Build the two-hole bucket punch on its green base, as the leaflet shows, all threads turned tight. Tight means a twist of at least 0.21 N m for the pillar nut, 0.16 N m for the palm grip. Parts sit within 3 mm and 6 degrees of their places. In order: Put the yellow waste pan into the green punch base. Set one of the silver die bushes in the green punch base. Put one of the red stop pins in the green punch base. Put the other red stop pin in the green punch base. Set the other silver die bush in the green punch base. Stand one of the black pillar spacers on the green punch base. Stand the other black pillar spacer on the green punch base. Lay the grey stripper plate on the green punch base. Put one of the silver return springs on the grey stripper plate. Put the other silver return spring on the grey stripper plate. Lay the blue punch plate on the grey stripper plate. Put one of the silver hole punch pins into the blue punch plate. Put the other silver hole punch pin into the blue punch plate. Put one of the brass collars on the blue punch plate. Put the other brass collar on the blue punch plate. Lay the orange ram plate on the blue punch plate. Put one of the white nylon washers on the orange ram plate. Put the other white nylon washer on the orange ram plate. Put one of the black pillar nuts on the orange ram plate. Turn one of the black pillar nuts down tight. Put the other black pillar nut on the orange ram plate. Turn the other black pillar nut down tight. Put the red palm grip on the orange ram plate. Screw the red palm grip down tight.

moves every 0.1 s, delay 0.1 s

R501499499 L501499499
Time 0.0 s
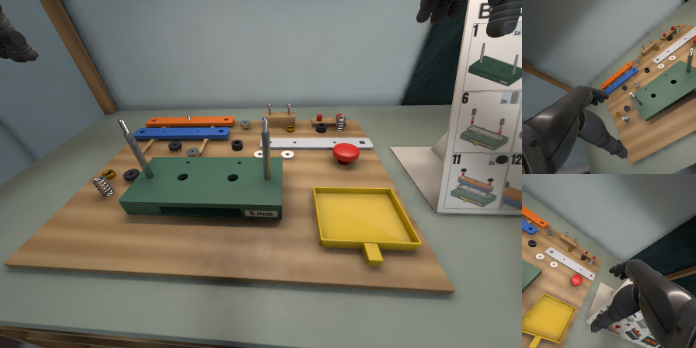C541 R548505314500600500513500599096t515488623i521606624m504606625r487607622l472604602e595501248 L430506302500600500487500401096t515512623i521394624m504394625r487393622l472396602e378513252 E508517

R501495497 L501495497e502500505
R500485495501500500500e498493501 L500486495501500500500e504497511
R500475494502500500500e497484499 L500476494e505490511
R500470494e495478497 L500471495501500500500e506481507
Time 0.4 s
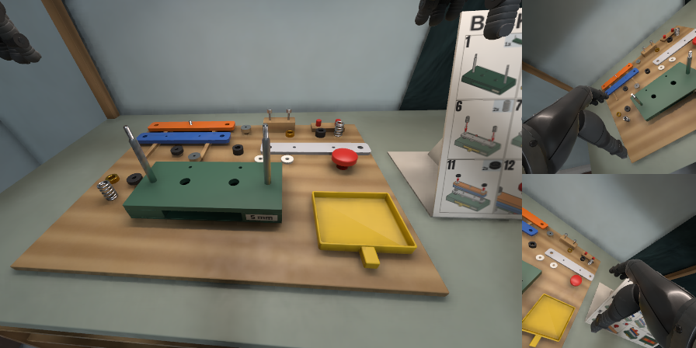C539 R548505316500600501513499599096t515488623i521606624m504606625r487607622l472604602e595503251 L431507304500600501487501401096t515512623i521394624m504394625r487393622l472396602e380518258 E508517

R501469497e493476497 L501469497e507477504
R501473500e492476497 L501472500e506477501
R500480501e495479496 L501478501e504480500
R501483502e496481496 L501482501e503483499
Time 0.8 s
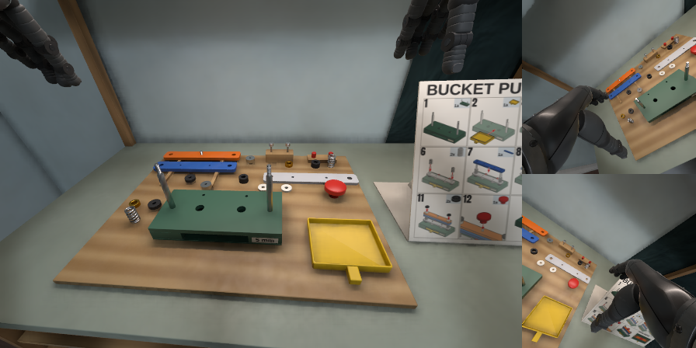C534 R550509326500600501514499599096t515488623i521606624m504606625r487607622l472604602e594508259 L432511314500600501486501401096t515512623i521394624m504394625r487393622l472396602e384523269 E508517

R501484502e497483497 L501484501e502485500
R501486501500500500500e498483497 L501486502e501485498
R501493502499500500500e499488498 L502491502499500500500e500488498
R502500502e500497501 L501498502
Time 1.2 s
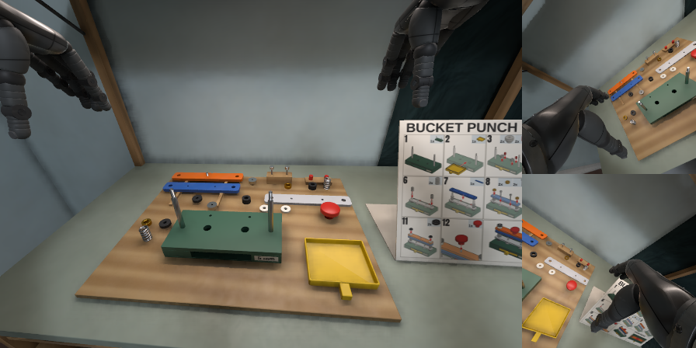C530 R551516334500600500514500599096t515488623i521606624m504606625r487607622l472604602e594514265 L433518323500600500486500401096t515512623i521394624m504394625r487393622l472396602e385529276 E508517

L501501502
hold
hold
hold
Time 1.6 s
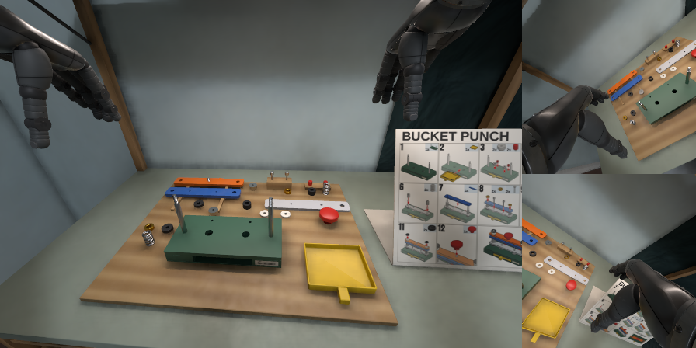C530 R551518335500600500514500599096t515488623i521606624m504606625r487607622l472604602e594515265 L433519324500600500486500401096t515512623i521394624m504394625r487393622l472396602e385530276 E508517

B501502500
B506510502
R500499500 B514523505
L497501502 B523536508
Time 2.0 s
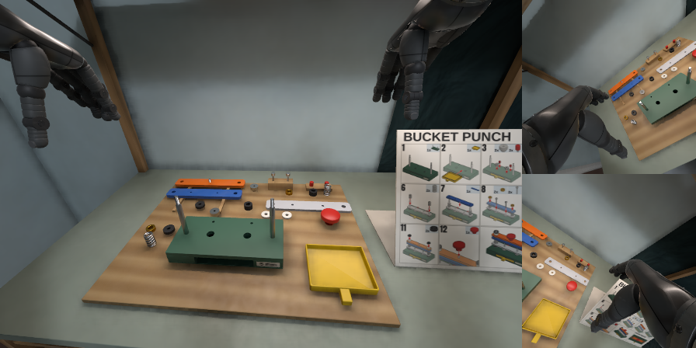C530 R551518336500600500514500599096t515488623i521606624m504606625r487607622l472604602e592515267 L433518324500600500486500401096t515512623i521394624m504394625r487393622l472396602e383530278 E508517

B528545510
B530549511
B528546510
B524540509
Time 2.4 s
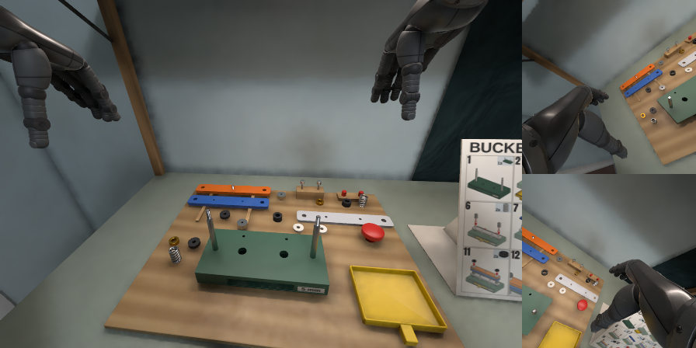C531 R551518335501600499514501599096t515488623i521606624m504606625r487607622l472604602e595515265 L434520324501600499486499401096t515512623i521394624m504394625r487393622l472396602e386530275 E508517

R505497494 B518529507
B509515503
hold
hold
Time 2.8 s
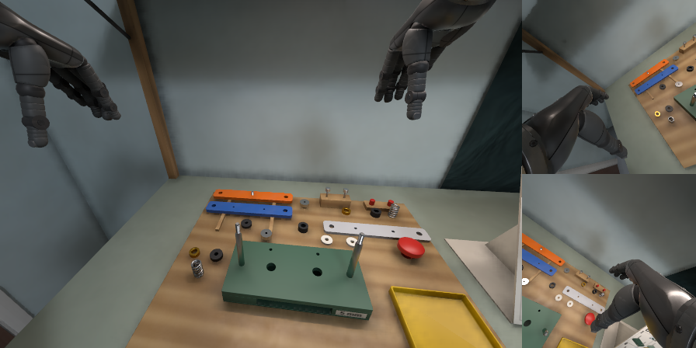C531 R552518334501600500514500599096t515488623i521606624m504606625r487607622l472604602e596515264 L435519323501600500486500401096t515512623i521394624m504394625r487393622l472396602e387529276 E508517

hold
hold
hold
hold
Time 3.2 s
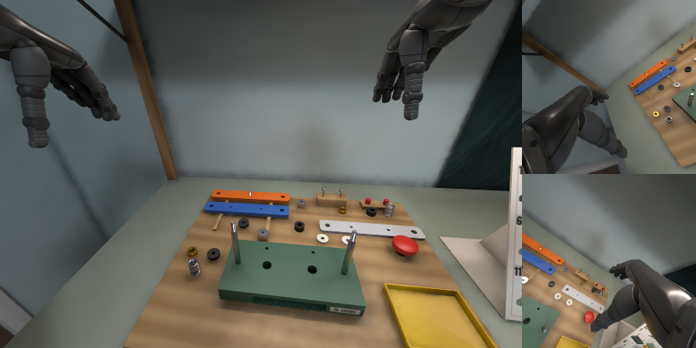C530 R551518335500600500514500599096t515488623i521606624m504606625r487607622l472604602e594515266 L434519324500600500486500401096t515512623i521394624m504394625r487393622l472396602e385530276 E508517

hold
hold
R501499498 E499503
L501499499 E491521
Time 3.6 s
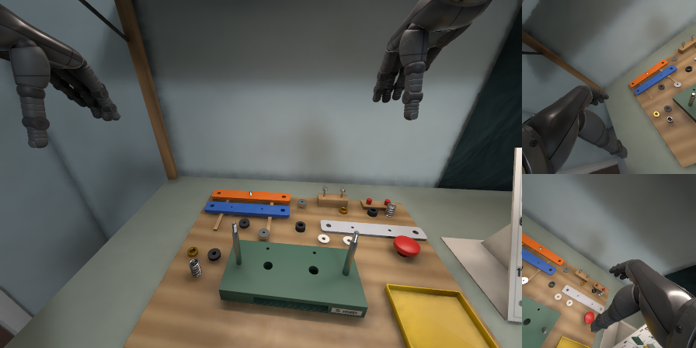C531 R551518335500600500514500599096t515488623i521606624m504606625r487607622l472604602e594515266 L433519324500600500486500401096t515512623i521394624m504394625r487393622l472396602e385530276 E508518

E478550
R501499499 E466579
E460591
E465581
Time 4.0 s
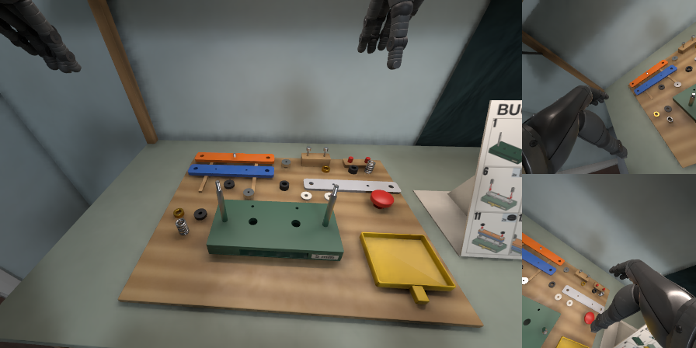C546 R539512343500600500503500600096t515488623i521606624m504606625r487607622l472604602e589509279 L423513319500600500497500400096t515512623i521394624m504394625r487393622l472396602e380524266 E501533

E477552
hold
hold
hold
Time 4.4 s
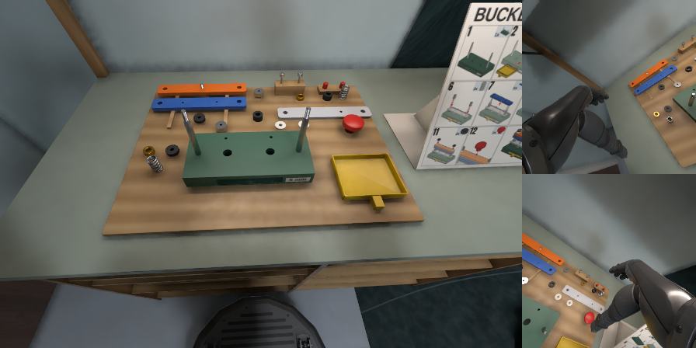C556 R530509349500600500495500600096t515488623i521606624m504606625r487607622l472604602e585505288 L416510315500600500505500400096t515512623i521394624m504394625r487393622l472396602e378521260 E497543

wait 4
R500500499500500501500
R497501498499499503500
R494502497498498505500
R491504497498497508500e504504501
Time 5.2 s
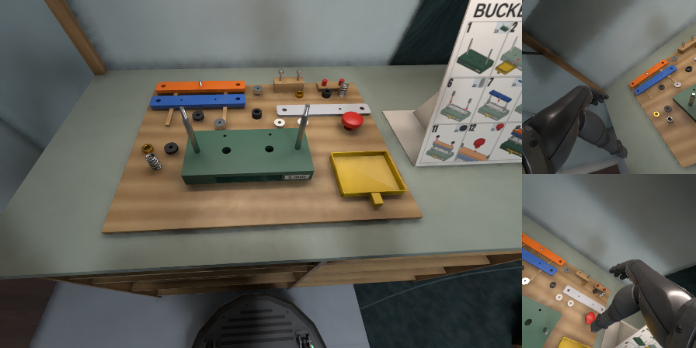C556 R528509348498600499494501600096t515488623i521606624m504606625r487607622l472604602e585506289 L416510315500600500505500400096t515512623i521394624m504394625r487393622l472396602e377521260 E497543

R487505495497497511500e506505500
R484506493495496515500e507506501 L501499499
R481506491494496518500e509510502
R479504488492496520500e510512502
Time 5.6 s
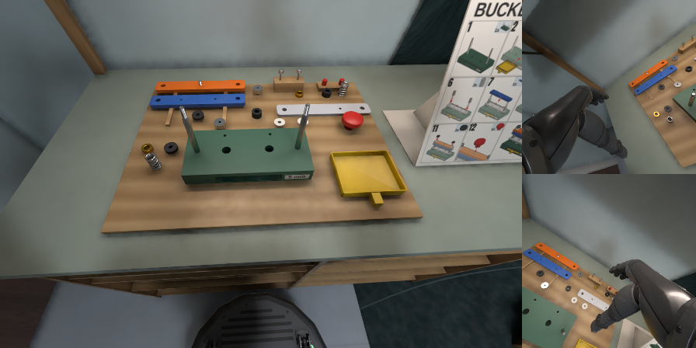C556 R521512346480598493489505599096t515488623i521606624m504606625r487607622l472604602e588509289 L416510315501600500505500400096t515512623i521394624m504394625r487393622l472396602e377521260 E497543

R477501485490495523500e510512502
R476498482488496526500e512513501
R476494479485497528500e513516501
R477489477482497530500e514517500
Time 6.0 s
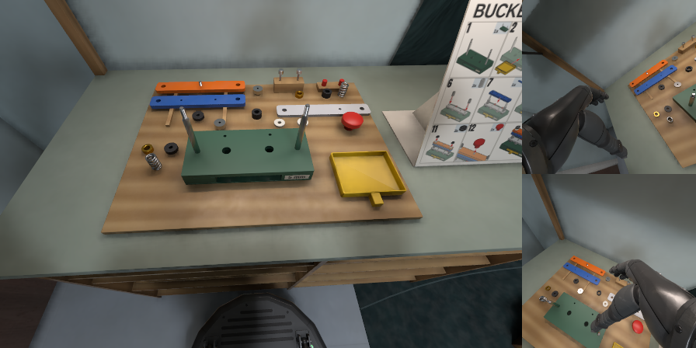C556 R509512339449583477479515597096t515488623i521606624m504606625r487607622l472604602e593515289 L416510315501600500505500400096t515512623i521394624m504394625r487393622l472396602e377521260 E497543

R480482475479498532500e515517499
R485476474476499534500e517520498
R491470476473499535500e517520498
R497466480468499535500e517520496
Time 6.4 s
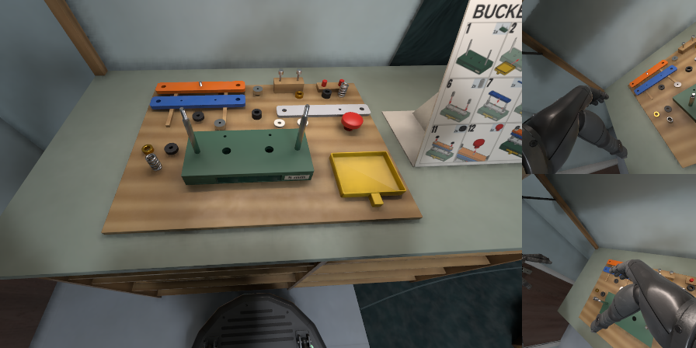C556 R500502328420540455466531589096t515488623i521606624m504606625r487607622l472604602e600522288 L416510315501600500505500400096t515512623i521394624m504394625r487393622l472396602e377521260 E497543

R505460484464500536500e517520495
R513459490461500535500e518520493
R522460498458500535500e518521492
R529462506455500534500e517523492
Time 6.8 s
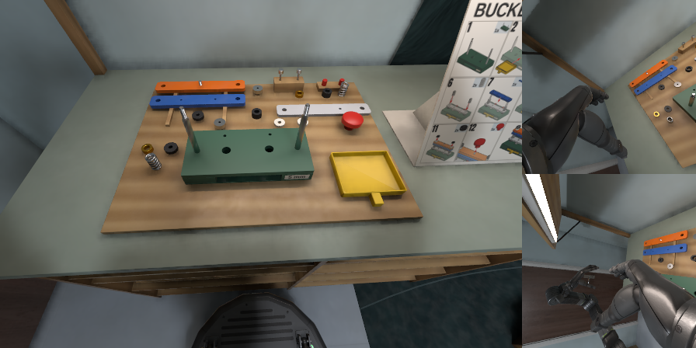C556 R504481323419462455441551563096t515488623i521606624m504606625r487607622l472604602e607530285 L416510315500600500505500400096t515512623i521394624m504394625r487393622l472396602e377521260 E497543

R535468515453499533500e517522490
R539478523451498532500e517520488
R543487529449498531500e517520487
R544500534448497530500e516519486
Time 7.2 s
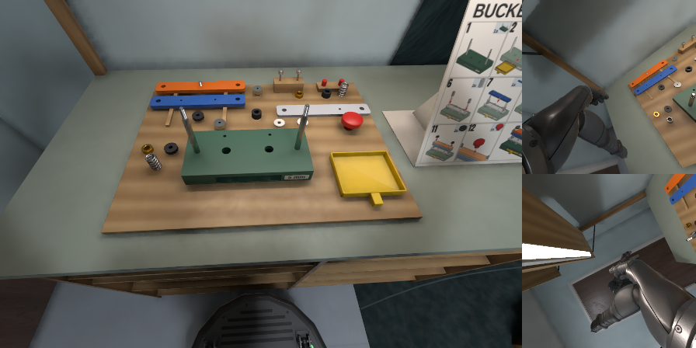C556 R521469334451413502416548524096t515488623i521606624m504606625r487607622l472604602e614538280 L416510315500600500505500400096t515512623i521394624m504394625r487393622l472396602e377521260 E497543

R542512536449497528500e515516485
R539524535449497526500e515516484
R536537533448497526500e514515484
R531546528449497525500e513513483
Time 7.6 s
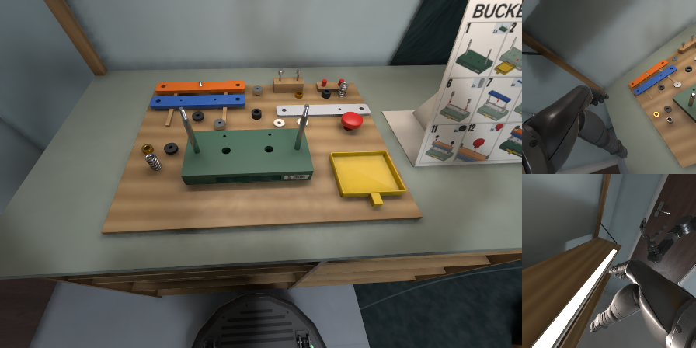C556 R537477350480421558402521496096t515488623i521606624m504606625r487607622l472604602e621544273 L416510315500600500505500400096t515512623i521394624m504394625r487393622l472396602e377521260 E497543

R525554521450497523500e512512483
R521560513450497522500e512510482
R517564506451498520500e511508482
R514562497454499519500e510506482
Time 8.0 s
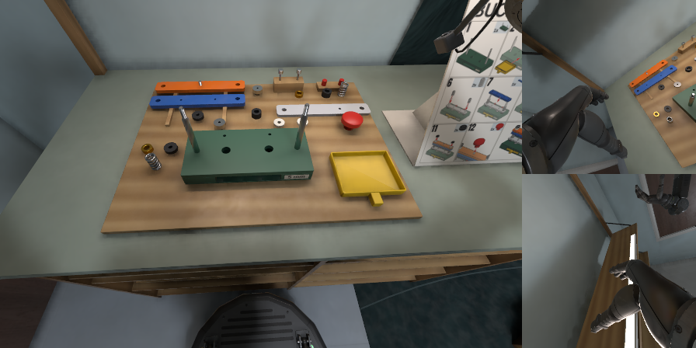C556 R548503360495478597402481491096t515488623i521606624m504606625r487607622l472604602e626549265 L416510315500600500505500400096t515512623i521394624m504394625r487393622l472396602e377521260 E497543

R512561489455500517500e509506483
R510559482457501515500e508506484
R507553476460501514500e507504484
R505548472463501512500e506502485
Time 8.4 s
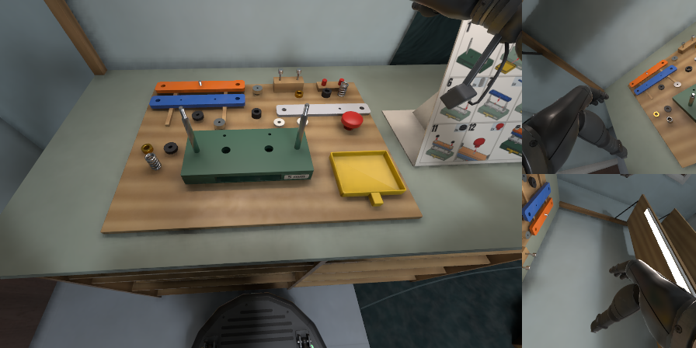C556 R553535353493546589412456516096t515488623i521606624m504606625r487607622l472604602e630551257 L416510315500600500505500400096t515512623i521394624m504394625r487393622l472396602e377521260 E497543

R503541470466502510500e505501487
R502536469469502508500e504501489
R501529470472501507500e504501490
R501524472476501505500e503500492
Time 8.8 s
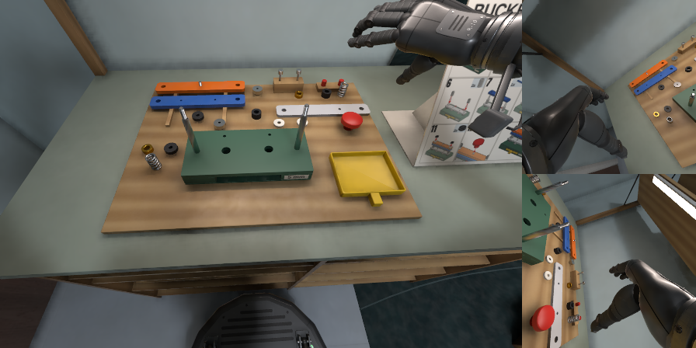C556 R554551341487576564417456536096t515488623i521606624m504606625r487607622l472604602e632552252 L416510316500600500505500400096t515512623i521394624m504394625r487393622l472396602e377521260 E497543

R501518475481501504500e502500493
R500514479485501502500
R500509484488500502500
R500505489492500501500
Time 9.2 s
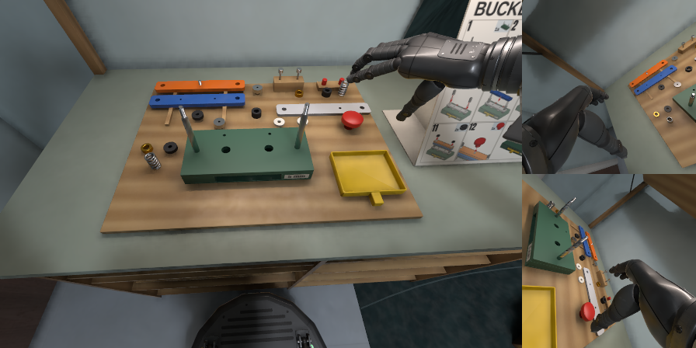C556 R554559330483590540420464548096t515488623i521606624m504606625r487607622l472604602e633551248 L416509315500600500505500400096t515512623i521394624m504394625r487393622l472396602e377521260 E497543

R500502494
R500500497499500500500
hold
hold
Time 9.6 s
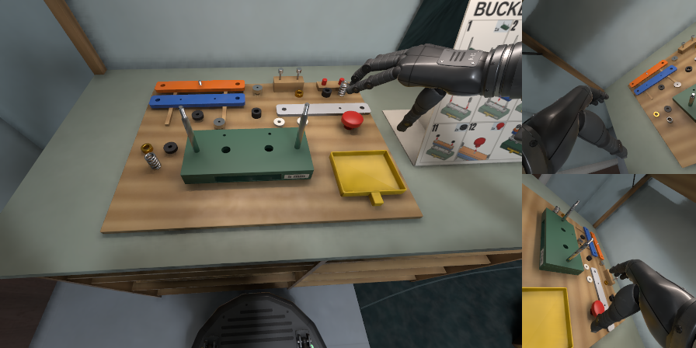C556 R554560328482591537421465550096t515488623i521606624m504606625r487607622l472604602e633551248 L416509315500600500505500400096t515512623i521394624m504394625r487393622l472396602e377521260 E497543

hold
hold
hold
R499498499
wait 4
Ri501500500r500494501l500499501
Ri502500500m501500500r500467498l502482507
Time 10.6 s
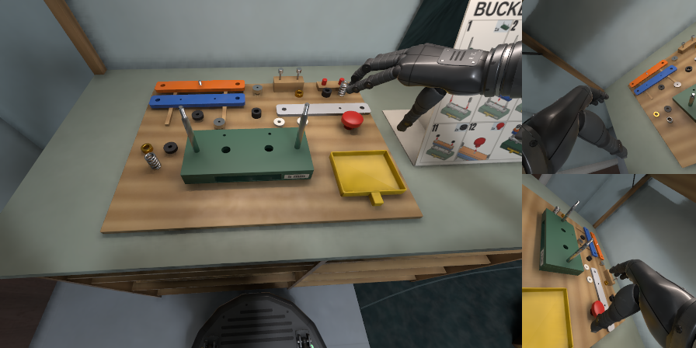C556 R554560328482591537421465550096t515488623i521606624m504606625r488606622l472604602e633551248 L416509315500600500505500400096t515512623i521394624m504394625r487393622l472396602e377521260 E497543

Ri502500500m502500500r502438474l505451500
Rr502444453l507437474
Rr503469452l505456454
Rr502493472l503484459
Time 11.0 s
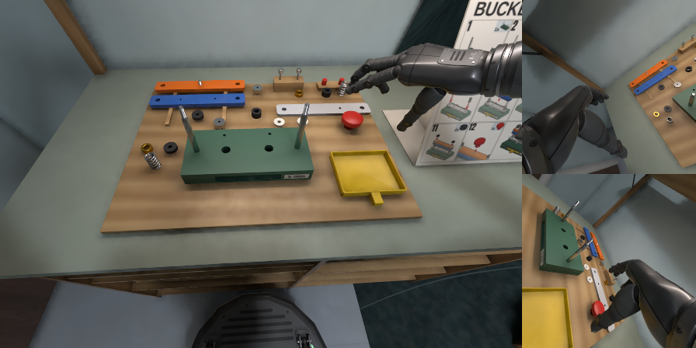C556 R554560328482591537421465550096t515488623i523606624m506606625r490542587l477544592e633551248 L416509315500600500505500400096t515512623i521394624m504394625r487393622l472396602e377521260 E497543

hold
Rr500500498l501500496
Rr500501496l500500497
Li501500500r500507501l500501500
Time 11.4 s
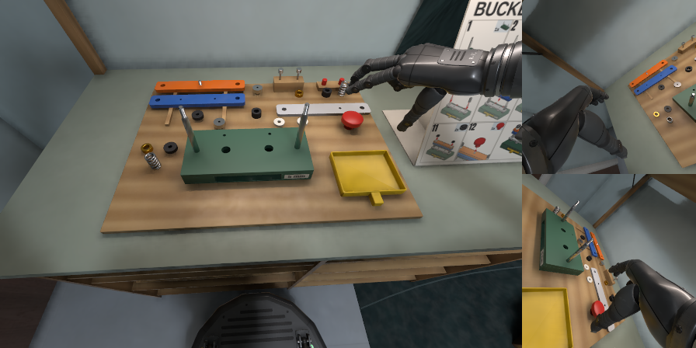C556 R554560328482591537421465550096t515488623i523606624m506606625r490540568l479539561e633551248 L416509315500600500505500400096t515512623i521394624m504394625r487393622l472396602e377521260 E497543

Rr500500498l500500498 Li502500500m501500500r500533498l502518507
Rr500500499 Lm502500500r502561474l505549500
Li502500500r502555453l507563475
Lr504531452l505544455
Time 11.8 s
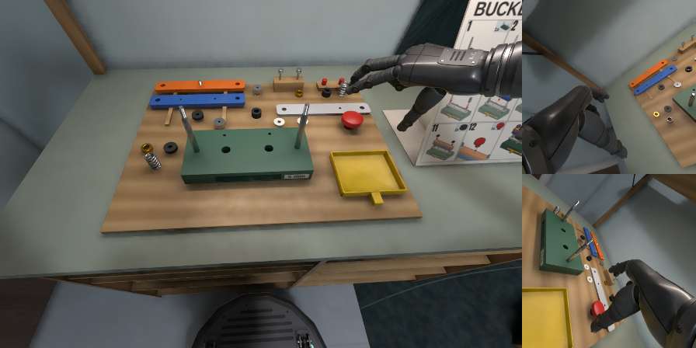C556 R554560328482591537421465550096t515488623i523606624m506606625r490540567l479539560e633551248 L416509315500600500505500400096t515512623i523395624m506394625r488453598l475445602e377521260 E497543

Lr502506472l503516461
Lr500501491l501501482
Lr500500494l501500493
R500501493499497498500t500505501i501492501m500495500 L504504501500504500500t500495501i500508501m500505500l501500495e498500497
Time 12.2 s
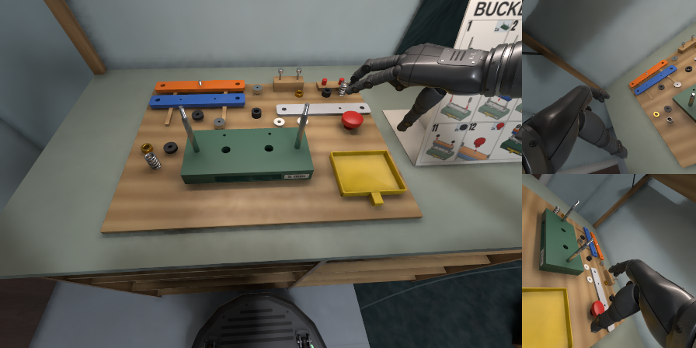C556 R554560328482591537421465550096t515488623i523606624m506606625r490540567l479539560e633551248 L416509315500600500505500400096t515512623i524395624m506394625r490460569l479462563e377521260 E497543

R501506481498491495500t500510501i501486501m500489500 L514514507500513500500t500490501i500514501m500511500e496502495
R502510471497486492500t500511501i500486501m500488500 L525526513500522500500t500489501i500514500m500512500e495507496
R502514466496483490500t500513500i500488500m500488500 L534537518500531500500t500487500i500511500m500512500e496516503
R502514465496481489500t500512500i500489500m500488500 L539542521500536500500t500488500i500512500m500512500e500522513
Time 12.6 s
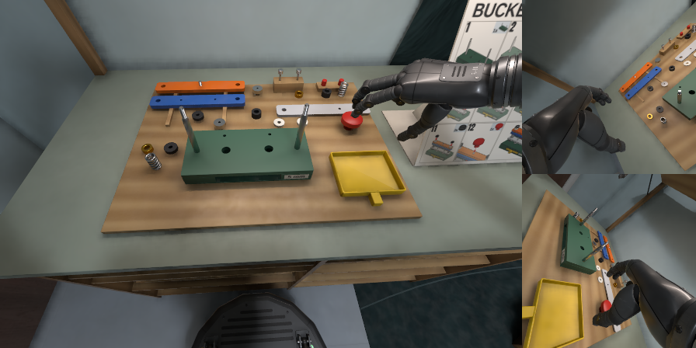C556 R554564318486594530410475536076t515500624i524590626m506594625r490540567l479539560e634550245 L426520321500600499475499403076t515500624i524411625m506407625r490460566l479461559e376524260 E497543

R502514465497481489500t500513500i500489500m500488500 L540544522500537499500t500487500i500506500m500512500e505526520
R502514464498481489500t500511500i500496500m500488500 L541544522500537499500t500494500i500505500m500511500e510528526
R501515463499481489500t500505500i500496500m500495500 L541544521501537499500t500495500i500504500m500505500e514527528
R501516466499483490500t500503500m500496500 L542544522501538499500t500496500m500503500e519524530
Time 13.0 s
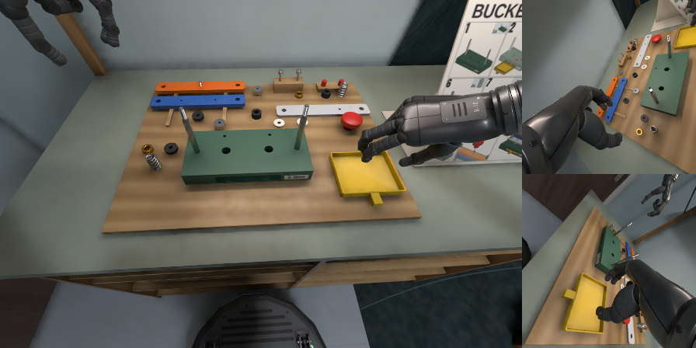C556 R555571303494597525401492510052t515514624i524580626m506580625r490540567l479539560e635549240 L443539330500600499429499430055t515489624i524419625m506420625r490460566l479461559e380534270 E497543

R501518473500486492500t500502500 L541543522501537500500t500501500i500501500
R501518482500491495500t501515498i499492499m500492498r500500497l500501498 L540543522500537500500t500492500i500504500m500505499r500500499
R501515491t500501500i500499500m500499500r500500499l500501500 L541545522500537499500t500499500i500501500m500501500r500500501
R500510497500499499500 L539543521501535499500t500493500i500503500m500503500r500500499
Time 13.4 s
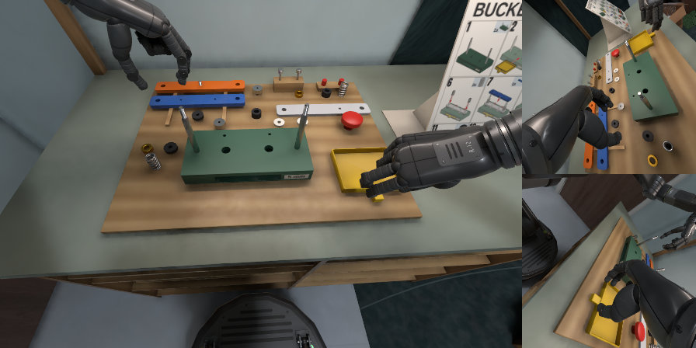C556 R556579295499597524400500496037t516522624i523574625m506575624r490540565l479539558e636548236 L460557340500600499403500477046t515484624i524423625m506423625r490460566l479461559e393544284 E497543

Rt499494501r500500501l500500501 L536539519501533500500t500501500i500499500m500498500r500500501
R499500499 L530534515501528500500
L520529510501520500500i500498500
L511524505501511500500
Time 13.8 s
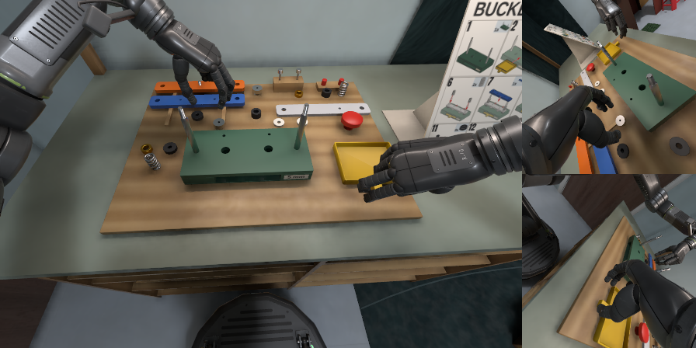C556 R556580294499597524400500495047t515516625i524577626m506578625r490540566l478539559e635548236 L474574347500600500402500519048t515484624i524422625m506421625r490460566l479461559e410550294 E497543

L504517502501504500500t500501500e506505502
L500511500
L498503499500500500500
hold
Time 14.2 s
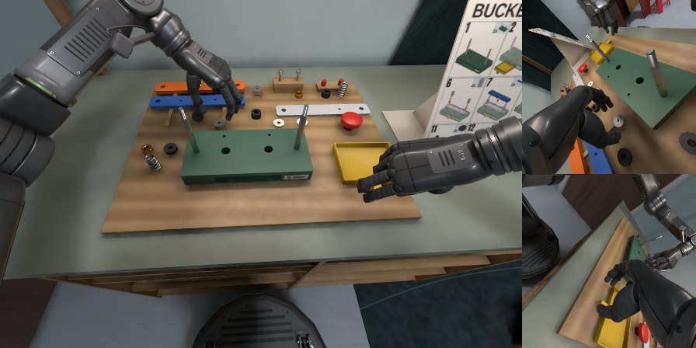C556 R556580295499597524400500495047t515516625i524577626m506578625r490540566l478539559e635548236 L474579347500600500402500521049t515485624i524421625m506421625r490460566l479461559e411552295 E497543

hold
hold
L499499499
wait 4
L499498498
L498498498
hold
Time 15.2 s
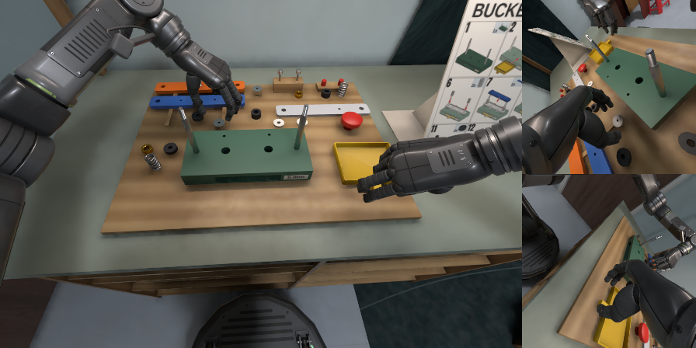C556 R556580295499597524400500495047t515516625i524577626m506578625r490540566l478539559e635548236 L474579347500600500402500521049t515485624i524421625m506421625r490460566l479461559e411552295 E497543

hold
hold
R503492507500501500500
R506487515500503500500
R506493516500503500500
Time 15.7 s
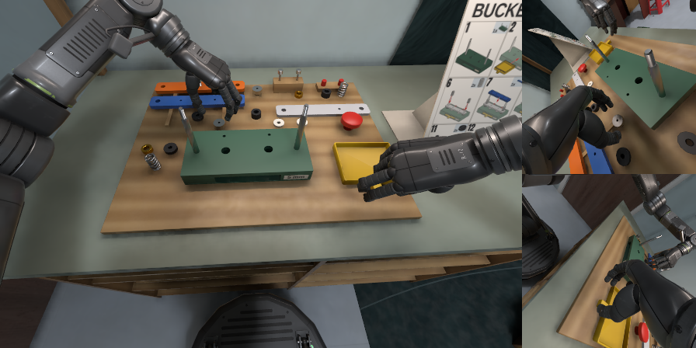C556 R557578297499597524400500496046t515516625i524577626m506578625r490540566l478539559e635549238 L474579347500600500402500521049t515485624i524421625m506421625r490460566l479461559e411552295 E497543

R505503511500502500500
R503507505
R500507501
R499504499
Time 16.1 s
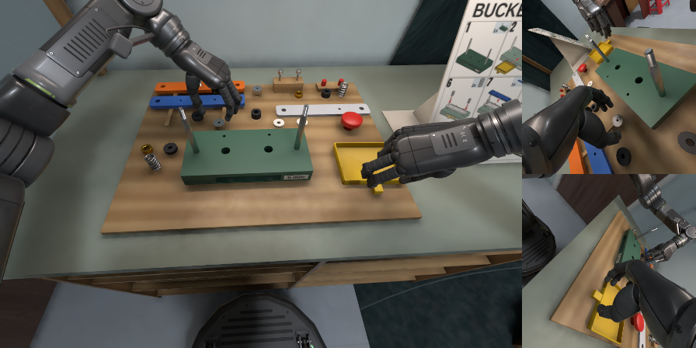C556 R559580301499597524400500499046t515516625i524577626m506578625r490540566l478539559e635549239 L474579347500600500402500521049t515485624i524421625m506421625r490460566l479461559e411552295 E497543

hold
hold
hold
hold
R499506498t500506500i500495500m500495500
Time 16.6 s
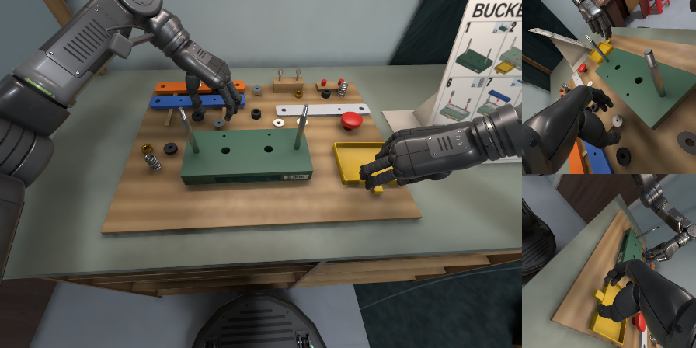C556 R559581301500597524400500499046t515516625i524577626m506578625r490540566l478539559e635549239 L474579347500600500402500521049t515485624i524421625m506421625r490460566l479461559e411552295 E497543

R499513498
R499514497t500506500i500494500m500495500
R499512498t500505500i500494500m500495500
R499508499t500504500i500494500m500495500
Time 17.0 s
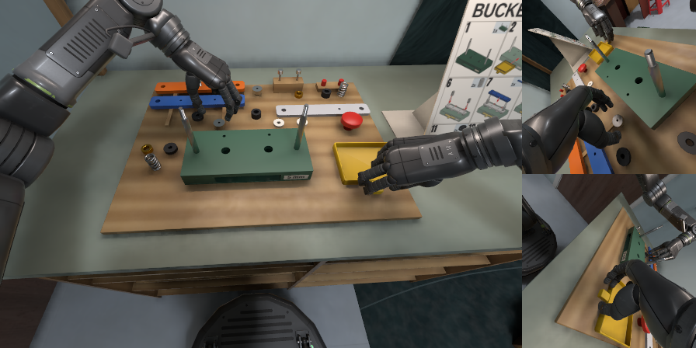C556 R558587300500597524400500499032t515523625i524570626m506571625r490540566l478539559e635549237 L474579347500600500402500521049t515485624i524421625m506421625r490460566l479461559e411552295 E497543

R499505500t500504500i500494500m500495500
R499502502t500505500i500494500m501495500
R499500504t500505500i500494500m501495500
R500500504t500505500i500494500m500495500
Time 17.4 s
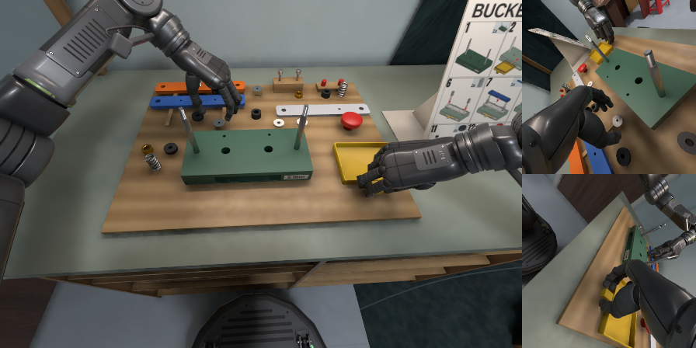C556 R558588302499597524400500499021t515528625i524563626m507565625r490540566l478539559e635550238 L474579347500600500402500521049t515485624i524421625m506421625r490460566l479461559e411552295 E497543

Rt500505500i500494500m500495500
Rt500505500i500494500m500495500
Rt500500499i500498500m500494500
Rt500503499i499496499m500499499
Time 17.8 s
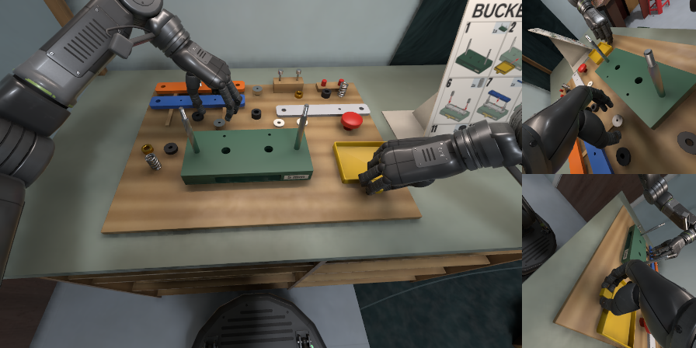C556 R558588302499597524400499499015t515530625i524560627m507560626r490540566l478539559e635550238 L474579347500600500402500521049t515485624i524421625m506421625r490460566l479461559e411552295 E497543

Rt501513496i498492497m499496497r500500499l501500499
Rt502524493i498488496m499492496r500500497l501500497
R500499499t503529489i498486494m499489494
R500490499500498499500t503527490r500500497
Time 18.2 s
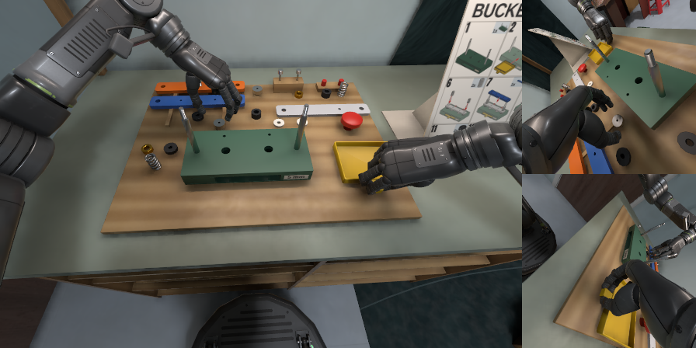C556 R559587302499597524400500499012t515532624i524559626m506560625r490540563l479539557e635550238 L474579347500600500402500521049t515485624i524421625m506421625r490460566l479461559e411552295 E497543

R501482498500495499500i497485495m499488495r500500497l500500498
R504483497500485500500t502520493i497489496m500492497l500500498
R506491497500475500500r500500497l500501498
R507497497500469500500t503522492i498488496m500491496r500500497l500501498
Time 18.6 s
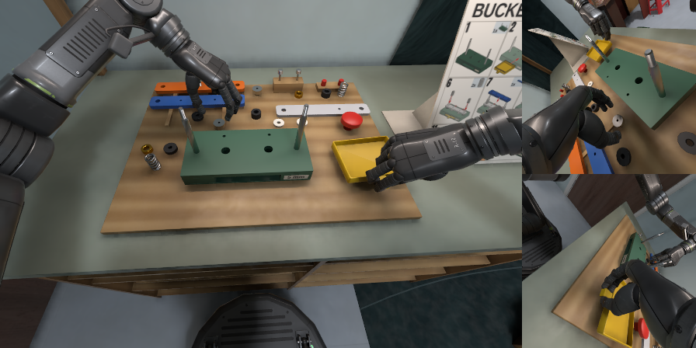C556 R560582301493597523404500473013t515532625i524559626m507560625r490540560l479540554e634551242 L474578347500600500402500521049t515485624i524421625m506421625r490460566l479461559e411552295 E497543

R508499497500469500500t503524491i498487495m499489495l500501498
R508498496500469500500t504527489i498486494m499488494r500501498l500501498
R507499496500470499500l500501498
R505504497500476499500i497486495r499501498
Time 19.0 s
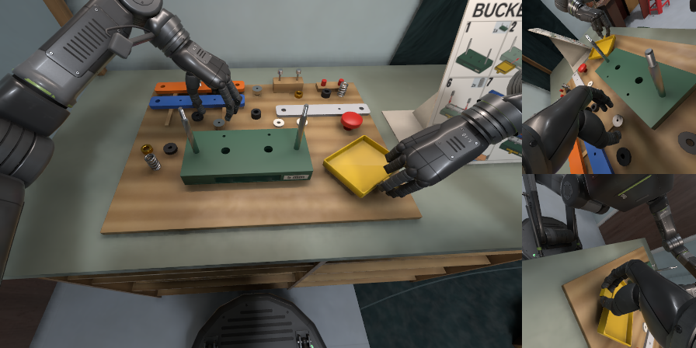C556 R563583300484597518424500434012t515532624i525559625m507560625r491541557l478541552e631556251 L474578347500600500402500521049t515485624i524421625m506421625r490460566l479461559e411552294 E497543

R503510498500483499500r499501499
R502512498500491500500
R500510499
R499506499t503526490i497485494r500502499
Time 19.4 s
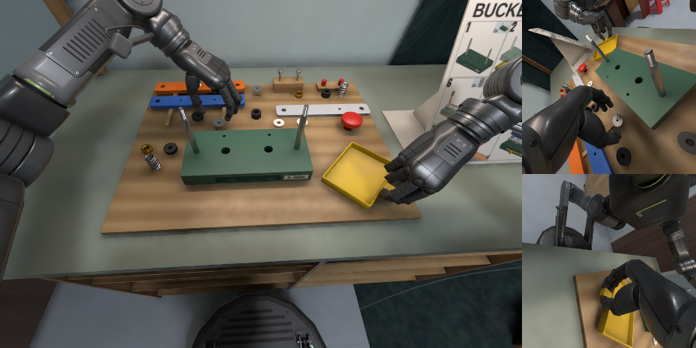C556 R564587299482597516433499426012t515533624i524560626m507560625r490542557l478542551e630558253 L474578347500600500402500521049t515485624i524421625m506421625r490460566l479461559e411552294 E497543

hold
R499499499500500499500
hold
hold
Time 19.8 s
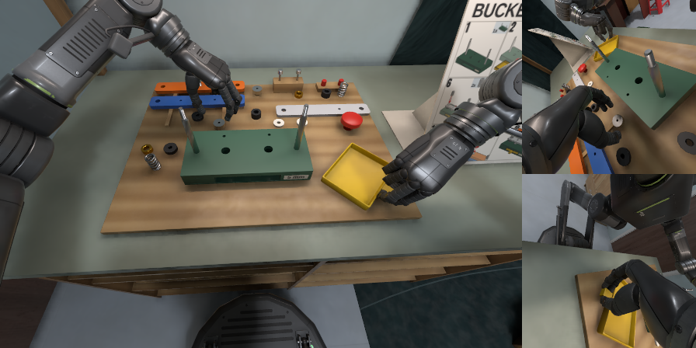C556 R564588299482597516433500426012t515532624i524559626m507560625r490543556l478542551e630558253 L474579347500600500402500521049t515485624i524421625m506421625r490460566l479461559e411552294 E497543

Rt502520493i498489496m499491496 L500486499
R499498499t501507498i499496499m500497499 L500473499
Rt500499500i500501500m500501500 L499467499
Rt500499500i500501500 L498472498
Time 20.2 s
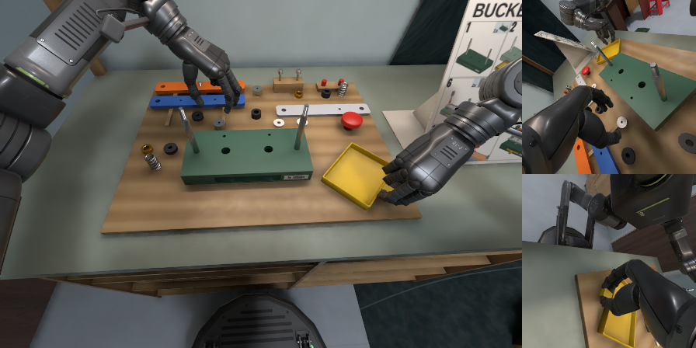C556 R564588299482597516433500426015t515531625i524560626m507560625r490543556l478542551e630558253 L474570347500600500402500521049t515485624i524421625m506421625r490460566l479461559e412548295 E497543

Rt500499500i500502500m500502500 L499478499
R499497499t500499500i500502500m500502500 L499485499
R499488499500503500500t500495500i500507500m500506500r500499501l500499501 L499492499
R499479499499508499500t500491500i500511500m500511500r500500503l500498504
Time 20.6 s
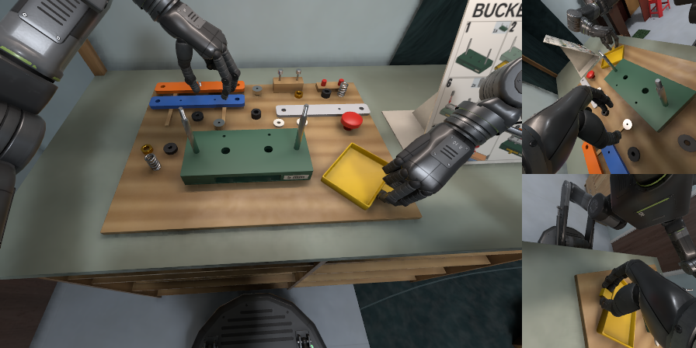C556 R564586299482597516431500427020t515528625i524563626m507564625r490543556l478541551e630558253 L474564347500600500402500521049t515485624i524421625m506421625r490460566l479461559e414544296 E497543

R498480499497523498500t500487499i500515499m500515500r500499504l500499503
R497486500496538497500t500489499i500512499m500512500r500497505l501498503
R497490500494546497500t500493500r500498506l501499504
R496491501493548498500r500500504
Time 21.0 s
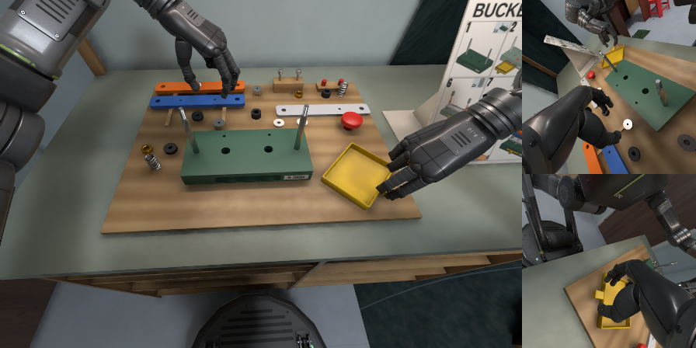C556 R564580300494599515406500467048t515516624i524579625m507579625r490540562l479539556e633553246 L474563347500600500402500521049t515485624i524421625m506421625r490460566l479461559e414544296 E497543

R496491502493548499500r500501503l500501503
R497491502493549500500r500500502l500500502
R498491501494546502500
R498493501494542503500
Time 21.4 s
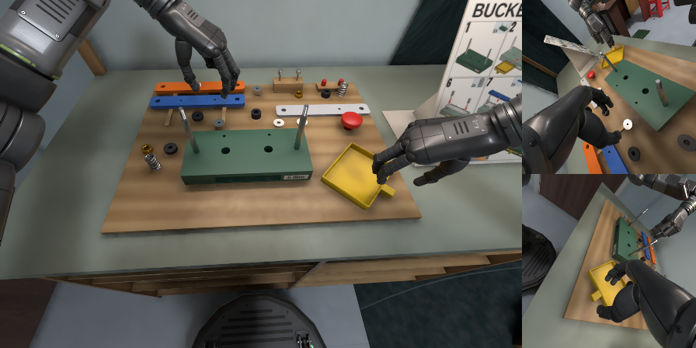C556 R563577301502600506406500535050t515514625i524579625m507579625r490541565l478539559e635548236 L474563347500600500402500521049t515485624i524421625m506421625r490460566l479461559e414544296 E497543

R498498501496533503500
R498504500497525502500
R499509499498514501500
R499511499
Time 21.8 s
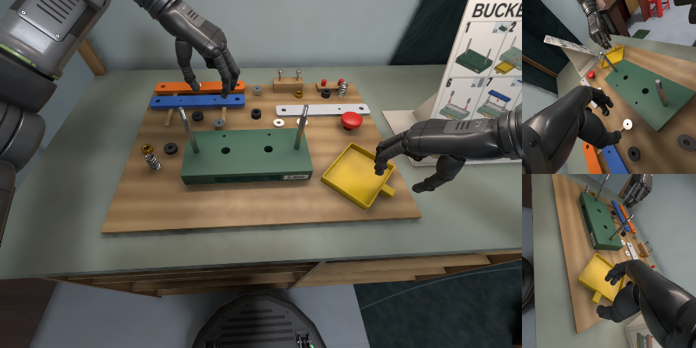C556 R563578301500600500426500567050t515514625i524579625m507579625r490541566l478539559e636546233 L474563347500600500402500521049t515485624i524421625m506421625r490460566l479461559e414544296 E497543

R499507499
hold
hold
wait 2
R499506499t500505500i500495500m500495500
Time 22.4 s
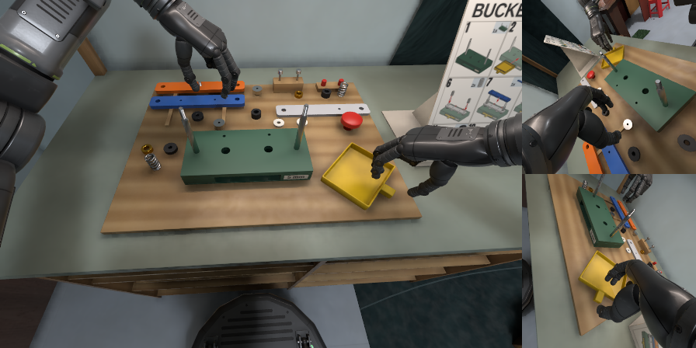C556 R563580301500600500426500567050t515514625i524579625m507579625r490541566l478539559e636546232 L474563347500600500402500521049t515485624i524421625m506421625r490460566l479461559e414544296 E497543

R500513498
R500515498t500505500i500495500m500495500
R499512498t500505500i500495500m500495500
R499509499t500505500i500496500m500495500
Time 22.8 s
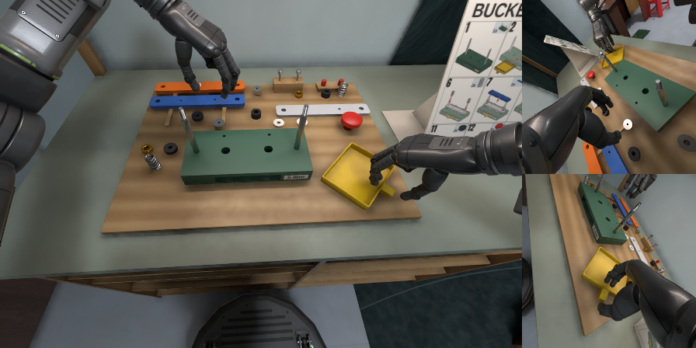C556 R563586301500600500426500567038t515520625i524573625m506573625r490541566l478539559e636545230 L474563347500600500402500521049t515485624i524421625m506421625r490460566l479461559e414544296 E497543

R499506499t500505500i500496500m500495500
Rt500505500i500496500m500495500
Rt500505499i500496500m500495500
R500500499500500500500t500505499i500496500m500495500
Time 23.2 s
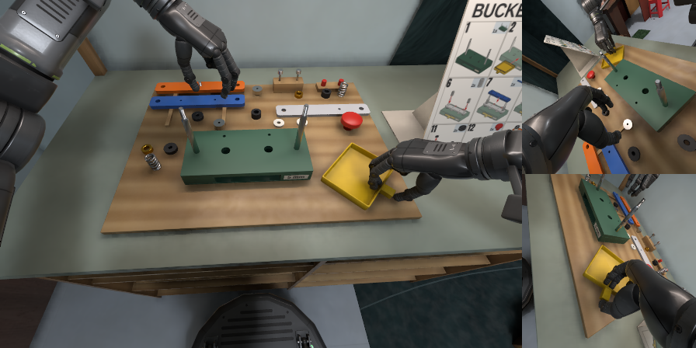C556 R563588301500600500426500567027t515526625i524569625m506567625r490541566l478539559e636545230 L474563347500600500402500521049t515485624i524421625m506421625r490460566l479461559e414544296 E497543

Rt500501500i500496500m500495500
Ri500496500m499500500
Ri500496500m500501500
Rt500501500i500495500
R500498499t501510498i499496499m500494498l501500499
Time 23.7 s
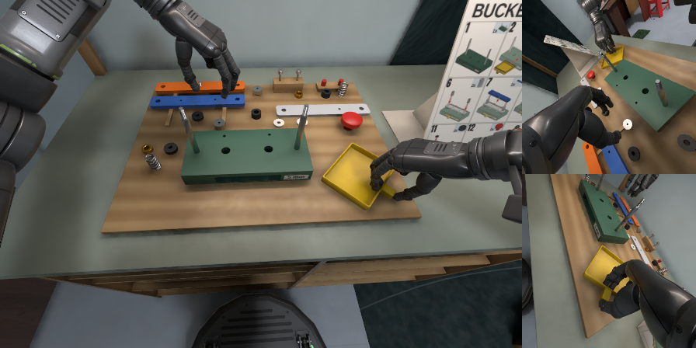C556 R563587301500600501426499567025t515525625i524565626m506566625r490541566l478539559e636545230 L474564347500600500402500521049t515485624i524421625m506421625r490460566l479461559e414544296 E497543

R500488498t502520494i499492497m499490496r500500497l501501498
R499476498t503528490i498489496m499487495l501500497
R495465498500501500500i498488496r500500497l501500497
R490460496500503499500t502525492i498487496m500487495r500500497l500500498
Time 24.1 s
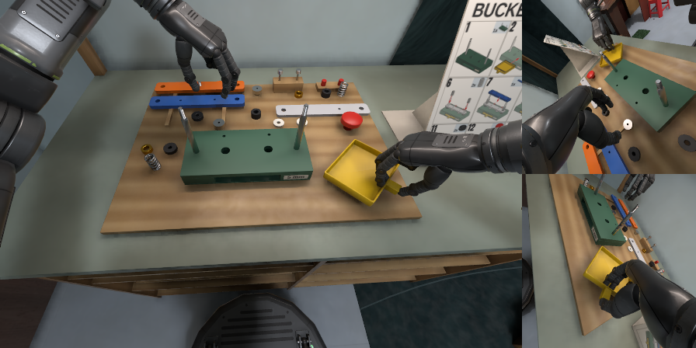C556 R562579300500600500426500568021t515528624i524565625m506565625r490541563l479539557e636546232 L474563347500600500402500521049t515485624i524421625m506421625r490460566l479461559e414544296 E497543

R480462492499506498500l500500498e495510537
R470469489498508498500r500500497l500500498e489509550
R461478486497511498500e482507562
R457486484496513498500r500501497l501501498e474502568
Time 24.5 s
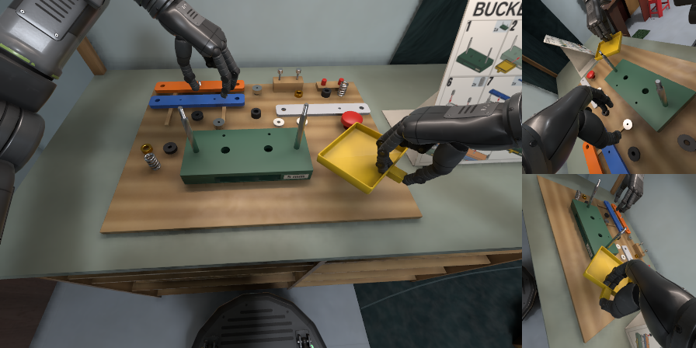C556 R549566295503600497437504577021t515528624i524565625m507565625r490540559l479539554e632549251 L474563347500600500402500521049t515485624i524421625m506421625r490460566l479461559e414544296 E497543

R455491483496514497500e465493571
R455492483496514497500e457484569
R454492483496514498500r499501498l500501499e450475562
R454492483496513498500e449463550
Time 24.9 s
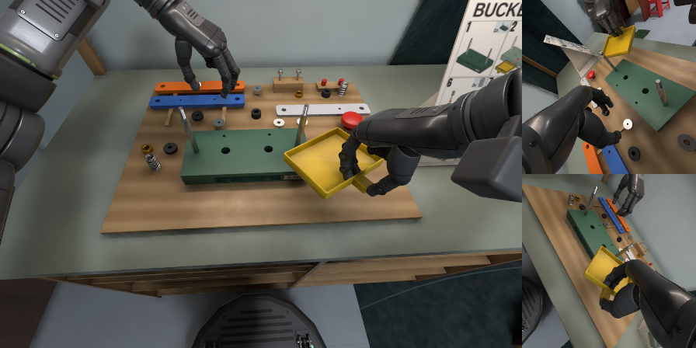C556 R533563289505599491452511587021t515528624i524565625m507565625r490541558l479540552e615543279 L474563347500600500402500521049t515485624i524421625m506421625r490460566l479461559e414544296 E497543

R454492483496513498500e449449535
R455492482496514499500r500501499l500501499e451446524
R455492483496514499500e447450518 Le501500500
R456494483495514499500e446460515
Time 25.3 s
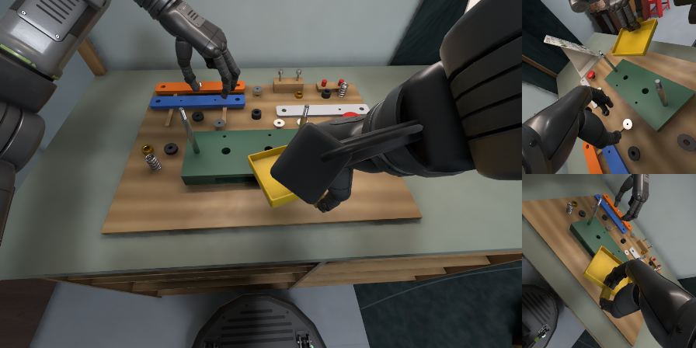C556 R514561283506599484470517594021t515528624i524565625m507565625r490542556l478542551e593522292 L474564347500600500402500521049t515485624i524421625m506421625r490460566l479461559e414544296 E497543

R458500484495513499500e448465508
R462506486496512500500e454473504
R472517489498509500500e463488505
R482526492499506501500
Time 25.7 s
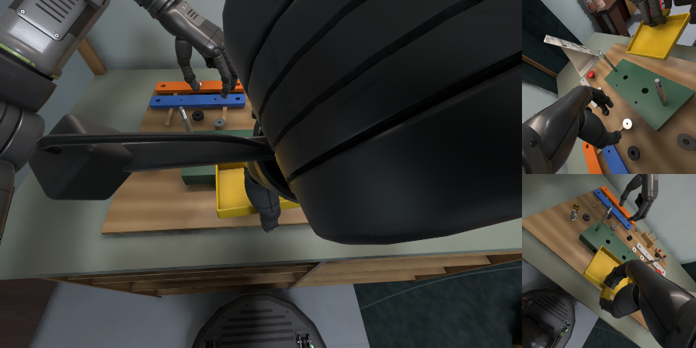C556 R498563277504597477487523596021t515528624i524565625m507565625r490543556l478542551e573510295 L474563347500600500402500521049t515485624i524421625m506421625r490460566l479461559e414544296 E497543

R491530496499503501500
R497529498
R500523499
R501515498
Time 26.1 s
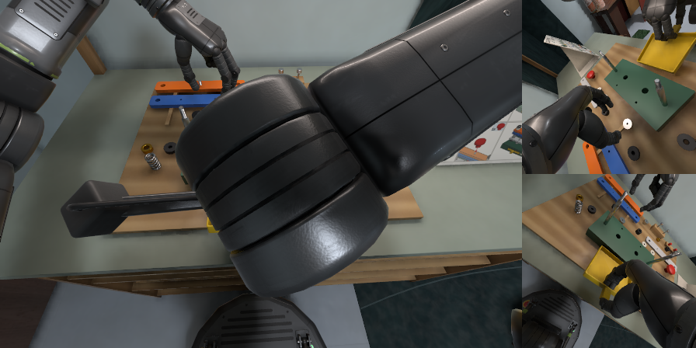C556 R496576276503597476489524596021t515528624i524565625m507565625r490543556l478542551e567515298 L474563347500600500402500521049t515485624i524421625m506421625r490460566l479461559e414544295 E497543

R501506499
R501501499
hold
hold
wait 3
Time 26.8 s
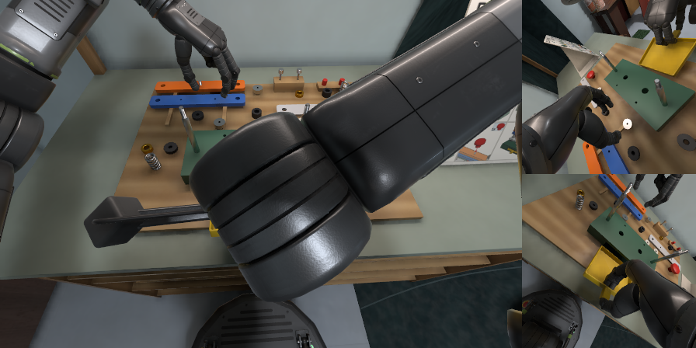C556 R496578276503597476489524596021t515528624i524565625m507565625r490543556l478542551e567516299 L474563347500600500402500521049t515485624i524421625m506421625r490460566l479461559e414544295 E497543

R501499502501500499500
R502500504502500498500
R502500504
R502499503
R501498503501500500500
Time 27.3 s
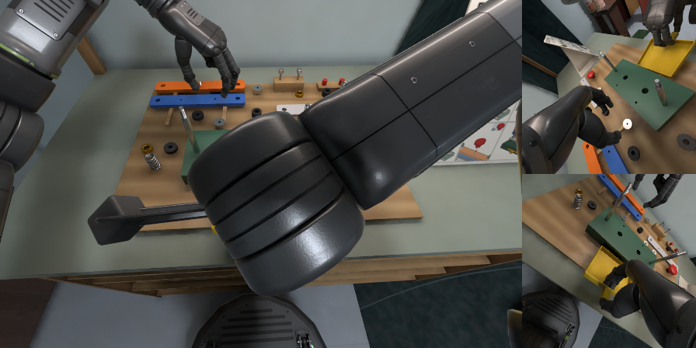C556 R496578277504597478489523597021t515528624i524565625m507565625r490543556l478542551e567516299 L474563347500600500402500521049t515485624i524421625m506421625r490460566l479461559e414544295 E497543

R501497503502500500500
R500496503t501524492
R501497502502500500500
R502501500505500501500
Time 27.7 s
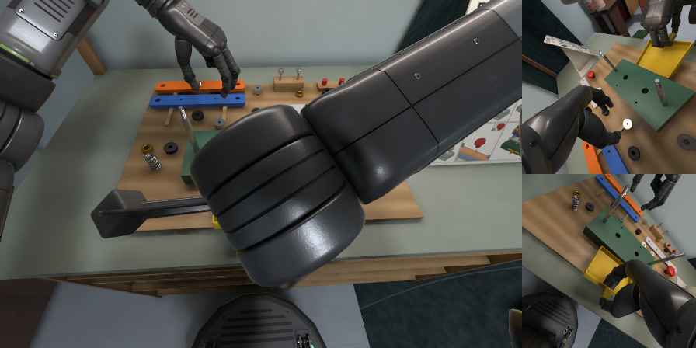C556 R497577279504598479489521597021t515528624i524565625m507565625r490543556l478542551e568515298 L474563347500600500402500521049t515485624i524421625m506421625r490460566l479461559e414544295 E497543

R503506498509500501500
R503509497511500501500
R503509497511500501500
R502507499509500501500
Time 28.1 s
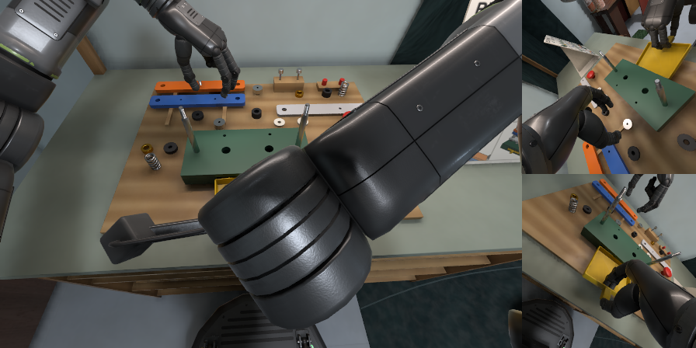C556 R498580279503600491489509599021t514528624i524564625m507565626r490543556l478542551e564514298 L474563347500600500402500521049t515485624i524421625m506421625r490460566l479461559e414544296 E497543

R500505501506500501500
R499504503505501501500
R499504503504501501500
R500502501503501500500
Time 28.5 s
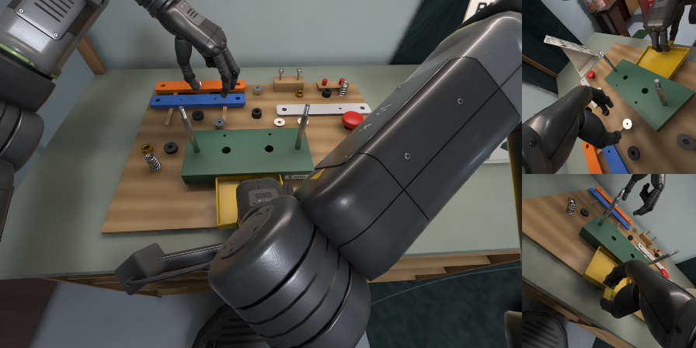C556 R497583281502600500490500599021t514528624i524564625m507565626r490543556l478542551e561514299 L474563347500600500402500521049t515485624i524421625m506421625r490460566l479461559e414544295 E497543

hold
hold
hold
R500499499t504524492m499486494
hold
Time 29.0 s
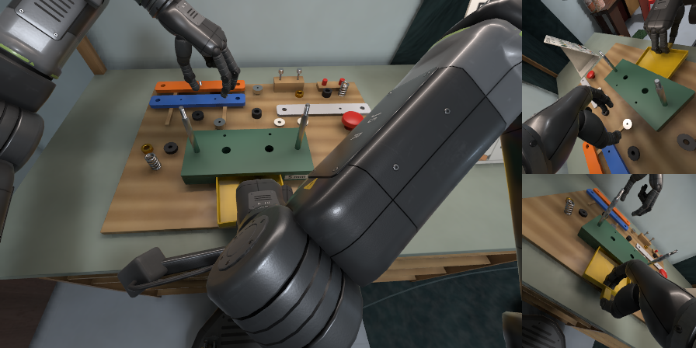C556 R497584281502600502490498600021t514528624i524564625m507565626r490543556l478542551e560514299 L474563347500600500402500521049t515485624i524421625m506421625r490460566l479461559e414544295 E497543

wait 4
R501499499
hold
hold
R497500502501503500500
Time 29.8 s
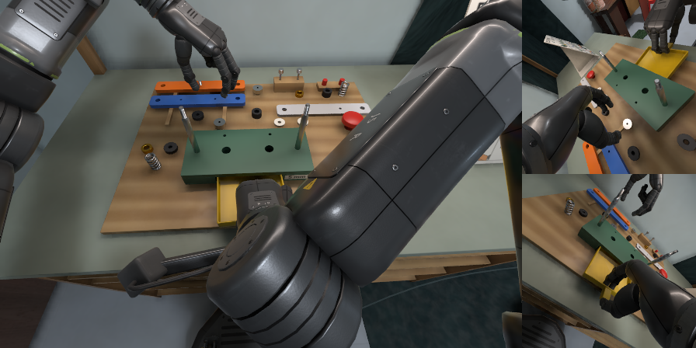C556 R497584281502600502490499600021t515528624i524564625m507565625r490543556l478542551e560514299 L474563347500600500402500521049t515485624i524421625m506421625r490460566l479461559e414544296 E497543

R494501507502505500500
R495501513502504500500
R497501519502502501500
R499501522502501501500e512501500
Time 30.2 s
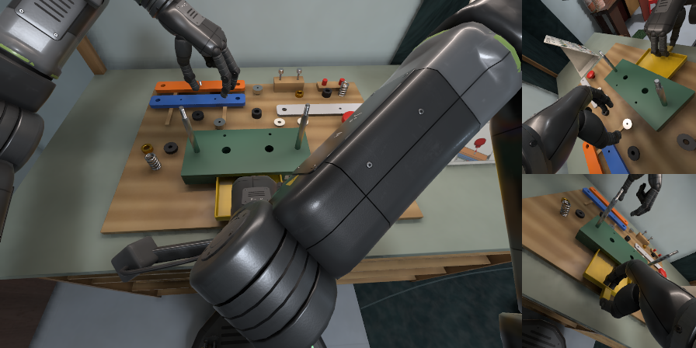C556 R496584285503600503495497600021t515528624i524564625m507565625r490543556l478542551e559515299 L474563347500600500402500521049t515485624i524421625m506421625r490460566l479461559e414544296 E497543

R500500522502500500500e512502500
R500499517502500500500e510501500
R500500511e506505501
Re504500500
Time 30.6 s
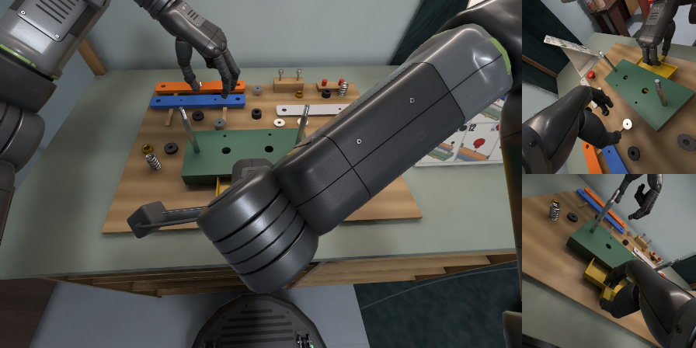C556 R495585294502600505496495600021t515528624i524564625m506565625r490543556l478542551e563516299 L474563347500600500402500521049t515485624i524421625m506421625r490460566l479461559e414544295 E497543

R501499501
hold
hold
Rt502518495i499490497m499489496
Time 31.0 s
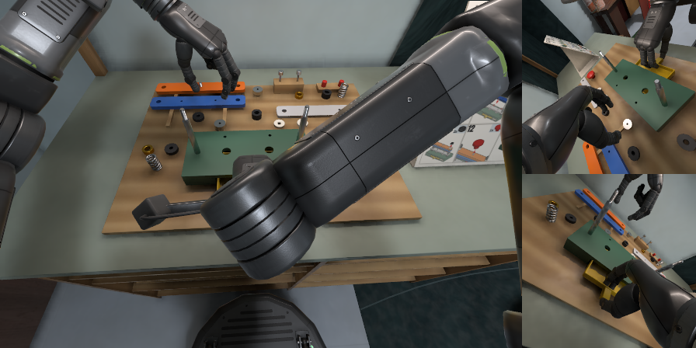C556 R495586295502600506496495600021t515528624i524564625m506565625r490543556l478542551e563516300 L474564347500600500402500521049t515485624i524421625m506421625r490460566l479461559e414544296 E497543

R500498499t501506499i500497499m500496499
Rt500499500i500501500m500501500
R500496498t500499500i500502500
R501486498500497500500t500499500i500502500m500502500
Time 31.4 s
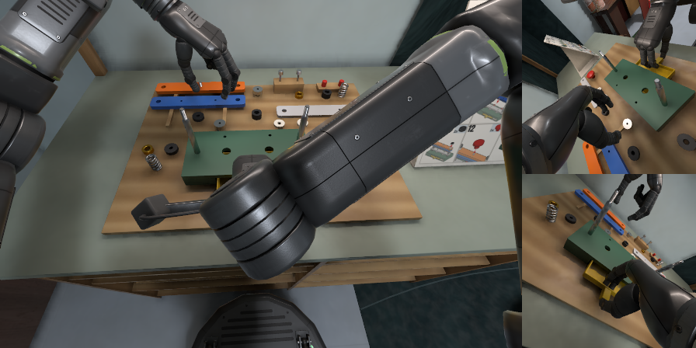C556 R495586295502600506496495600025t515526625i524566626m507566626r490543556l478542551e563516299 L474564347500600500402500521049t515485624i524421625m506421625r490460566l479461559e414544296 E497543

R502478497500492500500t500498500i500502500m500502500
R504483495500482500500t500495500i500505500m500506500r500499501l500499501
R506494493499472500500t500491500i500510500m500510500r500499504l500500503
R507500493499467500500l500499503
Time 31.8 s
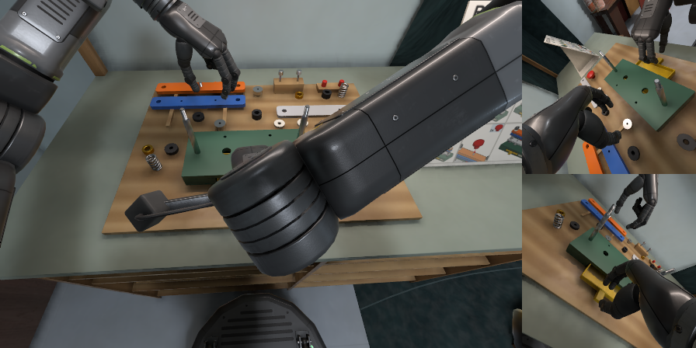C556 R496579294501600506477495597032t515523625i524570626m507570626r490542557l478541552e574515297 L474564347500600500402500521049t515485624i524421625m506421625r490460566l479461559e414544296 E497543

R507500493499466500500r500499507l501498506
R507500492499466500500e546518488
R506500492498465500500r500499505l500500503e544519486
R506500492498465500500r500500502l500500502e539518485
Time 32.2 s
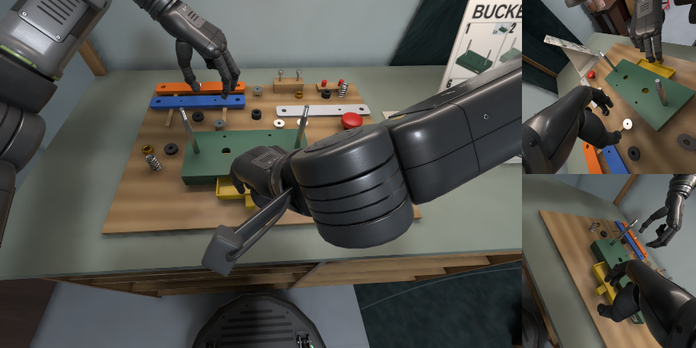C556 R498580291500600504433497574045t515517625i524577625m507577626r490541564l479539558e593522292 L474564347500600500402500521049t515485624i524421625m506421625r490460566l479461559e414544296 E497543

R506500493499466500500
R506500492499466499500r500500501
R505500492499466499500
R505501493499466499500
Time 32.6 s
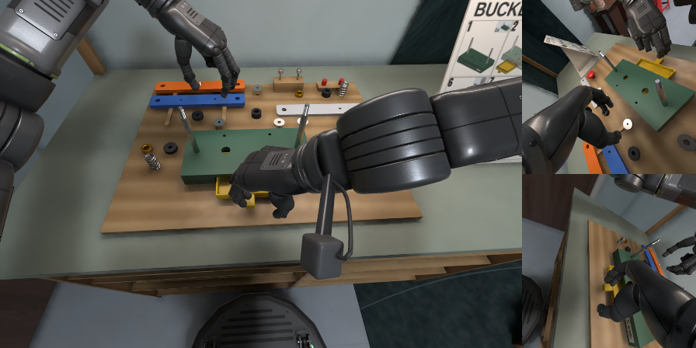C556 R501580287499600501406499533046t515516625i524577625m507577626r490540566l479539559e603529288 L474563347500600500402500521049t515485624i524421625m506421625r490460566l479461559e414544296 E497543

R505503494499468499500
R503511498500479499500
R501519503500491500500
R500515511500498500500
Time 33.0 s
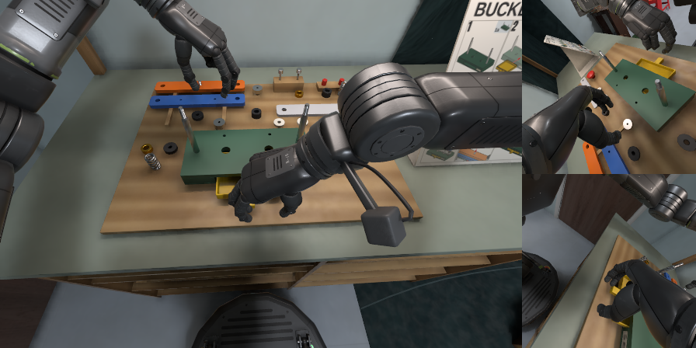C556 R502583286500600501400500496046t515516625i524577625m507577626r490540566l479539559e604536288 L474563347500600500402500521049t515485624i524421625m506421625r490460566l479461559e414544295 E497543

R499505518e498504502
R499499520e497500502
R498499519e496502503
R499500515e496504503
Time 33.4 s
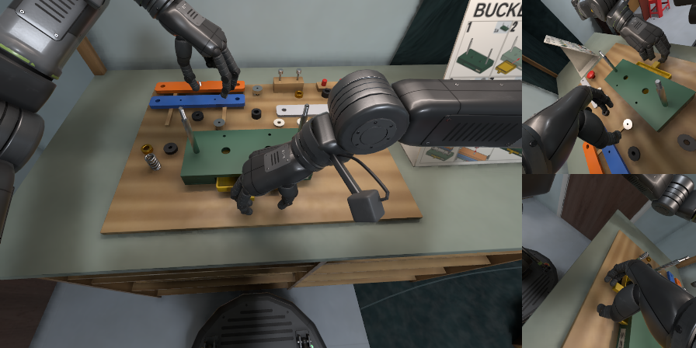C556 R502586294500600500400500496046t515516625i524577625m507577626r490540566l479539559e603537289 L474563347500600500402500521049t515485624i524421625m506421625r490460566l479461559e414544296 E497543

R499499511e498502502
R500499505
hold
hold
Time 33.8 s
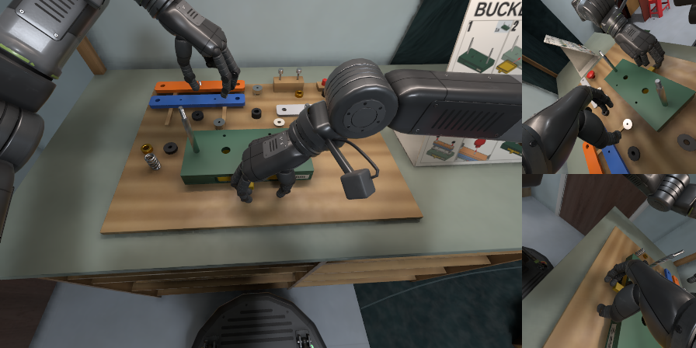C556 R502586297500600500400500496046t515516625i524577625m507577626r490540566l479539559e603537290 L474563347500600500402500521049t515485624i524421625m506421625r490460566l479461559e414544295 E497543

R500499502m500500499 L501512499e498505499
R500499504 L502526499501500499500e494513498
L501531499
Rm499500500 L500528499
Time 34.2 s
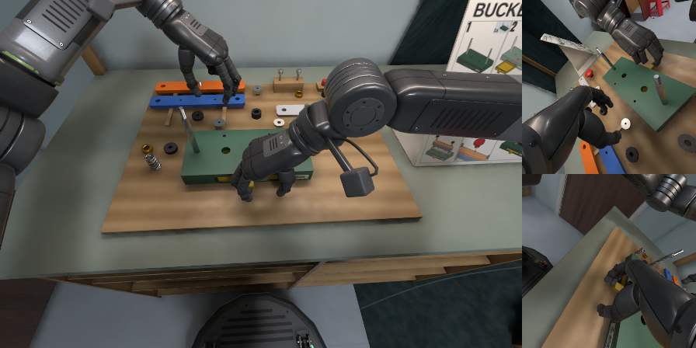C556 R502586299500600500400500495046t515516625i524577625m508577625r490540566l479539559e603538290 L475572347500600501402500521049t515485624i524421625m506421625r490460566l479461559e412548295 E497543

Rm498500500 L500520499
L500512499
L500505499
hold
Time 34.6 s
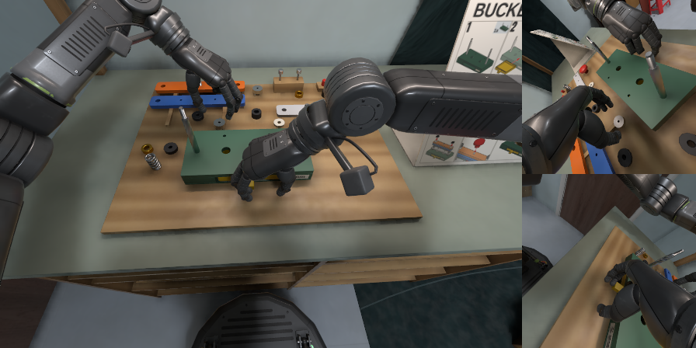C556 R502586298500600500400500495046t515516625i524577625m507577625r490540566l479539559e603538290 L475578347501600501402500521049t515485624i524421625m506421625r490460566l479461559e411552294 E497543

hold
Rm498499501
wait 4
Rm498500499 L501499500
hold
R500499502
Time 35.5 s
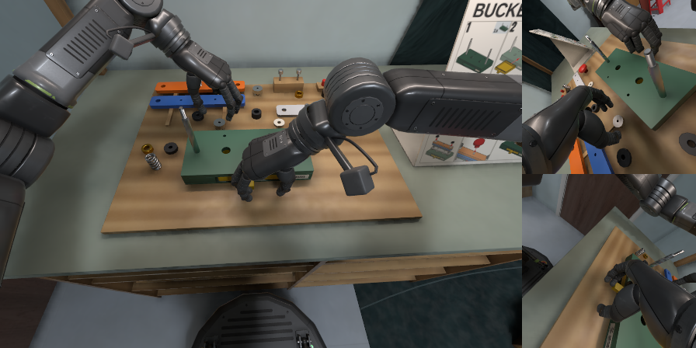C556 R502586298500600500400500495045t515516625i524577625m507577625r490540566l479539559e602538290 L475578347501600500402501521049t515485624i524421625m506421625r490460566l479461559e411552295 E497543

Rm498500500
hold
R500496502t500503500i500497500m499497500 L500500499t500497500i500503500m500502500
R500483502t500505500i500495500m500495500 L500506499t500495500i500505500m500504500
R499469502t500505500i500495500 L500513499t500495500i500505500m500504500
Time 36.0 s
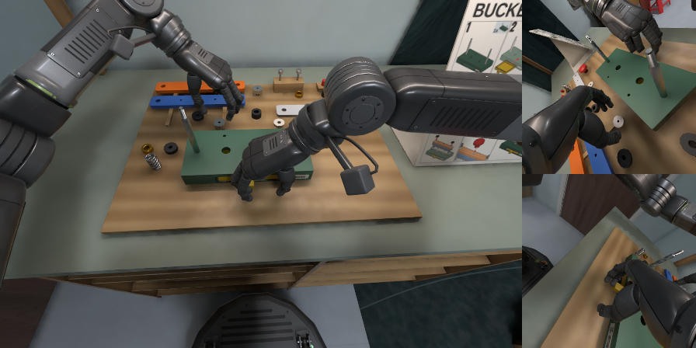C556 R502584298500600500400500495042t515519625i524575625m507576626r490540566l479539559e602537290 L475579347501600501402500521045t515483624i524424625m506423625r490460566l479461559e411553295 E497543

R499458501i499498499m499498499 L500515499499500501500t500495500i500505500m500504500
R500454499t501508498i499496499m500497499r500500498l500500499e497478497 L500512499t500496500i500505500m500504500
R500452499t501513497i499494499m500494498r500500497l501500497 L500508499t500496500i500505500m500504500
R501451500500501500500t500501499i500500501m500499500r499500500l500500501 L500505499t500496500i500505500m500504501
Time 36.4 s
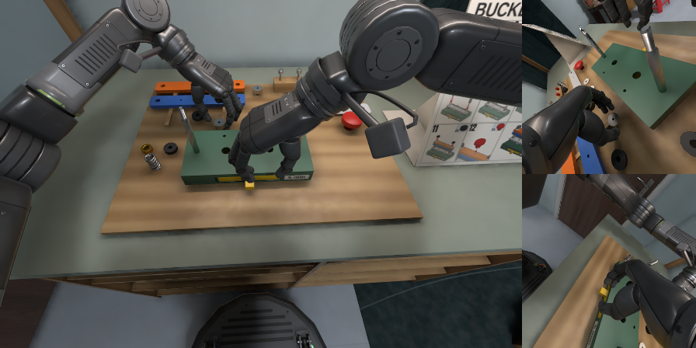C556 R502565299500600501400500496028t516527623i523569625m506571624r490540565l479539558e601528288 L475585347500600500402500521034t515478624i524430625m506428625r490460566l479461559e411556294 E497543

R504453505500506500500t499495501m500501501r500500502 L500502499t500496500i500505500m500504501
R509455514500512500500r500500502l500500502e501479491 L500500499t500496500i500505500m500505500
R518466527500522500500e508481486 Lt500495500i500505500m501506500
R526480540500532500500e514487483 Lt500495500i500506500m501506500
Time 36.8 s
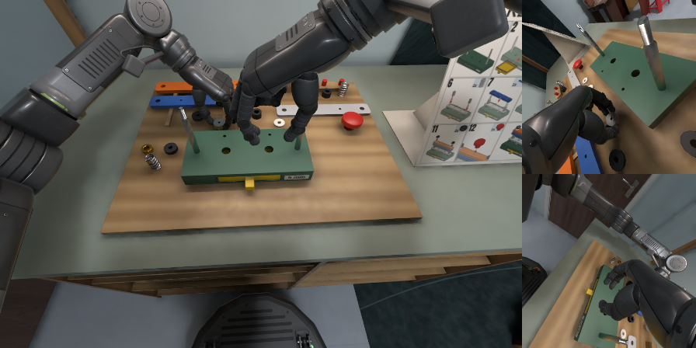C556 R508548308500600501402500520034t515523624i523571626m506571625r490540566l479539560e603521285 L475586347500600500402500521023t515473625i524436626m506435626r490460566l479461559e411556294 E497543

R531495548500538500500e515493484 Lt500500499i500501500m500505500
R533505552500541500500 Lm500506500
R534510553500542500500 Lt501493499i499504499m500502499r500500499
R533511553501542500500 L499497499t501486497i499507498m500503498r500500497l500499498
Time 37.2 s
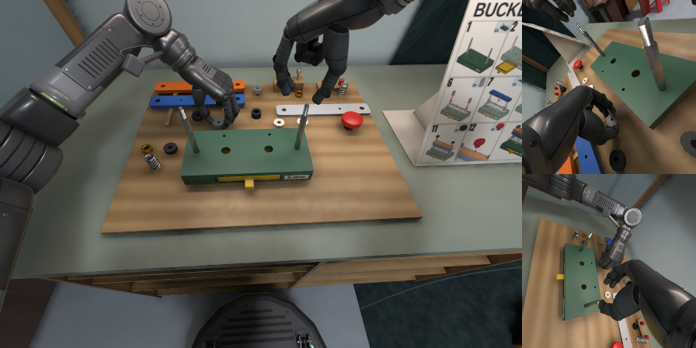C556 R520549327500600499425500566034t515523624i523571626m506572625r490540566l479539560e608518279 L475586347500600500402500521022t515474624i524437626m507438626r490460566l479461559e411556294 E497543

R533511553501541499500 L499487498l501500497
R533512553501542499500e491492504 L500476497501497500500m499504498r500500497l501500497
R533512553501542500500 L503472491502483501500i499507498r500500497l501499497e483487493
R533511553501543499500 L504474483502467502500r500500497l501500498e469487485
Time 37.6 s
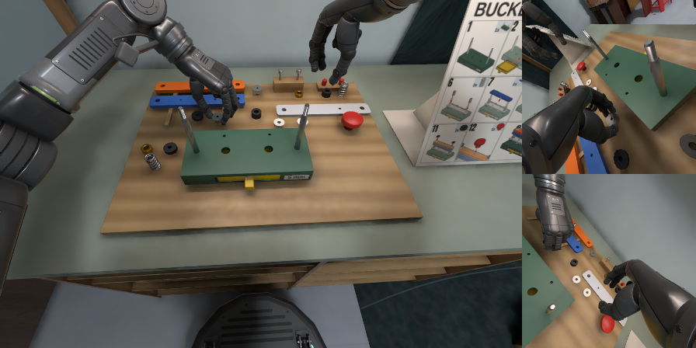C556 R534554349499600500476500597034t515523624i523571626m506572625r490540566l479539560e605516280 L476578346499600501401499511020t515472624i524437626m506437625r490460563l479461556e408552293 E497543

R533512553501543499500 L504479478503458503500t501488497i499508498m500505498r500500497l500500498
R532512553501542499500 L505484478503455503500t502487497r500500497l500500498
R533513554501542499500 L507486478501454504500t502485496i498509497m500506497l500500498
R532514552501541499500 L508486478500454504500r500499497l500499498
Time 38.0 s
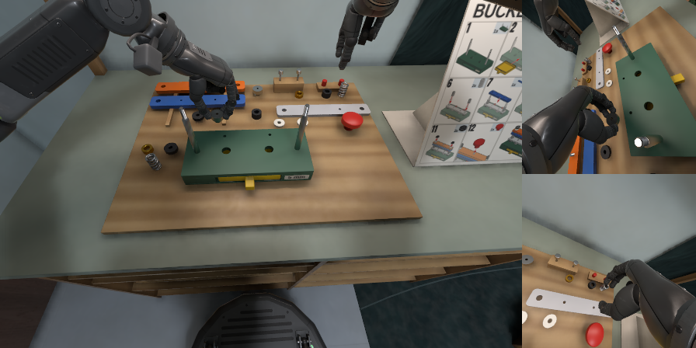C556 R551560375499600500544500590034t515523624i523571626m506572625r490540566l479539560e593516289 L478571336491600501418493443019t515472624i524437626m506438625r490460559l479460553e397546287 E497543

R528520545500536499500 L508486478500454504500i498510497m500506498
R523527536500529499500 L507486478499453504500l500499499e516470507
R513531522501518499500e472519516 L507486479498453504500e524469510
R506531510501508499500e487515509 L506487479498454504500r499499499l500499499e530472511
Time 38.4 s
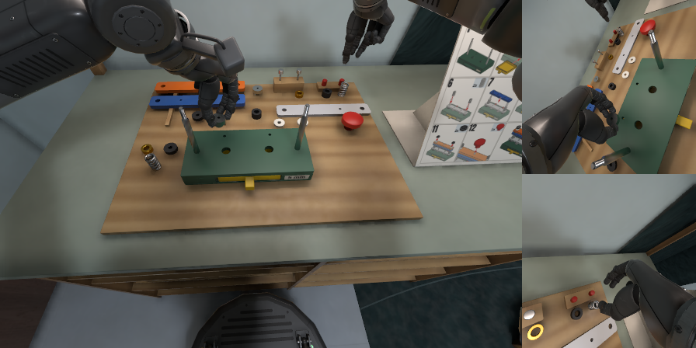C556 R559569388500600499572501569034t515523624i523571626m506572625r490540566l479539560e577522299 L480566328488599493464489407019t515472624i524437626m506438625r490459557l479459552e403534288 E497543

R501524502 L506495480498458503500e531472509
R499515499 L505505483497464503500e526470504
R499507499501500500500 L503517489497476502500r500498499e517478501
L501525494499488501500e508495502
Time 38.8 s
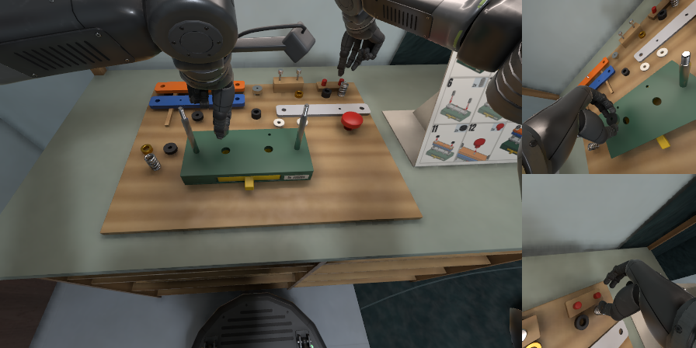C556 R559577389500600500574500568034t515523624i523571626m506572625r490540566l479539560e577526300 L482568321489598485514486402019t515472624i524437626m506438625r490458556l478459551e412523291 E497543

L499523497
L499515499
L499506499
L500501499
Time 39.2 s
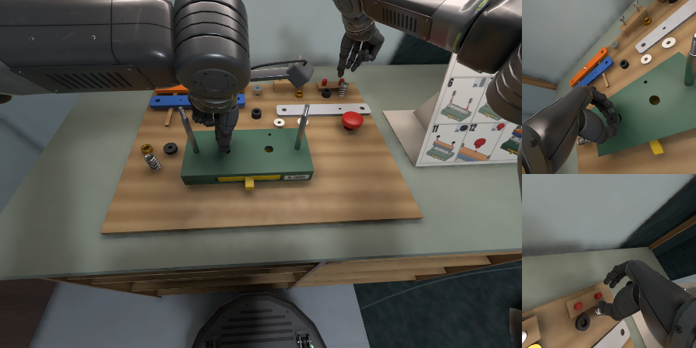C556 R559577389500600500574500568034t515523624i523571626m506572625r490540566l479539560e577526300 L482576321489598484518486403019t515472624i524437626m506438625r490457556l478459551e413525291 E497543

hold
hold
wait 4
R499498498
hold
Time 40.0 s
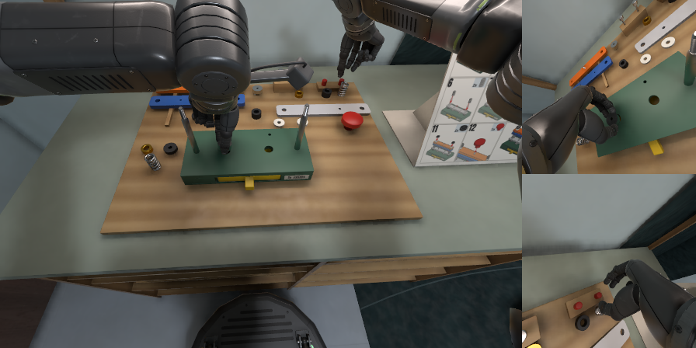C556 R559577389500600500574500568034t515523624i523571626m506572625r490540566l479539560e577526300 L482576321489598484518486403019t515472624i524437626m506438625r490457556l478459551e413525292 E497543

R499498498
hold
R499498499
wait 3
L499499500
L499501500
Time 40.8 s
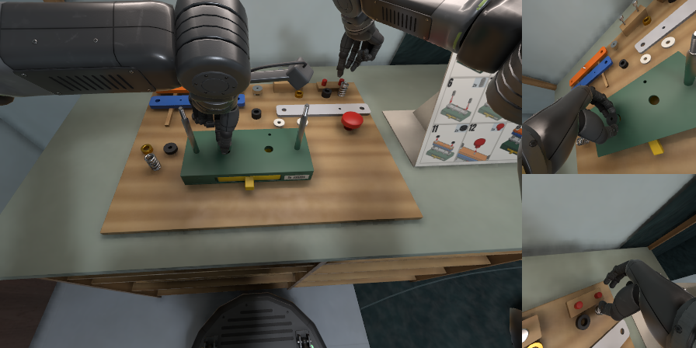C556 R559576389500600500574500568034t515523624i523571626m506572625r490540566l479539560e577526300 L482576321489598484518486403019t515472624i524437626m506438625r490457556l478459551e413525292 E497543

L500502500
L501502501
L501501501
L501501501501500499500
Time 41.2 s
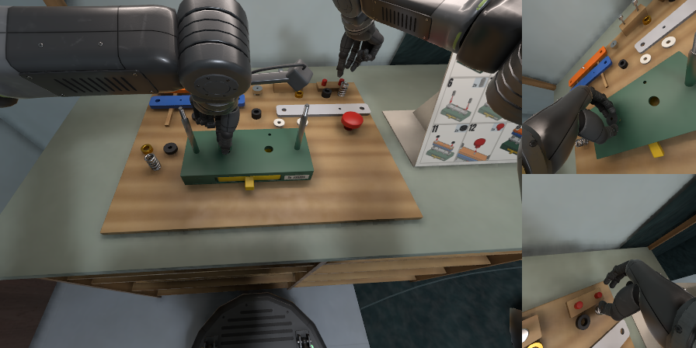C556 R559576389500600500574500568034t515523624i523571626m506572625r490540566l479539560e577526300 L482577322490598484518486403019t515472624i524437626m506438625r490457556l478459551e413525292 E497543

L500501500503500498500
L499501497507500496500
L497501495510500494500t503485496i498511496m500505498
L497502495509500494500
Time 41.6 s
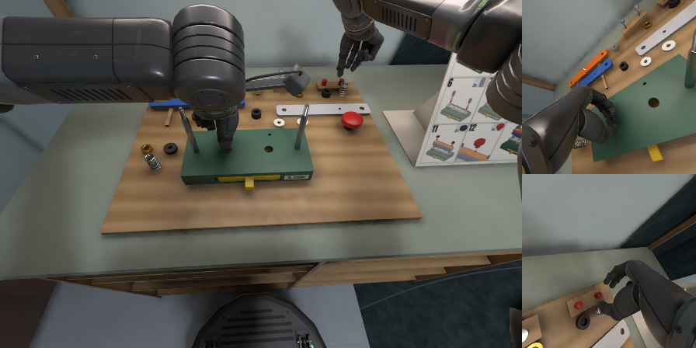C556 R559576389500600500574500568034t515523624i523571626m506572625r490540566l479539560e577526300 L482578321496600495517495402019t515472624i524437626m506438625r490457556l478459551e410527291 E497543

L498502496507499495500
L499502497504500497500
L499501498502500499500
hold
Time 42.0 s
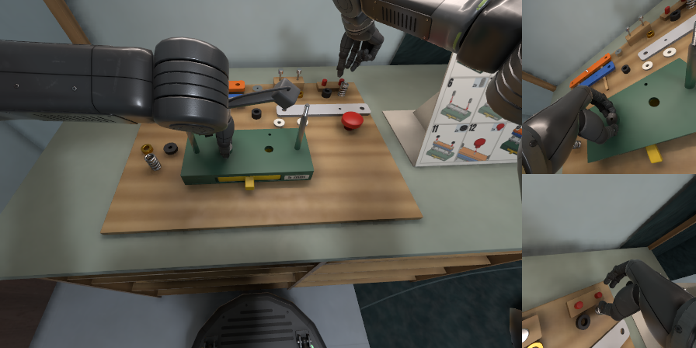C556 R559576389500600500574500568034t515523624i523571626m506572625r490540566l479539560e577526300 L482579321500600500517500401019t515472624i524437625m506438625r490457556l478459551e407528290 E497543

hold
hold
R499506499t500505500i500494500m500495500 Lt502492498i499505498m500502499
R499514499 L500498499t499500500i500501500m500501500
R499516499i500494500m500495500 Lt500501500i500499500m500499500
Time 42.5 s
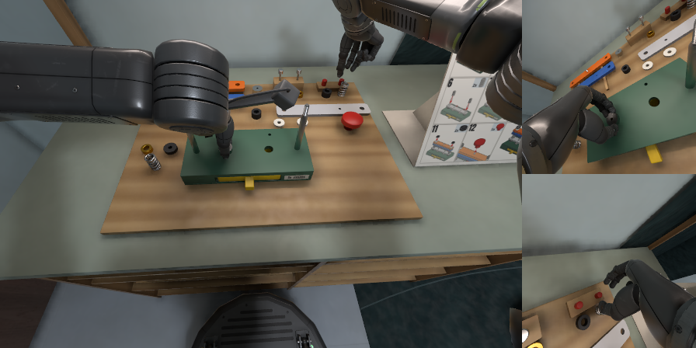C556 R559578389500600500574500568029t515525624i523569626m506569625r490540566l479539560e577527300 L482579321499600500517500401020t515472624i524437625m506437625r490457556l478459551e407528290 E497543

R499512499t500504500i500494500m500495500 Lt500502500i500499500m500498500
R499508499t500503500i500494500m500495500 Lt500502500i500498500m500498500
R499506499t500503500i500494499m500495500 Lt500502500i500497500m500497500
Rt500503500i500493499m500495500 L499496499t500507500i500491500m500491500r500502504l500500502
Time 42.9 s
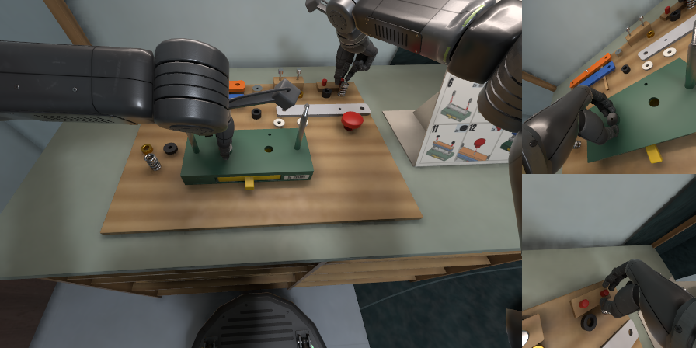C556 R559584389500600500574500568018t515529624i523561626m506563625r490540566l479539560e577529301 L482579321499600500517500402025t515475624i525435626m506435625r490457556l478459551e407528290 E497543

Rt500504500i500494500m500495500 L499493499t500510500i499488500m500487500r500501503l500501503
Rt500504500m500495500 L500487499t500508500r500502507l501502506
Rt500504500i500495500m500495500 L499480500500501500500
Rt500502500i500499499m500500499 L496469506500505499500r500500504l500500503
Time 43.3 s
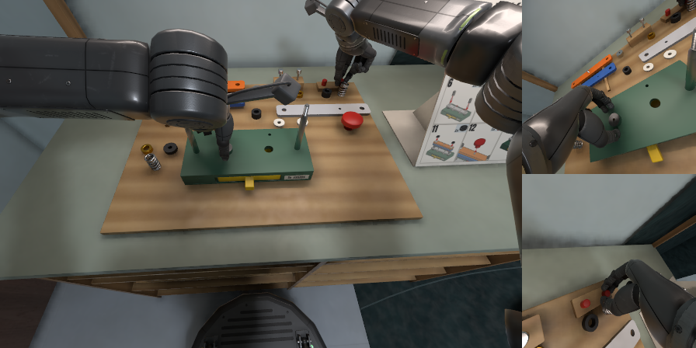C556 R559584389500600500574500568009t515533624i524555626m506558626r490540566l479539560e577529301 L482575321499600500517500401046t514484625i524423626m506423626r490459561l479460555e407526289 E497543

Rt500505498i499497498m500497498r500500499 L491463514500511499500r500500502l500500502e487488488
Rt501510497i499495498m499495497r500500497l500500497 L484468528500521500500r500500502l500500502
R500496498t501512496i499494498m499493497l501500497 L478476540500531500500
R499487498t501508498i499495499m500495498r500500497 L473483547500535500500r500500502
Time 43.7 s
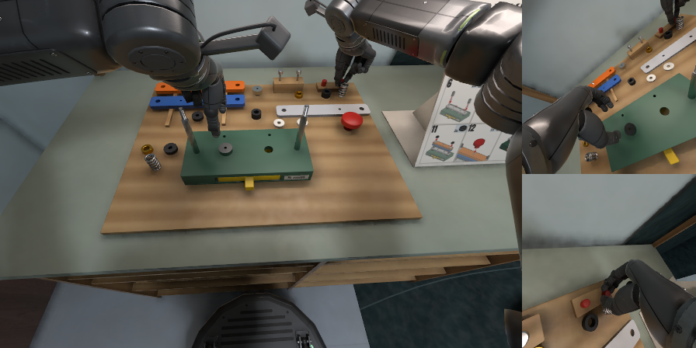C556 R558585389500600501574500568006t515535624i524554625m506557625r490540564l478539558e577530301 L477562330499600499495499400047t514484625i524422626m506422625r490459565l478461559e398525284 E497543

R497476497500497500500t501508498m500494498r500500497l501501498 L472485548500536499500r500501501
R490473488502484500500l501500498 L475487543501533499500
R482477477503470500500r500500497l500500498e536483482 L479490537501528499500
R476485469504460502500t501509497r500500497l500500498e546489476 L484492530501523500500e508508508
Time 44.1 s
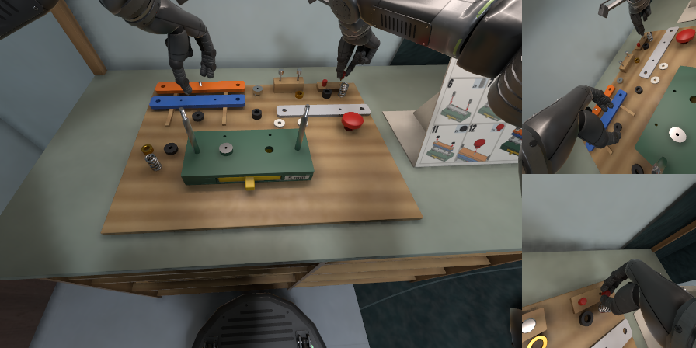C556 R555575384500600503557498582006t515535624i524553625m506557625r490540561l479540555e586523296 L466556351500600499444499417048t514484625i524422626m506422625r490460566l478460559e395532283 E497543

R472491466505454503500t501511497i499495498m500494497l500500498e547500475 L487493524501519500500e511504509
R470494465505451504500t501512496i499494498m500493497r500501497l500501498e543508477 L491494517501514500500e510502507
R470494466504451505500t501512496l500501498e534512481 L494497511501509500500
R470495466503451506500 L497498505
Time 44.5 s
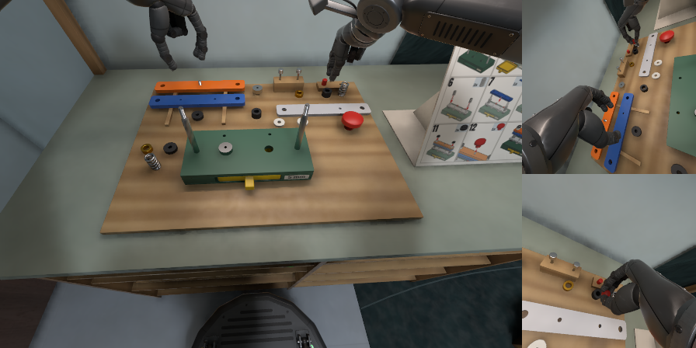C556 R543572373493600507501493600005t515535624i524553625m507557625r490541558l479540553e603524286 L462554359500600499428500430048t514484625i524422626m506422625r490460566l478460559e399532286 E497543

R470495466502451506500t501512496r500501499l500501499
R470495467501452506500m499492496l500501499 L499499499500500500500
R470494469500452507500
R469495469498451507500r499501499
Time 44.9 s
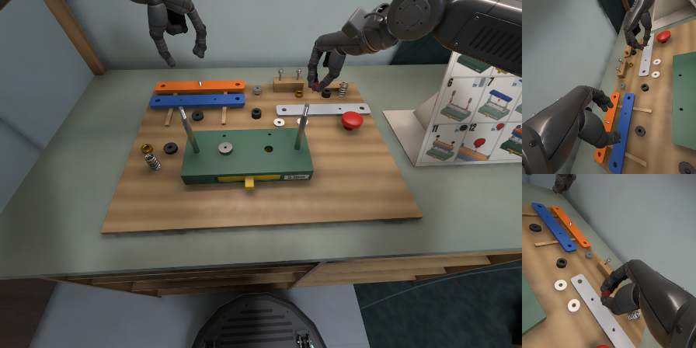C556 R530570359483599501437488577005t515535624i524553625m506557626r490542557l478542551e608534285 L461554360500600500427500432048t514484625i524422626m506422625r490460566l478460559e399533287 E497543

R468495468497450507500e477523522
R468495468497450507500e467517526
R468495468496451506500e457513529
R468496469495453505500e448509530
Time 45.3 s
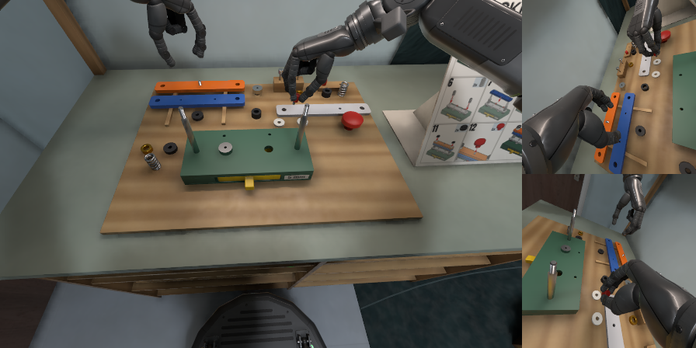C556 R517568345480597484403483518004t515535624i524552625m506557625r490542556l478542551e596541294 L461554360500600500427500432048t514484625i524422626m506422625r490460566l478460559e399533286 E497543

R470498472495457504500e445507526
R477507478496468502500
R486518485497480501500
R495520492498490500500t500510497i498496498m500493497r500501500
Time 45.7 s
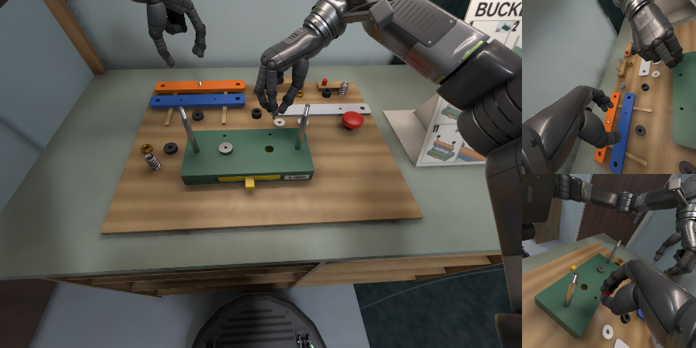C556 R507570335489594469408478467004t515535624i524552625m506557625r490542556l478542551e580544302 L461554360500600500427500432048t514484625i524422626m506422625r490460566l478460559e400532286 E497543

R499515497499496500500t500507497i499497498m500494497
R500507499
R500502499t500508498
Ri499497499m500495498
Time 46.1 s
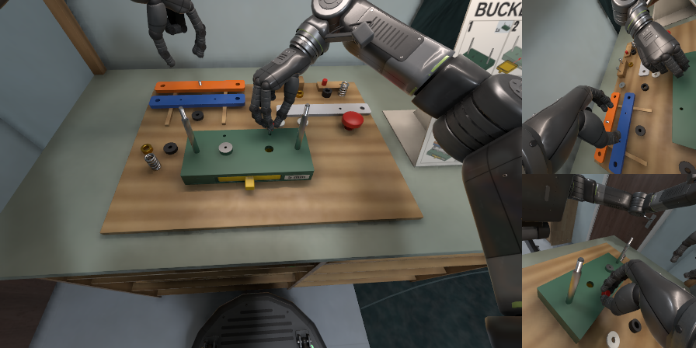C556 R506575334490594467411477461005t515534623i524552625m506557625r490543556l478542551e578547302 L461554360500600500427500432048t514484625i524422626m506422625r490460566l478460559e399532286 E497543

hold
hold
hold
hold
hold
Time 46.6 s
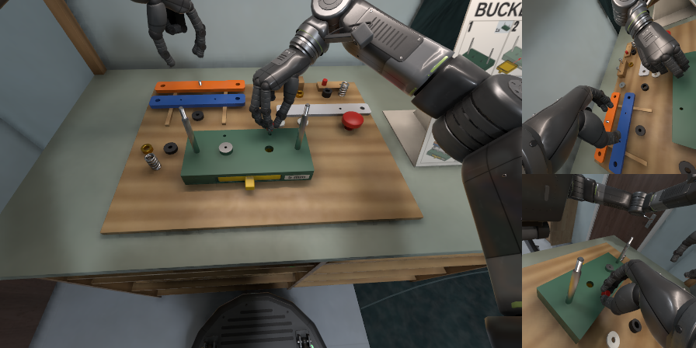C556 R506575334490594467410477462005t515535624i524553625m507557626r490543556l478542551e578547302 L461554360500600500427500432048t514484625i524422626m506422625r490460566l478460559e399532286 E497543

hold
R501499499
hold
hold
R501499499
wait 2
R501499498
R501499497
R501501497t501508497i499497499m499494497
R500502499
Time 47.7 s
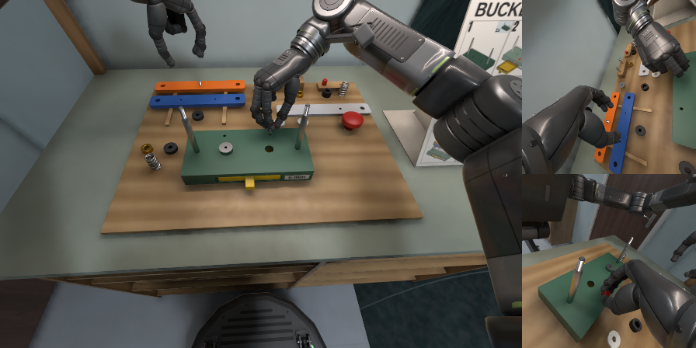C556 R506576333490594467410477462005t515535624i524553625m507557626r490543556l478542551e579547302 L461554360500600500427500432048t514484625i524422626m506422625r490460566l478460559e399532286 E497543

R501502500
R501501501
R501501501501500500500
R501500501503500499500
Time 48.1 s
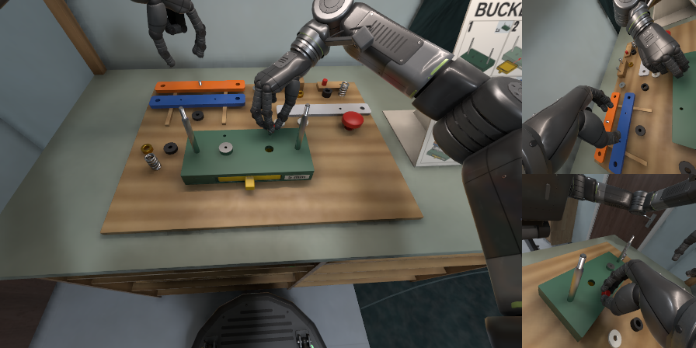C556 R507577334490594467410477462005t515535624i524553625m506557625r490543556l478542551e579548302 L461554360500600500427500432048t514484625i524422626m506422625r490460566l478460559e399532286 E497543

R500500497509500497500
R499499494516500495500e514487495
R499500491519500495500e516486494
R499501492518500495500e514488494
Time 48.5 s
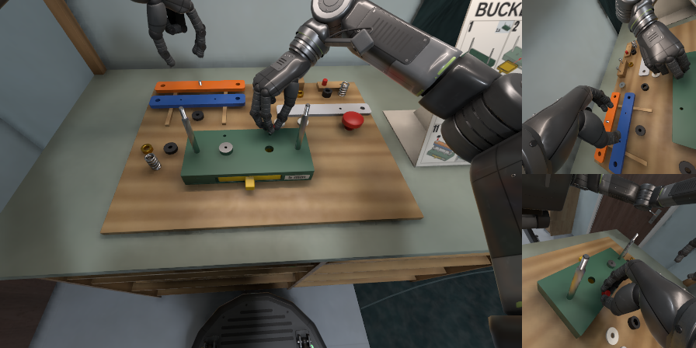C556 R506577333495598483410489459005t515535624i524553625m506557625r490543556l478542551e584543300 L461554360500600500427500432048t514484625i524422626m506422625r490460566l478460559e399532286 E497543

R499502493514500496500t501510497i499496498m500493496
R499502495510500497500t501511497i499495498m500492496
hold
hold
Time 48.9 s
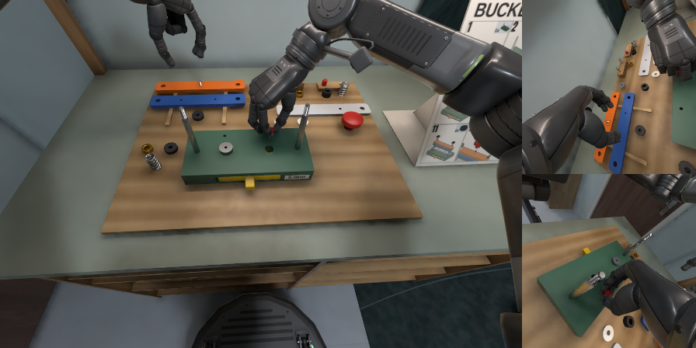C556 R506579332501600501409502458005t515535624i524553625m507557625r490543556l478542551e587541299 L461554360500600500427500432048t514484625i524422626m506422625r490460566l478460559e399533286 E497543

hold
Rt500506498i499498499m499496498
Rt500501500i500499500m500499500
Rt500499500i500501500m500501500
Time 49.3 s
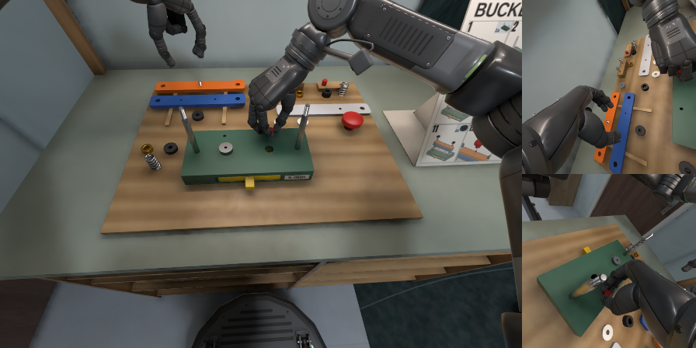C556 R506579332501600501409501458006t515535624i524553625m506557625r490543556l478542551e587541299 L461554360500600500427500432048t514484625i524422626m506422625r490460566l478460559e399533286 E497543

Rt500498500i500502500m501502500
Rt500498500i500503500m500502500
R500498499t500497500i500503500m500503500
R500496499t500492500i500512500m500509500r500499502l500499501
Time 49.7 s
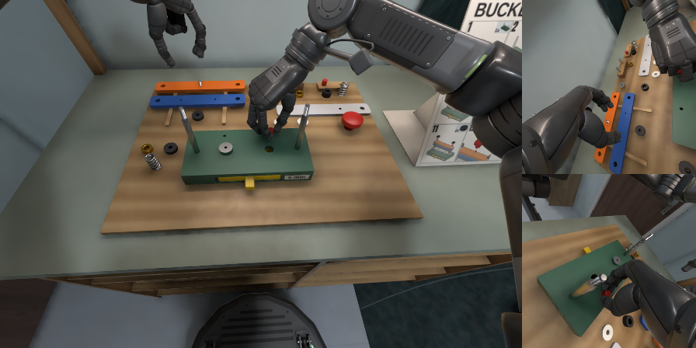C556 R506578332501600501409501458012t515531624i524556625m507561625r490543556l478542551e587541299 L461554360500600500427500432048t514484625i524422626m506422625r490460566l478460559e399533286 E497543

R500493499t500489500i500515500m500511499r500500504l501498505
R501484499500501500500t500492500m500509500r500499504l500499504
R503477502500504500500r500497504l501498504
R510478513500519500500r500498504l501498503
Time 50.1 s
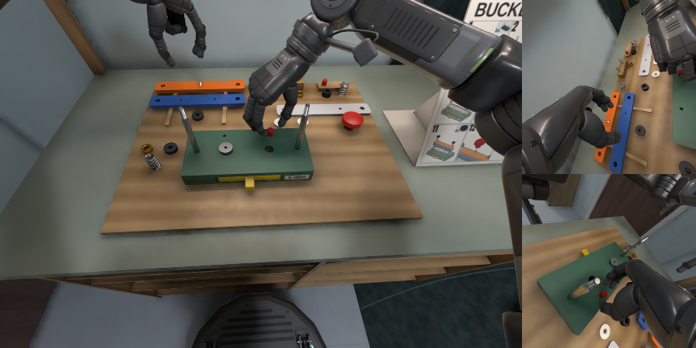C556 R506573332501600501408501460033t515522624i524570625m507571625r490541561l478540555e587539299 L461554360500600500427500432048t514484625i524422626m506422625r490460566l478460559e399533286 E497543

R519484525500535500500r500499505l501499503e520487489
R526492533500545500500e526487485
R527498535500547501500l500500501e524489485
R527501536501548501500r500500501l500500501e520489486
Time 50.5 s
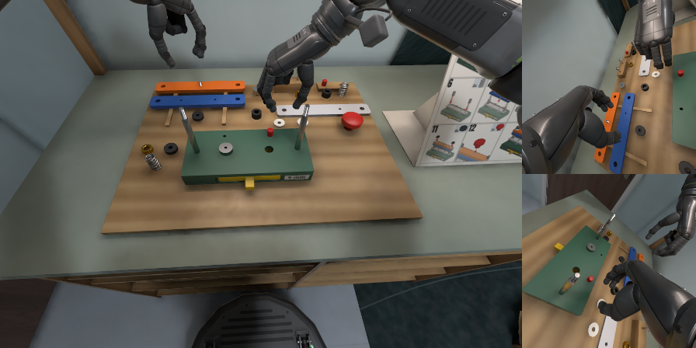C556 R516569345501600500402501518034t515522624i524571625m507571625r490540565l479539558e596533293 L461554360500600500427500432048t514484625i524422626m506422625r490460566l478460559e399533286 E497543

R527501537501549500500l500500501e513487489
R526501536501549500500e506484492
R526501536501549500500
R526500536501548500500
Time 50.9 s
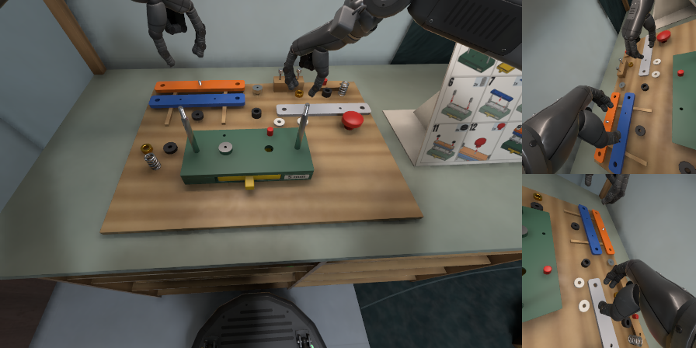C556 R527570361501600499437501577034t515522624i524571625m507571625r490540566l478539559e600527289 L461553360500600500427500432048t514484625i524422626m506422625r490460566l478460559e399532286 E497543

R526501536501549500500
R526501536501549500500e477488510
R526501536501549500500e469487513
R525501534501546499500
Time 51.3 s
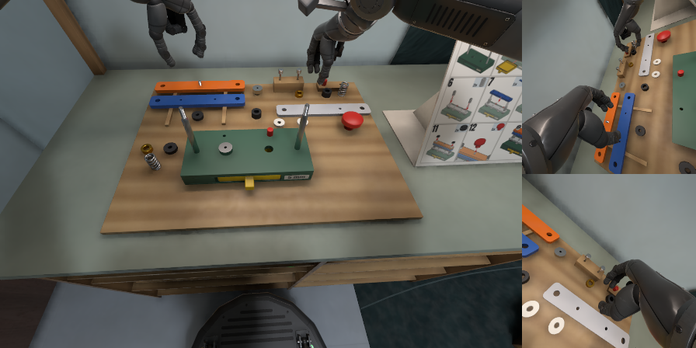C556 R538571376499600499503501600034t515522624i524571625m507571625r490540566l478539559e592522292 L461554360500600500427500432048t514484625i524422626m506422625r490460566l478460559e399533286 E497543

R522501531501542499500
R517505524500533499500
R513511517500525499500
R507514508500514499500
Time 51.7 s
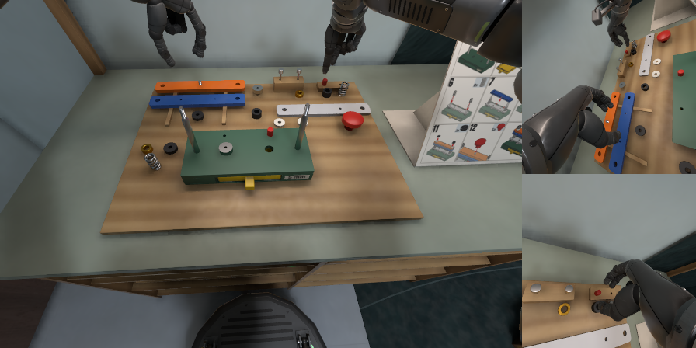C556 R546573387499600500550501587034t515522624i524571625m507571625r490540566l478539559e579523298 L461554360500600500427500432048t514484625i524422626m506422625r490460566l478460559e399532286 E497543

R502512502
hold
R500501498
hold
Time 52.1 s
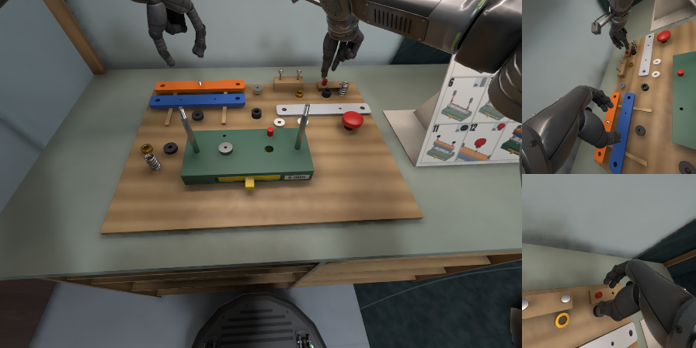C556 R547577388500600500554500584034t515522624i524571625m507571625r490540566l478539559e577525299 L461554360500600500427500432048t514484625i524422626m506422625r490460566l478460559e399532286 E497543

hold
hold
R500507499t500504500i500496500m500495500
R499513499
R499515498i500496500m500495500e498504501
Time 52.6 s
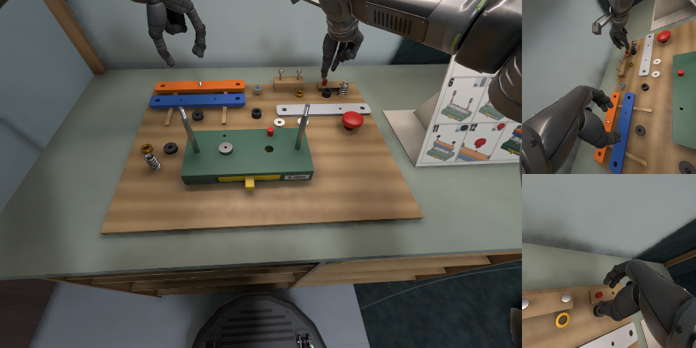C556 R547579388500600500554500584030t515524624i524569625m507569625r490540566l478539559e577526300 L461554360500600500427500432048t514484625i524422626m506422625r490460566l478460559e399532286 E497543

R499512498t500503500i500496500m500495500e498503501
R500508499t500503500i500496500m500495500
R501506499t500503500i500496500m500495500
Rt500503500i500496500m500495500
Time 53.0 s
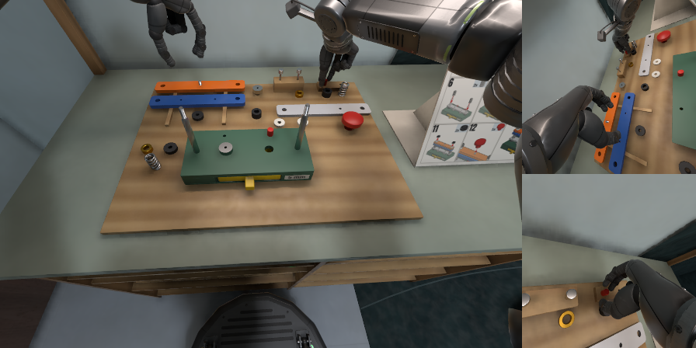C556 R546584388500600500554500584020t515528624i524563625m507562625r490540566l478539559e577527300 L461554360500600500427500432048t514484625i524422626m506422625r490460566l478460559e399532286 E497543

Rt500503500i500496500m500495500
Rt500504500i500496500m500494499
Rt500504500i499496500m500494499
Rt500504500i499496500m499500500
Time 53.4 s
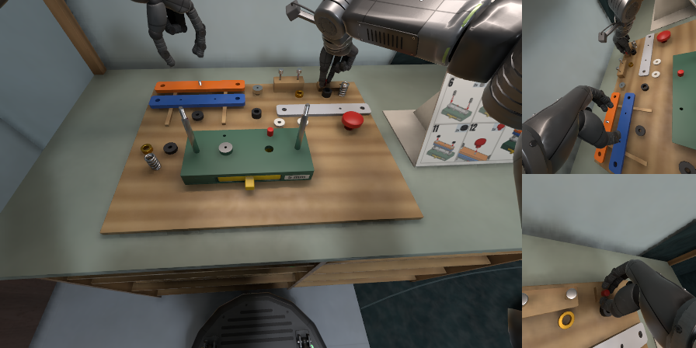C556 R547584388500600500554500584012t515531624i524559625m507557625r490540566l478539559e577527300 L461554360500600500427500432048t514484625i524422626m506422625r490460566l478460559e399532286 E497543

Rt500499500i500496500m500501500
Ri500495500
R499497498t500505499i500498499m500496499
R498488497501499500500t501510498i499497498m499494498r500500497l501501498
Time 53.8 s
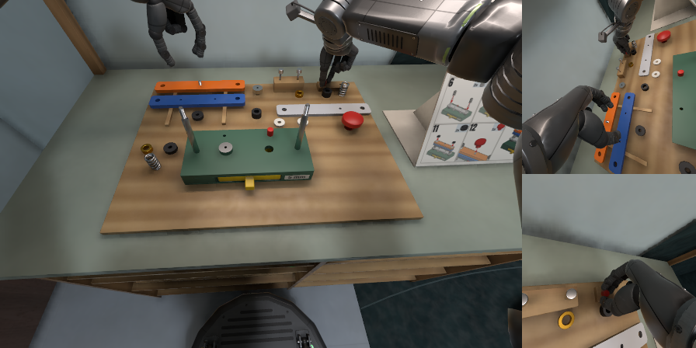C556 R546584388500600500554500584011t515531624i524555626m507557625r490540566l478539559e577527300 L461554360500600500427500432048t514484625i524422626m506422625r490460566l478460559e399532286 E497543

R495478494501495500500t501508499i499499499m499495499
R479478480503484501500t500506498i499497498m500495497r500500497l501501497
R464486465505473502500t500507498i499495498m500495498r500500497
R455491457506466504500l500500498e533492483
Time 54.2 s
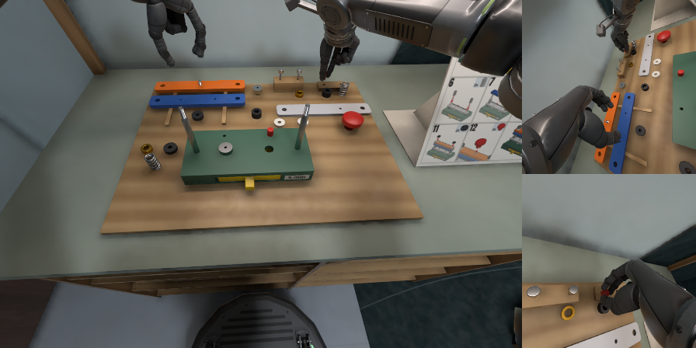C556 R540577382499600503540498592007t515534624i524556625m506555625r490540563l479540556e585523296 L461554360500600500427500432048t514484625i524422626m506422625r490460566l478460559e399532286 E497543

R454492455506463505500t500509497r500500497l500500498e528497486
R453494455505462506500t500511497i498495498m500494497r500500497l500500498e523502489
R453494456504463507500t501512496i498494498l500501498
R452494456503463507500r500501497l500501498
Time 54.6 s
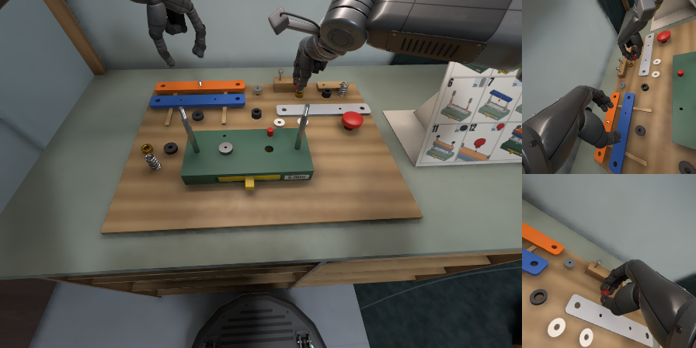C556 R520575365489599508488490599006t515535624i523556625m506555625r490540559l479540554e595523291 L461554360500600500427500432048t514484625i524422626m506422625r490460566l478460559e399533287 E497543

R453494456503463508500l500501498
R452494457501462508500t500511497l500501498
R454494459500463508500e495516508
R456494461500465508500m499493496r500501499e490518511
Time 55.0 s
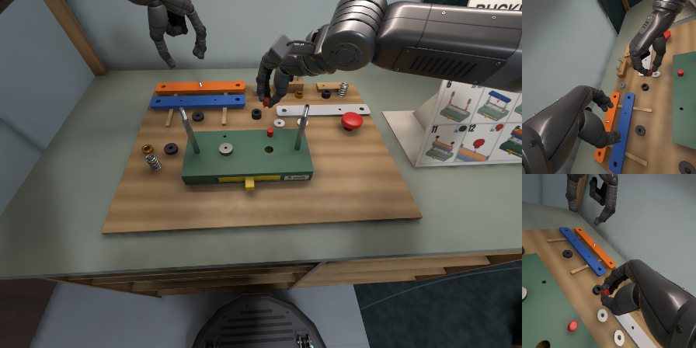C556 R497572345475597500435483574006t515535624i523556625m506555625r490541557l478541551e596528292 L461554360500600500427500432048t514484625i524422626m506422625r490460566l478460559e399533287 E497543

R460495465499468508500e487523513
R468500472499474506500e485523513
R477507480499482504500r499502499
R488511489499491502500
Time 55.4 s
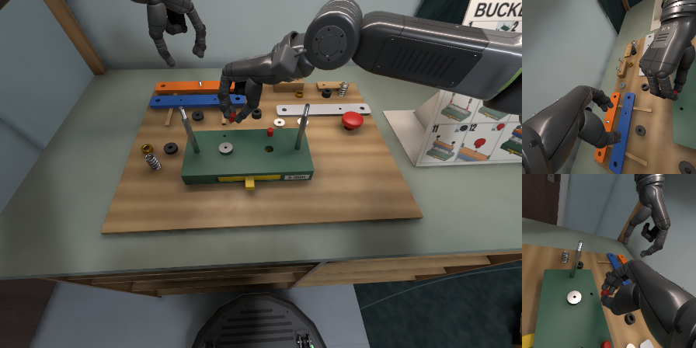C556 R484572333469595490415478548006t515535624i523556625m506555625r490542556l478542551e591536297 L461554360500600500427500432048t514484625i524422626m506422625r490460566l478460559e399533286 E497543

R496511496499497501500
R500507499
hold
hold
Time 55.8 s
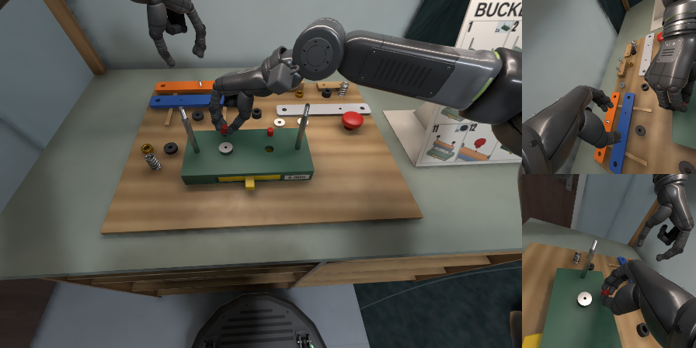C556 R482576331469594487413477544006t515535624i523556625m506555625r489543556l478542551e590538297 L461554360500600500427500432048t514484625i524422626m506422625r490460566l478460559e399533286 E497543

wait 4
R501500499
R501502500
R502503500
R502502500
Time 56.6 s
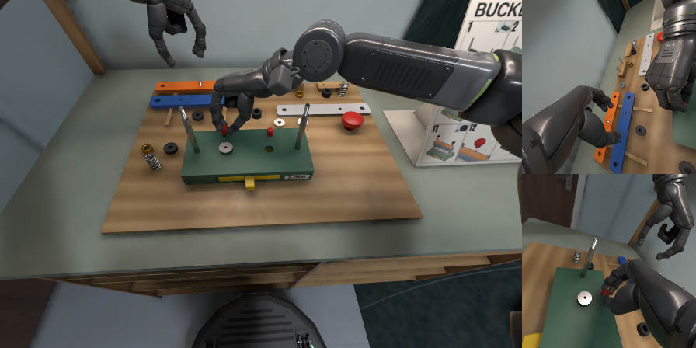C556 R482577332469594487413477544006t515535624i523556625m506555625r489543556l478542551e591539297 L461554360500600500427500432048t514484625i524422626m506422625r490460566l478460559e399533286 E497543

R503500500
R502500499501500497500t499511496i499494498
R498500498504500490500
R494500496507500484500
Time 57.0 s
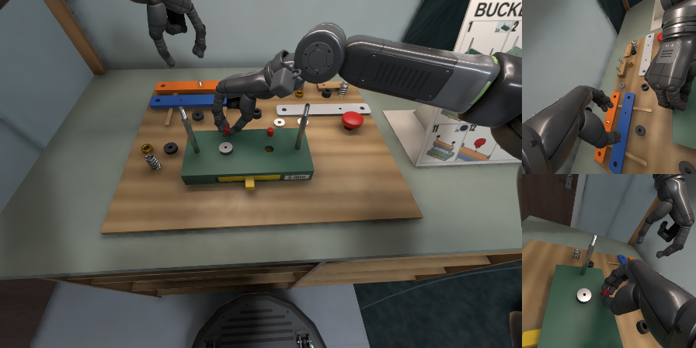C556 R483577332472595488412479544006t515535624i523556625m506555625r489543556l478542551e589537298 L461554360500600500427500432048t514484625i524422626m506422625r490460566l478460559e399533286 E497543

R493500496508500482500
R493501496508500483500t500508498i499495499e473471503
R495501497506500487500t499506498i499496498m500494497 L501499499
R497501498504500491500
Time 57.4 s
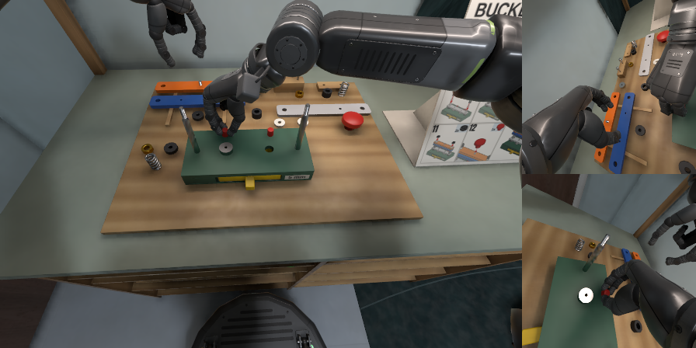C556 R481579331496600499409497542006t514535624i523556625m506555625r489543556l478542551e579526299 L461554360500600500427500432048t514484625i524422626m506422625r490460566l478460559e400533286 E497543

Rt500507498i500497498m500495497
R500500499501500499500i500497499
R501499499
hold
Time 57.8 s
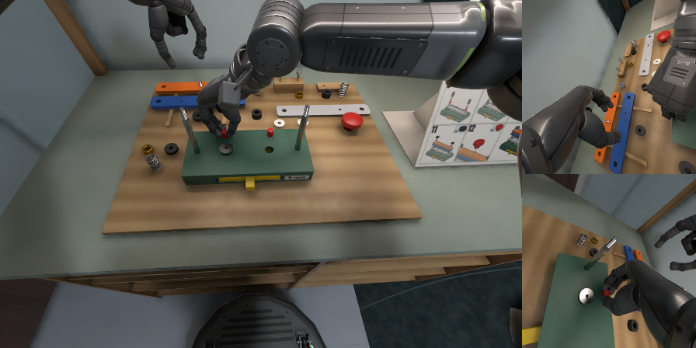C556 R481579332502600501409501542006t514535624i524556625m506555625r489543556l478542551e577524299 L461554360500600500427500432048t514484625i524422626m506422625r490460566l478460559e400533287 E497543

hold
Rt500505499i499498500m500496499
Rt500502500i500499500m500499500
R501498498t500499500i500501500m500501500
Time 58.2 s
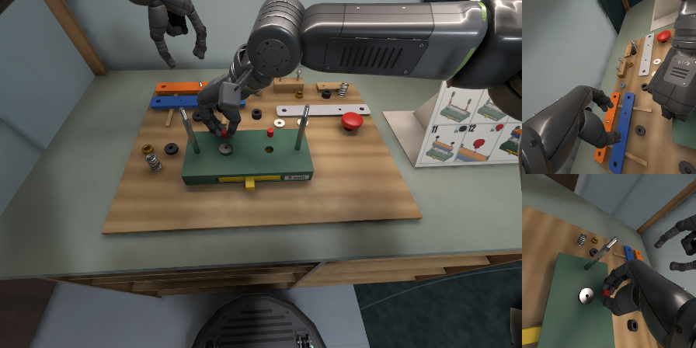C556 R481579332502600501409501542006t514534624i524556625m506555625r489543556l478542551e577524299 L461554360500600500427500432048t514484625i524422626m506422625r490460566l478460559e400533287 E497543

Rt500499500
R500499499t500498500i500502500m500502500
R500499499t500498500i500503500m500503500
R500497499t500494500i500507500m500508500r500499501l500499501
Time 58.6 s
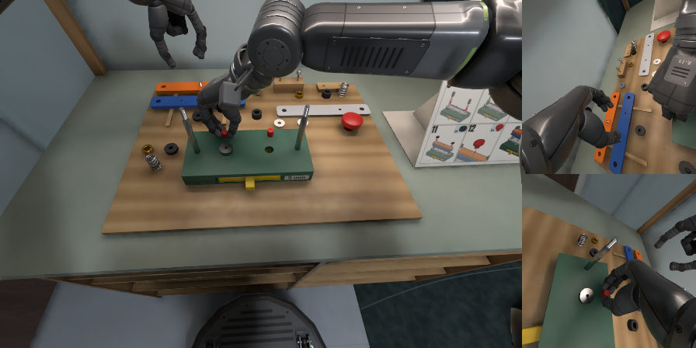C556 R481579331502600501409501542010t513532624i524558625m506557625r489543556l478542551e577524299 L461554360500600500427500432048t514484625i524422626m506422625r490460566l478460559e400533287 E497543

R501493499t501489500i500513500m500514500
R501485499t501484500i500517500m500517500r500498506l501498505
R502479503500501500500i500514500m500514500r500499504l501499504
R508479520500507500500i500509500r500499507l501498504
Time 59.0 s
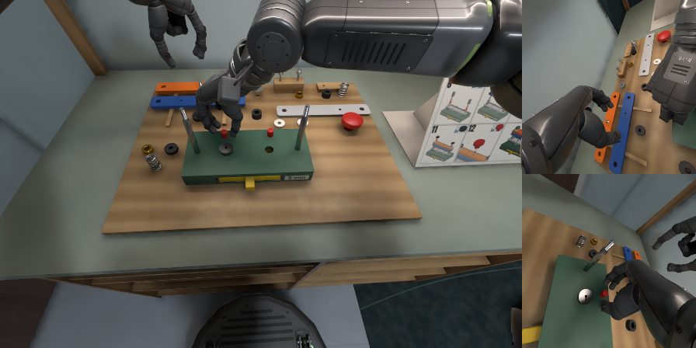C556 R481575331502600501409501542038t514520624i524573625m506573625r490541559l478540554e577523299 L461554360500600500427500432048t514484625i524422626m506422625r490460566l478460559e400533287 E497543

R515484539500513500500t501497500r500499505l501499503e497497500
R519494552499517501500e496500501
R521501558500518501500l500500502e492505504
R521504559500519501500r500500501e487507506
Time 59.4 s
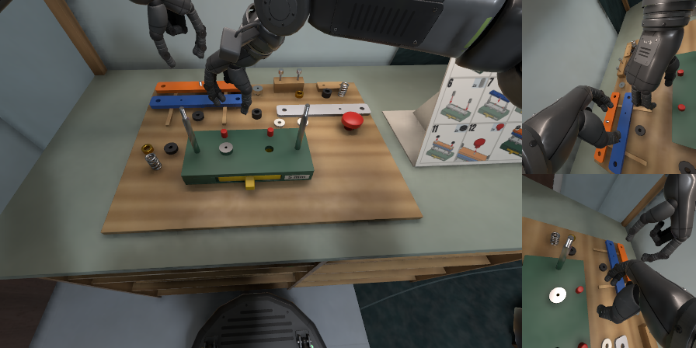C556 R487570349501600500419501559049t515515624i524579625m506578625r490540565l479539558e576522299 L461554360500600500427500432048t514484625i524422626m506422625r490460566l478460559e400533287 E497543

R521504557501519500500l500500501
R520503554501518500500
R518504547501516500500
R514509536501512501500
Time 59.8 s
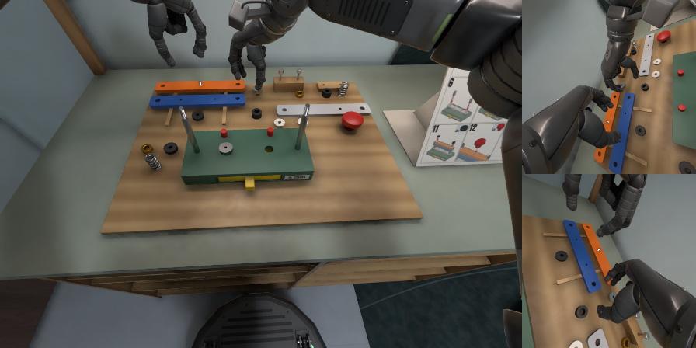C556 R496572372500600499437501578049t515515624i524579625m506578625r490540566l478538559e569526302 L461554360500600500427500432048t514484625i524422626m506422625r490460566l478460559e399532286 E497543

R509513524501508500500
R505513512501505500500
R501510503
R501506499
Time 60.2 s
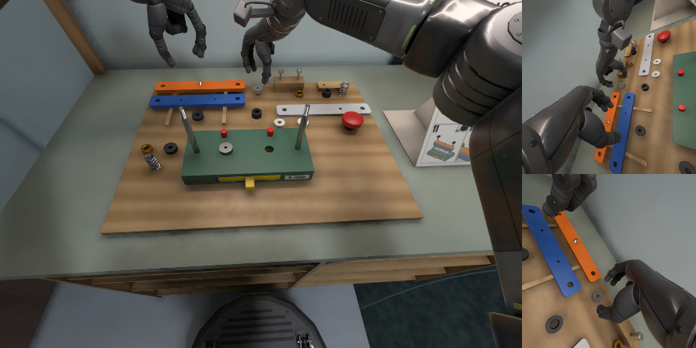C556 R499578382500600500446500584049t515515624i524579625m506578625r490540566l478538559e566530303 L461554360500600500427500432048t514484625i524422626m506422625r490460566l478460559e399532286 E497543

hold
hold
hold
hold
R501506498t500505500i500495500m500495500e499501500
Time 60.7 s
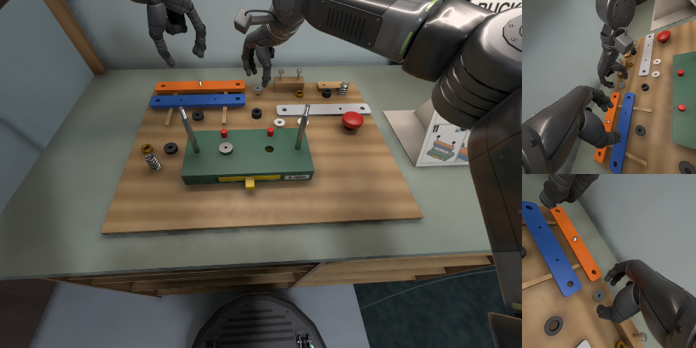C556 R499578382500600500446500584049t515515624i524579625m506578625r490540566l478538559e566530303 L461554360500600500427500432048t514484625i524422626m506422625r490460566l478460559e399532286 E497543

R501513497
R501514497t500505500
R500512498t500504500i500496500m500495500
R500509499500499500500t500503500i500496500
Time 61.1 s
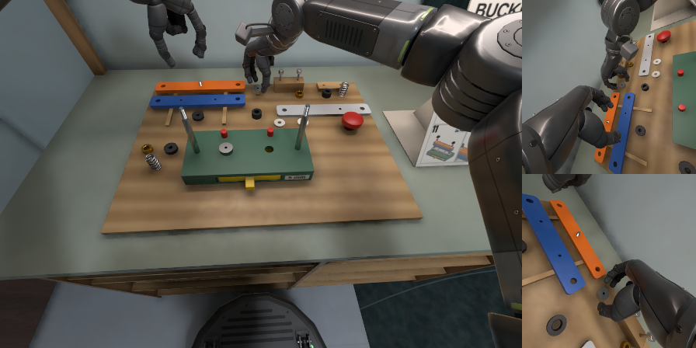C556 R499585381500600500446500584037t515520624i524573625m506572625r490540566l478538559e567532303 L461554360500600500427500432048t514484625i524422626m506422625r490460566l478460559e399533286 E497543

R500506499t500503500i500496500m500496500
Rt500503500i500496500m500496500
R501499498t500504500i500496500m500496500
Ri500496500m500496500
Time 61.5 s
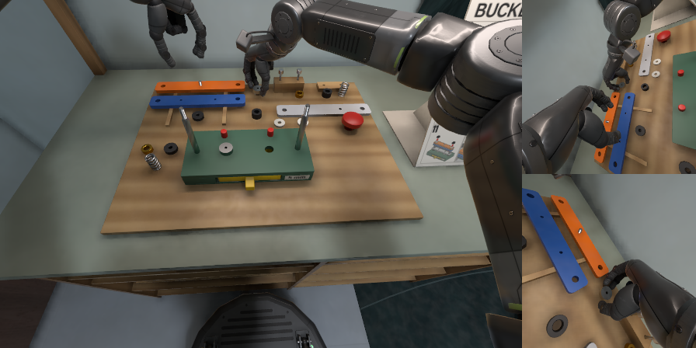C556 R499586381500600500445500584028t516524624i524568625m506567625r490540566l478538559e567533304 L461554360500600500427500432048t514484625i524422626m506422625r490460566l478460559e400533286 E497543

Rt500504500i500496500m500496500
Rt499504500i500496500m501495500
Ri500496500m501495500
Rt500499500i500496500m500501500
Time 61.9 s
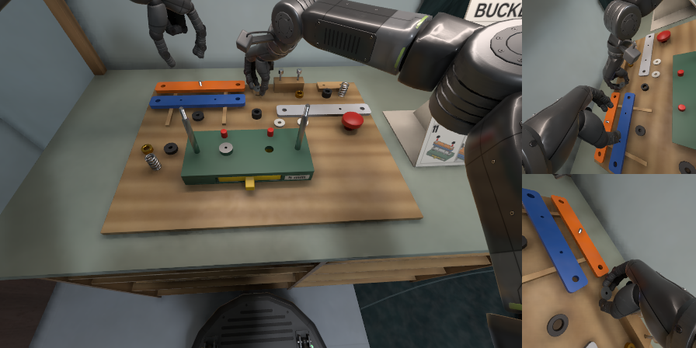C556 R499586381500600500445500584023t515526624i524564625m507564626r490540566l478538559e567533304 L461554360500600500427500432048t514484625i524422626m506422625r490460566l478460559e399533286 E497543

R501497499t500501500i499500500m500499499
R501487498t501508498i499499499m499496498r500500499
R501476494500497501500t501514497i499497499m500493498r500500497l501501498
R503472478500483502500t501512497m500494498l501501497
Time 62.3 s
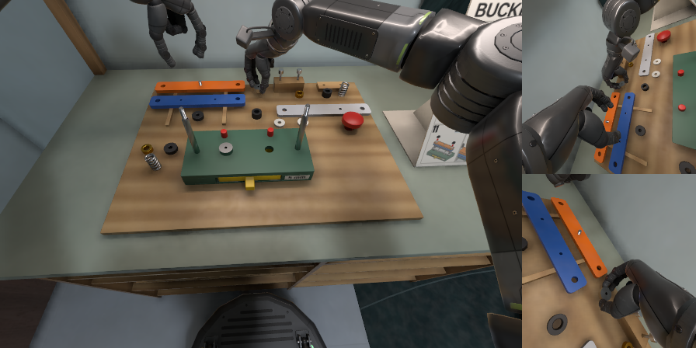C556 R499580379499600500442500581021t515528624i524564625m506563625r490540564l479539558e568531303 L461554360500600500427500432048t514484625i524422626m506422625r490460566l478460559e400533286 E497543

R506477460500468503500t500510498i499495499r500500497e534502493
R508482449499459505500r500500497l501501498e537512493
R508486445498455505500t500511497i499494498m499493497l501501498e529519495 L504500499
R508490443497452505500t501513496m499492497r500500497l500500498e519521497 L515508499497500497500
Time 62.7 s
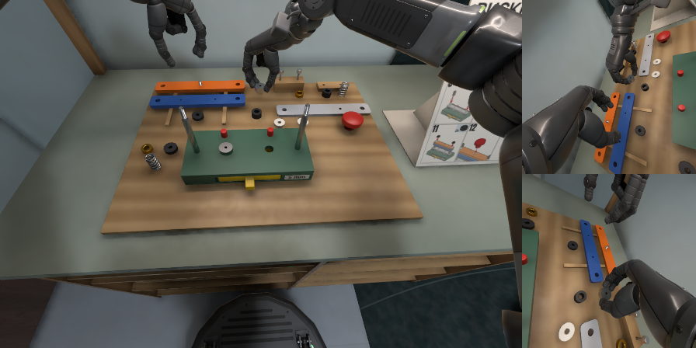C556 R501573361495600498410496543021t515528624i523563625m506563625r490541561l479540555e582534300 L462554360500600500427500432048t514484625i524422626m506422625r490460566l478460559e399533286 E497543

R507490443496452505500t501514496i499494498l500500498e509517499 L530517499494500495500
R506489443495452504500r500501497l500500498e499514502 L545526498492500492500
R506490443495452503500r500501497l500501498e491511505 L554531498491500491500
R505491447494456502500l500501498e487507505 L554531498490500491500
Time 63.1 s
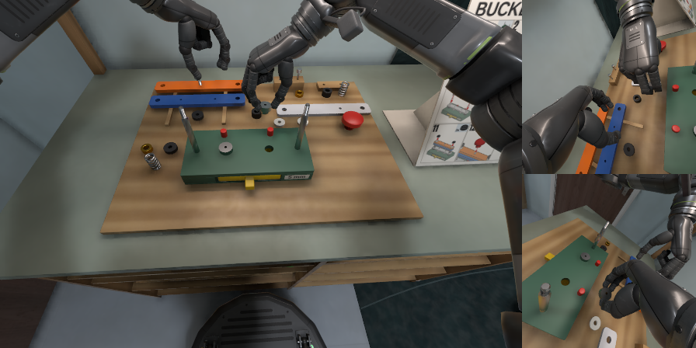C556 R504569334494599487406491468020t515528624i523563625m506563625r490541558l478541552e584539300 L482566359512598487427499432047t514484625i524422626m506422625r490460566l478460559e407538292 E497543

R504494453494461502500e485505505 L549529498491500491500
R503505466496472501500r500501499l500501499 L538527498493500493500
R501517478497482500500 L526525498496500495500
R500519490498491499500 L513520498498500497500
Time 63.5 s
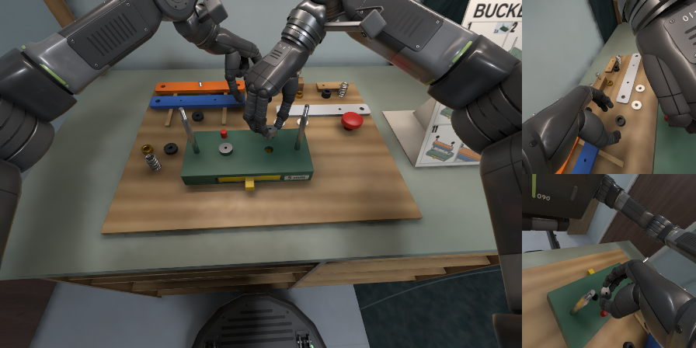C556 R505573322499598481423487437020t515528624i523563625m506563625r490542556l478542551e580543302 L497577358520595477426500432047t514484625i524422626m506422625r490460566l478460559e417546297 E497543

R500514496 L504513499
R500506498 L500506499
R500502498
hold
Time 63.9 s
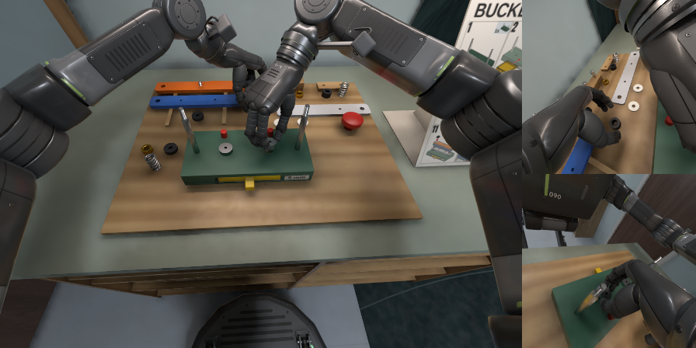C556 R505576322500598481424487437020t515528624i523563625m506563625r490542556l478542551e580545302 L497580358521595477426500432047t514484625i524422626m506422625r490460566l478460559e417549297 E497543

hold
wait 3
R499499499t500513496r500501499
R498499500
R498501500
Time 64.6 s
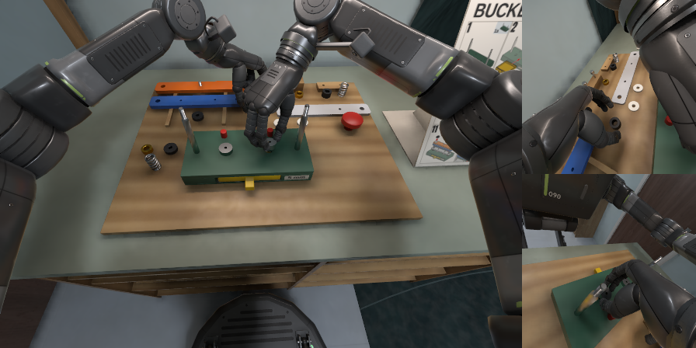C556 R504576322500598481424487437020t515528624i523563625m506563625r490543556l478542551e579545302 L497580358521595477426500432047t514484625i524422626m506422625r490460566l478460559e417549297 E497543

R499502500
R500502500
R500501501
R500500501502500500500
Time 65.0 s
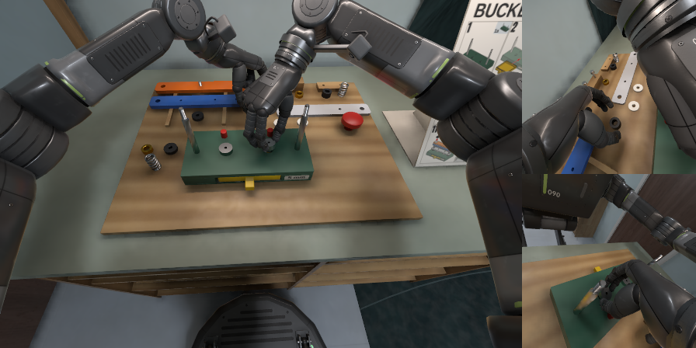C556 R504577323500598481424487437020t515528624i523563625m506563625r490543556l478542551e579546302 L497580358521595477426500432047t514484625i524422626m506422625r490460566l478460559e417549297 E497543

R500500501504500500500
R500500498508500500500
R500501495512500500500
R501502495511500500500
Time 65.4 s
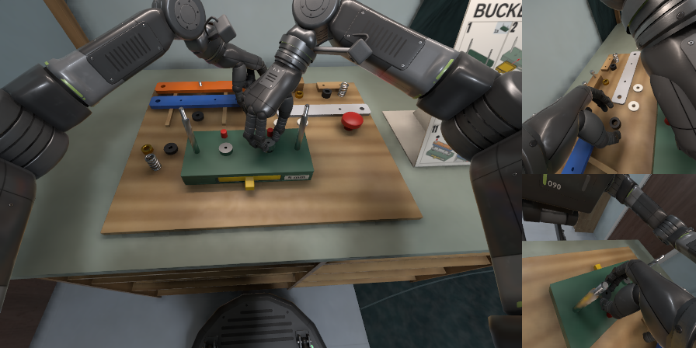C556 R504578323500600491424494436020t515528624i523563625m506563625r490543556l478542551e582545301 L497580358521595477426500432047t514484625i524422626m506422625r490460566l478460559e417549297 E497543

R500503496508500500500e508495497
R500502497505500500500
hold
R500499499501500500500
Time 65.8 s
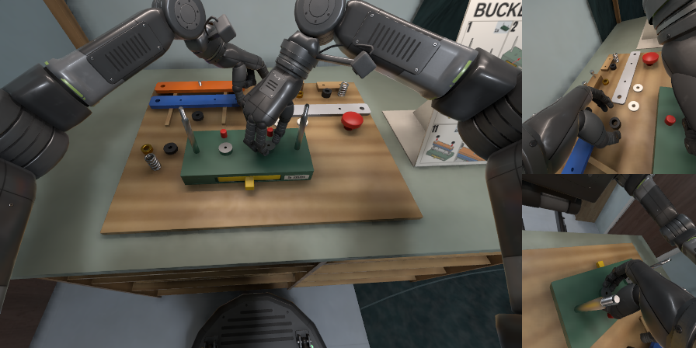C556 R504579322500600500424500435020t515528624i523563625m506563625r490543556l478542551e584543300 L497580358521595477426500432047t514484625i524422626m506422625r490460566l478460559e417549297 E497543

hold
hold
L500506499t501495500i500506500m500505500
L500513499
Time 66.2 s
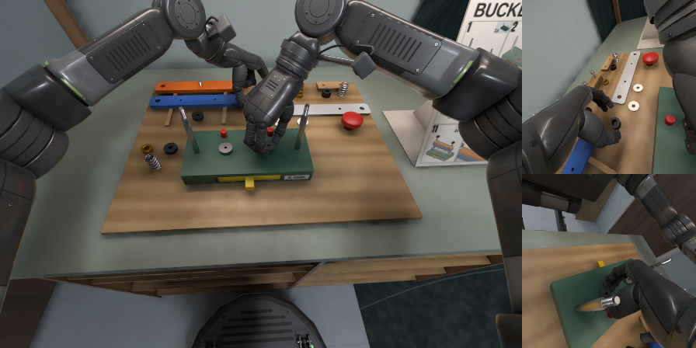C556 R504579322500600500424500435020t515528624i523563625m506563625r490543556l478542551e584543300 L497582358521595477426500432043t515482625i524425626m506424626r490460566l478460559e417549297 E497543

L499515499t500495500i500506500m500505500
L499511499t500495500i500506500m500505500
L500508499t500496500i500506500m500505500
Rt499513497i500494498 L500506499t500496500i500506500m500505500
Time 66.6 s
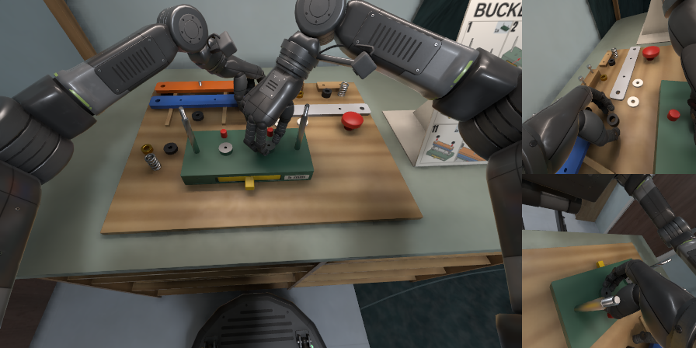C556 R504579322500600500424500435020t515528624i523563625m506563625r490543556l478542551e584543300 L497587358521595477426500432032t515477625i524432626m506430626r490460566l478460559e417552296 E497543

Lt500495500i500506500m500506500
L500500499t500495500i500506500m500505500
Lt500495500i500506500m500505500
Lt500499500i500502500m500505500
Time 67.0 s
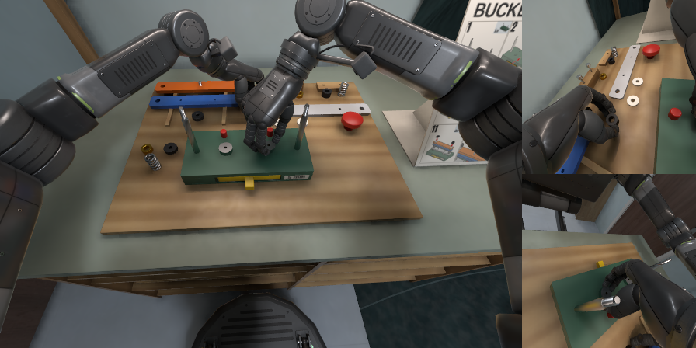C556 R504579322500600500424500435020t514528624i524563625m506563625r490543556l478542551e584543300 L497587358521595477426500432021t515473625i524438626m507436625r490460566l478460559e417553296 E497543

Li500501499m500505500
Lm500506500
Lt500494499i499505499m500501499
L500498498t501487497i499507498m499503498r500499498l501500499
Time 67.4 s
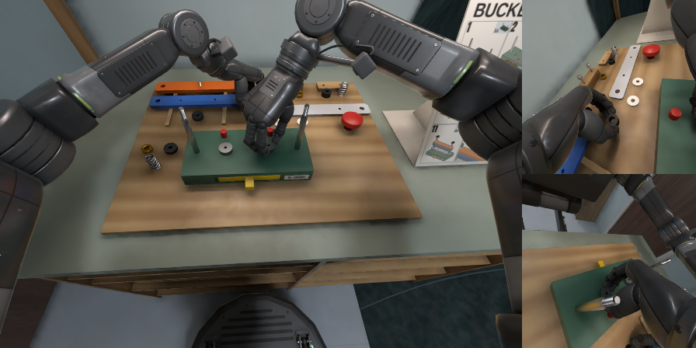C556 R504579322500600500424500435020t514528624i524563625m506563625r490543556l478542551e584543300 L497587358521595477426500432021t515474625i524439626m507439626r490460566l478460559e417553296 E497543

L500489498t501482495i499509498m499505497r500500497l501500497
Rt501513497 L499476499t501485496i499508498e501485501
L498463497t502488497i499507498m500504498r500500497
L495458492500499500500r500500497l500500498
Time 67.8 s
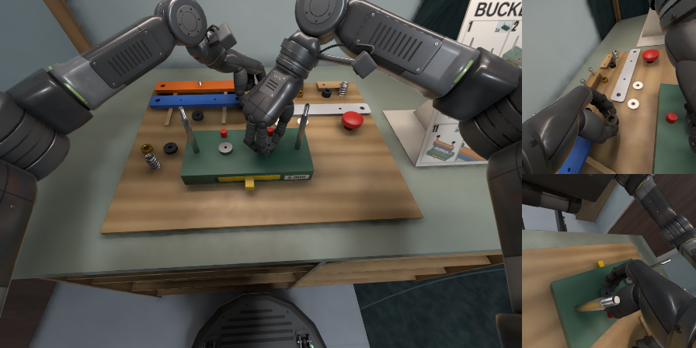C556 R504579322500600500424500435020t514528624i524563625m506563625r490543556l478542551e584543300 L497579358521595477427500432018t514472624i525439626m506439625r490460563l479460556e417547296 E497543

L488455483500497500500l500500498
L480456474500495500500r500500497l500500498
L471462465500493500500i498508498l500499498
L467469458500492500500t502486496i498509497m500505498r500499497l500499498e456484474
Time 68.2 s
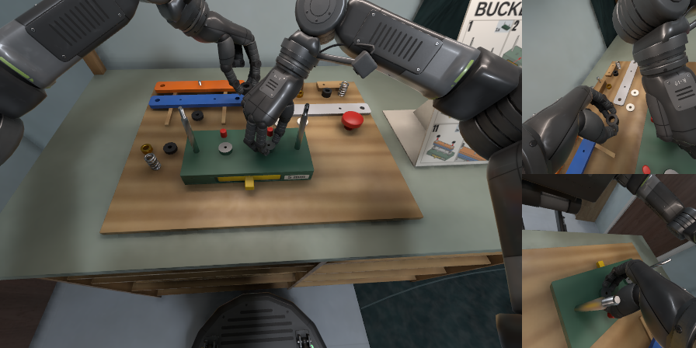C556 R504579322500600500424500435020t514528624i524563625m506563625r490543556l478542551e584543300 L489562348522595479431500427018t515472624i525439626m506439625r490460559l479460554e406540291 E497543

L464470454500491500500t502485496l500499498
L464471454499491500500t502484496i498510497m500506498r500499498l500499498
L466473457499492500500
L470477461499493500500r499499499l500499499
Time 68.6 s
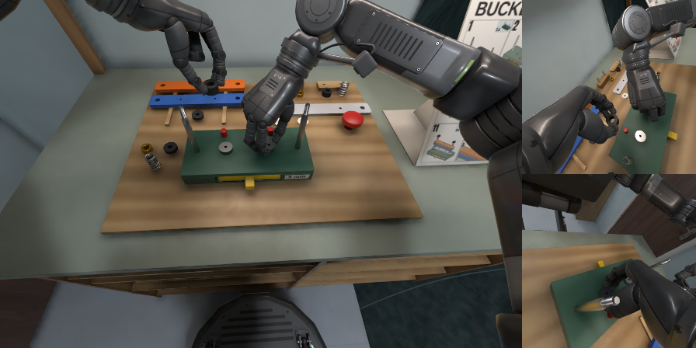C556 R505579322500600500424500435020t514528624i524563625m506563625r490543556l478542551e585543300 L473549328525595483443501418018t515472625i524439626m506439625r490459557l478459551e388534278 E497543

L477487468499495500500
L484498478499497500500
R500500499 L491506488499498501500r500498499
L497508496t502487496i498509497m500505498e496501495
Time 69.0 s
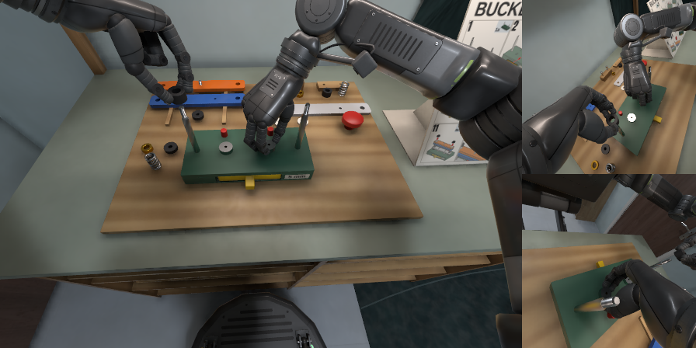C556 R505579322500600500424500435020t514528624i524563625m506563625r490543556l478542551e585543301 L467548320526595484447500415018t515472625i524439626m506439625r490458556l478458551e380534269 E497543

L501506499t502489497i498508497m500504498
hold
hold
Rt502514497 Lm500503499
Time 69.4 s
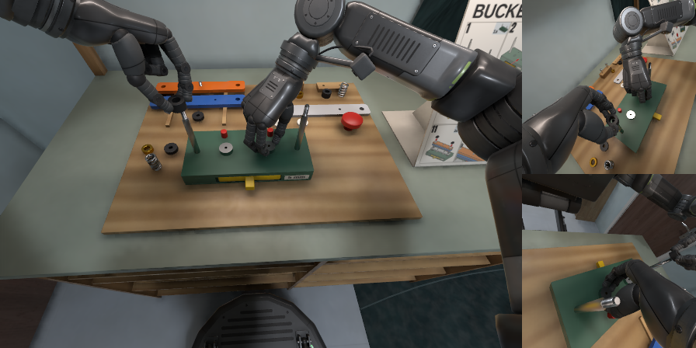C556 R504579322500600500424500435020t515528624i524563625m506563625r490543556l478542551e584544301 L467550320526595483447500415018t515472624i524439626m507439625r490457556l478458551e380535269 E497543

hold
hold
hold
Rt500507498i499497499m500496498 L501499500501500499500
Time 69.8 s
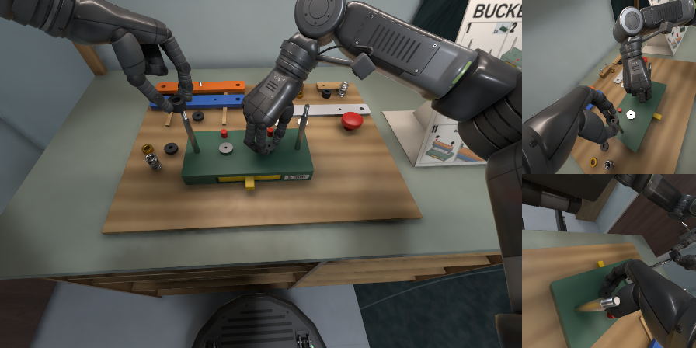C556 R504579322500600500424500435020t516528625i524563625m506562625r490543556l478542551e584544301 L467550320526595483447500415018t515472624i524439626m507439625r490457556l478458551e380535269 E497543

R500498499t499500500i500499500m500500501 L502501501502500499500
Rt500499500i500501500m500501500 L501507501
Rt500499500i500502500m500502500 L501513500501500500500
Rt500498500i500503500m500502500 L501514499
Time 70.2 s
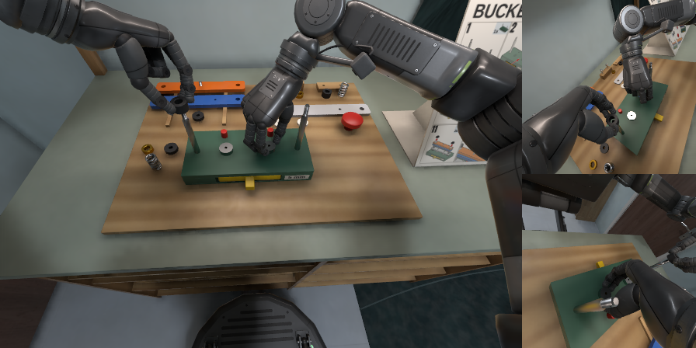C556 R504579322500600500424500435024t515525625i524564625m506564625r490543556l478542551e584543301 L467553321526595485447502415018t515472624i524439626m507439625r490457556l478458551e379537269 E497543

Rt500498500i500503500m500503500 L501513499
R501496499t500493499i500509500m500510500r500499504l500499503 L501517499
R501493499t500491500i500511501m500512500 L501525499
R501486499m500510500r500498507l501498506 L500530499
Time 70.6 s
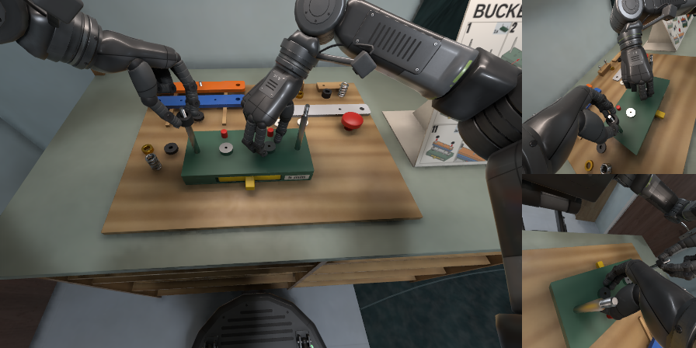C556 R504578322500600500424500435038t515519624i524573625m506573625r490542559l478541553e584543301 L467561321527595485447502415018t515472624i524439626m507439625r490457556l478458551e378540268 E497543

R500480501500503500500t500496500l500499503 L500532499
R499477508500514500500i499502500r500500503l500500503 L501530499e497510497
R499478517500527500500r500500502l500500502 L501527499
R499484524500537500500r500500502e513487493 L501519499
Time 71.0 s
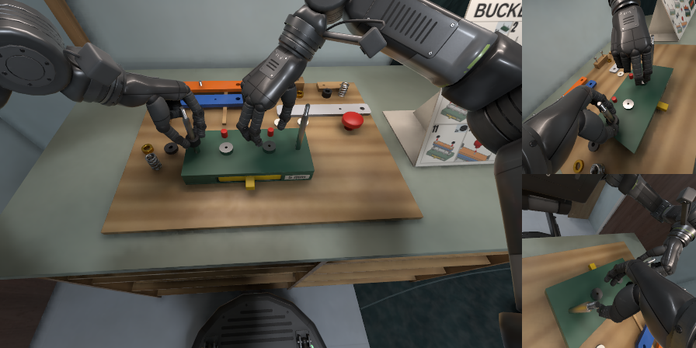C556 R504569326500600500412500452047t515516624i524577626m506578625r490541563l478540557e586538300 L467574321527595485447502415018t515472624i524439626m507439625r490457556l478458551e376545266 E497543

R499491527500540501500e514486492 L501513499
R498495525501537501500r500500502l501500501
R498496522501534500500r500499501
R498496517500528500500
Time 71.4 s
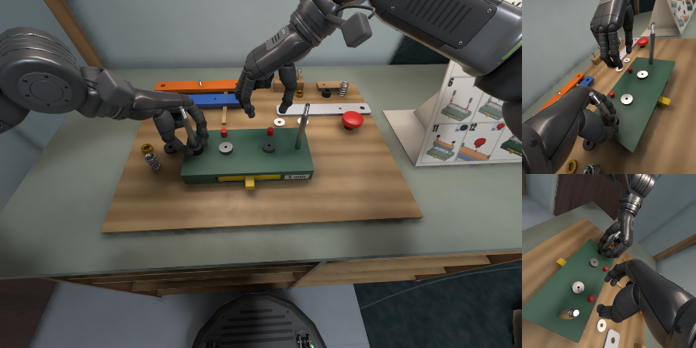C556 R503566337500600500400500504047t515516624i523578626m506578625r490541566l479540559e590533297 L467578321527595485447502415018t515472624i524439626m507439625r490457556l478458551e376546265 E497543

R499497514500522501500l500499501 L500499499
R500498509501515501500
R500499505501509500500
R500499502501504500500
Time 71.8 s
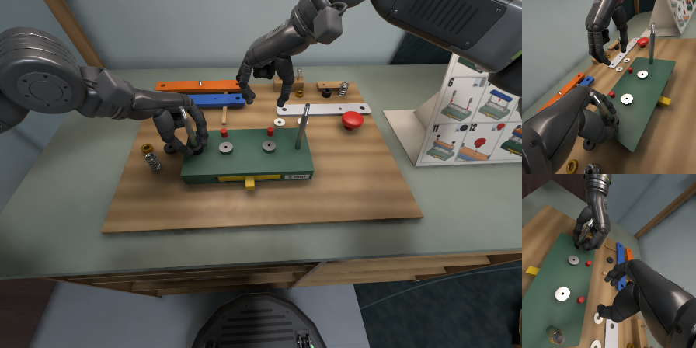C556 R503566342500600500404500528047t515516624i523578626m506578625r490540566l479539560e591531296 L467578321527595485447502415018t515472624i524439626m507439625r490457556l478458551e376546265 E497543

hold
R501498499500500500500
hold
hold
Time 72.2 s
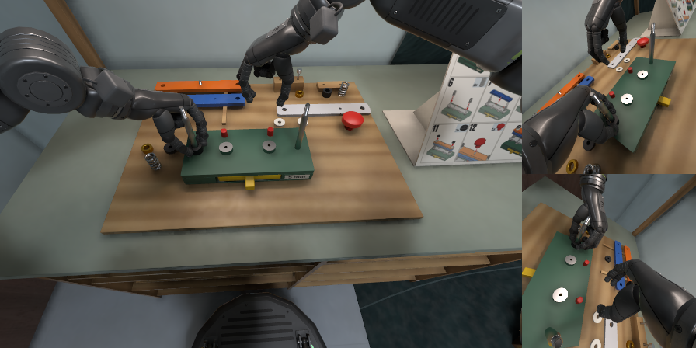C556 R503566342500600500404500530047t515516624i523578626m506578625r490540566l479539560e591530296 L467578321527595485447502415018t515472624i524439626m507439625r490457556l478458551e376546265 E497543

R506501504499511501500t500503500i500497500m500497500e505494496 Lt502491498i499505499
R513502510499523502500i500498500m500498500 L501498499t501497500i500502500m500501500
R520502515499534502500t500508499i500496499m500496499r500501498l500501498 Lt500501500i500499500m500499500
R524503518498541503500t499500500i500499500m500499500r500501500l500501500 L501496499t500501500m500499500
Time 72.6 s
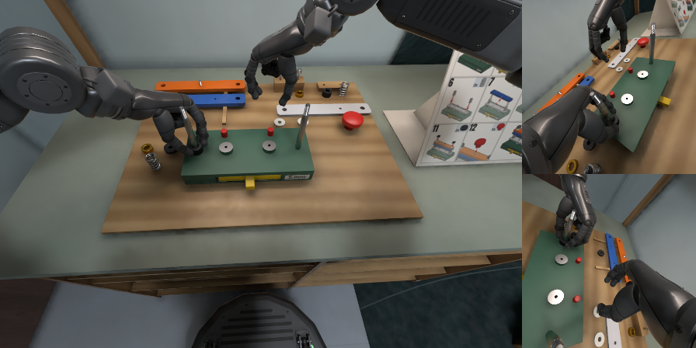C556 R507567346498600499417499556041t515519624i523575626m506575625r490540565l479539559e595527293 L467578321527595485447502415020t515473625i524438626m507439625r490457556l478458551e376546265 E497543

R526503520499544504500t500504499i500496499m500497499 L501488499t500502500i500498500m500498500
R525504519500545505500t500498500i500501500m500501500r500500501l500500501e505485492 L501477499t500502500i500498500m500497500
R525503519500545505500t500505500i500498500m500498500 L501465499t500505500i500493500m500493500r500501501l500501501
R525503519501545504500t500499501i500501501m500500501 L500457499t500509500i500488500m500488500r500501502l500500503
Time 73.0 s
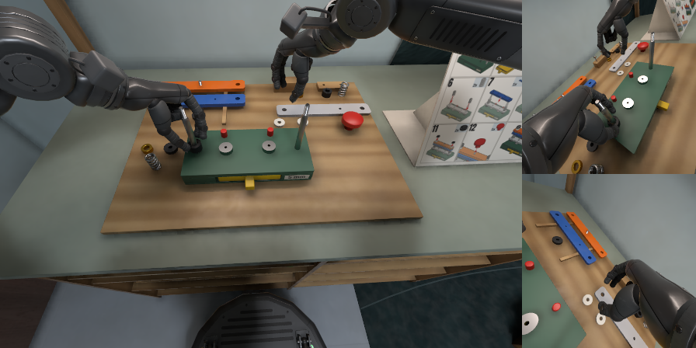C556 R518569355491600501468496595038t515521624i523574625m506574625r490541566l478540559e598522289 L467569321527595486447502415026t515476625i524435626m507435625r490457556l478458551e377543267 E497543

R524504519501544503500 L497453499501500501500t500507500i500489499r500502506l500501503
R524504519502545503500e484492506 L492453497501500503500t500503500r500501504l501502506
R525504520503546503500e479493509 L478464494504500508500r500503504l501502504
R524503519504545503500e475495511 L464481490507500513500r500501505l500500503
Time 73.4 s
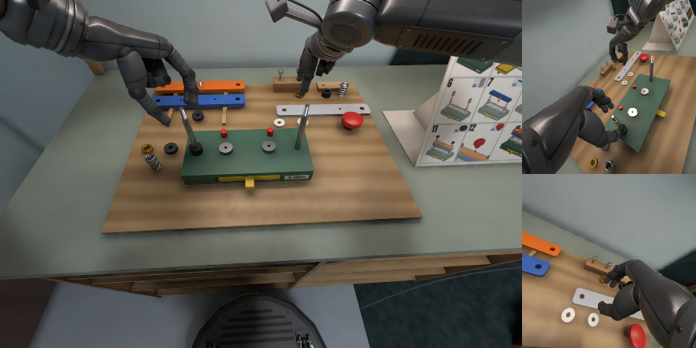C556 R528571364489599511533493594038t515521625i523574626m506573626r490541566l478539559e592519291 L462551320521597488447502415043t515482625i524424625m507425625r490459561l478460557e377536266 E497543

R522504518504545502500e469499514 L459506489508500514500l500500502e483498473
R522504519503545501500e465501516 L461527490507500513500
R522504519503545500500 L471539492505500510500
R522505519504544500500 L483542495503500507500r500500501l501500501
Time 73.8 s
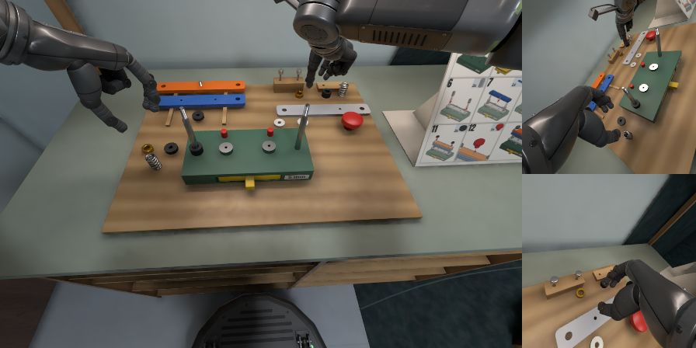C556 R538572373497598521583490554038t515520625i523574626m506573626r490541566l478539559e579519298 L446560317504600499447501415043t515482625i524424625m507425625r490460565l478460559e370538255 E497543

R521504517504541499500 L493537498502500504500
R519505515503536499500 L498532498l501501501
R515508511502527499500 L501523498
R510512507502519499500 L501514499
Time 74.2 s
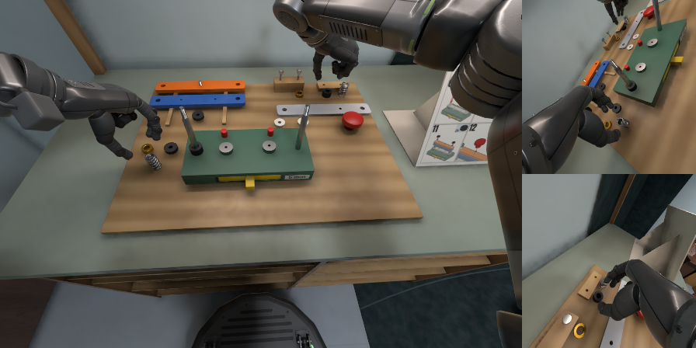C556 R546575379510597524599488505038t515520625i523574626m506573626r490541566l478539559e563526303 L444574316500600500447500415043t515482625i524424625m507425625r490460566l479461560e368543251 E497543

R506513503501510499500e483511503 L501506499
R502512500
R501505499
hold
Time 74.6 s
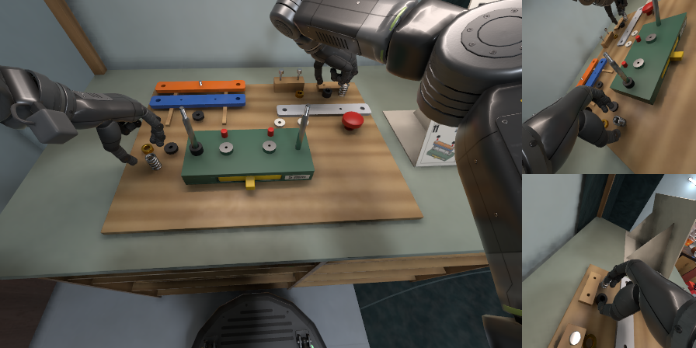C556 R548580380513596523599487496038t515520625i523574626m506573626r490541566l478539559e559530304 L444576316500600500447500415043t515482625i524424625m507425625r490460566l479461560e368544251 E497543

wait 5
L502498499
hold
hold
hold
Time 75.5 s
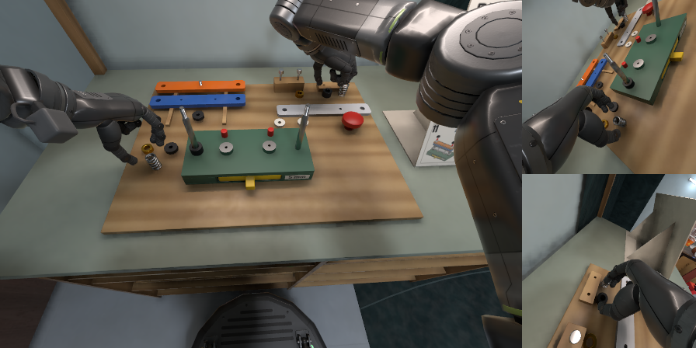C556 R548580380513596523599487497038t515520625i523574626m506573626r490541566l478539559e559530304 L444576317500600500447500415043t515482625i524424625m507425625r490460566l479461560e368544251 E497543

R501503498501500501500t500502500i500498500m500499500
R501507497t500506499i500495499m500497499
R501511497t500503500m500497500
R501511498t500503499m500498499
R501510499t500507498i500496499m500496499r500500498l501500499
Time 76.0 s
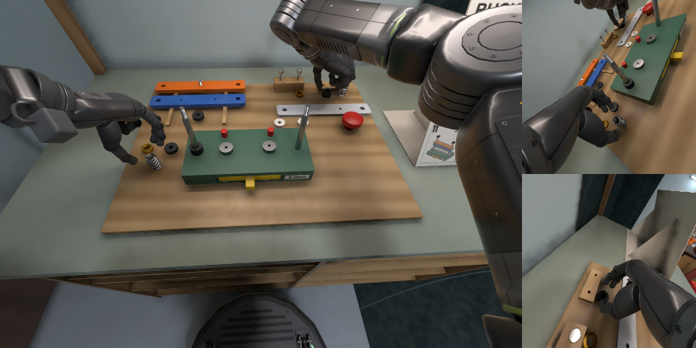C556 R547584380512596524599488497031t515524624i523569625m506571625r490541566l478539559e561532304 L444576317500600500447500415043t515482625i524424625m507425625r490460566l479461560e368544251 E497543

R501508499t500501500i500501500m500499500r499500500l501500500
R501506499t500504500i500499500m500498500r500500499l500500499
R501504499t500497501i500501501m500500501r500500501l500500501
Rt500502500i500498500m500498500l500499500
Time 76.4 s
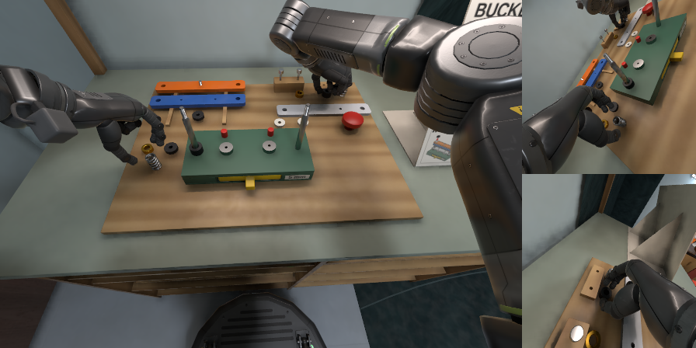C556 R548587380513596524599488496026t515528624i523568625m506569625r490540565l479540559e561533305 L444576317500600500447500415043t515482625i524424625m507425625r490460566l479461560e368544251 E497543

Rt500497500i500501500m501500500l500500501
hold
Rm500501500
hold
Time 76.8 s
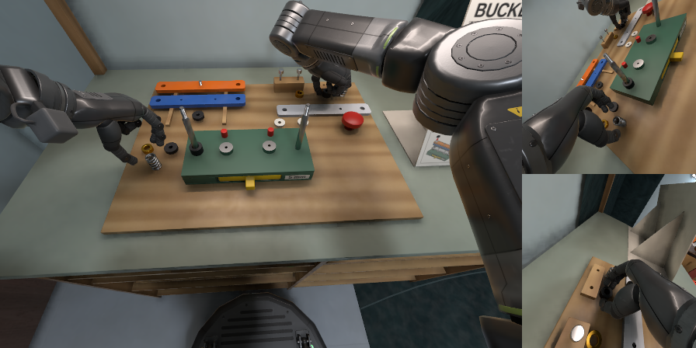C556 R547587380513596524599488496028t515526624i523569625m507568625r490540566l478539560e561533305 L444576317500600500447500415043t515482625i524424625m507425625r490460566l479461560e368544251 E497543

Rt500501500i500499500m500498500
Rt500503500i500496500m500496500
Rm500496500
Rt500503500i500496500m500496500
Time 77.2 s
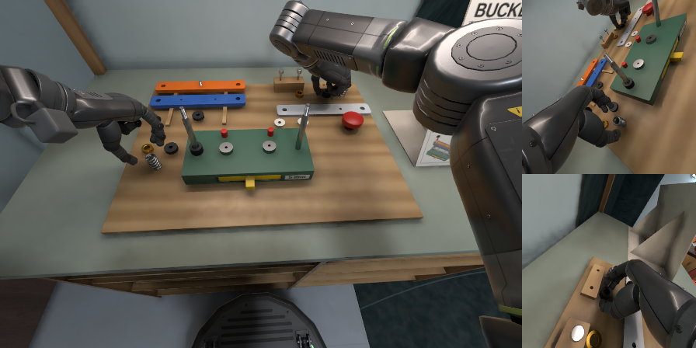C556 R547587380512596524599488496024t515527624i523567625m506566625r490541566l478539560e561533305 L444576317500600500447500415043t515482625i524424625m507425625r490460566l479461560e368544251 E497543

Rt500503500i500496500m500496500
Rt500498500i500496500m500495500
Ri500496500m500501500
Rt500505499i500499500m500499499l501500499
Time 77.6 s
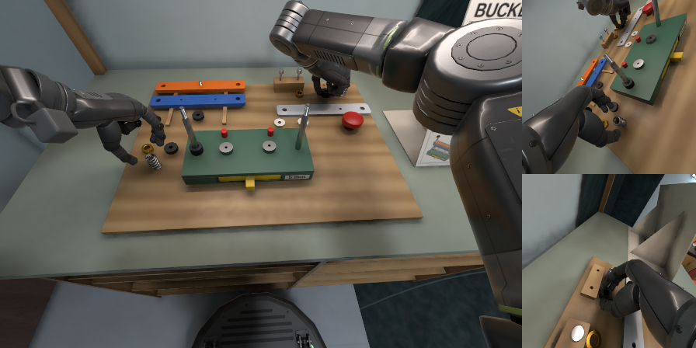C556 R547587380512596524599488496022t515526624i524562625m506562625r490541566l478539560e561533305 L444576317500600500447500415043t515482625i524424625m507425625r490460566l479461560e368544251 E497543

Rt501512497i500499499m500497498r500500497l501500498
Rt501515497i499498499m500494498l501500497
Rt501509498m500495498r500500497
Ri499496499r500500497l500500497
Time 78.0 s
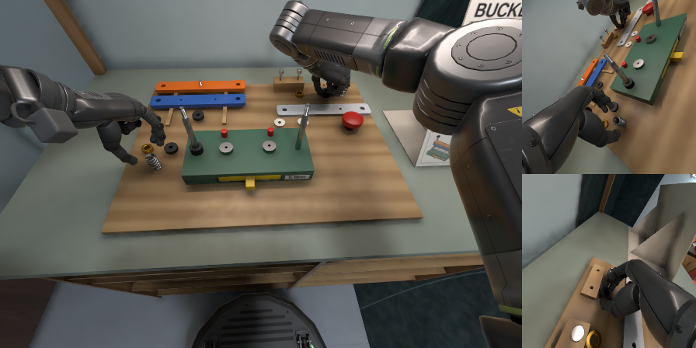C556 R547587380512596524599488496019t515530624i523563625m507563625r490540563l479539557e561533305 L444576317500600500447500415043t515482625i524424625m507425625r490460566l479461560e368544251 E497543

Rm499494498r500500497
Rt500509498r500500497l500500498
Ri500495499r500500497l500501498
Rl500501498
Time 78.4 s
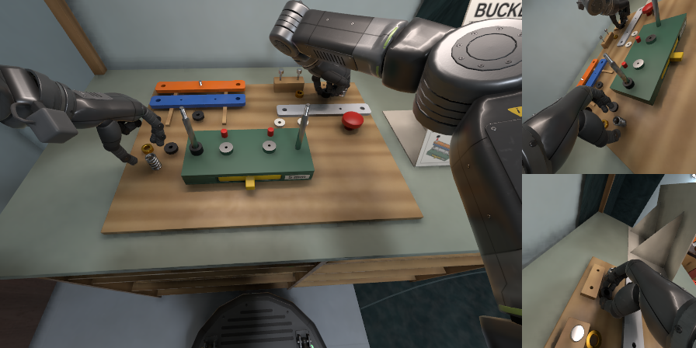C556 R547587380512596524599488496019t516529624i523563625m506563625r490540560l479540554e561533305 L444576317500600500447500415043t515482625i524424625m507425625r490460566l479461560e368544251 E497543

R501497498t500510498r500501497l500501498
R500487496500498500500l500501498
R498477492500494500500t500511497
R494474483500485500500m500494498r499501499l500501499e525475491
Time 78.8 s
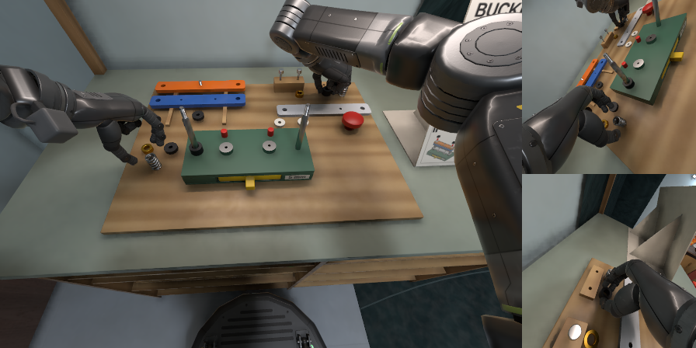C556 R547583379512596525599488500018t515529624i524562625m506563625r491541557l478541552e563530304 L444576316500600500447500415043t515482625i524424625m507425625r490460566l479461560e368544251 E497543

R491477474500476500500e538472486
R489478469500472500500t501512496i499495498m500493497r499502499e542475483
R486476464500467500500e543477479 Le501501502
R483473458499461500500e547478474
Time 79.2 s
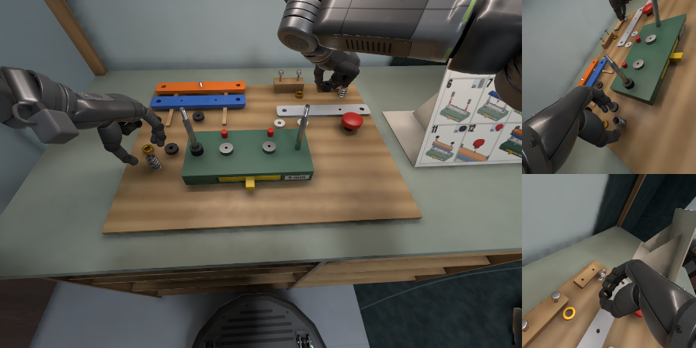C556 R540572364499596528588487546018t515529624i524562625m506563625r490543556l478542551e580519297 L444576317500600500447500415043t515482625i524424625m507425625r490460566l479461560e368544251 E497543

R481468452499456500500e551482469
R480467450499454500500e549488467
R479467449500452500500e547494465
R478465450500451500500e543500466
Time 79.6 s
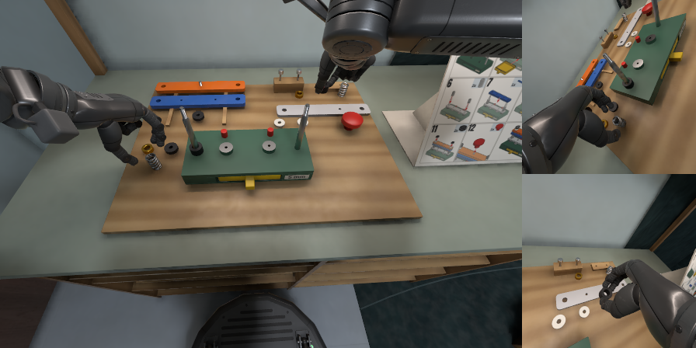C556 R532560347485596523548487587018t515529624i524562625m506563625r490543556l478542551e600513283 L444576317500600500447500415043t515482625i524424625m507425625r490460566l479461560e368544251 E497543

R479467451499452500500e537506470
R480469455499455501500e529507475
R482476461500461501500
R486486470500470501500
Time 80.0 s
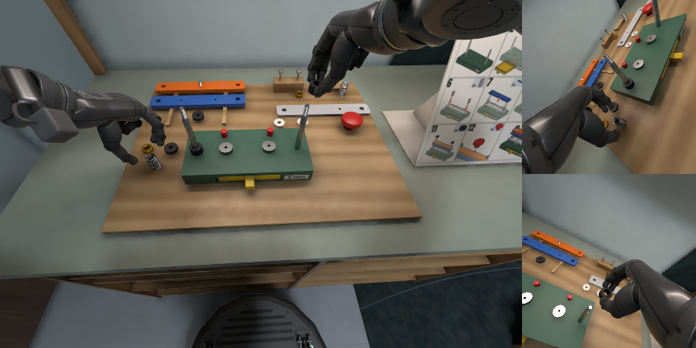C556 R523548328475596510487487598018t515529624i524562625m506563625r490543556l478542551e613515272 L444576317500600500447500415043t515482625i524424625m507425625r490460566l479461560e368544252 E497543

R491498481499481500500
R496507492499491500500
R499508498
R500504499
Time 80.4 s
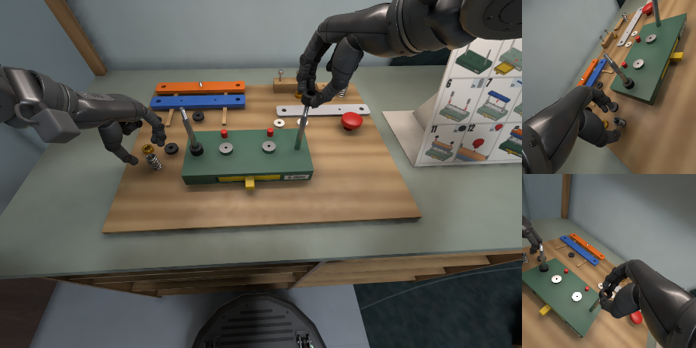C556 R520550323474596504469487594018t515529624i524562625m506563625r490543556l478542551e615518272 L444577317500600500447500415043t515482625i524424625m507425625r490460566l479461560e368544252 E497543

hold
hold
hold
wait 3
R500499500501500499500
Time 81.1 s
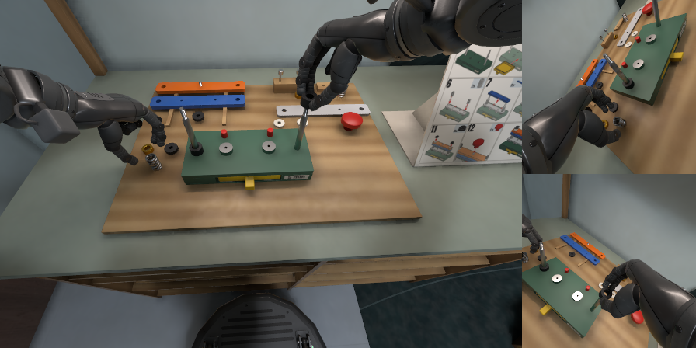C556 R520550323473596504470487594018t515529624i524562625m506563625r490543556l478542551e615518272 L444576317500600500447500415043t515482625i524424625m507425625r490460566l479461560e368544252 E497543

R500501502503500498500
R500508501
R500514500501500499500t500512497
R501515499
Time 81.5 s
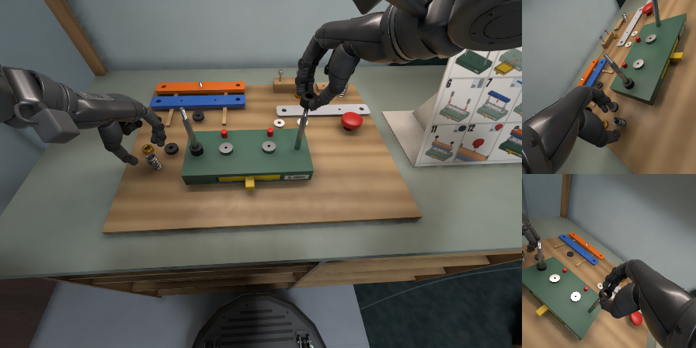C556 R520554324476597507469486594018t515529624i524562625m506563625r490543556l478542551e615519273 L444577317500600500447500415043t515482625i524424625m507425625r490460566l479461560e368544252 E497543

R501513499
R500518499e502505501
R500524499
R500530499
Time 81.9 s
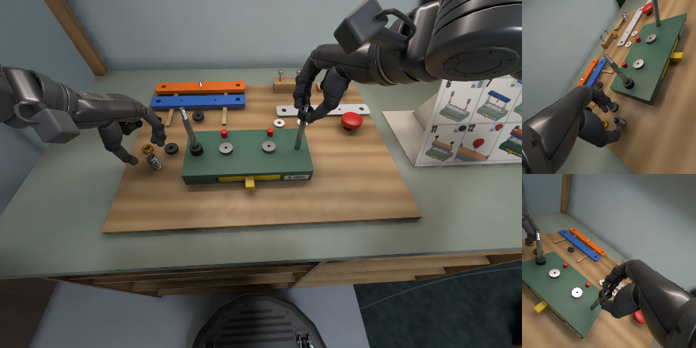C556 R520560323476597507469486594018t515529624i524562625m506562625r490543556l478542551e615522273 L444576317500600500447500415043t515482625i524424625m507425625r490460566l479461560e368544252 E497543

R500533499
R500531499
R500527499
R501520499e500507503
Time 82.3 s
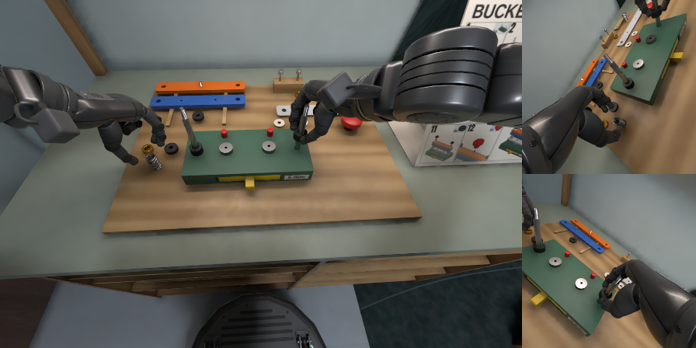C556 R520574323476597507469486594018t515529624i524562625m506562625r490543556l478542551e616528275 L444576317500600500447500415043t515482625i524424625m507425625r490460566l479461560e368544252 E497543

R501513499
R500509498
hold
hold
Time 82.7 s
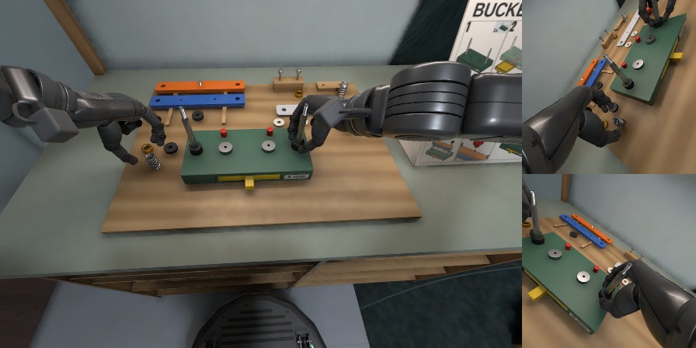C556 R520578323475596506470486594018t516529624i524562625m506562625r490543556l478542551e616529275 L444576317500600500447500415043t515482625i524424625m507425625r490460566l479461560e368544252 E497543

hold
R499500499t499507498i499498499m500497499
R499499499t500499500i500499500m500499500
Ri500501500m500501500
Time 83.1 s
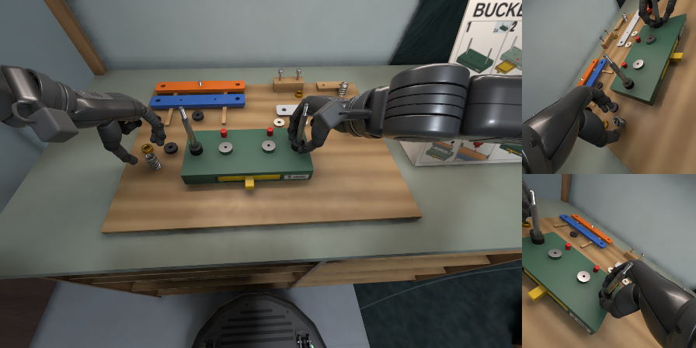C556 R520578323474596506470486594019t516528624i524563625m506562625r490543556l478542551e616529275 L444576317500600500447500415043t515482625i524424625m507425625r490460566l479461560e368544252 E497543

R499497499t500499500i500502500m500502500
R499488498t500499500i500503500m500503500
R499476498t500498500i500503500m500503500
R500462499501500498500t500495500i500505500m500506500r500499504l501498502
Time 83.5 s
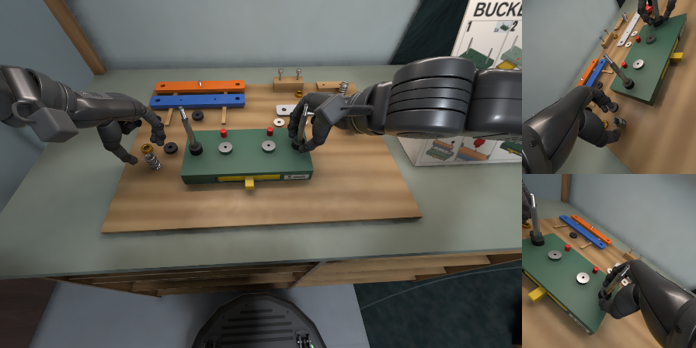C556 R520574323475597506470486594024t516526624i524565625m506565625r490543556l478542551e616527274 L444576317500600500447500415043t515482625i524424625m507425625r490460566l479461560e368544251 E497543

R502454502t499497500l500499503e496478494
R508455513499500495500i500504500r500498507l501498505
R514463525497501491500r500500504l500500504
R520484536496501488500m500501500r500501503l500500502 L501499500
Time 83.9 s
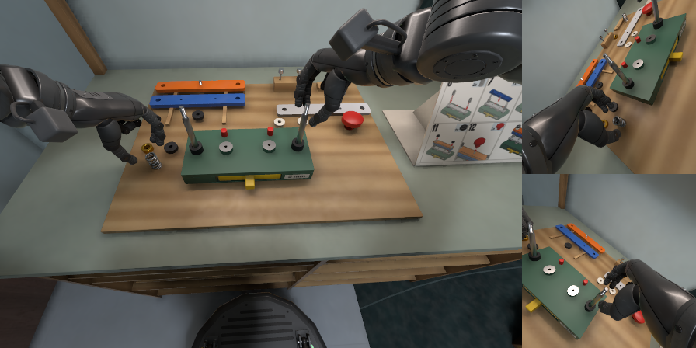C556 R524557329482598505469490595032t515523624i524570625m506570625r490541562l478540556e614519274 L444576317500600500447500415043t515482625i524424625m507425625r490460566l479461560e368544252 E497543

R522506540496501486500r500500502l500500502
R519519534497500488500
R514520523499500492500e493503509
R508518511500500496500r500499501l501500501e496502505
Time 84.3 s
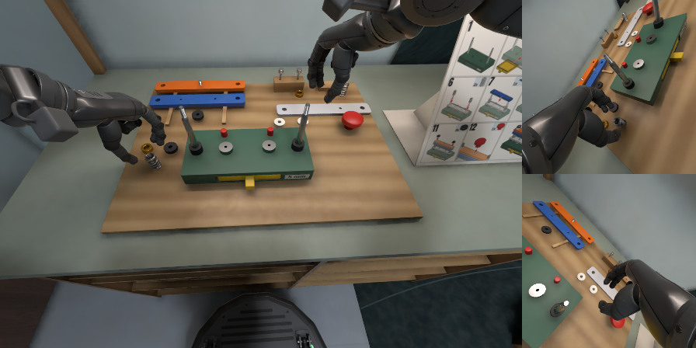C556 R532562343498600500469500595033t515523624i524571625m506571625r490541564l478540558e609519279 L444576317500600500447500415043t515482625i524424625m507425625r490460566l479461560e368544251 E497543

R503513502
R500507498r500499501
Rr500500501l500499501
Rr500500501
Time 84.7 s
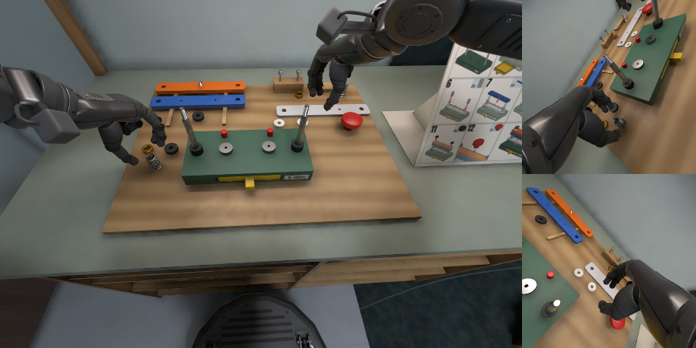C556 R532566344499600500469500595033t515523624i524571625m506571625r490540565l479539559e609520280 L444577317500600500447500415043t515482625i524424625m507425625r490460566l479461560e368544252 E497543

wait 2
Rt500496501i499505502m500496498
Rt500486502i497517503m499483487
Rt500474501i496527501m499474469
Rt500470498i495528497m500478460
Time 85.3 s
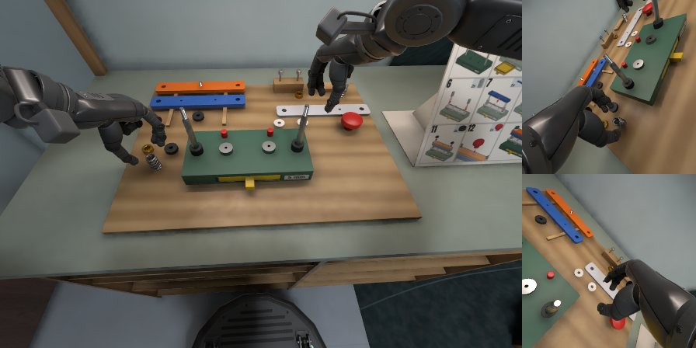C556 R532566344499600500469500595045t515510626i521588628m505553611r490540566l478539559e609520279 L444576317500600500447500415043t515482625i524424625m507425625r490460566l479461560e368544252 E497543

Rt500478497i494518496m501490468
Rm501498480
hold
Rm500500495
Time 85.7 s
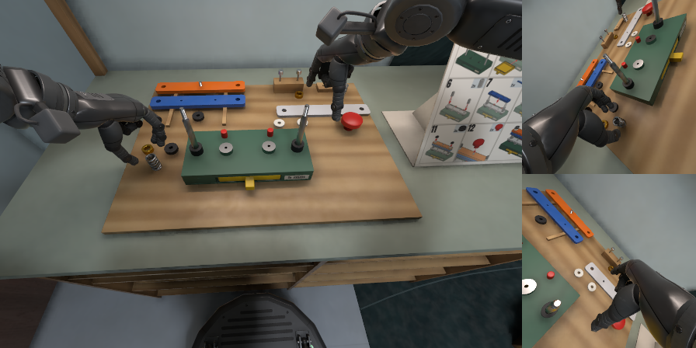C556 R532566344499600500469500595071t515488623i516605624m506543576r490540566l478539559e609520279 L444576317500600500447500415043t515482625i524424625m507425625r490460566l479461560e368544252 E497543

R501497499t500502501i499498501
R501484499t500507501i499492501
R500469500t500511501i500489501
R499458499t500513501i500488500
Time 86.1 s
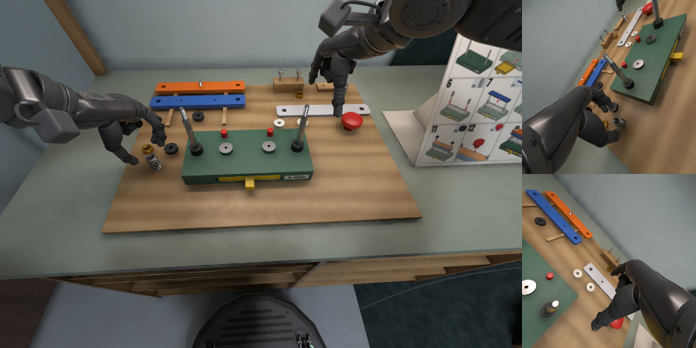C556 R532558344499600500469500595059t515496624i515595625m506543574r490540566l478539559e608518279 L444576317500600500447500415043t515482625i524424625m507425625r490460566l479461560e368544252 E497543

R500455499i500487491
R501453499i500487485e491480496
R502455501500501500500t500501497i501489484
R507464512500506499500t500505493i500497492
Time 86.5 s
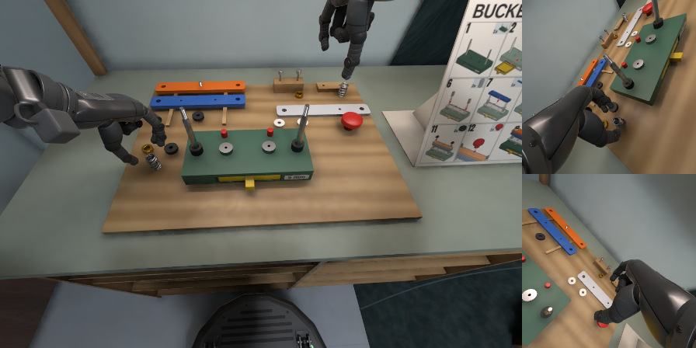C556 R533541344499600500469500595043t515504625i515580611m506543574r490540566l478539559e605511278 L444576317500600500447500415043t515482625i524424625m507425625r490460566l479461560e368544252 E497543

R513479525500511499500t501509486i501498496
R517504534500514500500t501511487i500500499
R519526536500515500500t501507499i501496498m500500499r500500499l501500499
R517539529500512500500t499496504i500500499m500500501r500500501l501500500e498513510
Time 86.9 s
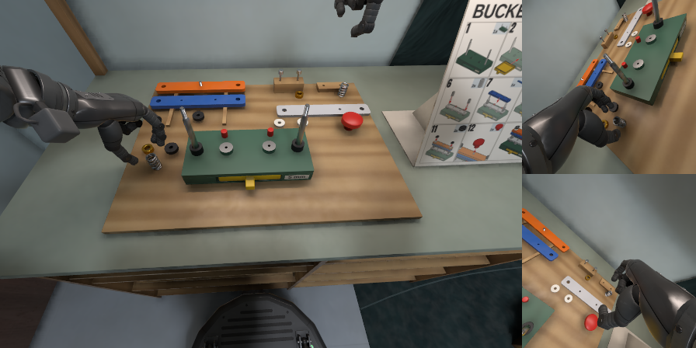C556 R539541357500600499487501599030t516515612i516577608m506543574r490540566l479539559e601511281 L444576317500600500447500415043t515482625i524424625m507425625r490460566l479461560e368544252 E497543

R512542520501509500500t500500495m500500501r500500501e500513508
R506541510501505500500t499500497i500499500m500501500r500500501e502513506
R503539505501503500500t500506497i501495499m500500497r500500497l500501498
R502537502t500502496i500501501m500500499r500500499l500501500
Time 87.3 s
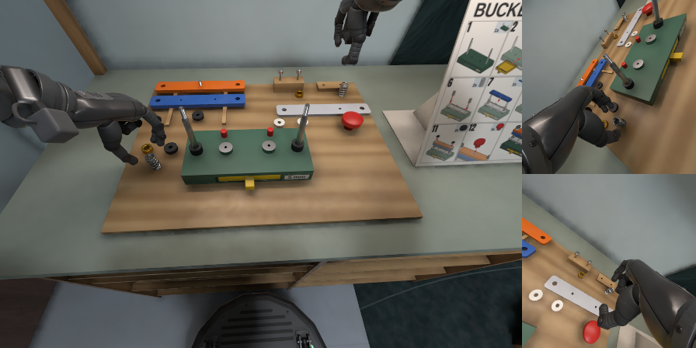C556 R542559363500600500496500600030t516515612i516575607m506544574r490540566l479539559e601516284 L444576317500600500447500415043t515482625i524424625m507425625r490460566l479461560e368544251 E497543

R501537500t500501497i500499500
R500535499t500499496i499503501m500500502r500500501l500500501
R500535498t500499498r500500501
R501534499e501512504
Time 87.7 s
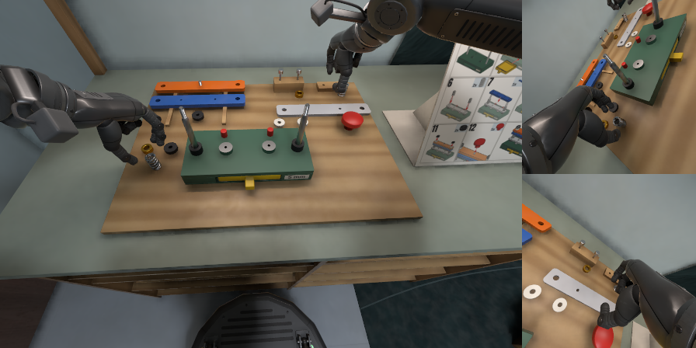C556 R543575363500600500497500600029t516516608i516577607m506544574r490540566l479540559e603523286 L444576317500600500447500415043t515482625i524424625m507425625r490460566l479461560e368544251 E497543

R501531499i500501500e501510503
R500521499
R500514499
R500505499
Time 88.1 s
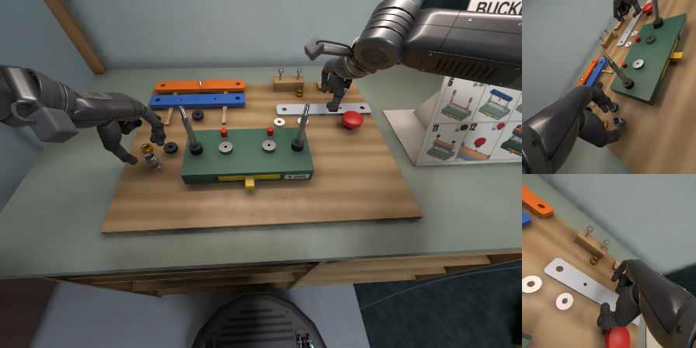C556 R543585363500600500497500600030t516516607i516578608m506544574r490540566l479540559e603526286 L444576317500600500447500415043t515482625i524424625m507425625r490460566l479461560e368544251 E497543

hold
hold
hold
hold
R501506499
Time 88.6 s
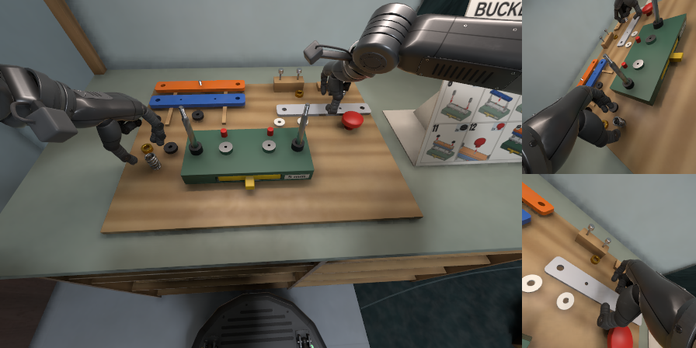C556 R543585363500600500497500600030t516516607i516578608m506544574r490540566l479540559e604526287 L444576317500600500447500415043t515482625i524424625m507425625r490460566l479461560e368544251 E497543

R501513499
R501515499
R500512499
R500509498
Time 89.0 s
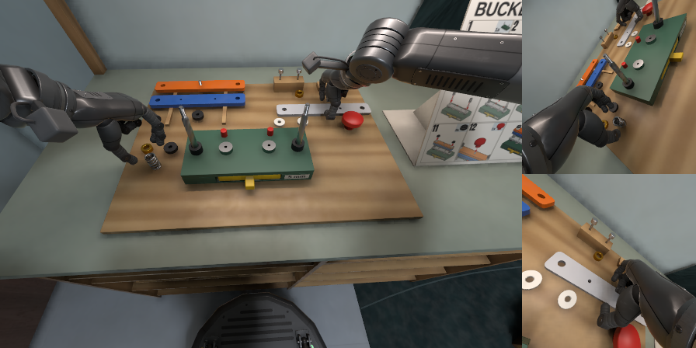C556 R543591363500600500497500600030t516516607i516578607m506544574r490540566l479540559e604529287 L444576317500600500447500415043t515482625i524424625m507425625r490460566l479461560e368544251 E497543

R500505499
hold
R500500499
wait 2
Rt501505499i501495500
hold
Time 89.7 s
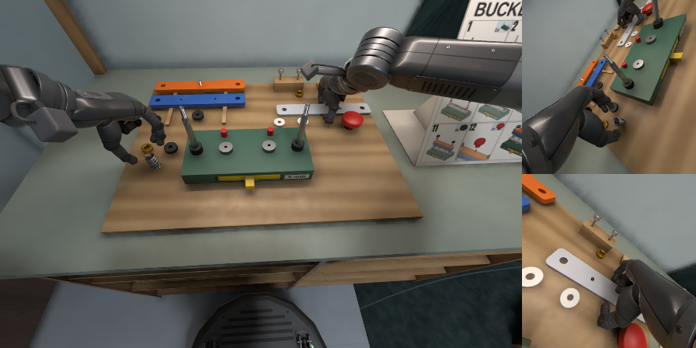C556 R543593363500600500497500600029t516516607i516578607m506544574r490540566l479540559e604530288 L444576317500600500447500415043t515482625i524424625m507425625r490460566l479461560e368544252 E497543

hold
Rt500503500i499500500
hold
R501499499t499500500i500498499
Rt500505499i501492498m500500497r500500498l500500498
Rt501510498i502487496r500500497
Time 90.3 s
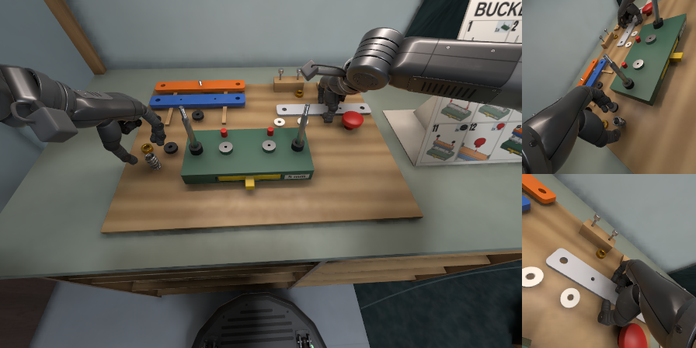C556 R543593363500600500497500600023t516521606i516574607m506544574r490540566l479540559e604530288 L444576317500600500447500415043t515482625i524424625m507425625r490460566l479461560e368544251 E497543

Rt501512497i502487496m500500497l501500497
Rt501513496i502486495m500500497r500500497
Rt501514496m500500497r500500497l501501498
Rt502514496m500500497l501500498
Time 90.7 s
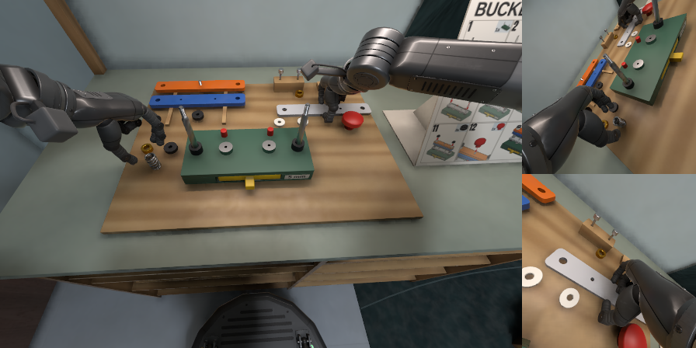C556 R543593363500600500497500600021t516522606i517572607m506544570r490540562l479540556e604530288 L444576317500600500447500415043t515482625i524424625m507425625r490460566l479461560e368544251 E497543

Rm500500497r500500497l500500498
hold
R500493499m500500497r500501497l500500498
R500482499500500500500e499491498
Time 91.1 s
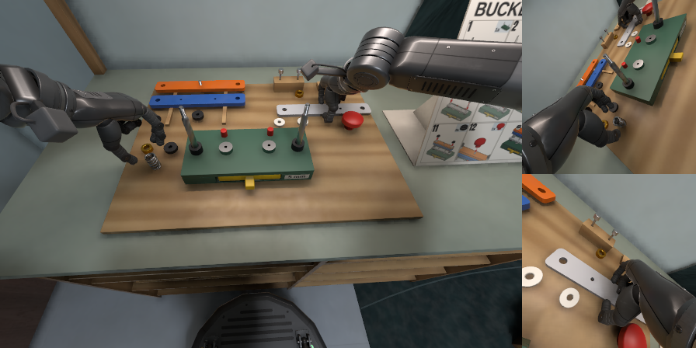C556 R543593363500600500497500600021t516522607i517572607m506544567r490540559l479540554e604530287 L444576317500600500447500415043t515482625i524424625m507425625r490460566l479461560e368544251 E497543

R497469496t501514495m500500497r500501498l500501498e497483497
R491458491
R480458482
R469461473m500501499r500501499l500501499
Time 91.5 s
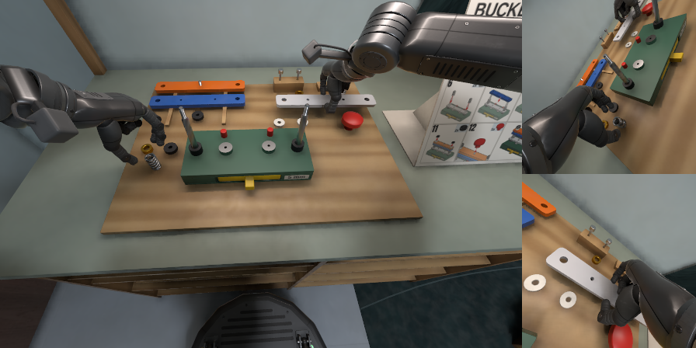C556 R540580361500600500497500600021t517522607i517572607m506544564r490541557l478541552e603523286 L444576317500600500447500415043t515482625i524424625m507425625r490460566l479461560e368544251 E497543

R460465466
R458467463e479474502
R457469463r499502499e477474502
R458469463500499500500e474475502
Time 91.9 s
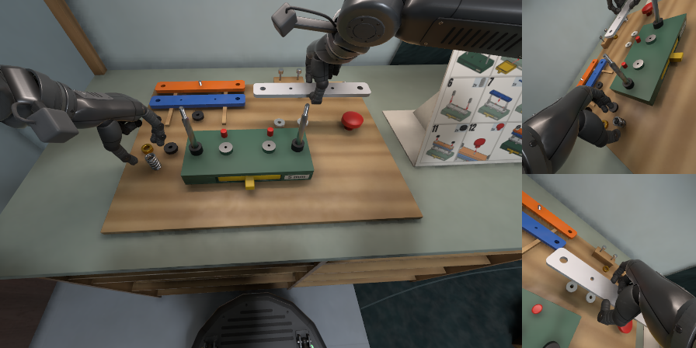C556 R523566347500600500497500600022t517522607i517572607m506545563r490542556l478542551e595512287 L444576317500600500447500415043t515482625i524424625m507425625r490460566l479461560e368544251 E497543

R458470463e470476502
R458469463e468475500
R460470464e468477499
R463472467e469478497
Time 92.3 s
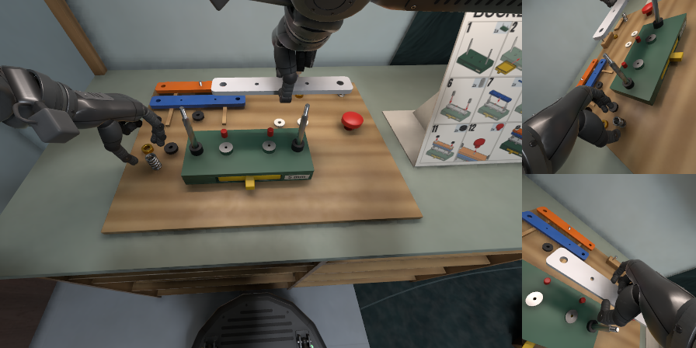C556 R503552330500600501496499600022t517522607i517572607m506545563r490543556l478542551e582502287 L444576317500600500447500415043t515482625i524424625m507425625r490460566l479461560e368544251 E497543

R471485474e474485498
R481503482e482495502
R491514491e491502505
R498514496e495503504
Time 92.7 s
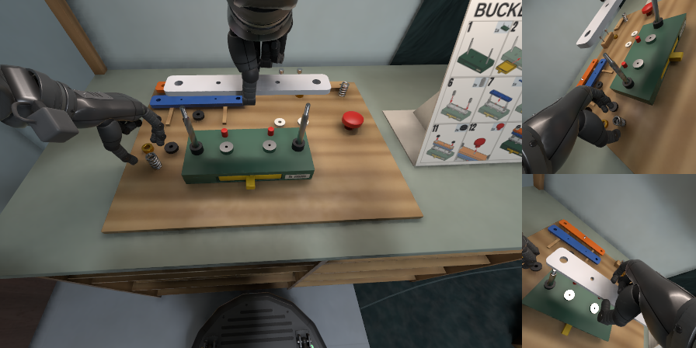C556 R494552322500600500496500600022t517522607i517572607m506545563r490543556l478542551e574498287 L444576317500600500447500415043t515482625i524424625m507425625r490460566l479461560e369544252 E497543

R501508498
hold
R501499499
hold
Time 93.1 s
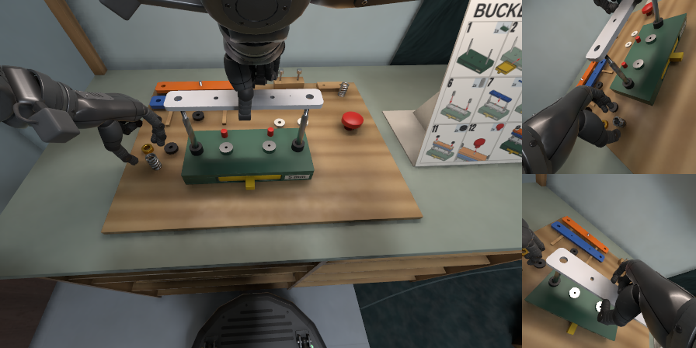C556 R494554322500600500496500600022t517522607i517572607m506545563r490543556l478542551e574499288 L444576317500600500447500415043t515482625i524424625m507425625r490460566l479461560e368544252 E497543

hold
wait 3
R502499500499498501500
R502501500498496501500
R502508500498497501500
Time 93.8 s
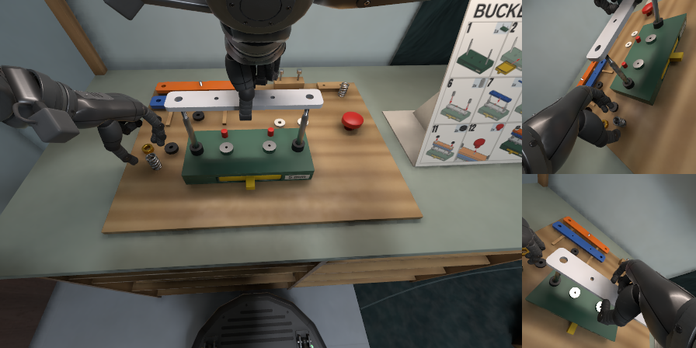C556 R494555322499600499493501600022t517522607i517572607m506545563r490543556l478542551e575500288 L444576317500600500447500415043t515482625i524424625m507425625r490460566l479461560e368544252 E497543

R502515499
R501517499
R501512499t500514494i503486495
R501506500
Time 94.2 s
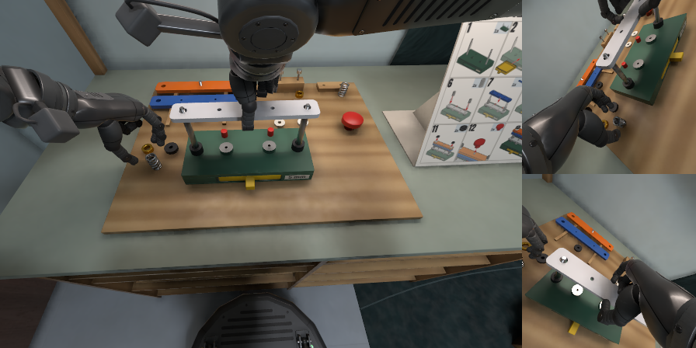C556 R494561322499600498492502600022t517522607i517572607m506545563r490543556l478542551e575503290 L444576317500600500447500415043t515482625i524424625m507425625r490460566l479461560e368544252 E497543

R501501500
R501499499
R501499497
R501500498
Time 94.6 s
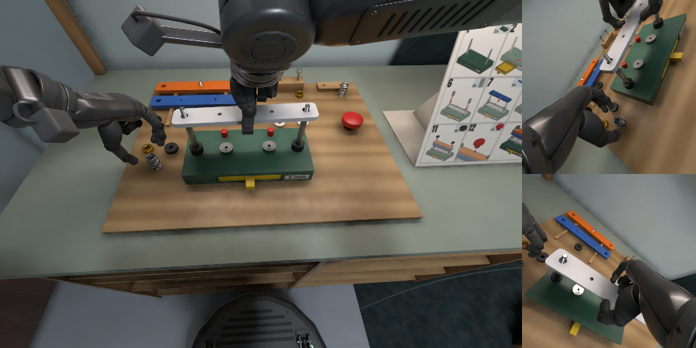C556 R494562322499600498493502600021t518522607i518572608m506545563r490543556l478542551e575503290 L444576317500600500447500415043t515482625i524424625m507425625r490460566l479461560e368544252 E497543

R501500499
R501501499
R501501499
hold
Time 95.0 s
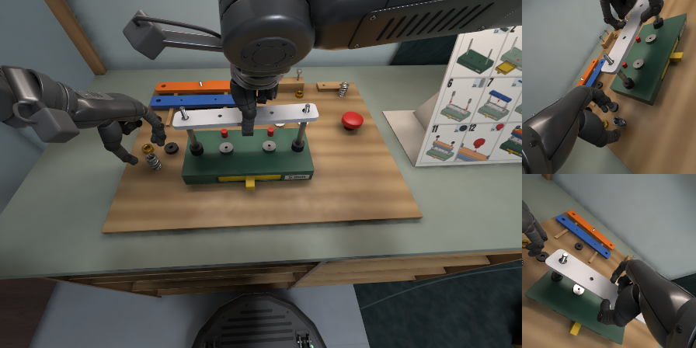C556 R494563322499600498493502600022t518522607i518572608m506545563r490543556l478542551e575504291 L444576317500600500447500415043t515482625i524424625m507425625r490460566l479461560e368544252 E497543

hold
hold
R501494499
R501490499
R501488499
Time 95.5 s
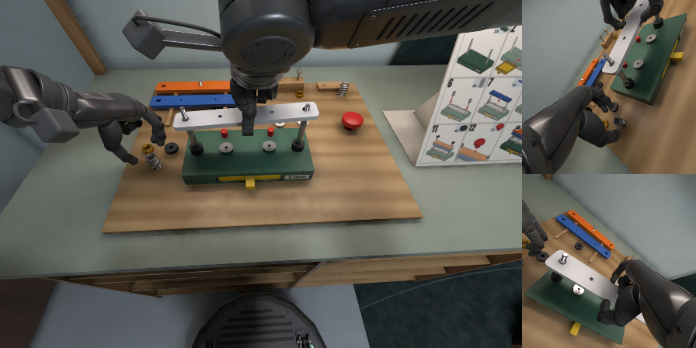C556 R494562322499600498493502600021t517522607i518572608m506545563r490543556l478542551e575503290 L444576317500600500447500415043t515482625i524424625m507425625r490460566l479461560e368544252 E497543

R501487499
R501487499
R501488499
R501489499e499494496
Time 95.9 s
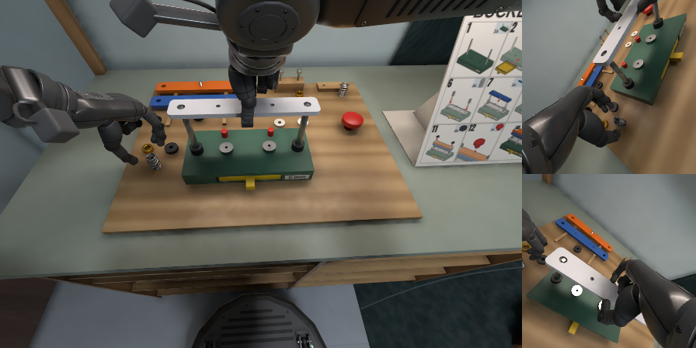C556 R494557322499600498492502600022t517522606i518572608m506545563r490543556l478542551e576502289 L444576317500600500447500415043t515482625i524424625m507425625r490460566l479461560e368544252 E497543

R501488500
R501487499
R501488499
R501489499
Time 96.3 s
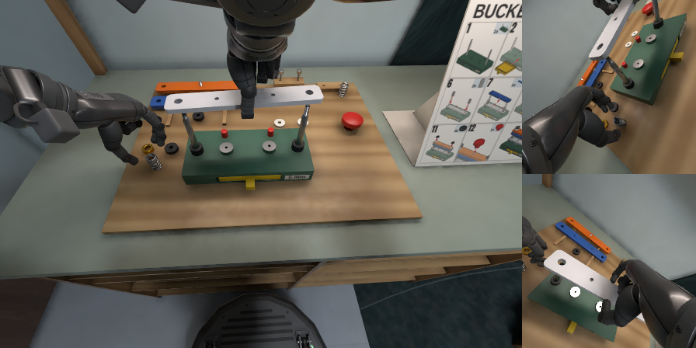C556 R494552322499600498492502600021t516522606i518572608m506545563r490543556l478542551e576500288 L444576317500600500447500415043t515482625i524424625m507425625r490460566l479461560e368544252 E497543

R501491499
R501494499
hold
R501498499
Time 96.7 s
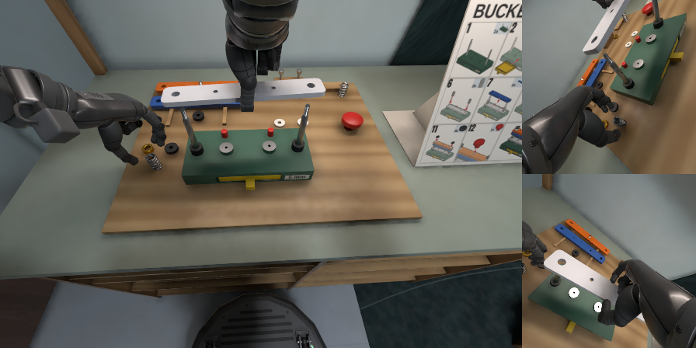C556 R494551322499600498492502600021t516522606i518572608m506545563r490543556l478542551e576499287 L444576317500600500447500415043t515482625i524424625m507425625r490460566l479461560e368544252 E497543

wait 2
R501499499501502501500
R501500498502504502500
R502506498502504501500
R502512499
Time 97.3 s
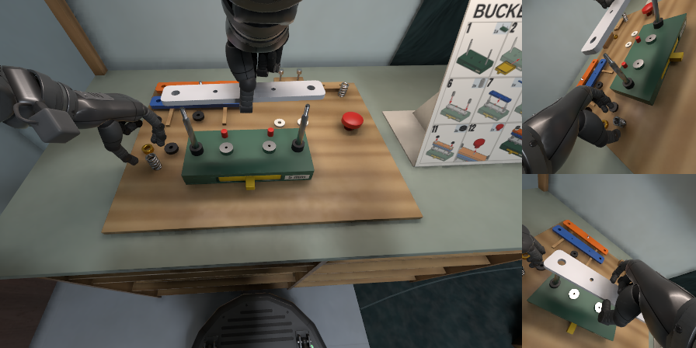C556 R494553322498600500497500600021t516522606i518572608m506545563r490543556l478542551e575499287 L444576317500600500447500415043t515482625i524424625m507425625r490460566l479461560e368544252 E497543

R501518499500501500500
R500519499
R501517499e498504503
R501512499
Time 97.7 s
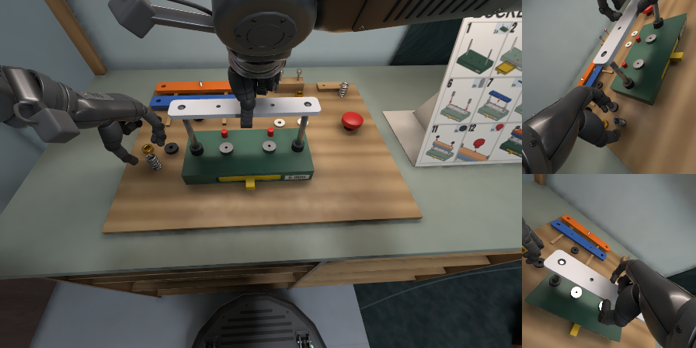C556 R494560322498600500497500600021t516522606i518572608m506545563r490543556l478542551e575502289 L444576317500600500447500415043t515482625i524424625m507425625r490460566l479461560e368544252 E497543

R501505499
R501501500t502514495i501486496
R502499498
R502499497
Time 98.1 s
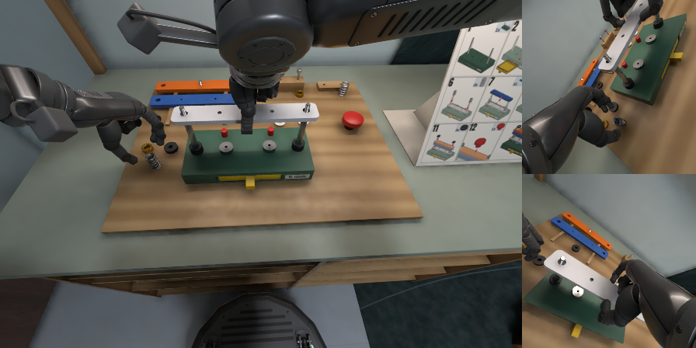C556 R494562322498600500497500600021t517522606i518572608m506545563r490543556l478542551e575502289 L444576317500600500447500415043t515482625i524424625m507425625r490460566l479461560e368544252 E497543

R501499498
R501500500
R501501500
R501501499
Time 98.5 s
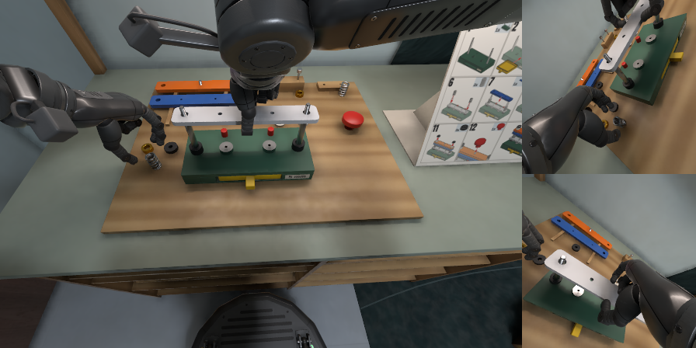C556 R494562322498600500497500600021t517522606i517572609m506545563r490543556l478542551e575502290 L444576317500600500447500415043t515482625i524424625m507425625r490460566l479461560e368544252 E497543

hold
R501499499
R501499499
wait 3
R501494499
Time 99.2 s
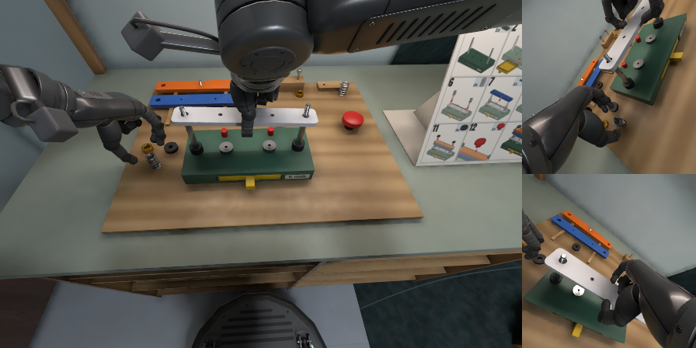C556 R494563322498600500497500600021t517522606i517572609m506545563r490543556l478542551e575502290 L444576317500600500447500415043t515482625i524424625m507425625r490460566l479461560e368544252 E497543

R501490499
R501487499
R501487499
R501488499
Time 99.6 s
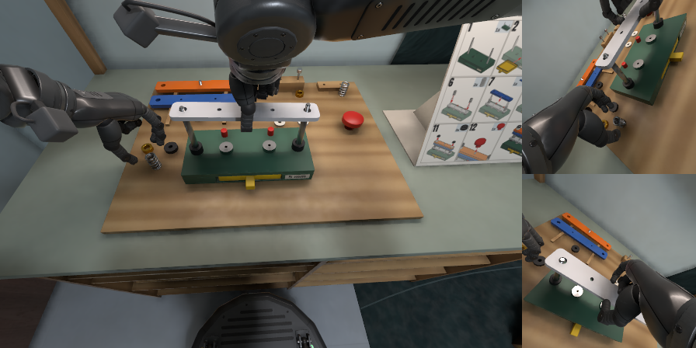C556 R494558322498600500497500600021t517522607i517572609m506545563r490543556l478542551e575501289 L444576317500600500447500415043t515482625i524424625m507425625r490460566l479461560e368544252 E497543

R501488499
R501488499
R501488499
R501488499
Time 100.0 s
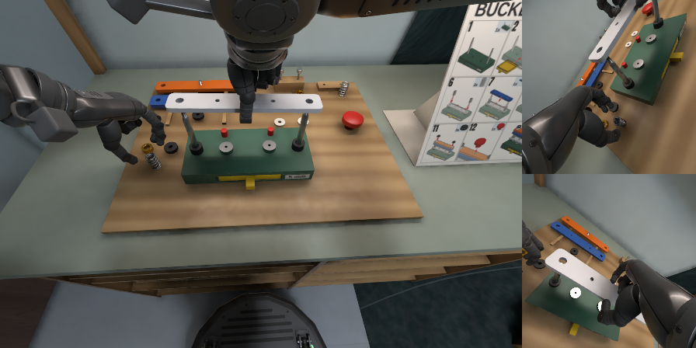C556 R494555322498600500497500600021t517522607i517572609m506545563r490543556l478542551e575500288 L444576317500600500447500415043t515482625i524424625m507425625r490460566l479461560e368544252 E497543

R501488499
R501489499
R501490499
hold
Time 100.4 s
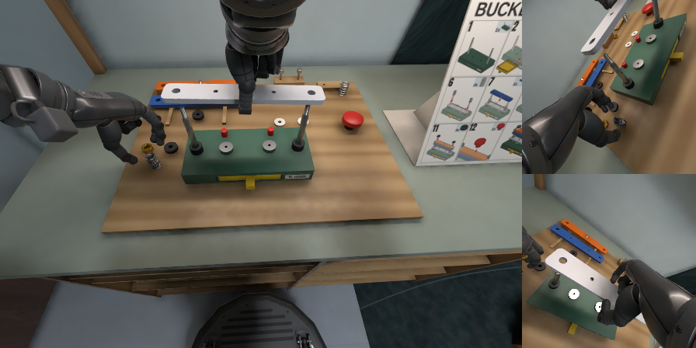C556 R494550322498600500497500600021t517522607i517572609m506545563r490543556l478542551e575499287 L444576317500600500447500415043t515482625i524424625m507425625r490460566l479461560e368544252 E497543

hold
hold
R501498499
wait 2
R501504499502499499500t502514495i502486494e499498499
R501510499502498498500
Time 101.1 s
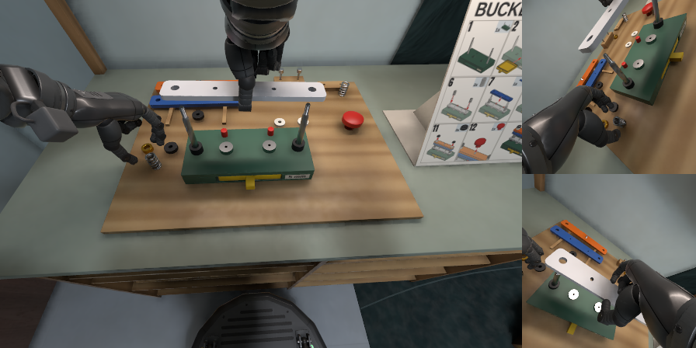C556 R494550322498600500497500600021t517522607i517572609m506545563r490543556l478542551e575498287 L444576317500600500447500415043t515482625i524424625m507425625r490460566l479461560e368544252 E497543

R501515498502498499500
R501518499
R502517499
R501512499
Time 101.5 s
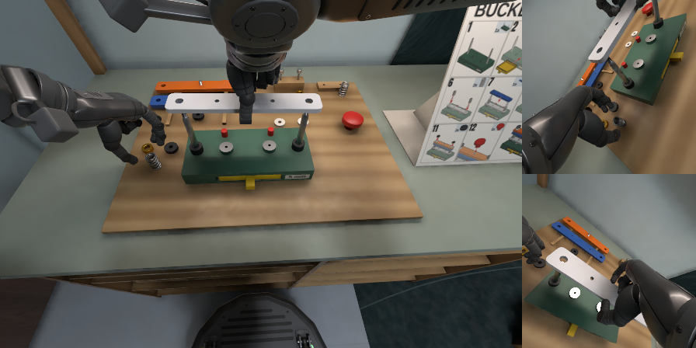C556 R494558322499600502495498600022t518522607i517572608m506545563r490543556l478542551e575501289 L444576317500600500447500415043t515482625i524424625m507425625r490460566l479461560e368544252 E497543

R501505499500500500500
hold
R501498499
hold
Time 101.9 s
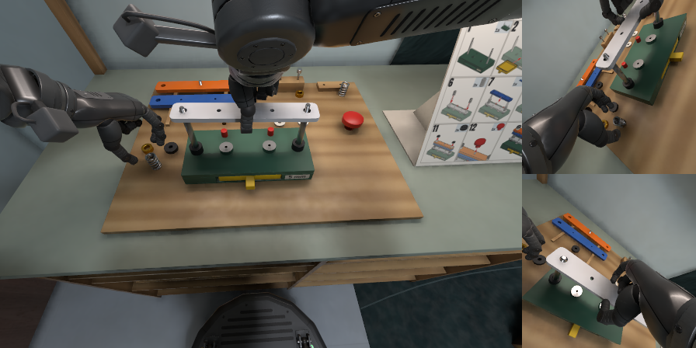C556 R494560322499600502495498600022t518522607i517572608m506545563r490543556l478542551e575501289 L444576317500600500447500415043t515482625i524424625m507425625r490460566l479461560e368544252 E497543

hold
R501499499500499500500
R501500499
R501500499500498500500
R502500499
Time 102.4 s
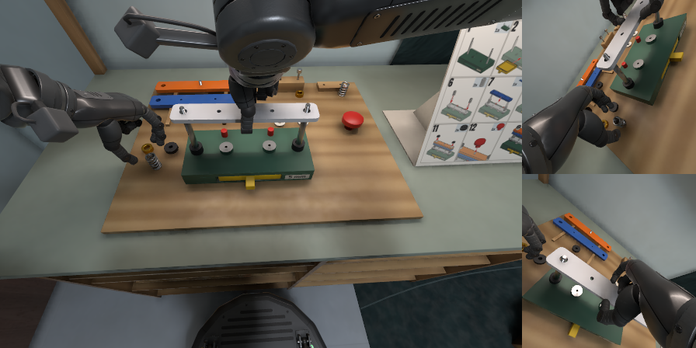C556 R494561322500600502493498600022t518522607i517572608m506545563r490543556l478542551e575502289 L444576317500600500447500415043t515482625i524424625m507425625r490460566l479461560e368544252 E497543

hold
R501500499
hold
R501500500
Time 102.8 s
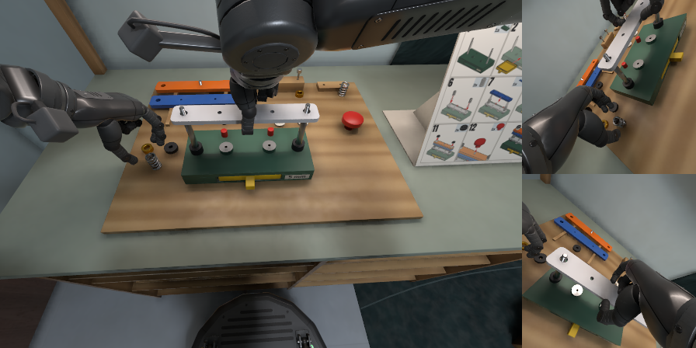C556 R494561322500600502493498600022t518522607i517572608m506545563r490543556l478542551e575502289 L444576317500600500447500415043t515482625i524424625m507425625r490460566l479461560e368544252 E497543

R501499500
R501499500
hold
R501499498
hold
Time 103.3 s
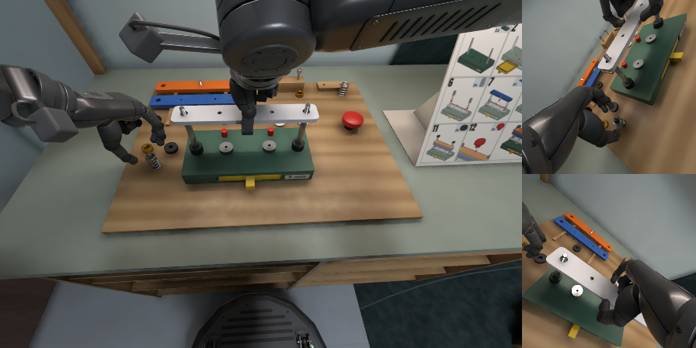C556 R494562322500600502493498600022t518522607i517572608m506545563r490543556l478542551e575502290 L444576317500600500447500415043t515482625i524424625m507425625r490460566l479461560e368544252 E497543

R501499498
R501499498
R501500498
hold
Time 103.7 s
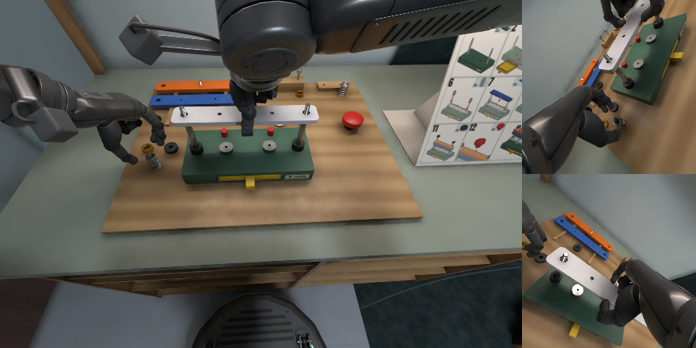C556 R494562322500600502493498600022t518522607i517572608m506545563r490543556l478542551e575502290 L444576317500600500447500415043t515482625i524424625m507425625r490460566l479461560e368544252 E497543

hold
R501499499
hold
R501500499
Rt500514495i502486494
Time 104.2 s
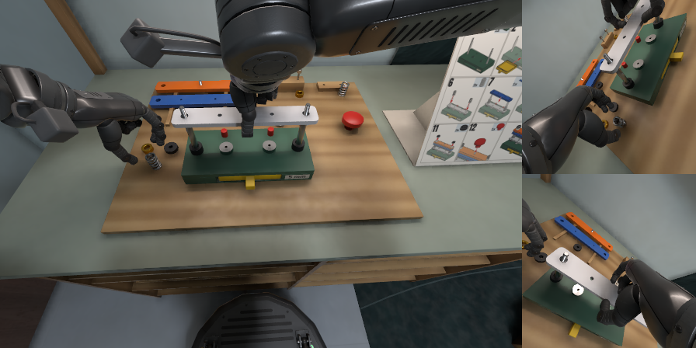C556 R494563322500600502493498600022t518522607i517572608m506545563r490543556l478542551e575503290 L444576317500600500447500415043t515482625i524424625m507425625r490460566l479461560e368544252 E497543

R501499500
hold
hold
hold
R501506499
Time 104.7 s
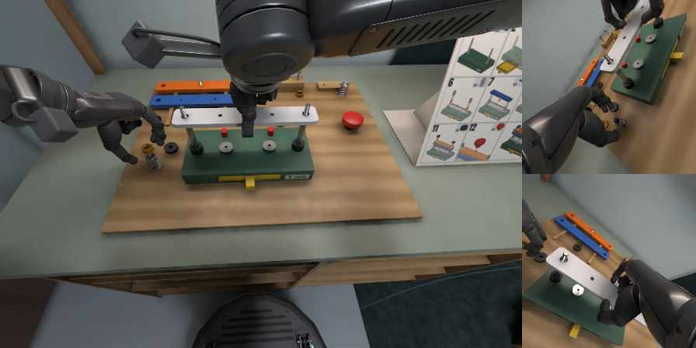C556 R494563322500600502493498600022t518522607i517571608m506545563r490543556l478542551e575503290 L444576317500600500447500415043t515482625i524424625m507425625r490460566l479461560e368544252 E497543

R501514499e499503503
R501522499
R501525499
R501525499
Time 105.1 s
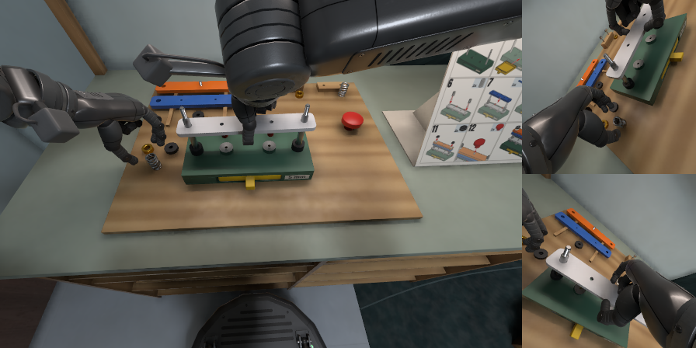C556 R494571322500600502493498600022t518522607i517571608m506545563r490543556l478542551e574506293 L444576317500600500447500415043t515482625i524424625m507425625r490460566l479461560e368544252 E497543

R501521499
R501515499
R501509499
R501504499
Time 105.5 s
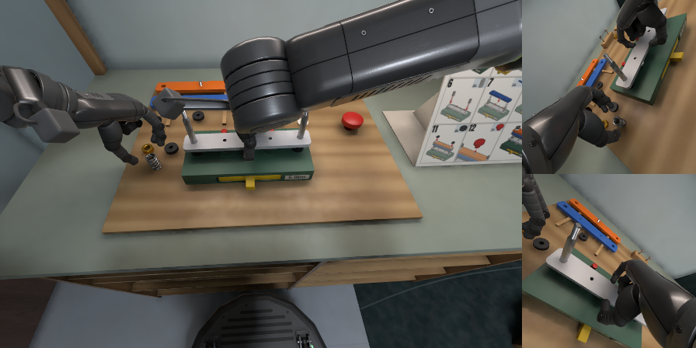C556 R494579322500600502493498600022t518522607i517571608m506545563r490543556l478542551e573510295 L444576317500600500447500415043t515482625i524424625m507425625r490460566l479461560e368544252 E497543

hold
R501499499500499500500
hold
hold
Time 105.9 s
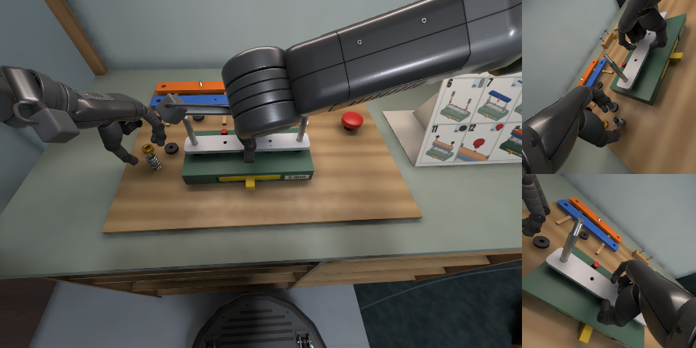C556 R494580322500600502492498600022t518522607i517572608m506545563r490543556l478542551e573510295 L444576317500600500447500415043t515482625i524424625m507425625r490460566l479461560e368544252 E497543

Rt500511497i502489496 L501506499t500496500i500502500m500503500
Rt500504499i501496499 L501513499t500494500i500505500m500505500
Rt500499500i500501500 L500515499t500494500m500505500
Rt500498500 L500512499t500494500i500505500m500505500
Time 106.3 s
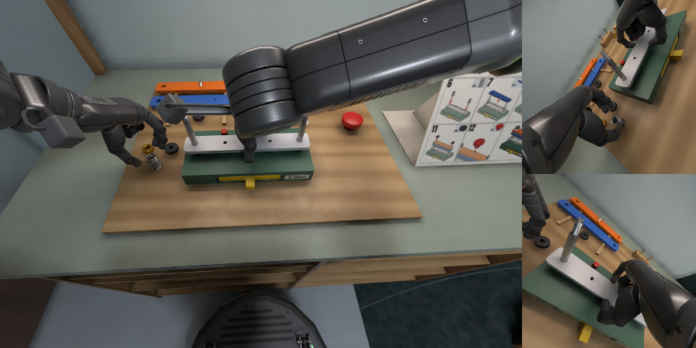C556 R494580322500600502492498600022t518521607i517572608m506545563r490543556l478542551e573510295 L444580317500600500447500415035t515478625i524427625m507428625r490460566l479461560e368546251 E497543

Rt500497500i500502500 L501508499t500494500i500504500m500505500
R501497499i500502500 L501505499t500495500i500504500m500505500
R501489499t499495501i499506499m500500502r500499501l500499501e500493496 Lt500495500i500504500m500505500
R501479499t499497500m500499506r500499502l500500503e502488493 L501500499t500495500i500504500m500505500
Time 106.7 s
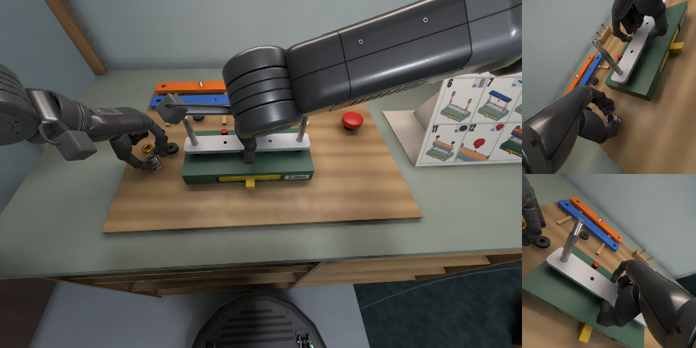C556 R494578322500600502492498600027t518518607i517576608m506545563r490543556l478542551e573509294 L444584317500600500447500415022t515471625i524433625m507435625r490460566l479461560e368546251 E497543

R502467499t498498500i499503499m500500506r500498506l500499503e505485490 Lt500494500i500504500m500505500
R504458500m500500506r500499504l501498506e507486489 Lt500494499i500504500m500506499
R509454504m500500505r500499507e512486487 Lt500499499i500505500m500501499
R517455508m500499505r500499505l500500503e518489486 Lt500500499i500505500
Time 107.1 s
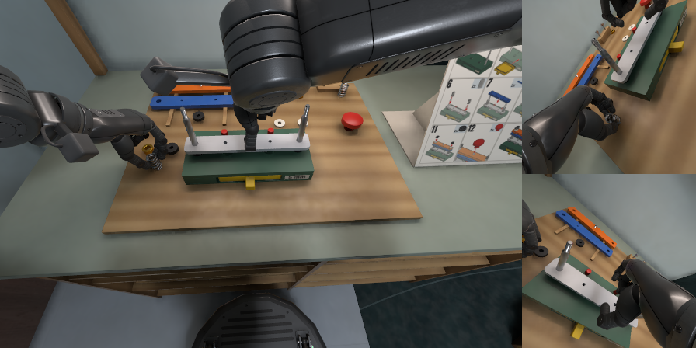C556 R495565322500600502492498600031t516516607i516579607m506544570r490541561l478540556e577503290 L444584317500600500447500415016t515468625i524437625m507437626r490460566l479461560e368547251 E497543

R529462515r500499503l500500502e527495486 Li500505500
R540470521r500500502e533503487 L501496499t501492498i499501499m499504499r500500499
R548480526499500500500r500500501e537509488 L501487499t501486497i499502499m499506499r500500497l500500498
R552488528l501500501e536514489 L501476499t501488497i499501499m499505499
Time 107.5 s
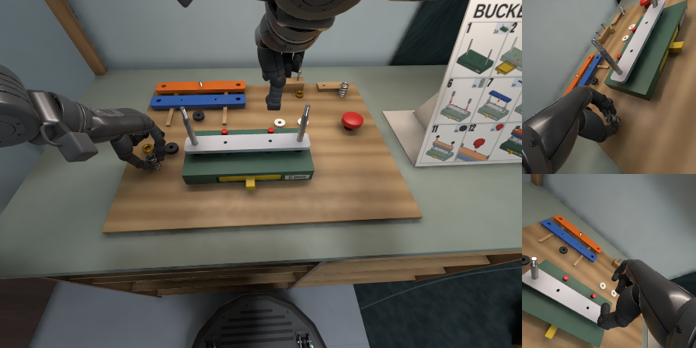C556 R511550331500600501492499600030t516516607i516579607m506543574r490540566l478539559e590503284 L444582317500600500447500415014t515468624i524439625m506438626r490460565l479461559e368546251 E497543

R553496528e535517489 L502465499t501489497i499504499m500506498r500500497l501500497
R549504526e530519491 L503460499i499505498m500507497r500500497l501499497
R536517519500500500500e521519496 L506456501r500500497
R523529512e515518500 L511453501t500489497r500500497l500500498e511478519
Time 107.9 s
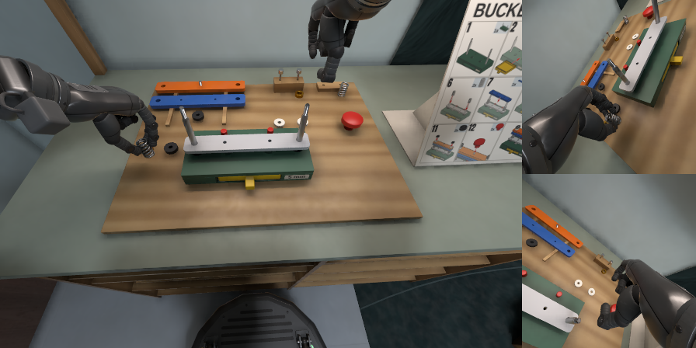C556 R529550341499600501492499600030t516516607i516579607m506543574r490540566l479539559e603511280 L445569317500600500447501415014t515467624i524439625m506438626r490460562l479461556e369541254 E497543

R511533505e508515503 L520453502r500500497l500500498e515475525
R504530501 L530454504l500500498e523472531
R501522499500501500500 L538460505t501488496m500507497r500499497l500499498
R500513499 L540469505l500499498
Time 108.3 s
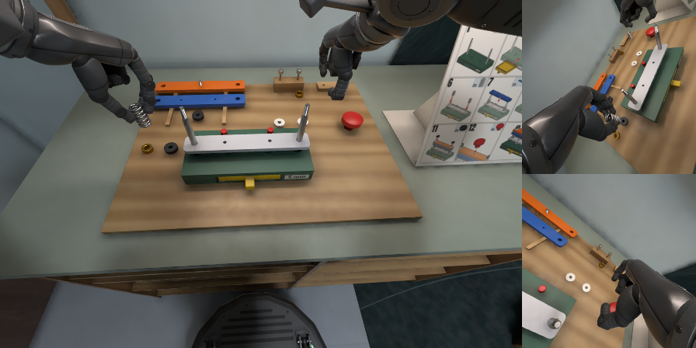C556 R533563343500600500492500600030t516516607i516579607m506543574r490540566l479539559e605516280 L454549318500600500447500415014t515467625i524439625m506438626r490460559l479460553e378529265 E497543

R500505499500500500500 L534481504t501487496i499505499
L525493503r499499499l500499499
L513503501m499508497l500499499
L504508500i499506498r500498499
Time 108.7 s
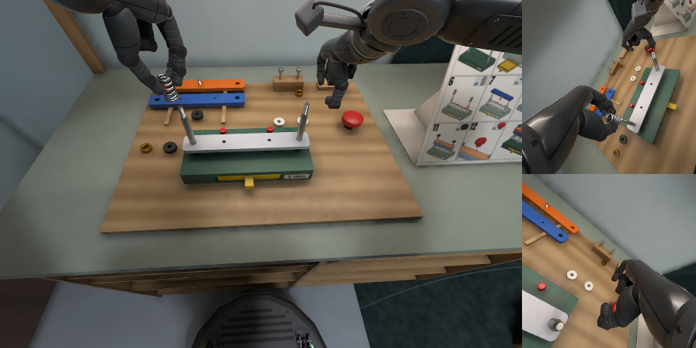C556 R533566343500600500492500600030t516516607i516579607m506543574r490540566l479539559e605516280 L467543320500600500447500415014t515467624i524439625m507438626r490459557l478459552e386524273 E497543

hold
L499501499t500486496
Lr499499499
hold
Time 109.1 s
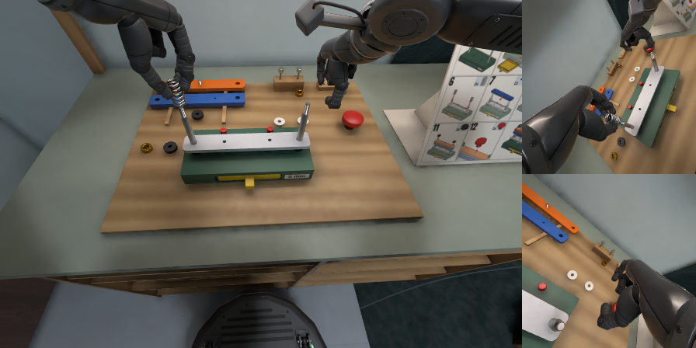C556 R533566343500600500492500600030t516516607i516579607m506543574r490540566l479539559e605516280 L467545320500600500447500415013t515467624i524439625m506438626r490458556l478458551e386525273 E497543

hold
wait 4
L499500498
hold
L500499499
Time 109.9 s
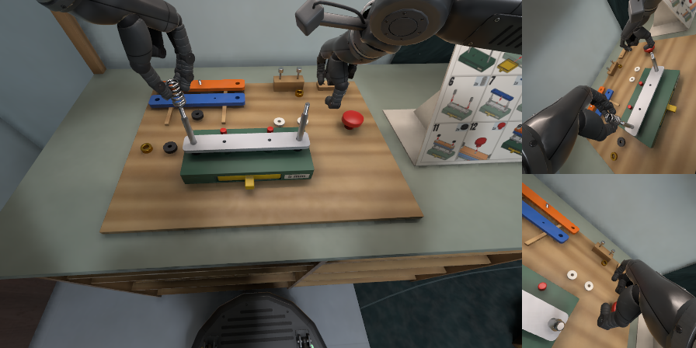C556 R533566343500600500492500600030t516516607i516579607m506543574r490540566l479539559e605516280 L467545320500600500447500415013t514467624i524440625m506438626r489457556l478458551e385526273 E497543

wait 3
Rt501498504i500503506m500500504
Rt503491512i502511514m499505522
Rt500482516i504520516m499528544
Rt497477511i505521510m500552544
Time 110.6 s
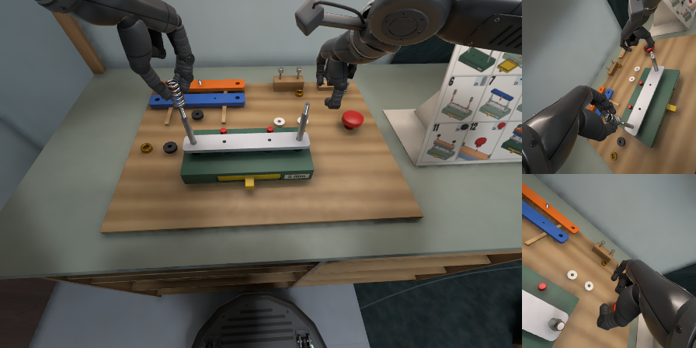C556 R533566343500600500492500600040t518510615i516587618m505544588r490540566l479539559e605516280 L467545320500600500447500415013t514467624i524440625m506438626r489457556l478458551e385526273 E497543

Rt499482505i505511504m501552527
Rt500489500i504503501m501538508
Rt500496500i503502500m501518501
hold
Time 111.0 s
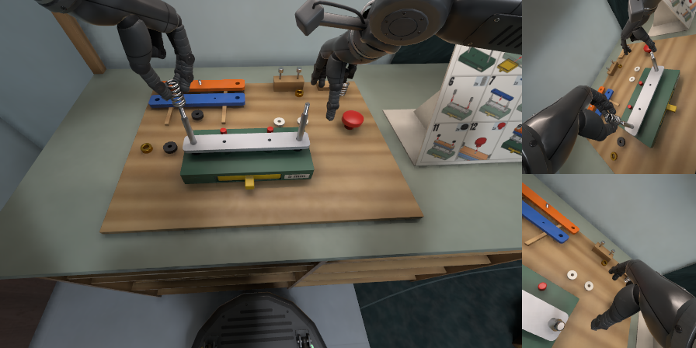C556 R533566343500600500492500600096t516489623i523603625m506602626r490540566l479539559e605516280 L467545320500600500447500415013t514467624i524440625m506438626r489457556l478458551e385526273 E497543

Rt499499500
hold
R501499501500501500500t500507501i500498500m500497499
R508500510500508500500t500513501i500492500m500492499 L499503499
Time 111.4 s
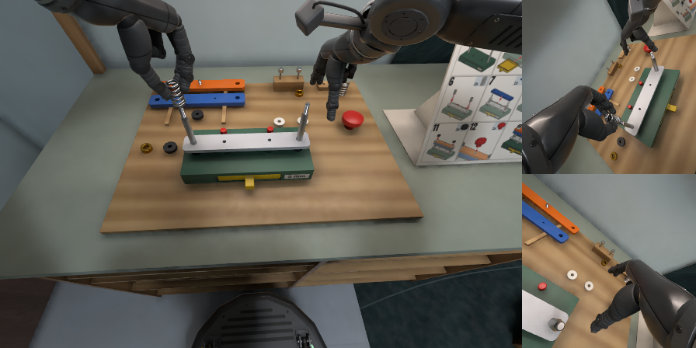C556 R533565343500600500493500600096t515488623i523603625m506605626r490540566l479539559e605516281 L467545320500600500447500415013t514467624i524440625m506438626r489457556l478458551e385526273 E497543

R516502521500516500500t500514501i500489500m500489499 L499507499
R521503529500520500500t500511501m500488500e488498509 L499512499
R522503531500522500500i500491499m500487500 L500514499
R522502531501523500500i500488500m500487501 L500514498
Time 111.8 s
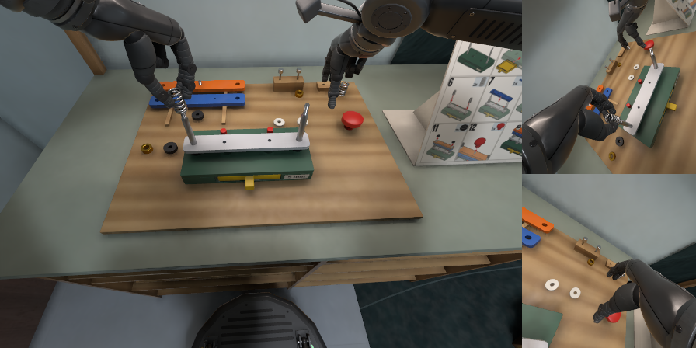C556 R541568355499600500519500598071t515505627i523591625m506591625r490540566l479539559e601516284 L467551320500600500447500415013t514467624i524440625m506438626r489457556l478458551e384528273 E497543

R523503531501523499500t500501498i500488500m500488500 L500515498
R523502532500523499500t500507499i500489500m500489500 L500520499
R523503532500523500500t500510500i500495500m500495500 L500527499
R523503532501523500500t500510500i500497500m500496500e476504516 L500528499
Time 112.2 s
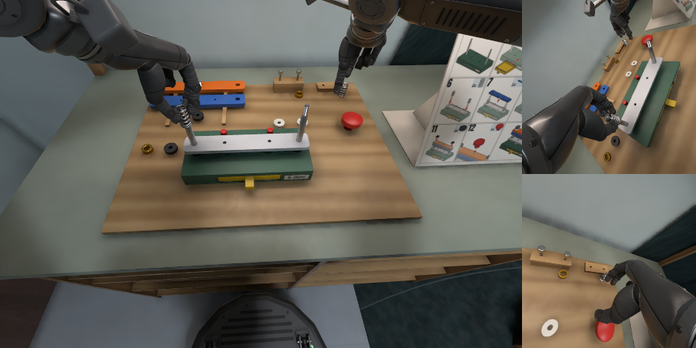C556 R552569370499600500555501584050t515512625i523577625m506577625r490540566l479539559e594518290 L467561320500600500447500415013t514467624i524440625m506438626r489457556l478458551e383533272 E497543

R522504530501522500500t500501500i500498500e475504515 L500525499
R518507525501518499500t500508499i500493499m500493499r500500498l500500499 L500518499
R514512519500513499500t500503500i500499500m500499500r501500500l500499500 L499512499
R508513510500507500500t500507499i500498500m500498499r500500499l501500500 L500505499
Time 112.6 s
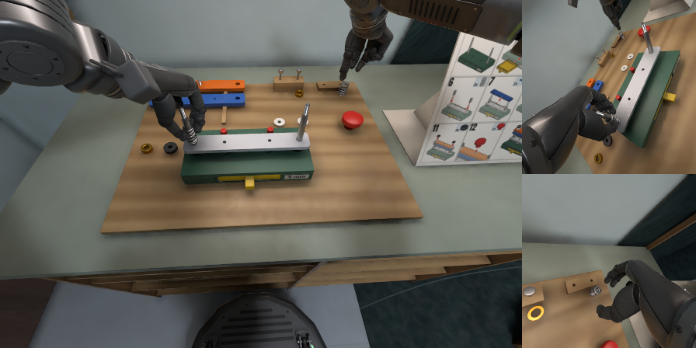C556 R559573379500600499572500570040t515518624i523572625m506573625r490540565l479539559e585521295 L467568320500600500447500415013t514467624i524439625m506438626r489457556l478458551e381537272 E497543

R503511502501503500500t499500500i500503500m500503500r500500501l500500501
Ri500502500
R500501499t500498500
hold
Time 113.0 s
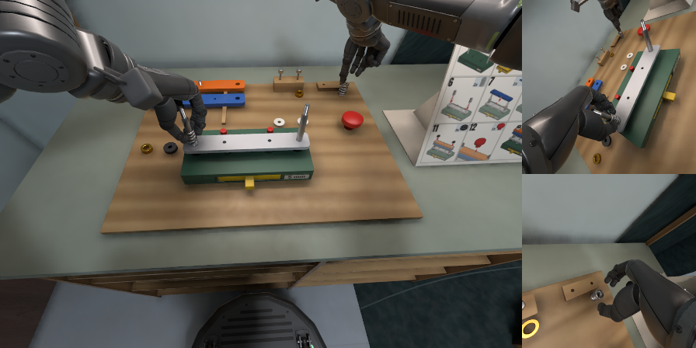C556 R559576380500600500574500567042t515518624i523575625m506575625r490540566l478539560e585522296 L467569320500600500447500415013t514467624i524439625m506438626r489457556l478458551e381537272 E497543

hold
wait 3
R499506499t500505500i500496500m500496500 Lt500493498i499503499m500504498
R498513499 L500498499t500499500i500501500m500501500
R498515499i500496500m500496500 Lt500501500i500499500m500499500
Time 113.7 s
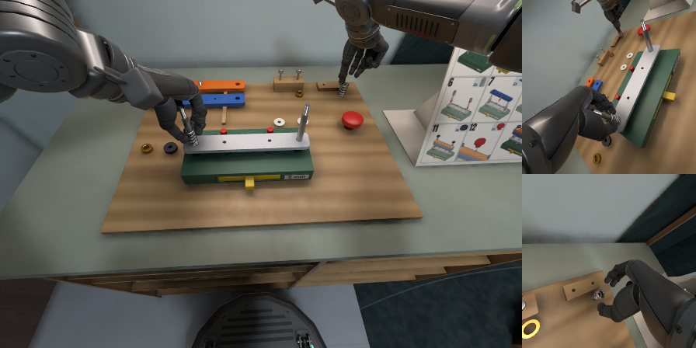C556 R559580380500600500574500568035t515522624i523572625m506572625r490540566l478539560e585524297 L467568320500600500447500415015t514468625i524439625m506437626r489457556l478458551e381537272 E497543

R499512499500499500500t500504500i500496500m500496500 L500497499t500502500i500498500m500498500e502495500
R500508499i500496500m500496500 L500489499t500502500i500497500m500498500
R500505499t500503500i500496500m500496500 L500478499t500502500i500497500m500497500
R500502499t500503500i500496500m500496500 L500467499t500508500i500492500m500493500r500501504l500501503
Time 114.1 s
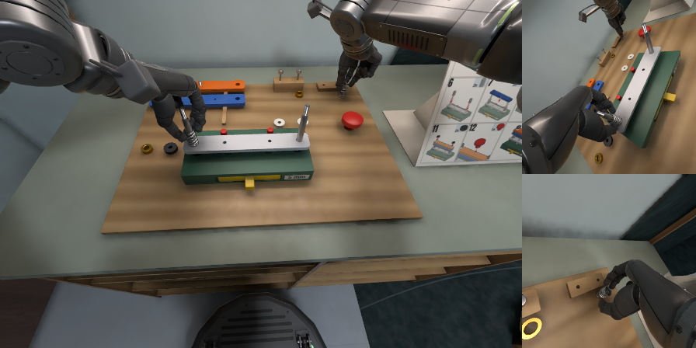C556 R559584381500600500573500568027t515525624i523567625m506567625r490540566l478539560e585526297 L467563320500600500447500415021t514470625i524435625m506434626r489457556l478458551e382534272 E497543

Rt500503500i500496500m500496500 L500460502500499500500t501513500i500487500m500488500r500501503
Rt500504500i500496500m500496500 L498466517500494500500t501517499i500483500m500484499r500502507l501502506
Rt500504500i500496500m500496500 L495479535500488500500t501516499i500484500m500485499r500501504
Rt500504500i500496500m500496500 L492496549499482501500i500490500l500500503e519493517
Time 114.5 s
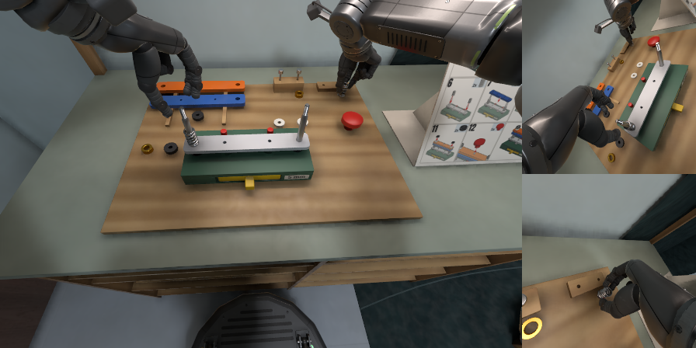C556 R559584381500600500573500568020t516529624i523563625m506563625r490540566l478539560e585526298 L466552328500600500454500411053t515487624i524419625m506419625r490459562l478461557e386529275 E497543

Rt499504500i500496500m500496500 L490507557500479501500t500506500r500500502l500500502e521495518
Rt499501500i500496500m500496500 L490511560501478500500e523499520
R500496498t500501500i501500500m500501500 L490514559501479500500r500500502e526503522
R499488497t501507498i500498499m500498499r500500499l501500499 L490519554501480501500r500500502l501500501e526506521
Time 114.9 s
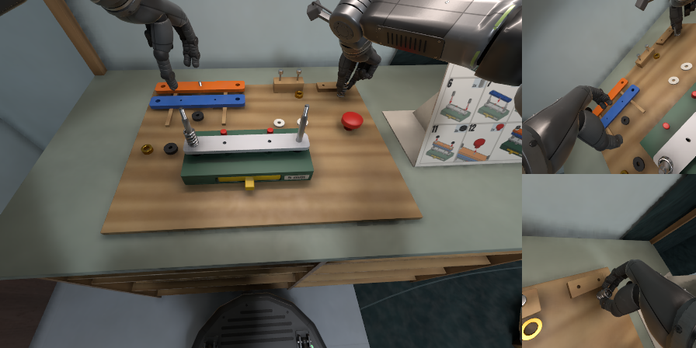C556 R559583380500600500573500568017t515529625i524560625m506561625r490540566l478539560e585526297 L461557355500600499487499401064t515493624i524414625m506414625r490459564l478461558e396528283 E497543

R497477493500496500500t502513496i499496498m500496497r500500497l501500497 L491523548502482501500e525507519
R488472479500486500500t502515496i498494498m500493497 L494531534502487500500
R478469465500476500500t501510497i499495498m500494497r500500497l501500497e525480480 L496536520501492500500
R472469456500469500500t501508498m499495498r500500497l501500497e527481478 L498536508
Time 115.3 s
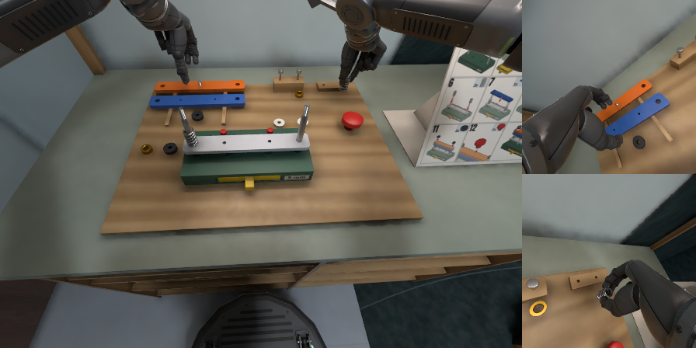C556 R553573373500600500559500581014t516532624i523560625m507561625r490540563l479539557e591519291 L459568368500600499503499400064t515493624i524414625m506414625r490459565l479461559e403532288 E497543

R471469454500467500500t501509497m499494498e528487477 L499530502
R470469453500467500500t501511497i499495499r500500497l500500498e525490478 L499523500
R470470454499467500500t501513497i499494499m500493498r500500497l500500498e520492481 L500515499
R470470454499466500500t501513496l500500498e517494483 L500507499
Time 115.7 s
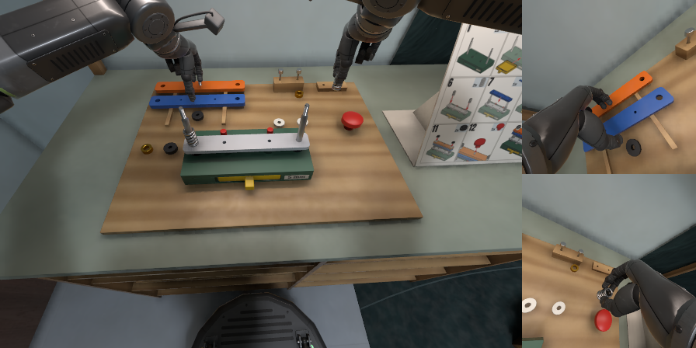C556 R541561354501600501515499599014t516532624i524560625m506561625r490540560l479539554e602514282 L459579369500600499504499400064t515493624i524414625m506414625r490459565l479461559e402537289 E497543

R470470454499467501500r500501498l500501498e514495485
R471470454499467501500e510496488
R471470455499467500500e507498492
R473472459500470500500r499501499l500501499e503497495
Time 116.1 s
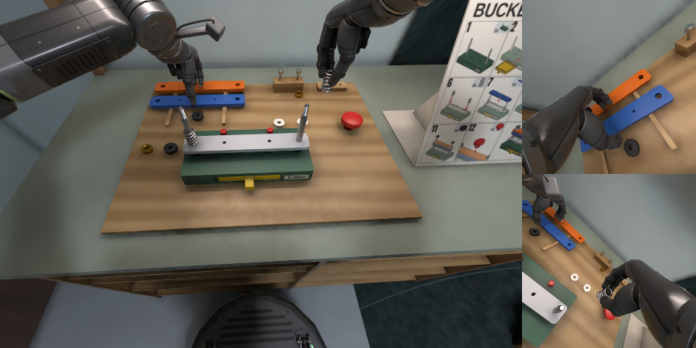C556 R529549335500600500468500595013t516532624i524560625m506561625r490541558l479540552e607512276 L459579369500600500504500400064t515493624i524414625m506414625r490459565l479461559e402538289 E497543

R475477463500473500500e501497497
R481487471499479501500e500499499
R487498480499486501500m500492497r500501499l500501499
R493505489499492501500
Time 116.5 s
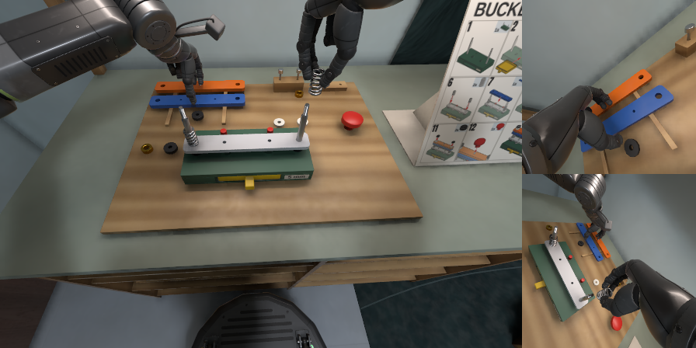C556 R521543323500600500441500581013t516532624i524560625m506561625r490542557l478541551e607511275 L459579369500600500504500400064t515493624i524414625m506414625r490459565l479461559e402538289 E497543

R497508496t500508498i499495498m500494497r500501499
R500505499r500501499
R500501499
Ri499497499m499495498
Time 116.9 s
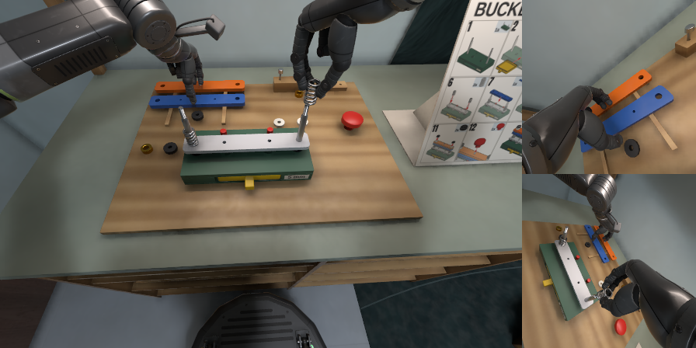C556 R520545322500600500438500579014t515531624i524559625m507560625r490543556l478542551e608513276 L459579369500600500504500400064t515493624i524414625m506414625r490459565l479461559e402538289 E497543

hold
hold
hold
hold
R499500500500500499500
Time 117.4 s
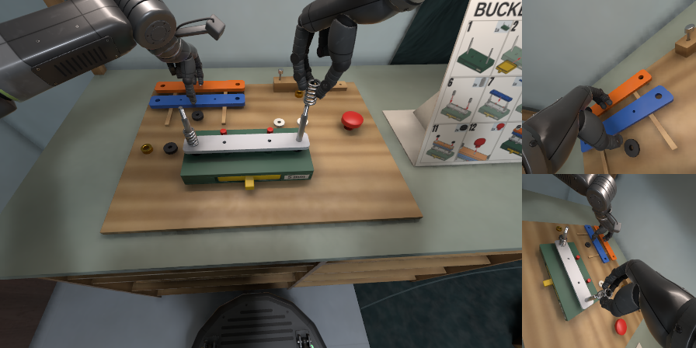C556 R520545322499600500438500579014t515531624i523559625m506560625r490543556l478542550e608513276 L459579369500600500504500400064t515493624i524414625m506414625r490459565l479461559e402538289 E497543

R498502501
R498509501
R499515500
R500516499
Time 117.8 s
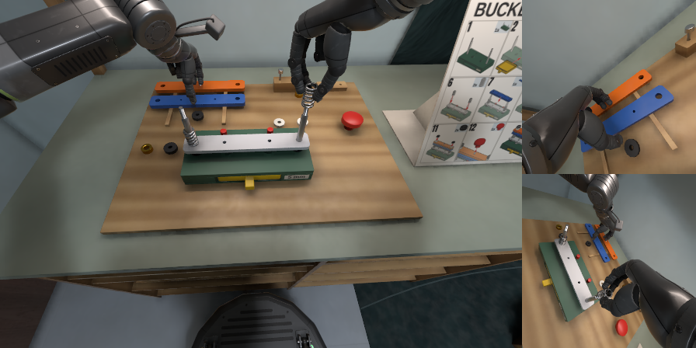C556 R519549323500600499439501579014t515531624i523559625m506560625r490543556l478542550e608514277 L459579369500600500504500400064t515493624i524414625m506414625r490459565l479461559e402538289 E497543

R500514499
R500519499
R500526499
R500530499e503510503
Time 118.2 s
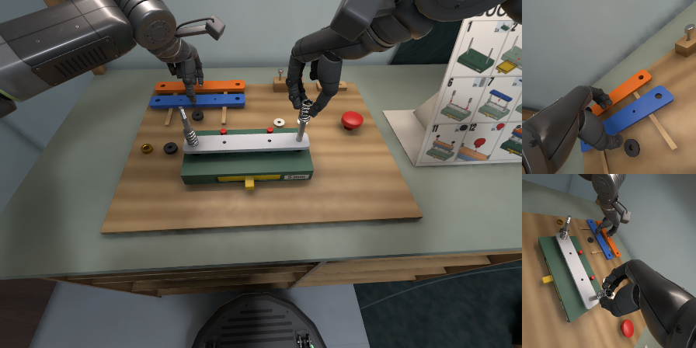C556 R519560323500600499438501579014t515531624i523559625m506560625r490543556l478542550e609518278 L459579369500600500504500400064t515493624i524414625m506414625r490459565l479461559e402538289 E497543

R500529499
R500522499
R500515498
R500506499
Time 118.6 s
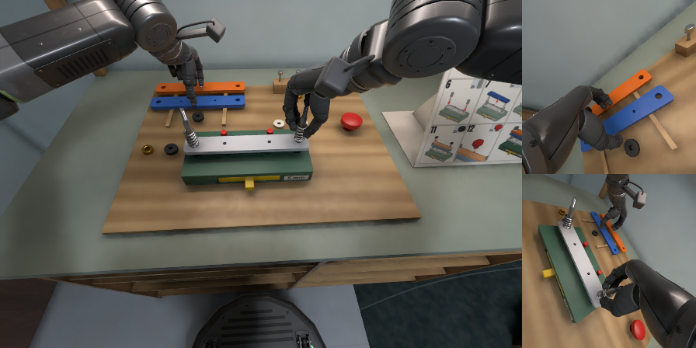C556 R519569323500600499438501579014t515531624i523559625m506560625r490543556l478542550e610522279 L459580369500600500504500400064t515493624i524414625m506414625r490459565l479461559e402538290 E497543

R499501499
Rt501510497
hold
Lt500497500i500503500m500503500
L500501499t500494500i500505500m500505500
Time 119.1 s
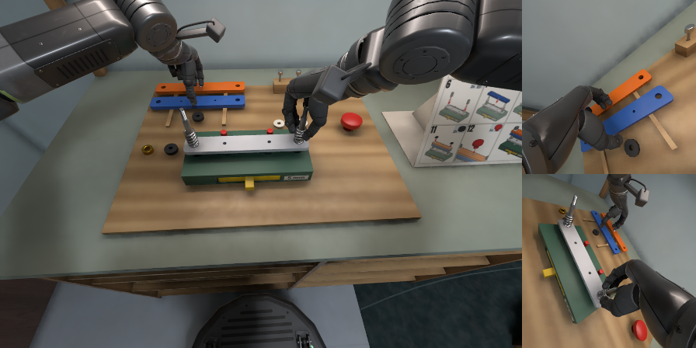C556 R519569323500600500438501579014t515531624i523559625m506560625r490543556l478542550e610522279 L459580369500600500504500400064t515493624i524414625m506414625r490459565l479461559e402538290 E497543

L500503499
L499503499t500495500i500505500m500505500
L499503499t500499500i500501500m501500500
L499506499t500494500i499503500m500503500
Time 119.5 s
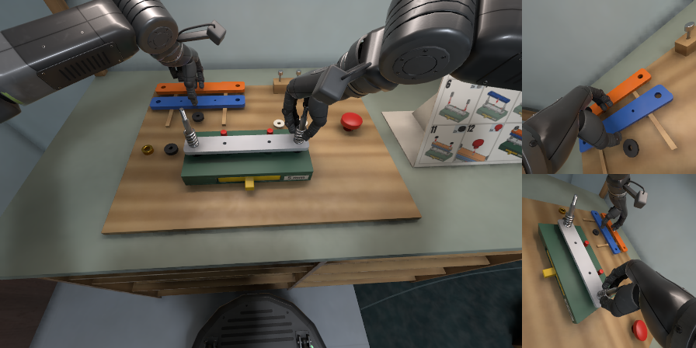C556 R519569323500600500438501579014t515531624i523559625m506560625r490543556l478542550e610522279 L459581369500600500504500400051t515486624i524420625m506420625r490459565l479461559e402539290 E497543

L500509499t500501500i500501500m500500501
L500509499t500495500i500503500m500503500
L500508499t499500500i500501500
Rt500511497i500496499 L499506499t500495500i500502500
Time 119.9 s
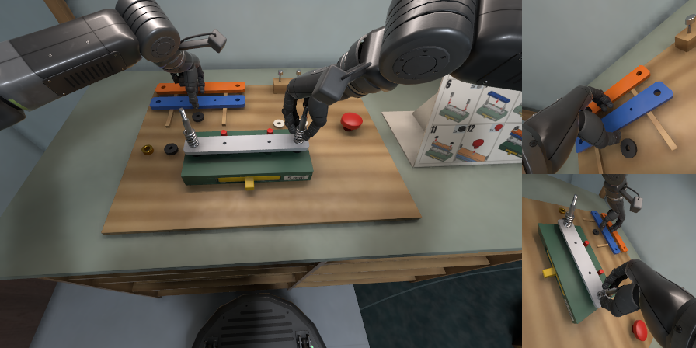C556 R519569323500600500438501579014t515531624i523559625m506560625r490543556l478542550e610522279 L459585369500600500504500400047t515484624i524422625m506421625r490459565l479461559e402541290 E497543

Rt500509498 L500504499t500501500i500499500
L500501499i500499500
Li500499500
Lm500499500
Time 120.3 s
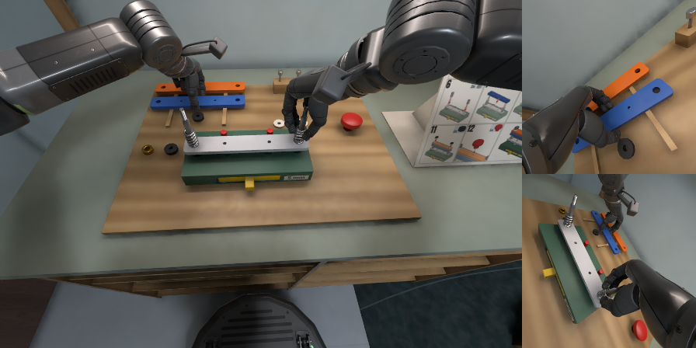C556 R519569323500600500438501579014t515531624i524559625m506560625r490543556l478542550e610522279 L459587369500600500504500400047t515484624i524422625m506423625r490459565l479461559e402542290 E497543

hold
Rt500507498i499498499m500497499 Lt500497500i500503500m500502500
Rt500502500i500499500m500499500 Lt500495500i500505500m500504500
R500499499t500499500i500501500m500501500 Li500505500
Rt500499500i500501500m500501500 Lt500496500i500505500m500504500
R500497499t500498500i500502500m500502500 Lt500501500i500505500m500504500
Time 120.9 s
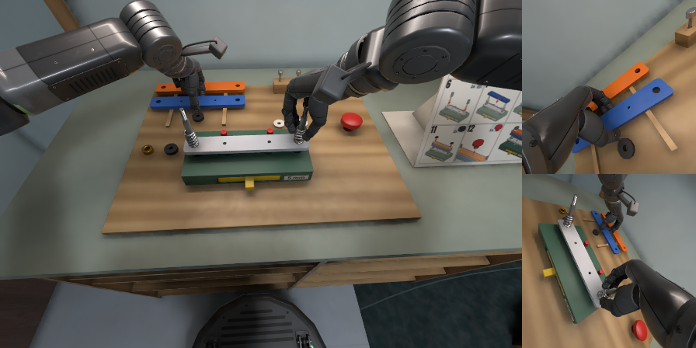C556 R519569323500600499438501579017t515529625i524560625m506562625r490543556l478542550e610522279 L459587369500600500504500400039t515480624i524427626m506427625r490459565l479461559e402542290 E497543

R500489499t500498500i500503500m500503500 Li500501500m500504501
R500478499t500495500i500507500m500506500r500499502l500499501 Lt500495499i500503499m500501500
R500466499t500494500i500509500m500508500l501497503 Lt501483497i499506499m500504499r500500498l500500498
R500458499r500499505l500499504e495483495 L500497498t502474493i499511497m500508496r500500497
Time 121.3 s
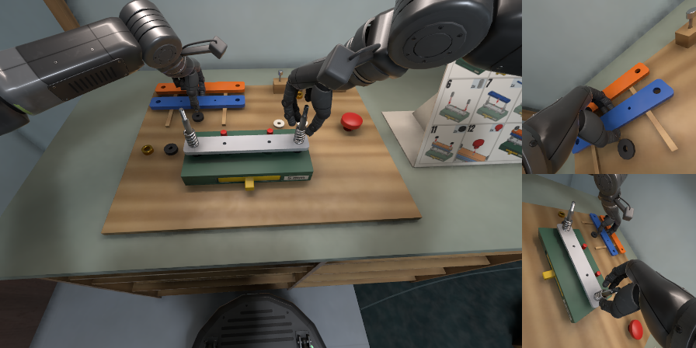C556 R519561323500600500439500579027t515525625i524567625m506567625r490542557l478541552e609519278 L459587369500600500504500400037t515480624i524428625m506428625r490459565l479461559e402542290 E497543

R500455501i500504500l501498504e493482496 L500487499t502473493i499513497m500511496l501500497
R500457506r500499507l501499505e491484499 L501474498i498515497m499513496r500500497
R502473524i500501500r500499505l501499504e489494507 L506461491m499513496r500500497l501499498
R505495543r500499504e487505515 L513456481t503475493l500500498
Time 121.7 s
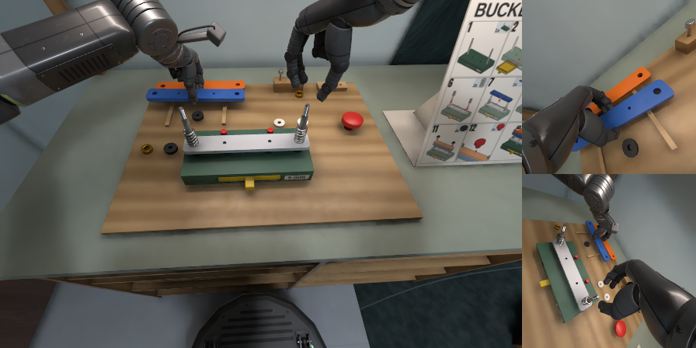C556 R520545328500600500438500579033t515523625i524571625m506571625r490541564l479539557e606513278 L460578368500600500504500400035t515478624i523429626m506429625r490459561l479460556e402537289 E497543

R507512556l500500502e485512520 L523459469i499514496r500499497l500500498
R507517559r500500501e484513520 L531465459
R507519558e481515522 L535469453m500512496r500499497l500499498
R507519558e477516523 L536469451
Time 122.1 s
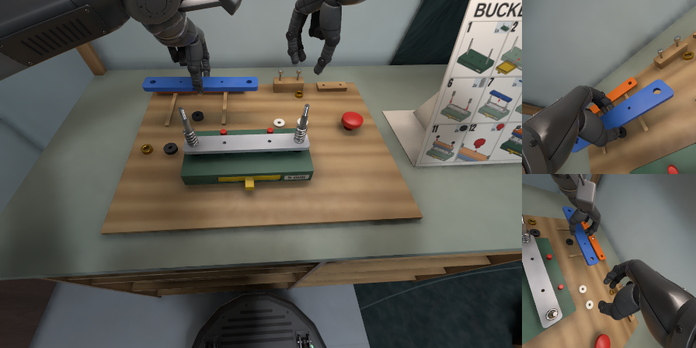C556 R523552355500600499438501579034t515522625i524571625m506571625r490540566l479539559e599518286 L473561349500600500504500400035t515478624i524429625m506429625r490458558l478460553e404528288 E497543

R507519558e474516523 L536469451500499500500e517475501
R507520557502501500500e471519523 L535471452t503474493r500499498l500499498e518475502
R506517553e468517521 L533472455e522476500
R505518547e464517521 L530476458e522480500
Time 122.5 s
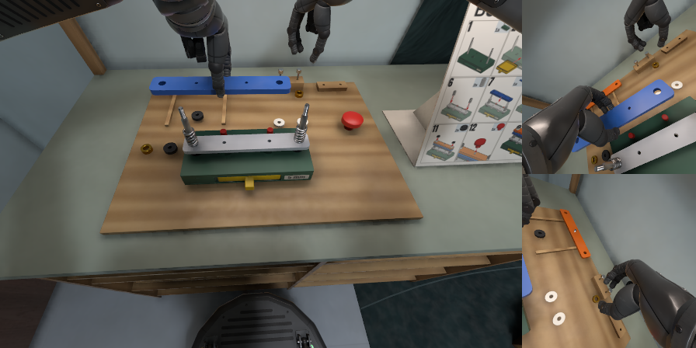C556 R526559376500600499439501579034t515522625i524571625m506571625r490540566l479539559e587524296 L486551332500600501505501400035t515478624i524429625m507429625r490458556l478459551e411518288 E497543

R503518535e470515516 L524486466e518486502
R502519523 L517495475e514492502
R501515511 L509504487
R500512503 L502508495
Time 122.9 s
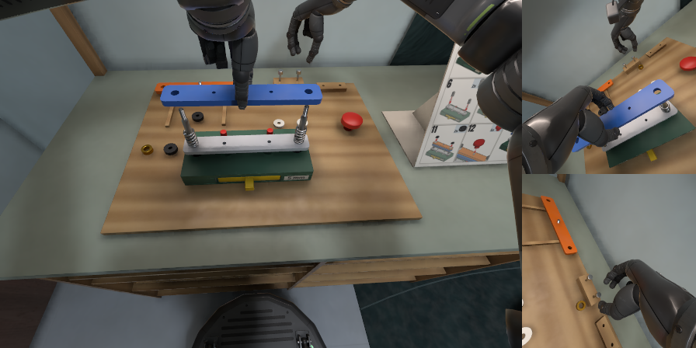C556 R527568388500600500439500579034t515522625i524571625m506571625r490540566l479539559e578530301 L493550322499600500505500400035t515478624i524429625m507429625r490458556l478459551e417514289 E497543

L499506499
R499501499
hold
L500498498
hold
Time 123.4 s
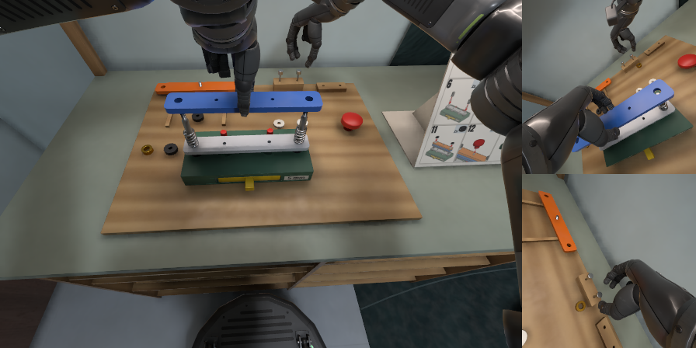C556 R527569388500600500439500579034t515522625i524571625m506571625r490540566l479539559e578531301 L493551322500600500505500400035t515478624i524429625m507429625r490458556l478459551e416515289 E497543

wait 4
R499498498
Lt504474493r500499500
hold
hold
L499499500499500500500
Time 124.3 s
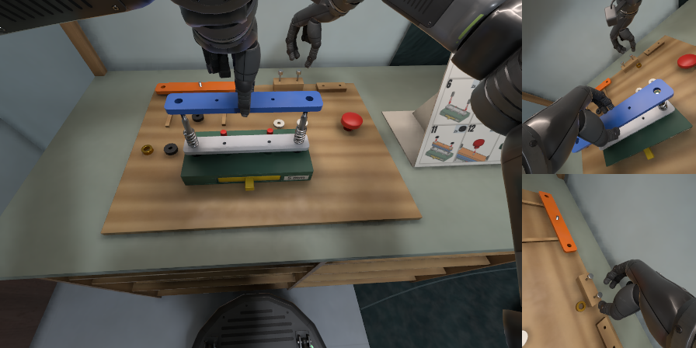C556 R527569388500600500439500579034t515522625i524571625m506571625r490540566l479539559e578531301 L493551322500600500505500400035t516479624i524429625m507429625r490457556l478459551e416515289 E497543

L498501500499499500500
L499508500
L499513499
L499514499
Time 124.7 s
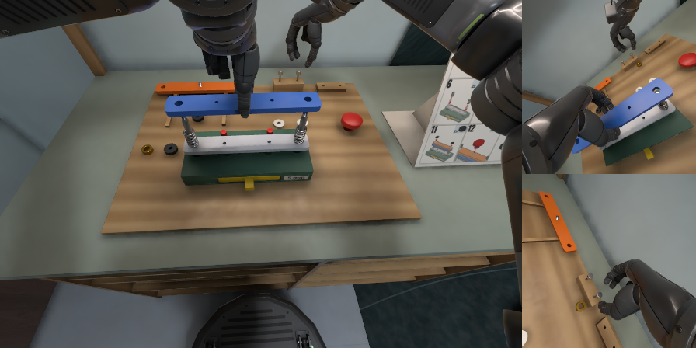C556 R527569388500600500439500579034t515522625i524571625m506571625r490540566l479539559e578531301 L493554322500600499506499400035t516479624i524429625m507429625r490457556l478459551e416517290 E497543

L499509499
L500505499
L500501500
L500500499
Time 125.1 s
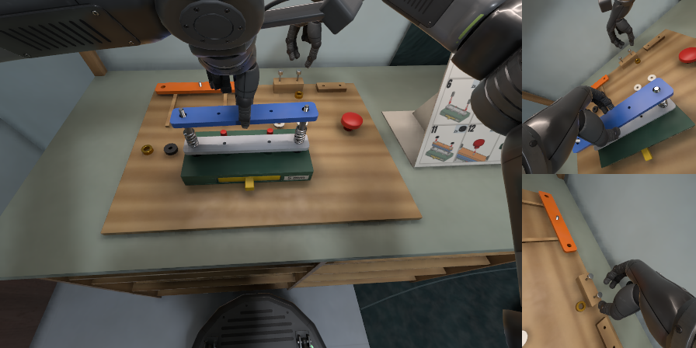C556 R527569388500600500439500579034t515522625i524571625m506571625r490540566l479539559e578531301 L493558322500600499505499400035t516479624i524429625m507429625r490457556l478459551e416519291 E497543

L500499497
L499499497
L499499499
L500500500
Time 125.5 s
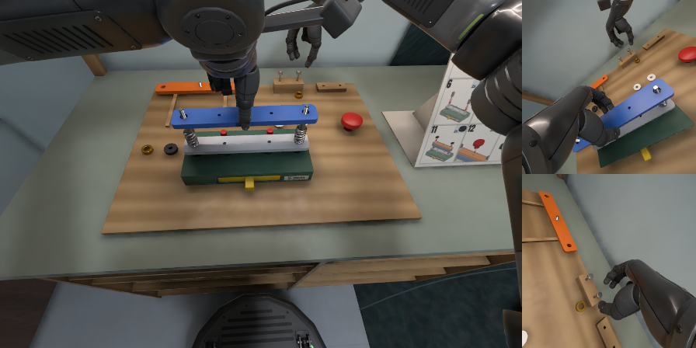C556 R527569388500600500439500579034t515522625i524571625m506571625r490540566l479539559e578531301 L493558322500600499505499400035t516479624i524429625m507429625r490457556l478459551e416519291 E497543

L500501499
hold
hold
hold
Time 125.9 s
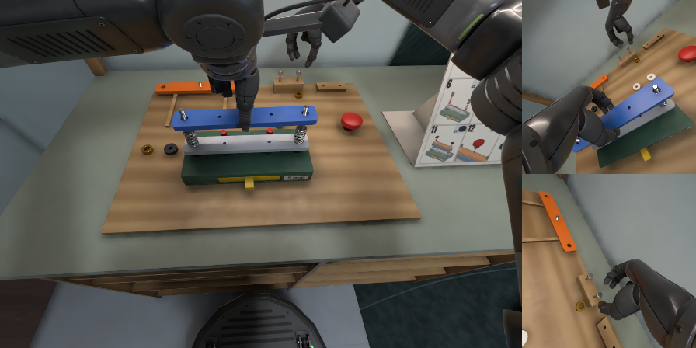C556 R527569388500600500439500579034t515522625i524571625m506571625r490540566l479539559e578531301 L493559322500600499505499400035t515479624i524429625m507429625r490457556l478459551e416519291 E497543

L499505499
L499512499
L499514499
L500510499
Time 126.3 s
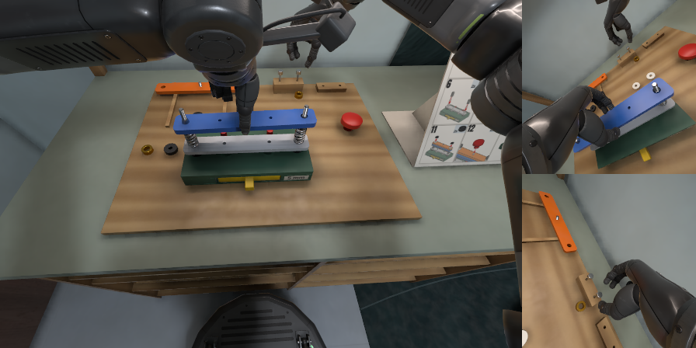C556 R527569388500600500439500579034t515522625i524571625m506571625r490540566l479539559e578531301 L493563322500600499505499400035t515479624i524429625m507429625r490457556l478459551e415522292 E497543

L500505499
hold
hold
hold
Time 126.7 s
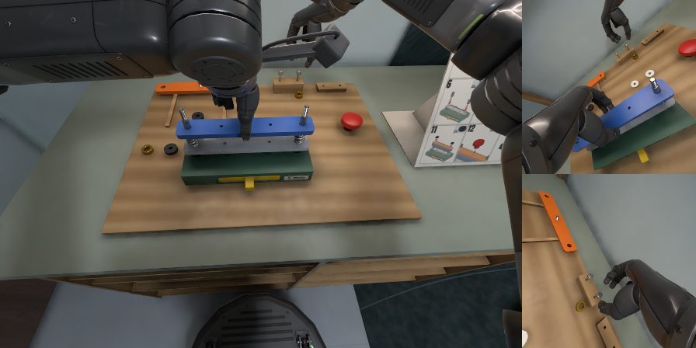C556 R527569388500600500439500579034t515522625i524571625m506571625r490540566l479539559e578531301 L493565322500600499505499400035t515479624i524429625m507429625r490457556l478459551e415523292 E497543

R500506498t500503500i500498500m500498500 Lt502480495i499510498m499509497
R499513498t500506500i500495500m500495500 Lt501493499i499503499m500503499
R500515498 L500499499t500501500i500499500m500499500
R500512498t500505500i500495500m500495500 L499497499t500501500i500499500m500499500
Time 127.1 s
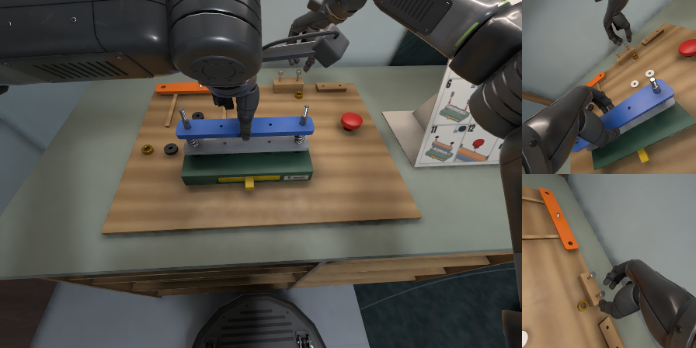C556 R527574387500600500439500579025t515527625i524567625m506567625r490540566l479539559e579533301 L493565322500600499505499400037t515480625i524428625m507428625r490457556l478459551e415523292 E497543

R500508498t500505500i500495500m500495500 L499490499t500501500i500498500m500498500
R499505498i500495500m500495500 L498480499500501500500t500502500i500498500m500498500e499490496
R499502498t500504500i500495500m500495500 L491469502500504500500t500505500i500495500m500495500r500501501l500501501e491487492
Rt500505500i500495500m500495500 L481463507500508499500i500495500m500495500r500501502e481490487
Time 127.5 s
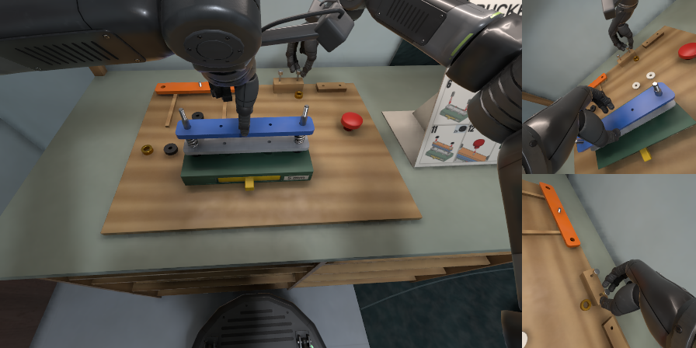C556 R527576387500600500439500579014t515532625i524562625m506561625r490540566l479539559e580534301 L492558323499600499503499400042t515483625i524426625m507425625r490457556l478459551e414519290 E497543

Rt500505500i500495500m500495500 L465470514500515499500i500496500r500502506l501502505
Rt500505500i500495500m500495500 L452482520501520500500t500501500r500501504l501501504
R499498499t500501500i500495500m501500500 L445490522501523500500r500501507
Ri500494500 L444494522500524500500l500500502
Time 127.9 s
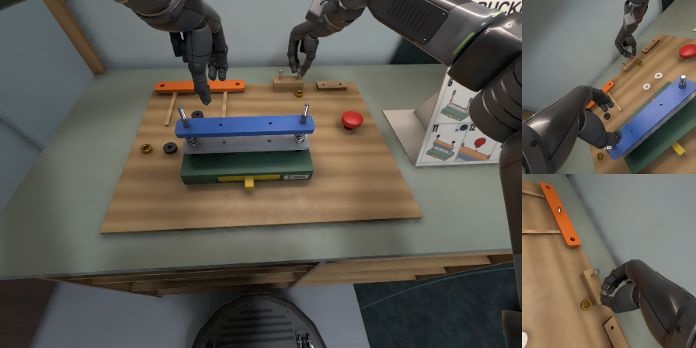C556 R527576387500600500439500579008t515535625i524556626m506558626r490540566l479539559e581534301 L471548331500600499472499404049t515486625i524422625m507422625r490459563l478460555e397523282 E497543

Rt500506498i499498499m500497498 L447500521501523500500r500501504
R500497499t501512496i498497498m499493497r500500498l500501498 L453508519501521500500l500500502e472523481
R501488499t501513496i498497498m499492497r500500497l501500497 L466520514501515500500e479522485
R500477497l501501497 L480530508501509500500l500500502e487520491
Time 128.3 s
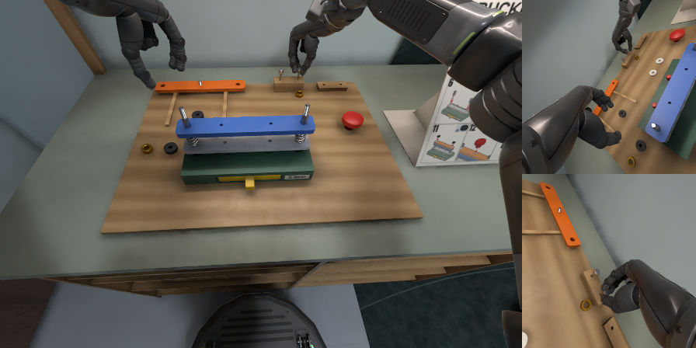C556 R527574387500600500439500579005t515536624i524556626m506558625r490540564l479539558e581534301 L455552339500600500450500413049t515486625i524422625m507422625r490460565l478461557e384533274 E497543

R497469492t501511497i499495498r500500497l501501497 L491533502e491518494
R491466485r500500497 L498528500e495513497
R481470470l500500498 L501520499l501500501
R473478457r500500497l500500498e513479489 L501512499
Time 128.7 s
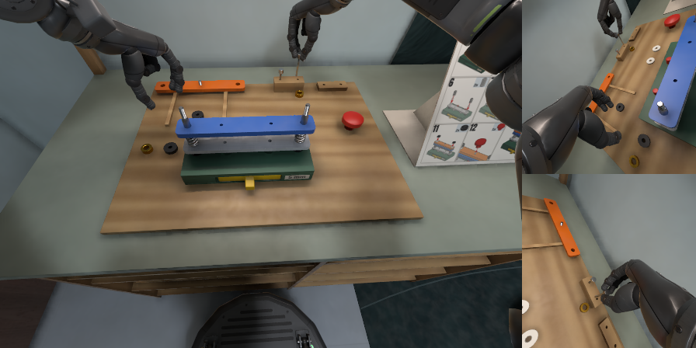C556 R521561378500600500439500579005t515537625i524556625m506557626r490540561l479540554e582526298 L452565340500600500447500415049t515486625i524422625m507422625r490460566l479461559e381539271 E497543

R469482450e512477488 L501505498500500500500
R468482449t501513496i499494498m500493497r500501497l500501498
R468483450t501514495m500492497l500501498
R468482450t501515495i499493498
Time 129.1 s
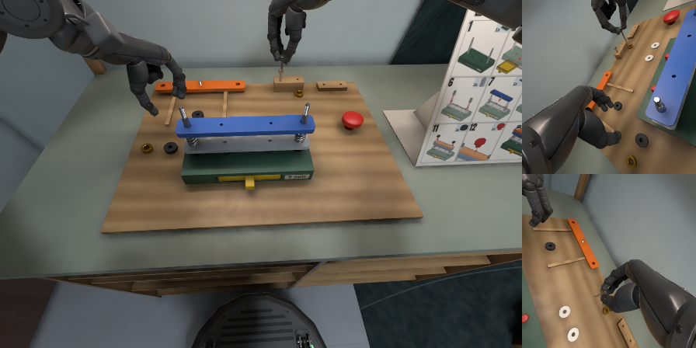C556 R509555360500600501439500579005t515537625i524556625m506558626r490541558l479541552e586517294 L452566340500600500447500415049t515486625i524422625m507422625r490460566l479461559e381540271 E497543

R468482450m499491496r499501498l500501499e493480494
R467482450t501514495e490478493
R467482450e487479494
R469484451e485480494
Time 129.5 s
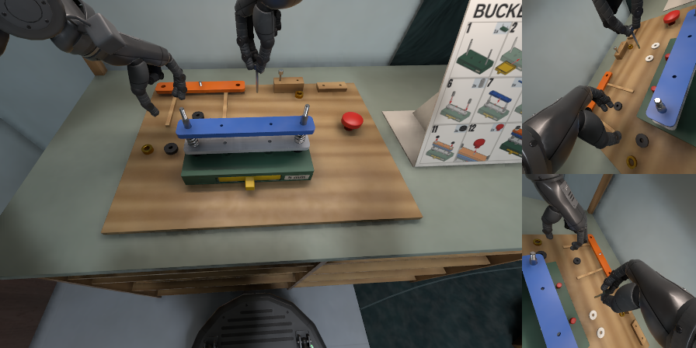C556 R493547337501600501439500579004t516538624i524555625m505557626r490542556l478542551e583509291 L453566340500600500447500415049t515486625i524422625m507422625r490460566l479461559e381540272 E497543

R472483456e484480494
R475487460e484482494
R481495469
R488504479t501512496i498495498m500492496r500501499
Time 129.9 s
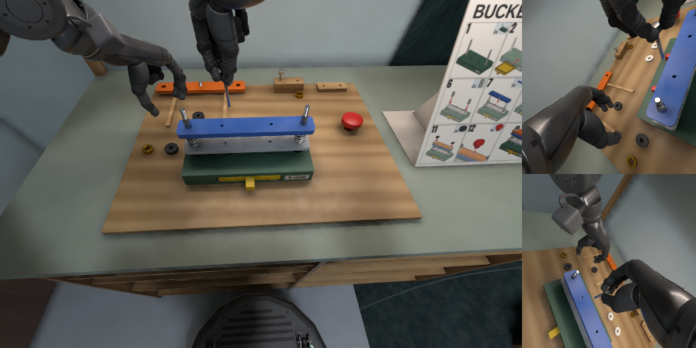C556 R483544322501600501439500579004t516538624i524555625m505557626r490542556l478542551e577501288 L453566340500600500447500415049t515486625i524422625m507422625r490460566l479461559e381540272 E497543

R494508489t501510497
R499508496499499501500t500509497i499496498m501493497
R501506499i499496498r500501500
R502501499
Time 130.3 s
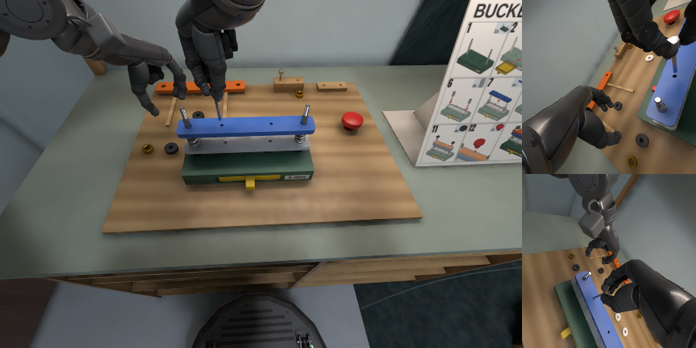C556 R482547321500600500438500579005t516537625i524555625m506557626r490543556l478542551e576502289 L453566340500600500447500415049t515486625i524422625m507422625r490460566l479461559e381540272 E497543

hold
hold
hold
hold
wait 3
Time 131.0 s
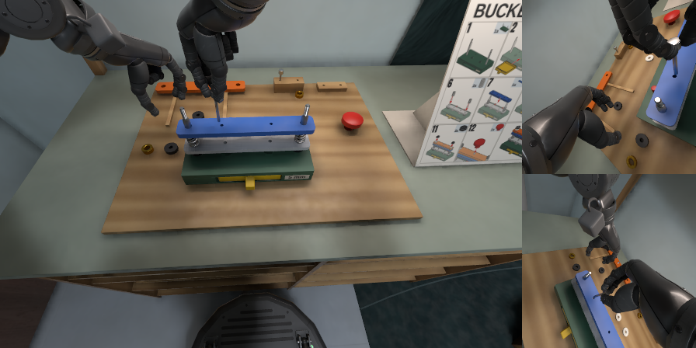C556 R482547321500600500438500579005t516537625i524555625m507557626r490543556l478542551e576502289 L453566340500600500447500415049t515486625i524422625m507422625r490460566l479461559e381540272 E497543

R502500500
R503500500
hold
hold
L502498499
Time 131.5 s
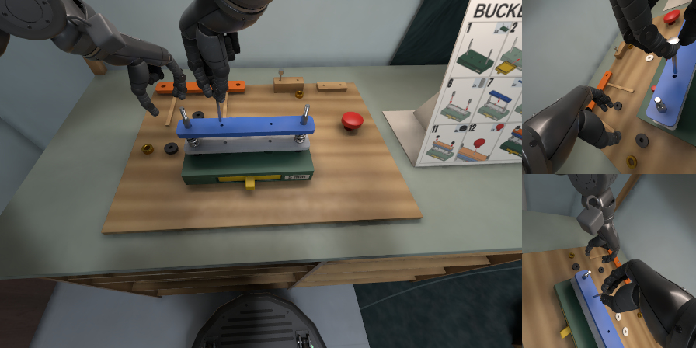C556 R483547321500600500438500579005t516537625i524555625m507557626r490543556l478542551e577502289 L453566340500600500447500415049t515486625i524422625m507422625r490460566l479461559e381540272 E497543

hold
Lt500502500i499495501m499504498
Lt500510501i496487501m498520488
Lt500520500i495479500m499533468
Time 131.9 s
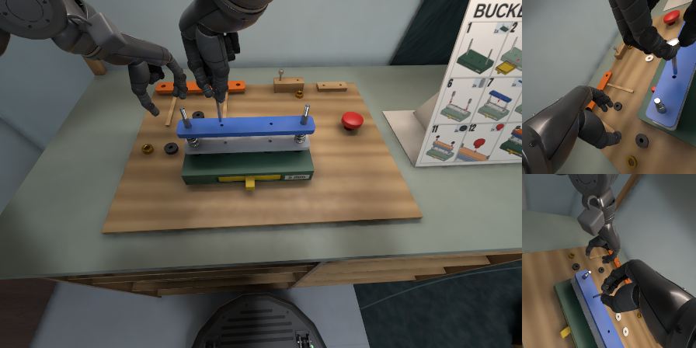C556 R483547321500600500438500579005t516537625i524555625m507557626r490543556l478542551e577502289 L453566340500600500447500415051t515488625i523416626m506428622r490460566l479461559e381540272 E497543

Lt500523499i494479498m500528459
Lt500517497i494486497m501515467
Lt500508498i496494498m501501482
Ri499497499 Lm501501491
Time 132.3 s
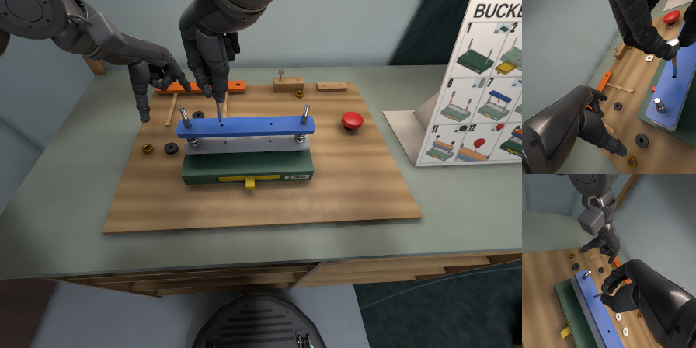C556 R483547321500600500438500579005t516537625i524555625m507557626r490543556l478542551e577502289 L453566340500600500447500415071t515511623i516396624m506456579r490460566l479461559e381540272 E497543

Lm500500495
hold
Lm500500499
R500499498502500499500
R500500498504500497500
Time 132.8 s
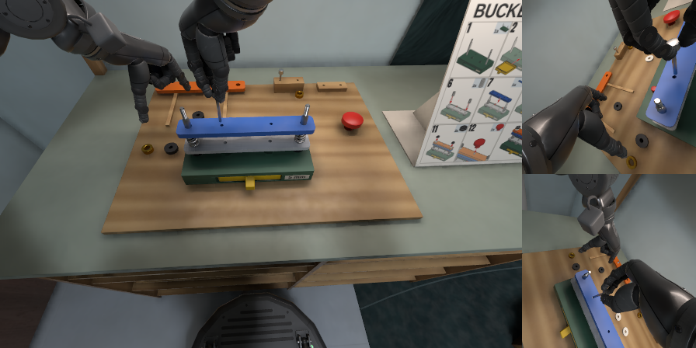C556 R483547321500600500438500579005t516537624i524555625m507558626r490543556l478542551e576502289 L453566340500600500447500415072t515512623i515395624m506456574r490460566l479461559e381540272 E497543

R500504498504500497500
R501507498
R501508499
R501506499 L501499500
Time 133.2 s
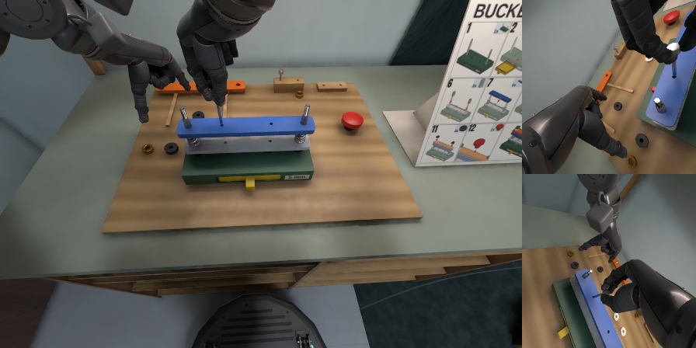C556 R483550321503600504438499579005t516537624i524555625m507558626r490543556l478542551e575502289 L453566340500600500447500415072t515512623i515395624m506456574r490460566l479461559e381540272 E497543

R501503499i499497499m499492496
R501500499501500500500
R501499499
hold
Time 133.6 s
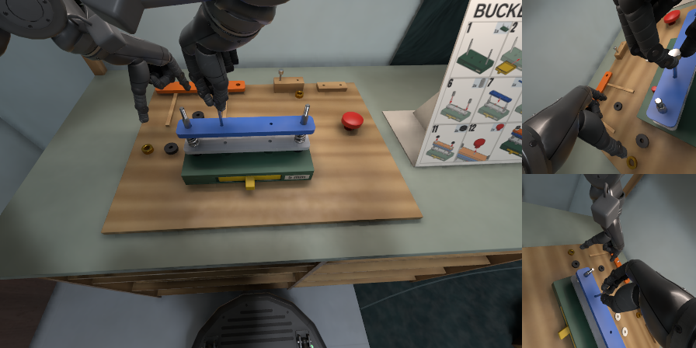C556 R483551321503600505438498579005t516537624i524555625m506557626r490543556l478542551e575502289 L453566340500600500447500415072t515512623i515395624m506456574r490460566l479461559e381540272 E497543

R501500499
R501506499
R501513499e500503502
R501518499e500504503
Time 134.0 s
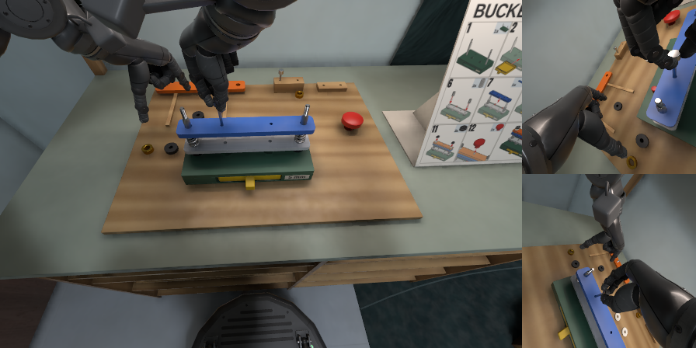C556 R482553321503600505438498579005t516537624i524555625m506557626r490543556l478542551e575503290 L453566340500600500447500415072t515512623i515395624m506456574r490460566l479461559e381540272 E497543

R501519499e499506504
R501516499e499506504
R502511499
R501504499
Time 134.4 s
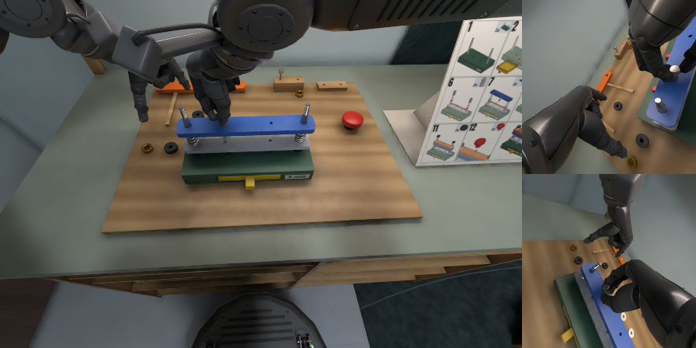C556 R483560320503600505438499579005t516537624i524555625m506557626r490543556l478542551e575504291 L453566340500600500447500415072t515512623i515395624m506456574r490460566l479461559e381539272 E497543

hold
Rt500511496
hold
Rt500508497i499497499m500494497 L501497499t500493501i500503501
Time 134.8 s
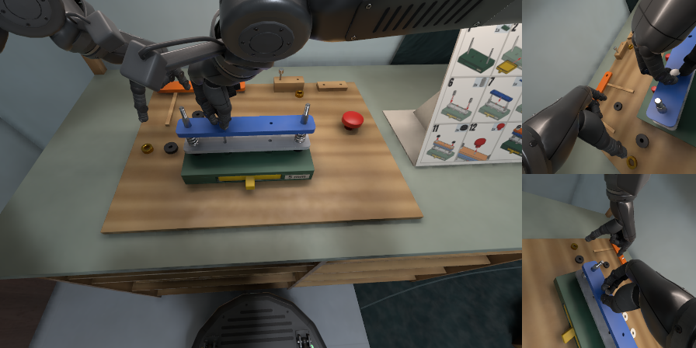C556 R483561321503600505438498579004t516537624i524556625m506557626r490543556l478542551e575504291 L453566340500600500447500415072t515512623i515395624m506456574r490460566l479461559e381539272 E497543

R501498499t500503499i500499499m500498499 L501483499t500487501i500508501
Rt500499500i500501500m500501500 L501467499t500485500i500511501
Rt500499500i500502500m500501500 L501457498t500488495i500512500
Rt500498500i500502500m500502500 L501453498t500488488i500513491
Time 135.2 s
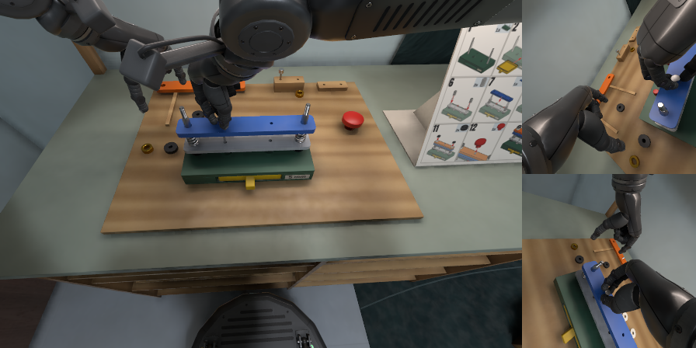C556 R483561320503600505438498579007t516536624i524557625m506559626r490543556l478542551e575504291 L453557340500600500447500415052t515498624i515405625m506456574r490460566l479461559e383535273 E497543

Rt500498500i500502500m500502500 L498450497t501489484i500513485
R501498499t500495500i500506500m500506500r500499501l500499501 L492450493501500500500t501490487i501511484e505477498
R501496499t500490500i500511500m500510499r500500503l500500503 L478461483502500499500i501510490
R501493499t500489500i500512500m500510499r500498506l500499503 L466476475504500498500i501504496
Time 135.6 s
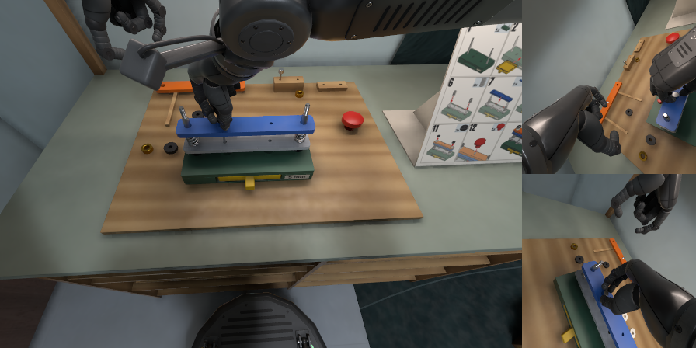C556 R483561321503600505438498579015t516532624i524561625m506563626r490543557l478541552e575504291 L450537338500600501447501415030t516484608i516422609m506456574r490460566l479461559e384527271 E497543

R500485500m500507500r500499503l501497504 L465506476503500498500t500495499i500503499
R502477504r500497504l501498505 L473530482502500498500t500499500
R512481523499500500500r500498504l500500503 L485543489501501499500t500497499i500504499m500500498r500500499l500500499
R523491544499501501500l500501503 L494542494t500498500i500502500m499500500r500500501l500501500
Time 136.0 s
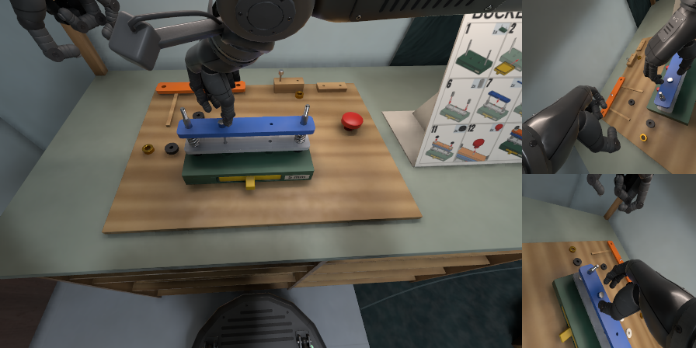C556 R483555323503600505438498579034t515523624i524571625m506571625r490540562l479539557e577504291 L437543330504600505447506416024t516480606i516426607m506456574r490460566l479461559e373536260 E497543

R530501556l500500502e514520507 L500540498i500502500m500500499r499500500e491514486
R531507559499500501500r500501501e511521508 L501538499t500500501i500500501m500500501r500500501l500500501
R530509559r500501501e505522510 L500536499t501500500i500502500
R529509558499500501500r500501501e501523511 L500536498i500500501
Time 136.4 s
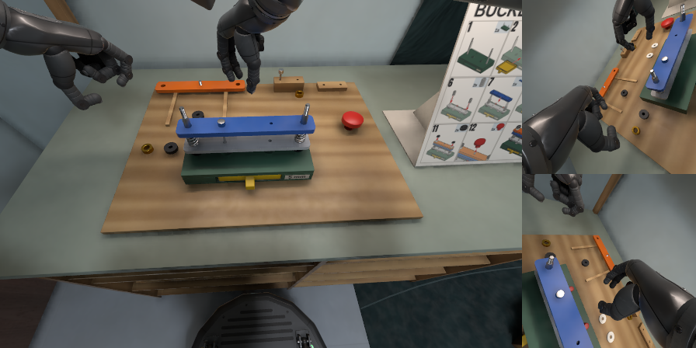C556 R495556346502600502439500579034t515522624i524571625m506572626r490540565l478539559e581513293 L436560329503600505446506416021t516478607i517428608m506456574r490460566l479461560e369542254 E497543

R530510559e496524513 L501537498i500499500
R530510559500500501500e489524514 L501536499i500499500
R528510555500500501500e484522513 L501535499
R525509551 L500532499
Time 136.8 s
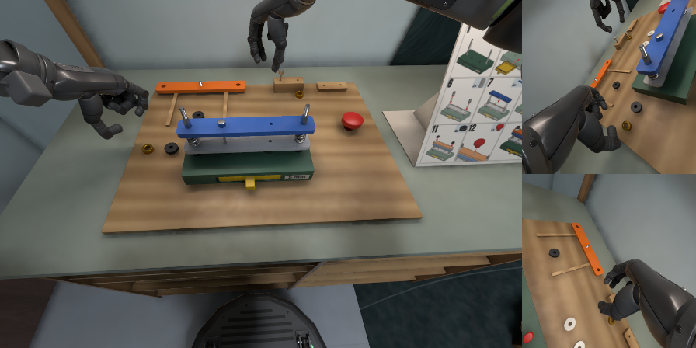C556 R509561374501600500439500579034t515522624i524571625m506572626r490540566l478539559e578522299 L436578329503600505446506416021t517478606i517428608m506456574r490460566l479461560e368547251 E497543

R520510539 L501523499
R514514526500500500500 L501515499
R508513513 L501506499
R503512504
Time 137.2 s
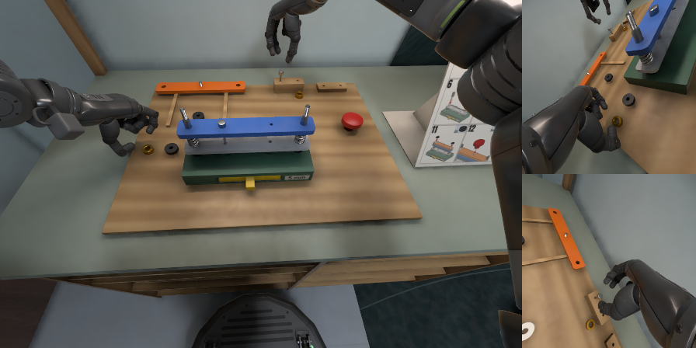C556 R515567387500600499439501579034t515522624i524571625m506572626r490540566l478539559e571529302 L436586329504600505446506416021t517478606i517428608m506456574r490460566l479461560e367549250 E497543

R501507499
hold
hold
hold
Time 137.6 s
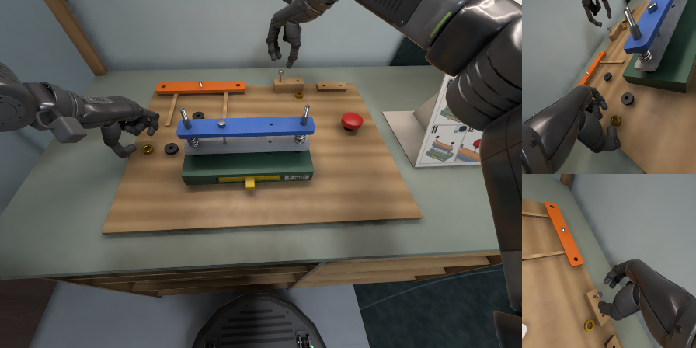C556 R515569387501600500439500579034t515522624i524571625m506572626r490540566l478539559e571530303 L436586329504600506446507416021t517478606i517428608m506456574r490460566l479461560e367549250 E497543

hold
R500506499t500505500i499496500m500495500 L501506500
R500513498 L501513500
R501515498i500496500m500494500 L501515499
R501512499t499504500i500496500m500494500 L501512499501499500500
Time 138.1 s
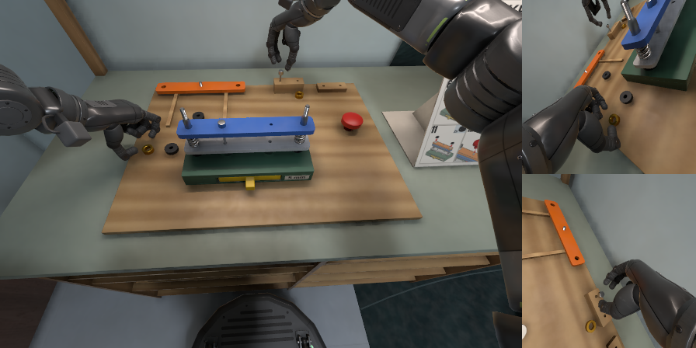C556 R515573387501600500439500579027t516526624i523568625m506567626r490540566l478539559e572533303 L436590329504600505446506416021t517478606i517428608m506456574r490460566l479461560e367551249 E497543

R501508499t499504500i500496500m500494500 L501508499
R501505498500500501500t500504500i500496500m500494500 L501506499
R501502498t500504500i500496500m500494500
R501500499t500504500i500496500m500494500
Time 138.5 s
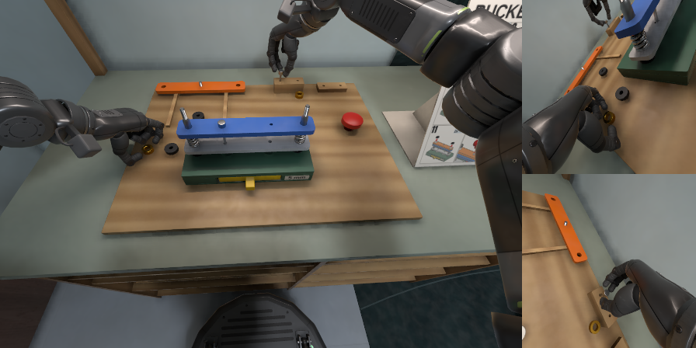C556 R515576387500600500439500579016t515530624i524563625m506560626r490540566l478539559e573534303 L436593329504600506447507416021t517478606i517428608m506456574r490460566l479461560e367551249 E497543

Rt500504500i500496500m500494499
Rt500504500i500495500m500500499
Rt500499500i500495500 Lt499500501
Rt500499500i500495500
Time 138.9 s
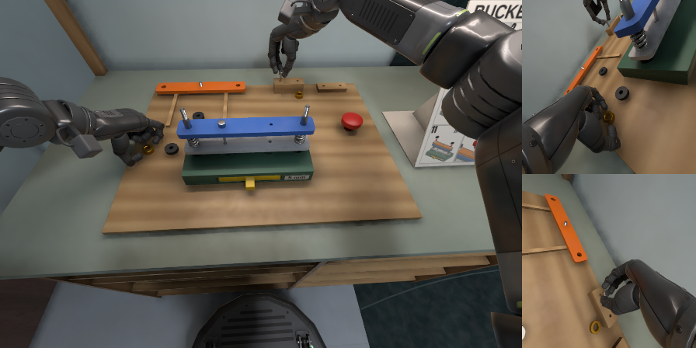C556 R515576387500600500439500579009t515534625i524558625m506558626r490540566l478539559e573534303 L436593329503600506447507415021t517478606i517428608m506456574r490460566l479461560e367551249 E497543

Ri500495500
R501497499t500502500i500498500
R501488499t500507498i499498499m500498499e497492499
R501478498t501510497i499498498m500496498r500500497l501500497
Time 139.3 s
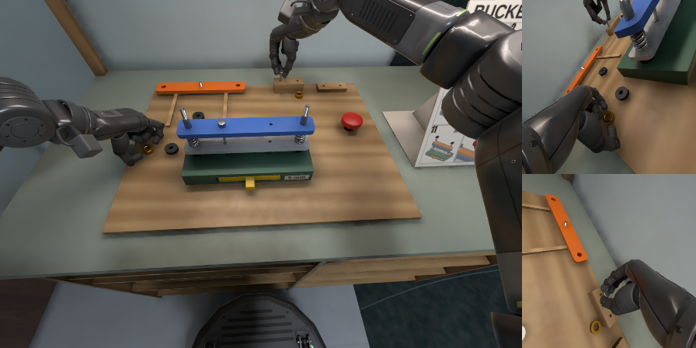C556 R515576387500600500439500579008t515533625i524554626m506558625r490540566l478539559e573533303 L436593329503600506447507415021t517478606i517428608m506456574r490460566l479461560e367551249 E497543

R500469492t501510497i499497498
R498465483i499496498m500495498r500500497
R496468467r500500497l501501498
R495475451t500509497m500494498l501501498e531477484 Lt500500501
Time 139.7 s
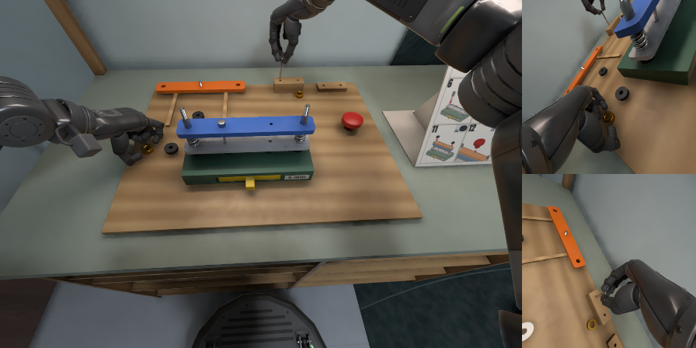C556 R514563382500600500439500579005t515536624i523554625m506558625r490540563l479539557e577525300 L436593329503600506447507415021t517478606i517428608m506456574r490460566l479461560e367551249 E497543

R494479443t500510497i499496499r500500497l500500498e533476481
R493479442t500511496i499495498m500493497r500500497l500500498
R492481443t501512496l500500498
R492479442r500501497l500501498e517480482
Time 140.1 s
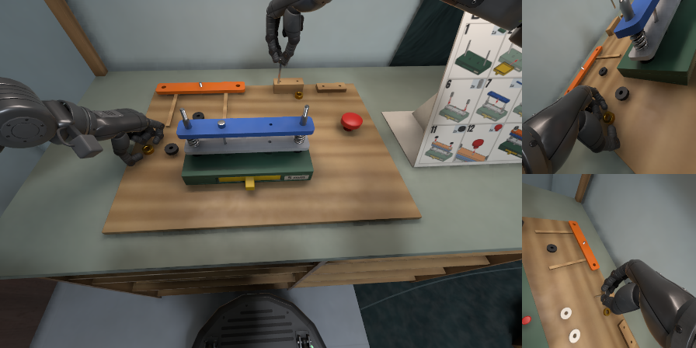C556 R510553356500600501439499579005t515536624i523553624m507558625r490540559l479540554e589517292 L436593330503600506447507415021t517478606i517428608m506456574r490460566l479461560e367551249 E497543

R493480443l500501498
R493480443
R493481448
R494484455t500512496m499492496r499501499l500501499e504484487
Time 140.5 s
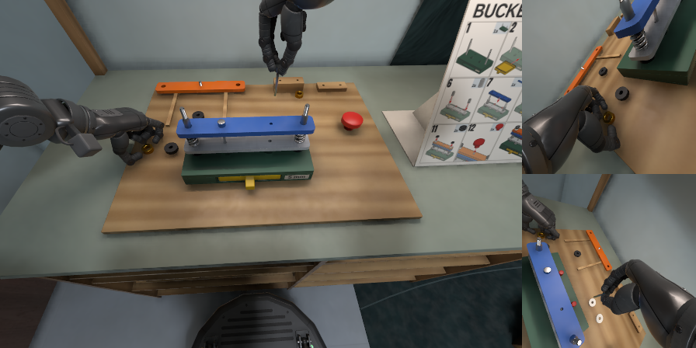C556 R507546335500600501439499579005t515536624i523554624m507558625r490541557l478541552e595509285 L436593329503600506447507415021t517478606i517428608m506456574r490460566l479461560e367551249 E497543

R496493465
R497502475
R499508487i499496499r500502499 Lt500501501
R500509495
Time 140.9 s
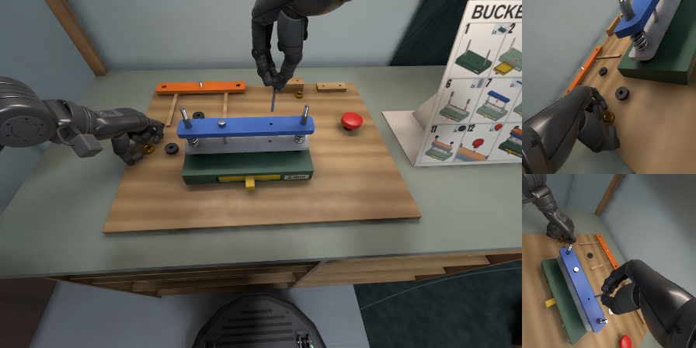C556 R505545322500600500439500579005t515536624i523554624m506557625r490542556l478542551e596506282 L436593330503600506447507415021t517478606i517428608m506456574r490460566l479461560e367552250 E497543

R500506499
hold
hold
hold
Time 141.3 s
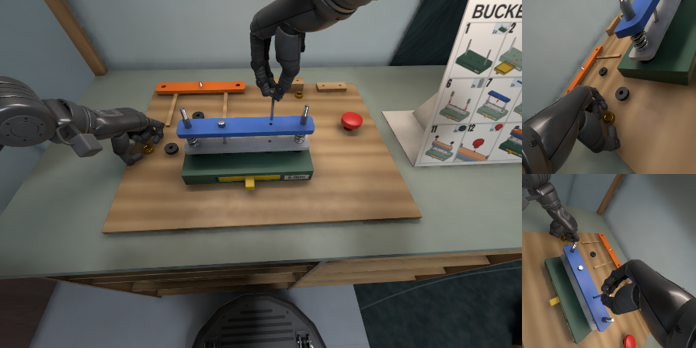C556 R505547322500600500439500579005t515536624i523554625m506557625r490543555l478542551e596507282 L436593330503600506447507415021t517478607i517428608m506456574r490460566l479461560e367551250 E497543

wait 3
R501500499502500500500
R501501499503500501500
R501505499
R501509499
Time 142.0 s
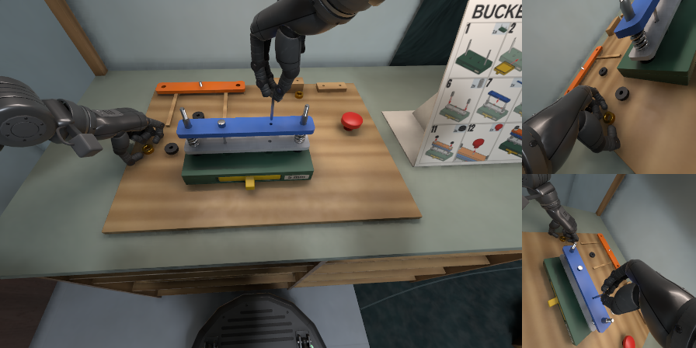C556 R505548322499600502439497579005t515536624i523554625m506557625r490543555l478542551e597508282 L436593330503600506447507415021t517478607i517428608m506456574r490460566l479461560e367551250 E497543

R501510500
R501507500
R501503499
hold
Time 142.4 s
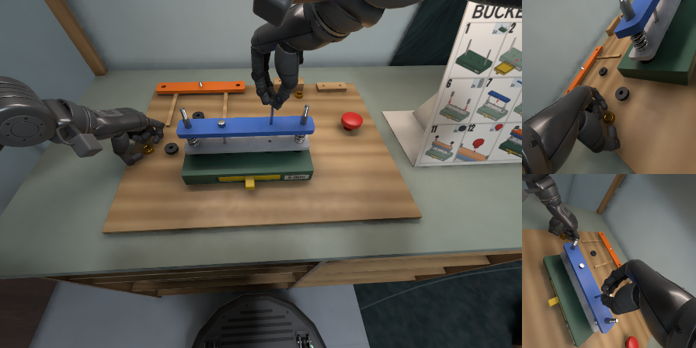C556 R505552322499600502439497579005t515536624i523554625m506557625r490543555l478542551e598509283 L436593330503600506447507415021t517478607i517428608m506456574r490460566l479461560e367551250 E497543

hold
hold
R500507499
R500514499
R501519499e501505502
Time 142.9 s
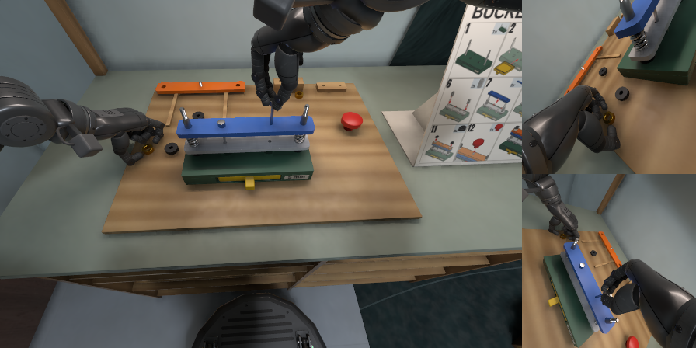C556 R505555322499600502439497579005t515536624i523554625m506557625r490543555l478542551e598510284 L436593330503600506447507415021t517478607i517428608m506456574r490460566l479461560e367551250 E497543

R501519500
R501516499 Lt500501500
R501511499
R501505499
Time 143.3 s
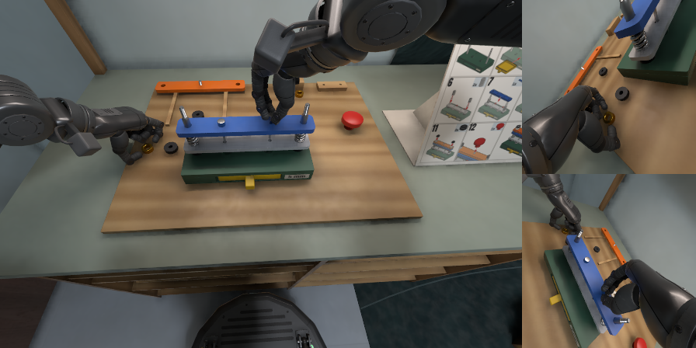C556 R505561322499600502439498579005t515536624i523554625m506557625r490543555l478542551e598512284 L436592329503600506447507415022t517478606i517428608m506456574r490460566l479461560e367551249 E497543

Rt499511497i499497499
hold
hold
R501499499t500506498i500498499m500496498 Lt500496501i500505500
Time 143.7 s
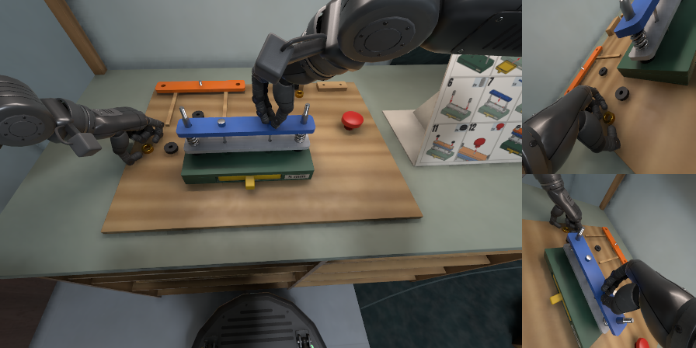C556 R505562322499600502439497579005t515536624i523554625m506558625r490543555l478542551e598512284 L436592329503600506447507415021t517478606i517428608m506456574r490460566l479461560e367551249 E497543

R501498499t500500499i500499500m500499500
Rt500499500i500501500m500501500 Li501505500
Rt500498500i500502500m500502500 Lt501497500i501505500
Rt500498500i500503500 Lt501497500i501505500
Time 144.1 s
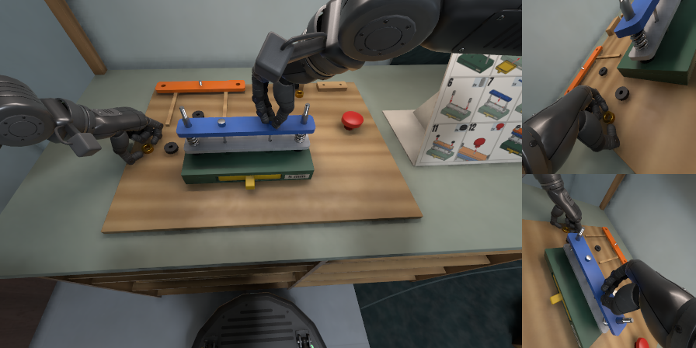C556 R505561322499600502439497579008t515534624i523555625m506559625r490543555l478542551e598512284 L436592329503600506447507415016t517476606i517433608m506456574r490460566l479461560e367551249 E497543

Rt500497500i500503500m500503500 Li501505500
R501497499t500492500i500511500m500508500r500498504l500499503 Lt500497500i500505500
R501493499t500492500i500512500m500509500 Lt500496500i499500500
R501485499r500498507l501498506 Lt500499500i500501499r500500499l500500499
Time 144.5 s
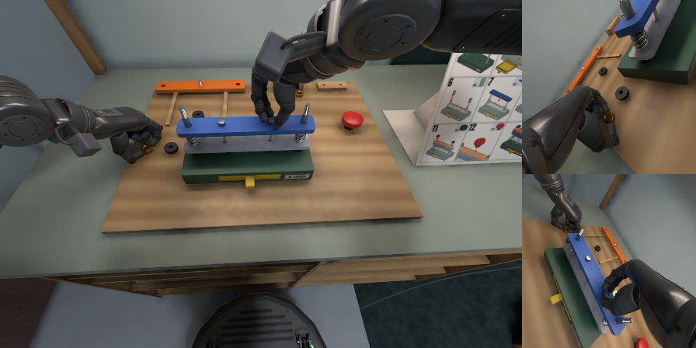C556 R505561322499600502439497579019t515529624i524562625m506565625r490542557l478541552e598512284 L436593329503600506447507415011t517473606i518438608m506456574r490460566l479461560e367551249 E497543

R500480500r500500504l500499503 Lt501497499i501504498m500500497r500500497l500500497
R497483500499500499500r500500503l500500503 Ll501500497
R496488501498500499500r500500502l500500502 L501499499t501496499i501506498m500500497r500500497
R497494500498500499500r500500502 L501491499m500500497r500500497l501499497
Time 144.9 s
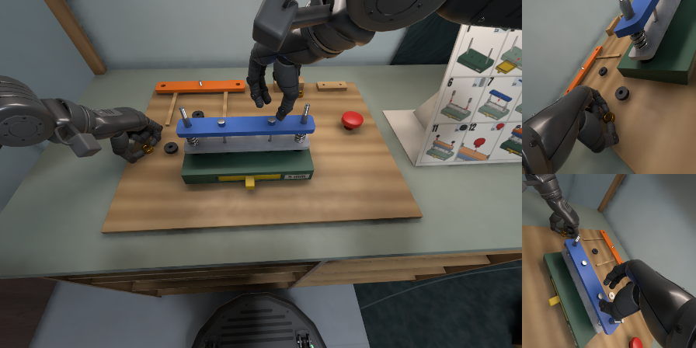C556 R504554322500600501439499579029t515525624i524569625m506569625r490541563l478540557e596509284 L436593329503600506447507415009t517471606i518437608m506456571r491460563l479461557e367551249 E497543

Rr500500502 L501482499i501506498m500500497
R501499499r500500502l501500501 L502474499m500500497r500500497
L503470498m500500497r500500497l500500498
Rr500499501 L506467498
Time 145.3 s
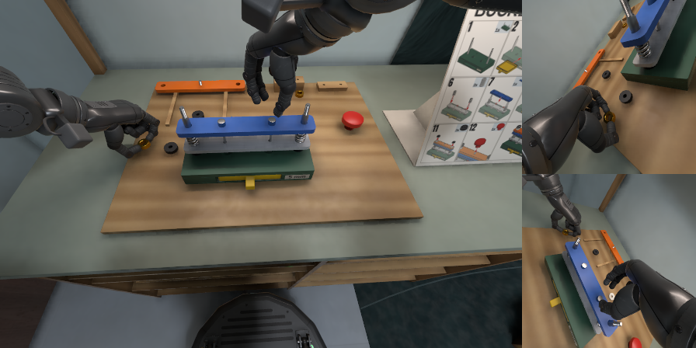C556 R504553322500600500439500579030t515525624i524569625m506569625r490541565l479540559e596509284 L436584329504600506447507416009t518471607i518438608m506456568r491460560l479460554e367549250 E497543

Rl500499501 L511463497m500500497r499499497l500500498
L520461495e508485517
L529459493m500500497l500499498e511482522
L539460490e516480528
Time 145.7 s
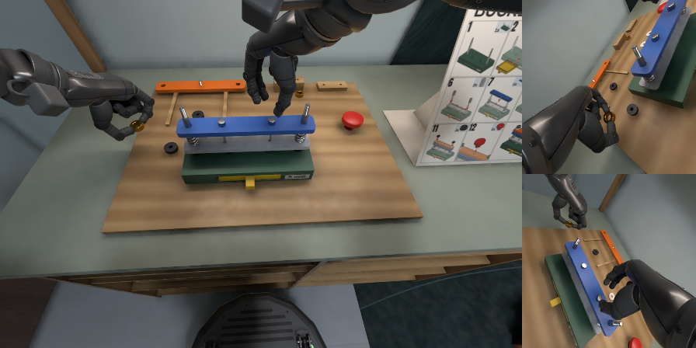C556 R504553322500600500439500579030t515525624i524569625m506569625r490540566l478539560e596509284 L442570328504600506447507415009t518471607i518438608m506456565r490460557l479460552e371543256 E497543

L546462488m500499498r500498499l500499499e521478532
L545465488
L540470490
L531482492
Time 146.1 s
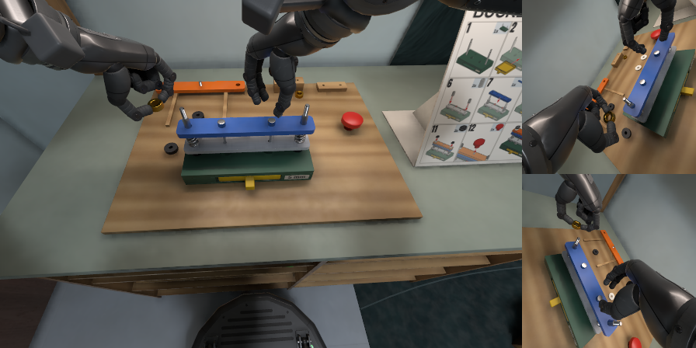C556 R504554322500600500439500579030t515525624i524569625m506569625r490540566l478539560e596509284 L459555323503600506447507415010t518471607i518438608m506455563r490458556l478459551e379535269 E497543

L522494494
L512503496
L504507498
hold
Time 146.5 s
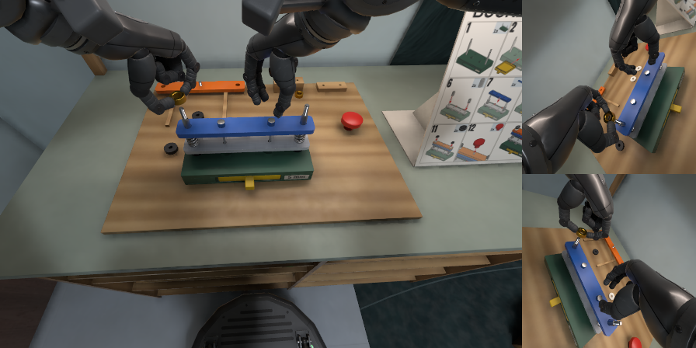C556 R503554322500600500439500579030t515525624i524569625m506569625r490540566l478539560e595509284 L467553321503600506447507415010t518471607i518438608m506455563r490458556l478459551e383533272 E497543

L500502499
hold
hold
hold
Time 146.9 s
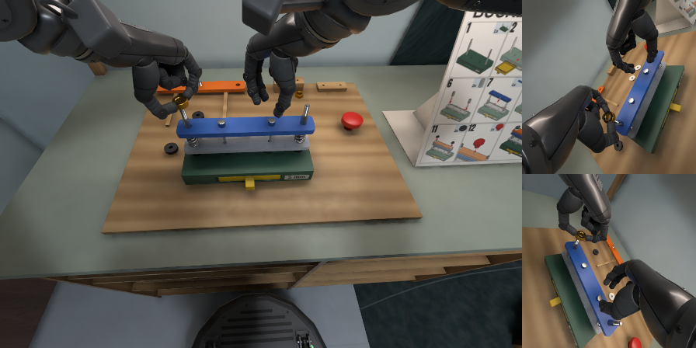C556 R504554322500600500439500579030t515525624i524569625m506569625r490540566l478539560e596509284 L467555321503600506447507416010t518471607i518438608m506455563r490458556l478459551e382534272 E497543

hold
Lt499497497r500499499
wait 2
Rt500499501i500502501m500499500
Rt500491502i499511502m499492496
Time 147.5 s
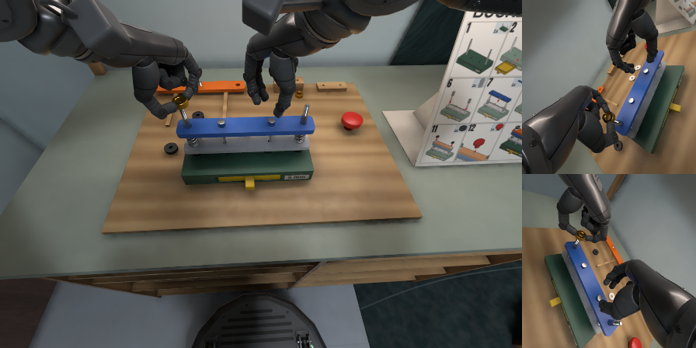C556 R504554322500600500439500579030t515525624i524569625m506569625r490540566l478539560e596509284 L467555321503600506447507416009t517471607i518438608m506455563r490457556l478459551e382534272 E497543

Rt500478502i497524502m499478478
Rt500469499i494529499m499478463
Rt500472497i493524497m499486460
Ri494515496m500494475
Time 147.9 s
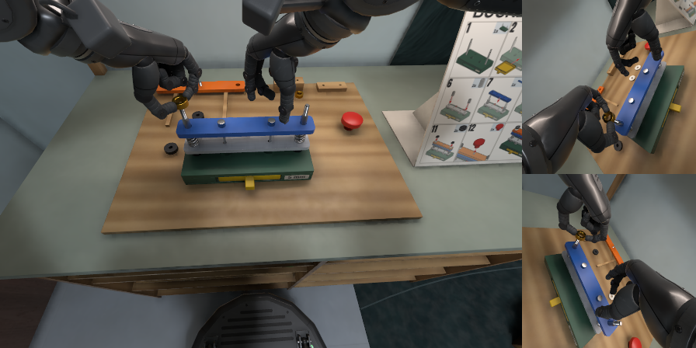C556 R504554322500600500439500579057t515499626i520596627m505546596r490540566l478539560e596509284 L467555321503600506447507416009t517471607i518438608m506455563r490457556l478459551e382534272 E497543

Ri498506498m501498487
Ri498502499m501499494
Ri499501500m501500496
R501491501500501500500t500505501i499495501 L500499498501500500500
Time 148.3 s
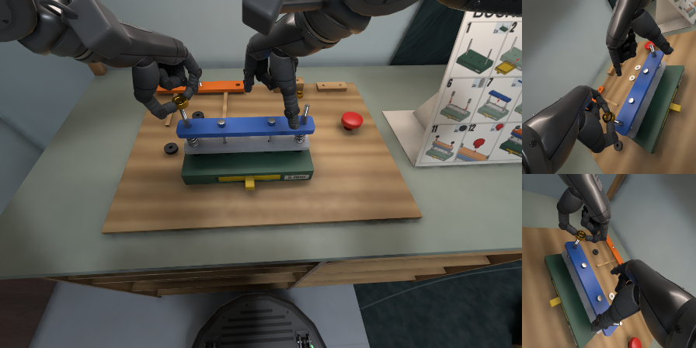C556 R504554322500600500439500579071t515488623i516605624m506544576r490540566l478539560e596509284 L467555321503600506447507416009t517471607i518438608m506455563r490457556l478459551e382534272 E497543

R503476504500504500500t500511501i500489501m500500499e497490495 L500500498504500500500
R508472516500513501500t500513501i500488501e494486494 L499505498504500500500
R516479536499528501500t500511499i500491499e489486497 L499513499
R523489552499538502500t500510493i500490491e483488502 L500518499501500500500
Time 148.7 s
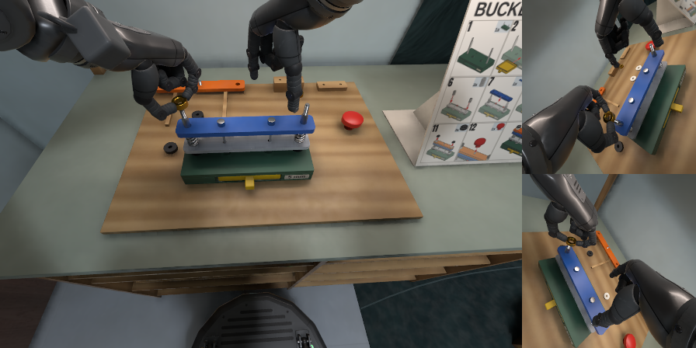C556 R507545330499600499457500590051t515501624i515591625m506544574r490540566l478539560e593504282 L467557321503599510447511416009t517471607i518438608m506455563r490457556l478459551e381536271 E497543

R525494559500543502500t500512486i500488484e477490506 L500517500
R526496559500544502500t501511484i501489484e471492510 L500514499
R526496558501545502500t501510488i501491490e465495513 L501514499
R525499557502543501500t501505494i501497496e460500516 L501510499
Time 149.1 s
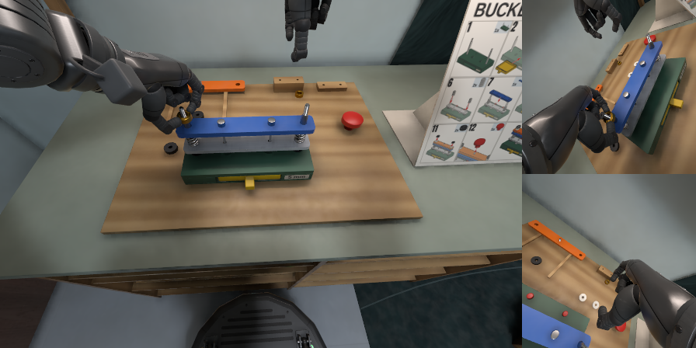C556 R517543352496600499510501599031t516514610i516578609m506544574r490540566l478539560e582501286 L467564321504599511447511416009t517471607i518438608m506455562r490457556l478459551e380539270 E497543

R524504555502541501500t500503498i500497499e454508521
R522513549501537501500t500502500i500499500e456515521 L501500499t500498498i500504499m500500501r500500501
R518526539501530501500t500503500i501497500m500500499r500500499l501500499e463521520 Lm500500502l500500501
R512534526502521500500t500501500i500498500m500499500r500500501l501500500 Lr500501502
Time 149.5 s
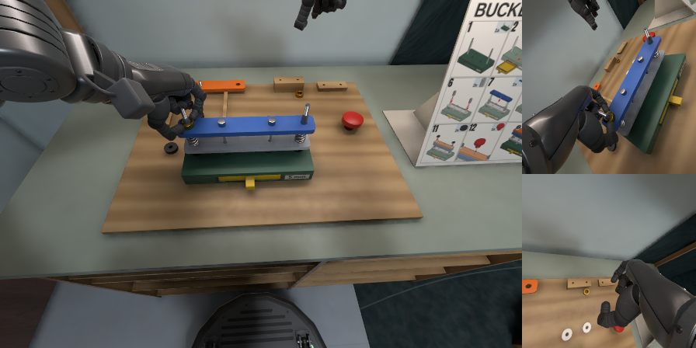C556 R527548376494600503565501576024t516519607i517574607m506544574r490540566l479539559e565506294 L467566321504599511447511416010t517471607i518437609m506455563r490457556l478459551e380540270 E497543

R508539514502512500500m500499500r500500501 L501499498m500500502l501501502
R504538506501505500500t500503499i500497499m500500498r500500499l500500499
R502537501500502500500t500499500i500499500m500501500r500500499l500500501
R501537499t500501500i500498500m500501499l500500499
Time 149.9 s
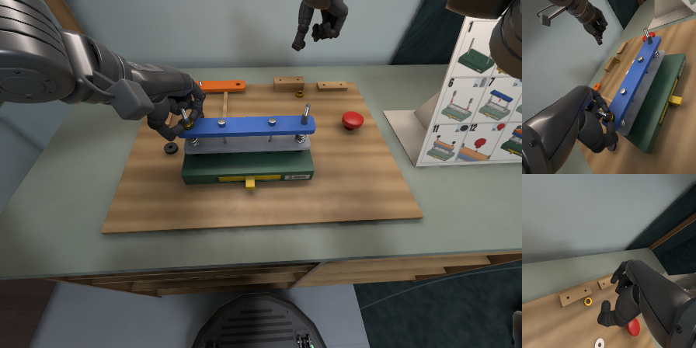C556 R529564380495600505573500568021t516521606i517571607m506543573r490540565l479539559e563514298 L467566321504599511447511416010t517471607i518437609m506455565r490458558l479460553e380539270 E497543

R501537499i500501501m500500501r500500501l500500501
R501534499m500500501
R501532499
R501526499
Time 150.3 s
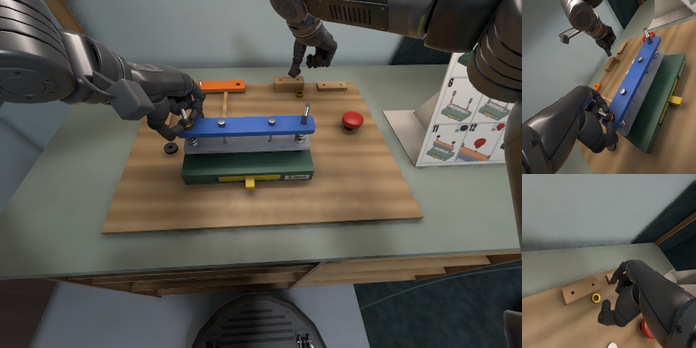C556 R529578380495600505574500568021t516521606i517571608m506544574r490540566l479539560e565520301 L467566321504599511447511416010t517471607i518437609m506455565r490458558l479460553e380540270 E497543

R501518499
R501510499
hold
hold
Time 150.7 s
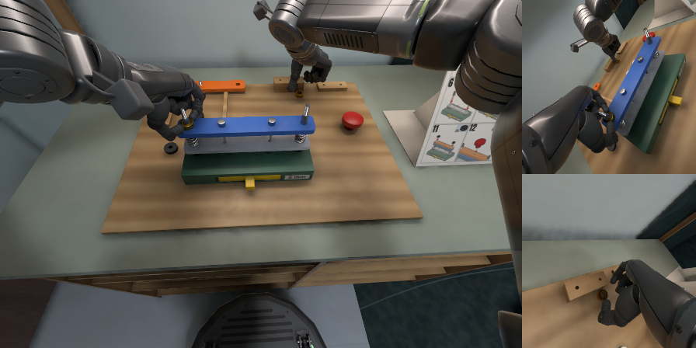C556 R529585380495600505574500568021t516521606i517572608m506544574r490540566l479539560e565523302 L467566321504599511447511416010t517471607i518437609m506455565r490458558l479460553e380540270 E497543

hold
hold
hold
R501506498501500500500
R500513498
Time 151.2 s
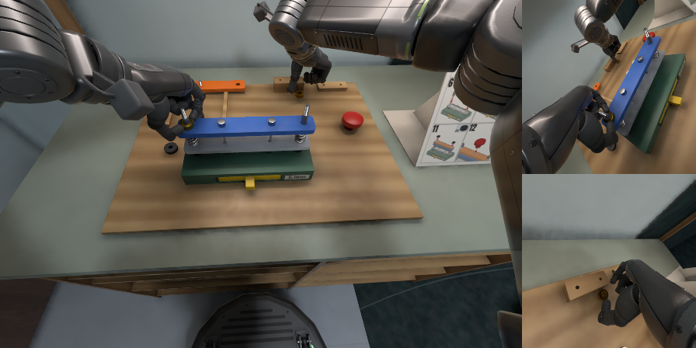C556 R529586380495600505574500568021t516521606i517572608m506544574r490540566l479539560e566523302 L467566321504599511447511416010t517471607i518437609m506455565r490458558l479460553e380540270 E497543

R500516498
R500513498
R501509498
R501506499
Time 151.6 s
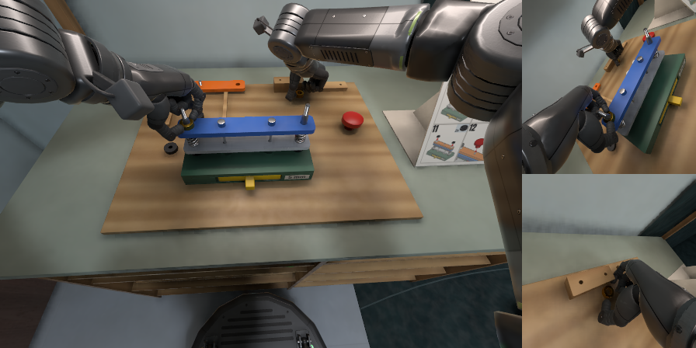C556 R529593379495600505574500568022t516521606i517572608m506544574r490540566l479539560e566526303 L467566321504599511447511416010t517471607i518437609m506455565r490458558l479460553e380540270 E497543

hold
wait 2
R500500499t501505500 L501498499t500499499i500502499
R500501499 Lt500500501i500501500
Lt500501500i500499500
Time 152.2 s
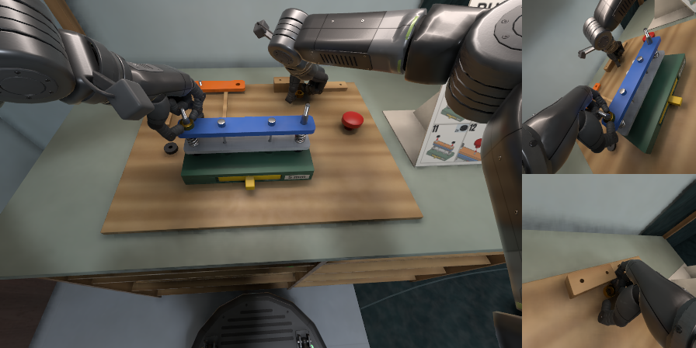C556 R529593380495600506574500568018t517525606i517572608m506544574r490540566l479539560e566527303 L467566321504599511447511416010t517471607i517436609m506455565r490458558l479460553e380540270 E497543

Lt500502500i500499500
Rt500501500 Lt500503499i500498499
Rt500501500 L501497500t500503500i500497500
Rt500501500 L501490500t499505500i499493499m500501503r500500502l500500502
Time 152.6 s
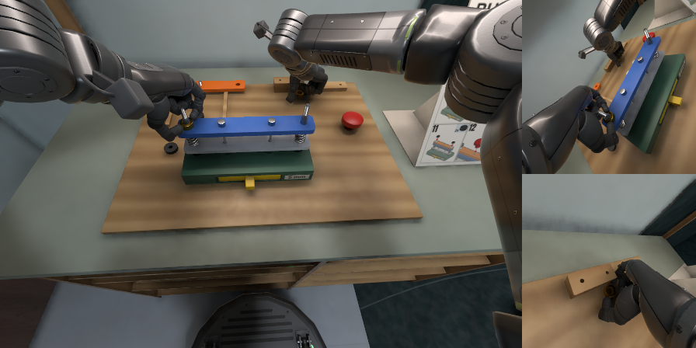C556 R529593380495600506574499568016t517526606i517572607m506544574r490540566l479539560e566527303 L467566321504599511447511416013t517473606i517435609m506455565r490458558l479460553e380539270 E497543

Rt500502500 L500483502t500503500i499495499m500502505r500500504l500502503
L497481515498500501500m500500505r500501504e507489506
L494485529495500502500m500500506r500500503l501502503
Rt501502500 L493494537493500502500l500500502
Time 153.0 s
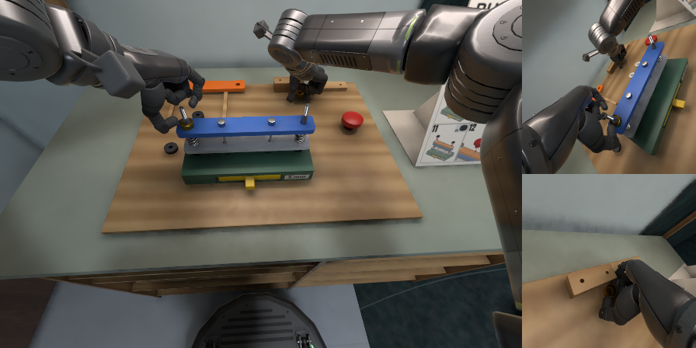C556 R529593380495600506574499568015t517528606i517572607m506544574r490540566l479539560e566527303 L466560326503600509447509416019t517477606i517429608m506456570r490459562l479461556e382536273 E497543

R501499499 L492503538494500502500r500500502
R500490497500499500500t500501500 L494511529496500502500m500500501l500500501
R500478493500496500500t500497500 L496514517498500501500r500500502l500500502
R498467478500484500500t499499500i500497499m500500499r500500499l500500499 L499513506r500501502
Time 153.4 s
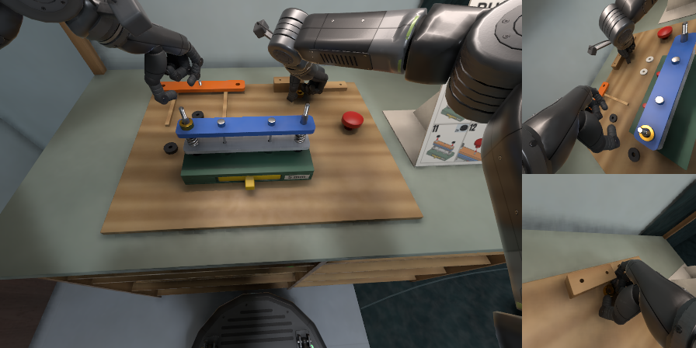C556 R528589378495600506572500569014t518529606i517572608m506544574r490540566l479539560e567524301 L463563339500600500446500416019t517477606i517429608m506457574r490459564l479462558e387538277 E497543

R495464461500472500500t500502499i501494498m500500497r500500497l501500497 L500509500
R495463450500464500500e549473475 L501504498
R494464448500462500500t500500501i500499501m500500501r500500501l500500501e549478471
R493465448499461500500t500501501i500496501e546486471
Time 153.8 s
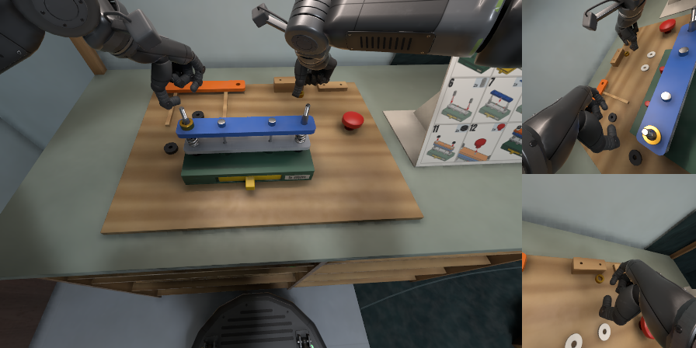C556 R526576363494600504539499592010t517530605i518567606m506544572r490540564l479539557e587514291 L463566340500600500447500416019t517477606i517429608m506457574r490459566l478461559e387539278 E497543

R493465448499460500500e543494472 L500500500
R493463447499460500500t500502500i500495500e539496472
R493464447499461500500t500503500i500495500e533500475
R493467451500463500500i500495500e526504480
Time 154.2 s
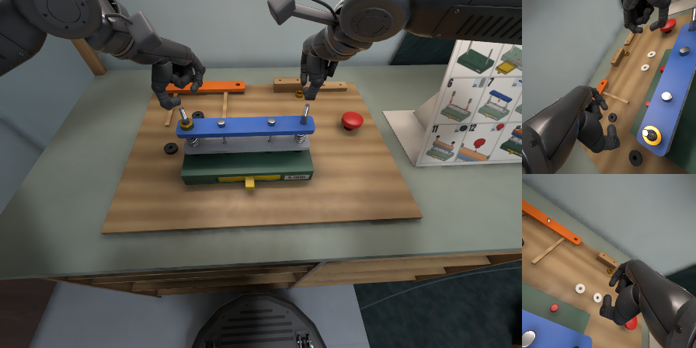C556 R523562341493600500483499599007t517531607i518563608m506544574r490540566l478539560e603512280 L463566341500600500447500415019t517477606i517429608m506457574r490459566l478461559e386539278 E497543

R494472458500468500500i500495500e519505485
R495482466499474500500t500502500i501495500e513505490
R496493476499481500500t500502500i500495500
R498503487499489500500t500503500i500495500
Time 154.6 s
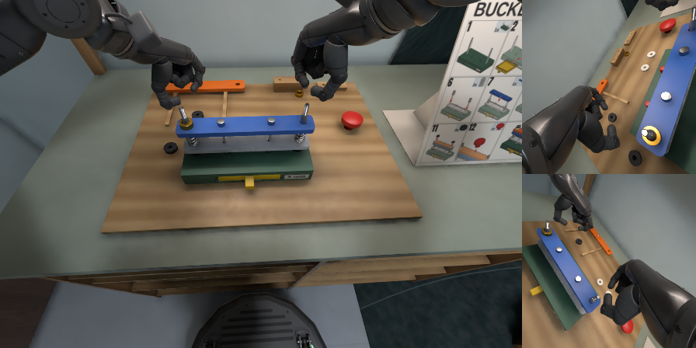C556 R520552325494600497444499583001t517534607i518557608m506544574r490540566l478539560e609513275 L463566340500600500447500415019t517477606i517429608m506457574r490459566l478461559e386539278 E497543

R500508495t500503500i500495500
R500506498t500503500
Rt500503500i500497500
Rt500504499
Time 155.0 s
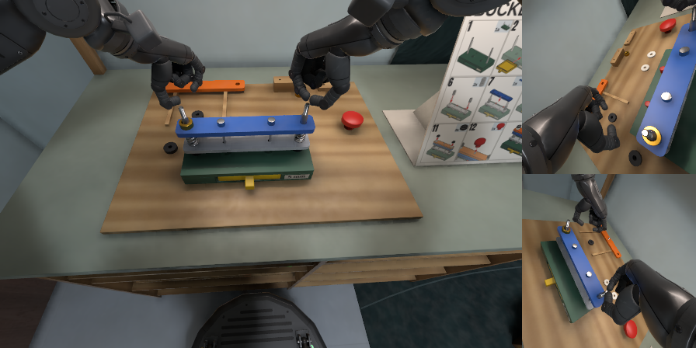C556 R520555323495600496439500579000t517537607i519552608m506544574r490540566l478539560e610515275 L463566340500600500447500415019t517477606i517429608m506457574r490459566l478461559e386539278 E497543

Rt500505499i500499499
Rt500500499i500499499
Rt501502498i501496497m500500499r500500499l500500499
Ri501496498m500500497r500500497l501500498
Ri501496498l501500497
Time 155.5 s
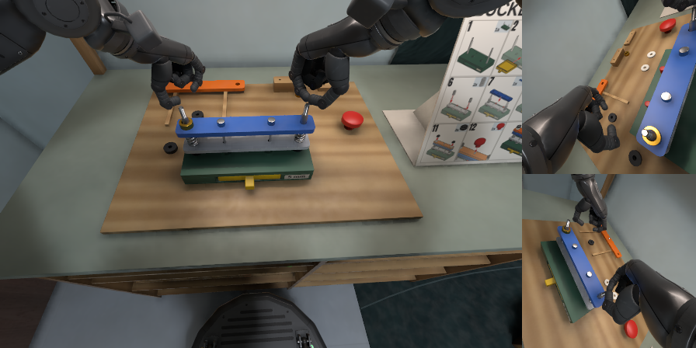C556 R520555323495600496439500579000t518540606i519551607m506544573r490540565l479539559e610515275 L463566340500600500447500415019t517477606i517429608m506457574r490459566l478461559e386539278 E497543

Rt500502499i500498499m500500497r500500497
Ri500498499m500500497r500501498l500501498
Rr500501498
Rl500501499
R499499499
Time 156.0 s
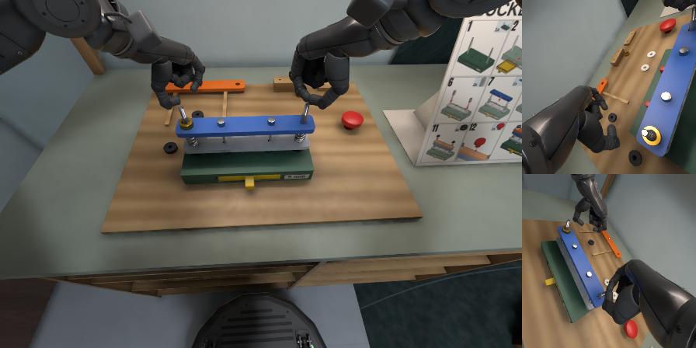C556 R520555323495600496439500579000t518539606i519551607m506544569r490541561l479540556e610515275 L463566340500600500447500415019t517477606i517429608m506457574r490459566l478461559e386539278 E497543

Rt500501499l500500499 L499499499
hold
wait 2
Ri500499499 Lt500500501i500499502m500500501
Lt501505509i500492511m499499512
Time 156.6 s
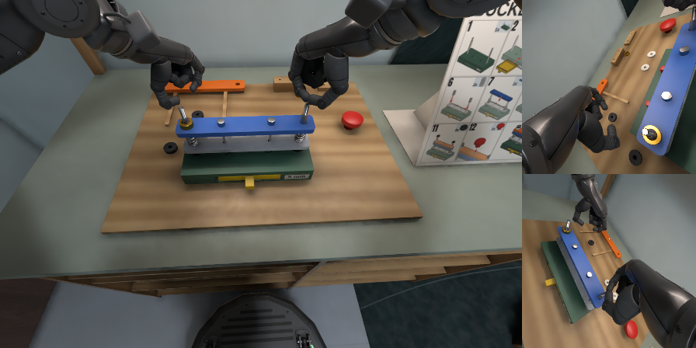C556 R519555323495600496439500579000t517539606i519551607m506544569r490541561l478540555e610514275 L462566340500600500447500415019t517477607i517429608m506457574r490459566l478461559e386539278 E497543

Lt502518517i501479517m499486535
Lt499529516i504471514m499463547
Lt500529507i507476505m501442537
Lt497518500i503488499m501457517
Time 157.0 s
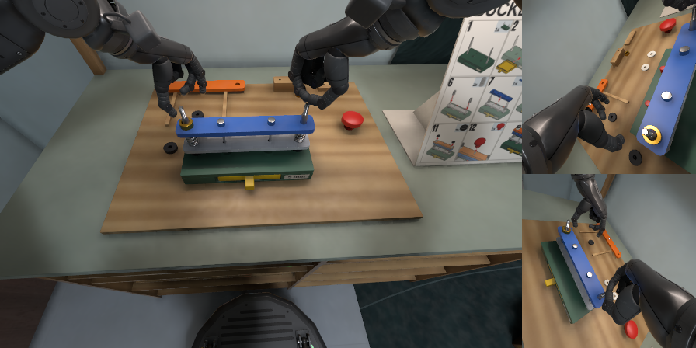C556 R520555323495600496439500579000t517539606i519551607m506544569r490541561l478540555e610514275 L462566340500600500447500415088t517507624i521397625m505412626r490459566l478461559e386539278 E497543

Lt498508498i504496499m501473502
Lm501488499
Li502496499
Ri500498499
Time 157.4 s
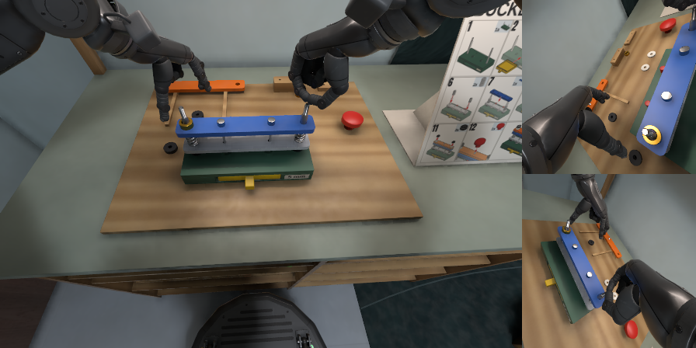C556 R520555323495600496439500579000t517539606i519551607m506544569r490541561l478540555e610514275 L462566340500600500447500415096t515512623i524395624m506395625r490459566l478461559e386539278 E497543

Lm500499500
hold
R500495503500503500500t501500500i500501500
R501488509500509500500t500493501i499509501m500500502r500500502l500500502
R503493520500520500500t499486501i498518501m500499504r500500504l500500503
R506509535500534500500t499484501i498519500r500499505
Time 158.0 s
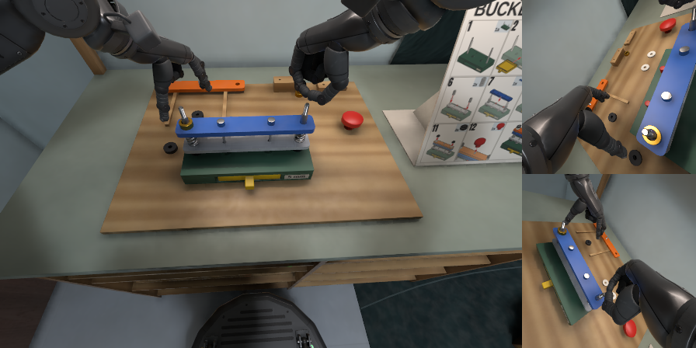C556 R520552326494600497446500584000t518536606i519556608m506544570r490541562l478540556e607512276 L462566340500600500447500415096t515512623i524395624m507394625r490459566l478461559e386539278 E497543

R507522545500543500500m500500503r500500502e472486516
R507526548500546500500m500501502r500500501l500500501e464487521
R507525548501546500500e458492525
R507526548501547500500e452498528
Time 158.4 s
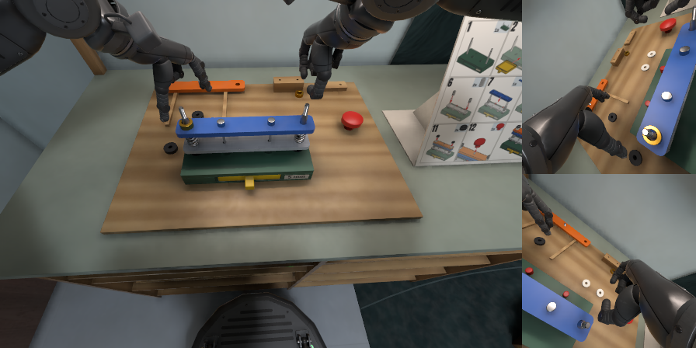C556 R523561345493600499504501600021t517522607i517572608m506544574r490540565l478540558e594508284 L462566341500600500447500415096t515512623i524395624m507394625r490459566l478461559e386539278 E497543

R507526549501546500500l501500501
R507526548501546499500
R507525546500544499500l500499501
R506522541500540499500
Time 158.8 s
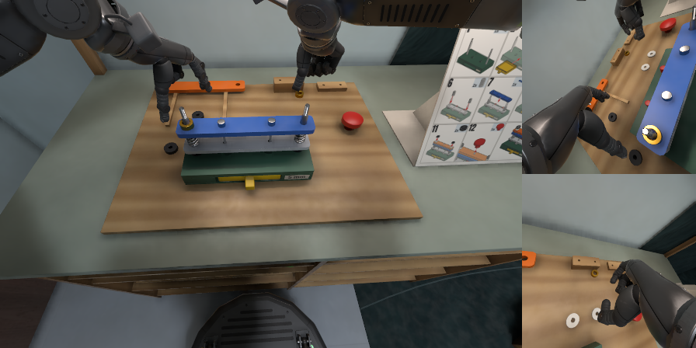C556 R526572366494600504565501576021t517522607i517572608m506544574r490540566l479540559e571513297 L462566340500600500447500415096t515512623i524395624m507394625r490459566l478461559e386539277 E497543

R505521533501533500500l500499500e446528519
R504522524501524500500
R503520514501515500500
R502516505
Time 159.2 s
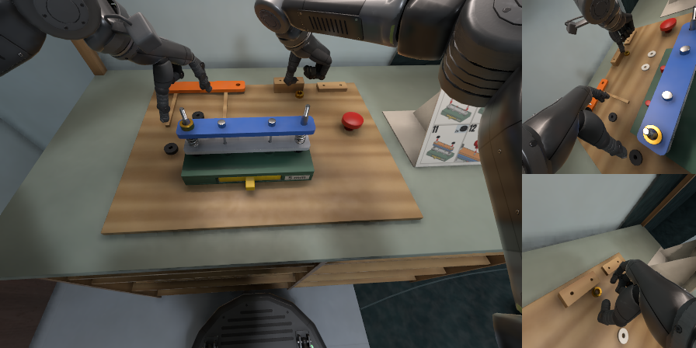C556 R528583379497600506592500540021t517522607i517572608m506544574r490540566l479539559e554524303 L463566340500600500447500415096t515512623i524395624m507394625r490459566l478461559e387539277 E497543

R501510500
hold
hold
hold
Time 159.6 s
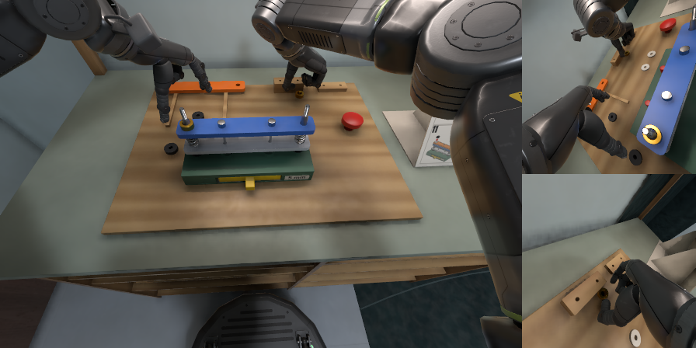C556 R528586380497600507592500539021t517522607i517572608m506544574r490540566l479539559e554526303 L462566340500600500447500415096t515512623i524395624m507394625r490459566l478461559e386539277 E497543

L501499499
hold
R501499499
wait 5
R502499499
hold
hold
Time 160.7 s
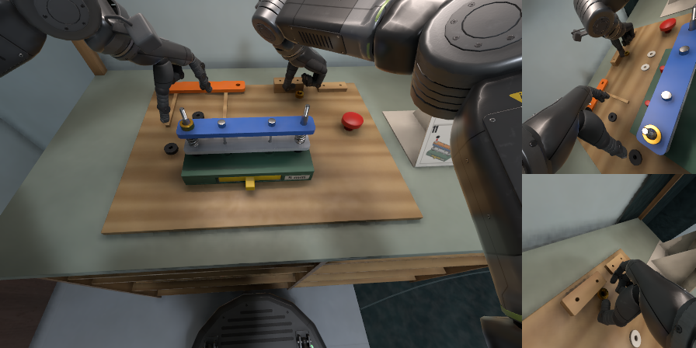C556 R529586380497600507592500539021t517522607i517572608m506544574r490540566l479539559e554526303 L463566340500600500447500415096t515512623i524395624m507394625r490459566l478461559e387539277 E497543

hold
R501506499
R501513499e501514504
R502515499e502515504
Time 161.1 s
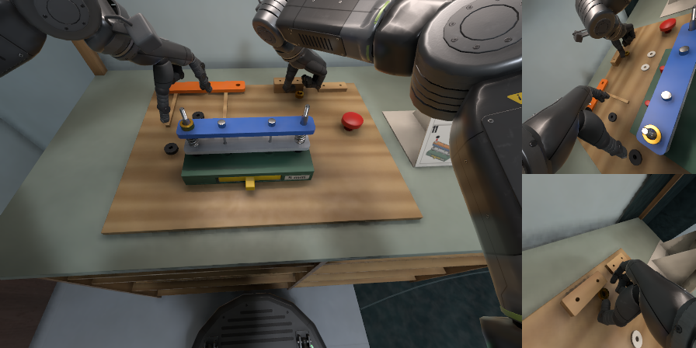C556 R529588380497600507592500539021t517522607i517572608m506544574r490540566l479539559e555528304 L463566340500600500447500415096t515512623i524395624m507394625r490459566l478461559e387539277 E497543

R502513499e500511503
R501508499e499508502
R501506498e498507502
hold
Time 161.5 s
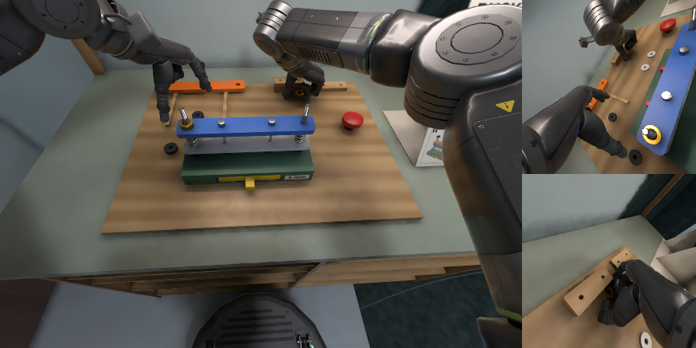C556 R529593380497600506592500539021t517522607i517572608m506544574r490540566l479539559e555531304 L463566340500600500447500415096t515512623i524395624m507394625r490459566l478461559e387539277 E497543

hold
hold
hold
R501500499t500503500i500497500 Lt500493501i500503501m500503500
R501501499t500505500i500495500 Lt500487501i500509501m500509500
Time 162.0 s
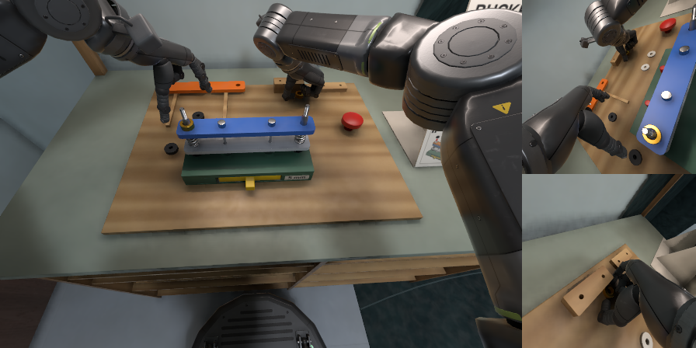C556 R529593380497600507592500539020t517523607i517570607m506544574r490540566l479539559e555531305 L463566340500600500447500415096t515508624i524396625m507395625r490459566l478461559e387539277 E497543

Lt500485501i500512501m500512500
Ri500495500 Lt500487500i500510500m500512500
Ri500495500 Lt500494500i500509499m500512500
Rt501502500 Lt500496500i500500499m500502500
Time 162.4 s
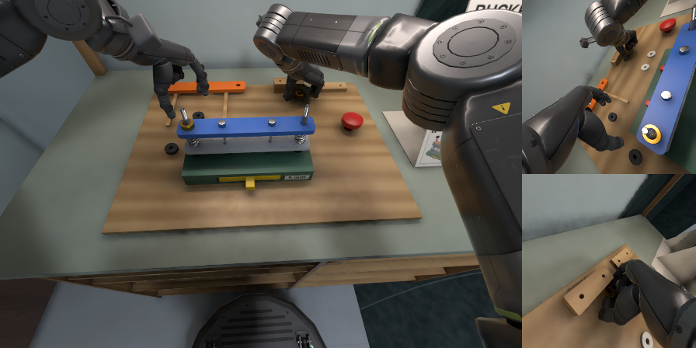C556 R529593380497600507592500539013t517526606i517565607m506544574r490540566l479539559e555532305 L463566340500600500447500415070t515494624i524409626m506409625r490459566l478461559e387539278 E497543

Rt501503500i501495500 Lt500491500i500504500m500504500r500500499l501499499
Rt500504500i500498500 L501499501t500498500i500503500m500503500r499500500l501499500
Rt500501499 L499501513500495500500t500497500m500503500
Rt500503498i501497498m500500498r500500498l500501498 L498504528500489500500t500503500m500502500r500500501l500500501
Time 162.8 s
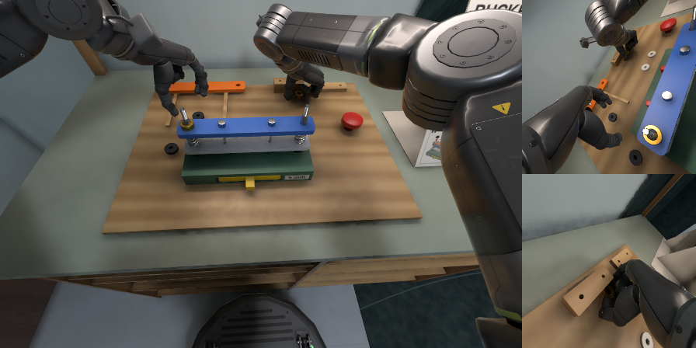C556 R529593380497600507592500539011t517528607i518563608m506544574r490540566l479539559e555532305 L462567343500600500449500414062t515490624i523413625m506413625r490459566l479461559e387540278 E497543

Ri501496498m500500497r500500497l501500497 L497507543500483501500e521497518
R501498499t500504499i501495499m500500497l501501497 L496508552500479501500e527497522
R501488497500499500500m500500497r500500497l501501497 L495508556501477500500e532498524
R500478494500496500500i501495498m500500497r500500497 L495509555501478500500t500501500e536499524
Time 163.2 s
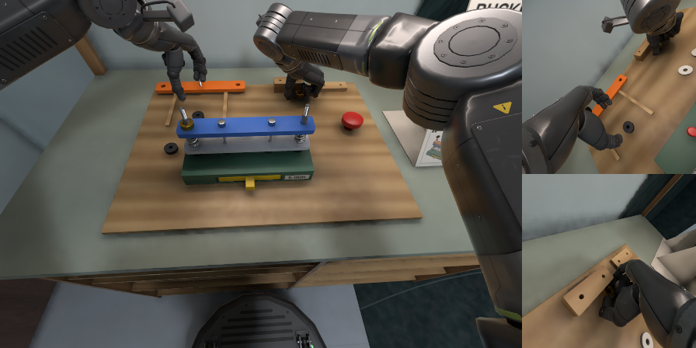C556 R529592379497600506592500539010t518529606i518563608m507544571r491540562l479540556e556530304 L460570363500600499475499403063t515492624i523414625m506414625r490459566l479461560e398538286 E497543

R499471484500486500500m500500497l500500498 L496506546501482501500e535498520
R497473472500475500500m500500497r499500497l500500498 L498504534501486501500
R497473464500469500500 L498505528501488501500
R495470457500462500500m500500497r500501497l500501498e552473478 L498511524501490500500
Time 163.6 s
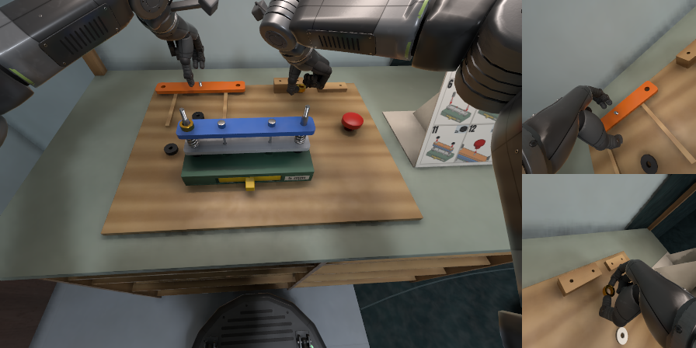C556 R527581370496600506576499565009t518529606i518563608m507544567r490540559l479540553e570519299 L459573380500600499497499400064t515492624i523414625m506414625r490459566l479461560e411538294 E497543

R493467452499456500500e555477473 L498515518501493500500
R492465448499453500500m500500497r500501498l500501498e555484470 L499513508501496500500
R492464448499453500500e553492469 L500509501
R492463448499452501500e547498470 L500505499
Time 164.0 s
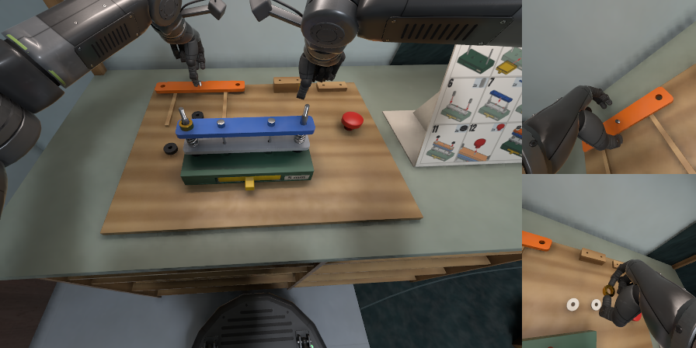C556 R524567349494600502520499598009t518529606i518563608m507544564r490541557l478541551e593511287 L458579385500600499504499400064t515492624i523414625m506414625r490459566l479461560e415540295 E497543

R492465449499453500500m500501499r500501499e540503473
R493467453500456500500e531506478
R493472457500460500500e524509484
R494482467499469501500e516510491
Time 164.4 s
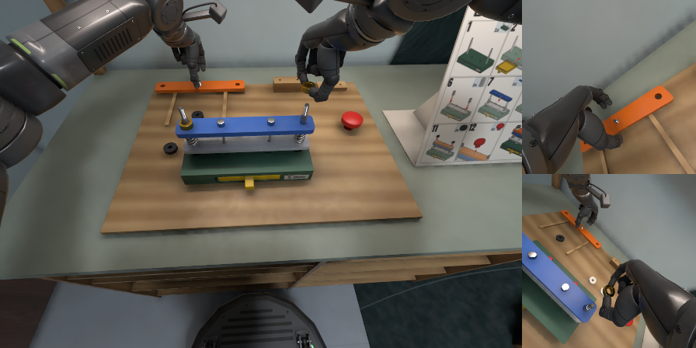C556 R521554329494600498457499590010t518529606i518563608m507545563r490542556l478541551e607513276 L458579385500600499504499400064t515492624i523414625m506414625r490459566l479461560e415541296 E497543

R496493476499477501500e509509496
R497504488499488500500
R499508495499496500500
R499506498
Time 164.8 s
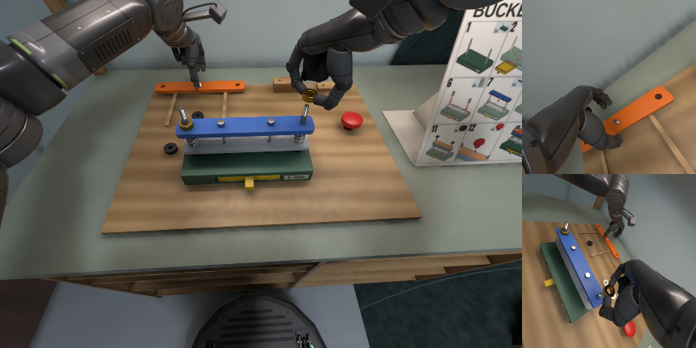C556 R520554323495600496439500579010t518529606i518563608m507545563r490542556l478541551e610516275 L458579385500600499504499400064t515492624i523414625m506414625r490459566l479461560e415541296 E497543

hold
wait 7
R499499499
R498499500
hold
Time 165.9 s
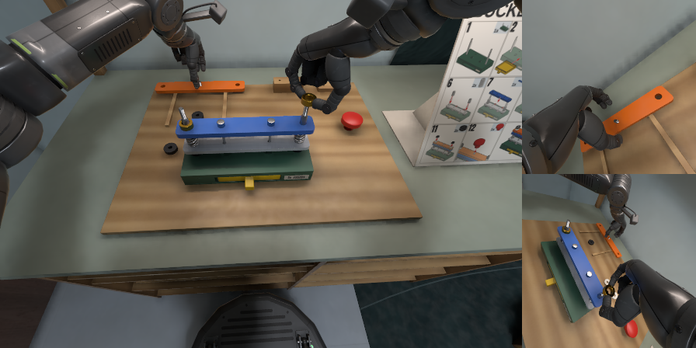C556 R520555323495600496439500579010t518529606i518563608m507545563r490542556l478541551e610516276 L458579385500600499504500400064t515492624i523414625m506414625r490459566l479461560e415541296 E497543

hold
hold
R501499499500500502500
R501501499500500504500
R501507499
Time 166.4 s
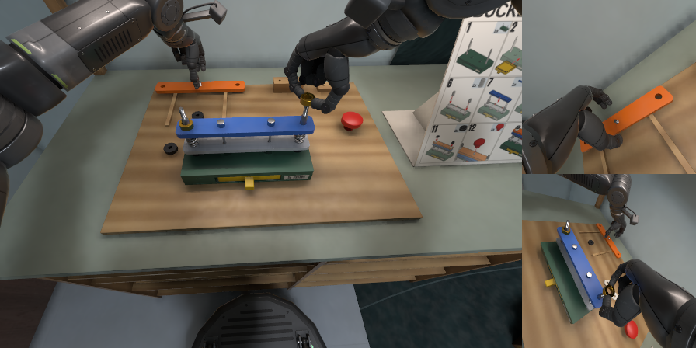C556 R520555323493600496439499579010t518529606i518563608m507545563r490542556l478541551e611517275 L458579385500600499504499400064t515492624i523414625m506414625r490459566l479461560e415541296 E497543

R500512499501500502500
R500513499
R500512499500500500500
R500512500
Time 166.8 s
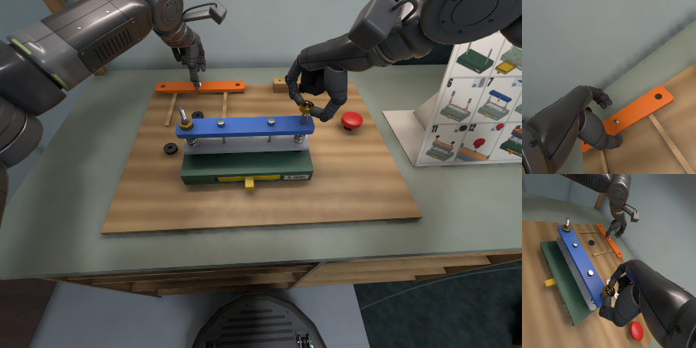C556 R520560323490599496439497579010t518529606i518563608m507545563r490542556l478541551e612520275 L458579385500600499504499400064t515492624i523414625m506414625r490459566l479461560e415541296 E497543

R499513499
R499512499
R499509498
R500505498
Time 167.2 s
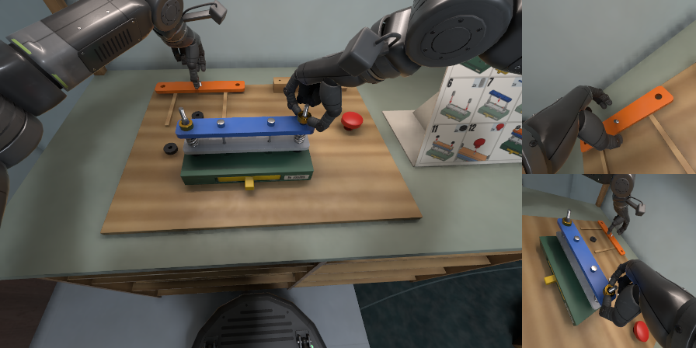C556 R520566323490599496439497579010t518530606i518564608m507545563r490542556l478541551e613522276 L458580385500600499504499400064t515492624i523414625m506414625r490459566l479461560e415541295 E497543

hold
hold
hold
Rt500501500i500497499 L500506499t500495500i500505500m500505500
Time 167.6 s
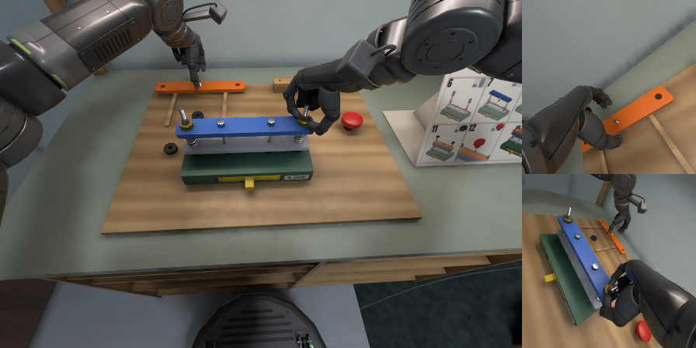C556 R520566323490599496439497579010t517530606i518564608m507545563r490542556l478541551e613522276 L458579385500600499504499400064t515492624i523414625m506414625r490459566l479461560e415541295 E497543

R499498499t500499500i500499500 L499513499501500500500
Ri500501500 L499515498t500495500i500505500m500505500
Rt500498500i500502500 L499512498t500496500i500505500m500505500
Rt500498500i500503500 L500508499t500496500i500505500m500505500
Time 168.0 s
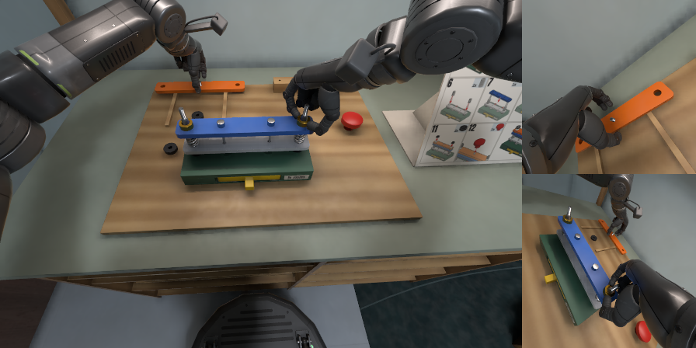C556 R520566323490599496439497579012t517528607i518565608m507545563r490542556l478541551e613522276 L458585385500600500504500400052t515487624i523420625m506420625r490459566l479461560e414544295 E497543

R500497499t500497500i500503500 L500505499t500496500i500505500m500505500
R501490500t499496500i499505500m500499504r500500503l500500502 L500502499t500496500i500505500m500505500
R505483503i499504499m500499506r500499503l500499503e499493497 Lt500496500i500505500m500505500
R518489516501500498500i499502499m500500506r500498507l501498506 Lt500496500i500505500m500505500
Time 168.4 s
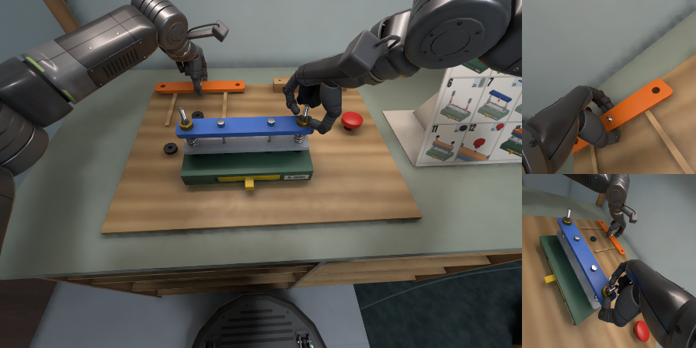C556 R520563324490599496439497579018t517524607i517570608m507544566r490542558l478541553e613521275 L458587385500600500504500400041t515482624i523426625m506426625r490459566l479461560e414545295 E497543

R531499529502500496500t500499500m500500506 Lt500496500i500505500m500505500
R536507533502500495500m500500505l500500503 Lt500496500i500499500m500501500
R534507531502500495500m500499504r500500502l500500502 Lt500492498i500503499m500504498r500500499l500500499
R528506526502500496500r500500502l500500502 Lt501482496i499508498m500508497r500500497l500500497
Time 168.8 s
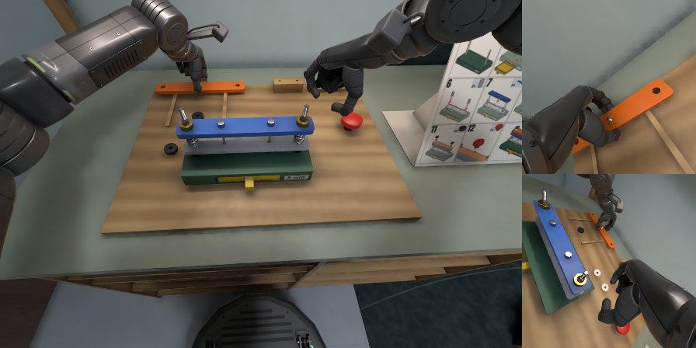C556 R536565338497600499439499579019t517523607i517570608m507543573r490540564l479540558e616525274 L458587385500600500504500400037t515480624i524428625m506428625r490459566l479461559e413545295 E497543

R521504520502500497500m500500501 L499497499t503474493i499513497m499512496l501500497
R515502513r500500502 L500488497r500500497
R510501508m500500501e500499499 L503477493i499513497m499513496r500500497l501499498
R504500502501500499500e499497500 L512469478t502475493l501500498e493483496
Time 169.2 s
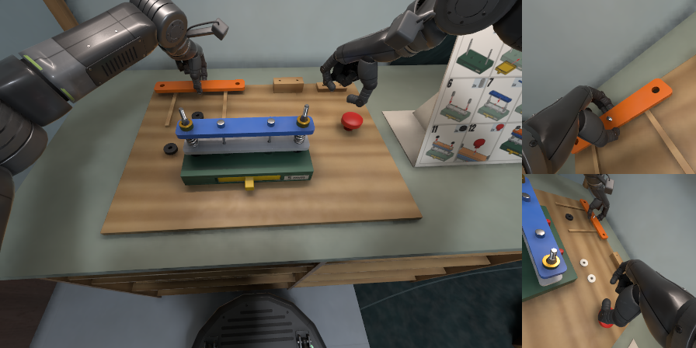C556 R542566343499600500439500579019t517523607i517570608m507544574r490540566l479540559e617526273 L459583384500600500504500400035t515479624i524429625m506429625r490459562l479461556e413543295 E497543

L520468462r500500497l500500498e488481493
L525468452r500500497l500500498e488482492
L526470450e492484494
L527471450r500499497l500499498e497483496
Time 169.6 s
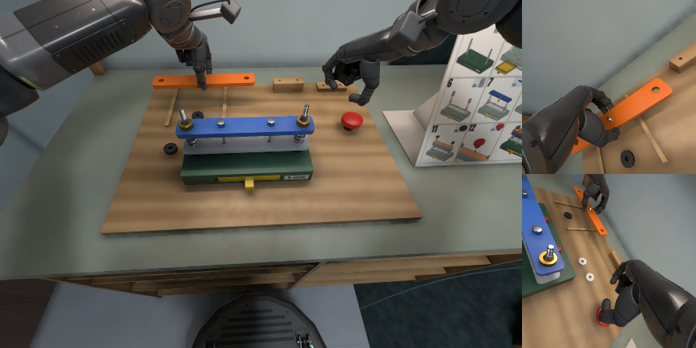C556 R542566343500600500439500579019t517523607i517570608m507543574r490540566l479540559e617526273 L470569364500600501504501400035t515479624i524429625m506429625r490460559l479460554e408535292 E497543

R500499500 L527471451e501483497
L527469451e505481498
L527469450m500512496r499499499l500499499e508481499
L527471450e512480500
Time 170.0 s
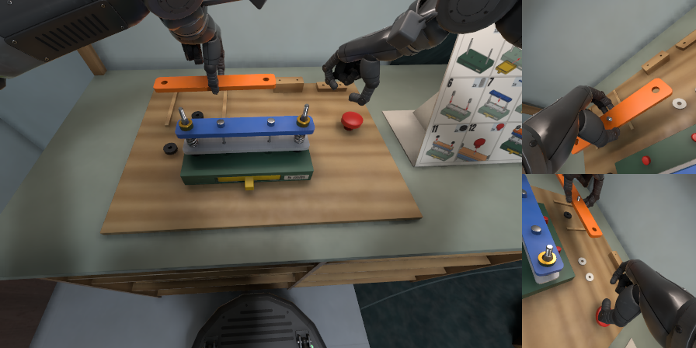C556 R542566344500600500439500579019t517523607i517570608m507543574r490540566l479540559e616526273 L479559346500600501504501400035t515479624i524429625m506429625r490459557l479459552e409528291 E497543

L527471451e514479500
R499499499 L525473455r500499499l500499499e515480500
L522476460e516480500
L517486468e513487500
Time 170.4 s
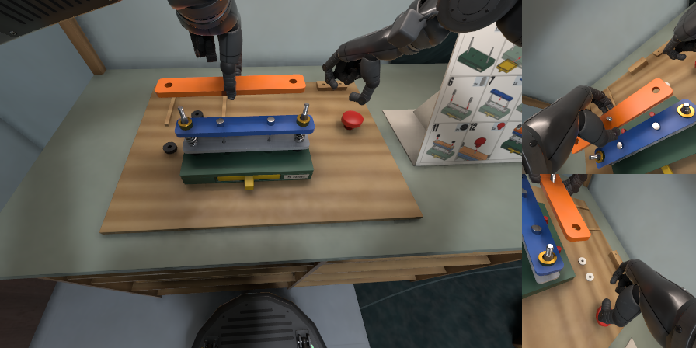C556 R542566344500600500439500579019t517523607i517570608m507543574r490540566l479540559e616526273 L490548328500600501504501400035t515479624i524429625m506429625r490458556l478458551e414519290 E497543

L512498477e509494501
L505506488
L501507495
L499504499
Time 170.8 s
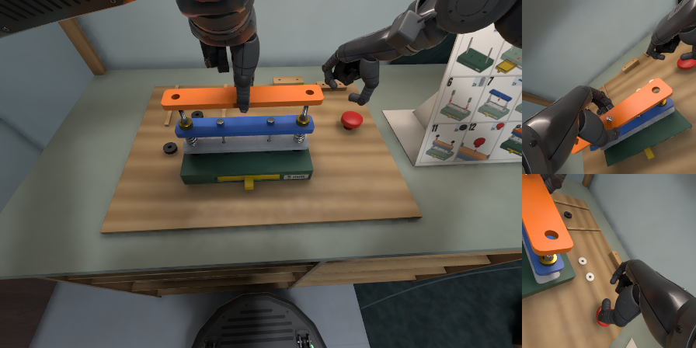C556 R542566344500600500439500579019t517523607i517570608m507543574r490540566l479540559e616526273 L493550321500600500504500400035t515479624i524429625m506429625r490457556l478458551e416518291 E497543

L499501499
hold
hold
hold
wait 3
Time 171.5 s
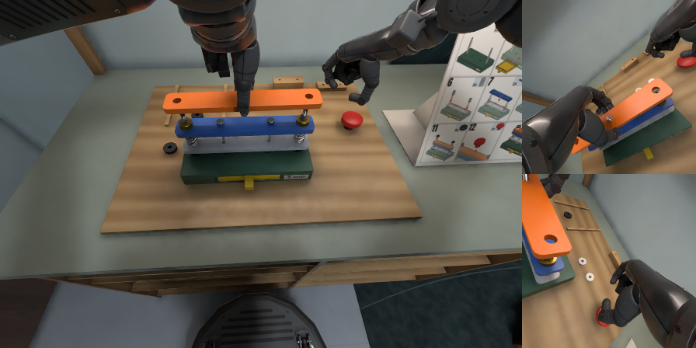C556 R542566344500600500439500579019t517523607i517570608m507543574r490540566l479540559e616526273 L493551322500600500504500400035t515479624i524429625m506429625r490457556l478458551e416518291 E497543

hold
hold
L498498499
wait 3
L500500499
L500503500499501500500
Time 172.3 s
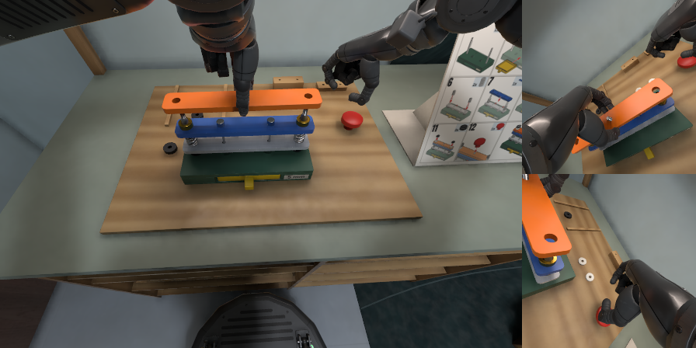C556 R542566344500600500439500579019t517523607i517570608m507543574r490540566l479540559e616526273 L493551322500600500504500400035t515479624i524429625m506429625r490457556l478458551e416518291 E497543

L499509500
L498513499
L499512499
L499508499
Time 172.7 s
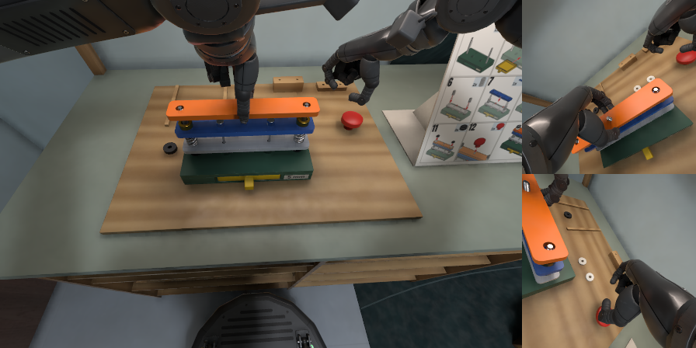C556 R542566344500600500439500579019t517523607i517570608m507543574r490540566l479540559e616526273 L493556322500600499503499400035t515479624i524429625m506429625r490457556l478458551e416521292 E497543

L499504499
L499501500
L499499499
L499499497
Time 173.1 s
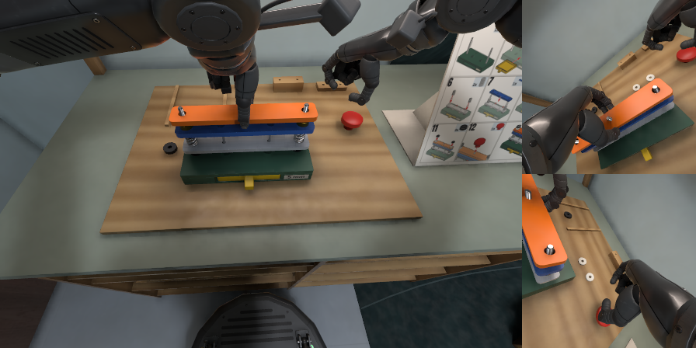C556 R542566344500600500439500579019t517523607i517570608m507543574r490540566l479540559e616526273 L493558322500600499503499400035t515479624i524429625m506429625r490457556l478458551e416522292 E497543

hold
L499499499
L499501500
L499502500
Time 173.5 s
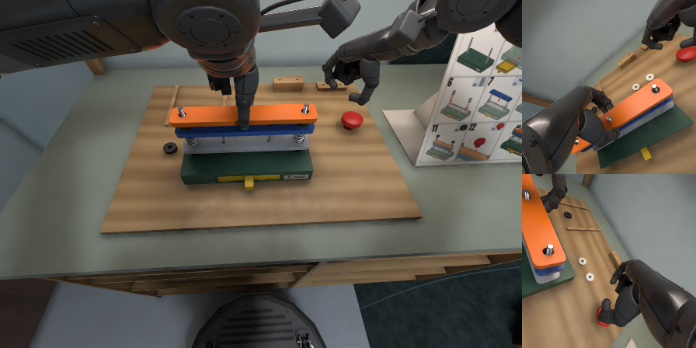C556 R542566344500600500439500579019t517523607i517570608m507543574r490540566l479540559e616526273 L493558322500600499503499400035t515479624i524429625m506429625r490457556l478458551e415523292 E497543

L499502499
L499502499
hold
hold
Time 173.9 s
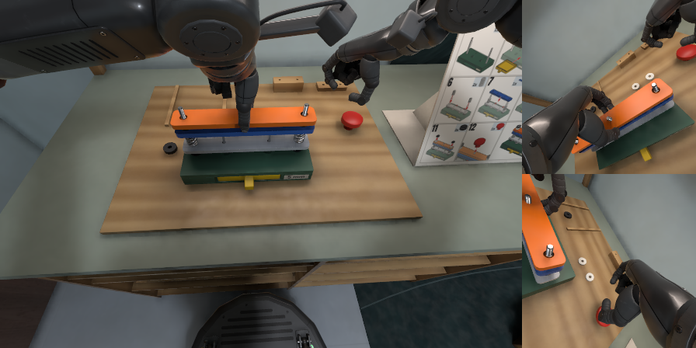C556 R542566344500600500439500579019t517523607i517570608m507543574r490540566l479540559e616526273 L493560322500600499503499400035t515479624i524429625m506429625r490457556l478458551e415523292 E497543

R489508504500495500500t500497500i500503500 Lt502480495i499510498m500509497
R477518510500489500500 Lt501493499i499503499m500503499
R469526515500486499500 Lt500501500i500499500m500499500
R468528515500485500500 L499497499t500501500i500499500m500499500
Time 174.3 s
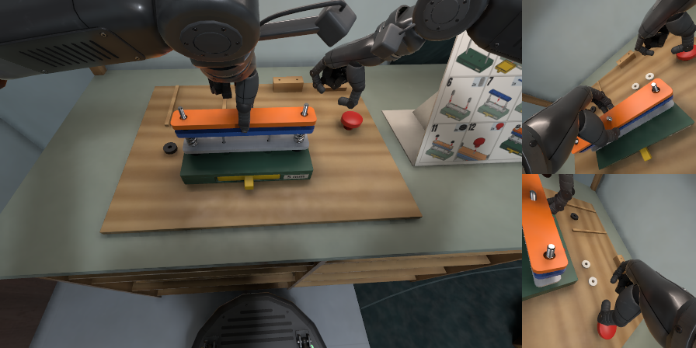C556 R535573348500600500429500571023t517520607i517573608m507543574r490540566l479540559e611528280 L493560322500600499503499400037t515480624i524428625m506429625r490457556l478458551e415523292 E497543

R475527511500488500500 L499489498t500501500i500498500m500498500
R484524506500492500500 L499478498t500502500i500498500m500498500
R492517502e494508507 L496466499501501500500t500505500i500494500m500494500r500501501l500501501
R497512500e497503503 L489461501500503500500m500494500r500503503l501502504
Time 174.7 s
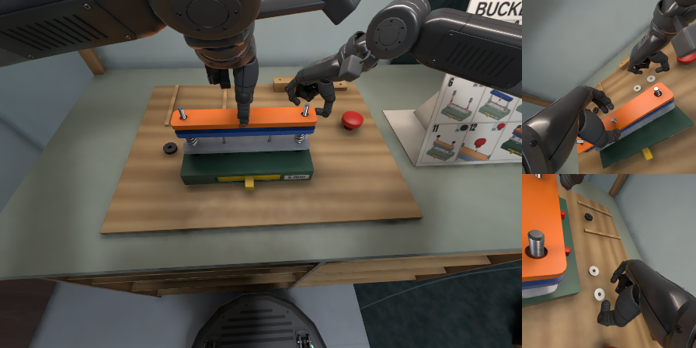C556 R527583351500600499421501561023t517520607i517573608m507543574r490540566l479540559e606533286 L492551322500600500503500400043t515483624i524425625m507425625r490458556l478458551e416520291 E497543

R499505499 L472470506500508500500i500495500m500495500r500502506l500501503
L455484511500512500500r500501504l501502505
L444502514500515500500r500500503l500500503e447521478
L441511515500516499500r500500502l500500503
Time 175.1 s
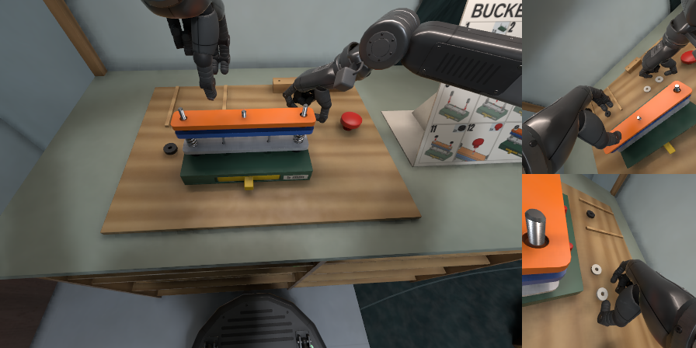C556 R527585352500600500421500561023t517520607i517573608m507543574r490540566l479540559e605534287 L476544327500600500487500401051t515486624i524421625m507421625r490460561l478460556e400522284 E497543

L441516514500516500500r500500502l500500502
L443515513501516500500r500500502
L443515514501516500500r500500502
L444516514500516500500r500500502l500500501
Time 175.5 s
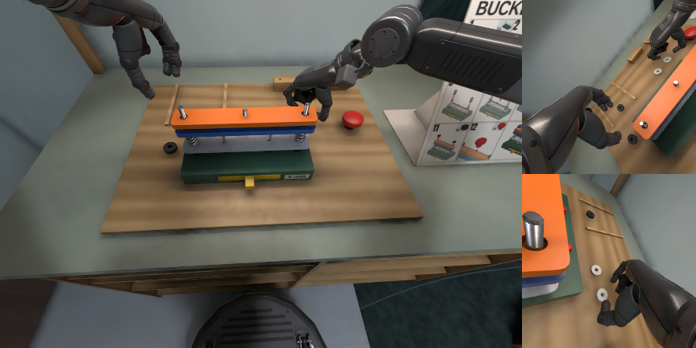C556 R527585351500600500421500561023t517520607i517573608m507543574r490540566l479540559e606533286 L452551333500600500464500407051t515486624i524421625m507421625r490460564l478460558e382535272 E497543

L447517513500515500500r500500502e477519474
L456517511501513500500e483514478
L471520507501508500500l501501501
L486523503500504500500
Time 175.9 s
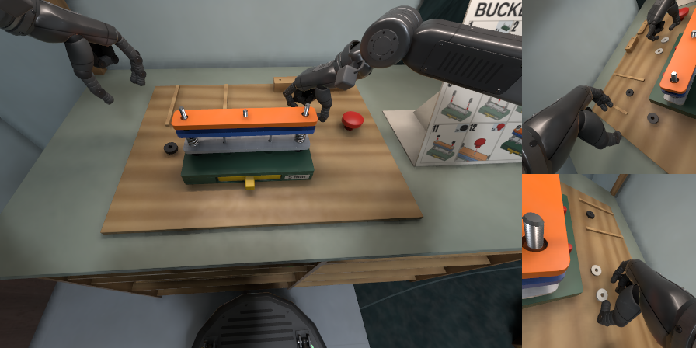C556 R527585352500600500421500561023t517520607i517573608m507543574r490540566l479540559e606534287 L434560338501600500448501415051t515486624i524421625m507421625r490460566l478460559e374542263 E497543

R501500499 L495520501500502501500
L499513500
L501505499
hold
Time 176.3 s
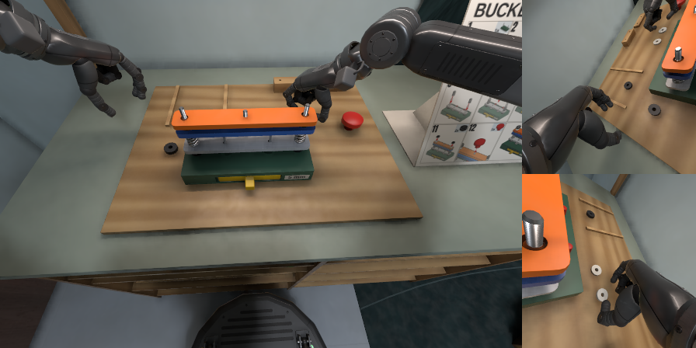C556 R527585352500600500421501561023t517520607i517573608m507543574r490540566l479540559e606534287 L432566339500600500446500416051t515486624i524421625m507421625r490460566l479461560e373545261 E497543

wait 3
L502498499
R501499499
hold
L501499499
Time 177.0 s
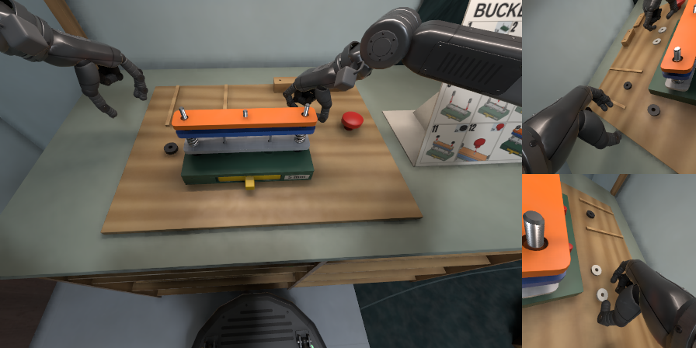C556 R528585352500600500421500561023t517520607i517573608m507543574r490540566l479540559e606534287 L433566339500600500447500415051t515486624i524421625m507421625r490460566l479461560e373545262 E497543

hold
hold
R501506499
R501513499501499500500
R501515499
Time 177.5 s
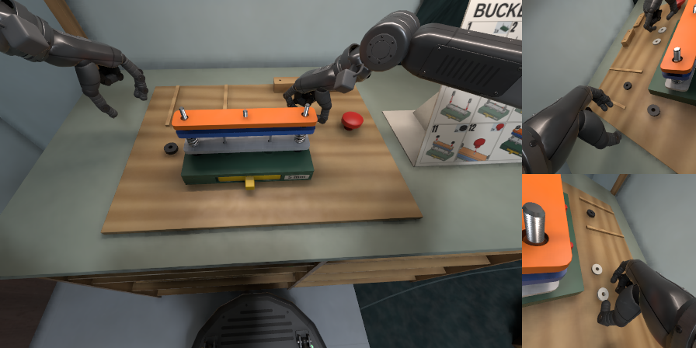C556 R528589352500600500420500560023t517520607i517573608m507543574r490540566l479540559e606535287 L433566339500600500447500415051t515486624i524421625m507421625r490460566l479461560e373545262 E497543

R501512500
R500509499
R500506499
hold
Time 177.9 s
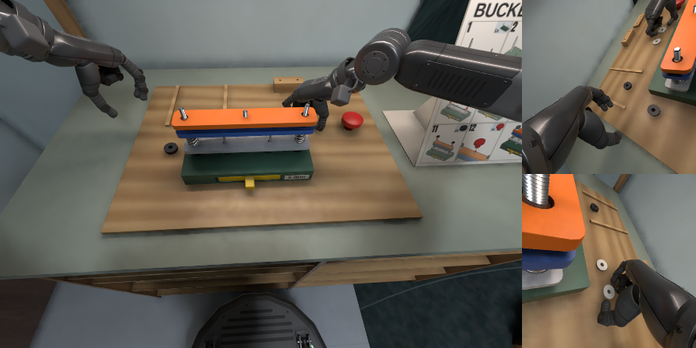C556 R528593352500600500420500560023t517520607i517573608m507543574r490540566l479540559e606537287 L433566339500600500447500415051t515486624i524421625m507421625r490460566l479461560e373545262 E497543

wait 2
R501500499t500505500i500495500
hold
Ri500495500
R500500499t500502500i500496501
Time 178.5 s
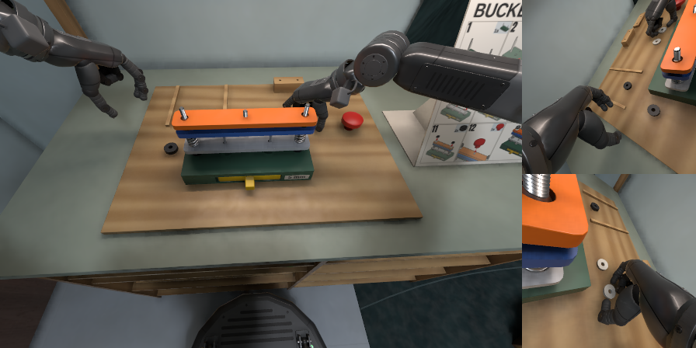C556 R528593352500600500420500560017t517524607i517569607m507543574r490540566l479540559e606537287 L433566339500600500447500415051t515486624i524421625m507421625r490460566l479461560e373545262 E497543

Rt500502500i500496501
Ri501495501
Rt501503500i501495500
Rt500500499i500499499
Rt500503498i500498498m500500497r500500498l500500498
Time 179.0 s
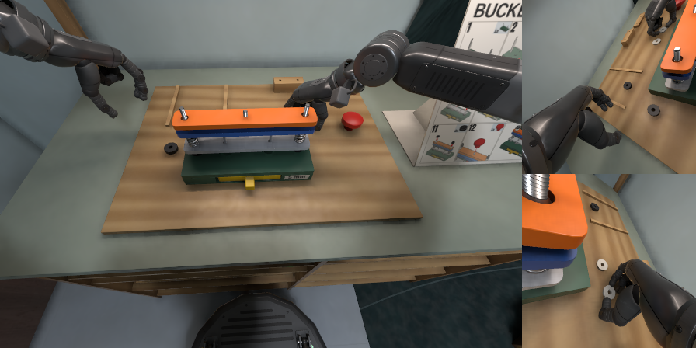C556 R528593352500600500420500560013t517526607i518565608m507543574r490540566l479540559e606537287 L433566339500600500447500415051t515486624i524421625m507421625r490460566l479461560e373545262 E497543

Rr500500497
R501500499t500504499i500496499m500500497l501500497
R501498499m500500497r500500497
R501492499i501495499m500500497r500500497l501501498
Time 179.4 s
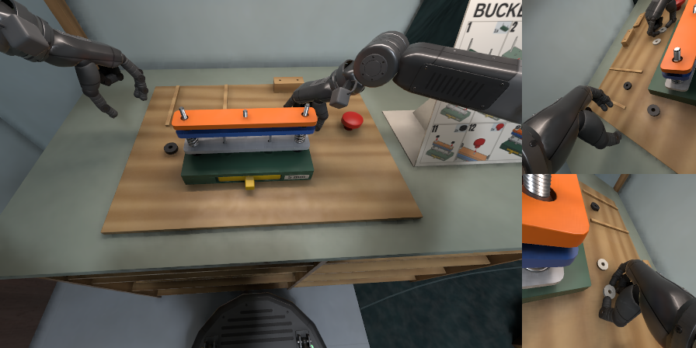C556 R528593352500600500420500560012t517527606i517566607m507543571r491540563l479540556e606537287 L433566339500600500447500415051t515486624i524421625m507421625r490460566l479461560e373545262 E497543

R500484499t500502499m500500497l500500498
R500479499m500500497r500500497l500500498e498491500
R500478499e498488499
R499477498m500500497r499501498l500501498
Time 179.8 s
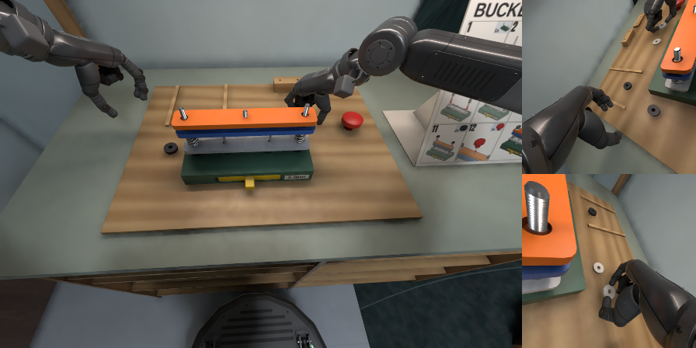C556 R528586352500600500420500560012t518528606i518566608m507543567r491540560l479540554e606534286 L433566339500600500447500415051t515486624i524421625m507421625r490460566l479461560e373545262 E497543

R496475497
R493475496
R489473494500501500500m500501499r500501499
R483473490500502500500
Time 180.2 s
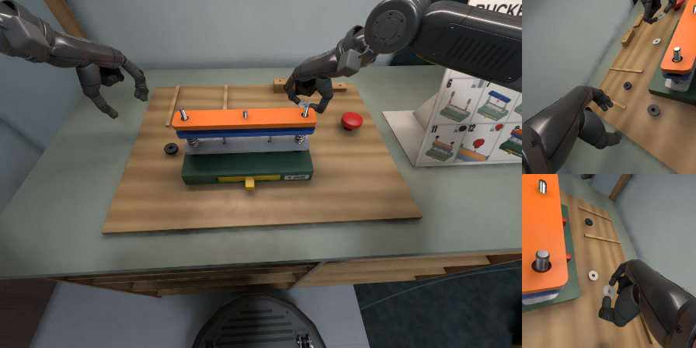C556 R525576350500600500421500561012t518528606i518566608m507544565r490541558l479541553e605530287 L433567339500600500447500415051t515486624i524421625m507421625r490460566l479461560e373545262 E497543

R476474486500502500500
R470477482500502500500e485481505
R465480480500503500500e480479506
R463481479500503500500e478479506
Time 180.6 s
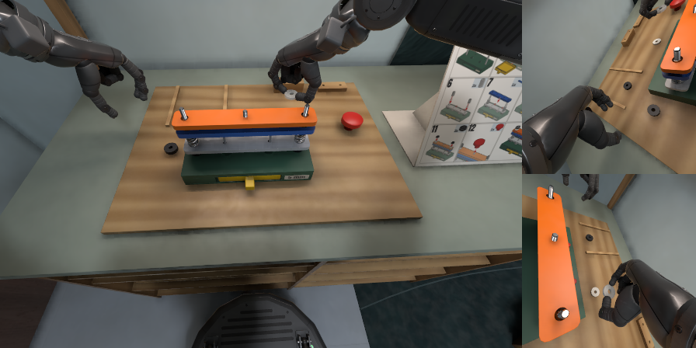C556 R513566344500600500423500564012t518528606i518566608m507544564r490541558l479541552e599522288 L433566339500600500447500415051t515486624i524421625m507421625r490460566l479461560e373545262 E497543

R462481479500503501500e477481506
R463482479500503501500e474481506
R463482479500503500500
R464482479500503500500
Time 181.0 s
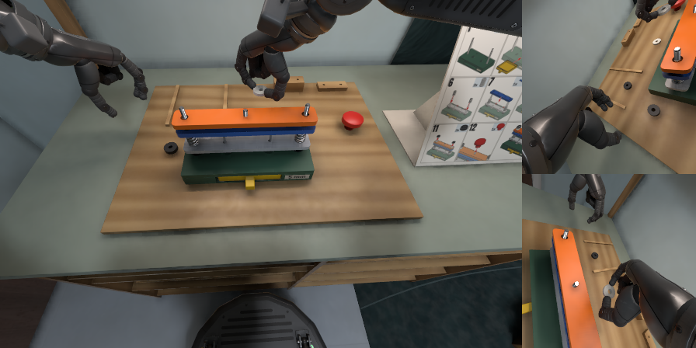C556 R494558334500600500426500568012t518528606i518566608m507544564r490541558l479541552e588513291 L433566339500600500447500415051t515486624i524421625m507421625r490460566l479461560e373545262 E497543

R463482479500503500500
R463482480500503501500
R464482480500503501500e467480499
R464482480500503500500
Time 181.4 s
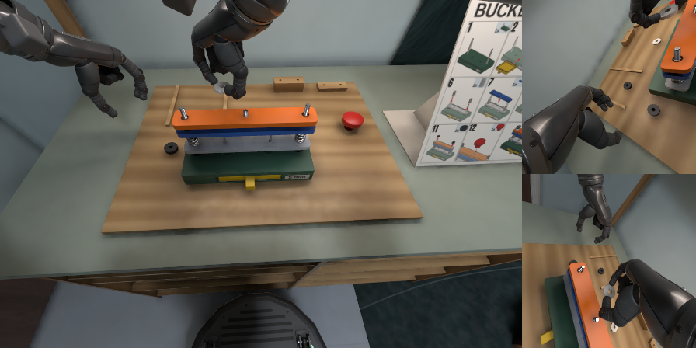C556 R480552327500600500429500570012t518528606i518566608m507544564r490541558l479541552e575505291 L433566339500600500447500415051t515486624i524421625m507421625r490460566l479461560e374545262 E497543

R465484480500503500500
R473499484500503500500
R484512490
R494517495
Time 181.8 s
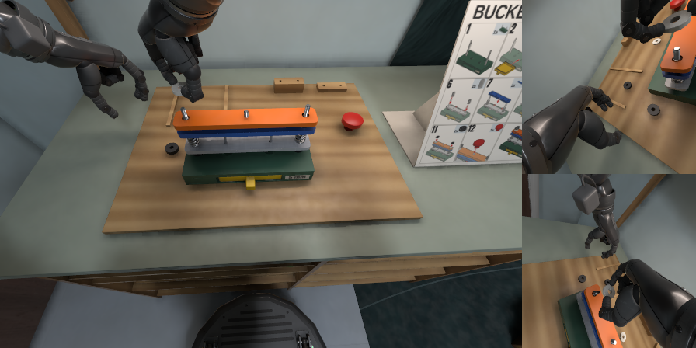C556 R468551321500600500432500573012t518528606i518566608m507544564r490541558l479541552e564501292 L433567339500600500447500415051t515486624i524421625m507421625r490460566l479461560e374545262 E497543

R499513497
R501506499
hold
hold
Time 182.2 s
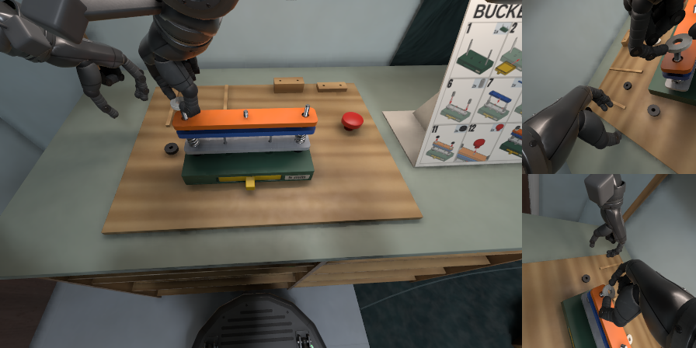C556 R468555321500600500432500573012t518528606i518566608m507544564r490541558l479541552e563503292 L433566339500600500447500415051t515486624i524421625m507421625r490460566l479461560e374545262 E497543

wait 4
R501499498500500499500
R501501498500500498500
R501507498e497500500
R501514499500500499500e497503502
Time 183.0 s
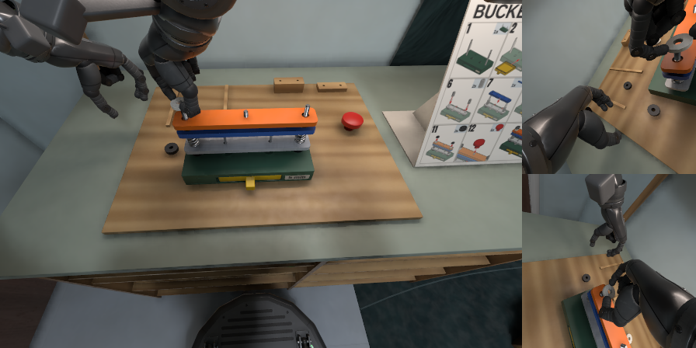C556 R468555321502600500432501573012t518528606i518566608m507544564r490541558l479541552e563502292 L433566339500600500447500415051t515486624i524421625m507421625r490460566l479461560e374545262 E497543

R501514499e498504503
R501511499e498503502
R501505498
Rt499501499i501494497r500501499
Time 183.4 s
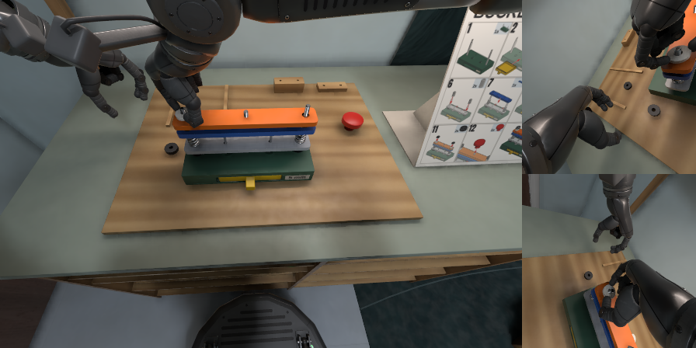C556 R468561320503600500432502573012t518528606i518566608m507544564r490541558l479541552e562503293 L433566339500600500447500415051t515486624i524421625m507421625r490460566l479461560e374545262 E497543

hold
hold
Rt499501500i500496498
R501498499t500501500i500498499
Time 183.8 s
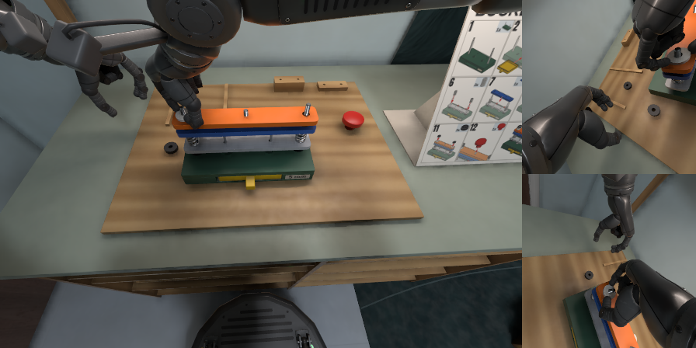C556 R468561320503600500432502573013t517528606i518566608m507544564r490542557l479541552e562503292 L433566338500600500447500415051t515486624i524421625m507421625r490460566l479461560e374545262 E497543

Rt500499500i500501500
Rt500498500
Rt500497500i500502500
R501497500t500497500i500503500
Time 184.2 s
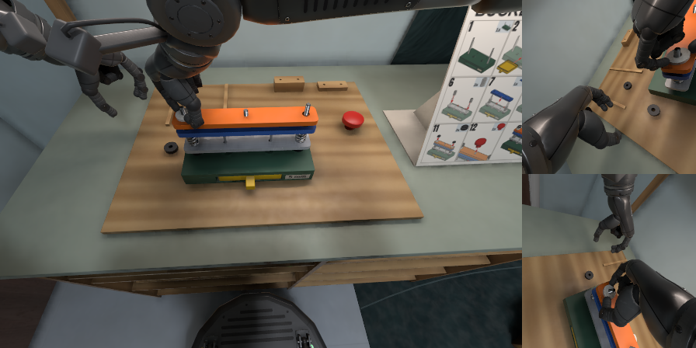C556 R468560320503600500432502573014t517526606i517567608m507544564r490542557l479541552e562503292 L433566339500600500447500415051t515486624i524421625m507421625r490460566l479461560e374545262 E497543

R502488500t500495500i500506500m500500502r500499501l500500501
R506480502500499500500t500497500m500499505r500498503l500498503 L503499501
R521483512500492501500i499503500m500499507r500499506l501497503 L513502506
R538493524500484501500m500500506l500499505 L526506514
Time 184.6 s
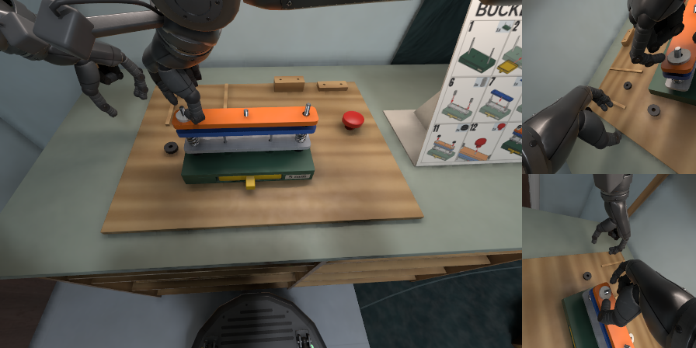C556 R469555321503600500430502572022t517522606i517573608m507544568r490541559l478540554e567503292 L434566339500600500447500415051t515486624i524421625m507421625r490460566l479461560e375545264 E497543

R550505534500479501500m500500505r500500504e547535509 L539511522
R554512537500477501500e544539507 L546513527
R553514535500476501500r500500502l501500502e536540505 L544512525
R552515533500477500500r500500502e527538504 L539511520
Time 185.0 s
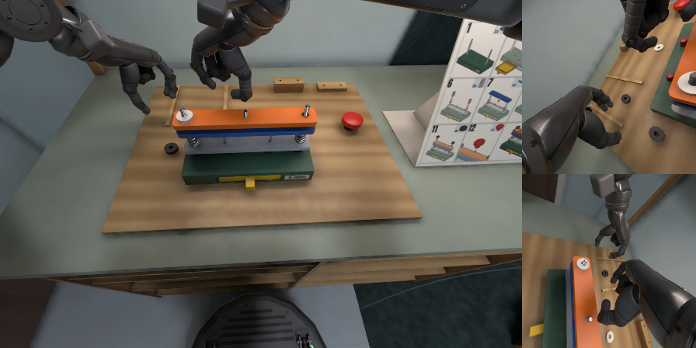C556 R492560338501600500410500544022t517522606i516573608m507543574r490540564l478539558e584520295 L452573350500600500446500416051t515486624i524420625m507420625r490460566l479461560e385546277 E497543

R549520532500478500500e519537504 L528515514
R544523530500480501500 L518515510
R532531521500485501500 L508514504
R520537512500490500500 L503511500
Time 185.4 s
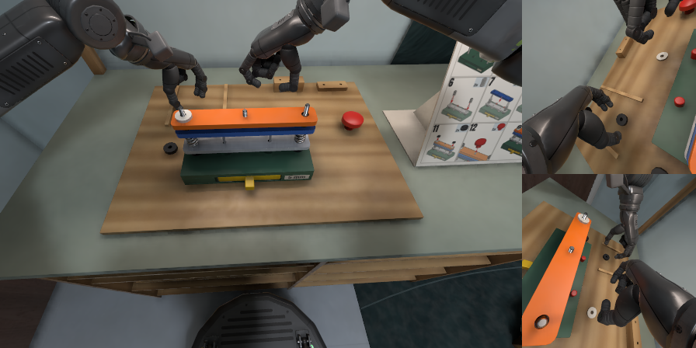C556 R509568348499600500402499519022t517522606i516573608m507543574r490540566l479539559e591534296 L460578355500600500447500415051t515486624i524420625m507420625r490460566l479461560e391548282 E497543

R509537505 L500505499
R503531502e501513501
R501523499
R501514499501500500500
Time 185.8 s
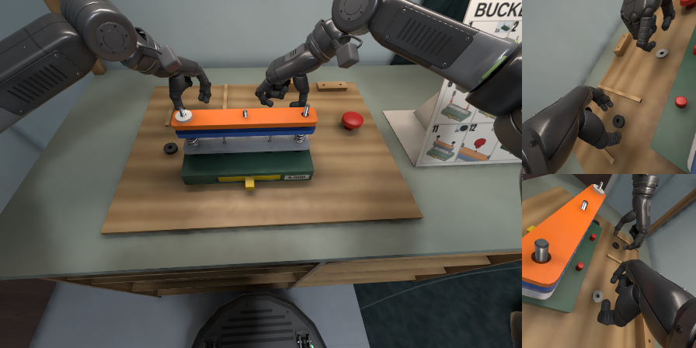C556 R513584351500600499401500513022t517522606i516573608m507543574r490540566l479539559e592540297 L460580355500600500447500415051t515486624i524420625m507420625r490460566l479461560e391549282 E497543

R500506499
hold
R500499499
hold
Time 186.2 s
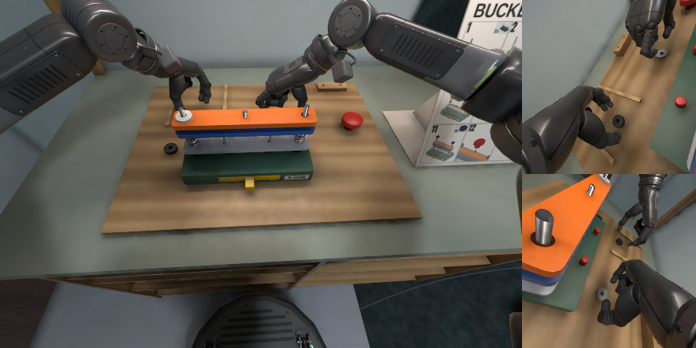C556 R513585351500600500401500513022t517522606i516573608m507543574r490540566l479539559e592541297 L460580355500600500447500415051t515486624i524420625m507420625r490460566l479461560e391549282 E497543

hold
R500507499t499499500
R499514499500500499500
R499516498
R499512498
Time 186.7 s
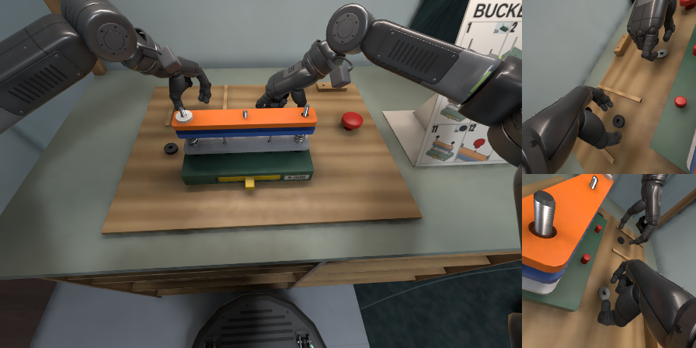C556 R512590351500600500401500513022t516521606i516573608m507543574r490540566l479539559e592544297 L460580355500600500447500415051t515486624i524420625m507420625r490460566l479461560e391549282 E497543

R501508499
R501505499
hold
Ri500501500
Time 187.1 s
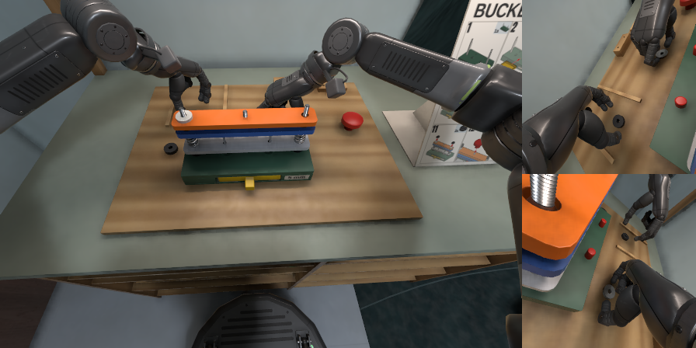C556 R513593351500600500401500513022t516521606i517573607m507543574r490540566l479539559e592545297 L460580355500600500447500415051t515486624i524420625m507420625r490460566l479461560e391549282 E497543

R500500499i500501500
hold
R500500499t501503500i500497500
Rt501505500i500495500
R500501499
Ri501495501
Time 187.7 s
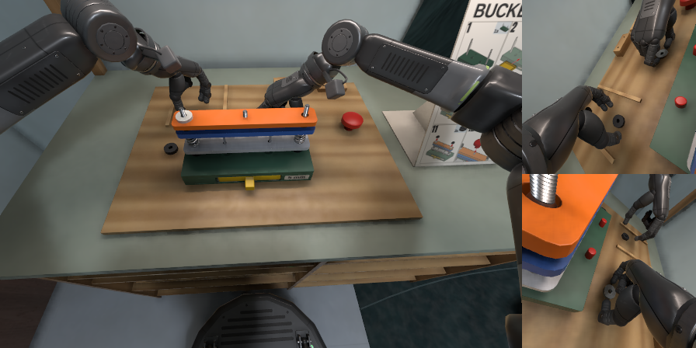C556 R512593351500600500401500513017t517524607i517569607m507543574r490540566l479539559e592545297 L460580355500600500447500415051t515486624i524420625m507420625r490460566l479461560e391549282 E497543

Rt500502500i500496501
Ri500496501
Rt500502500i500495501
Rt500499500i500499500
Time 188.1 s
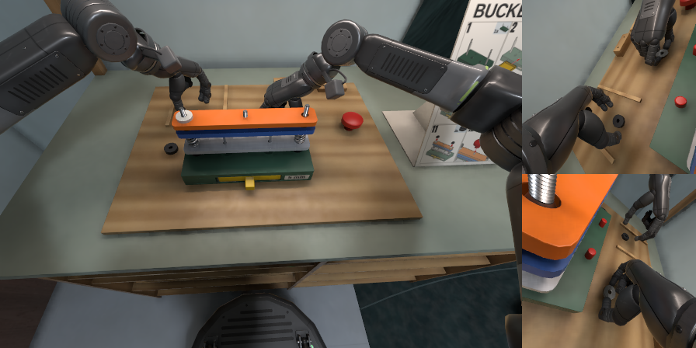C556 R512593351500600500401500513013t517526607i517565608m507543574r490540566l479539559e592545297 L460580355500600500447500415051t515486624i524420625m507420625r490460566l479461560e391549282 E497543

Rt500502499i500498499m500500498r500500498l500501498
Rm500500497r500500497l500500497
Rt501505499i501496499m500500497
Rm500500497r500500497l500500498
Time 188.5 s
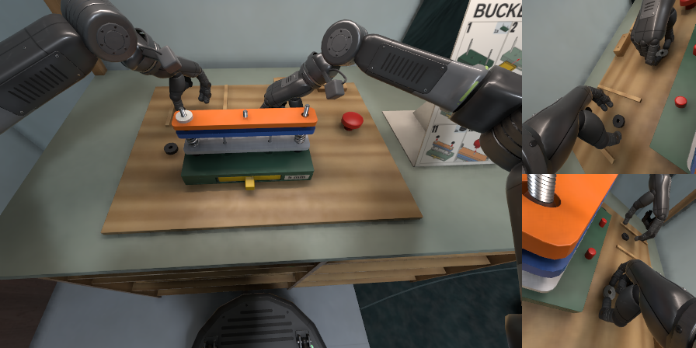C556 R512593351500600500401500513012t517527606i518565607m507543572r490540564l479539557e592545297 L460580355500600500447500415051t515486624i524420625m507420625r490460566l479461560e391549282 E497543

R501499499t501503499m500500497r500500497l501501498
R501492499m500500497l501501498
R501484499m500500497r500500497l500501498
R500478499
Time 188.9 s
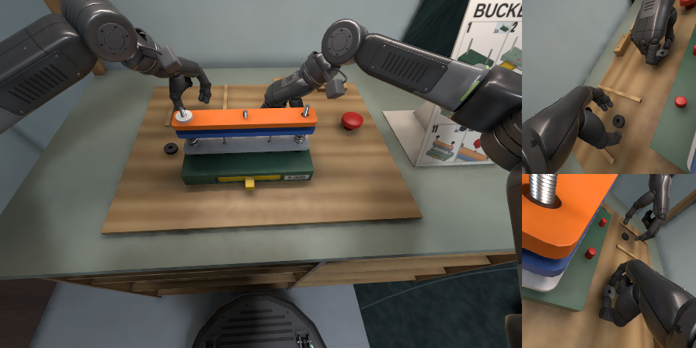C556 R513592351501600500401501513012t518527607i518565608m507543568r490540561l479540555e592544297 L460580355500600500447500415051t515486624i524420625m507420625r490460566l479461560e391549282 E497543

R500478499m500500497r500501498l500500498e497488501
R500478499
R500477498m500501498r499501499l500501498
R500476497500501500500
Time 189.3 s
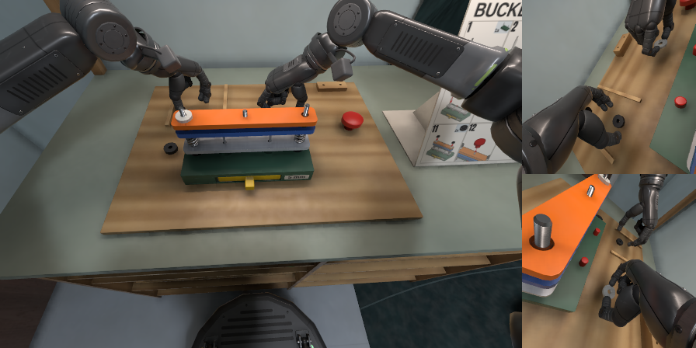C556 R513583351500600500401500513012t518528607i518565608m507544565r491541558l479540553e592539297 L460580355500600500447500415051t515486624i524420625m507420625r490460566l479461560e391549282 E497543

R501475496500502500500
R502473493500505500500
R503471490500507500500e507483493
R504470485500511500500e512480489
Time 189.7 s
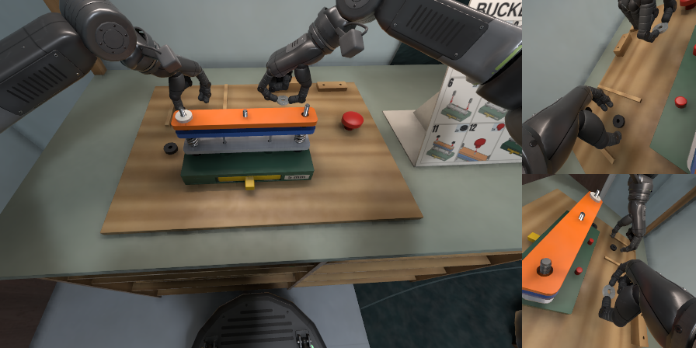C556 R513572349500600500402500518012t518528607i518565608m507544564r490541558l478541552e594534295 L460580355500600500447500415051t515486624i524420625m507420625r490460566l479461560e391549282 E497543

R505470480500515500500e514479487
R507471474500520500500e520478481
R509472468500525500500
R510474463500529500500
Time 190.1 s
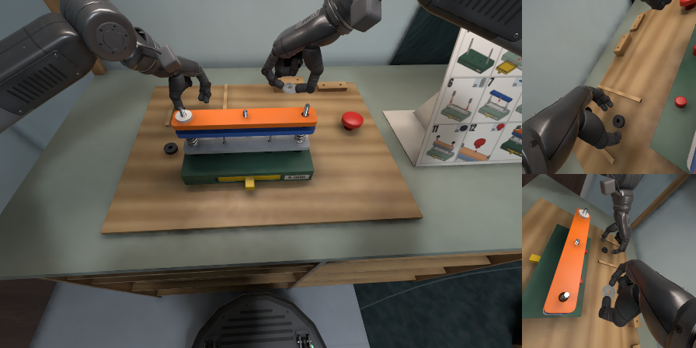C556 R515560340501600500409500542012t518528607i518565608m507544564r490541558l478541552e602524286 L460580355500600500447500415051t515486624i524420625m507420625r490460566l479461560e391549282 E497543

R510476462500530500500
R509483465500527500500
R507493472499522500500e509484483
R504503484499513500500e503492492
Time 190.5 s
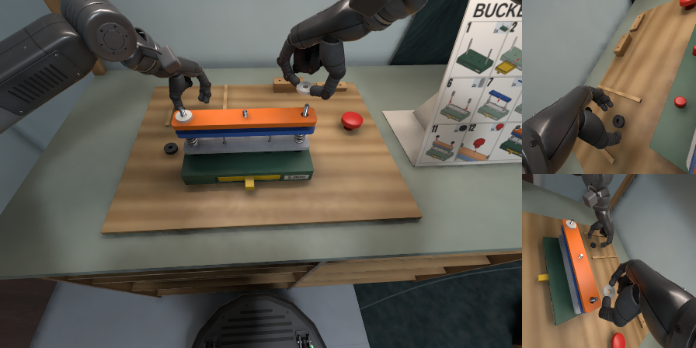C556 R519552325501600501433500574012t518528607i518565608m507544564r490541558l478541552e608515277 L460580355500600500447500415051t515486624i524420625m507420625r490460566l479461560e391549283 E497543

R501508494e502499498
R500507499
hold
hold
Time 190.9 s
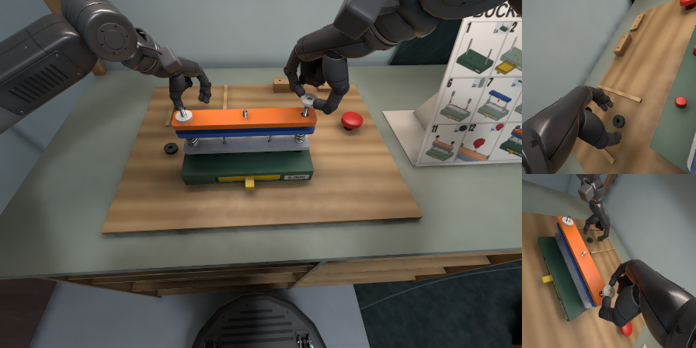C556 R520555323501600500439500579012t518528607i518565608m507544564r490541558l478541552e609515276 L460580355500600500447500415051t515486624i524420625m507420625r490460566l479461560e391549282 E497543

hold
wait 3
R499500499499500500500
R499501500498500499500
R499508500
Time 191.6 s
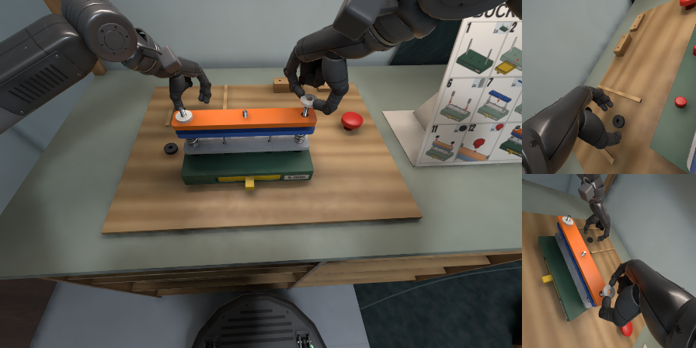C556 R520555323501600499439501579012t518528607i518565608m507544564r490541558l478541552e608515277 L460580355500600500447500415051t515486624i524420625m507420625r490460566l479461560e391549282 E497543

R500514499
R500515499
R500511499t499504498i500495498r500501499
hold
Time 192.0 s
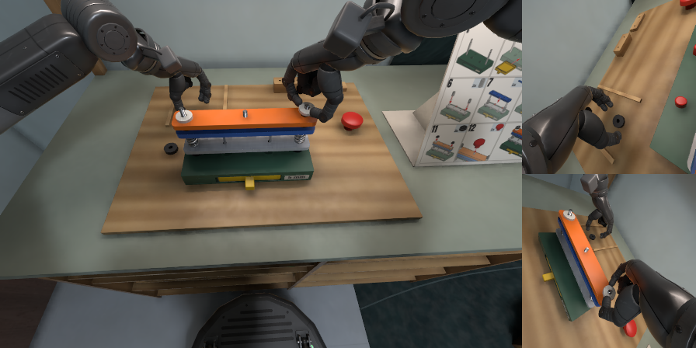C556 R520561323502600498439503579012t518528607i518564608m507544564r490542558l478541552e608517278 L460580355500600500447500415051t515486624i524420625m507420625r490460566l479461560e391549282 E497543

hold
hold
R501500499
Rt500502499i501496499 L500500499t500497500i500502500m500503500
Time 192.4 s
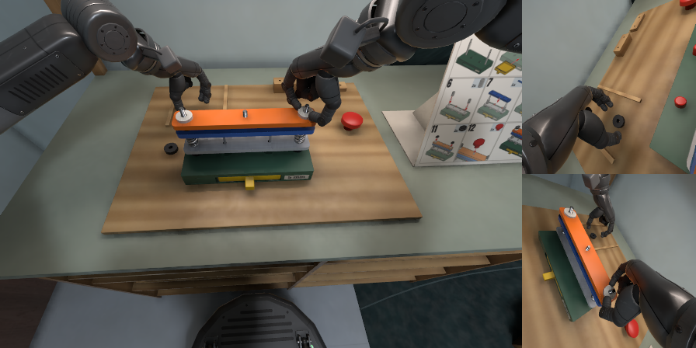C556 R520561323502600498439502579012t517528607i517565608m507544564r490542557l478541552e609517278 L460580355500600500447500415051t515486624i524420625m507420625r490460566l479461560e391549282 E497543

Rt500501500i500498500 L501506499t500495500i500505500m500505500
R500499499t500499500i500501500 L501512499t500495500m500505500
Rt500498500 L500514499t500495500i500504500m500505500
Rt500497500i500502499 L499512499t500496500i500504500m500505500
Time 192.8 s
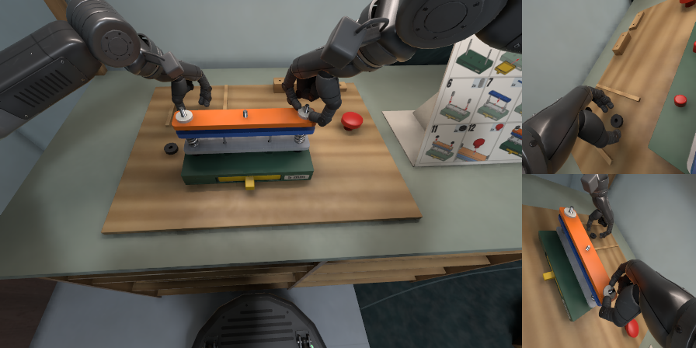C556 R520561323502600498439503579013t517527606i517566608m507544564r490542557l478541552e608517278 L461585355500600500447500415041t515481624i524425625m507426625r490460566l479461560e391551282 E497543

Rt500497500i500503500 L500509499t500496500i500504500m500505500
R500496499t499494500i499506500m500500502r500499501l500499501 L500505498t500496500i500504500m500505500e500500500
R501487499t499496500m500499505r500500502l501498503 L500502498t500496500i500504500m500505500e499498500
R506480499m500500506r500498506l501497503 Lt500496500i500504500m500505500
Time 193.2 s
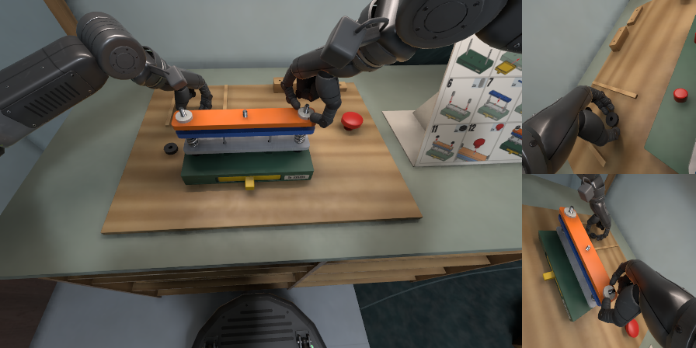C556 R520560323502600498439503579020t517523606i517570608m507544565r490542558l478541552e608517278 L460588355500600500447500415032t516477624i524430625m506431625r490460566l479461560e390552282 E497543

R525488500m500500506l501499505e517504485 Lt499496500i500504500m500505500
R547502502501500501500m500500505r500500504l500500504e532517473 Lt499495500i500504500m500502500
R556514501r500501503e538528468 Lt499500500i500504501m500500499
R554520501501500501500m500500502r500500502l500500502e533531469 Li500504500m500500499
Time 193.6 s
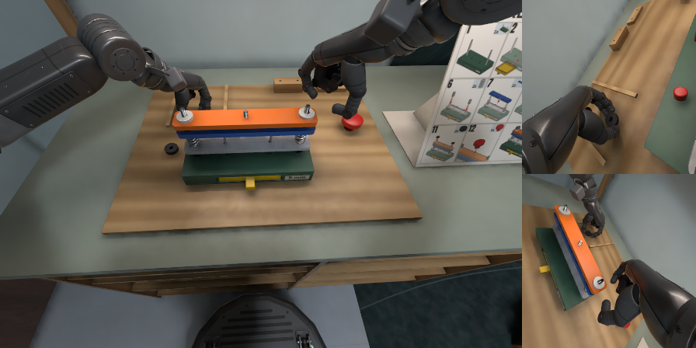C556 R533558324501600499439501579022t516521606i517572608m507544573r490541563l479539557e620523268 L460588355500600500447500415026t515475625i524434625m507434626r490460566l479461560e390552282 E497543

R545517502e525524472 Lt500495499i500501500m500503499
R535514501r500499501l500500501 L499497500t501488498i499502499m500505499r500500499l500500499
R523509500 L499487499t502485497i499502499m500506499r500500497l500500497
R515505500r500500501 L500475499t501488497i499504498m499506498l501500497
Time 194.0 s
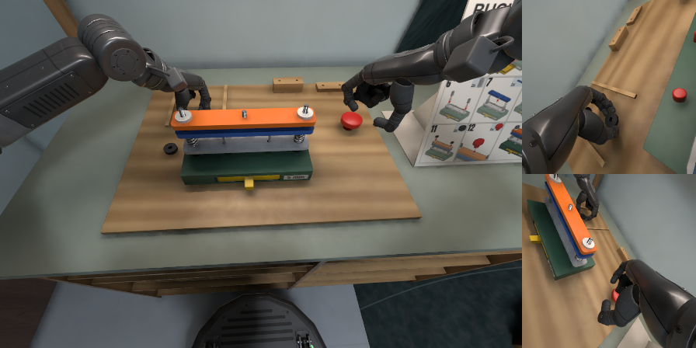C556 R551566324500600500439500579022t516521606i517572608m507544574r490540566l478539559e627531258 L460586355500600500447500415024t515473625i524435626m507434626r490460565l479461559e390551282 E497543

R507501499 L503464497i499505498m499508497r500500497
L508457495r500500497l501499497
L520457488
R499499499 L532461481m500507498r500500497
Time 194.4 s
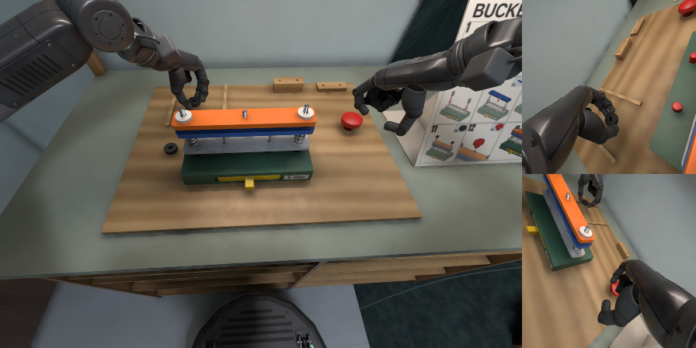C556 R553566324500600500439500579022t516521606i517572608m507544574r490540566l478539559e628532257 L463572354500600500447500415023t515473624i523435625m506435625r490460562l479460555e393544284 E497543

L544468475r500500497l500500498e521478513
L551472472e525478514
L555476470r500499498l500500498e530479515
L554477469t501487497i500505499m500508497r500499498l500499498e534480515
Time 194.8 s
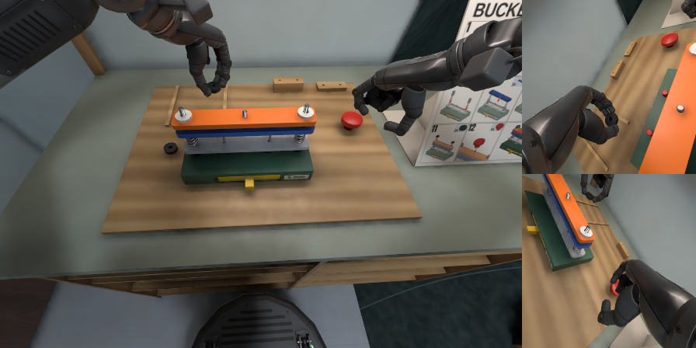C556 R553566324500600499439500579022t516521606i517572608m507544574r490540566l478539559e628532257 L482559343500600500447500415023t515473624i523435625m506435626r490460559l479460553e404534290 E497543

L554478469t501486497i500506499e538479514
L553478470t501484496m500509497r499499499e539478511
L550478472l500499499e540477508
L545481474t500487497r499498499
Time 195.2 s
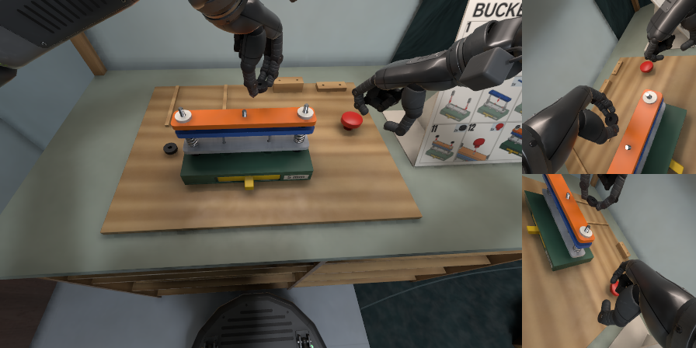C556 R553566324500600500439500579022t516521606i517572608m507544574r490540566l478539559e628532257 L505550331500600500447500415023t515473625i524436625m507435626r490459557l479459551e420525295 E497543

L536490479500500499500t500489497i499504499m499508497
L525499485
L512506492
L503509496m500507497
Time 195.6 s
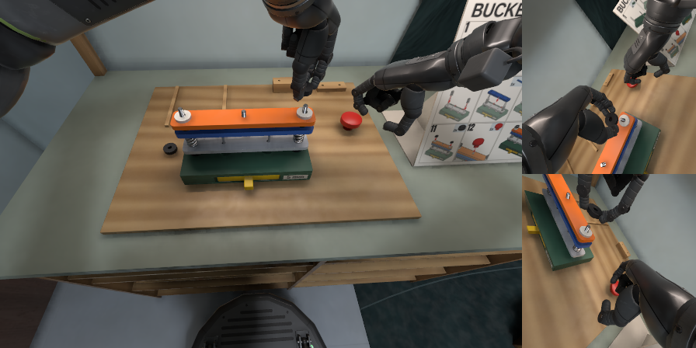C556 R553566324500600500439500579022t516521606i517572608m507544574r490540566l478539559e627532257 L519548323500600500447500415023t515473625i524436625m506435626r490458556l478458551e429522296 E497543

L499507499
hold
L499499499
hold
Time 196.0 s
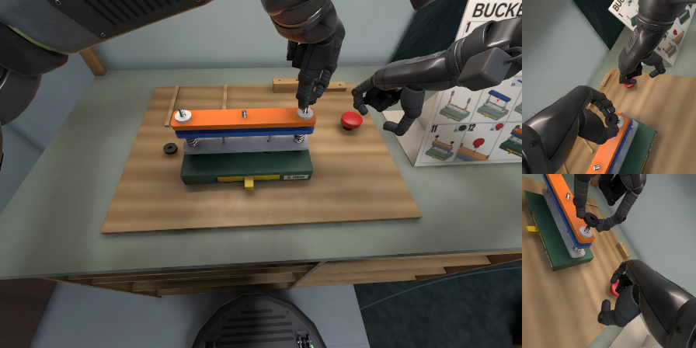C556 R553566324500600500439500579022t516521606i517572608m507544574r490540566l478539559e628532257 L519550323500600500447500415023t515473624i524436625m506435625r490458556l478458551e429523296 E497543

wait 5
R498498499 L497499499
hold
hold
R499499499
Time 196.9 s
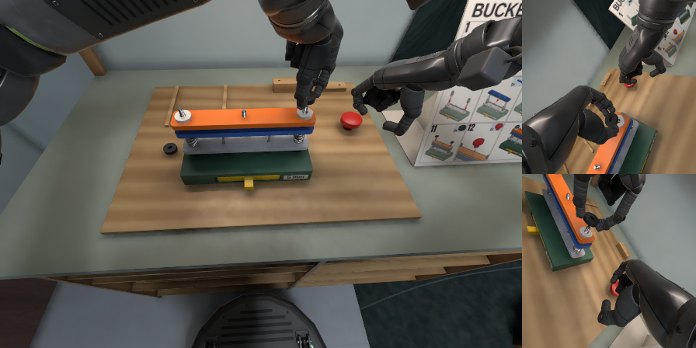C556 R553566324500600500439500579022t516521606i517572608m507544574r490540566l478539559e628532257 L519550323500600500447500415023t515473624i524436625m506435625r490458556l478458551e429523296 E497543

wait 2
Rt501498504i500504506m499500505
Rt501490513i501514514m498505523
Rt501478517i503525516m498528544
Rt500471512i506524510m501551544
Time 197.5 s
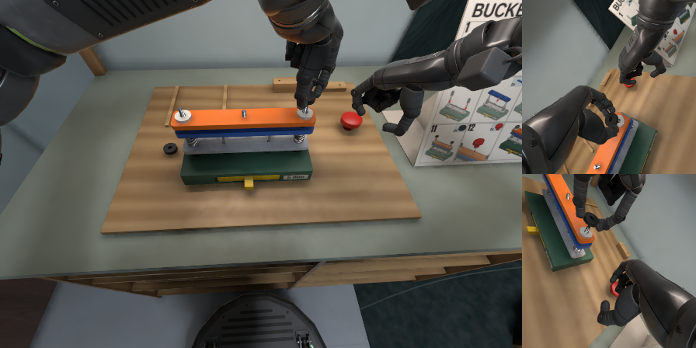C556 R553566324500600500439500579033t517516615i517583619m504545589r490540566l478539559e628532257 L519550323500600500447500415023t515473624i524436625m506435625r490458556l478458551e429523296 E497543

Rt500476504i505516503m504551528
Rt498488500m500532508
Rt498496499i502503499m500519500
hold
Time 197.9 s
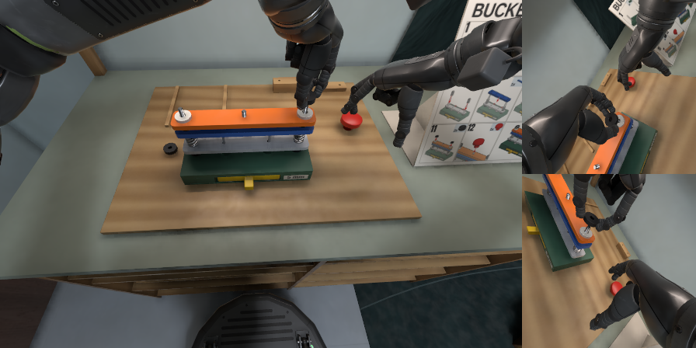C556 R553566324500600500439500579096t517488623i523604625m507598626r490540566l478539559e628532257 L519550323500600500447500415023t515473624i524436625m506435625r490458556l478458551e429523296 E497543

hold
L500500499
L501502499
L501507499499500500500
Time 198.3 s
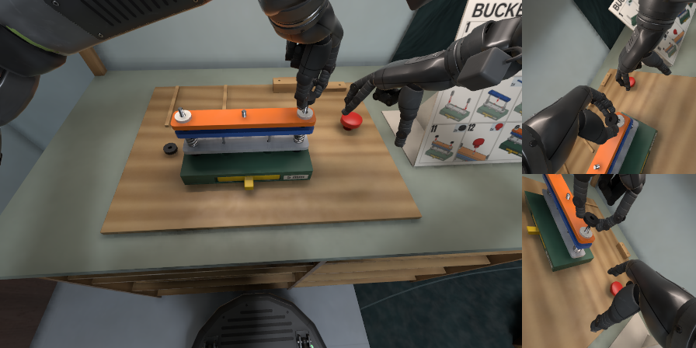C556 R553566324500600500439500579096t515488623i523601626m506607625r490540566l478539559e628532257 L519550323500600500447500415023t515473624i524436625m506435625r490458556l478458551e429524296 E497543

L500511499
L499508499
hold
Lm500509497
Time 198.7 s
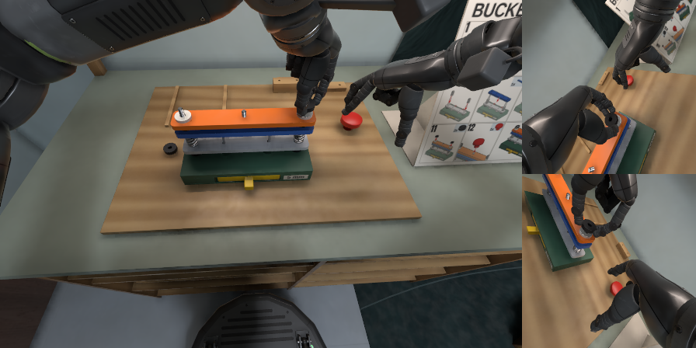C556 R553566324500600499439500579096t515488623i523601626m506607625r490540566l478539559e628532257 L519554323500600499447499415023t515473624i524436625m506435625r490458556l478458551e429525297 E497543

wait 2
Lt500487497i499505498
Lt501486497i499506498m499510496
Lt501485496
hold
Lm500511496
hold
Rt500508501i500499499m500496500 Lt500491498i499504499m500507497
Rt500514501i500493500m500490500 Lt500498500i500501500m500502500
Rt500515501i500492499m500488500 Lt500501500i500499500m500499500
Rt499513500m500488500 L499498498t500501500i500499500m500499500
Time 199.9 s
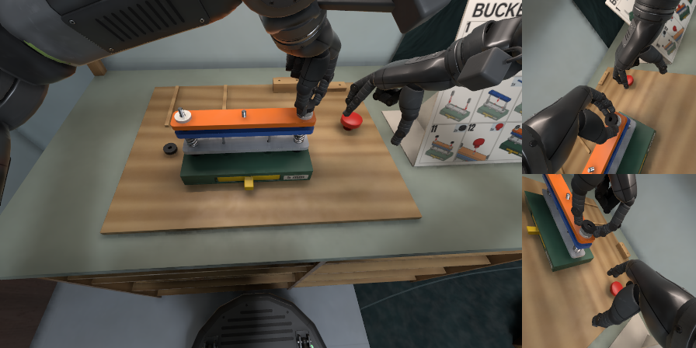C556 R553566324500600500439500579080t516501624i523594626m506598625r490540566l478539559e628532257 L519554323500600499447500415025t514474625i524435625m506433626r490458556l478458551e429525297 E497543

Rt499513500i501493499m500488500 L499495499t500502500i500498500m500498500
Rt500507500i501489500m500488500 L497487499t500502500i500498500m499498500
R495496499t500507500i500487500m500488500 L489482499t500506500i500493500m500494500r500501502l500501501
R484487498501501500500t500504500i500494500m500495500 L469485501501499500500t500511499i500488500m500489499r501503503l500502505e476495493
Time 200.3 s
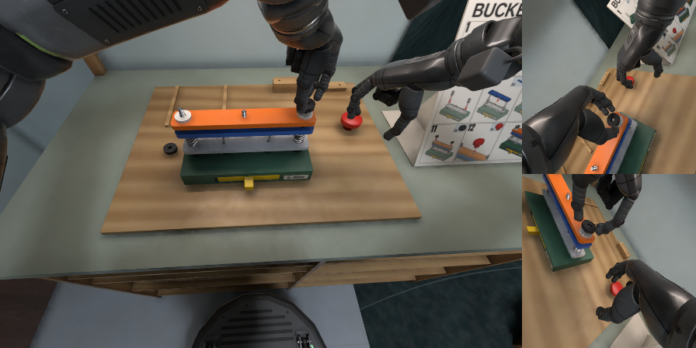C556 R552566324500600500439500579056t515512624i524582625m506583625r490540566l478539559e627532258 L518550323500600499447500415031t514476625i524431625m506430626r490458556l478459551e428524296 E497543

R472478497501502500500i500495500m500495500 L450491503501498500500r500502506l500501504e459500489
R464472497500503500500t500499500i500499500m500499500 L439494503500498500500r500501504l501502504
R462470497500503500500t500503500i500497500m500497500r500500499 L438496503500498500500t501502500r500500503l501501504
R462469497500503500500t500502500i500499500r500499500e476471520 L438497503500498500500r500500502l501501504
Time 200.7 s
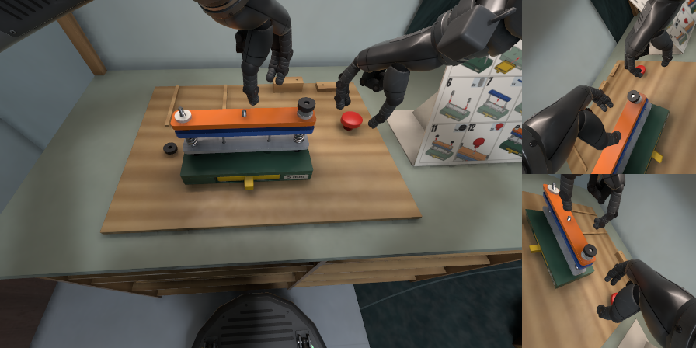C556 R539556324500600500442500581050t515514624i524578625m506579625r490540566l478539559e621523266 L495547325501600500449501414050t515486624i524421625m506421625r490460562l479461556e409526290 E497543

R463469496500503500500t500504500i500498500m500498500r500500499 L439497503500498500500r500500502
R463469496500503500500t501500500i500499500r500500501 L439497502500498501500r500500502
R465475497500503500500t500499500 L439498503500497501500r500500502l500500501e460510471
R473491497t500499500 L443504503r500500502e463512470
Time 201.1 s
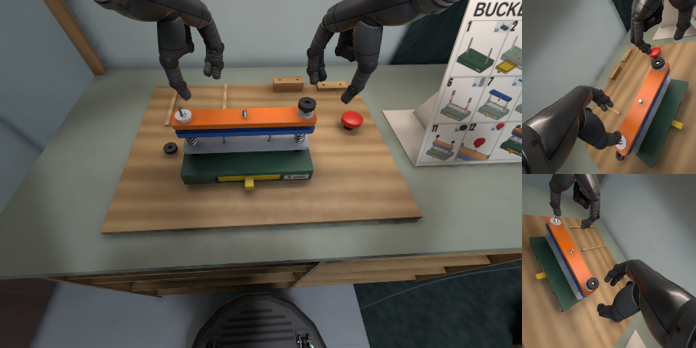C556 R524544323500600500445500584046t515516624i524577625m506577625r490540566l478539559e609511273 L469546326500600501452501412050t515486624i524421625m506421625r490460564l479461559e390531279 E497543

R483507498 L449512502500498500500e467517471
R493520499 L460524502e474519475
R499523499 L472531502
R501520499 L483536500500499501500
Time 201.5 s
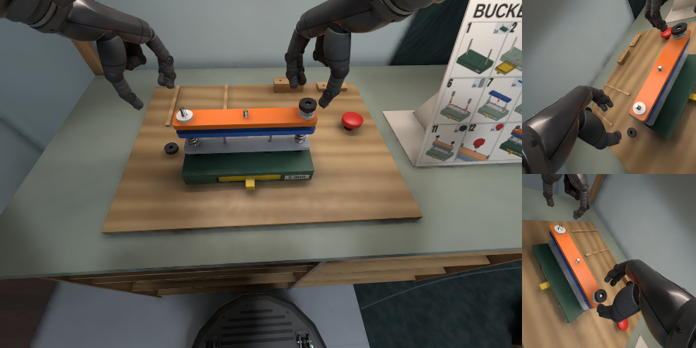C556 R519551323500600500446500584046t515516624i524577625m506577625r490540566l478539559e607512276 L451558328500600501454501411050t515486624i524421625m506421625r490460566l478461560e378538268 E497543

R501512499 L492536499
R501505499 L498535499
L500533499
L501531499
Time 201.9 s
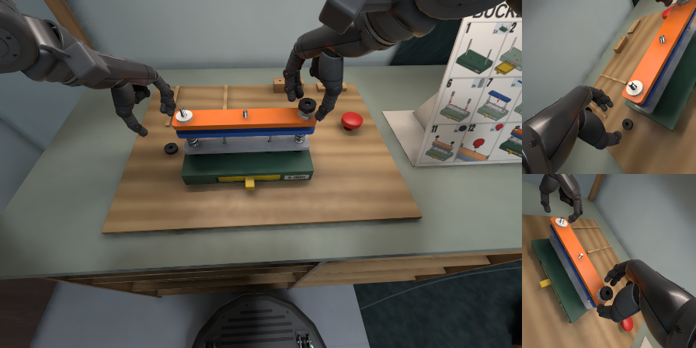C556 R519554323500600500446500584046t515516624i524577625m506577625r490540566l478539559e608514277 L449571328500600501454500411050t515486624i524421625m506421625r490460566l478461560e375546265 E497543

L500527499
L500519499
L500511500
hold
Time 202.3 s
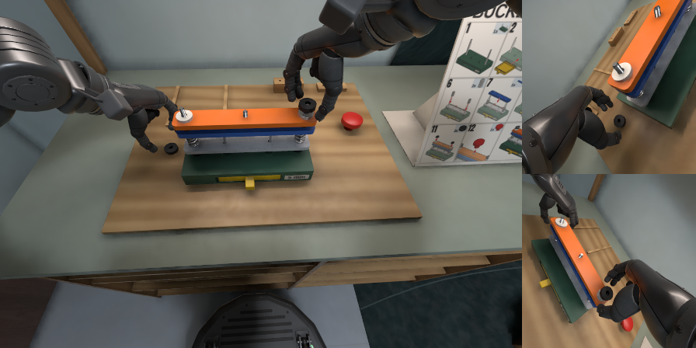C556 R519554323500600500446500584046t515516624i524577625m506577625r490540566l478539559e608514277 L449580328500600501454500411050t515486624i524421625m506421625r490460566l478461560e374550263 E497543

L501500499
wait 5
R501499499 L501499499
L502499499
hold
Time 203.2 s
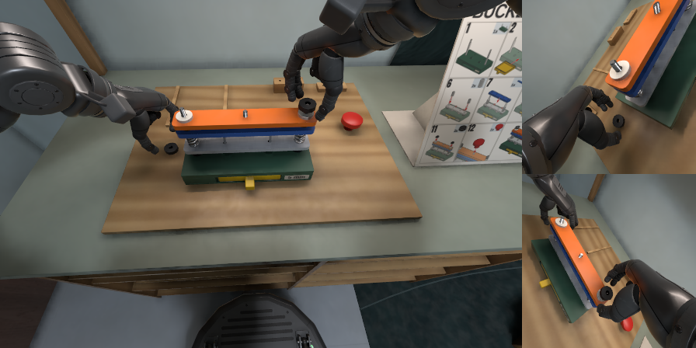C556 R520554323500600500446500584046t515516624i524577625m506577625r490540566l478539559e608514277 L450580328500600501454500411050t515486624i524421625m506421625r490460566l478461560e374550264 E497543

R501499499
hold
R500499499
R491500504
R478500510
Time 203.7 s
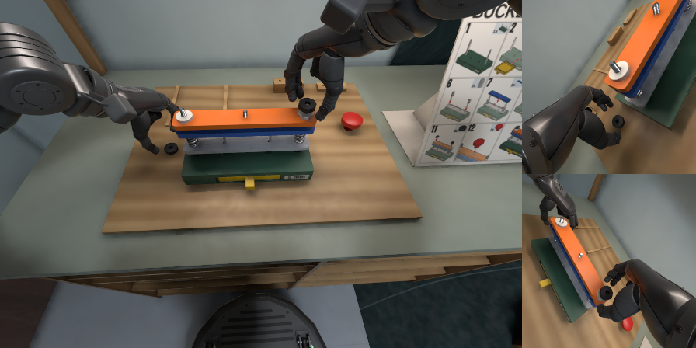C556 R517554324500600500446500584046t515516624i524577625m506577625r490540566l478539559e606513278 L450580328500600501454500411050t515486624i524421625m506421625r490460566l478461560e374550264 E497543

R475500515i500501500e476491515
R481499517e481494512
R493499519t499507500
R505499519t497508499
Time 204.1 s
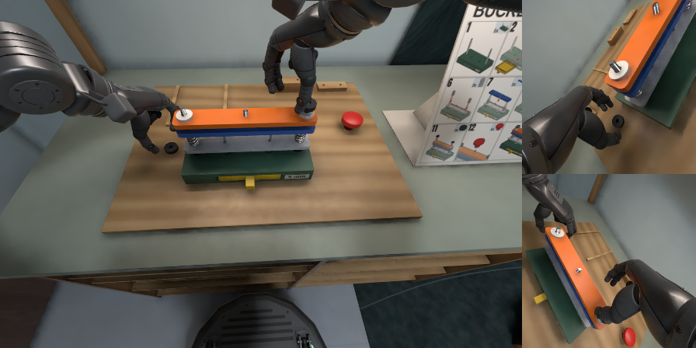C556 R511554332500600500446500584047t519515625i524578625m506577625r490540566l478539559e599511283 L450581328500600501454501411050t515486624i524421625m506421625r490460566l478461560e375550264 E497543

R515500514t495506499
R521499506
R521499495t496499500 L501498499500500500500
R517499486t498496501
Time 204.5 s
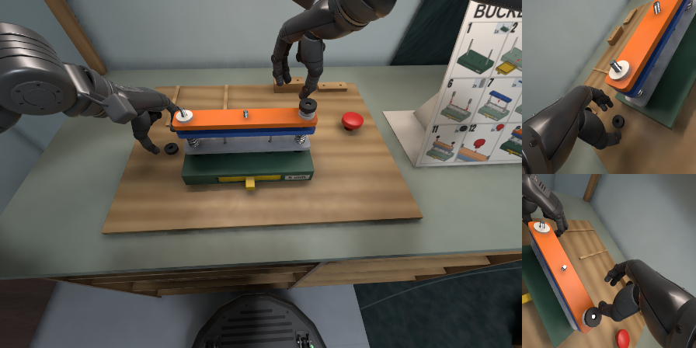C556 R517554334500600500446500584039t513523623i524578625m506577625r490540566l478539559e603514281 L450581328500600500454500411050t515486624i524421625m506421625r490460566l478461560e374550263 E497543

R507499480t500494501
R497499479t502492501
R487499483t504492501e494493501
R480499490t507495501e487490505
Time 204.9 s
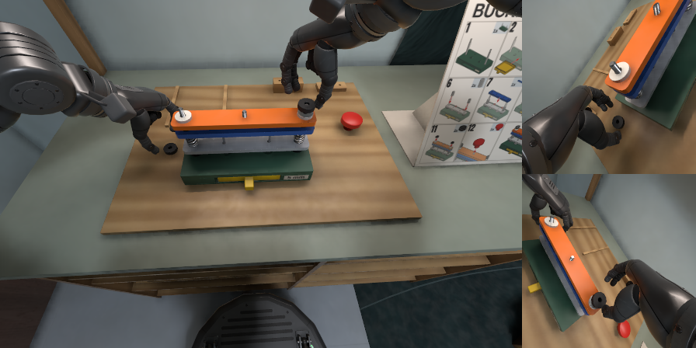C556 R517554327500600500445500584049t506513624i524578625m506577625r490540566l478539559e604513279 L450580328500600500454500411050t515486624i524421625m506421625r490460566l478461560e374550263 E497543

R479499501500501500500t510501501
R482499511t511507501
R491499518t508512500
R503499520t503514500
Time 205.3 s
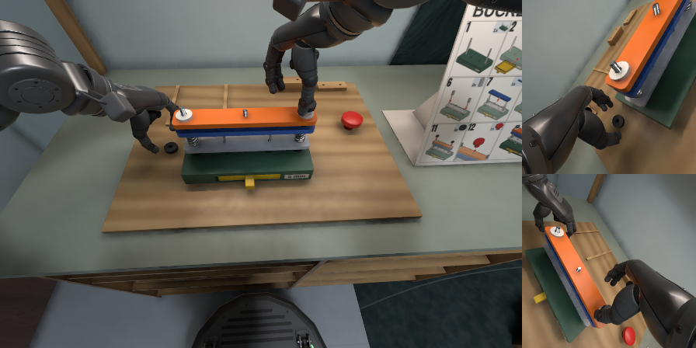C556 R511554330500600500446500584052t520511625i524578625m506577625r490540566l478539559e599511283 L450580328500600500454500411050t515486624i524421625m506421625r490460566l478461560e375550264 E497543

R513499515t499509500
R520499506t497504500 L502498498
R520499495t496501500
R516500486t495496500
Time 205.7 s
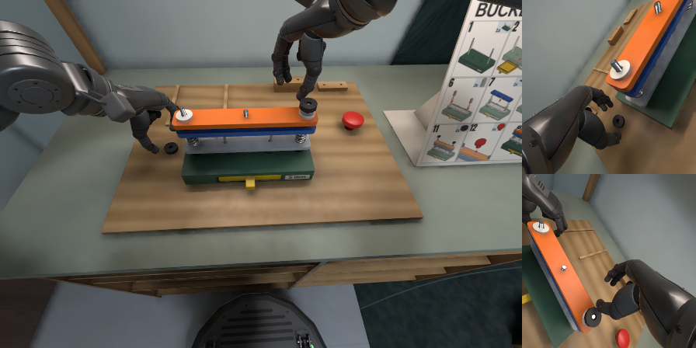C556 R517554333500600500446500584036t519526624i524578625m506577625r490540566l478539559e603514281 L450580328500600500454500411050t515486624i524421625m506421625r490460566l478461560e374550263 E497543

R507500480t496491501
R498500477t499486502
R488500481t503483502e495494501
R479500488t509485502e487491506
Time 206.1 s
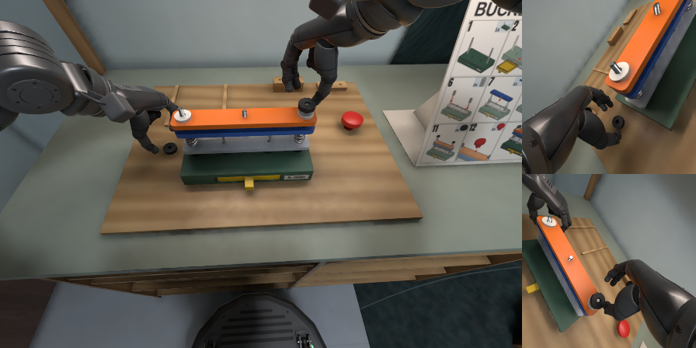C556 R516554327500600500446500584051t505512624i524578625m506577625r490540566l478539559e604513279 L450580328500600501454500411050t515486624i524421625m506421625r490460566l478461560e374550263 E497543

R477499499t512494501e482492510
R481499511t512502501e482495511
R491500518t508507500
R503500519t503511500
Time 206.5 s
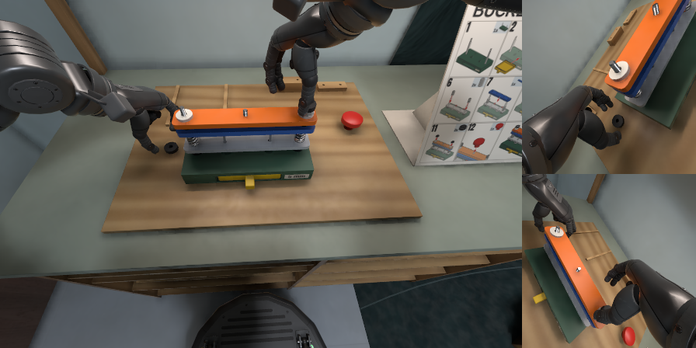C556 R511554330500600500446500584055t521507625i524578625m506577625r490540566l478539559e599511283 L450580328500600500454500411050t515486624i524421625m506421625r490460566l478461560e375550264 E497543

R513499514t499510500
R520499506t494508500
R522499496t492503500
R518501486t491497500
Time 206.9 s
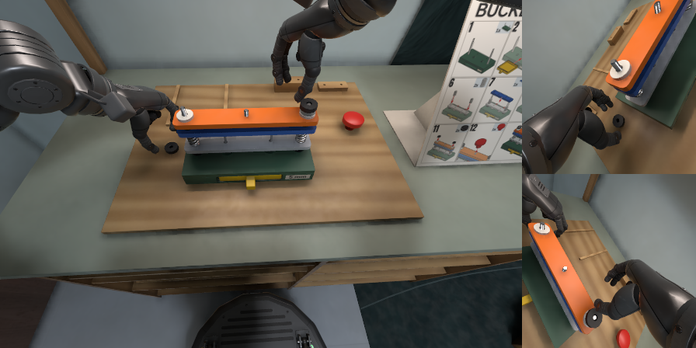C556 R517554333500600500447500585036t522527623i524578625m506577625r490540566l478539559e603513281 L450580328500600500454500411050t515486624i524421625m506421625r490460566l478461560e375550263 E497543

R510501478t492490501
R502501473t495483502
R500500473t501479503
R501500479t504483502
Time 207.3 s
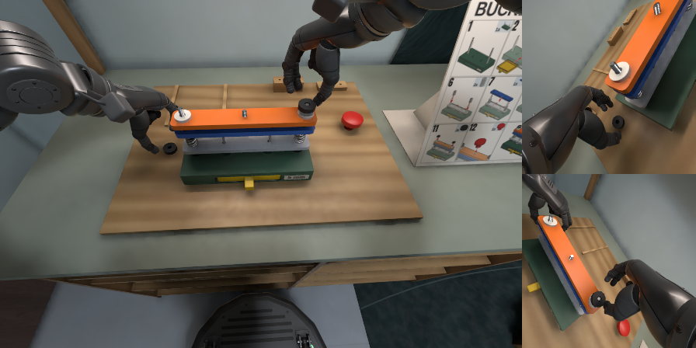C556 R519554325500600500446500584046t510517624i524578625m506577625r490540566l478539559e607514277 L450580327500600500454500411050t515486624i524421625m506421625r490460566l478461560e374549263 E497543

R502499489t505494501e504498495
Rt503502500e502498497
R501499499t503505500 Le500497500
hold
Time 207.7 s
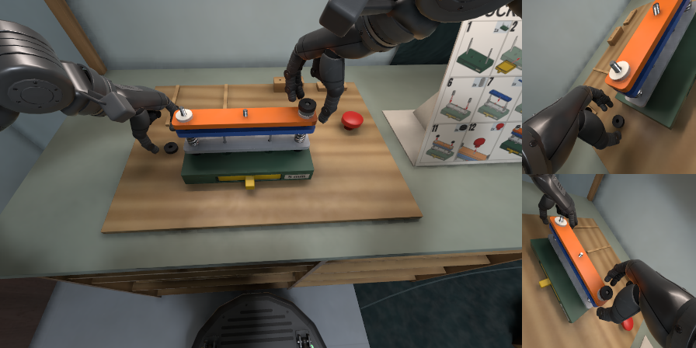C556 R520554323500600500446500584049t514513624i524578625m506577625r490540566l478539559e608513276 L450580328500600500454500411050t515486624i524421625m506421625r490460566l478461560e374549264 E497543

Rt501503500
hold
hold
R490499504
R477499510
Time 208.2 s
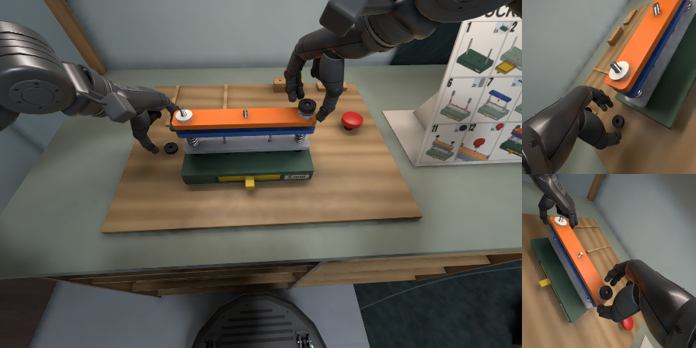C556 R518554324500600500446500584046t515516624i524578625m506577625r490540566l478539559e606513277 L450580328500600500454500411050t515486624i524421625m506421625r490460566l478461560e374549264 E497543

R474500515
R481499517
R494499518t499506500
R505499519t497507499
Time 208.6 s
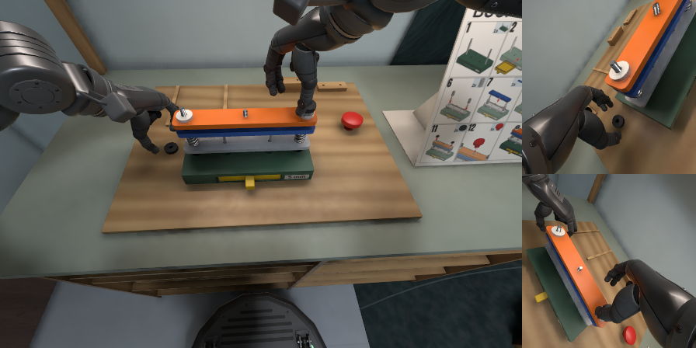C556 R511554329500600500446500584049t517513625i524578625m506577625r490540566l478539559e599512284 L450580328500600500454500411050t515486624i524421625m506421625r490460566l478461560e375549264 E497543

R515499514t496504499
R521499506t496501499e513505493
R520499495t497499500e516503489
R515499485t498497501e515502489
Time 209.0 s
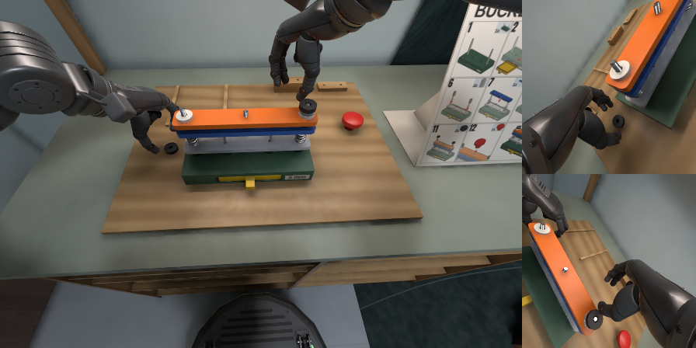C556 R516554334500600500446500584041t514522623i524578625m506577625r490540566l478539559e603513281 L450580328500600500454500411050t515486624i524421625m506421625r490460566l478461560e374549263 E497543

R506500480t500495501e510502493
R497499479t503492501e503496495
R487500483t505492501
R480499490t508495501
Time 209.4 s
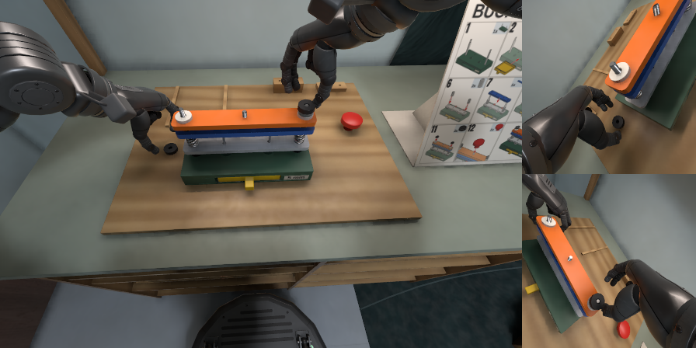C556 R518554328500600500446500584046t506516623i524578625m506577625r490540566l478539559e604512279 L450580328500600500454500411050t515486624i524421625m506421625r490460566l478461560e374549263 E497543

R478499500t510501501
R482499511t512507501
R491499518t508511500
R502499520t503513500
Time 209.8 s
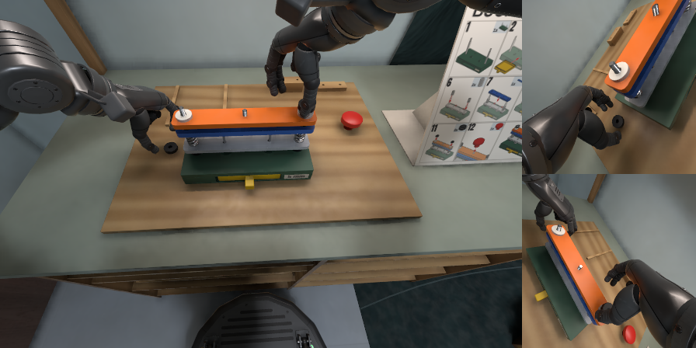C556 R511554329500600500446500584054t519508625i524578625m506577625r490540566l478539559e599511283 L450580328500600501454500411050t515486624i524421625m506421625r490460566l478461560e374549264 E497543

R513499514t499508500
R520499505t497504500
R520499495t496501500
R516500485t495496500
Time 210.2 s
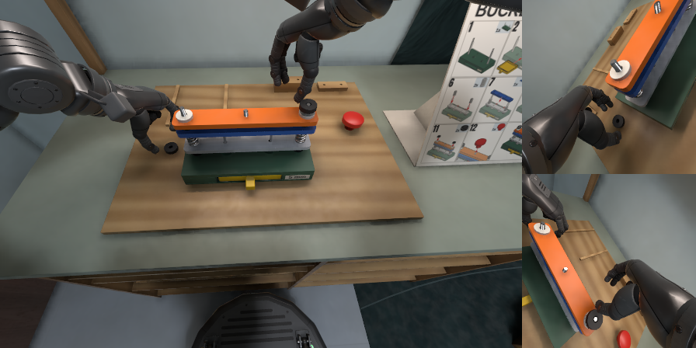C556 R516554334500600500446500584038t520524624i524578625m506577625r490540566l478539559e603514281 L450580328500600500454500411050t515486624i524421625m506421625r490460566l478461560e374549263 E497543

R508500478t495491501e512500490
R501501473t498486502e508496491
R499500474t503483502e507496492
R501499479t506487501
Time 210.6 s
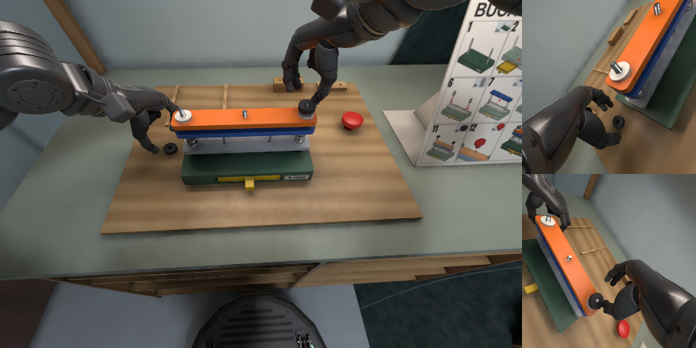C556 R519555326500600500446500584043t508519624i524578625m506577625r490540566l478539559e607513277 L450580328500600500454500411050t515486624i524421625m506421625r490460566l478461560e374549263 E497543

R502499489500500500500t505496500
R502500496t502502500
Rt502504500
Rt500504500
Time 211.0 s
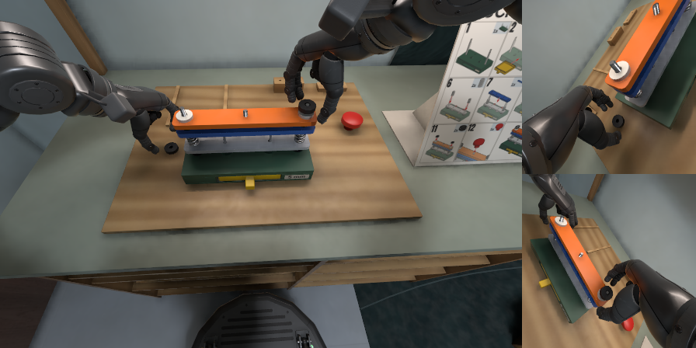C556 R520555323500600500446500584049t515513624i524578625m506577625r490540566l478539559e608514276 L450580328500600500454500411050t515486624i524421625m506421625r490460566l478461560e374549264 E497543

hold
hold
R500498499500498500500t500501500i500499500m500499500
R500498499500496500500
R500498499500494500500t500505500i500497500m500498500r500500499
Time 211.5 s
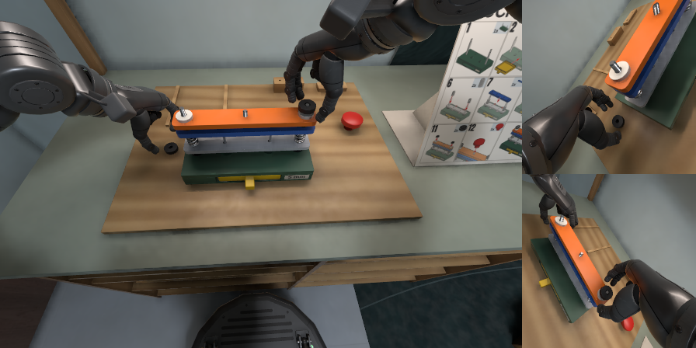C556 R520554323500600500444500583046t515516624i524577625m506577625r490540566l478539559e608514277 L450580328500600500454500411050t515486624i524421625m506421625r490460566l478461560e374549264 E497543

R500499499500491500500t500502500i500498500m500498500
R500499499500476500500t500502500m500499500
R501499499500460500500e504533513
R502499500500451500500t500502500i500499500m500499500
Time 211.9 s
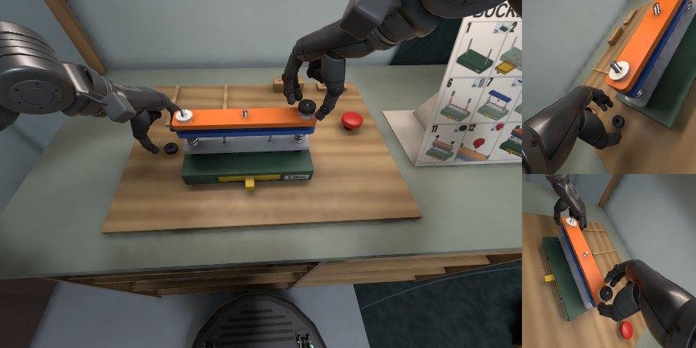C556 R520554323500600500425500566041t515519624i524575625m506575625r490540566l478539559e610521279 L450580328500600500454500411050t515486624i524421625m506421625r490460566l478461560e374549264 E497543

R502500501500449500500t501508499i500496499m500496499r500500499l501500499
R500499500500448500500t501513498i499493499m500494499r500500497l501500497
R500499499500446500500t500501500i500499500m500499500r500500501l500500501
R499500499500443500500t499495501e465511528
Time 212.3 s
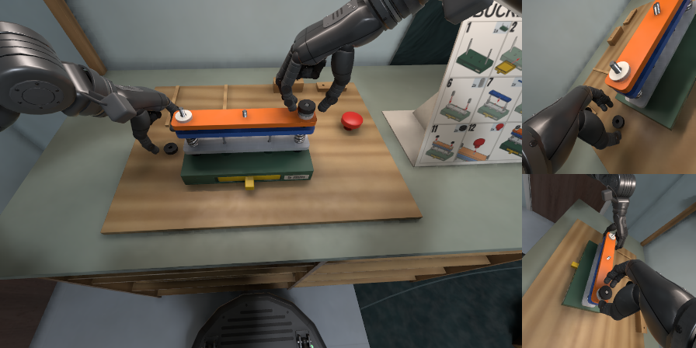C556 R520554323501600500400500498028t516527623i523570625m506570624r490540564l479539557e603531288 L450580328500600500454500411050t515486624i524421625m506421625r490460566l478461560e374549263 E497543

R499500500500443500500t499492501r500500502l500500502
R499499499500455500500t499496500
R500499499500477500500t500499500
hold
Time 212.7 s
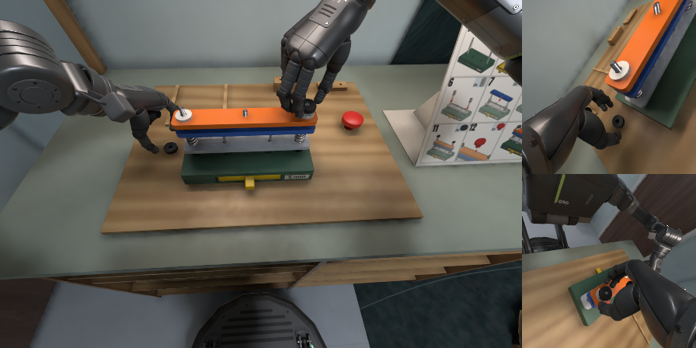C556 R520554323499600500425499433037t515520624i524573625m506572625r490540566l479539560e591533296 L450580328500600500454500411050t515486624i524421625m506421625r490460566l478461560e374549263 E497543

hold
hold
hold
Rt500503500i500498500m500498500
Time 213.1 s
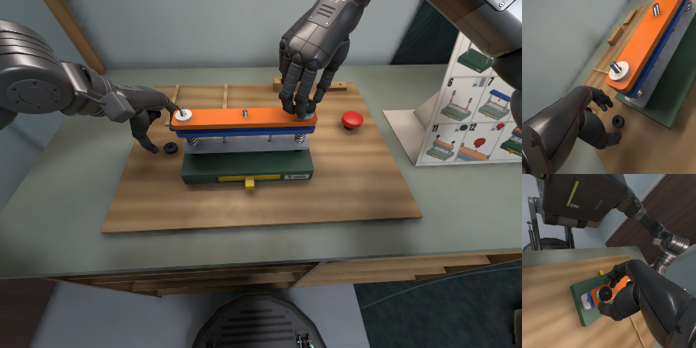C556 R520554323500600500427500432037t515521624i524573625m506572625r490540566l479539560e590533297 L450580328500600500454500411050t515486624i524421625m506421625r490460566l478461560e374549263 E497543

Rt500509500i500492500m500492500
Rt500503500i500497500m500498500
R501499499501503500500t501511498i499495499m500495499r500500499l500500499
R501499499501520499500t502524492i499490497m500491496r500500497l501500497e517496490
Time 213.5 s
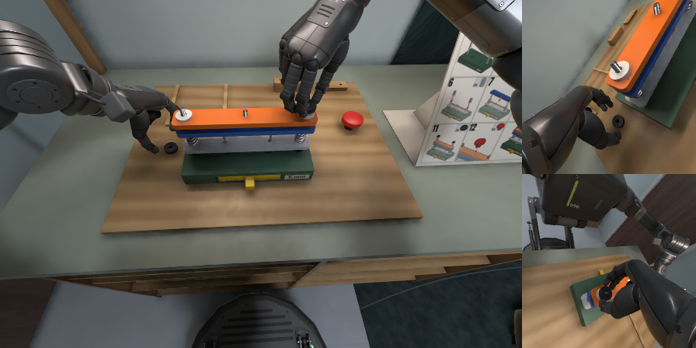C556 R520554323500600500426500433028t515525625i524568625m506568625r490540566l479539560e591533296 L450580328500600500454500411050t515486624i524421625m506421625r490460566l478461560e374549263 E497543

R501499498500539500500t504537484i498483494m499483493
R501498497500549501500t505538482i498482494m499484493r500500497
R500498498500550501500t506538483i497482494m499482493r500500497l501500498e533492475
R499498498501551500500i497482494l501500498
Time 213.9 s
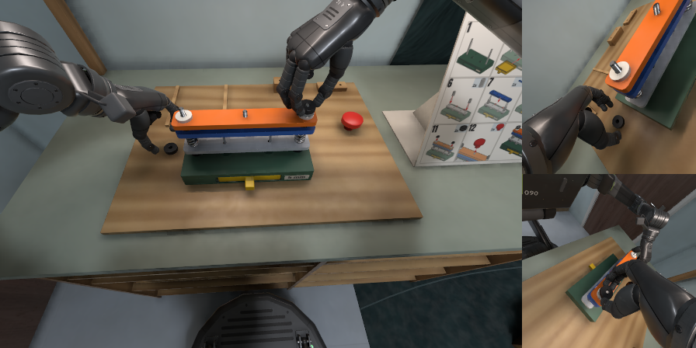C556 R520555323501600500402501482021t513530623i524565624m505566624r490540563l479539557e604531287 L450580328500600500454500411050t515486624i524421625m506421625r490460566l478461560e374549263 E497543

R499498498501551500500i497481494r500500497l500500498
R499498498500551501500t508537482m500482492r500500497l500500498e514480480
R499499499500551501500
R499499499500551500500r500501497l500501498
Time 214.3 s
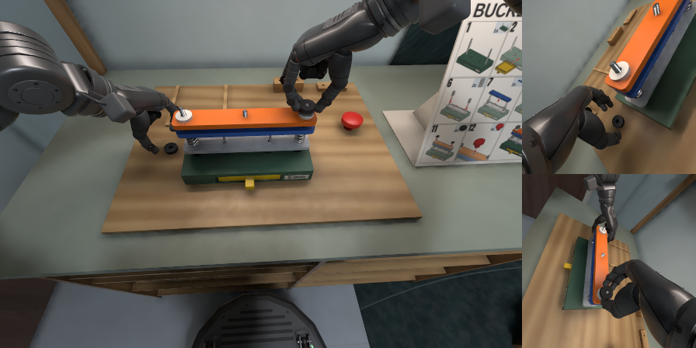C556 R520555323500600500415501553020t513530624i524565625m505565624r490540559l479539554e610523279 L450580328500600500454500411050t515486624i524421625m506421625r490460566l478461560e374549263 E497543

R499499498500551500500e486469497
R499499499501550500500t507536483m500483492
R499498499501551499500t507535483r500501499l500501499
R499498499500552499500
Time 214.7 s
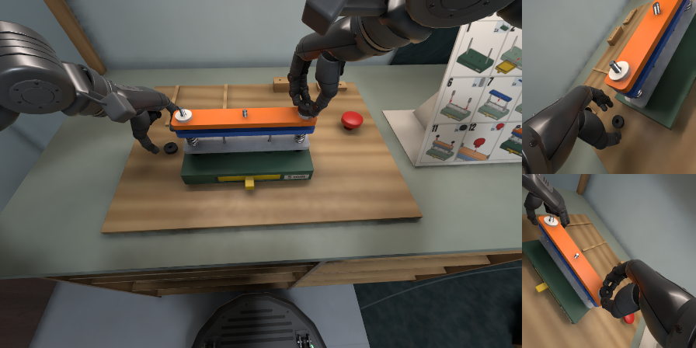C556 R520554322499600500472500596020t514530624i524566625m505565624r490541557l479540552e602510280 L450580328500600500454500411050t515486624i524421625m506421625r490460566l478461560e374549264 E497543

R499499500500552499500t507534484i497482493m501484493r499501499l500501499e454469511
R499498500500551499500
R500498499500548499500
R500498499500531499500r500502499
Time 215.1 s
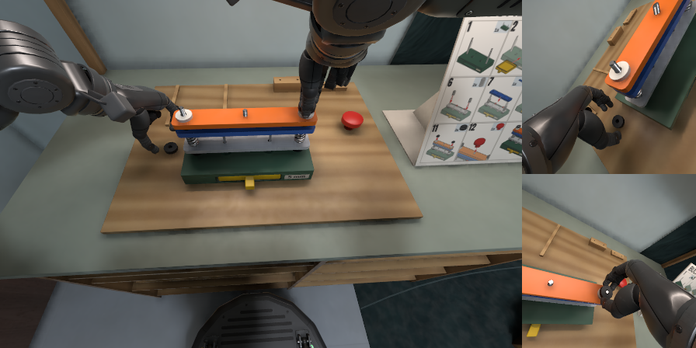C556 R520554323500600500545500589020t514530624i524566625m505566624r490542556l478541551e584500284 L450580328500600500454500411050t515486624i524421625m506421625r490460566l478461560e374549264 E497543

R500498499500512499500
Rt507536483i497481493m500483492
hold
hold
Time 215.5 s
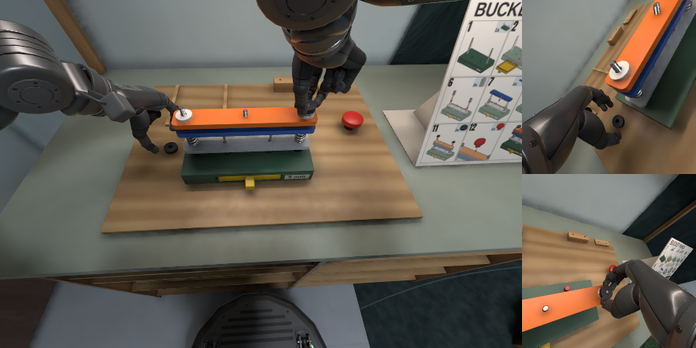C556 R519554322500600501560499580020t515530624i524566625m506566624r490543556l478541551e581499285 L450580328500600500454500411050t515486624i524421625m506421625r490460566l478461560e374549263 E497543

hold
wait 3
R500497499500498500500t503519494i499490497m500491497
R500497499500496500500t500499500i500499500m500499500
R500498499500495500500i500501500m500501500
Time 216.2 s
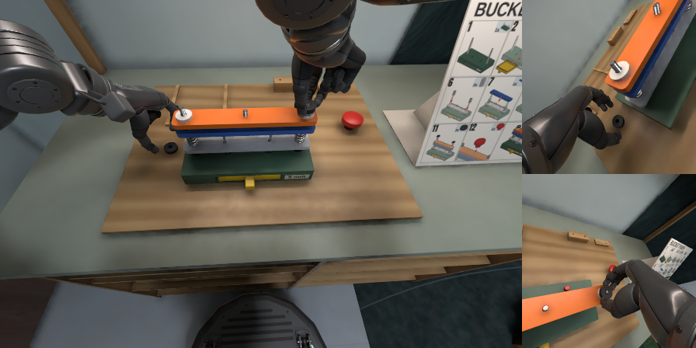C556 R520554322501600500558499581022t515529624i524567625m506566625r490543556l478541551e581499284 L450580328500600500454500411050t515486624i524421625m506421625r490460566l478461560e374549263 E497543

R500498499500490500500t500499500i499502500m500501500e508500497
R500498499500473500500t500499500i500502500m500502500
R501499499500455500500t500498500i500502500m500502500
R502500498500446500500t500492500i500506500m500506499r500498504l500500502e550529490
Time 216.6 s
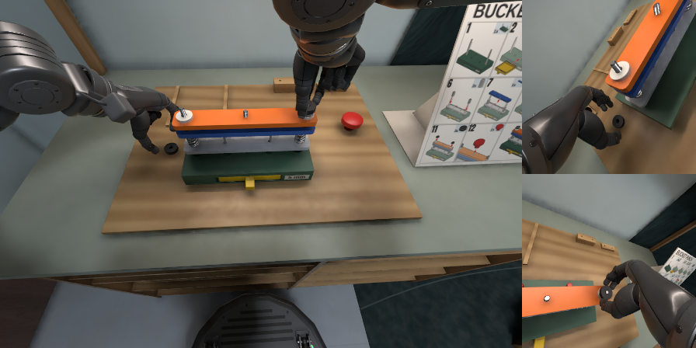C556 R519554323501600500534500594027t514527624i524569625m505569625r490543556l478541551e591503283 L450580328500600501454501411050t515486624i524421625m506421625r490460566l478461560e375549264 E497543

R503499499500444501500t500493500i500504500m501507499l500499503
R502499499500445500500t501495500i500502500m501505500r500498507l501498506e540534490
R502499499500447500500m501500500r500500504
R501499499500449500500m500497501r500500504l500500503
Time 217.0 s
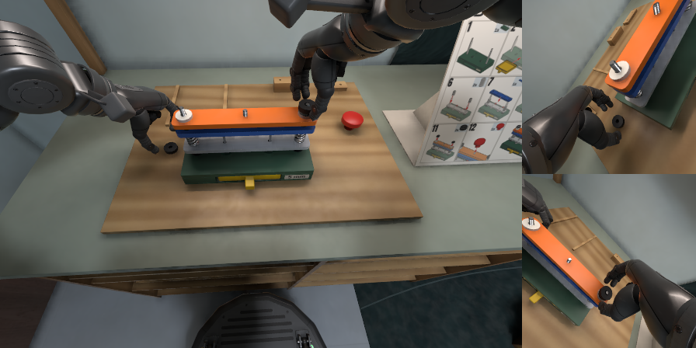C556 R520554323501600500456500590039t515521624i524573625m506576625r490541561l478540556e607516279 L450580328500600500454500411050t515486624i524421625m506421625r490460566l478461560e374549263 E497543

R501499500499449501500r500500502l500500502
R500500500499449501500r500500502l500500502
R500500500499449500500r500500502
R500500499500447500500
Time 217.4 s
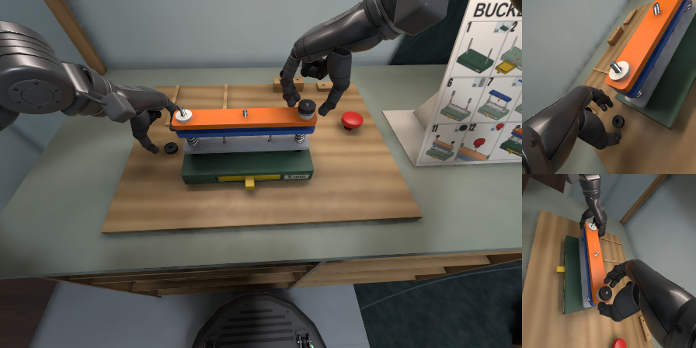C556 R520554323501600500404501527037t515520624i524573625m506573626r490541565l478539559e608528283 L450580328500600500454500411050t515486624i524421625m506421625r490460566l478461560e374549263 E497543

R500499499500446500500r500499501
R500499499500445500500e466509527
R500499499500444500500
R500499499500453500500
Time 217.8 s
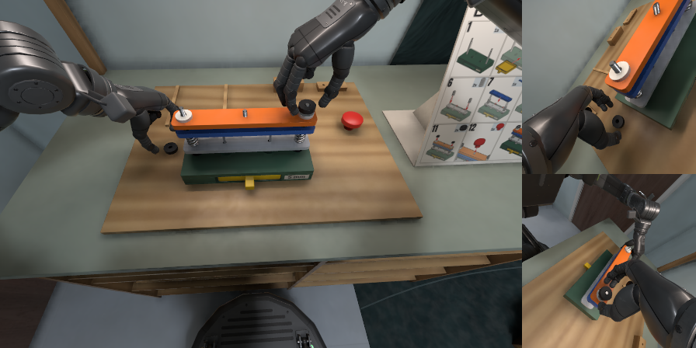C556 R520554323500600501409500459037t515520624i524573625m506573626r490540566l478539559e595533294 L450580328500600500454500411050t515486624i524421625m506421625r490460566l478461560e374549263 E497543

R500500499500475499500
R500499499500493499500
hold
hold
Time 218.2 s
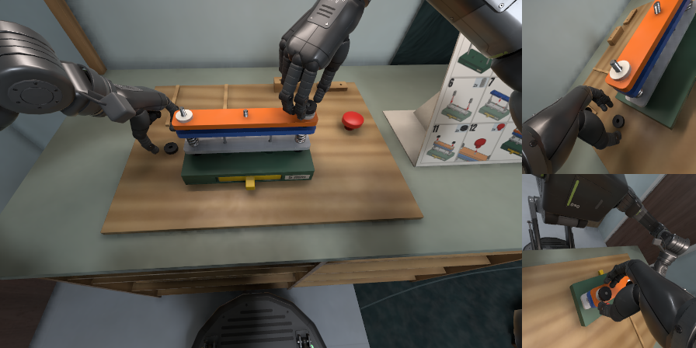C556 R520554323500600500427500432037t515520624i524573625m506573626r490540566l478539559e590533297 L450580328500600500454500411050t515486624i524421625m506421625r490460566l478461560e374549263 E497543

hold
hold
R501500499
R501500499
hold
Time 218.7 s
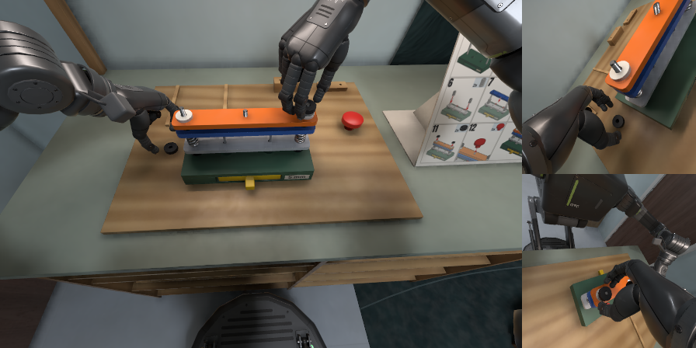C556 R520554323500600500426500432037t515520624i524573625m506573626r490540566l478539559e590533297 L450580328500600500454500411050t515486624i524421625m506421625r490460566l478461560e374549263 E497543

hold
R501499499t500504500i500495500m500494500
Rt500510500i500490500m500489500
Rt500511500i500490500m500494500
R501499499500503500500t500503500i500495500m500495499
R501499499500520500500t500505499i499497499m500495498e518498490
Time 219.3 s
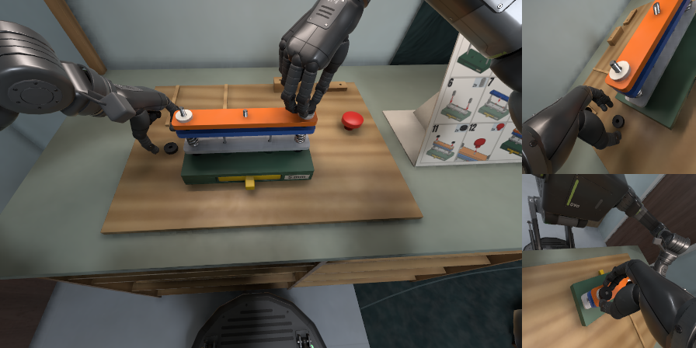C556 R520554323500600500426500433024t515526625i524565626m506566626r490540566l478539559e590533297 L450580328500600500454500411050t515486624i524421625m506421625r490460566l478461560e374549263 E497543

R501500499500539500500t502521493i498490496m499487495r500500498l501500498
R502499499500549500500t504536484i497483493m499482491r500500497e538494475
R502499499500551501500t505539482i497481492m499480490l501500497
R501499498501551501500i497479492m500479490r500500497
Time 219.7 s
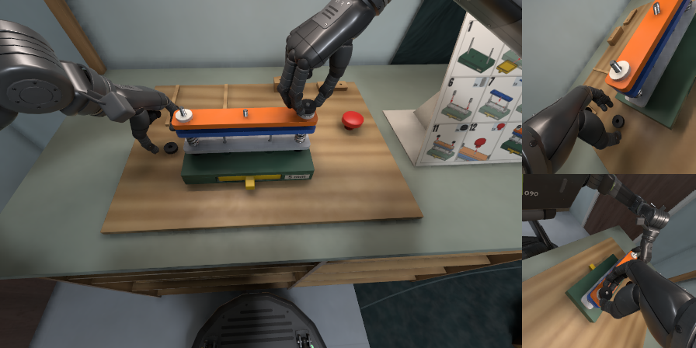C556 R520554323501600500402501482021t515529624i524565625m506564625r490540564l479540557e604531288 L450580328500600500454500411050t515486624i524421625m506421625r490460566l478461560e374549263 E497543

R501498498501552500500r500500497l500500498e522482476
R500498498500551500500l500500498
R500499497500551501500t505536484i497480493r500500497l500500498
R501499497501551501500t505534485i497483494m496481491l500501498
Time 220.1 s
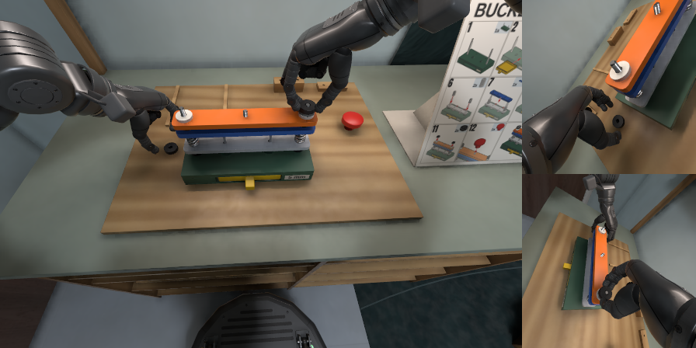C556 R520555323501600500415501553021t514528624i524564625m509565626r490540561l479540555e610523279 L450580328500600500454500411050t515486624i524421625m506421625r490460566l478461560e374549263 E497543

R500499497500551500500t506531488i497485495m496482492r500501497l500501498e487471498
R500499497500551500500t506527490i496486496m497484493l500501498
R500499498500551500500t505525491i497487496r500501498l500501498e468467507
R499499498500551500500t504523492r500501499
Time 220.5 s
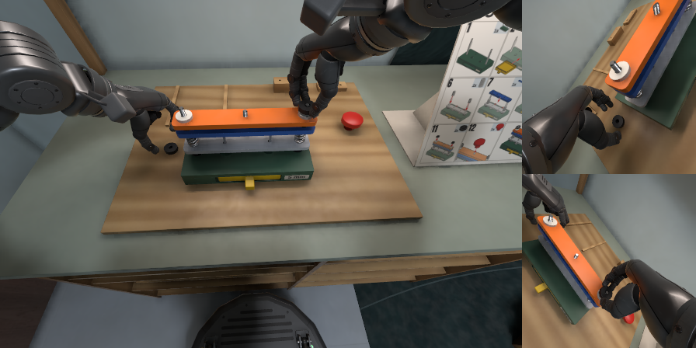C556 R520555323499600500482500598021t516529624i524565626m506565626r490541557l478541552e602511280 L450580328500600500454500411050t515486624i524421625m506421625r490460566l478461560e374549263 E497543

R499499498500548499500m500485494l500501499
R499499498501531499500t503524491i497485495r499501499
R500498498501513499500t504526490m499484493r499501499
hold
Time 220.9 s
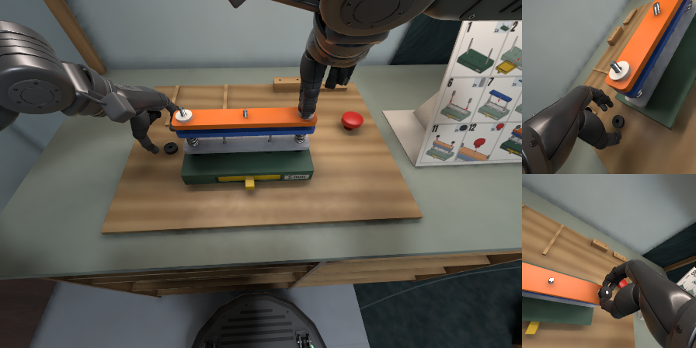C556 R520555323500600501527499596021t515529624i524565625m507565626r490542556l478542551e591504283 L450580328500600500454500411050t515486624i524421625m506421625r490460566l478461560e374549263 E497543

hold
R500499498499498500500t503521493i498488496m500487495r500501500
R500499498499496500500t501507498i500496499m501496499
R500499498500494500500t500499500i500501500m501501500r500499500e505501498
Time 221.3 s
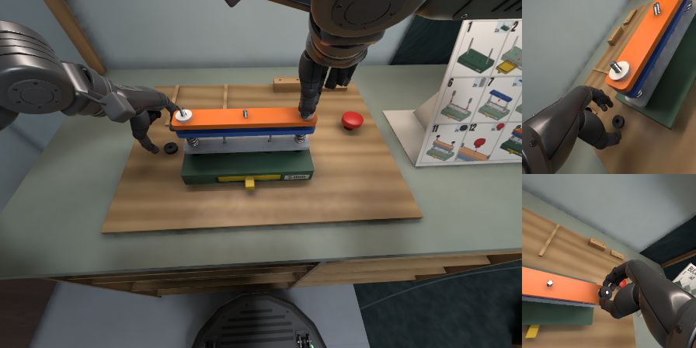C556 R520555323500600500526500596021t516529624i524565626m505564626r490542556l478542551e592504283 L450580328500600500454500411050t515486624i524421625m506421625r490460566l478461560e374549263 E497543

R500499498500490500500t499499500i500501500m500502500r500499500
R500499498500476500500t499498500i500501500m500502500
R500499499500460500500t499498500i500501500m500502500e532522492
R501499499500452500500t500495500i500505499m500505499r500500501l500499501
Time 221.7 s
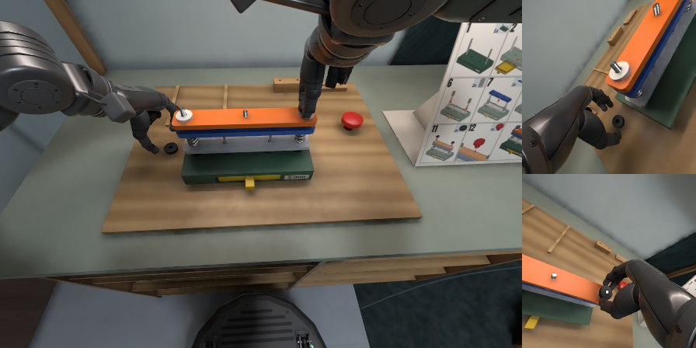C556 R520555323500600500492500600027t516526624i524568626m506568626r490542556l478542551e600509281 L450580328500600500454500411050t515486624i524421625m506421625r490460566l478461560e374549263 E497543

R502499499500451500500t500494501i500506500m500506499r500498503
R501499499500451500500t500496500i500504500m501504499r500499506l501498505
R501499500500451501500l501499503e514527500
R501499500500451501500r500500503l501499506
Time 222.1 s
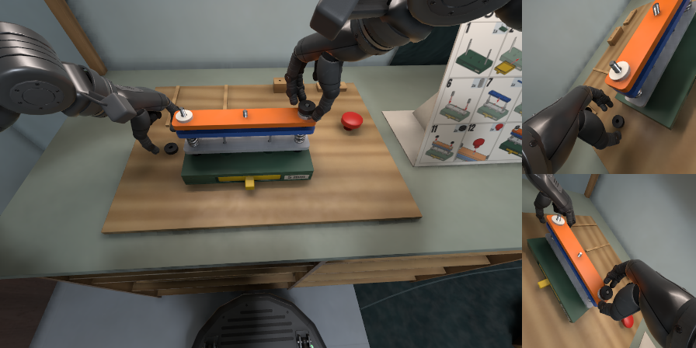C556 R520555323501600500428501570037t516521624i524573626m506573625r490540561l478540555e609521279 L450580328500600500454500411050t515486624i524421625m506421625r490460566l478461560e374549264 E497543

R501499500500451501500r500500502
R501499500500451500500r500500502l500499504
R500499500500451500500r500500502l500500502e482516521
R500499500500451500500r500500502
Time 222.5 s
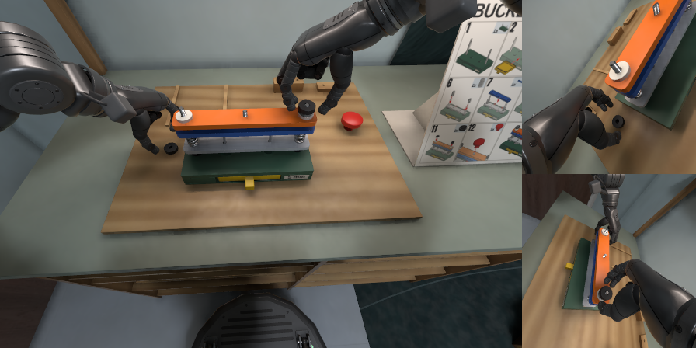C556 R520555323501600500401501515037t516521624i524573626m507573625r490540564l478539559e606530285 L450580328500600500454500411050t515486624i524421625m506421625r490460566l478461560e374549263 E497543

R500499499500450500500r500500502
R500500499500450500500e464505525
R500500499500454500500
R500499499500471499500
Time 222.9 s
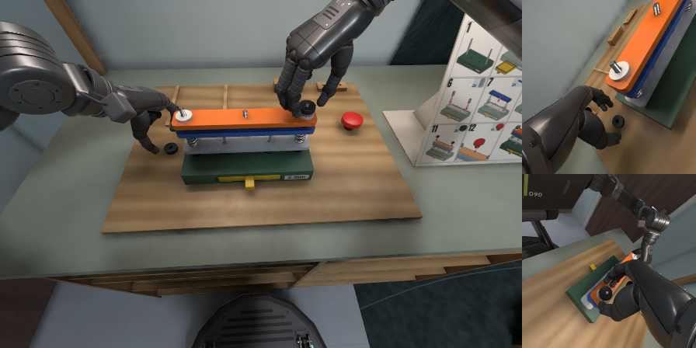C556 R520554323499600500416500446037t516521624i524573626m507573625r490540566l478539560e593532295 L450580328500600500454500411050t515486624i524421625m506421625r490460566l478461560e374549263 E497543

hold
hold
R501499499501500500500
hold
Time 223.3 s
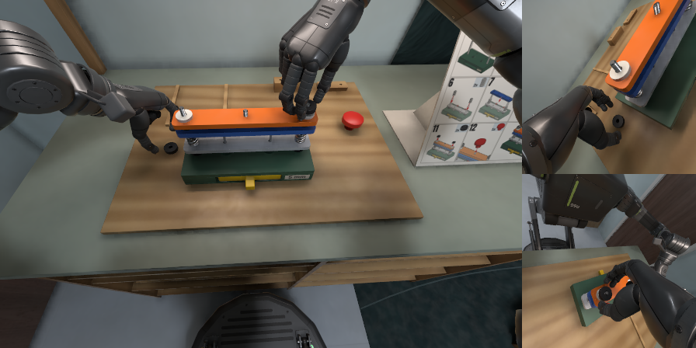C556 R520554323500600500426500432037t516521624i524573626m507573625r490540566l478539560e590532297 L450580328500600500454500411050t515486624i524421625m506421625r490460566l478461560e374549263 E497543

R500499499500500500500
Rt499501501i500496500m500498501
R501499499t499507501i500491500m500492501
Rt500503500i500497500m500497500
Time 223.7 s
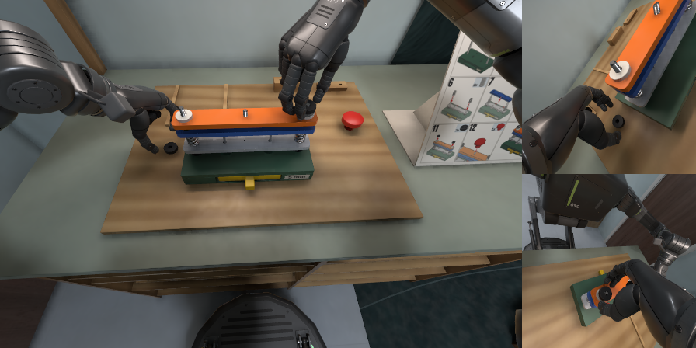C556 R520554323500600500427500432035t515522624i524571626m507572626r490540566l478539560e590532297 L450580328500600500454500411050t515486624i524421625m506421625r490460566l478461560e374549263 E497543

Rt501513497i499493498m500494497r500500499l501500499
Rt503527491i498487496m499487495r500500497l500500497
Rt504539483i497479493m499481492l501500497
Rt505539482i497479493m499482493r500500497
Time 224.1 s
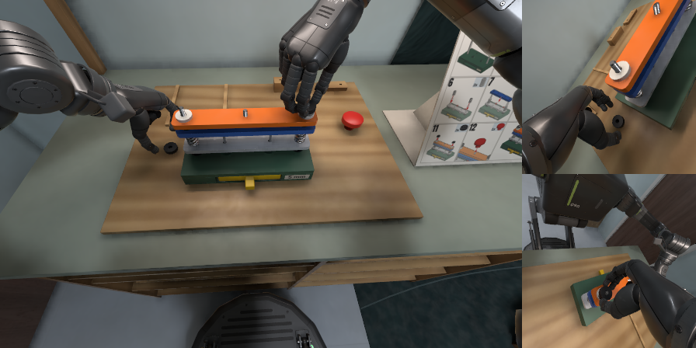C556 R520554323500600500427500432022t515528624i524565625m506565624r490540564l479540558e590532296 L450580328500600500454500411050t515486624i524421625m506421625r490460566l478461560e374549263 E497543

Rr500500497l501501498
R500498499500504500500l500500498
R500498499500523500500r500500497l500500498
R500499498500544500500r500500497l500500498e535495479
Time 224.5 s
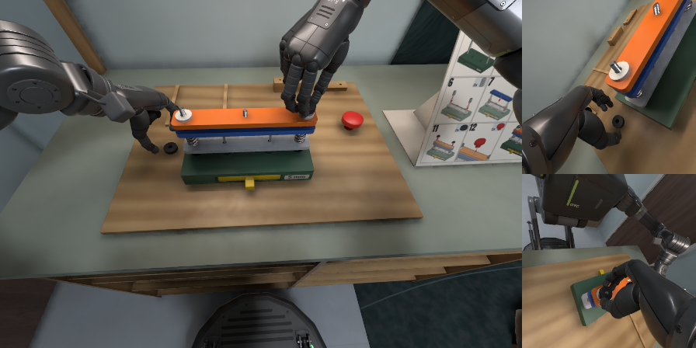C556 R520554323501600500418500442021t514529624i524564625m506565624r490540560l479540555e593533295 L450580328500600500454500411050t515486624i524421625m506421625r490460566l478461560e374549263 E497543

R501499498501555500500t505537483i497481493l500501498
R501498498501556500500t505536484m499484493r500501498l500501498
R500499499500555500500t506534485i497482494r500501498l500501498e527485474
R500499499500554501500t507532486i498483494m500485493e519475474
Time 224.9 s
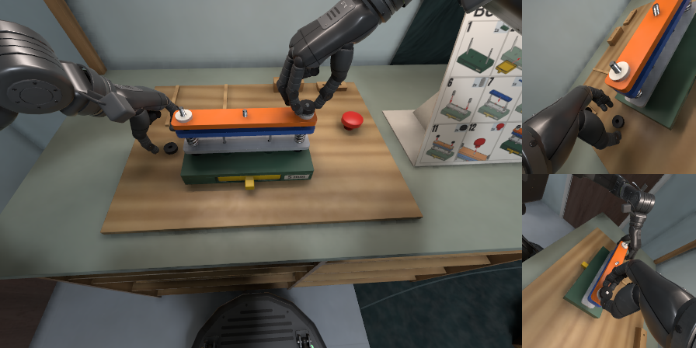C556 R520554323501600500400501509020t513529624i524564625m505565625r490541558l478541553e608528284 L450580328500600500454500411050t515486624i524421625m506421625r490460566l478461560e374549263 E497543

R500498499501553501500t507531487i498484494m500486494r500501499
R500498499501551500500l500501499
R500498499500537500500t507530488r499501499
R500498499500518500500i497485495r499501499
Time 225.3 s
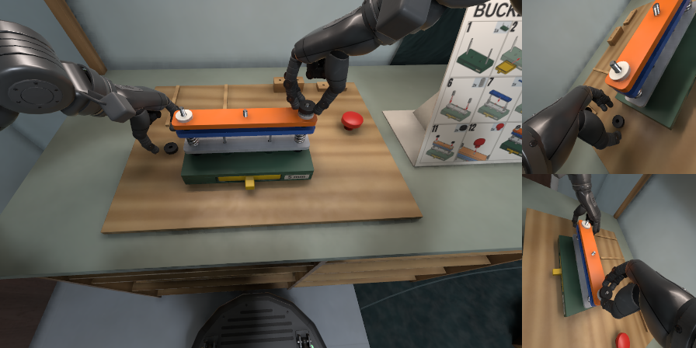C556 R520555323501600500432500573021t513529624i525564625m505565625r490541557l478542551e609518278 L450580328500600500454500411050t515486624i524421625m506421625r490460566l478461560e374549264 E497543

R501498499500505500500
hold
hold
hold
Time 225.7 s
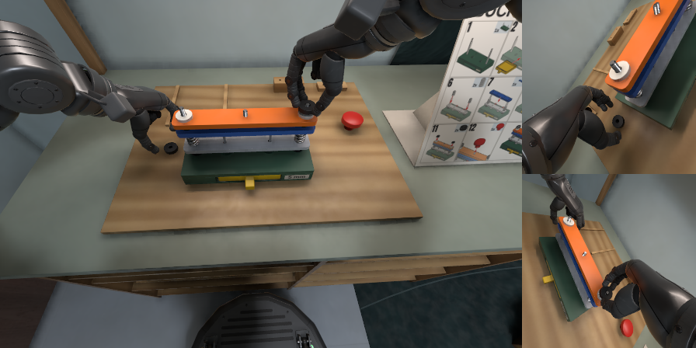C556 R520555323500600500438500579021t513529624i525564625m505565625r490542556l478542551e609517278 L450580328500600500454500411050t515486624i524421625m506421625r490460566l478461560e374549263 E497543

R500498499500519500500e492485499
R500499499500537500500
R500499499500545500500
R500498499500545500500t509530488i496484494r500501500e467471507
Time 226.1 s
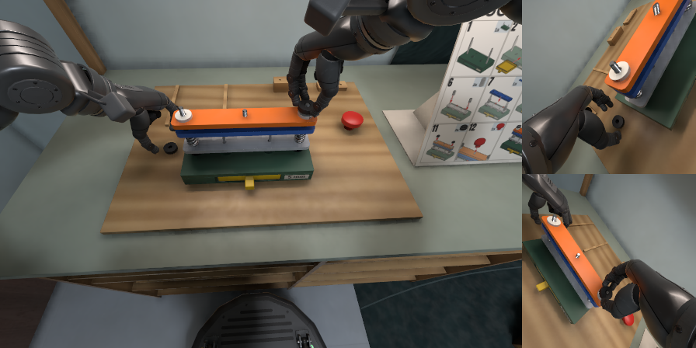C556 R520555323500600500476500597021t512529624i525564625m505566625r490542556l478542551e603509278 L450580328500600500454500411050t515486624i524421625m506421625r490460566l478461560e374549263 E497543

R501498499500545500500
R501498499500546500500
R500498499500546500500t513531488i497483494m500485493e456477508
R500499499500542499500
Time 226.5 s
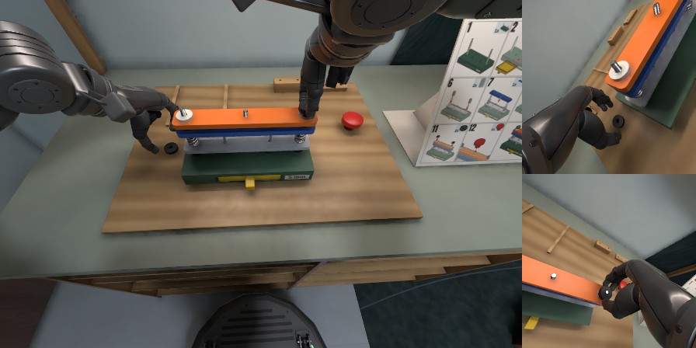C556 R520555323499600500532500595020t510530623i524565625m505565625r490543556l478542551e587499282 L450580328500600500454500411050t515486624i524421625m506421625r490460566l478461560e374549263 E497543

R501498498500527499500
R502499498500511500500
Rt515530487m500483492
hold
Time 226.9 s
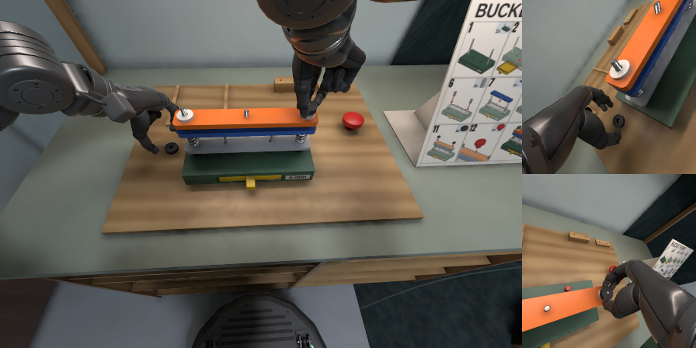C556 R520554323500600500560500580020t509530623i524564625m506567625r490543556l478542551e581496283 L450580328500600500454500411050t515486624i524421625m506421625r490460566l478461560e375549263 E497543

Rt513523492i497488496m499487495
R502499498499499500500t504508499i499496499m499495499
R502499498499497500500t500499500i500501500m499500500
R502499498500495500500t500499500i500501500m500501500
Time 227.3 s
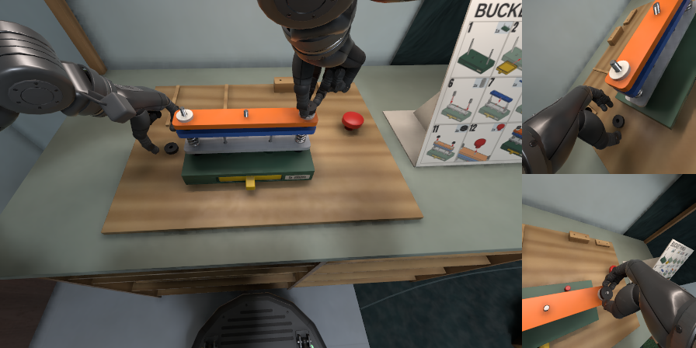C556 R520554323501600500558500581022t509529624i525564625m506567625r490543556l478542551e581497283 L450580328500600500454500411050t515486624i524421625m506421625r490460566l478461560e375549263 E497543

R502499498500491500500t500499500i499502500m500502500
R501499498500474501500t500498500i499502500m500502500
R501500498499457501500t501493500i499505500m500506500r500499501l500499501e539517492
R502499499500448500500t503493500i500506499m500506500r500499502l500500503
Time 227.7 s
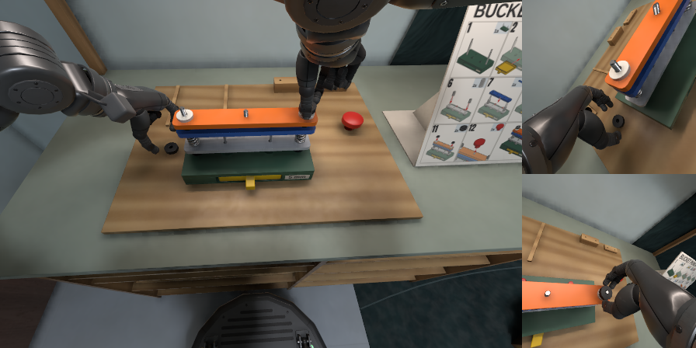C556 R520555323500600499527501596029t509526624i524569626m506570625r490543556l478542551e591500281 L450580328500600500454500411050t515486624i524421625m506421625r490460566l478461560e375549263 E497543

R501499499500446500500t504495501i500505500r500498506l500499504
R501499499500446501500t504498500i500502500m500501500r500499504l501498506e541535492
R501499500500446501500t503500500m500498500r500497504
R501498500500447501500t502500500m500498500r500498503l501499502
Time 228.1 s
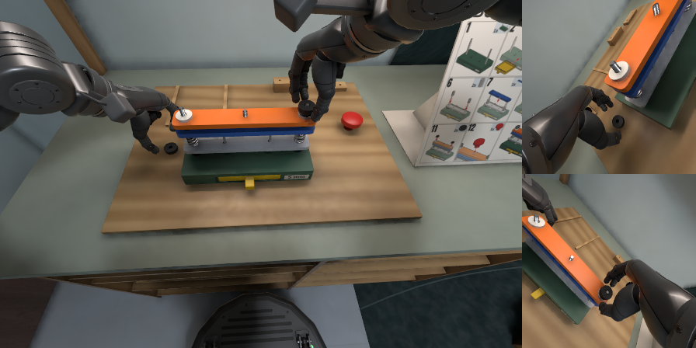C556 R520555323502600499443502582038t514521624i524573625m506574625r490540562l478540557e607514278 L450580328500600500454500411050t515486624i524421625m506421625r490460566l478461560e374549264 E497543

R501499500500450501500r500499503l500500502e515537506
R501499500501468502500
R500499500501487502500
Rr500501501
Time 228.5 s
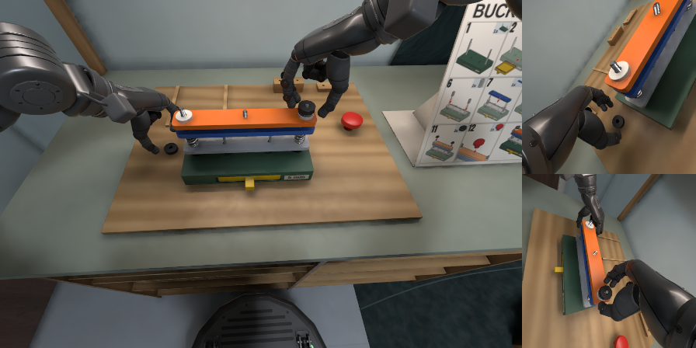C556 R520555323500600500416500555037t515520624i524573625m506573625r490539564l478540559e610524279 L450580328500600500454500411050t515486624i524421625m506421625r490460566l478461560e374549263 E497543

Rr500501501l501499501
Rr500501501
hold
R501499499t500505500i500495500m500495500r500500501
R500499498t500510500i500489500m500489500
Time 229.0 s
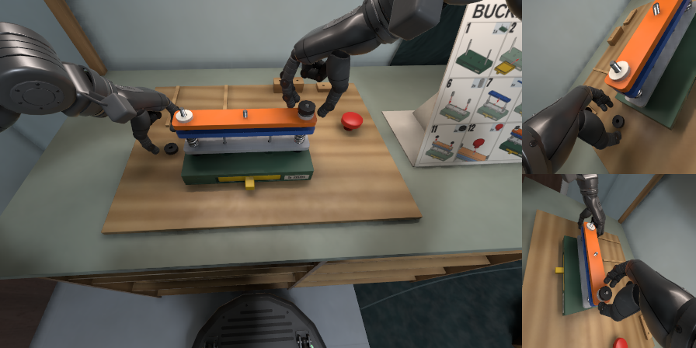C556 R520555323500600500416500555036t515521624i524572625m506572625r490540566l479539560e610524280 L450580328500600500454500411050t515486624i524421625m506421625r490460566l478461560e374549263 E497543

R500499498500500499500t501504500i500498500m500498500
Rt502516496i499493498m500493497r500501498l500501498
Rt503529489i498487495m499487493r500500497l501500497
Rt504538482i497481493m499481491l501500497
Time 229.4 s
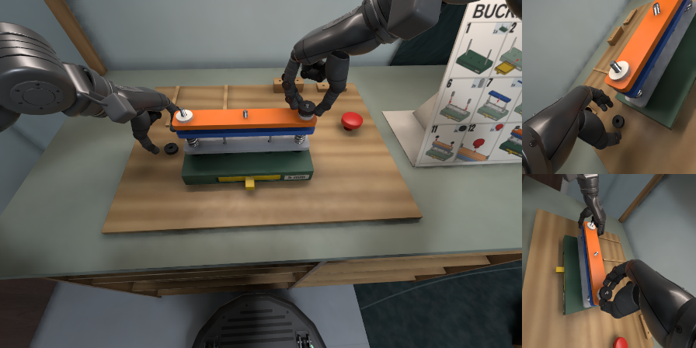C556 R520555323501600500416501555022t516529623i524566625m506567624r490540564l479539558e610524280 L450580328500600500454500411050t515486624i524421625m506421625r490460566l478461560e374549264 E497543

Rt503534485i497483494m499483493r500500497l501500497
Rt502527490i498487496m500485495r500500497
R500498500500506500500t502530487i498485495m499483493l500500498
R500498499500519500500t503534484i498483494m499481492r500500497l500500498
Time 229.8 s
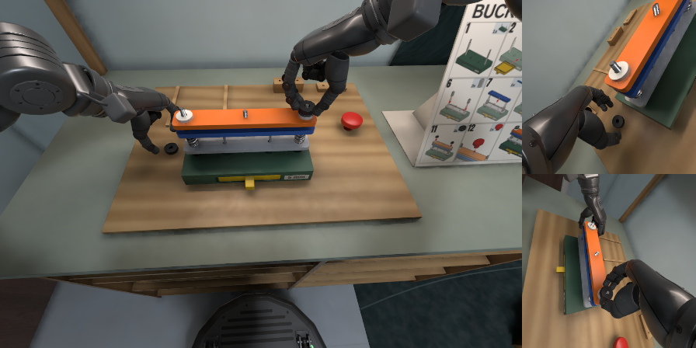C556 R520555323501600500418501557021t515530624i524565624m506566625r490540561l479539555e610523280 L450580328500600500454500411050t515486624i524421625m506421625r490460566l478461560e374549264 E497543

R500498499500529500500t504536483i497482494l500500498
R501498500500533500500i497483494m500480491r500501497l500501498
R501498500500528501500l500501498
R501498500501515500500t510535483r500501498
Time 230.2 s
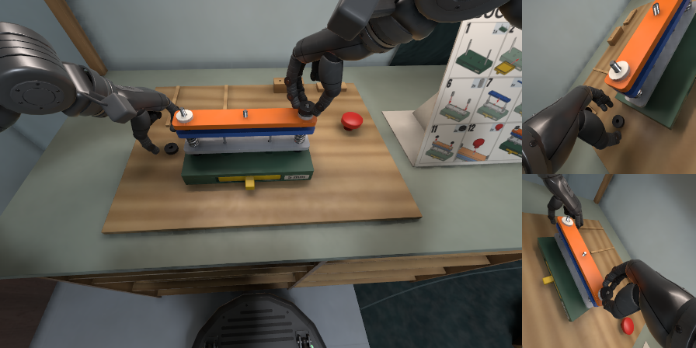C556 R520555323500600499448501585019t508530623i525563624m506567625r490541558l479540553e608518279 L450580328500600500454500411050t515486624i524421625m506421625r490460566l478461560e374549264 E497543

hold
Rt514535484i497486495r500501499l500501499
R502498500500501500500
Rt515533485i496487495m499481492r499501499
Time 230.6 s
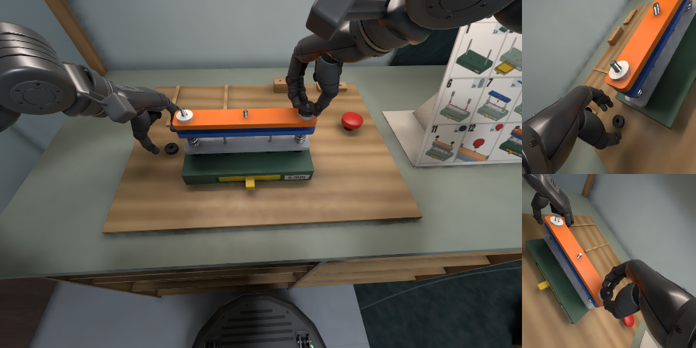C556 R520555323500600500452500588019t508530623i525562624m506567625r490542557l478541551e607517279 L450580328500600500454500411050t515486624i524421625m506421625r490460566l478461560e374549264 E497543

Rt515532486m499482492r499501499
R502498500500509500500t515531487
R501499499499526500500r500501499e484482503
R501499499499540500500t515531486
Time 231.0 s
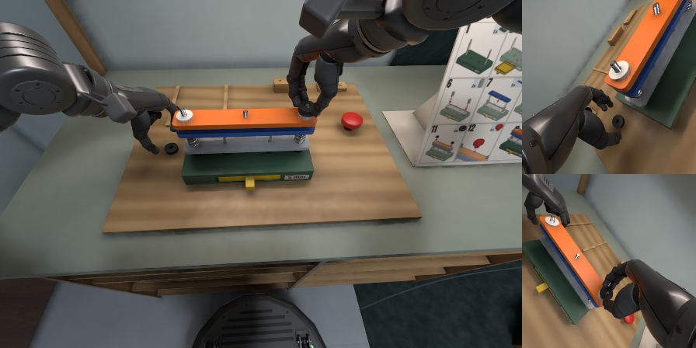C556 R519555323500600500466500594020t509530623i524563624m506567625r490542556l478541551e605514280 L450580328500600500454500411050t515486624i524421625m506421625r490460566l478461560e374549264 E497543

R501499499500546499500
R502499499501538499500t518532486
R503499499500521500500t520533486i497485495m499480492
hold
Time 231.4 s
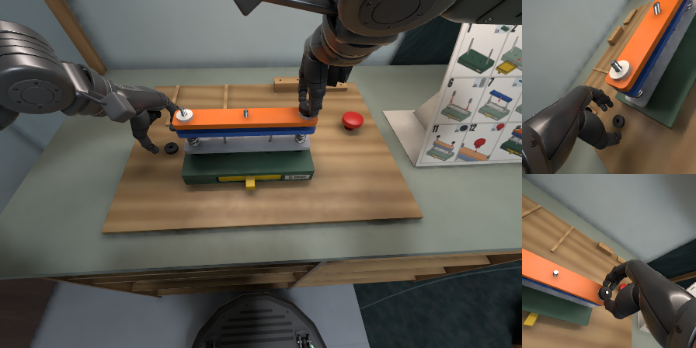C556 R520554323500600500515500599018t507531622i524565625m506565624r490543556l478541551e595506282 L450580328500600500454500411050t515486624i524421625m506421625r490460566l478461560e374549263 E497543

R500499498500502500500t521532485i497482494m499484493
Rt521531486
Rt521529487i496482493m499485493
Rt512516495i497490497m500492497 L500502499t500495500i500505500m500505500
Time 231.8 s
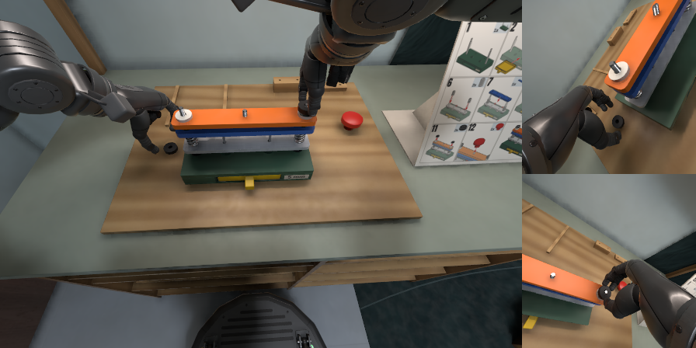C556 R520554323501600500516499599018t508532623i525565625m506565625r490543556l478541551e594505282 L450580328500600500454500411050t515486624i524421625m506421625r490460566l478461560e374549263 E497543

R498501499t501502500i499499500m500499500e499498500 L500509499
Rt500499500i500501500m500501500e499498500 L500514499t500495500i500505500
Rt501499500i500502500m500501500 L499514500t500496500i500505500m500504500
Rt502499500i500503500m500502500 L500511500t500496500i500505500m500504500
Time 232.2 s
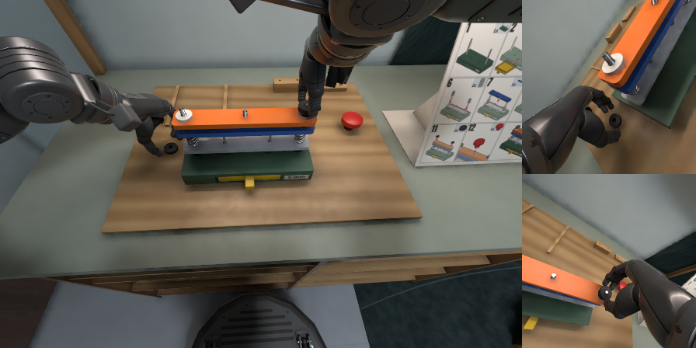C556 R520555323500600501516499599022t506530623i525567625m506567625r490543556l478541551e594505282 L450585328500600500454500411039t515481624i524427625m506426625r490460566l478461560e374551263 E497543

R500500498499500500500t502498500i500503500m500502500 L500507499i500505500m500504500
Rt505490501i500508500m500508500r500498502l500499502 L500504499t500496500i500505500m500504500
Rt507483501i499512500m500515500r500498506l500499503 Li500505500m500504500
R500495499t506482501i499516500m500519500r500499505l501497504 Lt500496500i500505500m500504500
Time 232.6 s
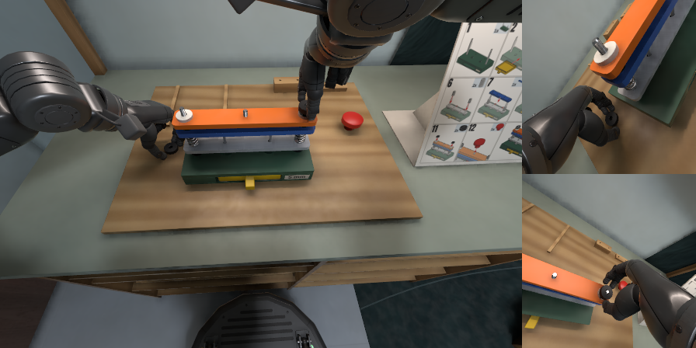C556 R520555322501600500516500599046t512517624i525577625m506579625r490541559l478540553e594505282 L450588328500600500454500411028t516476624i524434625m506432625r490460566l478461560e374552262 E497543

R501486499t504484501i499516500m500516500r500500503l501499505 Lt499496500i500505500m500504500
R508484504500497500500i499509500m500507500r500500505 L501498499t499496500i500505500m500504500
R523493515500490500500m500502500l500501503 Lt500501500i499500500m500504500
R537508525500485501500l500500502e539526488 L501499499499501500500t501498500i499502500m501500500
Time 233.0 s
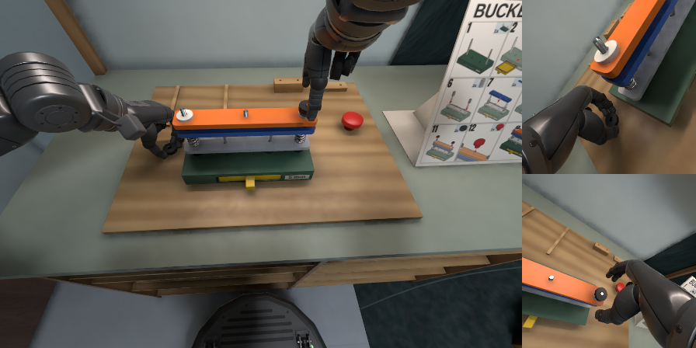C556 R526551327501600499507501600070t515505625i524589625m506589625r490541565l478540558e598506281 L450588328500600500454500411025t515476625i524436626m506435625r490460566l478461560e374552263 E497543

R545520529500482501500r500500502 L502499500t501491498i499504499m500502499r500499499l500500499
R545526529501481500500 L502493500500500500500t501487497i500506498m500503498r500500497l501500497
R544528529501481500500l501500501 L500483499
R543527528501482500500 L500472498i499507498m500505499r500500497l501499497
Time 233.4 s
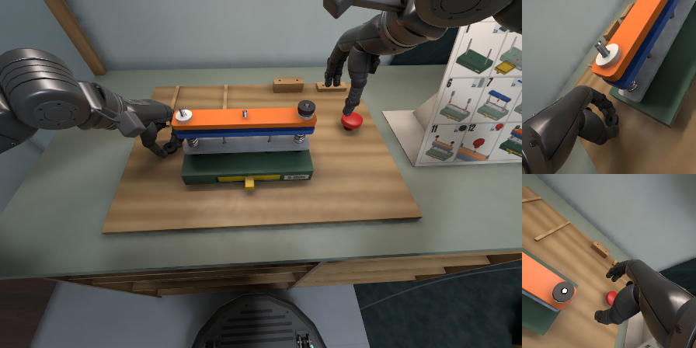C556 R542561338500600499483501599070t515504625i524589625m506589625r490540566l479539559e614522274 L450585328500600500454500411023t515474624i524437626m506435625r490460563l479461557e374551263 E497543

R539524525500483500500 L500464498r500500497l501499497
R531522520500486500500 L502458499500497500500t501489497m500505498
R522522514501491500500e508512495 L504455498500492500500r500500497l500500498
R513520508501495500500 L509454495500485500500i499507498l500500498
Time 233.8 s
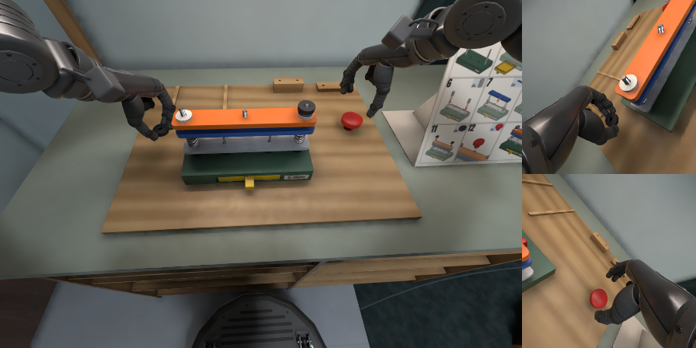C556 R555572347500600499464501593070t515504625i524589625m506589625r490541566l479539560e621531270 L450569328500600500459500409023t515474624i524437626m506435625r490460560l479460554e376545266 E497543

R505514503 L515453492500474500500t501488498r500499497l500500498e522465523
R501509500 L521455490500465500500l500499498
L525462489500459500500t501486497i499508498m500506499e540455530
L526469489500458501500t501485496m500506498r499499499
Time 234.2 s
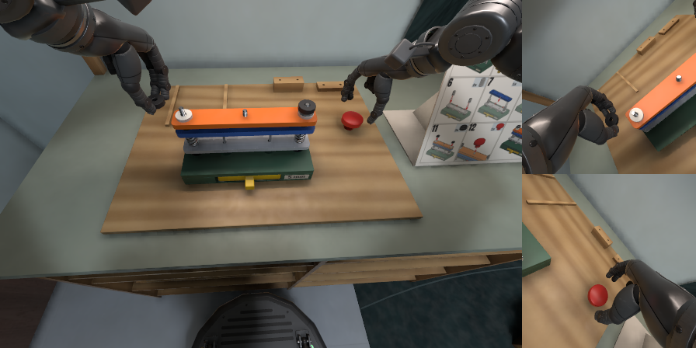C556 R557577348500600500462500592070t515504625i524589625m506589625r490541566l479539560e621533269 L460549324501600500512500401022t515473624i524437626m507435625r490459557l479459552e388529277 E497543

L524474489500460501500l500499499e547437511
R499500498 L519486491499467500500t502485496i498508497m499507497r500499499e537441498
L511501493500476500500r500499499l500499499e526462496
L505514496500487500500e515485500
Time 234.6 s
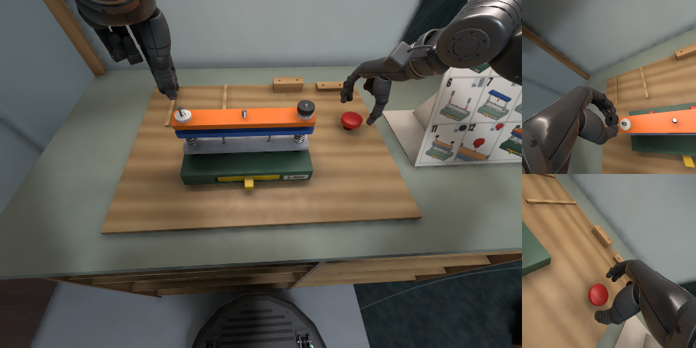C556 R556576348500600500462500592070t515504625i524589625m506589625r490541566l479539560e621533269 L466545321500600500550500414022t514473624i524437625m506436625r490458556l478459551e403508279 E497543

L501515498e505494499
L500509499e502497499
Le500500500
hold
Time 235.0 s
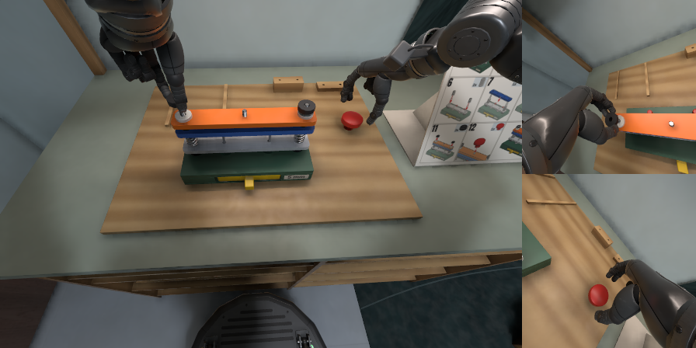C556 R557576348500600500462500592070t515504625i524589625m506589625r490541566l479539560e621532269 L467550320500600500554500416022t515473624i524437625m506436625r490458556l478458551e404506278 E497543

L499499499
hold
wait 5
R498498499 L498499499
hold
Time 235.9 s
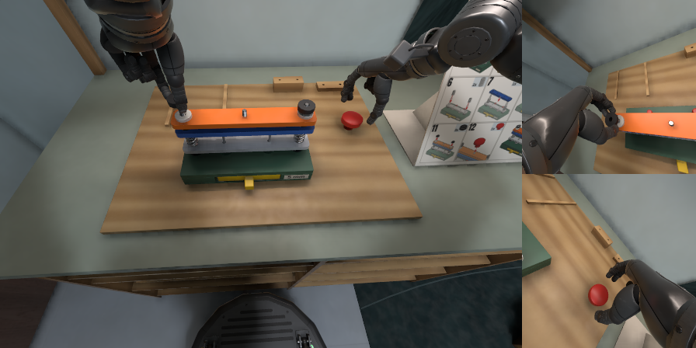C556 R556576348500600500462500592070t515504625i524589625m506589625r490541566l479539560e621532269 L467550320500600500554500416022t515473624i524437625m506436625r490458556l478458551e404506278 E497543

hold
hold
L499501500e500498499
L499504500e500495497
L499508500501500500500e500494496
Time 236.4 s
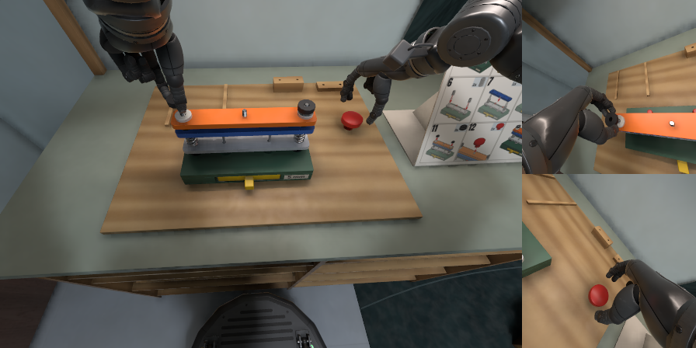C556 R556576348500600500462500592070t515504625i524589625m506589625r490541566l479539560e621532269 L467550321500600500554500416022t515473624i524437625m506436625r490458556l478458551e404505277 E497543

L499511499e500498498
L499508499
hold
hold
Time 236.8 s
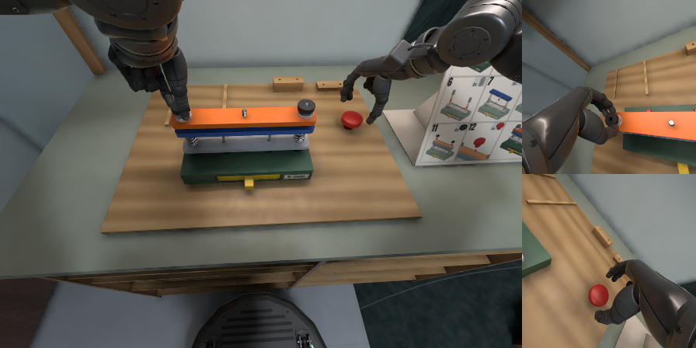C556 R556576348500600500462500592070t515504625i524589625m506589625r490541566l479539560e621532269 L467554321500600501554501416022t515473624i524437625m506436625r490458556l478458551e404504277 E497543

hold
Lt501489497i499507498m500504498r500499500
Lt500496499i500502499m500501499
Lt500501500i500499500m500499500r500501500
Lt500501500i500499500m500499500r500501500
Lt500502500i500498500m500498500
Lt500502500i500498500m500498500
Lt500505500i500492500m500494500r500500501l500501501
Lt500509500i499488500m500490501r500502503
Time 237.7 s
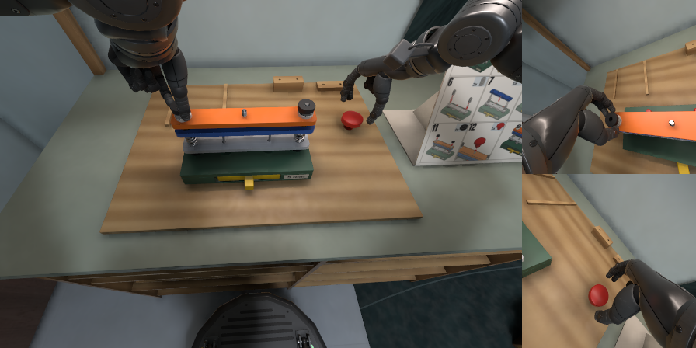C556 R556576348500600500462500592070t515504625i524589625m506589625r490541566l479539560e621532269 L467554321500600501554500416028t515476624i525434625m506433625r490458556l478458551e404504277 E497543

Lt500507500r500501506l500501504
Lr500501504l501501503
Li500499500r500500503l501501506
Lr500500502
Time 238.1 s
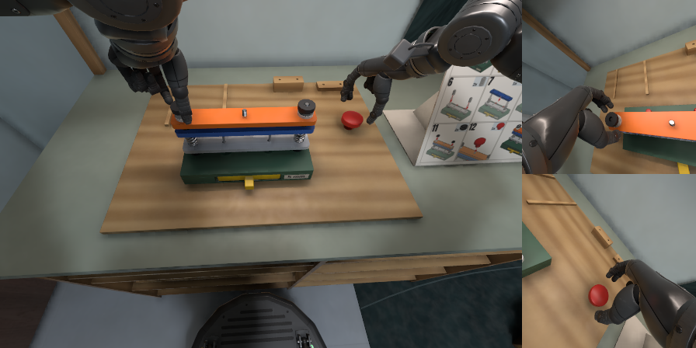C556 R556576348500600500462500592070t515504625i524589625m506589625r490541566l479539560e621532269 L467554321500600501554501416046t515484624i524423625m506424626r490460561l478460554e404504277 E497543

Lr500500502l500501504
Lr500500502l500500502
Lr500500502
L499499498r500500502
L499498497499499500500r500500502
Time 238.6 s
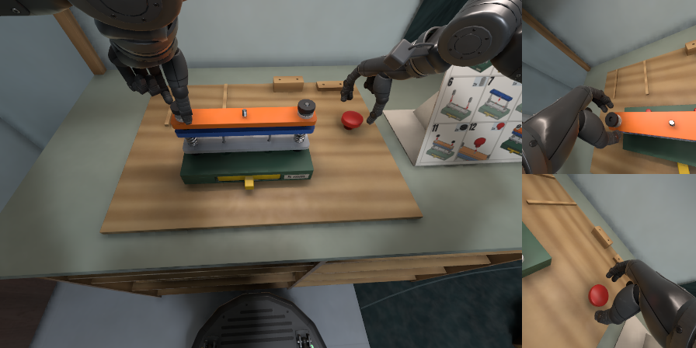C556 R556576348500600500462500592070t515504625i524589625m506589625r490541566l479539560e621532269 L467554320500600501554501416046t515484624i524423625m506423626r490460565l478461559e404504277 E497543

hold
hold
hold
L486500505
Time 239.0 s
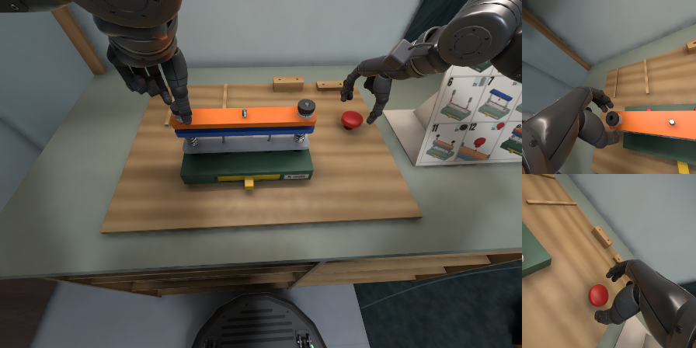C556 R556576348500600500462500592070t515504625i524589625m506589625r490541566l479539560e621532269 L466553320500600500554500416046t515484624i524423625m506423626r490460566l478460559e404504277 E497543

L474500511
L475500515
L484499517
L495499519t502494500
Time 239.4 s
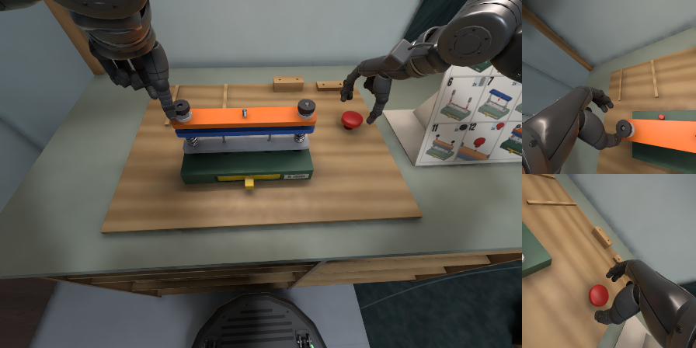C556 R556576348500600500462500592070t515504625i524589625m506589625r490541566l479539560e621532270 L458554326500600499554499416051t512489624i524423625m506423626r490460566l478460559e399508275 E497543

L506499518t504493500
L515499512t505493500
L521499503t507497500e518494509
L519499492t505502500
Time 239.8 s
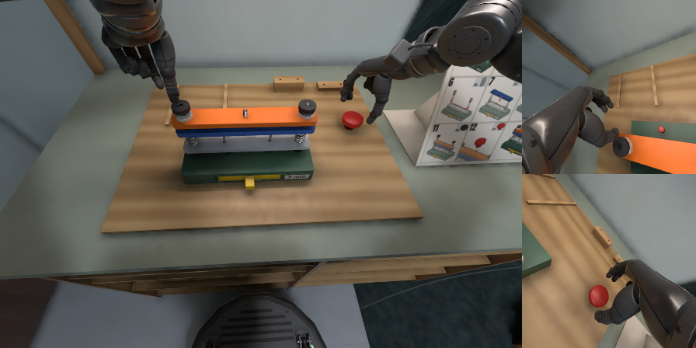C556 R556576348500600500462500592070t515504625i524589625m506589625r490541566l479539560e621532269 L463554331500600499554499416039t515477624i524423625m506423626r490460566l478460559e403507278 E497543

L514499483t503505501
L504500479t500507501
L494501479t496511501
L484500485t492511501
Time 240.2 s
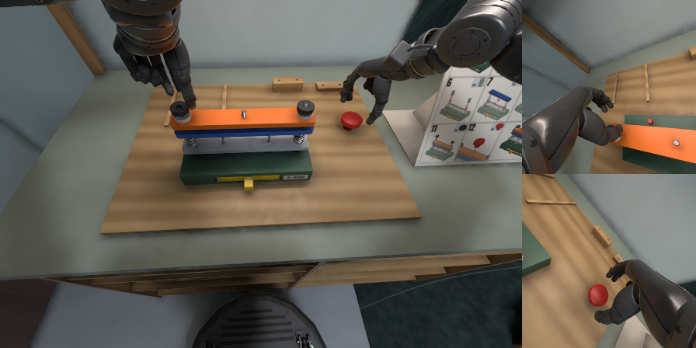C556 R556576348500600500462500592070t515504625i524589625m506589625r490541566l479539560e621532269 L464554324500600500554500416047t524485624i524423625m506423626r490460566l478460559e403506278 E497543

L479500493t490507500
L479500505t489500500
L485500514t492494500
L496499519t497493500
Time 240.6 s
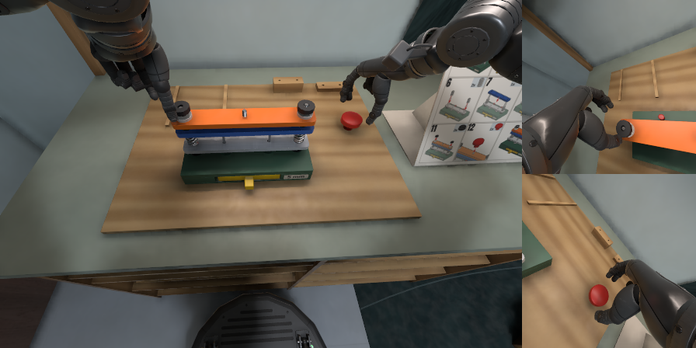C556 R556576348500600500462500592070t515504625i524589625m506589625r490541566l479539560e621532270 L458554327500600500554500416052t511490624i524423625m506423626r490460566l478460559e398508276 E497543

L506499517t500493500e511498507
L515499510t503495500
L520499502t507496500
L519500492t507502500
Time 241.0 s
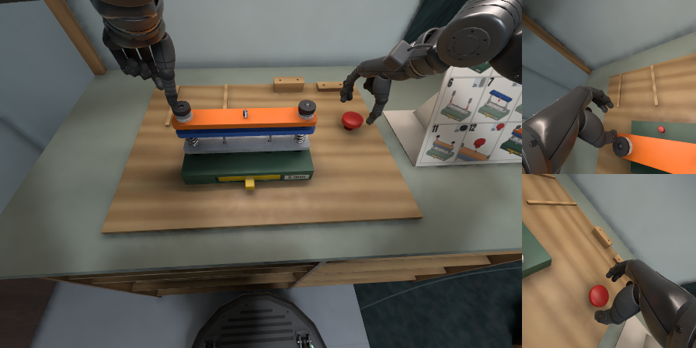C556 R556576348500600500462500592070t515504625i524589625m506589625r490541566l479539560e621532269 L464554331500600500554500416037t511475623i524423625m506423626r490460566l478460559e404507278 E497543

L514500483t507507501
L505500478t504512501
L495501477t499516502
L484501483t493516502
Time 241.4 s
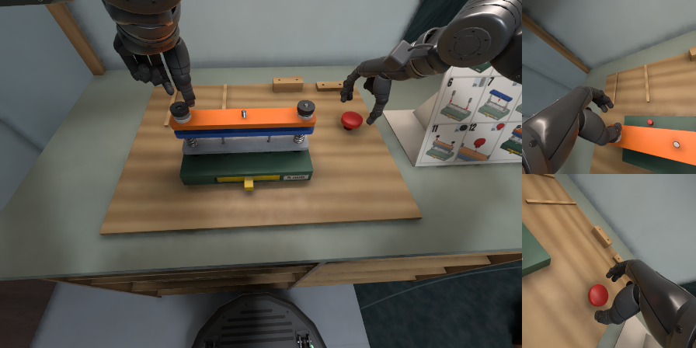C556 R556576347500600500462500592070t515504625i524589625m506589625r490541566l479539560e621532269 L465554325500600500554500416042t525480624i524423625m506423626r490460566l478460559e403506277 E497543

L477500492t491511501
L478500504t490502500
L485500514t491496500e493503497
L496500518t495493500
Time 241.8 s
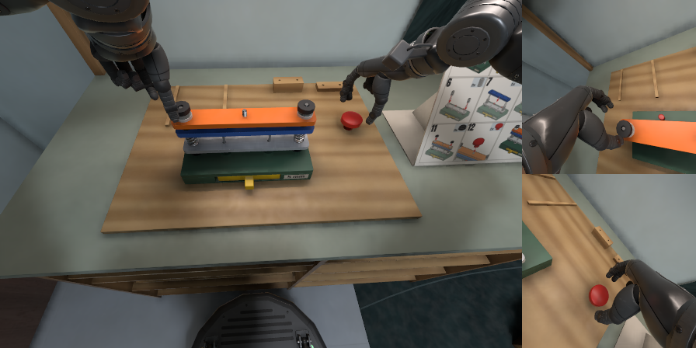C556 R556576348500600500462500592070t515504625i524589625m506589625r490541566l479539560e621532270 L458554327500600500554499416056t512494624i524423625m506423626r490460566l478460559e398508276 E497543

L506499517t499491500
L515499511t503492500
L520499503t508493500
L520499492t510499501
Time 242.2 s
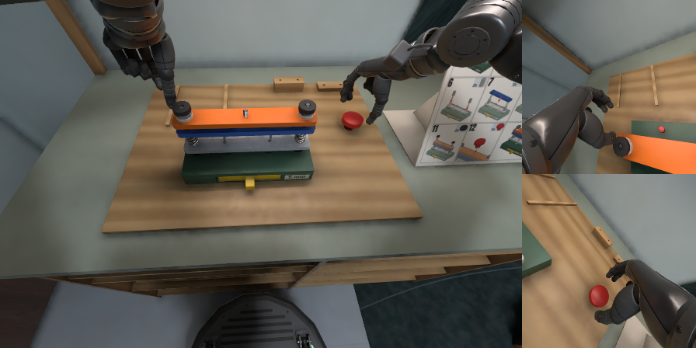C556 R556576348500600500462500592070t515504625i524589625m506589625r490541566l479539560e621532269 L463554332500600500554500416039t507477623i524423625m506423626r490460566l478460559e404508278 E497543

L515500482t510505501
L507500475t507511502
L500501471t501515502e495495493
L498500476t495516502
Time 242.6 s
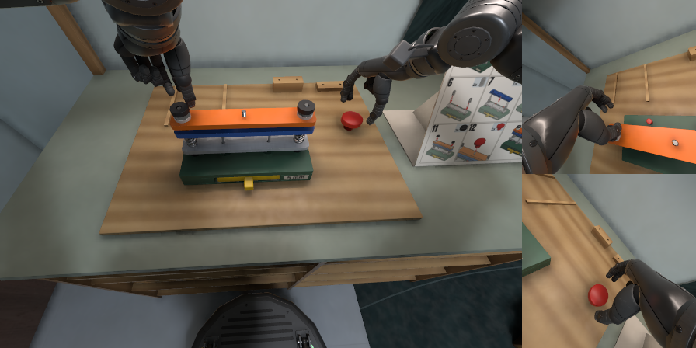C556 R556576347500600500462500592070t515504625i524589625m506589625r490541566l479539560e621532269 L466554324500600500554500416042t523480624i524423625m506423626r490460566l478460559e404506277 E497543

L500499483t493510500
L502499493t496501500
L502500497t497497500
hold
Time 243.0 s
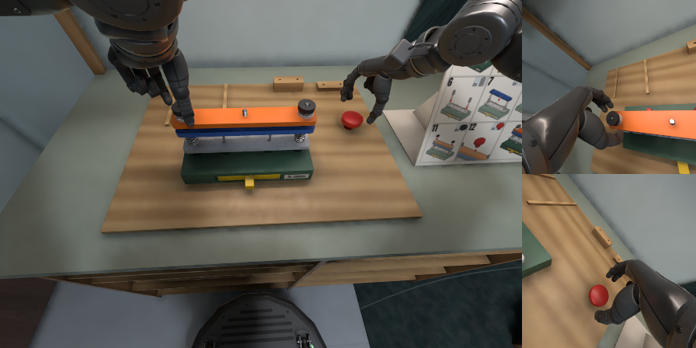C556 R556576348500600500462500592070t515504625i524589625m506589625r490541566l479539560e621532269 L467554320500600500554500416049t516487625i524423625m506423626r490460566l478460559e404505277 E497543

Lt499497500
hold
hold
L485500506
L473500514
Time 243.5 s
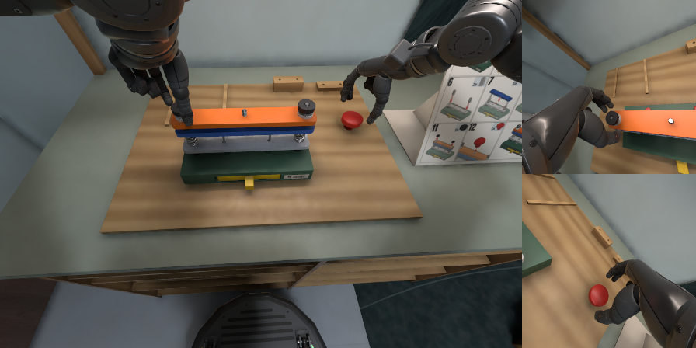C556 R556576348500600500462500592070t515504625i524589625m506589625r490541566l479539560e621532269 L465554321500600500554500416046t515484625i524423625m506423626r490460566l478460559e403505277 E497543

L473500517
L483499517
L495499519501500500500t502493500
L506499519t504492500
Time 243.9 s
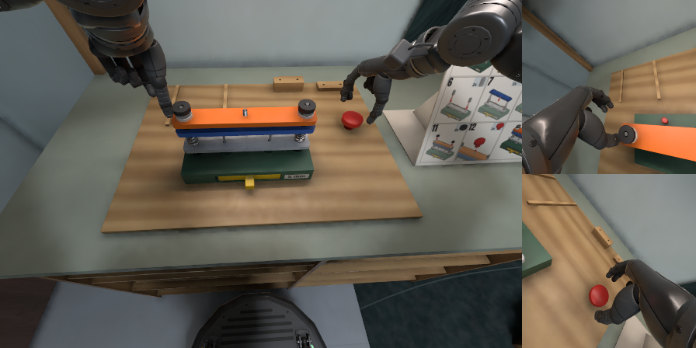C556 R556576348500600500462500592070t515504625i524589625m506589625r490541566l479539560e621532270 L458554329500600500554499416047t512485625i524423625m506423626r490460566l478460559e399509276 E497543

L515499511
L520499502t504499500e517495509
L518498492t502502500e514493505
L512499484t501504500e507494501
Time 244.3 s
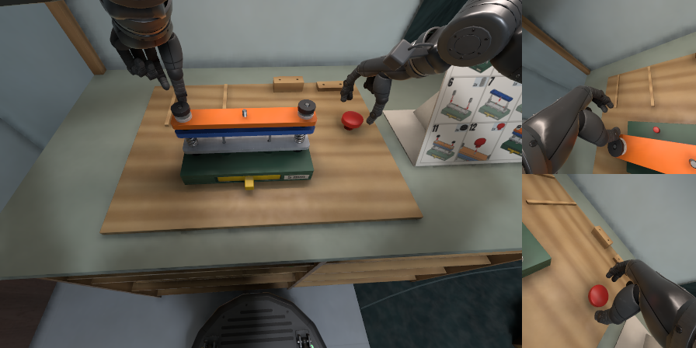C556 R556576348500600500462500592070t515504625i524589625m506589625r490541566l479539560e621532269 L465554331500600500554500416040t518478624i524423625m506423626r490460566l478460559e404507279 E497543

L502500479t499506500e498496496
L493500479t495509500
L483500485t492509500
L478500494t489505500
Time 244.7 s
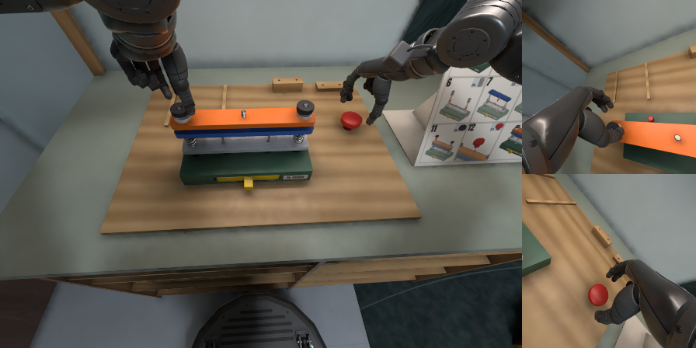C556 R556576348500600500462500592070t515504625i524589625m506589625r490541566l479539560e621532269 L463554324500600500554500416051t522489624i524423625m506423626r490460566l478460559e401506277 E497543

L478500505t489498500
L483500514t492492500
L495499519t497491500
L506499517t500493500
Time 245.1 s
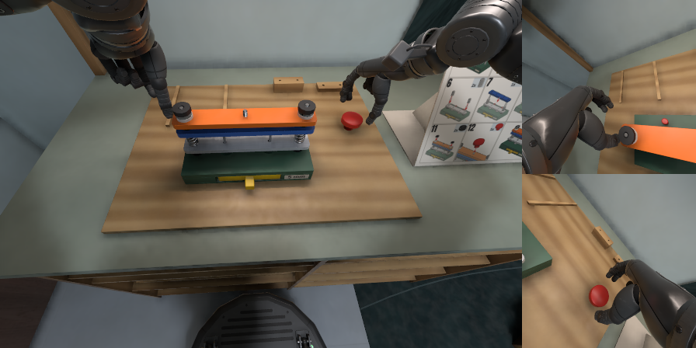C556 R556576348500600500462500592070t515504625i524589625m506589625r490541566l479539560e621532270 L458555329500600500554500416048t510486624i524423625m506423626r490460566l478460559e399509276 E497543

L515499510t504496500
L518499502t506499500
L517499492t507503501
L513500483t505506501
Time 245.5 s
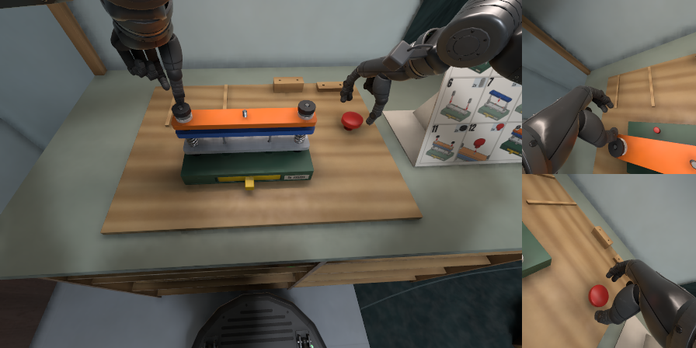C556 R556576348500600500462500592070t515504625i524589625m506589625r490541566l479539560e621532269 L465554330500600500554500416037t517475623i524423625m506423626r490460566l478460559e404508279 E497543

L506500476t501509501e500494496
L499500472t497512501
L498499476t493511501
L500498484t492507500
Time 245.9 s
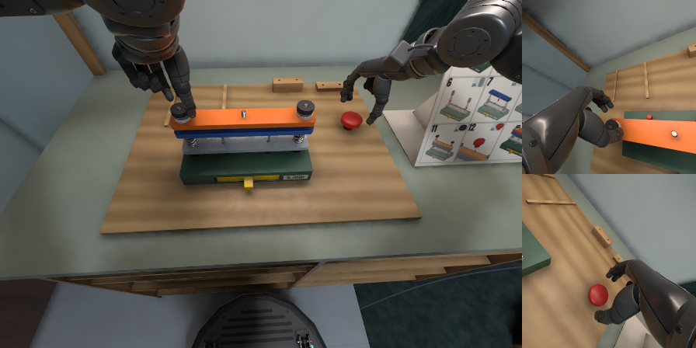C556 R556576348500600500462500592070t515504625i524589625m506589625r490541566l479539560e621532269 L466555322500600500554500416048t517486625i524423625m506423626r490460566l478460559e403506278 E497543

L502499492t497500500
Lt500497500
hold
hold
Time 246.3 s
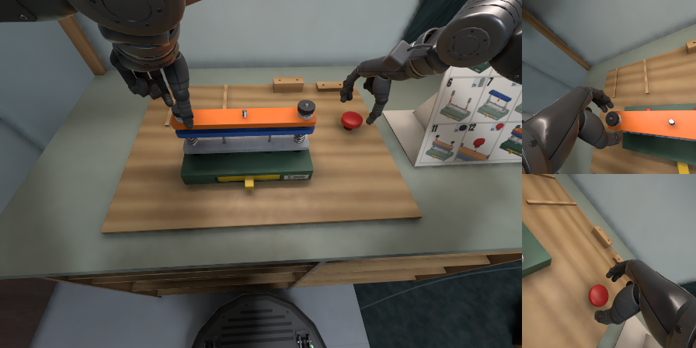C556 R556576348500600500462500592070t515504625i524589625m506589625r490541566l479539560e621532269 L467555320500600500554500416047t515485625i524423625m506423626r490460566l478460559e404505278 E497543

hold
L486499506t500499500
L474499513
L474500516
L482499517
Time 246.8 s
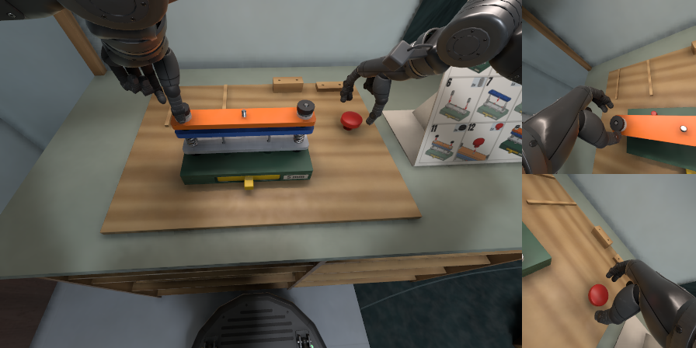C556 R556576348500600500462500592070t515504625i524589625m506589625r490541566l479539560e621532270 L460555324500600500554500416052t514490625i524423625m506423626r490460566l478460559e398508276 E497543

L495499519t502491500
L506499518t504491500e511498507
L516499511t504494499
L520499502t504498499
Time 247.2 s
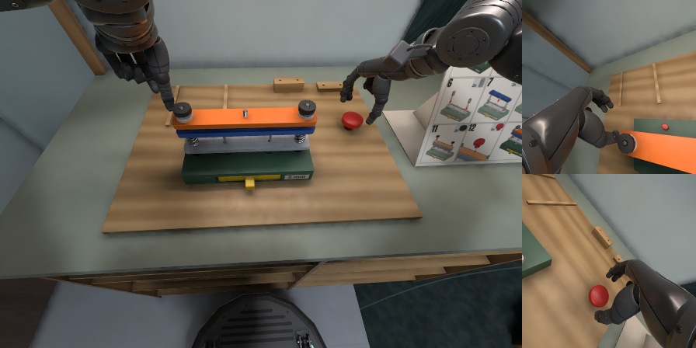C556 R556576348500600500462500592070t515504625i524589625m506589625r490541566l479539560e621532269 L460555331500600500554499416043t514481625i524423625m506423626r490460566l478460559e402508278 E497543

L517499492t502502500
L512499484
L504499478t498506501
L498500474t495509501
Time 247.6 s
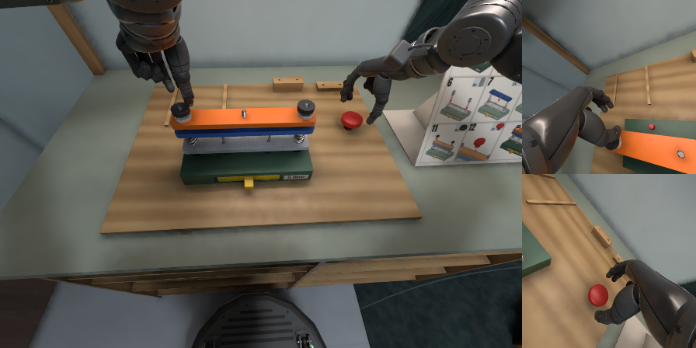C556 R556576348500600500462500592070t515504625i524589625m506589625r490541566l479539560e621532269 L466554328500600500554500416039t521477624i524423625m506423626r490460566l478460559e405507279 E497543

L498500477t492509501
L501499484t491506500
L502499492t497501500
Lt500499500
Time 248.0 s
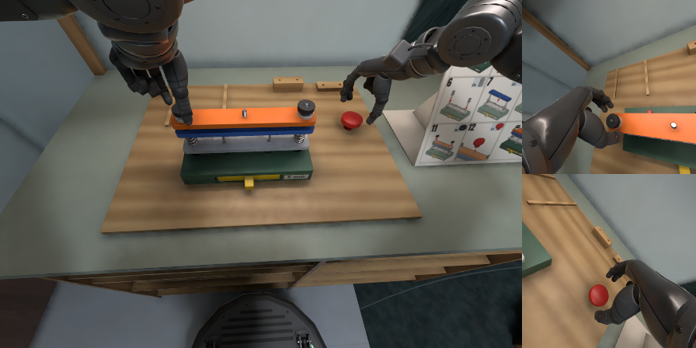C556 R556576348500600500462500592070t515504625i524589625m506589625r490541566l479539560e621532270 L467554321500600500554500416048t513486625i524423625m506423626r490460566l478460559e404506278 E497543

Lt502497500
hold
hold
L499498499t500495500i500506500m501506500
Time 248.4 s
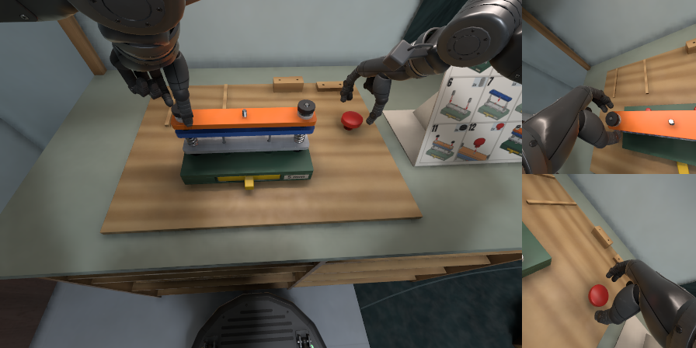C556 R556576348500600500462500592070t515504625i524589625m506589625r490541566l479539560e621532269 L467555320500600500554500416046t515484625i524423625m506423626r490460566l478460559e404506278 E497543

Lt500489500i500511500m501512500
L500498499t500488500i500512500m500513500
Lt500489500m500506500
Lt500496500i500506500
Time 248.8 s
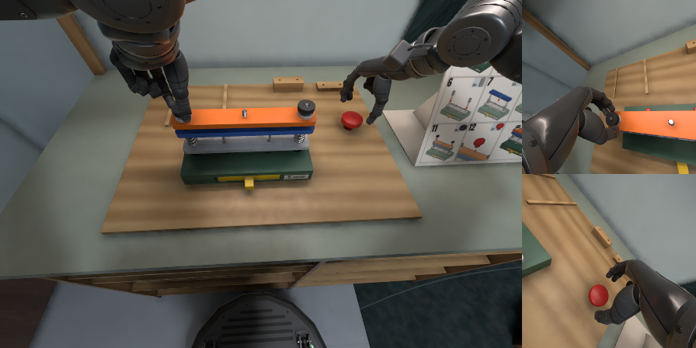C556 R556576348500600500462500592070t515504625i524589625m506589625r490541566l479539560e621532269 L467554320500600500554500416025t515473625i524434626m507433626r490460566l478460559e404506278 E497543

Lt501493498i499504499m500506498
L499499499t502478492i498512496m499514494r500500497l500500498
L499499499500504500500t504464484i497519493m499520490
L499499499500522500500t504463483i497519493m499520490r500500497l501500497e481506491
L499499498500542499500t504461482i497521492m499522490r500500497
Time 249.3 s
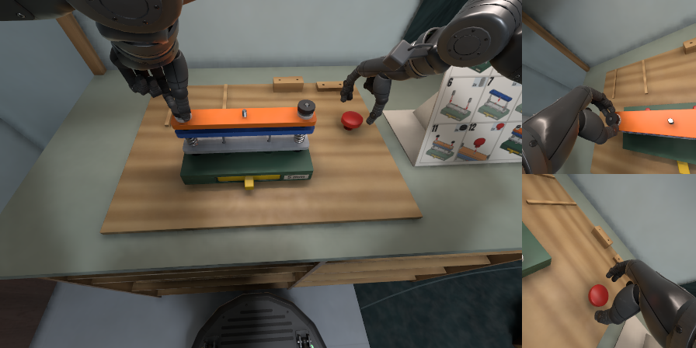C556 R556576348500600500462500592070t515504625i524589625m506589625r490541566l479539560e621532269 L467554320500600500543500410021t516472624i524436625m507435625r490460563l479460557e401507276 E497543

L498498498500552499500t503468487i498517494m499519492r500500497l501499498
L498499498500555500500t502470488m499518493r500500497l501499498
L499499499501554500500t502468487m498519492r500500497l500500498e468530484
L499499499500553499500t501470488i497515495m498517493l500500498
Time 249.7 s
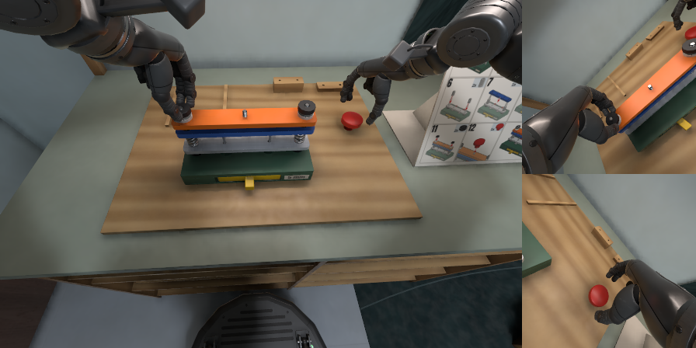C556 R556576348500600500462500592070t515504625i524589625m506589625r490541566l479539560e621532269 L467554320499600500468500405021t516472624i525436625m507435626r490460560l479460554e386519270 E497543

L498499499500552499500t501473489i497514495m499516493r500499497l500500498
L498499500500552499500t500476491i497512496m500515494l500499498e495533508
L498499500500553499500t500477492m500514494
L498499500500555499500t500476492r499499499l500499499
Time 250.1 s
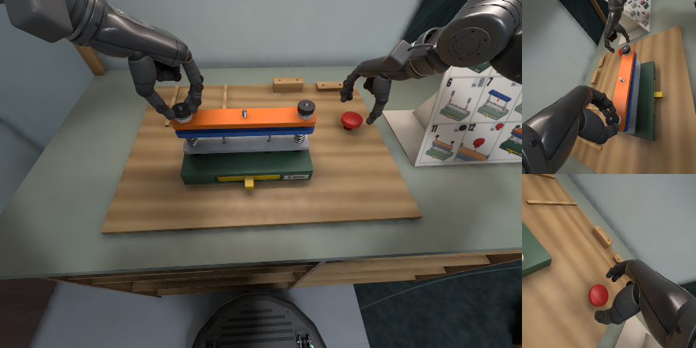C556 R556576348500600500462500592070t515504625i524589625m506589625r490541566l479539560e621533270 L467555321500600500411500454021t517472624i525436625m506435626r491459557l479459552e382531272 E497543

L498499500500555500500t500475491m500515494l500499499
L499499500500555500500
L499499500499555500500t500473490i497515495m499516493r500498499e535503531
L499499500499554500500
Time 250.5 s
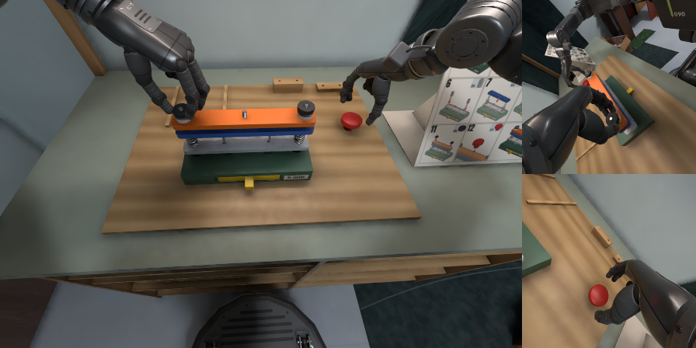C556 R556576348500600500462500592070t515504625i524589625m506589625r490541566l479539560e621533270 L467555321500600501405500531021t517471624i525436625m506435626r490458556l478458551e393536283 E497543

L499498500500538500500t499473490e529496520
Lm500517493
Lt499472489
L499498499499500501500
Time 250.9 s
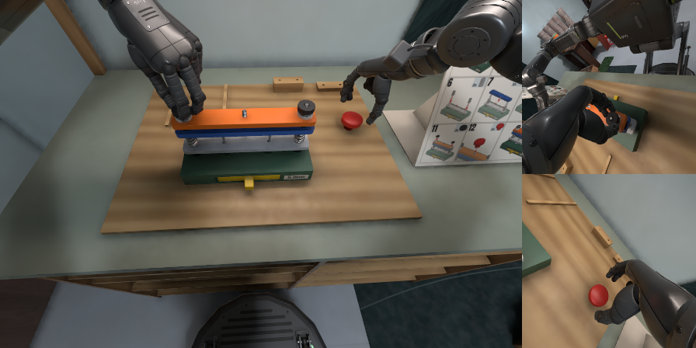C556 R556576348500600500462500592070t515504625i524589625m506589625r490541566l479539560e621532269 L467554321501600501420500560021t517471624i525435626m505436626r490457556l478458551e400535288 E497543

hold
Lt499476492i497514496m500513494
L499498499500499500500t499490497i499506498m500506498
L499498499500497500500t500501500i500499500m500499500
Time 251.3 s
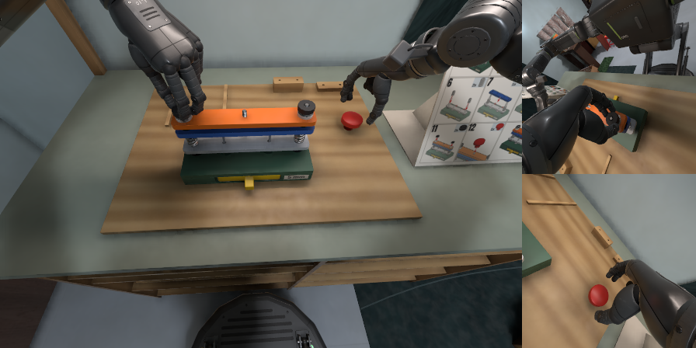C556 R556576348500600500462500592070t515504625i524589625m506589625r490541566l479539560e621532269 L467554321501600500420500560022t517472624i524435626m505436626r490457556l478458551e400535288 E497543

L499499499500494500500t500501500m500499500
L499499499500492501500t500501500i500499500m500498500
L499499499500477501500t500502500i500498500m500498500
L499499499500458500500t500504500i500496500m500496500e470497477
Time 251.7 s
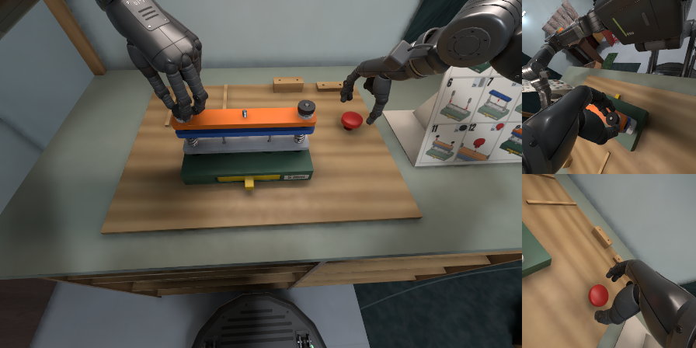C556 R556576348500600500462500592070t515504625i524589625m506589625r490541566l479539560e621532269 L467554321499600500407499538028t517474624i525432626m505432626r490457556l478458551e396535285 E497543

L499499498500447499500t499506500i499493499m501494499r500501502l500500503
L499498497500444499500i499495499r500502506l501502505
L500498497500445499500t499502500i499498500r500502504l501503505e476485471
L500499498500447499500r500502506l501502504
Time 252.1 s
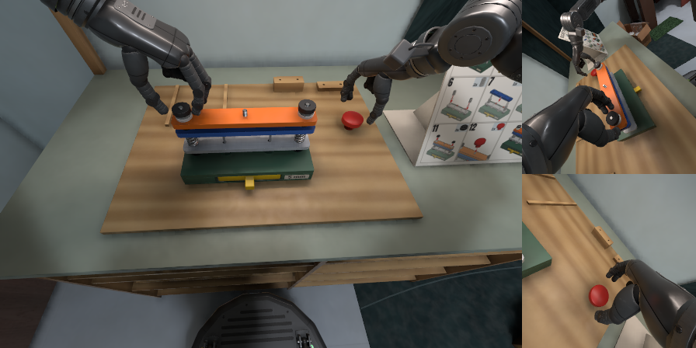C556 R556576348500600500462500592070t515504625i524589625m506589625r490541566l479539560e621533269 L467554320500600500408500460038t516479624i524426625m506427625r490459561l479460556e384531273 E497543

L500499499500448499500t499500500r500501505l500500503
L501499499500449500500l500500502
L501499499500448500500l500500502
L501499498500447500500r500500501e519469506
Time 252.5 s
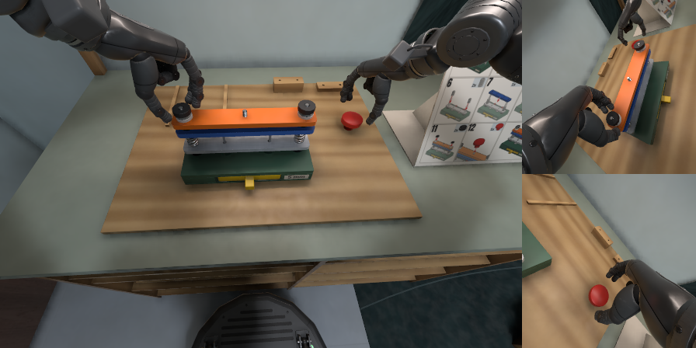C556 R556576348500600500462500592070t515504625i524589625m506589625r490541566l479539560e621532270 L467555321500600499460500408038t515479624i524427626m506427625r490460565l479461559e383522269 E497543

L501498498500446500500m501500500
L501498499500444500500
L500499500500443500500e546469520
L500499500500443501500e550465515
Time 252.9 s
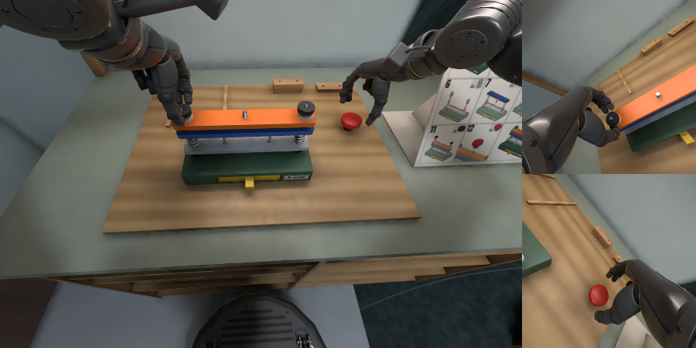C556 R556576348500600500462500592070t515504625i524589625m506589625r490541566l479539560e621532270 L467554321501600500539500408038t515479624i524427626m507427625r490460566l479461559e397509275 E497543

L500499499500452501500e547463505
L500498498500473501500
hold
hold
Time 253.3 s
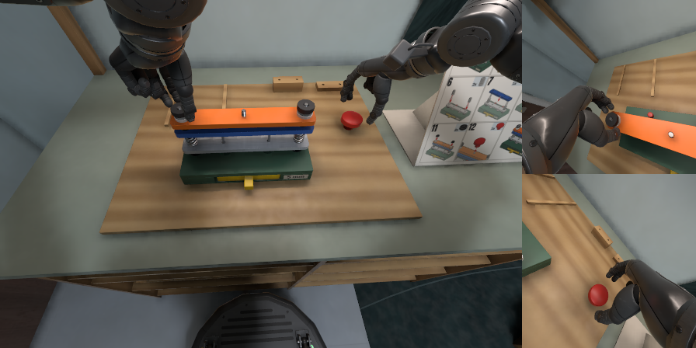C556 R556576348500600500462500592070t515504625i524589625m506589625r490541566l479539560e621532269 L467554320500600501568500427038t515479624i524427626m507427625r490460566l479461559e409499276 E497543

hold
L499500499t500496500i500505500m500505500
L500500499499500500500t500490500i500511500m500510500
Lt500495499i500503499m500502499
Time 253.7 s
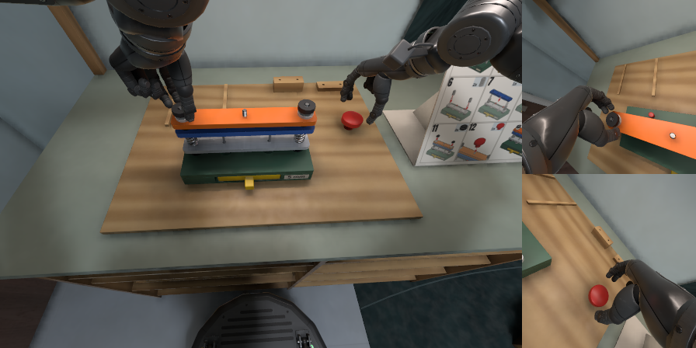C556 R556576348500600500462500592070t515504625i524589625m506589625r490541566l479539560e621532269 L467554321500600500568500427026t515474624i524434626m507433626r490460566l479461559e409500276 E497543

L499499499500504500500t501482495i499509497m499508497r500500498l500500498
L499499498500523500500t503469488i498515495m499514494r500500497
L498499498500544500500t504461482i498520493m499520492l501500497e462516486
L497499499500555499500t504463483r500500497
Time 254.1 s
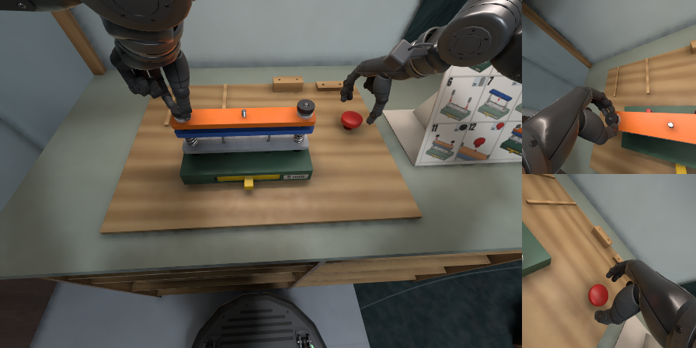C556 R556576348500600500462500592070t515504625i524589625m506589625r490541566l479539560e621532269 L467554320500600499531499405021t516471623i525435625m506435624r490460563l479461557e401503274 E497543

L498499499500556499500i497519493r500500497l501499498e453531482
L498499499500556499500l500500498
L499499499500555499500r500500497l500500498
L499499499501552499500e478531493
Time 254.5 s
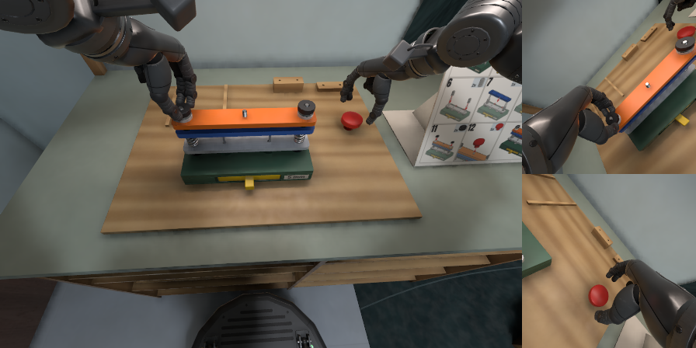C556 R556576348500600500462500592070t515504625i524589625m506589625r490541566l479539560e621532269 L467555320499600499454499411021t517470624i524435625m506435624r490460560l479460554e385517268 E497543

L499499500501550499500t502463483r500499497l500499498
L499498500500538499500e494527508
L499498500500519499500
Lt500463483r499499499l500499498
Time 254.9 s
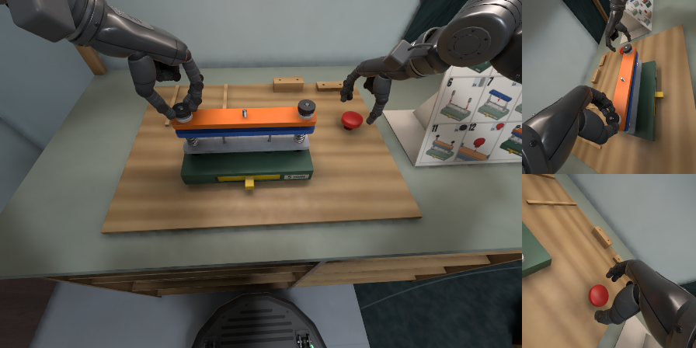C556 R556576348500600500462500592070t515504625i524589625m506589625r490541566l479539560e621532269 L467554320500600500421500439021t518470624i524435625m506435624r490459558l479459553e382526269 E497543

hold
hold
L499499499499511500500r500499499
L499499499499529500500
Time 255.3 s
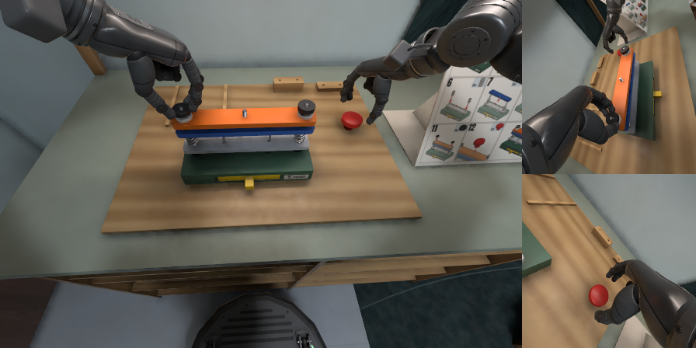C556 R556576348500600500462500592070t515504625i524589625m506589625r490541566l479539560e621532270 L467555321500600500417500444021t518470624i524435625m506435624r490458557l478459551e382527270 E497543

L499499500500541500500t499464483m499517492r500499499
L499499500500545499500
L499499499500545499500e521509524
L500499500500545500500
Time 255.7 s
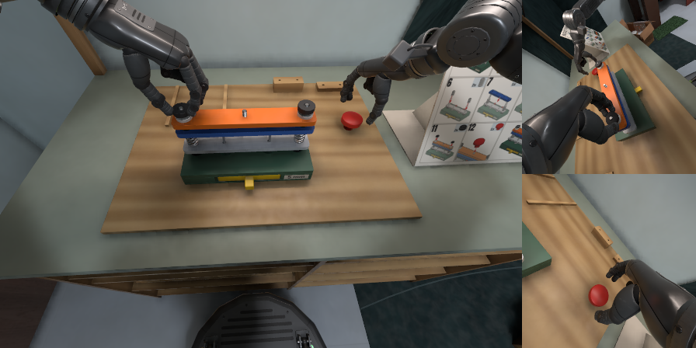C556 R556576348500600500462500592070t515504625i524589625m506589625r490541566l479539560e621533270 L466555321500600500400500510020t518470624i524434625m505435624r490458556l478459551e387533277 E497543

L500499500500546500500
L500499499500546500500
L500499499499535500500t498465483i497521492r500499500e528500520
L500499499499517500500
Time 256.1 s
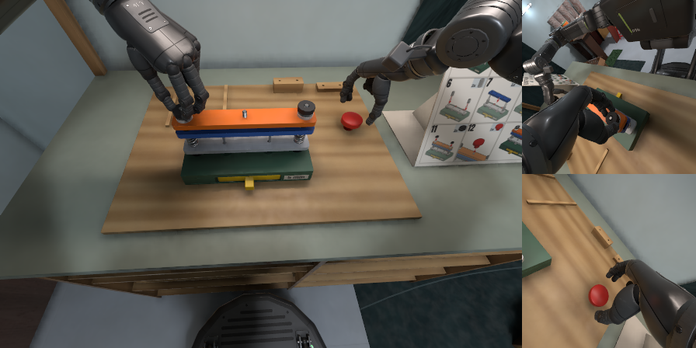C556 R556576348500600500462500592070t515504625i524589625m506589625r490541566l479539560e621532269 L467555321500600500418501557020t518470624i524434625m505435624r490457556l478459551e399535287 E497543

hold
hold
Lt499466485i497520492
L499498499500499500500t498483494i498510497m501508497
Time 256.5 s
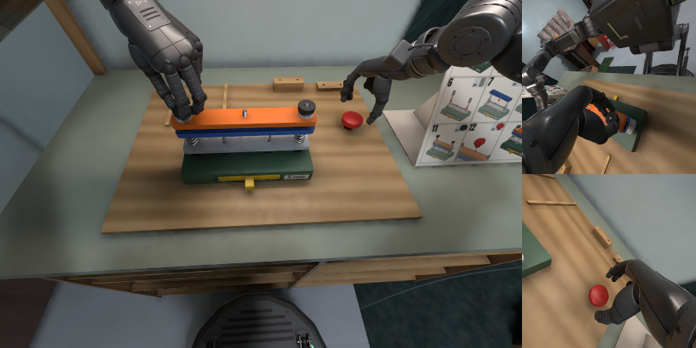C556 R556576348500600500462500592070t515504625i524589625m506589625r490541566l479539560e621532269 L467555321500600499420501560020t518470624i524434625m505435624r490457556l478459551e400534288 E497543

L499498499500497500500t500501500i500499500m500500501
L499499499500495500500m500499500
L499499499500491500500t500501500i500499500m500499500
L499499499500474501500t500501500i500498500m500498499
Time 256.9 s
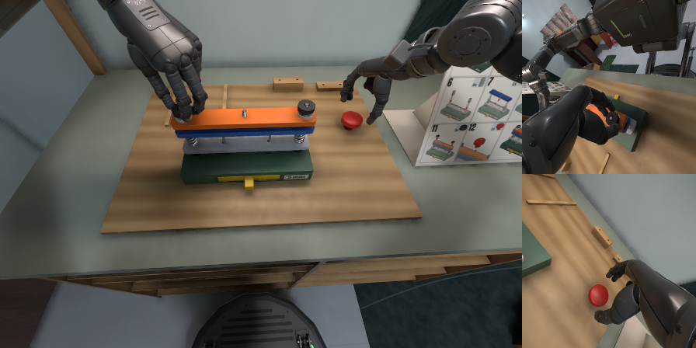C556 R556576348500600500462500592070t515504625i524589625m506589625r490541566l479539560e621532269 L467554321500600499416501553025t518472624i524432625m505433625r490457556l478459551e398534286 E497543

L499499498501457501500t500502500i500497500m500497500e470496476
L499499497501449500500t499508500i500493500m500494500r500500503l501502502
L499498497500448499500t498507500m501496500r500502506l501502505e471489470
L500499498500447499500t498504500i500498500r500501504l500501504
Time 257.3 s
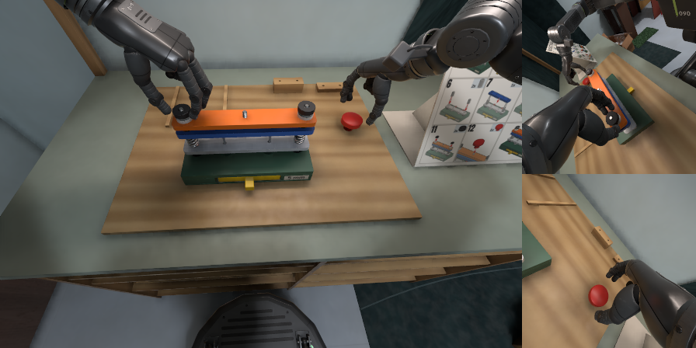C556 R556576348500600500462500592070t515504625i524589625m506589625r490541566l479539560e621532269 L467555321499600499401499488036t517478624i524426625m505428625r490457559l479460553e386531276 E497543

L500499499501447500500m501499500r500502506l500501503
L500498499501448500500r500502503l500500502
L501498498500449499500r500502503e501476490
L501499498500449499500r500500502l500500502
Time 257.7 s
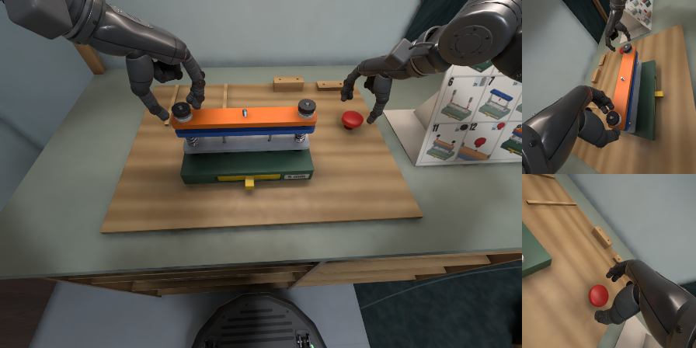C556 R556576348500600500462500592070t515504625i524589625m506589625r490541566l479539560e621532269 L467554320500600499436499423037t516479624i524427625m506427625r490460564l478461556e382523268 E497543

L501499499500448500500r500500502
L501499499500447501500l500500502e528468512
L501499500500447501500
L501499499500447501500l501500502e542468517
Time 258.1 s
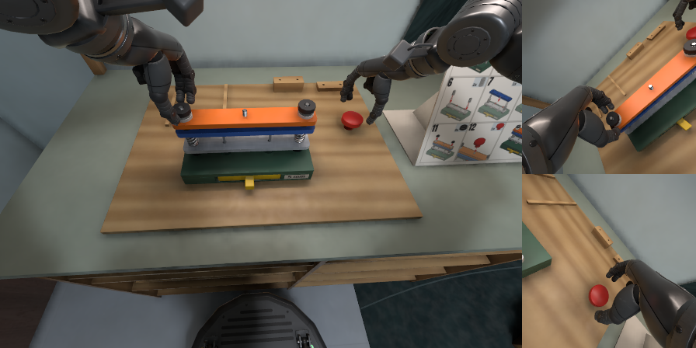C556 R556576348500600500462500592070t515504625i524589625m506589625r490541566l479539560e621532269 L467554320500600499507499400037t516479624i524427625m506427625r490460566l478461559e392510272 E497543

L500499499500449501500l501500501
L500498498500466501500
L500499498500486500500
L498500499
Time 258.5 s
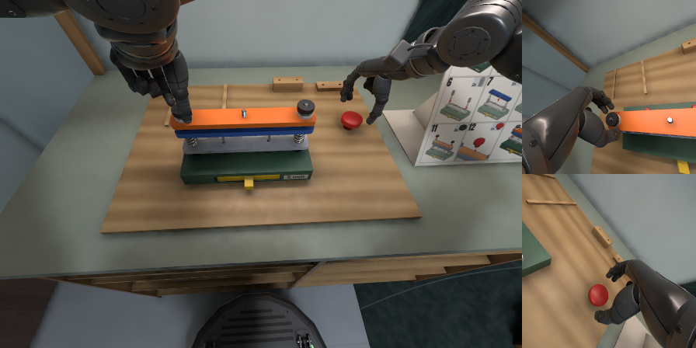C556 R556576348500600500462500592070t515504625i524589625m506589625r490541566l479539560e621532269 L467554320500600500554500416037t516479624i524427625m506427625r490460566l479461560e404503276 E497543

hold
hold
hold
L500499498
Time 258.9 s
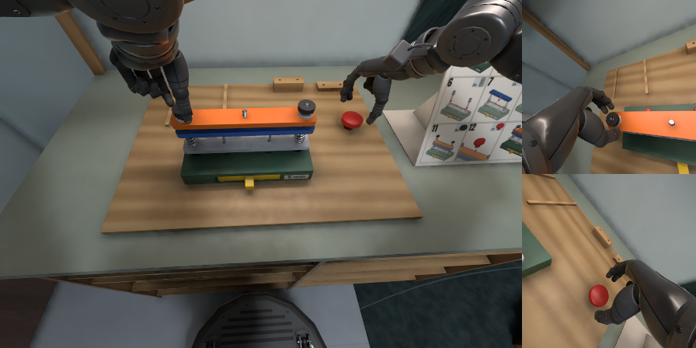C556 R556576348500600500462500592070t515504625i524589625m506589625r490541566l479539560e621532269 L467554320500600500554500416037t516479624i524427625m506427625r490460566l479461560e404504276 E497543

L500499498
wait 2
Lt499499500i500502500m500501500
Lt499493500i500508500m500507500
Lt499492500i500508500m500508500
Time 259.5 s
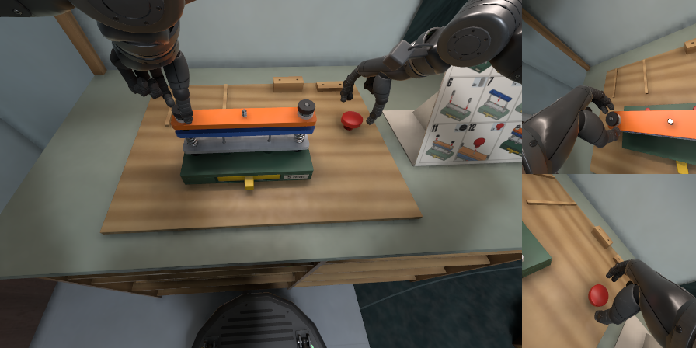C556 R556576348500600500462500592070t515504625i524589625m506589625r490541566l479539560e621532269 L467554320500600500554500416033t515477624i524429625m506429625r490460566l479461560e404504276 E497543

Lt501491498i499504499m500504499r500500499l500500499
Lt502478493i498510497m500509496r500500497l500500498
L499499499t504467486i497516494m500515493l501500497
L499499499500500501500t503469488r500500497
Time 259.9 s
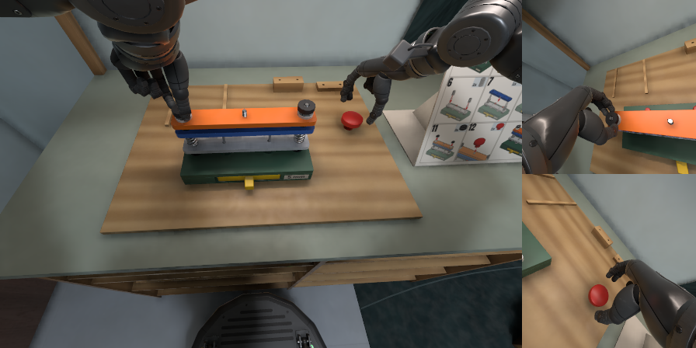C556 R556576348500600500462500592070t515504625i524589625m506589625r490541566l479539560e621532269 L467554320500600500554500416022t515470623i523434625m506434624r490460564l479461558e404504276 E497543

L499498500500502501500t503469487i498517494m499516494r500500497l501499497
L499498500500514500500m499515494r500500497
L498499499500526499500t503467486m499516494r500500497l500500498
L498499499500532499500t503464483i497518494m500517493r500500497l500500498e472514488
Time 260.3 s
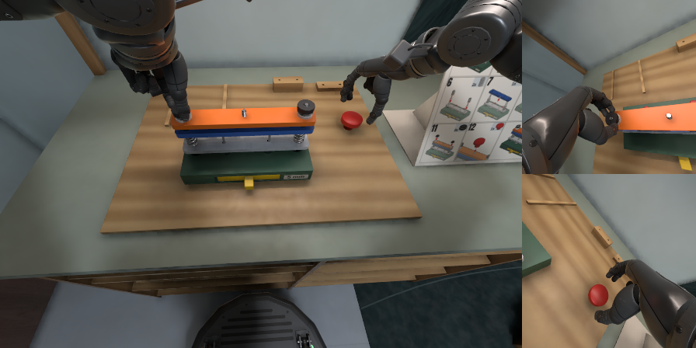C556 R556576348500600500462500592070t515504625i524589625m506589625r490541566l479539560e621532269 L467554320500600499531499405021t519471624i524434625m505436624r490460560l479460554e400506275 E497543

L499499499500532500500m500515493l500500498
L500499499501520500500t499464483r500499498l500499498
Lt497465483i498520492r500499498l500499498
hold
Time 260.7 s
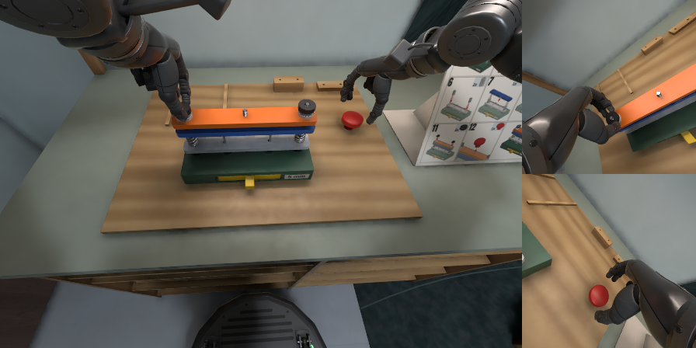C556 R556576348500600500462500592070t515504625i524589625m506589625r490541566l479539560e621532270 L467554320499600500508500400020t521470623i522434625m504436624r491460558l479459552e393510272 E497543

L500499500500501500500
Lt495465484i499520493r499499499l500499499
hold
L500498499500504499500
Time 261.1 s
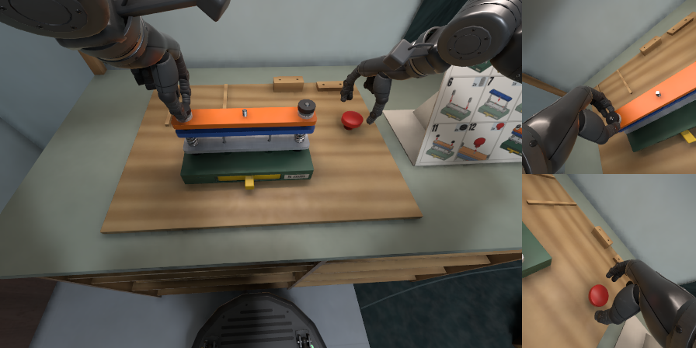C556 R556576348500600500462500592070t515504625i524589625m506589625r490541566l479539560e621532270 L467554320499600500507500400020t519470623i524434625m504436624r490459556l478458551e393510272 E497543

L500499499499523499500t495464483r500498499
L499499499499543500500e474525489
L499499500500552500500
L499499500501553499500t495465483m502515493
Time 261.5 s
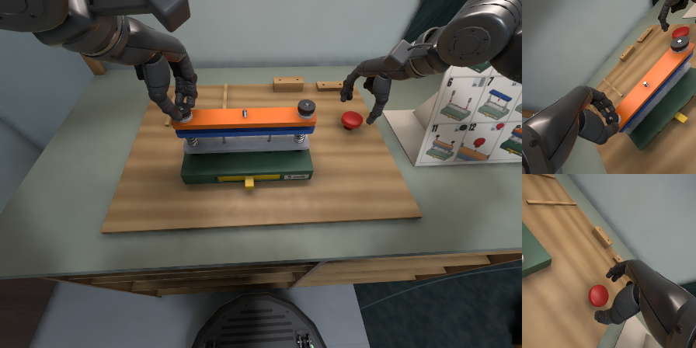C556 R556576348500600500462500592070t515504625i524589625m506589625r490541566l479539560e621532270 L467555320499600499458499409020t518470623i524434625m504436624r490457556l478458551e385519269 E497543

L499498500500552499500
L500498500500553499500e500539516
L500499500500555499500
L499499500500557499500t494465483i497518494
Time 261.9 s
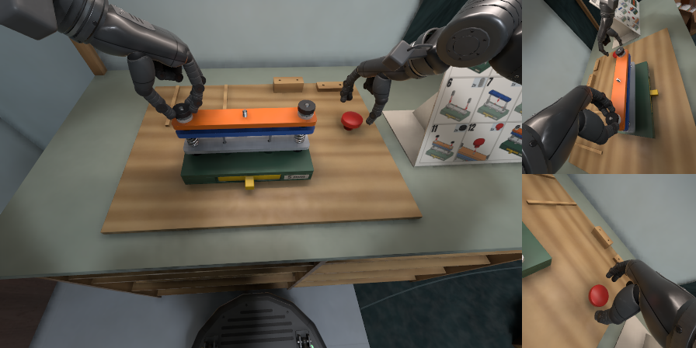C556 R556576348500600500462500592070t515504625i524589625m506589625r490541566l479539560e621532270 L467555320500600500407499462020t520470623i524436625m506435624r490457556l478458551e383533274 E497543

L500499500500543499500
L501499498500522500500
Lt498466484i498521492m500513494
L500498494499502501500t514470486i497523492m499515493
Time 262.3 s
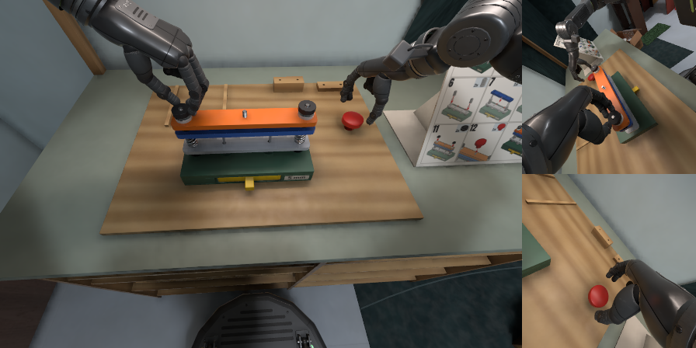C556 R556576347500600500462500592070t515504625i524589625m506589625r490541566l479539560e621532268 L467554321501600500400501500000t506447614i523438624m506441622r490457556l478458551e388536278 E497543

L496499495t512490497i497518494m499512495
Rt500499500i500499500 Lt510494499i498514496m499512496
R498503500t500504500i500495500m500495500 Lt507500502i499509497m500508497r500500501l500500501
R500511499 L495502499t504521508i501493501m500492501r500501502l501502503
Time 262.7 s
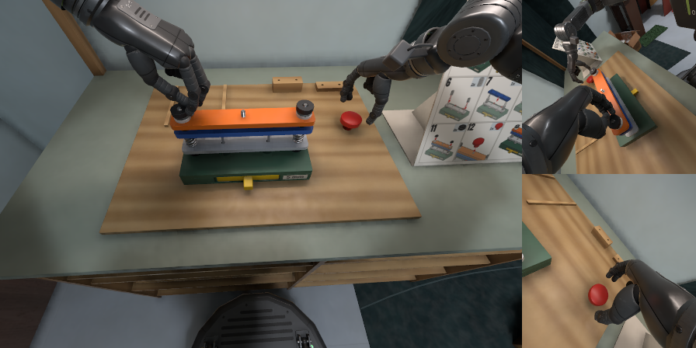C556 R556577348500600500462500592069t515505625i524588625m506589625r490541566l479539560e621533269 L467554321501600500400501501000t511446615i524440625m506440624r490457556l478458551e388536279 E497543

R501514498i500495500m500495500 Lt501541509i500480501m500478501r500502506l501503505
R501513498t500504500i500495500m500495500 Lt501543509i501474501m500473501r500502509l501502507
R500510498i500495500m500495500 Lt502550506i500477500m500478501l500501506
R499507499t500503500i500495500m500495500 L494506500t502553504i500488500m500490500
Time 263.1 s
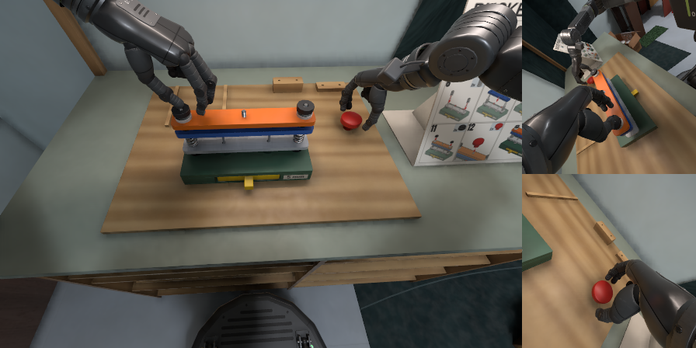C556 R557583348500600500462500592055t515510625i524580625m506581625r490541566l479539560e622535269 L467554321500600500400500501060t516487625i524412626m506412626r490459565l479461559e388536280 E497543

R498503500t500504500i500501500m500495500 Lt501532499r500500502
R500500499t500504500i500501500m500495500 Lt500504500
Rt500504500i500502500m500495500 L500492497t500492501i500501499
Rt500504500m500495500 L498483499t499490501
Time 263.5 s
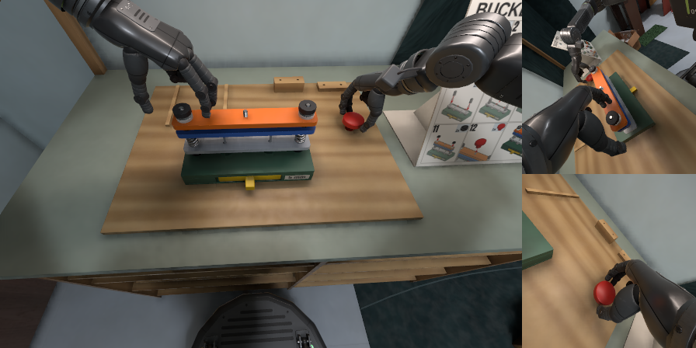C556 R557583347500600500462500592049t515514625i524581625m506576625r490541566l479539560e622535269 L467554321500600500400500501076t516501624i524411626m506411625r490460566l479461559e388536279 E497543

Rt500505500m500495500 L487478509500494500500
Rm500498500 L470478522500486500500
Ri500498500m500498499 L460480529500481500500t499499500
Rt500509499i500495500m500496499r500500497l500500498 L459482529500481500500e494489491
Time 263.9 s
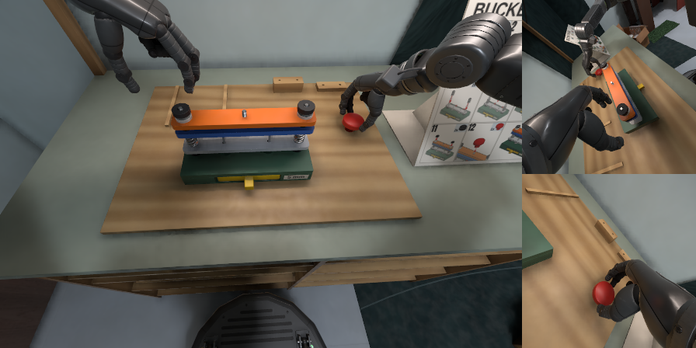C556 R557583347500600500462500592046t515516625i524581625m506574626r490541566l479539560e622535269 L456545329500600499401500484070t515496624i524411625m506411625r490460566l479461559e387533277 E497543

R499491499t501514498i499493500m500493498 L465485525500484501500
R500479499r500500497l501500497 L472488520501487501500
R500467499t501515497i499493499m500489497r500500497l501500497 L480492514501490501500
R499460499i500493499m500488497r500500497e496484501 L486494508501493500500
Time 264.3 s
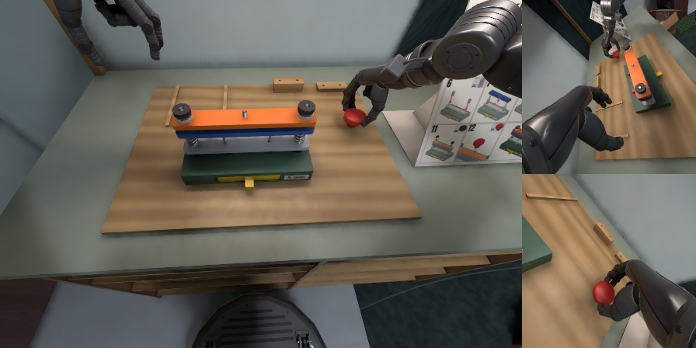C556 R557576347500600500462500592042t515519625i523577626m506574626r490540563l479539556e622534269 L444541338500600500406500465070t515496624i524411625m506411625r490460566l479461559e386530275 E497543

R497455498500498500500t500514497r500500497l500500498e494482501 L492496504
R494452497501497500500m500489497r500500497l500500498e493483503 L497498501500499500500
R487456493500493499500e491485506
R476457490500487499500t500516497i499495499r500501497l500501498e487484510
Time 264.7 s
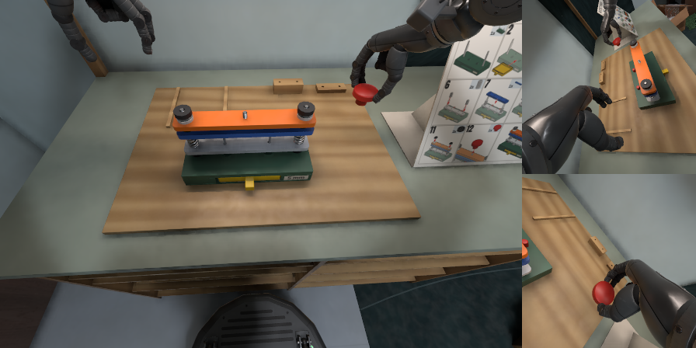C556 R554558346500600500457500590041t515518624i524575625m506573626r490540559l479539554e619526270 L442540340500600499408500462070t515496624i524411625m506411625r490460566l479461559e386529275 E497543

R462463484500479500500e484484513
R450474478500473500500e481487517
R443484475500469500500r499501499l500501499e478491521
R439491474499466500500e473495526
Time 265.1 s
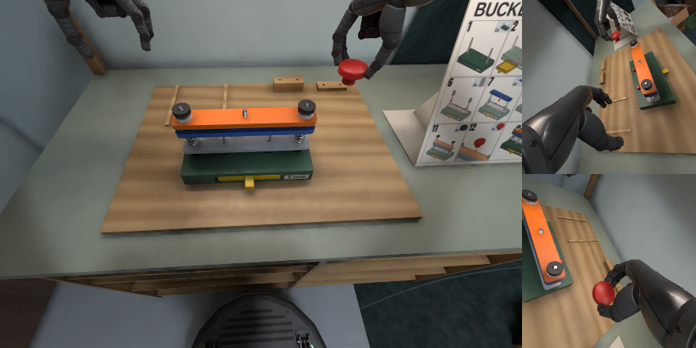C556 R535546338501600501427500569041t515518624i523575625m506573626r490541557l479541552e612521276 L442540339500600500408500462070t515496624i524411625m506411625r490460566l479461559e386529275 E497543

R439494475499466500500e468496528
R437494474500466501500r500501499l500501499e463498530
R440494474500467501500e460499529
R445494476500469501500e459500526
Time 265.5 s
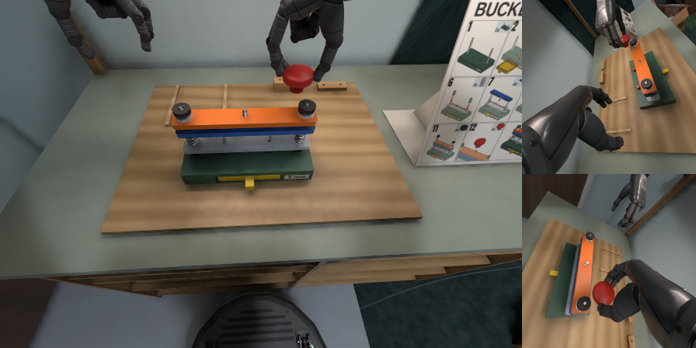C556 R509544328501600500403501526041t515518624i523575625m506573626r490542556l478542551e597519288 L442540339500600499408500462070t515496624i524411625m506411625r490460566l479461559e386529275 E497543

R454498479500474500500e461501522
R466504485499481500500e470505517
R481509491499489501500e483506510
R493511496500495501500
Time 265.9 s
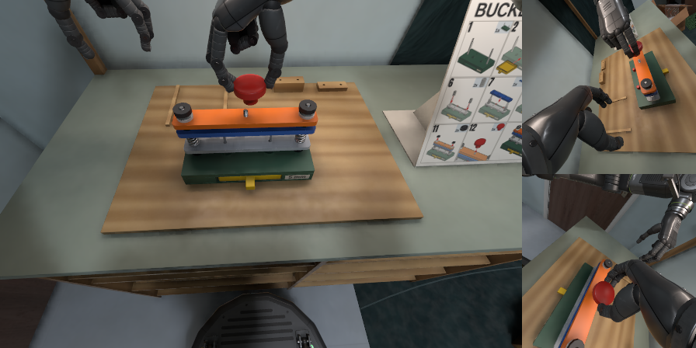C556 R494545322501600500400501496041t515518624i523575625m506573626r490542556l478542551e585520295 L442540339500600499408500462070t515496624i524411625m506411625r490460566l479461559e386529275 E497543

R500508498
hold
R501500499
hold
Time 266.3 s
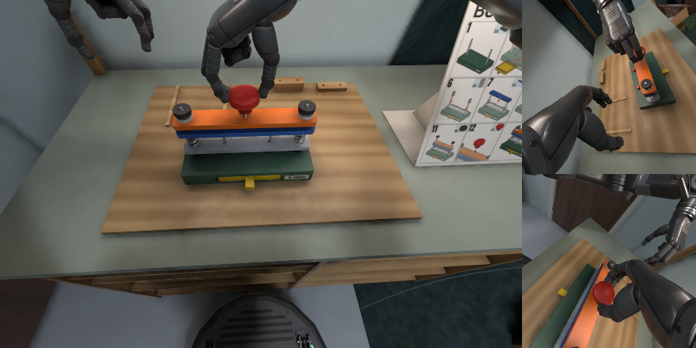C556 R493548321500600500400500495041t515518624i523575625m506573626r490542556l478542551e585521296 L442540339500600500408500462070t515496624i524411625m506411625r490460566l479461559e386529275 E497543

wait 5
R502499499 L502498499
R503499499
hold
hold
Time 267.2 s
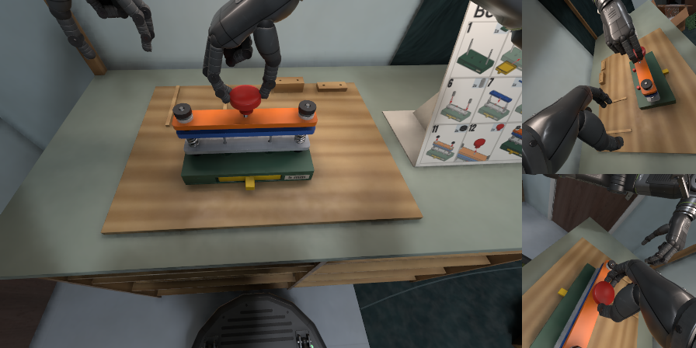C556 R494548321500600500400500495041t515518624i523575625m506573626r490542556l478542551e585521295 L443540339500600499408500462070t515496624i524411625m506411625r490460566l479461559e386529275 E497543

hold
R511495500 L508499494500489500500t500496500i500505500m500503500
R522491500 L516499487500477500500t500490500i500510500m500509500
R527489500 L524499480501466501500t500487500i500513500m500512500
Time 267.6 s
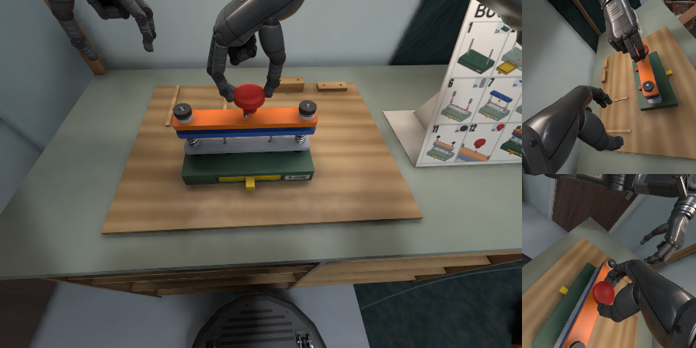C556 R498547322500600500400500495041t515518624i523575625m506573626r490542556l478542551e589522294 L446540337500600499415500448062t515492624i524416625m506414625r490460566l479461559e384529272 E497543

R525490499 L529499478501459501500t500489500i500506500m500511500e495482486
R519493500 L530500477500455500500t500497500i500505500m500505500
R512495500 L530500477500454499500t500498500m500503500
R506497500 L530500478500456499500t500501500i500501500
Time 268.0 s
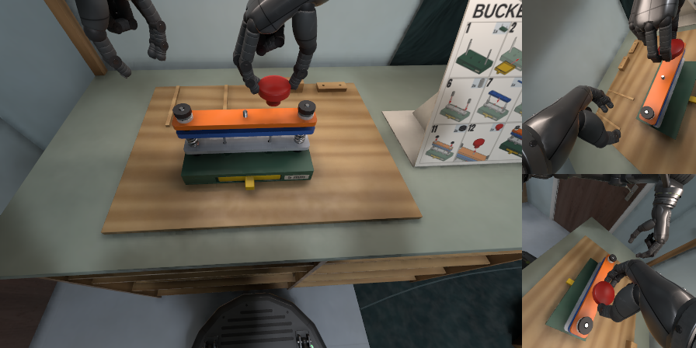C556 R506544322500600500400500495041t515518624i523575625m506573626r490542556l478542551e593522292 L457541328499600500462499408044t515483624i524424625m506424625r490460566l479461559e384520269 E497543

L528501479500458500500t500494499i500502500m500504499r500500498l500500499
L522509483500466500500t500501500i500499500m500501500r500501500l501500500e526475511
L516518487501476500500t500495499i500503500m500503499r500500499
L507525493500488500500t500500501i500501500m500499500r500500501l500500501
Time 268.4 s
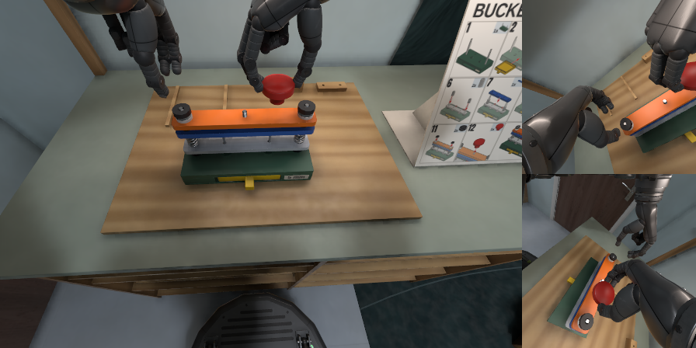C556 R506544322500600500400500495041t515518624i523575625m506573626r490542556l478542551e593522292 L466545321500600501510501401040t515481624i524425625m506427625r490460566l479461559e394510273 E497543

L502527497i500501500
L500521499i500499500
L500513499
L500506498
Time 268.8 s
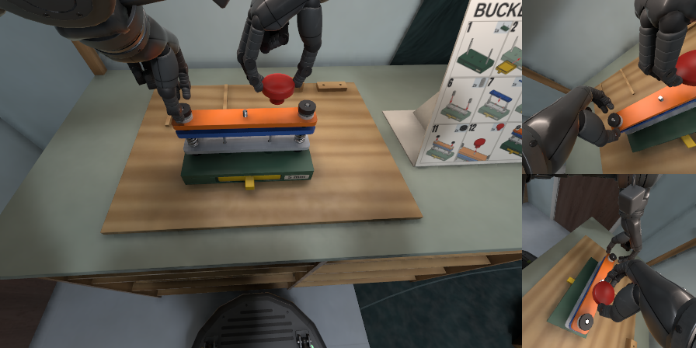C556 R506543322500600500400500495041t515518624i523575625m506573626r490542556l478542551e593522292 L467554320500600500514500401040t515480625i524426625m506426625r490460566l478461560e394513275 E497543

Ri500496500
L500499499
hold
hold
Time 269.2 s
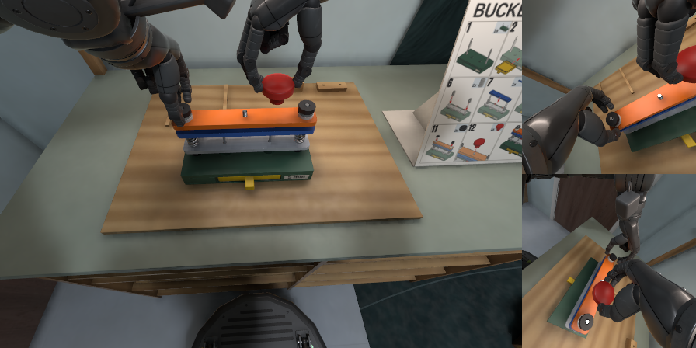C556 R506543322500600500400500495041t515518624i524576626m506573626r490542556l478542551e593522292 L467555320500600500514500401040t515480625i524426625m506426625r490460566l478461560e394514275 E497543

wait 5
Lt500493499i500505500m500505500
Lt500488499i500510500m500511500
Li500511500m500511500
Lt500496500i500504500m500505500
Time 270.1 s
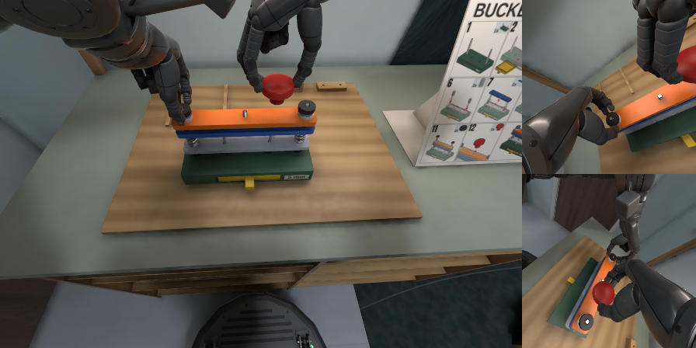C556 R506544322500600500400500495041t515518624i524576626m506573626r490542556l478542551e593522292 L467554320500600500514500401025t515474625i524433626m506434626r490460566l478461560e394514275 E497543

Lt501495499i499502500m500503499
Lt502478493i498509497m500510496r500500498l501500498
Lt504464485i497517494m499517492r500500497
L500499499500502499500t505461481i498520492m499519490l501500497
L500498499500513499500t506461481i497521492m499521490r500500497l501500497
R499499499 L500498499500525500500r500500497
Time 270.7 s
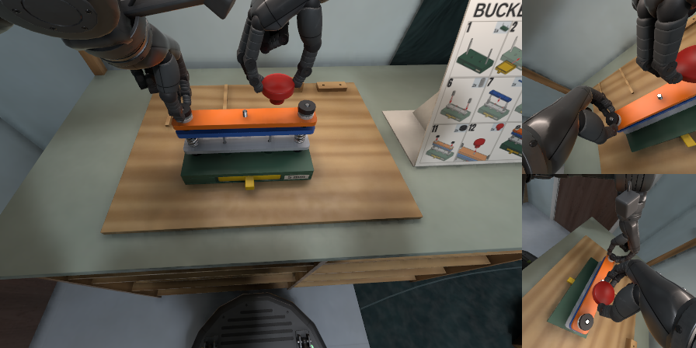C556 R506543322500600500400500495041t515518624i524576626m506573626r490542556l478542551e593522292 L467555320500600500510500401021t514471624i524435625m506435625r490460563l479461557e392515274 E497543

R499499499 L500498499501532500500m499520491r500500497l500500498e479516488
L501498499501531500500t503462481r500500497l500500498
L501498499500520500500t499463483m500517492l500500498
L502498499t496465484i499521493m501515493r500499497l500499498
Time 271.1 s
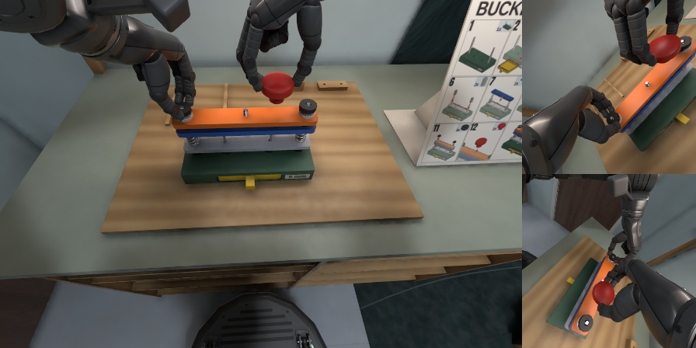C556 R506543322500600500400500495041t515518624i524576626m506573626r490542556l478542551e594522292 L467554320500600500467500406019t523470624i522434625m504438624r491460560l479461554e386521270 E497543

Lt493466484l500499498
Lt492467485i499520493m500513493
Lt494475491i498515496m500510496
Lt497491498i499505499m501504499
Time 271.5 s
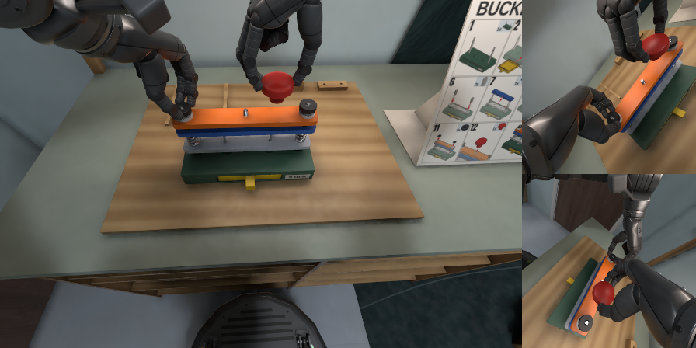C556 R506543322500600500400500495041t515518624i524576626m506573626r490542556l478542551e593522292 L467554320500600500466500406019t522470624i524434626m504438625r491459557l479460552e386521270 E497543

L502499498t501501500i499499500m501500500r500500501l500500501
Lt501501500i499499500m501499500
Lt500501500i500498500m500498500
Lt499502500i500498500m500498500
Lt498506500i500494500m500494500r500500501l500501501
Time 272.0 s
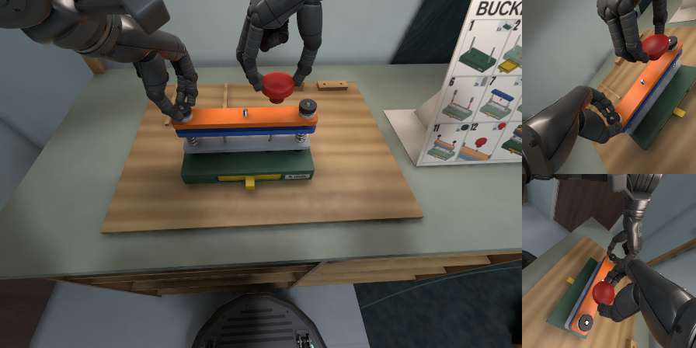C556 R506543322500600500400500495041t515518624i524576626m506573626r490542556l478542551e593522292 L467554320500600500466500406024t524472624i523432626m504435625r491459558l478460553e385521270 E497543

L502500499500500500500t495512500i500490499m501487499r500500502l501502503
R499499499e500497499 L501498499t494515500i500485500m502480499
R488498499 L498490499t494517500i500483500m502481500r500500502l500500504
R476497498 L491483499t496513500r499500502l500499503
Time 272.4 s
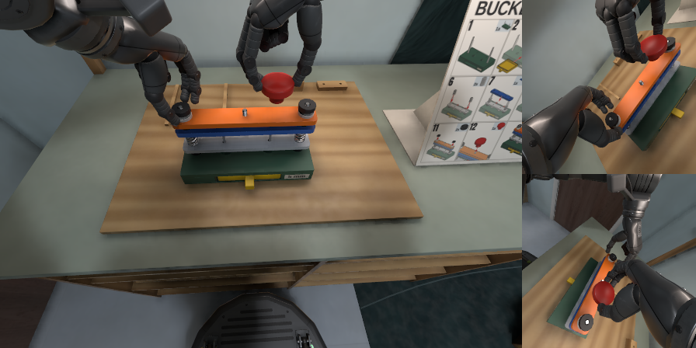C556 R505543322500600500400500495041t515518624i524576626m506573626r490542556l478542551e592521292 L467554320500600500465500406052t518485624i523419626m506419625r491459560l479462556e385520270 E497543

R470502497 L471488498i500495499l500499503
R472507498500501500500 L452498497r500500502
R483510498 L445505496i500501500r500500502
R494510498 L448505496r500500502l500500501e472520464
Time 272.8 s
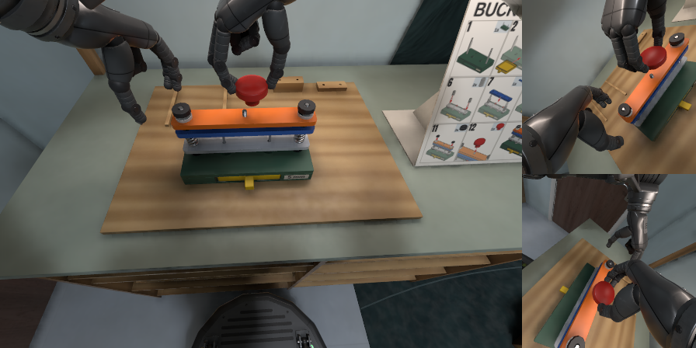C556 R494545322501600500400501496041t515518624i524576626m506573626r490542556l478542551e585521296 L453551320500600500466500406070t516496624i523411625m507411625r490459563l479461559e376526260 E497543

R501506499 L459504497r500500502e481514471
R503502499 L468503497r500500502e486512477
L478502498e491508484
L486501499
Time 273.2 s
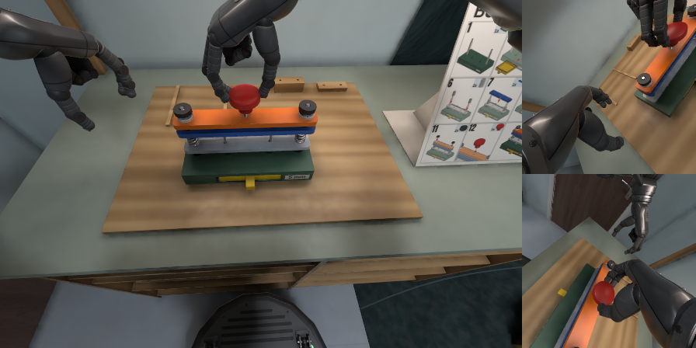C556 R494548322500600500400500496041t515518624i524576626m506573626r490542556l478542551e585522296 L436553319500600500466500406070t515496624i523411625m507411625r490459565l478461559e369532250 E497543

L494500499
hold
hold
hold
hold
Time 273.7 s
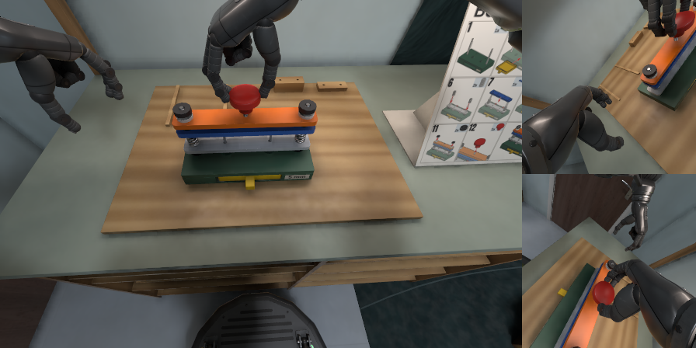C556 R494548322500600500400500496041t515518624i524576626m506573626r490542556l478542551e585522296 L434554319500600500466500406070t515496624i523411625m507411625r490459566l478461559e368532248 E497543

R501499501498500502500
R502501503496500504500t501515498i500495499m499489496
R502506503e503507501
R502508501499500501500e501504501
R501506498e502503500
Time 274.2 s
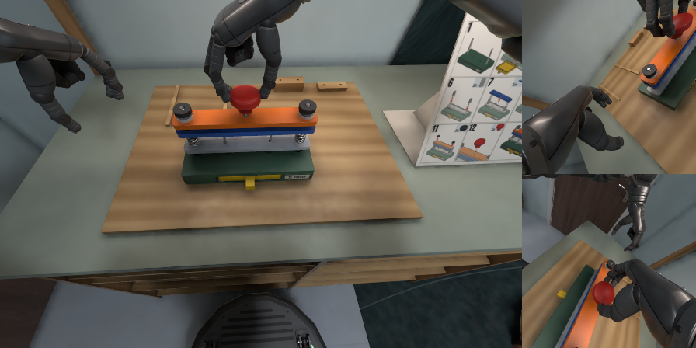C556 R494550323497600496400497496041t515517625i524575625m506572625r490542556l478542551e586524296 L434554319500600500466500406070t515496624i523411625m507411625r490459566l478461559e368532248 E497543

Re500503501
L501498499
L501498499
Rt500511498i500496499m500492497
Rt500504500i500499500m500497500
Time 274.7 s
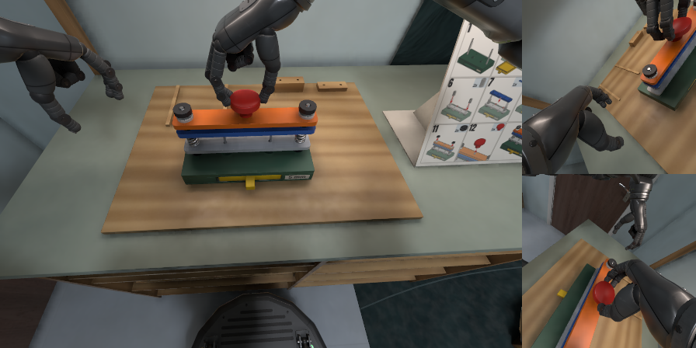C556 R494551323497600496400497496044t515517625i524577625m505574626r490542556l478542551e586525297 L434554319500600500466500406070t515496624i523411625m507411625r490459566l478461559e369532248 E497543

Rt500499500i500501500m500501500
Rt500499500i500501500m500501500
R501500499t500498500i500502500m500501500
Rt500498500i500502500m500502500
R501499499t500494500i500505500m500507500r500499501l500499501
Rt500493500i500507500m501511500r500497503l500500503
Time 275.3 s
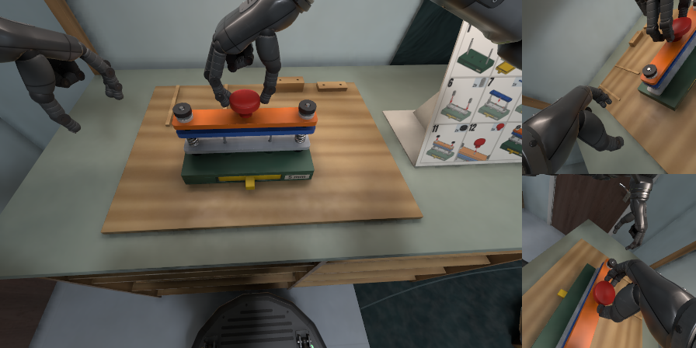C556 R494551323497600496400497496049t515514625i524579625m505577626r490542556l478542551e586525297 L434554319500600500466500406070t515496624i523411625m507411625r490459566l478461559e368532248 E497543

Ri500505500m501508500r500498506l500499504
Rl501498506
Rt500499500r500500503
Rr500500502l500500502
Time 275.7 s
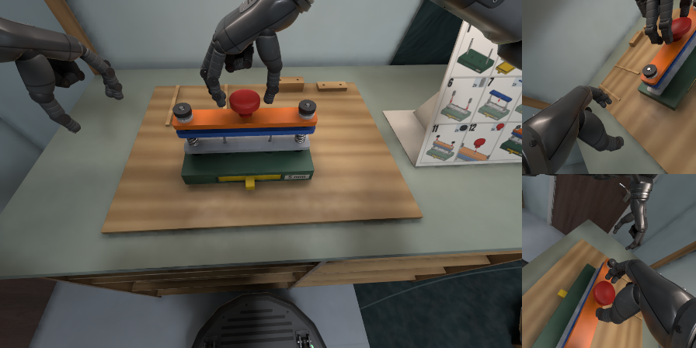C556 R494551323497600496400497496061t515509625i524584625m506585626r490540562l478540557e586525297 L434553319500600500466500406070t515496624i523411625m507411625r490459566l478461559e368532248 E497543

Rr500500502l500500502
R502500497502500499500r500500502
R502500495504499498500r500500502
R502500495503499498500r500500502
R501499498501500499500l501499501
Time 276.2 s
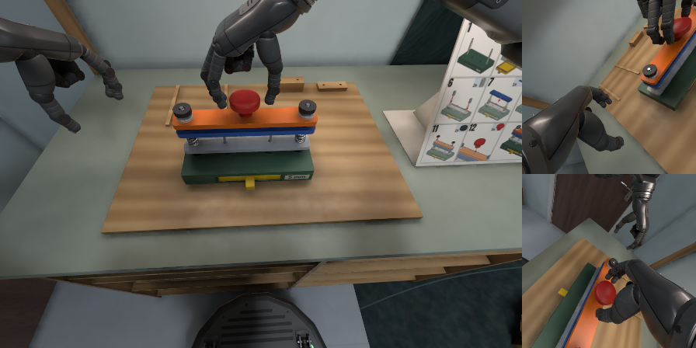C556 R494551322499600500400499495061t514509625i524584625m506585626r490540565l478540559e587524296 L434553319500600500466500406070t515496624i523411625m507411625r490459566l478461560e368532248 E497543

hold
R501499499
hold
hold
hold
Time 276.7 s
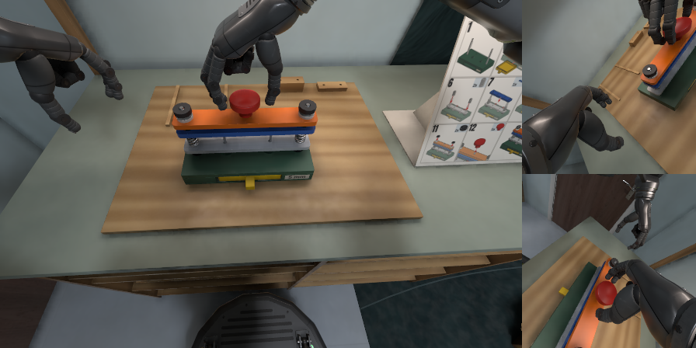C556 R494551322500600500400500495061t515509625i524584625m506585626r490540566l479539560e587524296 L434554319500600500466500406070t515496624i523411625m507411625r490459566l478461559e368532248 E497543

hold
R487499486
R473499475e485488502
R467499479e478488504
R468499492t501506500
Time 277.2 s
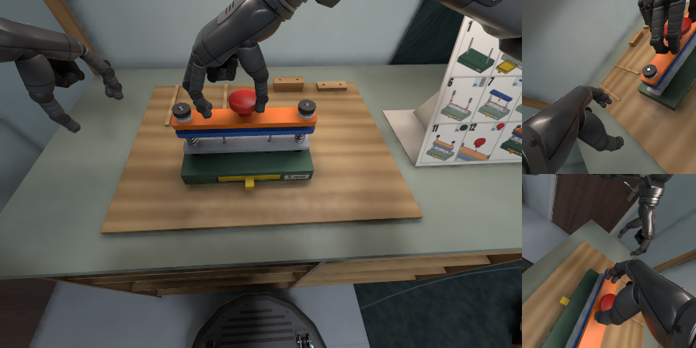C556 R485551315500600499400500495067t517503624i524584625m506585626r490540566l479539560e581520297 L433553319500600500466500406070t515496624i523411625m507411625r490459566l478461559e368532248 E497543

R473499509t498508500
R481499522t497508500
R497499528t495504500
R511499527t496501500
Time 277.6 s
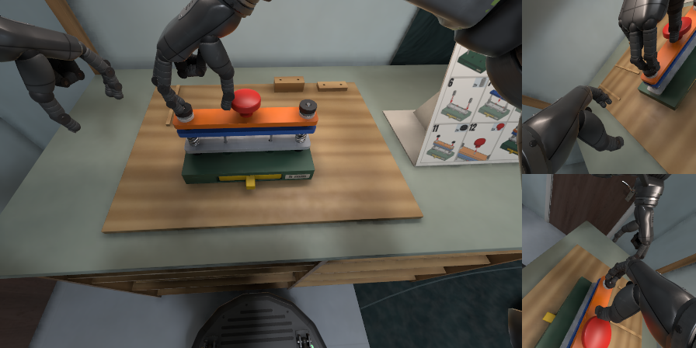C556 R478551323500600499400500495054t516516624i524584625m506585626r490540566l479539560e573521300 L434554319500600500466500406070t515496624i523411625m507411625r490459566l478461559e369532248 E497543

R524499517t497497500m500499500e513504498
R531500505t498494500
R529500489t501490500
R522500476t505488500
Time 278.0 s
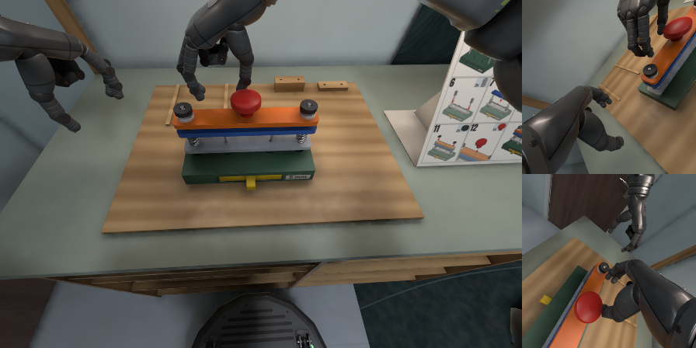C556 R487551325499600500400499495055t506514624i524584625m506584626r490540566l479539560e580523298 L434553319500600500466500406070t515496624i523411625m507411625r490459566l478461559e369532248 E497543

R507499468t510491500
R491499468t513498501
R477499478t510504501e488491501
R470500492t505506500
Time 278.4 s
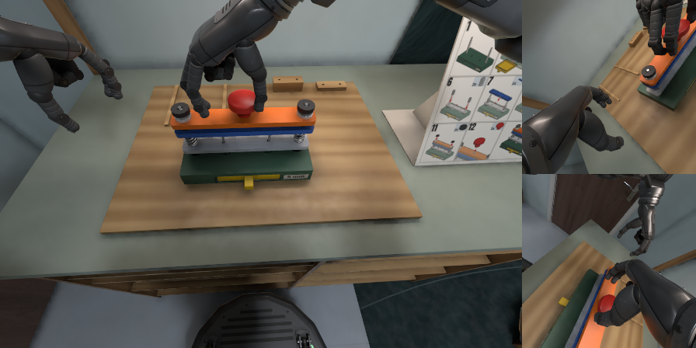C556 R485551315500600500400500495067t518502624i524584625m506584626r490540566l479539560e581521298 L433553319500600500466500406070t515496624i523411625m507411625r490459566l478461560e368532249 E497543

R474500509t502507500
R483500520500500500500t499506500
R498499526t496504500
R511499526t494501500m500501500
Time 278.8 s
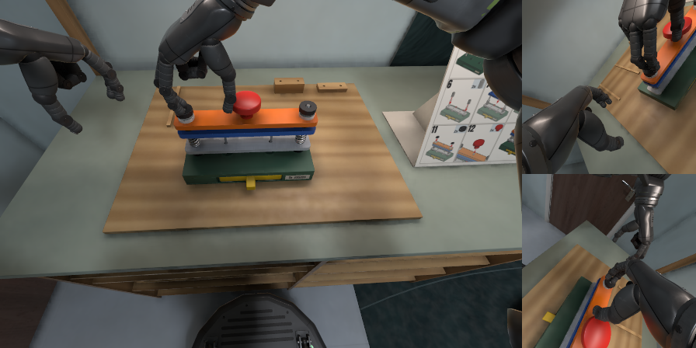C556 R477552322500600499400500495055t522514624i524584625m506584626r490540566l479539560e572522300 L434554319500600500466500406070t515496624i523411625m507411625r490459566l478461559e369532249 E497543

R524500518t493497501
R531500505t494492501e523503495
R531501489t498487501
R523500475t503486501
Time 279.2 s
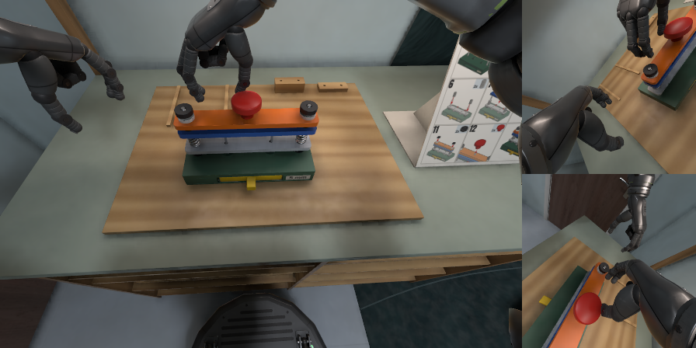C556 R487552326500600500400500495055t505514624i524584625m506584625r490540566l479539560e580523298 L434554319500600500466500406070t515496624i523411625m507411625r490459566l478461560e369532248 E497543

R507499467t510489501
R491499468t513497501
R478500479t511504501
R471500492t507508500e477492505
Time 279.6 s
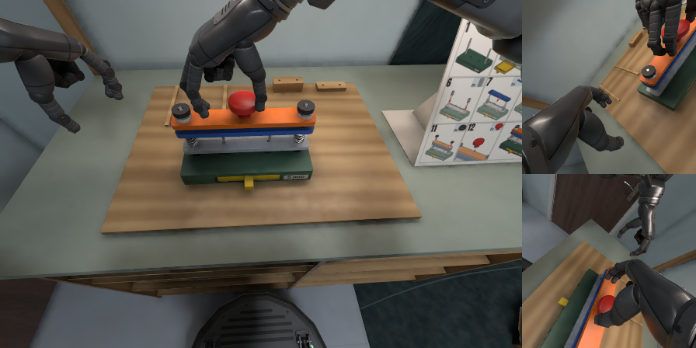C556 R485552315500600500400500495070t517499624i524584625m506584625r490540566l479539560e581522298 L433553319500600500466500406070t515496624i523411625m507411625r490459566l478461559e368532249 E497543

R474500508t502509500
R483499520t499508500
R498499526t496506500
R512500526t494502500
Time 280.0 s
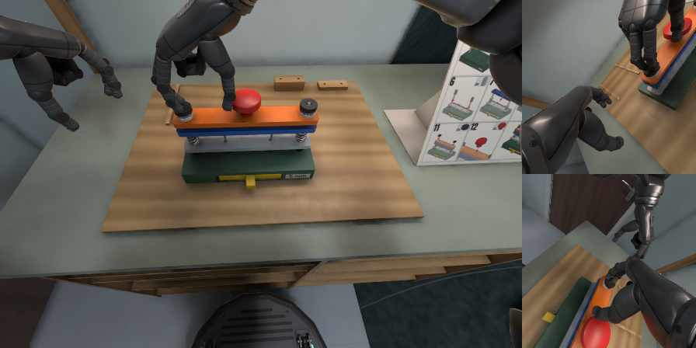C556 R477551322500600499400500495056t522513624i524584625m506584625r490540566l479539560e573521300 L434553319500600500466500406070t515496624i523411625m507411625r490459566l478461560e369532248 E497543

R524500517t493498500
R532500506t493493500e524505495
R535500490t497488501e531501491
R532500478t502485501
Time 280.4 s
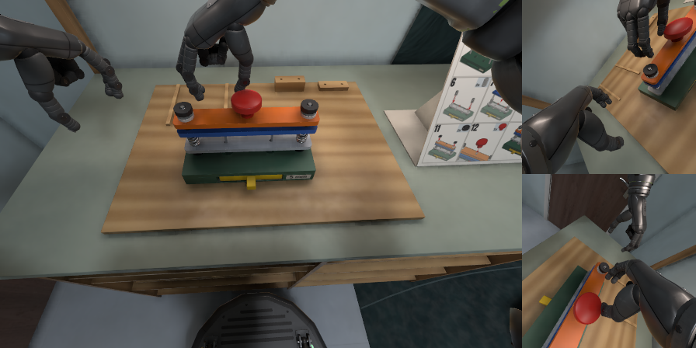C556 R488552326500600500400500495054t506516623i524584625m506584625r490540566l479539560e580523298 L434553319500600500466500406070t515496624i523411625m507411625r490459566l478461559e369532248 E497543

R523500479t509488501
R513499490t509494500
Rt503501500
Rt501504500
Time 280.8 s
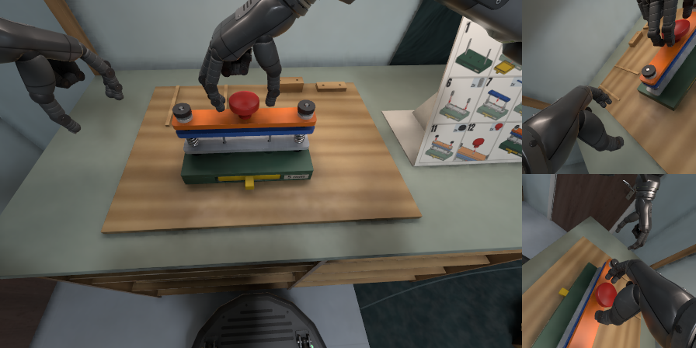C556 R494552322500600500400500495065t516504624i524584625m506584625r490540566l479539560e586524296 L433554319500600500466500406070t515496624i523411625m507411625r490459566l478461559e368532249 E497543

hold
hold
hold
Rt499501500
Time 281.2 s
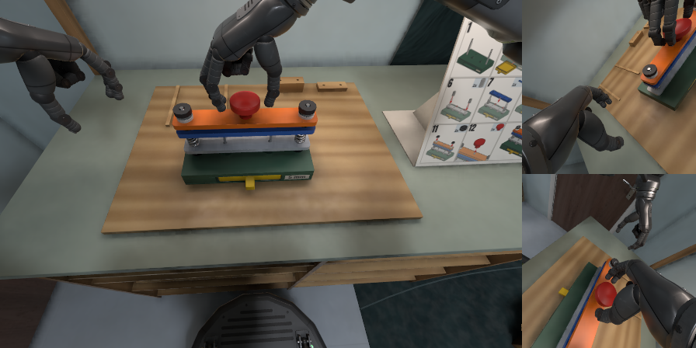C556 R494552321500600500400500495061t516508624i524584625m506584625r490540566l479539560e586524296 L434554319500600500466500406070t515496624i523411625m507411625r490459566l478461560e368532248 E497543

R502499499
hold
R494499493
R481500481
R471500478
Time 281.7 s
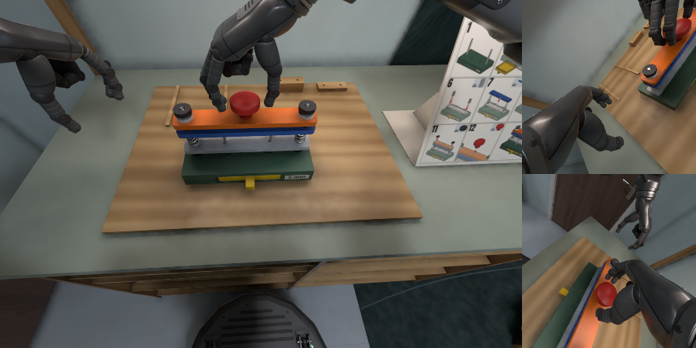C556 R490552318500600500400500495063t514506624i524584625m506584625r490540566l479539560e584523297 L433554319500600500466500406070t515496624i523411625m507411625r490459566l478461559e368532248 E497543

R468499485e477491505
R471499501t499507501
R477500516t497508500
R489501526t495506500
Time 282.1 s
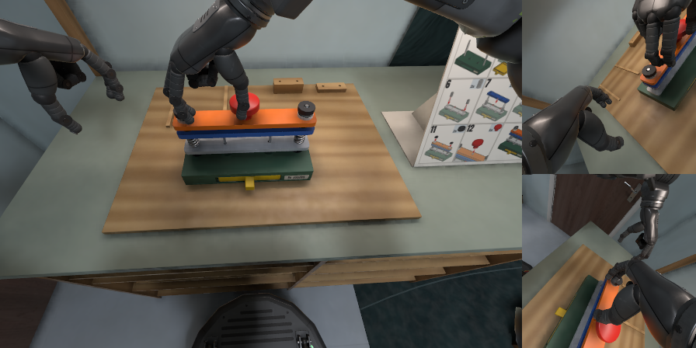C556 R479552317500600500400500495061t520508625i524584625m506584625r490540566l479539560e574521300 L433554319500600500466500406070t515496624i523411625m507411625r490459566l478461560e369532249 E497543

R504500530
R518500524t496499500
R528500512t497496500i499499500e517503497
R533500497t499492500
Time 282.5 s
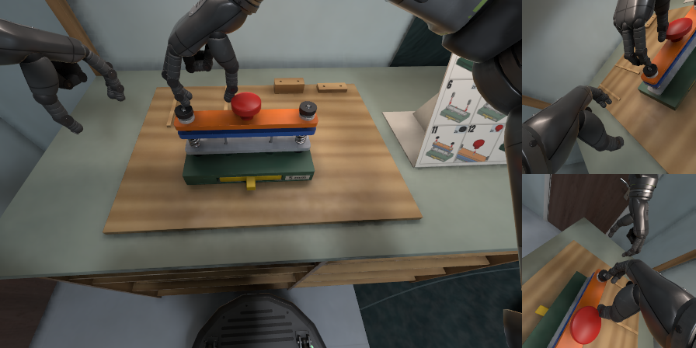C556 R483552327500600500400500495051t510518624i524585625m506584625r490540566l479539560e576523300 L434554319500600500466500406070t515496624i523411625m507411625r490459566l478461560e369532248 E497543

R533500483t503490501
R527499479t507490501
R518498486t511494501
R509498496t506499500
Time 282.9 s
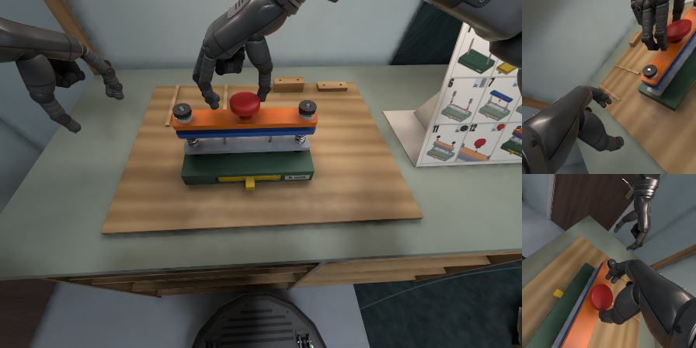C556 R493552321499600500400500495063t514507625i524585625m506584625r490540566l479539560e586524297 L434553319500600500466500406070t515496624i523411625m507411625r490459566l478461560e368532248 E497543

Rt501502500
hold
hold
R502499499
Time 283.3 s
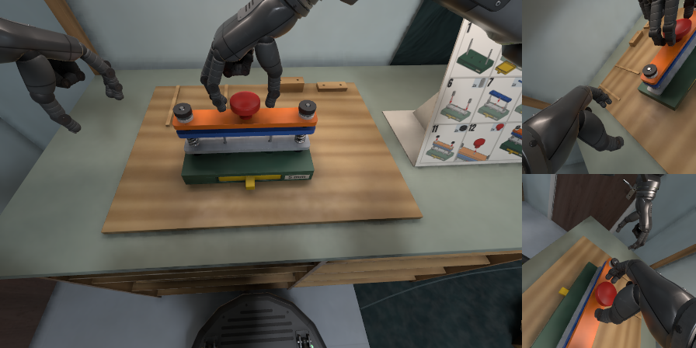C556 R494552321500600500400500495061t515508625i524585625m506584625r490540566l479539560e587524296 L433554319500600500466500406070t515496624i523411625m507411625r490459566l478461560e369532248 E497543

hold
hold
R501499499
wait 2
R502499499
hold
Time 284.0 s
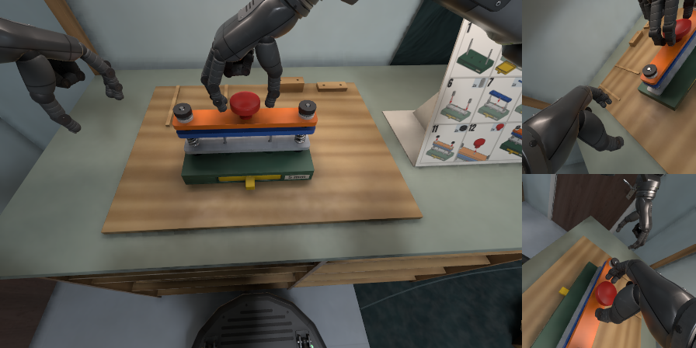C556 R494552321500600500400500495061t515508625i524585625m506584625r490540566l479539560e587524296 L434554319500600500466500406070t515496624i523411625m507411625r490459566l478461560e368532248 E497543

hold
hold
R501498499t500505500i500494500m500494500
Rt500510500i500489500m500489500
R500498499t500511500i500489500m500489500
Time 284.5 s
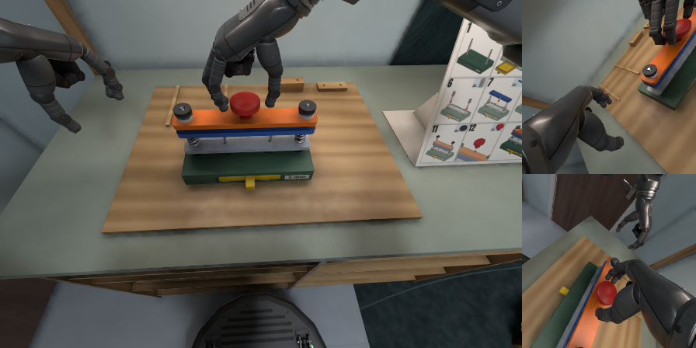C556 R494552322500600500400500495052t515513625i524579625m506579626r490540566l479539560e587524296 L434554319500600500466500406070t515496624i523411625m507411625r490459566l478461560e368532248 E497543

R500498499t500509500i500495500m500498500
Rt500503500i500501500m500501500
Rt500513498i499493499m500492498r500501499l500500499
Rt502528492i498484497m500483495r500500497l500500497
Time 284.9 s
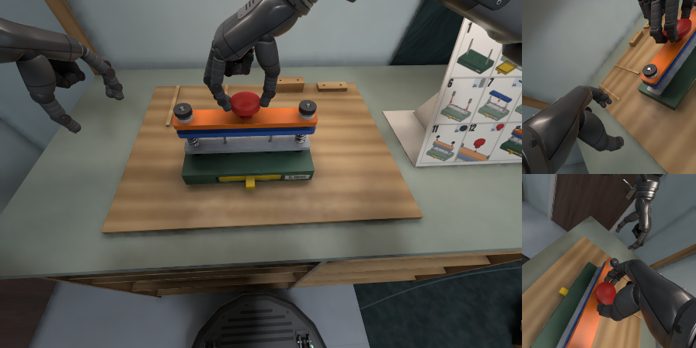C556 R494552322500600500400500495042t515519625i524576626m506577626r490540565l479539560e587524296 L434554319500600500466500406070t515496624i523411625m507411625r490459566l478461560e368532248 E497543

R501499499501504500500t503539485i498476494m499476491l501500497
R501499499500522500500t503537487i498479494m499478492r500500497e510485491
R501499499500541500500t503534489i498480495m499479493r500500497l501501497e515468480
R502498499500549500500t503531491i497483496m500482495
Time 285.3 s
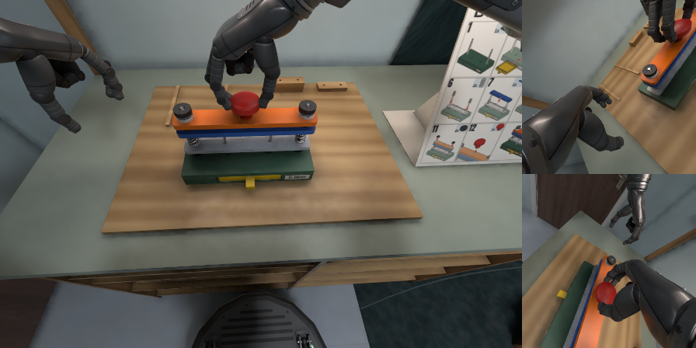C556 R494552321500600500403500525040t515520624i525574625m506575625r490540562l479539556e590518292 L434554319500600500466500406070t515496624i523411625m507411625r490459566l478461560e368532248 E497543

R502499499500549500500t502526493i498485497m500485496r500500497e498458478
R502499499500550500500t502519496i498488498m500487497r500500497l500500498
R502499498500550500500t501514497i499491498m500490497l500500498
R502499498500552500500t501509498i498493499m500492498r500501497l500500498e465460484
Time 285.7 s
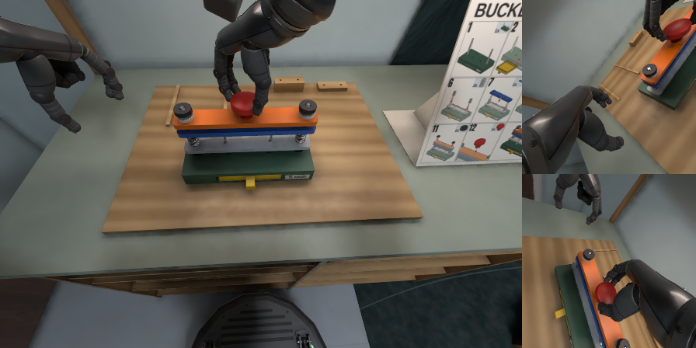C556 R494552321500600499444500583041t515519624i524575626m506576626r490540559l479540553e586500284 L434554319500600500466500406070t515496624i523411625m507411625r490459566l478461560e369532248 E497543

R502499498500554499500t501507499l500501498
R502499498500556499500t501511498i498491499m500490498
R502499498500556499500t501519496i498487497m500486496r499502500e446486500
R502499498500556499500t501528492i498483496m500483495r499502500l500501500e446497506
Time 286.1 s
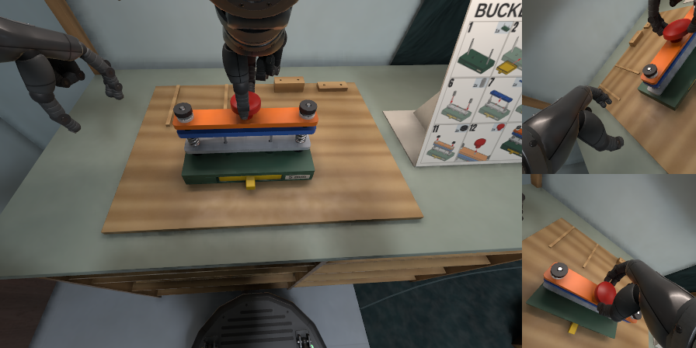C556 R494552322499600500519500598042t516519624i524575626m506576626r490541557l479541552e567489280 L434554319500600500466500406070t515496624i523411625m507411625r490459566l478461560e369532249 E497543

R502499498500557499500
R502499497500546499500t501528493r500501499l500501499
R501499497500524499500t501527493i498485497m499485496
Rt500525494i498486497m499486496
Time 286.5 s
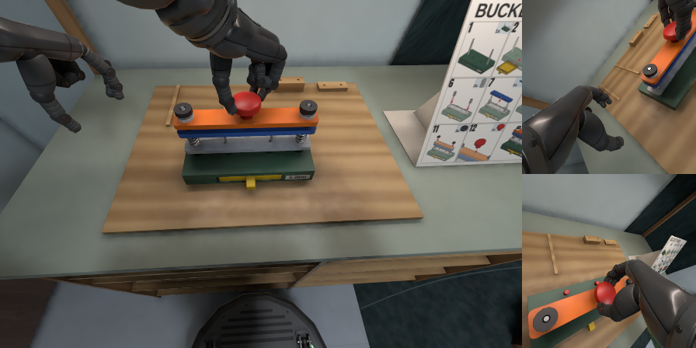C556 R494552322500600501573499568041t516519624i524574625m506575626r490543556l478542551e551489281 L434554319500600500466500406070t515496624i523411625m507411625r490459566l478461560e369532248 E497543

R502499497499501500500t500522495i498487498m499487497
Rt500520496i498489498m500489497
Rt499518496
R501499497500498500500t499510498i499494499m500494498
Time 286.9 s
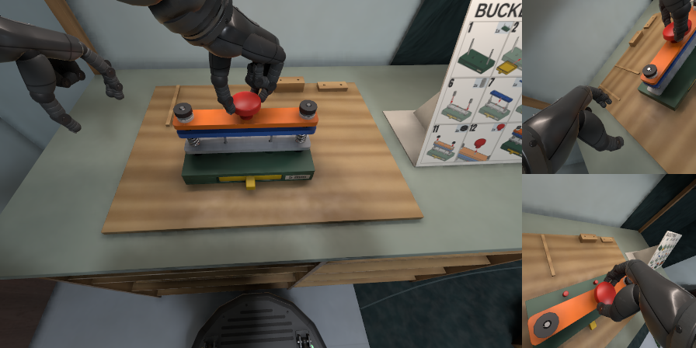C556 R494552322500600501574500567041t517518624i524574626m506575626r490543556l478542551e550489281 L434554319500600500466500406070t515496624i523411625m507411625r490459566l478461560e369532248 E497543

R501499497500496500500t500501500i500499500m500499500
R501499497499495500500t500499500i500501500m500501500
R501499497499493500500t499499500i500501500m500501500
R501499498499484500500t499498500i500502500m500502500
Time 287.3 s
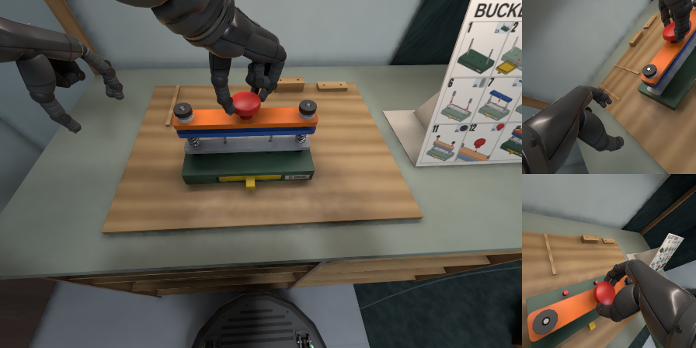C556 R494552322500600501570500572045t517517625i524577626m506577626r490543556l478542551e551489282 L434554319500600500466500406070t515496624i523411625m507411625r490459566l478461560e369532249 E497543

R501499499500466500500t499497500i500502500m500502500e529500501
R501500499500452500500t499493500i500506500m500507500r500499502l500499501
R502499498500446500500t499495500m500505499r500500504l501498505
R502500499500446500500t499497500i499503499m500503499r500499504l500499504e553521507
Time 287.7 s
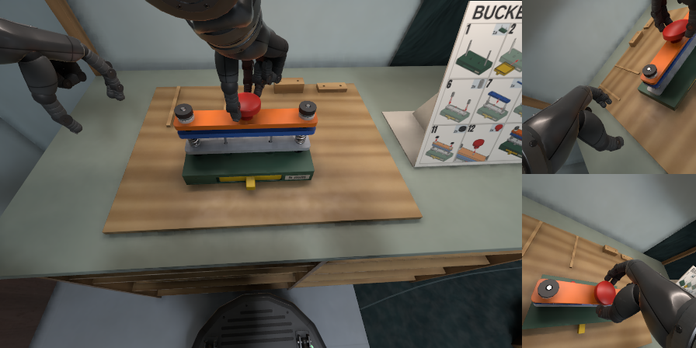C556 R494552322500600500516500599056t516511625i524582626m506582626r490542558l478541552e568492284 L434554319500600500466500406070t515496624i523411625m507411625r490459566l478461560e369532249 E497543

R501499500500446500500r500498507l501498504
R501498499500446500500l500499505
R502498499500447501500r500499504e539536510
R502499499500448501500r500500502l500500502e529542514
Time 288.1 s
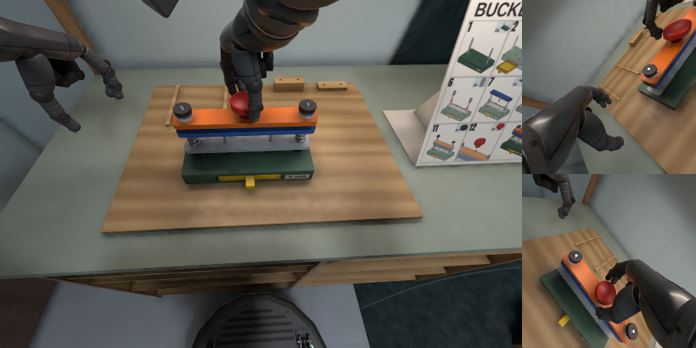C556 R494552321501600500435501576057t515511625i523582625m506583625r490540565l478539559e586504287 L434553319500600500466500406070t515496624i523411625m507411625r490459566l478461560e368532249 E497543

R501499500500449501500l501500501e517558524
R501500501500449501500r500500501
R502500501500448500500
R501498500500446500500
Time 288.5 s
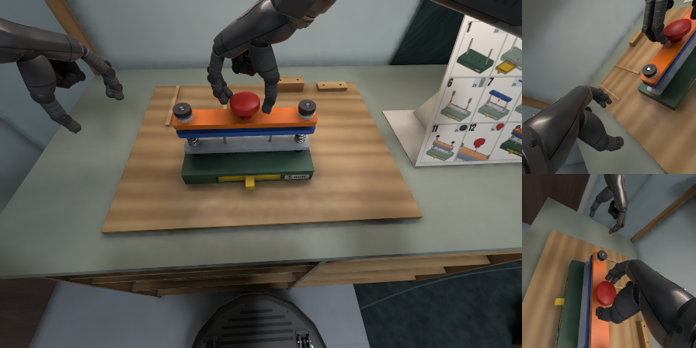C556 R494552322501600500402501521057t515511625i523582625m506583625r490540566l479539559e589524295 L433554319500600500466500406070t515496624i523411625m507411625r490459566l478461560e368532248 E497543

R500499499500446500500
R500500499500446500500
R500500499500446500500e455506514
R500499499499452500500
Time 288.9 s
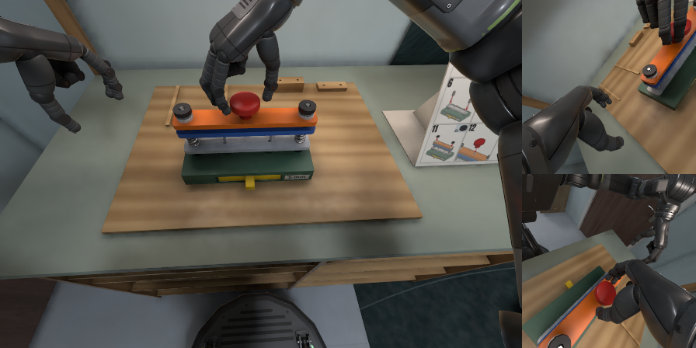C556 R494552322500600500417500445057t515511625i523582625m506583625r490540566l479539559e574532303 L433554319500600500466500406070t515496624i523411625m507411625r490459566l478461560e368532248 E497543

R501498499500472500500
hold
hold
hold
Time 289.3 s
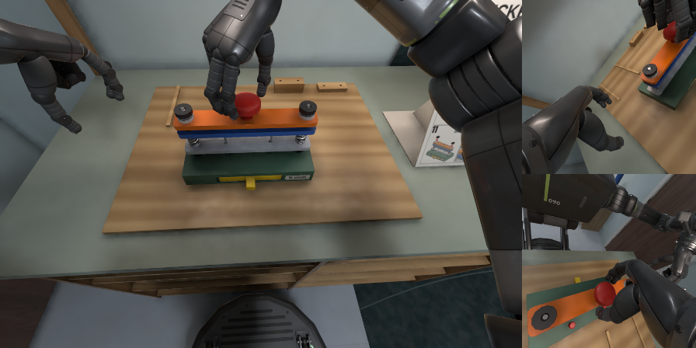C556 R494552322499600500433500426057t515511625i523582625m506583625r490540566l479539559e567532304 L434554319500600500466500406070t515496624i523411625m507411625r490459566l478461559e369532248 E497543

Rt500504500i500496500m500496500
R500500498500500499500t500509500i500490500m500491500
Rt500505500i500498501m500498500
R501499499500503500500t501518497i500492499m500492498r500500498l500500498e503496499
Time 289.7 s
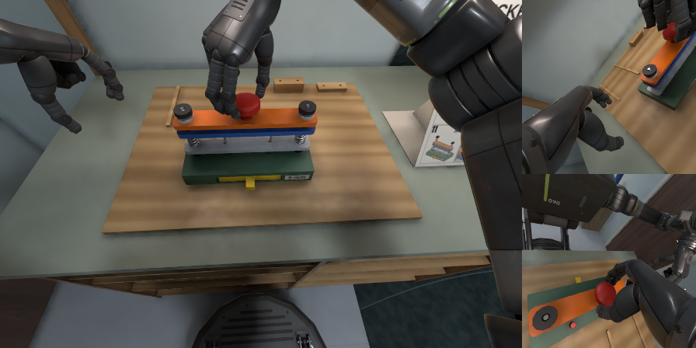C556 R494552322500600500433500426045t516516625i523576625m506577625r490540566l479539559e567532304 L434554319500600500466500406070t515496624i523411625m507411625r490459566l478461560e369532248 E497543

R502499499501521500500t499499500i500497500m500499500r500499500l500500501e522494495
R502499498501540500500t500509498i500494499m500495499r500500499l500501500
R502498498500550500500t502524494i499488498m500488497r500501498l500501498
R502499499500553501500t505540486i498481495m499480493r500500497e539487484
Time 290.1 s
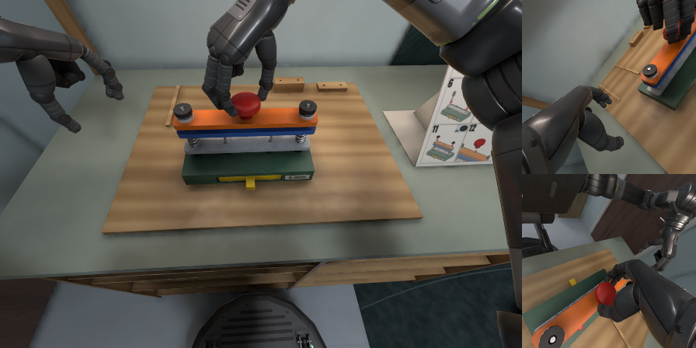C556 R494552321501600500406501465042t514519624i524575625m506576625r490540565l479540559e580530300 L434554319500600500466500406070t515496624i523411625m507411625r490459566l478461559e369532248 E497543

R501499500500553501500t505539486i498480495m499479493r500500497
R501498499501552501500t505540485i497478494m499477492r500500497l501501498
R501498499501551501500t504538487i497478495m500478493r500500497l501501498e515468481
R502499499501551501500t504533489i497481495m500480494r500500497l501501498
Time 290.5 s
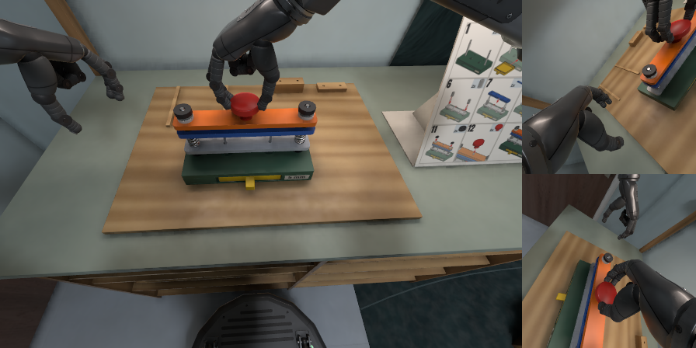C556 R494552321501600500412500547040t515520624i524574625m506576625r490540560l479541555e590519293 L433554319500600500466500406070t515496624i523411625m507411625r490459566l478461560e368532248 E497543

R502499499500551500500t503528492i498484497m500484496r500500497l500500498
R502499499500552500500t503522495i498487498m499487497l500500498e480462488
R502499499501552500500t502516496i499489498m499489497r500501498l500500498
R502499499501552500500t502513498i499491499m500490498r500501498l500501498
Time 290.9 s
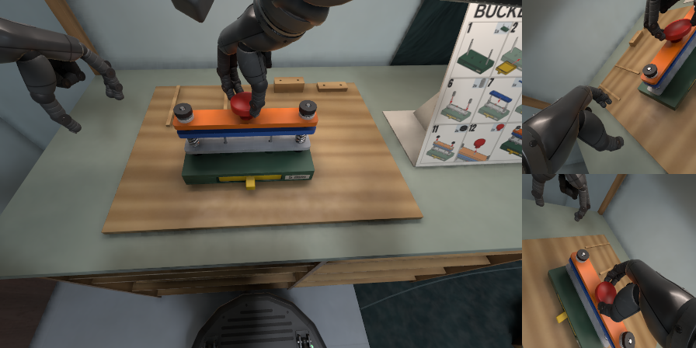C556 R494552321500600500458500591041t516520624i524575626m506576625r490540558l479541553e584504287 L434554319500600500466500406070t515496624i523411625m507411625r490459566l478461559e369532248 E497543

R502499499500552499500t500511498m500491498e454469493
R502499499500551499500t500515497i498489498m500489497r499501499
R502499498501534499500t501521495i498487497m499487496l500500499
R503499498501514499500t501524494i498486497m499486496r499502499
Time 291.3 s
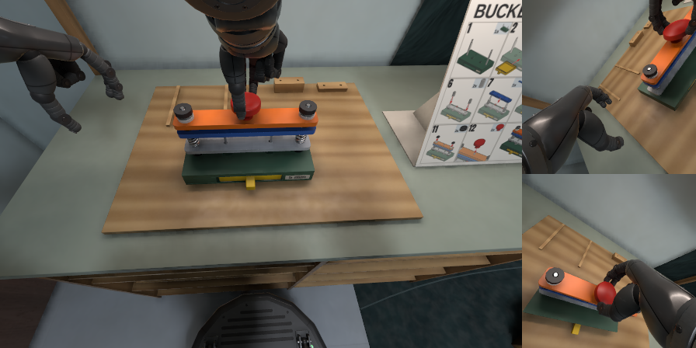C556 R494552322500600501522500597041t517519624i524575626m506576625r490542556l478542552e568494285 L434554319500600500466500406070t515496624i523411625m507411625r490459566l478461559e369532249 E497543

Rt501526493i498485496m500484495
Rt501528492i498484496
Rt500523495i498487498m500488497
R502499498499498499500t500509499i499495500m499495499
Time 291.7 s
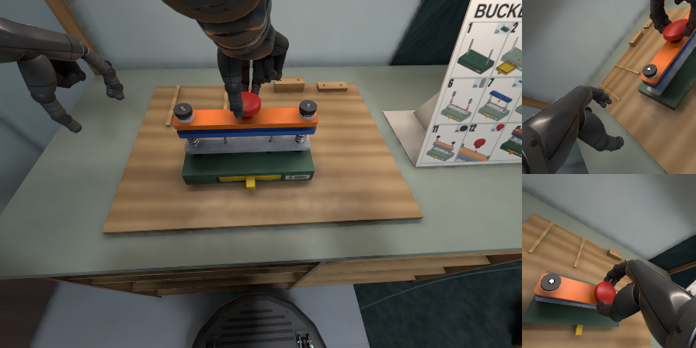C556 R494552322500600501525499597040t518519624i524575625m507575625r490543556l478542551e567494285 L434554319500600500466500406070t515496624i523411625m507411625r490459566l478461559e369532249 E497543

R502499498499496499500t500499500i500501500m499500500
R502499498500495500500t500498500i500501500m500501500
R502499498500492500500t499498500i500501500m500502500
R502499498500477499500t499498500i500502500m500502500e520508502
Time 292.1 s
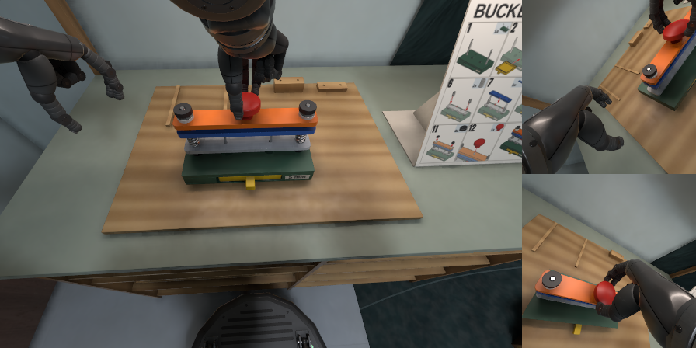C556 R494552322500600500513500599046t518517624i525578626m506578626r490543556l478542551e569495286 L434554319500600500466500406070t515496624i523411625m507411625r490459566l478461560e369532249 E497543

R501499499500460499500t499495500i500505500m500505500r500499501l500500501
R501499499500452500500t498494500i499506499m500505500r500500503l500499504e542526506
R502499499500450500500i499504499r500499505l500499503
R502499499500449500500t498498500i499501500m500501500r501497505l501498505
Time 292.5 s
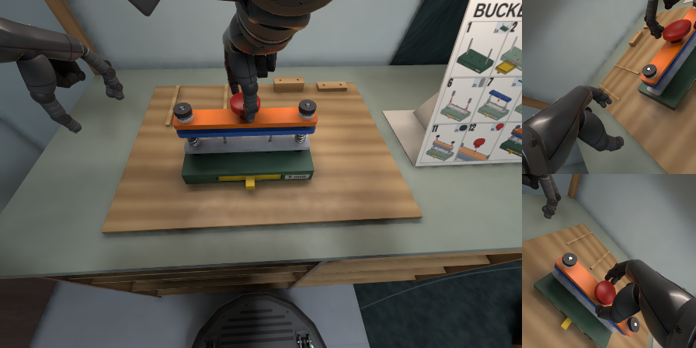C556 R494552321501600500455500589056t517512624i524583625m506583626r490542559l478541554e584504288 L434553319500600500466500406070t515496624i523411625m507411625r490459566l478461560e368532249 E497543

R501499499499450500500r500498505l501500503e524535510
R501499500499451501500t499500500i500499500r500499505l500500503
R501499500500450501500l500500502
R502500500500450500500
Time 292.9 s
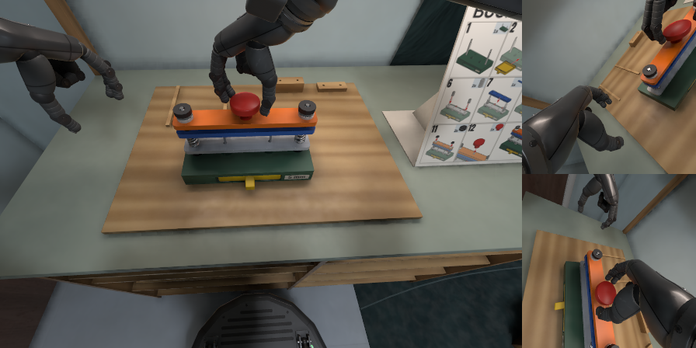C556 R494552322501600500404501528056t515511624i524582625m506583626r490540565l478540558e590519293 L433554319500600500466500406070t515496624i523411625m507411625r490459566l478461559e368532249 E497543

R501499500500449500500r500500501e482528518
R500499500500449500500l501500501
R500499499500449500500
R501499499500450500500e459510515
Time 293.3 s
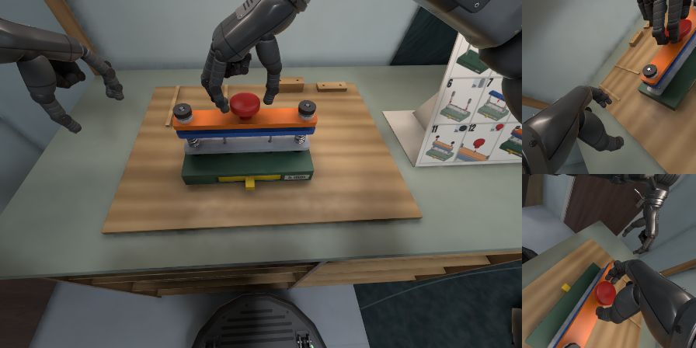C556 R494552322501600500406501465056t515511624i524582625m506583626r490540566l479540559e580530300 L433554319500600500466500406070t515496624i523411625m507411625r490459566l478461559e368532248 E497543

R501499499500452500500l500499501
R501499499500468500500
R501500498500487499500
R502499499
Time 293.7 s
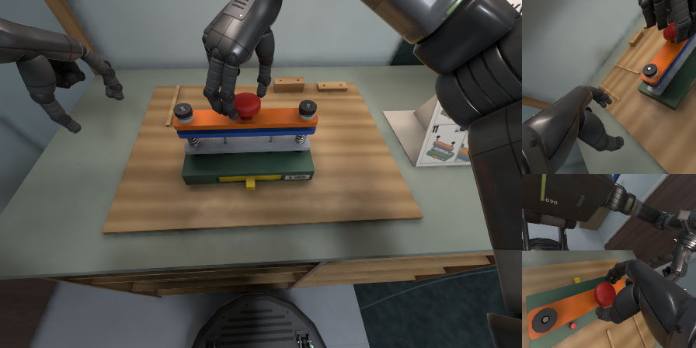C556 R494552321500600500433500426056t515511624i524582625m506583626r490540566l478539560e568531303 L434554319500600500466500406070t515496624i523411625m507411625r490459566l478461560e369532248 E497543

hold
Rt500502500i500498500m500497500
Rt500505500i500495500m500495500
Rm500495500
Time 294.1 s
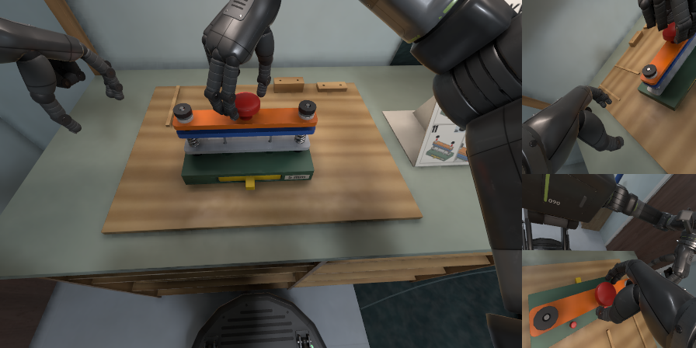C556 R494552322501600500432500426052t515513624i524580625m506580626r490540566l478539560e568531304 L434554319500600500466500406070t515496624i523411625m507411625r490459566l478461560e369532248 E497543

Rt500505500i500495500m500494500
Rt500504500i500495500m500494500
Rt499504500i500495500m500498500
Rt500505500i500498500m500497499
Rt501521495i499491498m500489496r500500498l501500498
R501499500500502500500t503536489i498484496m500482493r500500497
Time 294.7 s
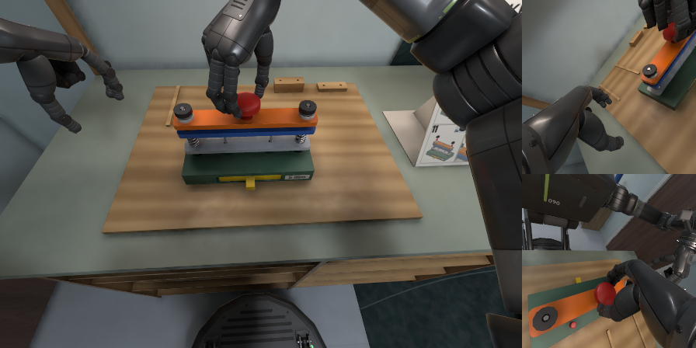C556 R494552322501600500432501426042t515518625i524575625m506575626r490540566l479539559e568531304 L434554319500600500466500406070t515496624i523411625m507411625r490459566l478461560e369532248 E497543

R501499499500521500500t504540485i498481495m500479492l501500497
R501499499501543500500t504538487i498480495m500478493r500500497l501500497e540494490
R502499499501554501500t503536488i498481496m499480494r500500497
R502499498501556501500t502531491i498484497m499482495l501500498e543483481
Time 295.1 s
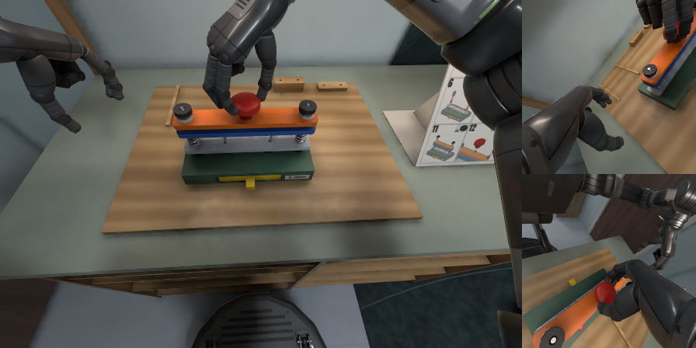C556 R494552322501600501405501468040t516520624i524574625m506575625r490540562l479539556e580528300 L434553319500600500466500406070t515496624i523411625m507411625r490459566l478461560e369532248 E497543

R502499499500555501500t502525493i498487497m499485496r500500497l500500498
R501499499500553501500t501518496i498490498m500488497l500500498e521466478
R501499499501551501500t501511498i499493499m500491498r500501497l500500498
R502499499501550500500t501508498i499495499m500493498l500501498e499458480
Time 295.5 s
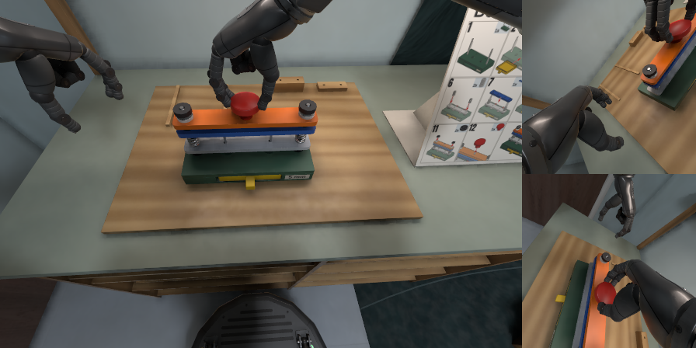C556 R494552321501600500410500543041t515519624i524575625m506576626r490540559l479539553e590516291 L434554319500600500466500406070t515496624i523411625m507411625r490459566l478461559e369532248 E497543

R502499499500541500500r500501498
R502498499501522500500t501513498i499492499m500490498r500501499l500501499
Rt502521496i499488498m500486496r500502499l500501500
Rt504532491i498483496m500481494l500501500
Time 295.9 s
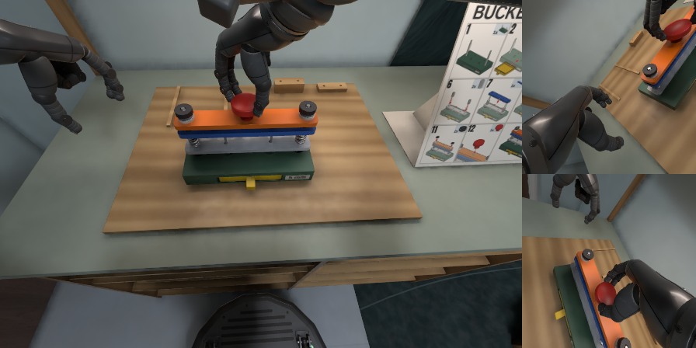C556 R494552322500600501432500573041t514519624i524574625m506576626r490541557l478540552e589508288 L434554319500600500466500406070t515496624i523411625m507411625r490459566l478461560e369532249 E497543

R503499499500501500500l500501499
Rt504529492i497484496r499501499
Rt504526493i498485497m499483495
R502499499500510499500t504522495i498488498m499486496
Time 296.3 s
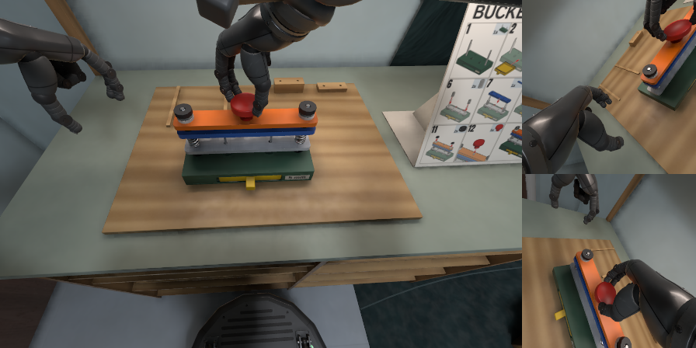C556 R494552321500600500432499574040t514520624i524574625m506576626r490543556l478541551e589508287 L434554319500600500466500406070t515496624i523411625m507411625r490459566l478461559e369532249 E497543

R502499499500530499500t504519496i498489498m500487497e480476493
R502499499500547499500t504517496i498490498m500488497
R502499499500554499500t505515497e455464489
R502499499500555500500t506514498i498491499m499489497
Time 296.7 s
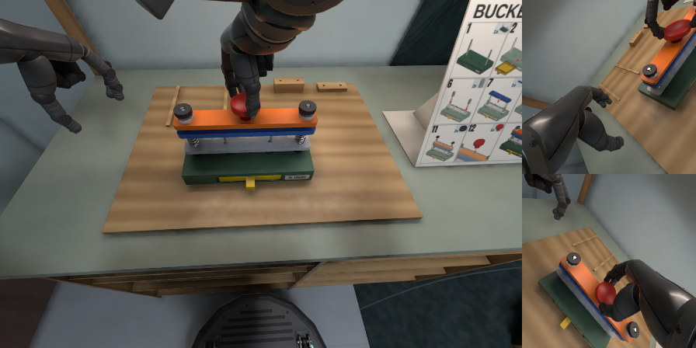C556 R493552321500600500482500598040t512520624i525574625m507577626r490543556l478541551e577496284 L434554319500600500466500406070t515496624i523411625m507411625r490459566l478461560e369532249 E497543

R504499500500556499500t508513498m498486497
R507500500500558499500t508514498m498485496e443484493
R507500499500557499500t507513498m498487497e444490494
R505500497500546498500t505512498i497495499m499489497e454497497
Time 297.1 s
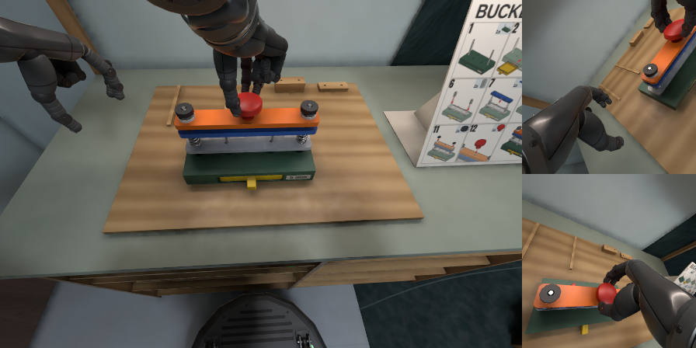C556 R494551322499600501564500577041t513519625i525573626m507575626r490543556l478541551e556489281 L434554319500600500466500406070t515496624i523411625m507411625r490459566l478461560e369532249 E497543

R502500497500525498500t508513498
Rt509512498m499493498
hold
Rm499493498
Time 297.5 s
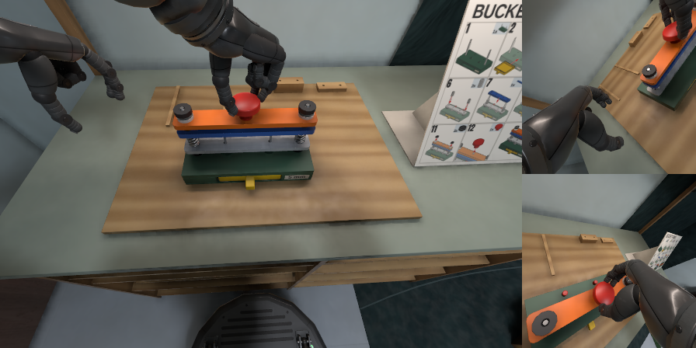C556 R494552322500600501573499568041t512518624i524575626m506574626r490543556l478541551e550489281 L434554319500600500466500406070t515496624i523411625m507411625r490459566l478461560e369532249 E497543

Rt505507499i499496499m500496499
R501500498500499500500t500501500i500499500m501500500
R501500498499496500500t499499500i500501500m501501500
R501500498499494500500t499498500i500502500m500501500
R501500499500485500500t500498500i500502500m500502500
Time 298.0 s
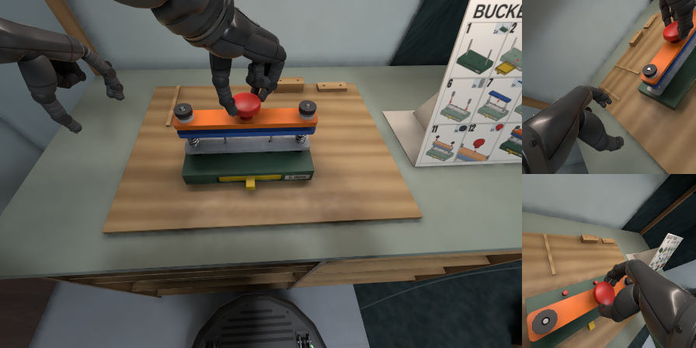C556 R494552322500600500570500571044t513517624i524576626m507576626r490543556l478541551e551489282 L434554319500600500466500406070t515496624i523411625m507411625r490459566l478461560e369532249 E497543

R501500499500467500500t500497500i500502500m500503500
R501499499500453500500t501494500i500507500m500507500r500499502l500499502e543505503
R502499499500448500500t502495500i499505500r500499504l501498505
R502498499500448500500m500503500r501497505l500499504
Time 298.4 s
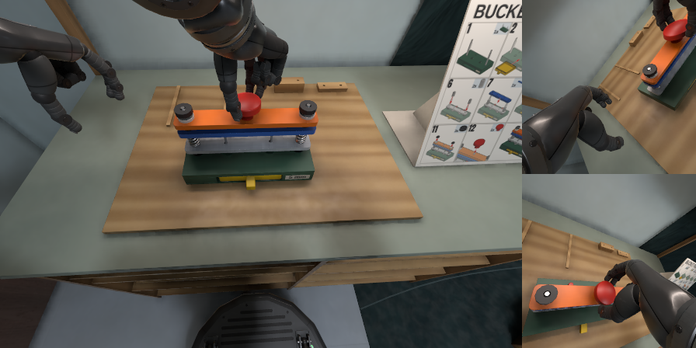C556 R494552322501600500526500596053t513513624i524581626m506581626r490542557l478541552e567491283 L434554319500600500466500406070t515496624i523411625m507411625r490459566l478461560e369532249 E497543

R501499499500447500500r500499506e550526508
R501499499500448501500t501500500i500499500r500500504l500500502
R501498499500447501500r500501503
R502498499500448500500r500500502
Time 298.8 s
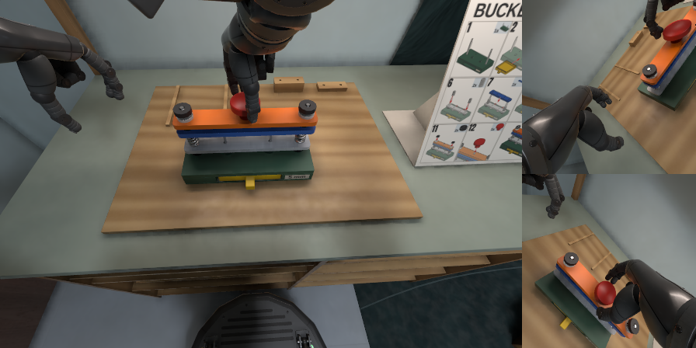C556 R494552321501600500452500588057t514511624i523583626m506583626r490541563l478540556e586504287 L434554319500600500466500406070t515496624i523411625m507411625r490459566l478461560e369532249 E497543

R502499500500448500500l500500502e518546518
R502499501499449500500r500499501
R501500501499449500500r500499501
R501499500499447500500l501500501
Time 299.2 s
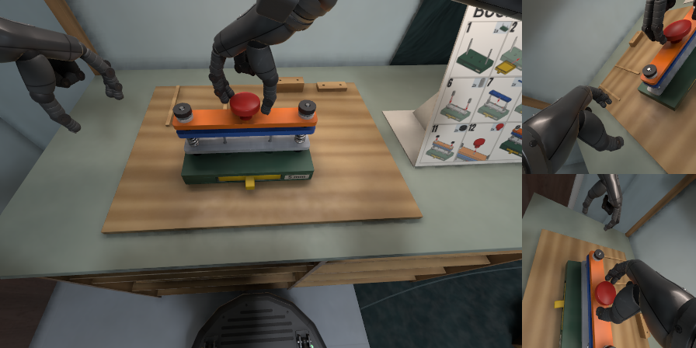C556 R494552322501600500405501532056t515511624i524582626m506583626r490540565l478540558e589521294 L433554319500600500466500406070t515496624i523411625m507411625r490459566l478461560e368532248 E497543

R501499499500447500500r500500501
R501499499500455501500
R500500499500474501500l500499501
R501499499500491500500
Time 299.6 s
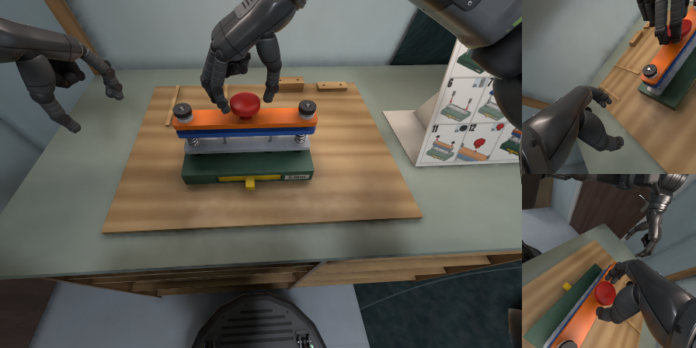C556 R494552322500600500407500464056t515511624i524582626m506583626r490540566l479540559e579530301 L434554319500600500466500406070t515496624i523411625m507411625r490459566l478461560e369532248 E497543

hold
hold
R501500499t500505500i500496500m500495500
Rt500510500i500491500m500494500
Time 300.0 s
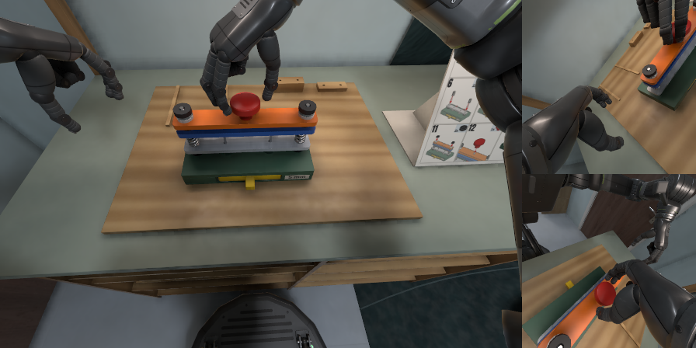C556 R494552322500600500408500462056t515511624i524582626m506582626r490540566l478539560e579530301 L434554319500600500466500406070t515496624i523411625m507411625r490459566l478461560e368532248 E497543

Rt500505500i500495500
Rt500504500i500494500m500494500
Rt501505499i500495499m500496499
R501499499t502522495i499487497m499489496r500500497l501501498
Rt503537488i498481495m499483494
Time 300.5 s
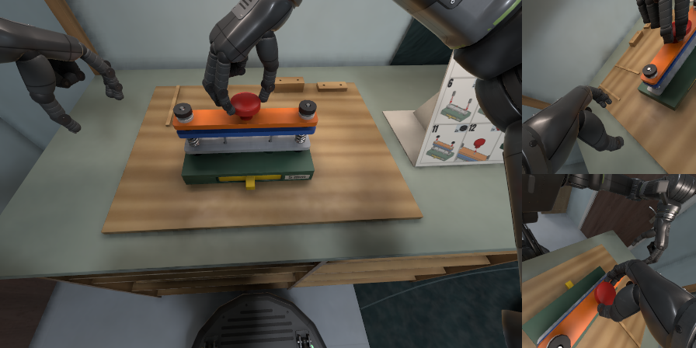C556 R494552322500600500408500462042t515519624i524575626m506576625r490540566l479539559e579530301 L434554319500600500466500406070t515496624i523411625m507411625r490459566l478461560e369532248 E497543

R501499499500503500500t504540485i498479494m499481493r500500497l501501497e503496498
R501499499500520500500i498478494m500480493r500500497e515492493
R501499499500534500500t504537487i497479495m500481494r500500497l500500498
R501498499500527501500t507533490i497483496m499483495r500500497l500500498
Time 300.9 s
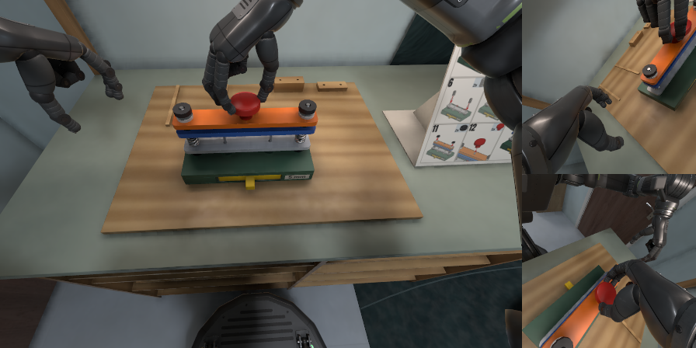C556 R494552321501600500402501479039t509520624i526573625m507576625r490540562l479540556e584527298 L434553319500600500466500406070t515496624i523411625m507411625r490459566l478461560e369532248 E497543

Rt513526493i497488497m498486496r500500497l500500498
R501499503t518519497i497493499m498489498l500501498
Rt518514498i497495499m498491498r500501497l500501498
R501499502501505500500t515509500i497498500m498494499l500501498
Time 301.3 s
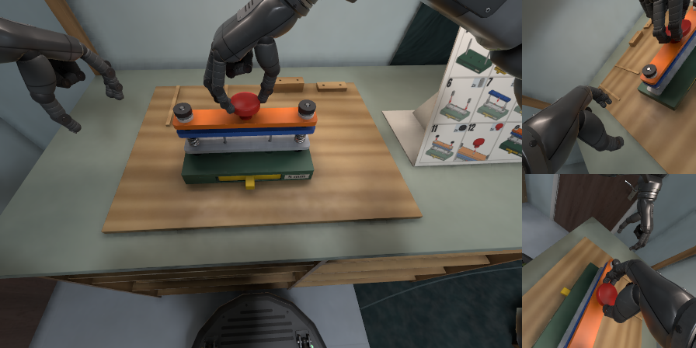C556 R494552321500600499400500494039t507520624i526571625m508577626r490540559l479540554e586527298 L433554319500600500466500406070t515496624i523411625m507411625r490459566l478461560e368532249 E497543

R501499502501517500500t509506500m498495499l500501498e509490493
R502499502501530500500i498498500r499502499
R502499500500536500500t505512498i498494498m499493498
R502499501500535501500t504517497i498491498m499490498e508475486
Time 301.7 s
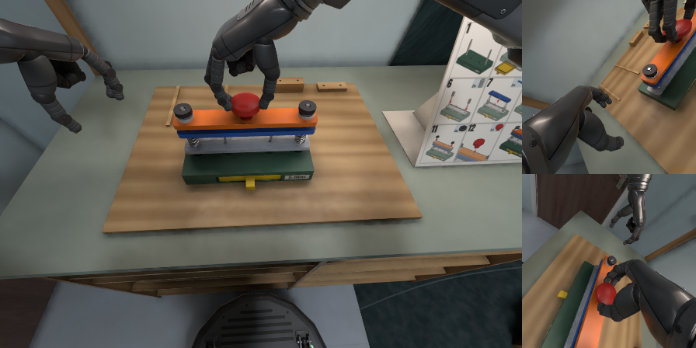C556 R494552321501600500402501521042t516519625i524574626m506577626r490542557l478542552e590521294 L434554319500600500466500406070t515496624i523411625m507411625r490459566l478461559e369532249 E497543

R503499501501523501500t503520496i498489498m499488497
R503499502501510500500t504524494i498488498m500486496r500501499
Rt507524494
Rt507522495i497489498m499486496
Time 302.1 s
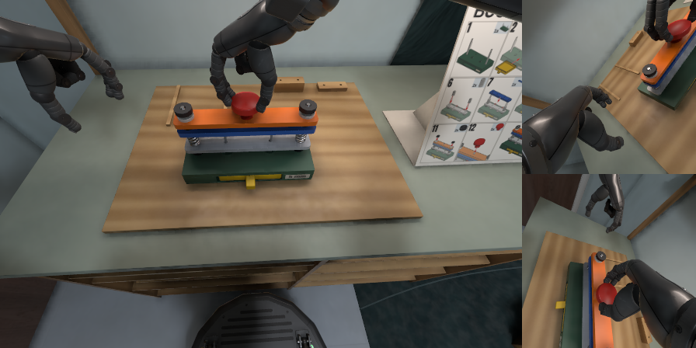C556 R494552321500600500411500545039t513520624i525572626m507577626r490543557l478542551e591516292 L434554319500600500466500406070t515496624i523411625m507411625r490459566l478461559e369532249 E497543

Rt505516497i498493498m499490497
R503500502t502505499i499497499m499497499
Rt500499500i500501500m500501500
Rt500499500i500501500m500501500
Rt500498500i500502500m500502500
R503500501t500498500i499502500m500502500
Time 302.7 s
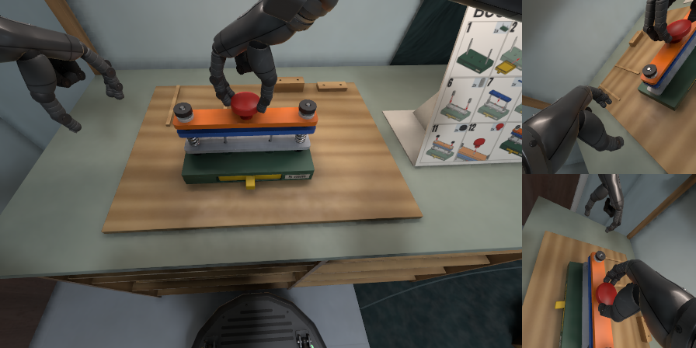C556 R494552321500600500411500546044t514518624i525575626m507579626r490543556l478542551e591516291 L434554319500600500466500406070t515496624i523411625m507411625r490459566l478461559e369532249 E497543

Rt500494500i499506500m500505500r500499501l500499501
Rt501490500i499512500m500510500r500500503l500500503
R501498499t501488500i498516499m500511500r500499504l501498505
R501490498i499509500m500506500r500499503l500499503
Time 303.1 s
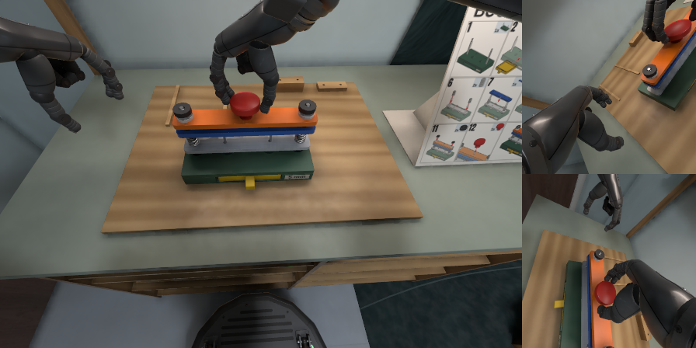C556 R494552321500600500411500546060t514511624i525584626m507586626r490543558l478541553e591516291 L434553319500600500466500406070t515496624i523411625m507411625r490459566l478461560e368532248 E497543

R500480498r500497504
R500468499i500498500r500498504l501499503
R501461499t501500500
R501462499r500500502l501499503
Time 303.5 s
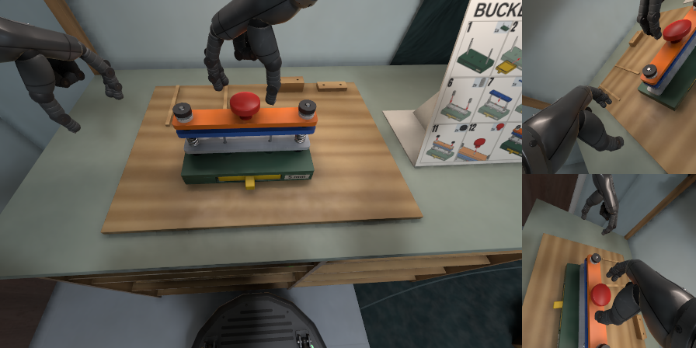C556 R494542321500600500411500546071t514504624i524590625m507590626r490540563l478539557e589512290 L434553319500600500466500406070t515496624i523411625m507411625r490459566l478461560e368532248 E497543

R501468498r500500502
R501476499l500500501
R501484499
R501491499
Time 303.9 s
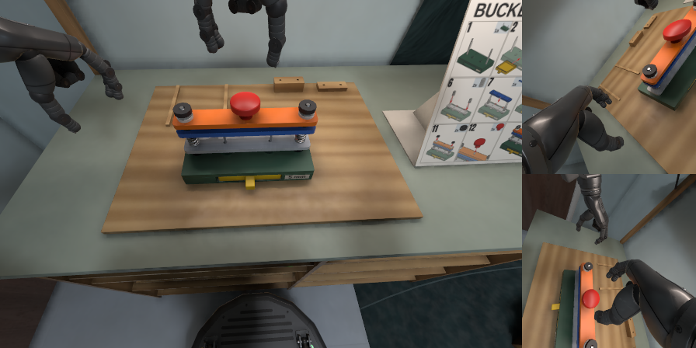C556 R494531321500600500411500546070t515504624i524589625m507590626r490540566l479539559e586508289 L434554319500600500466500406070t515496624i523411625m507411625r490459566l478461559e369532249 E497543

Re499496498
hold
hold
hold
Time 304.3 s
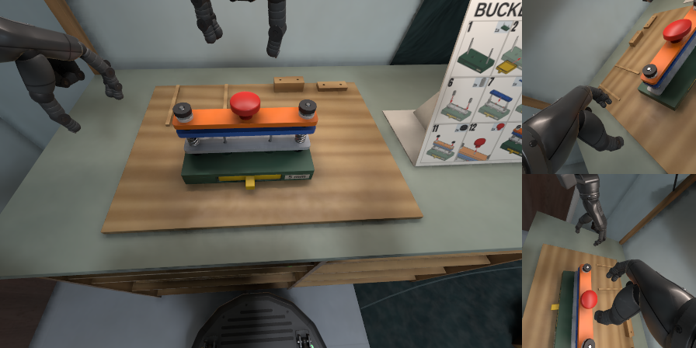C556 R494529321500600500411500546070t515504624i524589625m507590626r490540566l478539559e586507289 L434553319500600500466500406070t515496624i523411625m507411625r490459566l478461559e369532248 E497543

hold
hold
hold
hold
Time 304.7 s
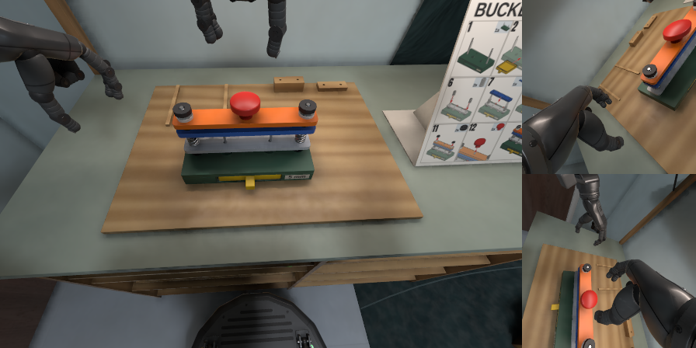C556 R494529321500600500411500546070t515504624i524589625m507590626r490540566l478539559e586507289 L434553319500600500466500406070t515496624i523411625m507411625r490459566l478461559e368532248 E497543

hold
hold
hold
hold
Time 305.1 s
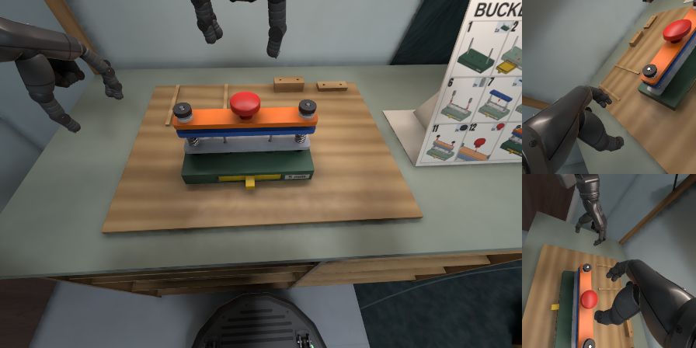C556 R494529321500600500411500546070t515504624i524589625m507590626r490540566l478539559e586507289 L434553319500600500466500406070t515496624i523411625m507411625r490459566l478461559e368532248 E497543

done
